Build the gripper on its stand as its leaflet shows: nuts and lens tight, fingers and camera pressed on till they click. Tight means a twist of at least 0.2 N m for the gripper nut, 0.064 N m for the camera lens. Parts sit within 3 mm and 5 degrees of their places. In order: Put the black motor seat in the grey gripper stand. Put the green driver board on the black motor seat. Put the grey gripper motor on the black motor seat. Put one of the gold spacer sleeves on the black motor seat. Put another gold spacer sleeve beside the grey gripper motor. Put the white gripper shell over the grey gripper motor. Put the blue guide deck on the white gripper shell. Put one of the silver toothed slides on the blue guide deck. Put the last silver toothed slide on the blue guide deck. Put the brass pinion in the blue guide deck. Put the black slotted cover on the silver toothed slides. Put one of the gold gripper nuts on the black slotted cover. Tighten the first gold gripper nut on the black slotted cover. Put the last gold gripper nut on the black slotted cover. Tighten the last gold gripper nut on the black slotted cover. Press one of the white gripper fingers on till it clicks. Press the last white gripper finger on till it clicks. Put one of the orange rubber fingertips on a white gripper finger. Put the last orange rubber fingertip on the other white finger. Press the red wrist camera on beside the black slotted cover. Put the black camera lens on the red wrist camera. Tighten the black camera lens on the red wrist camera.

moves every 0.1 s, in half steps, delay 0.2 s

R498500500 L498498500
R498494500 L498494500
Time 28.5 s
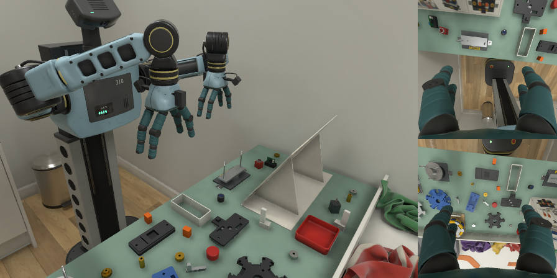C526 R483569386500600500558500582112t519434631i519566631m481566631r481434631e411542386 L512580471500600500442500418112t519566631i519434631m481434631r481566631e510554543

R496484501e502486502 L498484500e500484498
R496466503e502468502 L498468502e500468498
R496450503e502454502 L496450503e500454498
R496438503e507446505 L496438503e499448496
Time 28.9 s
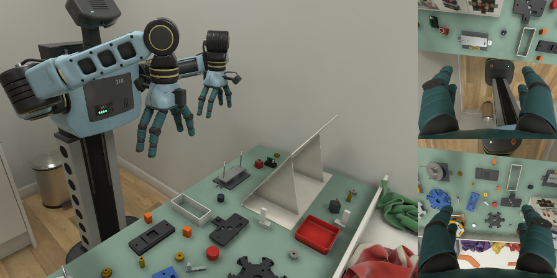C526 R483567386500600500558500582112t519434631i519566631m481566631r481434631e411541387 L512579471500600500442500418112t519566631i519434631m481434631r481566631e510553542

R498440500e507446505 L496438501e499446494
R498444500e505448505 L498442500e499448496
R498452500e502452502 L498452500e500452498
R496452501e502454502 L498454500e500454498
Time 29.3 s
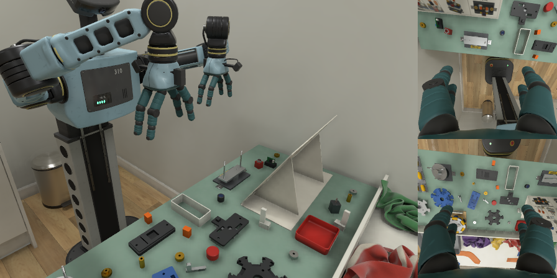C526 R483557386500600500558500582112t519434631i519566631m481566631r481434631e412532387 L512568472500600500442500418112t519566631i519434631m481434631r481566631e510544542

R496454503e502456500 L498456500e502456498
R496452503e504454501 L498452500e502454498
R498452502e504452501 L496452501e500452498
R498458500e502454498 L496458501e500454500
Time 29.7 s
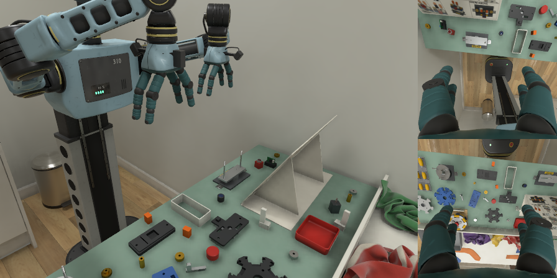C526 R483548386500600500558500582112t519434631i519566631m481566631r481434631e412523387 L512560471500600500442500418112t519566631i519434631m481434631r481566631e510535542

R496472501e500468498 L498472502e500466502
R496488501
hold
L498498500
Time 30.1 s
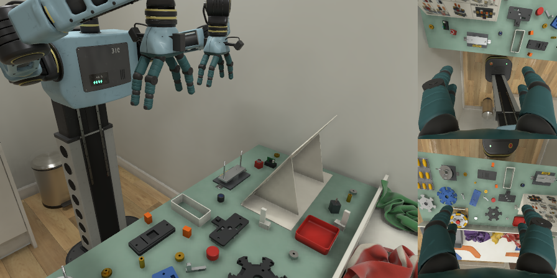C526 R483542386500600500557500582112t519434631i519566631m481566631r481434631e411514387 L512553472500600500442500418112t519566631i519434631m481434631r481566631e510527542

hold
hold
R488524504500486500500e486502490
R481554507500470500500t500506500i500494500m500494500r500506500e470514476
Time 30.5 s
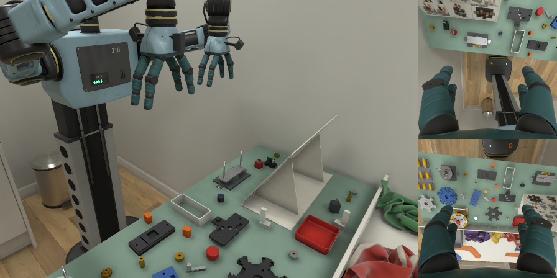C526 R483542386500600500558500582112t519434631i519566631m481566631r481434631e411514387 L512553471500600500442500418112t519566631i519434631m481434631r481566631e510526543

R473586508500452500500t500512500i500488500m500488500r500512500e463530465
R467602509500440500500t500511500i500489500m500489500r500511500
R465612509502436500500t500511500i500489500m500489500r500511500
R465616511502434500500t500511500i500489500m500489500r500511500
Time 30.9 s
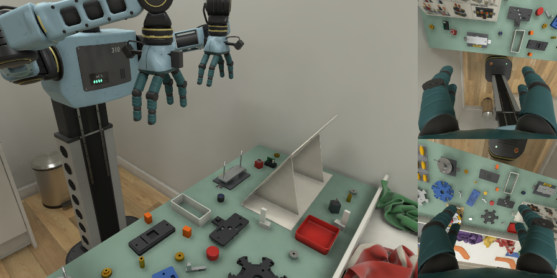C526 R480552387500600500539501592098t519443631i519558632m481558632r481442632e407516383 L512553472500600500442500418112t519566631i519434631m481434631r481566631e510526543

R465616513502434500500t500510500i500490500m500490500r500510500
R463616513500434500500t500508500i500487500m500487500r500513500
R463614511500434500500t500502500i500498500m500498500r500502500
R463614511500434500500t500510499i500487499m500487499r500513499
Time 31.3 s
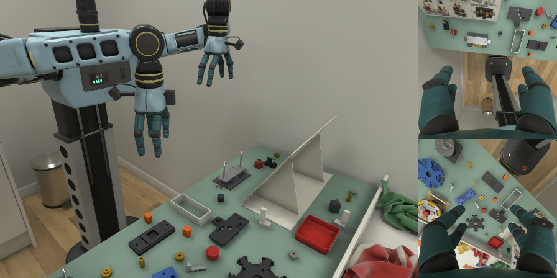C526 R474574389500600500498500600073t519456631i519546632m481546632r481454632e399526376 L512553471500600500442500418112t519566631i519434631m481434631r481566631e510526543

R465614511500434500500t500499499i500501499m500501499r500499499
R465618511500436500500t500497500
R469620510500440500500
R471626510500448500500i500503500m500503500r500497500e488544498
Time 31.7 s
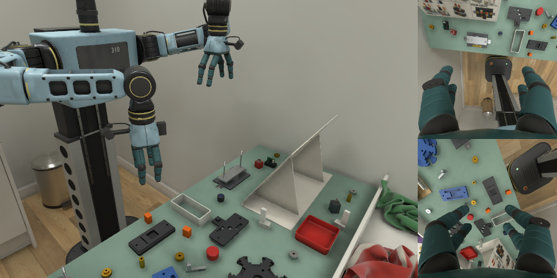C526 R468595390500600500457500590062t519460631i519539631m481539631r481461631e394535373 L512553471500600500442500418112t519566631i519434631m481434631r481566631e510526543

R477632507500458500500e500544502
R483636506500468498500e505550505
R488640504500480498500e516552510
R492636503500490498500
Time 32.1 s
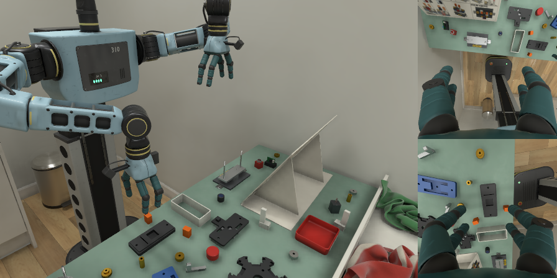C526 R463619392500600500431500572069t519457631i519542631m481542631r481458631e392543373 L512553471500600500442500418112t519566631i519434631m481434631r481566631e510526543

R496618503
R498590500
R498552500
R498522500
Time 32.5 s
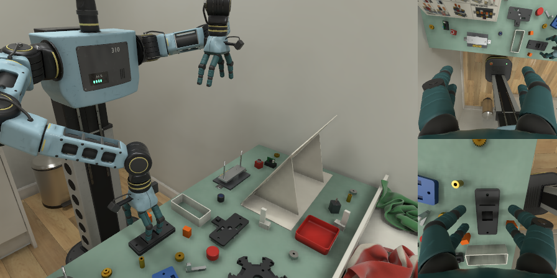C526 R462643392499600500426499567070t519457631i519543631m481543631r481457631e395553375 L512553471500600500442500418112t519566631i519434631m481434631r481566631e510526543

hold
hold
hold
hold
hold
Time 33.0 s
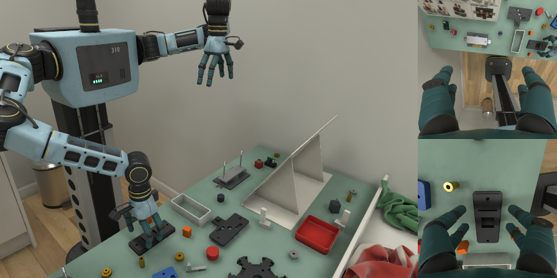C526 R462648392500600500426500568070t519457631i519543631m481543631r481457631e396556376 L512553471500600500442500418112t519566631i519434631m481434631r481566631e510526543

hold
R498496502
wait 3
R498514502
R498530502
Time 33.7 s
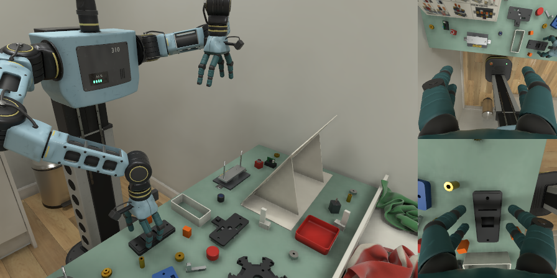C526 R462647392500600500426500568070t519457631i519543631m481543631r481457631e396556376 L512553471500600500442500418112t519566631i519434631m481434631r481566631e510526543

R498538502
R500534502
R498520502
hold
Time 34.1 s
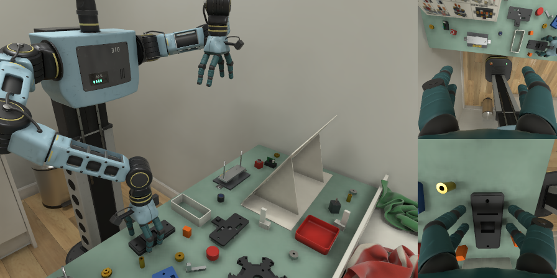C526 R462653392500600500426500568070t519457631i519543631m481543631r481457631e397558377 L512553471500600500442500418112t519566631i519434631m481434631r481566631e510526543

R498500502
Rt500505500i500494500m500494500r500506500
Rt500512500i500488500m500488500r500512500
Rt500508500i500494500m500494500r500506500
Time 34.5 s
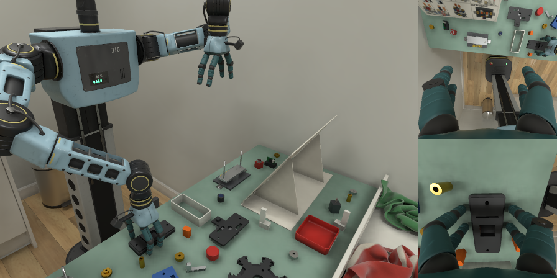C526 R462654392500600500426500568069t519457631i519543631m481543631r481457631e398560378 L512553471500600500442500418112t519566631i519434631m481434631r481566631e510526543

Rt500504499i500492499m500492499r500508499
Rt500509498i500483497m500483497r500517497
Rt500516497i500474494m500474494r500526494
R498494500500502500500t500516497i500474494m500474494r500526494 L497502505
R498474500500512500500i500475494 L496520517500498500500e497500523
R498448500500526500500 L495540533500496500500e496508541
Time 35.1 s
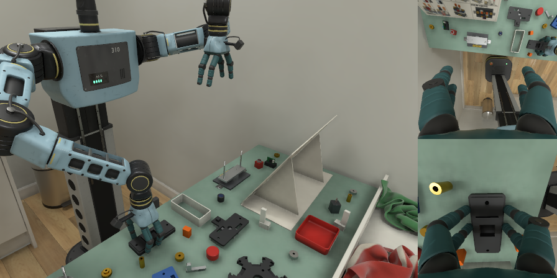C526 R462655392500600500426500568052t519465631i519534631m481534631r481466631e398560378 L512553471500600500442500418112t519566631i519434631m481434631r481566631e510526543

R498424500500548500500 L492556547500494500500e494518555
R498412502500566500500 L491564554500494500500t500494500i500506500m500506500r500494500e492526560
R498406502500576500500 L493566553500494500500t500488500i500512500m500512500r500488500
R500404502502580500500 L493566551500494500500t500488500i500512500m500512500r500488500
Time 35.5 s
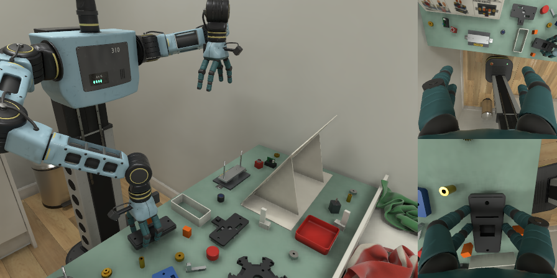C526 R462647392501600500437501578052t519466631i519534631m481534631r481466631e396557376 L511559476500600500444500417112t519566631i519434631m481434631r481566631e509528549

R498406500502580502500 L493566551500494500500t500489500i500511500m500511500r500489500
R498410500502578502500 L493566551500494500500t500489500i500511500m500511500r500489500
R498422500500568502500 L493566553500494500500t500489500i500511500m500511500r500489500
R498440502500552502500 L493566553500492500500t500489500i500511500m500511500r500489500
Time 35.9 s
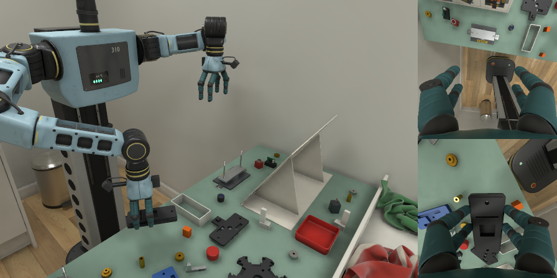C526 R462630392501600500482500598052t519466631i519534631m481534631r481466631e391550373 L510572486501600500447500415089t519552631i519447631m481447631r481553631e506533561

R498464500500532502500 L493566553t500489500i500511500m500511500r500489500
L493566551500494502500t500489500i500511500m500511500r500489500
R498496500 L493566551500494502500t500488500i500511500m500511500r500489500
L493566551502492500500t500495500i500512500m500512500r500488500
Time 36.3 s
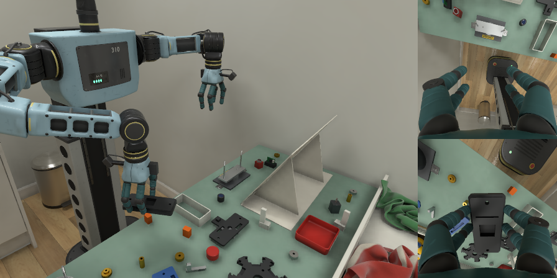C526 R462618393500600499517500599052t519466631i519534631m481534631r481466631e390547372 L509584495501600500451500413062t519538631i519459631m481459631r481541631e501537571

L493566551t500495500i500505500m500505500r500495500
L493566551500494500500i500505500m500505500r500495500
L493566551500494500500t500494498i500507498m500507498r500493498
L493566551500492500500t500498499i500502499m500502499r500498499
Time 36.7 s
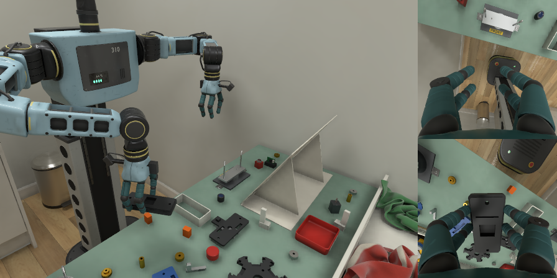C526 R462618392500600500518500598052t519466631i519534631m481534631r481466631e390547372 L509597504500600500455500411041t519528631i519471632m481471632r481529632e495540580

L493564551i500501500m500501500r500499500
L491564552500494500500t500502501
L491564552500494500500
L493564551500492498500
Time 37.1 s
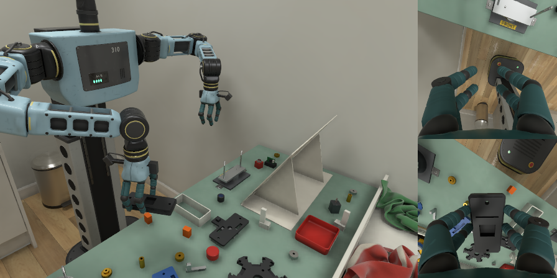C526 R462618392500600500518500598052t519466631i519534631m481534631r481466631e390547372 L508609514500600500458500409033t519524630i519475631m481475631r481525631e488541587

L493562549500494498500
L494554543500494500500
L494534529
hold
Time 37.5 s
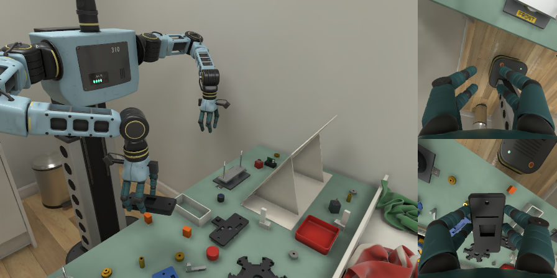C526 R462618393500600500518500598052t519466631i519534631m481534631r481466631e390547372 L507621523500600500462500407035t519526631i519475631m481475631r481525631e483540591

hold
hold
hold
hold
hold
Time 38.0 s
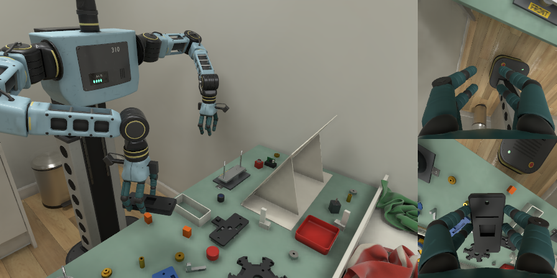C526 R462618393500600500518500598052t519466631i519534631m481534631r481466631e390547372 L506626526500600500464500407035t519526631i519475631m481475631r481525631e481540592

hold
L498498498
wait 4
B501501505
B503502514
B506503525
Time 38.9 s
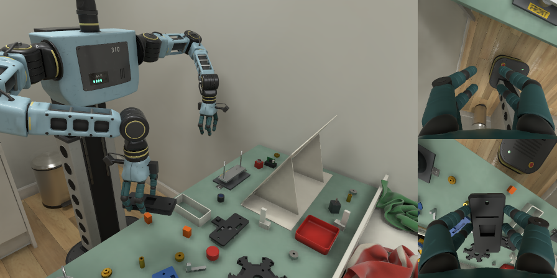C526 R462618393500600500518500598052t519466631i519534631m481534631r481466631e390547372 L506626526500600500464500407035t519526631i519475631m481475631r481525631e482540592

L500500502 B508504535
B510506543
B512507551
B514508559
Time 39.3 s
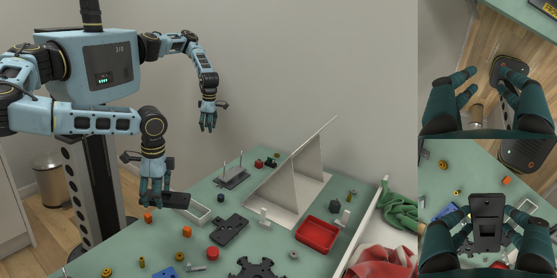C526 R474618398500600500510500600052t519466631i519534631m481534631r481466631e402547372 L506625535500600500472500404035t519526631i519475631m481475631r481525631e477540598

B515509566
B516510571
B517510575
B517511578
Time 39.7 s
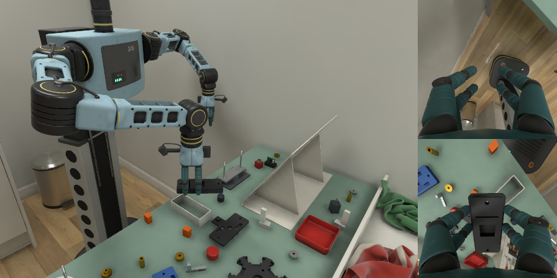C526 R498618415500600500491500600052t519466631i519534631m481534631r481466631e430547375 L505625555500600500490500400035t519526631i519475631m481475631r481525631e465540611

B517511579
B518511579
B518511578
B517511575
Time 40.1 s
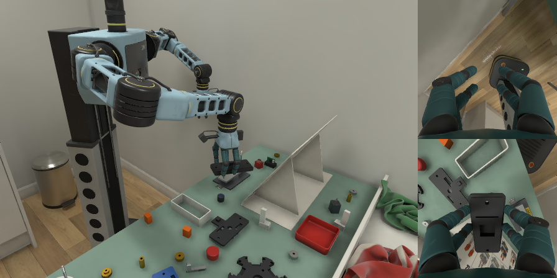C526 R524618442500600500468500595052t519466631i519534631m481534631r481466631e467547387 L497626580500600500514500401035t519526631i519475631m481475631r481525631e445540624

B516510571
B515509566
B513508560
B512507553
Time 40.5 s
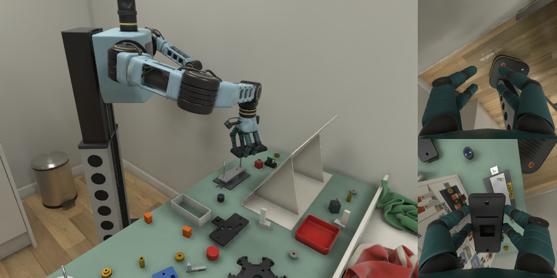C526 R542618472500600500447500585052t519466631i519534631m481534631r481466631e499547406 L484626601500600500536500407035t519526631i519475631m481475631r481525631e424540632

B510506545
B508504535
R498498498502500500500 B506503525
R497498496 B504502515
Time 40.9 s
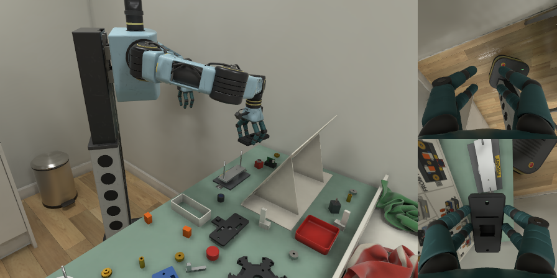C526 R550618495500600499435500576052t519466631i519534631m481534631r481466631e519547425 L473626613500600499550500413035t519526631i519475631m481475631r481525631e407540635

B501501506
hold
hold
hold
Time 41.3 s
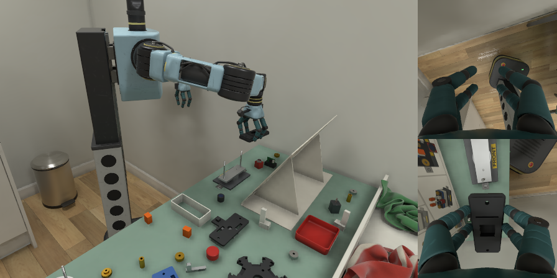C526 R551618501500600500432500573052t519466631i519534631m481534631r481466631e524547431 L470626616500600500553500415035t519526631i519475631m481475631r481525631e402540635

hold
R497500494
R488504471500498500500
R476508443500496500500
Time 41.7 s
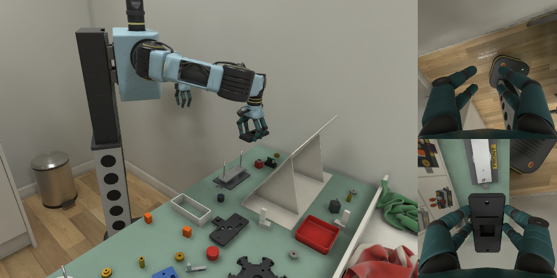C526 R551618501500600500432500573052t519466631i519534631m481534631r481466631e524547431 L470626616500600500553500415035t519526631i519475631m481475631r481525631e402540635

R466514412500492500500
R457518391500490500500
R453520379500490500500
R451520382500490500500
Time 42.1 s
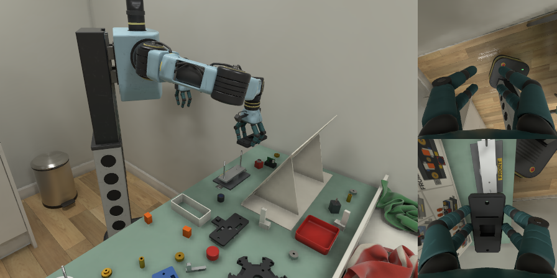C526 R547620490500600500430500571052t519466631i519534631m481534631r481466631e520546423 L470626616500600500553500415035t519526631i519475631m481475631r481525631e402540635

R460516399500490500500
R469512424
R482506456498496502500
R491502481
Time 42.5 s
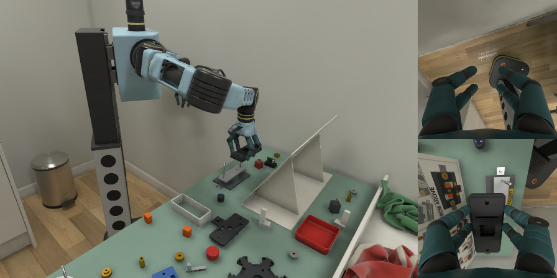C526 R539623469501600501425500566052t519466631i519534631m481534631r481466631e506545406 L470625615500600500553500415035t519526631i519475631m481475631r481525631e402540635

hold
hold
hold
R478500517
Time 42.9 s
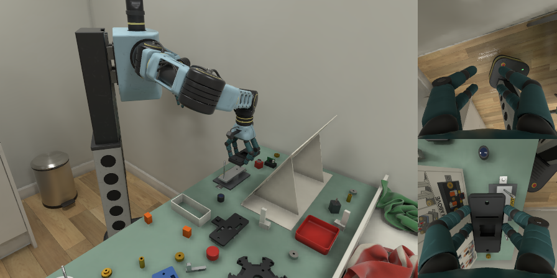C526 R538624466500600500424500565052t519466631i519534631m481534631r481466631e502545403 L470625616500600500553500415035t519526631i519475631m481475631r481525631e402540635

R460502532502500498500
R447502542
R449502541504500499500
R465500527
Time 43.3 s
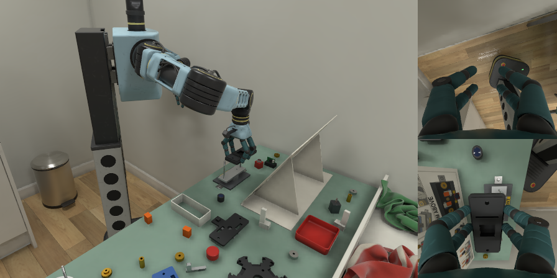C526 R534625469501600500424500565052t519466631i519534631m481534631r481466631e502545403 L470625616500600500553500415035t519526631i519475631m481475631r481525631e402540635

hold
hold
hold
R498504500
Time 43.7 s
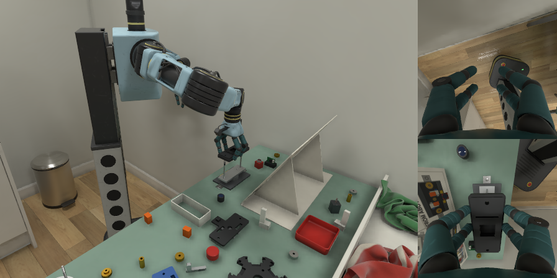C526 R528625474501600502424499566052t519466631i519534631m481534631r481466631e503546404 L470625616500600500553500415035t519526631i519475631m481475631r481525631e402540635

R498508500
R498510500
R498510498
R498510498
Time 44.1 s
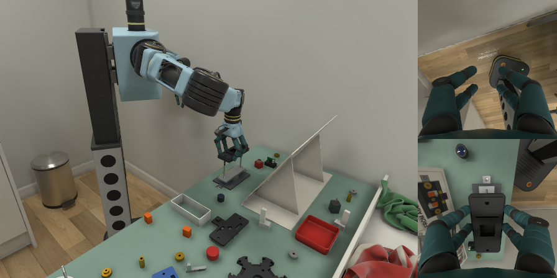C526 R528626474500600502424499565052t519466631i519534631m481534631r481466631e504546404 L470625616500600500553500415035t519526631i519475631m481475631r481525631e402540635

R498510498
hold
hold
R500500500
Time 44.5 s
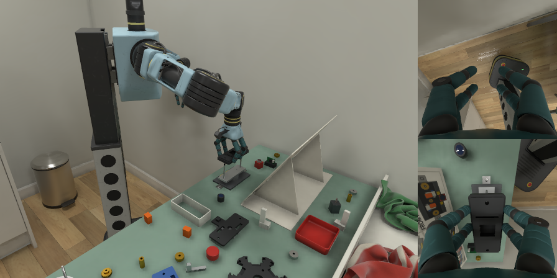C526 R528628474500600502424499565052t519466631i519534631m481534631r481466631e504547405 L470625616500600500553500415035t519526631i519475631m481475631r481525631e402540635

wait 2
R498520498
R498540498e512506511
R498554498
R500556500
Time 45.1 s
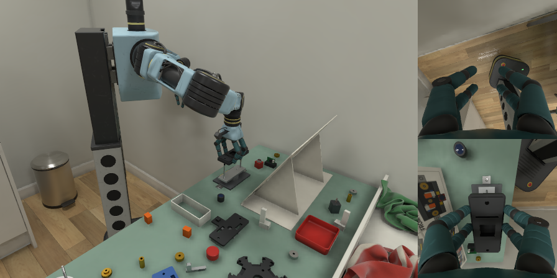C526 R528629474501600502424499565052t519466631i519534631m481534631r481466631e504547405 L470625616500600500553500415035t519526631i519475631m481475631r481525631e402540635

R498558500
R498556500
R498546498
R498534498
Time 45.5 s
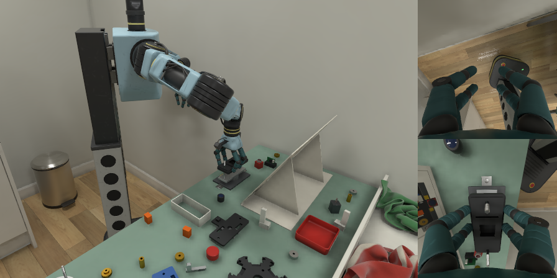C526 R528640474500600502424499565052t519466631i519534631m481534631r481466631e507550408 L470625616500600500553500415035t519526631i519475631m481475631r481525631e402540635

R498518500
hold
R498500498
Rt500511499i500481496m500481496r500520496
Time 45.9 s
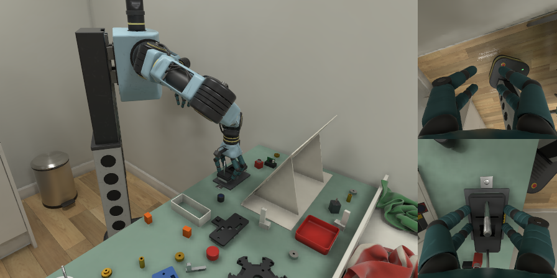C526 R528647474500600502424499565052t519466631i519534631m481534631r481466631e508553410 L470625616500600500553500415035t519526631i519475631m481475631r481525631e402540635

Rt500504500i500493499m500493499r500507499
Rt500499500i500501500m500501500r500499500
Rt500497500i500503500m500503500r500497500
Rt500495500i500505500m500505500r500495500
Rt500493500i500508500m500508500r500493500
Rt500495500i500506500m500506500r500495500
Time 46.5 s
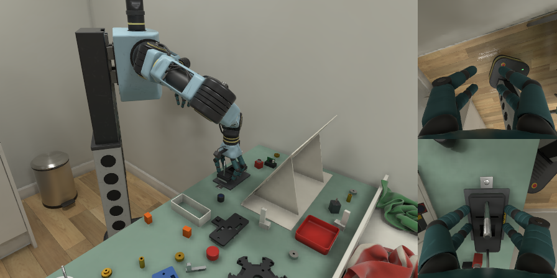C526 R528647474500600502424499565056t519463631i519536631m481536631r481463631e508553410 L470625616500600500553500415035t519526631i519475631m481475631r481525631e402540635

Rm500503500
R500496500i500501500
R500472500
R500440500t500506500i500494500m500494500r500506500
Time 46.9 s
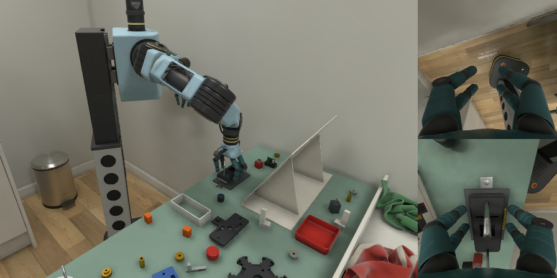C526 R528647474501600502424499565069t519457631i519542631m481542631r481458631e508553410 L470625616500600500553500415035t519526631i519475631m481475631r481525631e402540635

R511410507500502500500t500503500i500496500m500497500r500503500
R527394517500504500500t500508500i500488500m500488500r500512500
R553402535498508500500t500505500i500495500m500495500r500505500
R578422550498512500500t500505500i500495500m500495500r500505500e549482546
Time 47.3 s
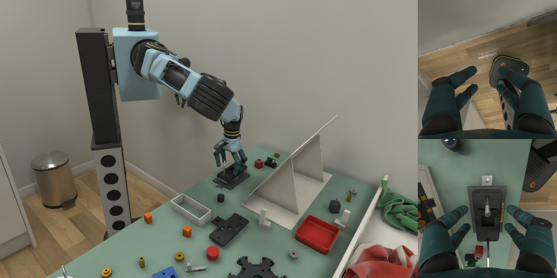C526 R529638474501600502425499566062t519461631i519539631m481539631r481461631e507550407 L470625616500600500553500415035t519526631i519475631m481475631r481525631e402540635

R600452563498514502500t500503500i500495500m500495500r500505500e564490566
R609478570500514500500t500509499i500485498m500485498r500515498e568498583
R609502572500514500500t500503500i500495500m500495500r500505500
R607520570500516498500t500499500i500503500m500503500r500497500
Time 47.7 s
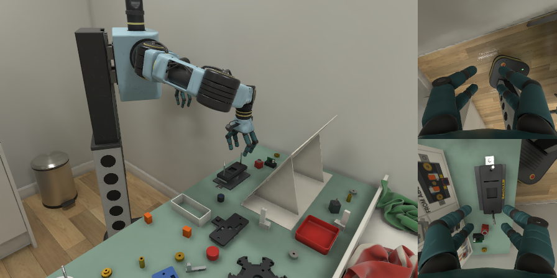C526 R541623482500600501429499571050t519466631i519533631m481533631r481467631e513547414 L470625616500600500553500415035t519526631i519475631m481475631r481525631e403540635

R604540568500516498500t500497501
R602552565499514496500
R598562563501512496500
R591564558501512496500
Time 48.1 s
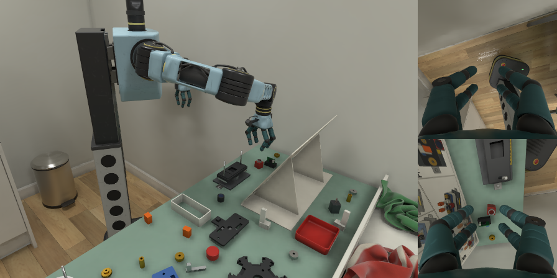C526 R561626495499600500436499577044t519469631i519529631m481529631r481471631e524550432 L470625616500600500553500415035t519526631i519475631m481475631r481525631e402540635

R569562543499510496500
R544554528499508496500
R522534511
R508516503
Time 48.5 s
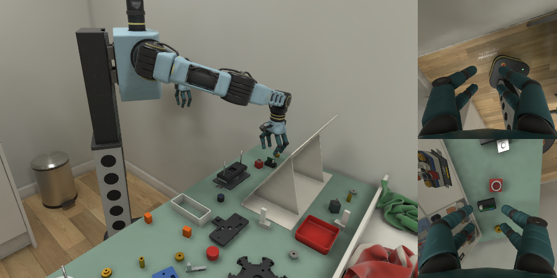C526 R578637506498600500442499582047t519468631i519531631m481531631r481469631e528557454 L470626616500600500553500415035t519526631i519475631m481475631r481525631e402540635

hold
hold
hold
hold
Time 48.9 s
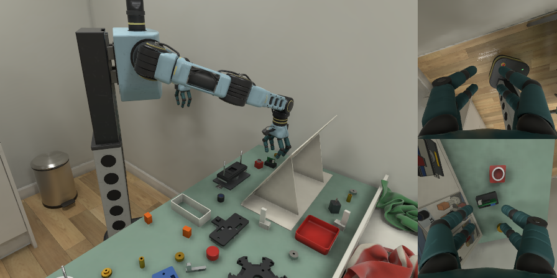C526 R581642508500600500444500583047t519468631i519531631m481531631r481469631e527560460 L470625616500600500553500415035t519526631i519475631m481475631r481525631e402540635

hold
R497500496
hold
R497500496
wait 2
R497502496502498498500
R495508497504496497500
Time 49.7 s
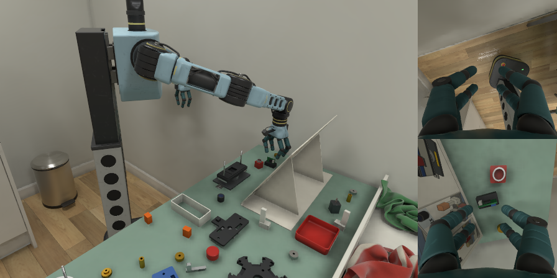C526 R581642508500600500444500583047t519468631i519531631m481531631r481469631e527560460 L470626616500600500553500415035t519526631i519475631m481475631r481525631e402540635

R495520497504496497500
R498528498
R498532498
R498528498t500506499i500495500m500494500r500506500
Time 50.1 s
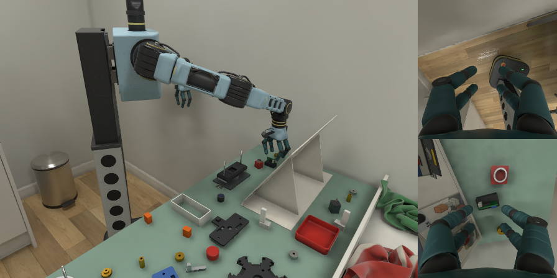C526 R580645508501600502442499581047t519468631i519531631m481531631r481469631e527561459 L470625616500600500553500415035t519526631i519475631m481475631r481525631e402540635

R498518498t500513499i500489500m500488500r500512500
Rt500512500i500489500m500488500r500512500
Rt500502500i500496500m500497500r500503500
R498500498t500502499i500493498m500496499r500504499
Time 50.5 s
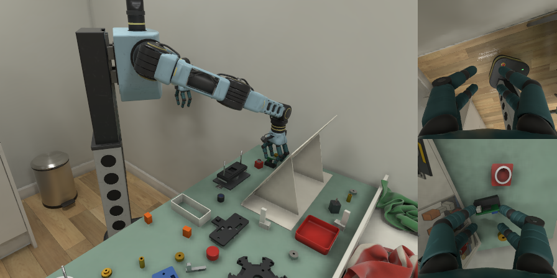C526 R581649508501600502442499581033t519476631i519526631m481524631r481476631e526563461 L470626616500600500553500415035t519526631i519475631m481475631r481525631e402540635

hold
R498496498t500507498i500490497m500494498r500506498
R495470495i500490498m500495499r500505499
R486440490m500496499r500504499
R466412476
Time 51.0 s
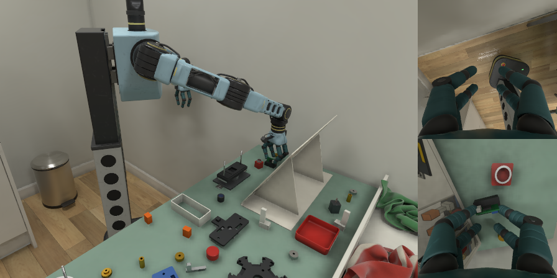C526 R580649508501600502442499581032t519476631i519524631m481518630r481482630e526563461 L470626616500600500553500415035t519526631i519475631m481475631r481525631e402540635

R444400461
R426398450498500502500
R416402445
R409410440
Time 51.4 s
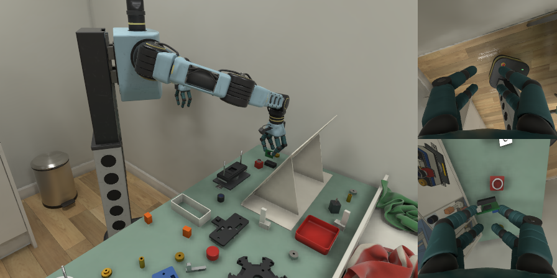C526 R576636505503600502442500581031t519477631i519524631m481515629r481485629e527556448 L470626616500600500553500415035t519526631i519475631m481475631r481525631e402540635

R404422437e464456404
R395448430
R389478427499500506500
R387512425
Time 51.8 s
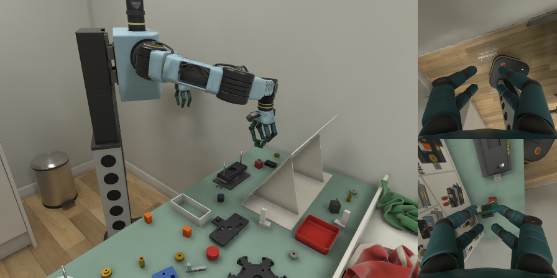C526 R560619494503600501442501582031t519477631i519524631m481515629r481485629e523547428 L470626616500600500553500415035t519526631i519475631m481475631r481525631e402540635

R391540428
R407570440
R427590454
R454590472498500502500
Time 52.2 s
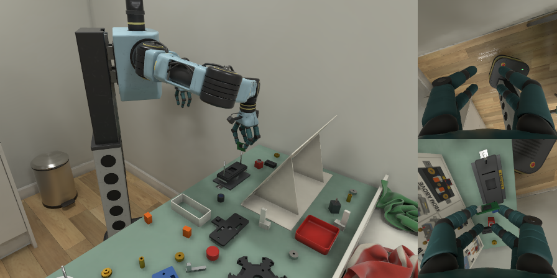C526 R541619481502600501442500582031t519477631i519524631m481515629r481485629e512545412 L470625616500600500553500415035t519526631i519475631m481475631r481525631e402540635

R476576485
R491546495
R498520498
R498504498
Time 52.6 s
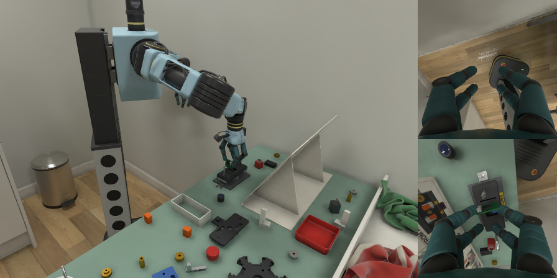C526 R531635475500600500442500582031t519477631i519524631m481515629r481485629e508550408 L470625616500600500553500415035t519526631i519475631m481475631r481525631e402540635

hold
hold
R500502502490504499500
R501506504484508498500e528504528
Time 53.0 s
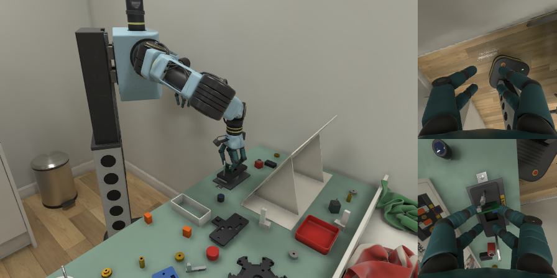C526 R531638475500600500442500582031t519477631i519524631m481515629r481485629e508551409 L470625616500600500553500415035t519526631i519475631m481475631r481525631e402540635

R501506504486508498500
R498506500492504499500
R498504498
R498504498
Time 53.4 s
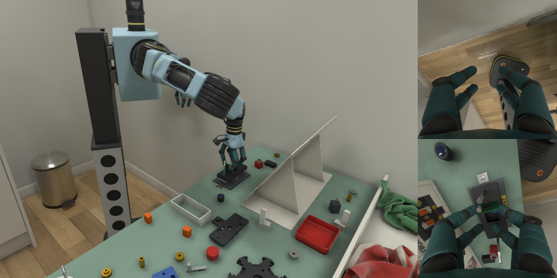C526 R531639475501600493445506583031t519477631i519524631m481515629r481485629e511551412 L470626616500600500553500415035t519526631i519475631m481475631r481525631e402540635

R496502501
R496502501
R498502500505500505500
R502504498507500509500
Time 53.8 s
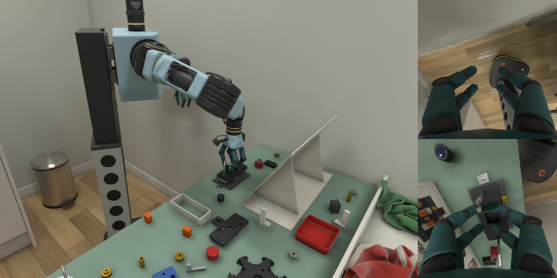C526 R531640475501600492445507583031t519477631i519524631m481515629r481485629e512551413 L470625616500600500553500415035t519526631i519475631m481475631r481525631e402540635

R503506495510500511500
R501506496509500509500
R501504496
hold
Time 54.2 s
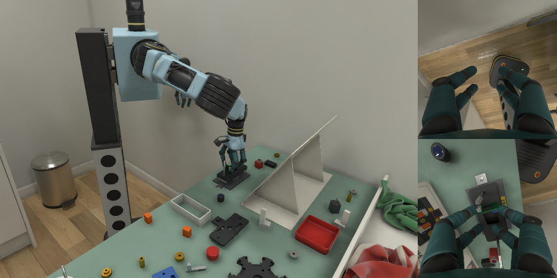C526 R531640475496600495445502584031t519477631i519524631m481515629r481485629e511551412 L470625616500600500553500415035t519526631i519475631m481475631r481525631e402540635

hold
hold
R498504500
R498506498
R498506498
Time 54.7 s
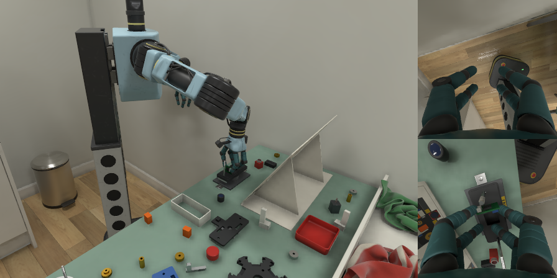C526 R531641475494600498445498584031t519477631i519524631m481515629r481485629e511551412 L470625616500600500553500415035t519526631i519475631m481475631r481525631e402540635

Rt500504499i500492498
Rt500502500i500497500
Rt500499500i500501500m500501500r500499500
Rt500497500i500503500m500504500r500496500
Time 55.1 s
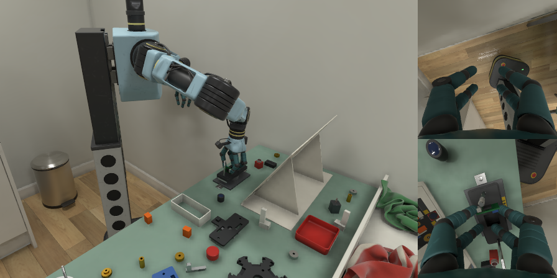C526 R531642475494600498445498584031t519477631i519524631m481515629r481485629e511552412 L470625616500600500553500415035t519526631i519475631m481475631r481525631e402540635

Rt500495500i500505500m500506501r500494501
Rt500492500i500508500m500512501r500488501
Rt500496500i500504500m500511502r500489502
Rt500498500m500509501r500491501
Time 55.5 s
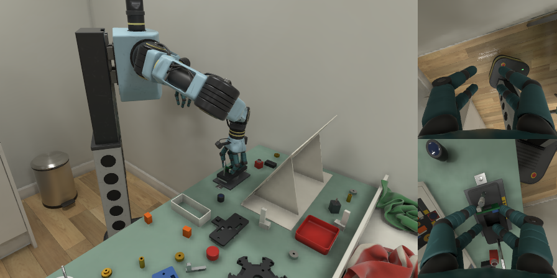C526 R531642475494600498445498584037t519474631i519527631m481518629r481482629e511552412 L470625616500600500553500415035t519526631i519475631m481475631r481525631e402540635

R498494500
R496474503500496500500m500503500r500497500
R493448509500490498500m500500501r500500501
R487422524502472498500t500504500i500494499m500494500r500506500
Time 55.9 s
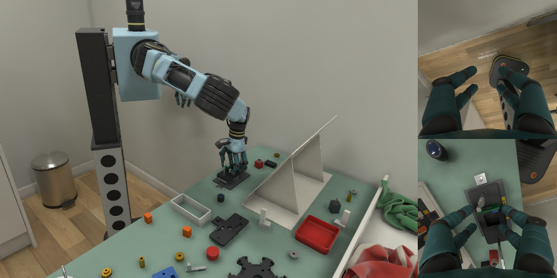C526 R531642475494600498445499584045t519469631i519531631m481528631r481472631e511552412 L470625616500600500553500415035t519526631i519475631m481475631r481525631e402540635

R479408541503456495500t500502500i500497500m500499500r500501500
R475404552505444495500t500504500i500494499m500495499r500505499
R473408552505442495500t500501500i500500501m500502500r500498500
R476422544503450495500t500499500i500501500
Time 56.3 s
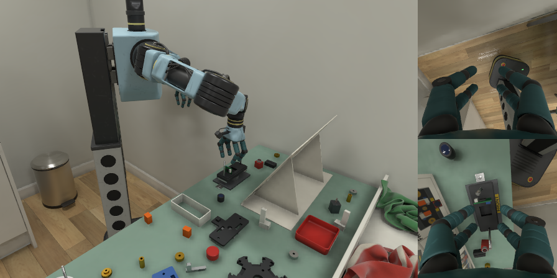C526 R529630479496600498434499575040t519472631i519528631m481526631r481474631e511549411 L470625616500600500553500415035t519526631i519475631m481475631r481525631e402540635

R480440533501462496500t500499500e519476520
R489464520502478498500e512484512
hold
hold
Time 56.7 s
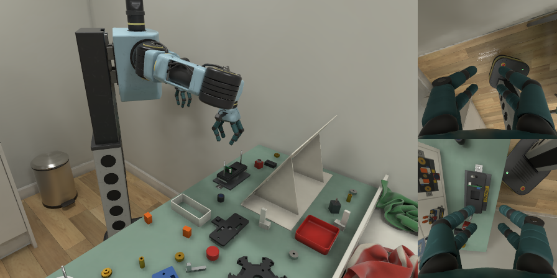C526 R525615487500600500414500551040t519472631i519528631m481528631r481472631e513545413 L470626616500600500553500415035t519526631i519475631m481475631r481525631e402540635

hold
B500499500
B504493501
B511482502
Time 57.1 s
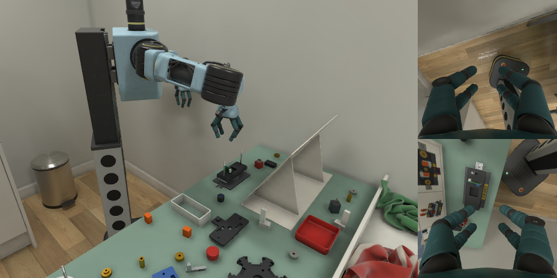C526 R525613488500600500412500547040t519472631i519528631m481528631r481472631e514544414 L470625616500600500553500415035t519526631i519475631m481475631r481525631e402540635

B519470504
B525460505
B529454505
B531451505
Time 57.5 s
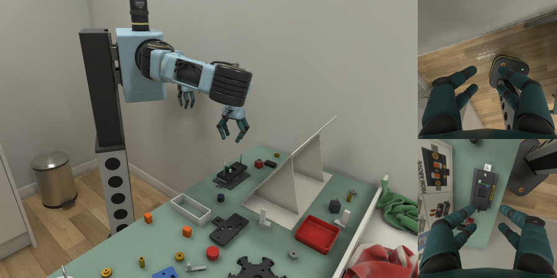C526 R533613482500600500411500546040t519472631i519528631m481528631r481472631e521544409 L477626609500600499554499416035t519526631i519475631m481475631r481525631e408540630

B530453505
B526459505
B520468504
B513479503
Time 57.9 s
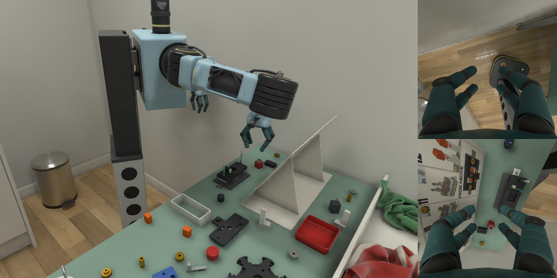C526 R553614468500600501411499545040t519472631i519528631m481528631r481472631e541544395 L496625594500600500555500417035t519526631i519475631m481475631r481525631e425540614

B505491501
hold
hold
hold
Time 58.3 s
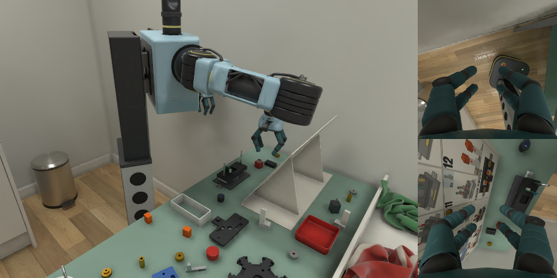C526 R560613463500600501410499544040t519472631i519528631m481528631r481472631e551544388 L502625588500600500556500417035t519526631i519475631m481475631r481525631e433540606

hold
hold
hold
hold
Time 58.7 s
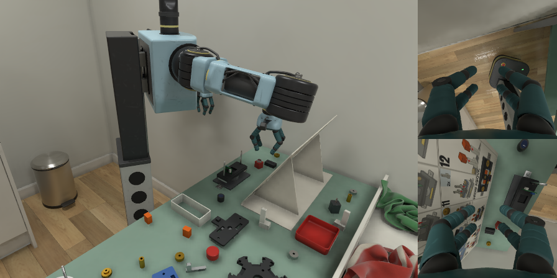C526 R560613463500600500410500544040t519472631i519528631m481528631r481472631e551544389 L501626589500600500556500417035t519526631i519475631m481475631r481525631e433540607

hold
hold
hold
hold
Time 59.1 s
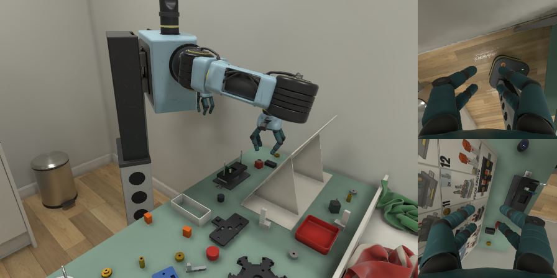C526 R560613463500600500410500544040t519472631i519528631m481528631r481472631e551544388 L501625589500600500556500417035t519526631i519475631m481475631r481525631e433540607

R501468496
R505434493500504500500
R524402485500514500500
R547390473500526500500
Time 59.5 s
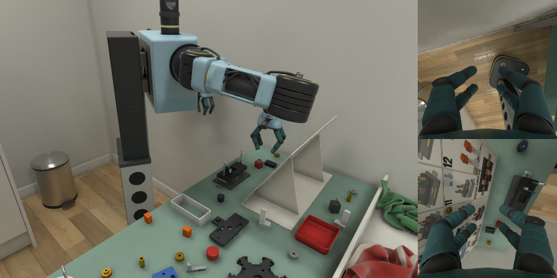C526 R560610463500600500410500544040t519472631i519528631m481528631r481472631e551543388 L501625589500600500556500417035t519526631i519475631m481475631r481525631e433540607

R573394460500538500500
R592406451500548500500
R605420443498556500500
R613432438498560500500
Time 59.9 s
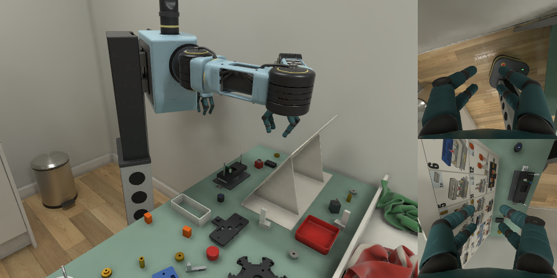C526 R570591458500600501419500559040t519472631i519528631m481528631r481472631e548538385 L501625589500600500556500417035t519526631i519475631m481475631r481525631e433540607

R618454435498562500500
R624478434500564500500e512488514
R624508432500566498500
R620534435498564498500
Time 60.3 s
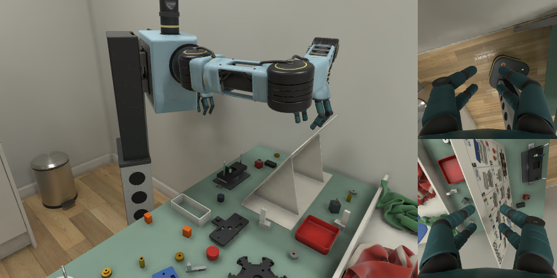C526 R591580448499600501446499584040t519472631i519528631m481528631r481472631e548535384 L501625589500600500556500417035t519526631i519475631m481475631r481525631e433540607

R611560438498560498500
R599584446497552496500
R579606457497542496500
R558624468497532496500
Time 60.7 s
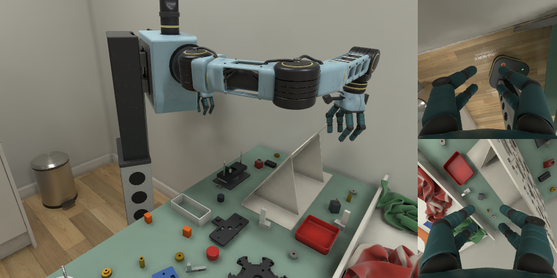C526 R612587437498600501483499598040t519472631i519528631m481528631r481472631e552536389 L501625589500600500556500417035t519526631i519475631m481475631r481525631e433540606

R533636479499520496500
R514644488
R503644494
R498640498
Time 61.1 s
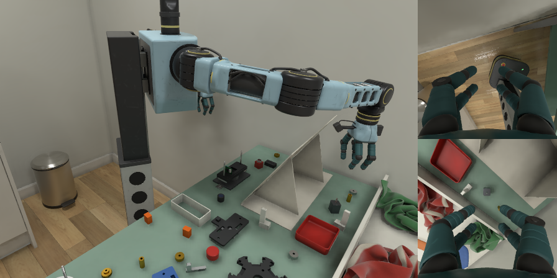C526 R622610431498600501501499600040t519472631i519528631m481528631r481472631e556542395 L501625589500600500556500417035t519526631i519475631m481475631r481525631e433540606

R496620499
R496594499
R496556499
hold
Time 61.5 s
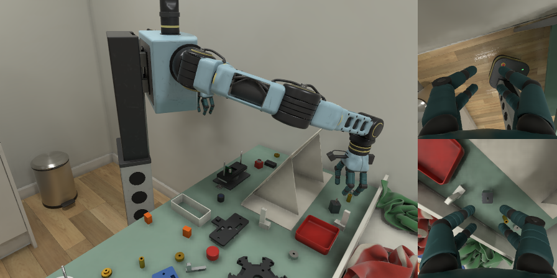C526 R623633431499600500501500600040t519472631i519528631m481528631r481472631e557552400 L501625589500600500556500417035t519526631i519475631m481475631r481525631e433540606

R498506498
hold
hold
R498526500
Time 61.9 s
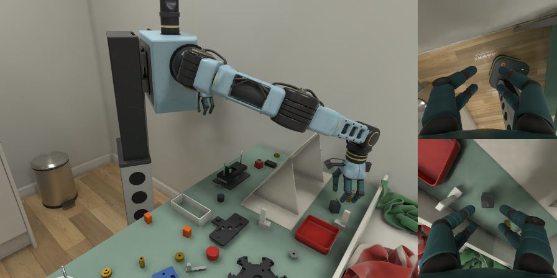C526 R622639431500600501501499600040t519472631i519528631m481528631r481472631e558555402 L501625589500600500556500417035t519526631i519475631m481475631r481525631e433540606

R498552502500502500500
R498562502
R498552500
R498532498
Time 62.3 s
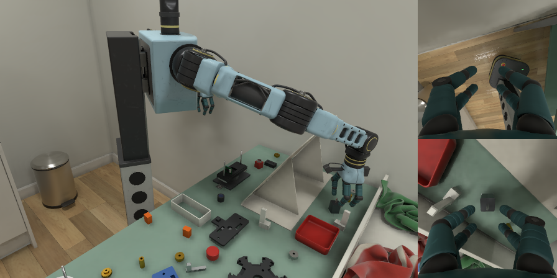C526 R622644431499600500502500600040t519472631i519528631m481528631r481472631e558557404 L501625589500600500556500417035t519526631i519475631m481475631r481525631e433540606

Rt500506500i500494500m500494500r500506500
Rt500512500i500488500m500488500r500512500
Rt500504500i500497500m500497500r500503500
Rt500506498i500490497m500490497r500510497
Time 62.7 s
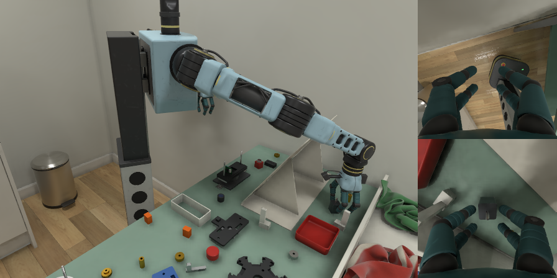C526 R622650431500600501502499600034t519475631i519526631m481525631r481475631e558560407 L501625589500600500556500417035t519526631i519475631m481475631r481525631e433540606

Rt500513495i500479492m500480492r500520492
Rt500520492i500469486m500470486r500530486
R498492500t500519492i500470486m500477488r500523488
R498464500t500521491i500469485m500484492r500516492
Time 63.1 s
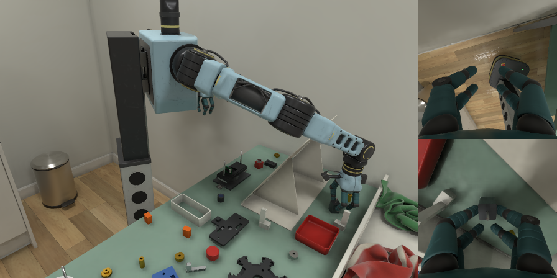C526 R622650431500600500502500600022t519481630i519520630m481509627r481491627e558560407 L501625589500600500556500417035t519526631i519475631m481475631r481525631e433540606

R498430498e500460472
R498392498
R498366498
R498352500
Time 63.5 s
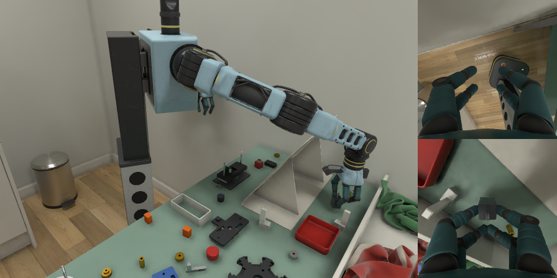C526 R623642431500600500502500600021t519481630i519519630m481505626r481495626e558557404 L501625589500600500556500417035t519526631i519475631m481475631r481525631e433540606

R498350500
R498350498
R498348498
R498348498
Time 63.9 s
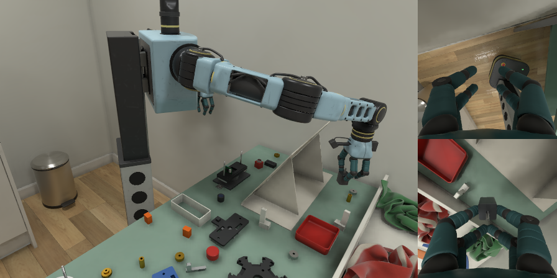C526 R623617431501600500502500600021t519482630i519519630m481505626r481495626e556546396 L501625589500600500556500417035t519526631i519475631m481475631r481525631e433540606

R492352503500498502500
R470370516498492502500
R442394532498484502500
R410428551500474500500e480476474
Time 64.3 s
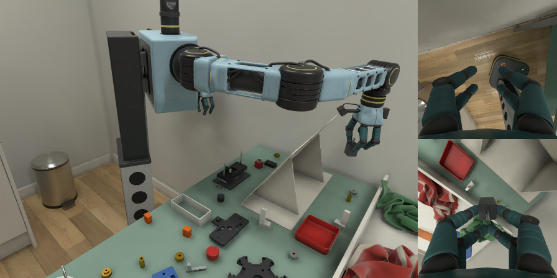C526 R622590431501600501501499600021t519482630i519519630m481505626r481495626e555538393 L501625589500600500556500417035t519526631i519475631m481475631r481525631e433540607

R386458564500468502500e473484467
R372480570500464502500
R369490573500462502500
R369500575501462504500
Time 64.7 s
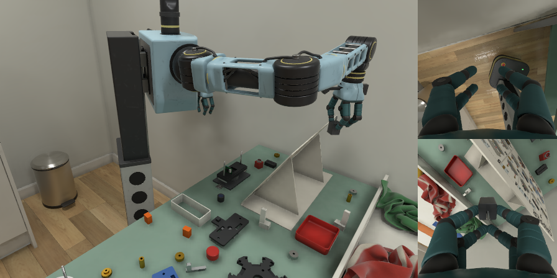C526 R606578441501600500485500599021t519482630i519519630m481505626r481495626e551534389 L501625589500600500556500417035t519526631i519475631m481475631r481525631e433540606

R369512575501462504500
R373526572501464504500
R374540570501464504500
R378556567501466504500
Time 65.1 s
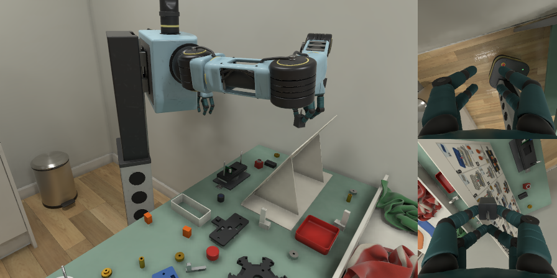C526 R583579454502600500462501593021t519482630i519519630m481505626r481495626e549534386 L501625589500600500556500417035t519526631i519475631m481475631r481525631e433540607

R384566565501466504500e527510533
R387576562501468504500 Le500502500
R389580562502468502500
R389582562502468502500
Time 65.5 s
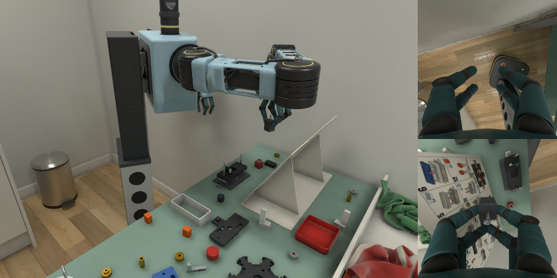C526 R561590467501600499444501583021t519482630i519519631m481505626r481495626e552536390 L501626589500600500556500417035t519526631i519475631m481475631r481525631e433540607

R393584559502470502500
R408596549502474502500
R427610538502480502500
R455626522502488502500
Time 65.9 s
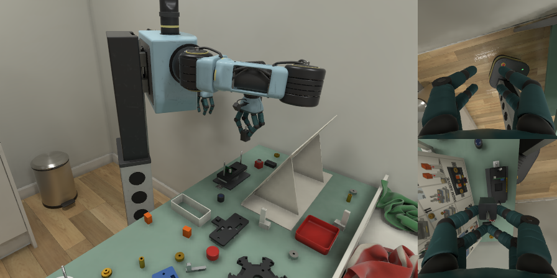C526 R543605478501600499429501571021t519482630i519519631m481505626r481495626e560540402 L501625589500600500556500417035t519526631i519475631m481475631r481525631e433540607

R477632509
R492618499
R495592497
R497554496
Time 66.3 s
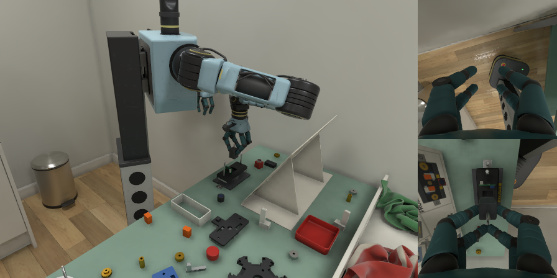C526 R535628482500600500424501566021t519482630i519519631m481505626r481495626e563552413 L501626589500600500556500417035t519526631i519475631m481475631r481525631e433540607

hold
R498506498
hold
hold
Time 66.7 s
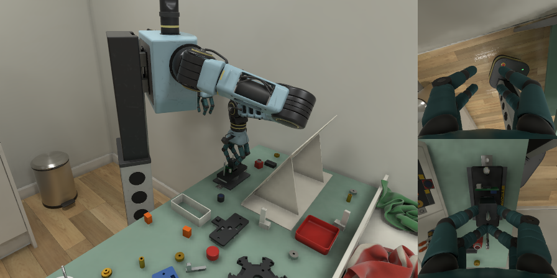C526 R535637482500600500424500565021t519482630i519519631m481505626r481495626e561558414 L501626589500600500556500417035t519526631i519475631m481475631r481525631e433540606

R500500498500500502500
R502502498501500504500
R502506498t500520492i500468484
R502508498
R500512498
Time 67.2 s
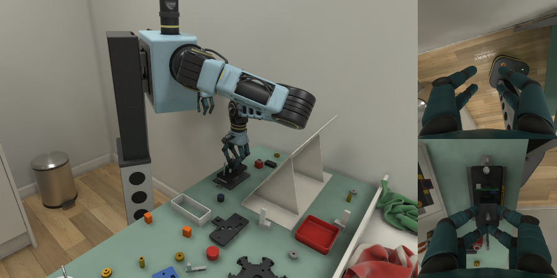C526 R535638482499600500424499565021t519482630i519519631m481505626r481495626e561558414 L501626589500600500556500417035t519526631i519475631m481475631r481525631e433540607

R498512498
R498508498
hold
hold
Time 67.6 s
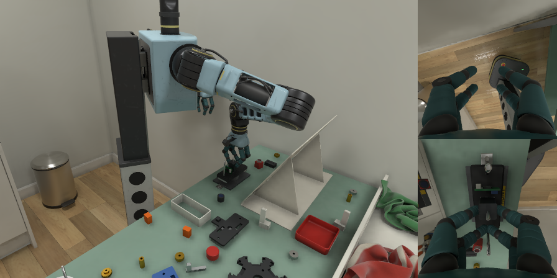C526 R535640482499600500424499565021t519482630i519519631m481505626r481495626e561559414 L501626589500600500556500417035t519526631i519475631m481475631r481525631e433540607

hold
R500504498
R500508498502498502500
hold
R500504498t500515495i500475489m500488494r500512494
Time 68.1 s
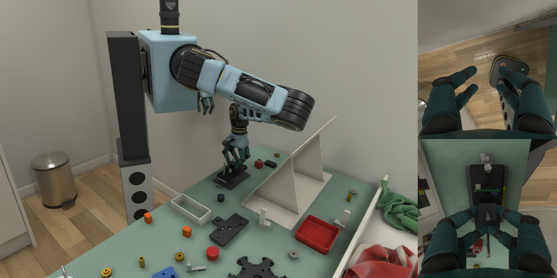C526 R535641482499600501424499565021t519482630i519519631m481505626r481495626e561560414 L501626589500600500556500417035t519526631i519475631m481475631r481525631e433540607

Rt500505498i500491497m500496498r500504498
Rt500499500i500501500m500501500r500499500
Rt500497500i500503500m500503500r500497500
Rt500495500i500505500m500505500r500495500
Rt500492500i500507500m500514502r500486502
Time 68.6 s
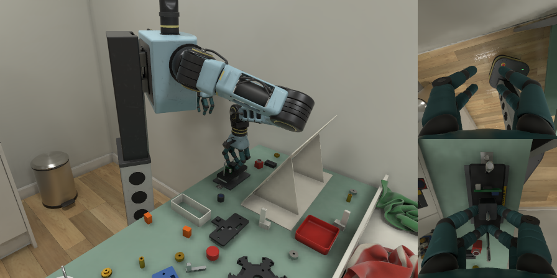C526 R535642482498600501424498565024t519480630i519521631m481507627r481494627e561560414 L501626589500600500556500417035t519526631i519475631m481475631r481525631e433540607

Rt500495500i500505500m500515503r500485503
Rt500498501i500502500m500513503r500487503
R498494498m500508502r500492502 L499498494500502500500
R500466498500496500500e506478497 L508500473500512500500
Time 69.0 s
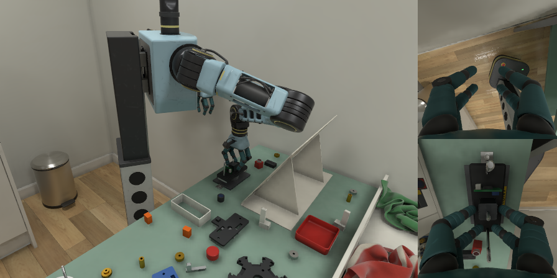C526 R535642482498600501424498565037t519473630i519527631m481518628r481482628e561560414 L501626589500600500556500417035t519526631i519475631m481475631r481525631e433540607

R501436496500486498500t500505500i500496500m500497501r500502501e509462493 L515500451500524500500
R509422495500460498500m500497501e511450488 L520500439502530500500
R517426492500430498500t500504500i500496500m500497501e508448487 L520500441500528500500
R525440490500408498500m500498500r500502500e506448487 L512500458500520500500
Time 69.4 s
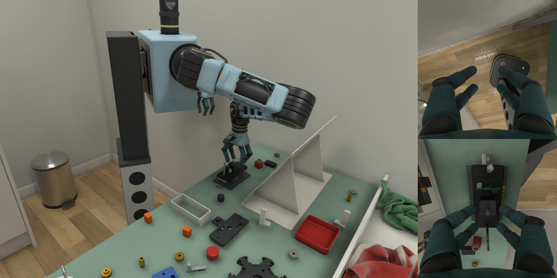C526 R536637482498600501422498562036t519474631i519527631m481524630r481476630e561557413 L502626585500600500550500413035t519526631i519475631m481475631r481525631e436541607

R527452490502396498500t500509497i500487496m500487496r500513496e502452488
R527462492500392500500t500503499i500495499m500494499r500505499e503456490
R527468492500390498500t500499501i500501501m500502501r500498501e500464488
R529476490500390498500t500496502e499468490
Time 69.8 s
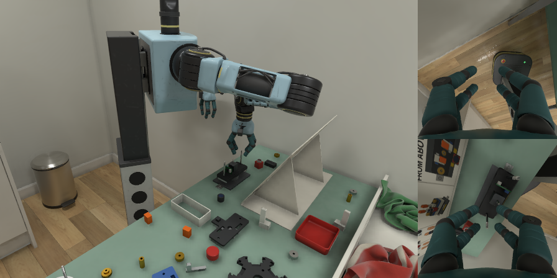C526 R540625480499600501401499516024t519480630i519521630m481519630r481481630e562547410 L505626577499600500538500407035t519526631i519475631m481475631r481525631e441543609

R529484490500390498500
R529492490500388498500
R529500490502388498500
R529508490502388498500
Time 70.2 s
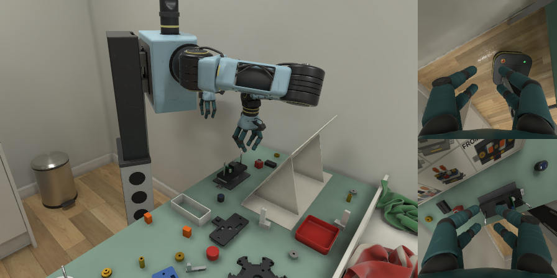C526 R545620479499600501414499449025t519480631i519521631m481520631r481480631e562541408 L505626577500600500538500407035t519526631i519475631m481475631r481525631e441543609

R529516490500390498500e502488498
R527522490500390498500
R527522490500394498500
R523520493500408498500
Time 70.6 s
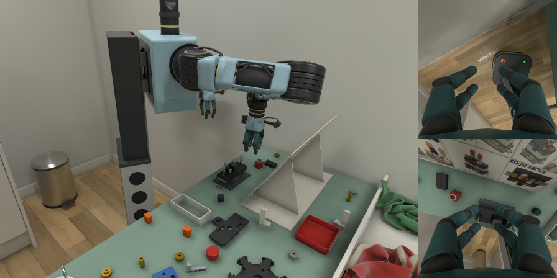C526 R551621478499600501468500405026t519479631i519521631m481520631r481479631e562540407 L505626577500600500538500407035t519526631i519475631m481475631r481525631e441543609

R517514494500430498500
R509508495500458500500
hold
hold
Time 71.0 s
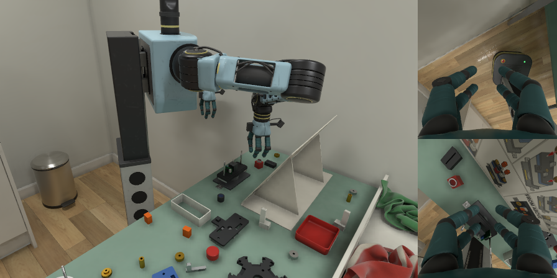C526 R555625477500600500526500403026t519479631i519521631m481520631r481479631e562539407 L505626577500600500538500407035t519526631i519475631m481475631r481525631e441543609

hold
hold
B502500505
B507501519
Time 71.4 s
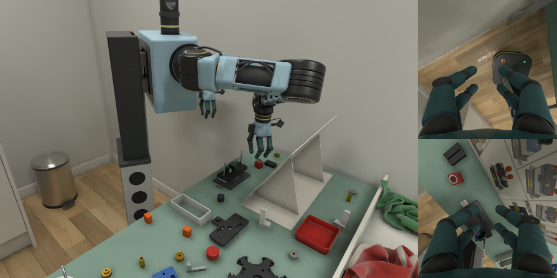C526 R556626476499600500533500406026t519479631i519521631m481520631r481479631e562539407 L505626577500600500538500407035t519526631i519475631m481475631r481525631e441543609

B512503536
B516504547
B516504547
B513503535
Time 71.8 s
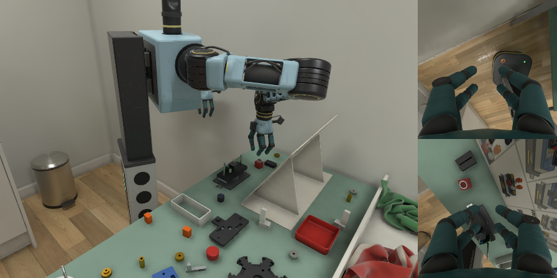C526 R559626485500600500540500408026t519479631i519521631m481520631r481479631e568539414 L501626582500600500544500410035t519526631i519475631m481475631r481525631e437543609

B506502517
R495498493502498498500
hold
hold
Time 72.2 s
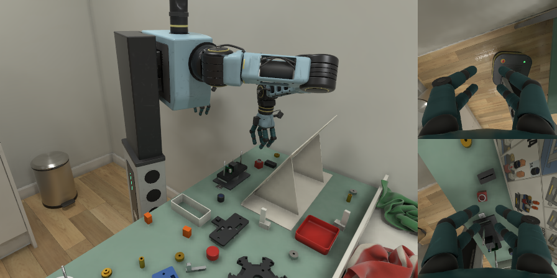C526 R562626497499600499548500412026t519479631i519521631m481520631r481479631e579539429 L496626589500600500552500415035t519526631i519475631m481475631r481525631e427543609

hold
hold
hold
hold
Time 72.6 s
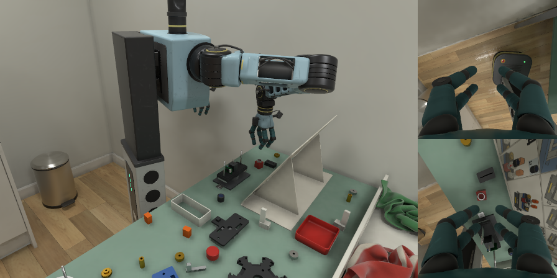C526 R562626496500600500549500413026t519479631i519521631m481520631r481479631e579539429 L496626588500600500552500415035t519526631i519475631m481475631r481525631e427543609

hold
R499466496
R505432495500504500500
R518398487500512500500
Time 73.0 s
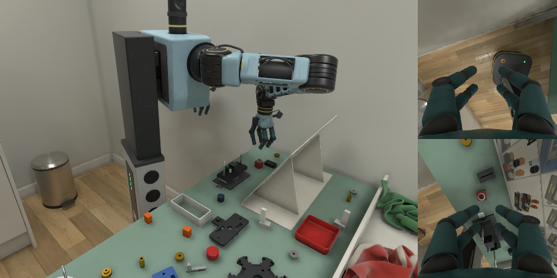C526 R562625496500600500549500413026t519479631i519521631m481520631r481479631e579539429 L496626588500600500552500415035t519526631i519475631m481475631r481525631e427543609

R535382475500524500500
R557382460500538500500
R577392447500550500500
R592404439498560500500
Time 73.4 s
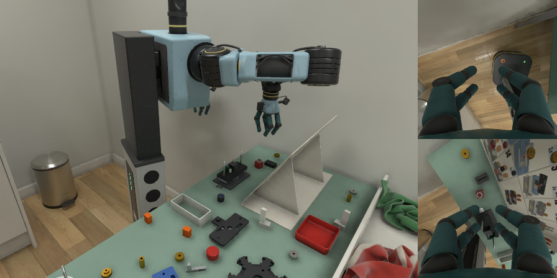C526 R566607494501600501540500408026t519479631i519521631m481520631r481479631e577533422 L496626588500600500552500415035t519526631i519475631m481475631r481525631e428543609

R600412434498566500500e468484446
R605422431498568500500e472488455
R609432428498572500500e475488463
R613450424498576500500
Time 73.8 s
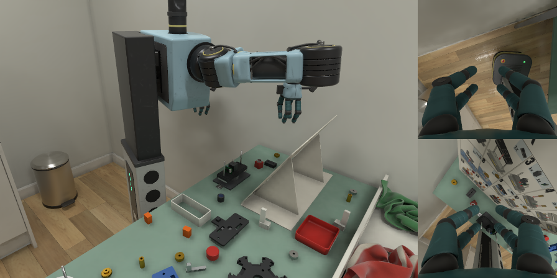C526 R583590483500600501504501400026t519479631i519521631m481521631r481479631e570529409 L496626588500600500552500415035t519526631i519475631m481475631r481525631e428543609

R618466421498578500500
R620486421500578498500
R622504420500580498500
R620526421498578498500
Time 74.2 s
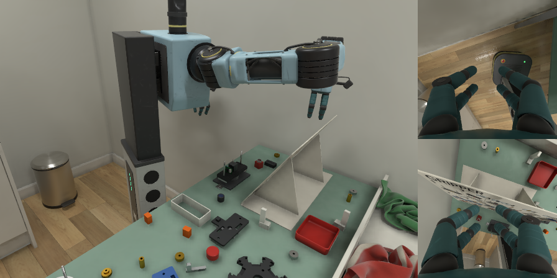C526 R604581470499600501458500409026t519479631i519521631m481521631r481479631e567528403 L496626588500600500552500415035t519526631i519475631m481475631r481525631e427543609

R615544423498576498500
R600572434498566498500
R581598446497554496500
R553622462497536496500e518524528
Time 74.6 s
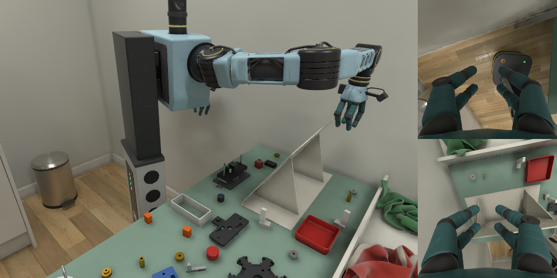C526 R625587456499600501421499439026t519479631i519521631m481521631r481479631e568530405 L496626588500600500552500415035t519526631i519475631m481475631r481525631e427543609

R529636478499520496500
R511642488499510496500
R503646495
R500648498
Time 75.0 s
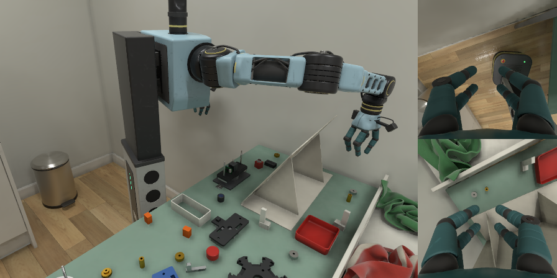C526 R635609450499600500410499457026t519479631i519521631m481521631r481479631e572535410 L496626588500600500552500415035t519526631i519475631m481475631r481525631e427543609

R498642498
R498622498
R496594499
R496556501
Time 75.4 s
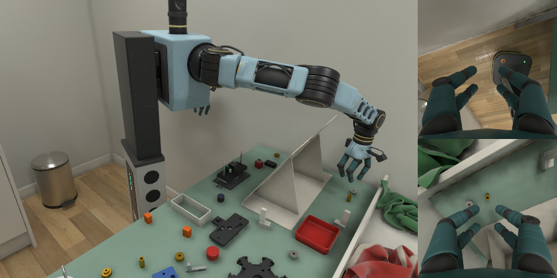C526 R635635450499600500409499458026t519479631i519521631m481521631r481479631e575544417 L496626588500600500552500415035t519526631i519475631m481475631r481525631e427543609

hold
hold
hold
hold
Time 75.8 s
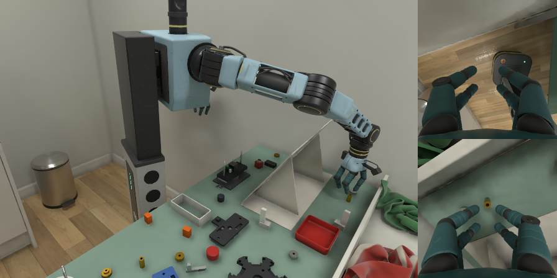C526 R635645450500600500409500458026t519479631i519521631m481521631r481479631e576551421 L496626588500600500552500415035t519526631i519475631m481475631r481525631e427543609

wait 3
R498498500
hold
hold
R496498499500482500500
R493500495500464500500
R491500493500444500500
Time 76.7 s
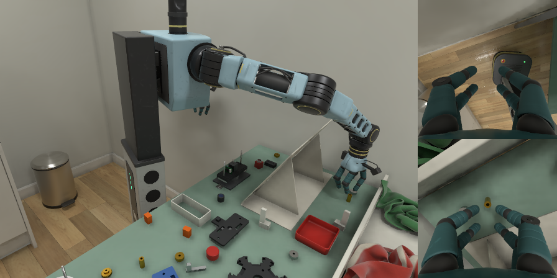C526 R635645450500600500410500457026t519479631i519521631m481521631r481479631e576551421 L496626588500600500552500415035t519526631i519475631m481475631r481525631e427543609

R489500491500434500500
R489498491500438500500
R491498493500452500500
R495498497500472500500
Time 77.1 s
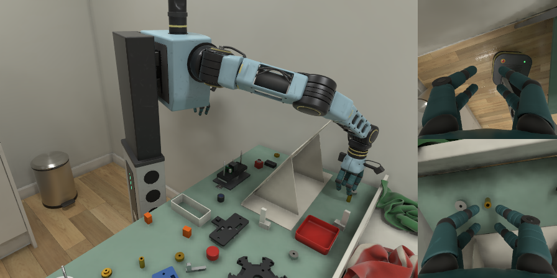C526 R634645449500600500430500429026t519479631i519521631m481521631r481479631e575551420 L496626588500600500552500415035t519526631i519475631m481475631r481525631e427543609

hold
R498500498
hold
hold
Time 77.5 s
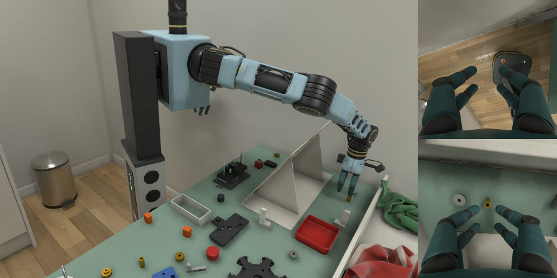C526 R633645449500600500443500418026t519479631i519521631m481521631r481479631e575551418 L496626588500600500552500415035t519526631i519475631m481475631r481525631e427543609

R498514498
R498530498
R498538498
R498534500t500506500i500495500m500494500r500505500
R498520500
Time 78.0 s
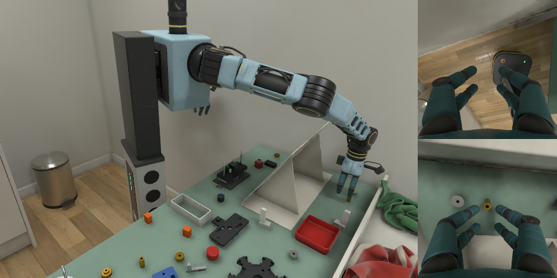C526 R633647448500600500443500418026t519479631i519521631m481521631r481479631e575552419 L496626588500600500552500415035t519526631i519475631m481475631r481525631e427543609

R498508500t500506500i500495500m500494500r500505500
Rt500506500i500495500m500494500r500505500
Rt500506500i500495500m500494500r500505500
Rt500506500i500495500m500494500r500505500
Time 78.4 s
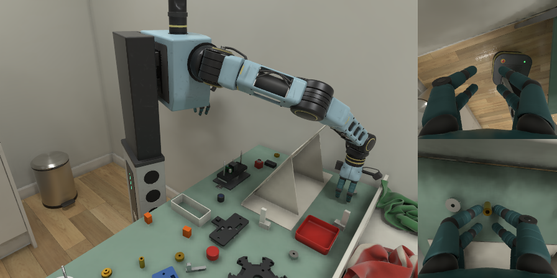C526 R633652448500600500443500418016t519485631i519517631m481515631r481484631e575555422 L496626588500600500552500415035t519526631i519475631m481475631r481525631e427543609

Rt500500499i500500499m500494500r500505500
Ri500500499m500494500r500505500
Rr500505500
Rr500505500
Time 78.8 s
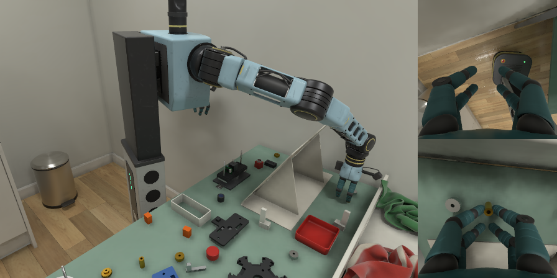C526 R633652448500600500443500418010t519489632i519515632m481509631r481489631e575555422 L496626588500600500552500415035t519526631i519475631m481475631r481525631e427543609

Rt500505498i500492497m500493496r500507496
Rt500510496i500485494m500486492r500513493
R498492500t500513494i500481491m500481488r500518489
R498466500t500512495i500482492r500517490e501474490
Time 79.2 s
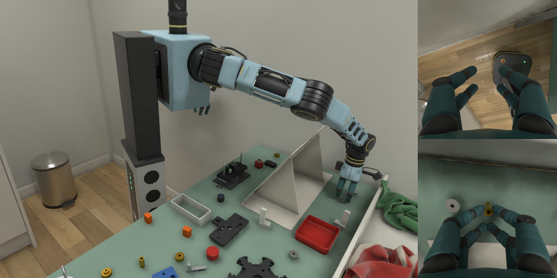C526 R633652448500600500443500418010t519488631i519515631m481506632r481493631e575555422 L496626588500600500552500415035t519526631i519475631m481475631r481525631e427543609

R498432498i500482492m500482490
R498394500
R498368498
R498354498
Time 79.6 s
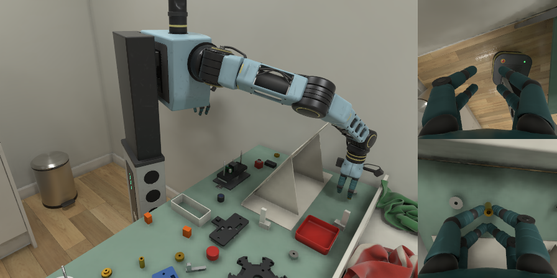C526 R633647448500600500443500418007t519490630i519514630m481504630r481494630e575551419 L496626588500600500552500415035t519526631i519475631m481475631r481525631e428543609

R496352499
R495352505500496502500
R489354512500490502500
R477358525500474502500
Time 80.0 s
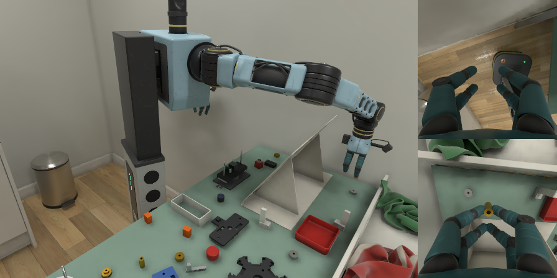C526 R633622448501600500443501418007t519490630i519514630m481504630r481494630e572540410 L496626588500600500552500415035t519526631i519475631m481475631r481525631e428543609

R461366542498460502500e488460489
R446380562498442502500
R434394578498428500500
R424412591498416502500
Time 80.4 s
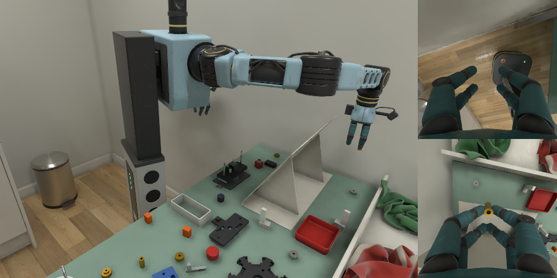C526 R630597452501600501454501411007t519490630i519514630m481504630r481494630e569533405 L496626588500600500552500415035t519526631i519475631m481475631r481525631e428543609

R417432598498408502500
R410462605498402502500
R408492608500398502500e520482542
R412530605500402502500
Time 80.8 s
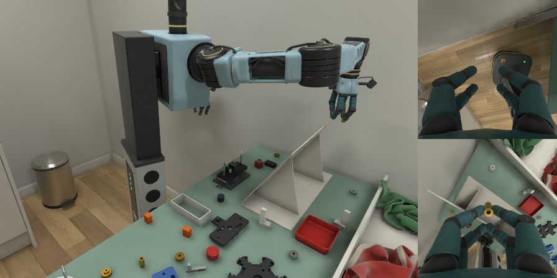C526 R617580468501600500501500400007t519490630i519514630m481504630r481494630e570528407 L496626588500600500552500415035t519526631i519475631m481475631r481525631e428543609

R417560598500408502500
R424586589502416502500
R429598583502422502500
R432606578502426502500
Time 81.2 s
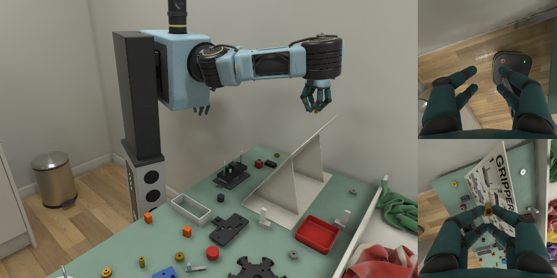C526 R602583487501600499558498419007t519490630i519514630m481504630r481494630e574527416 L496626588500600500552500415035t519526631i519475631m481475631r481525631e428543609

R436610574502430502500e523530576
R444620562502440502500
R456624548502454500500
R472612530504472499500
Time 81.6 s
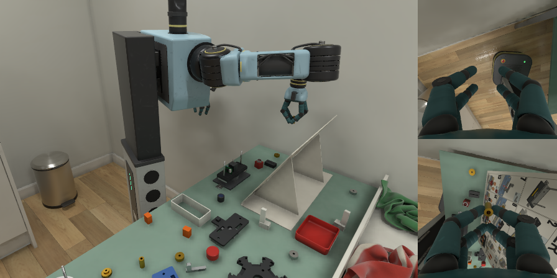C526 R589602501500600499589499454007t519490630i519514630m481504630r481494630e578532428 L496626588500600500552500415035t519526631i519475631m481475631r481525631e427543609

R486590512504486499500
R494554501
R498524498
hold
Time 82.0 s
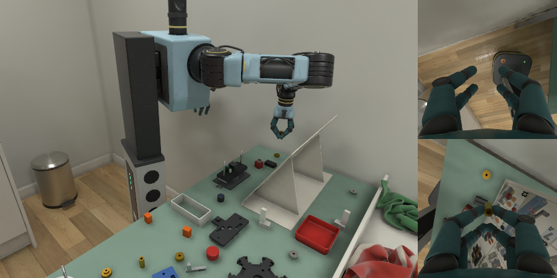C526 R584622508500600499597500474007t519490630i519514630m481504630r481494630e580539437 L496626588500600500552500415035t519526631i519475631m481475631r481525631e427543609

hold
hold
Re499510496
Re497534490 Le504496501
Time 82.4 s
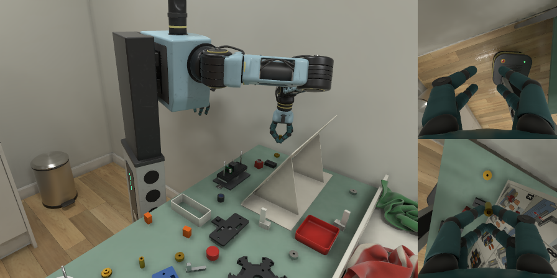C526 R584625508500600500597500475007t519490630i519514630m481504630r481494630e580541437 L496626588500600500552500415035t519526631i519475631m481475631r481525631e427543609

Re494552483
R498500498e490564483
Re488564486
R500500498e486560488
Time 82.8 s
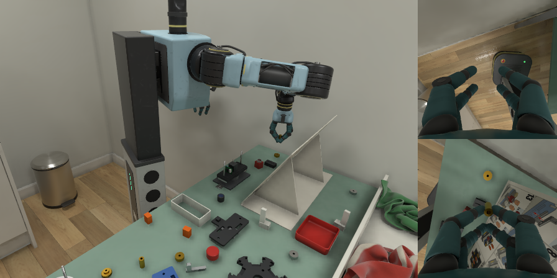C526 R584625508500600500597500475007t519490630i519514630m481504630r481494630e580546436 L496626588500600500552500415035t519526631i519475631m481475631r481525631e427543609

Re489542493
hold
hold
hold
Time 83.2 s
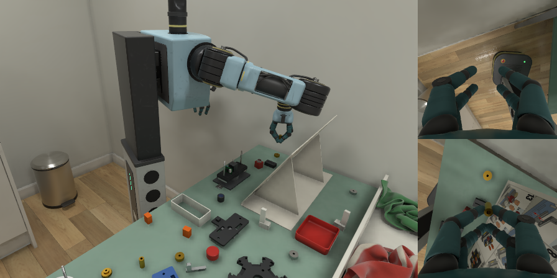C526 R584625508500600500597500475007t519490630i519514630m481504630r481494630e577556433 L496626588500600500552500415035t519526631i519475631m481475631r481525631e427543609

hold
B498501495
B493502485
B487505473
B481507461
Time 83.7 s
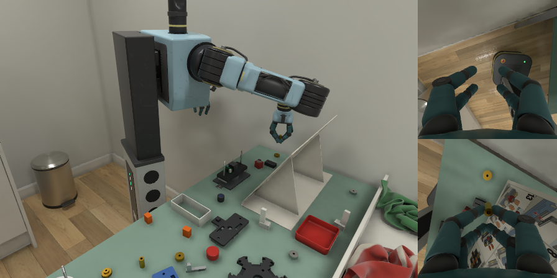C526 R584626508500600500597500474007t519490630i519514630m481504630r481494630e576557432 L496626588500600500551500414035t519526631i519475631m481475631r481525631e428543609

B476509451
B472511442
B469512434
B467513429
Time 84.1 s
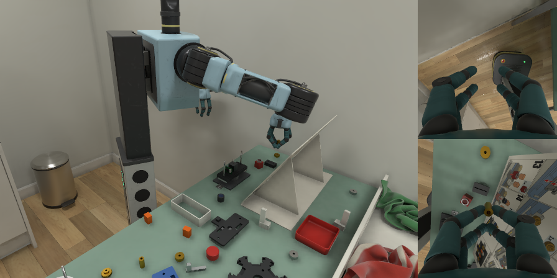C526 R577626493500600500593500463007t519490630i519514630m481504630r481494630e562557419 L499626583500600500542500409035t519526631i519475631m481475631r481525631e433543612

B465514425
B464515424
B465515425
B466514428
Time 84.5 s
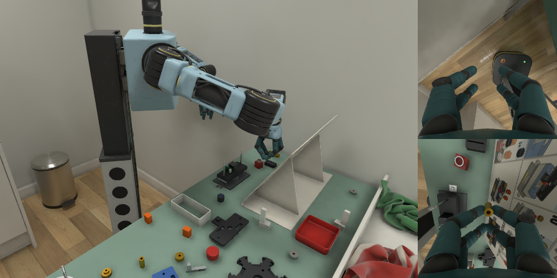C526 R561626468500600500583500444007t519490630i519514630m481504630r481494630e530557399 L504626572500600500521500402035t519526631i519475631m481475631r481525631e446543614

B468513432
B471511439
B476509448
B480507458
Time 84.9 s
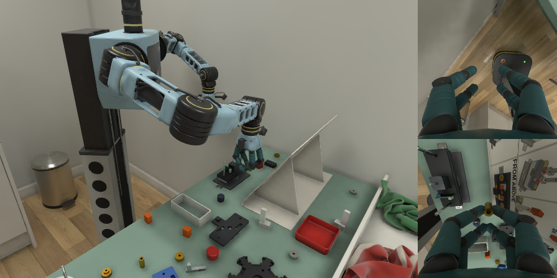C526 R538625447501600500569500428007t519490630i519514630m481504630r481494630e493557387 L505626561500600500499500400035t519526631i519475631m481475631r481525631e459543615

B485506469
B491504481
B497501492
hold
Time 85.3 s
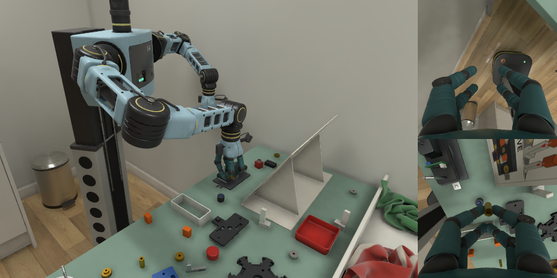C526 R523626437501600500559500419007t519490630i519514630m481504630r481494630e470557383 L506626554500600500486500401035t519526631i519475631m481475631r481525631e467543614

hold
hold
hold
hold
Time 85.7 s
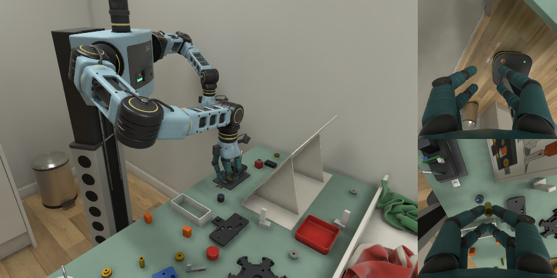C526 R522626435500600500557500418007t519490630i519514630m481504630r481494630e468557382 L506626553499600500484500401035t519526631i519475631m481475631r481525631e468543613

hold
hold
R499498504500498500500
R496486531500492500500
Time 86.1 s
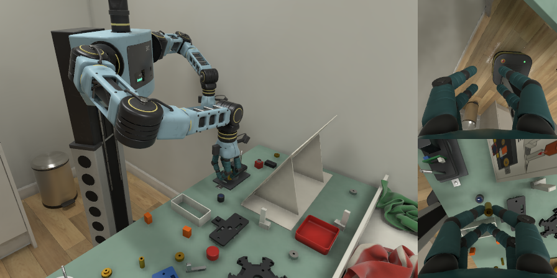C526 R522625436500600500557500418007t519490630i519514630m481504630r481494630e468557382 L506626553500600500485500401035t519526631i519475631m481475631r481525631e467543613

R493474564500484500500
R492474602500476500500
R491484622500470500500
R490498616500470500500
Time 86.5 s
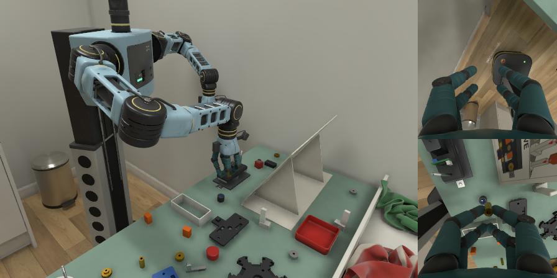C526 R521624441500600500561500421007t519490630i519514630m481504630r481494630e470557385 L506626553500600500484500401035t519526631i519475631m481475631r481525631e467543613

R491508592500476500500
R493508553502486500500
R495504523
hold
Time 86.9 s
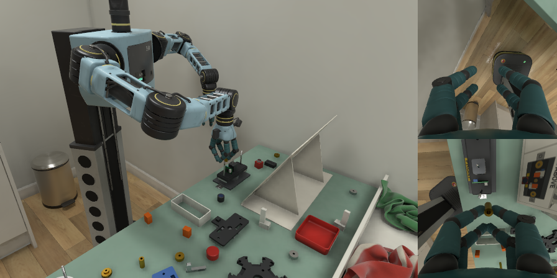C526 R520622461500600499574499433007t519490630i519514630m481504630r481494630e480558397 L506626554500600500484500401035t519526631i519475631m481475631r481525631e467543613

hold
R498500498
hold
hold
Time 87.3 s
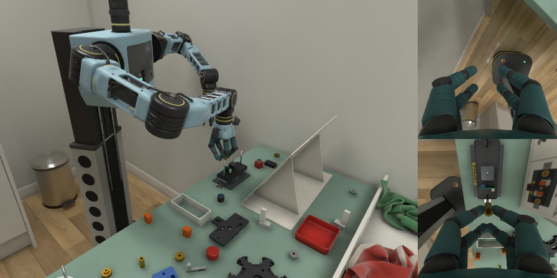C526 R520623464500600500576500435007t519490630i519514630m481504630r481494630e481559399 L506626553500600500484500401035t519526631i519475631m481475631r481525631e467543613

R497500496
hold
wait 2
R496500499499500496500
R494504501501500494500
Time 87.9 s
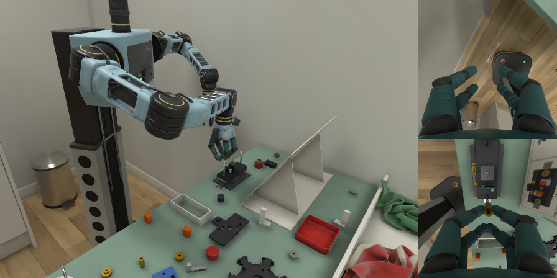C526 R520623464500600500576500435007t519490630i519514630m481504630r481494630e481559399 L506626553500600500485500401035t519526631i519475631m481475631r481525631e467543613

R494508501501500494500
R496510501
R498510498t500510496i500481491
R500510498
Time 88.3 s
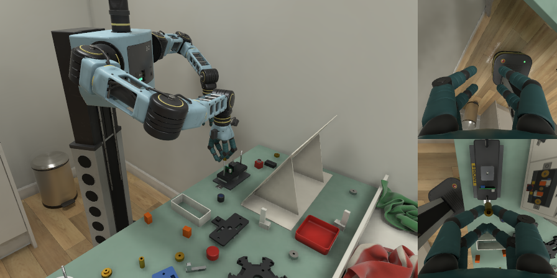C526 R519624464503600500576498435007t519490630i519514630m481504630r481494630e480559398 L506626554500600500484500401035t519526631i519475631m481475631r481525631e467543613

hold
hold
R498500498
hold
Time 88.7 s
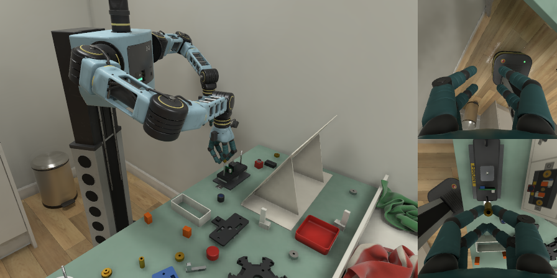C526 R519626464503600500576498435007t519490630i519513630m481504630r481494630e480560398 L506626554500600500484500401035t519526631i519475631m481475631r481525631e467543613

hold
R498522498
R498546498
R498562498
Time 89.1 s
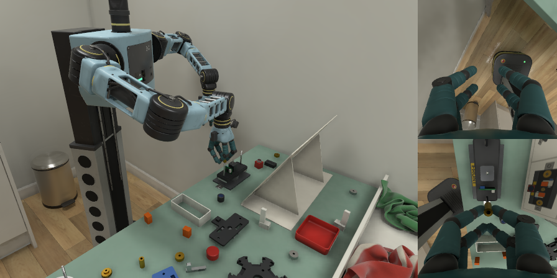C526 R519626464503600500576498435007t519490630i519513630m481504630r481494630e480560398 L506626554500600500484500401035t519526631i519475631m481475631r481525631e467543613

R498564498
R498554498502500500500
R498542498
R498524498
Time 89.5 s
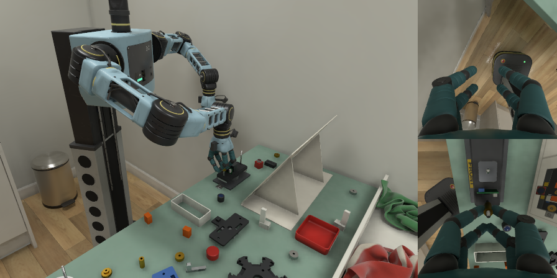C526 R519637464503600500576498435007t519490630i519513630m481504630r481494630e479564400 L506626554500600500484500401035t519526631i519475631m481475631r481525631e467543613

hold
R498500498500500500500
hold
hold
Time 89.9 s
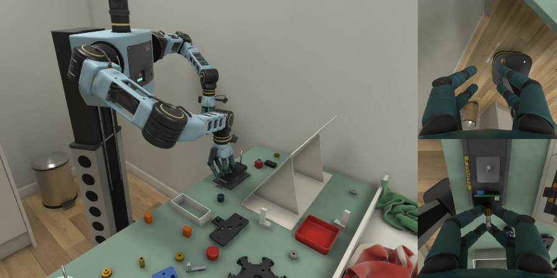C526 R519642464503600501576499435007t519490630i519513630m481504630r481494630e479566401 L506626554500600500484500401035t519526631i519475631m481475631r481525631e467543613

Rt500508497i500486494m500487493r500513494
Rt500503499i500495498m500495498r500504498
Rt500499500i500501500m500501500r500499500
Rt500497500i500503500m500503500r500497500
Rt500495500i500505500m500505500r500496500
Rt500491500i500509500m500512500r500490500
Rt500494500i500505500m500512500
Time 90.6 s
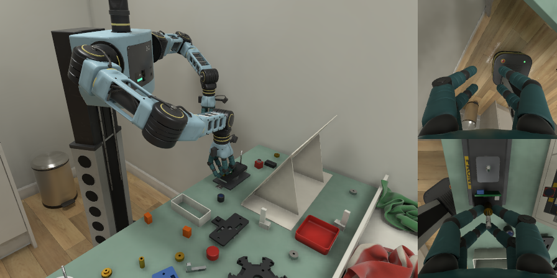C526 R519642464502600501576499435011t519488631i519515630m481506631r481491631e479566401 L506626554500600500484500401035t519526631i519475631m481475631r481525631e467543613

Rt500497500i500500501
R496496499t500498500i500499500m500506500r500495500
R493472491500504500500
R485452478500510500500i500501500
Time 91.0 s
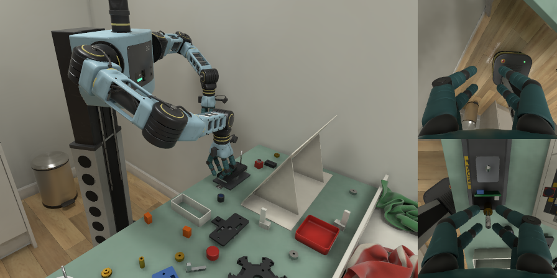C526 R519642464502600501576499435025t519480631i519521631m481518631r481482631e479566401 L506626553500600500484500401035t519526631i519475631m481475631r481525631e467543613

R464456444500524500500
R441478413500540502500
R426496391502550502500
R419506384500554502500
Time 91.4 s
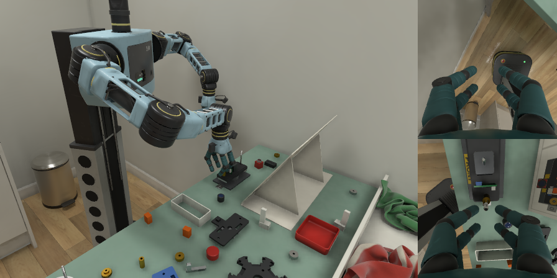C526 R517635460503600501571498430026t519479631i519521631m481521631r481479631e477564395 L506626554500600500484500401035t519526631i519475631m481475631r481525631e467543613

R419510382501556504500
R419512382501556504500
R421512384501556504500
R419512384498556502500
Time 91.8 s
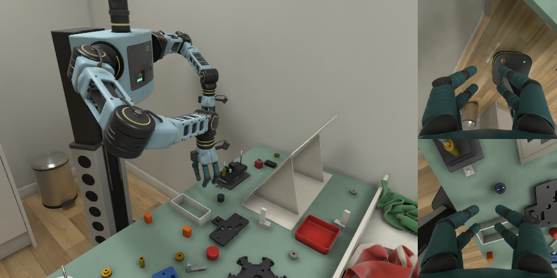C526 R504635440503600501545500411026t519479631i519521631m481521631r481479631e460561378 L506626553500600500484500401035t519526631i519475631m481475631r481525631e467543613

R421512384498554502500
R421512384500554502500
R421512384500554502500
R421512384500554502500
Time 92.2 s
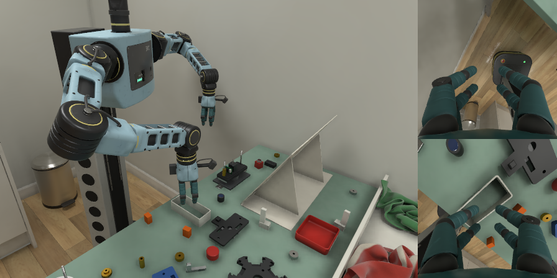C526 R490638419502600501512500401026t519479631i519521631m481521631r481479631e439555367 L506626553500600500485500401035t519526631i519475631m481475631r481525631e467543613

R421510384498554502500
R422510386498554502500
R422510388498554502500
R426512391500552502500
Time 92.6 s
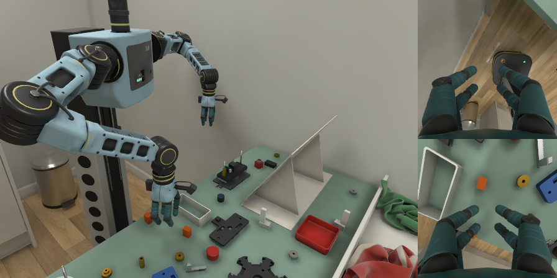C526 R476640397501600501478501403026t519479631i519521631m481521631r481479631e419545364 L506626553500600500485500401035t519526631i519475631m481475631r481525631e467543613

R440518415500542502500
R459524441498528502500
R478520471498514500500
hold
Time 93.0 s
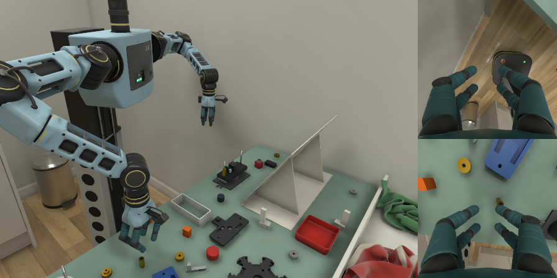C526 R463642378501600501448501415026t519479631i519521631m481521631r481479631e407536366 L506626553500600500484500401035t519526631i519475631m481475631r481525631e468543613

hold
R498500500
hold
R498502500
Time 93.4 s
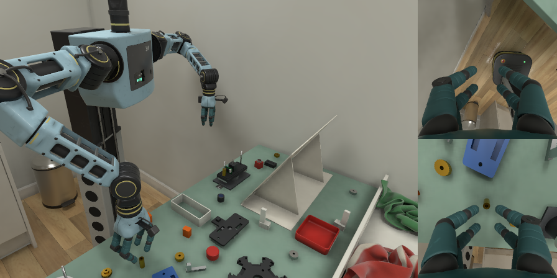C526 R460645374500600500443500418026t519479631i519521631m481521631r481479631e407536366 L506626553500600500484500401035t519526631i519475631m481475631r481525631e468543613

R498516502
R496530503
R498538502
R498534502t500504500i500496500m500496500r500504500
R498522502500500500500
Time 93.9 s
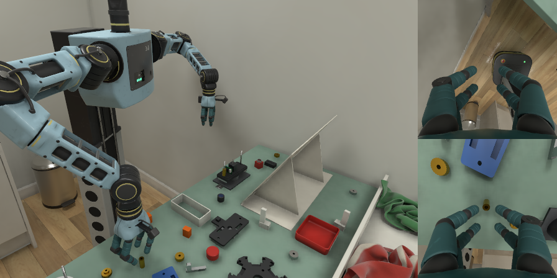C526 R460648374500600500443500418026t519479631i519521631m481521631r481479631e408537365 L506626553500600500484500401035t519526631i519475631m481475631r481525631e468543613

Rt500504500i500496500m500496500r500504500
Rt500504500i500496500m500496500r500504500
Rt500504500i500496500m500496500r500504500
Rt500504500i500496500m500496500r500504500
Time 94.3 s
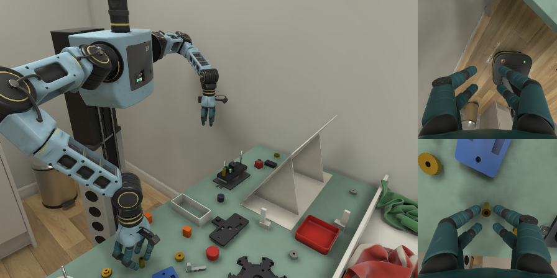C526 R460653374500600500443500418019t519482631i519518631m481517631r481483631e411540365 L506626553500600500484500401035t519526631i519475631m481475631r481525631e468543613

Rt500504500i500496500m500496500r500504500
Rt500499500i500501500m500496500r500504500
Rt500499500i500501500m500496500r500504500
Rm500496500r500504500
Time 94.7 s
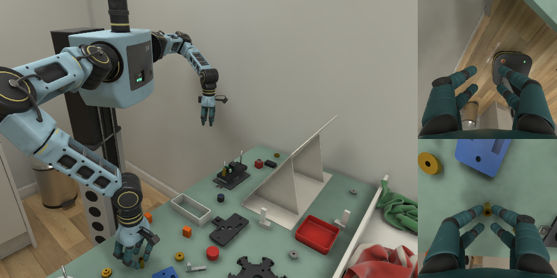C526 R460653374500600500443500418012t519486631i519514631m481513631r481487631e411540365 L506626553500600500485500401035t519526631i519475631m481475631r481525631e468543613

Rm500496500r500504500
Rm500496500r500504500
Rm500496500r500504500
Rt500505499i500493498m500494498r500505498
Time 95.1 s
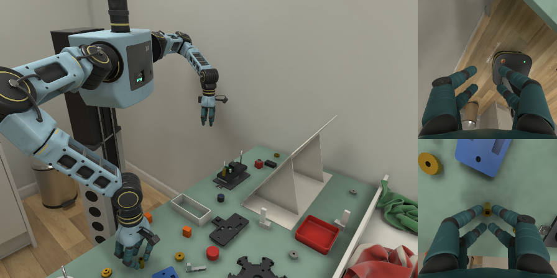C526 R460653374500600500443500418013t519485631i519515631m481508631r481492631e411540365 L506626553500600500484500401035t519526631i519475631m481475631r481525631e468543613

Rt500505500i500495500m500497500r500503500
Rt500501499i500499499m500498499r500502499
Rt500505498i500492497m500491496r500509496
Rt500509496i500484493m500484492r500516492
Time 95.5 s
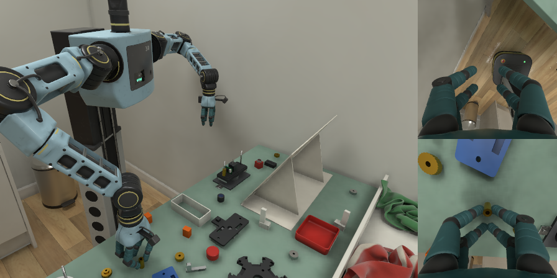C526 R460653374500600500443500418011t519487631i519514632m481507632r481493631e411540365 L506626553500600500484500401035t519526631i519475631m481475631r481525631e468543613

R500496502t500512495i500480491m500480489r500519489
R506474511500502500500
R516450526500506500500r500519490
R536442556500512500500
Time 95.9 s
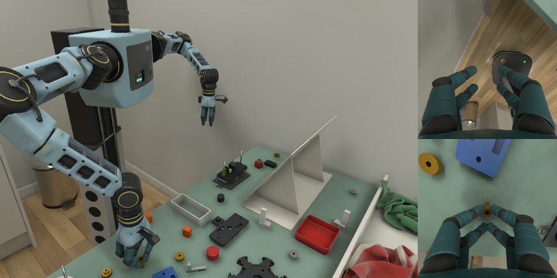C526 R460652374500600500443500418008t519488630i519512631m481505631r481495631e411540365 L506626553500600500484500401035t519526631i519475631m481475631r481525631e468543613

R556446583500518500500
R569452603500522500500
R572454609500524500500
R574454609500524500500
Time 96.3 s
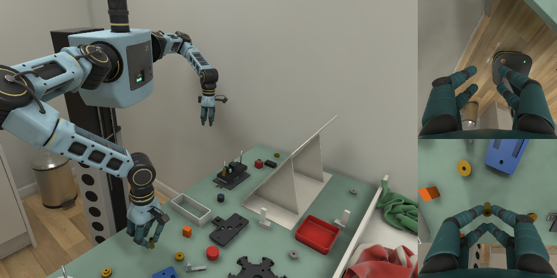C526 R467642385500600500436500423008t519488630i519512631m481505631r481495631e411539365 L506626553500600500485500401035t519526631i519475631m481475631r481525631e468543613

R574454609500522500500e587542498
R574456609502522500500
R574458609500524500500
R572462611500524500500
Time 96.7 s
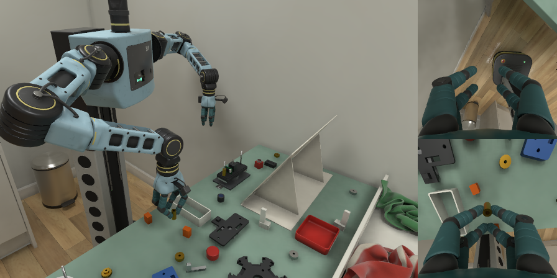C526 R481634405500600500425500434008t519488630i519512631m481505631r481495631e423547364 L506626553500600500484500401035t519526631i519475631m481475631r481525631e468543613

R572464611500524500500
R574468611502524500500
R574470613502524500500
R576474613502524498500
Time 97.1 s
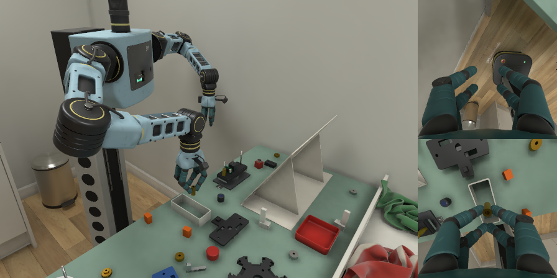C526 R495627425499600499416499446008t519488630i519512631m481505631r481495631e444554368 L506626553500600500484500401035t519526631i519475631m481475631r481525631e468543613

R577478615500524498500e611518584
R575482615500524498500
R577486615500524498500
R574490613502524498500
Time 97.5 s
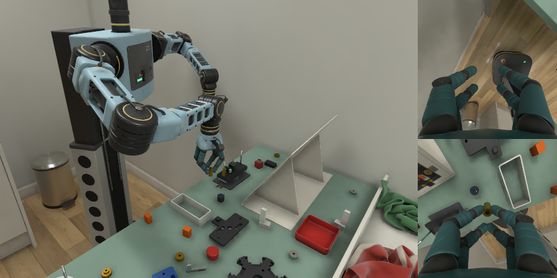C526 R509623446499600500409499459008t519488630i519512631m481505631r481495631e465560381 L506626553500600500485500401035t519526631i519475631m481475631r481525631e467543613

R576492613502524498500
R576492613502524498500
R576494613501524496500
R576496611501524496500
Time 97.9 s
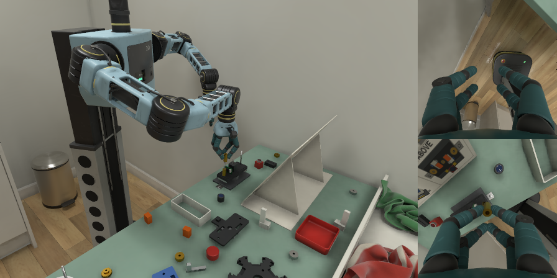C526 R523621468498600500404498474008t519488630i519512631m481505631r481495631e481562401 L506626553500600500484500401035t519526631i519475631m481475631r481525631e467543613

R573498605501524496500
R556508583501520496500
R538518555501514496500
R520516526
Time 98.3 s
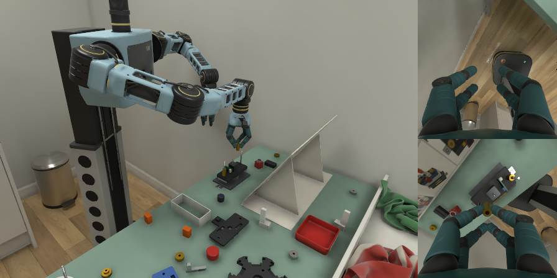C526 R537621488498600500401498489008t519488630i519512631m481505631r481495631e489561426 L506626554500600500485500401035t519526631i519475631m481475631r481525631e467543613

hold
hold
hold
hold
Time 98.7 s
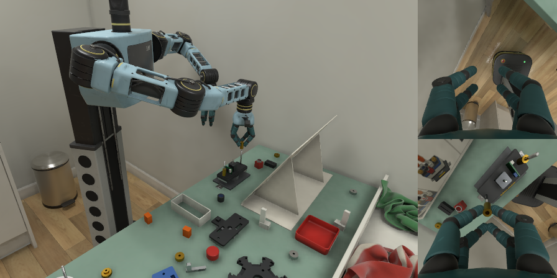C526 R541623494499600500400499493008t519488630i519512631m481505631r481495631e489560437 L506626553500600500484500401035t519526631i519475631m481475631r481525631e468543613

R500502498500500500500
R500504498498500502500
R500508498
R498510498
R498514498
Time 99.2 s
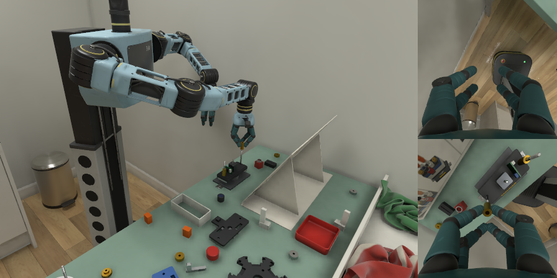C526 R541624493499600500400499493008t519488630i519512631m481505631r481495631e489560438 L506626554500600500485500401035t519526631i519475631m481475631r481525631e467543613

R498514498
hold
hold
hold
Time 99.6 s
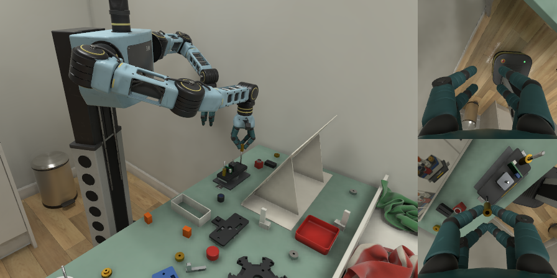C526 R541626493498600499400498493008t519488630i519512631m481505631r481495631e489561439 L506626554500600500485500401035t519526631i519475631m481475631r481525631e467543613

R498522498
R498546498
R496562499502500498500
R496564499
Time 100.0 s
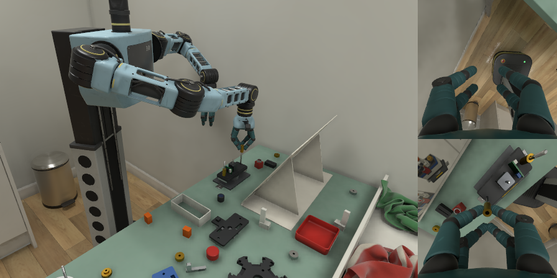C526 R541628493499600499400499493008t519488630i519512631m481505631r481495631e489561439 L506626554500600500484500401035t519526631i519475631m481475631r481525631e467543613

R498554498
R498540498
R498520498
R498508498
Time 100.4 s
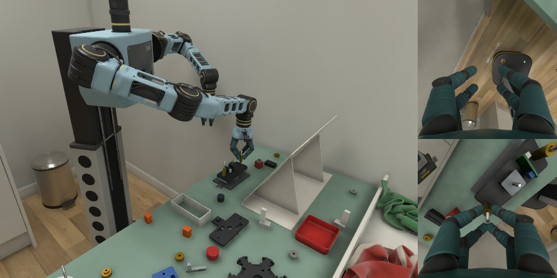C526 R541639493499600500400499493007t519488630i519512631m481505631r481495631e486565443 L506626554500600500484500401035t519526631i519475631m481475631r481525631e467543613

hold
hold
hold
Rt500508497i500486494m500485493r500514493
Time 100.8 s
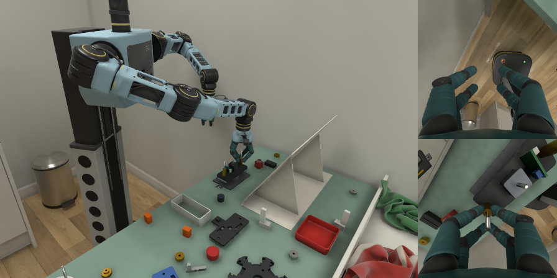C526 R541642493499600500400499493007t519488630i519512631m481505631r481495631e486566444 L506626553500600500484500401035t519526631i519475631m481475631r481525631e468543613

Rt500503499i500495498m500495498r500505498
Rt500499500i500501500m500501500r500499500
Rt500497500i500503500m500503500r500497500
Rt500495500i500505500m500505500r500495500
Rt500491501i500508500m500512500r500488500
Rt500495501i500505500
Rt500498500i500502500
R495492497t500497500i500503500m500508500r500492500
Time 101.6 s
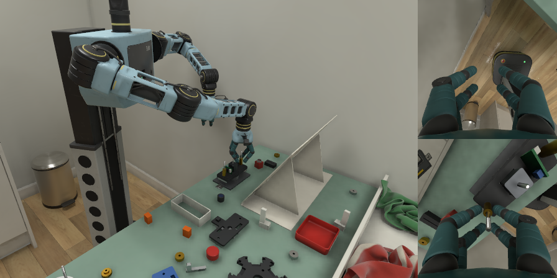C526 R541642494499600500400499493019t519482631i519518631m481512632r481488631e486566444 L506626554500600500484500401035t519526631i519475631m481475631r481525631e467543613

R498466498t500485500i500515500m500517500r500482500
R497430496t500478500i500522500m500523499r500477500
R493396491500498500500t500482500m500519499
R483380478500492500500
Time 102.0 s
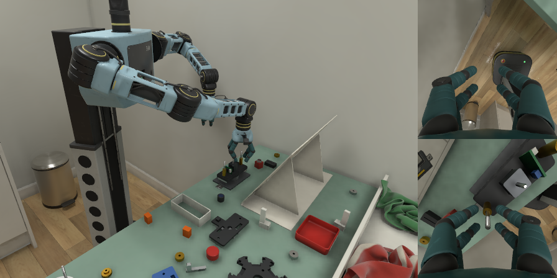C526 R541640494500600500400500493033t519475631i519524631m481524632r481476632e486566443 L506626554500600500484500401035t519526631i519475631m481475631r481525631e467543613

R458408443500482500500i500505500
R432448406500470502500
R415482383500462502500
R410498375499458504500
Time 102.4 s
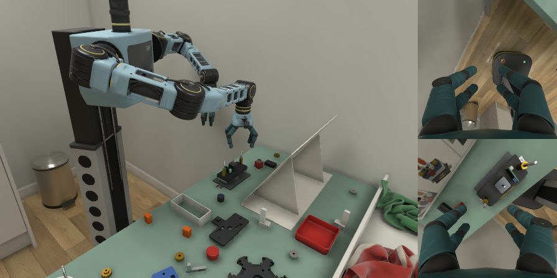C526 R538622490501600500401501488068t519457631i519542631m481542631r481458631e489560430 L506626554500600500484500401035t519526631i519475631m481475631r481525631e467543613

R410512375499458504500r500499500
R410522379499460504500
R413534381499460504500
R413544383498460502500
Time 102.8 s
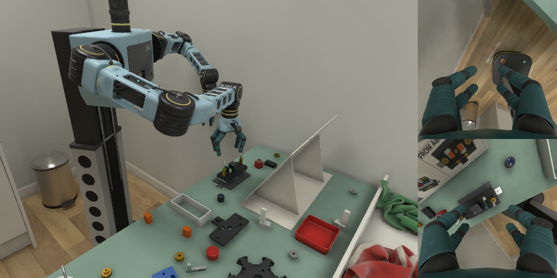C526 R524620468501600500407502464069t519457631i519543631m481543631r481458631e483560403 L506626553500600500484500401035t519526631i519475631m481475631r481525631e467543613

R415556385498462502500
R418564386498462502500
R420568390498464502500
R425568395500466502500
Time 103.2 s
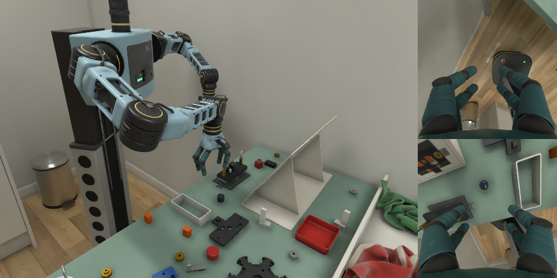C526 R509628447501600500418501443069t519457631i519543631m481543631r481457631e467560383 L506626553500600500485500401035t519526631i519475631m481475631r481525631e467543613

R438564418500474502500
R458556443498482502500
R478536471498490500500
hold
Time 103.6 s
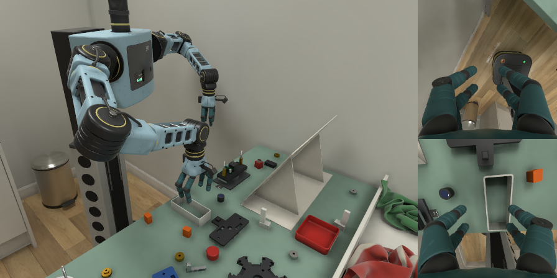C526 R495640428500600501432501427069t519457631i519543631m481543631r481457631e450559372 L506626553500600500484500401035t519526631i519475631m481475631r481525631e467543613

R496504499
hold
hold
hold
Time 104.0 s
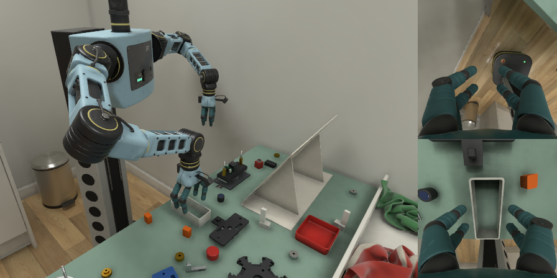C526 R493645425500600500435500424069t519457631i519543631m481543631r481457631e447559371 L506626553500600500485500401035t519526631i519475631m481475631r481525631e468543613

hold
hold
R500498500
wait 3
R498516500
R498532502
R498540502
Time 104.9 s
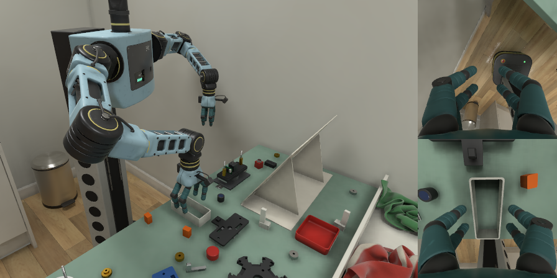C526 R493645425500600500435500424069t519457631i519543631m481543631r481457631e448560371 L506626553500600500484500401035t519526631i519475631m481475631r481525631e467543613

R498536500t500506500i500494500m500494500r500505500
R498522498t500512500i500488500m500488500r500511500
Rt500503500i500498500m500497500r500502500
Rt500504499i500493499m500492499r500508499
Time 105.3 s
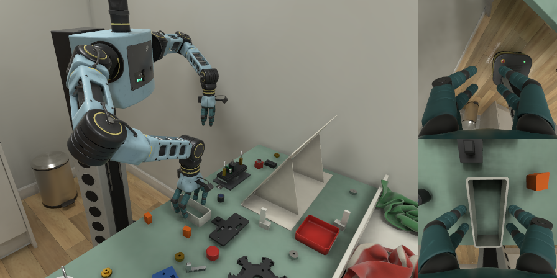C526 R493651425500600500435500424067t519459631i519542631m481542631r481458631e449562372 L506626553500600500484500401035t519526631i519475631m481475631r481525631e467543613

Rt500508498i500486498m500486498r500514498
Rt500514498i500478496m500478496r500522496
R500494500t500513498
R504470501500498500500
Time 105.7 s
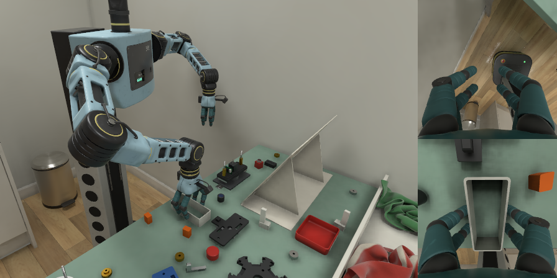C526 R493652425500600500435500424053t519465631i519535631m481535631r481465631e449563373 L506626553500600500485500401035t519526631i519475631m481475631r481525631e467543613

R514444502500492500500
R545426506500478500500
R578422509500462500500
R604424520500448502500
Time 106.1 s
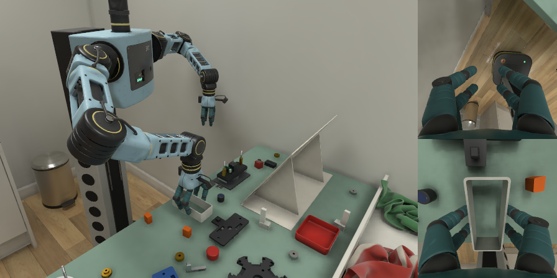C526 R495646425500600500438500422052t519466631i519534631m481534631r481466631e449561372 L506626553500600500484500401035t519526631i519475631m481475631r481525631e467543613

R613428529500440500500
R609430541500432500500
R602430554500428498500
R591430570500424498500
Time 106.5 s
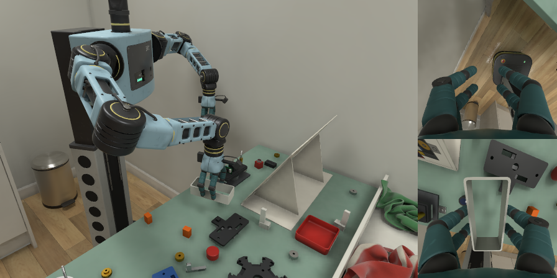C526 R514632429500600500467500406052t519466631i519534631m481534631r481466631e459558376 L506626553500600500484500401035t519526631i519475631m481475631r481525631e468543613

R579430586500422498500
R560432599500422498500
R543432607500422498500
R524432614502426500500
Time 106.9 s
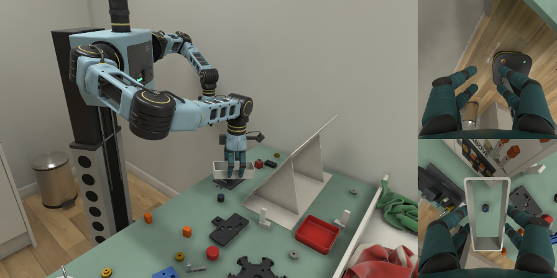C526 R530620443499600500514500401052t519466631i519534631m481534631r481466631e474554388 L506626553500600500484500401035t519526631i519475631m481475631r481525631e467543613

R508432618502432500500
R492436620502436498500
R483450613500442498500
R483508583500458498500
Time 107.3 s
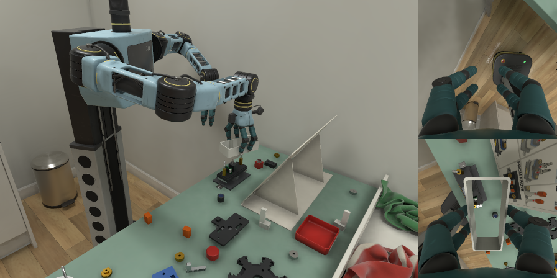C526 R535608464499600500557500418052t519466631i519534631m481534631r481466631e485550403 L506626554500600500484500401035t519526631i519475631m481475631r481525631e467543613

R489570548500476500500
R495616519
R496626503
R495612497
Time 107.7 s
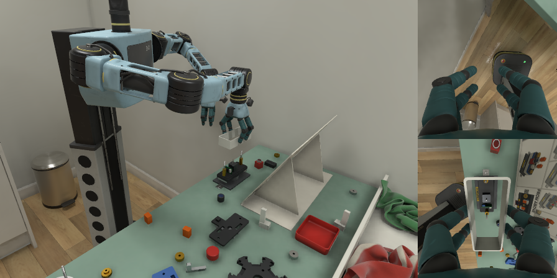C526 R532611478500600499575500434052t519466631i519534631m481534631r481466631e490549415 L506626554500600500485500401035t519526631i519475631m481475631r481525631e467543613

R495586497
R495550497
hold
R497506496
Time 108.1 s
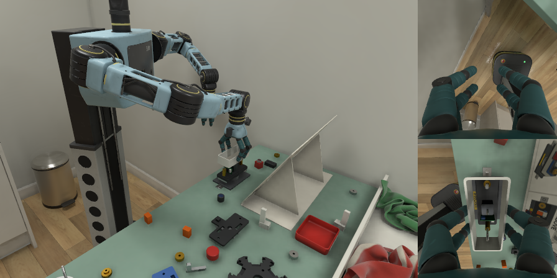C526 R532630478499600499576500435052t519466631i519534631m481534631r481466631e489558418 L506626553500600500484500401035t519526631i519475631m481475631r481525631e467543613

hold
hold
R498498498
hold
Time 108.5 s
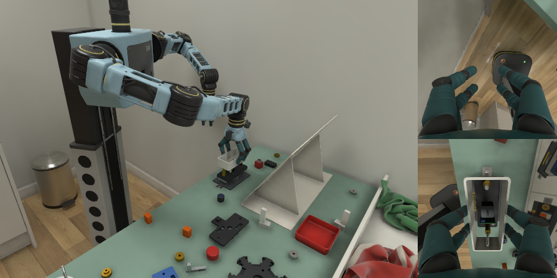C526 R532632478500600499575500434052t519466631i519534631m481534631r481466631e488559418 L506626554500600500485500401035t519526631i519475631m481475631r481525631e467543613

hold
hold
R497498496
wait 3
R496502501
R496506501
R498516498502498500500
R497524496
R499534494506500501500
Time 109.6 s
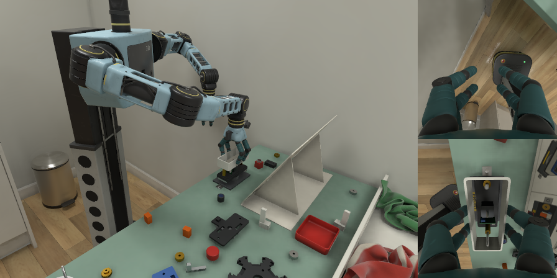C526 R532632478500600499575500434052t519466631i519534631m481534631r481466631e488560418 L506626554500600500484500401035t519526631i519475631m481475631r481525631e467543613

R501538492510500503500
R501530492
R499520494
R498508498502500500500
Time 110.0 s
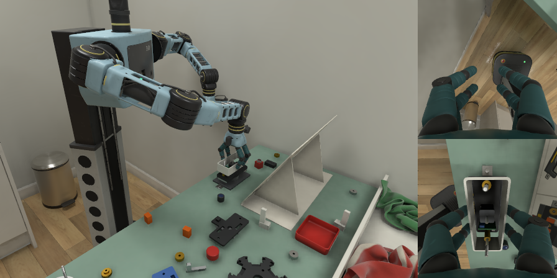C526 R532638478499600503576503435052t519466631i519534631m481534631r481466631e487563418 L506626554500600500484500401035t519526631i519475631m481475631r481525631e467543613

hold
R497500505
R495500507
R495500507498500500500
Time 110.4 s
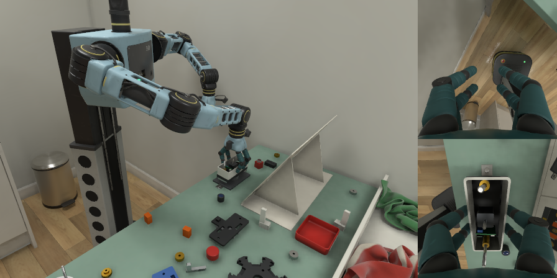C526 R532641477498600505576505435052t519466631i519534631m481534631r481466631e486564418 L506626554500600500484500401035t519526631i519475631m481475631r481525631e467543613

R495500505496500499500
R497502505494500497500
R497502505494500497500
R496502501494500497500
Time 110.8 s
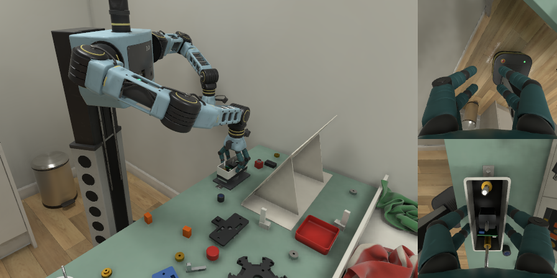C526 R532641478498600504576504435052t519466631i519535631m481534631r481466631e487564419 L506626553500600500484500401035t519526631i519475631m481475631r481525631e467543613

R498502498
hold
hold
hold
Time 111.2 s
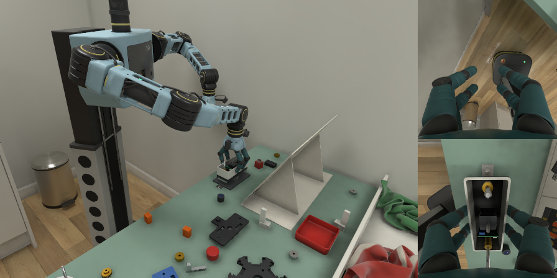C526 R532642478500600500576500435052t519466631i519535631m481534631r481466631e487564421 L506626554500600500484500401035t519526631i519475631m481475631r481525631e467543613

Rt500506500i500490499m500489499r500510499
Rt500501500i500501500m500501500r500501500
Rt500498500i500502500m500502500r500498500
Rt500496500i500504500m500504500r500496500
Rt500492500i500507500m500507500r500492500
hold
Rt500496500i500504500m500504500r500496500
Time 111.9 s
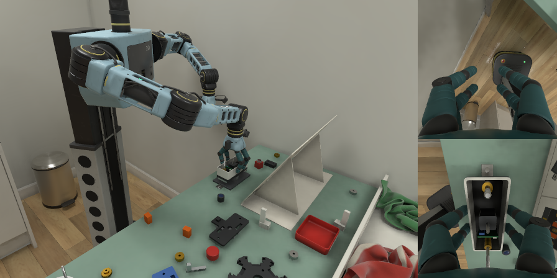C526 R532642478500600500576500435059t519462631i519538631m481538631r481463631e487564421 L506626554500600500485500401035t519526631i519475631m481475631r481525631e467543613

Rt500499500i500501500
R495482497
R495450495500502500500
R491420477500510500500
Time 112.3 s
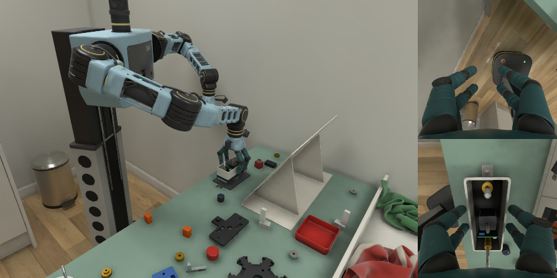C526 R532642478500600500576500435069t519457631i519543631m481542631r481458631e487564421 L506626554500600500484500401035t519526631i519475631m481475631r481525631e467543613

R480404446500522500500
R468414412500536500500
R455444381500550502500
R449474366500558502500
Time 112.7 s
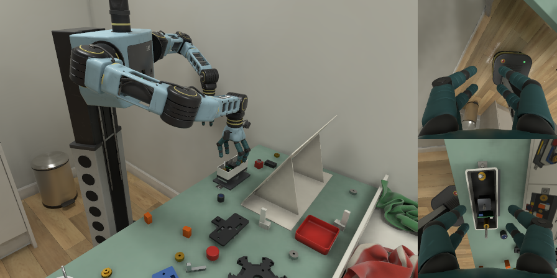C526 R530628473501600500570499429069t519457631i519543631m481543631r481458631e487558413 L506626554500600500484500401035t519526631i519475631m481475631r481525631e467543613

R446490358500560502500
R446498356498562502500
R446502356499562504500
R446506356501562504500
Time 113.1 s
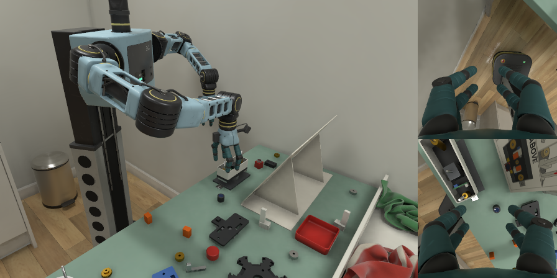C526 R522623449502600500541500409069t519457631i519543631m481543631r481458631e477555391 L506626553500600500484500401035t519526631i519475631m481475631r481525631e467543613

R446512358500562502500
R446516358498560502500
R446522358498560502500
R446526360498560502500
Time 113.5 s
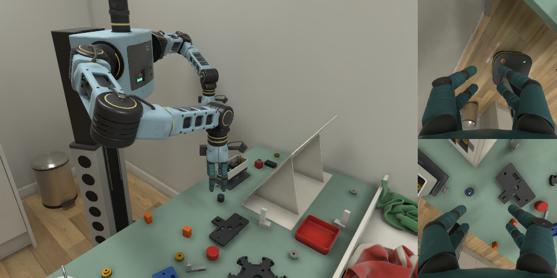C526 R513624423501600501503501400069t519457631i519543631m481543631r481458631e459552374 L506626553500600500485500401035t519526631i519475631m481475631r481525631e467543613

R448530362500560500500
R448534362500560500500
R449538364498558500500
R449540366498558502500
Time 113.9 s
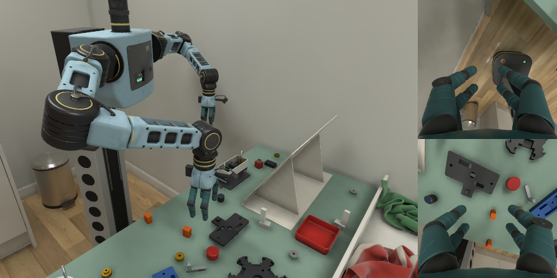C526 R503629398501600501466501406069t519457631i519543631m481543631r481458631e440550366 L506626553500600500485500401035t519526631i519475631m481475631r481525631e467543613

R449544368498556500500
R449544368498558500500
R449544368498556500500
R456544385498550500500
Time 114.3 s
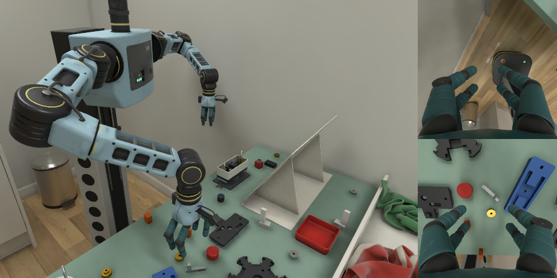C526 R495637373500600501434500425069t519457631i519543631m481543631r481458631e428547364 L506626553500600500484500401035t519526631i519475631m481475631r481525631e467543613

R468544414498536500500
R481536448498522498500
R491520477
hold
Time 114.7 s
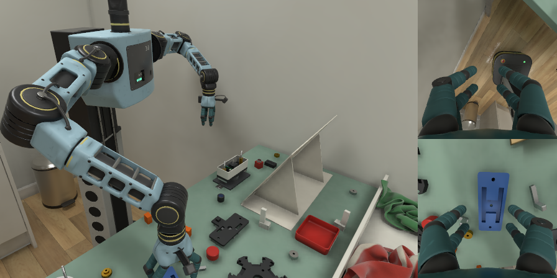C526 R488645353500600501415500447069t519457631i519543631m481543631r481458631e425547364 L506626553500600500484500401035t519526631i519475631m481475631r481525631e467543613

hold
R498500502500500500500
hold
hold
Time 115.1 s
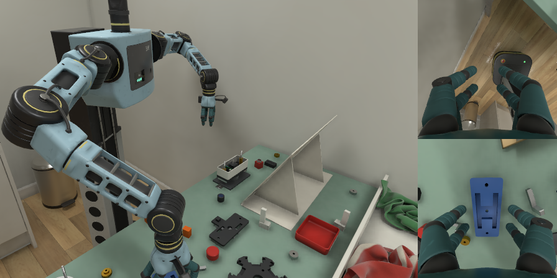C526 R487647351500600500414500449069t519457631i519543631m481543631r481458631e425548364 L506626553500600500484500401035t519526631i519475631m481475631r481525631e467543613

hold
hold
hold
R501498504
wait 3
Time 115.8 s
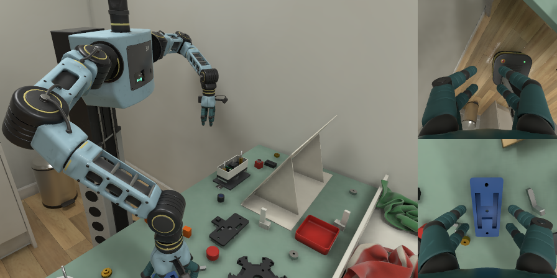C526 R487647352500600500414500449069t519457631i519543631m481543631r481458631e426548364 L506626553500600500484500401035t519526631i519475631m481475631r481525631e467543613

R498514502
R498530500
R496536501e522510501
R496532501e520506501
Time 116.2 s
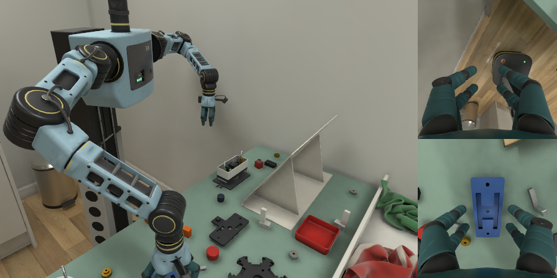C526 R487649352500600500414500449069t519457631i519543631m481543631r481458631e426548364 L506626553500600500484500401035t519526631i519475631m481475631r481525631e467543613

R498518500e512506502
hold
hold
Rt500506500i500494500m500494500r500505500
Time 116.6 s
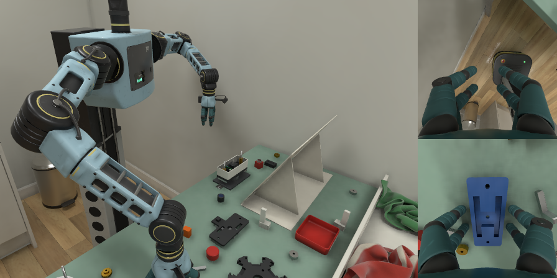C526 R487654352500600500414500449069t519457631i519543631m481543631r481458631e429550364 L506626553500600500484500401035t519526631i519475631m481475631r481525631e467543613

Rt500502500i500498500m500497500r500502500
Rt500506500i500491500m500490500r500509500
Rt500505500i500495500m500495500r500504500
Rt500505500i500495500m500495500r500505500
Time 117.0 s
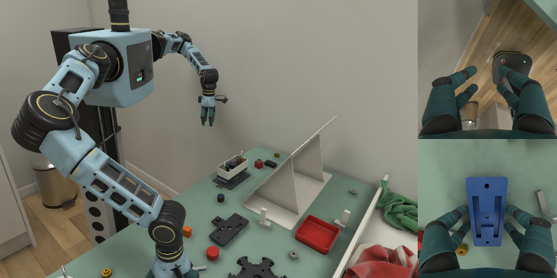C526 R487654352500600500414500449063t519460631i519540631m481539631r481460631e429550365 L506626553500600500484500401035t519526631i519475631m481475631r481525631e468542613

Rt500501500i500499500m500501500r500500499
Rt500505500i500492499m500491499r500508499
Rt500510498i500484497m500483497r500516497
R500494502t500514498i500478496m500478496r500522496
R500468502i500479496
R503440510500496500500
R515424538500482500500
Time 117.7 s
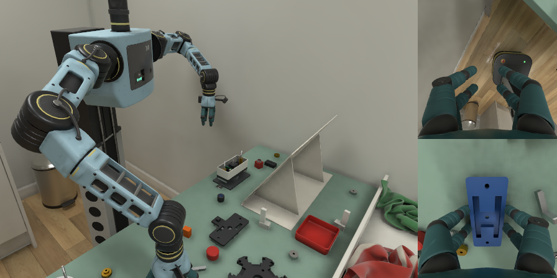C526 R487654352500600500414500449053t519465631i519534631m481534631r481465631e429550365 L506626553500600500484500401035t519526631i519475631m481475631r481525631e468542613

R532422572500468500500
R546434601500454500500
R554444616500448500500
R558452623500444500500
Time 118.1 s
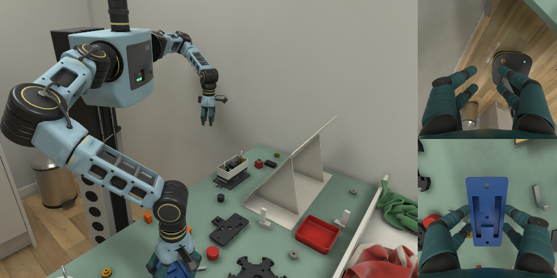C526 R490643358500600500419500441052t519466631i519534631m481534631r481465631e425546364 L506626553500600500484500401035t519526631i519475631m481475631r481525631e468542613

R556456624500444500500
R556458624502444500500
R556460624502444502500e577508514
R558464623502442500500
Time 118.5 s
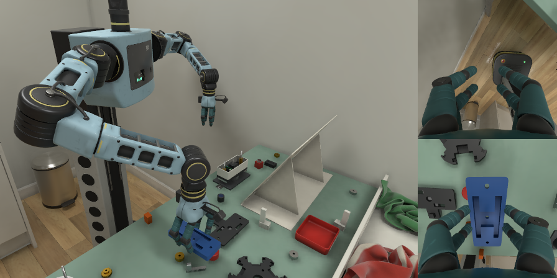C526 R500633379500600499444500417052t519466631i519534631m481534631r481465631e431547364 L506626553500600500484500401035t519526631i519475631m481475631r481525631e468543613

R558468623500442500500
R556472626500442500500
R556476626500442500500
R558480625502442500500
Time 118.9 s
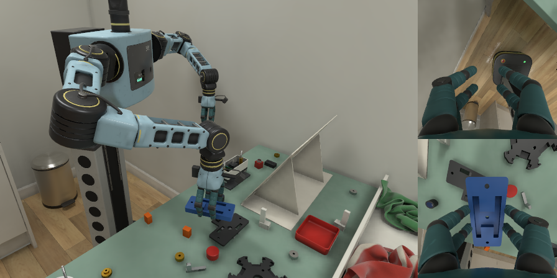C526 R510627402500600500477500403052t519466631i519534631m481534631r481465631e446549368 L506626553500600500484500401035t519526631i519475631m481475631r481525631e467543613

R556486627502442500500
R556490627502442498500
R556494627502442498500
R558498627502442498500
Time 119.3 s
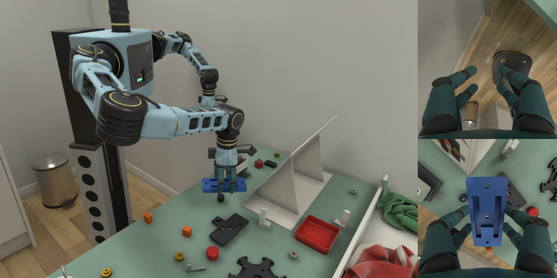C526 R521624425499600500514500401052t519466631i519534631m481534631r481465631e464552377 L506626553500600500484500401035t519526631i519475631m481475631r481525631e467543613

R558500625500442498500
R556502626500442498500
R553502620502444498500
R545502603502454498500
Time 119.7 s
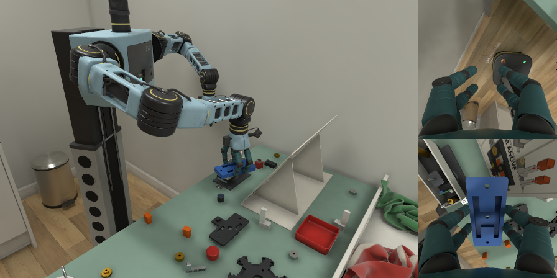C526 R532623448499600500549500413052t519466631i519534631m481534631r481465631e480554395 L506626553500600500484500401035t519526631i519475631m481475631r481525631e467543613

R535500576502464498500
R520500544502480498500
hold
hold
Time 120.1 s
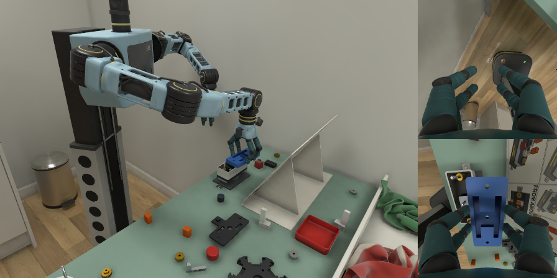C526 R541624468499600499573500432052t519466631i519534631m481534631r481465631e488555414 L506626554500600500485500401035t519526631i519475631m481475631r481525631e467543613

R497498496
hold
R498498498500500498500
hold
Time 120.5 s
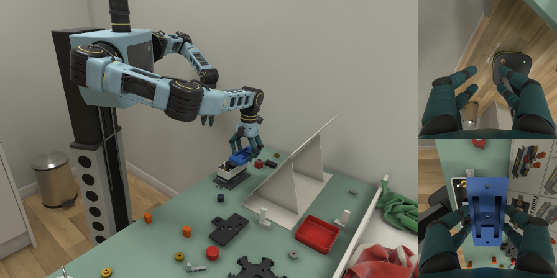C526 R542624470499600500575500434052t519466631i519534631m481534631r481465631e489555416 L506626553500600500484500401035t519526631i519475631m481475631r481525631e467543613

R487498506
R467500523
R451502537
R445502542
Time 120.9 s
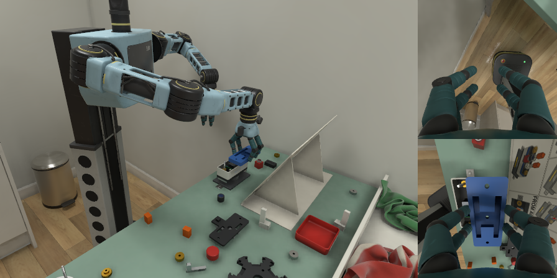C526 R542624471500600500576500434052t519466631i519534631m481534631r481465631e489555416 L506626554500600500485500401035t519526631i519475631m481475631r481525631e467543613

R456500534500498502500
R474500518
R489500506
hold
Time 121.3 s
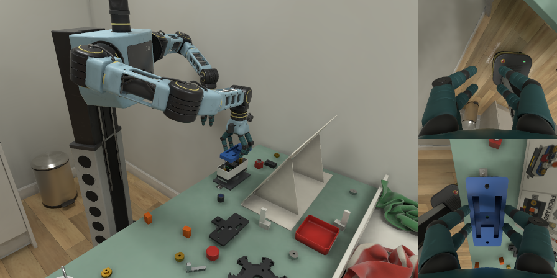C526 R533624477500600500576499435052t519466631i519534631m481534631r481465631e489556416 L506626554500600500484500401035t519526631i519475631m481475631r481525631e467543613

R498500498
R498504498
R498508498
R498510498
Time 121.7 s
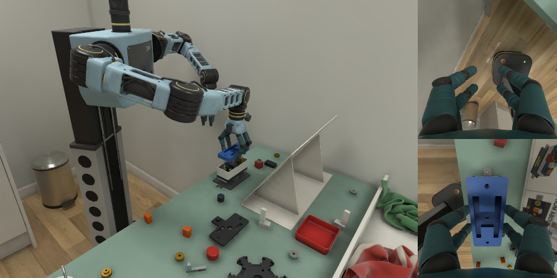C526 R532625478500600500576500435052t519466631i519534631m481534631r481465631e489556417 L506626553500600500484500401035t519526631i519475631m481475631r481525631e467543613

R498510498
R498510498
R498508498
hold
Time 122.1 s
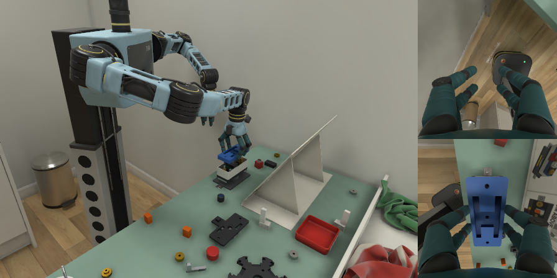C526 R532627478499600500576500435052t519466631i519534631m481534631r481465631e489557417 L506626554500600500484500401035t519526631i519475631m481475631r481525631e467543613

hold
hold
hold
hold
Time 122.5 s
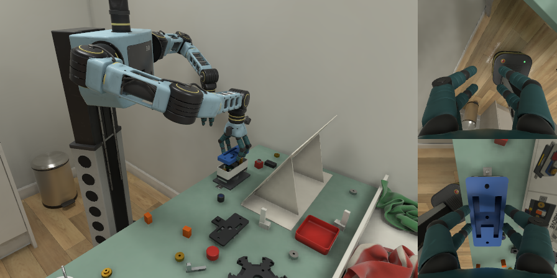C526 R532628478499600500576500435052t519466631i519534631m481534631r481465631e489557417 L506626554500600500484500401035t519526631i519475631m481475631r481525631e467543613

hold
R497498496
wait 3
R498518498
R498538498
R498544498
R496534499
R496518499
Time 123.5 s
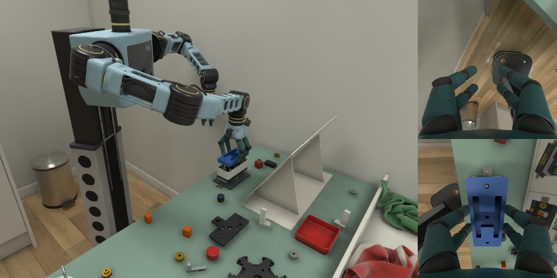C526 R532631478499600500576500435052t519466631i519534631m481534631r481465631e488559418 L506626554500600500485500401035t519526631i519475631m481475631r481525631e467543613

hold
R498500498
Rt500510499i500484497m500484497r500515498
Rt500503500i500495500m500495500r500505500
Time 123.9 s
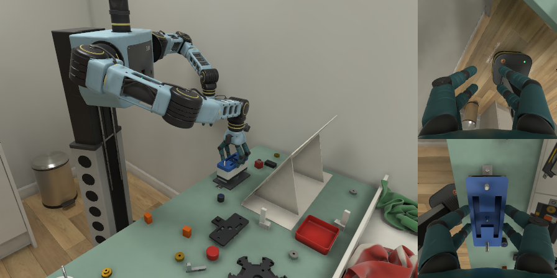C526 R532636478499600500576500435052t519466631i519534631m481534631r481465631e488561419 L506626554500600500484500401035t519526631i519475631m481475631r481525631e467543613

Rt500499500i500501500m500501500r500499500
Rt500497500i500503500m500503500r500497500
Rt500495500i500505500m500505500r500495500
Rt500493500i500508500m500508500r500493500
Rt500495500i500506500m500506500r500495500
Ri500503500m500503500
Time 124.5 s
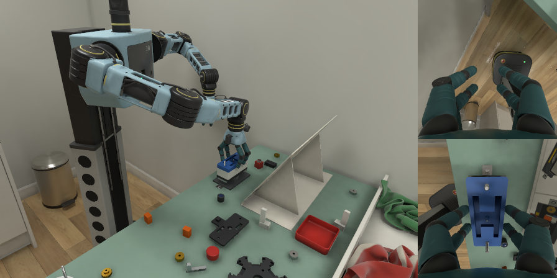C526 R532636478499600500576500435059t519462631i519537631m481537631r481462631e488561419 L506626554500600500484500401035t519526631i519475631m481475631r481525631e467543613

R498494498t500507500i500494500m500494500r500506500
R498466498t500512500i500489500m500488500r500512500
R497438494500506500500t500512500i500489500m500488500r500512500
R490428471500528500500t500512500i500488500m500488500r500512500
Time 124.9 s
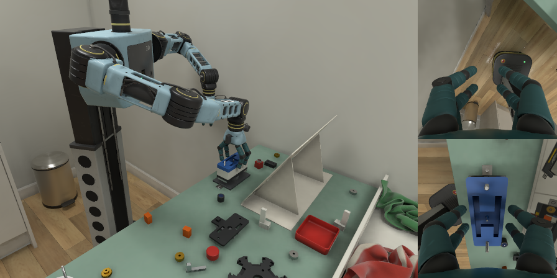C526 R532635478499600500576500435066t519459631i519541631m481541631r481459631e488561419 L506626554500600500485500401035t519526631i519475631m481475631r481525631e467543613

R482438444500556500500t500512500i500488500m500488500r500512500
R472466417500582500500t500511500i500488500m500488500r500512500
R468496399500600500500t500503499i500494498m500494498r500506498
R467514392500608502500t500503500i500495500m500496500r500505500
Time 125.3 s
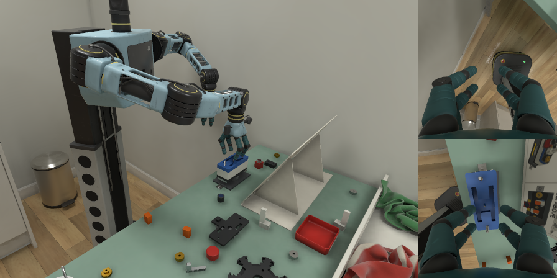C526 R531624474500600500565500424036t519475631i519527632m481527631r481473631e487556412 L506626554500600500484500401035t519526631i519475631m481475631r481525631e467543613

R466520390500610502500t500504499i500494498m500494498r500506498
R464522390498610502500t500509497i500487496m500487496r500513496
R465522392498610502500t500502499i500497499m500497499r500503499
R465520392500608502500t500497502i500503502m500504502r500496502
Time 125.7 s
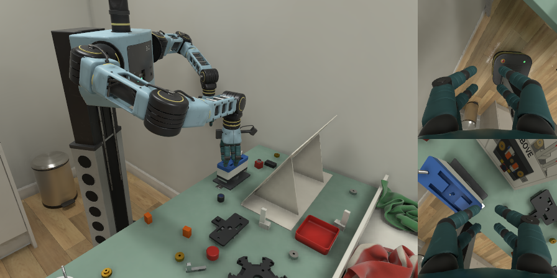C526 R526625455501600500506500400021t519481631i519519631m481519631r481481631e479557395 L506626553500600500484500401035t519526631i519475631m481475631r481525631e467543613

R467520392500608500500
R465522392498608500500e433494443
R465520392498610500500t500499500
R465520392500610502500i500501500
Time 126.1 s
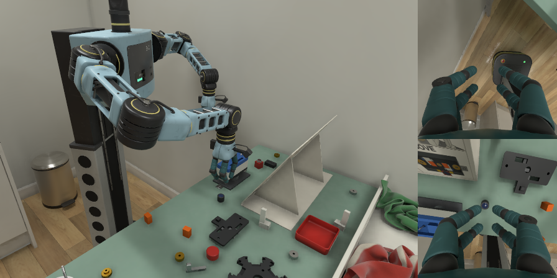C526 R520629436500600500441501419019t519482631i519517631m481517631r481483631e467558382 L506626553500600500485500401035t519526631i519475631m481475631r481525631e467543613

R467520394500608502500
R467520394500608500500
R467520394498608500500
R467520392500608500500
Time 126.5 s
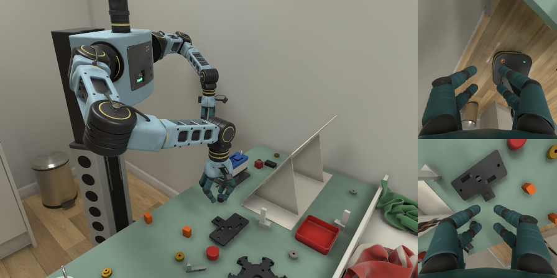C526 R514633416500600500403500476021t519481631i519518631m481519631r481481631e454557373 L506626553500600500484500401035t519526631i519475631m481475631r481525631e467543613

R467520392500608502500
R467520394500608500500
R467518394498608500500
R465518396498608500500
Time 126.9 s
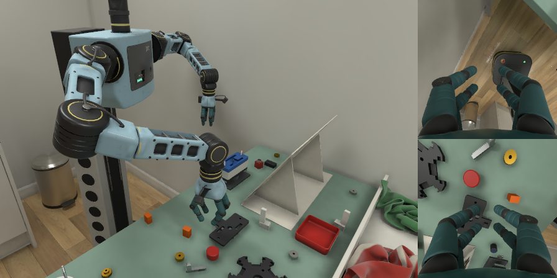C526 R508636396500600501410500543021t519481631i519519631m481519631r481481631e442555368 L506626553500600500484500401035t519526631i519475631m481475631r481525631e467543613

R468520399500604500500
R473526419500582500500
R480530442500558500500
R490522471498530500500
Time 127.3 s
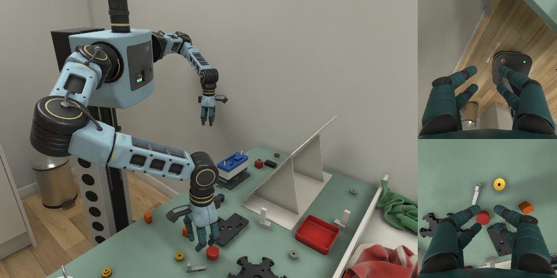C526 R503640377500600500457500590021t519481631i519519631m481519631r481481631e434553365 L506626553500600500484500401035t519526631i519475631m481475631r481525631e467543613

R496510488498512500500
hold
hold
R498498502
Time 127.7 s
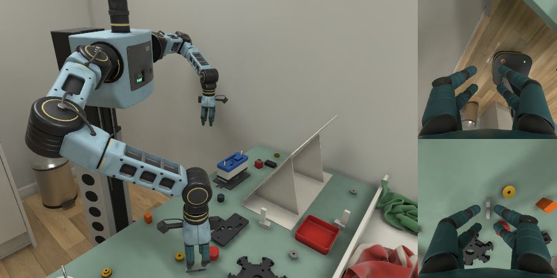C526 R500645369500600500482500598021t519481631i519519631m481519631r481481631e433553365 L506626553500600500485500401035t519526631i519475631m481475631r481525631e467543613

hold
R498500502
R499500504
hold
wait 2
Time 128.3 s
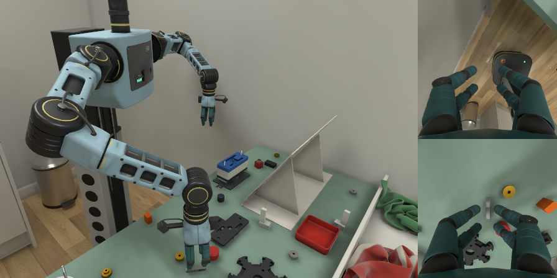C526 R500645369500600500482500598021t519481631i519519631m481519631r481481631e433553365 L506626553500600500484500401035t519526631i519475631m481475631r481525631e467543613

R498516500e512502502
R498532500
R498540502
R498534500t500505500i500495500m500494500r500506500
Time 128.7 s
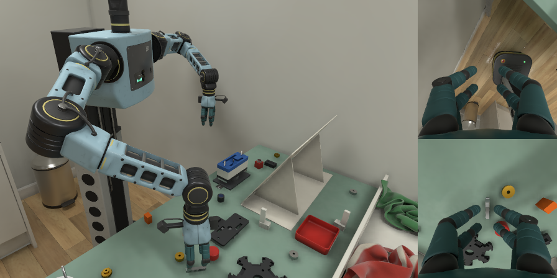C526 R500645370500600500482500598021t519481631i519519631m481519631r481481631e433553366 L506626553500600500484500401035t519526631i519475631m481475631r481525631e467543613

R498522500
Rt500505500i500495500m500494500r500506500
Rt500505500i500495500m500494500r500506500
Rt500505500i500495500m500494500r500506500
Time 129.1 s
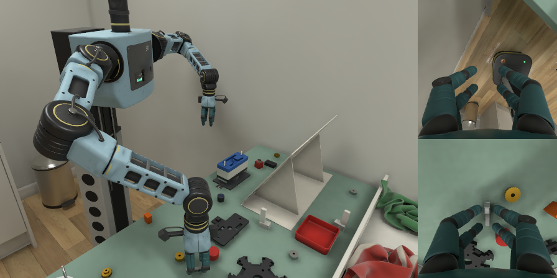C526 R500652370500600500482500598015t519485631i519516631m481515631r481485631e436556367 L506626553500600500484500401035t519526631i519475631m481475631r481525631e467543613

Rt500505500i500495500m500494500r500506500
Rt500501500i500499500m500494500r500506500
Rt500504498i500494497m500495498r500505498
Rt500509496i500486494m500489494r500511494
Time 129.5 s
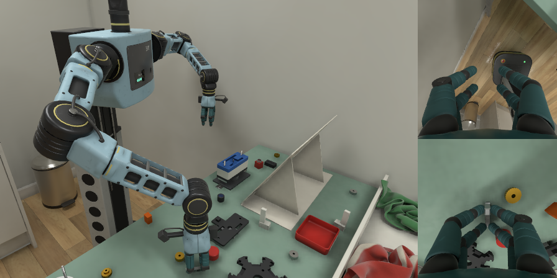C526 R500652370500600500482500598006t519489632i519512632m481508631r481492631e436556367 L506626553500600500484500401035t519526631i519475631m481475631r481525631e467543613

Rt500513494i500480490m500483490r500517490
R498494502t500513494i500480490m500483490r500517490
R499466504500498500500t500513494i500480490m500483490r500517490
R501434510500492500500
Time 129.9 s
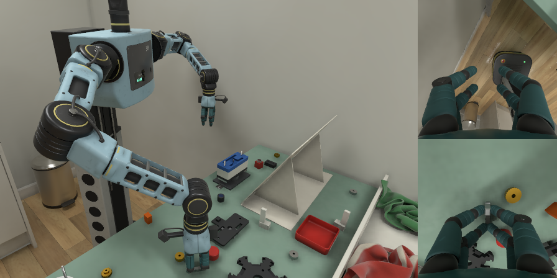C526 R500652370500600500482500598004t519490631i519510631m481506630r481495630e436556367 L506626553500600500484500401035t519526631i519475631m481475631r481525631e467543613

R508412531500470500500
R518408556500444500500
R525424579500420500500
R531444595500404500500
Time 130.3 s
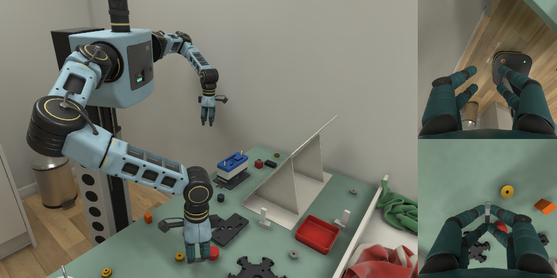C526 R501643372500600500476500597003t519491631i519510631m481505630r481495630e433552365 L506626553500600500484500401035t519526631i519475631m481475631r481525631e467543613

R534460602500396502500
R535466604500392502500
R533466604500392500500e559508516
R533468604502392500500e563506519
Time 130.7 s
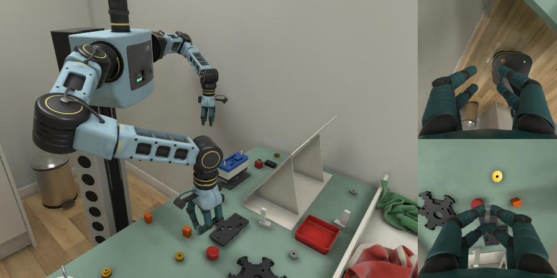C526 R506631387500600499428501569003t519491631i519510631m481505630r481495630e437552366 L506626553500600500485500401035t519526631i519475631m481475631r481525631e468543613

R533470604502394500500
R533474604500394500500
R533480604500392500500
R535484604500392500500
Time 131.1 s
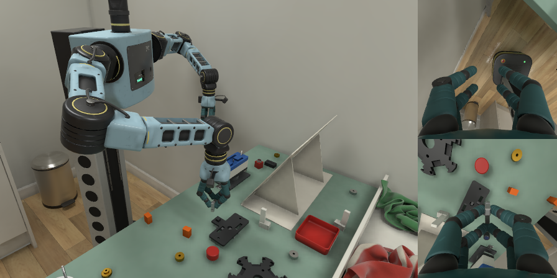C526 R513626406500600500400500508003t519491631i519510631m481505630r481495630e448553369 L506626553500600500484500401035t519526631i519475631m481475631r481525631e467543613

R533488604502392500500
R533490606502392500500
R533494606502390498500
R533498606502390498500
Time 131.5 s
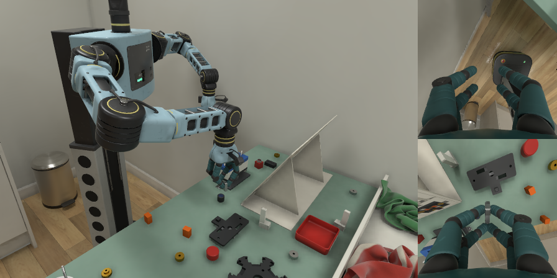C526 R519623426500600500418499443003t519491631i519510631m481505630r481495630e462555377 L506626553500600500484500401035t519526631i519475631m481475631r481525631e467543613

R535502604502390498500e569498573
R533504604500392498500
R533508604500392498500
R533508604502392498500
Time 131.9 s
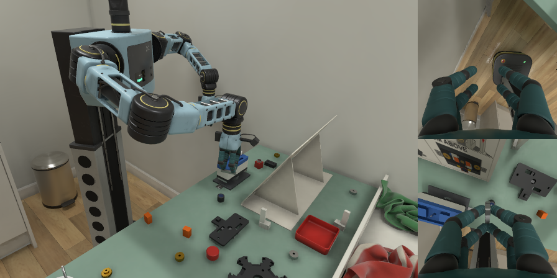C526 R526622445499600500474500404003t519491631i519510631m481505630r481495630e475556389 L506626553500600500484500401035t519526631i519475631m481475631r481525631e467543613

R533508604502392500500
R532510599502396498500
R525518579502416498500
R518524554502442498500
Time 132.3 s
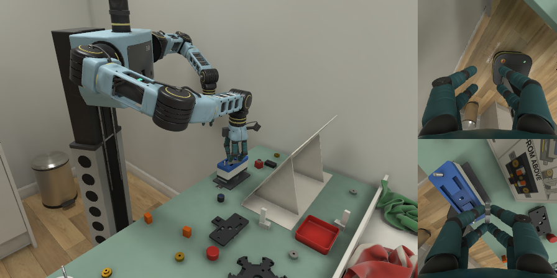C526 R532624465499600500541500409003t519491631i519510631m481505630r481495630e485556406 L506626554500600500484500401035t519526631i519475631m481475631r481525631e467543613

R508520527502470498500
R501510508502488498500
hold
hold
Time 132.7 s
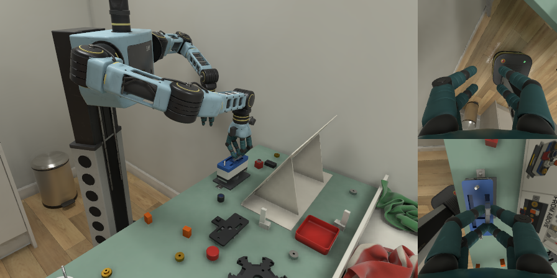C526 R536628477499600499575500434003t519491631i519510631m481505630r481495630e489557418 L506626554500600500485500401035t519526631i519475631m481475631r481525631e467543613

hold
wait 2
R497500496
R497500494
hold
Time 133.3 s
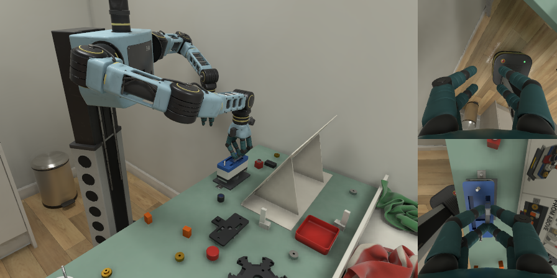C526 R536628477500600500576500434003t519491631i519510631m481505630r481495630e489557418 L506626554500600500484500401035t519526631i519475631m481475631r481525631e467543613

hold
hold
R498498498511500490500
R496498499519498479500
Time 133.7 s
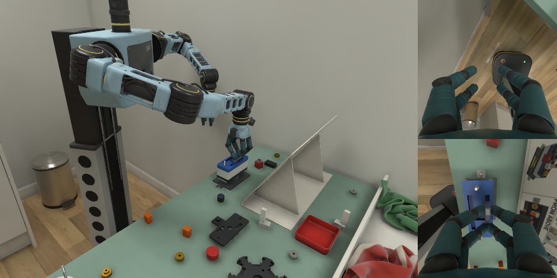C526 R536628476500600500575500434003t519491631i519510631m481505630r481495630e489557418 L506626553500600500484500401035t519526631i519475631m481475631r481525631e467543613

R494496499525498474500
R492498499525498476500
R494502501518500485500
R498508500509500493500
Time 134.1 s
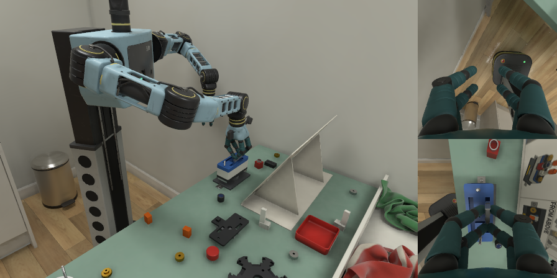C526 R536628477512599511576498435003t519491631i519510631m481505630r481495630e486558411 L506626553500600500484500401035t519526631i519475631m481475631r481525631e467543613

R498508500
R500504498
R501500494500496500500
R503498492500494500500
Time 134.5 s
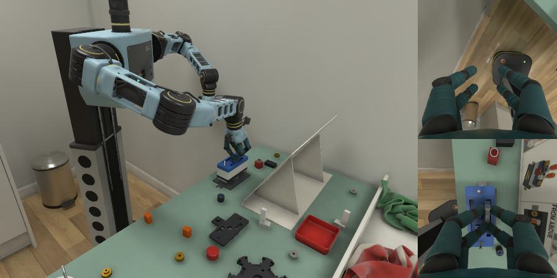C526 R536629477516597517576498435003t519491631i519510631m481505630r481495630e484560406 L506626554500600500485500401035t519526631i519475631m481475631r481525631e467543613

R503498494
R499500496498498500500i500479490
R495502497493500505500
R493504495484502512500
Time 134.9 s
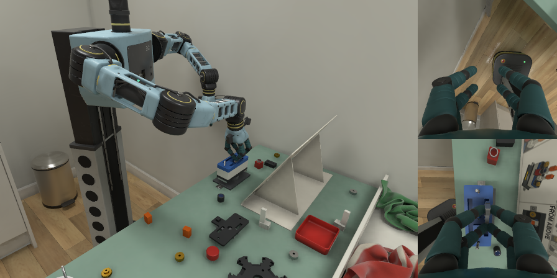C526 R537629476516597517578499437003t519491631i519510631m481505630r481495630e484560406 L506626553500600500484500401035t519526631i519475631m481475631r481525631e467543613

R498510498473504522500
R501514504468504529500
R501508506475504522500
R501502504
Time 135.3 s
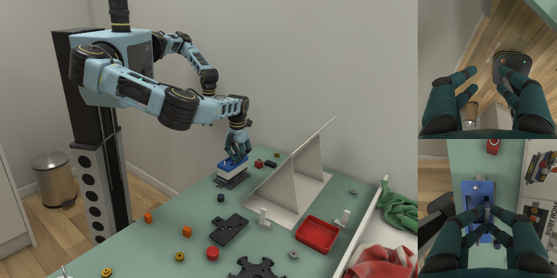C526 R536631476507600506577499436003t519491631i519510631m481505630r481495630e486559411 L506626553500600500485500401035t519526631i519475631m481475631r481525631e467543613

hold
hold
hold
Rt500509496i500484492m500487493r500513493
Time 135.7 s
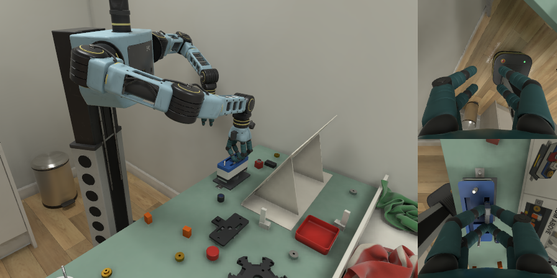C526 R536632476499600497576499435003t519491631i519510631m481505630r481495630e489558420 L506626554500600500485500401035t519526631i519475631m481475631r481525631e467543613

Rt500503499i500494498m500496498r500504498
Rt500499500i500501500m500501500r500499500
Rt500497500i500503500m500503500r500497500
Rt500495500i500505500m500505500r500495500
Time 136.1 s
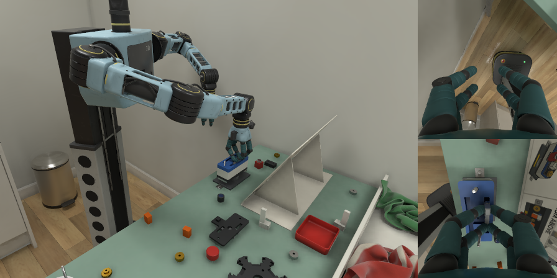C526 R536632476499600497576499435005t519490631i519511632m481506630r481494630e489558420 L506626554500600500484500401035t519526631i519475631m481475631r481525631e467543613

Rt500493500i500507499m500508500r500491500
Rt500496500i500504500m500508501
hold
R496494499m500503500
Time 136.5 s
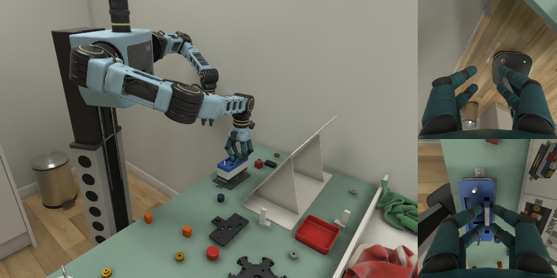C526 R536632476500600497576499435017t519483631i519517631m481512631r481487631e489558420 L506626553500600500484500401035t519526631i519475631m481475631r481525631e467543613

R493468493500504500500
R489444481500514500500
R477444451500544500500r500499500
R460462417500574498500
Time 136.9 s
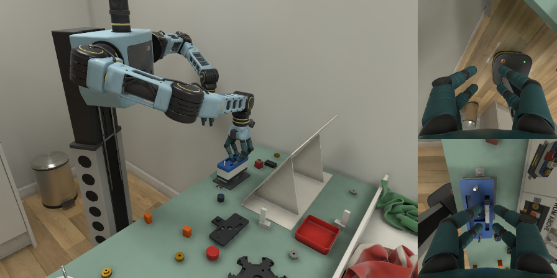C526 R536629476500600497575498434018t519483631i519517632m481516631r481484631e489558420 L506626554500600500484500401035t519526631i519475631m481475631r481525631e467543613

R449488394500596498500
R443504383500604498500
R441514381500606500500
R441518383500608500500
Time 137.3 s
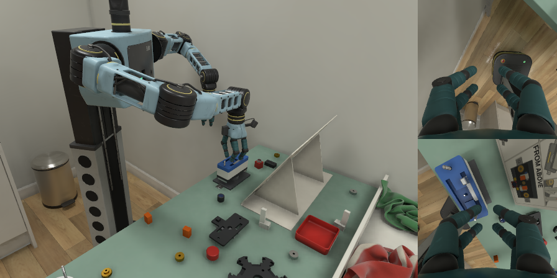C526 R529623461500600497538498408018t519483631i519517632m481517631r481483631e485555405 L506626553500600500484500401035t519526631i519475631m481475631r481525631e467543613

R441518383500608500500
R441518383500608500500
R441518381500608500500
R441518381500608500500
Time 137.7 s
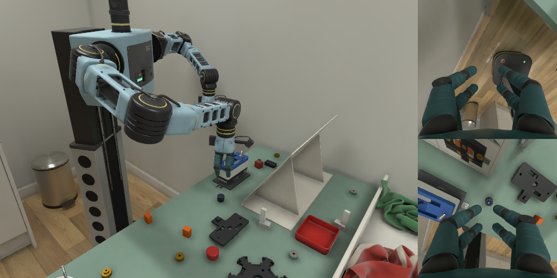C526 R519626440500600498472498404018t519483631i519517632m481517631r481483631e472556386 L506626553500600500485500401035t519526631i519475631m481475631r481525631e467543613

R443516381500608500500
R443516383500608500500
R443518383500606500500
R444518385498606500500
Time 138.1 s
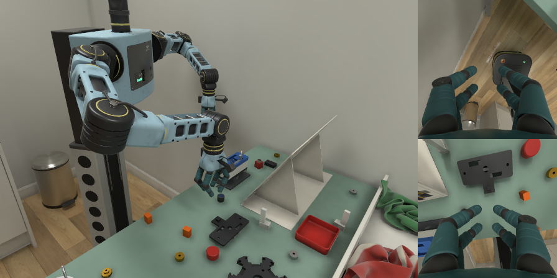C526 R509629418500600499418499443018t519483631i519517632m481517631r481483631e455555373 L506626553500600500485500401035t519526631i519475631m481475631r481525631e467543613

R444518385498606500500
R444516385500606500500
R444516385500606498500
R442516385500606500500
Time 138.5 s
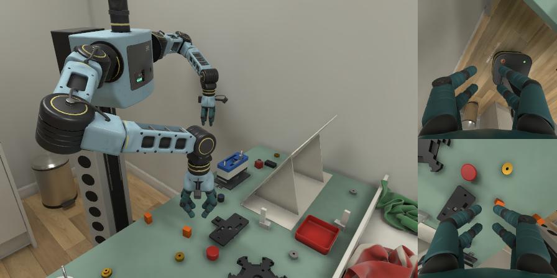C526 R499632397500600499400500507018t519483631i519517632m481517631r481483631e437551366 L506626553500600500485500401035t519526631i519475631m481475631r481525631e467543613

R444516385500606500500
R444516385500606500500
R444516385500606500500
R444516385498606500500
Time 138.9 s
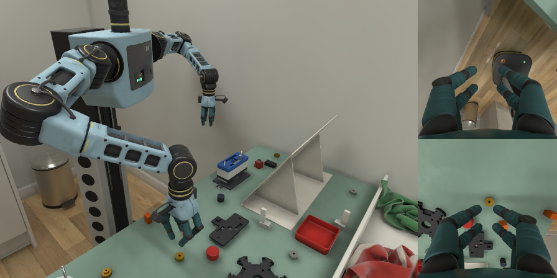C526 R489636376500600500427500568018t519483631i519517632m481517631r481483631e424546364 L506626553500600500485500401035t519526631i519475631m481475631r481525631e467543613

R444514387498606500500
R444514387498606500500
R444514387500604500500
R446518390500600500500
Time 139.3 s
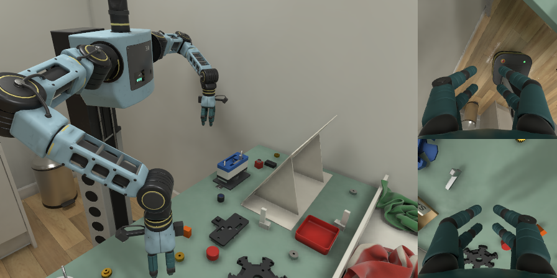C526 R479639355500600500486500599018t519483631i519517632m481517631r481483631e417542364 L506626553500600500484500401035t519526631i519475631m481475631r481525631e467543613

R458524413498580500500
R470528442498554500500
R482520470498528500500
R492510489
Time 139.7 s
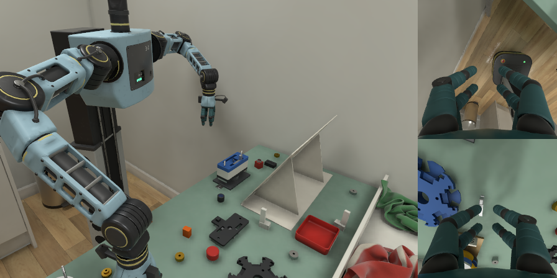C526 R471643336500600501543499590018t519483631i519517632m481517631r481483631e416542364 L506626553500600500484500401035t519526631i519475631m481475631r481525631e468543613

hold
hold
R498498502
hold
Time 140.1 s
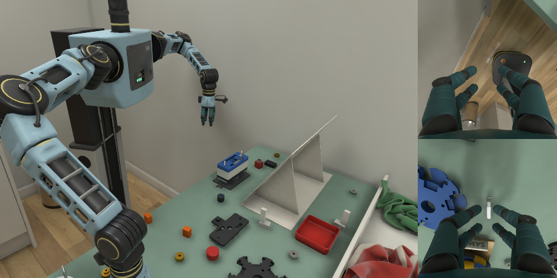C526 R470645334500600500550500586018t519483631i519517632m481517631r481483631e417543364 L506626553500600500484500401035t519526631i519475631m481475631r481525631e468543613

hold
R499498504
hold
R501498504
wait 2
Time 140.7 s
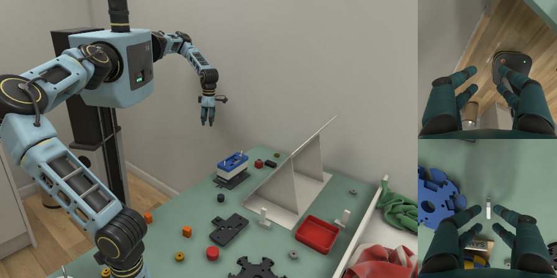C526 R469645334500600500550500587018t519483631i519517632m481517631r481483631e417543364 L506626553500600500484500401035t519526631i519475631m481475631r481525631e468543613

hold
R497514505
R497530505
R497536505
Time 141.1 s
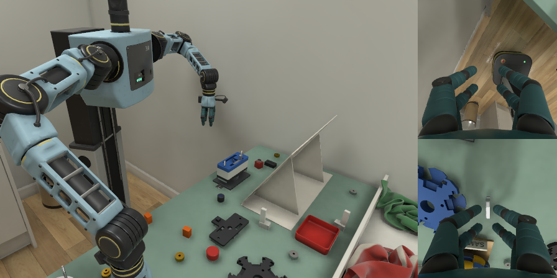C526 R470645334500600500550500587018t519483631i519517632m481517631r481483631e417543364 L506626553500600500484500401035t519526631i519475631m481475631r481525631e468543613

R498532502
R498520502
R498508500t500505500i500494499m500496500r500504500
hold
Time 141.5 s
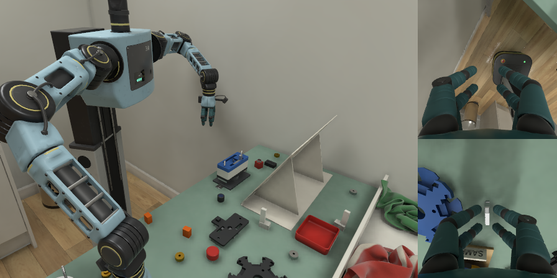C526 R469651335500600500550500587018t519483631i519517632m481517631r481483631e419546364 L506626553500600500484500401035t519526631i519475631m481475631r481525631e468543613

Rt500505500i500494500m500496500r500504500
Rt500505500i500495500m500496500r500504500
Rt500505500i500495500m500496500r500504500
Rt499500500i500500499m500496501r500504501
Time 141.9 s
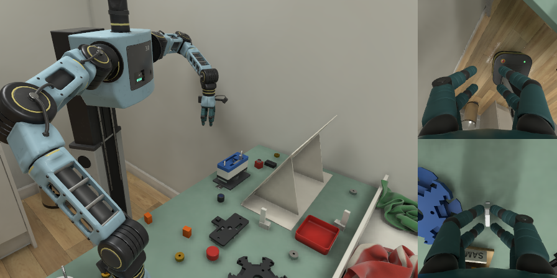C526 R469652335500600500550500587007t519488631i519512631m481513631r481487631e420546364 L506626553500600500484500401035t519526631i519475631m481475631r481525631e468543613

Ri500500499m500496500r500504500
Rm500495500r500505500
Rt500502500m500497500r500503500
Rt500507498i500492497m500493497r500506497
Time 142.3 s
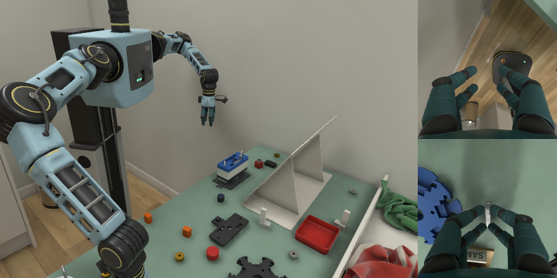C526 R469652335500600500550500587008t518488632i519512631m481508631r481491631e420546364 L506626553500600500484500401035t519526631i519475631m481475631r481525631e468543613

Rt500511495i500485494m500487493r500513493
Rt500513493i500480490m500482489r500518490
R499494504m500483490r500516491
R504474516500498498500t500512495i500480490r500517491
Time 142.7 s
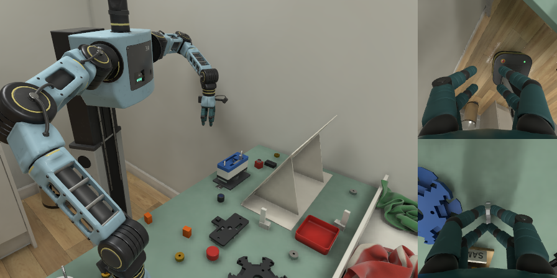C526 R469652335500600500550500587004t518491631i519511631m481505630r481494630e420546364 L506626553500600500484500401035t519526631i519475631m481475631r481525631e468543613

R513452535500492498500
R526444569500482500500
R541450603500472500500
R550456624500466500500
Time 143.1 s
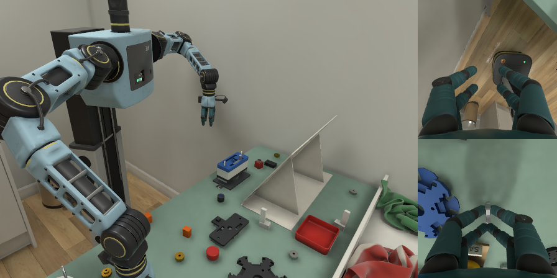C526 R471646338500600500547500588003t518491631i519511631m481505630r481494630e417544364 L506626553500600500484500401035t519526631i519475631m481475631r481525631e468543613

R552460630502464500500
R553460632502464500500
R553462632502464500500
R551462632502464500500
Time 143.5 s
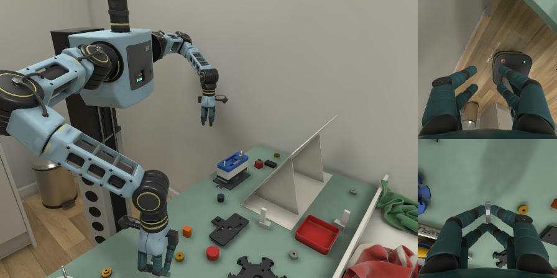C526 R480639360500600499528501596003t518491631i519511631m481505630r481494630e415541364 L506626553500600500485500401035t519526631i519475631m481475631r481525631e468543613

R551462632502464500500
R550462630500464500500
R553464632500464500500
R553466632502464500500e582538511
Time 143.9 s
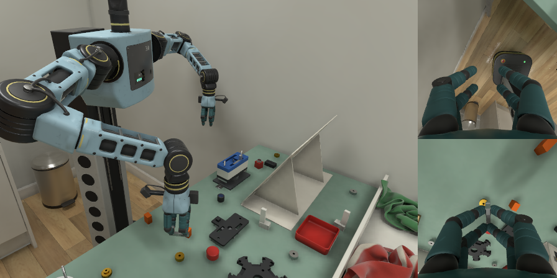C526 R489632384500600500506500600003t518491631i519511631m481505630r481494630e421545364 L506626553500600500484500401035t519526631i519475631m481475631r481525631e468543613

R553468632502464500500e596538519
R552470630500464500500e603538528
R551470632500464500500e608538539
R551472632502464500500
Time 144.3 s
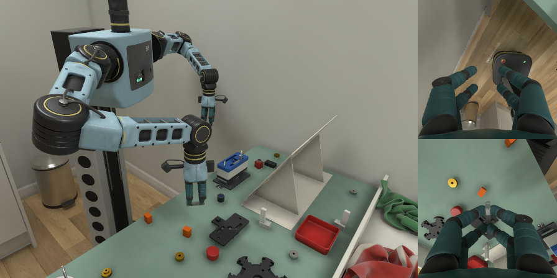C526 R499626408500600500483500599003t518491631i519511631m481505630r481494630e435552366 L506626553500600500484500401035t519526631i519475631m481475631r481525631e468543613

R551474632502464500500
R551476632502464500500
R553476632500464500500
R551476632500464498500
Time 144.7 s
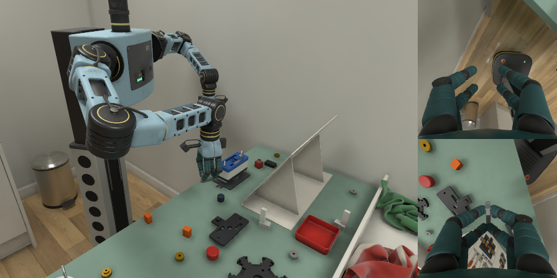C526 R509621432500600500461500592003t518491631i519511631m481505630r481494630e455559374 L506626553500600500484500401035t519526631i519475631m481475631r481525631e468543613

R551476632502464498500
R551478632502464498500
R550484630502464498500
R547510621502466498500
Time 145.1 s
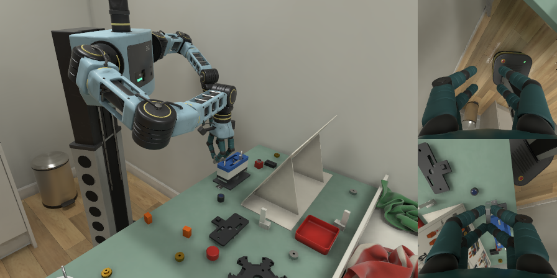C526 R519617457499600499441500581003t518491631i519511631m481505630r481494630e474562391 L506626553500600500484500401035t519526631i519475631m481475631r481525631e468543613

R541542603502472498500
R525564567502482498500
R510568531
R501548506
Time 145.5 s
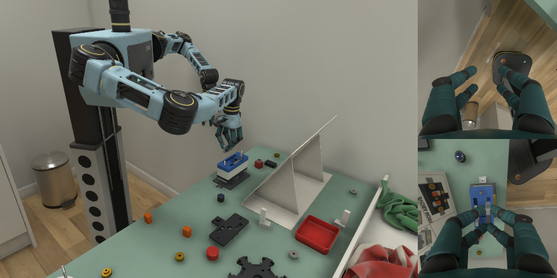C526 R527620478499600499426500567003t518491631i519511631m481505630r481494630e485562412 L506626554500600500485500401035t519526631i519475631m481475631r481525631e467543613

R499524496
R499506494502500498500
hold
R498500498
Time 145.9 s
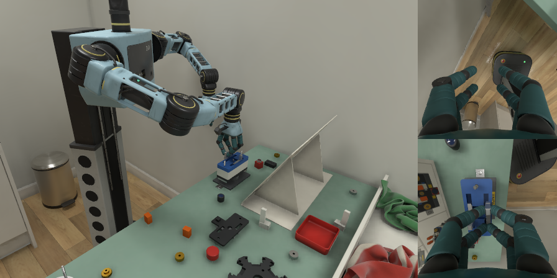C526 R528628481500600500425500566003t518491631i519511631m481505630r481494630e486565417 L506626553500600500484500401035t519526631i519475631m481475631r481525631e468543613

hold
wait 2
R497500494
hold
hold
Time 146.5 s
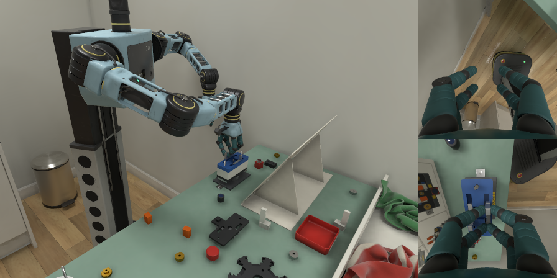C526 R528628480500600500425500566003t518491631i519511631m481505630r481494630e485566417 L506626554500600500485500401035t519526631i519475631m481475631r481525631e467543613

hold
R500498498489502510500
R501498496476502519500
R501498496471504524500
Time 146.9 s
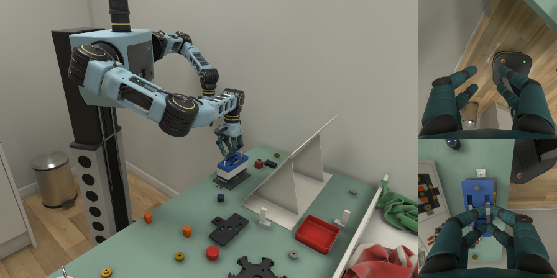C526 R528628480500600500425500566003t518491631i519511631m481505630r481494630e485566416 L506626553500600500484500401035t519526631i519475631m481475631r481525631e467543613

R501500496473504522500t501511495i499479490
R499504496482502515500
R497508496
Ri499480490
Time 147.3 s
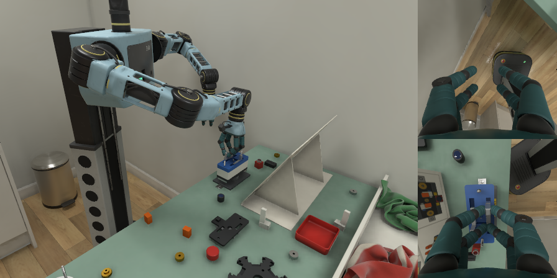C526 R528628479487598485426500567003t518491631i519511631m481505630r481494630e488563428 L506626554500600500484500401035t519526631i519475631m481475631r481525631e467543613

hold
R494500503500498498500
R493500505500494498500
R493500505
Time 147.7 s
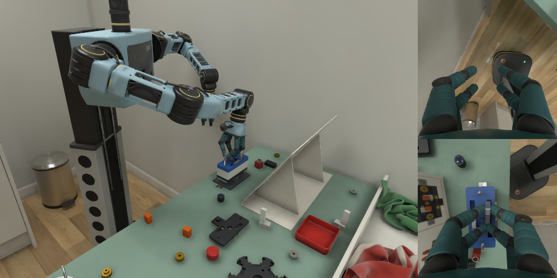C526 R528629479484597482426500567003t519491631i519511631m481505630r481494630e488563431 L506626553500600500484500401035t519526631i519475631m481475631r481525631e468543613

hold
R498500502507500495500
R500504502516502488500
R500510498527504478500
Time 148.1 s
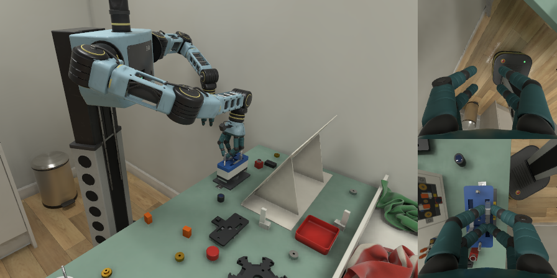C526 R528630480485597481424501565003t519491631i519511631m481505630r481494630e488563431 L506626554500600500485500401035t519526631i519475631m481475631r481525631e467543613

R497512492534506471500
R495508491527504478500
hold
hold
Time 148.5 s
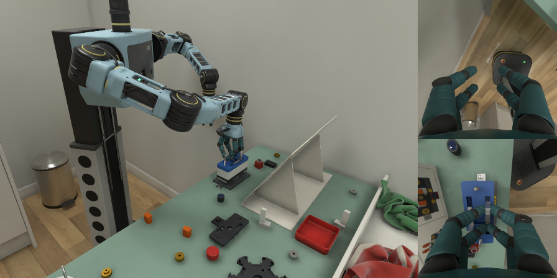C526 R528631480496600495426501567003t519491631i519511631m481505630r481494630e486566421 L506626554500600500484500401035t519526631i519475631m481475631r481525631e467543613

hold
hold
Rt500509496i500485493m500487493r500513493
Rt500503499i500495498m500496498r500504498
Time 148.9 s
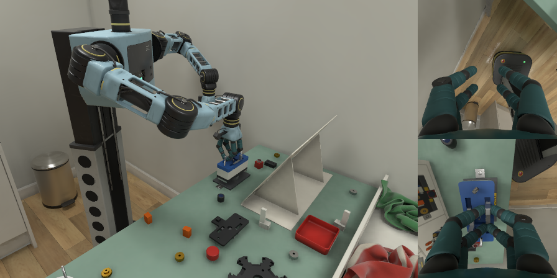C526 R528632480501600501426500567003t519491631i519511631m481505630r481494630e485567416 L506626554500600500484500401035t519526631i519475631m481475631r481525631e467543613

Rt500499500i500501500m500501500r500499500
R498500498t500497500i500503500m500503500r500497500
Rt500495500i500505500m500505500r500495500
Rt500493500i500507500m500509500r500492500
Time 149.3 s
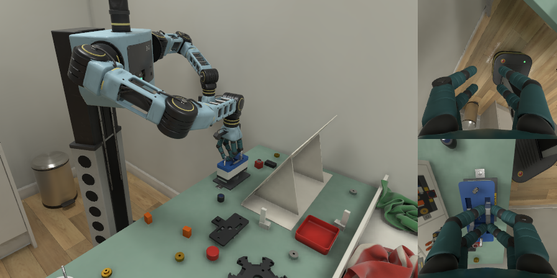C526 R528632480501600501426500567006t519490631i519512631m481506630r481493630e485567416 L506626553500600500484500401035t519526631i519475631m481475631r481525631e467543613

Rt500495500i500504500
Ri500501500r500495501
R498494498m500503501
R498472498r500498500
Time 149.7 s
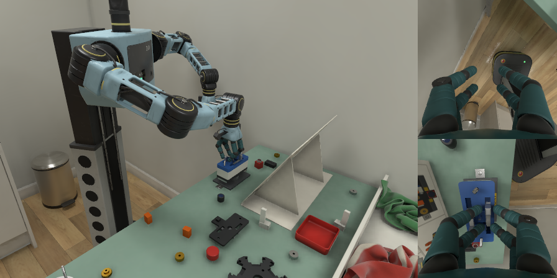C526 R528632480501600501426500567018t519483631i519518631m481514630r481486630e485567416 L506626554500600500484500401035t519526631i519475631m481475631r481525631e467543613

R493448493
R473442467r500499500
R449454438500498500500
R431478413
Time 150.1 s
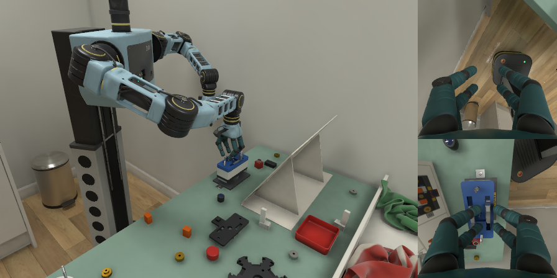C526 R528628479501600501426500567018t519483631i519517631m481517631r481484631e485565415 L506626554500600500484500401035t519526631i519475631m481475631r481525631e467543613

R422498402498498502500
R417510396498498502500
R417512396498496502500
R417512398e421484408
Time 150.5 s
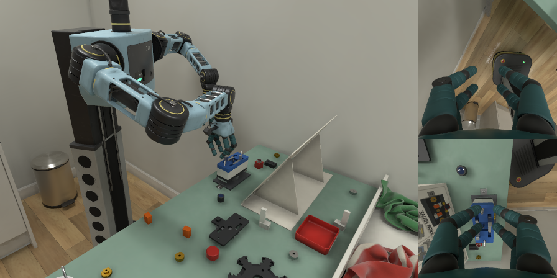C526 R518622466502600501426501567018t519483631i519517631m481517631r481483631e479564399 L506626553500600500484500401035t519526631i519475631m481475631r481525631e467543613

R420512404499498504500e420480418
R432512419499498504500e429482437
R447510439e443484455
R469504464e466490476
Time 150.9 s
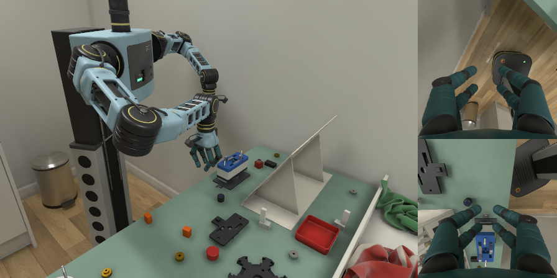C526 R503624448502600501424501565018t519483631i519517631m481517631r481483631e464562381 L506626553500600500485500401035t519526631i519475631m481475631r481525631e467543613

R486502484
hold
hold
hold
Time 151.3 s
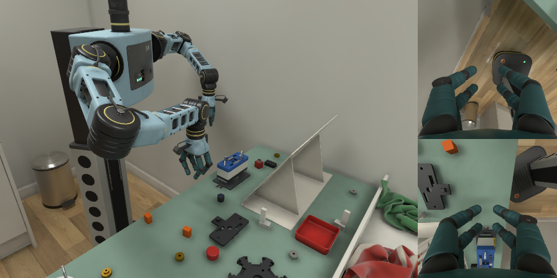C526 R497625440500600500424500565018t519483631i519517631m481517631r481483631e457559375 L506626553500600500485500401035t519526631i519475631m481475631r481525631e468543613

Rm500501500
Rt500493502i500507502m500507502r500493502
Rt500477504i500523504m500523504r500477504
Rt500462502i500538502m500538502r500461502
Rt500462498i500541498m500541498r500459498
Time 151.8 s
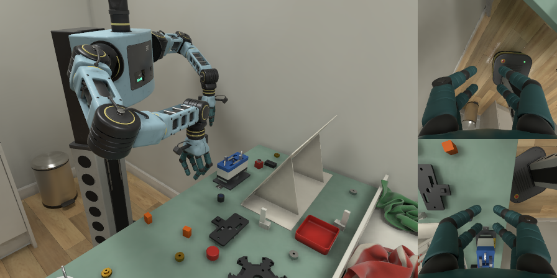C526 R497626440500600500424500565021t519481632i519518631m481518632r481482631e457560375 L506626553500600500484500401035t519526631i519475631m481475631r481525631e467543613

Rt500474496i500529496r500471496
Rm500516496
hold
hold
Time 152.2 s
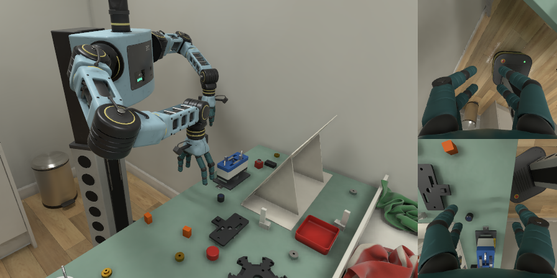C526 R497626440500600500424500565105t519439632i519560633m481560633r481440633e457560375 L506626553500600500484500401035t519526631i519475631m481475631r481525631e467543613

R485506478500506500500
R472512457500514500500t500505500i500494500m500495500r500505500
R460516443500520500500t500512500i500488500m500488500r500511500
R457516439500522500500i500488500r500511500
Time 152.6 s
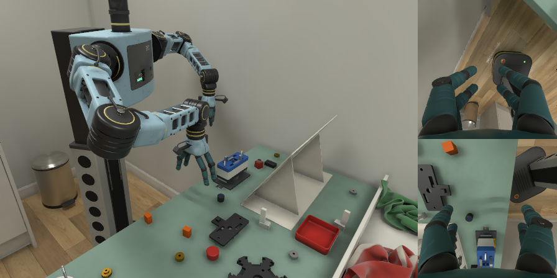C526 R496626439500600500424500566112t519434631i519565631m481566631r481435631e456559375 L506626553500600500484500401035t519526631i519475631m481475631r481525631e467543613

R455518440500522500500t500511499i500489499m500490499r500510499
R457518439498522500500t500511499i500489499m500490499r500510499
R457520439498522500500t500511495i500489495m500489498r500511498
R459518441500522500500t500513487i500487488m500488491r500512491
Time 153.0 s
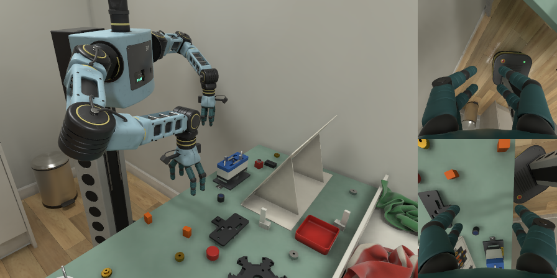C526 R489629428500600500434500575089t519447631i519552631m481554631r481446631e444557369 L506626553500600500485500401035t519526631i519475631m481475631r481525631e467543613

R457518439500522500500t500516483i500483483m500485485r500515485
R457518439500522500500t500513486i500486485m500485484r500515484
R457518439500522500500t500510490i500490489m500488487r500512487
R458518441500522500500t500509495i500492493m500491491r500509491
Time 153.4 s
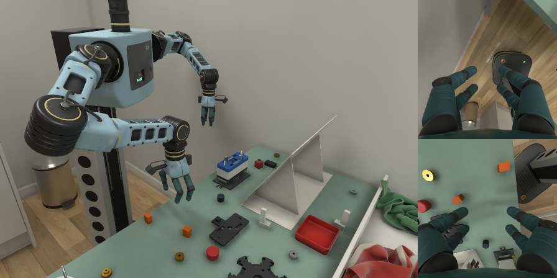C526 R482633417500600500445500583054t518465619i519536621m481539624r481462624e432552365 L506626553500600500484500401035t519526631i519475631m481475631r481525631e468543613

R458518441500522500500t500508497i500492496m500492494r500508494
R457518439500522500500t500503499i500498498m500493497r500507497
R457518439498522500500t500502500i500496499m500498499r500502499
R457518439498522502500t500501500i500498499m500499499r500501499
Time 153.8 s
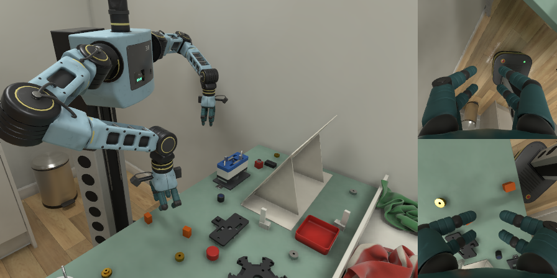C526 R474636406501600500457500590029t519478609i519524610m481525610r481475610e421546364 L506626553500600500485500401035t519526631i519475631m481475631r481525631e468543613

R458518441500524500500t500503499i500495498m500496498r500504498
R457518439500524500500t500502499i500498499m500497499r500503499
R457518439500522500500t500504498i500495497m500494497r500506497
R459518439500522500500t500499501i500500501m500500501r500500501
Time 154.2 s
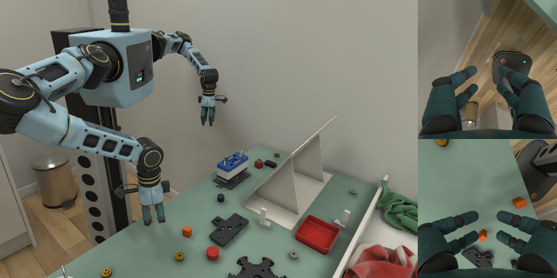C526 R467640395500600500471500596023t519481609i519520609m481521609r481479609e413540364 L506626553500600500485500401035t519526631i519475631m481475631r481525631e468543613

R459518441500522500500t500498501e473484508
R458518441498522500500i500502502e473486508
R457516439498522500500
R457516439498522500500
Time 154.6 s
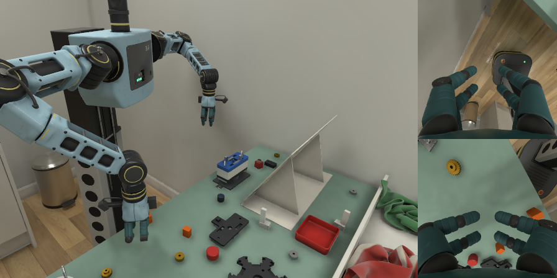C526 R460643384500600501485499599020t519482609i519518608m481519608r481482608e407535366 L506626553500600500484500401035t519526631i519475631m481475631r481525631e468543613

R458518441500522500500
R458520443500522500500
R465526450500518500500
R472530461498514500500
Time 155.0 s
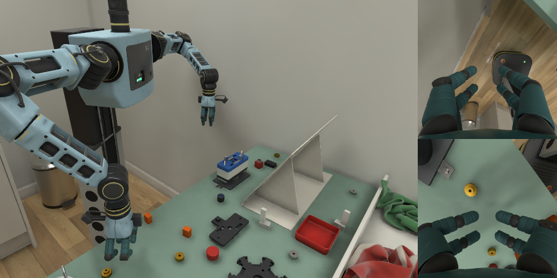C526 R452647373500600500499500600022t519481609i519519609m481519609r481481609e403533367 L506626553500600500484500401035t519526631i519475631m481475631r481525631e468543613

R485524478
hold
hold
hold
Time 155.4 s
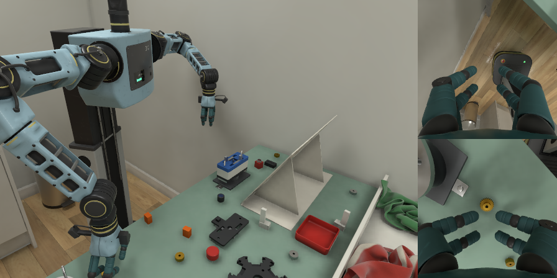C526 R447652365500600500508500600022t519481609i519519609m481519609r481481609e404533367 L506626553500600500484500401035t519526631i519475631m481475631r481525631e468543613

hold
hold
R498498502
R499498504
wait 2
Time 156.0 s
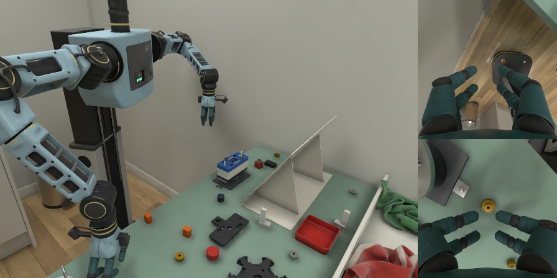C526 R447652365500600500508500600022t519481609i519519609m481519609r481481609e404534367 L506626553500600500484500401035t519526631i519475631m481475631r481525631e468543613

hold
R500516502
R500532502502500500500
R500538502
R498532500
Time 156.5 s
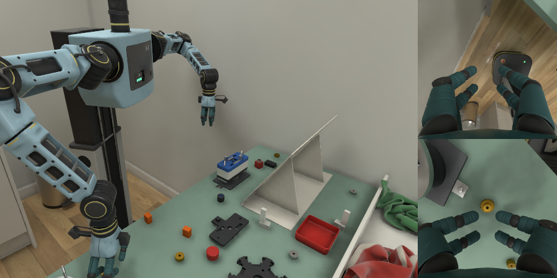C526 R447653365500600500508500600022t519481609i519519609m481519609r481481609e404534366 L506626553500600500484500401035t519526631i519475631m481475631r481525631e468543613

R498520500
hold
hold
Rt500505500i500495500m500495500r500505500
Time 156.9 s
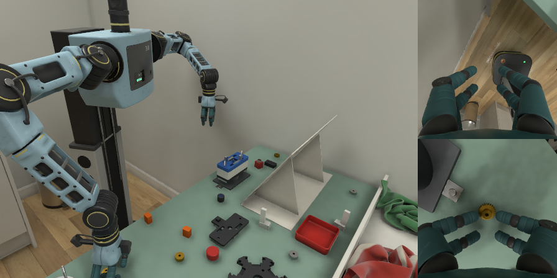C526 R447659365500600501508499600022t519481609i519519609m481519609r481481609e408538365 L506626553500600500484500401035t519526631i519475631m481475631r481525631e468543613

hold
Rt500505500i500495500m500495500r500505500
Rt500499500i500500499m500495500r500505500
Ri500501500m500495500r500505500
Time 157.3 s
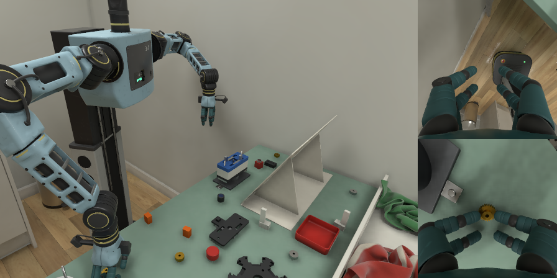C526 R447659365500600500508500600016t519484609i519516609m481516609r481484609e408538365 L506626553500600500484500401035t519526631i519475631m481475631r481525631e468543613

Rm500495500r500505500
Rm500495500r500505500
Rm500495500r500505500
Rm500495500r500505500
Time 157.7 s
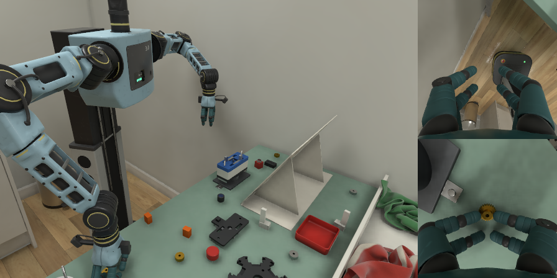C526 R447659365500600500508500600016t519483609i519516609m481511609r481489609e408538365 L506626553500600500484500401035t519526631i519475631m481475631r481525631e468543613

Rt500501499i500498499m500499499r500501499
Rt500503498i500496498m500498497r500502497
Rt500504499i500495498m500497497r500503497
R501496504t500503499
R508474515500496500500i500496498
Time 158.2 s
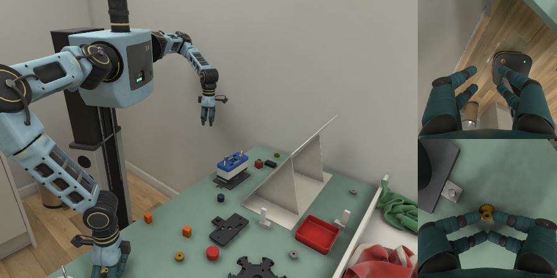C526 R447659365500600500508500600013t519485608i519514608m481507608r481493608e408538365 L506626553500600500484500401035t519526631i519475631m481475631r481525631e468543613

R523452531500492500500m500497498r500503498
R547446562500482500500
R568454594500474500500
R582462612500468500500
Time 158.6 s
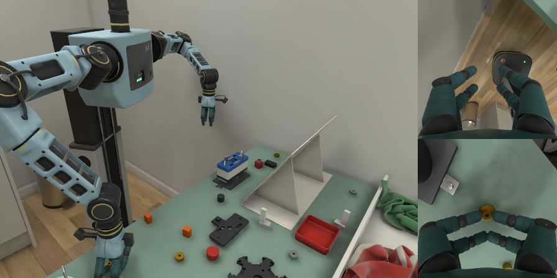C526 R450654369500600500505500600013t519485608i519514609m481506608r481494608e407536366 L506626553500600500484500401035t519526631i519475631m481475631r481525631e468543613

R587466615500468498500
R587466617500468498500
R587466617500468500500
R587464617500466500500
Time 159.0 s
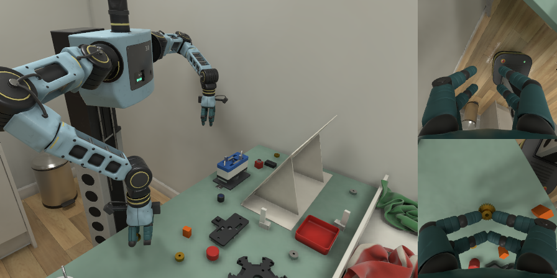C526 R464647388500600500486500599013t519485608i519514608m481506608r481494608e411540365 L506626553500600500484500401035t519526631i519475631m481475631r481525631e468543613

R585464617500466500500e600556506
R585464617502466500500e611552517
R585464617502468500500e619548528
R585466617500468500500e625544541
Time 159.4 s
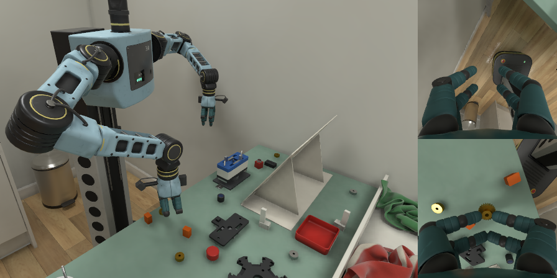C526 R480640410500600500465500594013t519485608i519514608m481506608r481494608e427551364 L506626553500600500484500401035t519526631i519475631m481475631r481525631e468543613

R587466617500468498500
R585464617500466498500
R585464617502466498500
R585464615502466498500
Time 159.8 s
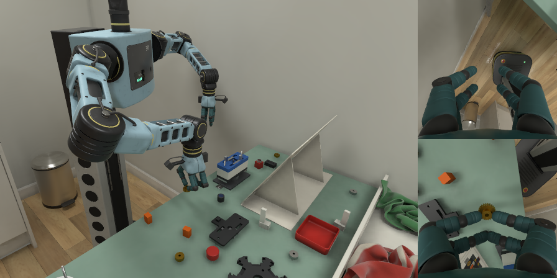C526 R496634431499600499447500585013t519485608i519514608m481506608r481494608e449559371 L506626553500600500484500401035t519526631i519475631m481475631r481525631e468543613

R585464615502468498500
R585464615502468498500
R585466615500466500500t500502499i500497499
R585466615500466498500m500496498r500504498
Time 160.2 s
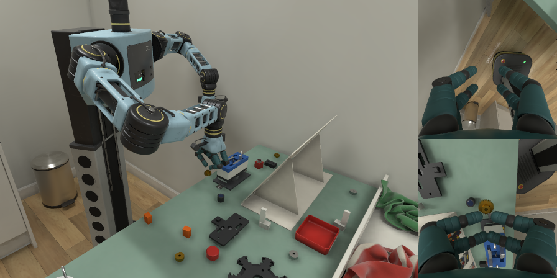C526 R512628453500600500430500572009t519487607i519512607m481506608r481494608e470563387 L506626553500600500484500401035t519526631i519475631m481475631r481525631e468543613

R584470613502468498500t500503502i500497503m500498501r500502501
R575498601502472498500t500503502
R560532581501476496500t500503502i500497502
R535548546501486496500t500505500i500496500
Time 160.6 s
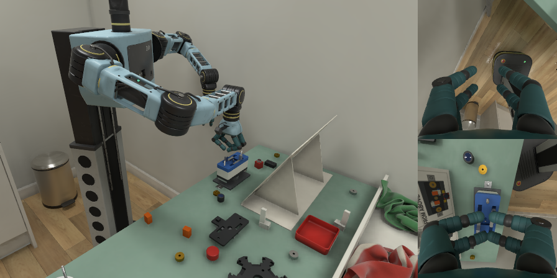C526 R528623474499600500417499556004t519489608i519509608m481506609r481494609e484561408 L506626554500600500484500401035t519526631i519475631m481475631r481525631e467543613

R515534518t500505500i500496500
Rt500501499i500499499m500497498r500503498
Rt500501499i500497498m500495497r500505497
hold
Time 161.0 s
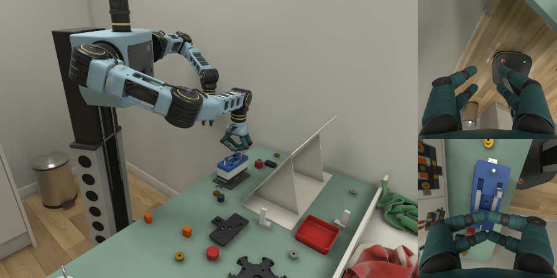C526 R534629483499600500412499548000t519493610i519506610m481506610r481494610e488562423 L506626554500600500485500401035t519526631i519475631m481475631r481525631e468543613

hold
R497492466500502500500m500496497r500504497
R494486430500504500500
R493478390500506500500m500497497r500503497
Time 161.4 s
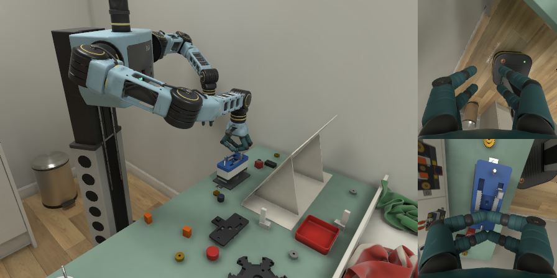C526 R534629483500600500413500548000t519493609i519506609m481506610r481494610e488563423 L506626554500600500484500401035t519526631i519475631m481475631r481525631e467543613

R491478366500506500500
R492478354500508500500t500501499
R493484350500508502500
R493490350500508502500
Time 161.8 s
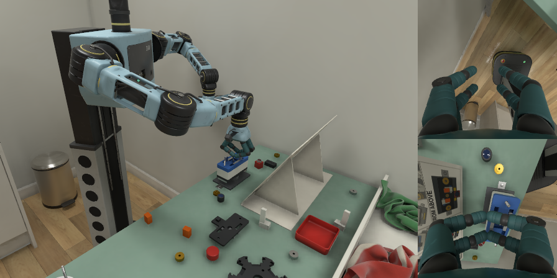C526 R534626463501600500414501551000t519493609i519506609m481506609r481494609e484561408 L506626553500600500484500401035t519526631i519475631m481475631r481525631e467543613

R491496350498508502500m500498498r500502498
R491502350498508500500
R492508354498508500500
R493508376500508500500
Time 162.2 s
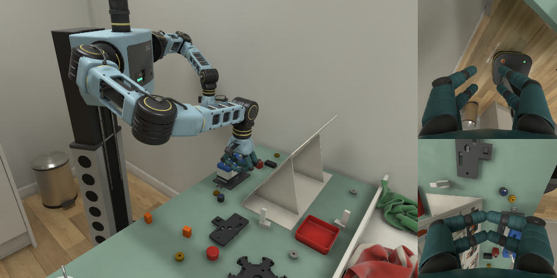C526 R533624436500600500417500556000t519493609i519506609m481506609r481494609e475558390 L506626554500600500485500401035t519526631i519475631m481475631r481525631e467543613

R493506404500506500500
R496504444r500502498
R497502476m500498498
hold
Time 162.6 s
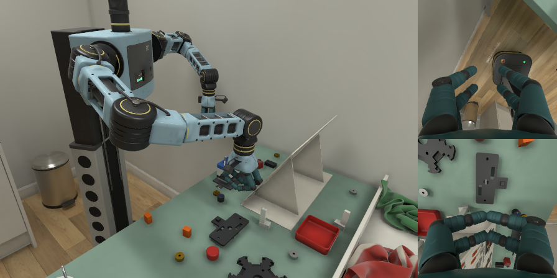C526 R532625415500600501420500559000t519493609i519506609m481506609r481494609e465557380 L506626553500600500485500401035t519526631i519475631m481475631r481525631e467543613

Ri500498498
hold
Rm500499499r500501499
Ri500499499
R498498498t500500499
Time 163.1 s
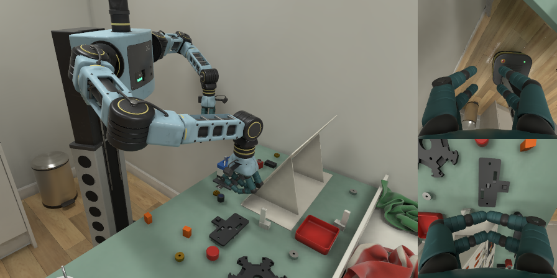C526 R532626413500600500420500560000t519493609i519506609m481506609r481494609e464557379 L506626553500600500484500401035t519526631i519475631m481475631r481525631e467543613

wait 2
Lt500502501i500498501m500498501r500502501
Rt500501500 Lt500511503i500488503m500488503r500512503
Ri500498499 Lt500522503i500476503m500476503r500523503
Lt500530500i500465500m500465500r500534500
Lt500527497i500473498m500473498r500527498
Rm500498499 Lt500518496i500481496m500481496r500520496
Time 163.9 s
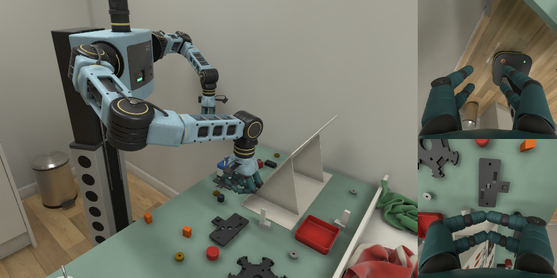C526 R532626413500600500420500560000t519492609i519506608m481507609r481493609e464557379 L506626553500600500484500401057t519538634i519464634m481464634r481536634e467543613

Rr500502499 Lt500509498
hold
Rt500502499
L500498484500508500500r500501500
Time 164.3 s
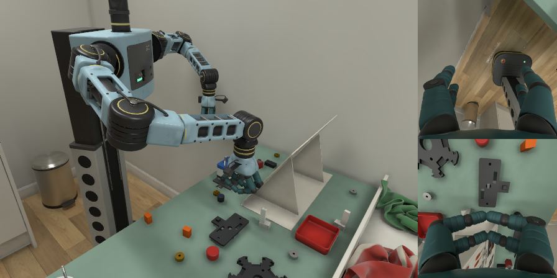C526 R532626413500600500420500560000t519492609i519506609m481507609r481493609e464557379 L506626553500600500484500401112t519565631i519436632m481436632r481564632e467543613

L502496457500524500500
R498500498 L506494430500540500500t500488500i500512500m500512500r500487500
L508494414500550500500r500488500
L509494406500556500500t500490500i500511500m500511500r500489500
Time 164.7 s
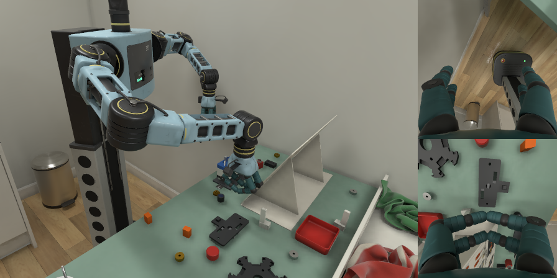C526 R532625413500600500420500560000t519493609i519506609m481507609r481493609e464557379 L506626551500600500479500402112t519566631i519434631m481434631r481566631e470544612

L509492404498556500500t500490499i500511499m500511499r500489499
Rt500501500 L509492404498556500500t500489499i500511498m500511498r500489499
L509492404498556498500t500489494i500511493m500511493r500489494
Rt500501499 L509492404498556498500t500486486i500515486m500515486r500487487e574512423
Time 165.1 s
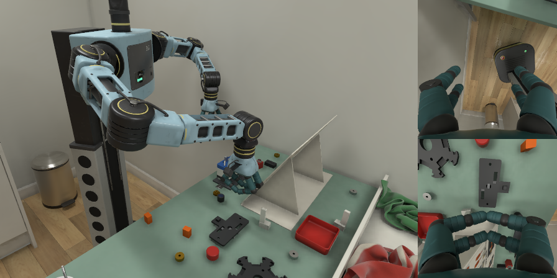C526 R532626413500600500420500560000t519493609i519506609m481507609r481493609e464557379 L508625534499600501448500415087t519552631i519448631m481448631r481552631e485549604

L509492404500556498500t500485483i500516483m500516483r500484483e569510418
L509492404500556500500t500488486i500513486m500513486r500486485e563510415
L509492404498556500500t500491491i500509490m500509490r500490489e554510412
L509492406498556500500t500491495i500508494m500508494r500492493
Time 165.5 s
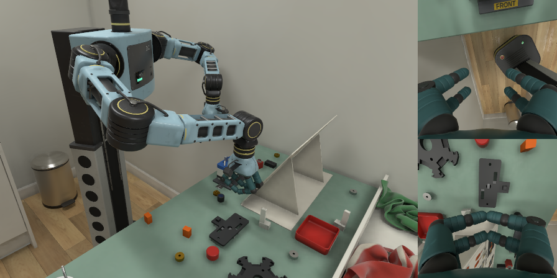C526 R532626413500600500420500560000t519493609i519506609m481507609r481493609e464556379 L510623517500600501421500438051t519533619i519466619m481466619r481535620e499552590

Ri500499499 L509492406498556498500t500495498i500508497m500508497r500492497
L509492406498556498500t500499499i500503499m500503499r500497499
L509492406498556498500t500497500i500503500m500503500r500496500
L509492406498556498500t500496498i500504497m500504497r500496497
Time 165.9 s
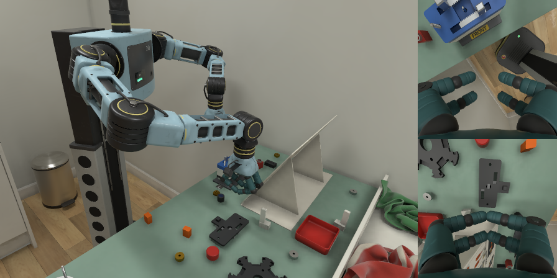C526 R532626413500600500420500560000t519493609i519506609m481507609r481493609e464557379 L513622499499600501405500470029t519522609i519477610m481477610r481523610e508554574

L509494406498556500500t500499499i500501499m500501499r500499499
L509494406498556500500t500499500r500499500
L509492406498556498500t500500501i500500501m500500501r500500501
L511492408498556498500i500500501m500500501r500500501
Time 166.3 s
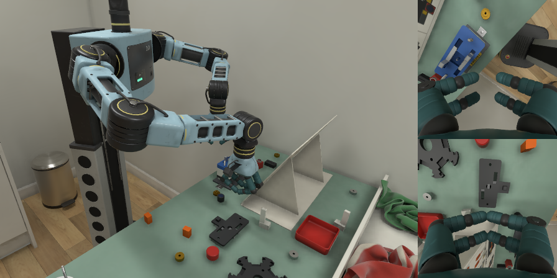C526 R532626413500600500420500560000t519493609i519506609m481507609r481493609e464557379 L515621481500600501400500506022t519519608i519481608m481481608r481519608e513554557

L511496408498556498500
L509514420498550498500
L506544441498536498500
L504572467498522498500
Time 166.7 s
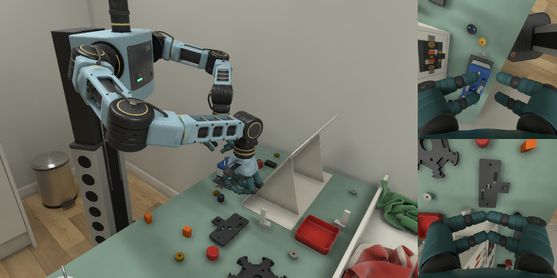C526 R532626412500600500420500560000t519493609i519506609m481507609r481493609e464557379 L517620464499600501409499540023t519519609i519480609m481480609r481519609e513553539

L502588488
L500594500
L499596504
Ri500498499 L499592506
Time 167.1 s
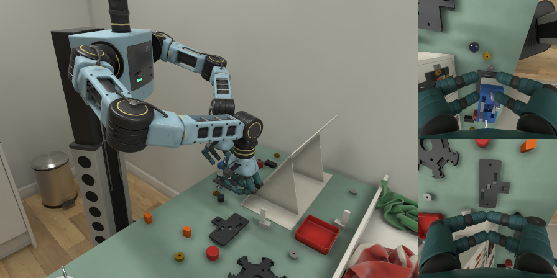C526 R532626412500600500420500560000t519493609i519506609m481507609r481493609e464557379 L518631455500600501417499556023t519519609i519480609m481480609r481520609e510558529

L501584506
L501562506
L499534506
hold
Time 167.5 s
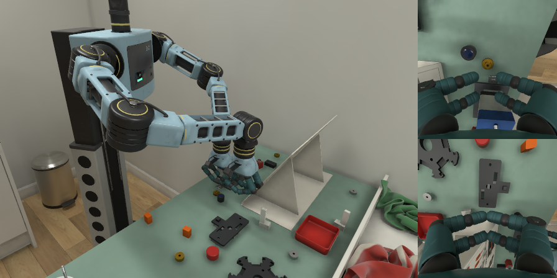C526 R532626412500600500420500560000t519493609i519506609m481507609r481493609e464557379 L518648455500600501417499556023t519519609i519480609m481480609r481520609e506566525

hold
hold
hold
hold
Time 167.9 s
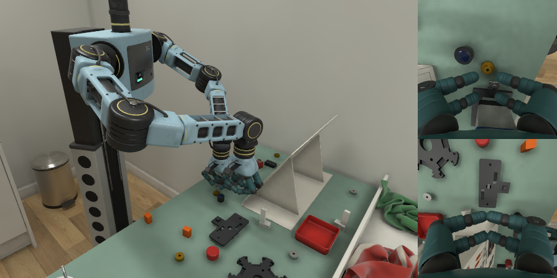C526 R532626412500600500420500560000t519493609i519506609m481507609r481493609e464557379 L518652455500600500417500556023t519519609i519480609m481480609r481520609e504568525

hold
L499500504
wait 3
L499514504
L501530504
L499536504
L499532504
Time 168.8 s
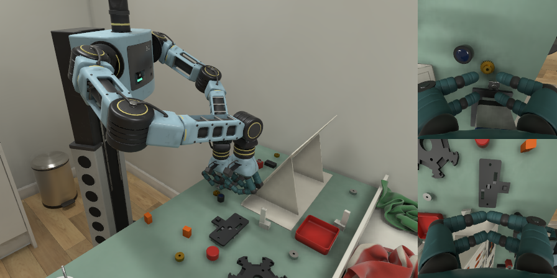C526 R532626412500600500420500560000t519493609i519506609m481507609r481493609e464557379 L518653456500600500417500556023t519519609i519480609m481480609r481520609e504568525

L498520502
hold
Ri500499499
hold
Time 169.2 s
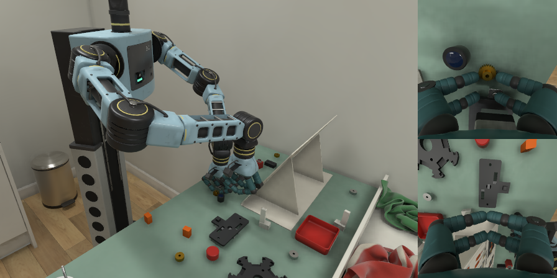C526 R532626412500600500420500560000t519493609i519506609m481507609r481493609e464557379 L518659456500600500417500556023t519519609i519480609m481480609r481519608e502571523

Lr500501502
Lt500495500i500505500m500505500r500497502
hold
Lt500495500i500505500m500505500r500497502
Lt500495500m500505500r500497502
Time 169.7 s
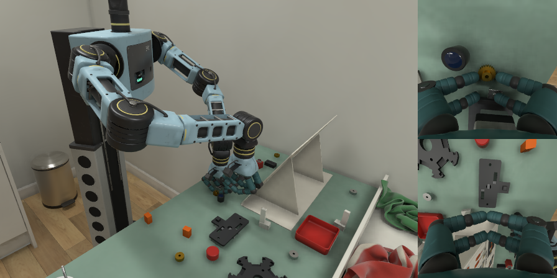C526 R532626413500600500420500560000t519493609i519506609m481507609r481493609e464557379 L518659456500600501417500556021t519518609i519481609m481481609r481518608e502571523

Rr500501499 Lt500501500i500499500m500505500r500496501
Ri500498499m500499499 Lt500501500i500499500m500505500r500496501
Lm500505500r500496501
Lm500505500r500496501
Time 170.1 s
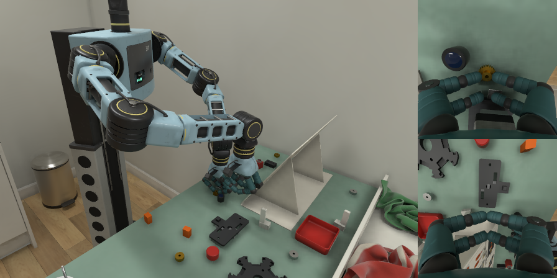C526 R532626413500600500420500560000t519493609i519506609m481507609r481493609e464557379 L518659456500600500417500556013t519514609i519484609m481488609r481513608e502571523

Lm500505500r500496501
Lr500496500
Rm500498499 Li500501500m500501500r500499500
Rr500502499 Lt500498499i500504498m500503497r500498498
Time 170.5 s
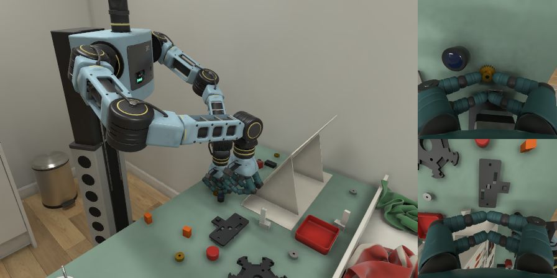C526 R532626413500600500420500560000t519493609i519506609m481507609r481493609e464557379 L518659456500600500417500556014t519515608i519484609m481493609r481508609e502571523

Lt500497499i500505498m500504497r500496497
Lm500504497
L499496504i500504498
L500488502
L500474502i500505498
L498456502
L496456503
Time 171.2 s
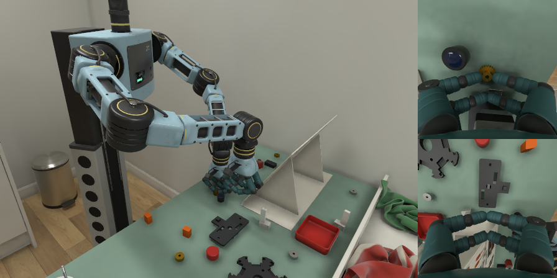C526 R532626412500600500420500560000t519493609i519506609m481507609r481493609e464557379 L518658456500600500417500556013t519514609i519485609m481495609r481507608e502570524

L498472502
hold
hold
L498498502
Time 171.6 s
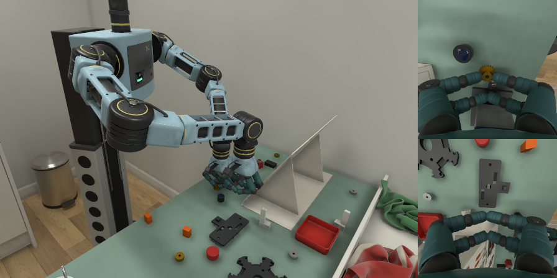C526 R532626413500600500420500560000t519493609i519506609m481507609r481493609e464557379 L518652456500600500417500556013t519514609i519485609m481495609r481507608e505567526

hold
hold
Rt500498503i500501502m500500502r500500502
Rt500487514i500513514m500513514r500487514
Rt500467523i500536524m500536524r500464524
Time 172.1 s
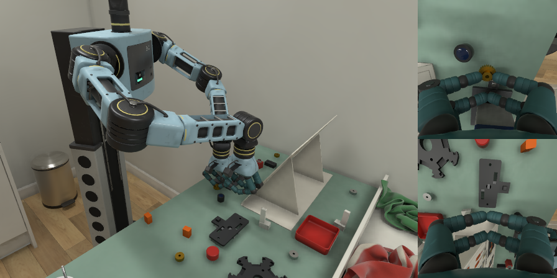C526 R532626412500600500420500560000t519493609i519506609m481507609r481493609e464557379 L518652456500600500417500556013t519514609i519485609m481495609r481507608e505567526

Rt500451519i500552520m500553520r500447520
Rt500458508i500547509m500548509r500452509
Rr500470499
Rt500489498i500515498m500514497r500486497
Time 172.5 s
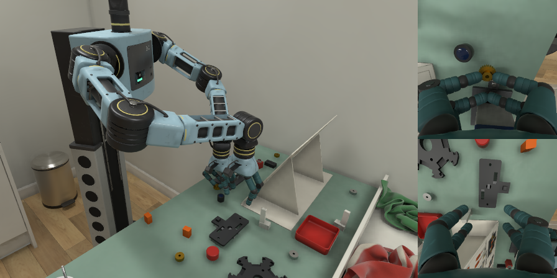C526 R532626412500600500420500560077t519451634i519545633m481546634r481454634e464557379 L518652456500600500417500556013t519514609i519485609m481495609r481507608e505567526

Ri500506498m500505498r500495498
Lr500497498
R498512502498504500500t500511499i500489499m500488499r500511499 L498482502
R498536502498512500500i500488500r500512500 L498452502
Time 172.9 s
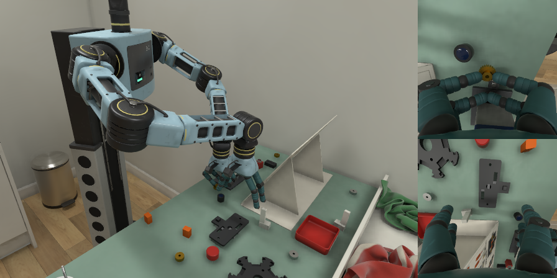C526 R532626412500600500420500560112t519434632i519566631m481567631r481433631e464557379 L518652456500600500417500556013t519514609i519485609m481495609r481507608e505567526

R496560503500514500500t500510499i500489499m500489499r500511499 L498414502
R498574502500510500500t500511500i500489500m500489500r500511500 L500384502
R498576502t500511500i500489500m500488500r500511500 L508374517500498502500
R498572502500502498500t500502500i500497500m500496500r500503500 L524380543500496502500
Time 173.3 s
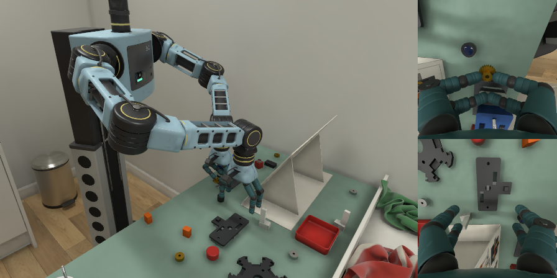C526 R532633412500600500423500564091t519447631i519554631m481554631r481446631e465559380 L518642456501600500417501556013t519514609i519485609m481495609r481507608e507564528

R496556503t500505500i500491500m500491500r500509500 L543408575500494502500
R497530505t500503500i500496500m500496500r500504500 L556444601500490502500
R499510504t499500500i500500499m500500499r500499500 L564490610502490502500
Rt500504500i500495500m500494500r500505500 L561534607502490502500
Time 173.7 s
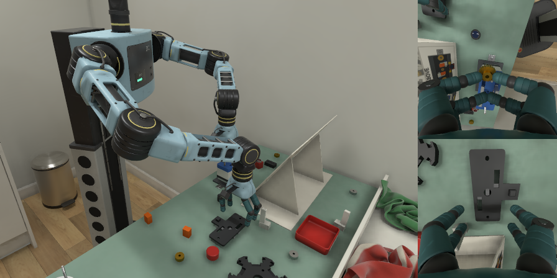C526 R532646412499600500424499565073t519455631i519545631m481544631r481455631e466564384 L523622464501600499416501554013t519514609i519485609m481495609r481507608e513553538

Rt500501500i500499500m500499500r500501500 L546564582502492502500
L525574549
Ri500501500m500502500 L509558521
L501532506
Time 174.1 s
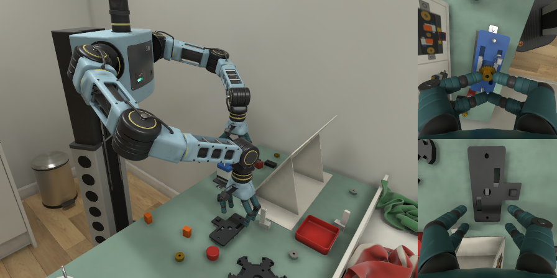C526 R532646413500600500424500565068t518458631i519542631m481541631r481457631e465565384 L533628481499600500413500549013t519514609i519485609m481495609r481507608e513553553

R498498500 L498510502500500498500
hold
hold
hold
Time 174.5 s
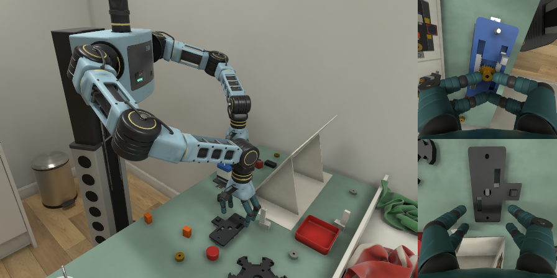C526 R532646413500600500424500565069t518457631i519542631m481543631r481457631e465565384 L534635483500600500412500548013t519514609i519485609m481495609r481507608e513557553

hold
hold
R498498502
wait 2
L496500501498500500500
L496502499
L496504499498500500500
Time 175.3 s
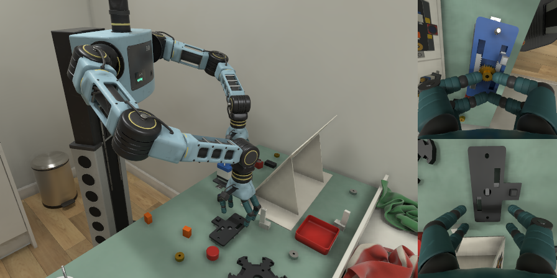C526 R532646413500600500424500565069t518457631i519542631m481543631r481457631e465565384 L534634483500600500412500548013t519514609i519485609m481495609r481507608e513557553

L498504500498500500500
L498506502
L498508502
L498508500
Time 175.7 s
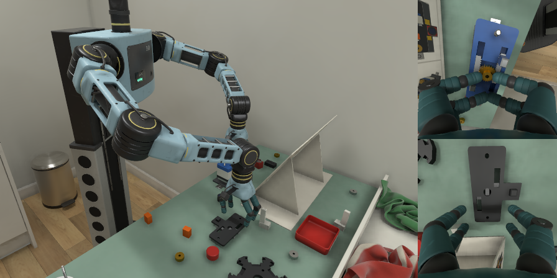C526 R532646413500600500424500565069t518457631i519542631m481543631r481457631e465565384 L534635482500600499412500548013t519514609i519485609m481495609r481507608e512557553

L500506500
L498504502
L496502503
L496502503
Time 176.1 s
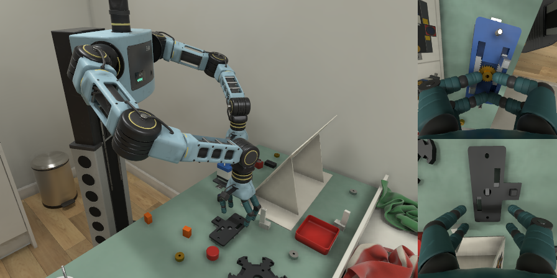C526 R532646413500600500424500565069t518457631i519542631m481543631r481457631e465565384 L534637482499600499412500548013t519514609i519485609m481495609r481507608e512558553

L498502502
L498504502
L498504500
hold
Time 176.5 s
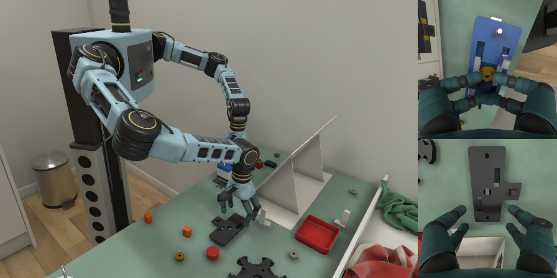C526 R532646413500600500424500565069t518457631i519542631m481543631r481457631e465565384 L534637482500600498412500548013t519514609i519485609m481495609r481507608e512558553

hold
L498498502
hold
hold
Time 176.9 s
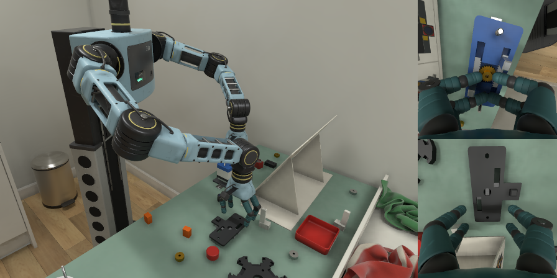C526 R532646413500600500424500565069t518457631i519542631m481543631r481457631e465565384 L534638482500600499412500548013t519514609i519485609m481495609r481507608e512558553

R498514502 Lt500495497i500508494m500507495r500494495
R501530504 Lt500493495i500511491m500510492r500490492
R499538504 Li500512491
R498532502 Lt500492495
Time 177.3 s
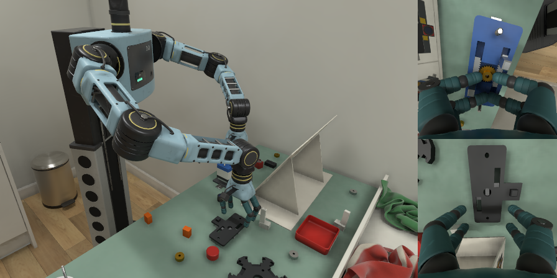C526 R532648413500600500424500565069t518457631i519542631m481543631r481457631e466565384 L534638482500600498412500548013t519514609i519485609m481495608r481507608e512558553

R498520502 Lr500491493
hold
hold
Rt500506500i500494500m500494500r500505500 Lt500494497i500509494m500507495r500493495
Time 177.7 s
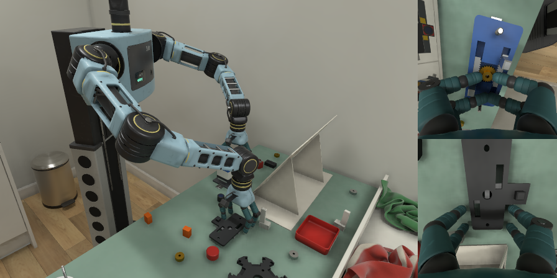C526 R532653413500600500424500565069t518457631i519542631m481543631r481457631e466568387 L534638482500600498412500548013t519514609i519485609m481496608r481506608e512558553

Rt500512500i500489500m500488500r500511500 Lt500498499i500503498m500502498r500498498
Rr500511500 Lt500501500i500499500m500499500r500501500
Rt500504499i500493499r500507499 Lt500503500i500496500m500497500r500503500
Rt500508499i500485498m500486498r500513498 Lt500506500i500494500m500495500r500505500
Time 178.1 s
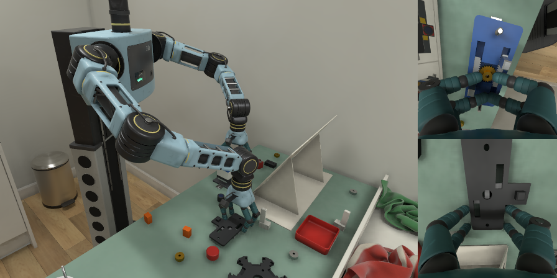C526 R532653413500600500424500565055t518465631i519536631m481536631r481463632e467568387 L534638482500600498412500548013t519514609i519485609m481495608r481507608e512558553

Rt500514497i500476495m500477495r500521495 Lt500504500i500496500m500488500r500510500
Rt500515497m500477494r500522495 Li500499500
Lm500492500r500507501
R498494500 L498494502
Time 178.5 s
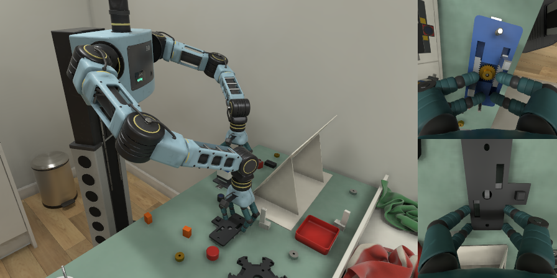C526 R532653413500600500424500565052t518466631i519534631m481534631r481465631e467568387 L534638482500600498412500548022t519519609i519481609m481487609r481514608e512558553

R498466500m500478495 L496466503500498500500
R498432500 L495438511500490500500
R498396500 L487434536500458500500
R497374508e498450474 L479452564500426502500
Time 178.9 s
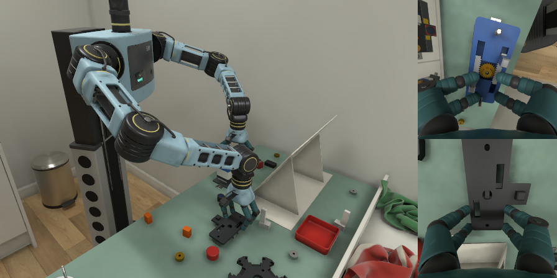C526 R532650413500600500424500565052t518466631i519534631m481534631r481466631e466567386 L534635483500600498412500548022t519519609i519481609m481482609r481519609e512558553

R497380539e511454488 L471474585502400502500
R496402575 L469488595502390502500
R497436609 L467496597502386502500
R496462632 L467498597501386504500
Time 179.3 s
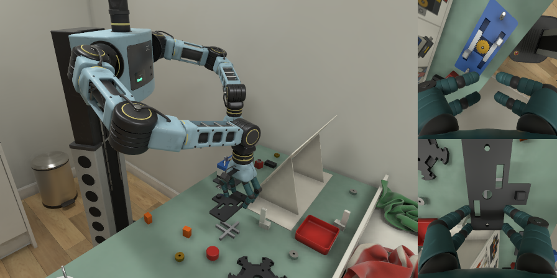C526 R532630417501600500424501565052t518466631i519534631m481534631r481466631e465559381 L530626494500600499400500503022t519519609i519481609m481481609r481519609e511553565

R496478644500500502500 L467500597501386504500
R494484646 L467498595502386502500
R494490646 L467498595502386502500
R494496646 L467498595502386502500
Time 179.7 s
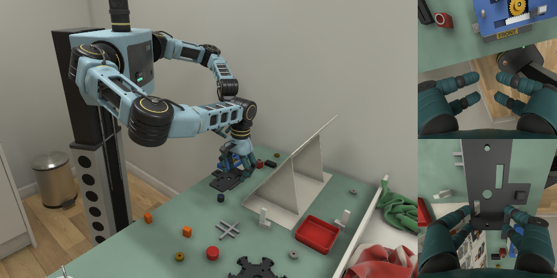C526 R531623440500600500424500566052t518466631i519534631m481534631r481466631e473558388 L525626511500600498423499437022t519519609i519481609m481481609r481519609e505553582

R494502644 L467498595502386502500
R492506645 L468498591502390502500
R494510642 L472500577502406502500
R493512636 L478500560502428502500
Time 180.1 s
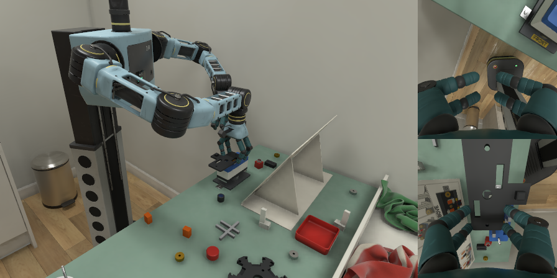C526 R531623467499600499424500566052t518466631i519534631m481534631r481466631e483561404 L519626528501600499484499401022t519519609i519481609m481481609r481519609e493552596

R494512616 L487498534502458502500
R494510588
R497504549
R499502518
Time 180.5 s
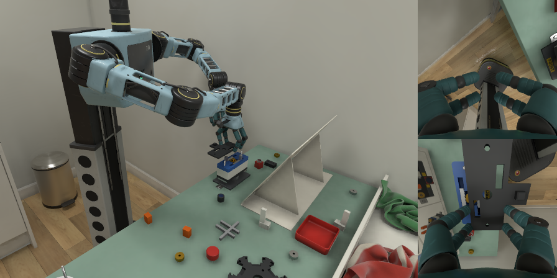C526 R529625491499600499424500566052t518466631i519534631m481534631r481466631e488562425 L516626539500600499525499403022t519519609i519481609m481481609r481519609e484549605

L497500496500500500500
hold
hold
hold
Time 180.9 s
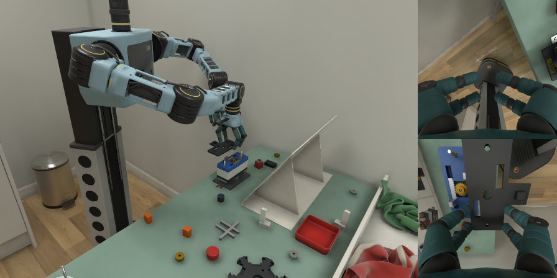C526 R530625495500600500424500565052t518466631i519534631m481534631r481466631e488562431 L516626538500600500525500403022t519519609i519481609m481481609r481519609e484549605

hold
R497498496 L497498496
hold
R497498496
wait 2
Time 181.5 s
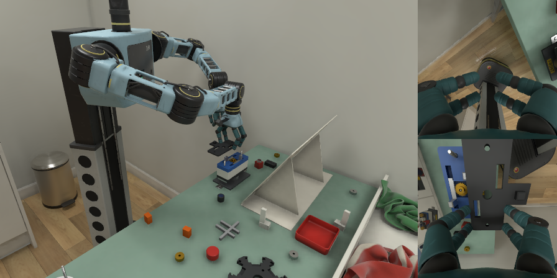C526 R529625495500600500424500565052t518466631i519534631m481534631r481466631e488563431 L516626538500600500525500403022t519519609i519481609m481481609r481519609e484549605

R517500479
R535502463
R548504451
R546504453500498500500
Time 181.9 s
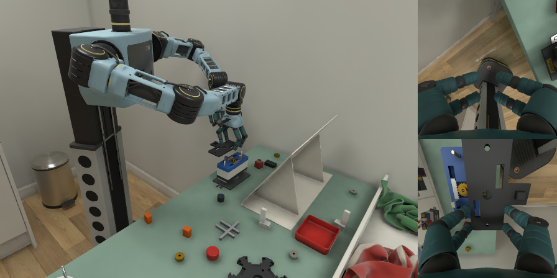C526 R531626493500600500424500565052t518466631i519534631m481534631r481466631e488562430 L516626538500600500525500403022t519519609i519481609m481481609r481519609e484549604

R530502470
R512498486
hold
R498498498 L496498499
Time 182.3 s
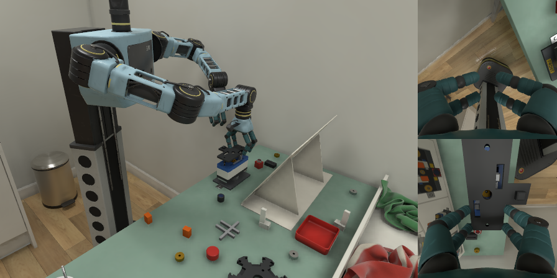C526 R539627486499600500424499565052t518466631i519534631m481534631r481466631e489561429 L516626538500600500525500403022t519519609i519481609m481481609r481519609e484549604

R498504498
R498508498
R498510498
R498510498
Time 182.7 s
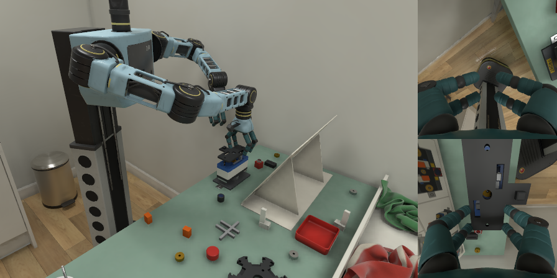C526 R539627486500600500424500565052t518466631i519534631m481534631r481466631e489561429 L516626538500600500525500403022t519519609i519481609m481481609r481519609e484549605

R498510498
R498510498
hold
hold
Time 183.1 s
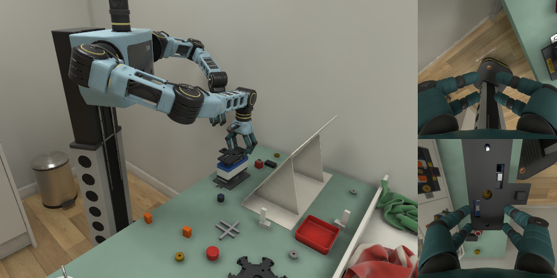C526 R539629486500600500424500565052t518466631i519534631m481534631r481466631e489562430 L516626538500600500525500403022t519519609i519481609m481481609r481519609e484549605

Ri500477494
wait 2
R496508499
R496516499
R496518499
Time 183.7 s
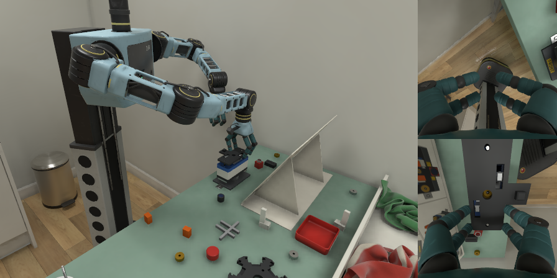C526 R539630486500600500424500565052t518466631i519534631m481534631r481466631e488563430 L516626538500600500525500403022t519519609i519481609m481481609r481519609e484549605

R498512498
R498508498
R498508498500500500500
hold
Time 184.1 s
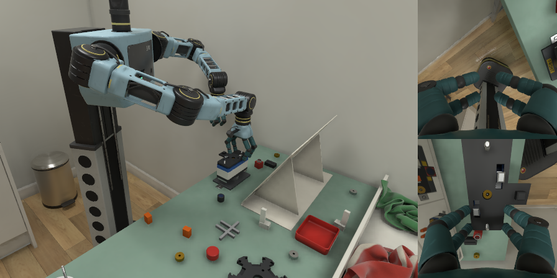C526 R539633486499600500424500565052t518466631i519534631m481534631r481466631e488564431 L516626538500600500525500403022t519519609i519481609m481481609r481519609e484549605

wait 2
Rt500507499i500488498m500489498r500511498
Rt500501500i500501500m500501500r500501500
Rt500498500i500502500m500502500r500498500
Rt500496500i500504500m500504500r500496500
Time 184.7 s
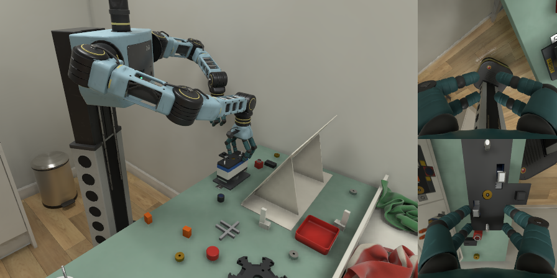C526 R539634486499600500424500565052t518466631i519534631m481534631r481465631e488564431 L516626538500600500525500403022t519519609i519481609m481481609r481519609e484549604

Rt500492500i500507500m500507500r500492500
hold
Rt500496500i500504500m500504500r500496500
Rt500499500
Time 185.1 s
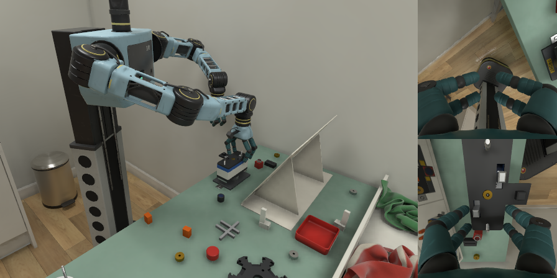C526 R539634486499600500424500565062t518461631i519539631m481539631r481461631e488564431 L516626538500600500525500403022t519519609i519481609m481481609r481519609e484549605

R497482496
R495454495
R486432474500502500500t500513500i500488500m500488500r500512500
R471428439500506500500
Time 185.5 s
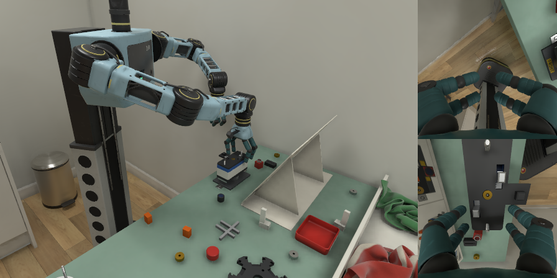C526 R539633486499600500424500565069t518457631i519543631m481542631r481457631e488564431 L516626538500600500525500403022t519519609i519481609m481481609r481519609e484549605

R457448405500512502500t500512500i500488500m500488500r500512500
R447480382500514502500t500501500i500498500m500498500r500502500
R442504371500514502500t500506499i500490498m500490498r500510498
R439518369498514502500t500504500i500495500m500495500r500505500
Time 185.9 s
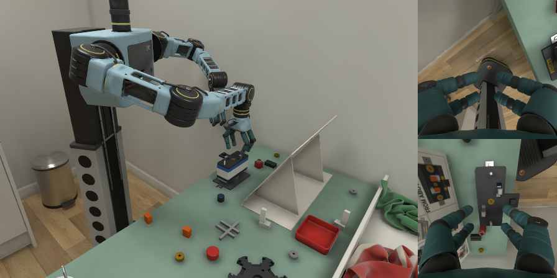C526 R535622478500600500426500567046t518470631i519532631m481532631r481468631e488560417 L516626538500600500525500403022t519519609i519481609m481481609r481519609e484549605

R439520369498516502500t500501500i500498500m500499500r500502500
R439522369498516502500t500505500i500492499m500492499r500508499
R439526369500516502500t500500501i500500501m500500501r500501500
R439528369500514502500t500506499i500491498m500491498r500509498
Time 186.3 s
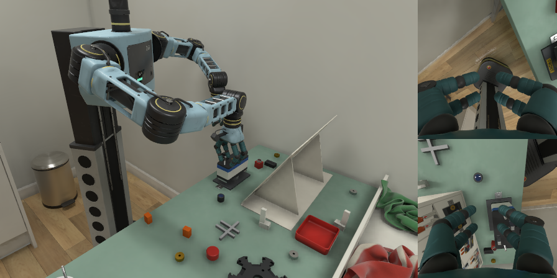C526 R525623454501600500433500574037t518474631i519526631m481526631r481474631e477561395 L516626538500600500525500403022t519519609i519481609m481481609r481519609e484549605

R440530371500514502500t500499501i500502501m500502501r500497501
R440532373498514502500t500499500r500497501
R442534375498516502500
R442536375498516502500
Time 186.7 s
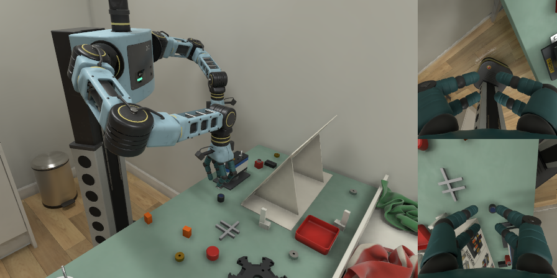C526 R515628431501600501440500580028t518477631i519521630m481521630r481479630e460560378 L516626538500600500525500403022t519519609i519481609m481481609r481519609e484549605

R442538375500514500500
R442540375500514500500
R444540376498514500500
R445538378498514500500
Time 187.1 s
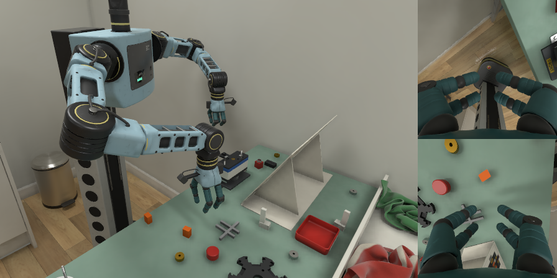C526 R505635408500600500448500585034t518475631i519525631m481525631r481475631e443556369 L516626538500600500525500403022t519519609i519481609m481481609r481519609e484549605

R451540396498512500500
R463542422500510500500
R477534453
R489520479
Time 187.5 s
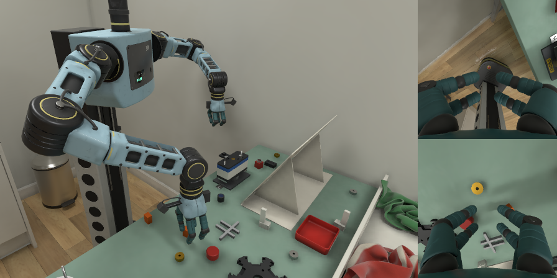C526 R495643386500600500455500589034t518475631i519525631m481525631r481475631e431552365 L515626538500600500525500403022t519519609i519481609m481481609r481519609e484549605

R495506495
hold
hold
hold
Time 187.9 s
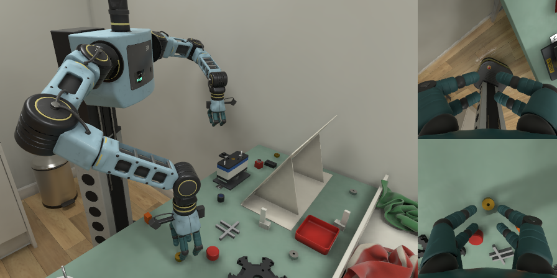C526 R493647380500600501458499591034t518475631i519525631m481525631r481475631e429552365 L516626538500600500525500403022t519519609i519481609m481481609r481519609e484549604

hold
hold
R501498504
hold
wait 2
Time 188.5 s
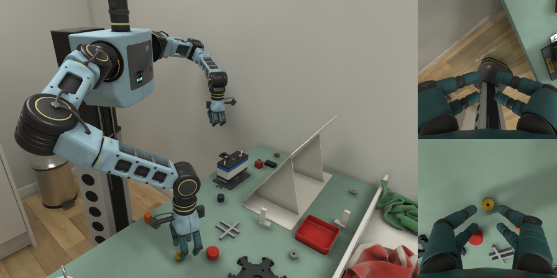C526 R493647380500600500458500591034t518475631i519525631m481525631r481475631e429552365 L516626538500600500525500403022t519519609i519481609m481481609r481519609e484549604

R498516502
R498530502
R498538502e517512504
R498532502
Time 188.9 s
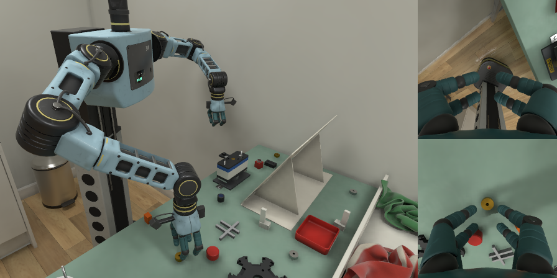C526 R493649380500600500457500590034t518475631i519525631m481525631r481475631e430552365 L515626538500600500525500403022t519519609i519481609m481481609r481519609e484549604

R498520500
R498508500
hold
Rt500506500i500494500m500494500r500505500
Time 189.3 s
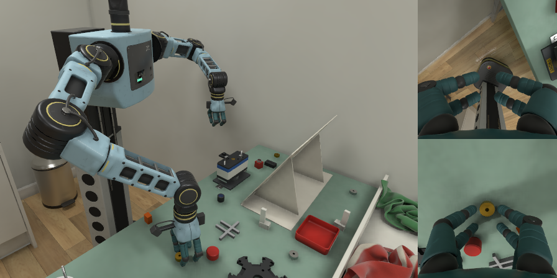C526 R493654380500600500458499591034t518475631i519525631m481525631r481475631e432554366 L516626538500600500525500403022t519519609i519481609m481481609r481519609e484550605

Rt500510500
Rt500505500i500494500m500494500r500505500
Rt500505500i500494500m500494500r500505500
Rt500499500i500499500r500505500
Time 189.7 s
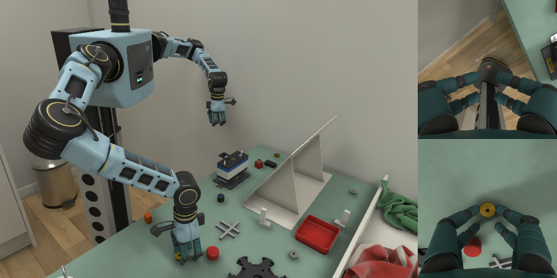C526 R493654380500600500458500591023t518481631i519521632m481520631r481479631e432555366 L516626538500600500525500403022t519519609i519481609m481481609r481519609e484550605

Rt500503499i500494498m500496498r500504499
Rt500508497i500487495m500490496r500509496
Rt500513495i500480492m500484493r500515493
R501494504t500514494i500480491m500485493r500515493
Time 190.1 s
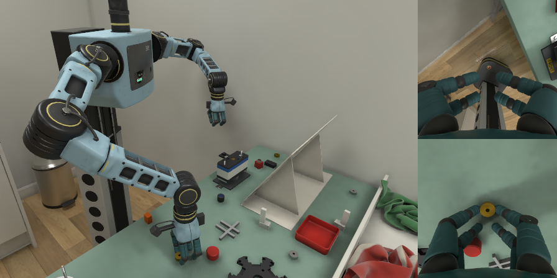C526 R493654380500600500458500591022t518481631i519519632m481515631r481484631e432555366 L515626538500600500525500403022t519519609i519481609m481481609r481519609e484550605

R504472514500496500500t500514495i500479492
R510448531500486500500r500507497
R525436563500470500500m500493497
R538436596500454500500
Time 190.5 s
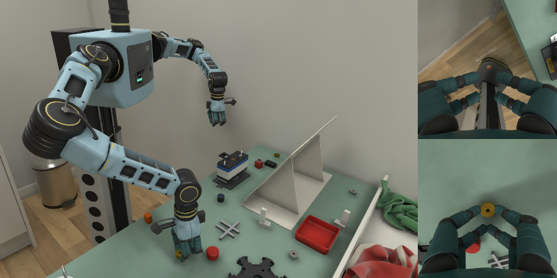C526 R493652382500600500456500590019t518483630i519519631m481505627r481493627e432554366 L516626538500600500525500403022t519519609i519481609m481481609r481519609e484550605

R547440617500444500500
R550442624500442500500
R550444624500440500500e578514523
R548446625500440500500
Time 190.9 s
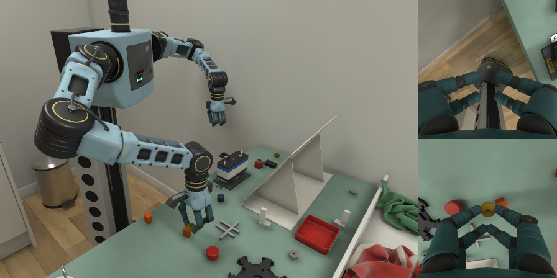C526 R500640399500600500432500574019t518484630i519519631m481505627r481493627e436554366 L515626538500600500525500403022t519519609i519481609m481481609r481519609e484550605

R548448625500440500500
R550450626500440500500
R550456628500438500500
R550462630502438500500
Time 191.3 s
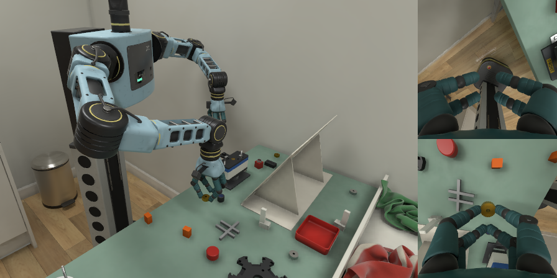C526 R509631421500600499410500543019t518484630i519519631m481505627r481493627e451557372 L516626538500600500525500403022t519519609i519481609m481481609r481519609e484550605

R550468630502438500500
R550472630502438498500
R551478632500438498500
R553484632502436498500
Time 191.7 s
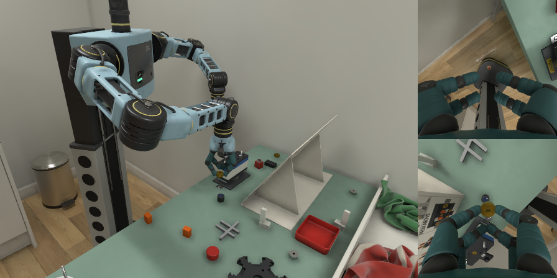C526 R519624445499600500400499505019t518484630i519519631m481505627r481493627e469559385 L516626538500600500525500403022t519519609i519481609m481481609r481519609e484550605

R553488632502436498500t500512496i500478491
R553490632502436498500
R551490632502436498500
R548496625502440498500
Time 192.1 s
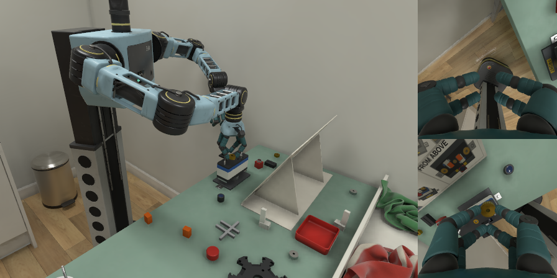C526 R529621470499600500406499465019t518483630i519519631m481505627r481493627e484559405 L516626538500600500525500403022t519519609i519481609m481481609r481519609e484550605

R537514594501454496500
R522532557501472496500
R510530525
R503518506502496498500
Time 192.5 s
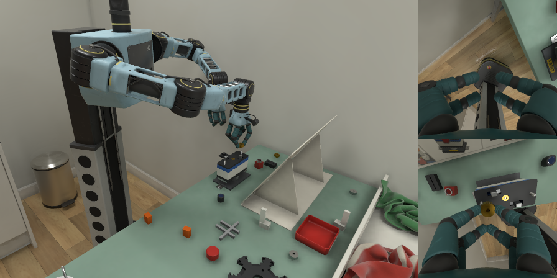C526 R537622491499600499424498436019t518483631i519519631m481505627r481493627e490557429 L516626538500600500525500403022t519519609i519481609m481481609r481519609e484550605

hold
hold
hold
R497498496
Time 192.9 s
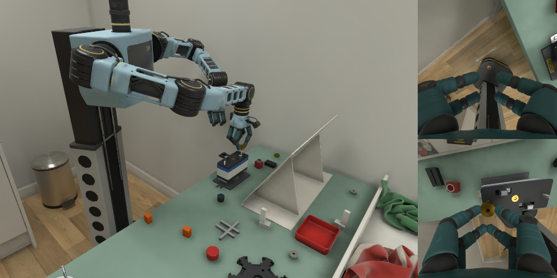C526 R538625493499600500426499433019t518483631i519519631m481505627r481493627e490558435 L516626538500600500525500403022t519519609i519481609m481481609r481519609e484550605

R497498496500500498500
R497498496500500500500
R499500496500500502500
R500504498501500504500
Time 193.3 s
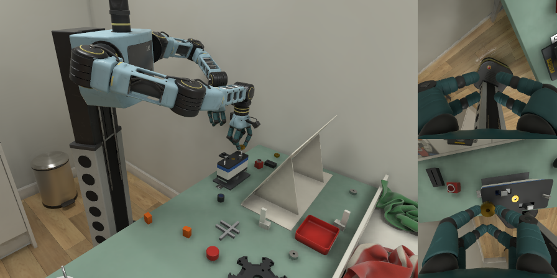C526 R538625493500600500426500433019t518483631i519519631m481505627r481493627e490559434 L516626538500600500525500403022t519519609i519481609m481481609r481519609e484550605

R498508498
R498510498
R498510498
R498508498
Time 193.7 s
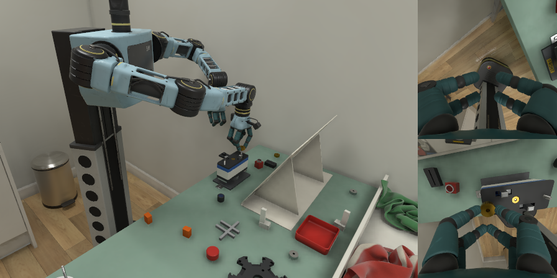C526 R538627492498600500426498433019t518483631i519519631m481505627r481493627e490559435 L516626538500600500525500403022t519519609i519481609m481481609r481519609e484550605

hold
hold
hold
hold
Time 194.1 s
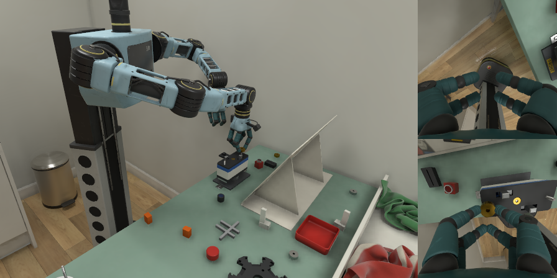C526 R538628492498600500426498433019t518483631i519519631m481505627r481493627e489560436 L516626538500600500525500403022t519519609i519481609m481481609r481519609e484550605

hold
R495498497
hold
hold
R497498496
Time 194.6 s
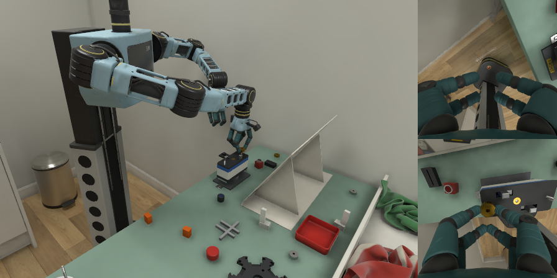C526 R538628492498600500426498433019t518483631i519519631m481505627r481493627e489560435 L516626538500600500525500403022t519519609i519481609m481481609r481519609e484550605

hold
hold
R498506498500500502500t500515494i500475488m500490494r500510495
R498512498502508502500t500519492i500470484m500485491r500516492
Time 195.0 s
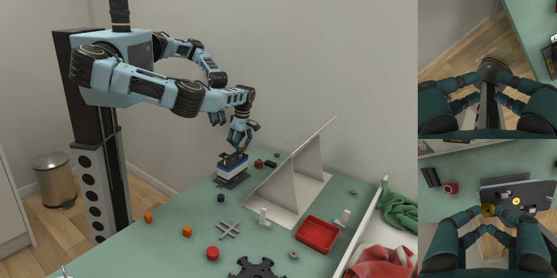C526 R538628492498600500426499433019t518483631i519519631m481505627r481493627e489560435 L516626538500600500525500403022t519519609i519481609m481481609r481519609e484550605

R502510502500540498500i500469484m500484491
R506502503499578494500t500520491i500468483m500483490r500517490
R510498503497604494500i500469484r500516491
R512496502499612496500m500484491
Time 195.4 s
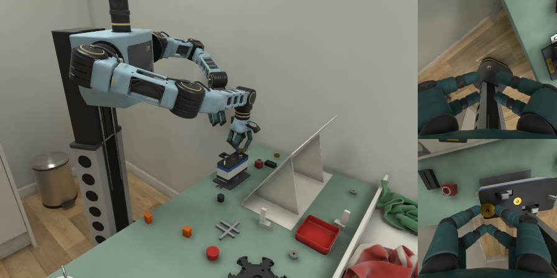C526 R538630492497600501421498439018t518483631i519518631m481505627r481494627e489560436 L516626538500600500525500403022t519519609i519481609m481481609r481519609e484550605

R514496498500614498500i500470484
R514496496500614500500
R515496492500614500500t501519492i500470485m500485491r500515492
R513496490500614500500
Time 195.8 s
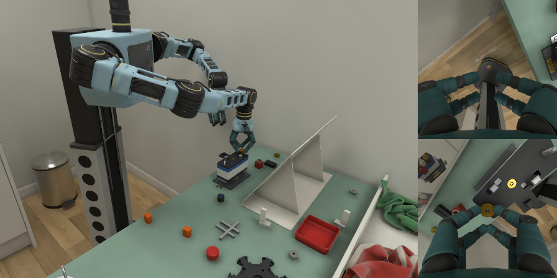C526 R541630493500600500400500502018t518483631i519518631m481505627r481494627e489561438 L516626538500600500525500403022t519519609i519481609m481481609r481519609e484550605

R512496486500614500500
R510498484500606500500t500514494i500477490m500489494r500511494
R504496487500572500500t500505498i500492497m500496498r500504498
R501496492500536498500t500499500i500501500m500501500r500499500
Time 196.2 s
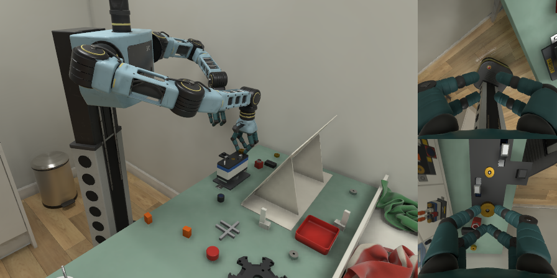C526 R544630492500600500426500567018t519483631i519518631m481505627r481494627e488561440 L516626538500600500525500403022t519519609i519481609m481481609r481519609e484550605

Rt500497500i500503500m500503500r500497500
R498498498t500495500i500503500m500504500r500496500
hold
Rt500499500
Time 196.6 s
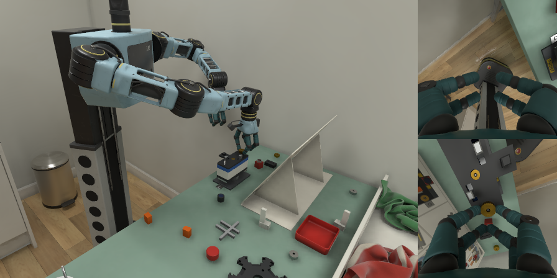C526 R545630491500600500452500588023t519482631i519521631m481507627r481492627e488561440 L516626538500600500525500403022t519519609i519481609m481481609r481519609e484550605

Ri500499500m500508502r500494502
R496498499500492500500m500510503r500492503
R491498505500452500500t500499500m500510503r500492503
R485498510500406500500m500507502r500494502
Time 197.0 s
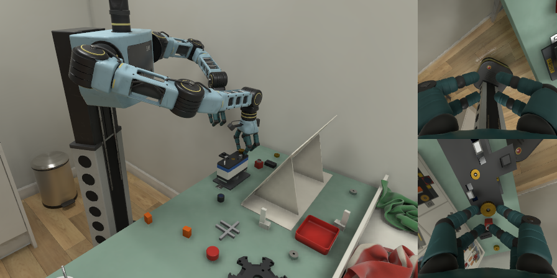C526 R545630491501600500452500588028t519479631i519523631m481511627r481488627e488561440 L516626538500600500525500403022t519519609i519481609m481481609r481519609e484550605

R482498513500376500500r500496501
R479498509500366500500
R476498503500364500500r500498501
R476498499500364500500
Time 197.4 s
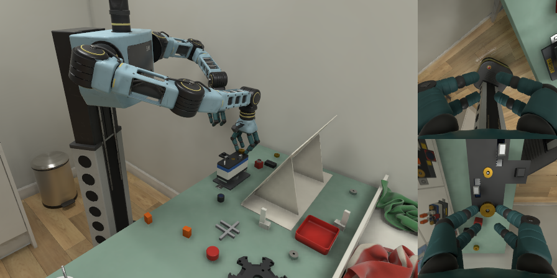C526 R544630492500600500417500556028t519478631i519522631m481520630r481480630e489561440 L516626538500600500525500403022t519519609i519481609m481481609r481519609e484550605

R475500495500364500500
R477498493500372500500t500504501i500496500m500497501r500504500
R485498492500418500500
R494498497500474500500t500501500i500497499m500499500r500502499
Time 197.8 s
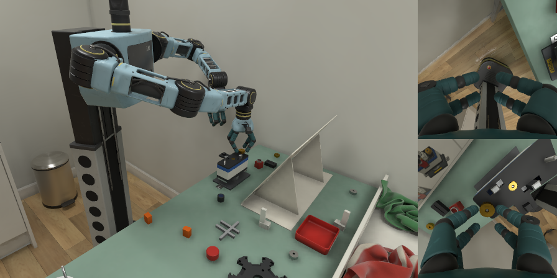C526 R540630493500600500404500473028t519478631i519522631m481521631r481478631e489560437 L516626538500600500525500403022t519519609i519481609m481481609r481519609e484550605

R504500501500544500500t500506497i500489496m500490496r500511496
R511500505500594500500t500512495i500480492m500482493r500518493
R517498504500622500500t500515494i500477490m500479491r500521491
R518498500500630500500t500515494i500476489m500484492r500516492
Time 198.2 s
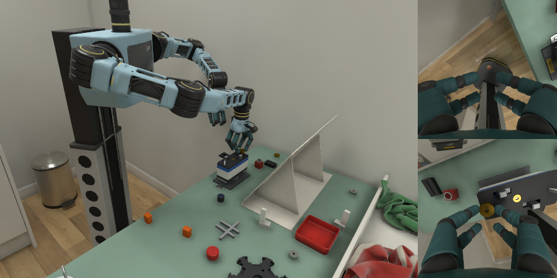C526 R539630492500600500414500449022t519480631i519518631m481517630r481483630e489560435 L516626538500600500525500403022t519519609i519481609m481481609r481519609e484550605

R520498495500632500500t500512495i500479490m500492496r500508496
R519498491500632500500t500510497i500482493m500496498r500504498
R516496488500632498500t500508498i500484494m500498499r500502499
R514498484500626498500t500506498i500488495m500498499r500502499
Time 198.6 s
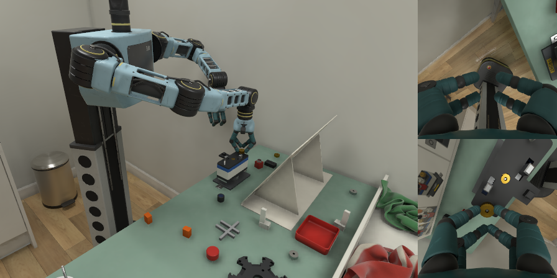C526 R542630493500600500403500526019t518482630i519517631m481506626r481495626e489560440 L516626538500600500525500403022t519519609i519481609m481481609r481519609e484550605

R508498487500592498500t500502499i500496499m500499500r500501500
R503498492500544500500t500499500i500501500m500501500r500499500
R496498501500472500500t500497500i500502500m500502500r500498500
R489498508500410500500r500498500
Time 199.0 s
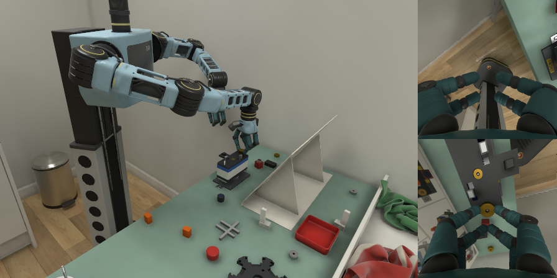C526 R545630491500600500448500585020t518482630i519518631m481507627r481494627e489561441 L516626538500600500525500403022t519519609i519481609m481481609r481519609e484550605

R481498511500374498500
R477498509500362500500t500502500m500501500
R475498506500360500500
R474498502500358500500
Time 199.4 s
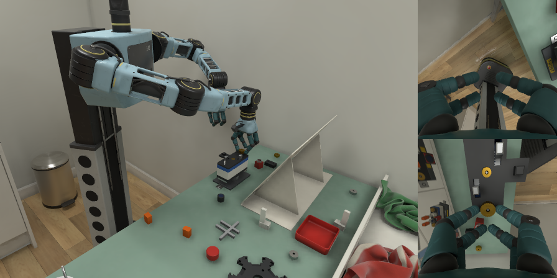C526 R544630492500600500419500559026t518479630i519521631m481509627r481492627e489560440 L516626538500600500525500403022t519519609i519481609m481481609r481519609e484550605

R475498495500358500500
R477498493500368500500t500498501m500508504r500492504
R483500494500414500500t500505499i500490497m500499501r500500501e498504488
R492500497500474500500t500514495i500478491m500486494r500514494
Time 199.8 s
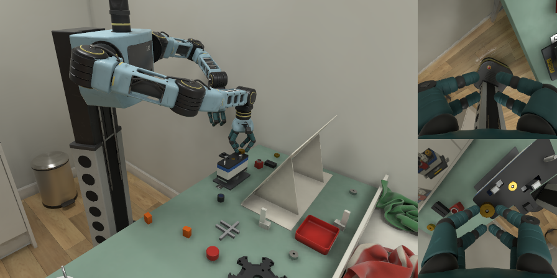C526 R540630493500600500403500474024t518480630i519521631m481510627r481491627e489559437 L516626538500600500525500403022t519519609i519481609m481481609r481519609e484550605

R502500502500544500500t500521490i500469484m500473485r500527485
R511498505500594500500t500516494i500477490m500484492r500516492
R517498504500622500500t500510496i500484494m500493497r500507497
R518498500502632500500t500509497i500486495m500495498r500505498
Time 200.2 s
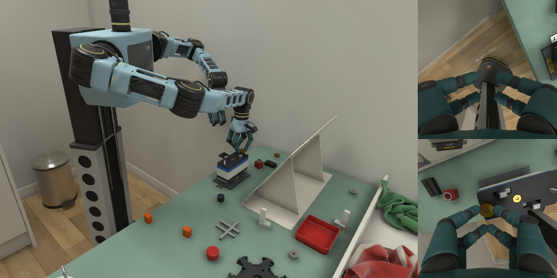C526 R539630492500600500414500449019t518482630i519517630m481506627r481495626e489560435 L516626538500600500525500403022t519519609i519481609m481481609r481519609e484549605

R520498495502632500500t500508497i500487495m500496498r500504498
R519498491500632500500t500507498i500488496m500497499r500503499
R516498486500632500500t500506498i500488496r500502499
R514498484500626498500t500504499i500491497m500498499r500502499
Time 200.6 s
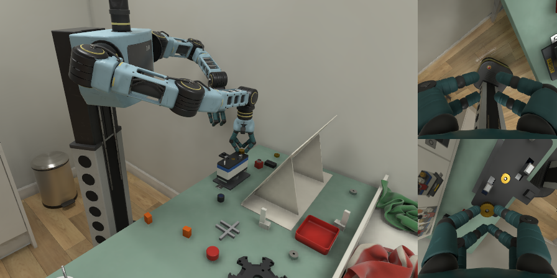C526 R542630493500600500403500526019t518482630i519518630m481507627r481494627e489560439 L516626538500600500525500403022t519519609i519481609m481481609r481519609e484549604

R508498487500592498500t500502499i500497499m500499499r500501499
R503498492500544500500t500499500i500501500m500501500r500499500
R496498501500472500500t500497500i500503500m500503500r500497500
R489498510500410500500
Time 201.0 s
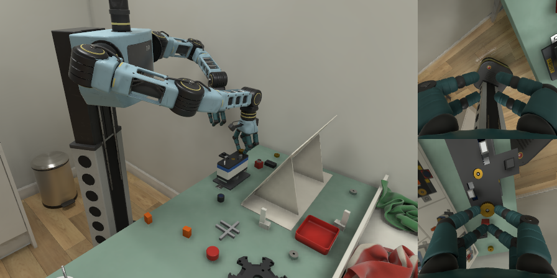C526 R545630491500600500448500585021t518482630i519519630m481507627r481494627e488561441 L516626538500600500525500403022t519519609i519481609m481481609r481519609e484549604

R482498513500374498500t500499500
R477498509500362498500t500502500
R474498504500360500500t500501500i500499500m500507501r500493501
R474500502500358500500t500499501m500509503r500490503
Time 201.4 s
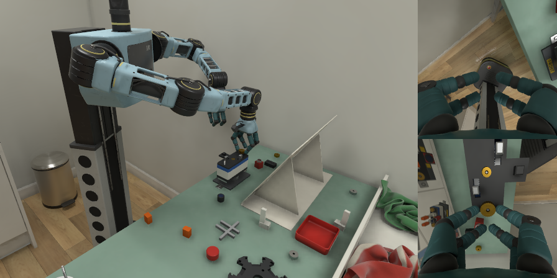C526 R544630492500600500419500559026t518479630i519522631m481510627r481491627e489560441 L516626538500600500525500403022t519519609i519481609m481481609r481519609e484549604

R475500495500358500500
R477498493500368500500t500502501i500497501m500503503r500496503
R483498494500416500500t500507498i500489497m500491498r500509498
R492498497500474500500t500503500i500497500m500500501r500500501
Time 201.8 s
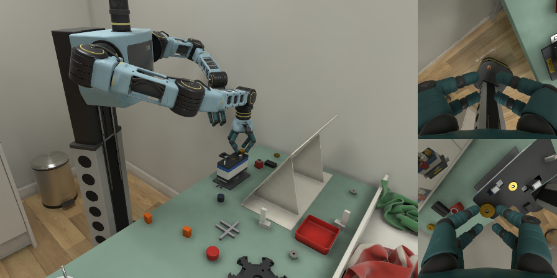C526 R540630493500600500403500474026t518479631i519521631m481517630r481483630e489560437 L516626538500600500525500403022t519519609i519481609m481481609r481519609e484549604

R502498502500544500500t500508497i500489496m500490496r500510496
R511498505500594500500t500514495i500481492m500484493r500515493
R517498504500622500500
R518498500500630500500i500482493m500491496r500509497
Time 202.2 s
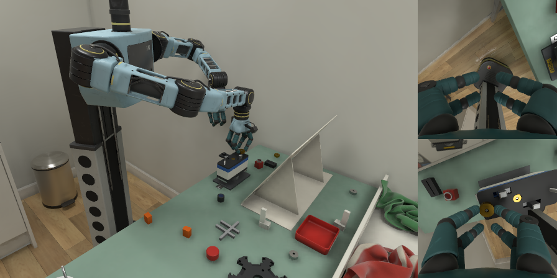C526 R539630492500600500414500450021t518481631i519518631m481514630r481487630e489559435 L516626538500600500525500403022t519519609i519481609m481481609r481519609e484549605

R518498496500632500500t500510497i500486495m500497499r500503499
R519498491500632500500t500508498i500489496m500499500r500501500
R516498486500632500500t501505499i500491497m500502501r500498501e496510513
R512498484500624498500t501504499i500493498m500504502r500496502
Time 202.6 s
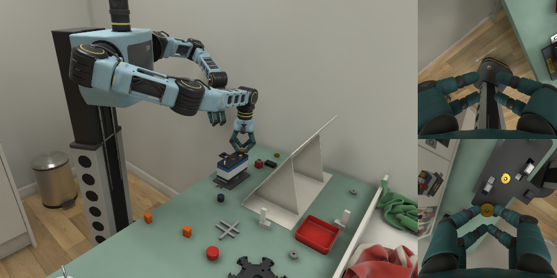C526 R542630493500600500403500526019t518482630i519518631m481506627r481494627e489560440 L516626538500600500525500403022t519519609i519481609m481481609r481519609e484549605

R506498487500586498500t500502500i500495499m500505502r500495502
R503498492500542498500i500496499m500505502r500495502
Rt500501499i500496499m500505501r500495501
R498498498500502500500t500501500i500497499m500504501r500496501
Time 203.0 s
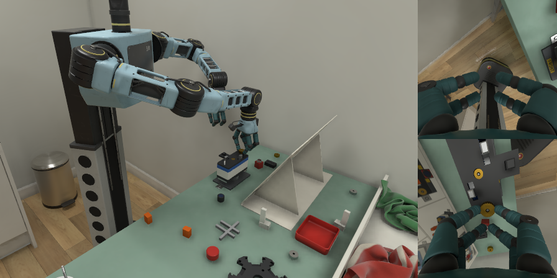C526 R545630491500600500447500585021t519482631i519519631m481509629r481490629e488561441 L516626538500600500525500403022t519519609i519481609m481481609r481519609e484550605

R498500498
Rt500502500i500494499m500499500r500501500
Rt500503499i500494498
Rt500502499i500496499m500499500r500501500
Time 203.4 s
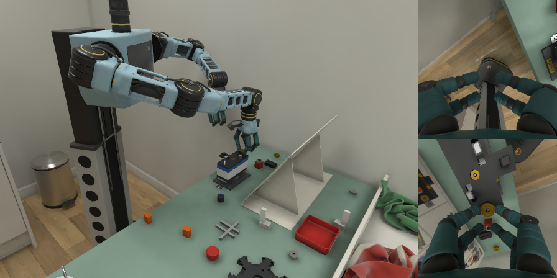C526 R545630491500600500452500588022t518481631i519520631m481514630r481485630e488561441 L516626538500600500525500403022t519519609i519481609m481481609r481519609e484550605

R497498496500506500500t500501500i500499500m500501500r500499500
R498498498500502500500t500498500i500501500m500502500r500498500
R494498503500460500500t500496500i500503500m500505500r500495500
R487498510500410500500t500496500i500503500
R482498513502374500500
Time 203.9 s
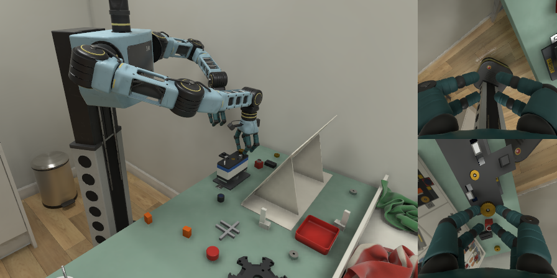C526 R545630491500600500451500587024t518481631i519521631m481514630r481485630e488561441 L516626538500600500525500403022t519519609i519481609m481481609r481519609e484550605

R477498511502362500500i500501500m500503500r500497500
R477500505500360500500i500499500m500504501r500497501
R474498500500360498500r500497501
R473498496500360500500
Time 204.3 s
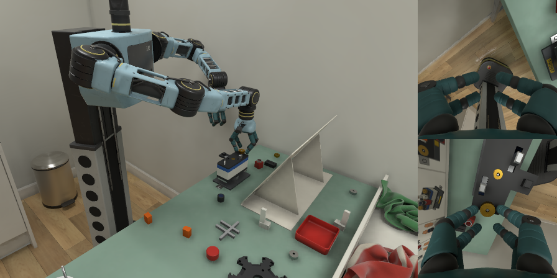C526 R543630493500600500404500529029t518478631i519523631m481519630r481481630e489561440 L516626538500600500525500403022t519519609i519481609m481481609r481519609e484550605

R477498491500368500500t500505500i500495500m500497501r500503501
R485500492500414500500t500509497i500487495m500488496r500512496
R494500497500474500500t500504500i500497500m500497500r500503500
R504498501500544500500t500508497i500489496m500490496r500510496
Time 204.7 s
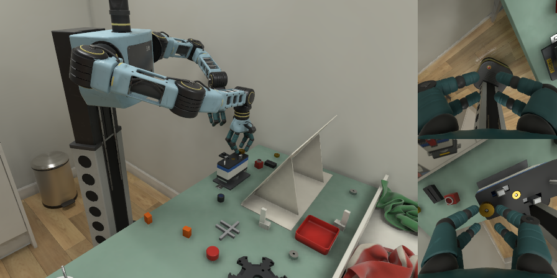C526 R539630492500600500415500448024t518480631i519520631m481519631r481481631e489560435 L516626538500600500525500403022t519519609i519481609m481481609r481519609e484550605

R511498505500594500500t500514495i500480492m500484493r500516493
R515498504500622500500t500515494i500478490m500482492r500518492
R518498501502630500500t500514495i500479491m500489495r500511495
R518498496502632500500t500511496i500483493m500495498r500505498
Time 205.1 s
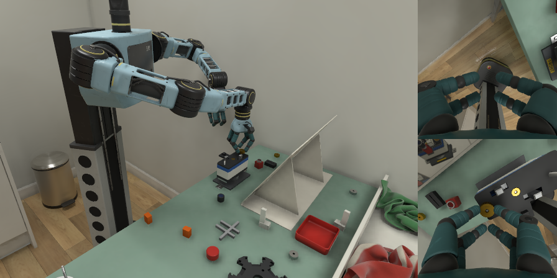C526 R540630493500600500403500475019t518482630i519517630m481506626r481494626e489560436 L516626538500600500525500403022t519519609i519481609m481481609r481519609e484550605

R517498492500632500500t500509498i500486495m500498500r500502500
R516498488500632500500t500507498i500488496m500500501r500499501
R514498486500626500500t500505499i500491498m500501501
R508498487500592498500t500502499i500497499m500500499
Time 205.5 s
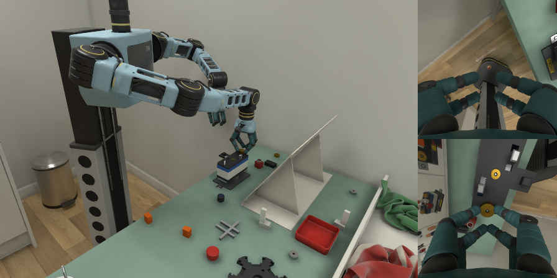C526 R544630492500600500416500555019t518482631i519518631m481507627r481493627e489560440 L516626538500600500525500403022t519519609i519481609m481481609r481519609e484550605

R503498492500544498500t500499500i500501500m500500499r500500499
R496498501500472498500t500497499i500502499m500502499r500498499
R489500510500410500500t500497500i500502500r500497500
R482500513500374500500i500501499m500502500r500498500
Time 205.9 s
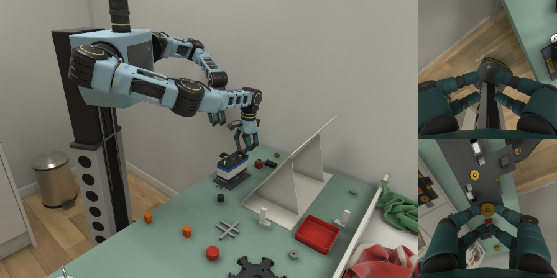C526 R545630491500600500452500587023t518481631i519520631m481508627r481492627e489561440 L516626538500600500525500403022t519519609i519481609m481481609r481519609e484550605

R477498509500362500500t500501500
R474498504500360500500t500501500m500504501r500496501
R474498500500358500500t500500501m500508502r500492502
R475498495500358500500i500500501m500509503r500491503
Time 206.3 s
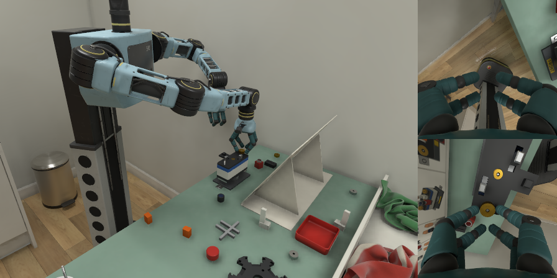C526 R543630493500600500405500530026t518479630i519521630m481510627r481490627e489560440 L516626538500600500525500403022t519519609i519481609m481481609r481519609e484550605

R477498493500368500500t500503500i500497501m500505503r500495503
R485498494500416500500
R492498497500474500500t500504499i500496499m500498500r500503500
R502498502500542500500t500511496i500485494m500486495r500515495e496510515
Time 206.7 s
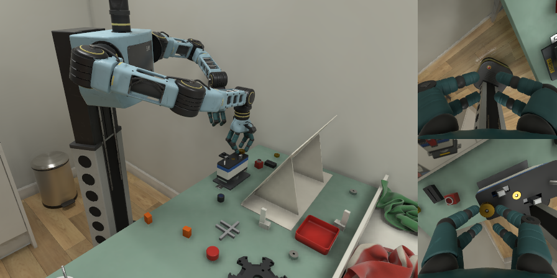C526 R539630492500600500415500448024t518480631i519520631m481518630r481482630e490559436 L516626538500600500525500403022t519519609i519481609m481481609r481519609e484550605

R511500505500594500500t500516493i500478490m500479490r500521490
R517500504500622500500t500514494i500481492m500484492r500516492
R518498500500632500500t500513496i500482493m500492497r500507497
R518498496500632500500t501511497i500485494m500496499r500504499
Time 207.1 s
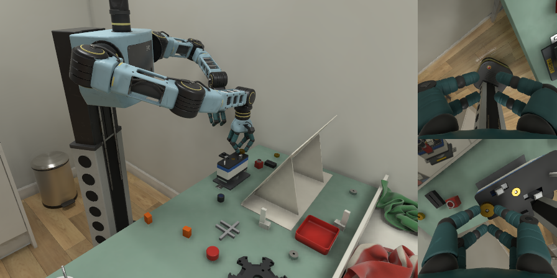C526 R540630493500600500403500474019t518483630i519518630m481506626r481494626e489560437 L516626538500600500525500403022t519519609i519481609m481481609r481519609e484549605

R517498492500632498500t501510497i500486495r500503499
R516498488500632498500t500509497i500488496m500499500r500501500
R514498484500626498500t500506498i500492497m500500501r500500501
R508498487500592500500t500502500i500497499m500499500r500501500
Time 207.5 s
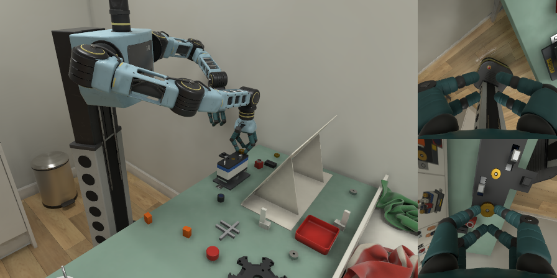C526 R544630492500600500416500554019t519483630i519518630m481506627r481494627e489561441 L516626538500600500525500403022t519519609i519481609m481481609r481519609e484549605

Rt500499500i500501500m500500499r500500499
R494498503500472500500t500496500i500502500m500503499r500497499
R487498510500410498500i500502500
R481498511500374498500
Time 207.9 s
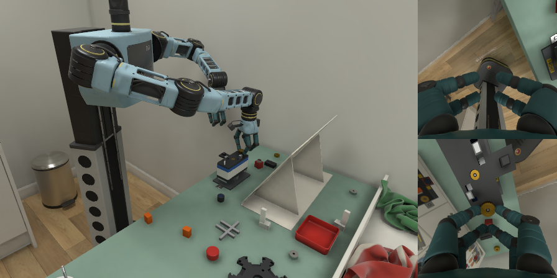C526 R545630491500600500452500588023t519481631i519520631m481507627r481493627e488561441 L516626538500600500525500403022t519519609i519481609m481481609r481519609e484549604

R477498509500362500500t500500499
R475498506500360500500t500500501i500499500m500507502r500493502
R474500502500358500500m500509503r500491503
R475500495500360500500i500500501m500509503r500491503
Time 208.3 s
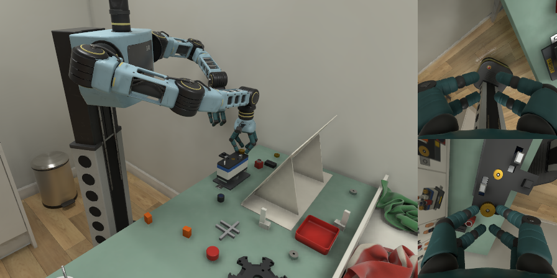C526 R543630493500600500404501530026t519479630i519522631m481510627r481490627e489560440 L516626538500600500525500403022t519519609i519481609m481481609r481519609e484549605

R477500491500368502500t500503500i500497501m500503503r500497503
R485498492500414502500t500508497i500489496m500492498r500509498
R494498497500474500500t500519492i500473488m500475489r500526489
R502498502500544500500t500521490i500472485m500472485r500528485
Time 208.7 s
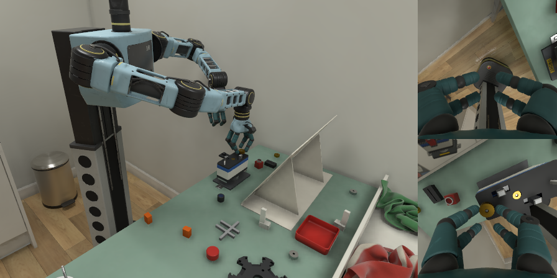C526 R539630492500600500415500448024t519480631i519520631m481518630r481482630e489560436 L516626538500600500525500403022t519519609i519481609m481481609r481519609e484549605

R511496505500594500500t500513495i500482492m500489495r500511495
R515496504500622500500t500510497i500485494m500496499r500504499
R518496500500632500500t500509497i500487495m500498500r500502499
R518496496500632498500t500508498i500488496m500498500r500501500
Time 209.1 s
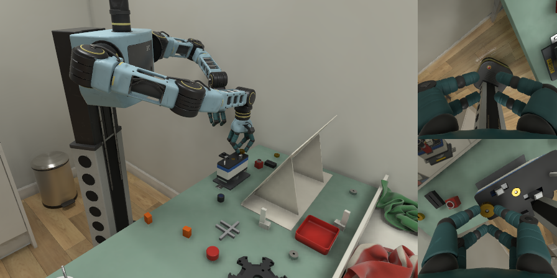C526 R540630493500600500403500474019t518482630i519517630m481506626r481495626e489560437 L516626538500600500525500403022t519519609i519481609m481481609r481519609e484549605

R517498492500632498500t500507498i500489496m500499500r500500499
R516498488500632498500t500506498i500490497m500501500r500499500
R514498484500626500500t500504499i500493498m500501500r500499500
R508498487500592500500t500501499i500498499r500501500
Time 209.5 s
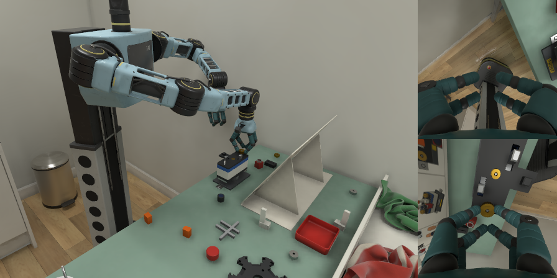C526 R544630492500600500416500555020t518482630i519518631m481507627r481493627e489560440 L516626538500600500525500403022t519519609i519481609m481481609r481519609e484549605

R503498492500544500500t500499500i500501500r500500501
R494498503500472498500t500497500i500502500m500502500r500498500
R487498510500410498500t500497500i500502500m500503500r500497500
R481498511500374500500
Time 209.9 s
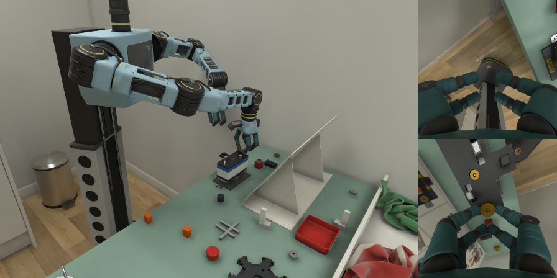C526 R545630491500600500452500587023t518481630i519520631m481508627r481492628e489560441 L516626538500600500525500403022t519519609i519481609m481481609r481519609e484549605

R477498509500362500500t500500501m500506501r500494501e499504494
R475498506500360500500i500499500m500507502r500493502
R474498502500358500500t500500501i500499500m500508502r500492502
R475500495500358500500t500499500i500500501m500506502r500493502
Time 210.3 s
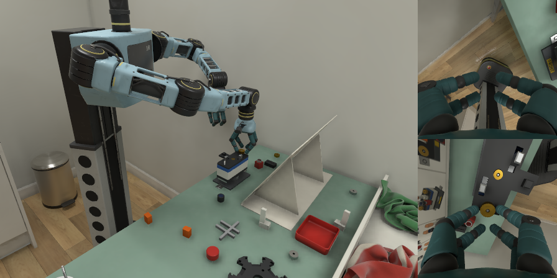C526 R542630493500600500405500530027t518479631i519522631m481513628r481488628e489560440 L516626538500600500525500403022t519519609i519481609m481481609r481519609e484549605

R477498493500368500500t500503500i500497500m500502502r500498502
R485498492500416500500t500509497i500489496m500492498r500509498
R494498497500474500500t500503500i500497500m500499501r500501501
R504498501500542500500t500508497i500488496m500491497r500509497
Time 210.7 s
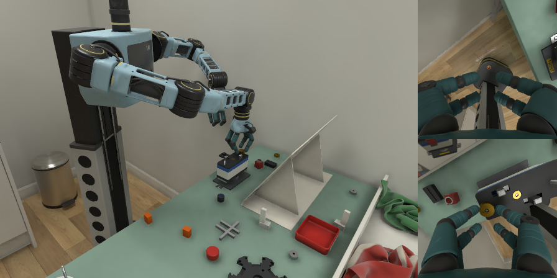C526 R539630492501600500415500448024t518480631i519520631m481519630r481482630e489560436 L516626538500600500525500403022t519519609i519481609m481481609r481519609e484549604

R511498505500594500500t500514494i500479491m500484493r500516493
R517498504500622500500t500515494i500478490m500483492r500517492
R518498500500632500500t500512496i500482493m500492497r500507497
R518498496500632500500t500509497i500485495m500499500r500501500
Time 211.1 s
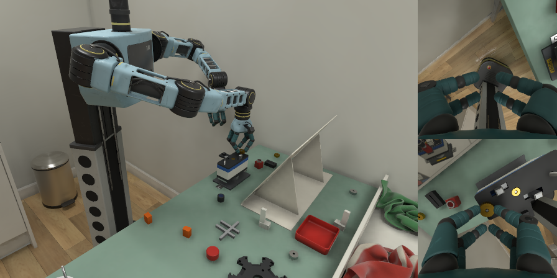C526 R540630493500600500403500474019t518482630i519517630m481507626r481494626e489560437 L516626538500600500525500403022t519519609i519481609m481481609r481519609e484549605

R517498492500632500500t500507498i500488496m500502501r500498501
R516498488500632498500t500505498i500490496m500503501r500496501
R514498484500624498500t500504499i500492498m500505502r500495502
R508498487500586498500t500503499i500493498m500505502r500495502
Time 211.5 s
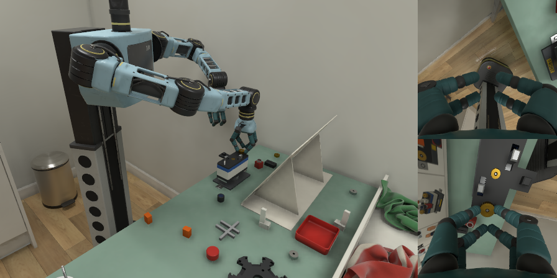C526 R544630492499600500416500555020t518482630i519518631m481508627r481493627e489560441 L516626538500600500525500403022t519519609i519481609m481481609r481519609e484549604

R503498492500542500500t500504499i500490497m500502501r500498501
Rt500505498i500489496m500499499r500501499
Ri500488496m500497499r500503499
Rt500506499m500497499r500503499
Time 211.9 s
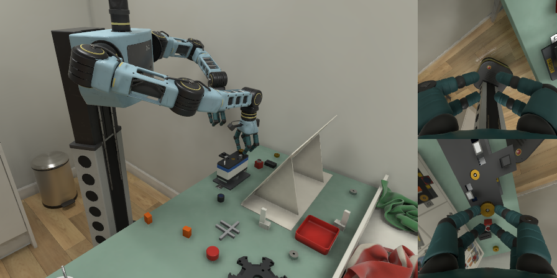C526 R545630491500600500451500587021t518482630i519519631m481512629r481489629e488561441 L515626538500600500525500403022t519519609i519481609m481481609r481519609e484549604

R498498498500500498500t500505499i500490497r500502499
R499498496500504498500t500502500i500497499m500501500r500499500
R497498496500502500500t500499500i500501500m500503501r500497501
R494498503500458500500t500497500i500503500m500505501r500495501
R487498510500408500500
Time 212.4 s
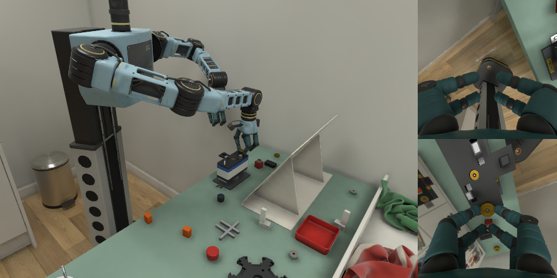C526 R545630491500600500453500588021t518482631i519519631m481509628r481491628e488561441 L516626538500600500525500403022t519519609i519481609m481481609r481519609e484549604

R482498513500372500500t500499500
R477498511500362500500
R477498505500360500500m500504501r500495501
R474500500500360500500t500499500m500506502r500493502
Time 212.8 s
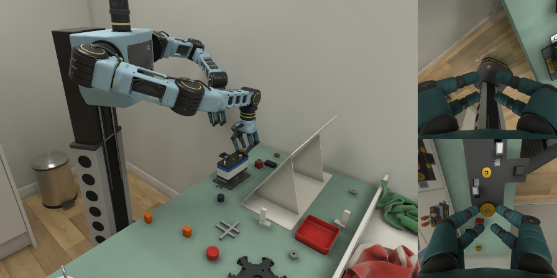C526 R544630492500600500419500559026t518479631i519522631m481514629r481487629e489560441 L516626538500600500525500403022t519519609i519481609m481481609r481519609e484549604

R475500495500360500500m500506502
R477500491500368500500t500503500i500496500m500501501r500499501
R483498494500414500500t500508498i500487496m500489497r500511497
R494498497500474502500t501500500i500497500m500499501r500501501
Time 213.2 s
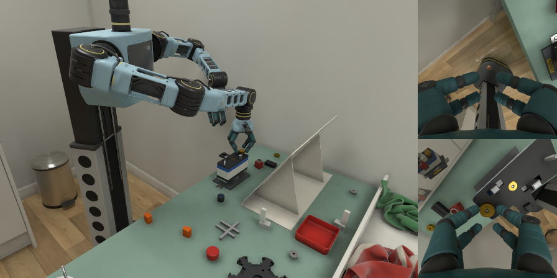C526 R540630493500600499403500475027t518479631i519522631m481519630r481481630e489560437 L516626538500600500525500403022t519519609i519481609m481481609r481519609e484549604

R502498502502544502500t500509497i500488496m500489496r500511496
R511498505502594500500t500517493i500477489m500481490r500519491e497512523
R517498504500622500500t500519492i500474487m500478488r500522488
R518498500500630500500t500517494i500476490m500487494r500513494
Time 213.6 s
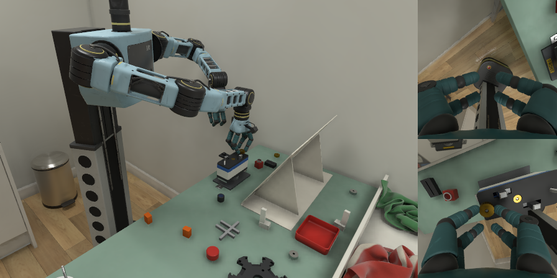C526 R539630492500600500414500450021t519481631i519518631m481513630r481486629e489559436 L516626538500600500525500403022t519519609i519481609m481481609r481519609e484549605

R518498496500632500500t500513496i500480492m500492497r500507497
R517498492500632498500t500512496i500482493m500495498r500505498
R516498488500632498500t500509497i500485494m500498499r500502499
R514498484500626500500t500506498i500490497m500499500r500501500
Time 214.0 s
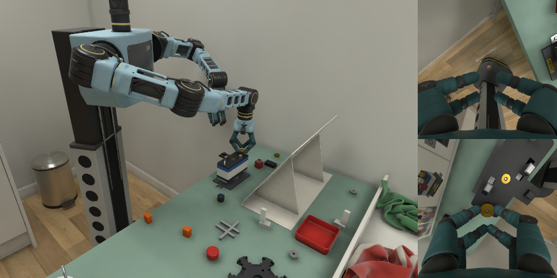C526 R542630493500600500403500526019t518483630i519518631m481506626r481494626e489561440 L516626538500600500525500403022t519519609i519481609m481481609r481519609e484549605

R508498487500592500500t500502500i500496499m500499500r500501500
R503498492500544500500t500499500i500501500m500501500r500499500
R496498503500472498500t500497500i500502500m500502500r500498500
R489498510500410498500t500497500i500502500m500503500r500497500
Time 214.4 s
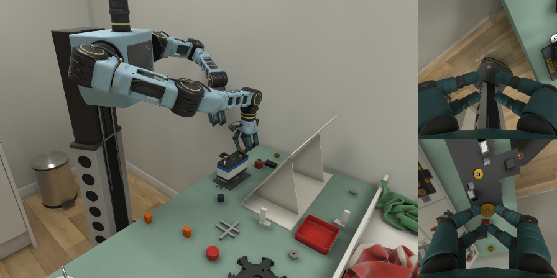C526 R545630491500600500448500585020t518482630i519519631m481507627r481493627e488561441 L515626538500600500525500403022t519519609i519481609m481481609r481519609e484549605

R482498513500374500500
R477498509500362500500t500500499
R475498506500360500500t500501500m500504501r500496501
R474500500500360500500t500500501m500508502r500492502
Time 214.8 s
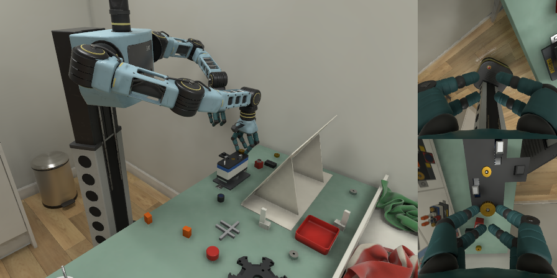C526 R544630492500600500419500559026t518479631i519522631m481509627r481490627e489561441 L516626538500600500525500403022t519519609i519481609m481481609r481519609e484549605

R473500496500360500500t500499501m500509503r500492503
R477500491500368500500t500503501i500496500m500505503r500495503
R485498494500414500500t500507498i500488497m500492499r500507499
R494498497500474500500t500517493i500474489m500476490r500524490
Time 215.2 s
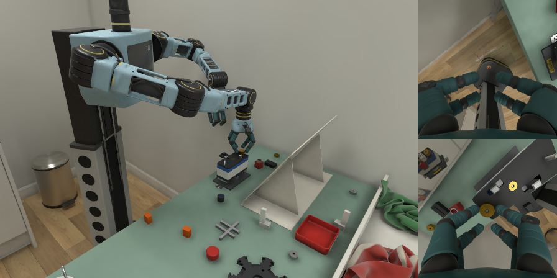C526 R540630493500600500403500475026t518479631i519521631m481516629r481484629e489560437 L516626538500600500525500403022t519519609i519481609m481481609r481519609e484549605

R504498501500542500500t500502500i500499500m500502501r500498501
R511498505500594500500r500491503
R517496504500622500500
R518498500500632500500i500499500
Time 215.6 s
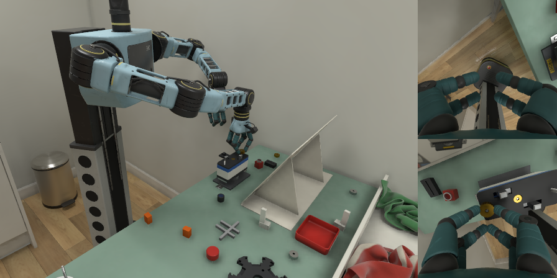C526 R539630492500600500414500450020t518481631i519518631m481507627r481493627e489560436 L516626538500600500525500403022t519519609i519481609m481481609r481519609e484549605

R518498496500632500500
R517500492500632500500t501503499
R514498488500632498500i500497499
R512498484500626498500t501498499i500501499m500505500r500495500
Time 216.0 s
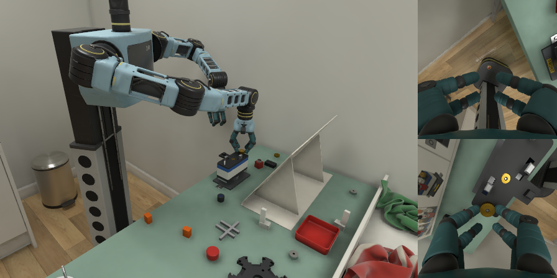C526 R542630493500600500404500526022t518481632i519520632m481517631r481483631e489560440 L516626538500600500525500403022t519519609i519481609m481481609r481519609e484549605

R506498487500592498500t500497499
R501500492500544500500t500497499i500502499
R494500501500472500500
R487498510500410500500t500499501i500501500
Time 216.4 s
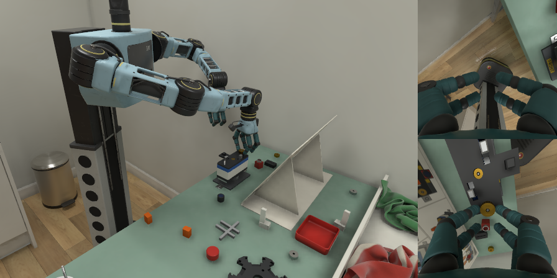C526 R545630491500600500448500585025t519480631i519521631m481521631r481479631e489560441 L516626538500600500525500403022t519519609i519481609m481481609r481519609e484549605

R482498513500374500500e498502498
R479498509500362500500e499504492
R477500505500360500500
R476498499500358500500
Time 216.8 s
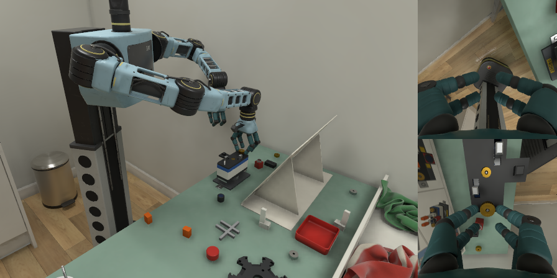C526 R544630492500600500419500559028t519478631i519522631m481522631r481478631e489560441 L516626538500600500525500403022t519519609i519481609m481481609r481519609e484549605

R475498495500358500500
R477498491500368500500t499504500i500496500m500495500r500505500
R483498494500416500500t499509497i500488497m500487496r500512497
R494498497500474502500t500503500i500496500m500496500r500504500
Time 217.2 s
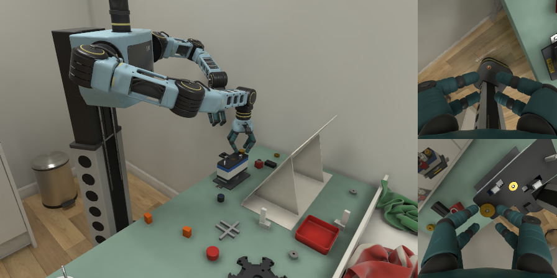C526 R540630493500600500403500474028t519478631i519522631m481522631r481478631e489560437 L516626538500600500525500403022t519519609i519481609m481481609r481519609e484550605

R503498504500544502500t500509497i500489496m500489496r500511496
R511498505502594500500t500516494i500480491m500483492r500517492
R515498504500622500500t500516493i500478490m500482491r500518491
R518498500500630500500t500515495i500480492m500490496r500509496
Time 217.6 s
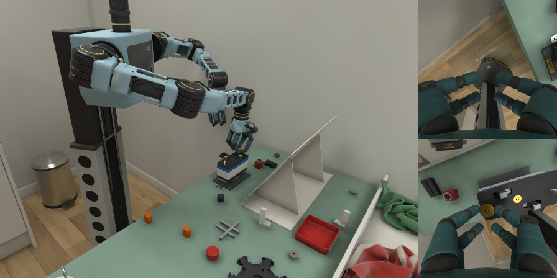C526 R539630492500600500414500450021t519481631i519518631m481514630r481486630e489560436 L516626538500600500525500403022t519519609i519481609m481481609r481519609e484550605

R518498498500632500500t500511496i500484494m500497499r500503499
R517498492500632498500t500510497i500486495m500499500r500501500
R516498488500632498500t500507498i500489496m500501501r500499501
R514498486500626498500t500505499i500492498m500502501r500498501
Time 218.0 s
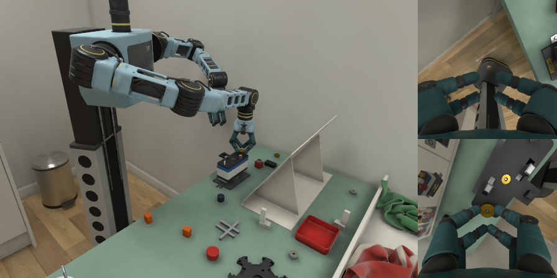C526 R542630493499600500403499526019t519483630i519518630m481506626r481494626e489560440 L516626538500600500525500403022t519519609i519481609m481481609r481519609e484550605

R508498487500592500500t500502499i500497499m500499500r500500499
R503498492500544500500t500499500i500501500m500500499r500500499
R494498501500472500500t500497500i500503500m500502500r500498500
R487498510500412498500t500497500m500503500
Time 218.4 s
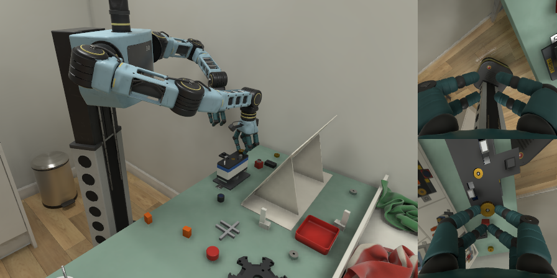C526 R545630491500600500448500585021t519482631i519519631m481507627r481492627e489561441 L516626538500600500525500403022t519519609i519481609m481481609r481519609e484550605

R482498513500374498500r500498500
R477498509500362500500m500505501r500495501
R475500506500360500500i500499500m500508502r500492502
R474500502500360500500i500499500m500509503r500491503
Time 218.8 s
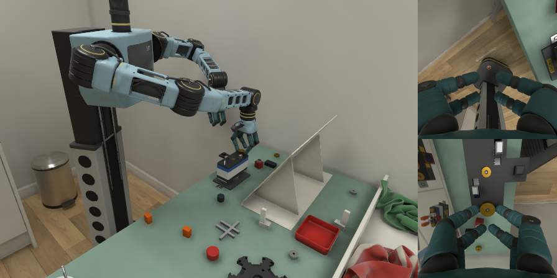C526 R544630492500600500419500559027t519479631i519522631m481509627r481490627e489560441 L516626538500600500525500403022t519519609i519481609m481481609r481519609e484550605

R475500495500358500500i500500501m500508503r500492503
R477498491500368500500t500503500i500496500m500502502r500498502
R485498492500414500500t500508498i500488496m500490497r500510498
R494498497500474500500t500503501i500497500m500499501r500502501
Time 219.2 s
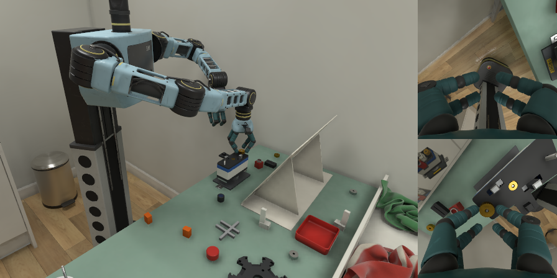C526 R540630493500600500403500475026t519479631i519521631m481518630r481482630e489560437 L516626538500600500525500403022t519519609i519481609m481481609r481519609e484550605

R502498502500544502500t500508497i500486495m500488496r500511496
R511498505500594500500t500517493i500475488m500479490r500520490e495510525
R517498504500622500500i500475488
R518498500500630500500t500512495i500481492m500493496r500507496
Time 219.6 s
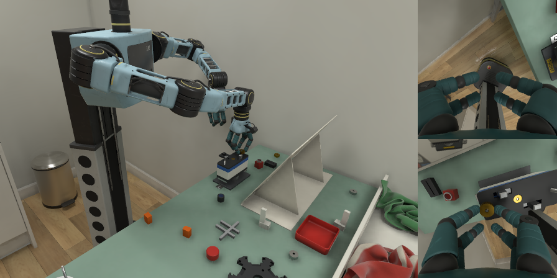C526 R539630492500600500414500450021t519481631i519518631m481513630r481487630e490559435 L516626538500600500525500403022t519519609i519481609m481481609r481519609e484550605

R518498496500632500500t500508497i500486494m500499499r500501499
R519498491500632500500t500506498i500489496m500502501r500498501
R516498488500632498500t500505498i500490496m500503501r500497501
R514498484500624498500i500490497
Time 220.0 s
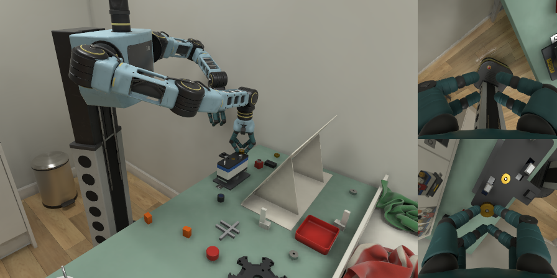C526 R542630493499600500403499526019t518482630i519517631m481506627r481493626e489561440 L516626538500600500525500403022t519519609i519481609m481481609r481519609e484550605

R508498487500586498500m500501500
R503498492500542500500t500507498i500485495m500496499r500503499
Rt500509497i500482493m500493497r500507497
Ri500481492m500493497r500507497
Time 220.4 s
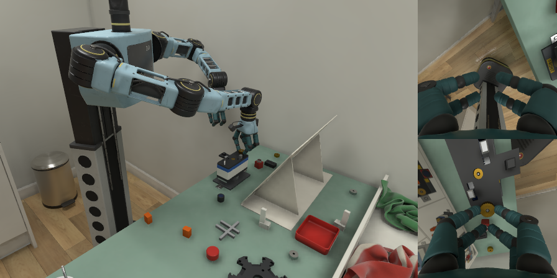C526 R545630491500600500447500585020t518482630i519519631m481508627r481491627e488561441 L515626538500600500525500403022t519519609i519481609m481481609r481519609e484550605

Rt500508497i500483493m500496498r500504498
R500498498500500498500t500506498i500488496m500498499r500502499
R499498496500506498500t500502500i500496499m500499500r500501500
R497498496500502500500t500499500i500501500m500501500r500499500
R494498503500458500500t500497500i500503500m500503500r500497500
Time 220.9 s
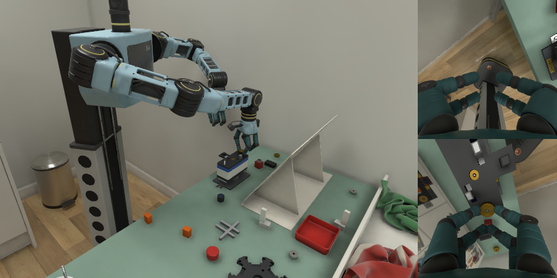C526 R545630491500600500452500588020t518482630i519518631m481506627r481493627e488561441 L516626538500600500525500403022t519519609i519481609m481481609r481519609e484550605

R489498510500408500500
R482498513500372500500
R477498509500362500500t500501500
R475498506500360500500t500501500m500507502r500495502
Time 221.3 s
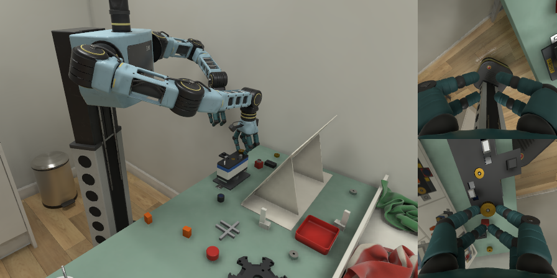C526 R545630492500600500434500575026t518480630i519522631m481508627r481491627e488561441 L516626538500600500525500403022t519519609i519481609m481481609r481519609e484550605

R474498502500360500500t500500501m500510503r500492503
R475498495500358500500t500499501m500510503r500491503
R477500491500368500500t500503501i500496500m500504503r500496503
R483498494500414500500t500507498i500488497m500490498r500509498
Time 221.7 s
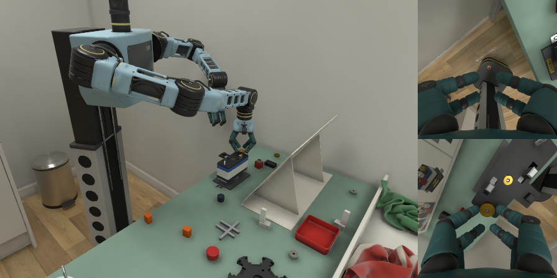C526 R541630493500600500400500497026t518480630i519521631m481514628r481486628e489560439 L516626538500600500525500403022t519519609i519481609m481481609r481519609e484550605

R494498497500474500500t500518492i500472487m500472487r500527487
R504498501500544500500t500521489i500469483m500470483r500530483
R511498505502594500500t500514495i500479491m500488494r500512494
R517498504502622500500t500507498i500488496m500499500r500502500
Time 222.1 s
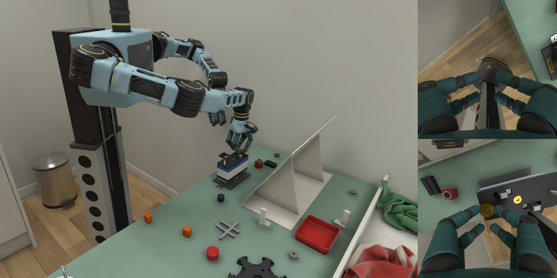C526 R538630492500600500418500442019t519482631i519517630m481507627r481492627e489560435 L516626538500600500525500403022t519519609i519481609m481481609r481519609e484550605

R518498500500630500500
R520498495500632500500t500507498i500489496r500501500
R519498491500632500500t500506498i500490496m500499500r500501500
R516498488500632498500t500504499i500491497m500501501r500499501
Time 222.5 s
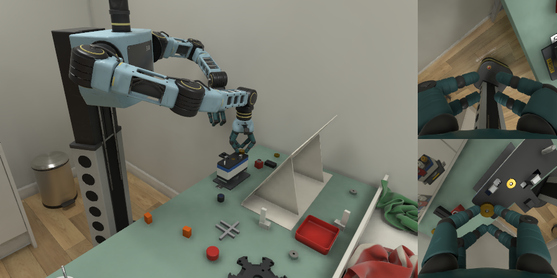C526 R541630493500600500400500505020t518482630i519518631m481506627r481493627e489560439 L515626538500600500525500403022t519519609i519481609m481481609r481519609e484550605

R512498484500626498500t500503499i500494498m500501500r500499500
R508498487500592500500t500501500i500498500
R503498492500544500500t500499500i500501500
R494498501500472500500t500497500i500503500m500502500r500498500
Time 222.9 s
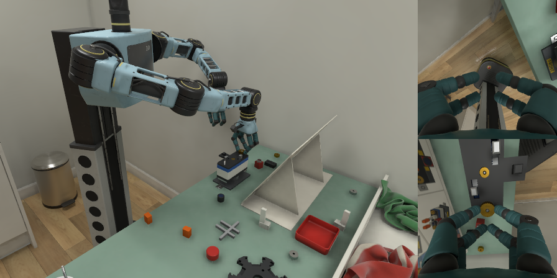C526 R545630492500600500436500577021t518482630i519519631m481507628r481492628e489560441 L516626538500600500525500403022t519519609i519481609m481481609r481519609e484550605

R487498508500410498500t500497500m500503500r500497500e500504502
R481498511500374498500m500502500e500504498
R477498511500362500500t500501500
R475498506500360500500t500501500i500499500m500508502r500493502
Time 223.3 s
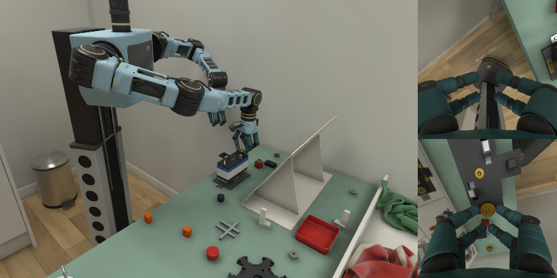C526 R545630492500600500434500575026t518479630i519522631m481509628r481491628e489561441 L516626538500600500525500403022t519519609i519481609m481481609r481519609e484550605

R474498502500358500500t500500501i500499500m500510503r500491503
R475500495500358500500i500499500
R477500493500368500500t500503500i500496500m500503502r500497502
R485498494500416500500t500508497i500488496m500489497r500510497
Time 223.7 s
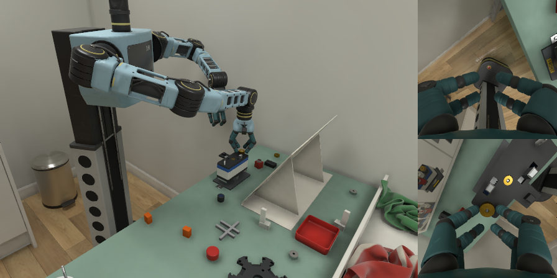C526 R541630493500600500400500496026t518479631i519521631m481515629r481485629e489561438 L516626538500600500525500403022t519519609i519481609m481481609r481519609e484549605

R494498497500474500500t500518492i500473488m500473488r500527488
R504498501500544500500t500520490i500470484m500471484r500530484
R511498505500594500500t500517493i500475488m500484491r500516491
R516496502500622500500t500513495i500478490m500490495r500510495
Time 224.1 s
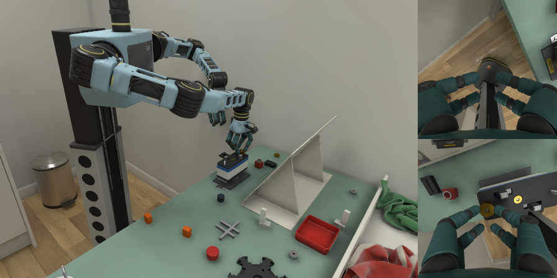C526 R538630492500600500418500442019t518482630i519517630m481508627r481492627e489560435 L516626538500600500525500403022t519519609i519481609m481481609r481519609e484549605

R518496500500630500500t500512496i500480491m500492496r500508496
R518498496500632500500t500511497i500482493m500493497r500507497
R517498492500632498500t500510497i500483493m500494497r500506497
R516498486500632498500t501509497i500485494m500495498r500505498
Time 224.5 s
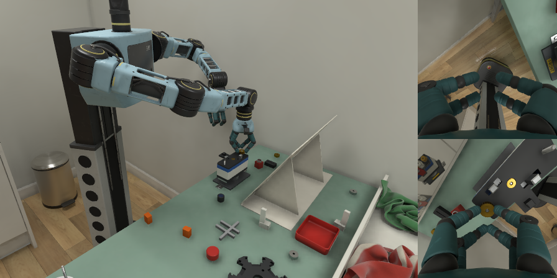C526 R541630493500600500400500505019t518482630i519517630m481506626r481494626e489560439 L516626538500600500525500403022t519519609i519481609m481481609r481519609e484549605

R514498484500626498500t500506498i500489496m500497499r500503499
R508498487500592500500t500502500i500496499m500499500r500501500
R503498492500544500500t500499500i500501500m500501500r500499500
R494498501500472500500t500497500i500502500m500503500r500497500
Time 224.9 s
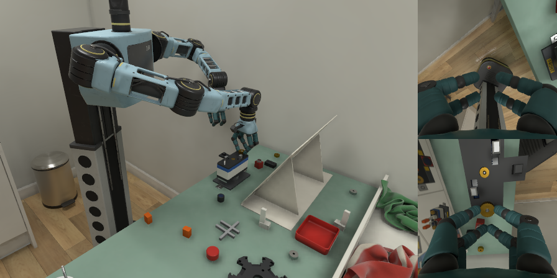C526 R545631492500600500436500577020t518482630i519518630m481506627r481494627e488561441 L516626538500600500525500403022t519519609i519481609m481481609r481519609e484549605

R487498508500410500500t500497500i500502500
R481498511500374500500
R479498511500362498500t500501500
R475498506500360500500t500501500i500499500m500506501r500494501
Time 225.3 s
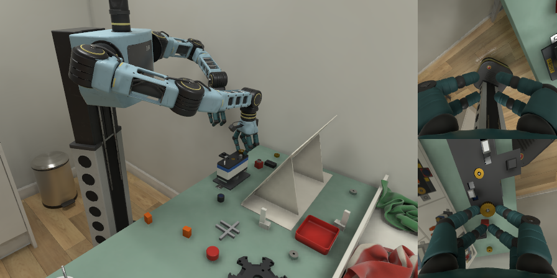C526 R545631492500600500434500575025t518479630i519521631m481509627r481491627e489561441 L516626538500600500525500403022t519519609i519481609m481481609r481519609e484549604

R474498502500358500500m500507502r500493502
R475498495500358500500t500499500r500493502
R477498493500368500500t500503501i500497501m500505503r500495503e501504478
R483498494500416500500t500507498i500489496m500493498r500508498
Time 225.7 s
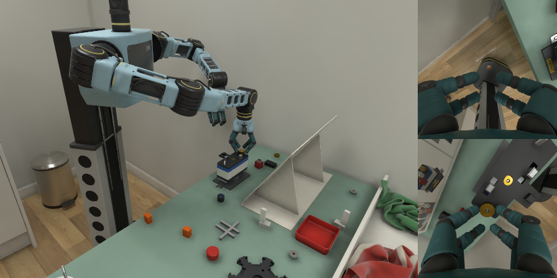C526 R541630493500600500400500496025t518480630i519521631m481513628r481487628e489560438 L516626538500600500525500403022t519519609i519481609m481481609r481519609e484549605

R494500497500474500500t500518492i500472487m500475488r500526488
R504500501500544500500t500523489i500467481m500468482r500532482
R511498505500594500500t500519491i500472485m500481489r500519489
R517498504500622500500t500517494i500474488m500485493r500515493
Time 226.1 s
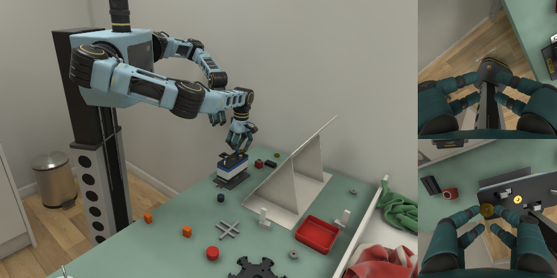C526 R538630492500600500418500442019t518482630i519517630m481508627r481493627e489560435 L516626538500600500525500403022t519519609i519481609m481481609r481519609e484550605

R518498500502630500500t500515495i500477490m500488495r500512495
R518498496502632500500t500513496i500479492m500490496r500510496
R517498492500632500500t500510497i500482493m500493497r500507497
R516498486500632500500t500507498i500487496m500498499r500502499
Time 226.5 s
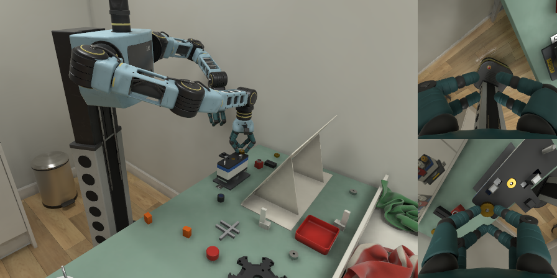C526 R541631493500600500400500505019t518483630i519517630m481506627r481495627e489561439 L516626538500600500525500403022t519519609i519481609m481481609r481519609e484550605

R514498484500626498500t500505499i500492498m500499500r500501500
R508498487500592498500t500502500i500497500m500499500r500501500
Rt500499500i500500499m500500499r500500499
R494500501500472500500t500497500i500502500m500502500r500498500
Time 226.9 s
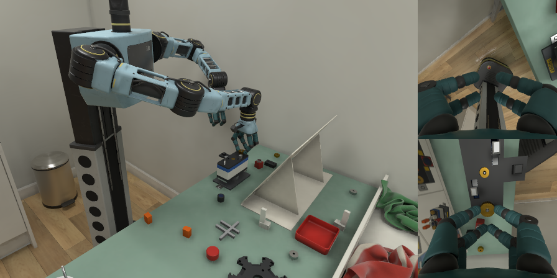C526 R545630492500600500436500577020t518482630i519518631m481507628r481494628e488561441 L516626538500600500525500403022t519519609i519481609m481481609r481519609e484550605

R487500510500410500500t500497500i500502500m500503500r500497500
R482498513500372500500i500502500
R479498509500362500500t500501500
R477498505500360500500t500501499i500500499m500507501r500492501
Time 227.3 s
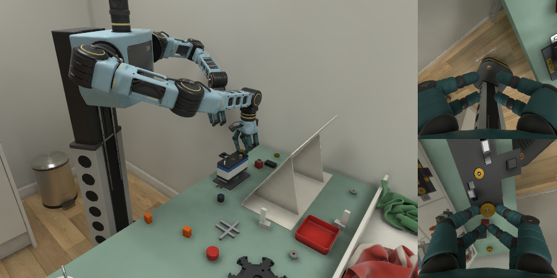C526 R545631492500600500434500575025t518480631i519521631m481509628r481492628e488561441 L516626538500600500525500403022t519519609i519481609m481481609r481519609e484550605

R474498500500360500500t500499500m500509502r500490502
R473498496500360500500i500499500m500509502r500491502
R477498491500368500500t501503501i500496500m500503502r500497502
R485498494500414500500t501507498i500489497m500490498r500510497
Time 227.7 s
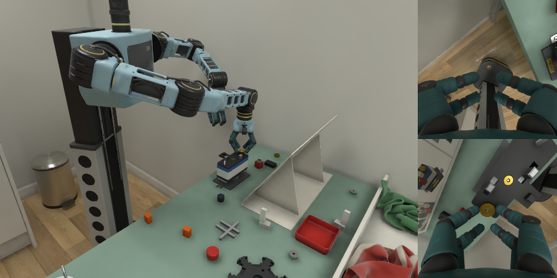C526 R541630493500600500400500497026t518480630i519522631m481514629r481485629e489560438 L516626538500600500525500403022t519519609i519481609m481481609r481519609e484550605

R494500497500472500500t500518493i500473488m500473488r500528488
R502500502500542500500t500521490i500470484m500470483r500531483
R511498505502594500500t500517492i500474487m500482490r500518490
R517498504502624500500t500516493i500476489m500486493r500514493
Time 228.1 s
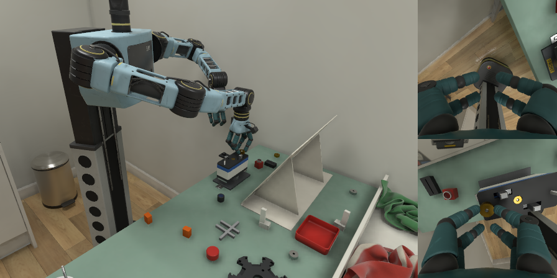C526 R538631492500600500418500442019t519482630i519517630m481508627r481492627e489560435 L516626538500600500525500403022t519519609i519481609m481481609r481519609e484550605

R518498501500632500500t500514495i500479491m500489495r500511495
R518498496500632500500t500513496i500480492m500490496r500510496
R517498492500632500500t500512496i500481492m500491496r500508496
R516498488500632498500t500510497i500484494m500493497r500506497
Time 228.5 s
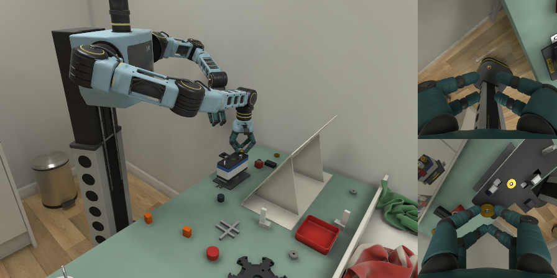C526 R541631493500600500400500506019t519482630i519517630m481506627r481495627e489560439 L516626538500600500525500403022t519519609i519481609m481481609r481519609e484550605

R514498484500624498500t500508498i500487496m500496499r500503499
R508498487500586500500t500506499i500489497m500499500r500501500
R503498492500542500500t500505499i500491497m500501500r500499500
Rt500503499i500493498m500503501r500497501
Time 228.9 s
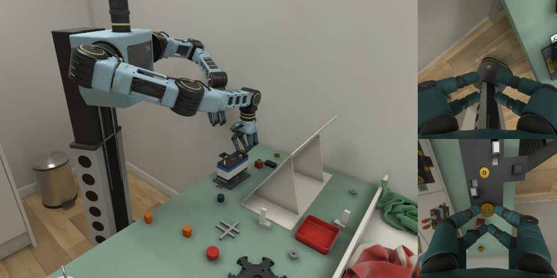C526 R545631492500600500436500577019t519482630i519518630m481506627r481494627e489561441 L516626538500600500525500403022t519519609i519481609m481481609r481519609e484550605

Rt500502499i500495498m500504501r500496501
Rt500501500i500496499m500505502r500495502
R500498498500500500500t500501500i500497499m500503501r500497501
R499498496500506500500i500499500m500499500r500501500
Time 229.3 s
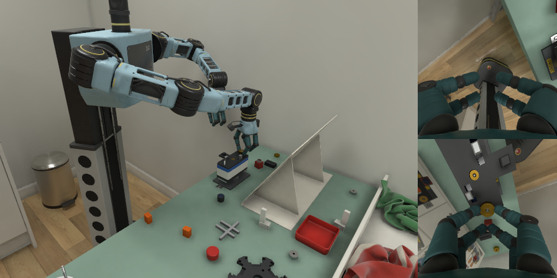C526 R545630491500600500452500588021t519482631i519519631m481509628r481491628e489561441 L516626538500600500525500403022t519519609i519481609m481481609r481519609e484550605

R498500498500502500500t500499500i500501500m500498499r500502499
R492500503500458498500t500497500i500503500m500501499r500499499
R487500510500408498500t500496500
R481498511500374500500t500498500
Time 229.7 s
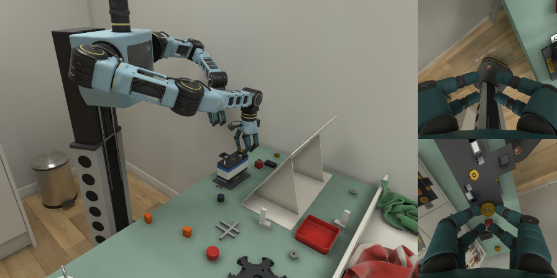C526 R545630491500600500453500589023t519481631i519520631m481510629r481490629e489561441 L516626538500600500525500403022t519519609i519481609m481481609r481519609e484550605

R477498509500362500500t500501500m500503500r500497500e499504496
R475498506500360500500t500501500i500499500m500507502r500493502
R474498502500360500500m500508502r500492502
R475498495500360500500t500499500i500499500m500507502r500493502
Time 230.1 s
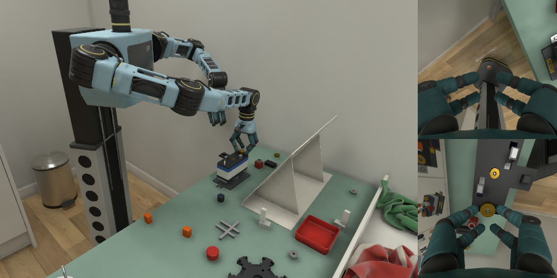C526 R543631493500600500408500540028t519478631i519522631m481512628r481488628e489560440 L516626538500600500525500403022t519519609i519481609m481481609r481519609e484550605

R477498493500368500500t500503500i500496500m500501501r500499501
R485500494500414500500t500508498i500488496m500489497r500511497
R494500497500474500500t500503500i500497500m500498500r500502500
R504498501500544500500t500509497i500487496m500488496r500511496
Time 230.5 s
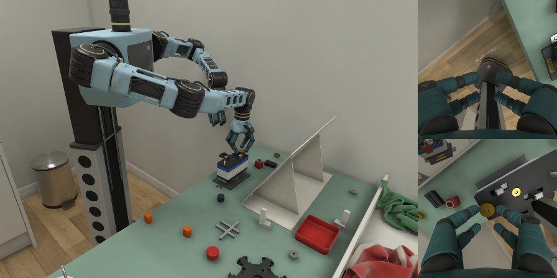C526 R539630493500600500411500455025t519479631i519521631m481520631r481480630e489560436 L516626538500600500525500403022t519519609i519481609m481481609r481519609e484549604

R511498505500594500500t500516493i500476489m500480490r500519491
R517498504500622500500t500518492i500473487m500478489r500522489
R518498500502630500500t500517494i500475489m500487494r500513494
R518498496502632500500t500513496i500479492m500493497r500508497
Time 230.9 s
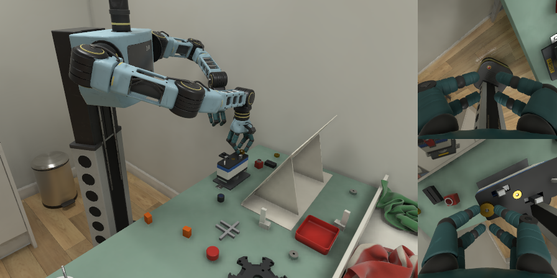C526 R539631493500600500406500465019t519482630i519517630m481507627r481493627e489560437 L516626538500600500525500403022t519519609i519481609m481481609r481519609e484549605

R517498490500632500500t500511497i500482494m500496499r500504499
R516498486500632500500t500508498i500486495m500499500r500501500
R514498484500626500500t500505498i500491497m500501500r500499500
R508498487500592498500t500502500i500497499m500499500r500501500
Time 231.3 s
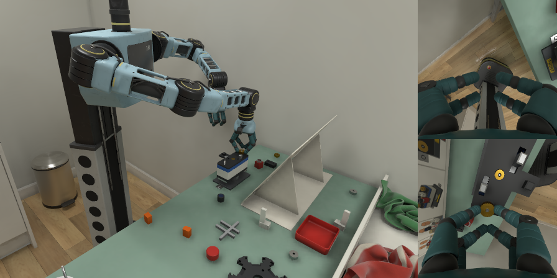C526 R543631493500600500411500546019t519482630i519518631m481506627r481494627e489561441 L516626538500600500525500403022t519519609i519481609m481481609r481519609e484549604

R503500492500544498500t500499500i500501500m500500499r500500499
R494500501500472500500t500497500i500502500m500502500r500498500
R487500510500410500500t500496500i500502500m500503500r500497500
R482498513500374500500t500497500
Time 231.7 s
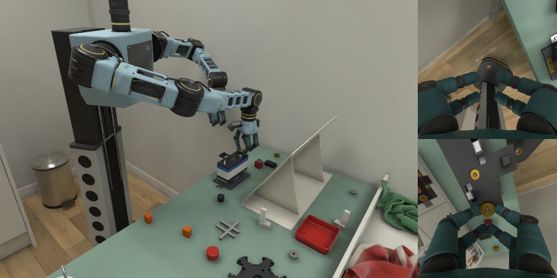C526 R545630491500600500452500588022t519482631i519520631m481507627r481493627e488561441 L515626538500600500525500403022t519519609i519481609m481481609r481519609e484549604

R477498511500362498500t500500499
R477498505500360500500t500501500m500507502r500494502
R474498500500358500500t500500501m500509502r500491502
R475498495500360500500t500499501m500509503r500491503
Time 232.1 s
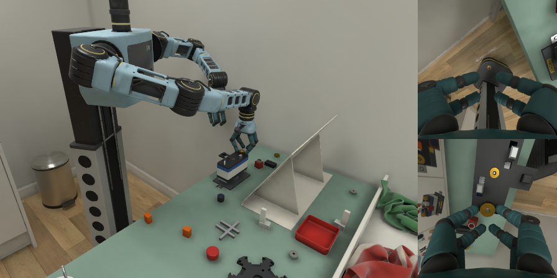C526 R543631493500600500408500540027t519478631i519522631m481510627r481490627e489560440 L516626538500600500525500403022t519519609i519481609m481481609r481519609e484549604

R477498491500368500500t500503500i500496499m500504502r500496502
R483498494500414500500t500508497i500487496m500491498r500509498
R494498497500474500500t500503500i500497500m500499501r500501501
R504498501500544500500t500510497i500487496m500488496r500512496
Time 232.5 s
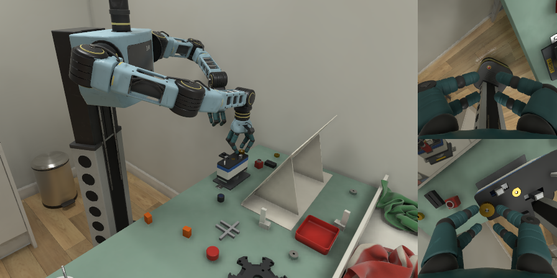C526 R539631493500600500411500455026t519479631i519521631m481518630r481482630e489560436 L516626538500600500525500403022t519519609i519481609m481481609r481519609e484549605

R511498505500594500500t500517493i500476489m500480490r500520490
R517498504500622500500t500517492i500475487m500480489r500520489
R518498500500630500500t500512495i500482492m500493496r500507496
R518498496500632500500t500508498i500487495m500499500r500501500e493510523
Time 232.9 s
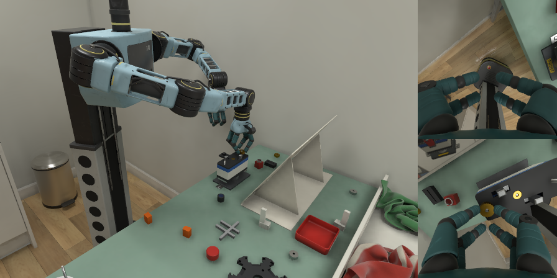C526 R539631493500600500406500465019t519482631i519517631m481506627r481494627e489560437 L516626538500600500525500403022t519519609i519481609m481481609r481519609e484549605

R517498492500632498500t500506499i500488496m500501501r500499501
R514498488500632498500i500489496m500501501r500499501
R514498484500626498500t500505498i500491497m500502501r500498501
R508498487500588500500t500504498i500493497m500504501r500496501
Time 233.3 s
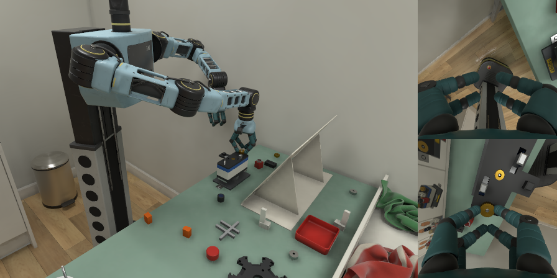C526 R543631493500600500411500545020t518482631i519518631m481507627r481493627e488561441 L516626538500600500525500403022t519519609i519481609m481481609r481519609e484550605

Rt501502499i500495498m500506501r500494501
hold
Rt500505498i500489496m500498499r500502499
Rt500510497i500482493m500490496r500510496
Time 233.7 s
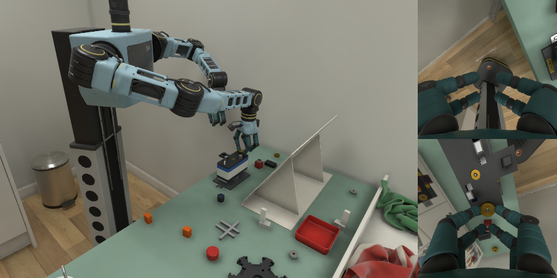C526 R545631491500600500451500587021t518482630i519519631m481511628r481489628e488561441 L516626538500600500525500403022t519519609i519481609m481481609r481519609e484550605

Rt500509497i500483494m500489496r500511496
R497498496500506498500t500503500i500495499m500499500r500501500
R497498496500504498500t500498500i500502500m500507502r500493502
R494500503500462500500t500497500i500503500m500508502r500492502
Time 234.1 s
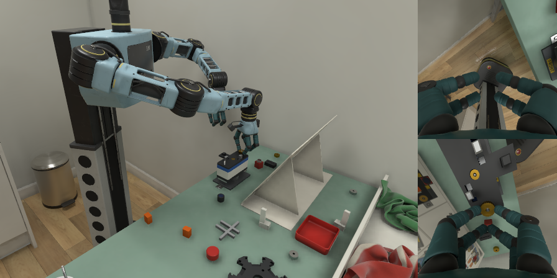C526 R545631491500600500451500587020t519483630i519519630m481506626r481494626e488561441 L516626538500600500525500403022t519519609i519481609m481481609r481519609e484550605

R487500510500410500500
R482498513500376500500t500499500
R477498511500364500500m500503501r500497501
R477498505500362500500t500499500m500505501r500495501
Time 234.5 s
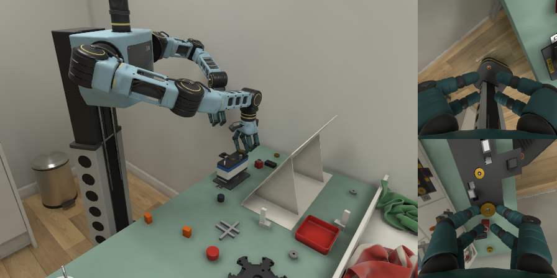C526 R545631492500600500434500575026t519480630i519522631m481513628r481487628e488561441 L516626538500600500525500403022t519519609i519481609m481481609r481519609e484550605

R476498501500370500500t500504501i500495501m500500503r500500503
R482498499500410500500t500510501i500489501m500499502r500501502
hold
Rt500498499i500501499m500496500r500504500
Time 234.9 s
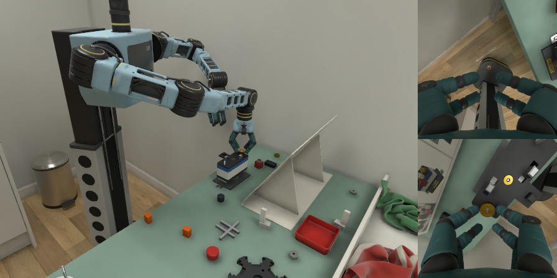C526 R541631493501600500400501500025t519480631i519521631m481517630r481483630e489561439 L516626538500600500525500403022t519519609i519481609m481481609r481519609e484550605

Rt500503498i500495498m500499500r500501500
Rt500518493i500475489m500482492r500518492
Rt500530486i500460477m500467479r500533479
Rt500537478i500452463m500461467r500539467
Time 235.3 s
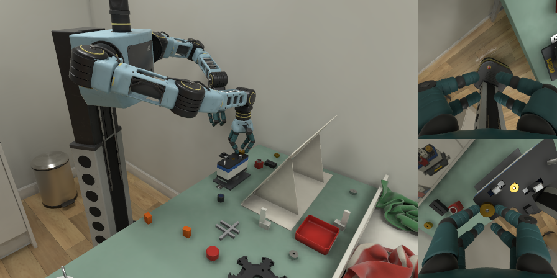C526 R540631493501600500402500481022t519481632i519519632m481514631r481486631e489560437 L516626538500600500525500403022t519519609i519481609m481481609r481519609e484550605

R496498501500504500500m500466471r500534471
R500498502500528500500m500467472r500533472
R505498503502554500500t499534480
R506498503502572500500i500452463
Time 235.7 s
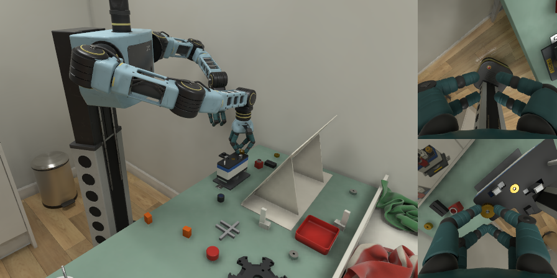C526 R541631493500600500402500481017t519484631i519517632m481505627r481495627e489560437 L516626538500600500525500403022t519519609i519481609m481481609r481519609e484550605

R508498501502576500500
R508498501500578500500
R508498501500574500500
R506498501500552500500
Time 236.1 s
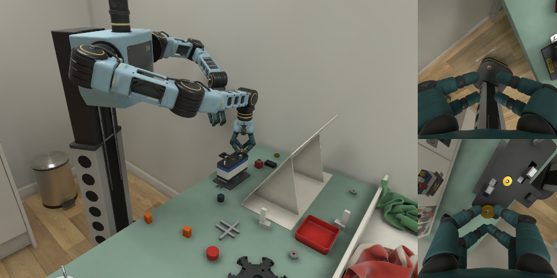C526 R542631492500600500402500519017t518484631i519517632m481505627r481495627e489561439 L516626538500600500525500403022t519519609i519481609m481481609r481519609e484550605

R502498502502528500500
hold
R501498504
R501498504500502498500
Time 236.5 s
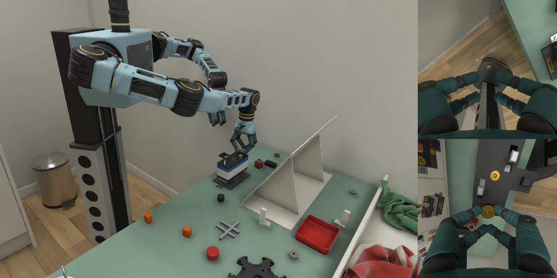C526 R543631492499600500413500550017t518484631i519517632m481505627r481495627e488561441 L515626538500600500525500403022t519519609i519481609m481481609r481519609e484550605

Rt501526486i500460475m500474481r500526481
Rt500510497i500485495m500490495r500510495
Rt500499500i500501500m500501500r500499500
Rt500497500i500503500m500503500r500497500
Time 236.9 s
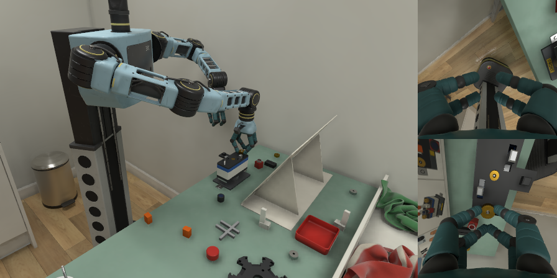C526 R543631492500600500414500551017t518484631i519517632m481505627r481495627e489561441 L515626538500600500525500403022t519519609i519481609m481481609r481519609e484550605

Rt500495500i500504500m500504500r500496500
Rt500495500i500504499m500510502r500490502
Rt500495500i500502499m500511503r500489503
Rt500499500i500500499m500510503r500490503
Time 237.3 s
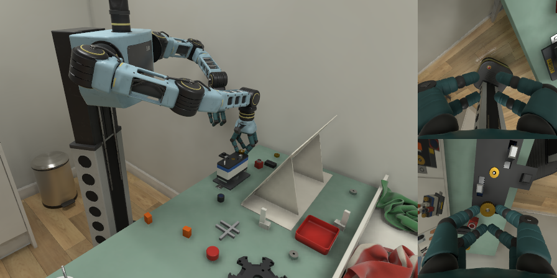C526 R544631493500600500414500551025t518480631i519521632m481508628r481492628e489561441 L516626538500600500525500403022t519519609i519481609m481481609r481519609e484550605

R496498499500494500500m500507502r500493502
R490498501500460500500
R484498502500422500500
R480498501500396500500
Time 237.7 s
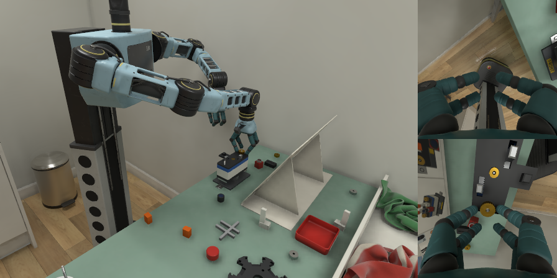C526 R544631493500600500414500550029t518477631i519523631m481519631r481481631e489561441 L516626538500600500525500403022t519519609i519481609m481481609r481519609e484550605

R480498501500392500500t501506500i500494500m500494500r500506500
R486498498500424500500t501506499i500495499m500495499r500505499
Rt500514495i500479492m500479492r500521492
Rt500524488i500465480m500466480r500534480
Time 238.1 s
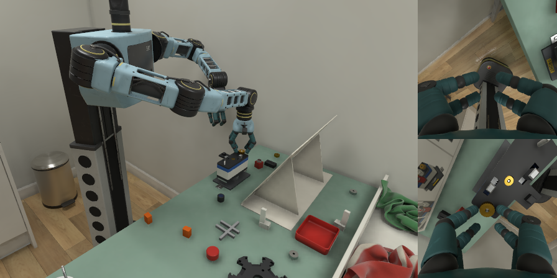C526 R541631493500600500400500497026t518479631i519522631m481520631r481480631e489560439 L516626538500600500525500403022t519519609i519481609m481481609r481519609e484550605

R496498501500502500500t500531482i500456468m500461470r500539470
R500498500502524500500i500457469m500470476r500530476
R502496502502546500500t499530483i500456468m500469476r500531476
R506496501500562500500
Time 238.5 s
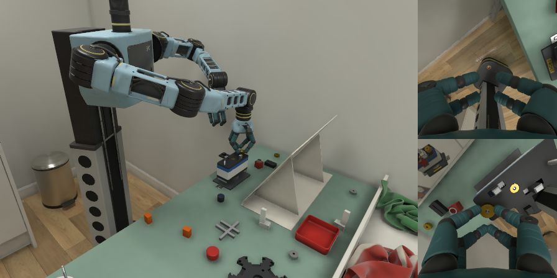C526 R540631493500600500402500481018t519483630i519517630m481505626r481495626e489560438 L516626538500600500525500403022t519519609i519481609m481481609r481519609e484550605

R506496503500566500500
R506498503500568500500
R506498503500564498500
R505496503500546498500
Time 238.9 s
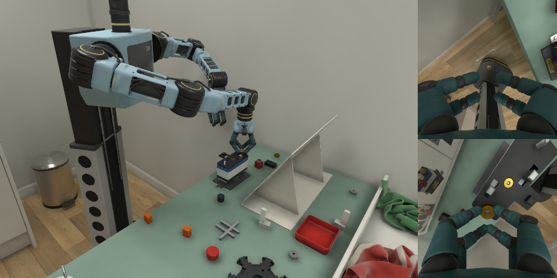C526 R542631492500600500401500513017t518484629i519517630m481505626r481495626e489560439 L516626538500600500525500403022t519519609i519481609m481481609r481519609e484550605

hold
hold
hold
hold
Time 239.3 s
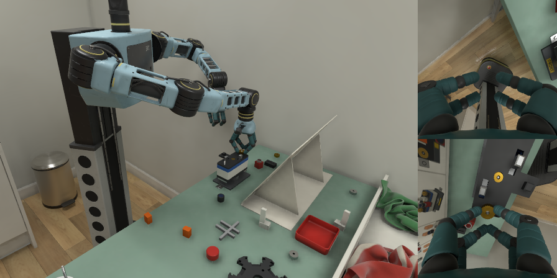C526 R543631492500600499409500541017t517484629i519517630m481505626r481495626e489561440 L515626538500600500525500403022t519519609i519481609m481481609r481519609e484550605

Rt501523489i500464478m500475483r500525483
Rt500508497i500486495m500491495r500509495
Rt500499500i500501500m500501500r500499500
Rt500497500i500503500m500503500r500497500
R498498500t500497500i500503500m500503500r500497500
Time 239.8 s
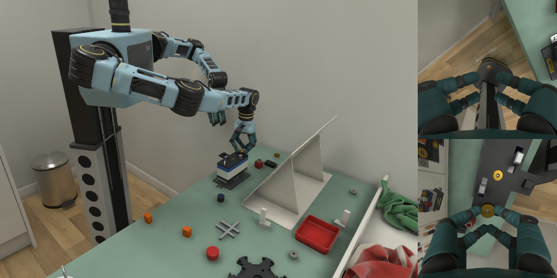C526 R543631492500600500409500542019t518483630i519518631m481506627r481494627e489560440 L516626538500600500525500403022t519519609i519481609m481481609r481519609e484550605

hold
hold
Rm500508502r500492502
R497494496t500499501m500510503r500490503
R492470489500494500500t501499501i500501500m500511503r500489503
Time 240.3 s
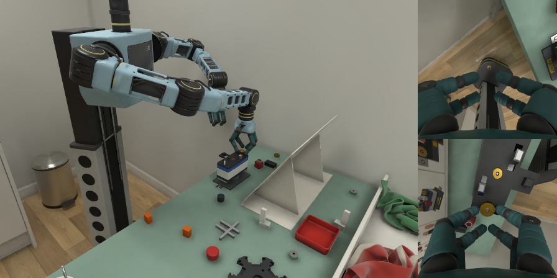C526 R543631493500600500409500542026t518479630i519521631m481509627r481491627e489560440 L516626538500600500525500403022t519519609i519481609m481481609r481519609e484550605

R482448474500484500500t501501501i500499500m500506503r500494503
R461452437500464500500t501504499i500492498m500494499r500506499e502496401
R440470401500444500500t500501500i500498500m500501501r500499501
R426490377500430502500t500508498i500489497m500489497r500511497
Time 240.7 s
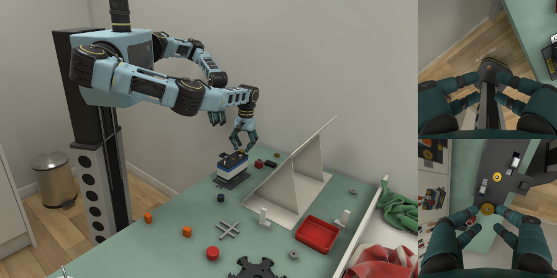C526 R542626491501600500408501539027t518479631i519522631m481519630r481481630e490559436 L516626538500600500525500403022t519519609i519481609m481481609r481519609e484550605

R421498370500424502500t500499501i500502501m500504501r500496501
R421504370499424504500
R420504372499424504500
R420504372499424504500i500503501
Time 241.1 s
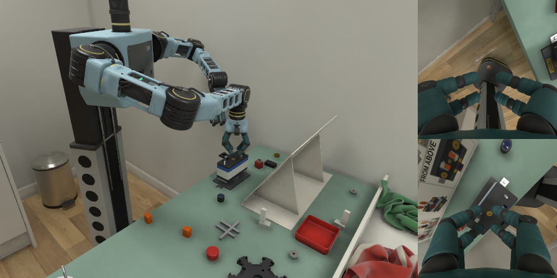C526 R531623472502600500400502500014t519484630i519514629m481514629r481487629e486559410 L516626538500600500525500403022t519519609i519481609m481481609r481519609e484550605

R419504370498422502500
R421504370498422502500
R421504370498424502500
R422504372498424502500
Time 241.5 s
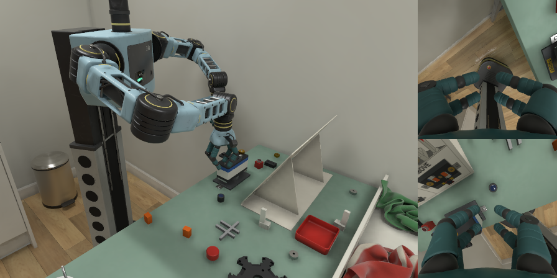C526 R517623449501600500411501454023t519480631i519519631m481520631r481480631e473556387 L516626538500600500525500403022t519519609i519481609m481481609r481519609e484549605

R420504372498424502500
R420502372498422502500
R422504372498424502500
R422504372498424502500
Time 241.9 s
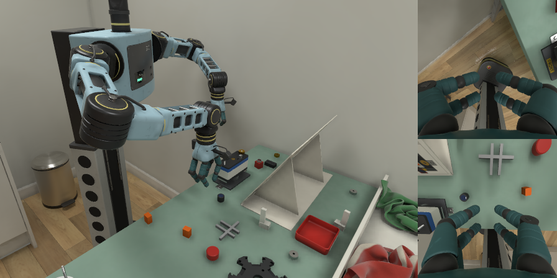C526 R504624425501600500442501418023t519480631i519520631m481520631r481480631e452551371 L516626538500600500525500403022t519519609i519481609m481481609r481519609e484550605

R422504374498424502500
R422502374498424502500
R422502374498424502500
R424502375498424500500
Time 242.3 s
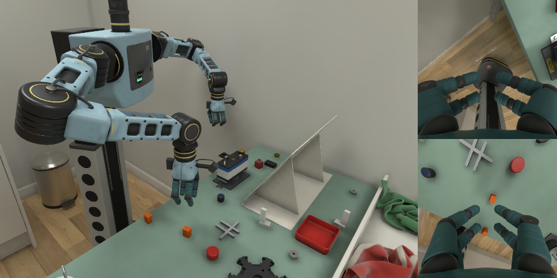C526 R490625402501600500487500401023t519480631i519520631m481520631r481480631e428545364 L515626538500600500525500403022t519519609i519481609m481481609r481519609e484550605

R427502379498426500500
R437502398498438500500e431480516
R451502420498452500500
R471500454500470500500
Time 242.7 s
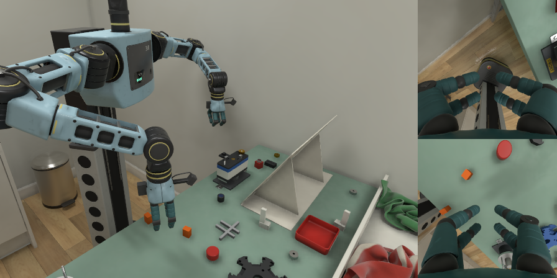C526 R476625379501600500534500406023t519480631i519520631m481520631r481480631e408538365 L515626538500600500525500403022t519519609i519481609m481481609r481519609e484550605

hold
R495498497
hold
hold
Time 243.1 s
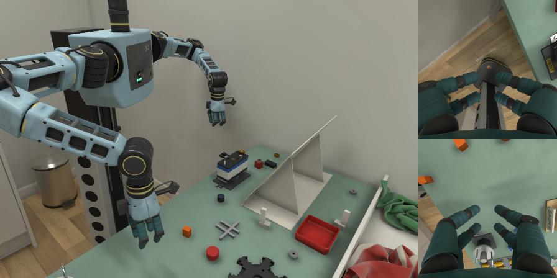C526 R470626368501600501554500416023t519480631i519520631m481520631r481480631e401536367 L515626538500600500525500403022t519519609i519481609m481481609r481519609e484550604

hold
hold
R501500504
hold
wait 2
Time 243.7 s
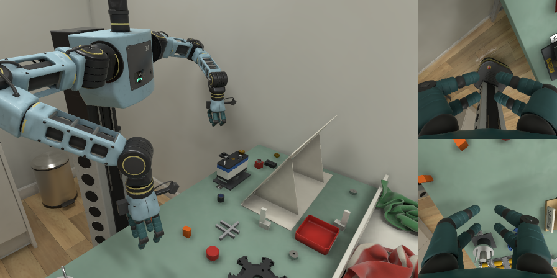C526 R470626368501600500554500416023t519480631i519520631m481520631r481480631e401536367 L515626538500600500525500403022t519519609i519481609m481481609r481519609e484550604

B501500501
B506497509
B516493524
B528488540
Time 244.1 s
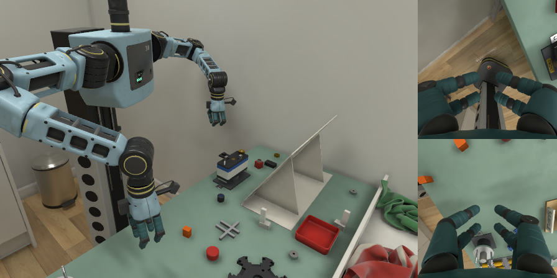C526 R471626368501600500554500416023t519480631i519520631m481520631r481480631e402536367 L515625538500600500526500403022t519519609i519481609m481481609r481519609e484550605

R506504497500500502500 B538484553
R508504497 B545482562
B548481566
B548482566
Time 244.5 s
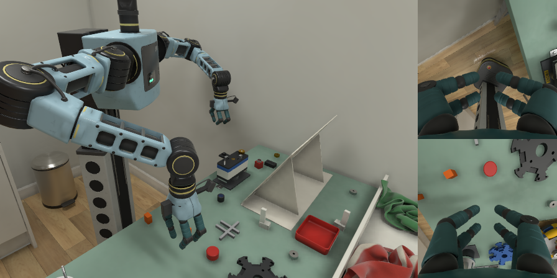C526 R499626369501600500565500424023t519480631i519520631m481520631r481480631e426536359 L521625543500600500538500408022t519519609i519481609m481481609r481519609e481550604

B544483562
B537485552
B527489539
B516494523
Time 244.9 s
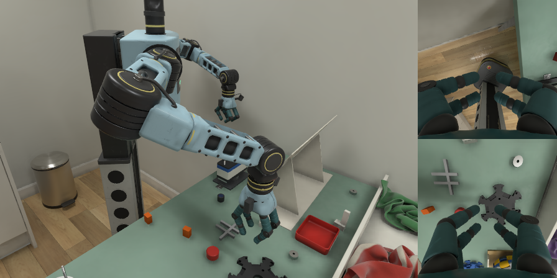C526 R541626376500600500579500438023t519480631i519520631m481520631r481480631e471536353 L529626551500600500555500417022t519519609i519481609m481481609r481519609e477550604

hold
hold
hold
hold
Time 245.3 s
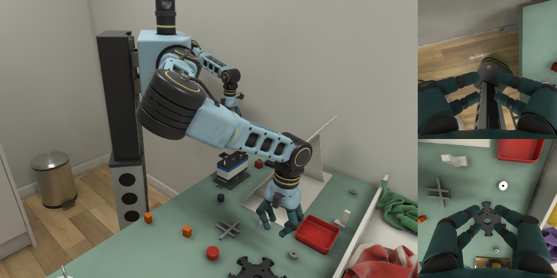C526 R552626380500600500582500443023t519480631i519520631m481520631r481480631e489536353 L530626554500600500560500420022t519519609i519481609m481481609r481519609e475549604

hold
hold
hold
hold
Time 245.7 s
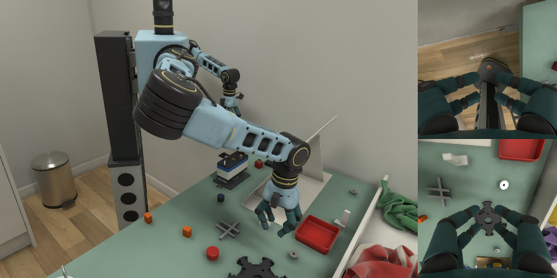C526 R552626380500600500582500443023t519480631i519520631m481520631r481480631e489536353 L530626554500600500560500420022t519519609i519481609m481481609r481519609e476550604

hold
hold
hold
Lt500501502i500499502m500499502r500501502
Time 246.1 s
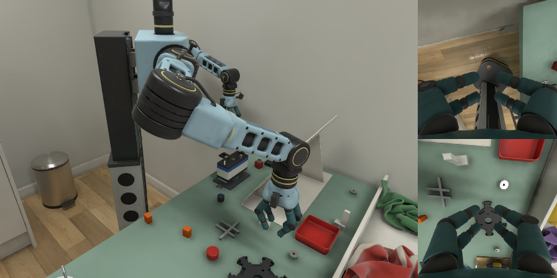C526 R552626380500600500582500443023t519480631i519520631m481520631r481480631e489536353 L530626554500600500560500420022t519519609i519481609m481481609r481519609e476550604

Lt500508511i500491511m500491511r500509511
Lt500523519i500475520m500475520r500525520
Lt500538519i500465520m500465520r500534520
Lt500536510i500463511m500463512r500536511
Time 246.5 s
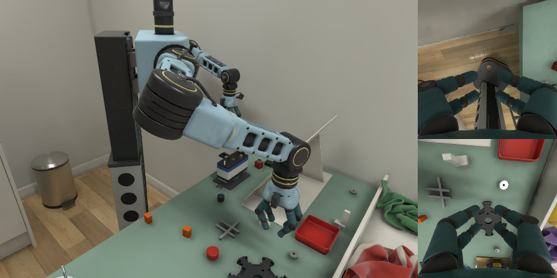C526 R552626380500600500582500443023t519480631i519520631m481520631r481480631e489536353 L530626554500600500560500420032t519525617i519476616m481476615r481524616e476550604

Li500477504m500477504r500523504
Lt500509499i500486499m500486499r500514499
Li500494499m500494499
hold
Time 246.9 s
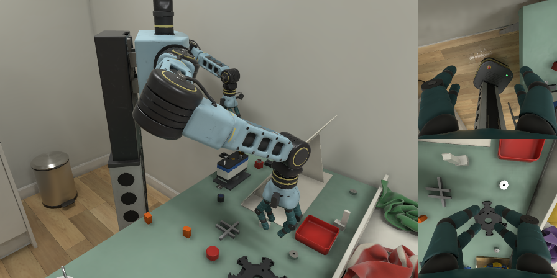C526 R552626380500600500582500443023t519480631i519520631m481520631r481480631e489536353 L530626554500600500560500420110t519565631i519438632m481438632r481562632e476550604

L505502495
L522508485500496500500r500501500
L541514476500492500500t500490500i500510500m500510500r500490500
L552518469500490500500t500488500i500513500m500512500r500487500
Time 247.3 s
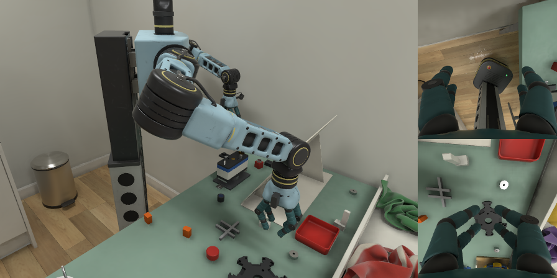C526 R552626380500600500582500443023t519480631i519520631m481520631r481480631e489536353 L531626553500600500560500420112t519566631i519434631m481434631r481565631e476550604

L556518466500490498500t500489500i500512500m500512500r500488500
L556518464500492498500t500489500i500511500m500511500r500489500
L556516466500492498500t500489500i500512500m500511500r500488500
L556516466500490498500t500489500i500512500m500511500r500488500
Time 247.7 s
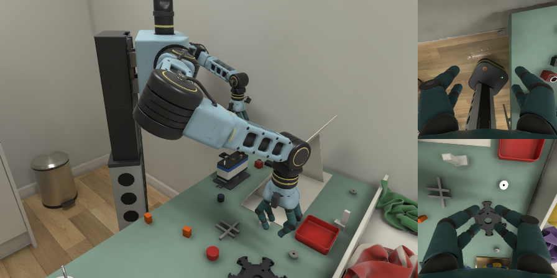C526 R552626380500600500582500443023t519480631i519520631m481520631r481480631e489536353 L540629548499600500565500424090t519553631i519447631m481446631r481553631e486554600

L556518466500490498500t500489500i500511500m500511500r500489500
L554518466500490498500t500489500i500511500m500511500r500489500
L554518466500492498500t500489500i500512500m500511500r500488500
L556518466500492498500t500489500i500512500m500512500r500488500
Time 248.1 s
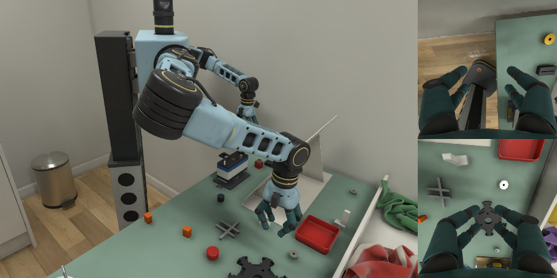C526 R552626380500600500582500443023t519480631i519520631m481520631r481480631e489536353 L551633541499600500569500428063t519539631i519460631m481459631r481540631e496558594

L556518466500490498500t500495500i500505500m500511500r500495500
L556518466500490498500t500495500i500505500m500505500r500495500
L554518466500490498500t500497499i500503499m500502499r500497499
L556518468500490498500t500493498i500510498m500508498r500490498
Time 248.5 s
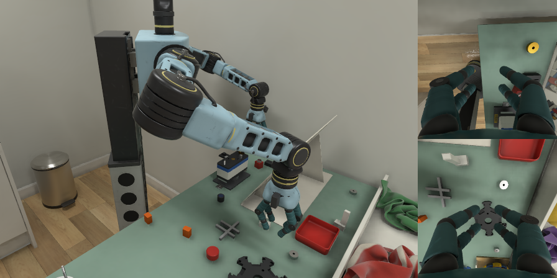C526 R552626380500600500582500443023t519480631i519520631m481520631r481480631e489536353 L562636535499600500573500432041t519528632i519471631m481472632r481529631e505561585

L556518468500490498500t500499500i500502500m500502500r500498500
L556516468500492498500
L556516466500492498500
L556518466501490496500
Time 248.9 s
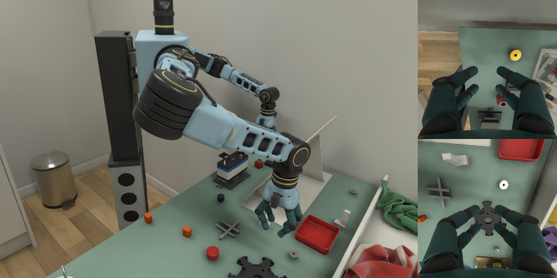C526 R552626379500600500582500443023t519480631i519520631m481520631r481480631e489536353 L572640529499600500577501437031t519524631i519476631m481476631r481524631e513564575

L552522469501490496500t500501500
L541528476
L528530484500496498500
L513520492
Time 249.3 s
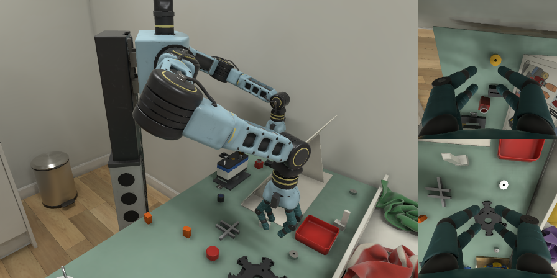C526 R552626379500600500582500443023t519480631i519520631m481520631r481480631e489536353 L582644523499600500581501441034t519525631i519475631m481475631r481525631e520566563

L504508499
hold
hold
hold
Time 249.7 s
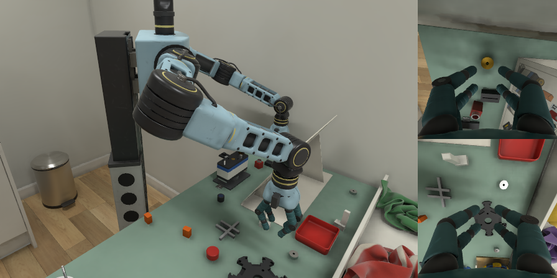C526 R552626379500600500582500443023t519480631i519520631m481520631r481480631e489536353 L585647521499600500582500442035t519526631i519475631m481475631r481525631e522567556

hold
hold
hold
L499498504
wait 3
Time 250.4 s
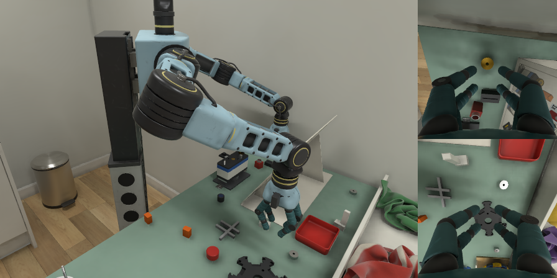C526 R552626379500600500582500443023t519480631i519520631m481520631r481480631e489536353 L585647521500600500582500442035t519526631i519475631m481475631r481525631e522567556

L500500500500482500500
L504500499500464500500
L508500499500444500500
L510500499500434500500
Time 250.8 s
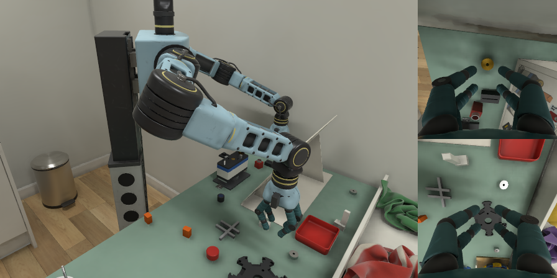C526 R552626379500600500582500443023t519480631i519520631m481520631r481480631e489536353 L586647521500600500583500445035t519526631i519475631m481475631r481525631e522567556

L508500497500438500500
L504500499500452500500
L502500500500472498500
hold
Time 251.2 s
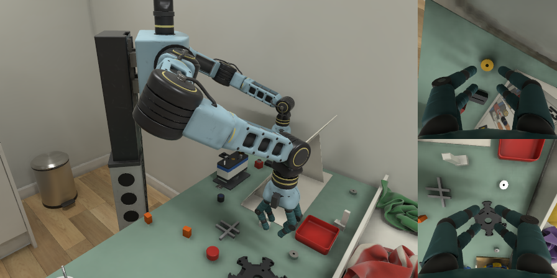C526 R552626379500600500582500443023t519480631i519520631m481520631r481480631e489536353 L588648521500600500598500479035t519526631i519475631m481475631r481525631e522568553

hold
L496498501500500500500
hold
L496500503
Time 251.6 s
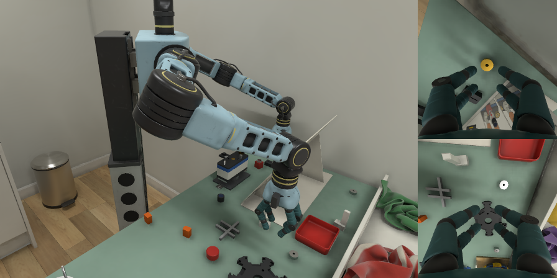C526 R552626380500600500582500443023t519480631i519520631m481520631r481480631e489536353 L588648521500600500600500491035t519526631i519475631m481475631r481525631e522568552

L498514502
L496528503
L496534501
L496532501
hold
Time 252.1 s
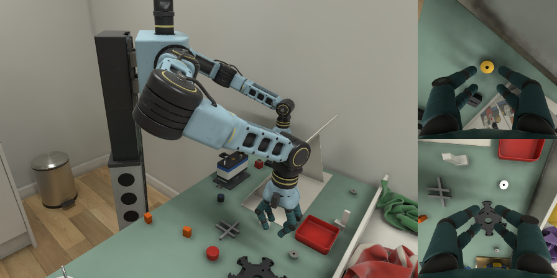C526 R552626380500600500582500443023t519480631i519520631m481520631r481480631e489536353 L588651521500600500600500491035t519526631i519475631m481475631r481525631e522569551

L498508502
hold
Lt500494500i500506500m500505500r500495500
Lt500489500i500510500
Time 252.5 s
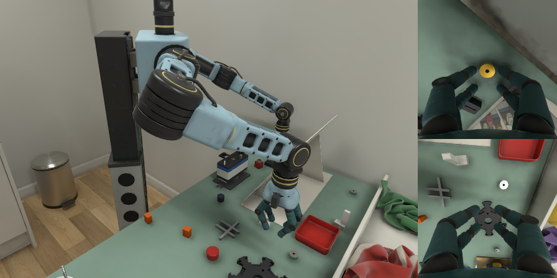C526 R552626379500600500582500443023t519480631i519520631m481520631r481480631e489536353 L588654521500600500600500491035t519526631i519475631m481475631r481525631e522570548

Lt500495500i500505500m500506500r500495500
Lt500495500i500505500m500505500r500495500
Lt500500499i500501500m500505500r500495500
Lt500496499i500505499m500504499r500496499
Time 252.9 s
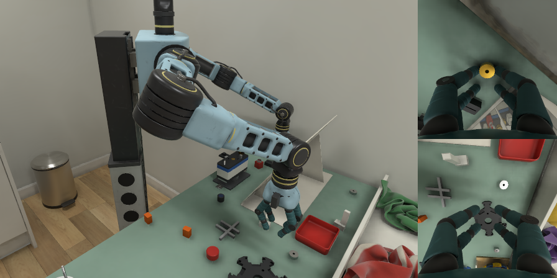C526 R552626379500600500582500443023t519480631i519520631m481520631r481480631e489536353 L588654521500600500600500491023t519519632i519480632m481480631r481520631e522570548

Lt500492497i500513495m500510496r500490496
Lt500487495i500520492m500516493r500485493
R503498504 L496494499t500487495i500521491m500515493r500485493
R528500514500502500500 L489468491500496500500t500486495i500522491
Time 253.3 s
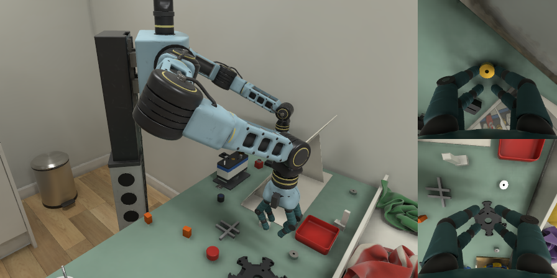C526 R552626379500600500582500443023t519480631i519520631m481520631r481480631e489536353 L588654521500600500600500491020t519518631i519481631m481488629r481512629e522570548

R558504528500506500500 L477440483500492500500m500506497r500493497
R593508544500510500500 L452418462500484500500
R617510556500512500500 L429412441500474500500
R628510563500514498500 L413410427500468502500
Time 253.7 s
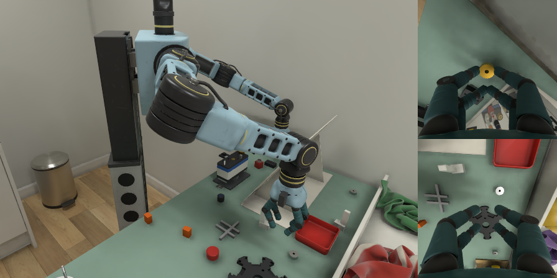C526 R559626382500600501581501441023t519480631i519520631m481520631r481480631e494538353 L586648518501600500600499494019t519517631i519481631m481494626r481506626e522569552

R632510564498514498500 L408410422500466502500
R632510562497514496500 L404416418499466504500
R632510564499512496500e618530582 L399426413499464504500
R632510562499512496500 L395442410499462504500
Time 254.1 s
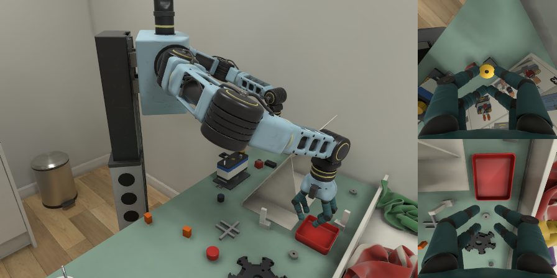C526 R582629393499600500575501434023t519480631i519520631m481520631r481480631e516545360 L571632505502600500599498514019t519517631i519481631m481494626r481506626e520566562

R628510561499512496500 L392458406500460502500
R602518548497510496500 L390476404500458502500
R569524535497508496500 L388492403500458502500
R535520517 L385508401498458502500
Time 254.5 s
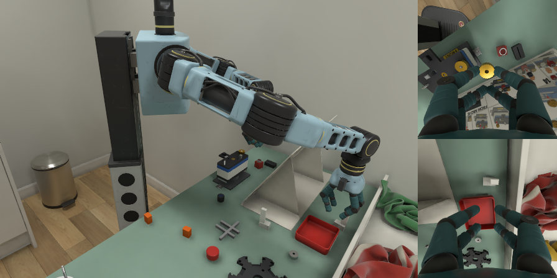C526 R606631404499600501570502429023t519480631i519520631m481520631r481480631e536550377 L553622488501600500593499537019t519517631i519481631m481494626r481506626e521566560

L390518404498460502500
R500502502 L406520420500466500500
L427514439500474500500
R498498502 L457508466
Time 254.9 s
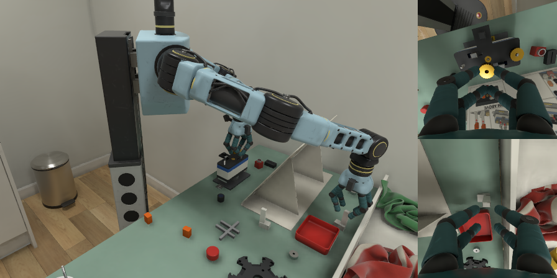C526 R613635407499600500568500427023t519480631i519520631m481520631r481480631e543554388 L533624471500600500580500560019t519517631i519481631m481494626r481506626e521572548

L480504487498494502500
hold
hold
L498498502
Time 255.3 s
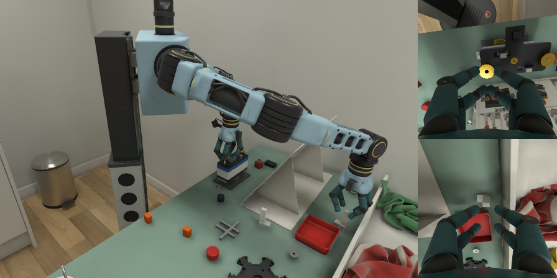C526 R613635408500600500568500427023t519480631i519520631m481520631r481480631e543554388 L526626464500600500574500567019t519517631i519481631m481494626r481506626e520576540

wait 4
R496496503
hold
hold
R496498501
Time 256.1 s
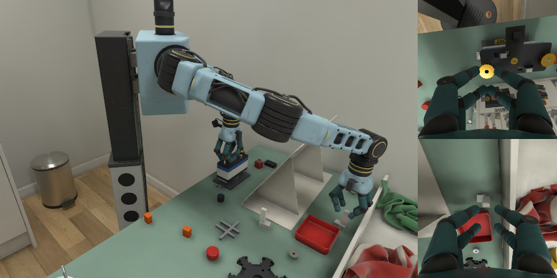C526 R613635408500600500568500427023t519480631i519520631m481520631r481480631e543554388 L526625464500600500574500567019t519517631i519481631m481494626r481506626e520576540

hold
L498500502
L498502502502500502500
L498504502503500504500
L498508502
L498510502
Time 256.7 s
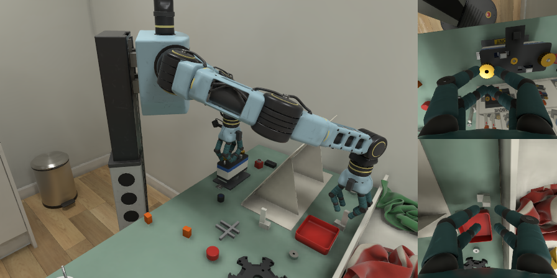C526 R613635408500600500568500427023t519480631i519520631m481520631r481480631e543554387 L526626464499600500574500567019t519517631i519481631m481494626r481506626e520576540

L498512502
L498508502
hold
hold
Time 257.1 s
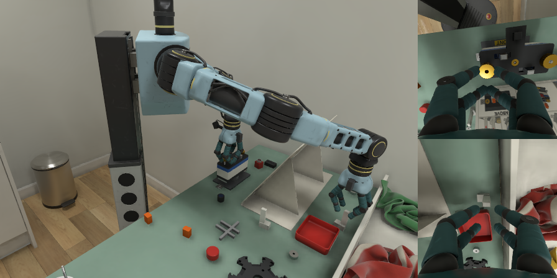C526 R613635408500600500568500427023t519480631i519520631m481520631r481480631e543554387 L526628464498600501574501567019t519517631i519481631m481494626r481506626e520576540

hold
L498504500503500504500t500482493i500531485m500514493r500486493
L498510500505500505500t500479491i500534481m500518490r500482490
L498512500507500507500
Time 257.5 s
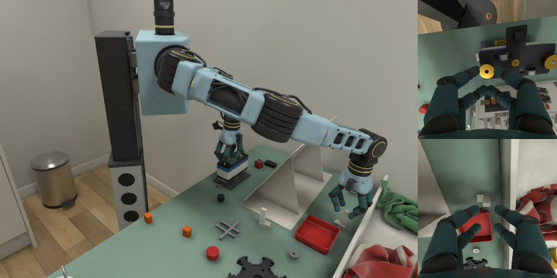C526 R613635408500600500568500427023t519480631i519520631m481520631r481480631e543554387 L526628464498600501574501567019t518516630i519481631m481494626r481506626e520576540

L496510501505506505500t500480491i500533482m500517490r500484490
L492504497497540496500t500481492i500532483m500515491r500485491
L485498494488578489500i500531484r500486492
L479494495486602490500t500482492m500514492
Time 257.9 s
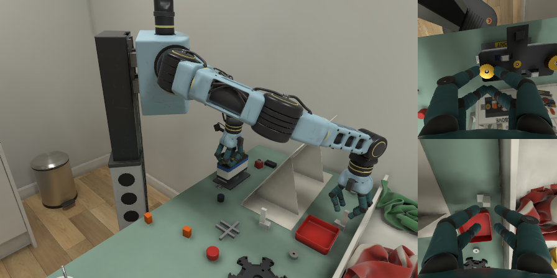C526 R613635407500600500568500427023t519480631i519520631m481520631r481480631e543554387 L526630464494600505576501565018t518516630i519482631m481495626r481505626e519577538

L477496497491610495500
L478498499498612500500i500530485
L478498501500614500500
L479498507500614500500t500481492i500530484
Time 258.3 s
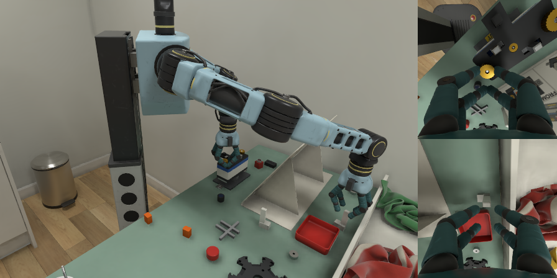C526 R613635408500600500568500427023t519480631i519520631m481520631r481480631e543554387 L523630463500600500600500508018t518517631i519482631m481495627r481505626e522573540

L479498509500614500500t500480492m500515492
L482498513500612500500
L484498514500606500500t500485494i500524489m500511494r500489494
L489498512500574500500t500495498i500508497m500504498r500496498
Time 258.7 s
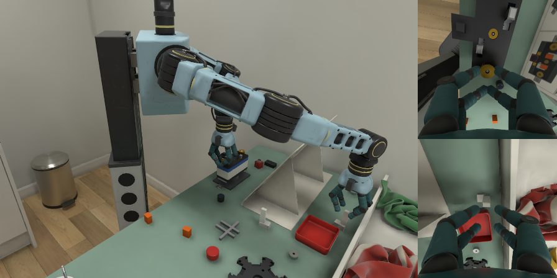C526 R613635408500600500568500427023t519480631i519520631m481520631r481480631e543554387 L520630464500600500580500440018t518517631i519483631m481495627r481505626e525567540

Lt500501500i500499500m500499500r500501500
Lt500503500i500496500m500497500r500503500
Lt500503500i500496500m500496500r500504500
hold
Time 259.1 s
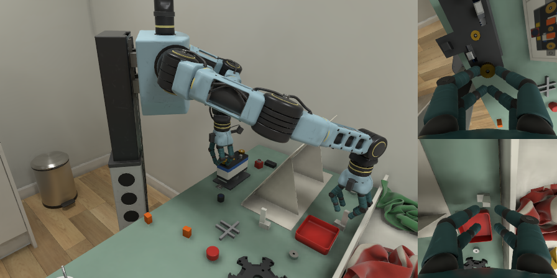C526 R613635408500600500568500427023t519480631i519520631m481520631r481480631e543554387 L519630465500600500548500413022t519519631i519481631m481493627r481507627e526563541

Li500499500
Lm500493502r500507502
L498498500500492500500m500491503r500509503
L503498495500452500500m500491503r500509503
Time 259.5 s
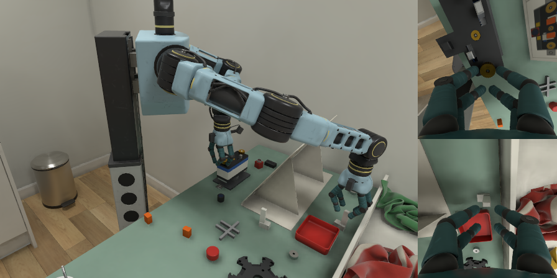C526 R613635408500600500568500427023t519480631i519520631m481520631r481480631e543554387 L518630465500600500549500413027t519522631i519478631m481490627r481511627e526563541

L509500489500408500500m500493502r500506502
L514500488500376500500r500504501
L517500492500366500500m500497501r500503501
L518500496500364500500
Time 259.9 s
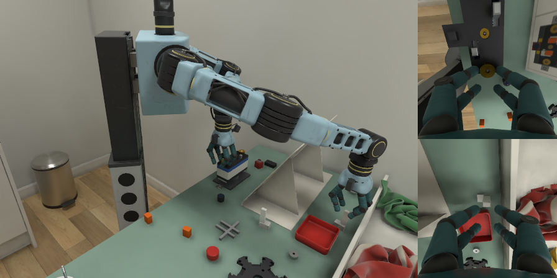C526 R613635408500600500568500427023t519480631i519520631m481520631r481480631e543554387 L520630464500600500577500436027t519522631i519478631m481480630r481520630e525565540

L518500500500364500500
L519500505500364498500
L517500508500372498500t500496500i500504500m500504500r500496500
L511500507500418498500t500492497i500513496m500512496r500488496
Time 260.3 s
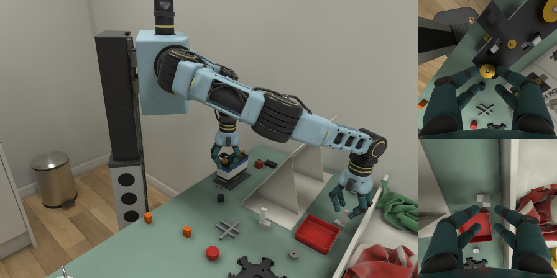C526 R613635408500600500568500427023t519480631i519520631m481520631r481480631e543554387 L523630463500600500599500516027t519522631i519478631m481478631r481522631e523571539

L503500504500474500500t500497500i500503500m500503500r500497500
L492498499500544500500t500491497i500513495m500512496r500488496
L483498496500594500500t500483493i500526488m500521490r500479490
L477498495500622500500t500480491i500532483m500526485r500474486
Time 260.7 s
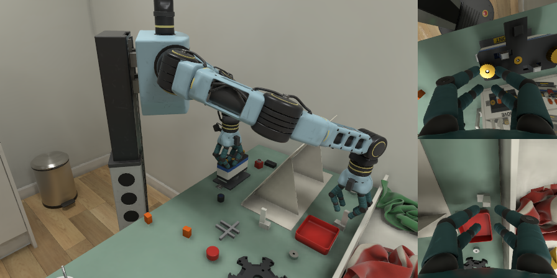C526 R613635408500600500568500427023t519480631i519520631m481520631r481480631e543554387 L525630464500600500583500556021t519519631i519481631m481485630r481515629e520575540

L476498499500630500500t500484493i500527487m500514492r500486493
L477498505500632500500t500487495i500522490m500508496r500493496
L477498509500632500500t500489496i500518492m500505498r500496498
L480498513500632500500t500491497i500516494m500503499r500498499
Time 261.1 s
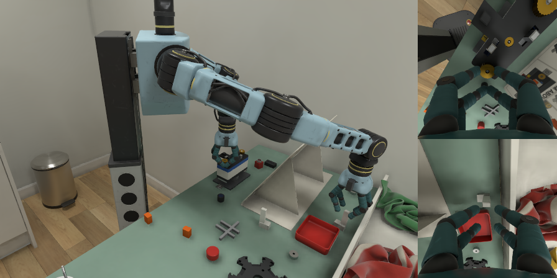C526 R613635408500600500568500427023t519480631i519520631m481520631r481480631e543554387 L522630463500600500599500485019t519517630i519482630m481495626r481506626e523570539

L482498515500626500500t500493498i500511496m500502500r500498500
L488498514500592500500t500497500i500504499m500501500r500499500
L493498507500544500500t500501500i500499500m500499500r500500499
L500498498500472500500t500502500i500497500m500498500r500502500
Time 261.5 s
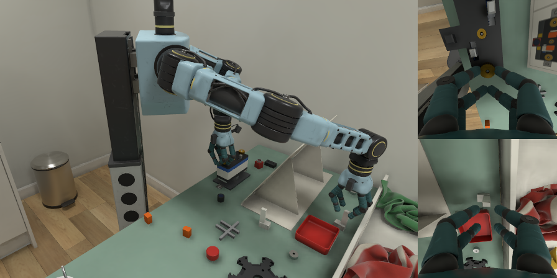C526 R613635408500600500568500427023t519480631i519520631m481520631r481480631e543554387 L519630465500600500557500418020t519518630i519482630m481494627r481507627e526564540

L507498491500410500500t500502499m500498499
L512500488500374500500
L517500490500362500500i500500499r500501500
L519500493500360500500i500501500e479542497
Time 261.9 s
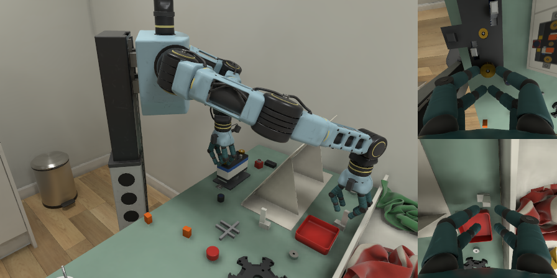C526 R613635408500600500568500427023t519480631i519520631m481520631r481480631e543554387 L519630464500600500574500433025t519521630i519479631m481492627r481509627e526564540

L522500499500358500500i500500501m500492502r500507502
L521500505500360500500t500500501i500499501m500491504r500509503
L518500510500368498500t500498501i500503500m500492504r500507504
L511498507500414498500t500497501i500503500m500496503r500504503
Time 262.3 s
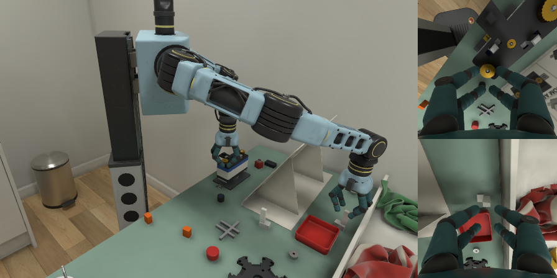C526 R613635408500600500568500427023t519480631i519520631m481520631r481480631e543554387 L523630463499600500599501515025t519521630i519479631m481488627r481512628e523571539

L502498502500474498500t500498499i500506498m500502500r500498500
L492500497500544500500t500489496i500519493m500517494r500483493
L483500496500594500500t500482492i500530485m500528486r500472485
L477498497500622500500t500482492i500530485m500525487r500475487
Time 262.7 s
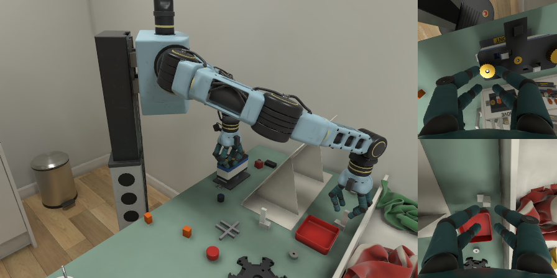C526 R613635408500600500568500427023t519480631i519520631m481520631r481480631e543554387 L525630464500600500583500555022t519519630i519481631m481484630r481516630e520576540

L476498501500630500500t500483493i500527487m500515492r500485492
L477498505500632500500t500486495i500523490m500511495r500489495
L479498509500632500500t499488496i500520492m500509496r500492497
L480498513500634500500t499490497i500518493m500506497r500494498
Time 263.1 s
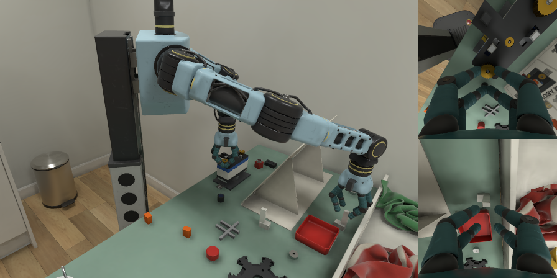C526 R613635408500600500568500427023t519480631i519520631m481520631r481480631e543554388 L522630463500600500599500485018t519518630i519483630m481494627r481505626e523571539

L482498515500626500500t500493498i500513496m500504499r500496499
L488498512500592500500t500497499i500504498m500501499r500498499
L493498507500544500500t501501500i500499500m500499500r500501500
L500498498500472500500t500503500i500497500m500497500r500503500
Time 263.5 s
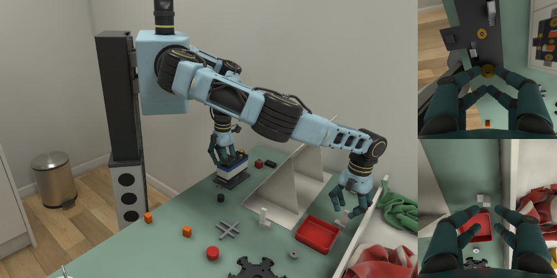C526 R613635408500600500568500427023t519480631i519520631m481520631r481480631e543554387 L519630465500600500557500418020t519519630i519483631m481493627r481506627e526564540

L507498491500410500500
L514500488500374500500
L519500489500362500500
L519500493500360500500t500499500m500494501r500506501
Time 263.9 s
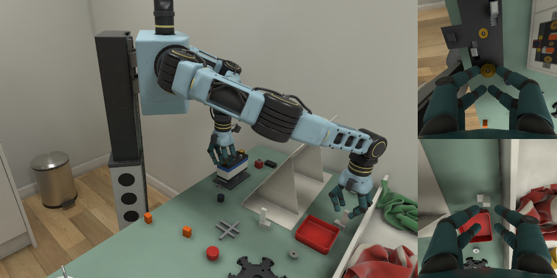C526 R613635408500600500568500427023t519480631i519520631m481520631r481480631e543554387 L519630464500600500574500433025t519521630i519480631m481491628r481509627e526564540

L520500499500358498500i500499500m500491502r500509502
L519500505500358498500r500509502
L517500508500368498500t500497501i500503501m500496503r500505503
L511500507500416500500t500494498i500512496m500508498r500492498
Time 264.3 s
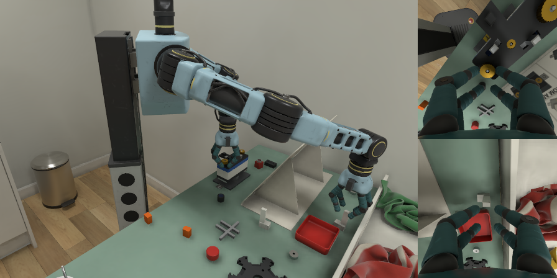C526 R613635408500600500568500427023t519480631i519520631m481520631r481480631e543554387 L523630463500600500599500515026t519521630i519479631m481485629r481515629e523571539

L503500504500474500500t500498500i500503500m500500501r500500501
L492498497500542500500t500492497i500513495m500511496r500489496
L483498494500594500500t500483493i500527487m500521489r500479489
L479498497500622500500t500480491i500532483m500526485r500474485
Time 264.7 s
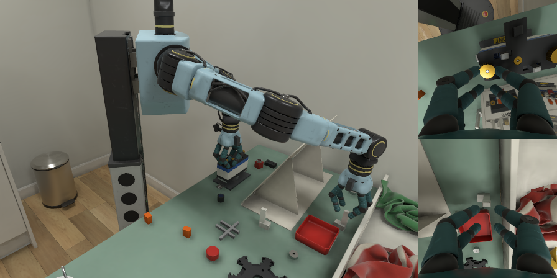C526 R613635408500600500568500427023t519480631i519520631m481520631r481480631e543554387 L525630464500600500583500555022t519519630i519481631m481486630r481514629e520575540

L476498499500632500500t500483493i500527487m500514492r500486492
L477498505498632500500t500486495i500523490m500509496r500491496
L477498509498632500500t500488496i500520491m500507497r500493497
L480498513500632500500t499489497i500518493m500505498r500495498
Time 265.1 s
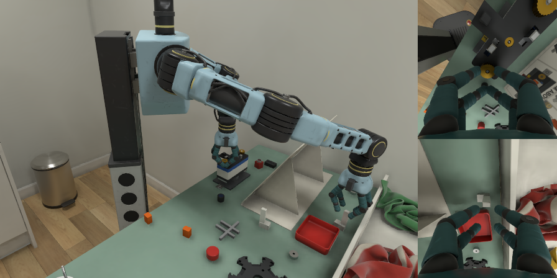C526 R613635408500600500568500427023t519480631i519520631m481520631r481480631e543554387 L522630463500600500599500484018t519517630i519483630m481495626r481505626e523570539

L482498515500624500500t499490497i500516494m500504499r500496499
L488498512500586500500t500492497i500514495m500502499r500498499
L493498507500542500500t500493498i500512496m500501500r500500499
Lt500495499i500509497m500498501r500502501
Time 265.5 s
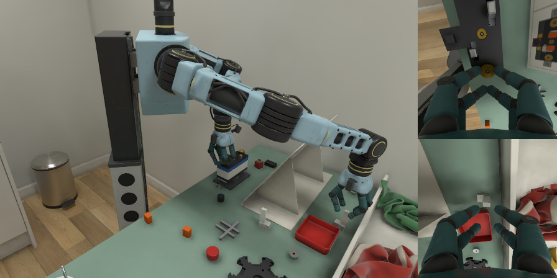C526 R613635408500600500568500427023t519480631i519520631m481520631r481480631e543554387 L519630465500600500558500418019t518518630i519483630m481494627r481506627e526564540

Li500508497m500497501r500503501
hold
L498498500500500500500t500496498i500506498
L496498501500506500500t500499500i500502500m500501500r500499500
L498498500500502500500t500501500i500499500m500501500r500500499
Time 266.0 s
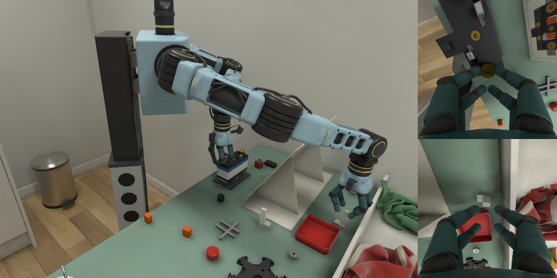C526 R613635408500600500568500427023t519480631i519520631m481520631r481480631e543554387 L519630465500600500549500413020t519519631i519482631m481491628r481509628e527562540

L501500496500460500500t500503500i500497500m500498500r500502500e494516499
L509500491500408500500t500503500
L512500488500374500500t500502500
L517500490500362500500t500499500m500493501r500506502
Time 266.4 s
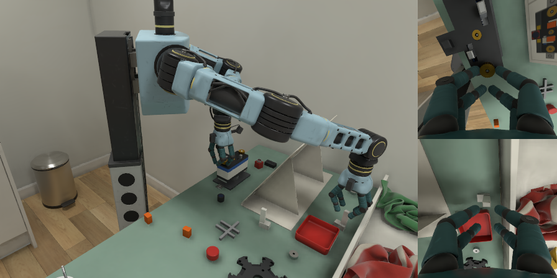C526 R613635408500600500568500427023t519480631i519520631m481520631r481480631e543554387 L519630465500600500559500420025t519521631i519480631m481491628r481510627e526563540

L519500493500360500500t500499500m500491502r500508502
L520500499500360498500t500500501m500491502r500508502
L519498505500360498500t500501500m500494502r500506502
L517500508500368498500t500497500i500504500m500500502r500501502
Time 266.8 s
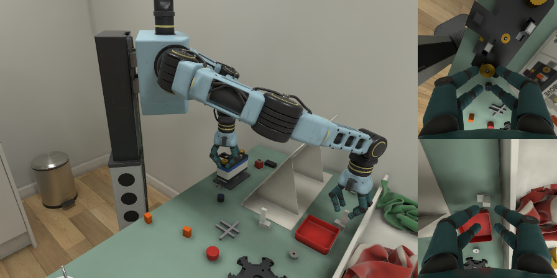C526 R613635408500600500568500427023t519480631i519520631m481520631r481480631e543554388 L522630463499600500600501493026t519521631i519479631m481483629r481516629e524569539

L511500507500414500500t500492497i500512496m500511497r500490497
L503500504500474500500t500497500i500503500m500502500r500498500
L492498499500544500500t500492498i500513496m500512496r500488496
L483498496500594500500t500484493i500525488m500520490r500480490
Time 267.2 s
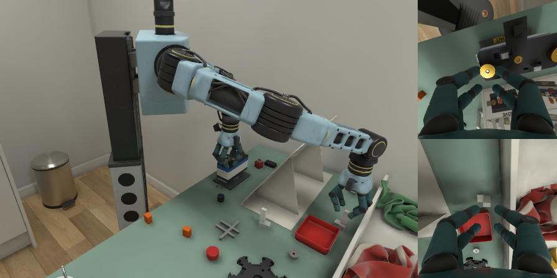C526 R613635408500600500568500427023t519480631i519520631m481520631r481480631e543554387 L525630464500600500581500558021t519519630i519482630m481485630r481515629e520575540

L479498497500622500500t500481492i500530485m500524487r500476487
L476498499500630500500t500486494i500524489m500511494r500489494
L476498503500632500500t500490496i500519492m500506497r500494497
L477498509500632500500t500491497i500516494m500503499r500497499
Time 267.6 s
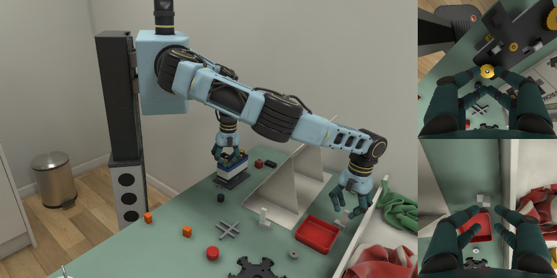C526 R613635407500600500568500427023t519480631i519520631m481520631r481480631e543554388 L523630463500600500600500505018t519517630i519483630m481495626r481505626e522571540

L480498513500632500500t499492498i500514495m500501500r500499500
L482498515500626500500t500494499i500510497r500499500
L488498512500592500500t500498499i500504499m500501499
L493498507500544500500t500501500i500499500m500500499r500500499
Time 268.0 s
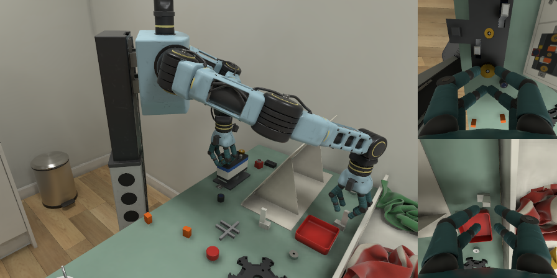C526 R613635408500600500568500427023t519480631i519520631m481520631r481480631e543554387 L519630464500600500571500430020t519518630i519482630m481493627r481507627e526565540

L502498498500472500500t500503500i500497500m500498500r500502500
L509500491500410500500m500498500
L512500488500374500500r500502500
L517500490500362500500t500499500e481542497
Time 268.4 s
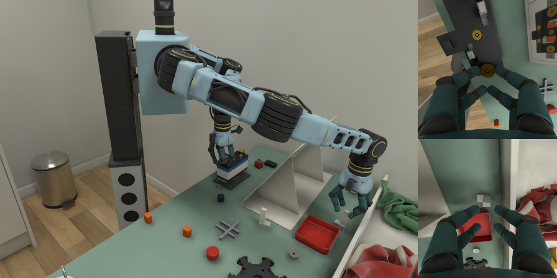C526 R613635408500600500568500427023t519480631i519520631m481520631r481480631e543554387 L519630465500600500559500419025t519521631i519480631m481492627r481508627e527562540

L519500493500360500500t500499500m500492502r500508502
L520500499500360500500t499500500m500490503r500510503
L519500505500360498500t500501500i500499500m500490503r500510503
L517500508500368498500t500497501i500503501m500496503r500504503
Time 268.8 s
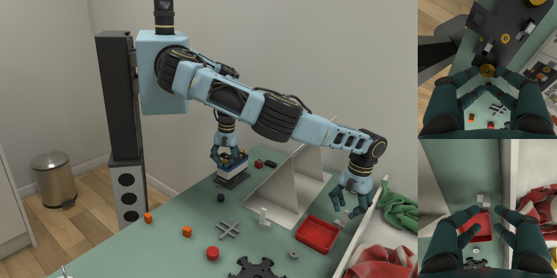C526 R613635408500600500568500427023t519480631i519520631m481520631r481480631e543554387 L522630463499600500600501492025t519521631i519479631m481488628r481512628e524569539

L511500507500414498500t500492498i500512496m500509498r500491498
L503500504500474500500t500497500i500503500m500501501r500499501
L492498497500544500500t500493497i500512496m500509497r500491497
L483498494500594500500t500488495i500520492m500514494r500486494
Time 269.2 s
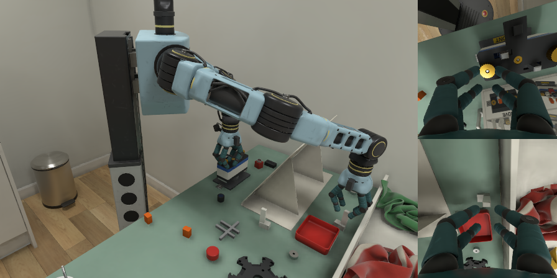C526 R613635408500600500568500427023t519480631i519520631m481520631r481480631e543554387 L525630464500600500581500558021t519518631i519481631m481486630r481514629e520575540

L477498497500622500500i500519492r500487494
L476498499500630500500t500489496i500518493m500508497r500493497
L477498505500632500500t500491498i500514495m500502500r500498500
L477498509500632500500t500492498i500512496m500500501r500500501
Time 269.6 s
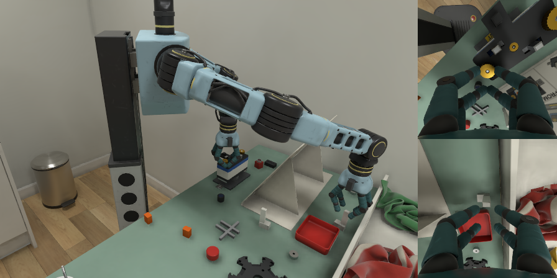C526 R613635408500600500568500427023t519480631i519520631m481520631r481480631e543554388 L523630463500600500600500505019t519518630i519482631m481494627r481506626e522572539

L480496513500632500500t500493499i500511497m500499501r500501501
L484498514500626500500t500495499i500507498m500498501r500502501
L488498514500592500500t500498500i500503500m500500499r500500499
L493498507500544500500t500501499i500499499m500500499r500500499
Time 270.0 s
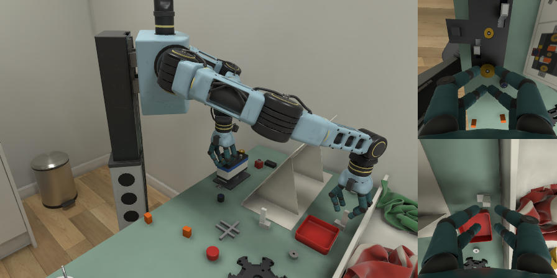C526 R613635407500600500568500427023t519480631i519520631m481520631r481480631e543554387 L519630464500600500571500429020t519518631i519482631m481493628r481508628e525565540

L500500498500472500500t500503500i500497500m500498500r500502500
L507500491500410500500t500503499i500497499m500497500r500503500
L512500488500372500500
L519500489500362500500t500501500m500492502r500507502
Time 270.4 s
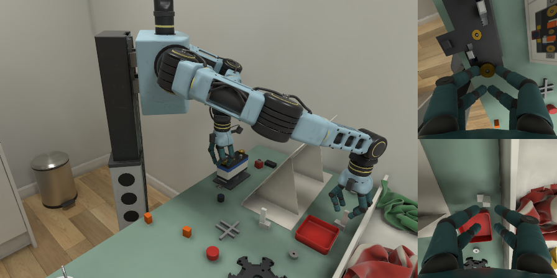C526 R613635408500600500568500427023t519480631i519520631m481520631r481480631e543554387 L519630465500600500559500419025t519521631i519480631m481491628r481509627e526563540

L519500493500360500500m500491502r500509502
L520500499500360500500i500500501m500491503r500509503
L519498505500360498500m500494502r500507502
L519500507500368498500t499496500i500504500m500500501r500500501
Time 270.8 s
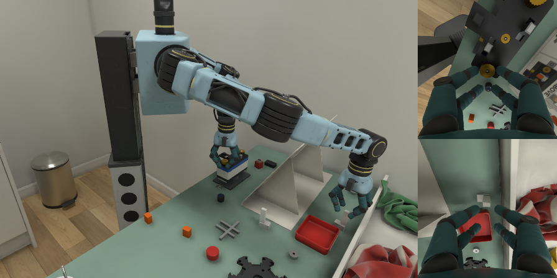C526 R613635408500600500568500427023t519480631i519520631m481520631r481480631e543554387 L522630463500600500600500492028t519522631i519478630m481484629r481516629e524569539

L511500507500414498500t499496499i500506498m500505499r500496499
L500500502500474500500t500486495i500521492m500521492r500479492
L492498497500544500500t500496499i500508498m500506498r500494498
L483498496500594500500t500487495i500521491m500515493r500485493
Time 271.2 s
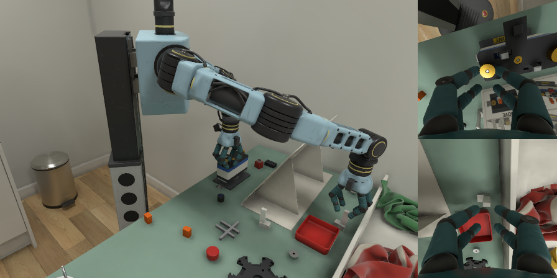C526 R613635408500600500568500427023t519480631i519520631m481520631r481480631e543554388 L525630464500600500581500558022t518519630i519481630m481484630r481517630e521574540

L479498497500622500500t500479490i500532483m500520488r500480488
L476498499500630500500t500481492i500529486m500516491r500484491
L477498505500632500500t500483494i500526488m500513494r500487494
L477498509500632500500t500485495i500523490m500510495r500490496
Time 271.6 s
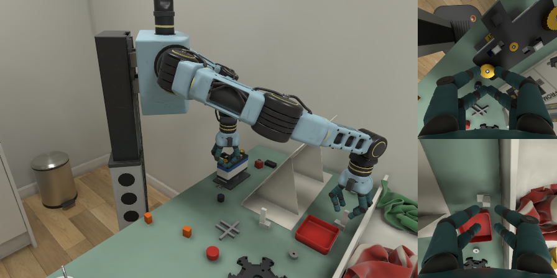C526 R613635407500600500568500427023t519480631i519520631m481520631r481480631e543554388 L523630463500600500600500505018t519517630i519483630m481495626r481506626e523571539

L480498513500632500500t500487496i500521492m500508497r500492497
L482498515500626500500t500491497i500515495m500505498r500495498
L488498514500592500500t500497499i500505498m500502499r500498499
L493498507500544502500t500501500i500499500m500499500r500501500
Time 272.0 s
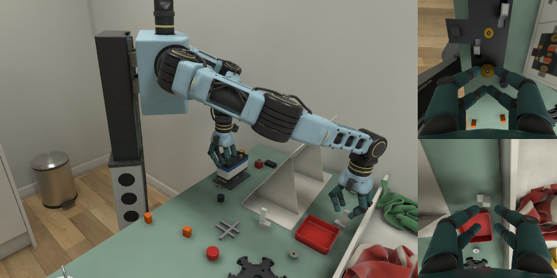C526 R613635408500600500568500427023t519480631i519520631m481520631r481480631e543554387 L519630464501600500571500429019t519518630i519483631m481494627r481506627e526565539

L502498498500472502500t500503500i500497500m500497500r500503500e494516501
L509498489500410500500
L512500488500372500500
L517500490500362498500t500499500
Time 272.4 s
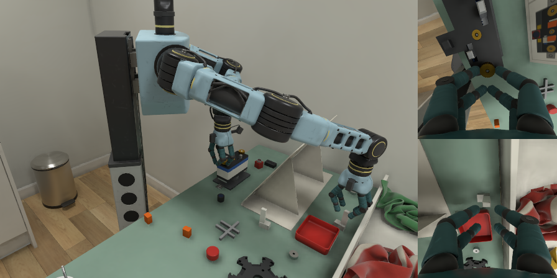C526 R613635408500600500568500427023t519480631i519520631m481520631r481480631e543554387 L519630465500600500559500419024t519520630i519480631m481492627r481508627e527562540

L520500495500360498500t500499500m500494501r500505501
L520500499500360498500t500500501m500491502r500508502
L519500505500360500500m500491503r500508503
L517500508500368500500t500497500i500503500m500495503r500505503
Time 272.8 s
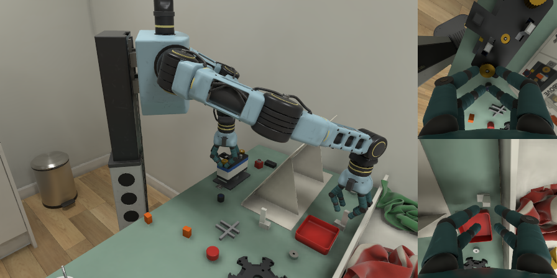C526 R613635407500600500568500427023t519480631i519520631m481520631r481480631e543554387 L522630463500600500600500492025t519520630i519479631m481488628r481511627e524569539

L511500507500414500500t500493498i500511497m500508499r500493499
L500500502500474498500t500498500i500503500m500500501r500501501
L492500497500544498500t500492497i500512496m500510497r500490497
L483498494500594500500t500484494i500523490m500518491r500482491
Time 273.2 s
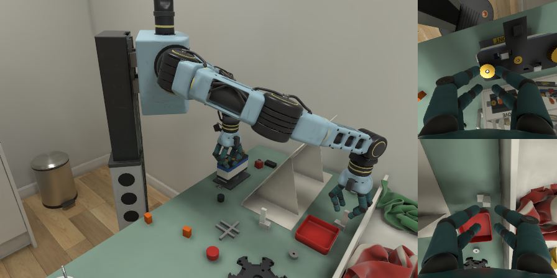C526 R613635408500600500568500427023t519480631i519520631m481520631r481480631e543554387 L525630464500600500581500558021t519519631i519481631m481486630r481514629e520575540

L479498497500622500500t500483493i500524489m500519490r500481490
L476498499500630500500t500486495i500521492m500510496r500490496
L477498505500632500500t500489496i500515494m500503499r500497499
L477498509500632500500t500492498i500512496m500500501r500500501
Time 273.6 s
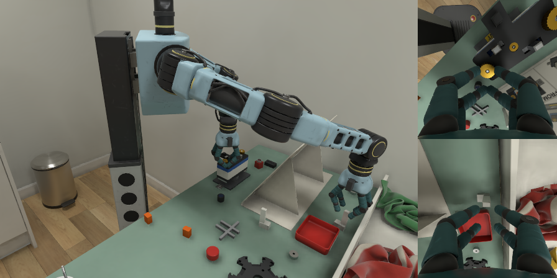C526 R613635408500600500568500427023t519480631i519520631m481520631r481480631e543554387 L523630463500600500600500505019t519517630i519482630m481494626r481506626e522571539

L480498513500632500500t499494498i500509497m500497501r500502501
L482498515500624500500t499495499i500506498m500496502r500504502
L488498512500586502500t500496499i500505499m500495502r500505502
L493498507500542502500t500497499i500504499m500495502r500506502
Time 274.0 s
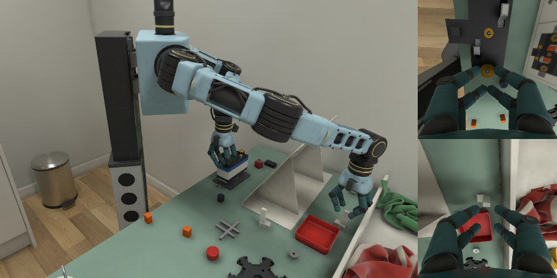C526 R613635408500600500568500427023t519480631i519520631m481520631r481480631e543554387 L519630464501600500571500429020t519518631i519482631m481492628r481507628e526565540

Li500503499m500495501
Lt500497500m500496501r500504501
Li500504499m500499500r500501500
Lt500496499m500501500r500499500
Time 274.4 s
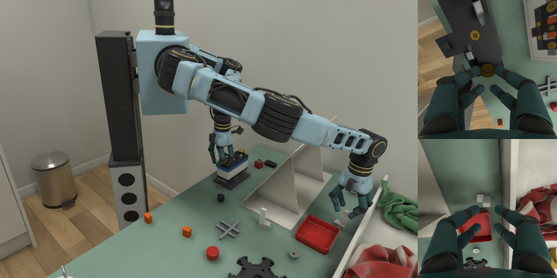C526 R613635408500600500568500427023t519480631i519520631m481520631r481480631e543554387 L519630465500600500548500412021t519519631i519481631m481487630r481513630e527562540

L496500503500506498500t500499499i500502500
L498500502500502500500t500501499i500499500m500499500r500501500
L501500496500460500500t500503500i500497500m500496500r500504500
L509500489500408500500t500503500i500497500
L512500488500374500500
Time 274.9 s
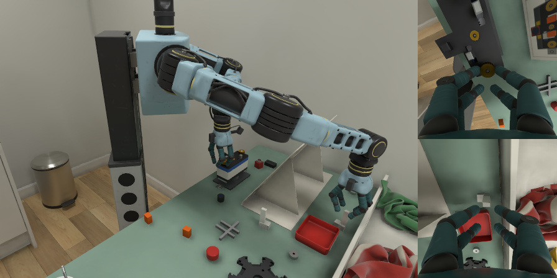C526 R613635408500600500568500427023t519480631i519520631m481520631r481480631e543554387 L518630465500600500547500412023t519520631i519481631m481486630r481513630e527562540

L517500490500362500500t500501500m500496501r500504501
L520498495500360498500m500496501r500504501
L520498499500360498500m500496501r500504501
L519500503500360498500e478540505
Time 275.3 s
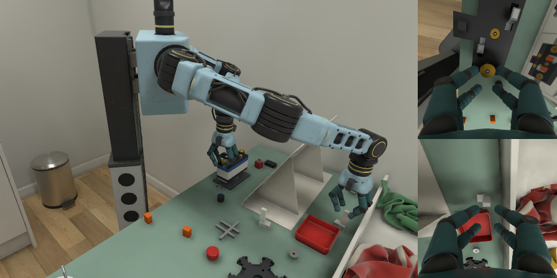C526 R613635408500600500568500427023t519480631i519520631m481520631r481480631e543554387 L521630463499600500592501460028t519522631i519478631m481482630r481517630e525567539

L517500508500368500500t500495500i500504500m500502500r500498500e477540505
L511500507500414500500t500492497i500513496m500513496r500488496
L503500504500474500500t500497500i500504500m500503500r500498500
L492500499500544500500t500492497i500513495m500512496r500489496
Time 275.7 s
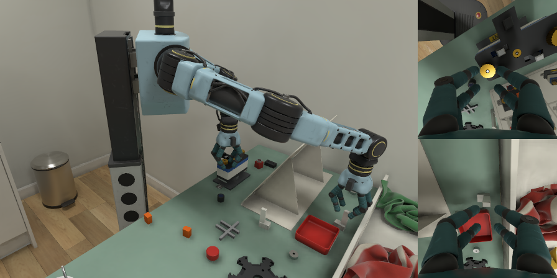C526 R613635408500600500568500427023t519480631i519520631m481520631r481480631e543554387 L525630463500600500589500545026t519521631i519479631m481479631r481520631e521574540

L483498496500594500500t500484494i500525489m500520491r500480491
L479498497500622498500t499481492i500530485m500524487r500476487
L476498499500630498500t499484494i500526488m500513493r500487493
L477498505500632500500t500486495i500522490m500509496r500491496
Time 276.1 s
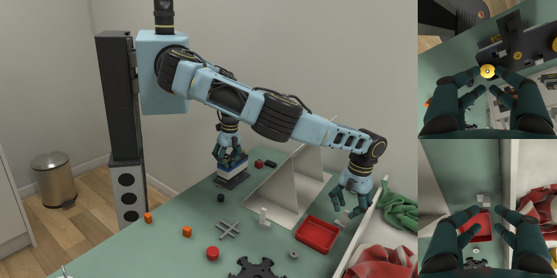C526 R613635408500600500568500427023t519480631i519520631m481520631r481480631e543554388 L524630463500600500594500535019t519518630i519482631m481493627r481507627e521573540

L477498507500632500500t500489496i500518493m500505498r500495498
L480498513500632500500t500490497i500516494m500502499r500497499
L482498515500626500500t500493499i500511497m500501500r500499500
L488498512500592500500t500498500i500504499m500501500r500499500
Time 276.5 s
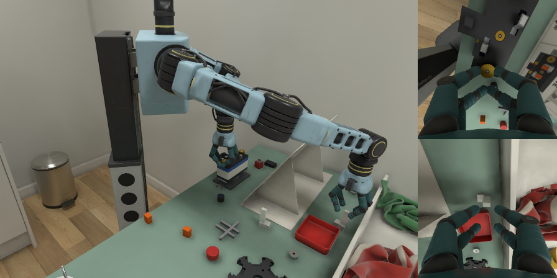C526 R613635408500600500568500427023t519480631i519520631m481520631r481480631e543554388 L521630463500600500589500455019t519518630i519483630m481494627r481506626e525567539

L493500507500544500500t500501500i500499500m500500499r500501500
L500500498500472502500t500503499i500497499m500498499r500503499
L507500491500410502500
L514500488500374500500i500498500m500498500r500502500
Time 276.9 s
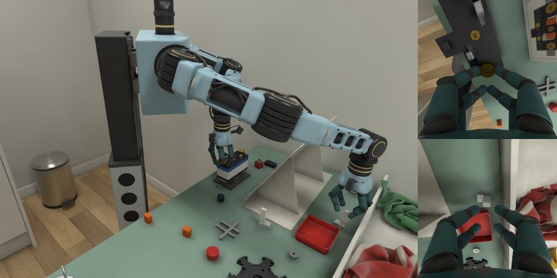C526 R613635408500600500568500427023t519480631i519520631m481520631r481480631e543554387 L518630465501600500548500412022t519519631i519481631m481493627r481507627e527562540

L519500489500362500500i500500501
L520500495500360498500m500494502r500505502
L520500499500360500500t500500501i500499500m500491503r500508503
L519500503500360500500i500499500m500491503r500508503
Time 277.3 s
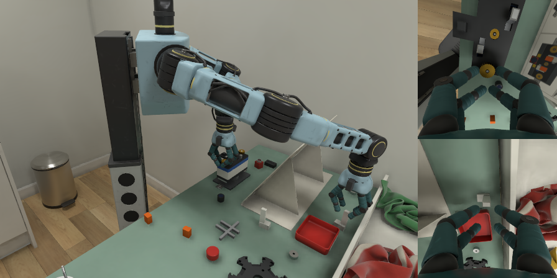C526 R613635407500600500568500427023t519480631i519520631m481520631r481480631e543554387 L521630463500600500592500460026t519521630i519479631m481491627r481510627e525567539

L517500508500368500500t500497501i500503500m500495503r500505503
L509500507502414498500t500498499i500506498m500502500r500498500
L503498504500474498500t500487495i500522492m500520493r500481493
L492498499500542498500t500496499i500506498m500505499r500495499
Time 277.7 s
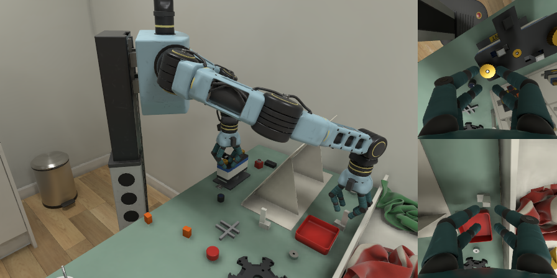C526 R613635408500600500568500427023t519480631i519520631m481520631r481480631e543554388 L525630463500600500589501545025t519521631i519479631m481482630r481517630e521573540

L483498496500594500500t500489496i500517493m500511495r500488495
L479498497500622500500t500482493i500527487m500516491r500484491
L478498499500632500500t500484494i500524489m500513493r500487493
L476498503500632500500t500486495i500522491m500509496r500491496
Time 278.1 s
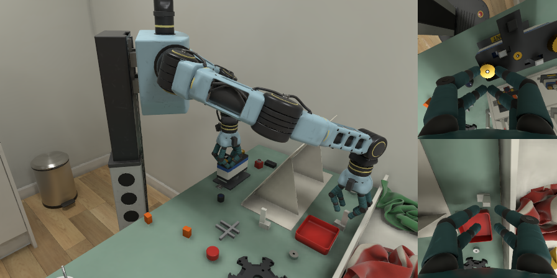C526 R613635407500600500568500427023t519480631i519520631m481520631r481480631e543554388 L524630463500600500594500535020t519518630i519482630m481493627r481508627e522572540

L477498509500632500500t500489497i500518493m500506498r500494498
L480498513500632500500t499490498i500516495m500503499r500497499
L482498515500626500500t500493498i500511496m500502499r500498499
L488498512500592500500t500498499i500504499m500501499r500499499
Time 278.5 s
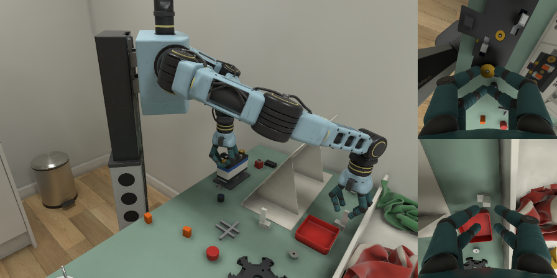C526 R613635408500600500568500427023t519480631i519520631m481520631r481480631e543554388 L521631463500600500589500454019t519518630i519483630m481494627r481506627e525566539

L493498507500544502500t500501500i500499500m500499500r500501500
L502498498500472502500t500503500i500497500m500497500r500503500
L509500491500410500500e489530495
L512500488500374500500
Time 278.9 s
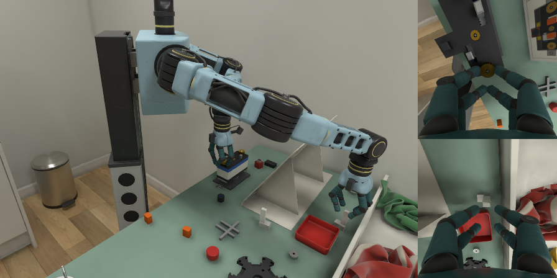C526 R613635408500600500568500427023t519480631i519520631m481520631r481480631e543554388 L518630465500600500548500412022t519519631i519481631m481493627r481507627e527562540

L517500490500362500500t500499500
L520500495502360500500t500499500m500493502r500507502
L520500499502358500500t499500500m500491503r500509503
L519500503500358498500t500501500m500491503r500509503
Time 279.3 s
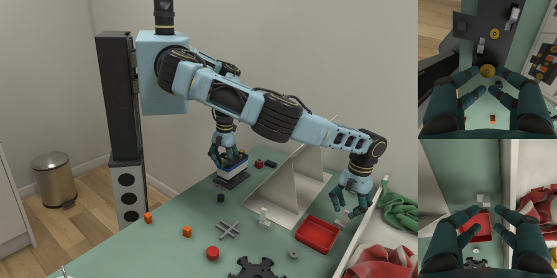C526 R613635407500600500568500427023t519480631i519520631m481520631r481480631e543554387 L521630463500600500592500460026t519521631i519479631m481490627r481509627e525567540

L517500508500368498500t500497500i500503500m500496502r500504502
L509500507500416498500t500493498i500511497m500509498r500491498
L503498504500474500500t500498500i500503500m500500501r500500501
L492498497500542500500t500492497i500512496m500511496r500489496
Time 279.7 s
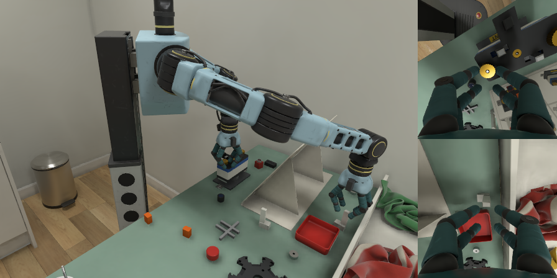C526 R613635408500600500568500427023t519480631i519520631m481520631r481480631e543554387 L525630463500600500589500545025t519520631i519479631m481482630r481518630e521573540

L483498494500594500500t500483493i500526488m500521489r500479489
L477500497500622500500t500481492i500529486m500524487r500476487
L476498499500632500500t500485494i500523489m500512494r500488494
L477498505500632500500t500489496i500518492m500506497r500494497
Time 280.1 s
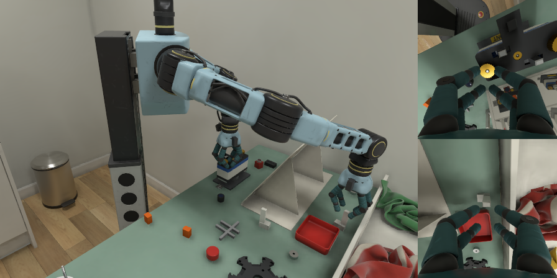C526 R613635408500600500568500427023t519480631i519520631m481520631r481480631e543554387 L524630463500600500594500535019t519518630i519482630m481493627r481507627e522572540

L477498509500632500500t500491497i500514494m500503499r500497499
L480498513500632500500t500493498i500512496m500501500r500499500
L482498515500626500500t500495498i500508497m500500501r500501500
L488498514500592500500t500498499i500503499m500500499r500500499
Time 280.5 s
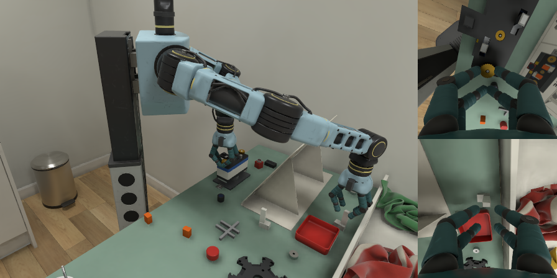C526 R613635408500600500568500427023t519480631i519520631m481520631r481480631e543554387 L521630463500600500589500454019t519518630i519482630m481494627r481506627e525566539

L495498507500544500500t500501500i500499500m500500499r500500499
L502498498500472500500t500503500i500497500m500498500r500502500
L509498489500410500500m500498500
L512500488500372500500m500498500
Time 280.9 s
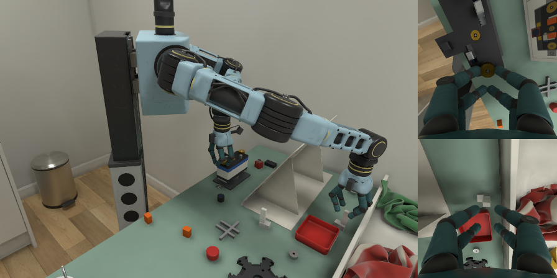C526 R613635408500600500568500427023t519480631i519520631m481520631r481480631e543554387 L518630465500600500547500412022t519519630i519481631m481493627r481507627e527562540

L517500490500362500500t500499500
L520500495500360500500m500494501r500505501
L520500499500360500500t500500501m500491502r500509502
L519500505500360498500m500491503r500509503e477542507
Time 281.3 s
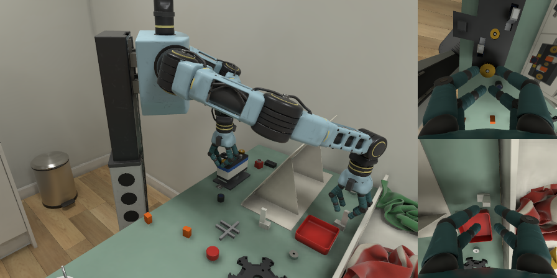C526 R613635407500600500568500427023t519480631i519520631m481520631r481480631e543554387 L521630463500600500592500460026t519521630i519479631m481491627r481509627e525567539

L517500508500368498500t500497500i500503500m500496503r500505503
L509500507500414498500t499493498i500512497m500508499r500492499
L500500502500474500500t499497500i500503500m500500501r500500501
L492500497500542500500t500491497i500513496m500511496r500489496
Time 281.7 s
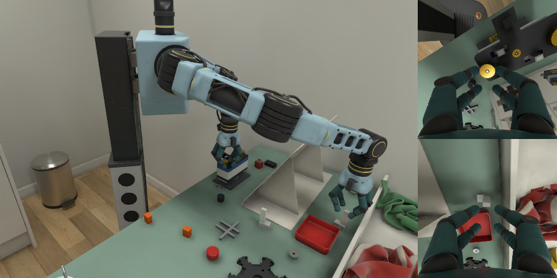C526 R613635408500600500568500427023t519480631i519520631m481520631r481480631e543554387 L525630463500600500589500545025t519520631i519479631m481482630r481518630e521574540

L483498494500594500500t500481492i500527487m500522488r500478488
L479498497500622500500t500479490i500530484m500525486r500475486
L476498499500632500500t500484494i500524489m500512494r500488494
L477498505498632500500t500488495i500519492m500506497r500493497
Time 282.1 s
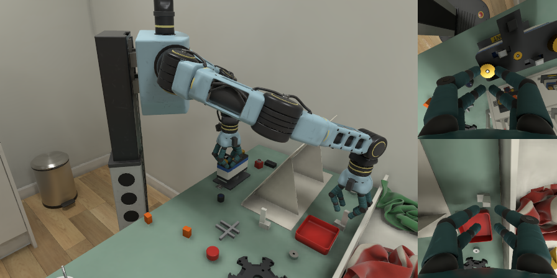C526 R613635408500600500568500427023t519480631i519520631m481520631r481480631e543554387 L524630463500600500594500535019t519518630i519482630m481494626r481506626e522573540

L477498509498632500500t500490496i500516493m500504498r500496498
L480498513500632500500t500491497i500514494m500502499r500498499
L484498514500624500500t500492498i500512496m500501500r500499500
L488498512500586500500r500499500
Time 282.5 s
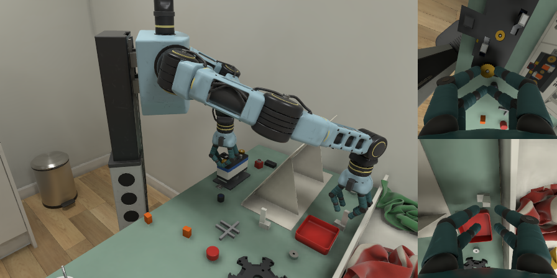C526 R613635408500600500568500427023t519480631i519520631m481520631r481480631e543554387 L521631463500600500589500454019t519518630i519483630m481494626r481506626e525567540

L493498507500542500500m500501500
Lt500493498i500511496m500499500r500500499
Lt500494498i499509497m500498501r500501501
Lt500495498i499507497m500497501r500503501
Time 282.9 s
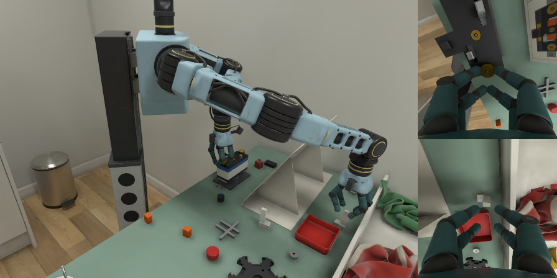C526 R613635408500600500568500427023t519480631i519520631m481520631r481480631e543554387 L519630465500600500549500413020t519518631i519482630m481493627r481507627e527562540

hold
hold
L496498503500506500500t500497499i500504499m500499500r500501500
L498500502500502500500t500500501i500500501m500501500r500499500
L501500496500460500500t500502500i500498500m500499500r500501500
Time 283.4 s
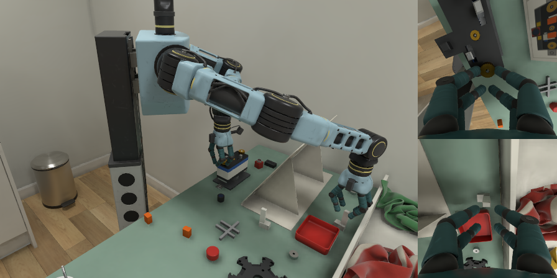C526 R613635408500600500568500427023t519480631i519520631m481520631r481480631e543554387 L518631465500600500548500412020t519518630i519482630m481490628r481510628e527562540

L507500489500408500500t500503500i500497500m500498500r500502500
L512500488500374500500
L517500490500362500500i500499500
L520500495500360498500t500499500m500494501r500506501
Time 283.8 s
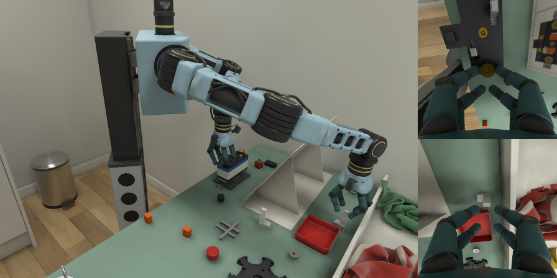C526 R613635408500600500568500427023t519480631i519520631m481520631r481480631e543554387 L519631464500600500574500433026t519521631i519479631m481489628r481511628e526564540

L520500499500360498500t500499500m500492502r500508502
L521500505500360500500t499500500m500492502r500508502
L519500507500368500500t500497500i500504500m500498502r500503502
L511498507500414500500t500493498i500512497m500510498r500490498
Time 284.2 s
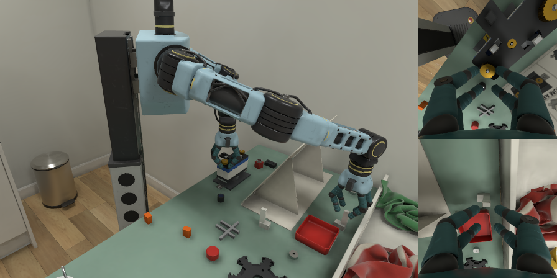C526 R613635408500600500568500427023t519480631i519520631m481520631r481480631e543554387 L523631463500600500599500515026t519521631i519479631m481483629r481517629e523570539

L500498502500474498500t500497500i500503500m500501501r500499501
L492498499500544498500t500491497i500514495m500511496r500488496
L483498496500594500500t500482492i500527486m500522488r500478488
L477500497500622500500t500480490i500531483m500526485r500474485
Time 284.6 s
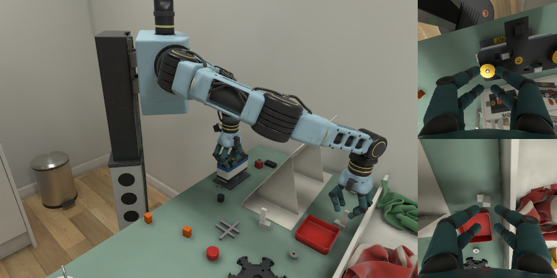C526 R613635408500600500568500427023t519480631i519520631m481520631r481480631e543554387 L525631464500600500583500555021t519519631i519481631m481486630r481514630e521574540

L476498499500630500500t500484493i500526487m500513493r500487493
L477498505500632500500t500487495i500522490m500508496r500492496
L477498509500632500500t500488496i500520491m500507497r500493497
L480498513500632500500t500489496i500520492m500506497r500494497
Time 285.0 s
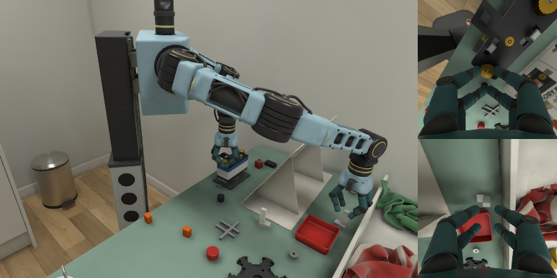C526 R613635408500600500568500427023t519480631i519520631m481520631r481480631e543554387 L522631463500600500599500484018t519517630i519483630m481494626r481505626e524569539

L482498515500626500500t500491497i500515495m500505498r500495498
L488498514500592500500t500497499i500505498m500502499r500498499
L493498507500544500500t500501500i500499500m500499500r500501500
L502498498500472500500t500502500i500497500m500498500r500502500
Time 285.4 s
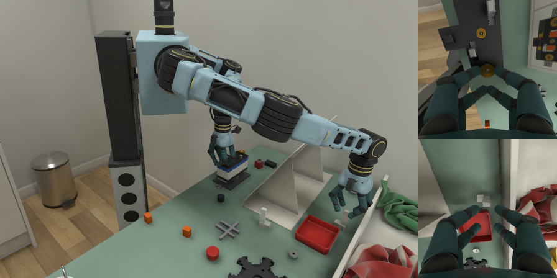C526 R613635408500600500568500427023t519480631i519520631m481520631r481480631e543554387 L519631465500600500557500418019t519518630i519482630m481494626r481506626e526563540

L507498491500410500500i500498500
L512500488500374500500
L517500490500362500500
L519500493500360500500i500501500
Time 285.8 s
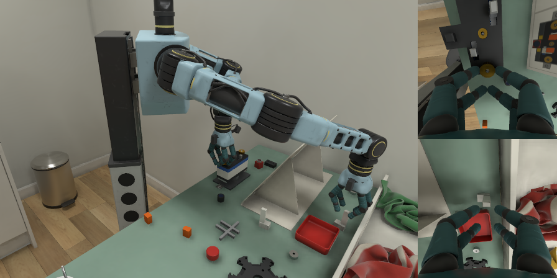C526 R613635408500600500568500427023t519480631i519520631m481520631r481480631e543554387 L519630464500600500574500433025t519520630i519479630m481492627r481508627e526563540

L520500499500358500500
L521500505500358500500m500498500r500502500
L517500508500368498500t500497501i500502501m500490505r500510505e479538507
L511500507500416498500t500491498i500516495m500507499r500493499
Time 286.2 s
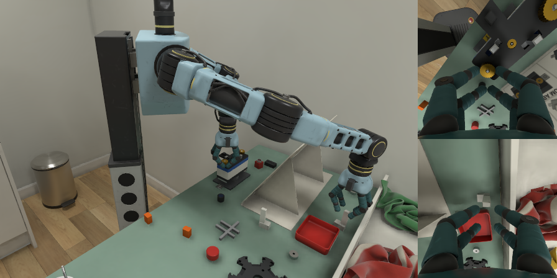C526 R613635408500600500568500427023t519480631i519520631m481520631r481480631e543554387 L523630463500600500599500515024t519520630i519480630m481492626r481508627e523570539

L502500502500474500500t500480491i500532483m500525486r500475486
L492498499500542500500t500475486i500538476m500534477r500466477
L483498496500594500500t500481491i500530483m500520487r500479487
L477498497500622498500t500488495i500522489m500512493r500487493
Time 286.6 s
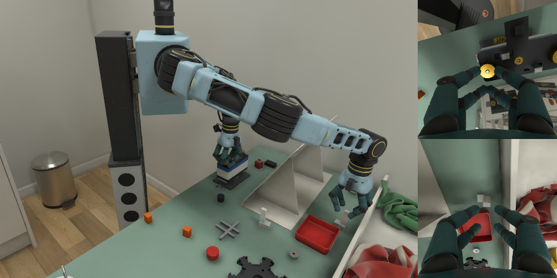C526 R613635408500600500568500427023t519480631i519520631m481520631r481480631e543554387 L525631464500600500583500555018t519517630i519483630m481495626r481505627e521574540

L476498499500632500500t500490497i500519492m500509496r500491496
L477498505500632500500t499491497i500517493m500507497r500492496
L479498509500632500500t499491497i500515494r500493497
L480498513500632500500t500492497i500514494m500506497r500494497
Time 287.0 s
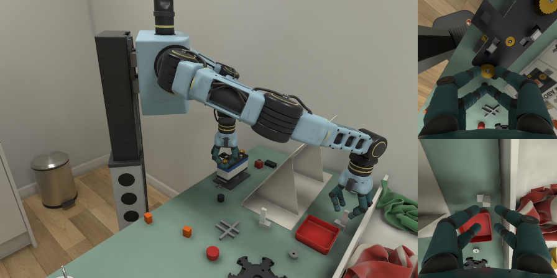C526 R613635408500600500568500427023t519480631i519520631m481520631r481480631e543554387 L522631463500600500599500484019t519518630i519483630m481494627r481506627e524569539

L484498514500626500500t500494498i500510496m500505498r500495498
L488498512500592500500t500498499i500504499m500502499r500498499
L493498507500544500500t500501500i500499500m500499500r500501500
L502498498500472500500t500503500i500498500m500497500r500503500
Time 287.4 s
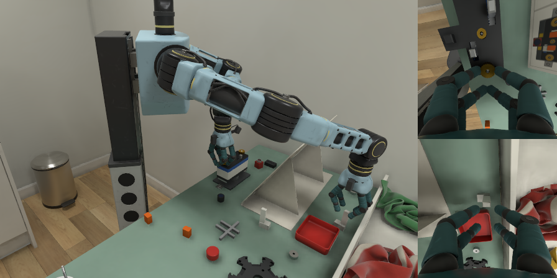C526 R613635408500600500568500427023t519480631i519520631m481520631r481480631e543554387 L519631465500600500557500418020t519518630i519482630m481494627r481506627e526563540

L509498491500410500500
L512498488500374500500
L517500490500362500500t500498500
L519500493500360500500
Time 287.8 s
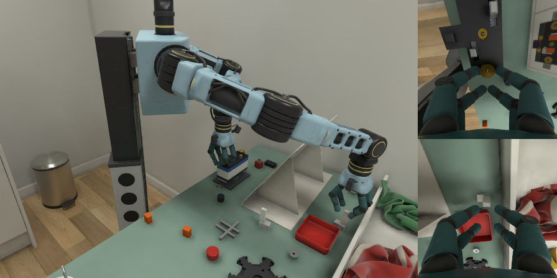C526 R613635408500600500568500427023t519480631i519520631m481520631r481480631e543554387 L520631464500600500574500433025t519521630i519480630m481491627r481509627e526563540

L520500499500360500500t500499500m500493501r500507501
L519500505500360498500
L517500508500368498500t500498501i500503500m500493503r500507503
L511500507500414500500t500491497i500516494m500513496r500487496
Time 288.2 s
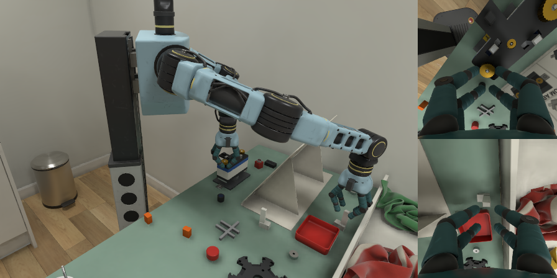C526 R613635407500600500568500427023t519480631i519520631m481520631r481480631e543554387 L523630463500600500599500514024t519520630i519480630m481488628r481512628e523570539

L502500502500472500500t500479491i500533483m500531484r500469484
L492500497500542500500t500472484i500542471m500539472r500461471
L483498494500594498500t500477488i500537477m500526482r500474481
L477498497500622500500t500480491i500533482m500522486r500477486
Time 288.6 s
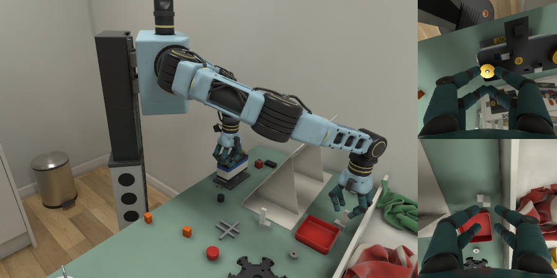C526 R613635408500600500568500427023t519480631i519520631m481520631r481480631e543554387 L525631464500600500583500556018t519517629i519483630m481495626r481505626e521574540

L476498499500632500500t500483493i500529485m500519489r500481489
L476498503500632500500t500484494i500526487m500516491r500483491
L477498509500632500500t500486495i500524490m500514493r500486493
L480498513500632500500t499488496i500521491m500512494r500488494
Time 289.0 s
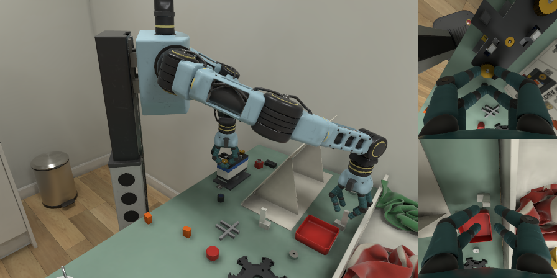C526 R613635408500600500568500427023t519480631i519520631m481520631r481480631e543554387 L522631463500600500599500484018t519517629i519483630m481495627r481505627e524569539

L482498515500626500500t500491497i500515494m500508496r500492496
L488498512500592500500t500497499i500505498m500503498r500497498
L493498507500544500500t500501500i500499500m500499500r500501500
L502498498500472500500t500502500i500497500m500497500r500503500
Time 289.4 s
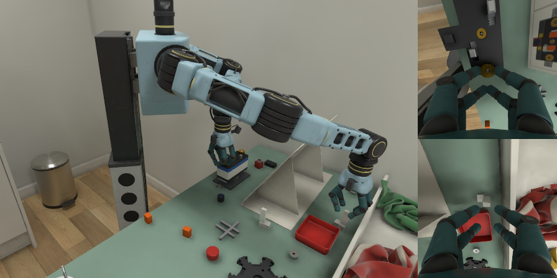C526 R613635408500600500568500427023t519480631i519520631m481520631r481480631e543554387 L519631465500600500557500418019t519518630i519482630m481494627r481505627e527563540

L507500491500410500500t500502500m500498500r500502500
L512500488500374500500
L517500490500362500500
L519500493500360500500i500502500e480542501
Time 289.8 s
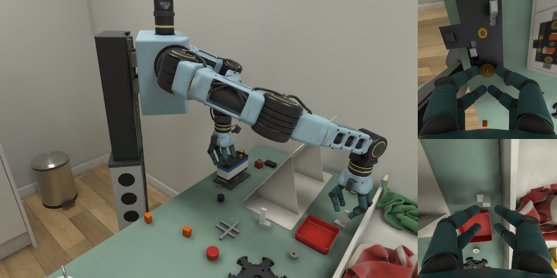C526 R613635407500600500568500427023t519480631i519520631m481520631r481480631e543554387 L519631464500600500574500433025t519521630i519479630m481491627r481508627e526563539

L520500499500360500500i500501500m500497501r500503501
L521500505500358498500t500498500m500494501r500507501
L518500510500368498500t500498501i500502501m500492503r500509503
L511500507500414498500i500498501m500493503r500507503
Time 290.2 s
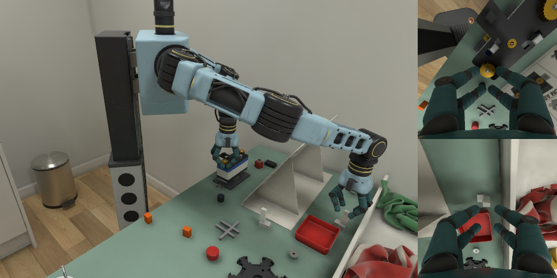C526 R613635408500600500568500427023t519480631i519520631m481520631r481480631e543554388 L523631463499600500599501514024t519521630i519480630m481490628r481510628e523570539

L502498502500474500500t500497499i500508498m500505499r500495499
L492498497500544500500t500485494i500525489m500524489r500475489
L483498496500594500500t500475487i500538477m500536477r500463476
L477498497500622500500t499479490i500533481m500525484r500475484
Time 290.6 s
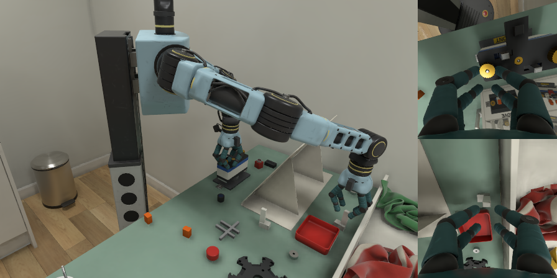C526 R613635408500600500568500427023t519480631i519520631m481520631r481480631e543554388 L525631464500600500583500555021t519519630i519481630m481487629r481513629e521574540

L476498499500630500500t499482493i500528486m500518490r500482490
L477498505500632500500t500485495i500524489m500514493r500486493
L477498509500632500500t500487496i500521491m500512495r500488495
L480498513500632500500t500489497i500518493m500509497r500491496
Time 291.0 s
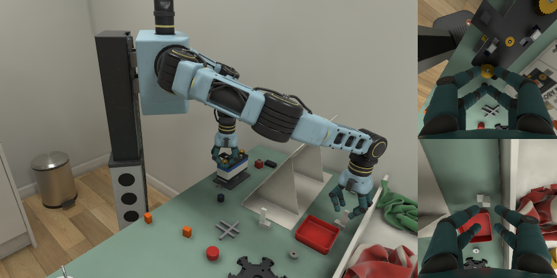C526 R613635408500600500568500427023t519480631i519520631m481520631r481480631e543554388 L522631463500600500599500484018t518517630i519483630m481495626r481505627e524569539

L482498515500624500500t500492497i500514495m500505498r500494497
L488498512500586500500t500494498i500510497m500502499r500498499
L493498507500542500500t500496499i500507498m500499500r500501500
L496498503t500497500i500505499m500498501r500502501
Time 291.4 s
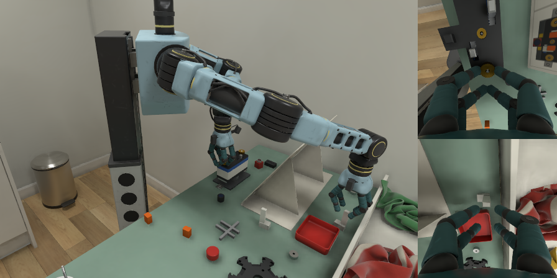C526 R613635408500600500568500427023t519480631i519520631m481520631r481480631e543554388 L519631465501600500558500418019t519518630i519482630m481494628r481506628e526563540

Lt500498500i500504499m500497501r500503501
Lt500499500i500503500m500496502r500504502
L498500502500500500500i500502500m500497501r500503501
L498500502500506500500t500499500i500501500m500501500r500499500
L498500502500502500500t500501500i500499500m500501499r500499499
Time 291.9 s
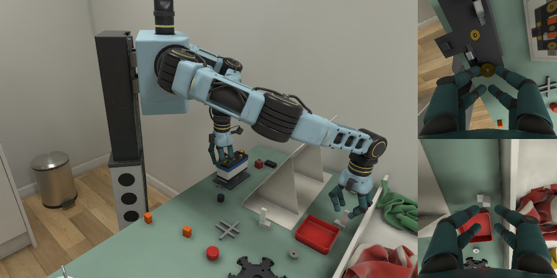C526 R613635408500600500568500427023t519480631i519520631m481520631r481480631e543554387 L518631465500600500549500413022t519519631i519481631m481490629r481510629e527562540

L501500496500460500500t500503500i500497500m500499499r500501499
L507500491500410500500t500504500i500496500m500497500r500503500
L512498488500374500500i500498500r500503500
L517500490500362500500t500499500m500492501r500508501
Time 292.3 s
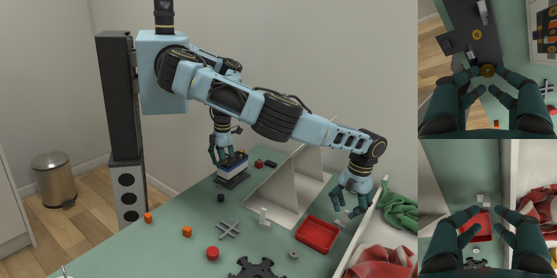C526 R613635408500600500568500427023t519480631i519520631m481520631r481480631e543554388 L519631465500600500559500419026t519521631i519479631m481490629r481510629e527562540

L519500493500360500500t500499500m500491502r500509502
L520500499500360500500r500508502
L521500505500360498500m500495501
L517500508500368498500t500496500i500504500m500501501r500499501
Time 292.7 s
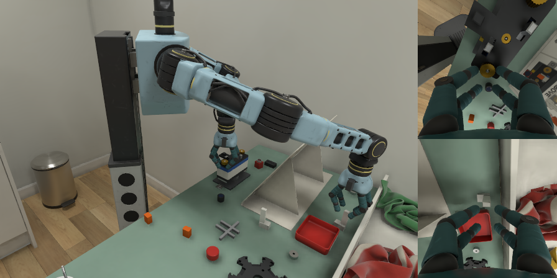C526 R613635408500600500568500427023t519480631i519520631m481520631r481480631e543554388 L522631463499600500600501492028t519522631i519478631m481482630r481518630e524568539

L511500507500414498500t500492497i500514495m500512496r500488496
L502498502500474500500t500497500i500504500m500502500r500498500
L492498497500544500500t500492498i500513496m500511496r500488496
L483498496500594500500t500486495i500522491m500517493r500482492
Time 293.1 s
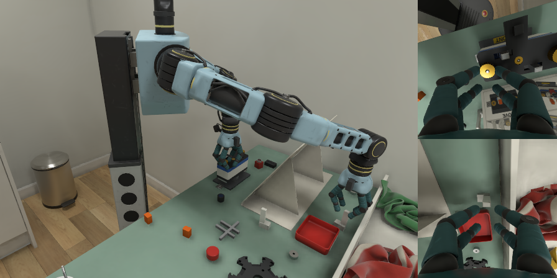C526 R613635408500600500568500427023t519480631i519520631m481520631r481480631e543554388 L525631464500600500581500558021t519519630i519482631m481485629r481515630e521574540

L477498497500622500500t500484493i500525488m500520490r500480490
L476498499500630500500t499488495i500519492m500508496r500492496
L477498505500632500500t499492498i500513495m500501500r500499500
L477498509500632500500t499495498i500509496m500497501r500503501
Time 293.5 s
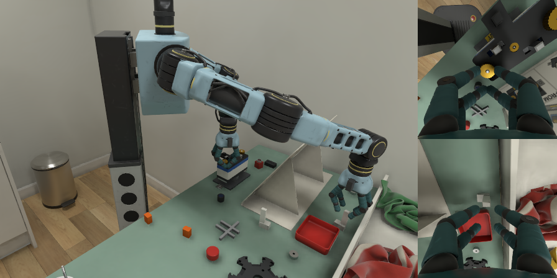C526 R613635407500600500568500427023t519480631i519520631m481520631r481480631e543554388 L523631463500600500600500505019t519517630i519483631m481494626r481505626e523570539

L480498513500632500500t500496499i500507498m500495502r500505502
L482498515500626500500t500497499i500505498
L488498512500592500500t500499500i500502500m500501500r500499500
L495500509500544500500t500501500i500499500m500502499r500498499
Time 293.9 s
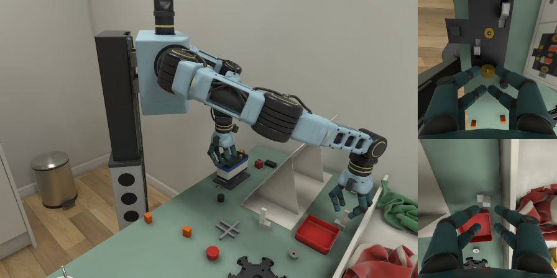C526 R613635408500600500568500427023t519480631i519520631m481520631r481480631e543554387 L519631464500600500571500430021t519519631i519482631m481491628r481509628e526564539

L502500498500472500500t500503500i500497500m500500499r500500499
L509500491500410500500t500503500m500498500r500502500
L512498488500374500500i500498500m500498500r500502500
L517498490500362500500t500499500m500493502r500508502
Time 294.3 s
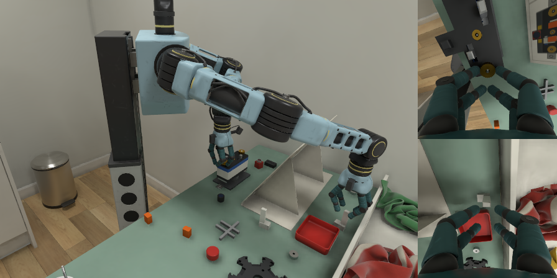C526 R613635408500600500568500427023t519480631i519520631m481520631r481480631e543554388 L519631465500600500559500419025t519521631i519480631m481491627r481509627e527562540

L519500493500360500500t500499500m500492502r500509502
L520500499500360500500m500491502r500509502
L521500505500360498500t500501500m500494502r500506502
L517500508500368498500t500497500i500504500m500499502r500501502e479538509
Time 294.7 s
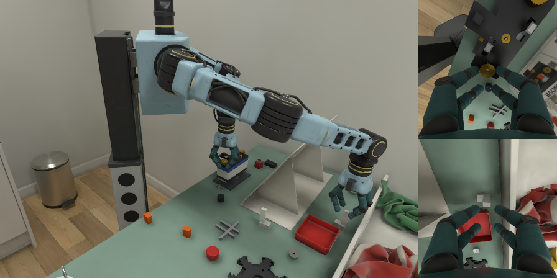C526 R613635408500600500568500427023t519480631i519520631m481520631r481480631e543554388 L522631463500600500600500492026t519521631i519478631m481484629r481516629e524567539

L511500507500414498500t500492498i500513496m500511497r500490497
L501500504500474500500t500497500i500503500m500502500r500498500
L492500499500544500500t500492497i500513495m500512495r500488495
L483498496500594500500t500485494i500525489m500520491r500480491
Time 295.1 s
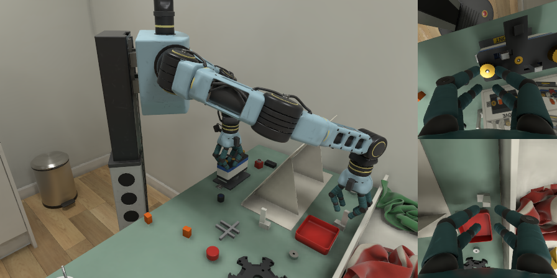C526 R613635408500600500568500427023t519480631i519520631m481520631r481480631e543554387 L525631464500600500582500558021t519519630i519482631m481486630r481515629e521574540

L477498495500622500500t500483492i500528486m500522488r500478488
L476498499500630500500t500483493i500526488m500514493r500486493
L476498503498632500500t499486495i500522490m500509496r500491496
L477498509498632500500t499488496i500520492m500506498r500494498
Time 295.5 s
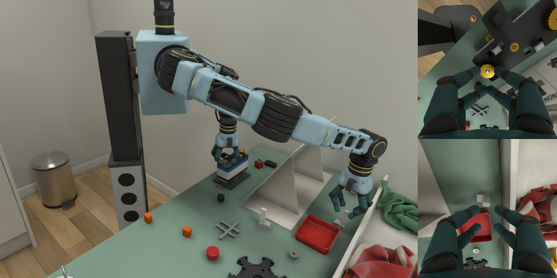C526 R613635407500600500568500427023t519480631i519520631m481520631r481480631e543554388 L523631463500600500600500505019t519518630i519483630m481495626r481506626e523571539

L480498513500634500500t499489497i500518494m500505499r500495499
L482498513500626500500t499491497i500515494m500503499r500497499
L487498510500586500500t499492498i500512496m500501500r500499500
L493498507500542500500t499494499i500510497m500498501r500502501
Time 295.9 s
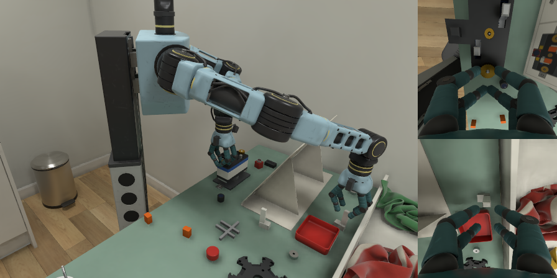C526 R613635408500600500568500427023t519480631i519520631m481520631r481480631e543554387 L520631464500600500571500430020t519518630i519482631m481494627r481506627e526564539

Lt500496499i500507498m500496501r500504501
L498500502t500497500i500505499m500495502r500505502
Li500504499m500494502r500505502
Lt500498500i500504499r500505502
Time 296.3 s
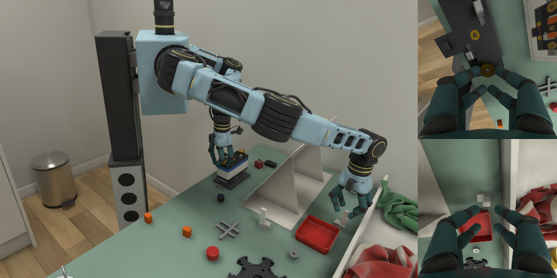C526 R613635408500600500568500427023t519480631i519520631m481520631r481480631e543554387 L518631465500600500548500413020t519519631i519482631m481491628r481509628e527561540

Li500503499m500496501r500504501
L498500502500504500500t500499499i500502499m500499500r500501500
L498500502500508500500t500499500i500501500m500502499r500498499
L500500500500484500500t500502500i500498500m500500499r500499499
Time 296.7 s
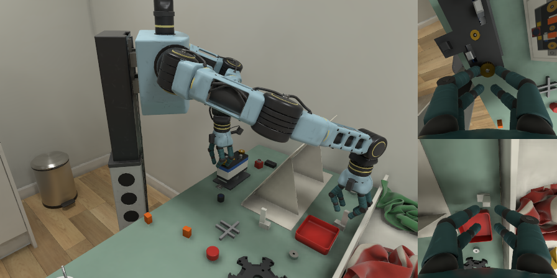C526 R613635408500600500568500427023t519480631i519520631m481520631r481480631e543554388 L518631465500600500549500413021t519519631i519481631m481486630r481514630e527561540

L505500493500434500500t500504500i500496500m500498500r500502500
L511500488500392500500t500504500m500497500r500503500
L514500488500370500500t500501500i500498500m500495501r500505501
L517500492500364500500m500494501r500506501
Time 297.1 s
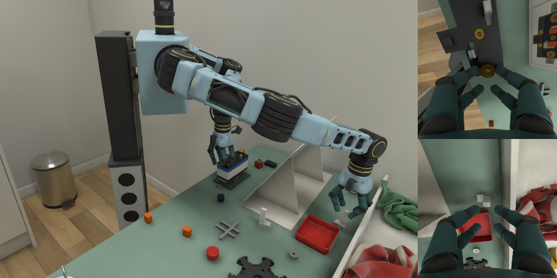C526 R613635408500600500568500427023t519480631i519520631m481520631r481480631e543554388 L519631464500600500566500425027t519522631i519479631m481486629r481514629e527562540

L520498497500362498500m500495501r500505501
L514498500500388498500t500488500i500512500m500503501r500497501
L508500501500434500500m500509501r500492501
Lt500496499i500507498m500506499r500493499
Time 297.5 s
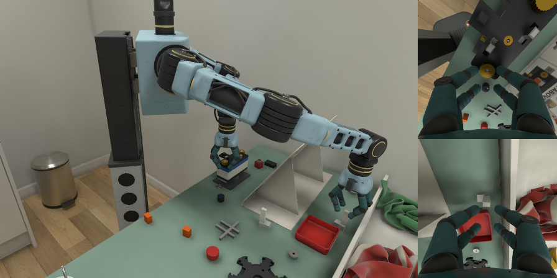C526 R613635408500600500568500427023t519480631i519520631m481520631r481480631e543554387 L523631463500600500600500500028t519522631i519478631m481480630r481520630e524568539

Lt500485491i500524487m500522489r500478489
Lt500473484i500540473m500534476r500466476
Lt500469480i500544466m500535471r500465471
L494498501500514498500i500543467m500530475r500470475
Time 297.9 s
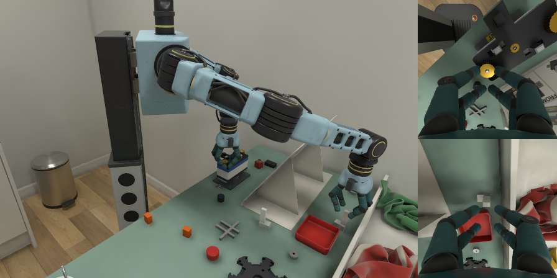C526 R613635408500600500568500427023t519480631i519520631m481520631r481480631e543554387 L524631463499600500598500519019t519517631i519482631m481494627r481506627e523570539

L490498501500540498500t500468481i500545466m500531474r500468474
L486498502500562498500t500468482m500531475
L484498502500574500500
L484496504500578500500
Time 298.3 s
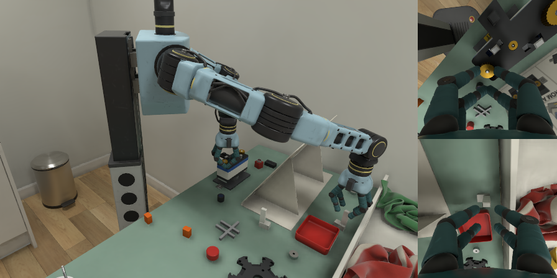C526 R613635408500600500568500427023t519480631i519520631m481520631r481480631e543554387 L523631463500600500600500504017t519516630i519483631m481495626r481505626e523570539

L485498506500578500500
L487498506500564500500
hold
L494498503500516500500
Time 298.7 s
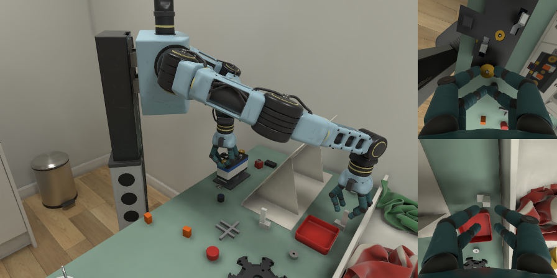C526 R613635408500600500568500427023t519480631i519520631m481520631r481480631e543554387 L521631463500600500591500458017t520517630i519483631m481495626r481505626e525566539

hold
hold
hold
Lt499483493i500527487m500518489r500482489
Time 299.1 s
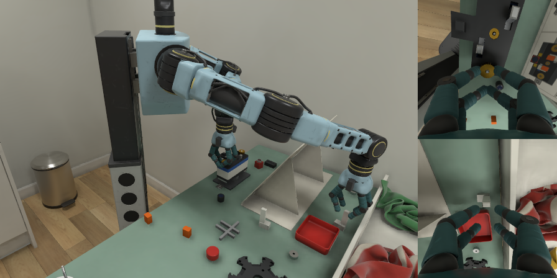C526 R613635408500600500568500427023t519480631i519520631m481520631r481480631e543554387 L520631464500600500586500449017t520517630i519483631m481495626r481505626e526565539

Lt500499500i500499500m500501500r500501500
Lt500502500i500498500m500498500r500502500
Lt500503500i500496500m500496500r500503500
hold
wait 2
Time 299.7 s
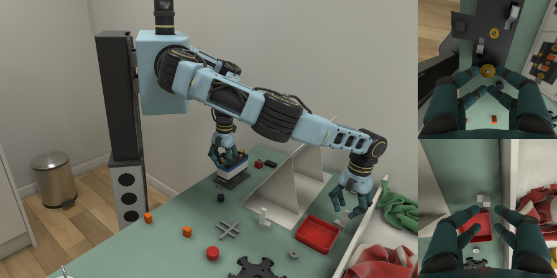C526 R613635408500600500568500427023t519480631i519520631m481520631r481480631e543554387 L520631464500600500586500448024t520520630i519480631m481492627r481508627e526565539

hold
L502498500500478500500
L508498497500438500500
L514498498500404500500m500495502r500506502
L516500500500388500500t499500500m500491503r500510503
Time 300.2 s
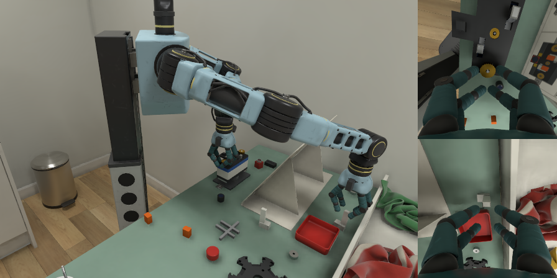C526 R613635408500600500568500427023t519480631i519520631m481520631r481480631e543554388 L520631463500600500587500451026t520521630i519478631m481491627r481509627e525565539

L512500500500408498500t499490501i500511500m500497504r500503504
L506500501500446498500m500499503r500501503
Lt499498500i500504500
L498500502500496500500t499503499i500499499m500504501r500496501
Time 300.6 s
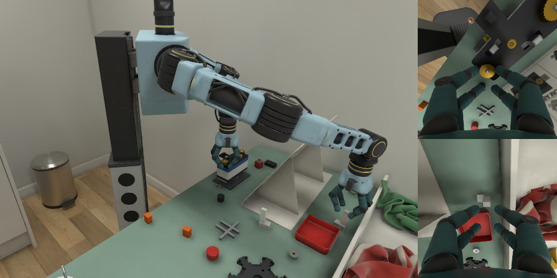C526 R613635408500600500568500427023t519480631i519520631m481520631r481480631e543554388 L523631463500600500599500510023t519519631i519480631m481485630r481515630e523569539

Lt500489496i500515494m500509496r500490496
Lt500475490i500533484m500527485r500473485
Lt500466481i500546469m500537471r500463470
Lt500465478i500548463m500535470r500466470
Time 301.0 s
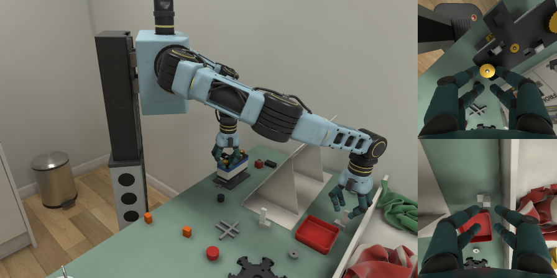C526 R613635408500600500568500427023t519480631i519520631m481520631r481480631e543554387 L524631463500600500598500519021t518518631i519481632m481489631r481511631e523570539

L494500501500514500500t500466479m500534471r500467471
L488498500500540500500m500533472r500467472
L484498500500562500500
L482498502500574500500
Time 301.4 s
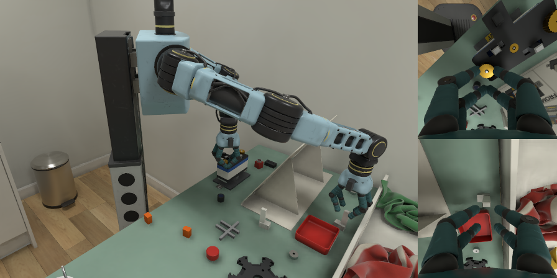C526 R613635408500600500568500427023t519480631i519520631m481520631r481480631e543554387 L524631463500600500599500517017t518515631i519482631m481495627r481504627e523570539

L482498504500578500500
L483498506500580500500
L485498506500566500500
L488498500498540500500
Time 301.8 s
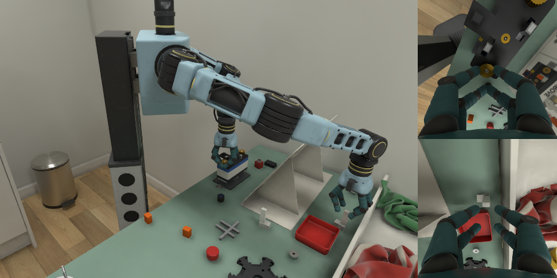C526 R613635407500600500568500427023t519480631i519520631m481520631r481480631e543554387 L522631463500600500597500476018t520516631i519482631m481495627r481504627e525567539

hold
hold
hold
Lt499475486i500537476m500527480r500474480
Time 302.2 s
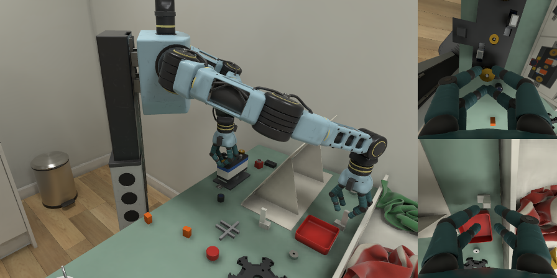C526 R613635408500600500568500427023t519480631i519520631m481520631r481480631e543554387 L521631465500600500586500449013t520514630i519484631m481495627r481504627e526565540

Lt500491497i500514495m500510495r500490495
Lt500501500i500499500m500499500r500501500
Lt500503500i500497500m500497500r500503500
Lt499504499i500496499m500495500r500504500
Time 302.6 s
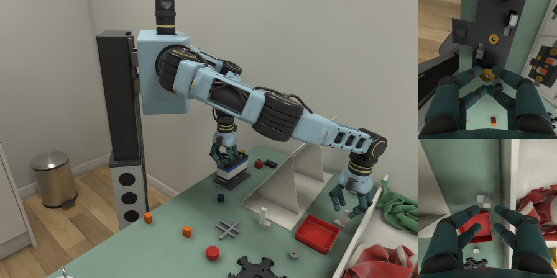C526 R613635408500600500568500427023t519480631i519520631m481520631r481480631e543554387 L521631465500600500586500449015t520515630i519484631m481495628r481505627e526565540

Lt499504499i500496499m500490501r500511501
Lt498505500m500489502r500512502
R499498504500500500500 Lt499503501i500499500m500490503r500510503
L500500502500494500500t499500501r500507502
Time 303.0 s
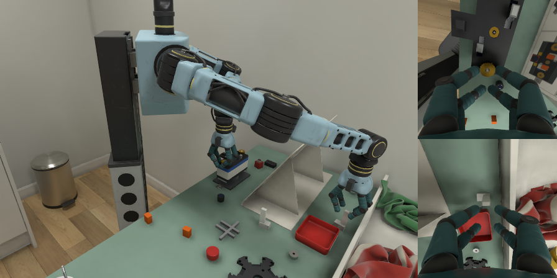C526 R613635407500600500568500427023t519480631i519520631m481520631r481480631e543554387 L520631463500600500586500448025t520521630i519479631m481489628r481510628e526565539

L504500499500460500500m500496501
L510498497500420500500
L514498498500394500500
L514500500500392500500t500494500i500505500m500505500r500495500
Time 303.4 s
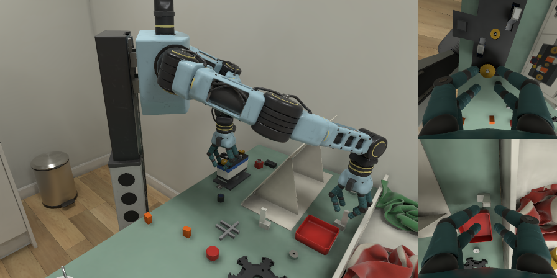C526 R613635408500600500568500427023t519480631i519520631m481520631r481480631e543554388 L521631463500600500589500455029t518523631i519478631m481479631r481521631e525565539

L510500503500426500500m500504500r500496500
L504500501500464500500t500491497i500514496m500514496r500486496
Lt500481491i500529486m500528486r500472486
Lt501471483i500543471m500539472r500461472
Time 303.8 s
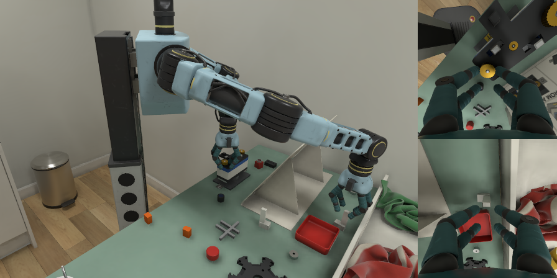C526 R613635408500600500568500427023t519480631i519520631m481520631r481480631e543554387 L523631463500600500599500515022t518519631i519480631m481481631r481518631e523570539

Lt501470482i500544468m500531475r500469475
L496498503500504498500t501469482i500545467m500531476r500469476
L492498501500526498500m500530477
L488498502500552500500t500470483
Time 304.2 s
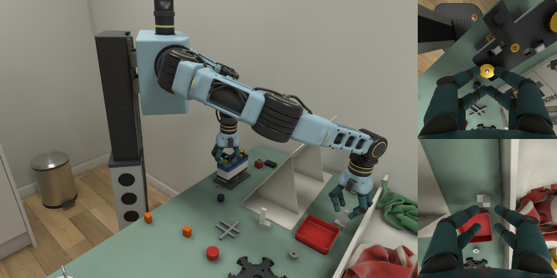C526 R613635407500600500568500427023t519480631i519520631m481520631r481480631e543554387 L524631463500600500598500519018t518516630i519482631m481495625r481505625e523570539

L484498502500570500500r500470476
L484498504500576500500
L484498504500578500500
L484498504500574500500
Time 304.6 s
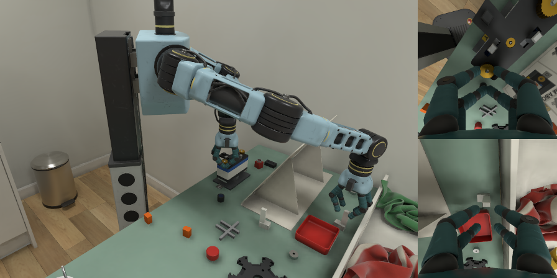C526 R613635407500600500568500427023t519480631i519520631m481520631r481480631e543554387 L523631463500600500600500493017t519516630i519483630m481495626r481504626e524568539

L488496498500550500500
L489496495500526500500
L491496491498508500500
hold
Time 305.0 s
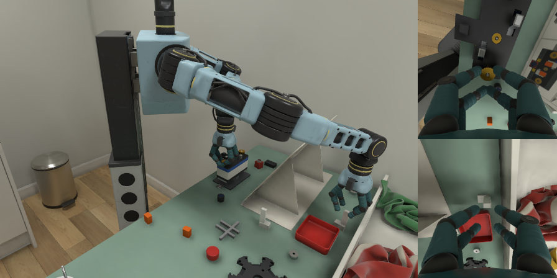C526 R613635408500600500568500427023t519480631i519520631m481520631r481480631e543554387 L521631465500600501588500452014t520515629i519485630m481495626r481504626e526565539

hold
R496514501
R496532501
R494540501
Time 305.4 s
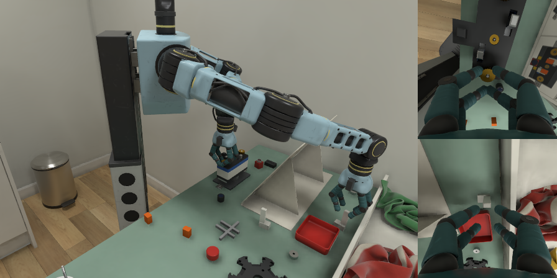C526 R613635408500600500568500427023t519480631i519520631m481520631r481480631e543554387 L521631465500600501586500449013t520515629i519485630m481495626r481504626e526565540

R494536499
R496522499
Rt500505500i500495500m500496500r500504500 Lt499477488i500534478m500524483r500476483
Lt500492497i500513495m500509495r500491495
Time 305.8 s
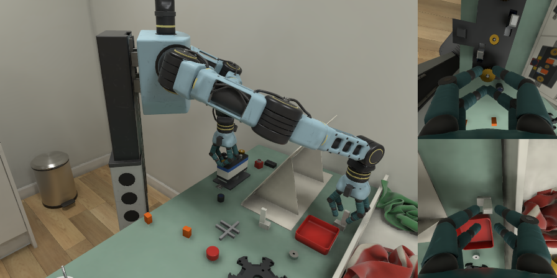C526 R613641408500600500568500427023t519480631i519520631m481520631r481480631e544557390 L521631465500600501586500449013t520515629i519485630m481495626r481504626e526565540

Rt500505500i500495500m500496500r500504500 Lt500501500i500499500m500499500r500501500
Rt500505500i500495500m500496500r500504500 Lt500503500i500497500m500497500r500503500
Rt500503500i500495500m500496500r500504500 Lt499503500i500497500m500496500r500504500
Rt500499500i500500499m500496501r500504501 Li500499499
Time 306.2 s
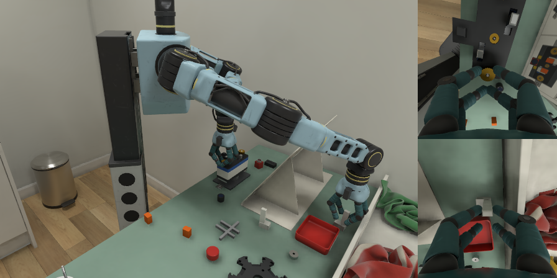C526 R613642408500600500568500427015t519485631i519516631m481516631r481484631e544558391 L521631465500600500586500448018t521517630i519483631m481494626r481506626e526565539

Rt500502499i500498499m500498500r500502500
Rt500515494i500480491m500483492r500517492
Rt500526486i500463477m500468478r500532478
Rt500532479i500455463m500462467r500538467 Lt500499499
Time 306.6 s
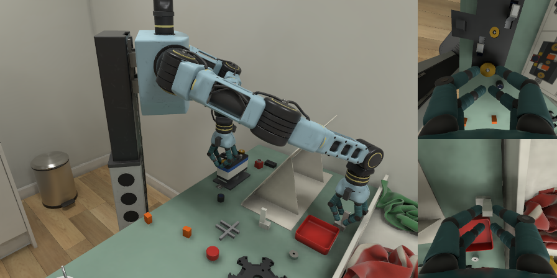C526 R613642407500600500568500427014t519485631i519515631m481512631r481488631e544558391 L520631463500600500586500448024t520520630i519480630m481490626r481509626e526565539

R496492501t500530481i500456466m500467473r500533473 L498494502t500505500i500494500m500491502r500509502
R496466501i500455464m500467472r500533472 L502470512t500509501i500493501m500487504r500514504
R496434501i500454463 L506448529500502500500m500486504r500514504
R496398503 L516454570500506500500t499503501i500496501m500490503r500511503
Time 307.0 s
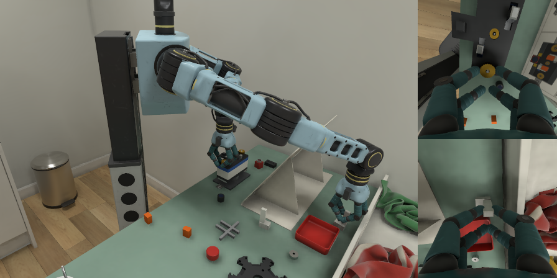C526 R613642408500600500568500427009t519489630i519514631m481505627r481495627e544558391 L520631464500600500586500449026t520521629i519479630m481488627r481511627e526565539

R496374503 L527474607500510500500m500494501
R496360503 L529492635500512500500m500496500
R496356503 L526500646500512500500m500498500r500502500
R498356502 L519502649502512500500i500499500r500502500
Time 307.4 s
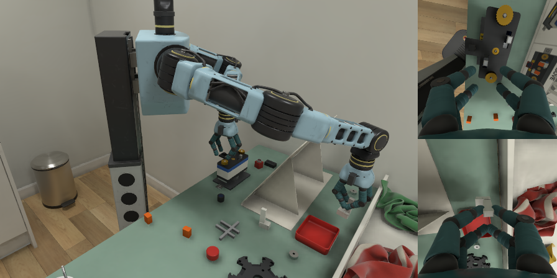C526 R613627408501600500568499427009t519489630i519514631m481505627r481495627e542550385 L523623474500600500584500446039t519528631i519473631m481475631r481525631e526560551

R498356500 L512504648502512500500m500499500
R496356499 L505504649502514500500
R494358503 L497504650502514502500
R482364513 L488504649502514502500
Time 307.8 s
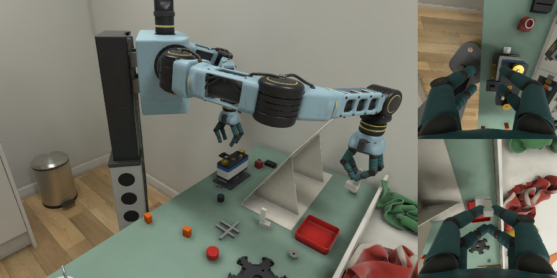C526 R613601408501600500568499427009t519489630i519514631m481505627r481495627e541541381 L528624500501600499580499440039t519528631i519472631m481473631r481528631e517555576

R465378525500498502500e498456500 L482504650502512500500
R434414546e486470484 L474506647502512500500
R406450566500496502500e476482473 L466506646502512500500
R388474578 L459504643502512502500
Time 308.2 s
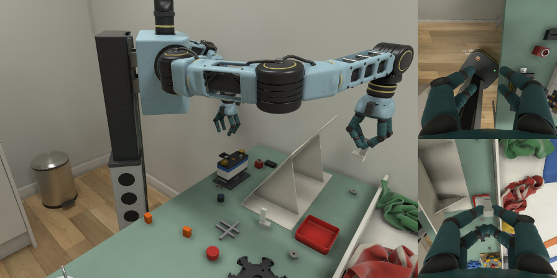C526 R611577410501600500568500427009t519489630i519514631m481505627r481495627e540533380 L526624527500600499574499433039t519528631i519472631m481472631r481528631e497549596

R384484581500496502500 L454504636502512502500
R382492583500496502500 L457504615502510500500
R382500583501496504500 L464504588502508500500
R384510583501496504500 L477502552
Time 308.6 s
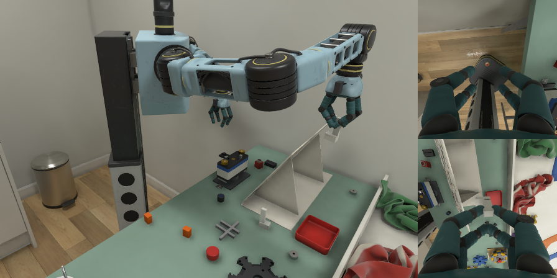C526 R593570422501600500570499429009t519489630i519514631m481505627r481495627e535531374 L520625553500600499569499428039t519528631i519472631m481472631r481528631e470544605

R386522580503496504500
R388534578503496504500
R387544576
R391554574501496504500e523506523
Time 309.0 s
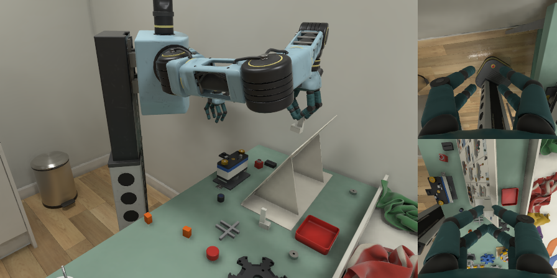C526 R572571437502600499572498430009t519489630i519514631m481505627r481495627e534532373 L515626565500600499566499425039t519528631i519472631m481472631r481528631e457542606

R393564573e531506532
R397570571502496502500
R399574571i500454462
R398576569502496502500
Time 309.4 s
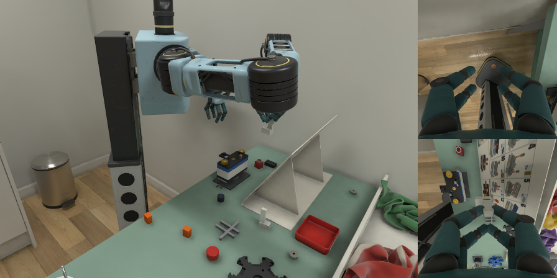C526 R553581451501600499573499432009t519489630i519514631m481505627r481495627e538533377 L515626565500600500566500425039t519528631i519472631m481472631r481528631e457542606

R400578566
R410586561502496502500
R424592551
R450590531
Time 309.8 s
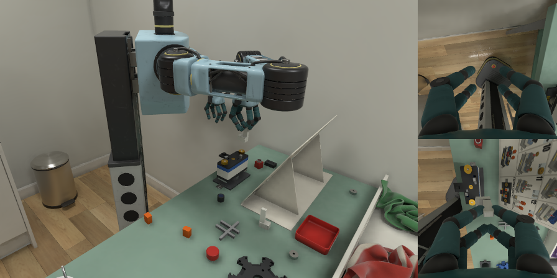C526 R535594464501600499575499433009t519489630i519514631m481505627r481495627e546537389 L515626565500600500566500425039t519528631i519472631m481472631r481528631e457542606

R474576514
R490548501
R496522499
R498506498
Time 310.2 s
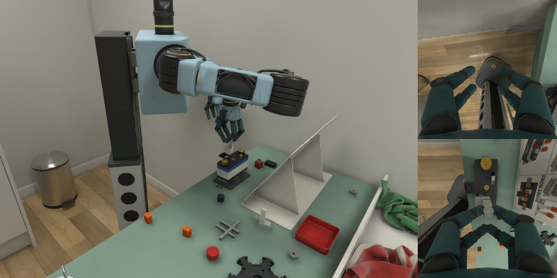C526 R525610471500600499575499434009t519489630i519514631m481505627r481495627e550546400 L515626565500600500566500425039t519528631i519472631m481472631r481528631e457542606

hold
hold
hold
hold
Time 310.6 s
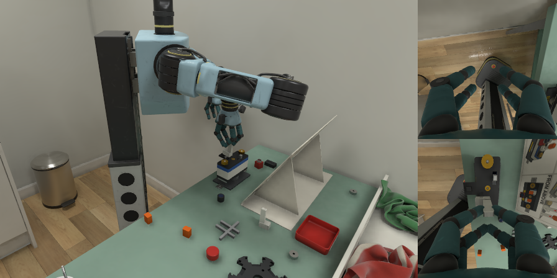C526 R525613471500600500575500434009t519489630i519514631m481505627r481495627e550547400 L515626565500600500566500425039t519528631i519472631m481472631r481528631e457542606

R499500496
L499498496
R499500496
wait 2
Rt500529483i500454461
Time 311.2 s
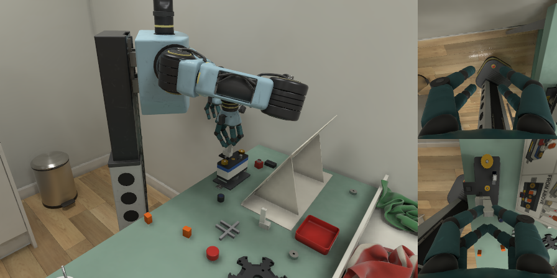C526 R525613471500600500575500434009t519489630i519514631m481505627r481495627e550547399 L515626564500600500566500425039t519528631i519472631m481472631r481528631e457542606

hold
R498500500496500499500
R496500503489500493500
R497504505487500492500
R496510503491500493500
R498514500
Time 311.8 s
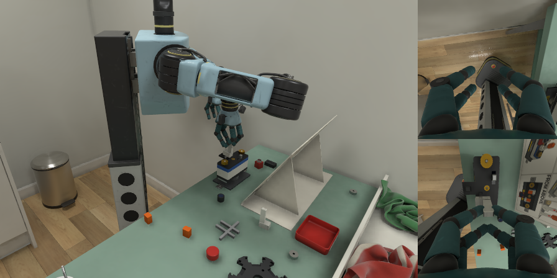C526 R525613471501600497575497434009t519489630i519514631m481505627r481495627e551547402 L515626564500600500566500425039t519528631i519472631m481472631r481528631e457542606

R498516498
R497512496
hold
R498502498
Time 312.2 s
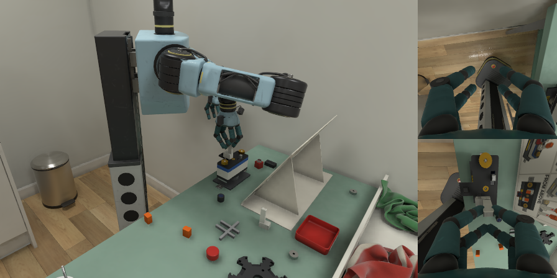C526 R525616471504600493575492434009t519489630i519514631m481505627r481495627e552548406 L515626565500600500566500425039t519528631i519472631m481472631r481528631e457542606

hold
hold
hold
hold
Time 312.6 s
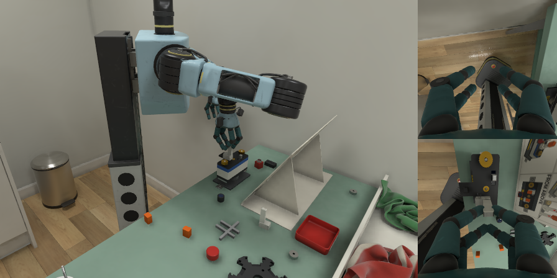C526 R525617471504600493575492434009t519489630i519514631m481505627r481495627e552549406 L515626565500600500566500425039t519528631i519472631m481472631r481528631e457542606

R500506498
R499514496
R499520496502500500500
R499518496
R498512498
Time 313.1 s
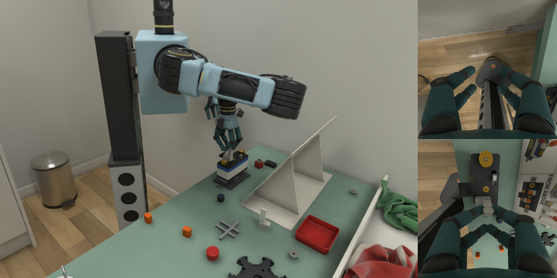C526 R525618471504600493575492434009t519489630i519514631m481505627r481495627e551549406 L515626564500600500566500425039t519528631i519472631m481472631r481528631e457542606

R498510498
hold
hold
R498500498
R498494498
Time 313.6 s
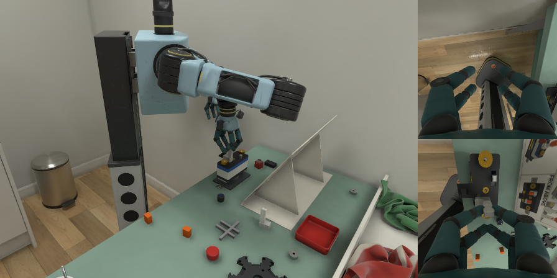C526 R525619471505600495575493434008t519489630i519514631m481505627r481495627e551550405 L515626564500600500566500425039t519528631i519472631m481472631r481528631e457542606

R498492498
R498494498t500528483i500454459
hold
hold
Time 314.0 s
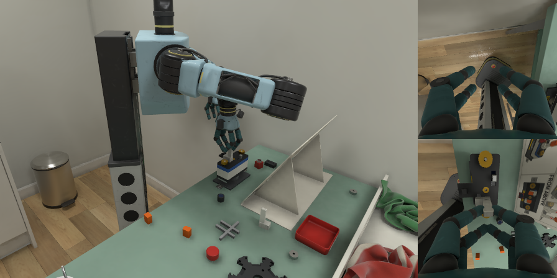C526 R525619471504600494575493434009t519489630i519514631m481505627r481495627e551550405 L515626565500600500566500425039t519528631i519472631m481472631r481528631e457542606

R498500498
R498502498t500522488i500462473m500473480r500527480
Rt500508497i500485494m500490495r500510495
Rt500499500i500501500m500501500r500499500
Rt500497500i500503500m500503500r500497500
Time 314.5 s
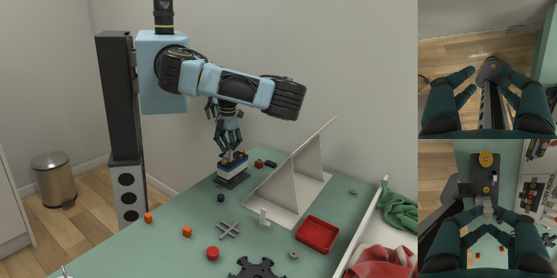C526 R525619471504600494575493434009t519488630i519514631m481505627r481495627e551550405 L515626564500600500566500425039t519528631i519472631m481472631r481528631e457542606

Rt500495500i500504500m500504500r500496500
Rt500493500i500505499m500509501r500491501
Rm500510502r500490502
Rt500497501i500502500m500509503r500491503
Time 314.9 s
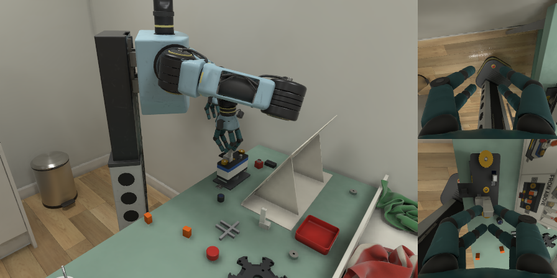C526 R525619471504600494575493434018t519484630i519518631m481509628r481491628e551550405 L515626564500600500566500425039t519528631i519472631m481472631r481528631e457542606

R498496498m500506502r500494502
R500470498r500496501
R501442496500504500500
R511430488502524500500m500502500e499460478
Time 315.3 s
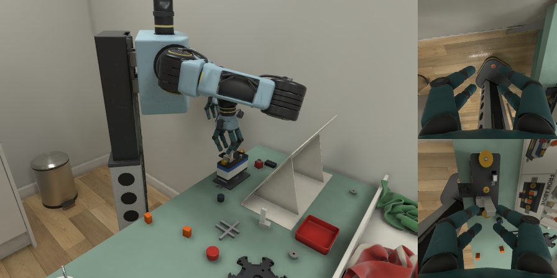C526 R525618471504600494575493434025t519479631i519521631m481519631r481481631e551550405 L515626564500600500566500425039t519528631i519472631m481472631r481528631e457542606

R524438483504548499500
R539468474506572499500
R550500467506590499500
R554526464506598499500
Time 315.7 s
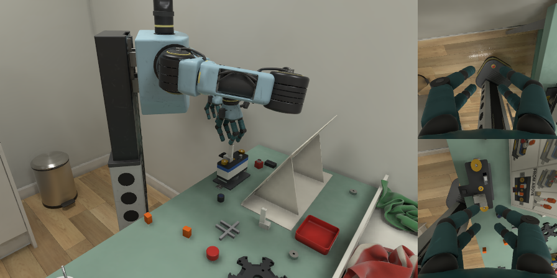C526 R528607470504600495561494421025t519479631i519521631m481521631r481480631e551544402 L515626565500600500566500425039t519528631i519472631m481472631r481528631e457542606

R554536464504598499500
R552544467504596499500
R550552467504594497500
R548556469504592499500
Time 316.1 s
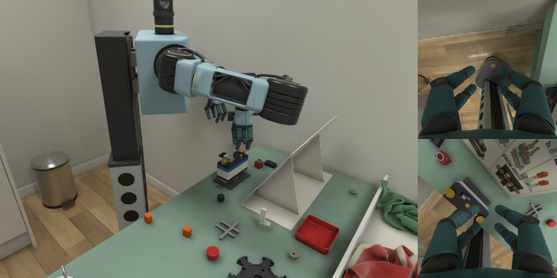C526 R538612464501600497505497400025t519479631i519521631m481521631r481480631e547546391 L515626564500600500566500425039t519528631i519472631m481472631r481528631e457542606

R546558469504588499500
R539550472504574499500e483516480
R529538480502556500500
R516522488502534500500
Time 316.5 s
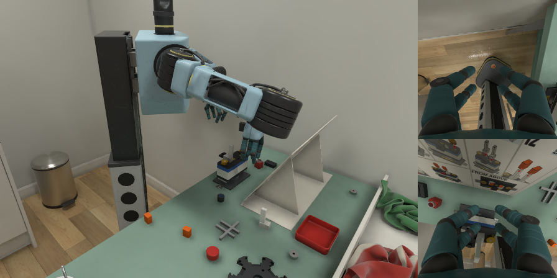C526 R547622458500600499450499413025t519480631i519521631m481521631r481480631e542551385 L515626564500600500566500425039t519528631i519472631m481472631r481528631e457542606

hold
R500500498500504498500 L498500498
hold
hold
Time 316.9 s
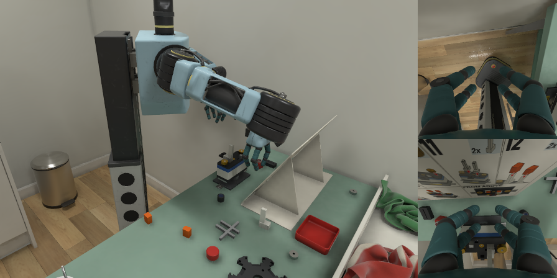C526 R550626456499600500433500425025t519480631i519521631m481521631r481480631e540552383 L515626564500600500566500425039t519528631i519472631m481472631r481528631e457542606

B499500499
B494503491
R498500498 B484508477
B473514461
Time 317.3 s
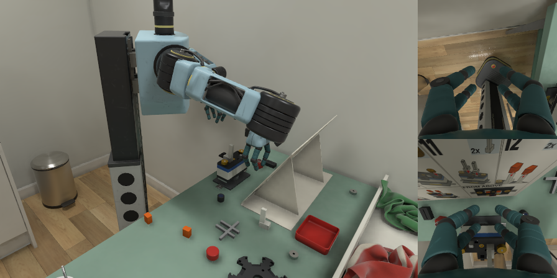C526 R550626456500600500433500426025t519480631i519521631m481521631r481480631e540552383 L515626564500600500566500425039t519528631i519472631m481472631r481528631e457543606

B464519448
B457523438
B454525434
B455525434
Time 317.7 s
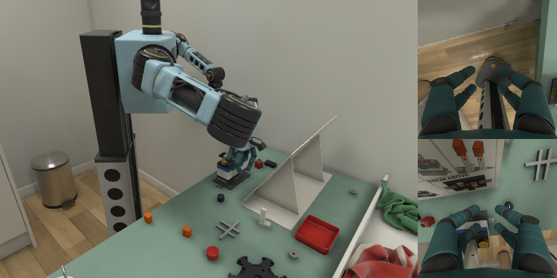C526 R532626448500600500424500435025t519480631i519521631m481521631r481480631e518552377 L512626560500600500556500417039t519528631i519472631m481472631r481528631e459542608

B458523438
B463520446
B472515458
B483509474
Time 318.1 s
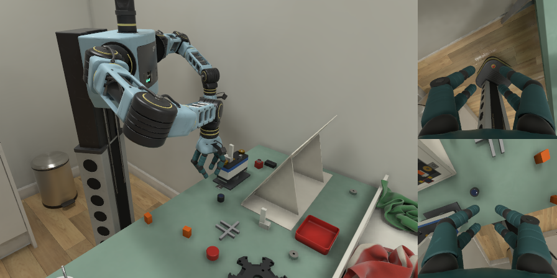C526 R505626442500600500413500451025t519480631i519521631m481521631r481480631e477552375 L507626555500600500539500408039t519528631i519472631m481472631r481528631e465543613

B493503490
hold
hold
hold
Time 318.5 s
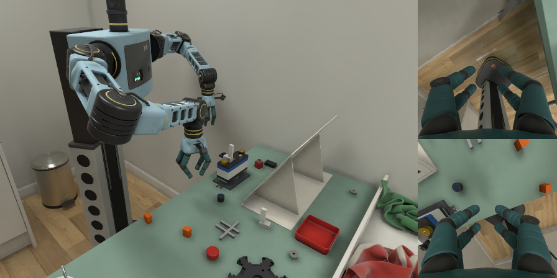C526 R495626441500600500410500457025t519480631i519521631m481521631r481480631e459552376 L505626554500600500532500405039t519528631i519472631m481472631r481528631e468543614

hold
R498494500500502500500
R520482487502512498500
R547468473506524497500
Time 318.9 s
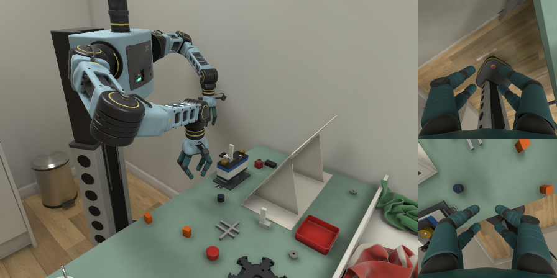C526 R496626441500600500410500457025t519480631i519521631m481521631r481480631e459552376 L505626553500600500533500405039t519528631i519472631m481472631r481528631e467542614

R573450460510538497500
R590436451511548494500
R600428448513554494500
R601426445514556496500
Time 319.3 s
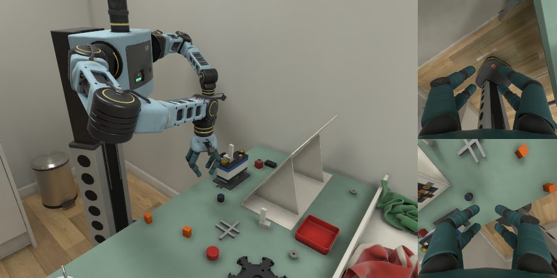C526 R506619436502600504404503472025t519480631i519521631m481521631r481480631e458550375 L505626553500600500533500405039t519528631i519472631m481472631r481528631e468543614

R603424445514556496500
R603424443514556498500
R603426445514556498500
R603428445516556500500e536478523
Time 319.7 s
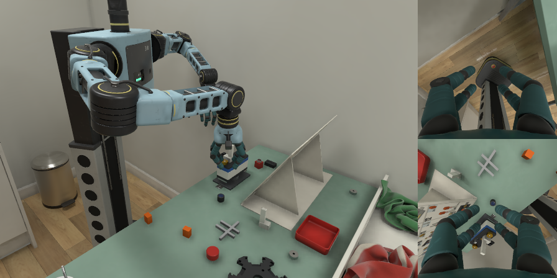C526 R525606426506599511400505508025t519480631i519521631m481521631r481480631e459546375 L505626553500600500533500405039t519528631i519472631m481472631r481528631e467542614

R603436445516554500500e543476530
R598454448516552500500
R569516462510538499500
R536580481
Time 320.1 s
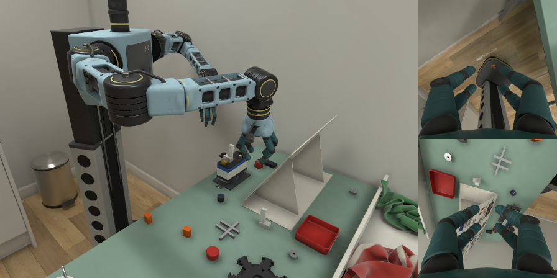C526 R544593416510598519409502542025t519480631i519521631m481521631r481480631e465543379 L505626553500600500533500405039t519528631i519472631m481472631r481528631e467542614

R509626493500506498500
R500640498
R496642499
R496638501
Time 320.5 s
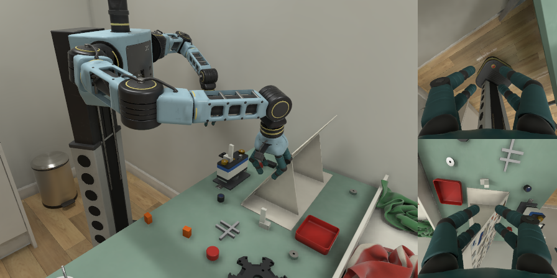C526 R552607413512597521415499553025t519480631i519521631m481521631r481480631e470546384 L505626553500600500533500405039t519528631i519472631m481472631r481528631e467542614

R494616501
R494590501
R494552501
R496524503
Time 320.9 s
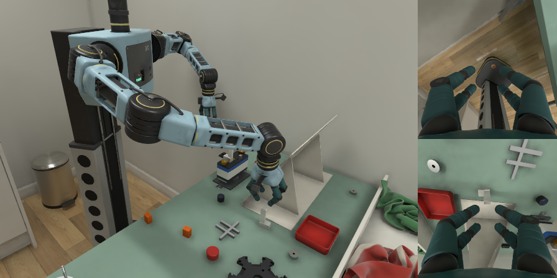C526 R552630412512597521415499553025t519480631i519521631m481521631r481480631e471556388 L505626553500600500533500405039t519528631i519472631m481472631r481528631e467542614

hold
hold
hold
R501520504
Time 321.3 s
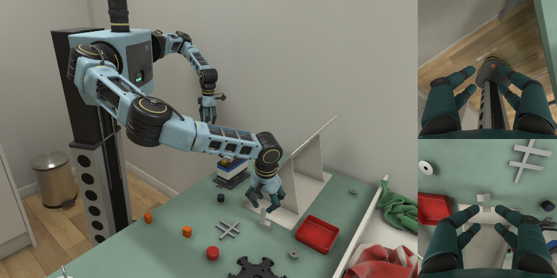C526 R552635413513597520415500553025t519480631i519521631m481521631r481480631e472559389 L505626553500600500533500405039t519528631i519472631m481472631r481528631e467542614

R503542508
R506558511
R506558511500502500500
R506550511
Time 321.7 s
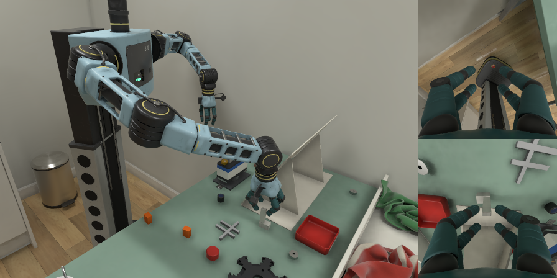C526 R552640413513597521415500553025t519480631i519521631m481521631r481480631e473561391 L505626553500600500533500405039t519528631i519472631m481472631r481528631e467542614

R501538510
R501522504
Rt500506500i500495500m500496500r500504500
Rt500505500
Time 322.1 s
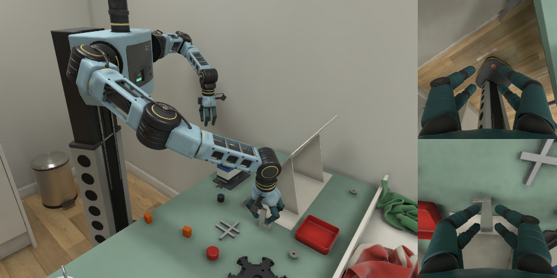C526 R553648415513597521416499553025t519480631i519521631m481521631r481480631e475565398 L505626554500600500533500405039t519528631i519472631m481472631r481528631e467542614

Rt500505500i500495500m500496500r500504500
Rt500505500m500496500r500504500
R496502501t500505500i500500499m500496500r500504500
Rt500504500m500496500r500504500
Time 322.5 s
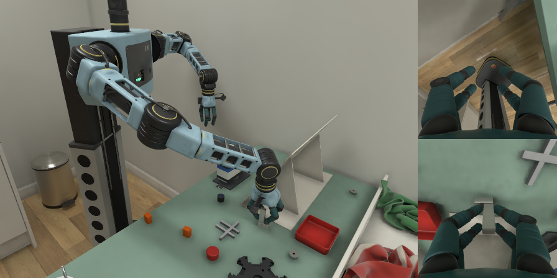C526 R554649415513597520416500554016t519485631i519517631m481517631r481484631e476566399 L505626554500600500533500405039t519528631i519472631m481472631r481528631e467542614

Rm500496501r500504501
Rt500501500i500499500m500498500r500501500
Rt500511495i500479492m500483492r500517492
Rt500522487i500463479m500468479r500532478
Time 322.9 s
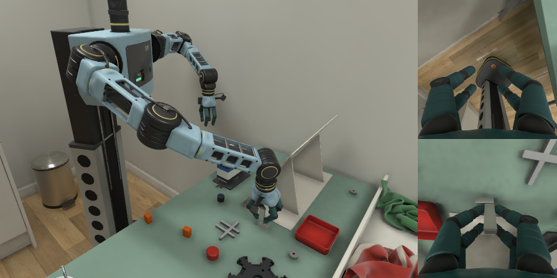C526 R554649416513597520416500554014t519489631i519519631m481513631r481488631e476566399 L505626554500600500533500405039t519528631i519472631m481472631r481528631e467542614

R496498499t500528482i500456469m500464471r500537471
R493476493t500526483i500458471m500469475r500531475
R490450487t500522488i500464478m500474482r500526482
R488428484t500516492i500471485m500482489r500519489
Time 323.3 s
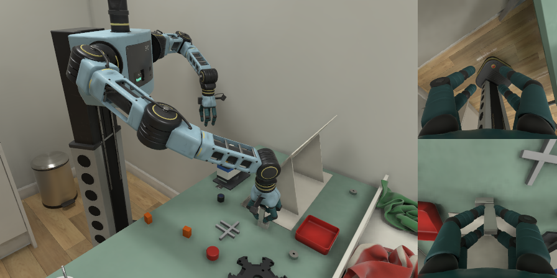C526 R553649416513597520416500554009t519491629i519516631m481505628r481496628e476566399 L505626554500600500533500405039t519528631i519472631m481472631r481528631e467542614

R488418484t500515493i500472486m500483490r500518490
R490414489t500518491i500468482m500478487r500522486
R493410495t500521488i500464478m500475483r500526482
R498394498t500524486i500461475m500472479r500529479
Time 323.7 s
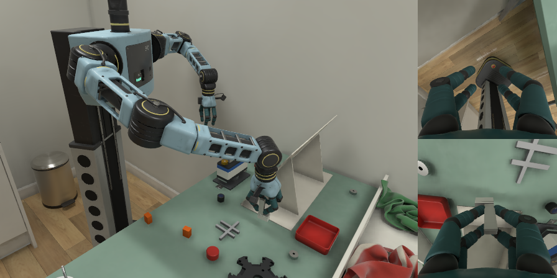C526 R552636413513597520416501554010t519491630i519516631m481505628r481495628e472561391 L505626553500600500533500405039t519528631i519472631m481472631r481528631e467542614

R498376500t500526484i500459471m500469476r500531475
R498362500i500458469m500468474r500532474
R496358501i500458470m500469475r500531475
R497358506
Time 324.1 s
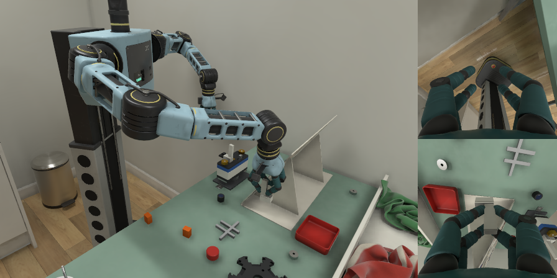C526 R552617412514597520416501554009t519491630i519516631m481505628r481496628e470553385 L505626553500600500533500405039t519528631i519472631m481472631r481528631e467542614

R495368519
R488414558500502502500e511460507
R481466598500504502500
R475508625500506502500
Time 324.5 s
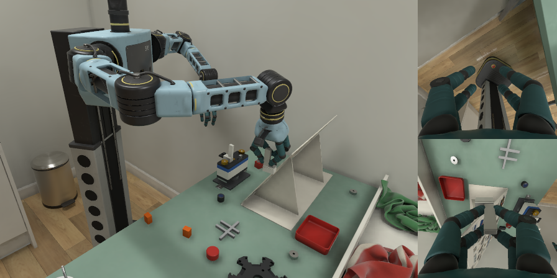C526 R551593414514597520416501554009t519491630i519516631m481505628r481496628e470544383 L505626553500600500533500405039t519528631i519472631m481472631r481528631e467542614

R474526633502508500500
R474534633502508500500
R474540631502508500500
R474544629502508500500
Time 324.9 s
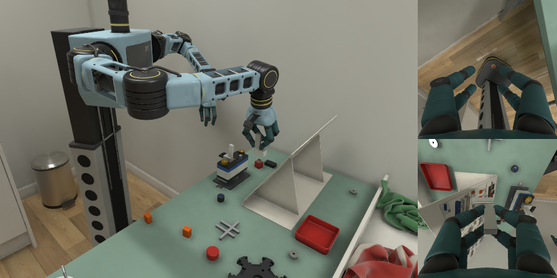C526 R547594437514597519418501558009t519491630i519516631m481505628r481496628e473542386 L505626554500600500533500405039t519528631i519472631m481472631r481528631e467543614

R473548627500508500500
R473554625502506500500
R475558623502506500500
R476562620502506500500
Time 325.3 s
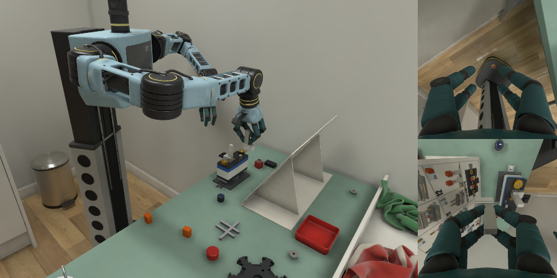C526 R543602460515597518421500562009t519491630i519516631m481505628r481496628e479545395 L505626554500600500533500405039t519528631i519472631m481472631r481528631e467543614

R477562612502506500500
R483562581502506498500
R488558546
R492540517
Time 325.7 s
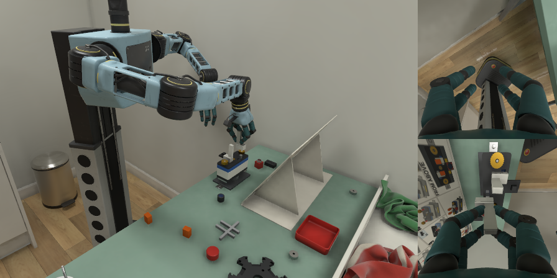C526 R539614482515597518424500565009t519491630i519516631m481505628r481496628e486551408 L505626554500600500533500405039t519528631i519472631m481472631r481528631e467543614

R496518503500500500500
Rt500523487i500461474m500472479r500528479
Rt500518491i500468481m500479486r500521486
Rt500512495i500476488m500487492r500514492
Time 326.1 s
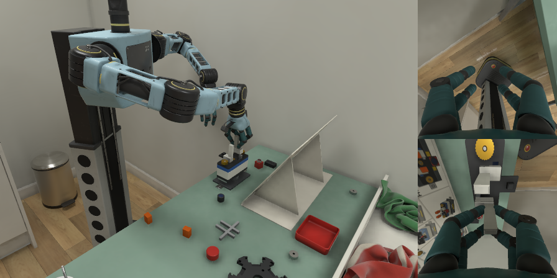C526 R538620486516597518425500566009t519491630i519516631m481505628r481496628e487555413 L505626553500600500533500405039t519528631i519472631m481472631r481528631e467543614

Rt499511496i500478490m500489494r500512494
Rm500488494
hold
R499498496
Ri500480491m500489494r500511494
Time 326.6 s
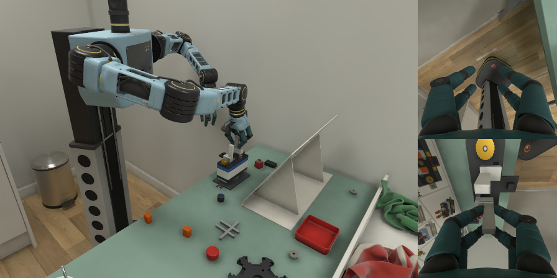C526 R538620486516597518425500566010t518489631i519516631m481506628r481495628e487555413 L505626554500600500533500405039t519528631i519472631m481472631r481528631e467543614

hold
Rt501511495i500481492m500490495r500510495
hold
hold
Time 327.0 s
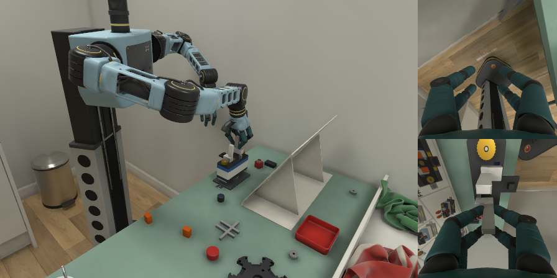C526 R538620486516597518425500566010t518489631i519516631m481506628r481495628e487555413 L505626554500600500533500405039t519528631i519472631m481472631r481528631e467543614

R497500496498502498500
R499502496494506497500
R499500496
hold
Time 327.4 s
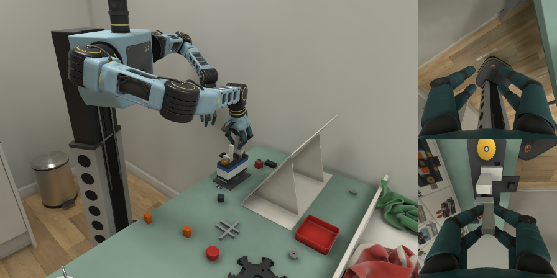C526 R538620485516597518425500566010t519489631i519516631m481506628r481495628e487555413 L505626554500600500533500405039t519528631i519472631m481472631r481528631e467543614

hold
R498500498500500498500
R498504498
R498508498
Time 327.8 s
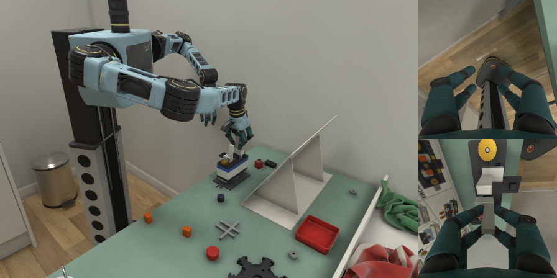C526 R539620485517597515426503567010t519489631i519516631m481506628r481495628e487554414 L505626554500600500533500405039t519528631i519472631m481472631r481528631e467543614

R498510498500500500500
R498508498
R498506498
hold
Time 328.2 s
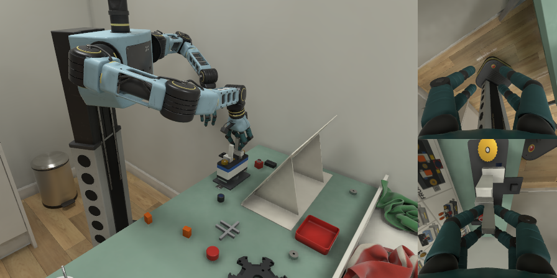C526 R539622485518597514426503567010t519489631i519516631m481506628r481495628e487555414 L505626554500600500533500405039t519528631i519472631m481472631r481528631e467543614

hold
hold
R498506498
R498512498
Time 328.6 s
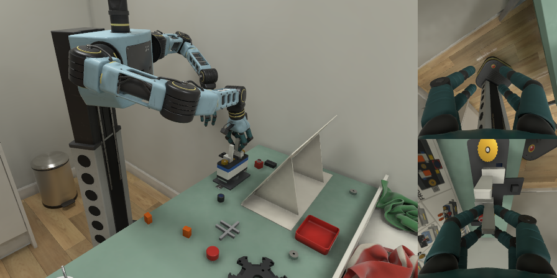C526 R539623485518597515426503567010t519489631i519516631m481506628r481495628e487555414 L505626554500600500533500405039t519528631i519472631m481472631r481528631e467543614

R498518498
R498518498
hold
R498510498t499513494i500476488m500486492r500514492
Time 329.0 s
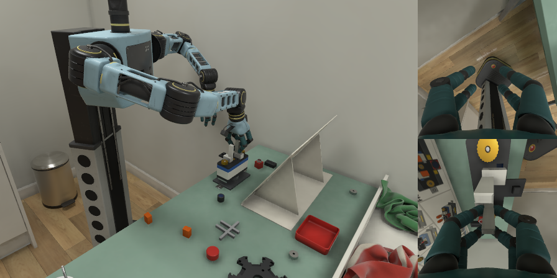C526 R539625485518597514426503567010t519490630i519516631m481506628r481495628e487556415 L505626554500600500533500405039t519528631i519472631m481472631r481528631e467543614

Rt499517492i500471485m500481489r500519489
R498508498t500520490i500467481m500477485r500523485
Rt500523488i500463476m500473481r500527481
Rt500526485i500458470m500468476r500531475
R498500498
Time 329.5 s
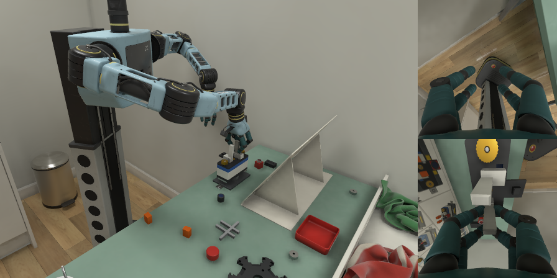C526 R539625485518597514426504568009t519490630i519516631m481506628r481496628e487556415 L505626554500600500533500405039t519528631i519472631m481472631r481528631e467543614

R498492498m500469476
R498490498t500525485i500459471r500530476
Rt500523487i500462474m500472480r500528479
Rt500519491i500468481m500478486r500522486
Rt500521489i500465478m500475483r500525482
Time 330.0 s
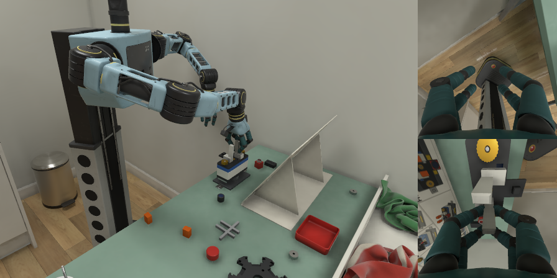C526 R539625485518597514426503568009t519490630i519515631m481505628r481496628e487556415 L506626554500600500533500405039t519528631i519472631m481472631r481528631e467543614

Rt500524486i500462474m500472479r500528479
Rt500525485i500462474m500471479r500528478
R498498498t500525486r500528479
R498500498t500519490i500470483m500478486r500522485
Rt500507497i500489496m500492496r500508496
Rt500499500i500501500m500501500r500499500
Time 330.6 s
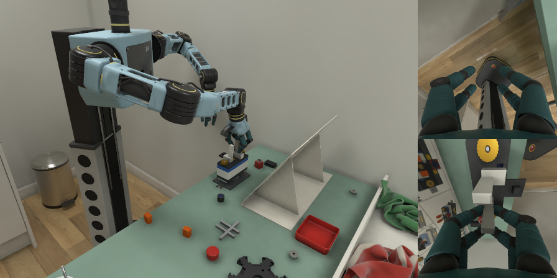C526 R539625485518597515426503567009t519490630i519515630m481505628r481496628e487556414 L505626554500600500533500405039t519528631i519472631m481472631r481528631e467543614

R498500498t500497500i500503500m500503500r500497500
Rt500495500i500504500m500505500r500495500
Rt500491500i500507500m500509501r500490501
Rt500493500m500510502r500489502
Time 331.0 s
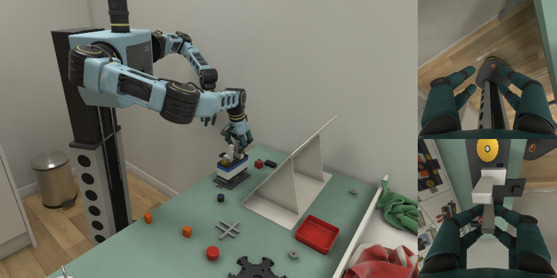C526 R539625485518597515426503567015t519487631i519518631m481508628r481493628e487556415 L505626554500600500533500405039t519528631i519472631m481472631r481528631e467543614

Ri500501500m500508502r500491502
R498494498t500494501i500502500m500510502r500490502
R498468498t500495500i500502500m500508501r500492501
R498436498
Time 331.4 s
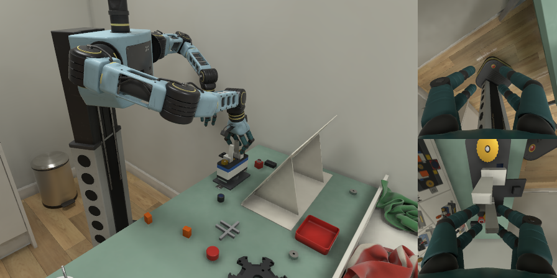C526 R539625485518597514426503567028t519479631i519523631m481518630r481482630e487556415 L505626554500600500533500405039t519528631i519472631m481472631r481528631e467543614

R498400498m500503500
R495384495r500498500
R482402470498498502500m500501500
R465440440495494505500e482466444
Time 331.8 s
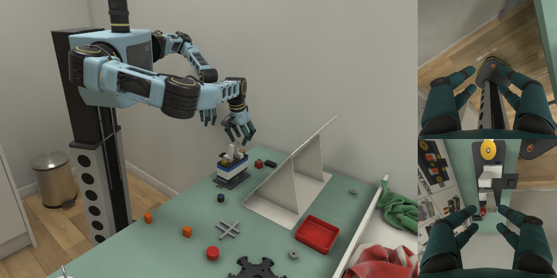C526 R539612485518597515426504568034t519475631i519525631m481525631r481475631e487552413 L505626554500600500533500405039t519528631i519472631m481472631r481528631e467543614

R451492412493492505500e467482422
R441532397493490507500
R436554390493490507500
R436560388493490507500
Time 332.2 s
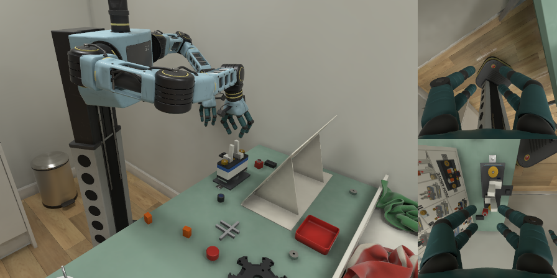C526 R533604474516598512424504565035t519475631i519525631m481525631r481474631e485545404 L505626554500600500533500405039t519528631i519472631m481472631r481528631e467543614

R436562388493490507500
R434562388491490509500
R434562388491490509500
R434562388493490509500
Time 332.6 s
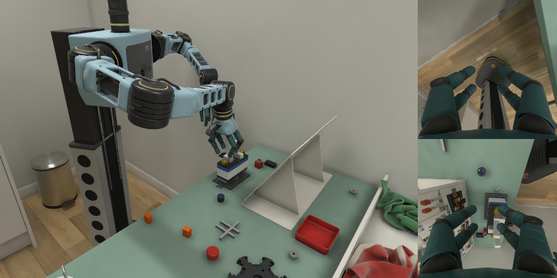C526 R522615454512599510420504560035t519475631i519525631m481525631r481474631e474548388 L505626554500600500533500405039t519528631i519472631m481472631r481528631e467543614

R436562390493490507500
R436562390493490507500
R436560390493490507500e426500462
R436560392493490507500e427494466
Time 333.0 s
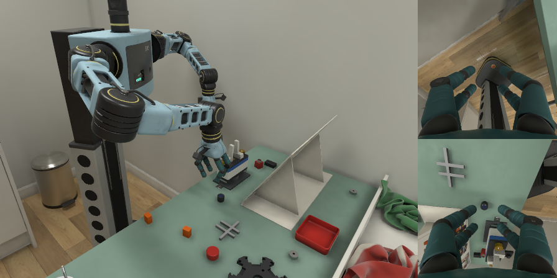C526 R510626434507600506416503554035t519475631i519525631m481525631r481474631e460550376 L505626553500600500533500405039t519528631i519472631m481472631r481528631e467543614

R436560392493490507500
R439558397493490507500
R452554420
R468548446497496505500
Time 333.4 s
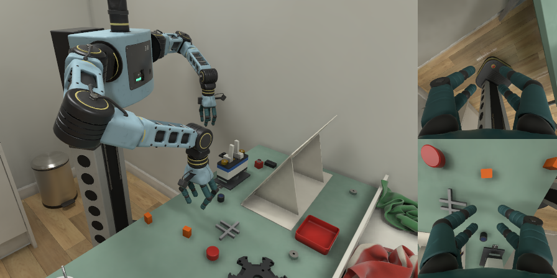C526 R499637414503600502413501549035t519475631i519525631m481525631r481474631e445550369 L505626553500600500533500405039t519528631i519472631m481472631r481528631e467542614

R484532472496498503500
hold
R498504498
hold
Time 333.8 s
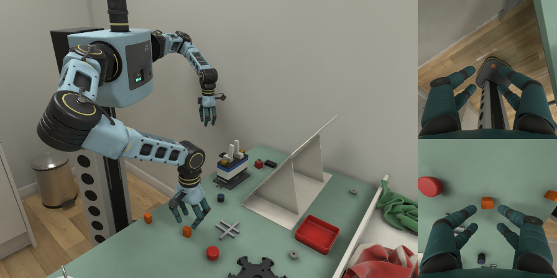C526 R494645404500600500411500546035t519475631i519525631m481525631r481474631e439551367 L505626553500600500533500405039t519528631i519472631m481472631r481528631e468542614

hold
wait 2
R498498502
R499498504
hold
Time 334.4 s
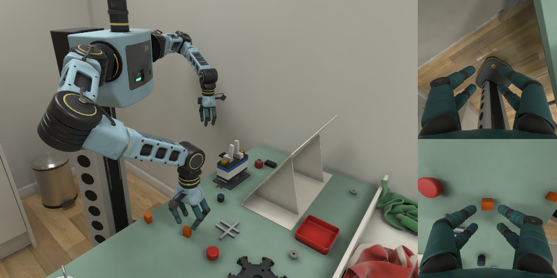C526 R494645404500600500411500546035t519475631i519525631m481525631r481474631e439551368 L505626553500600500533500405039t519528631i519472631m481472631r481528631e468542614

hold
hold
R500516500
R500534500
R500540500
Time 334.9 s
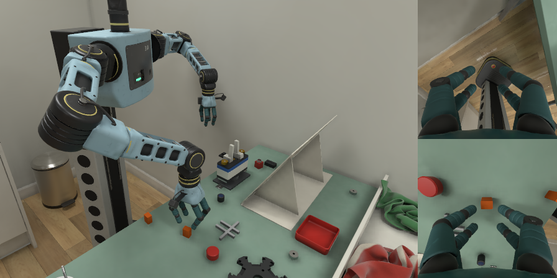C526 R494645404500600500411500546035t519475631i519525631m481525631r481474631e439551368 L505626553500600500533500405039t519528631i519472631m481472631r481528631e468542614

R498534502t500505500i500494500m500494500r500506500
R498520502t500511500i500488500m500488500r500512500
R498508500t500509500i500492500m500492500r500509500
Rt500504499i500493498m500493498r500507498
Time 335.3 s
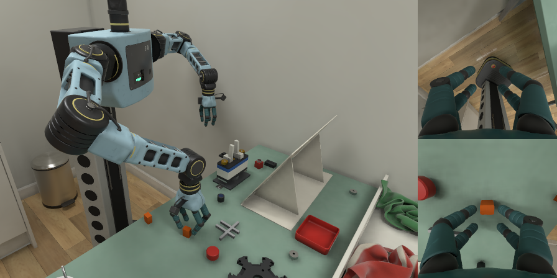C526 R494652405500600500411500546032t519476631i519524631m481524631r481475631e442554369 L505626553500600500533500405039t519528631i519472631m481472631r481528631e468542614

Rt500508497i500485494m500487495r500513495
Rt500514494i500477489m500480490r500520490
R498496502500498500500m500482491r500518491
R503474508500488500500t500516494i500476489m500488494r500513494
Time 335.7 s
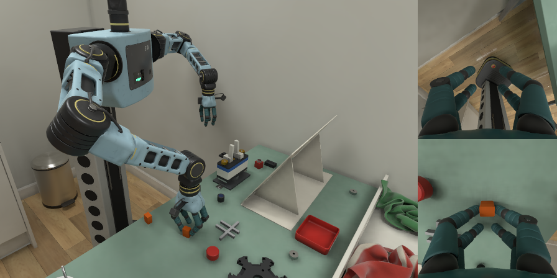C526 R494653405500600500411500546019t519482631i519517631m481513629r481487629e442554369 L505626553500600500533500405039t519528631i519472631m481472631r481528631e468542614

R509450519500474500500
R518440542500446500500r500511495
R527444561500420500500e540482509
R533450574500404500500
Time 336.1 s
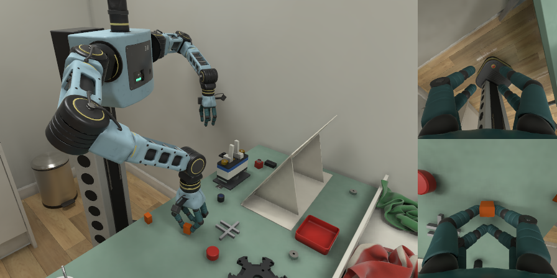C526 R495649406500600500408500540017t519483630i519516630m481506626r481495627e442553369 L505626553500600500533500405039t519528631i519472631m481472631r481528631e468542614

R537452578500398500500
R535452580500396500500
R535452578500396500500
R535452578500396500500
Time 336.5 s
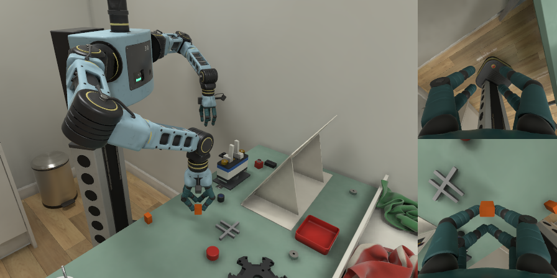C526 R501639418500600500401500486017t519483630i519516630m481506627r481495627e450551371 L505626553500600500533500405039t519528631i519472631m481472631r481528631e468543614

R535452578500398500500e566482539
R535452578502398500500e565480544
R535452578502396500500e561480546
R535452578500396500500e559480550
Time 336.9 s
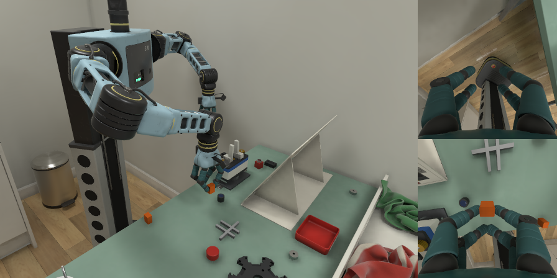C526 R507630433500600499431500428017t519483630i519516630m481506627r481495627e462548377 L505626553500600500533500405039t519528631i519472631m481472631r481528631e467543614

R533452578500396500500e558480555
R533452578500398500500
R535450578502398500500
R535452576502398500500
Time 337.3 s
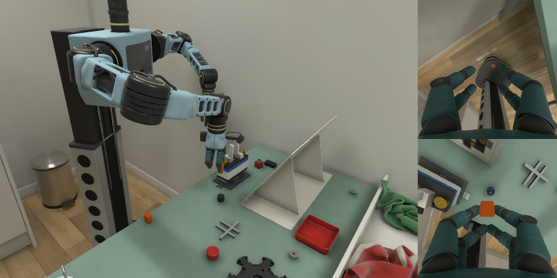C526 R514622447500600499489499401017t519483630i519516630m481506627r481495627e473545387 L505626553500600500533500405039t519528631i519472631m481472631r481528631e467543614

R534454572502400498500
R527462561502414498500
R521470548502434498500
R510480527500462500500
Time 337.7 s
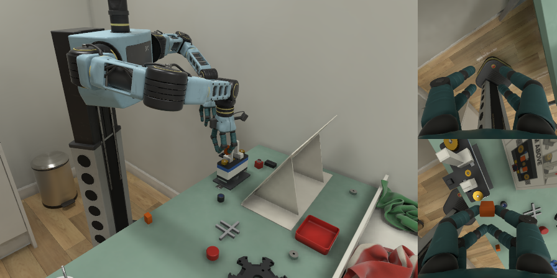C526 R521613461500600500551500414017t519483630i519516630m481506627r481495627e482541398 L505626554500600500533500405039t519528631i519472631m481472631r481528631e467543614

R504490512500482500500
hold
R498500498502500498500
hold
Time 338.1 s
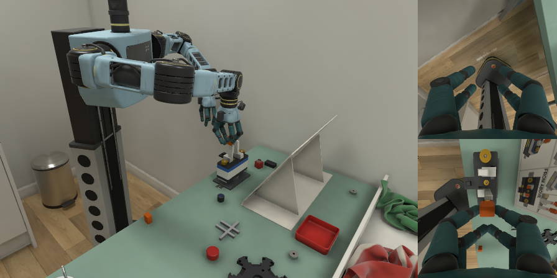C526 R524609468500600499575500434017t519483630i519516630m481506627r481495627e485540404 L505626554500600500533500405039t519528631i519472631m481472631r481528631e467543614

hold
R508500503505500505500
R517502508507498509500
R515502508507498507500
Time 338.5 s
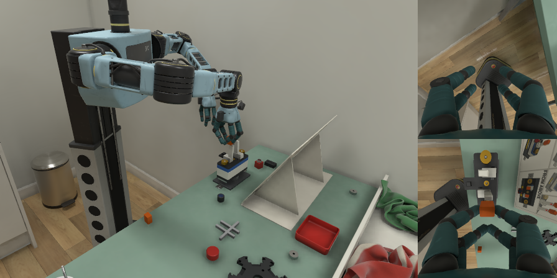C526 R524609468500600500575500434017t519483630i519516630m481506627r481495627e485540403 L505626554500600500533500405039t519528631i519472631m481472631r481528631e467543614

hold
hold
hold
R498504498
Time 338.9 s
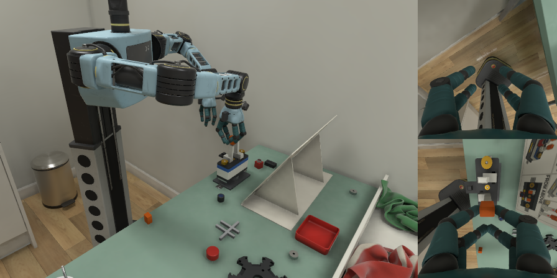C526 R526610470496600504575505435017t519483630i519516630m481506627r481495627e486542405 L505626554500600500533500405039t519528631i519472631m481472631r481528631e467543614

R498510498
R498516498
R498516498
hold
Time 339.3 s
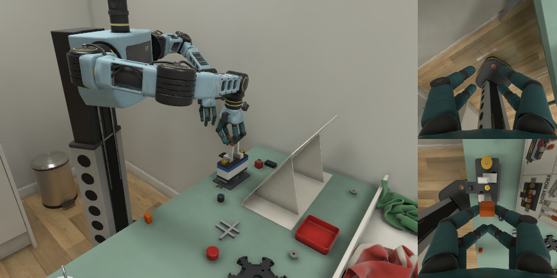C526 R526611470496600504575505434017t519483630i519516630m481506627r481495627e486542405 L505626554500600500533500405039t519528631i519472631m481472631r481528631e467543614

hold
hold
hold
hold
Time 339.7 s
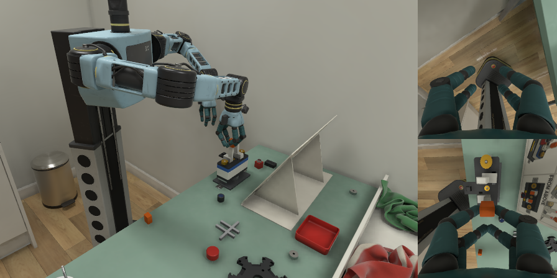C526 R526613470496600504575505434017t519483630i519516630m481506627r481495627e486543405 L505626554500600500533500405039t519528631i519472631m481472631r481528631e467543614

R496500499
R495500497
hold
hold
R498498498
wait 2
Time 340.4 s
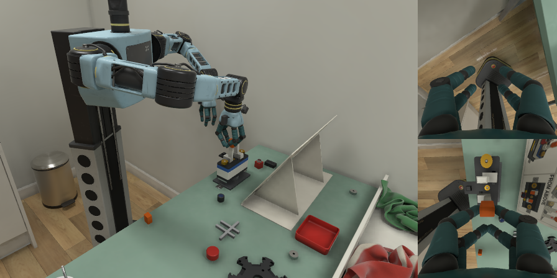C526 R526613469496600504575505434017t519483630i519516630m481506627r481495627e485543405 L505626554500600500533500405039t519528631i519472631m481472631r481528631e467543614

R496516501498500502500
R494530501
R494528501
hold
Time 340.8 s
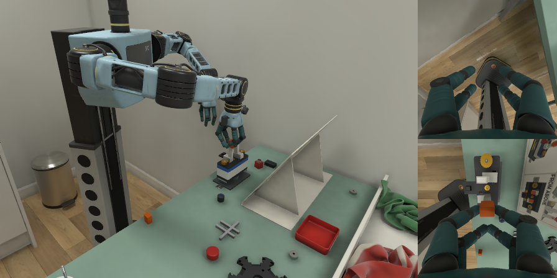C526 R526614469495600503575506434017t519483630i519516630m481506627r481495627e486543405 L505626554500600500533500405039t519528631i519472631m481472631r481528631e467543614

hold
Rt500512496i500482493m500491496r500509496
Rt500504499i500494498m500497499r500503499
Rt500499500i500501500m500501500r500499500
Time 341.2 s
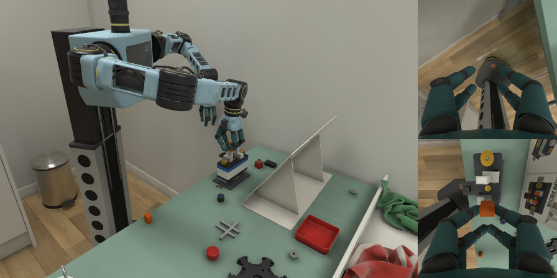C526 R525617470495600503575506434017t519483630i519517631m481506627r481494627e486545406 L505626554500600500533500405039t519528631i519472631m481472631r481528631e467543614

Rt500497500i500503500m500503500r500497500
Rt500495500i500504500m500505500r500495500
Rt500493500i500506500m500511502r500488502
Rt500496500i500504500m500512503r500487503
Rm500511503r500489503
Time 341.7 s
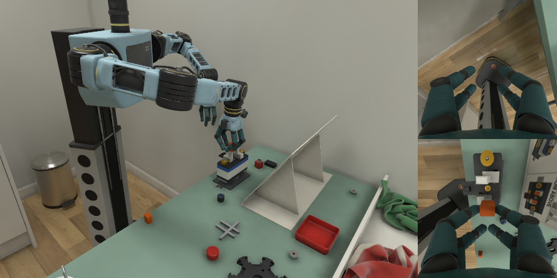C526 R525617470495600503575506434026t519479630i519521631m481510627r481490628e486545406 L505626554500600500533500405039t519528631i519472631m481472631r481528631e467543614

R498494498t500499501i500502500m500509502r500491502
R498468498500502500500
R493444495500508500500
R473448480498534500500
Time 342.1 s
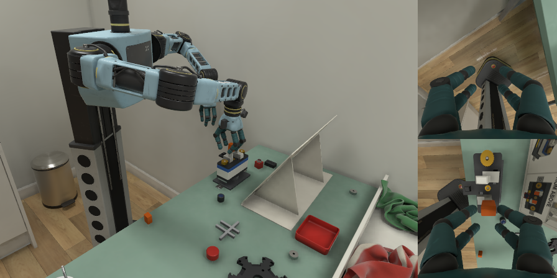C526 R525616470495600503575506434033t519475631i519524631m481523630r481477631e486545406 L505626554500600500533500405039t519528631i519472631m481472631r481528631e467543614

R452470462496564503500e477474453
R436496448494588503500e468488442
R431514443494598503500e461496437
R427526441494602503500
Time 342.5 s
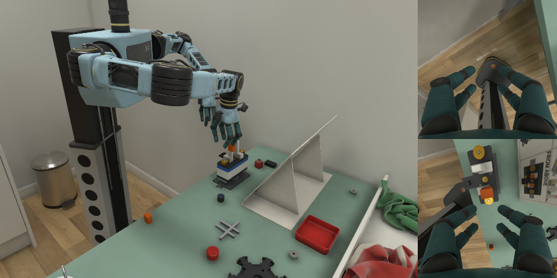C526 R520609466496600503556505417034t519475631i519525631m481525631r481475631e484541401 L505626554500600500533500405039t519528631i519472631m481472631r481528631e467543614

R427530441496602503500
R428532443496602503500
R427532441494600503500
R427534441494600503500
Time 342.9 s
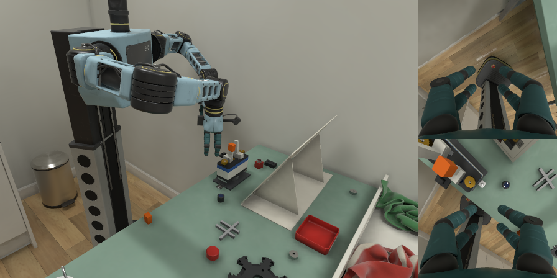C526 R508613455497600503495503400034t519475631i519525631m481525631r481475631e476541389 L505626554500600500533500405039t519528631i519472631m481472631r481528631e467542614

R429536443496600501500
R429538443496600501500
R430540445496598501500e431514455
R430540445496598503500e430512461
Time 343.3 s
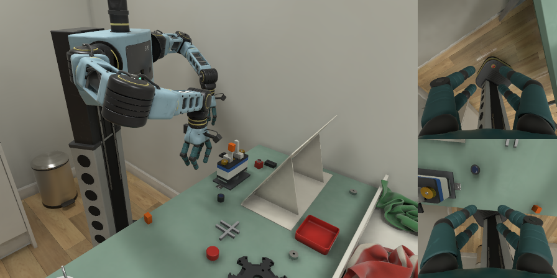C526 R496619445498600502437500422034t519475631i519525631m481525631r481475631e465544379 L505626554500600500533500405039t519528631i519472631m481472631r481528631e467542614

R430542445498598502500e425514466
R432544445498598500500e419516469
R432546445496598501500e417514471
R432548447496596501500e418512477
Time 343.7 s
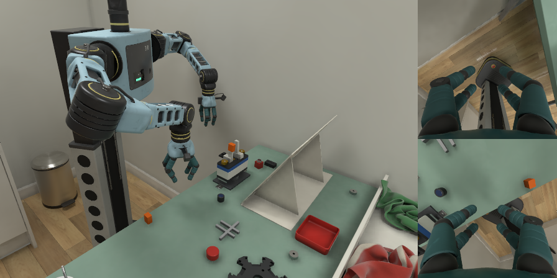C526 R483627434498600502403499474034t519475631i519525631m481525631r481475631e451546371 L505626553500600500533500405039t519528631i519472631m481472631r481528631e467542614

R432548447498596500500e417504481
R432548447498596500500
R436546448498592500500
R448546461498572500500
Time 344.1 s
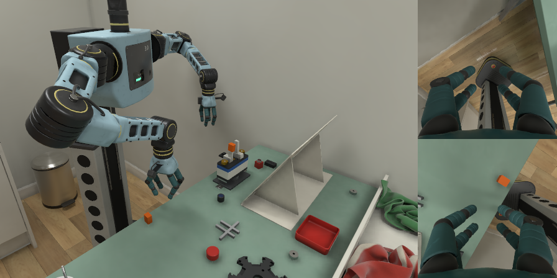C526 R471636424500600501406499535034t519475631i519525631m481525631r481475631e435549366 L505626553500600500533500405039t519528631i519472631m481472631r481528631e467543614

R464542475498548498500
R482528486500524500500
R493514495
R498504498500502500500
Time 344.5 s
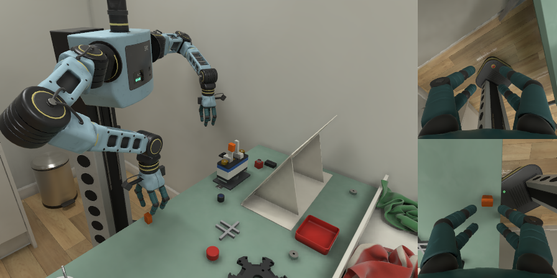C526 R463644418500600500429500570034t519475631i519525631m481525631r481475631e425549365 L505626553500600500533500405039t519528631i519472631m481472631r481528631e468543614

R498500500
hold
R498500500
R500516502
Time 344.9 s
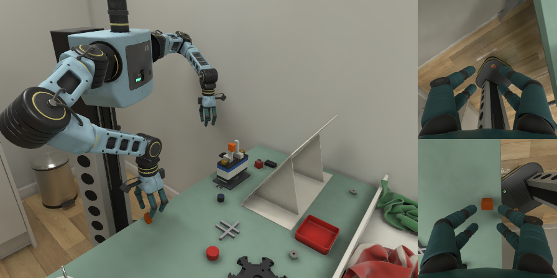C526 R462645417500600500430500572034t519475631i519525631m481525631r481475631e424549365 L505626553500600500533500405039t519528631i519472631m481472631r481528631e468543614

R500532502
R500538502
R498534500t500507499i500494500m500495500r500506500
R498522500t500505499i500496500m500496500r500504500
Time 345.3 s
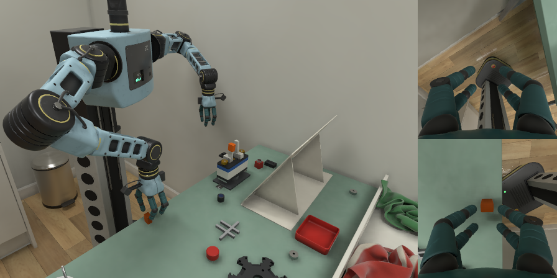C526 R463649417500600500430500571034t519475631i519525631m481525631r481475631e426550365 L505626553500600500533500405039t519528631i519472631m481472631r481528631e468543614

Rt500506498i500492498m500492498r500508498
Rt500504500i500496500m500497500r500504500
Ri500496501m500497501r500504501
Rt500498501i500502501m500498501r500503501
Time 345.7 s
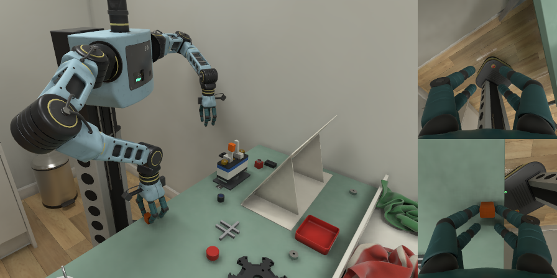C526 R463653417500600500430500572022t519481630i519519630m481519630r481481630e429552366 L505626553500600500533500405039t519528631i519472631m481472631r481528631e468543614

Rm500497500r500504500
Rt500501500i500497499m500499500r500502499
Rt500509498i500487496m500490497r500510496
Rt500514495i500478492m500482493r500518492
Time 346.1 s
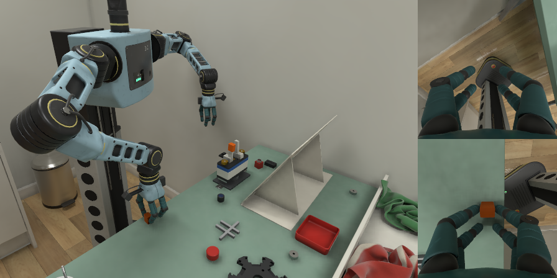C526 R463653417500600500430500571024t519480631i519520631m481517631r481485631e429552366 L505626553500600500533500405039t519528631i519472631m481472631r481528631e468543614

R500494502t500516493i500476489m500479490r500521490
R507470509m500486492r500514492
R521442521t499516494i500475489m500487493r500513494
R547424544
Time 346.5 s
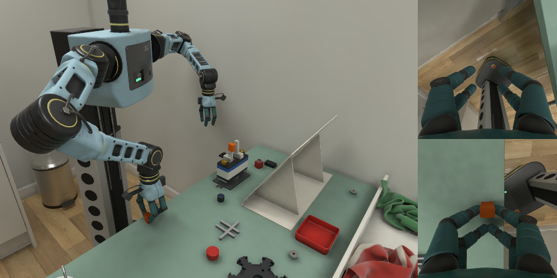C526 R463652417500600500430500572017t519484630i519517631m481507627r481495627e429552366 L505626553500600500533500405039t519528631i519472631m481472631r481528631e468543614

R572418565500498500500e578496511
R588416581
R593416586
R593418588500498500500
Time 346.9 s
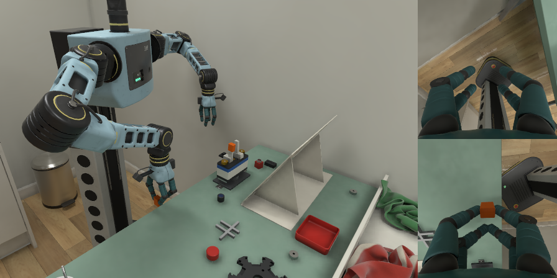C526 R472639426500600500430500571017t518484630i519517631m481507627r481496627e434551366 L505626553500600500533500405039t519528631i519472631m481472631r481528631e468543614

R591420588500496500500
R593422588
R595428590
R598434591502498500500
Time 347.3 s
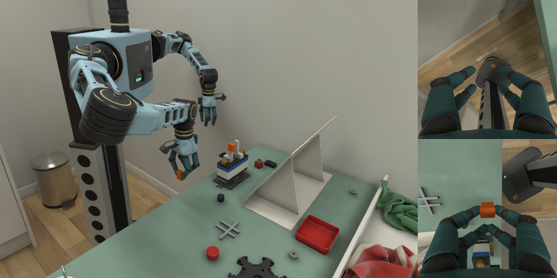C526 R489624442500600500429500570017t518484630i519517631m481507627r481496627e455550374 L505626553500600500533500405039t519528631i519472631m481472631r481528631e468543614

R600440595e593480590
R602446597502496498500
R602454597
R604460597t501515494i499474488r500512493
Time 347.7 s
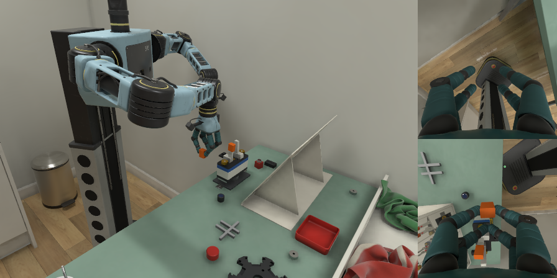C526 R508612459499600500428499569017t518484630i519517631m481507627r481496627e474548388 L505626553500600500533500405039t519528631i519472631m481472631r481528631e468543614

R606464596501498496500
R606470596
R600482591501498496500
R572512567
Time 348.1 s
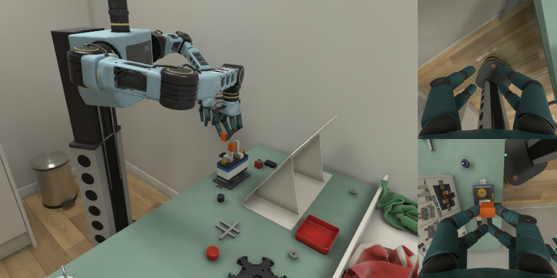C526 R527605477499600500427499568017t519484630i519517631m481507627r481496627e487545409 L505626554500600500533500405039t519528631i519472631m481472631r481528631e467543614

R542538539499498496500
R518538512
R506522499
hold
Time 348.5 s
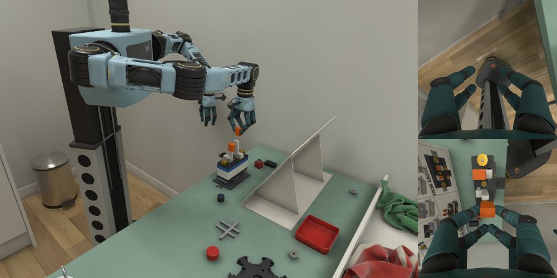C526 R539608489498600500426499567017t519484630i519517631m481507627r481496627e491545429 L505626554500600500533500405039t519528631i519472631m481472631r481528631e467543614

hold
R498500498502500498500
R498500498
hold
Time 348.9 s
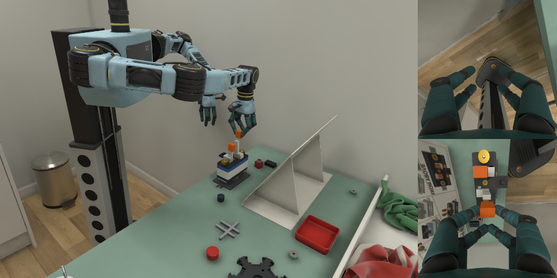C526 R540609489500600500426500567017t519484630i519517631m481507627r481496627e491547431 L505626554500600500533500405039t519528631i519472631m481472631r481528631e467543614

R497500494
R488500488497500496500
R479500481497500494500
R480500485
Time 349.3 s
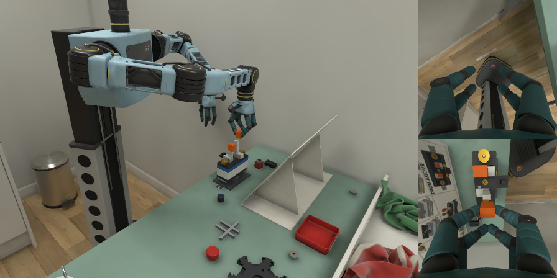C526 R540609489500600500426500567017t519484630i519517631m481507627r481496627e491547430 L505626554500600500533500405039t519528631i519472631m481472631r481528631e467543614

hold
hold
hold
R500504498
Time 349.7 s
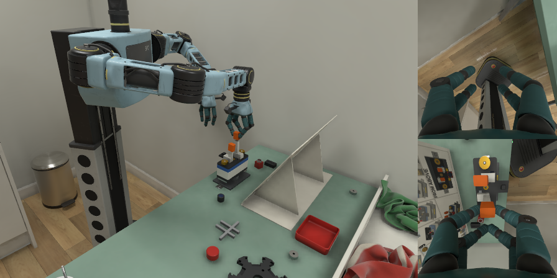C526 R537610487503600499426503567017t519484630i519517631m481507627r481496627e491546426 L505626553500600500533500405039t519528631i519472631m481472631r481528631e467543614

R499510496
R497516496
R498516498
R498510498
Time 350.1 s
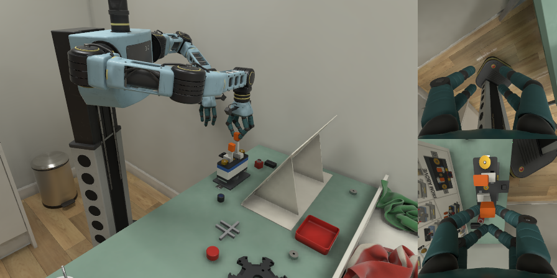C526 R538611487503600499426503567017t519484630i519517631m481507627r481496627e491547426 L505626554500600500533500405039t519528631i519472631m481472631r481528631e467543614

hold
hold
hold
R498510498
R497522496498500498500i499474487
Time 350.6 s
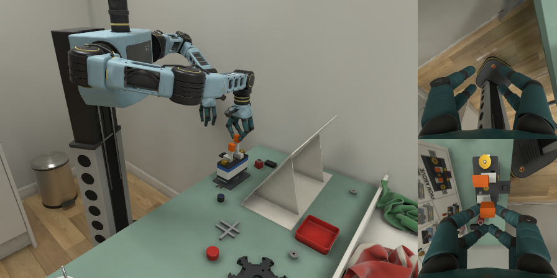C526 R538613486503600499426503567017t519484630i519517631m481507627r481496627e491548426 L505626554500600500533500405039t519528631i519472631m481472631r481528631e467543614

R499524496
R499518496
R499510496
hold
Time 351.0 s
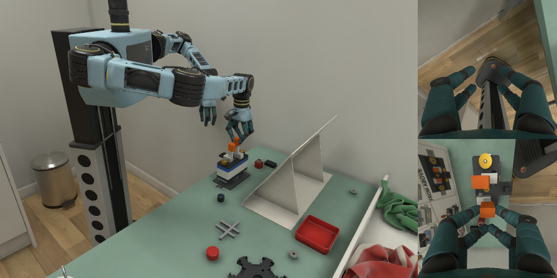C526 R538616486503600498426504567017t519484630i519517631m481507627r481496627e490549427 L505626554500600500533500405039t519528631i519472631m481472631r481528631e467543614

R498500498
Rt500511496i499480491m500490495r500509495
Rt500504499i500493498m500497499r500503499
Rt500499500i500501500m500501500r500499500
Rt500497500i500503500m500503500r500497500
R498500498t500495500i500505500m500505500r500495500
Rt500492500i500507500m500511502r500487502
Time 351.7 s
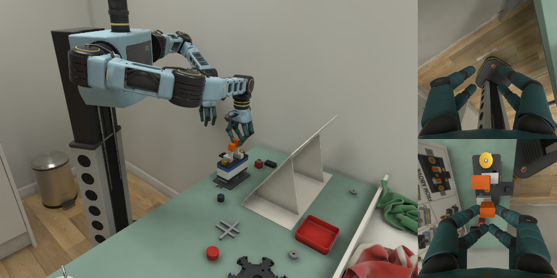C526 R538617486503600498426504567019t519483631i519518631m481508628r481495628e490550427 L505626554500600500533500405039t519528631i519472631m481472631r481528631e467543614

Rt500495500i500504500m500512502r500486503
Rt500498500m500510502r500488502
R498494498r500492502 L501500496
R498468498m500504501 L519504477500496500500
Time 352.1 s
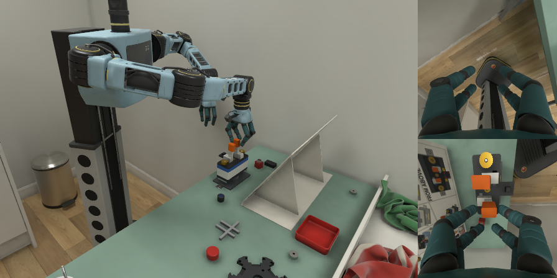C526 R538617486503600498426504567033t519475631i519524631m481517629r481484629e490550427 L505626554500600500533500405039t519528631i519472631m481472631r481528631e467543614

R495440495502496500500 L542510454500492500500
R487424480500478502500 L568518426500490500500
R478426457500454502500 L584522410500488500500
R465450434498428502500 L593524398500486498500
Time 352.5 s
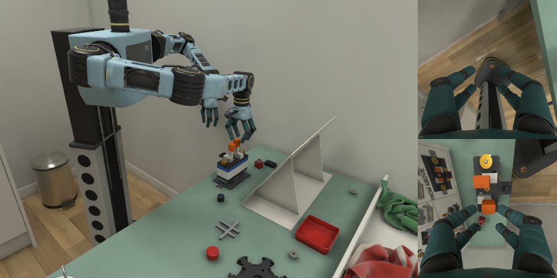C526 R538612486504600498425504566032t519476631i519524631m481523631r481477631e491548426 L509627550500600500535500406039t519528631i519472631m481472631r481528631e473544612

R454480420499410504500 L595524396500484498500
R447506412497402505500 L595522396500484498500e591520399
R447522410497400505500 L595524398499484496500
R450540414499402504500 L597524398499484496500
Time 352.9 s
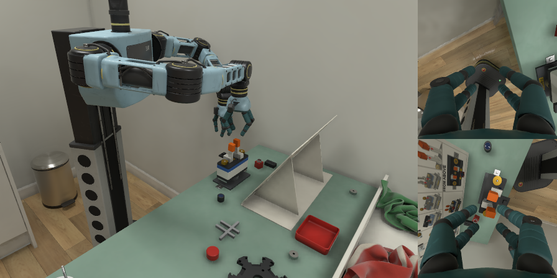C526 R533603476503600499406503533032t519476631i519524631m481524631r481477631e488543413 L526632533499600500542501409039t519528631i519472631m481472631r481528631e494549597

R452554416499404504500 L595524398499484496500
R454566420499408504500 L595524398497484496500
R455574423499412504500 L592524404497486496500
R456582429501418504500 L572530425499488496500
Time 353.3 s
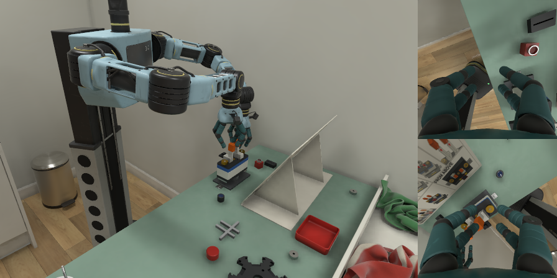C526 R524609461502600500404502472032t519476631i519524631m481524631r481477631e481545397 L543637515499600501551501414039t519528631i519472631m481472631r481528631e507553576

R461588435500424502500 L547532449499492496500
R471602454500446500500 L523524475
R482612474500468500500e492540503
R491604491 L502502502
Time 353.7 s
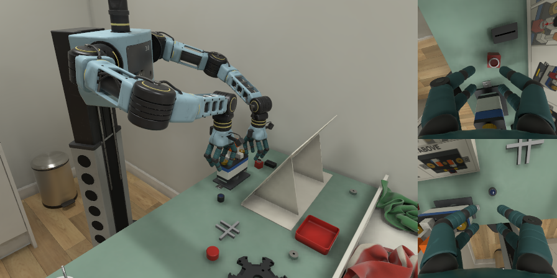C526 R517624447500600500431500427032t519476631i519524631m481524631r481477631e473549387 L557642500499600500558501418039t519528631i519472631m481472631r481528631e511559555

R496582499
R498546502
R498520500500500498500
R498504500
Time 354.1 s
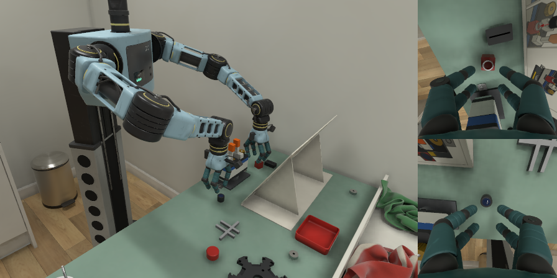C526 R515643444499600500442500418032t519476631i519524631m481524631r481477631e472556388 L559643499500600500558500419039t519528631i519472631m481472631r481528631e511560553

hold
hold
hold
hold
R500498502
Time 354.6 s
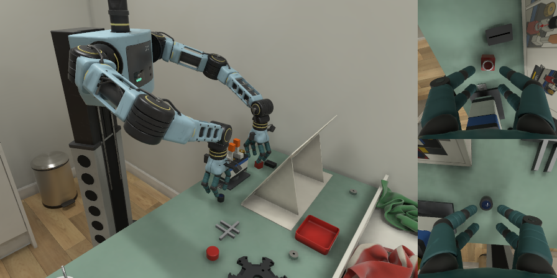C526 R515645444500600500443500418032t519476631i519524631m481524631r481477631e472558389 L559643499500600500558500419039t519528631i519472631m481472631r481528631e511560553

hold
L498498502
hold
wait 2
L498522500
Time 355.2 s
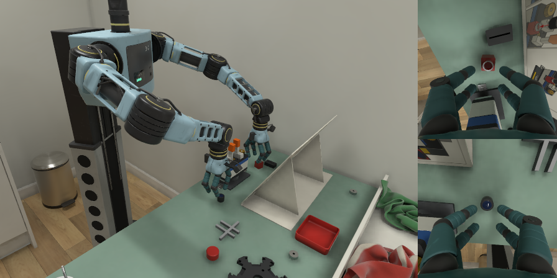C526 R515645444500600500442500418032t519476631i519524631m481524631r481477631e472558389 L559643499500600500558500419039t519528631i519472631m481472631r481528631e511560553

L498542500
L496550501
L498542500t500494500i500506500m500505500r500494500
L498526500t500489500i500512500m500511500r500488500
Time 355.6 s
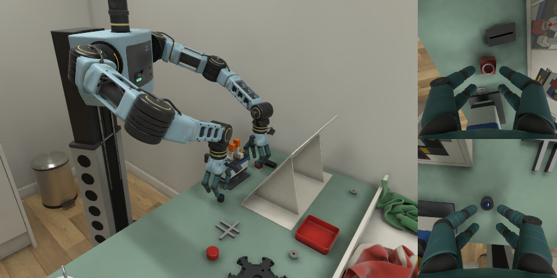C526 R515645444500600500442500418032t519476631i519524631m481524631r481477631e472558389 L559648499500600500558500419039t519528631i519472631m481472631r481528631e511562551

Lt500490500m500511500
Lt500492498i500513496m500512497r500487496
Lt500482491i500530485m500527487r500473486
Lt500471483i500543470m500538474r500462473
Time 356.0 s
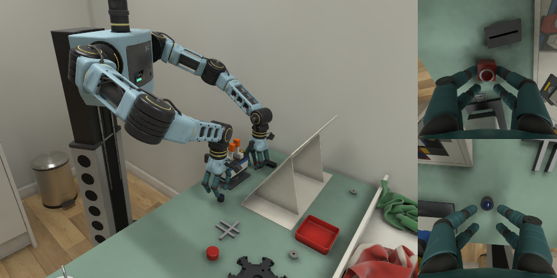C526 R515645444500600500443500418032t519476631i519524631m481524631r481477631e472558389 L559653499500600500558500419024t519519631i519479632m481482631r481518631e509565548

L498492502i500543471m500530478r500470478
L498464502t500469483i500545468m500528479r500472479
L496430501i500546467m500529479
L494394499500504500500m500529478r500472479
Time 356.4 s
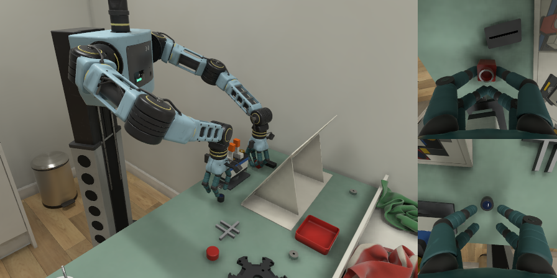C526 R515645444500600500442500418032t519476631i519524631m481524631r481477631e472558389 L559652499500600500558500419021t519518629i519481631m481495625r481504625e510565548

L488372498500510500500i500546466
L469366494500528502500
L446374489500548502500
L429382484500566502500
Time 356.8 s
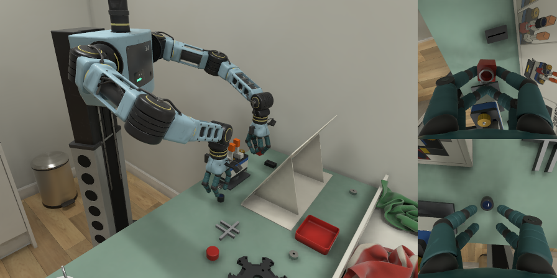C526 R515645444500600500442500418032t519476631i519524631m481524631r481477631e472558389 L558633499501600500555499416021t519518629i519481631m481495625r481504625e512556556

L421390483502574502500
L414398480502580502500
L406410479503586504500e500452514
L398428476501596504500e501460506
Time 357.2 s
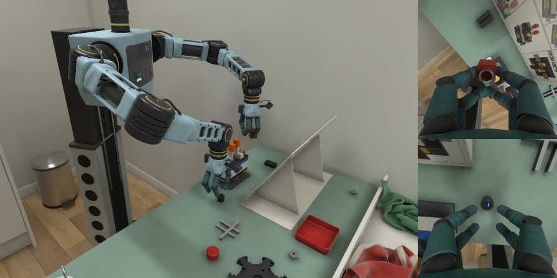C526 R515645444500600500442500418032t519476631i519524631m481524631r481477631e472558389 L546612496502600500518499402021t519517629i519481631m481495625r481504625e512546564

L394450476503600504500e502474500
L400490476500594502500
L414532480500580502500
L444582488500552502500
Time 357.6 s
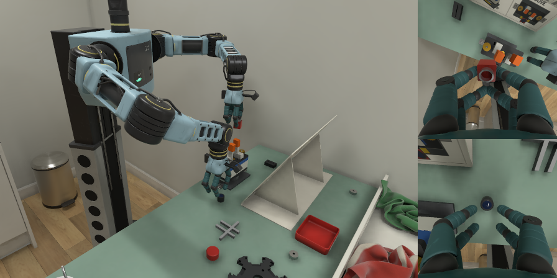C526 R515645444500600500442500418032t519476631i519524631m481524631r481477631e472558389 L528600491501600500460500408021t519517629i519481631m481495625r481504625e512539567

L473614496
L492614499
L496592503
L498552502
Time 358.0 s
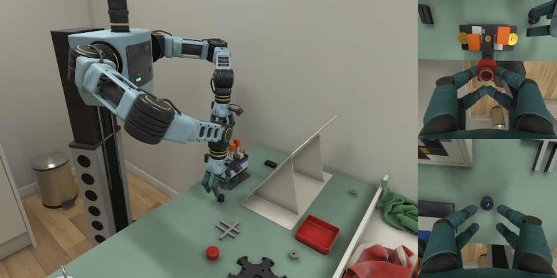C526 R515645444500600500442500418032t519476631i519524631m481524631r481477631e472558389 L519616489500600500435500424021t519517629i519481631m481495625r481504625e513544564

L496522501
hold
hold
hold
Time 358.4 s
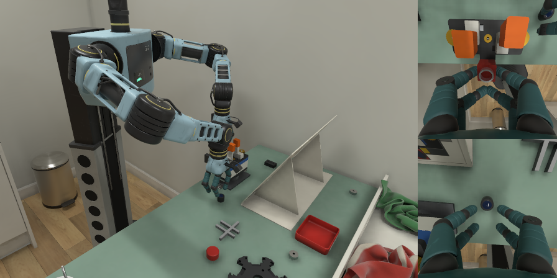C526 R515645444500600500443500418032t519476631i519524631m481524631r481477631e472558389 L519625489500600500435500424021t519517629i519481631m481495625r481504625e512550563

L498500500504500497500
L498502500507500495500
L498506498507500495500
L498510500
L496514501t500470484m500528478
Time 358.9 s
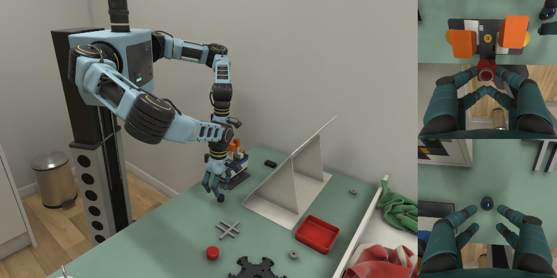C526 R515645444500600500442500418032t519476631i519524631m481524631r481477631e472558389 L519625489501600502435502424021t519517629i519481631m481495625r481504625e512550562

L496514501
hold
L498504502
hold
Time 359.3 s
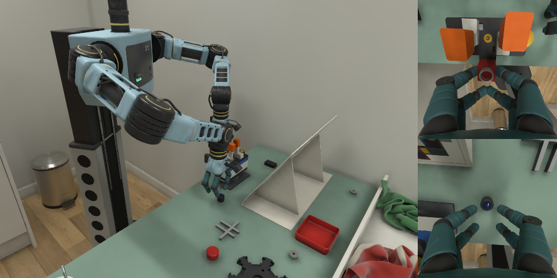C526 R515645444500600500442500418032t519476631i519524631m481524631r481477631e472558389 L519628489503600504435505424021t519518629i519481631m481495625r481504625e513551560

hold
hold
L498504500
L498508500502500502500
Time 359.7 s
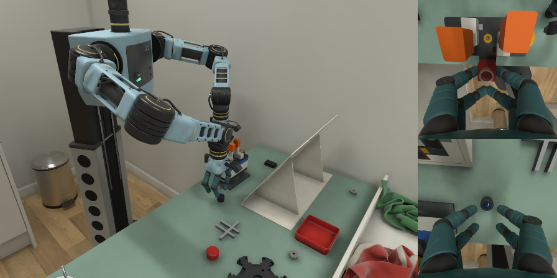C526 R515645444500600500442500418032t519476631i519524631m481524631r481477631e472558389 L519628489503600504435504424021t519518629i519481631m481495625r481504625e512551560

L498512500
L498512502502500502500
L498510502
hold
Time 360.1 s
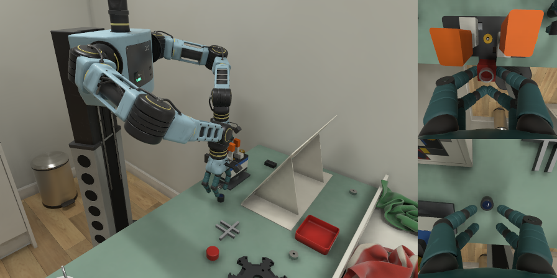C526 R515645444500600500442500418032t519476631i519524631m481524631r481477631e472558389 L519630489502600505435505424021t519517629i519481631m481495625r481504625e512552559

hold
L498500502
L498494502
hold
hold
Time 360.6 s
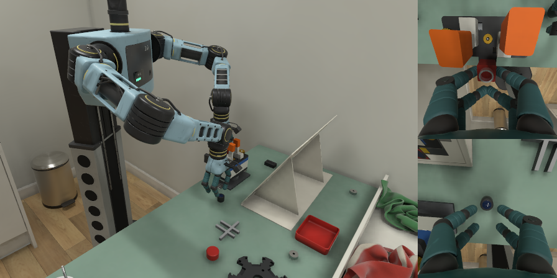C526 R515645444500600500442500418032t519476631i519524631m481524631r481477631e472558389 L519630489502600505435505424021t519518629i519481631m481495625r481504625e512552559

hold
R498516502 Lt500475489i500541473m500523485r500477485
R498532502 Lt500479492i500536479m500518490r500482490
R498540502 Lt500481493i500533482m500514492r500486492
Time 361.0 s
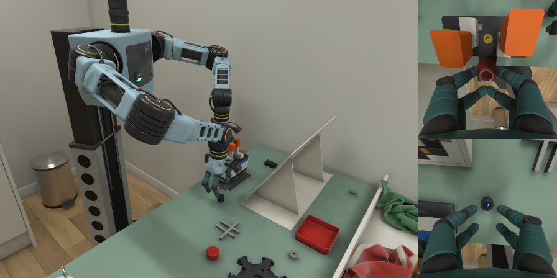C526 R515645444500600500442500418032t519476631i519524631m481524631r481477631e472558389 L519629489501600505435505424021t519518629i519481631m481495625r481504625e513552559

R498534502 Lt500483494i500530485m500512494r500489494
R496522501 Lt500484495i500528487m500510495r500491495
Lt500485496i500526488m500509496r500492496
Lt500486496i500525489m500508496r500493497
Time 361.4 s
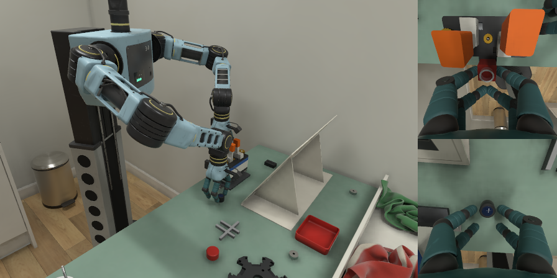C526 R516652444500600500442500418032t519476631i519524631m481524631r481477631e473561391 L519629489501600505435505424022t519519630i519481631m481494626r481505626e513552559

Rt499505500i500495500m500496500r500505500 L496500501t500490497i500519492m500506497r500495498
Rt499509500 Lt500497499i500507498m500502499r500498499
Rt500504500i500495500m500496500r500505500 Lt500501500i500499500m500499500r500501500
Rt500504500i500495500m500496500r500505500 L498500502t500503500i500497500m500497500r500503500
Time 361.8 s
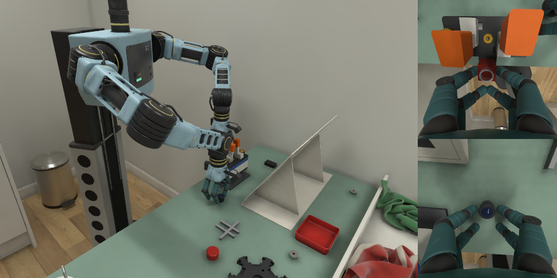C526 R515653444500600500442500418028t519478631i519522631m481522631r481479631e473561392 L519629489501600505435504424022t519519631i519480631m481493627r481505627e513552559

Rt500499500i500499500m500496500 Lt500505500i500496500m500495500r500504500
Ri500498499m500498500r500501500 Lt500508500i500494500m500488503r500513503
Rt500505498i500491497m500494498r500507497 Lt500505500i500497499m500486503r500515503
Rt500511496i500484494m500488495r500514494 Lt500501500i500499500m500488503r500513503
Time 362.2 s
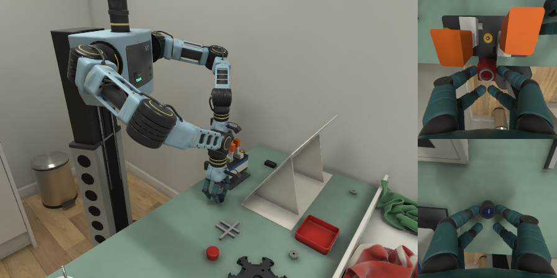C526 R515653444500600500442500418024t518481631i519521632m481518631r481484631e473561392 L519629489501600505435505424031t519523631i519476631m481489627r481509627e513552559

R498494502t500514495i500480492m500483493r500518492 L498494500m500492502r500509502
R498470502i500480492m500487494r500512494 L498468500
R498438502i500479492m500492497r500507497 L499438504500498500500
R500406512500494500500 L501414520500494500500
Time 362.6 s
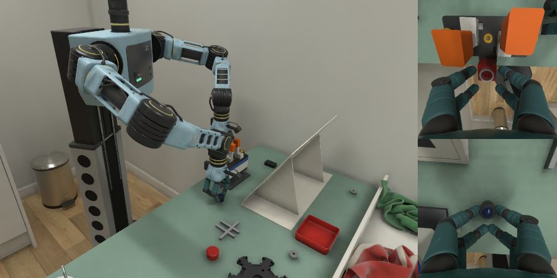C526 R515652444500600500443500418020t518482630i519519631m481507627r481495626e473561392 L519629489501600505435505424036t519526631i519474631m481476631r481524630e513552559

R502386526500488500500 L504412544500488500500m500499500
R503380548498478500500 L513450579498480500500r500501500
R503380566498470502500 L520498612496472501500
R505384578498466502500 L522532632496466501500
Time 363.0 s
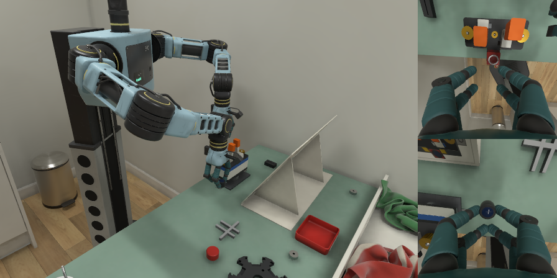C526 R516636447501600501446501416020t518482630i519519631m481507627r481495627e473555389 L520615494502600504439505421035t519526631i519474631m481475631r481525631e512546565

R506388584500462502500e543450545 L521542636496464501500e442504607
R504398590500458500500 L519542635496466501500e437500598
R506408600500452500500 L520538627498466500500
R506428612500448502500 L515532607498472500500
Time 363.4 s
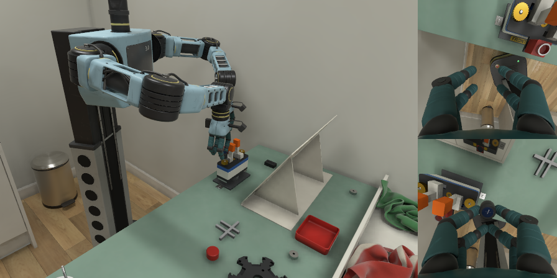C526 R517615461500600500466500406020t518482630i519519631m481507627r481495627e479546394 L524620517501600501456502410035t519526631i519474631m481474631r481526631e504545585

R506452616500446502500 L512526583498478500500
R504510590500458500500 L507516550500488500500
R502564556502472500500
R499588522
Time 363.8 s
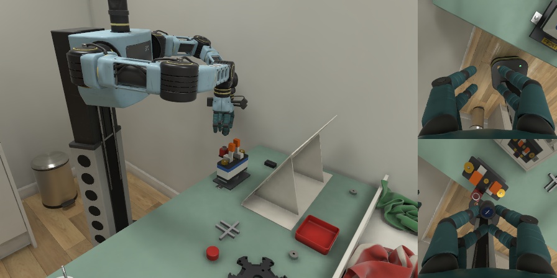C526 R518603481499600499498499400020t518482630i519519631m481507627r481495627e487541409 L527626535500600499472499404035t519526631i519474631m481474631r481526631e493545599

R499578504
R497548496
R495522497
hold
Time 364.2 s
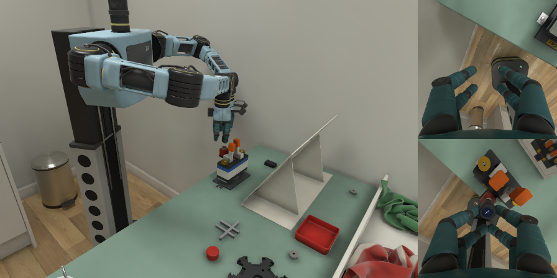C526 R519617486499600500506500400020t518482630i519519631m481507627r481495627e489547417 L527626537500600500473500404035t519526631i519474631m481474631r481526631e492545600

R498500498500500498500
hold
L498498498
hold
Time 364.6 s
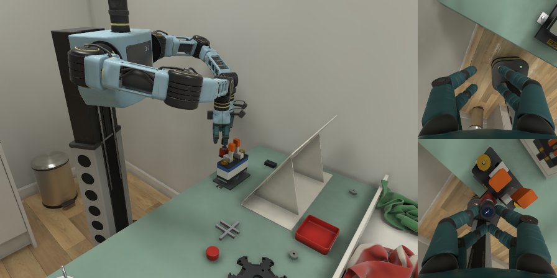C526 R518618486500600500506500400020t518482630i519519631m481507627r481495627e489548417 L527626537500600500473500404035t519526631i519474631m481474631r481526631e491545600

L498498498
R495500497 L497498496
hold
hold
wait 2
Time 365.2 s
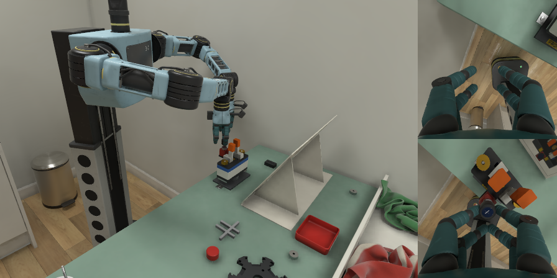C526 R518619486500600500506500400020t518482630i519519631m481507627r481495627e489548417 L527626536500600500473500404035t519526631i519474631m481474631r481526631e492545600

R498500498500500498500
R498502498498500498500
R498506498
R498508498
R498510498
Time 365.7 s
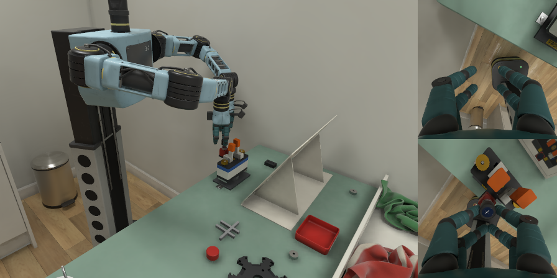C526 R518619485501600499506499400020t518482630i519519631m481507627r481495627e489548417 L527626536500600500473500404035t519526631i519474631m481474631r481526631e492545600

R498510498
hold
hold
R498500498
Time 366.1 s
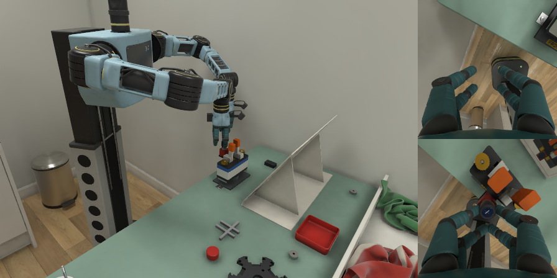C526 R518621485500600499506499400020t518482630i519518631m481507627r481495627e489549417 L527626536500600500473500404035t519526631i519474631m481474631r481526631e492545600

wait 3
R498500498502508500500
R499496504502548500500
R502494512502592500500
R504494518502622500500
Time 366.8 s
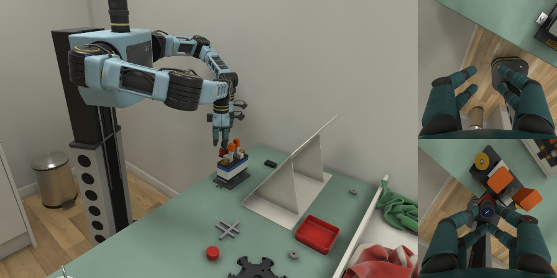C526 R518621486501600499502499400020t518482630i519518631m481507627r481495627e489549417 L527626536500600500473500404035t519526631i519474631m481474631r481526631e492545600

R508494517502632500500
R512494514500636500500
R514494512500628500500t500510497i500485494m500495497r500505497
R509494507500588498500t500503499i500495498m500498499r500502499
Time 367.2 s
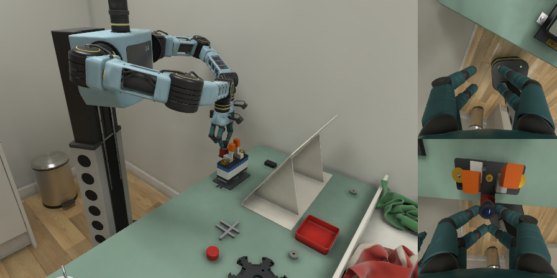C526 R520621489500600500434500425020t518482630i519518631m481507627r481495627e489551420 L527626536500600500473500404035t519526631i519474631m481474631r481526631e492545600

R504494501500542498500t500499500i500501500m500501500r500499500
Rt500497500i500503500m500503500r500497500
R498496498500502500500t500497500i500503500m500503500r500496500
hold
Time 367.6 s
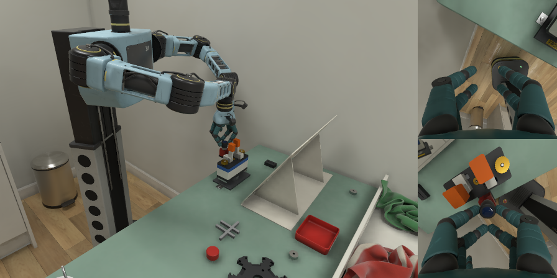C526 R522621490500600500406500465023t518481631i519520631m481508627r481494627e489552422 L527626536500600500473500404035t519526631i519474631m481474631r481526631e492545600

Rt500499500i500501500m500507502r500492502
Rm500509503r500490503
R496500499500492500500m500509503r500490503
R489500495500452500500m500506502r500493502
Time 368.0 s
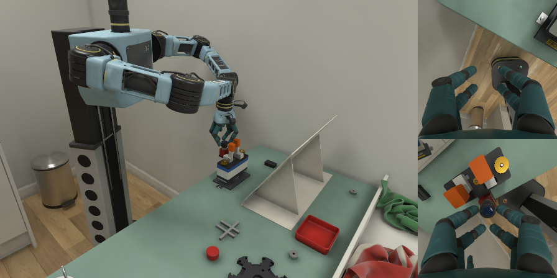C526 R522620490500600500406500466028t518478631i519523631m481513628r481488628e489552422 L527626536500600500473500404035t519526631i519474631m481474631r481526631e492545600

R484500490500408498500m500504501
R482498484500378498500r500497501
R483498480500368500500
R489498479500366500500m500501500
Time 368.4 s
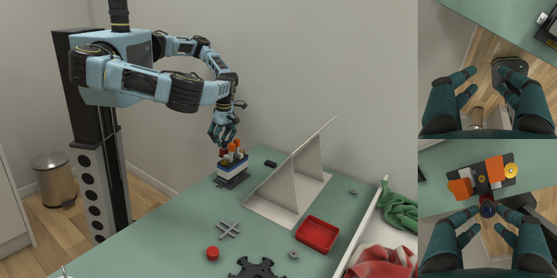C526 R520621489500600500424500435028t518478631i519523631m481520631r481480630e489552421 L527626536500600500473500404035t519526631i519474631m481474631r481526631e492545600

R491500479500374500500t500504500i500496499m500497500r500503500
R494500487500418500500t500503499i500493498m500495499r500505499
R497498494500474500500t500503500i500496500m500497500r500503500
R501498504500542502500t500503499i500494498m500495498r500505498
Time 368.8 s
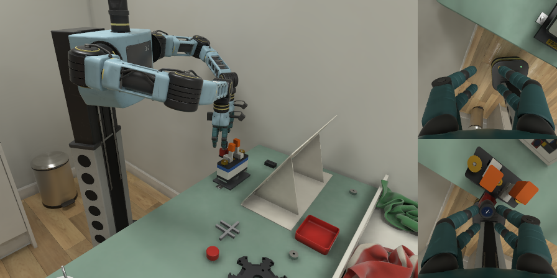C526 R518621486500600500495500400025t518480631i519521631m481520631r481480631e489550417 L527626536500600500473500404035t519526631i519474631m481474631r481526631e492545600

R502498514500592500500t500508498i500488496m500489496r500511496
R504498518500620500500t500512495i500481492m500484493r500517493
R508498517500628500500i500482493m500487495r500513495
R512498514500630500500t500513496i500481493m500491497r500509497
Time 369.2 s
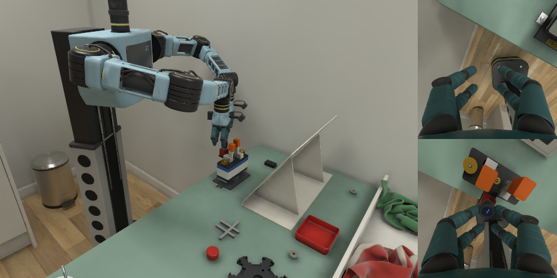C526 R519621487500600500467500406021t518481631i519518631m481512628r481488628e489550418 L527626536500600500473500404035t519526631i519474631m481474631r481526631e492545600

R514498510500624500500t500509498i500485495m500496499r500504499
R509498507500590498500t500503499i500495498m500499499r500501499
R504498501500542498500t500499500i500501500m500502500r500499500
R493498495500470498500t500497500i500502500m500503500r500497500
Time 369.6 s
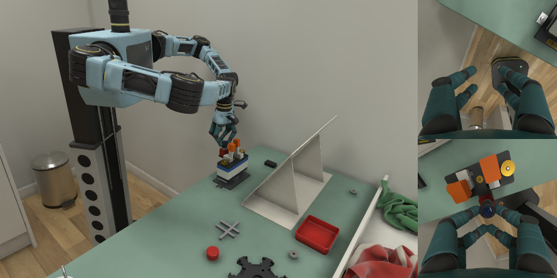C526 R521621490499600500410499457020t518482630i519519631m481506627r481494627e489552421 L527626536500600500473500404035t519526631i519474631m481474631r481526631e492545600

R484498490502410500500
R482500484500374500500
R483500480500362500500t500501500
R487498480500360500500t500501500m500506502r500494502
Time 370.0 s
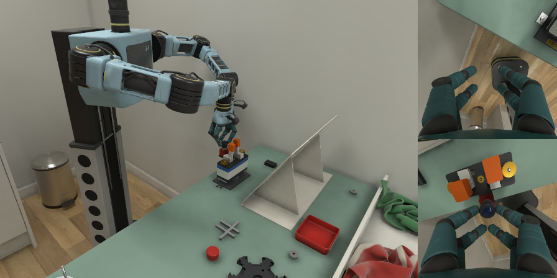C526 R520621489500600500422500438026t518479631i519521631m481509627r481491627e489552421 L527626536500600500473500404035t519526631i519474631m481474631r481526631e492545600

R491498479500368500500t501503500i500497500m500509504r500491504
R494500485500414500500i500495499m500502503r500498503
R495500495500474500500t500506498i500488496m500492498r500507498
R499498504500542500500t500511496i500482493m500484494r500516494
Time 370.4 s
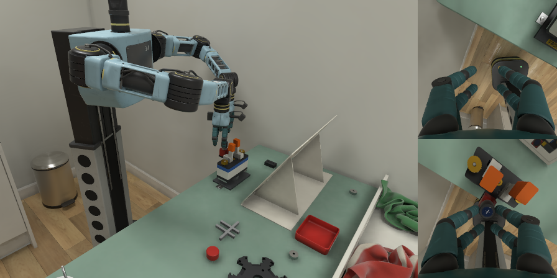C526 R518621486500600500495500400024t519480631i519520631m481515629r481485629e489550417 L527626536500600500473500404035t519526631i519474631m481474631r481526631e492545600

R502498514500592500500m500486494r500514494
R504498518500620500500t500512496i500483494r500510496
R508498517500628500500t500510497i500486495m500495498r500506498
R512498514500630500500t500508498i500488496m500497499r500503499
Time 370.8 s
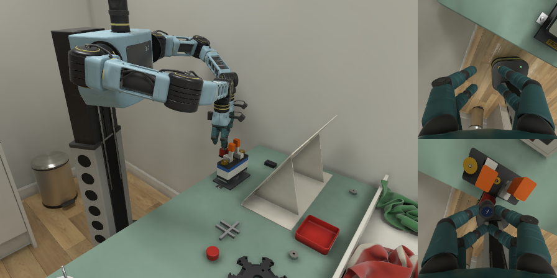C526 R519621487500600500467500406020t519481630i519518630m481506627r481494627e489550418 L527626536500600500473500404035t519526631i519474631m481474631r481526631e492545600

R514498510500622498500t500505499i500491498m500498500r500502500
R509498507500590498500t500502499i500497499m500499499r500501499
R504498501500544498500t500499500i500501500m500500499r500499500
R494498497502472500500t500497500i500503500m500503500r500497500
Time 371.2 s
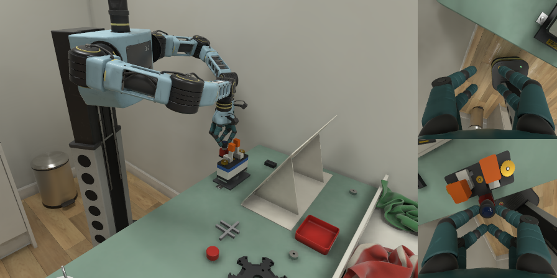C526 R521621490500600500410500457021t518481631i519519631m481507628r481493628e489552421 L527626536500600500473500404035t519526631i519474631m481474631r481526631e492545600

R484500490502410500500
R482500484500372500500m500502500
R483500480500362500500t500501500i500499500m500507501r500493501
R487498480500360500500t500501500i500499500m500509502r500491502
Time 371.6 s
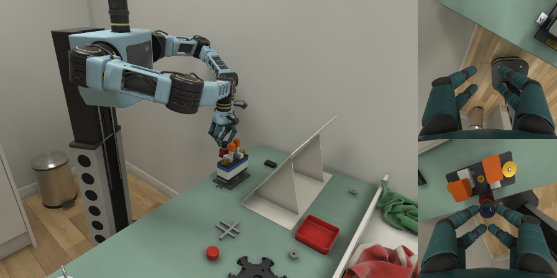C526 R520621489500600500422500438027t518479631i519521631m481509628r481491628e489552421 L527626536500600500473500404035t519526631i519474631m481474631r481526631e492545600

R491498479500368500500t500503500i500497500m500507503r500493503
R494498485500414500500i500495499m500499501r500501501
R495500495500474500500t500506498i500489496m500489497r500511497
R499498504500542500500t500510496i500482493m500482493r500518493
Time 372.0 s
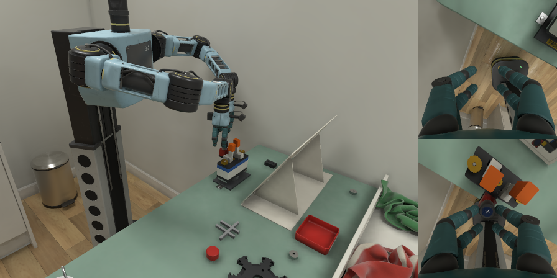C526 R518621486500600500495500400024t518480631i519520631m481517630r481483630e489550417 L527626536500600500473500404035t519526631i519474631m481474631r481526631e492545600

R502498514500592500500t500511496r500516493
R504498518500620500500t500512496i500483493m500490496e502504518
R508498517500628500500t500510497i500485495m500493498r500507498
R512498514500630500500t500509497i500486495m500495498r500506498
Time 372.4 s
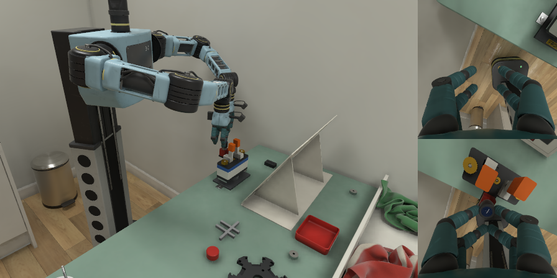C526 R519621487500600500467500406020t518481630i519518630m481506627r481494627e489550418 L527626536500600500473500404035t519526631i519474631m481474631r481526631e492545600

R514498510500622498500t500506498i500490497m500497499r500504499
R511498507500590498500t500502499i500496499m500499499r500501499
R504498501500544498500t500499500i500501500m500501500r500499499
R493498495500472500500t500497500i500503499m500503499r500497499
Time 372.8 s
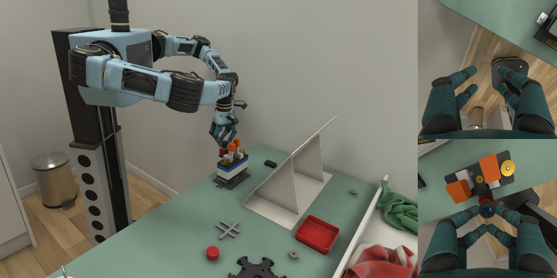C526 R521621490500600500410500457021t518481630i519518631m481506628r481494628e489551421 L527626536500600500473500404035t519526631i519474631m481474631r481526631e492545600

R484498490500410500500m500502500
R482500484500372500500i500501500
R483500482500362500500t500501501i500500501m500507502r500492502
R487498480502360500500t500500501m500510503r500490503
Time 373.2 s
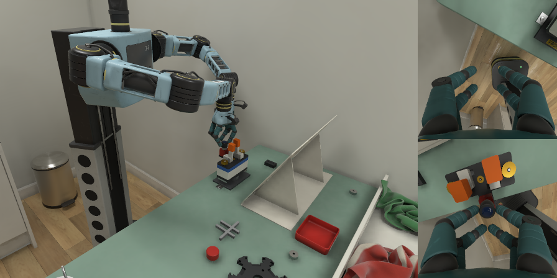C526 R520621489500600500422500438026t518479630i519521630m481509627r481491627e489551421 L527626536500600500473500404035t519526631i519474631m481474631r481526631e492545600

R491498479500368500500t500503501i500497501m500508504r500492504
R494498485500414500500t500502499i500496499m500499501r500501501
R497500494500474500500t500507498i500489497m500488497r500511498
R499500504500542500500t500511496i500483493m500481493r500518493
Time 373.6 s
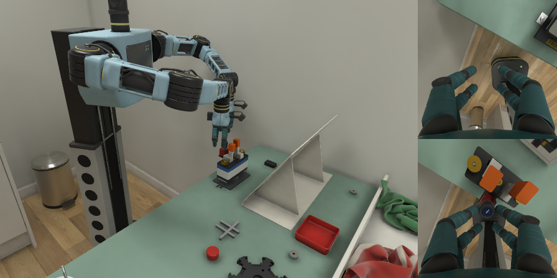C526 R518621486500600500495500400024t518480631i519520631m481517631r481483630e489549417 L527626536500600500473500404035t519526631i519474631m481474631r481526631e492545600

R502498514500592500500t500511496i500483493m500484493r500516493
R504498518500620500500t500510497i500485495m500491497r500509497
R508498517500628500500t500507498i500489497m500497499r500504499
R512498514500628500500t500505499i500492498m500500501r500500501
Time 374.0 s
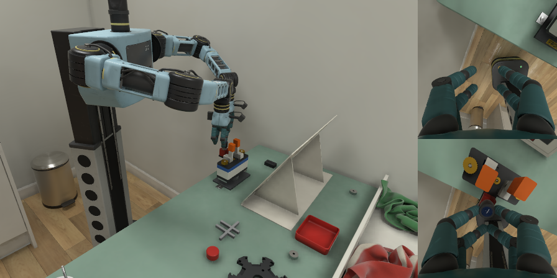C526 R519621487500600500467500406020t518481630i519518630m481505627r481494627e489550418 L527626536500600500473500404035t519526631i519474631m481474631r481526631e492545600

R514498510500622500500t501503500i500494499m500502501r500499501
R509498507500584498500t501502500i500495499m500503501r500497501
R504498501500542498500i500496499m500503501r500497501
Rt500501500i500497499m500503501r500496501
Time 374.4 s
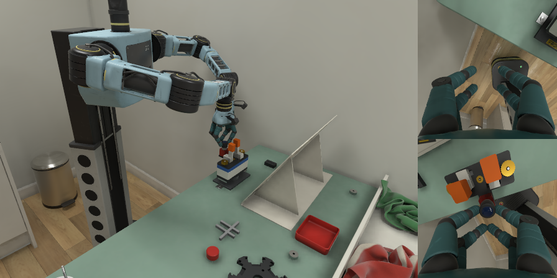C526 R521621490499600500410499456022t518481631i519519631m481507629r481492629e489552422 L527626536500600500473500404035t519526631i519474631m481474631r481526631e492545600

R498500498m500503501
Ri500498499m500503501
Rr500498501
Rt500501500
R498500498500502500500i500499500r500499500
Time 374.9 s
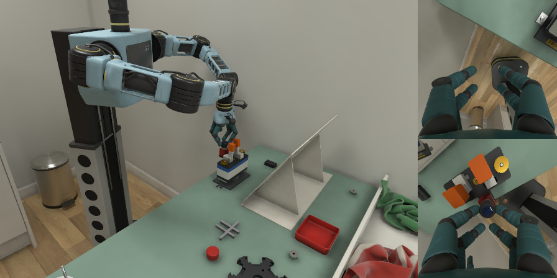C526 R521621490500600500406500466023t519481631i519520631m481512630r481488630e489552422 L527626536500600500473500404035t519526631i519474631m481474631r481526631e492545600

R498500498500508500500t500500499i500499500m500499500r500501499
R495500497500484500500t500498500i500502500m500501500r500499500
R489500491500434500500t500495500i500504500m500504500r500496500
R482498486502388500500t500496500i500504500
R481498482502366500500t500499500i500501500m500507500r500493500
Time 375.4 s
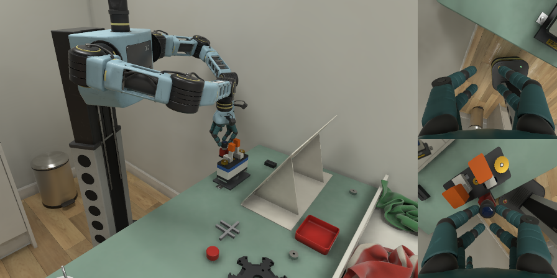C526 R521621490500600500408500461025t519479631i519521631m481512630r481487630e489552422 L527626536500600500473500404035t519526631i519474631m481474631r481526631e492545600

R485498480500360500500t500501500i500499500m500507501r500494501
R489498479500360500500
R494500483500390500500i500498499m500499500r500501500
R495498491500442500500t500505499i500492498m500490498r500508498
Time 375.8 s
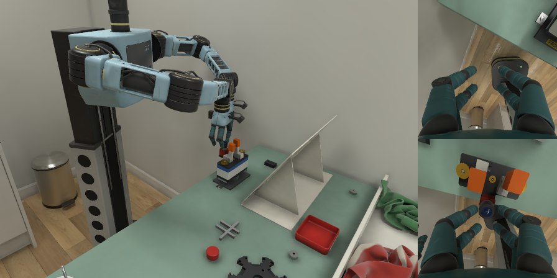C526 R519621487500600500466500406029t519477631i519523631m481519631r481481631e489550419 L527626536500600500473500404035t519526631i519474631m481474631r481526631e492545600

R498498500500508500500t500502499i500497499m500497499r500502499
R499498510500570500500t500507498i500490497m500492497r500508497
R504500516500608500500t500511497i500484495m500487495r500513495
R506498517500626500500t500512496i500482493m500485494r500515494
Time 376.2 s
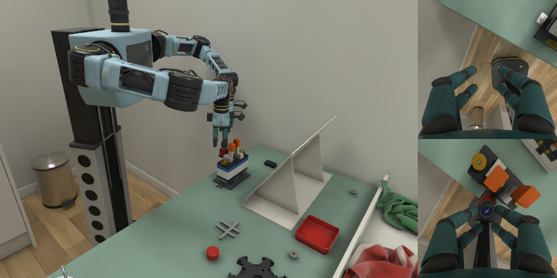C526 R518621486500600500493500400023t519480631i519519630m481515630r481484630e489549417 L527626536500600500473500404035t519526631i519474631m481474631r481526631e492545600

R510498515500630500500t500512496i500481493r500512496
R514498512500630500500i500482494r500507498
R511498509500608500500t500506498i500491497m500497499r500503499
R507500505500570498500t500499500i500500499m500501500r500499500
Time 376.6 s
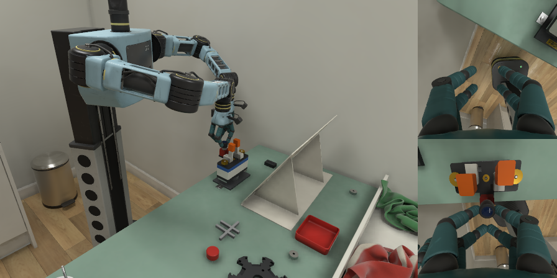C526 R520621489500600500425500434020t519482630i519518630m481506627r481494627e489551420 L527626537500600500473500404035t519526631i519474631m481474631r481526631e492545600

R498500498500508498500t500497500i500502500m500502500r500497500
R489500493500438498500t500497500i500502500m500503500r500497500
R482498488500388500500m500502500
R481498482500366500500t500501500i500501500
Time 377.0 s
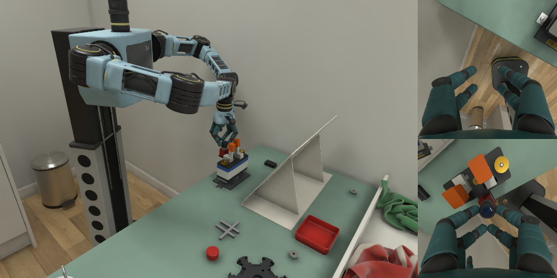C526 R521621490500600500408500461024t518479630i519520630m481508627r481492627e489552422 L527626536500600500473500404035t519526631i519474631m481474631r481526631e492545600

R485498480500360500500m500504501r500496501
R491500477500360500500t500500501m500509502r500492502
R493500481500388500500i500499500m500506503r500494503
R494498489500442500500t500504499i500493498m500497500r500503500
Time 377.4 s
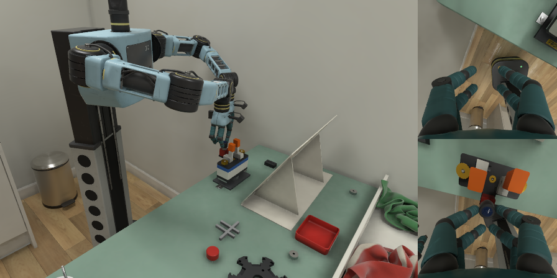C526 R519621487500600500466500406026t518479630i519521631m481511628r481489628e489550419 L527626536500600500473500404035t519526631i519474631m481474631r481526631e492545600

R498498500500508500500t500509497i500486496m500488497r500512497
R499498510500570500500t500512495i500482493m500483493r500517493
R502498516500608500500t500511496i500484494r500513495
R506498517500626500500t500511496i500483493m500491496
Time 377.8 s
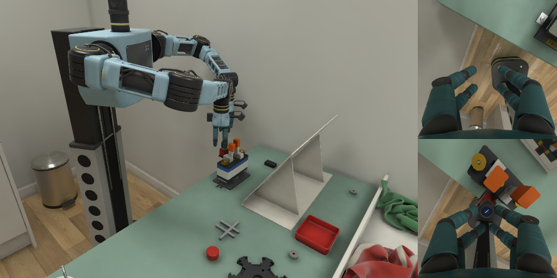C526 R518621486500600500493500400021t518481630i519518630m481508628r481492628e489549417 L527626536500600500473500404035t519526631i519474631m481474631r481526631e492545600

R510498517502630500500t500511497i500484494m500492497r500508497
R514498512502630500500t500510497r500507497 L498498498
R513498508500608500500t500505499i500492498m500496499r500503499
R509498505500570500500t500499500i500499500m500500499r500500499
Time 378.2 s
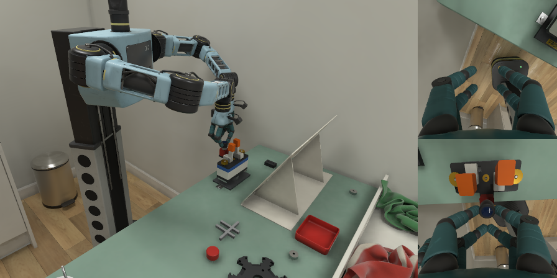C526 R520621489500600500425500434020t518481630i519518630m481506627r481494627e489551420 L527626536500600500473500404035t519526631i519474631m481474631r481526631e492545600

R500498498500508498500t500498500i500502500m500502500r500498500
R489498493500438498500t500497500m500502500r500498500
R482500488500388498500m500502500
R481500482500366500500t500501500
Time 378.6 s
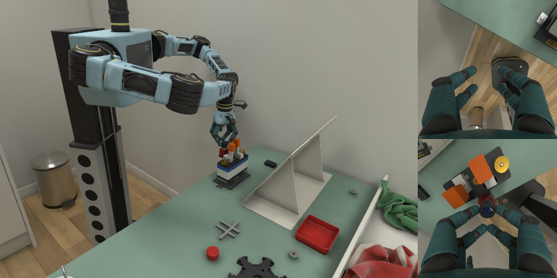C526 R521621490500600500408500461024t518480630i519520630m481507628r481492627e489553422 L527626536500600500473500404035t519526631i519474631m481474631r481526631e492545600

R485500480500360500500
R489498477500358500500
R491498481500388500500i500498500m500506503r500494503
R494498489500442500500t500505499i500491498m500497500r500503500
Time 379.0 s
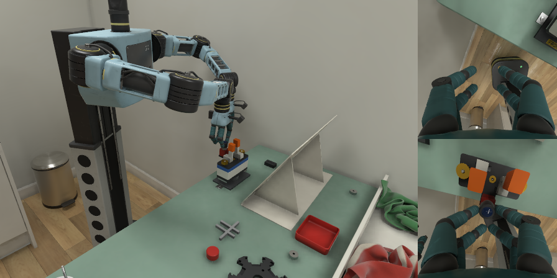C526 R519621487500600500466500406025t518480630i519520630m481509628r481491628e489551419 L527626536500600500473500404035t519526631i519474631m481474631r481526631e492545600

R498498500500510500500t500510497i500484495m500489496r500511496
R499500510500570500500t500511496i500483494m500485494r500515494
R502500516500608500500t500512496
R506498517500624500500t500509498i500487496m500493498r500506498
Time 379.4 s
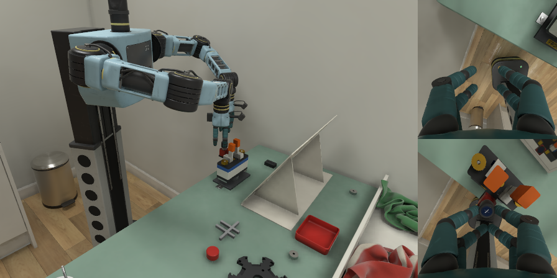C526 R518621486500600500493500400021t518481630i519518630m481506628r481494628e489549417 L527626536500600500473500404035t519526631i519474631m481474631r481526631e492545600

R510498517500630500500t500507498i500490497m500496499r500504499e503506520
R514498512502630500500t500505499i500493498m500499500r500501500e505504522
R513500508502608500500t500502500i500496499
R508500503500570500500t500500499i500499500m500500499r500501500
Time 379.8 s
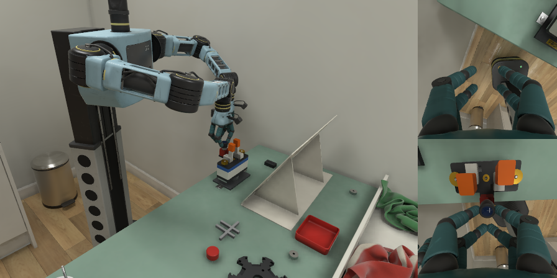C526 R520621489500600500425500434021t518481630i519518630m481506628r481494629e489551420 L527626537500600500473500404035t519526631i519474631m481474631r481526631e492545600

R500500498500508500500t500498500i500502500m500502500r500499500
R489500493500438498500t500496500i500503500m500503500r500497500
R482500488500388498500t500497500
R481498482500366500500t500499500
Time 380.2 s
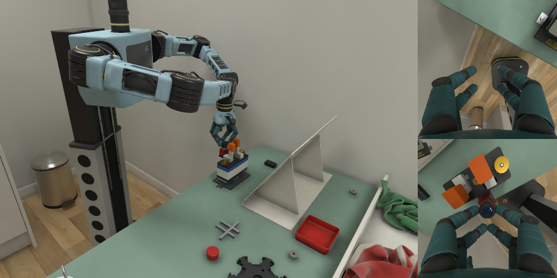C526 R521621490500600500408500461024t518480630i519520631m481508629r481493629e489552422 L527626536500600500473500404035t519526631i519474631m481474631r481526631e492545600

R483498480500360500500t500502500i500499500m500509501r500491501
R489498477500360500500t500501500i500499500m500510501r500490501
R493498481500390500500t501503501i500496500m500507502r500493502
Rt501501500i500498500m500499501r500501501
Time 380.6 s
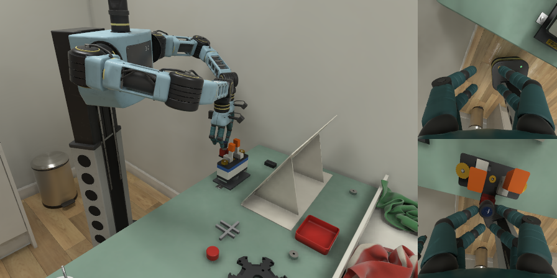C526 R519621487500600500466500406027t518479630i519521631m481514629r481487629e489550419 L527626536500600500473500404035t519526631i519474631m481474631r481526631e492545600

R498500500500508500500t500504499i500492498m500491498r500509498
R499500510500570500500t500509497i500486495m500483495r500518494
R502500516500610500500t500511496i500483493m500482493r500518492
R506498517500626500500m500488495r500512495
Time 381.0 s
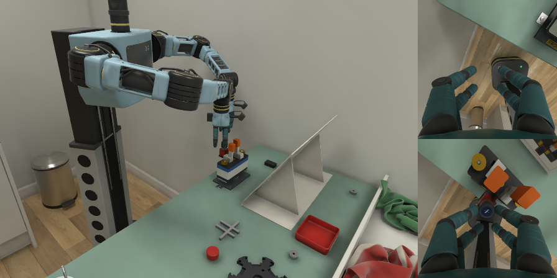C526 R518621486500600500493500400022t519480631i519518630m481513629r481488630e489549417 L527626536500600500473500404035t519526631i519474631m481474631r481526631e492545600

R510498517500628500500t500510497i500486495m500493497r500508497
R514498512500628500500t500508498i500488496m500495498r500505498
R513498508500608500500t500504499i500494498m500497499r500503499
R509498505500570498500t500499500i500499500m500499500r500500499
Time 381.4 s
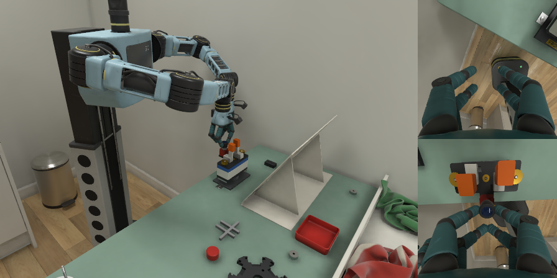C526 R520621489500600500425499434020t518481630i519518630m481506628r481494628e489551420 L527626537500600500473500404035t519526631i519474631m481474631r481526631e492545600

R498500498502508498500t500498500i500502500m500502500r500498500
R489500493502438498500t500497500i500502500m500503500r500497500
R482500488500388500500
R482498484500366500500
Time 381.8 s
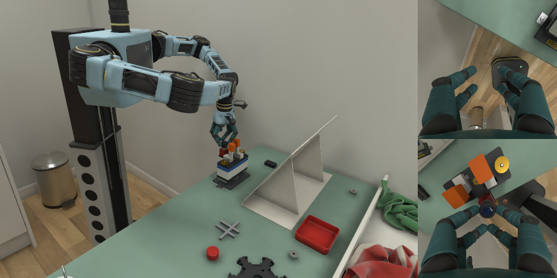C526 R521621490500600500408500461024t518480630i519520631m481508628r481492628e489552422 L527626536500600500473500404035t519526631i519474631m481474631r481526631e492545600

R485498480500360500500t500501500m500507501r500493501
R489498477500360500500m500509502r500491502
R493500481500390500500t500503501i500497501m500507503r500492503
R494498489500442500500t500500501i500498500m500501502r500498502
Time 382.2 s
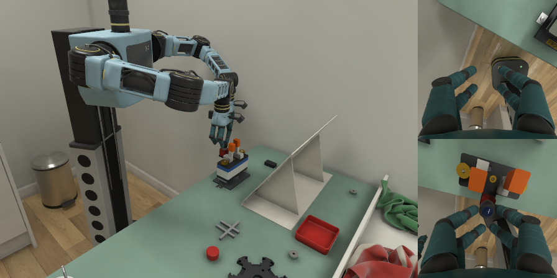C526 R519621487500600500466500406026t518479630i519521631m481513629r481488628e489550419 L527626536500600500473500404035t519526631i519474631m481474631r481526631e492545600

R498500500500508500500t500504499i500492498m500493499r500507499
R499500510500568500500t500509496i500486494m500485494r500515494
R502500516500608500500t500511496i500482493m500483493r500517493
R506498517500626500500t500509497i500485494m500489495r500511495
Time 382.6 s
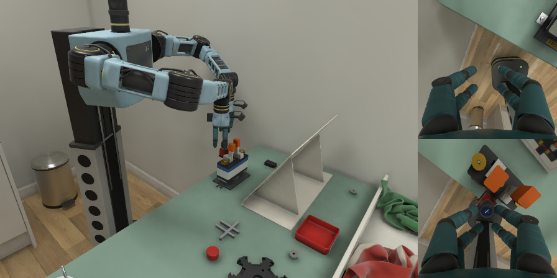C526 R518621486500600500493500400022t518480631i519519631m481513630r481487630e489549417 L527626536500600500473500404035t519526631i519474631m481474631r481526631e492545600

R510498517500630500500i500485495m500493498r500507498
R514498512500630500500t500508498i500487496m500495499r500505499
R513498508500606500500t500507498i500488496m500496499r500503499
R506498503500562498500t500505499i500490497m500498499r500501500
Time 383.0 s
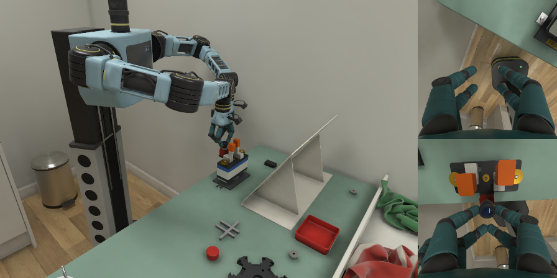C526 R520621489500600500425500434020t518481630i519518630m481506628r481494627e489551420 L527626536500600500473500404035t519526631i519474631m481474631r481526631e492545600

Rt500503499i500493498m500501500r500499500
Rt500502500i500495499m500503501r500497501
R498498498t500501500i500496499m500504501r500496501
Ri500497499m500504501
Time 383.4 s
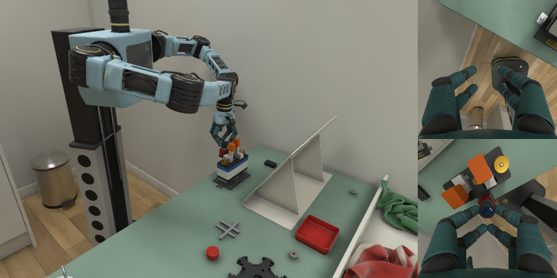C526 R521621490500600500406500466021t518481630i519518631m481507628r481493628e489552422 L527626536500600500473500404035t519526631i519474631m481474631r481526631e492545600

R498498498500502500500t500501500i500498500m500501501r500499501
R500500500500508500500i500499500m500498500r500502500
R495500497500484500500t500498500i500502500m500500499r500500499
R489500493500434500500t500496499i500503499m500502499r500498499
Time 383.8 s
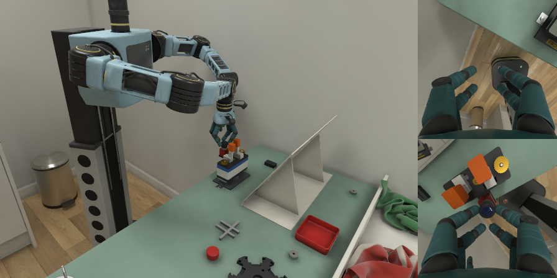C526 R521621490500600500406500467023t518480631i519519631m481510630r481490629e489552422 L527626536500600500473500404035t519526631i519474631m481474631r481526631e492545600

R482498488500388500500t500497500
R481498482500366500500t500499500m500503500r500497500
R485498480502360500500t500501500i500500501m500508501r500492501
R489500477500360500500i500500501m500509502r500491502
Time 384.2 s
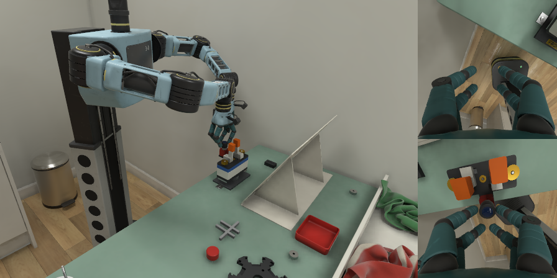C526 R520621489500600500429500429029t518477631i519522630m481511629r481489628e489551421 L527626536500600500473500404035t519526631i519474631m481474631r481526631e492545600

R493500481500390500500t500504500i500496500m500504502r500495502
R495498491500442500500i500496500r500499502
R498498500500508500500t500501500i500497499m500499500r500501500
R499498510500570500500t500504498i500491497m500492497r500508497
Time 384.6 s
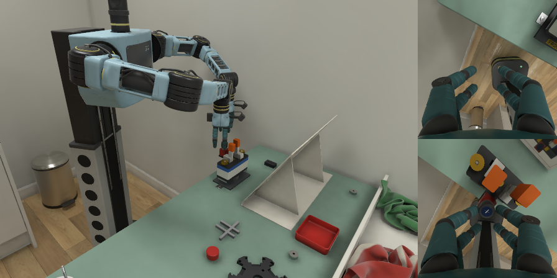C526 R518621486500600500499500400025t518479631i519521631m481518630r481481630e489549417 L527626536500600500473500404035t519526631i519474631m481474631r481526631e492545600

R502498516500608500500t500509496i500484494m500485494r500515494
R506498517500626500500t500511496i500482493m500483493r500516493
R510498517500628500500m500489495r500511495
R514498512500630500500t501512497i500481493m500493498r500507498
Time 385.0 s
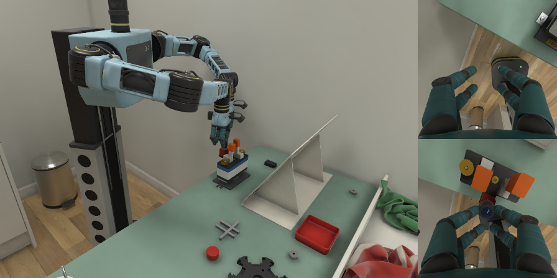C526 R519621488500600500458500409021t518481630i519518630m481509627r481491627e489550418 L527626536500600500473500404035t519526631i519474631m481474631r481526631e492545600

R511498509500608500500t500506498i500490497m500497499r500503499
R509498505500570498500t500499500i500499500m500501500r500499500
R498498498500508498500t500497500i500502500m500503500r500498500
R489498493502438498500m500502500r500498500
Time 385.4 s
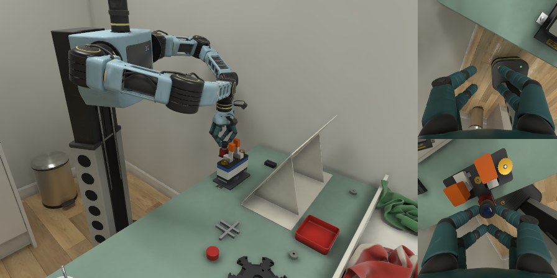C526 R521621490499600500408499462021t518481630i519518631m481506627r481493627e489552422 L527626537500600500473500404035t519526631i519474631m481474631r481526631e492545600

R482500488502388500500
R481500482500366500500t500501500
R485498480500360500500t500502500
R491498477500360500500t500501500m500507502r500494502
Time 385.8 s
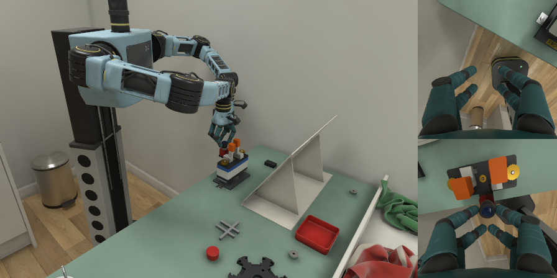C526 R520621489500600500429500429025t518479630i519520631m481508627r481491627e489552420 L527626536500600500473500404035t519526631i519474631m481474631r481526631e492545600

R493500481500388500500i500498500m500506504r500494504
R494500489500442500500t500505499i500490497m500498501r500502501
R498498500500508500500t500509497i500483494m500488496r500512496
R499498510500570500500t500511497i500482493m500485494r500515494
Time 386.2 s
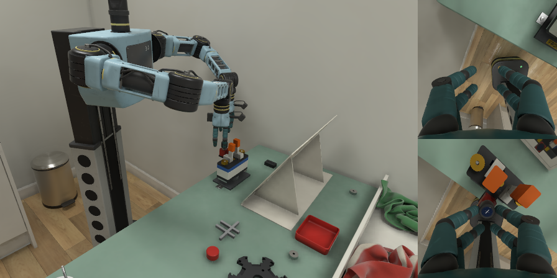C526 R518621486500600500500500400024t518480630i519520631m481513629r481487629e489550417 L527626536500600500473500404035t519526631i519474631m481474631r481526631e492545600

R502498516500608500500t500512496i500482493m500488495r500512495
R506498517500626500500t500511497i500483494m500491497r500508497
R510498517500630500500t500509498i500485495m500494498r500505498
R514498512500630500500t500507498i500488496m500497499r500503499
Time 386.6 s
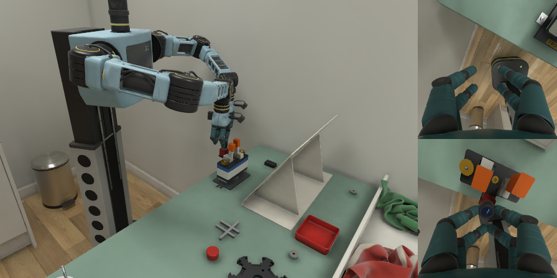C526 R519621488500600500458500409020t518481630i519518630m481506627r481494627e489550418 L527626536500600500473500404035t519526631i519474631m481474631r481526631e492545600

R513498508500608498500t500503499i500494498m500498499r500502499
R507500505500570498500t500500499i500499500m500500499r500501500
R498498498500508500500t500498500i500502500m500502500r500498500
R489498493500438500500t500497500i500502500m500503500r500497500
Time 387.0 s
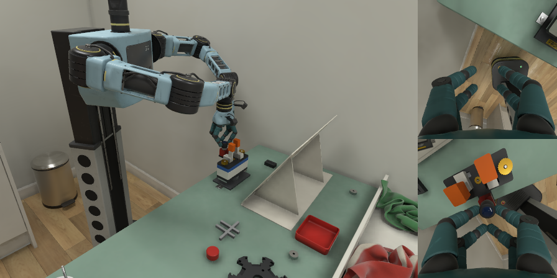C526 R521621490500600500408500462021t518481630i519519631m481506628r481493628e489552422 L527626536500600500473500404035t519526631i519474631m481474631r481526631e492545600

R484498488500388500500
R481500482500366500500
R485500480500360500500t500502500
R489498477502360500500t500501501m500509502r500492502
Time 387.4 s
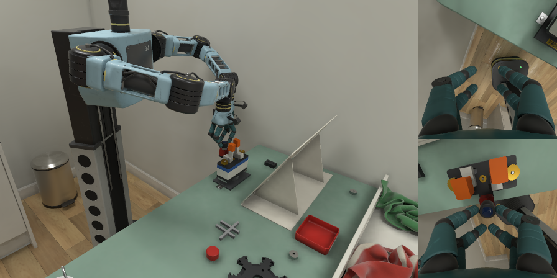C526 R520621489500600500429500430027t518478630i519521631m481509628r481491628e489552421 L527626536500600500473500404035t519526631i519474631m481474631r481526631e492545600

R491498481502388500500t500503501i500497500m500509503r500492503
R494500489500442500500t500501500i500496499m500501501r500499501
R498500500500508500500t500505498i500490497m500491498r500508498
R501498510500570500500t500509496i500484494m500483494r500516494
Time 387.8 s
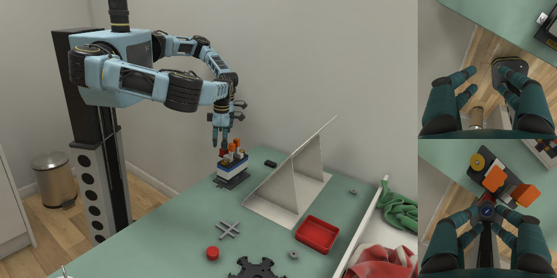C526 R518621486500600500499500400024t518480631i519520631m481516630r481484630e489550417 L527626536500600500473500404035t519526631i519474631m481474631r481526631e492545600

R502498516500608500500t500511496i500482493m500483493r500517493e505500520
R506498517500626500500t500509497i500485494m500490496r500510496e505502523
R510498517500630500500t501508498i500487496m500494498r500506498e503506522
R514498514500630500500t501506499i500489497m500496499r500504499
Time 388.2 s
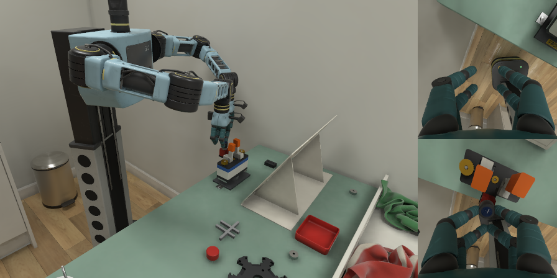C526 R519621488500600500458500409020t518481630i519518630m481506628r481494627e489550418 L527626536500600500473500404035t519526631i519474631m481474631r481526631e492545600

R513498508500608500500t500503499i500494498m500498499r500502499
R508498503500570498500t499500500i500499500m500500499r500500499
R500498498500508498500t499498500i500502500m500502500r500498500
R489498493500438498500t500497500i500502500m500503500r500497500
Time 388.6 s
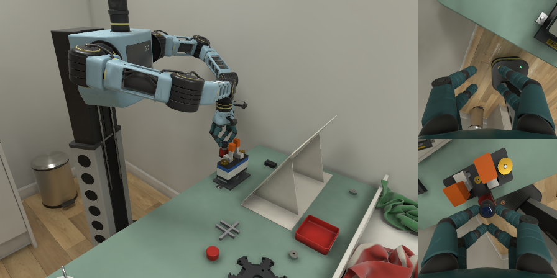C526 R521621490499600500407499462022t518481630i519519631m481506628r481493628e489551422 L527626537500600500473500404035t519526631i519474631m481474631r481526631e492545600

R482500488500388500500
R481500482500366500500t500500499
R485500480500360500500t500502500
R489498477500358500500t500501500m500509501r500492501
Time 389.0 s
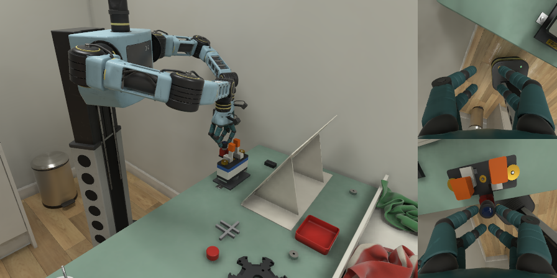C526 R520621489500600500429500430027t518478631i519521631m481509628r481491628e489551421 L527626536500600500473500404035t519526631i519474631m481474631r481526631e492545600

R491498481500388500500t501503501i500497500m500509503r500492503
R494498489500442500500t501501500i500496499m500500501r500499501
R498500500500510500500t500504498i500490497m500490498r500509498
R501500510500570500500t500509496i500484494m500483494r500517494
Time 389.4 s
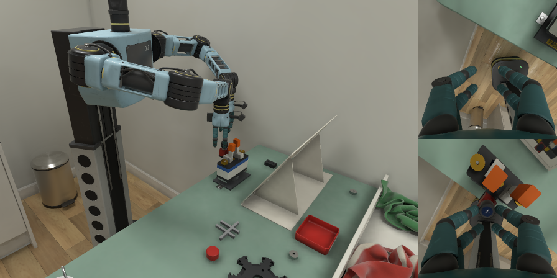C526 R518621486500600500500500400024t518480631i519520631m481516630r481484630e489549417 L527626536500600500473500404035t519526631i519474631m481474631r481526631e492545600

R502500516500608500500t500511496i500482493m500484493r500516493
R506498517500626500500t500511497m500488495r500512495
R510498517500630500500t500510497i500484494m500491496r500509496
R514498514502630500500t500508498i500486495m500493497r500507497
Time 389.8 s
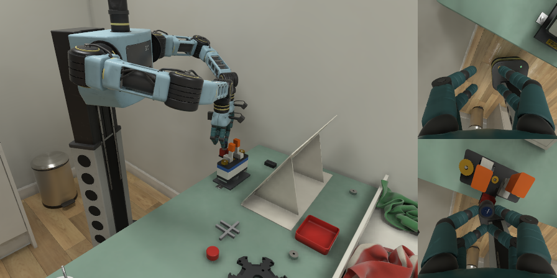C526 R519621488500600500458500409020t518481630i519517630m481506627r481494627e489550419 L527626536500600500473500404035t519526631i519474631m481474631r481526631e492545600

R513498508502608500500t500504499i500493498m500496499r500504499
R509498505500570500500t500499500i500499500m500500499r500500499
R500498498500508498500t500498500i500502500m500502500r500498500
R489500493500438498500t500497500i500502500m500503500r500498500
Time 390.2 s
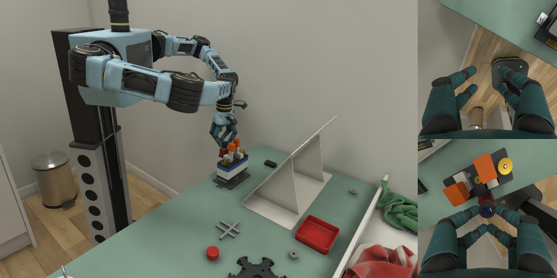C526 R521621490500600500407500462021t518481630i519518631m481506628r481494628e489552422 L527626536500600500473500404035t519526631i519474631m481474631r481526631e492545600

R482500488500388498500m500502500r500498500
R481498482500364500500t500501500
R485498480500360500500t500503500
R489498477500360500500
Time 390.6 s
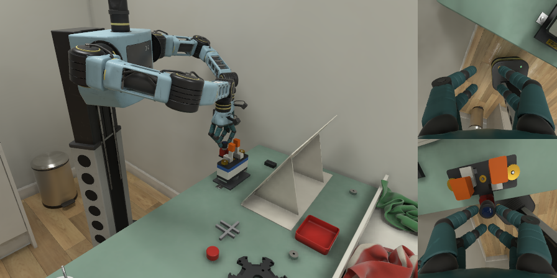C526 R520621489500600500429500430027t518478630i519521631m481509628r481491628e489551421 L527626536500600500473500404035t519526631i519474631m481474631r481526631e492545600

R491500481500390500500t500499501i500498500m500504503r500495503
Rt500503500i500492498m500498501r500501501
R498500500500508500500t500508497i500484495m500493497r500507497
R501498510500570500500t500512496i500481493m500485493r500515493
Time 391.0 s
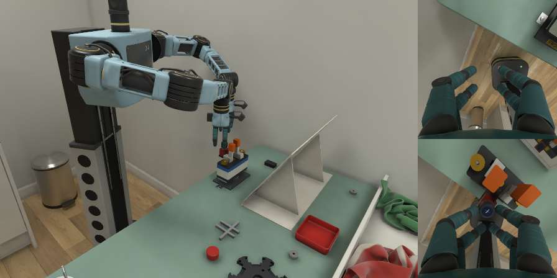C526 R518621486500600500499500400024t518479631i519520631m481511629r481489629e489549417 L527626536500600500473500404035t519526631i519474631m481474631r481526631e492545600

R504498516500608500500t500508497i500487495m500492496r500509496
R506498517500626500500t500505499i500491497m500497499r500503500
R510498517500630500500t500503499i500493498m500500501r500500501
R514498512500630500500t500502500i500495499m500501501r500499501
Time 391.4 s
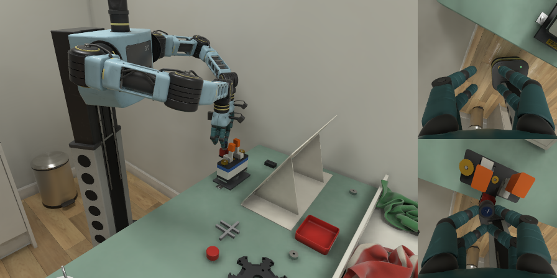C526 R519621488500600500458500409020t518481630i519518630m481506628r481494628e489550418 L527626537500600500473500404035t519526631i519474631m481474631r481526631e492545600

R513498508500604500500t501501500i500496499m500502501r500498501
R506498503500562500500i500497499m500503501r500497501
Rt501500500i500498499m500503501r500496501
Rm500503501
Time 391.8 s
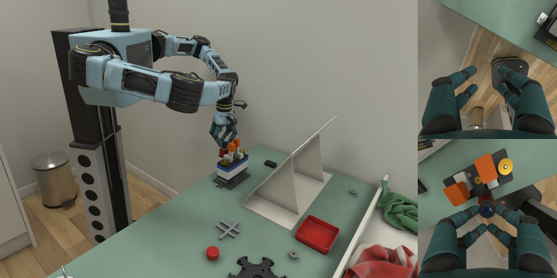C526 R521621490499600500408499461022t518480631i519519631m481508629r481492629e489552422 L527626536500600500473500404035t519526631i519474631m481474631r481526631e492545600

Rm500503501r500497501
Rt499500500i500499500
R498500498500502498500t499500500m500501500r500499500
R500500500500508498500t500501500i500499500m500499500r500501500
R495500497500484500500t501498500i500502500m500501500r500499500
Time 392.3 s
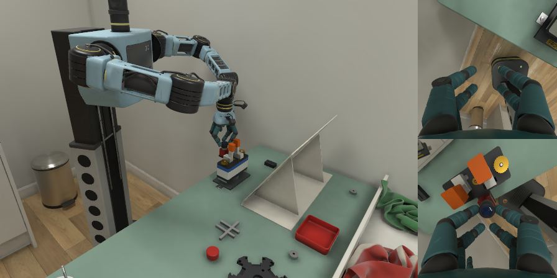C526 R521621490499600500406499466024t519480631i519519631m481511630r481488630e489552422 L527626536500600500473500404035t519526631i519474631m481474631r481526631e492545600

R489498493500434500500t501496500i500503500m500502500r500497500
R482498488502388500500i500503500
R482498484502366500500t500501500i500501500m500508500r500493500
R485498480500360500500t500502500m500508501r500493501
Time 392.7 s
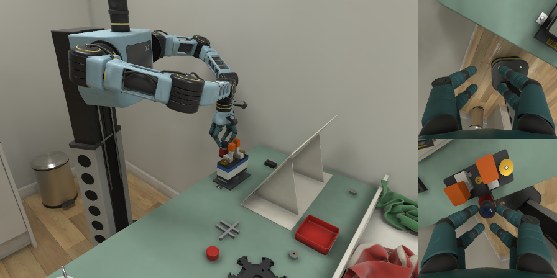C526 R521621490500600500416500446028t519477631i519522631m481512630r481486630e489552422 L527626537500600500473500404035t519526631i519474631m481474631r481526631e492545600

R489498477500360500500m500507501
R491500481500388500500t499501500i500498499m500498500r500501500
R494500489500442500500t499504499i500491498m500490498r500509498
R498500500500508500500t500502499i500497499m500497499r500503499
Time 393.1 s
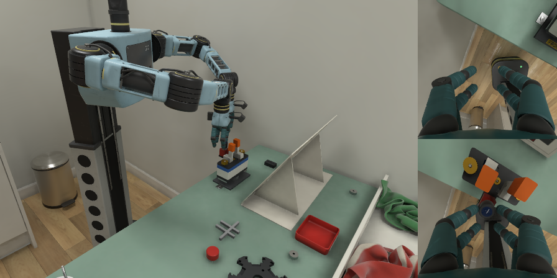C526 R518621486500600500487500401028t519478631i519522631m481520631r481480631e489550418 L527626536500600500473500404035t519526631i519474631m481474631r481526631e492545600

R501498510500570500500t500506498i500491497m500492497r500508497
R504498516500608500500t500511497i500485495m500488495r500513495
R506498517500626500500t500512496i500482493m500486494r500515494
R510498517500630500500t500512496i500482493m500489495
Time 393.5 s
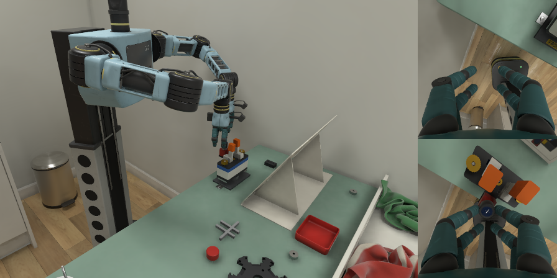C526 R518621487500600500476500403022t519481630i519518630m481512629r481487629e489550418 L527626536500600500473500404035t519526631i519474631m481474631r481526631e492545600

R514498512500630500500m500493497r500507497
R511498509500608498500t500506499i500491498m500497499r500503499
R507498505500570498500t500499500i500499500m500501500r500499500
R498498498500508498500t500497500i500502500m500502500r500498500
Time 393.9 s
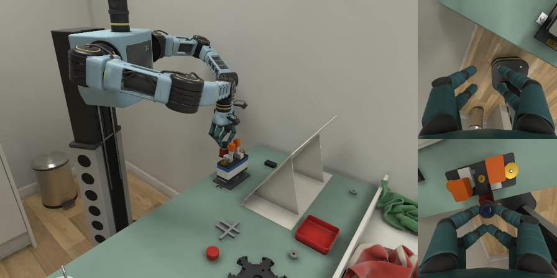C526 R521621490499600500414499450020t518482630i519518630m481506627r481494627e489552421 L527626536500600500473500404035t519526631i519474631m481474631r481526631e492545600

R489500493500440500500i500502500m500503500r500497500
R484500486500388500500m500502500r500498500
R481500482500366500500
R485498480500360500500t500501500m500508502r500493502
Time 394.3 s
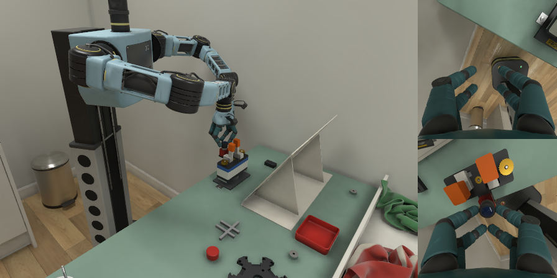C526 R520621490500600500416500446025t518479630i519521631m481508627r481491627e489552422 L527626536500600500473500404035t519526631i519474631m481474631r481526631e492545600

R489498477500360500500m500508502r500492502
R493498481500388500500t501499501i500499500m500506503r500494503
R495498491500442500500t501502500i500494499m500497501r500502501
R498498500500508500500t500507498i500487496m500489497r500511497
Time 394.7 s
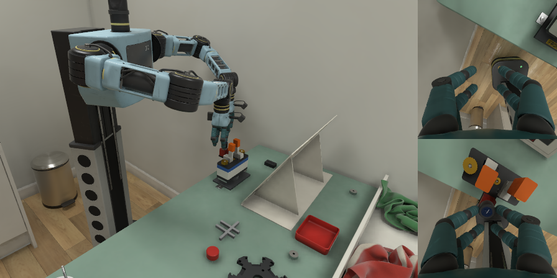C526 R518621486500600500487500401026t518479630i519521631m481515629r481485629e489550418 L527626536500600500473500404035t519526631i519474631m481474631r481526631e492545600

R499500510500570500500t500512496i500481493m500482493r500518493
R502500516500608500500r500514494
R506498517500626500500t500512496i500482493m500490496r500510496
R510498517502630500500t500510497i500484494m500492497r500507497
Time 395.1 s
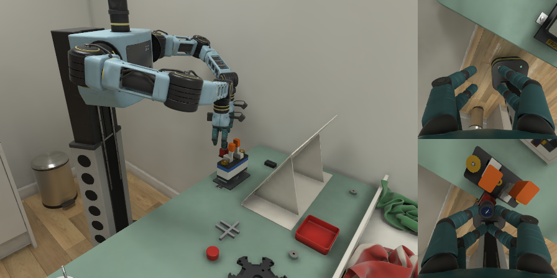C526 R519621487500600500476500403020t518481630i519517630m481506627r481494627e489550418 L527626536500600500473500404035t519526631i519474631m481474631r481526631e492545600

R512498514502630500500t500509498i500485495m500494498r500506498
R512498511500608500500t500504499i500492498m500497499r500503499e502504516
R505500509500570500500t500499500i500499500m500500499r500500499e502500512
R498500500500508498500t500497500i500502500m500502500r500498500
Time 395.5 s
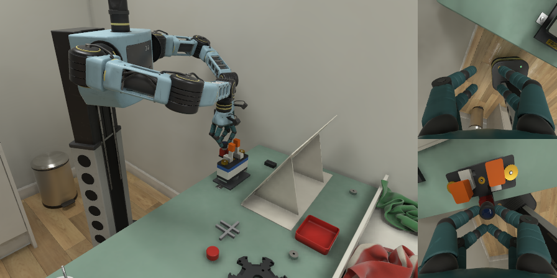C526 R521621489500600500414500450020t518482630i519518631m481506628r481494628e489552421 L527626536500600500473500404035t519526631i519474631m481474631r481526631e492545600

R489500493500440498500m500503500r500498500
R484500486500390500500t500498500i500501499m500502500
R481498482500366500500t500501500
R485498480500360500500
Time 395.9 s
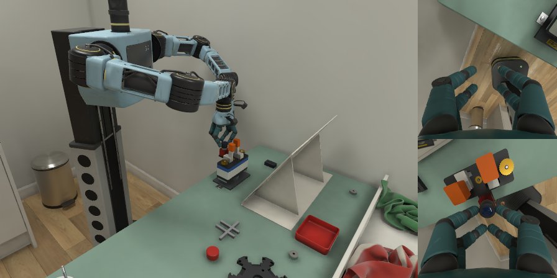C526 R520621490500600500416500446026t518479630i519521631m481508628r481492628e489551422 L527626537500600500473500404035t519526631i519474631m481474631r481526631e492545600

R489498477500360500500m500507501r500493501
R493500481500390500500t501499500m500505503r500495503
Rt501504499i500493498m500498500r500502500
R498500500500508500500t501508498i500486496m500490497r500510497
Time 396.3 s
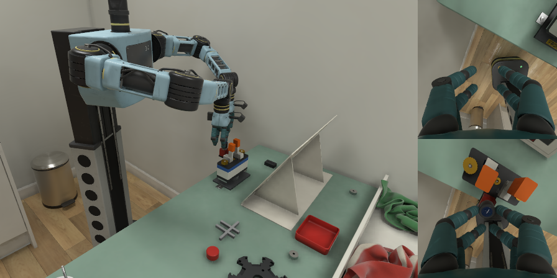C526 R518621486500600500487500401025t518479630i519521630m481512628r481488628e489549418 L527626536500600500473500404035t519526631i519474631m481474631r481526631e492545600

R499498510500570500500t500512496i500482494m500484493r500516493
R502498516500610500500
R506498517500626500500t500511496m500490496r500510496
R510498517500628500500t500510497i500485495m500491497r500509497
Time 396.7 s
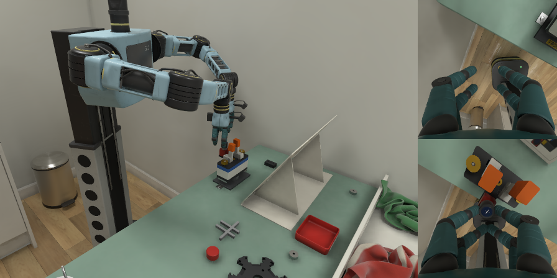C526 R519621487500600500476500403020t518481630i519518630m481506627r481494627e489549418 L527626536500600500473500404035t519526631i519474631m481474631r481526631e492545600

R510498515502630500500m500492497r500508497
R510498511502608500500t500504499i500492498m500496498r500504498
R505500507502570500500t500499500i500499500m500500499r500500499
R498500500500508500500t500497500i500502500m500502500r500498500
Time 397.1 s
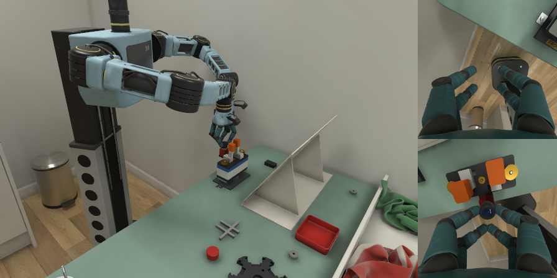C526 R521621490500600500414500449020t518482630i519518630m481506628r481494628e489551421 L527626536500600500473500404035t519526631i519474631m481474631r481526631e492545600

R489500493500440500500m500502500r500498500
R484500486500390500500
R483498482500366500500t500501500
R485498480500360498500t500502500
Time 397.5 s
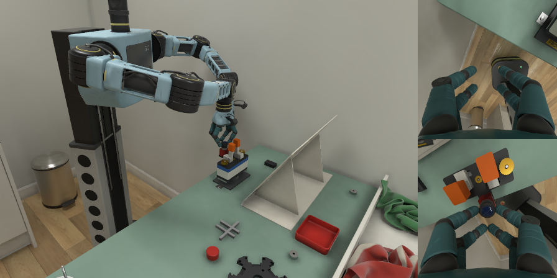C526 R520621490500600500416500446025t518479630i519520631m481508628r481492628e489552422 L527626537500600500473500404035t519526631i519474631m481474631r481526631e492545600

R489498477500360500500
R491500481500390500500t501498501m500505503r500494503
Rt501503499i500493498m500499500r500501500
R498500500500508500500t501508497i500485495m500493497r500507497
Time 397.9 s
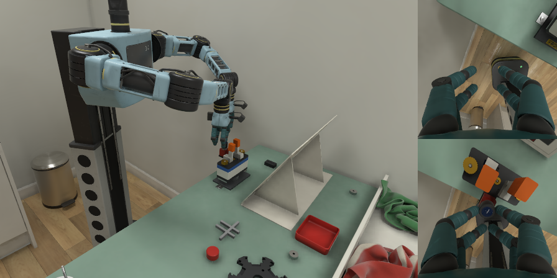C526 R518621486500600500487500401025t518480630i519521630m481509628r481491628e489550418 L527626536500600500473500404035t519526631i519474631m481474631r481526631e492545600

R501498510500570500500t500512496i500481493m500484493r500516493
R504498516500610500500i500483494m500487494
R506498517500626500500t500507498i500489496m500495498r500506498
R508498517500628500500t500506499m500495498
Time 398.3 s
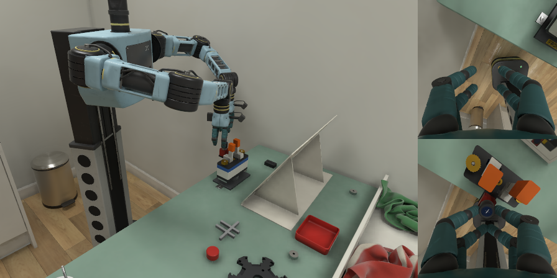C526 R519621487500600500476500403020t518481630i519518630m481506628r481494628e489550418 L527626536500600500473500404035t519526631i519474631m481474631r481526631e492545600

R510498515502630500500i500489497r500505498
R510498511500606498500
R505498507500562500500t501505499i500490497m500496499
R502500502500524500500t501503499i500493498m500499500r500502500
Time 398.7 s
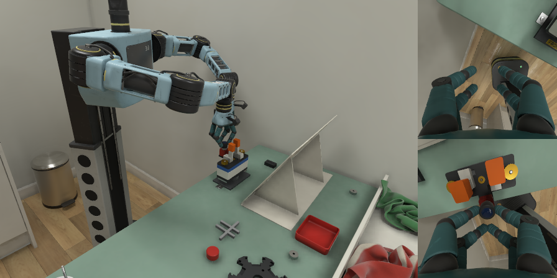C526 R521621490500600500414500450021t518481630i519518630m481506628r481494628e489552421 L527626536500600500473500404035t519526631i519474631m481474631r481526631e492545600

R500500498t501502499i500495498m500501500r500499500
Rt500501500i500497499m500502501r500498501
Rt500499500i500497499m500503501r500497501
R498500498500502500500t501500500i500499499m500501500r500499500
R498500500500508500500t500501500i500499500m500499500r500501500
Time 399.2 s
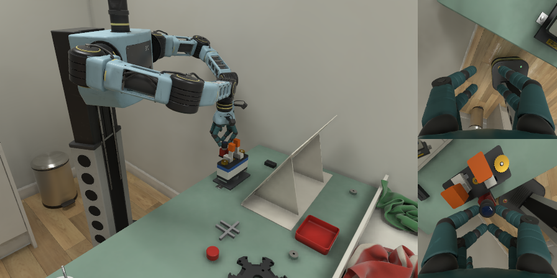C526 R521621490500600500406500466023t518480630i519519631m481508629r481492629e489552422 L527626536500600500473500404035t519526631i519474631m481474631r481526631e492545600

R496500499500484500500t500499500i500502500m500501500r500499500
R487498494500436498500t500497500i500503500m500502500r500498500
R482498486500390498500m500503500
R479498483500368500500t500500499m500505500r500495500
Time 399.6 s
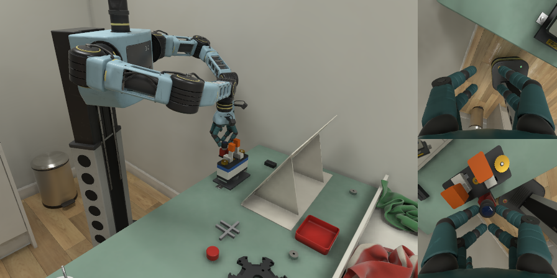C526 R521621490500600500408500461025t519479630i519521631m481509629r481491629e489552422 L527626536500600500473500404035t519526631i519474631m481474631r481526631e492545600

R483498480500364500500t500501500i500499500m500509501r500490501
R489500477500362500500i500499501m500509502r500490502
R493500479500388500500t500508501i500496501m500500502r500500502
R494500489500434502500t500503501m500497501r500503501
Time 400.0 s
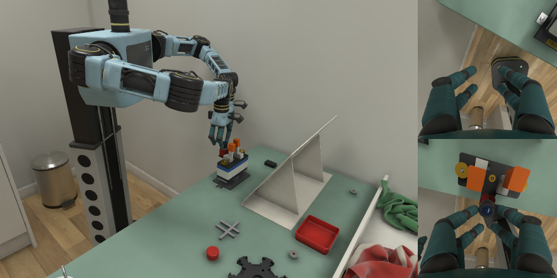C526 R518621487500600500464500407027t519478630i519522630m481516630r481484630e489550419 L527626536500600500473500404035t519526631i519474631m481474631r481526631e492545600

R497498494t500498500i500495500
Rt500504498i500495498m500496498r500504498
Rt500512496i500484494m500486494r500514494
Rt500519493i500475488m500477488r500523488
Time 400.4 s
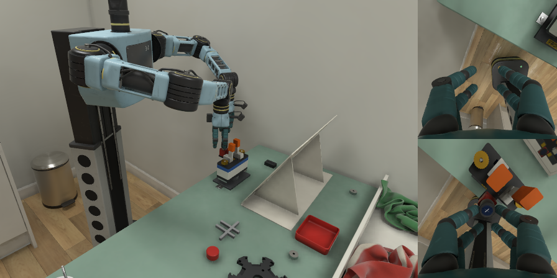C526 R518621485500600500504500400024t519479631i519519632m481515631r481485631e489549417 L527626537500600500473500404035t519526631i519474631m481474631r481526631e492545600

R498498500500514498500t500520492i500472486m500477488r500523488
R499498504500540498500i500471486r500517490
R501498508500564500500m500483490
R501498510500576500500i500472486
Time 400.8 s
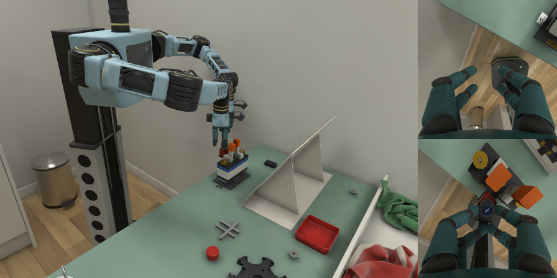C526 R518621486500600500499500400019t519482630i519518631m481505627r481495627e489549417 L527626537500600500473500404035t519526631i519474631m481474631r481526631e492545600

R504498512500578500500t501519492
R509498509500578498500
R511498505500564498500
R510498499500540498500
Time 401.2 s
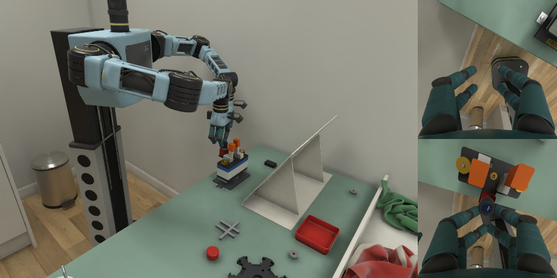C526 R518621488499600500455499411017t517483630i519516631m481505627r481495627e489551419 L527626537500600500473500404035t519526631i519474631m481474631r481526631e492545600

hold
hold
hold
Rt501513495i499480491m500487493r500513493
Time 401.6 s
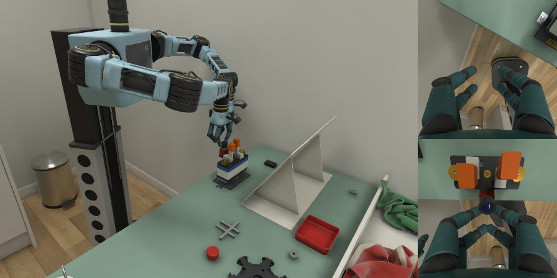C526 R518621490499600500436499423015t517484630i519516630m481505627r481495627e489551420 L527626537500600500473500404035t519526631i519474631m481474631r481526631e492545599

Rt501504499i500493498m500496498r500504498
Rt500499500i500501500m500501500r500499500
Rt500497500i500503500m500503500r500497500
Rt500496499i500504499m500505500r500495500
Rt501496500i500504500m500511502r500490502
Rt502495500i500504500m500512503r500489503
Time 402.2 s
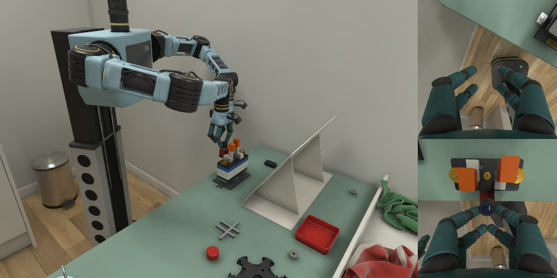C526 R519621489500600500436500423022t516481631i519519631m481507628r481493628e489551420 L527626536500600500473500404035t519526631i519474631m481474631r481526631e492545599

Rt502497501i500502501m500510503r500490503
R496494501t501500501r500493502
R498472500m500504501
R498446498
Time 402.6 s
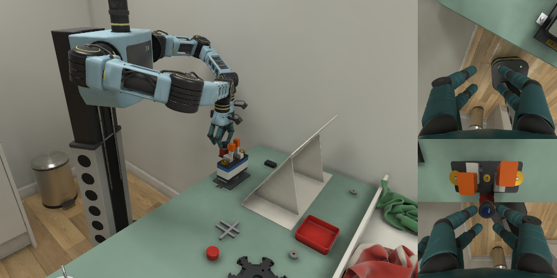C526 R519621489500600500436500423031t518476631i519523631m481519630r481482630e489551420 L527626536500600500473500404035t519526631i519474631m481474631r481526631e492545600

R499424496
R501410494r500499500
R507390491
R511376488
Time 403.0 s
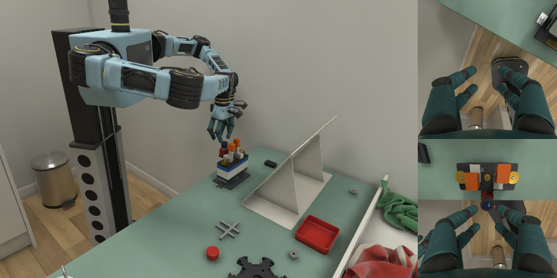C526 R519613489500600500436500423030t518477631i519523631m481522631r481478631e490547419 L527626536500600500473500404035t519526631i519474631m481474631r481526631e492545600

R512384488
R509406489
R503444494
R499474496
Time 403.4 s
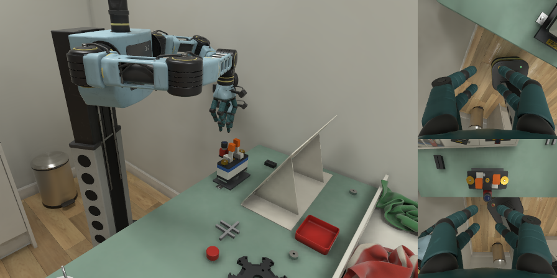C526 R521593487501600500436500423030t518477631i519523631m481522631r481478631e490538417 L527626536500600500473500404035t519526631i519474631m481474631r481526631e492545600

hold
hold
hold
hold
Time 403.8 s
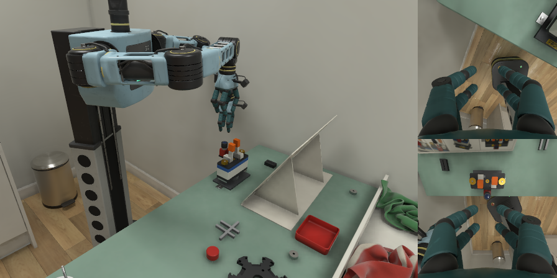C526 R522586487500600500436500423030t518477631i519523631m481522631r481478631e490535417 L527626536500600500473500404035t519526631i519474631m481474631r481526631e492545600

hold
hold
hold
hold
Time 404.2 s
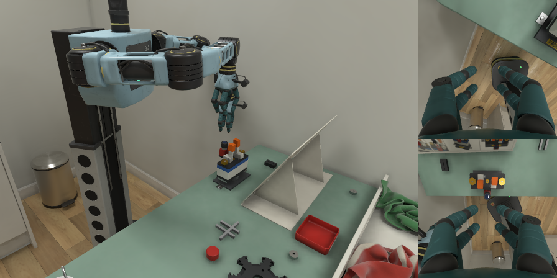C526 R522586487500600500436500423030t518477631i519523631m481522631r481478631e490535417 L527626536500600500473500404035t519526631i519474631m481474631r481526631e492545600

hold
hold
hold
hold
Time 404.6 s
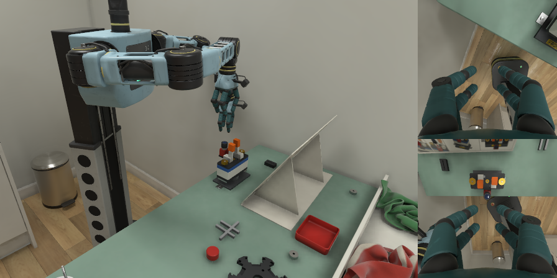C526 R522586487500600500436500423030t518477631i519523631m481522631r481478631e490535417 L527626536500600500473500404035t519526631i519474631m481474631r481526631e492545600

done
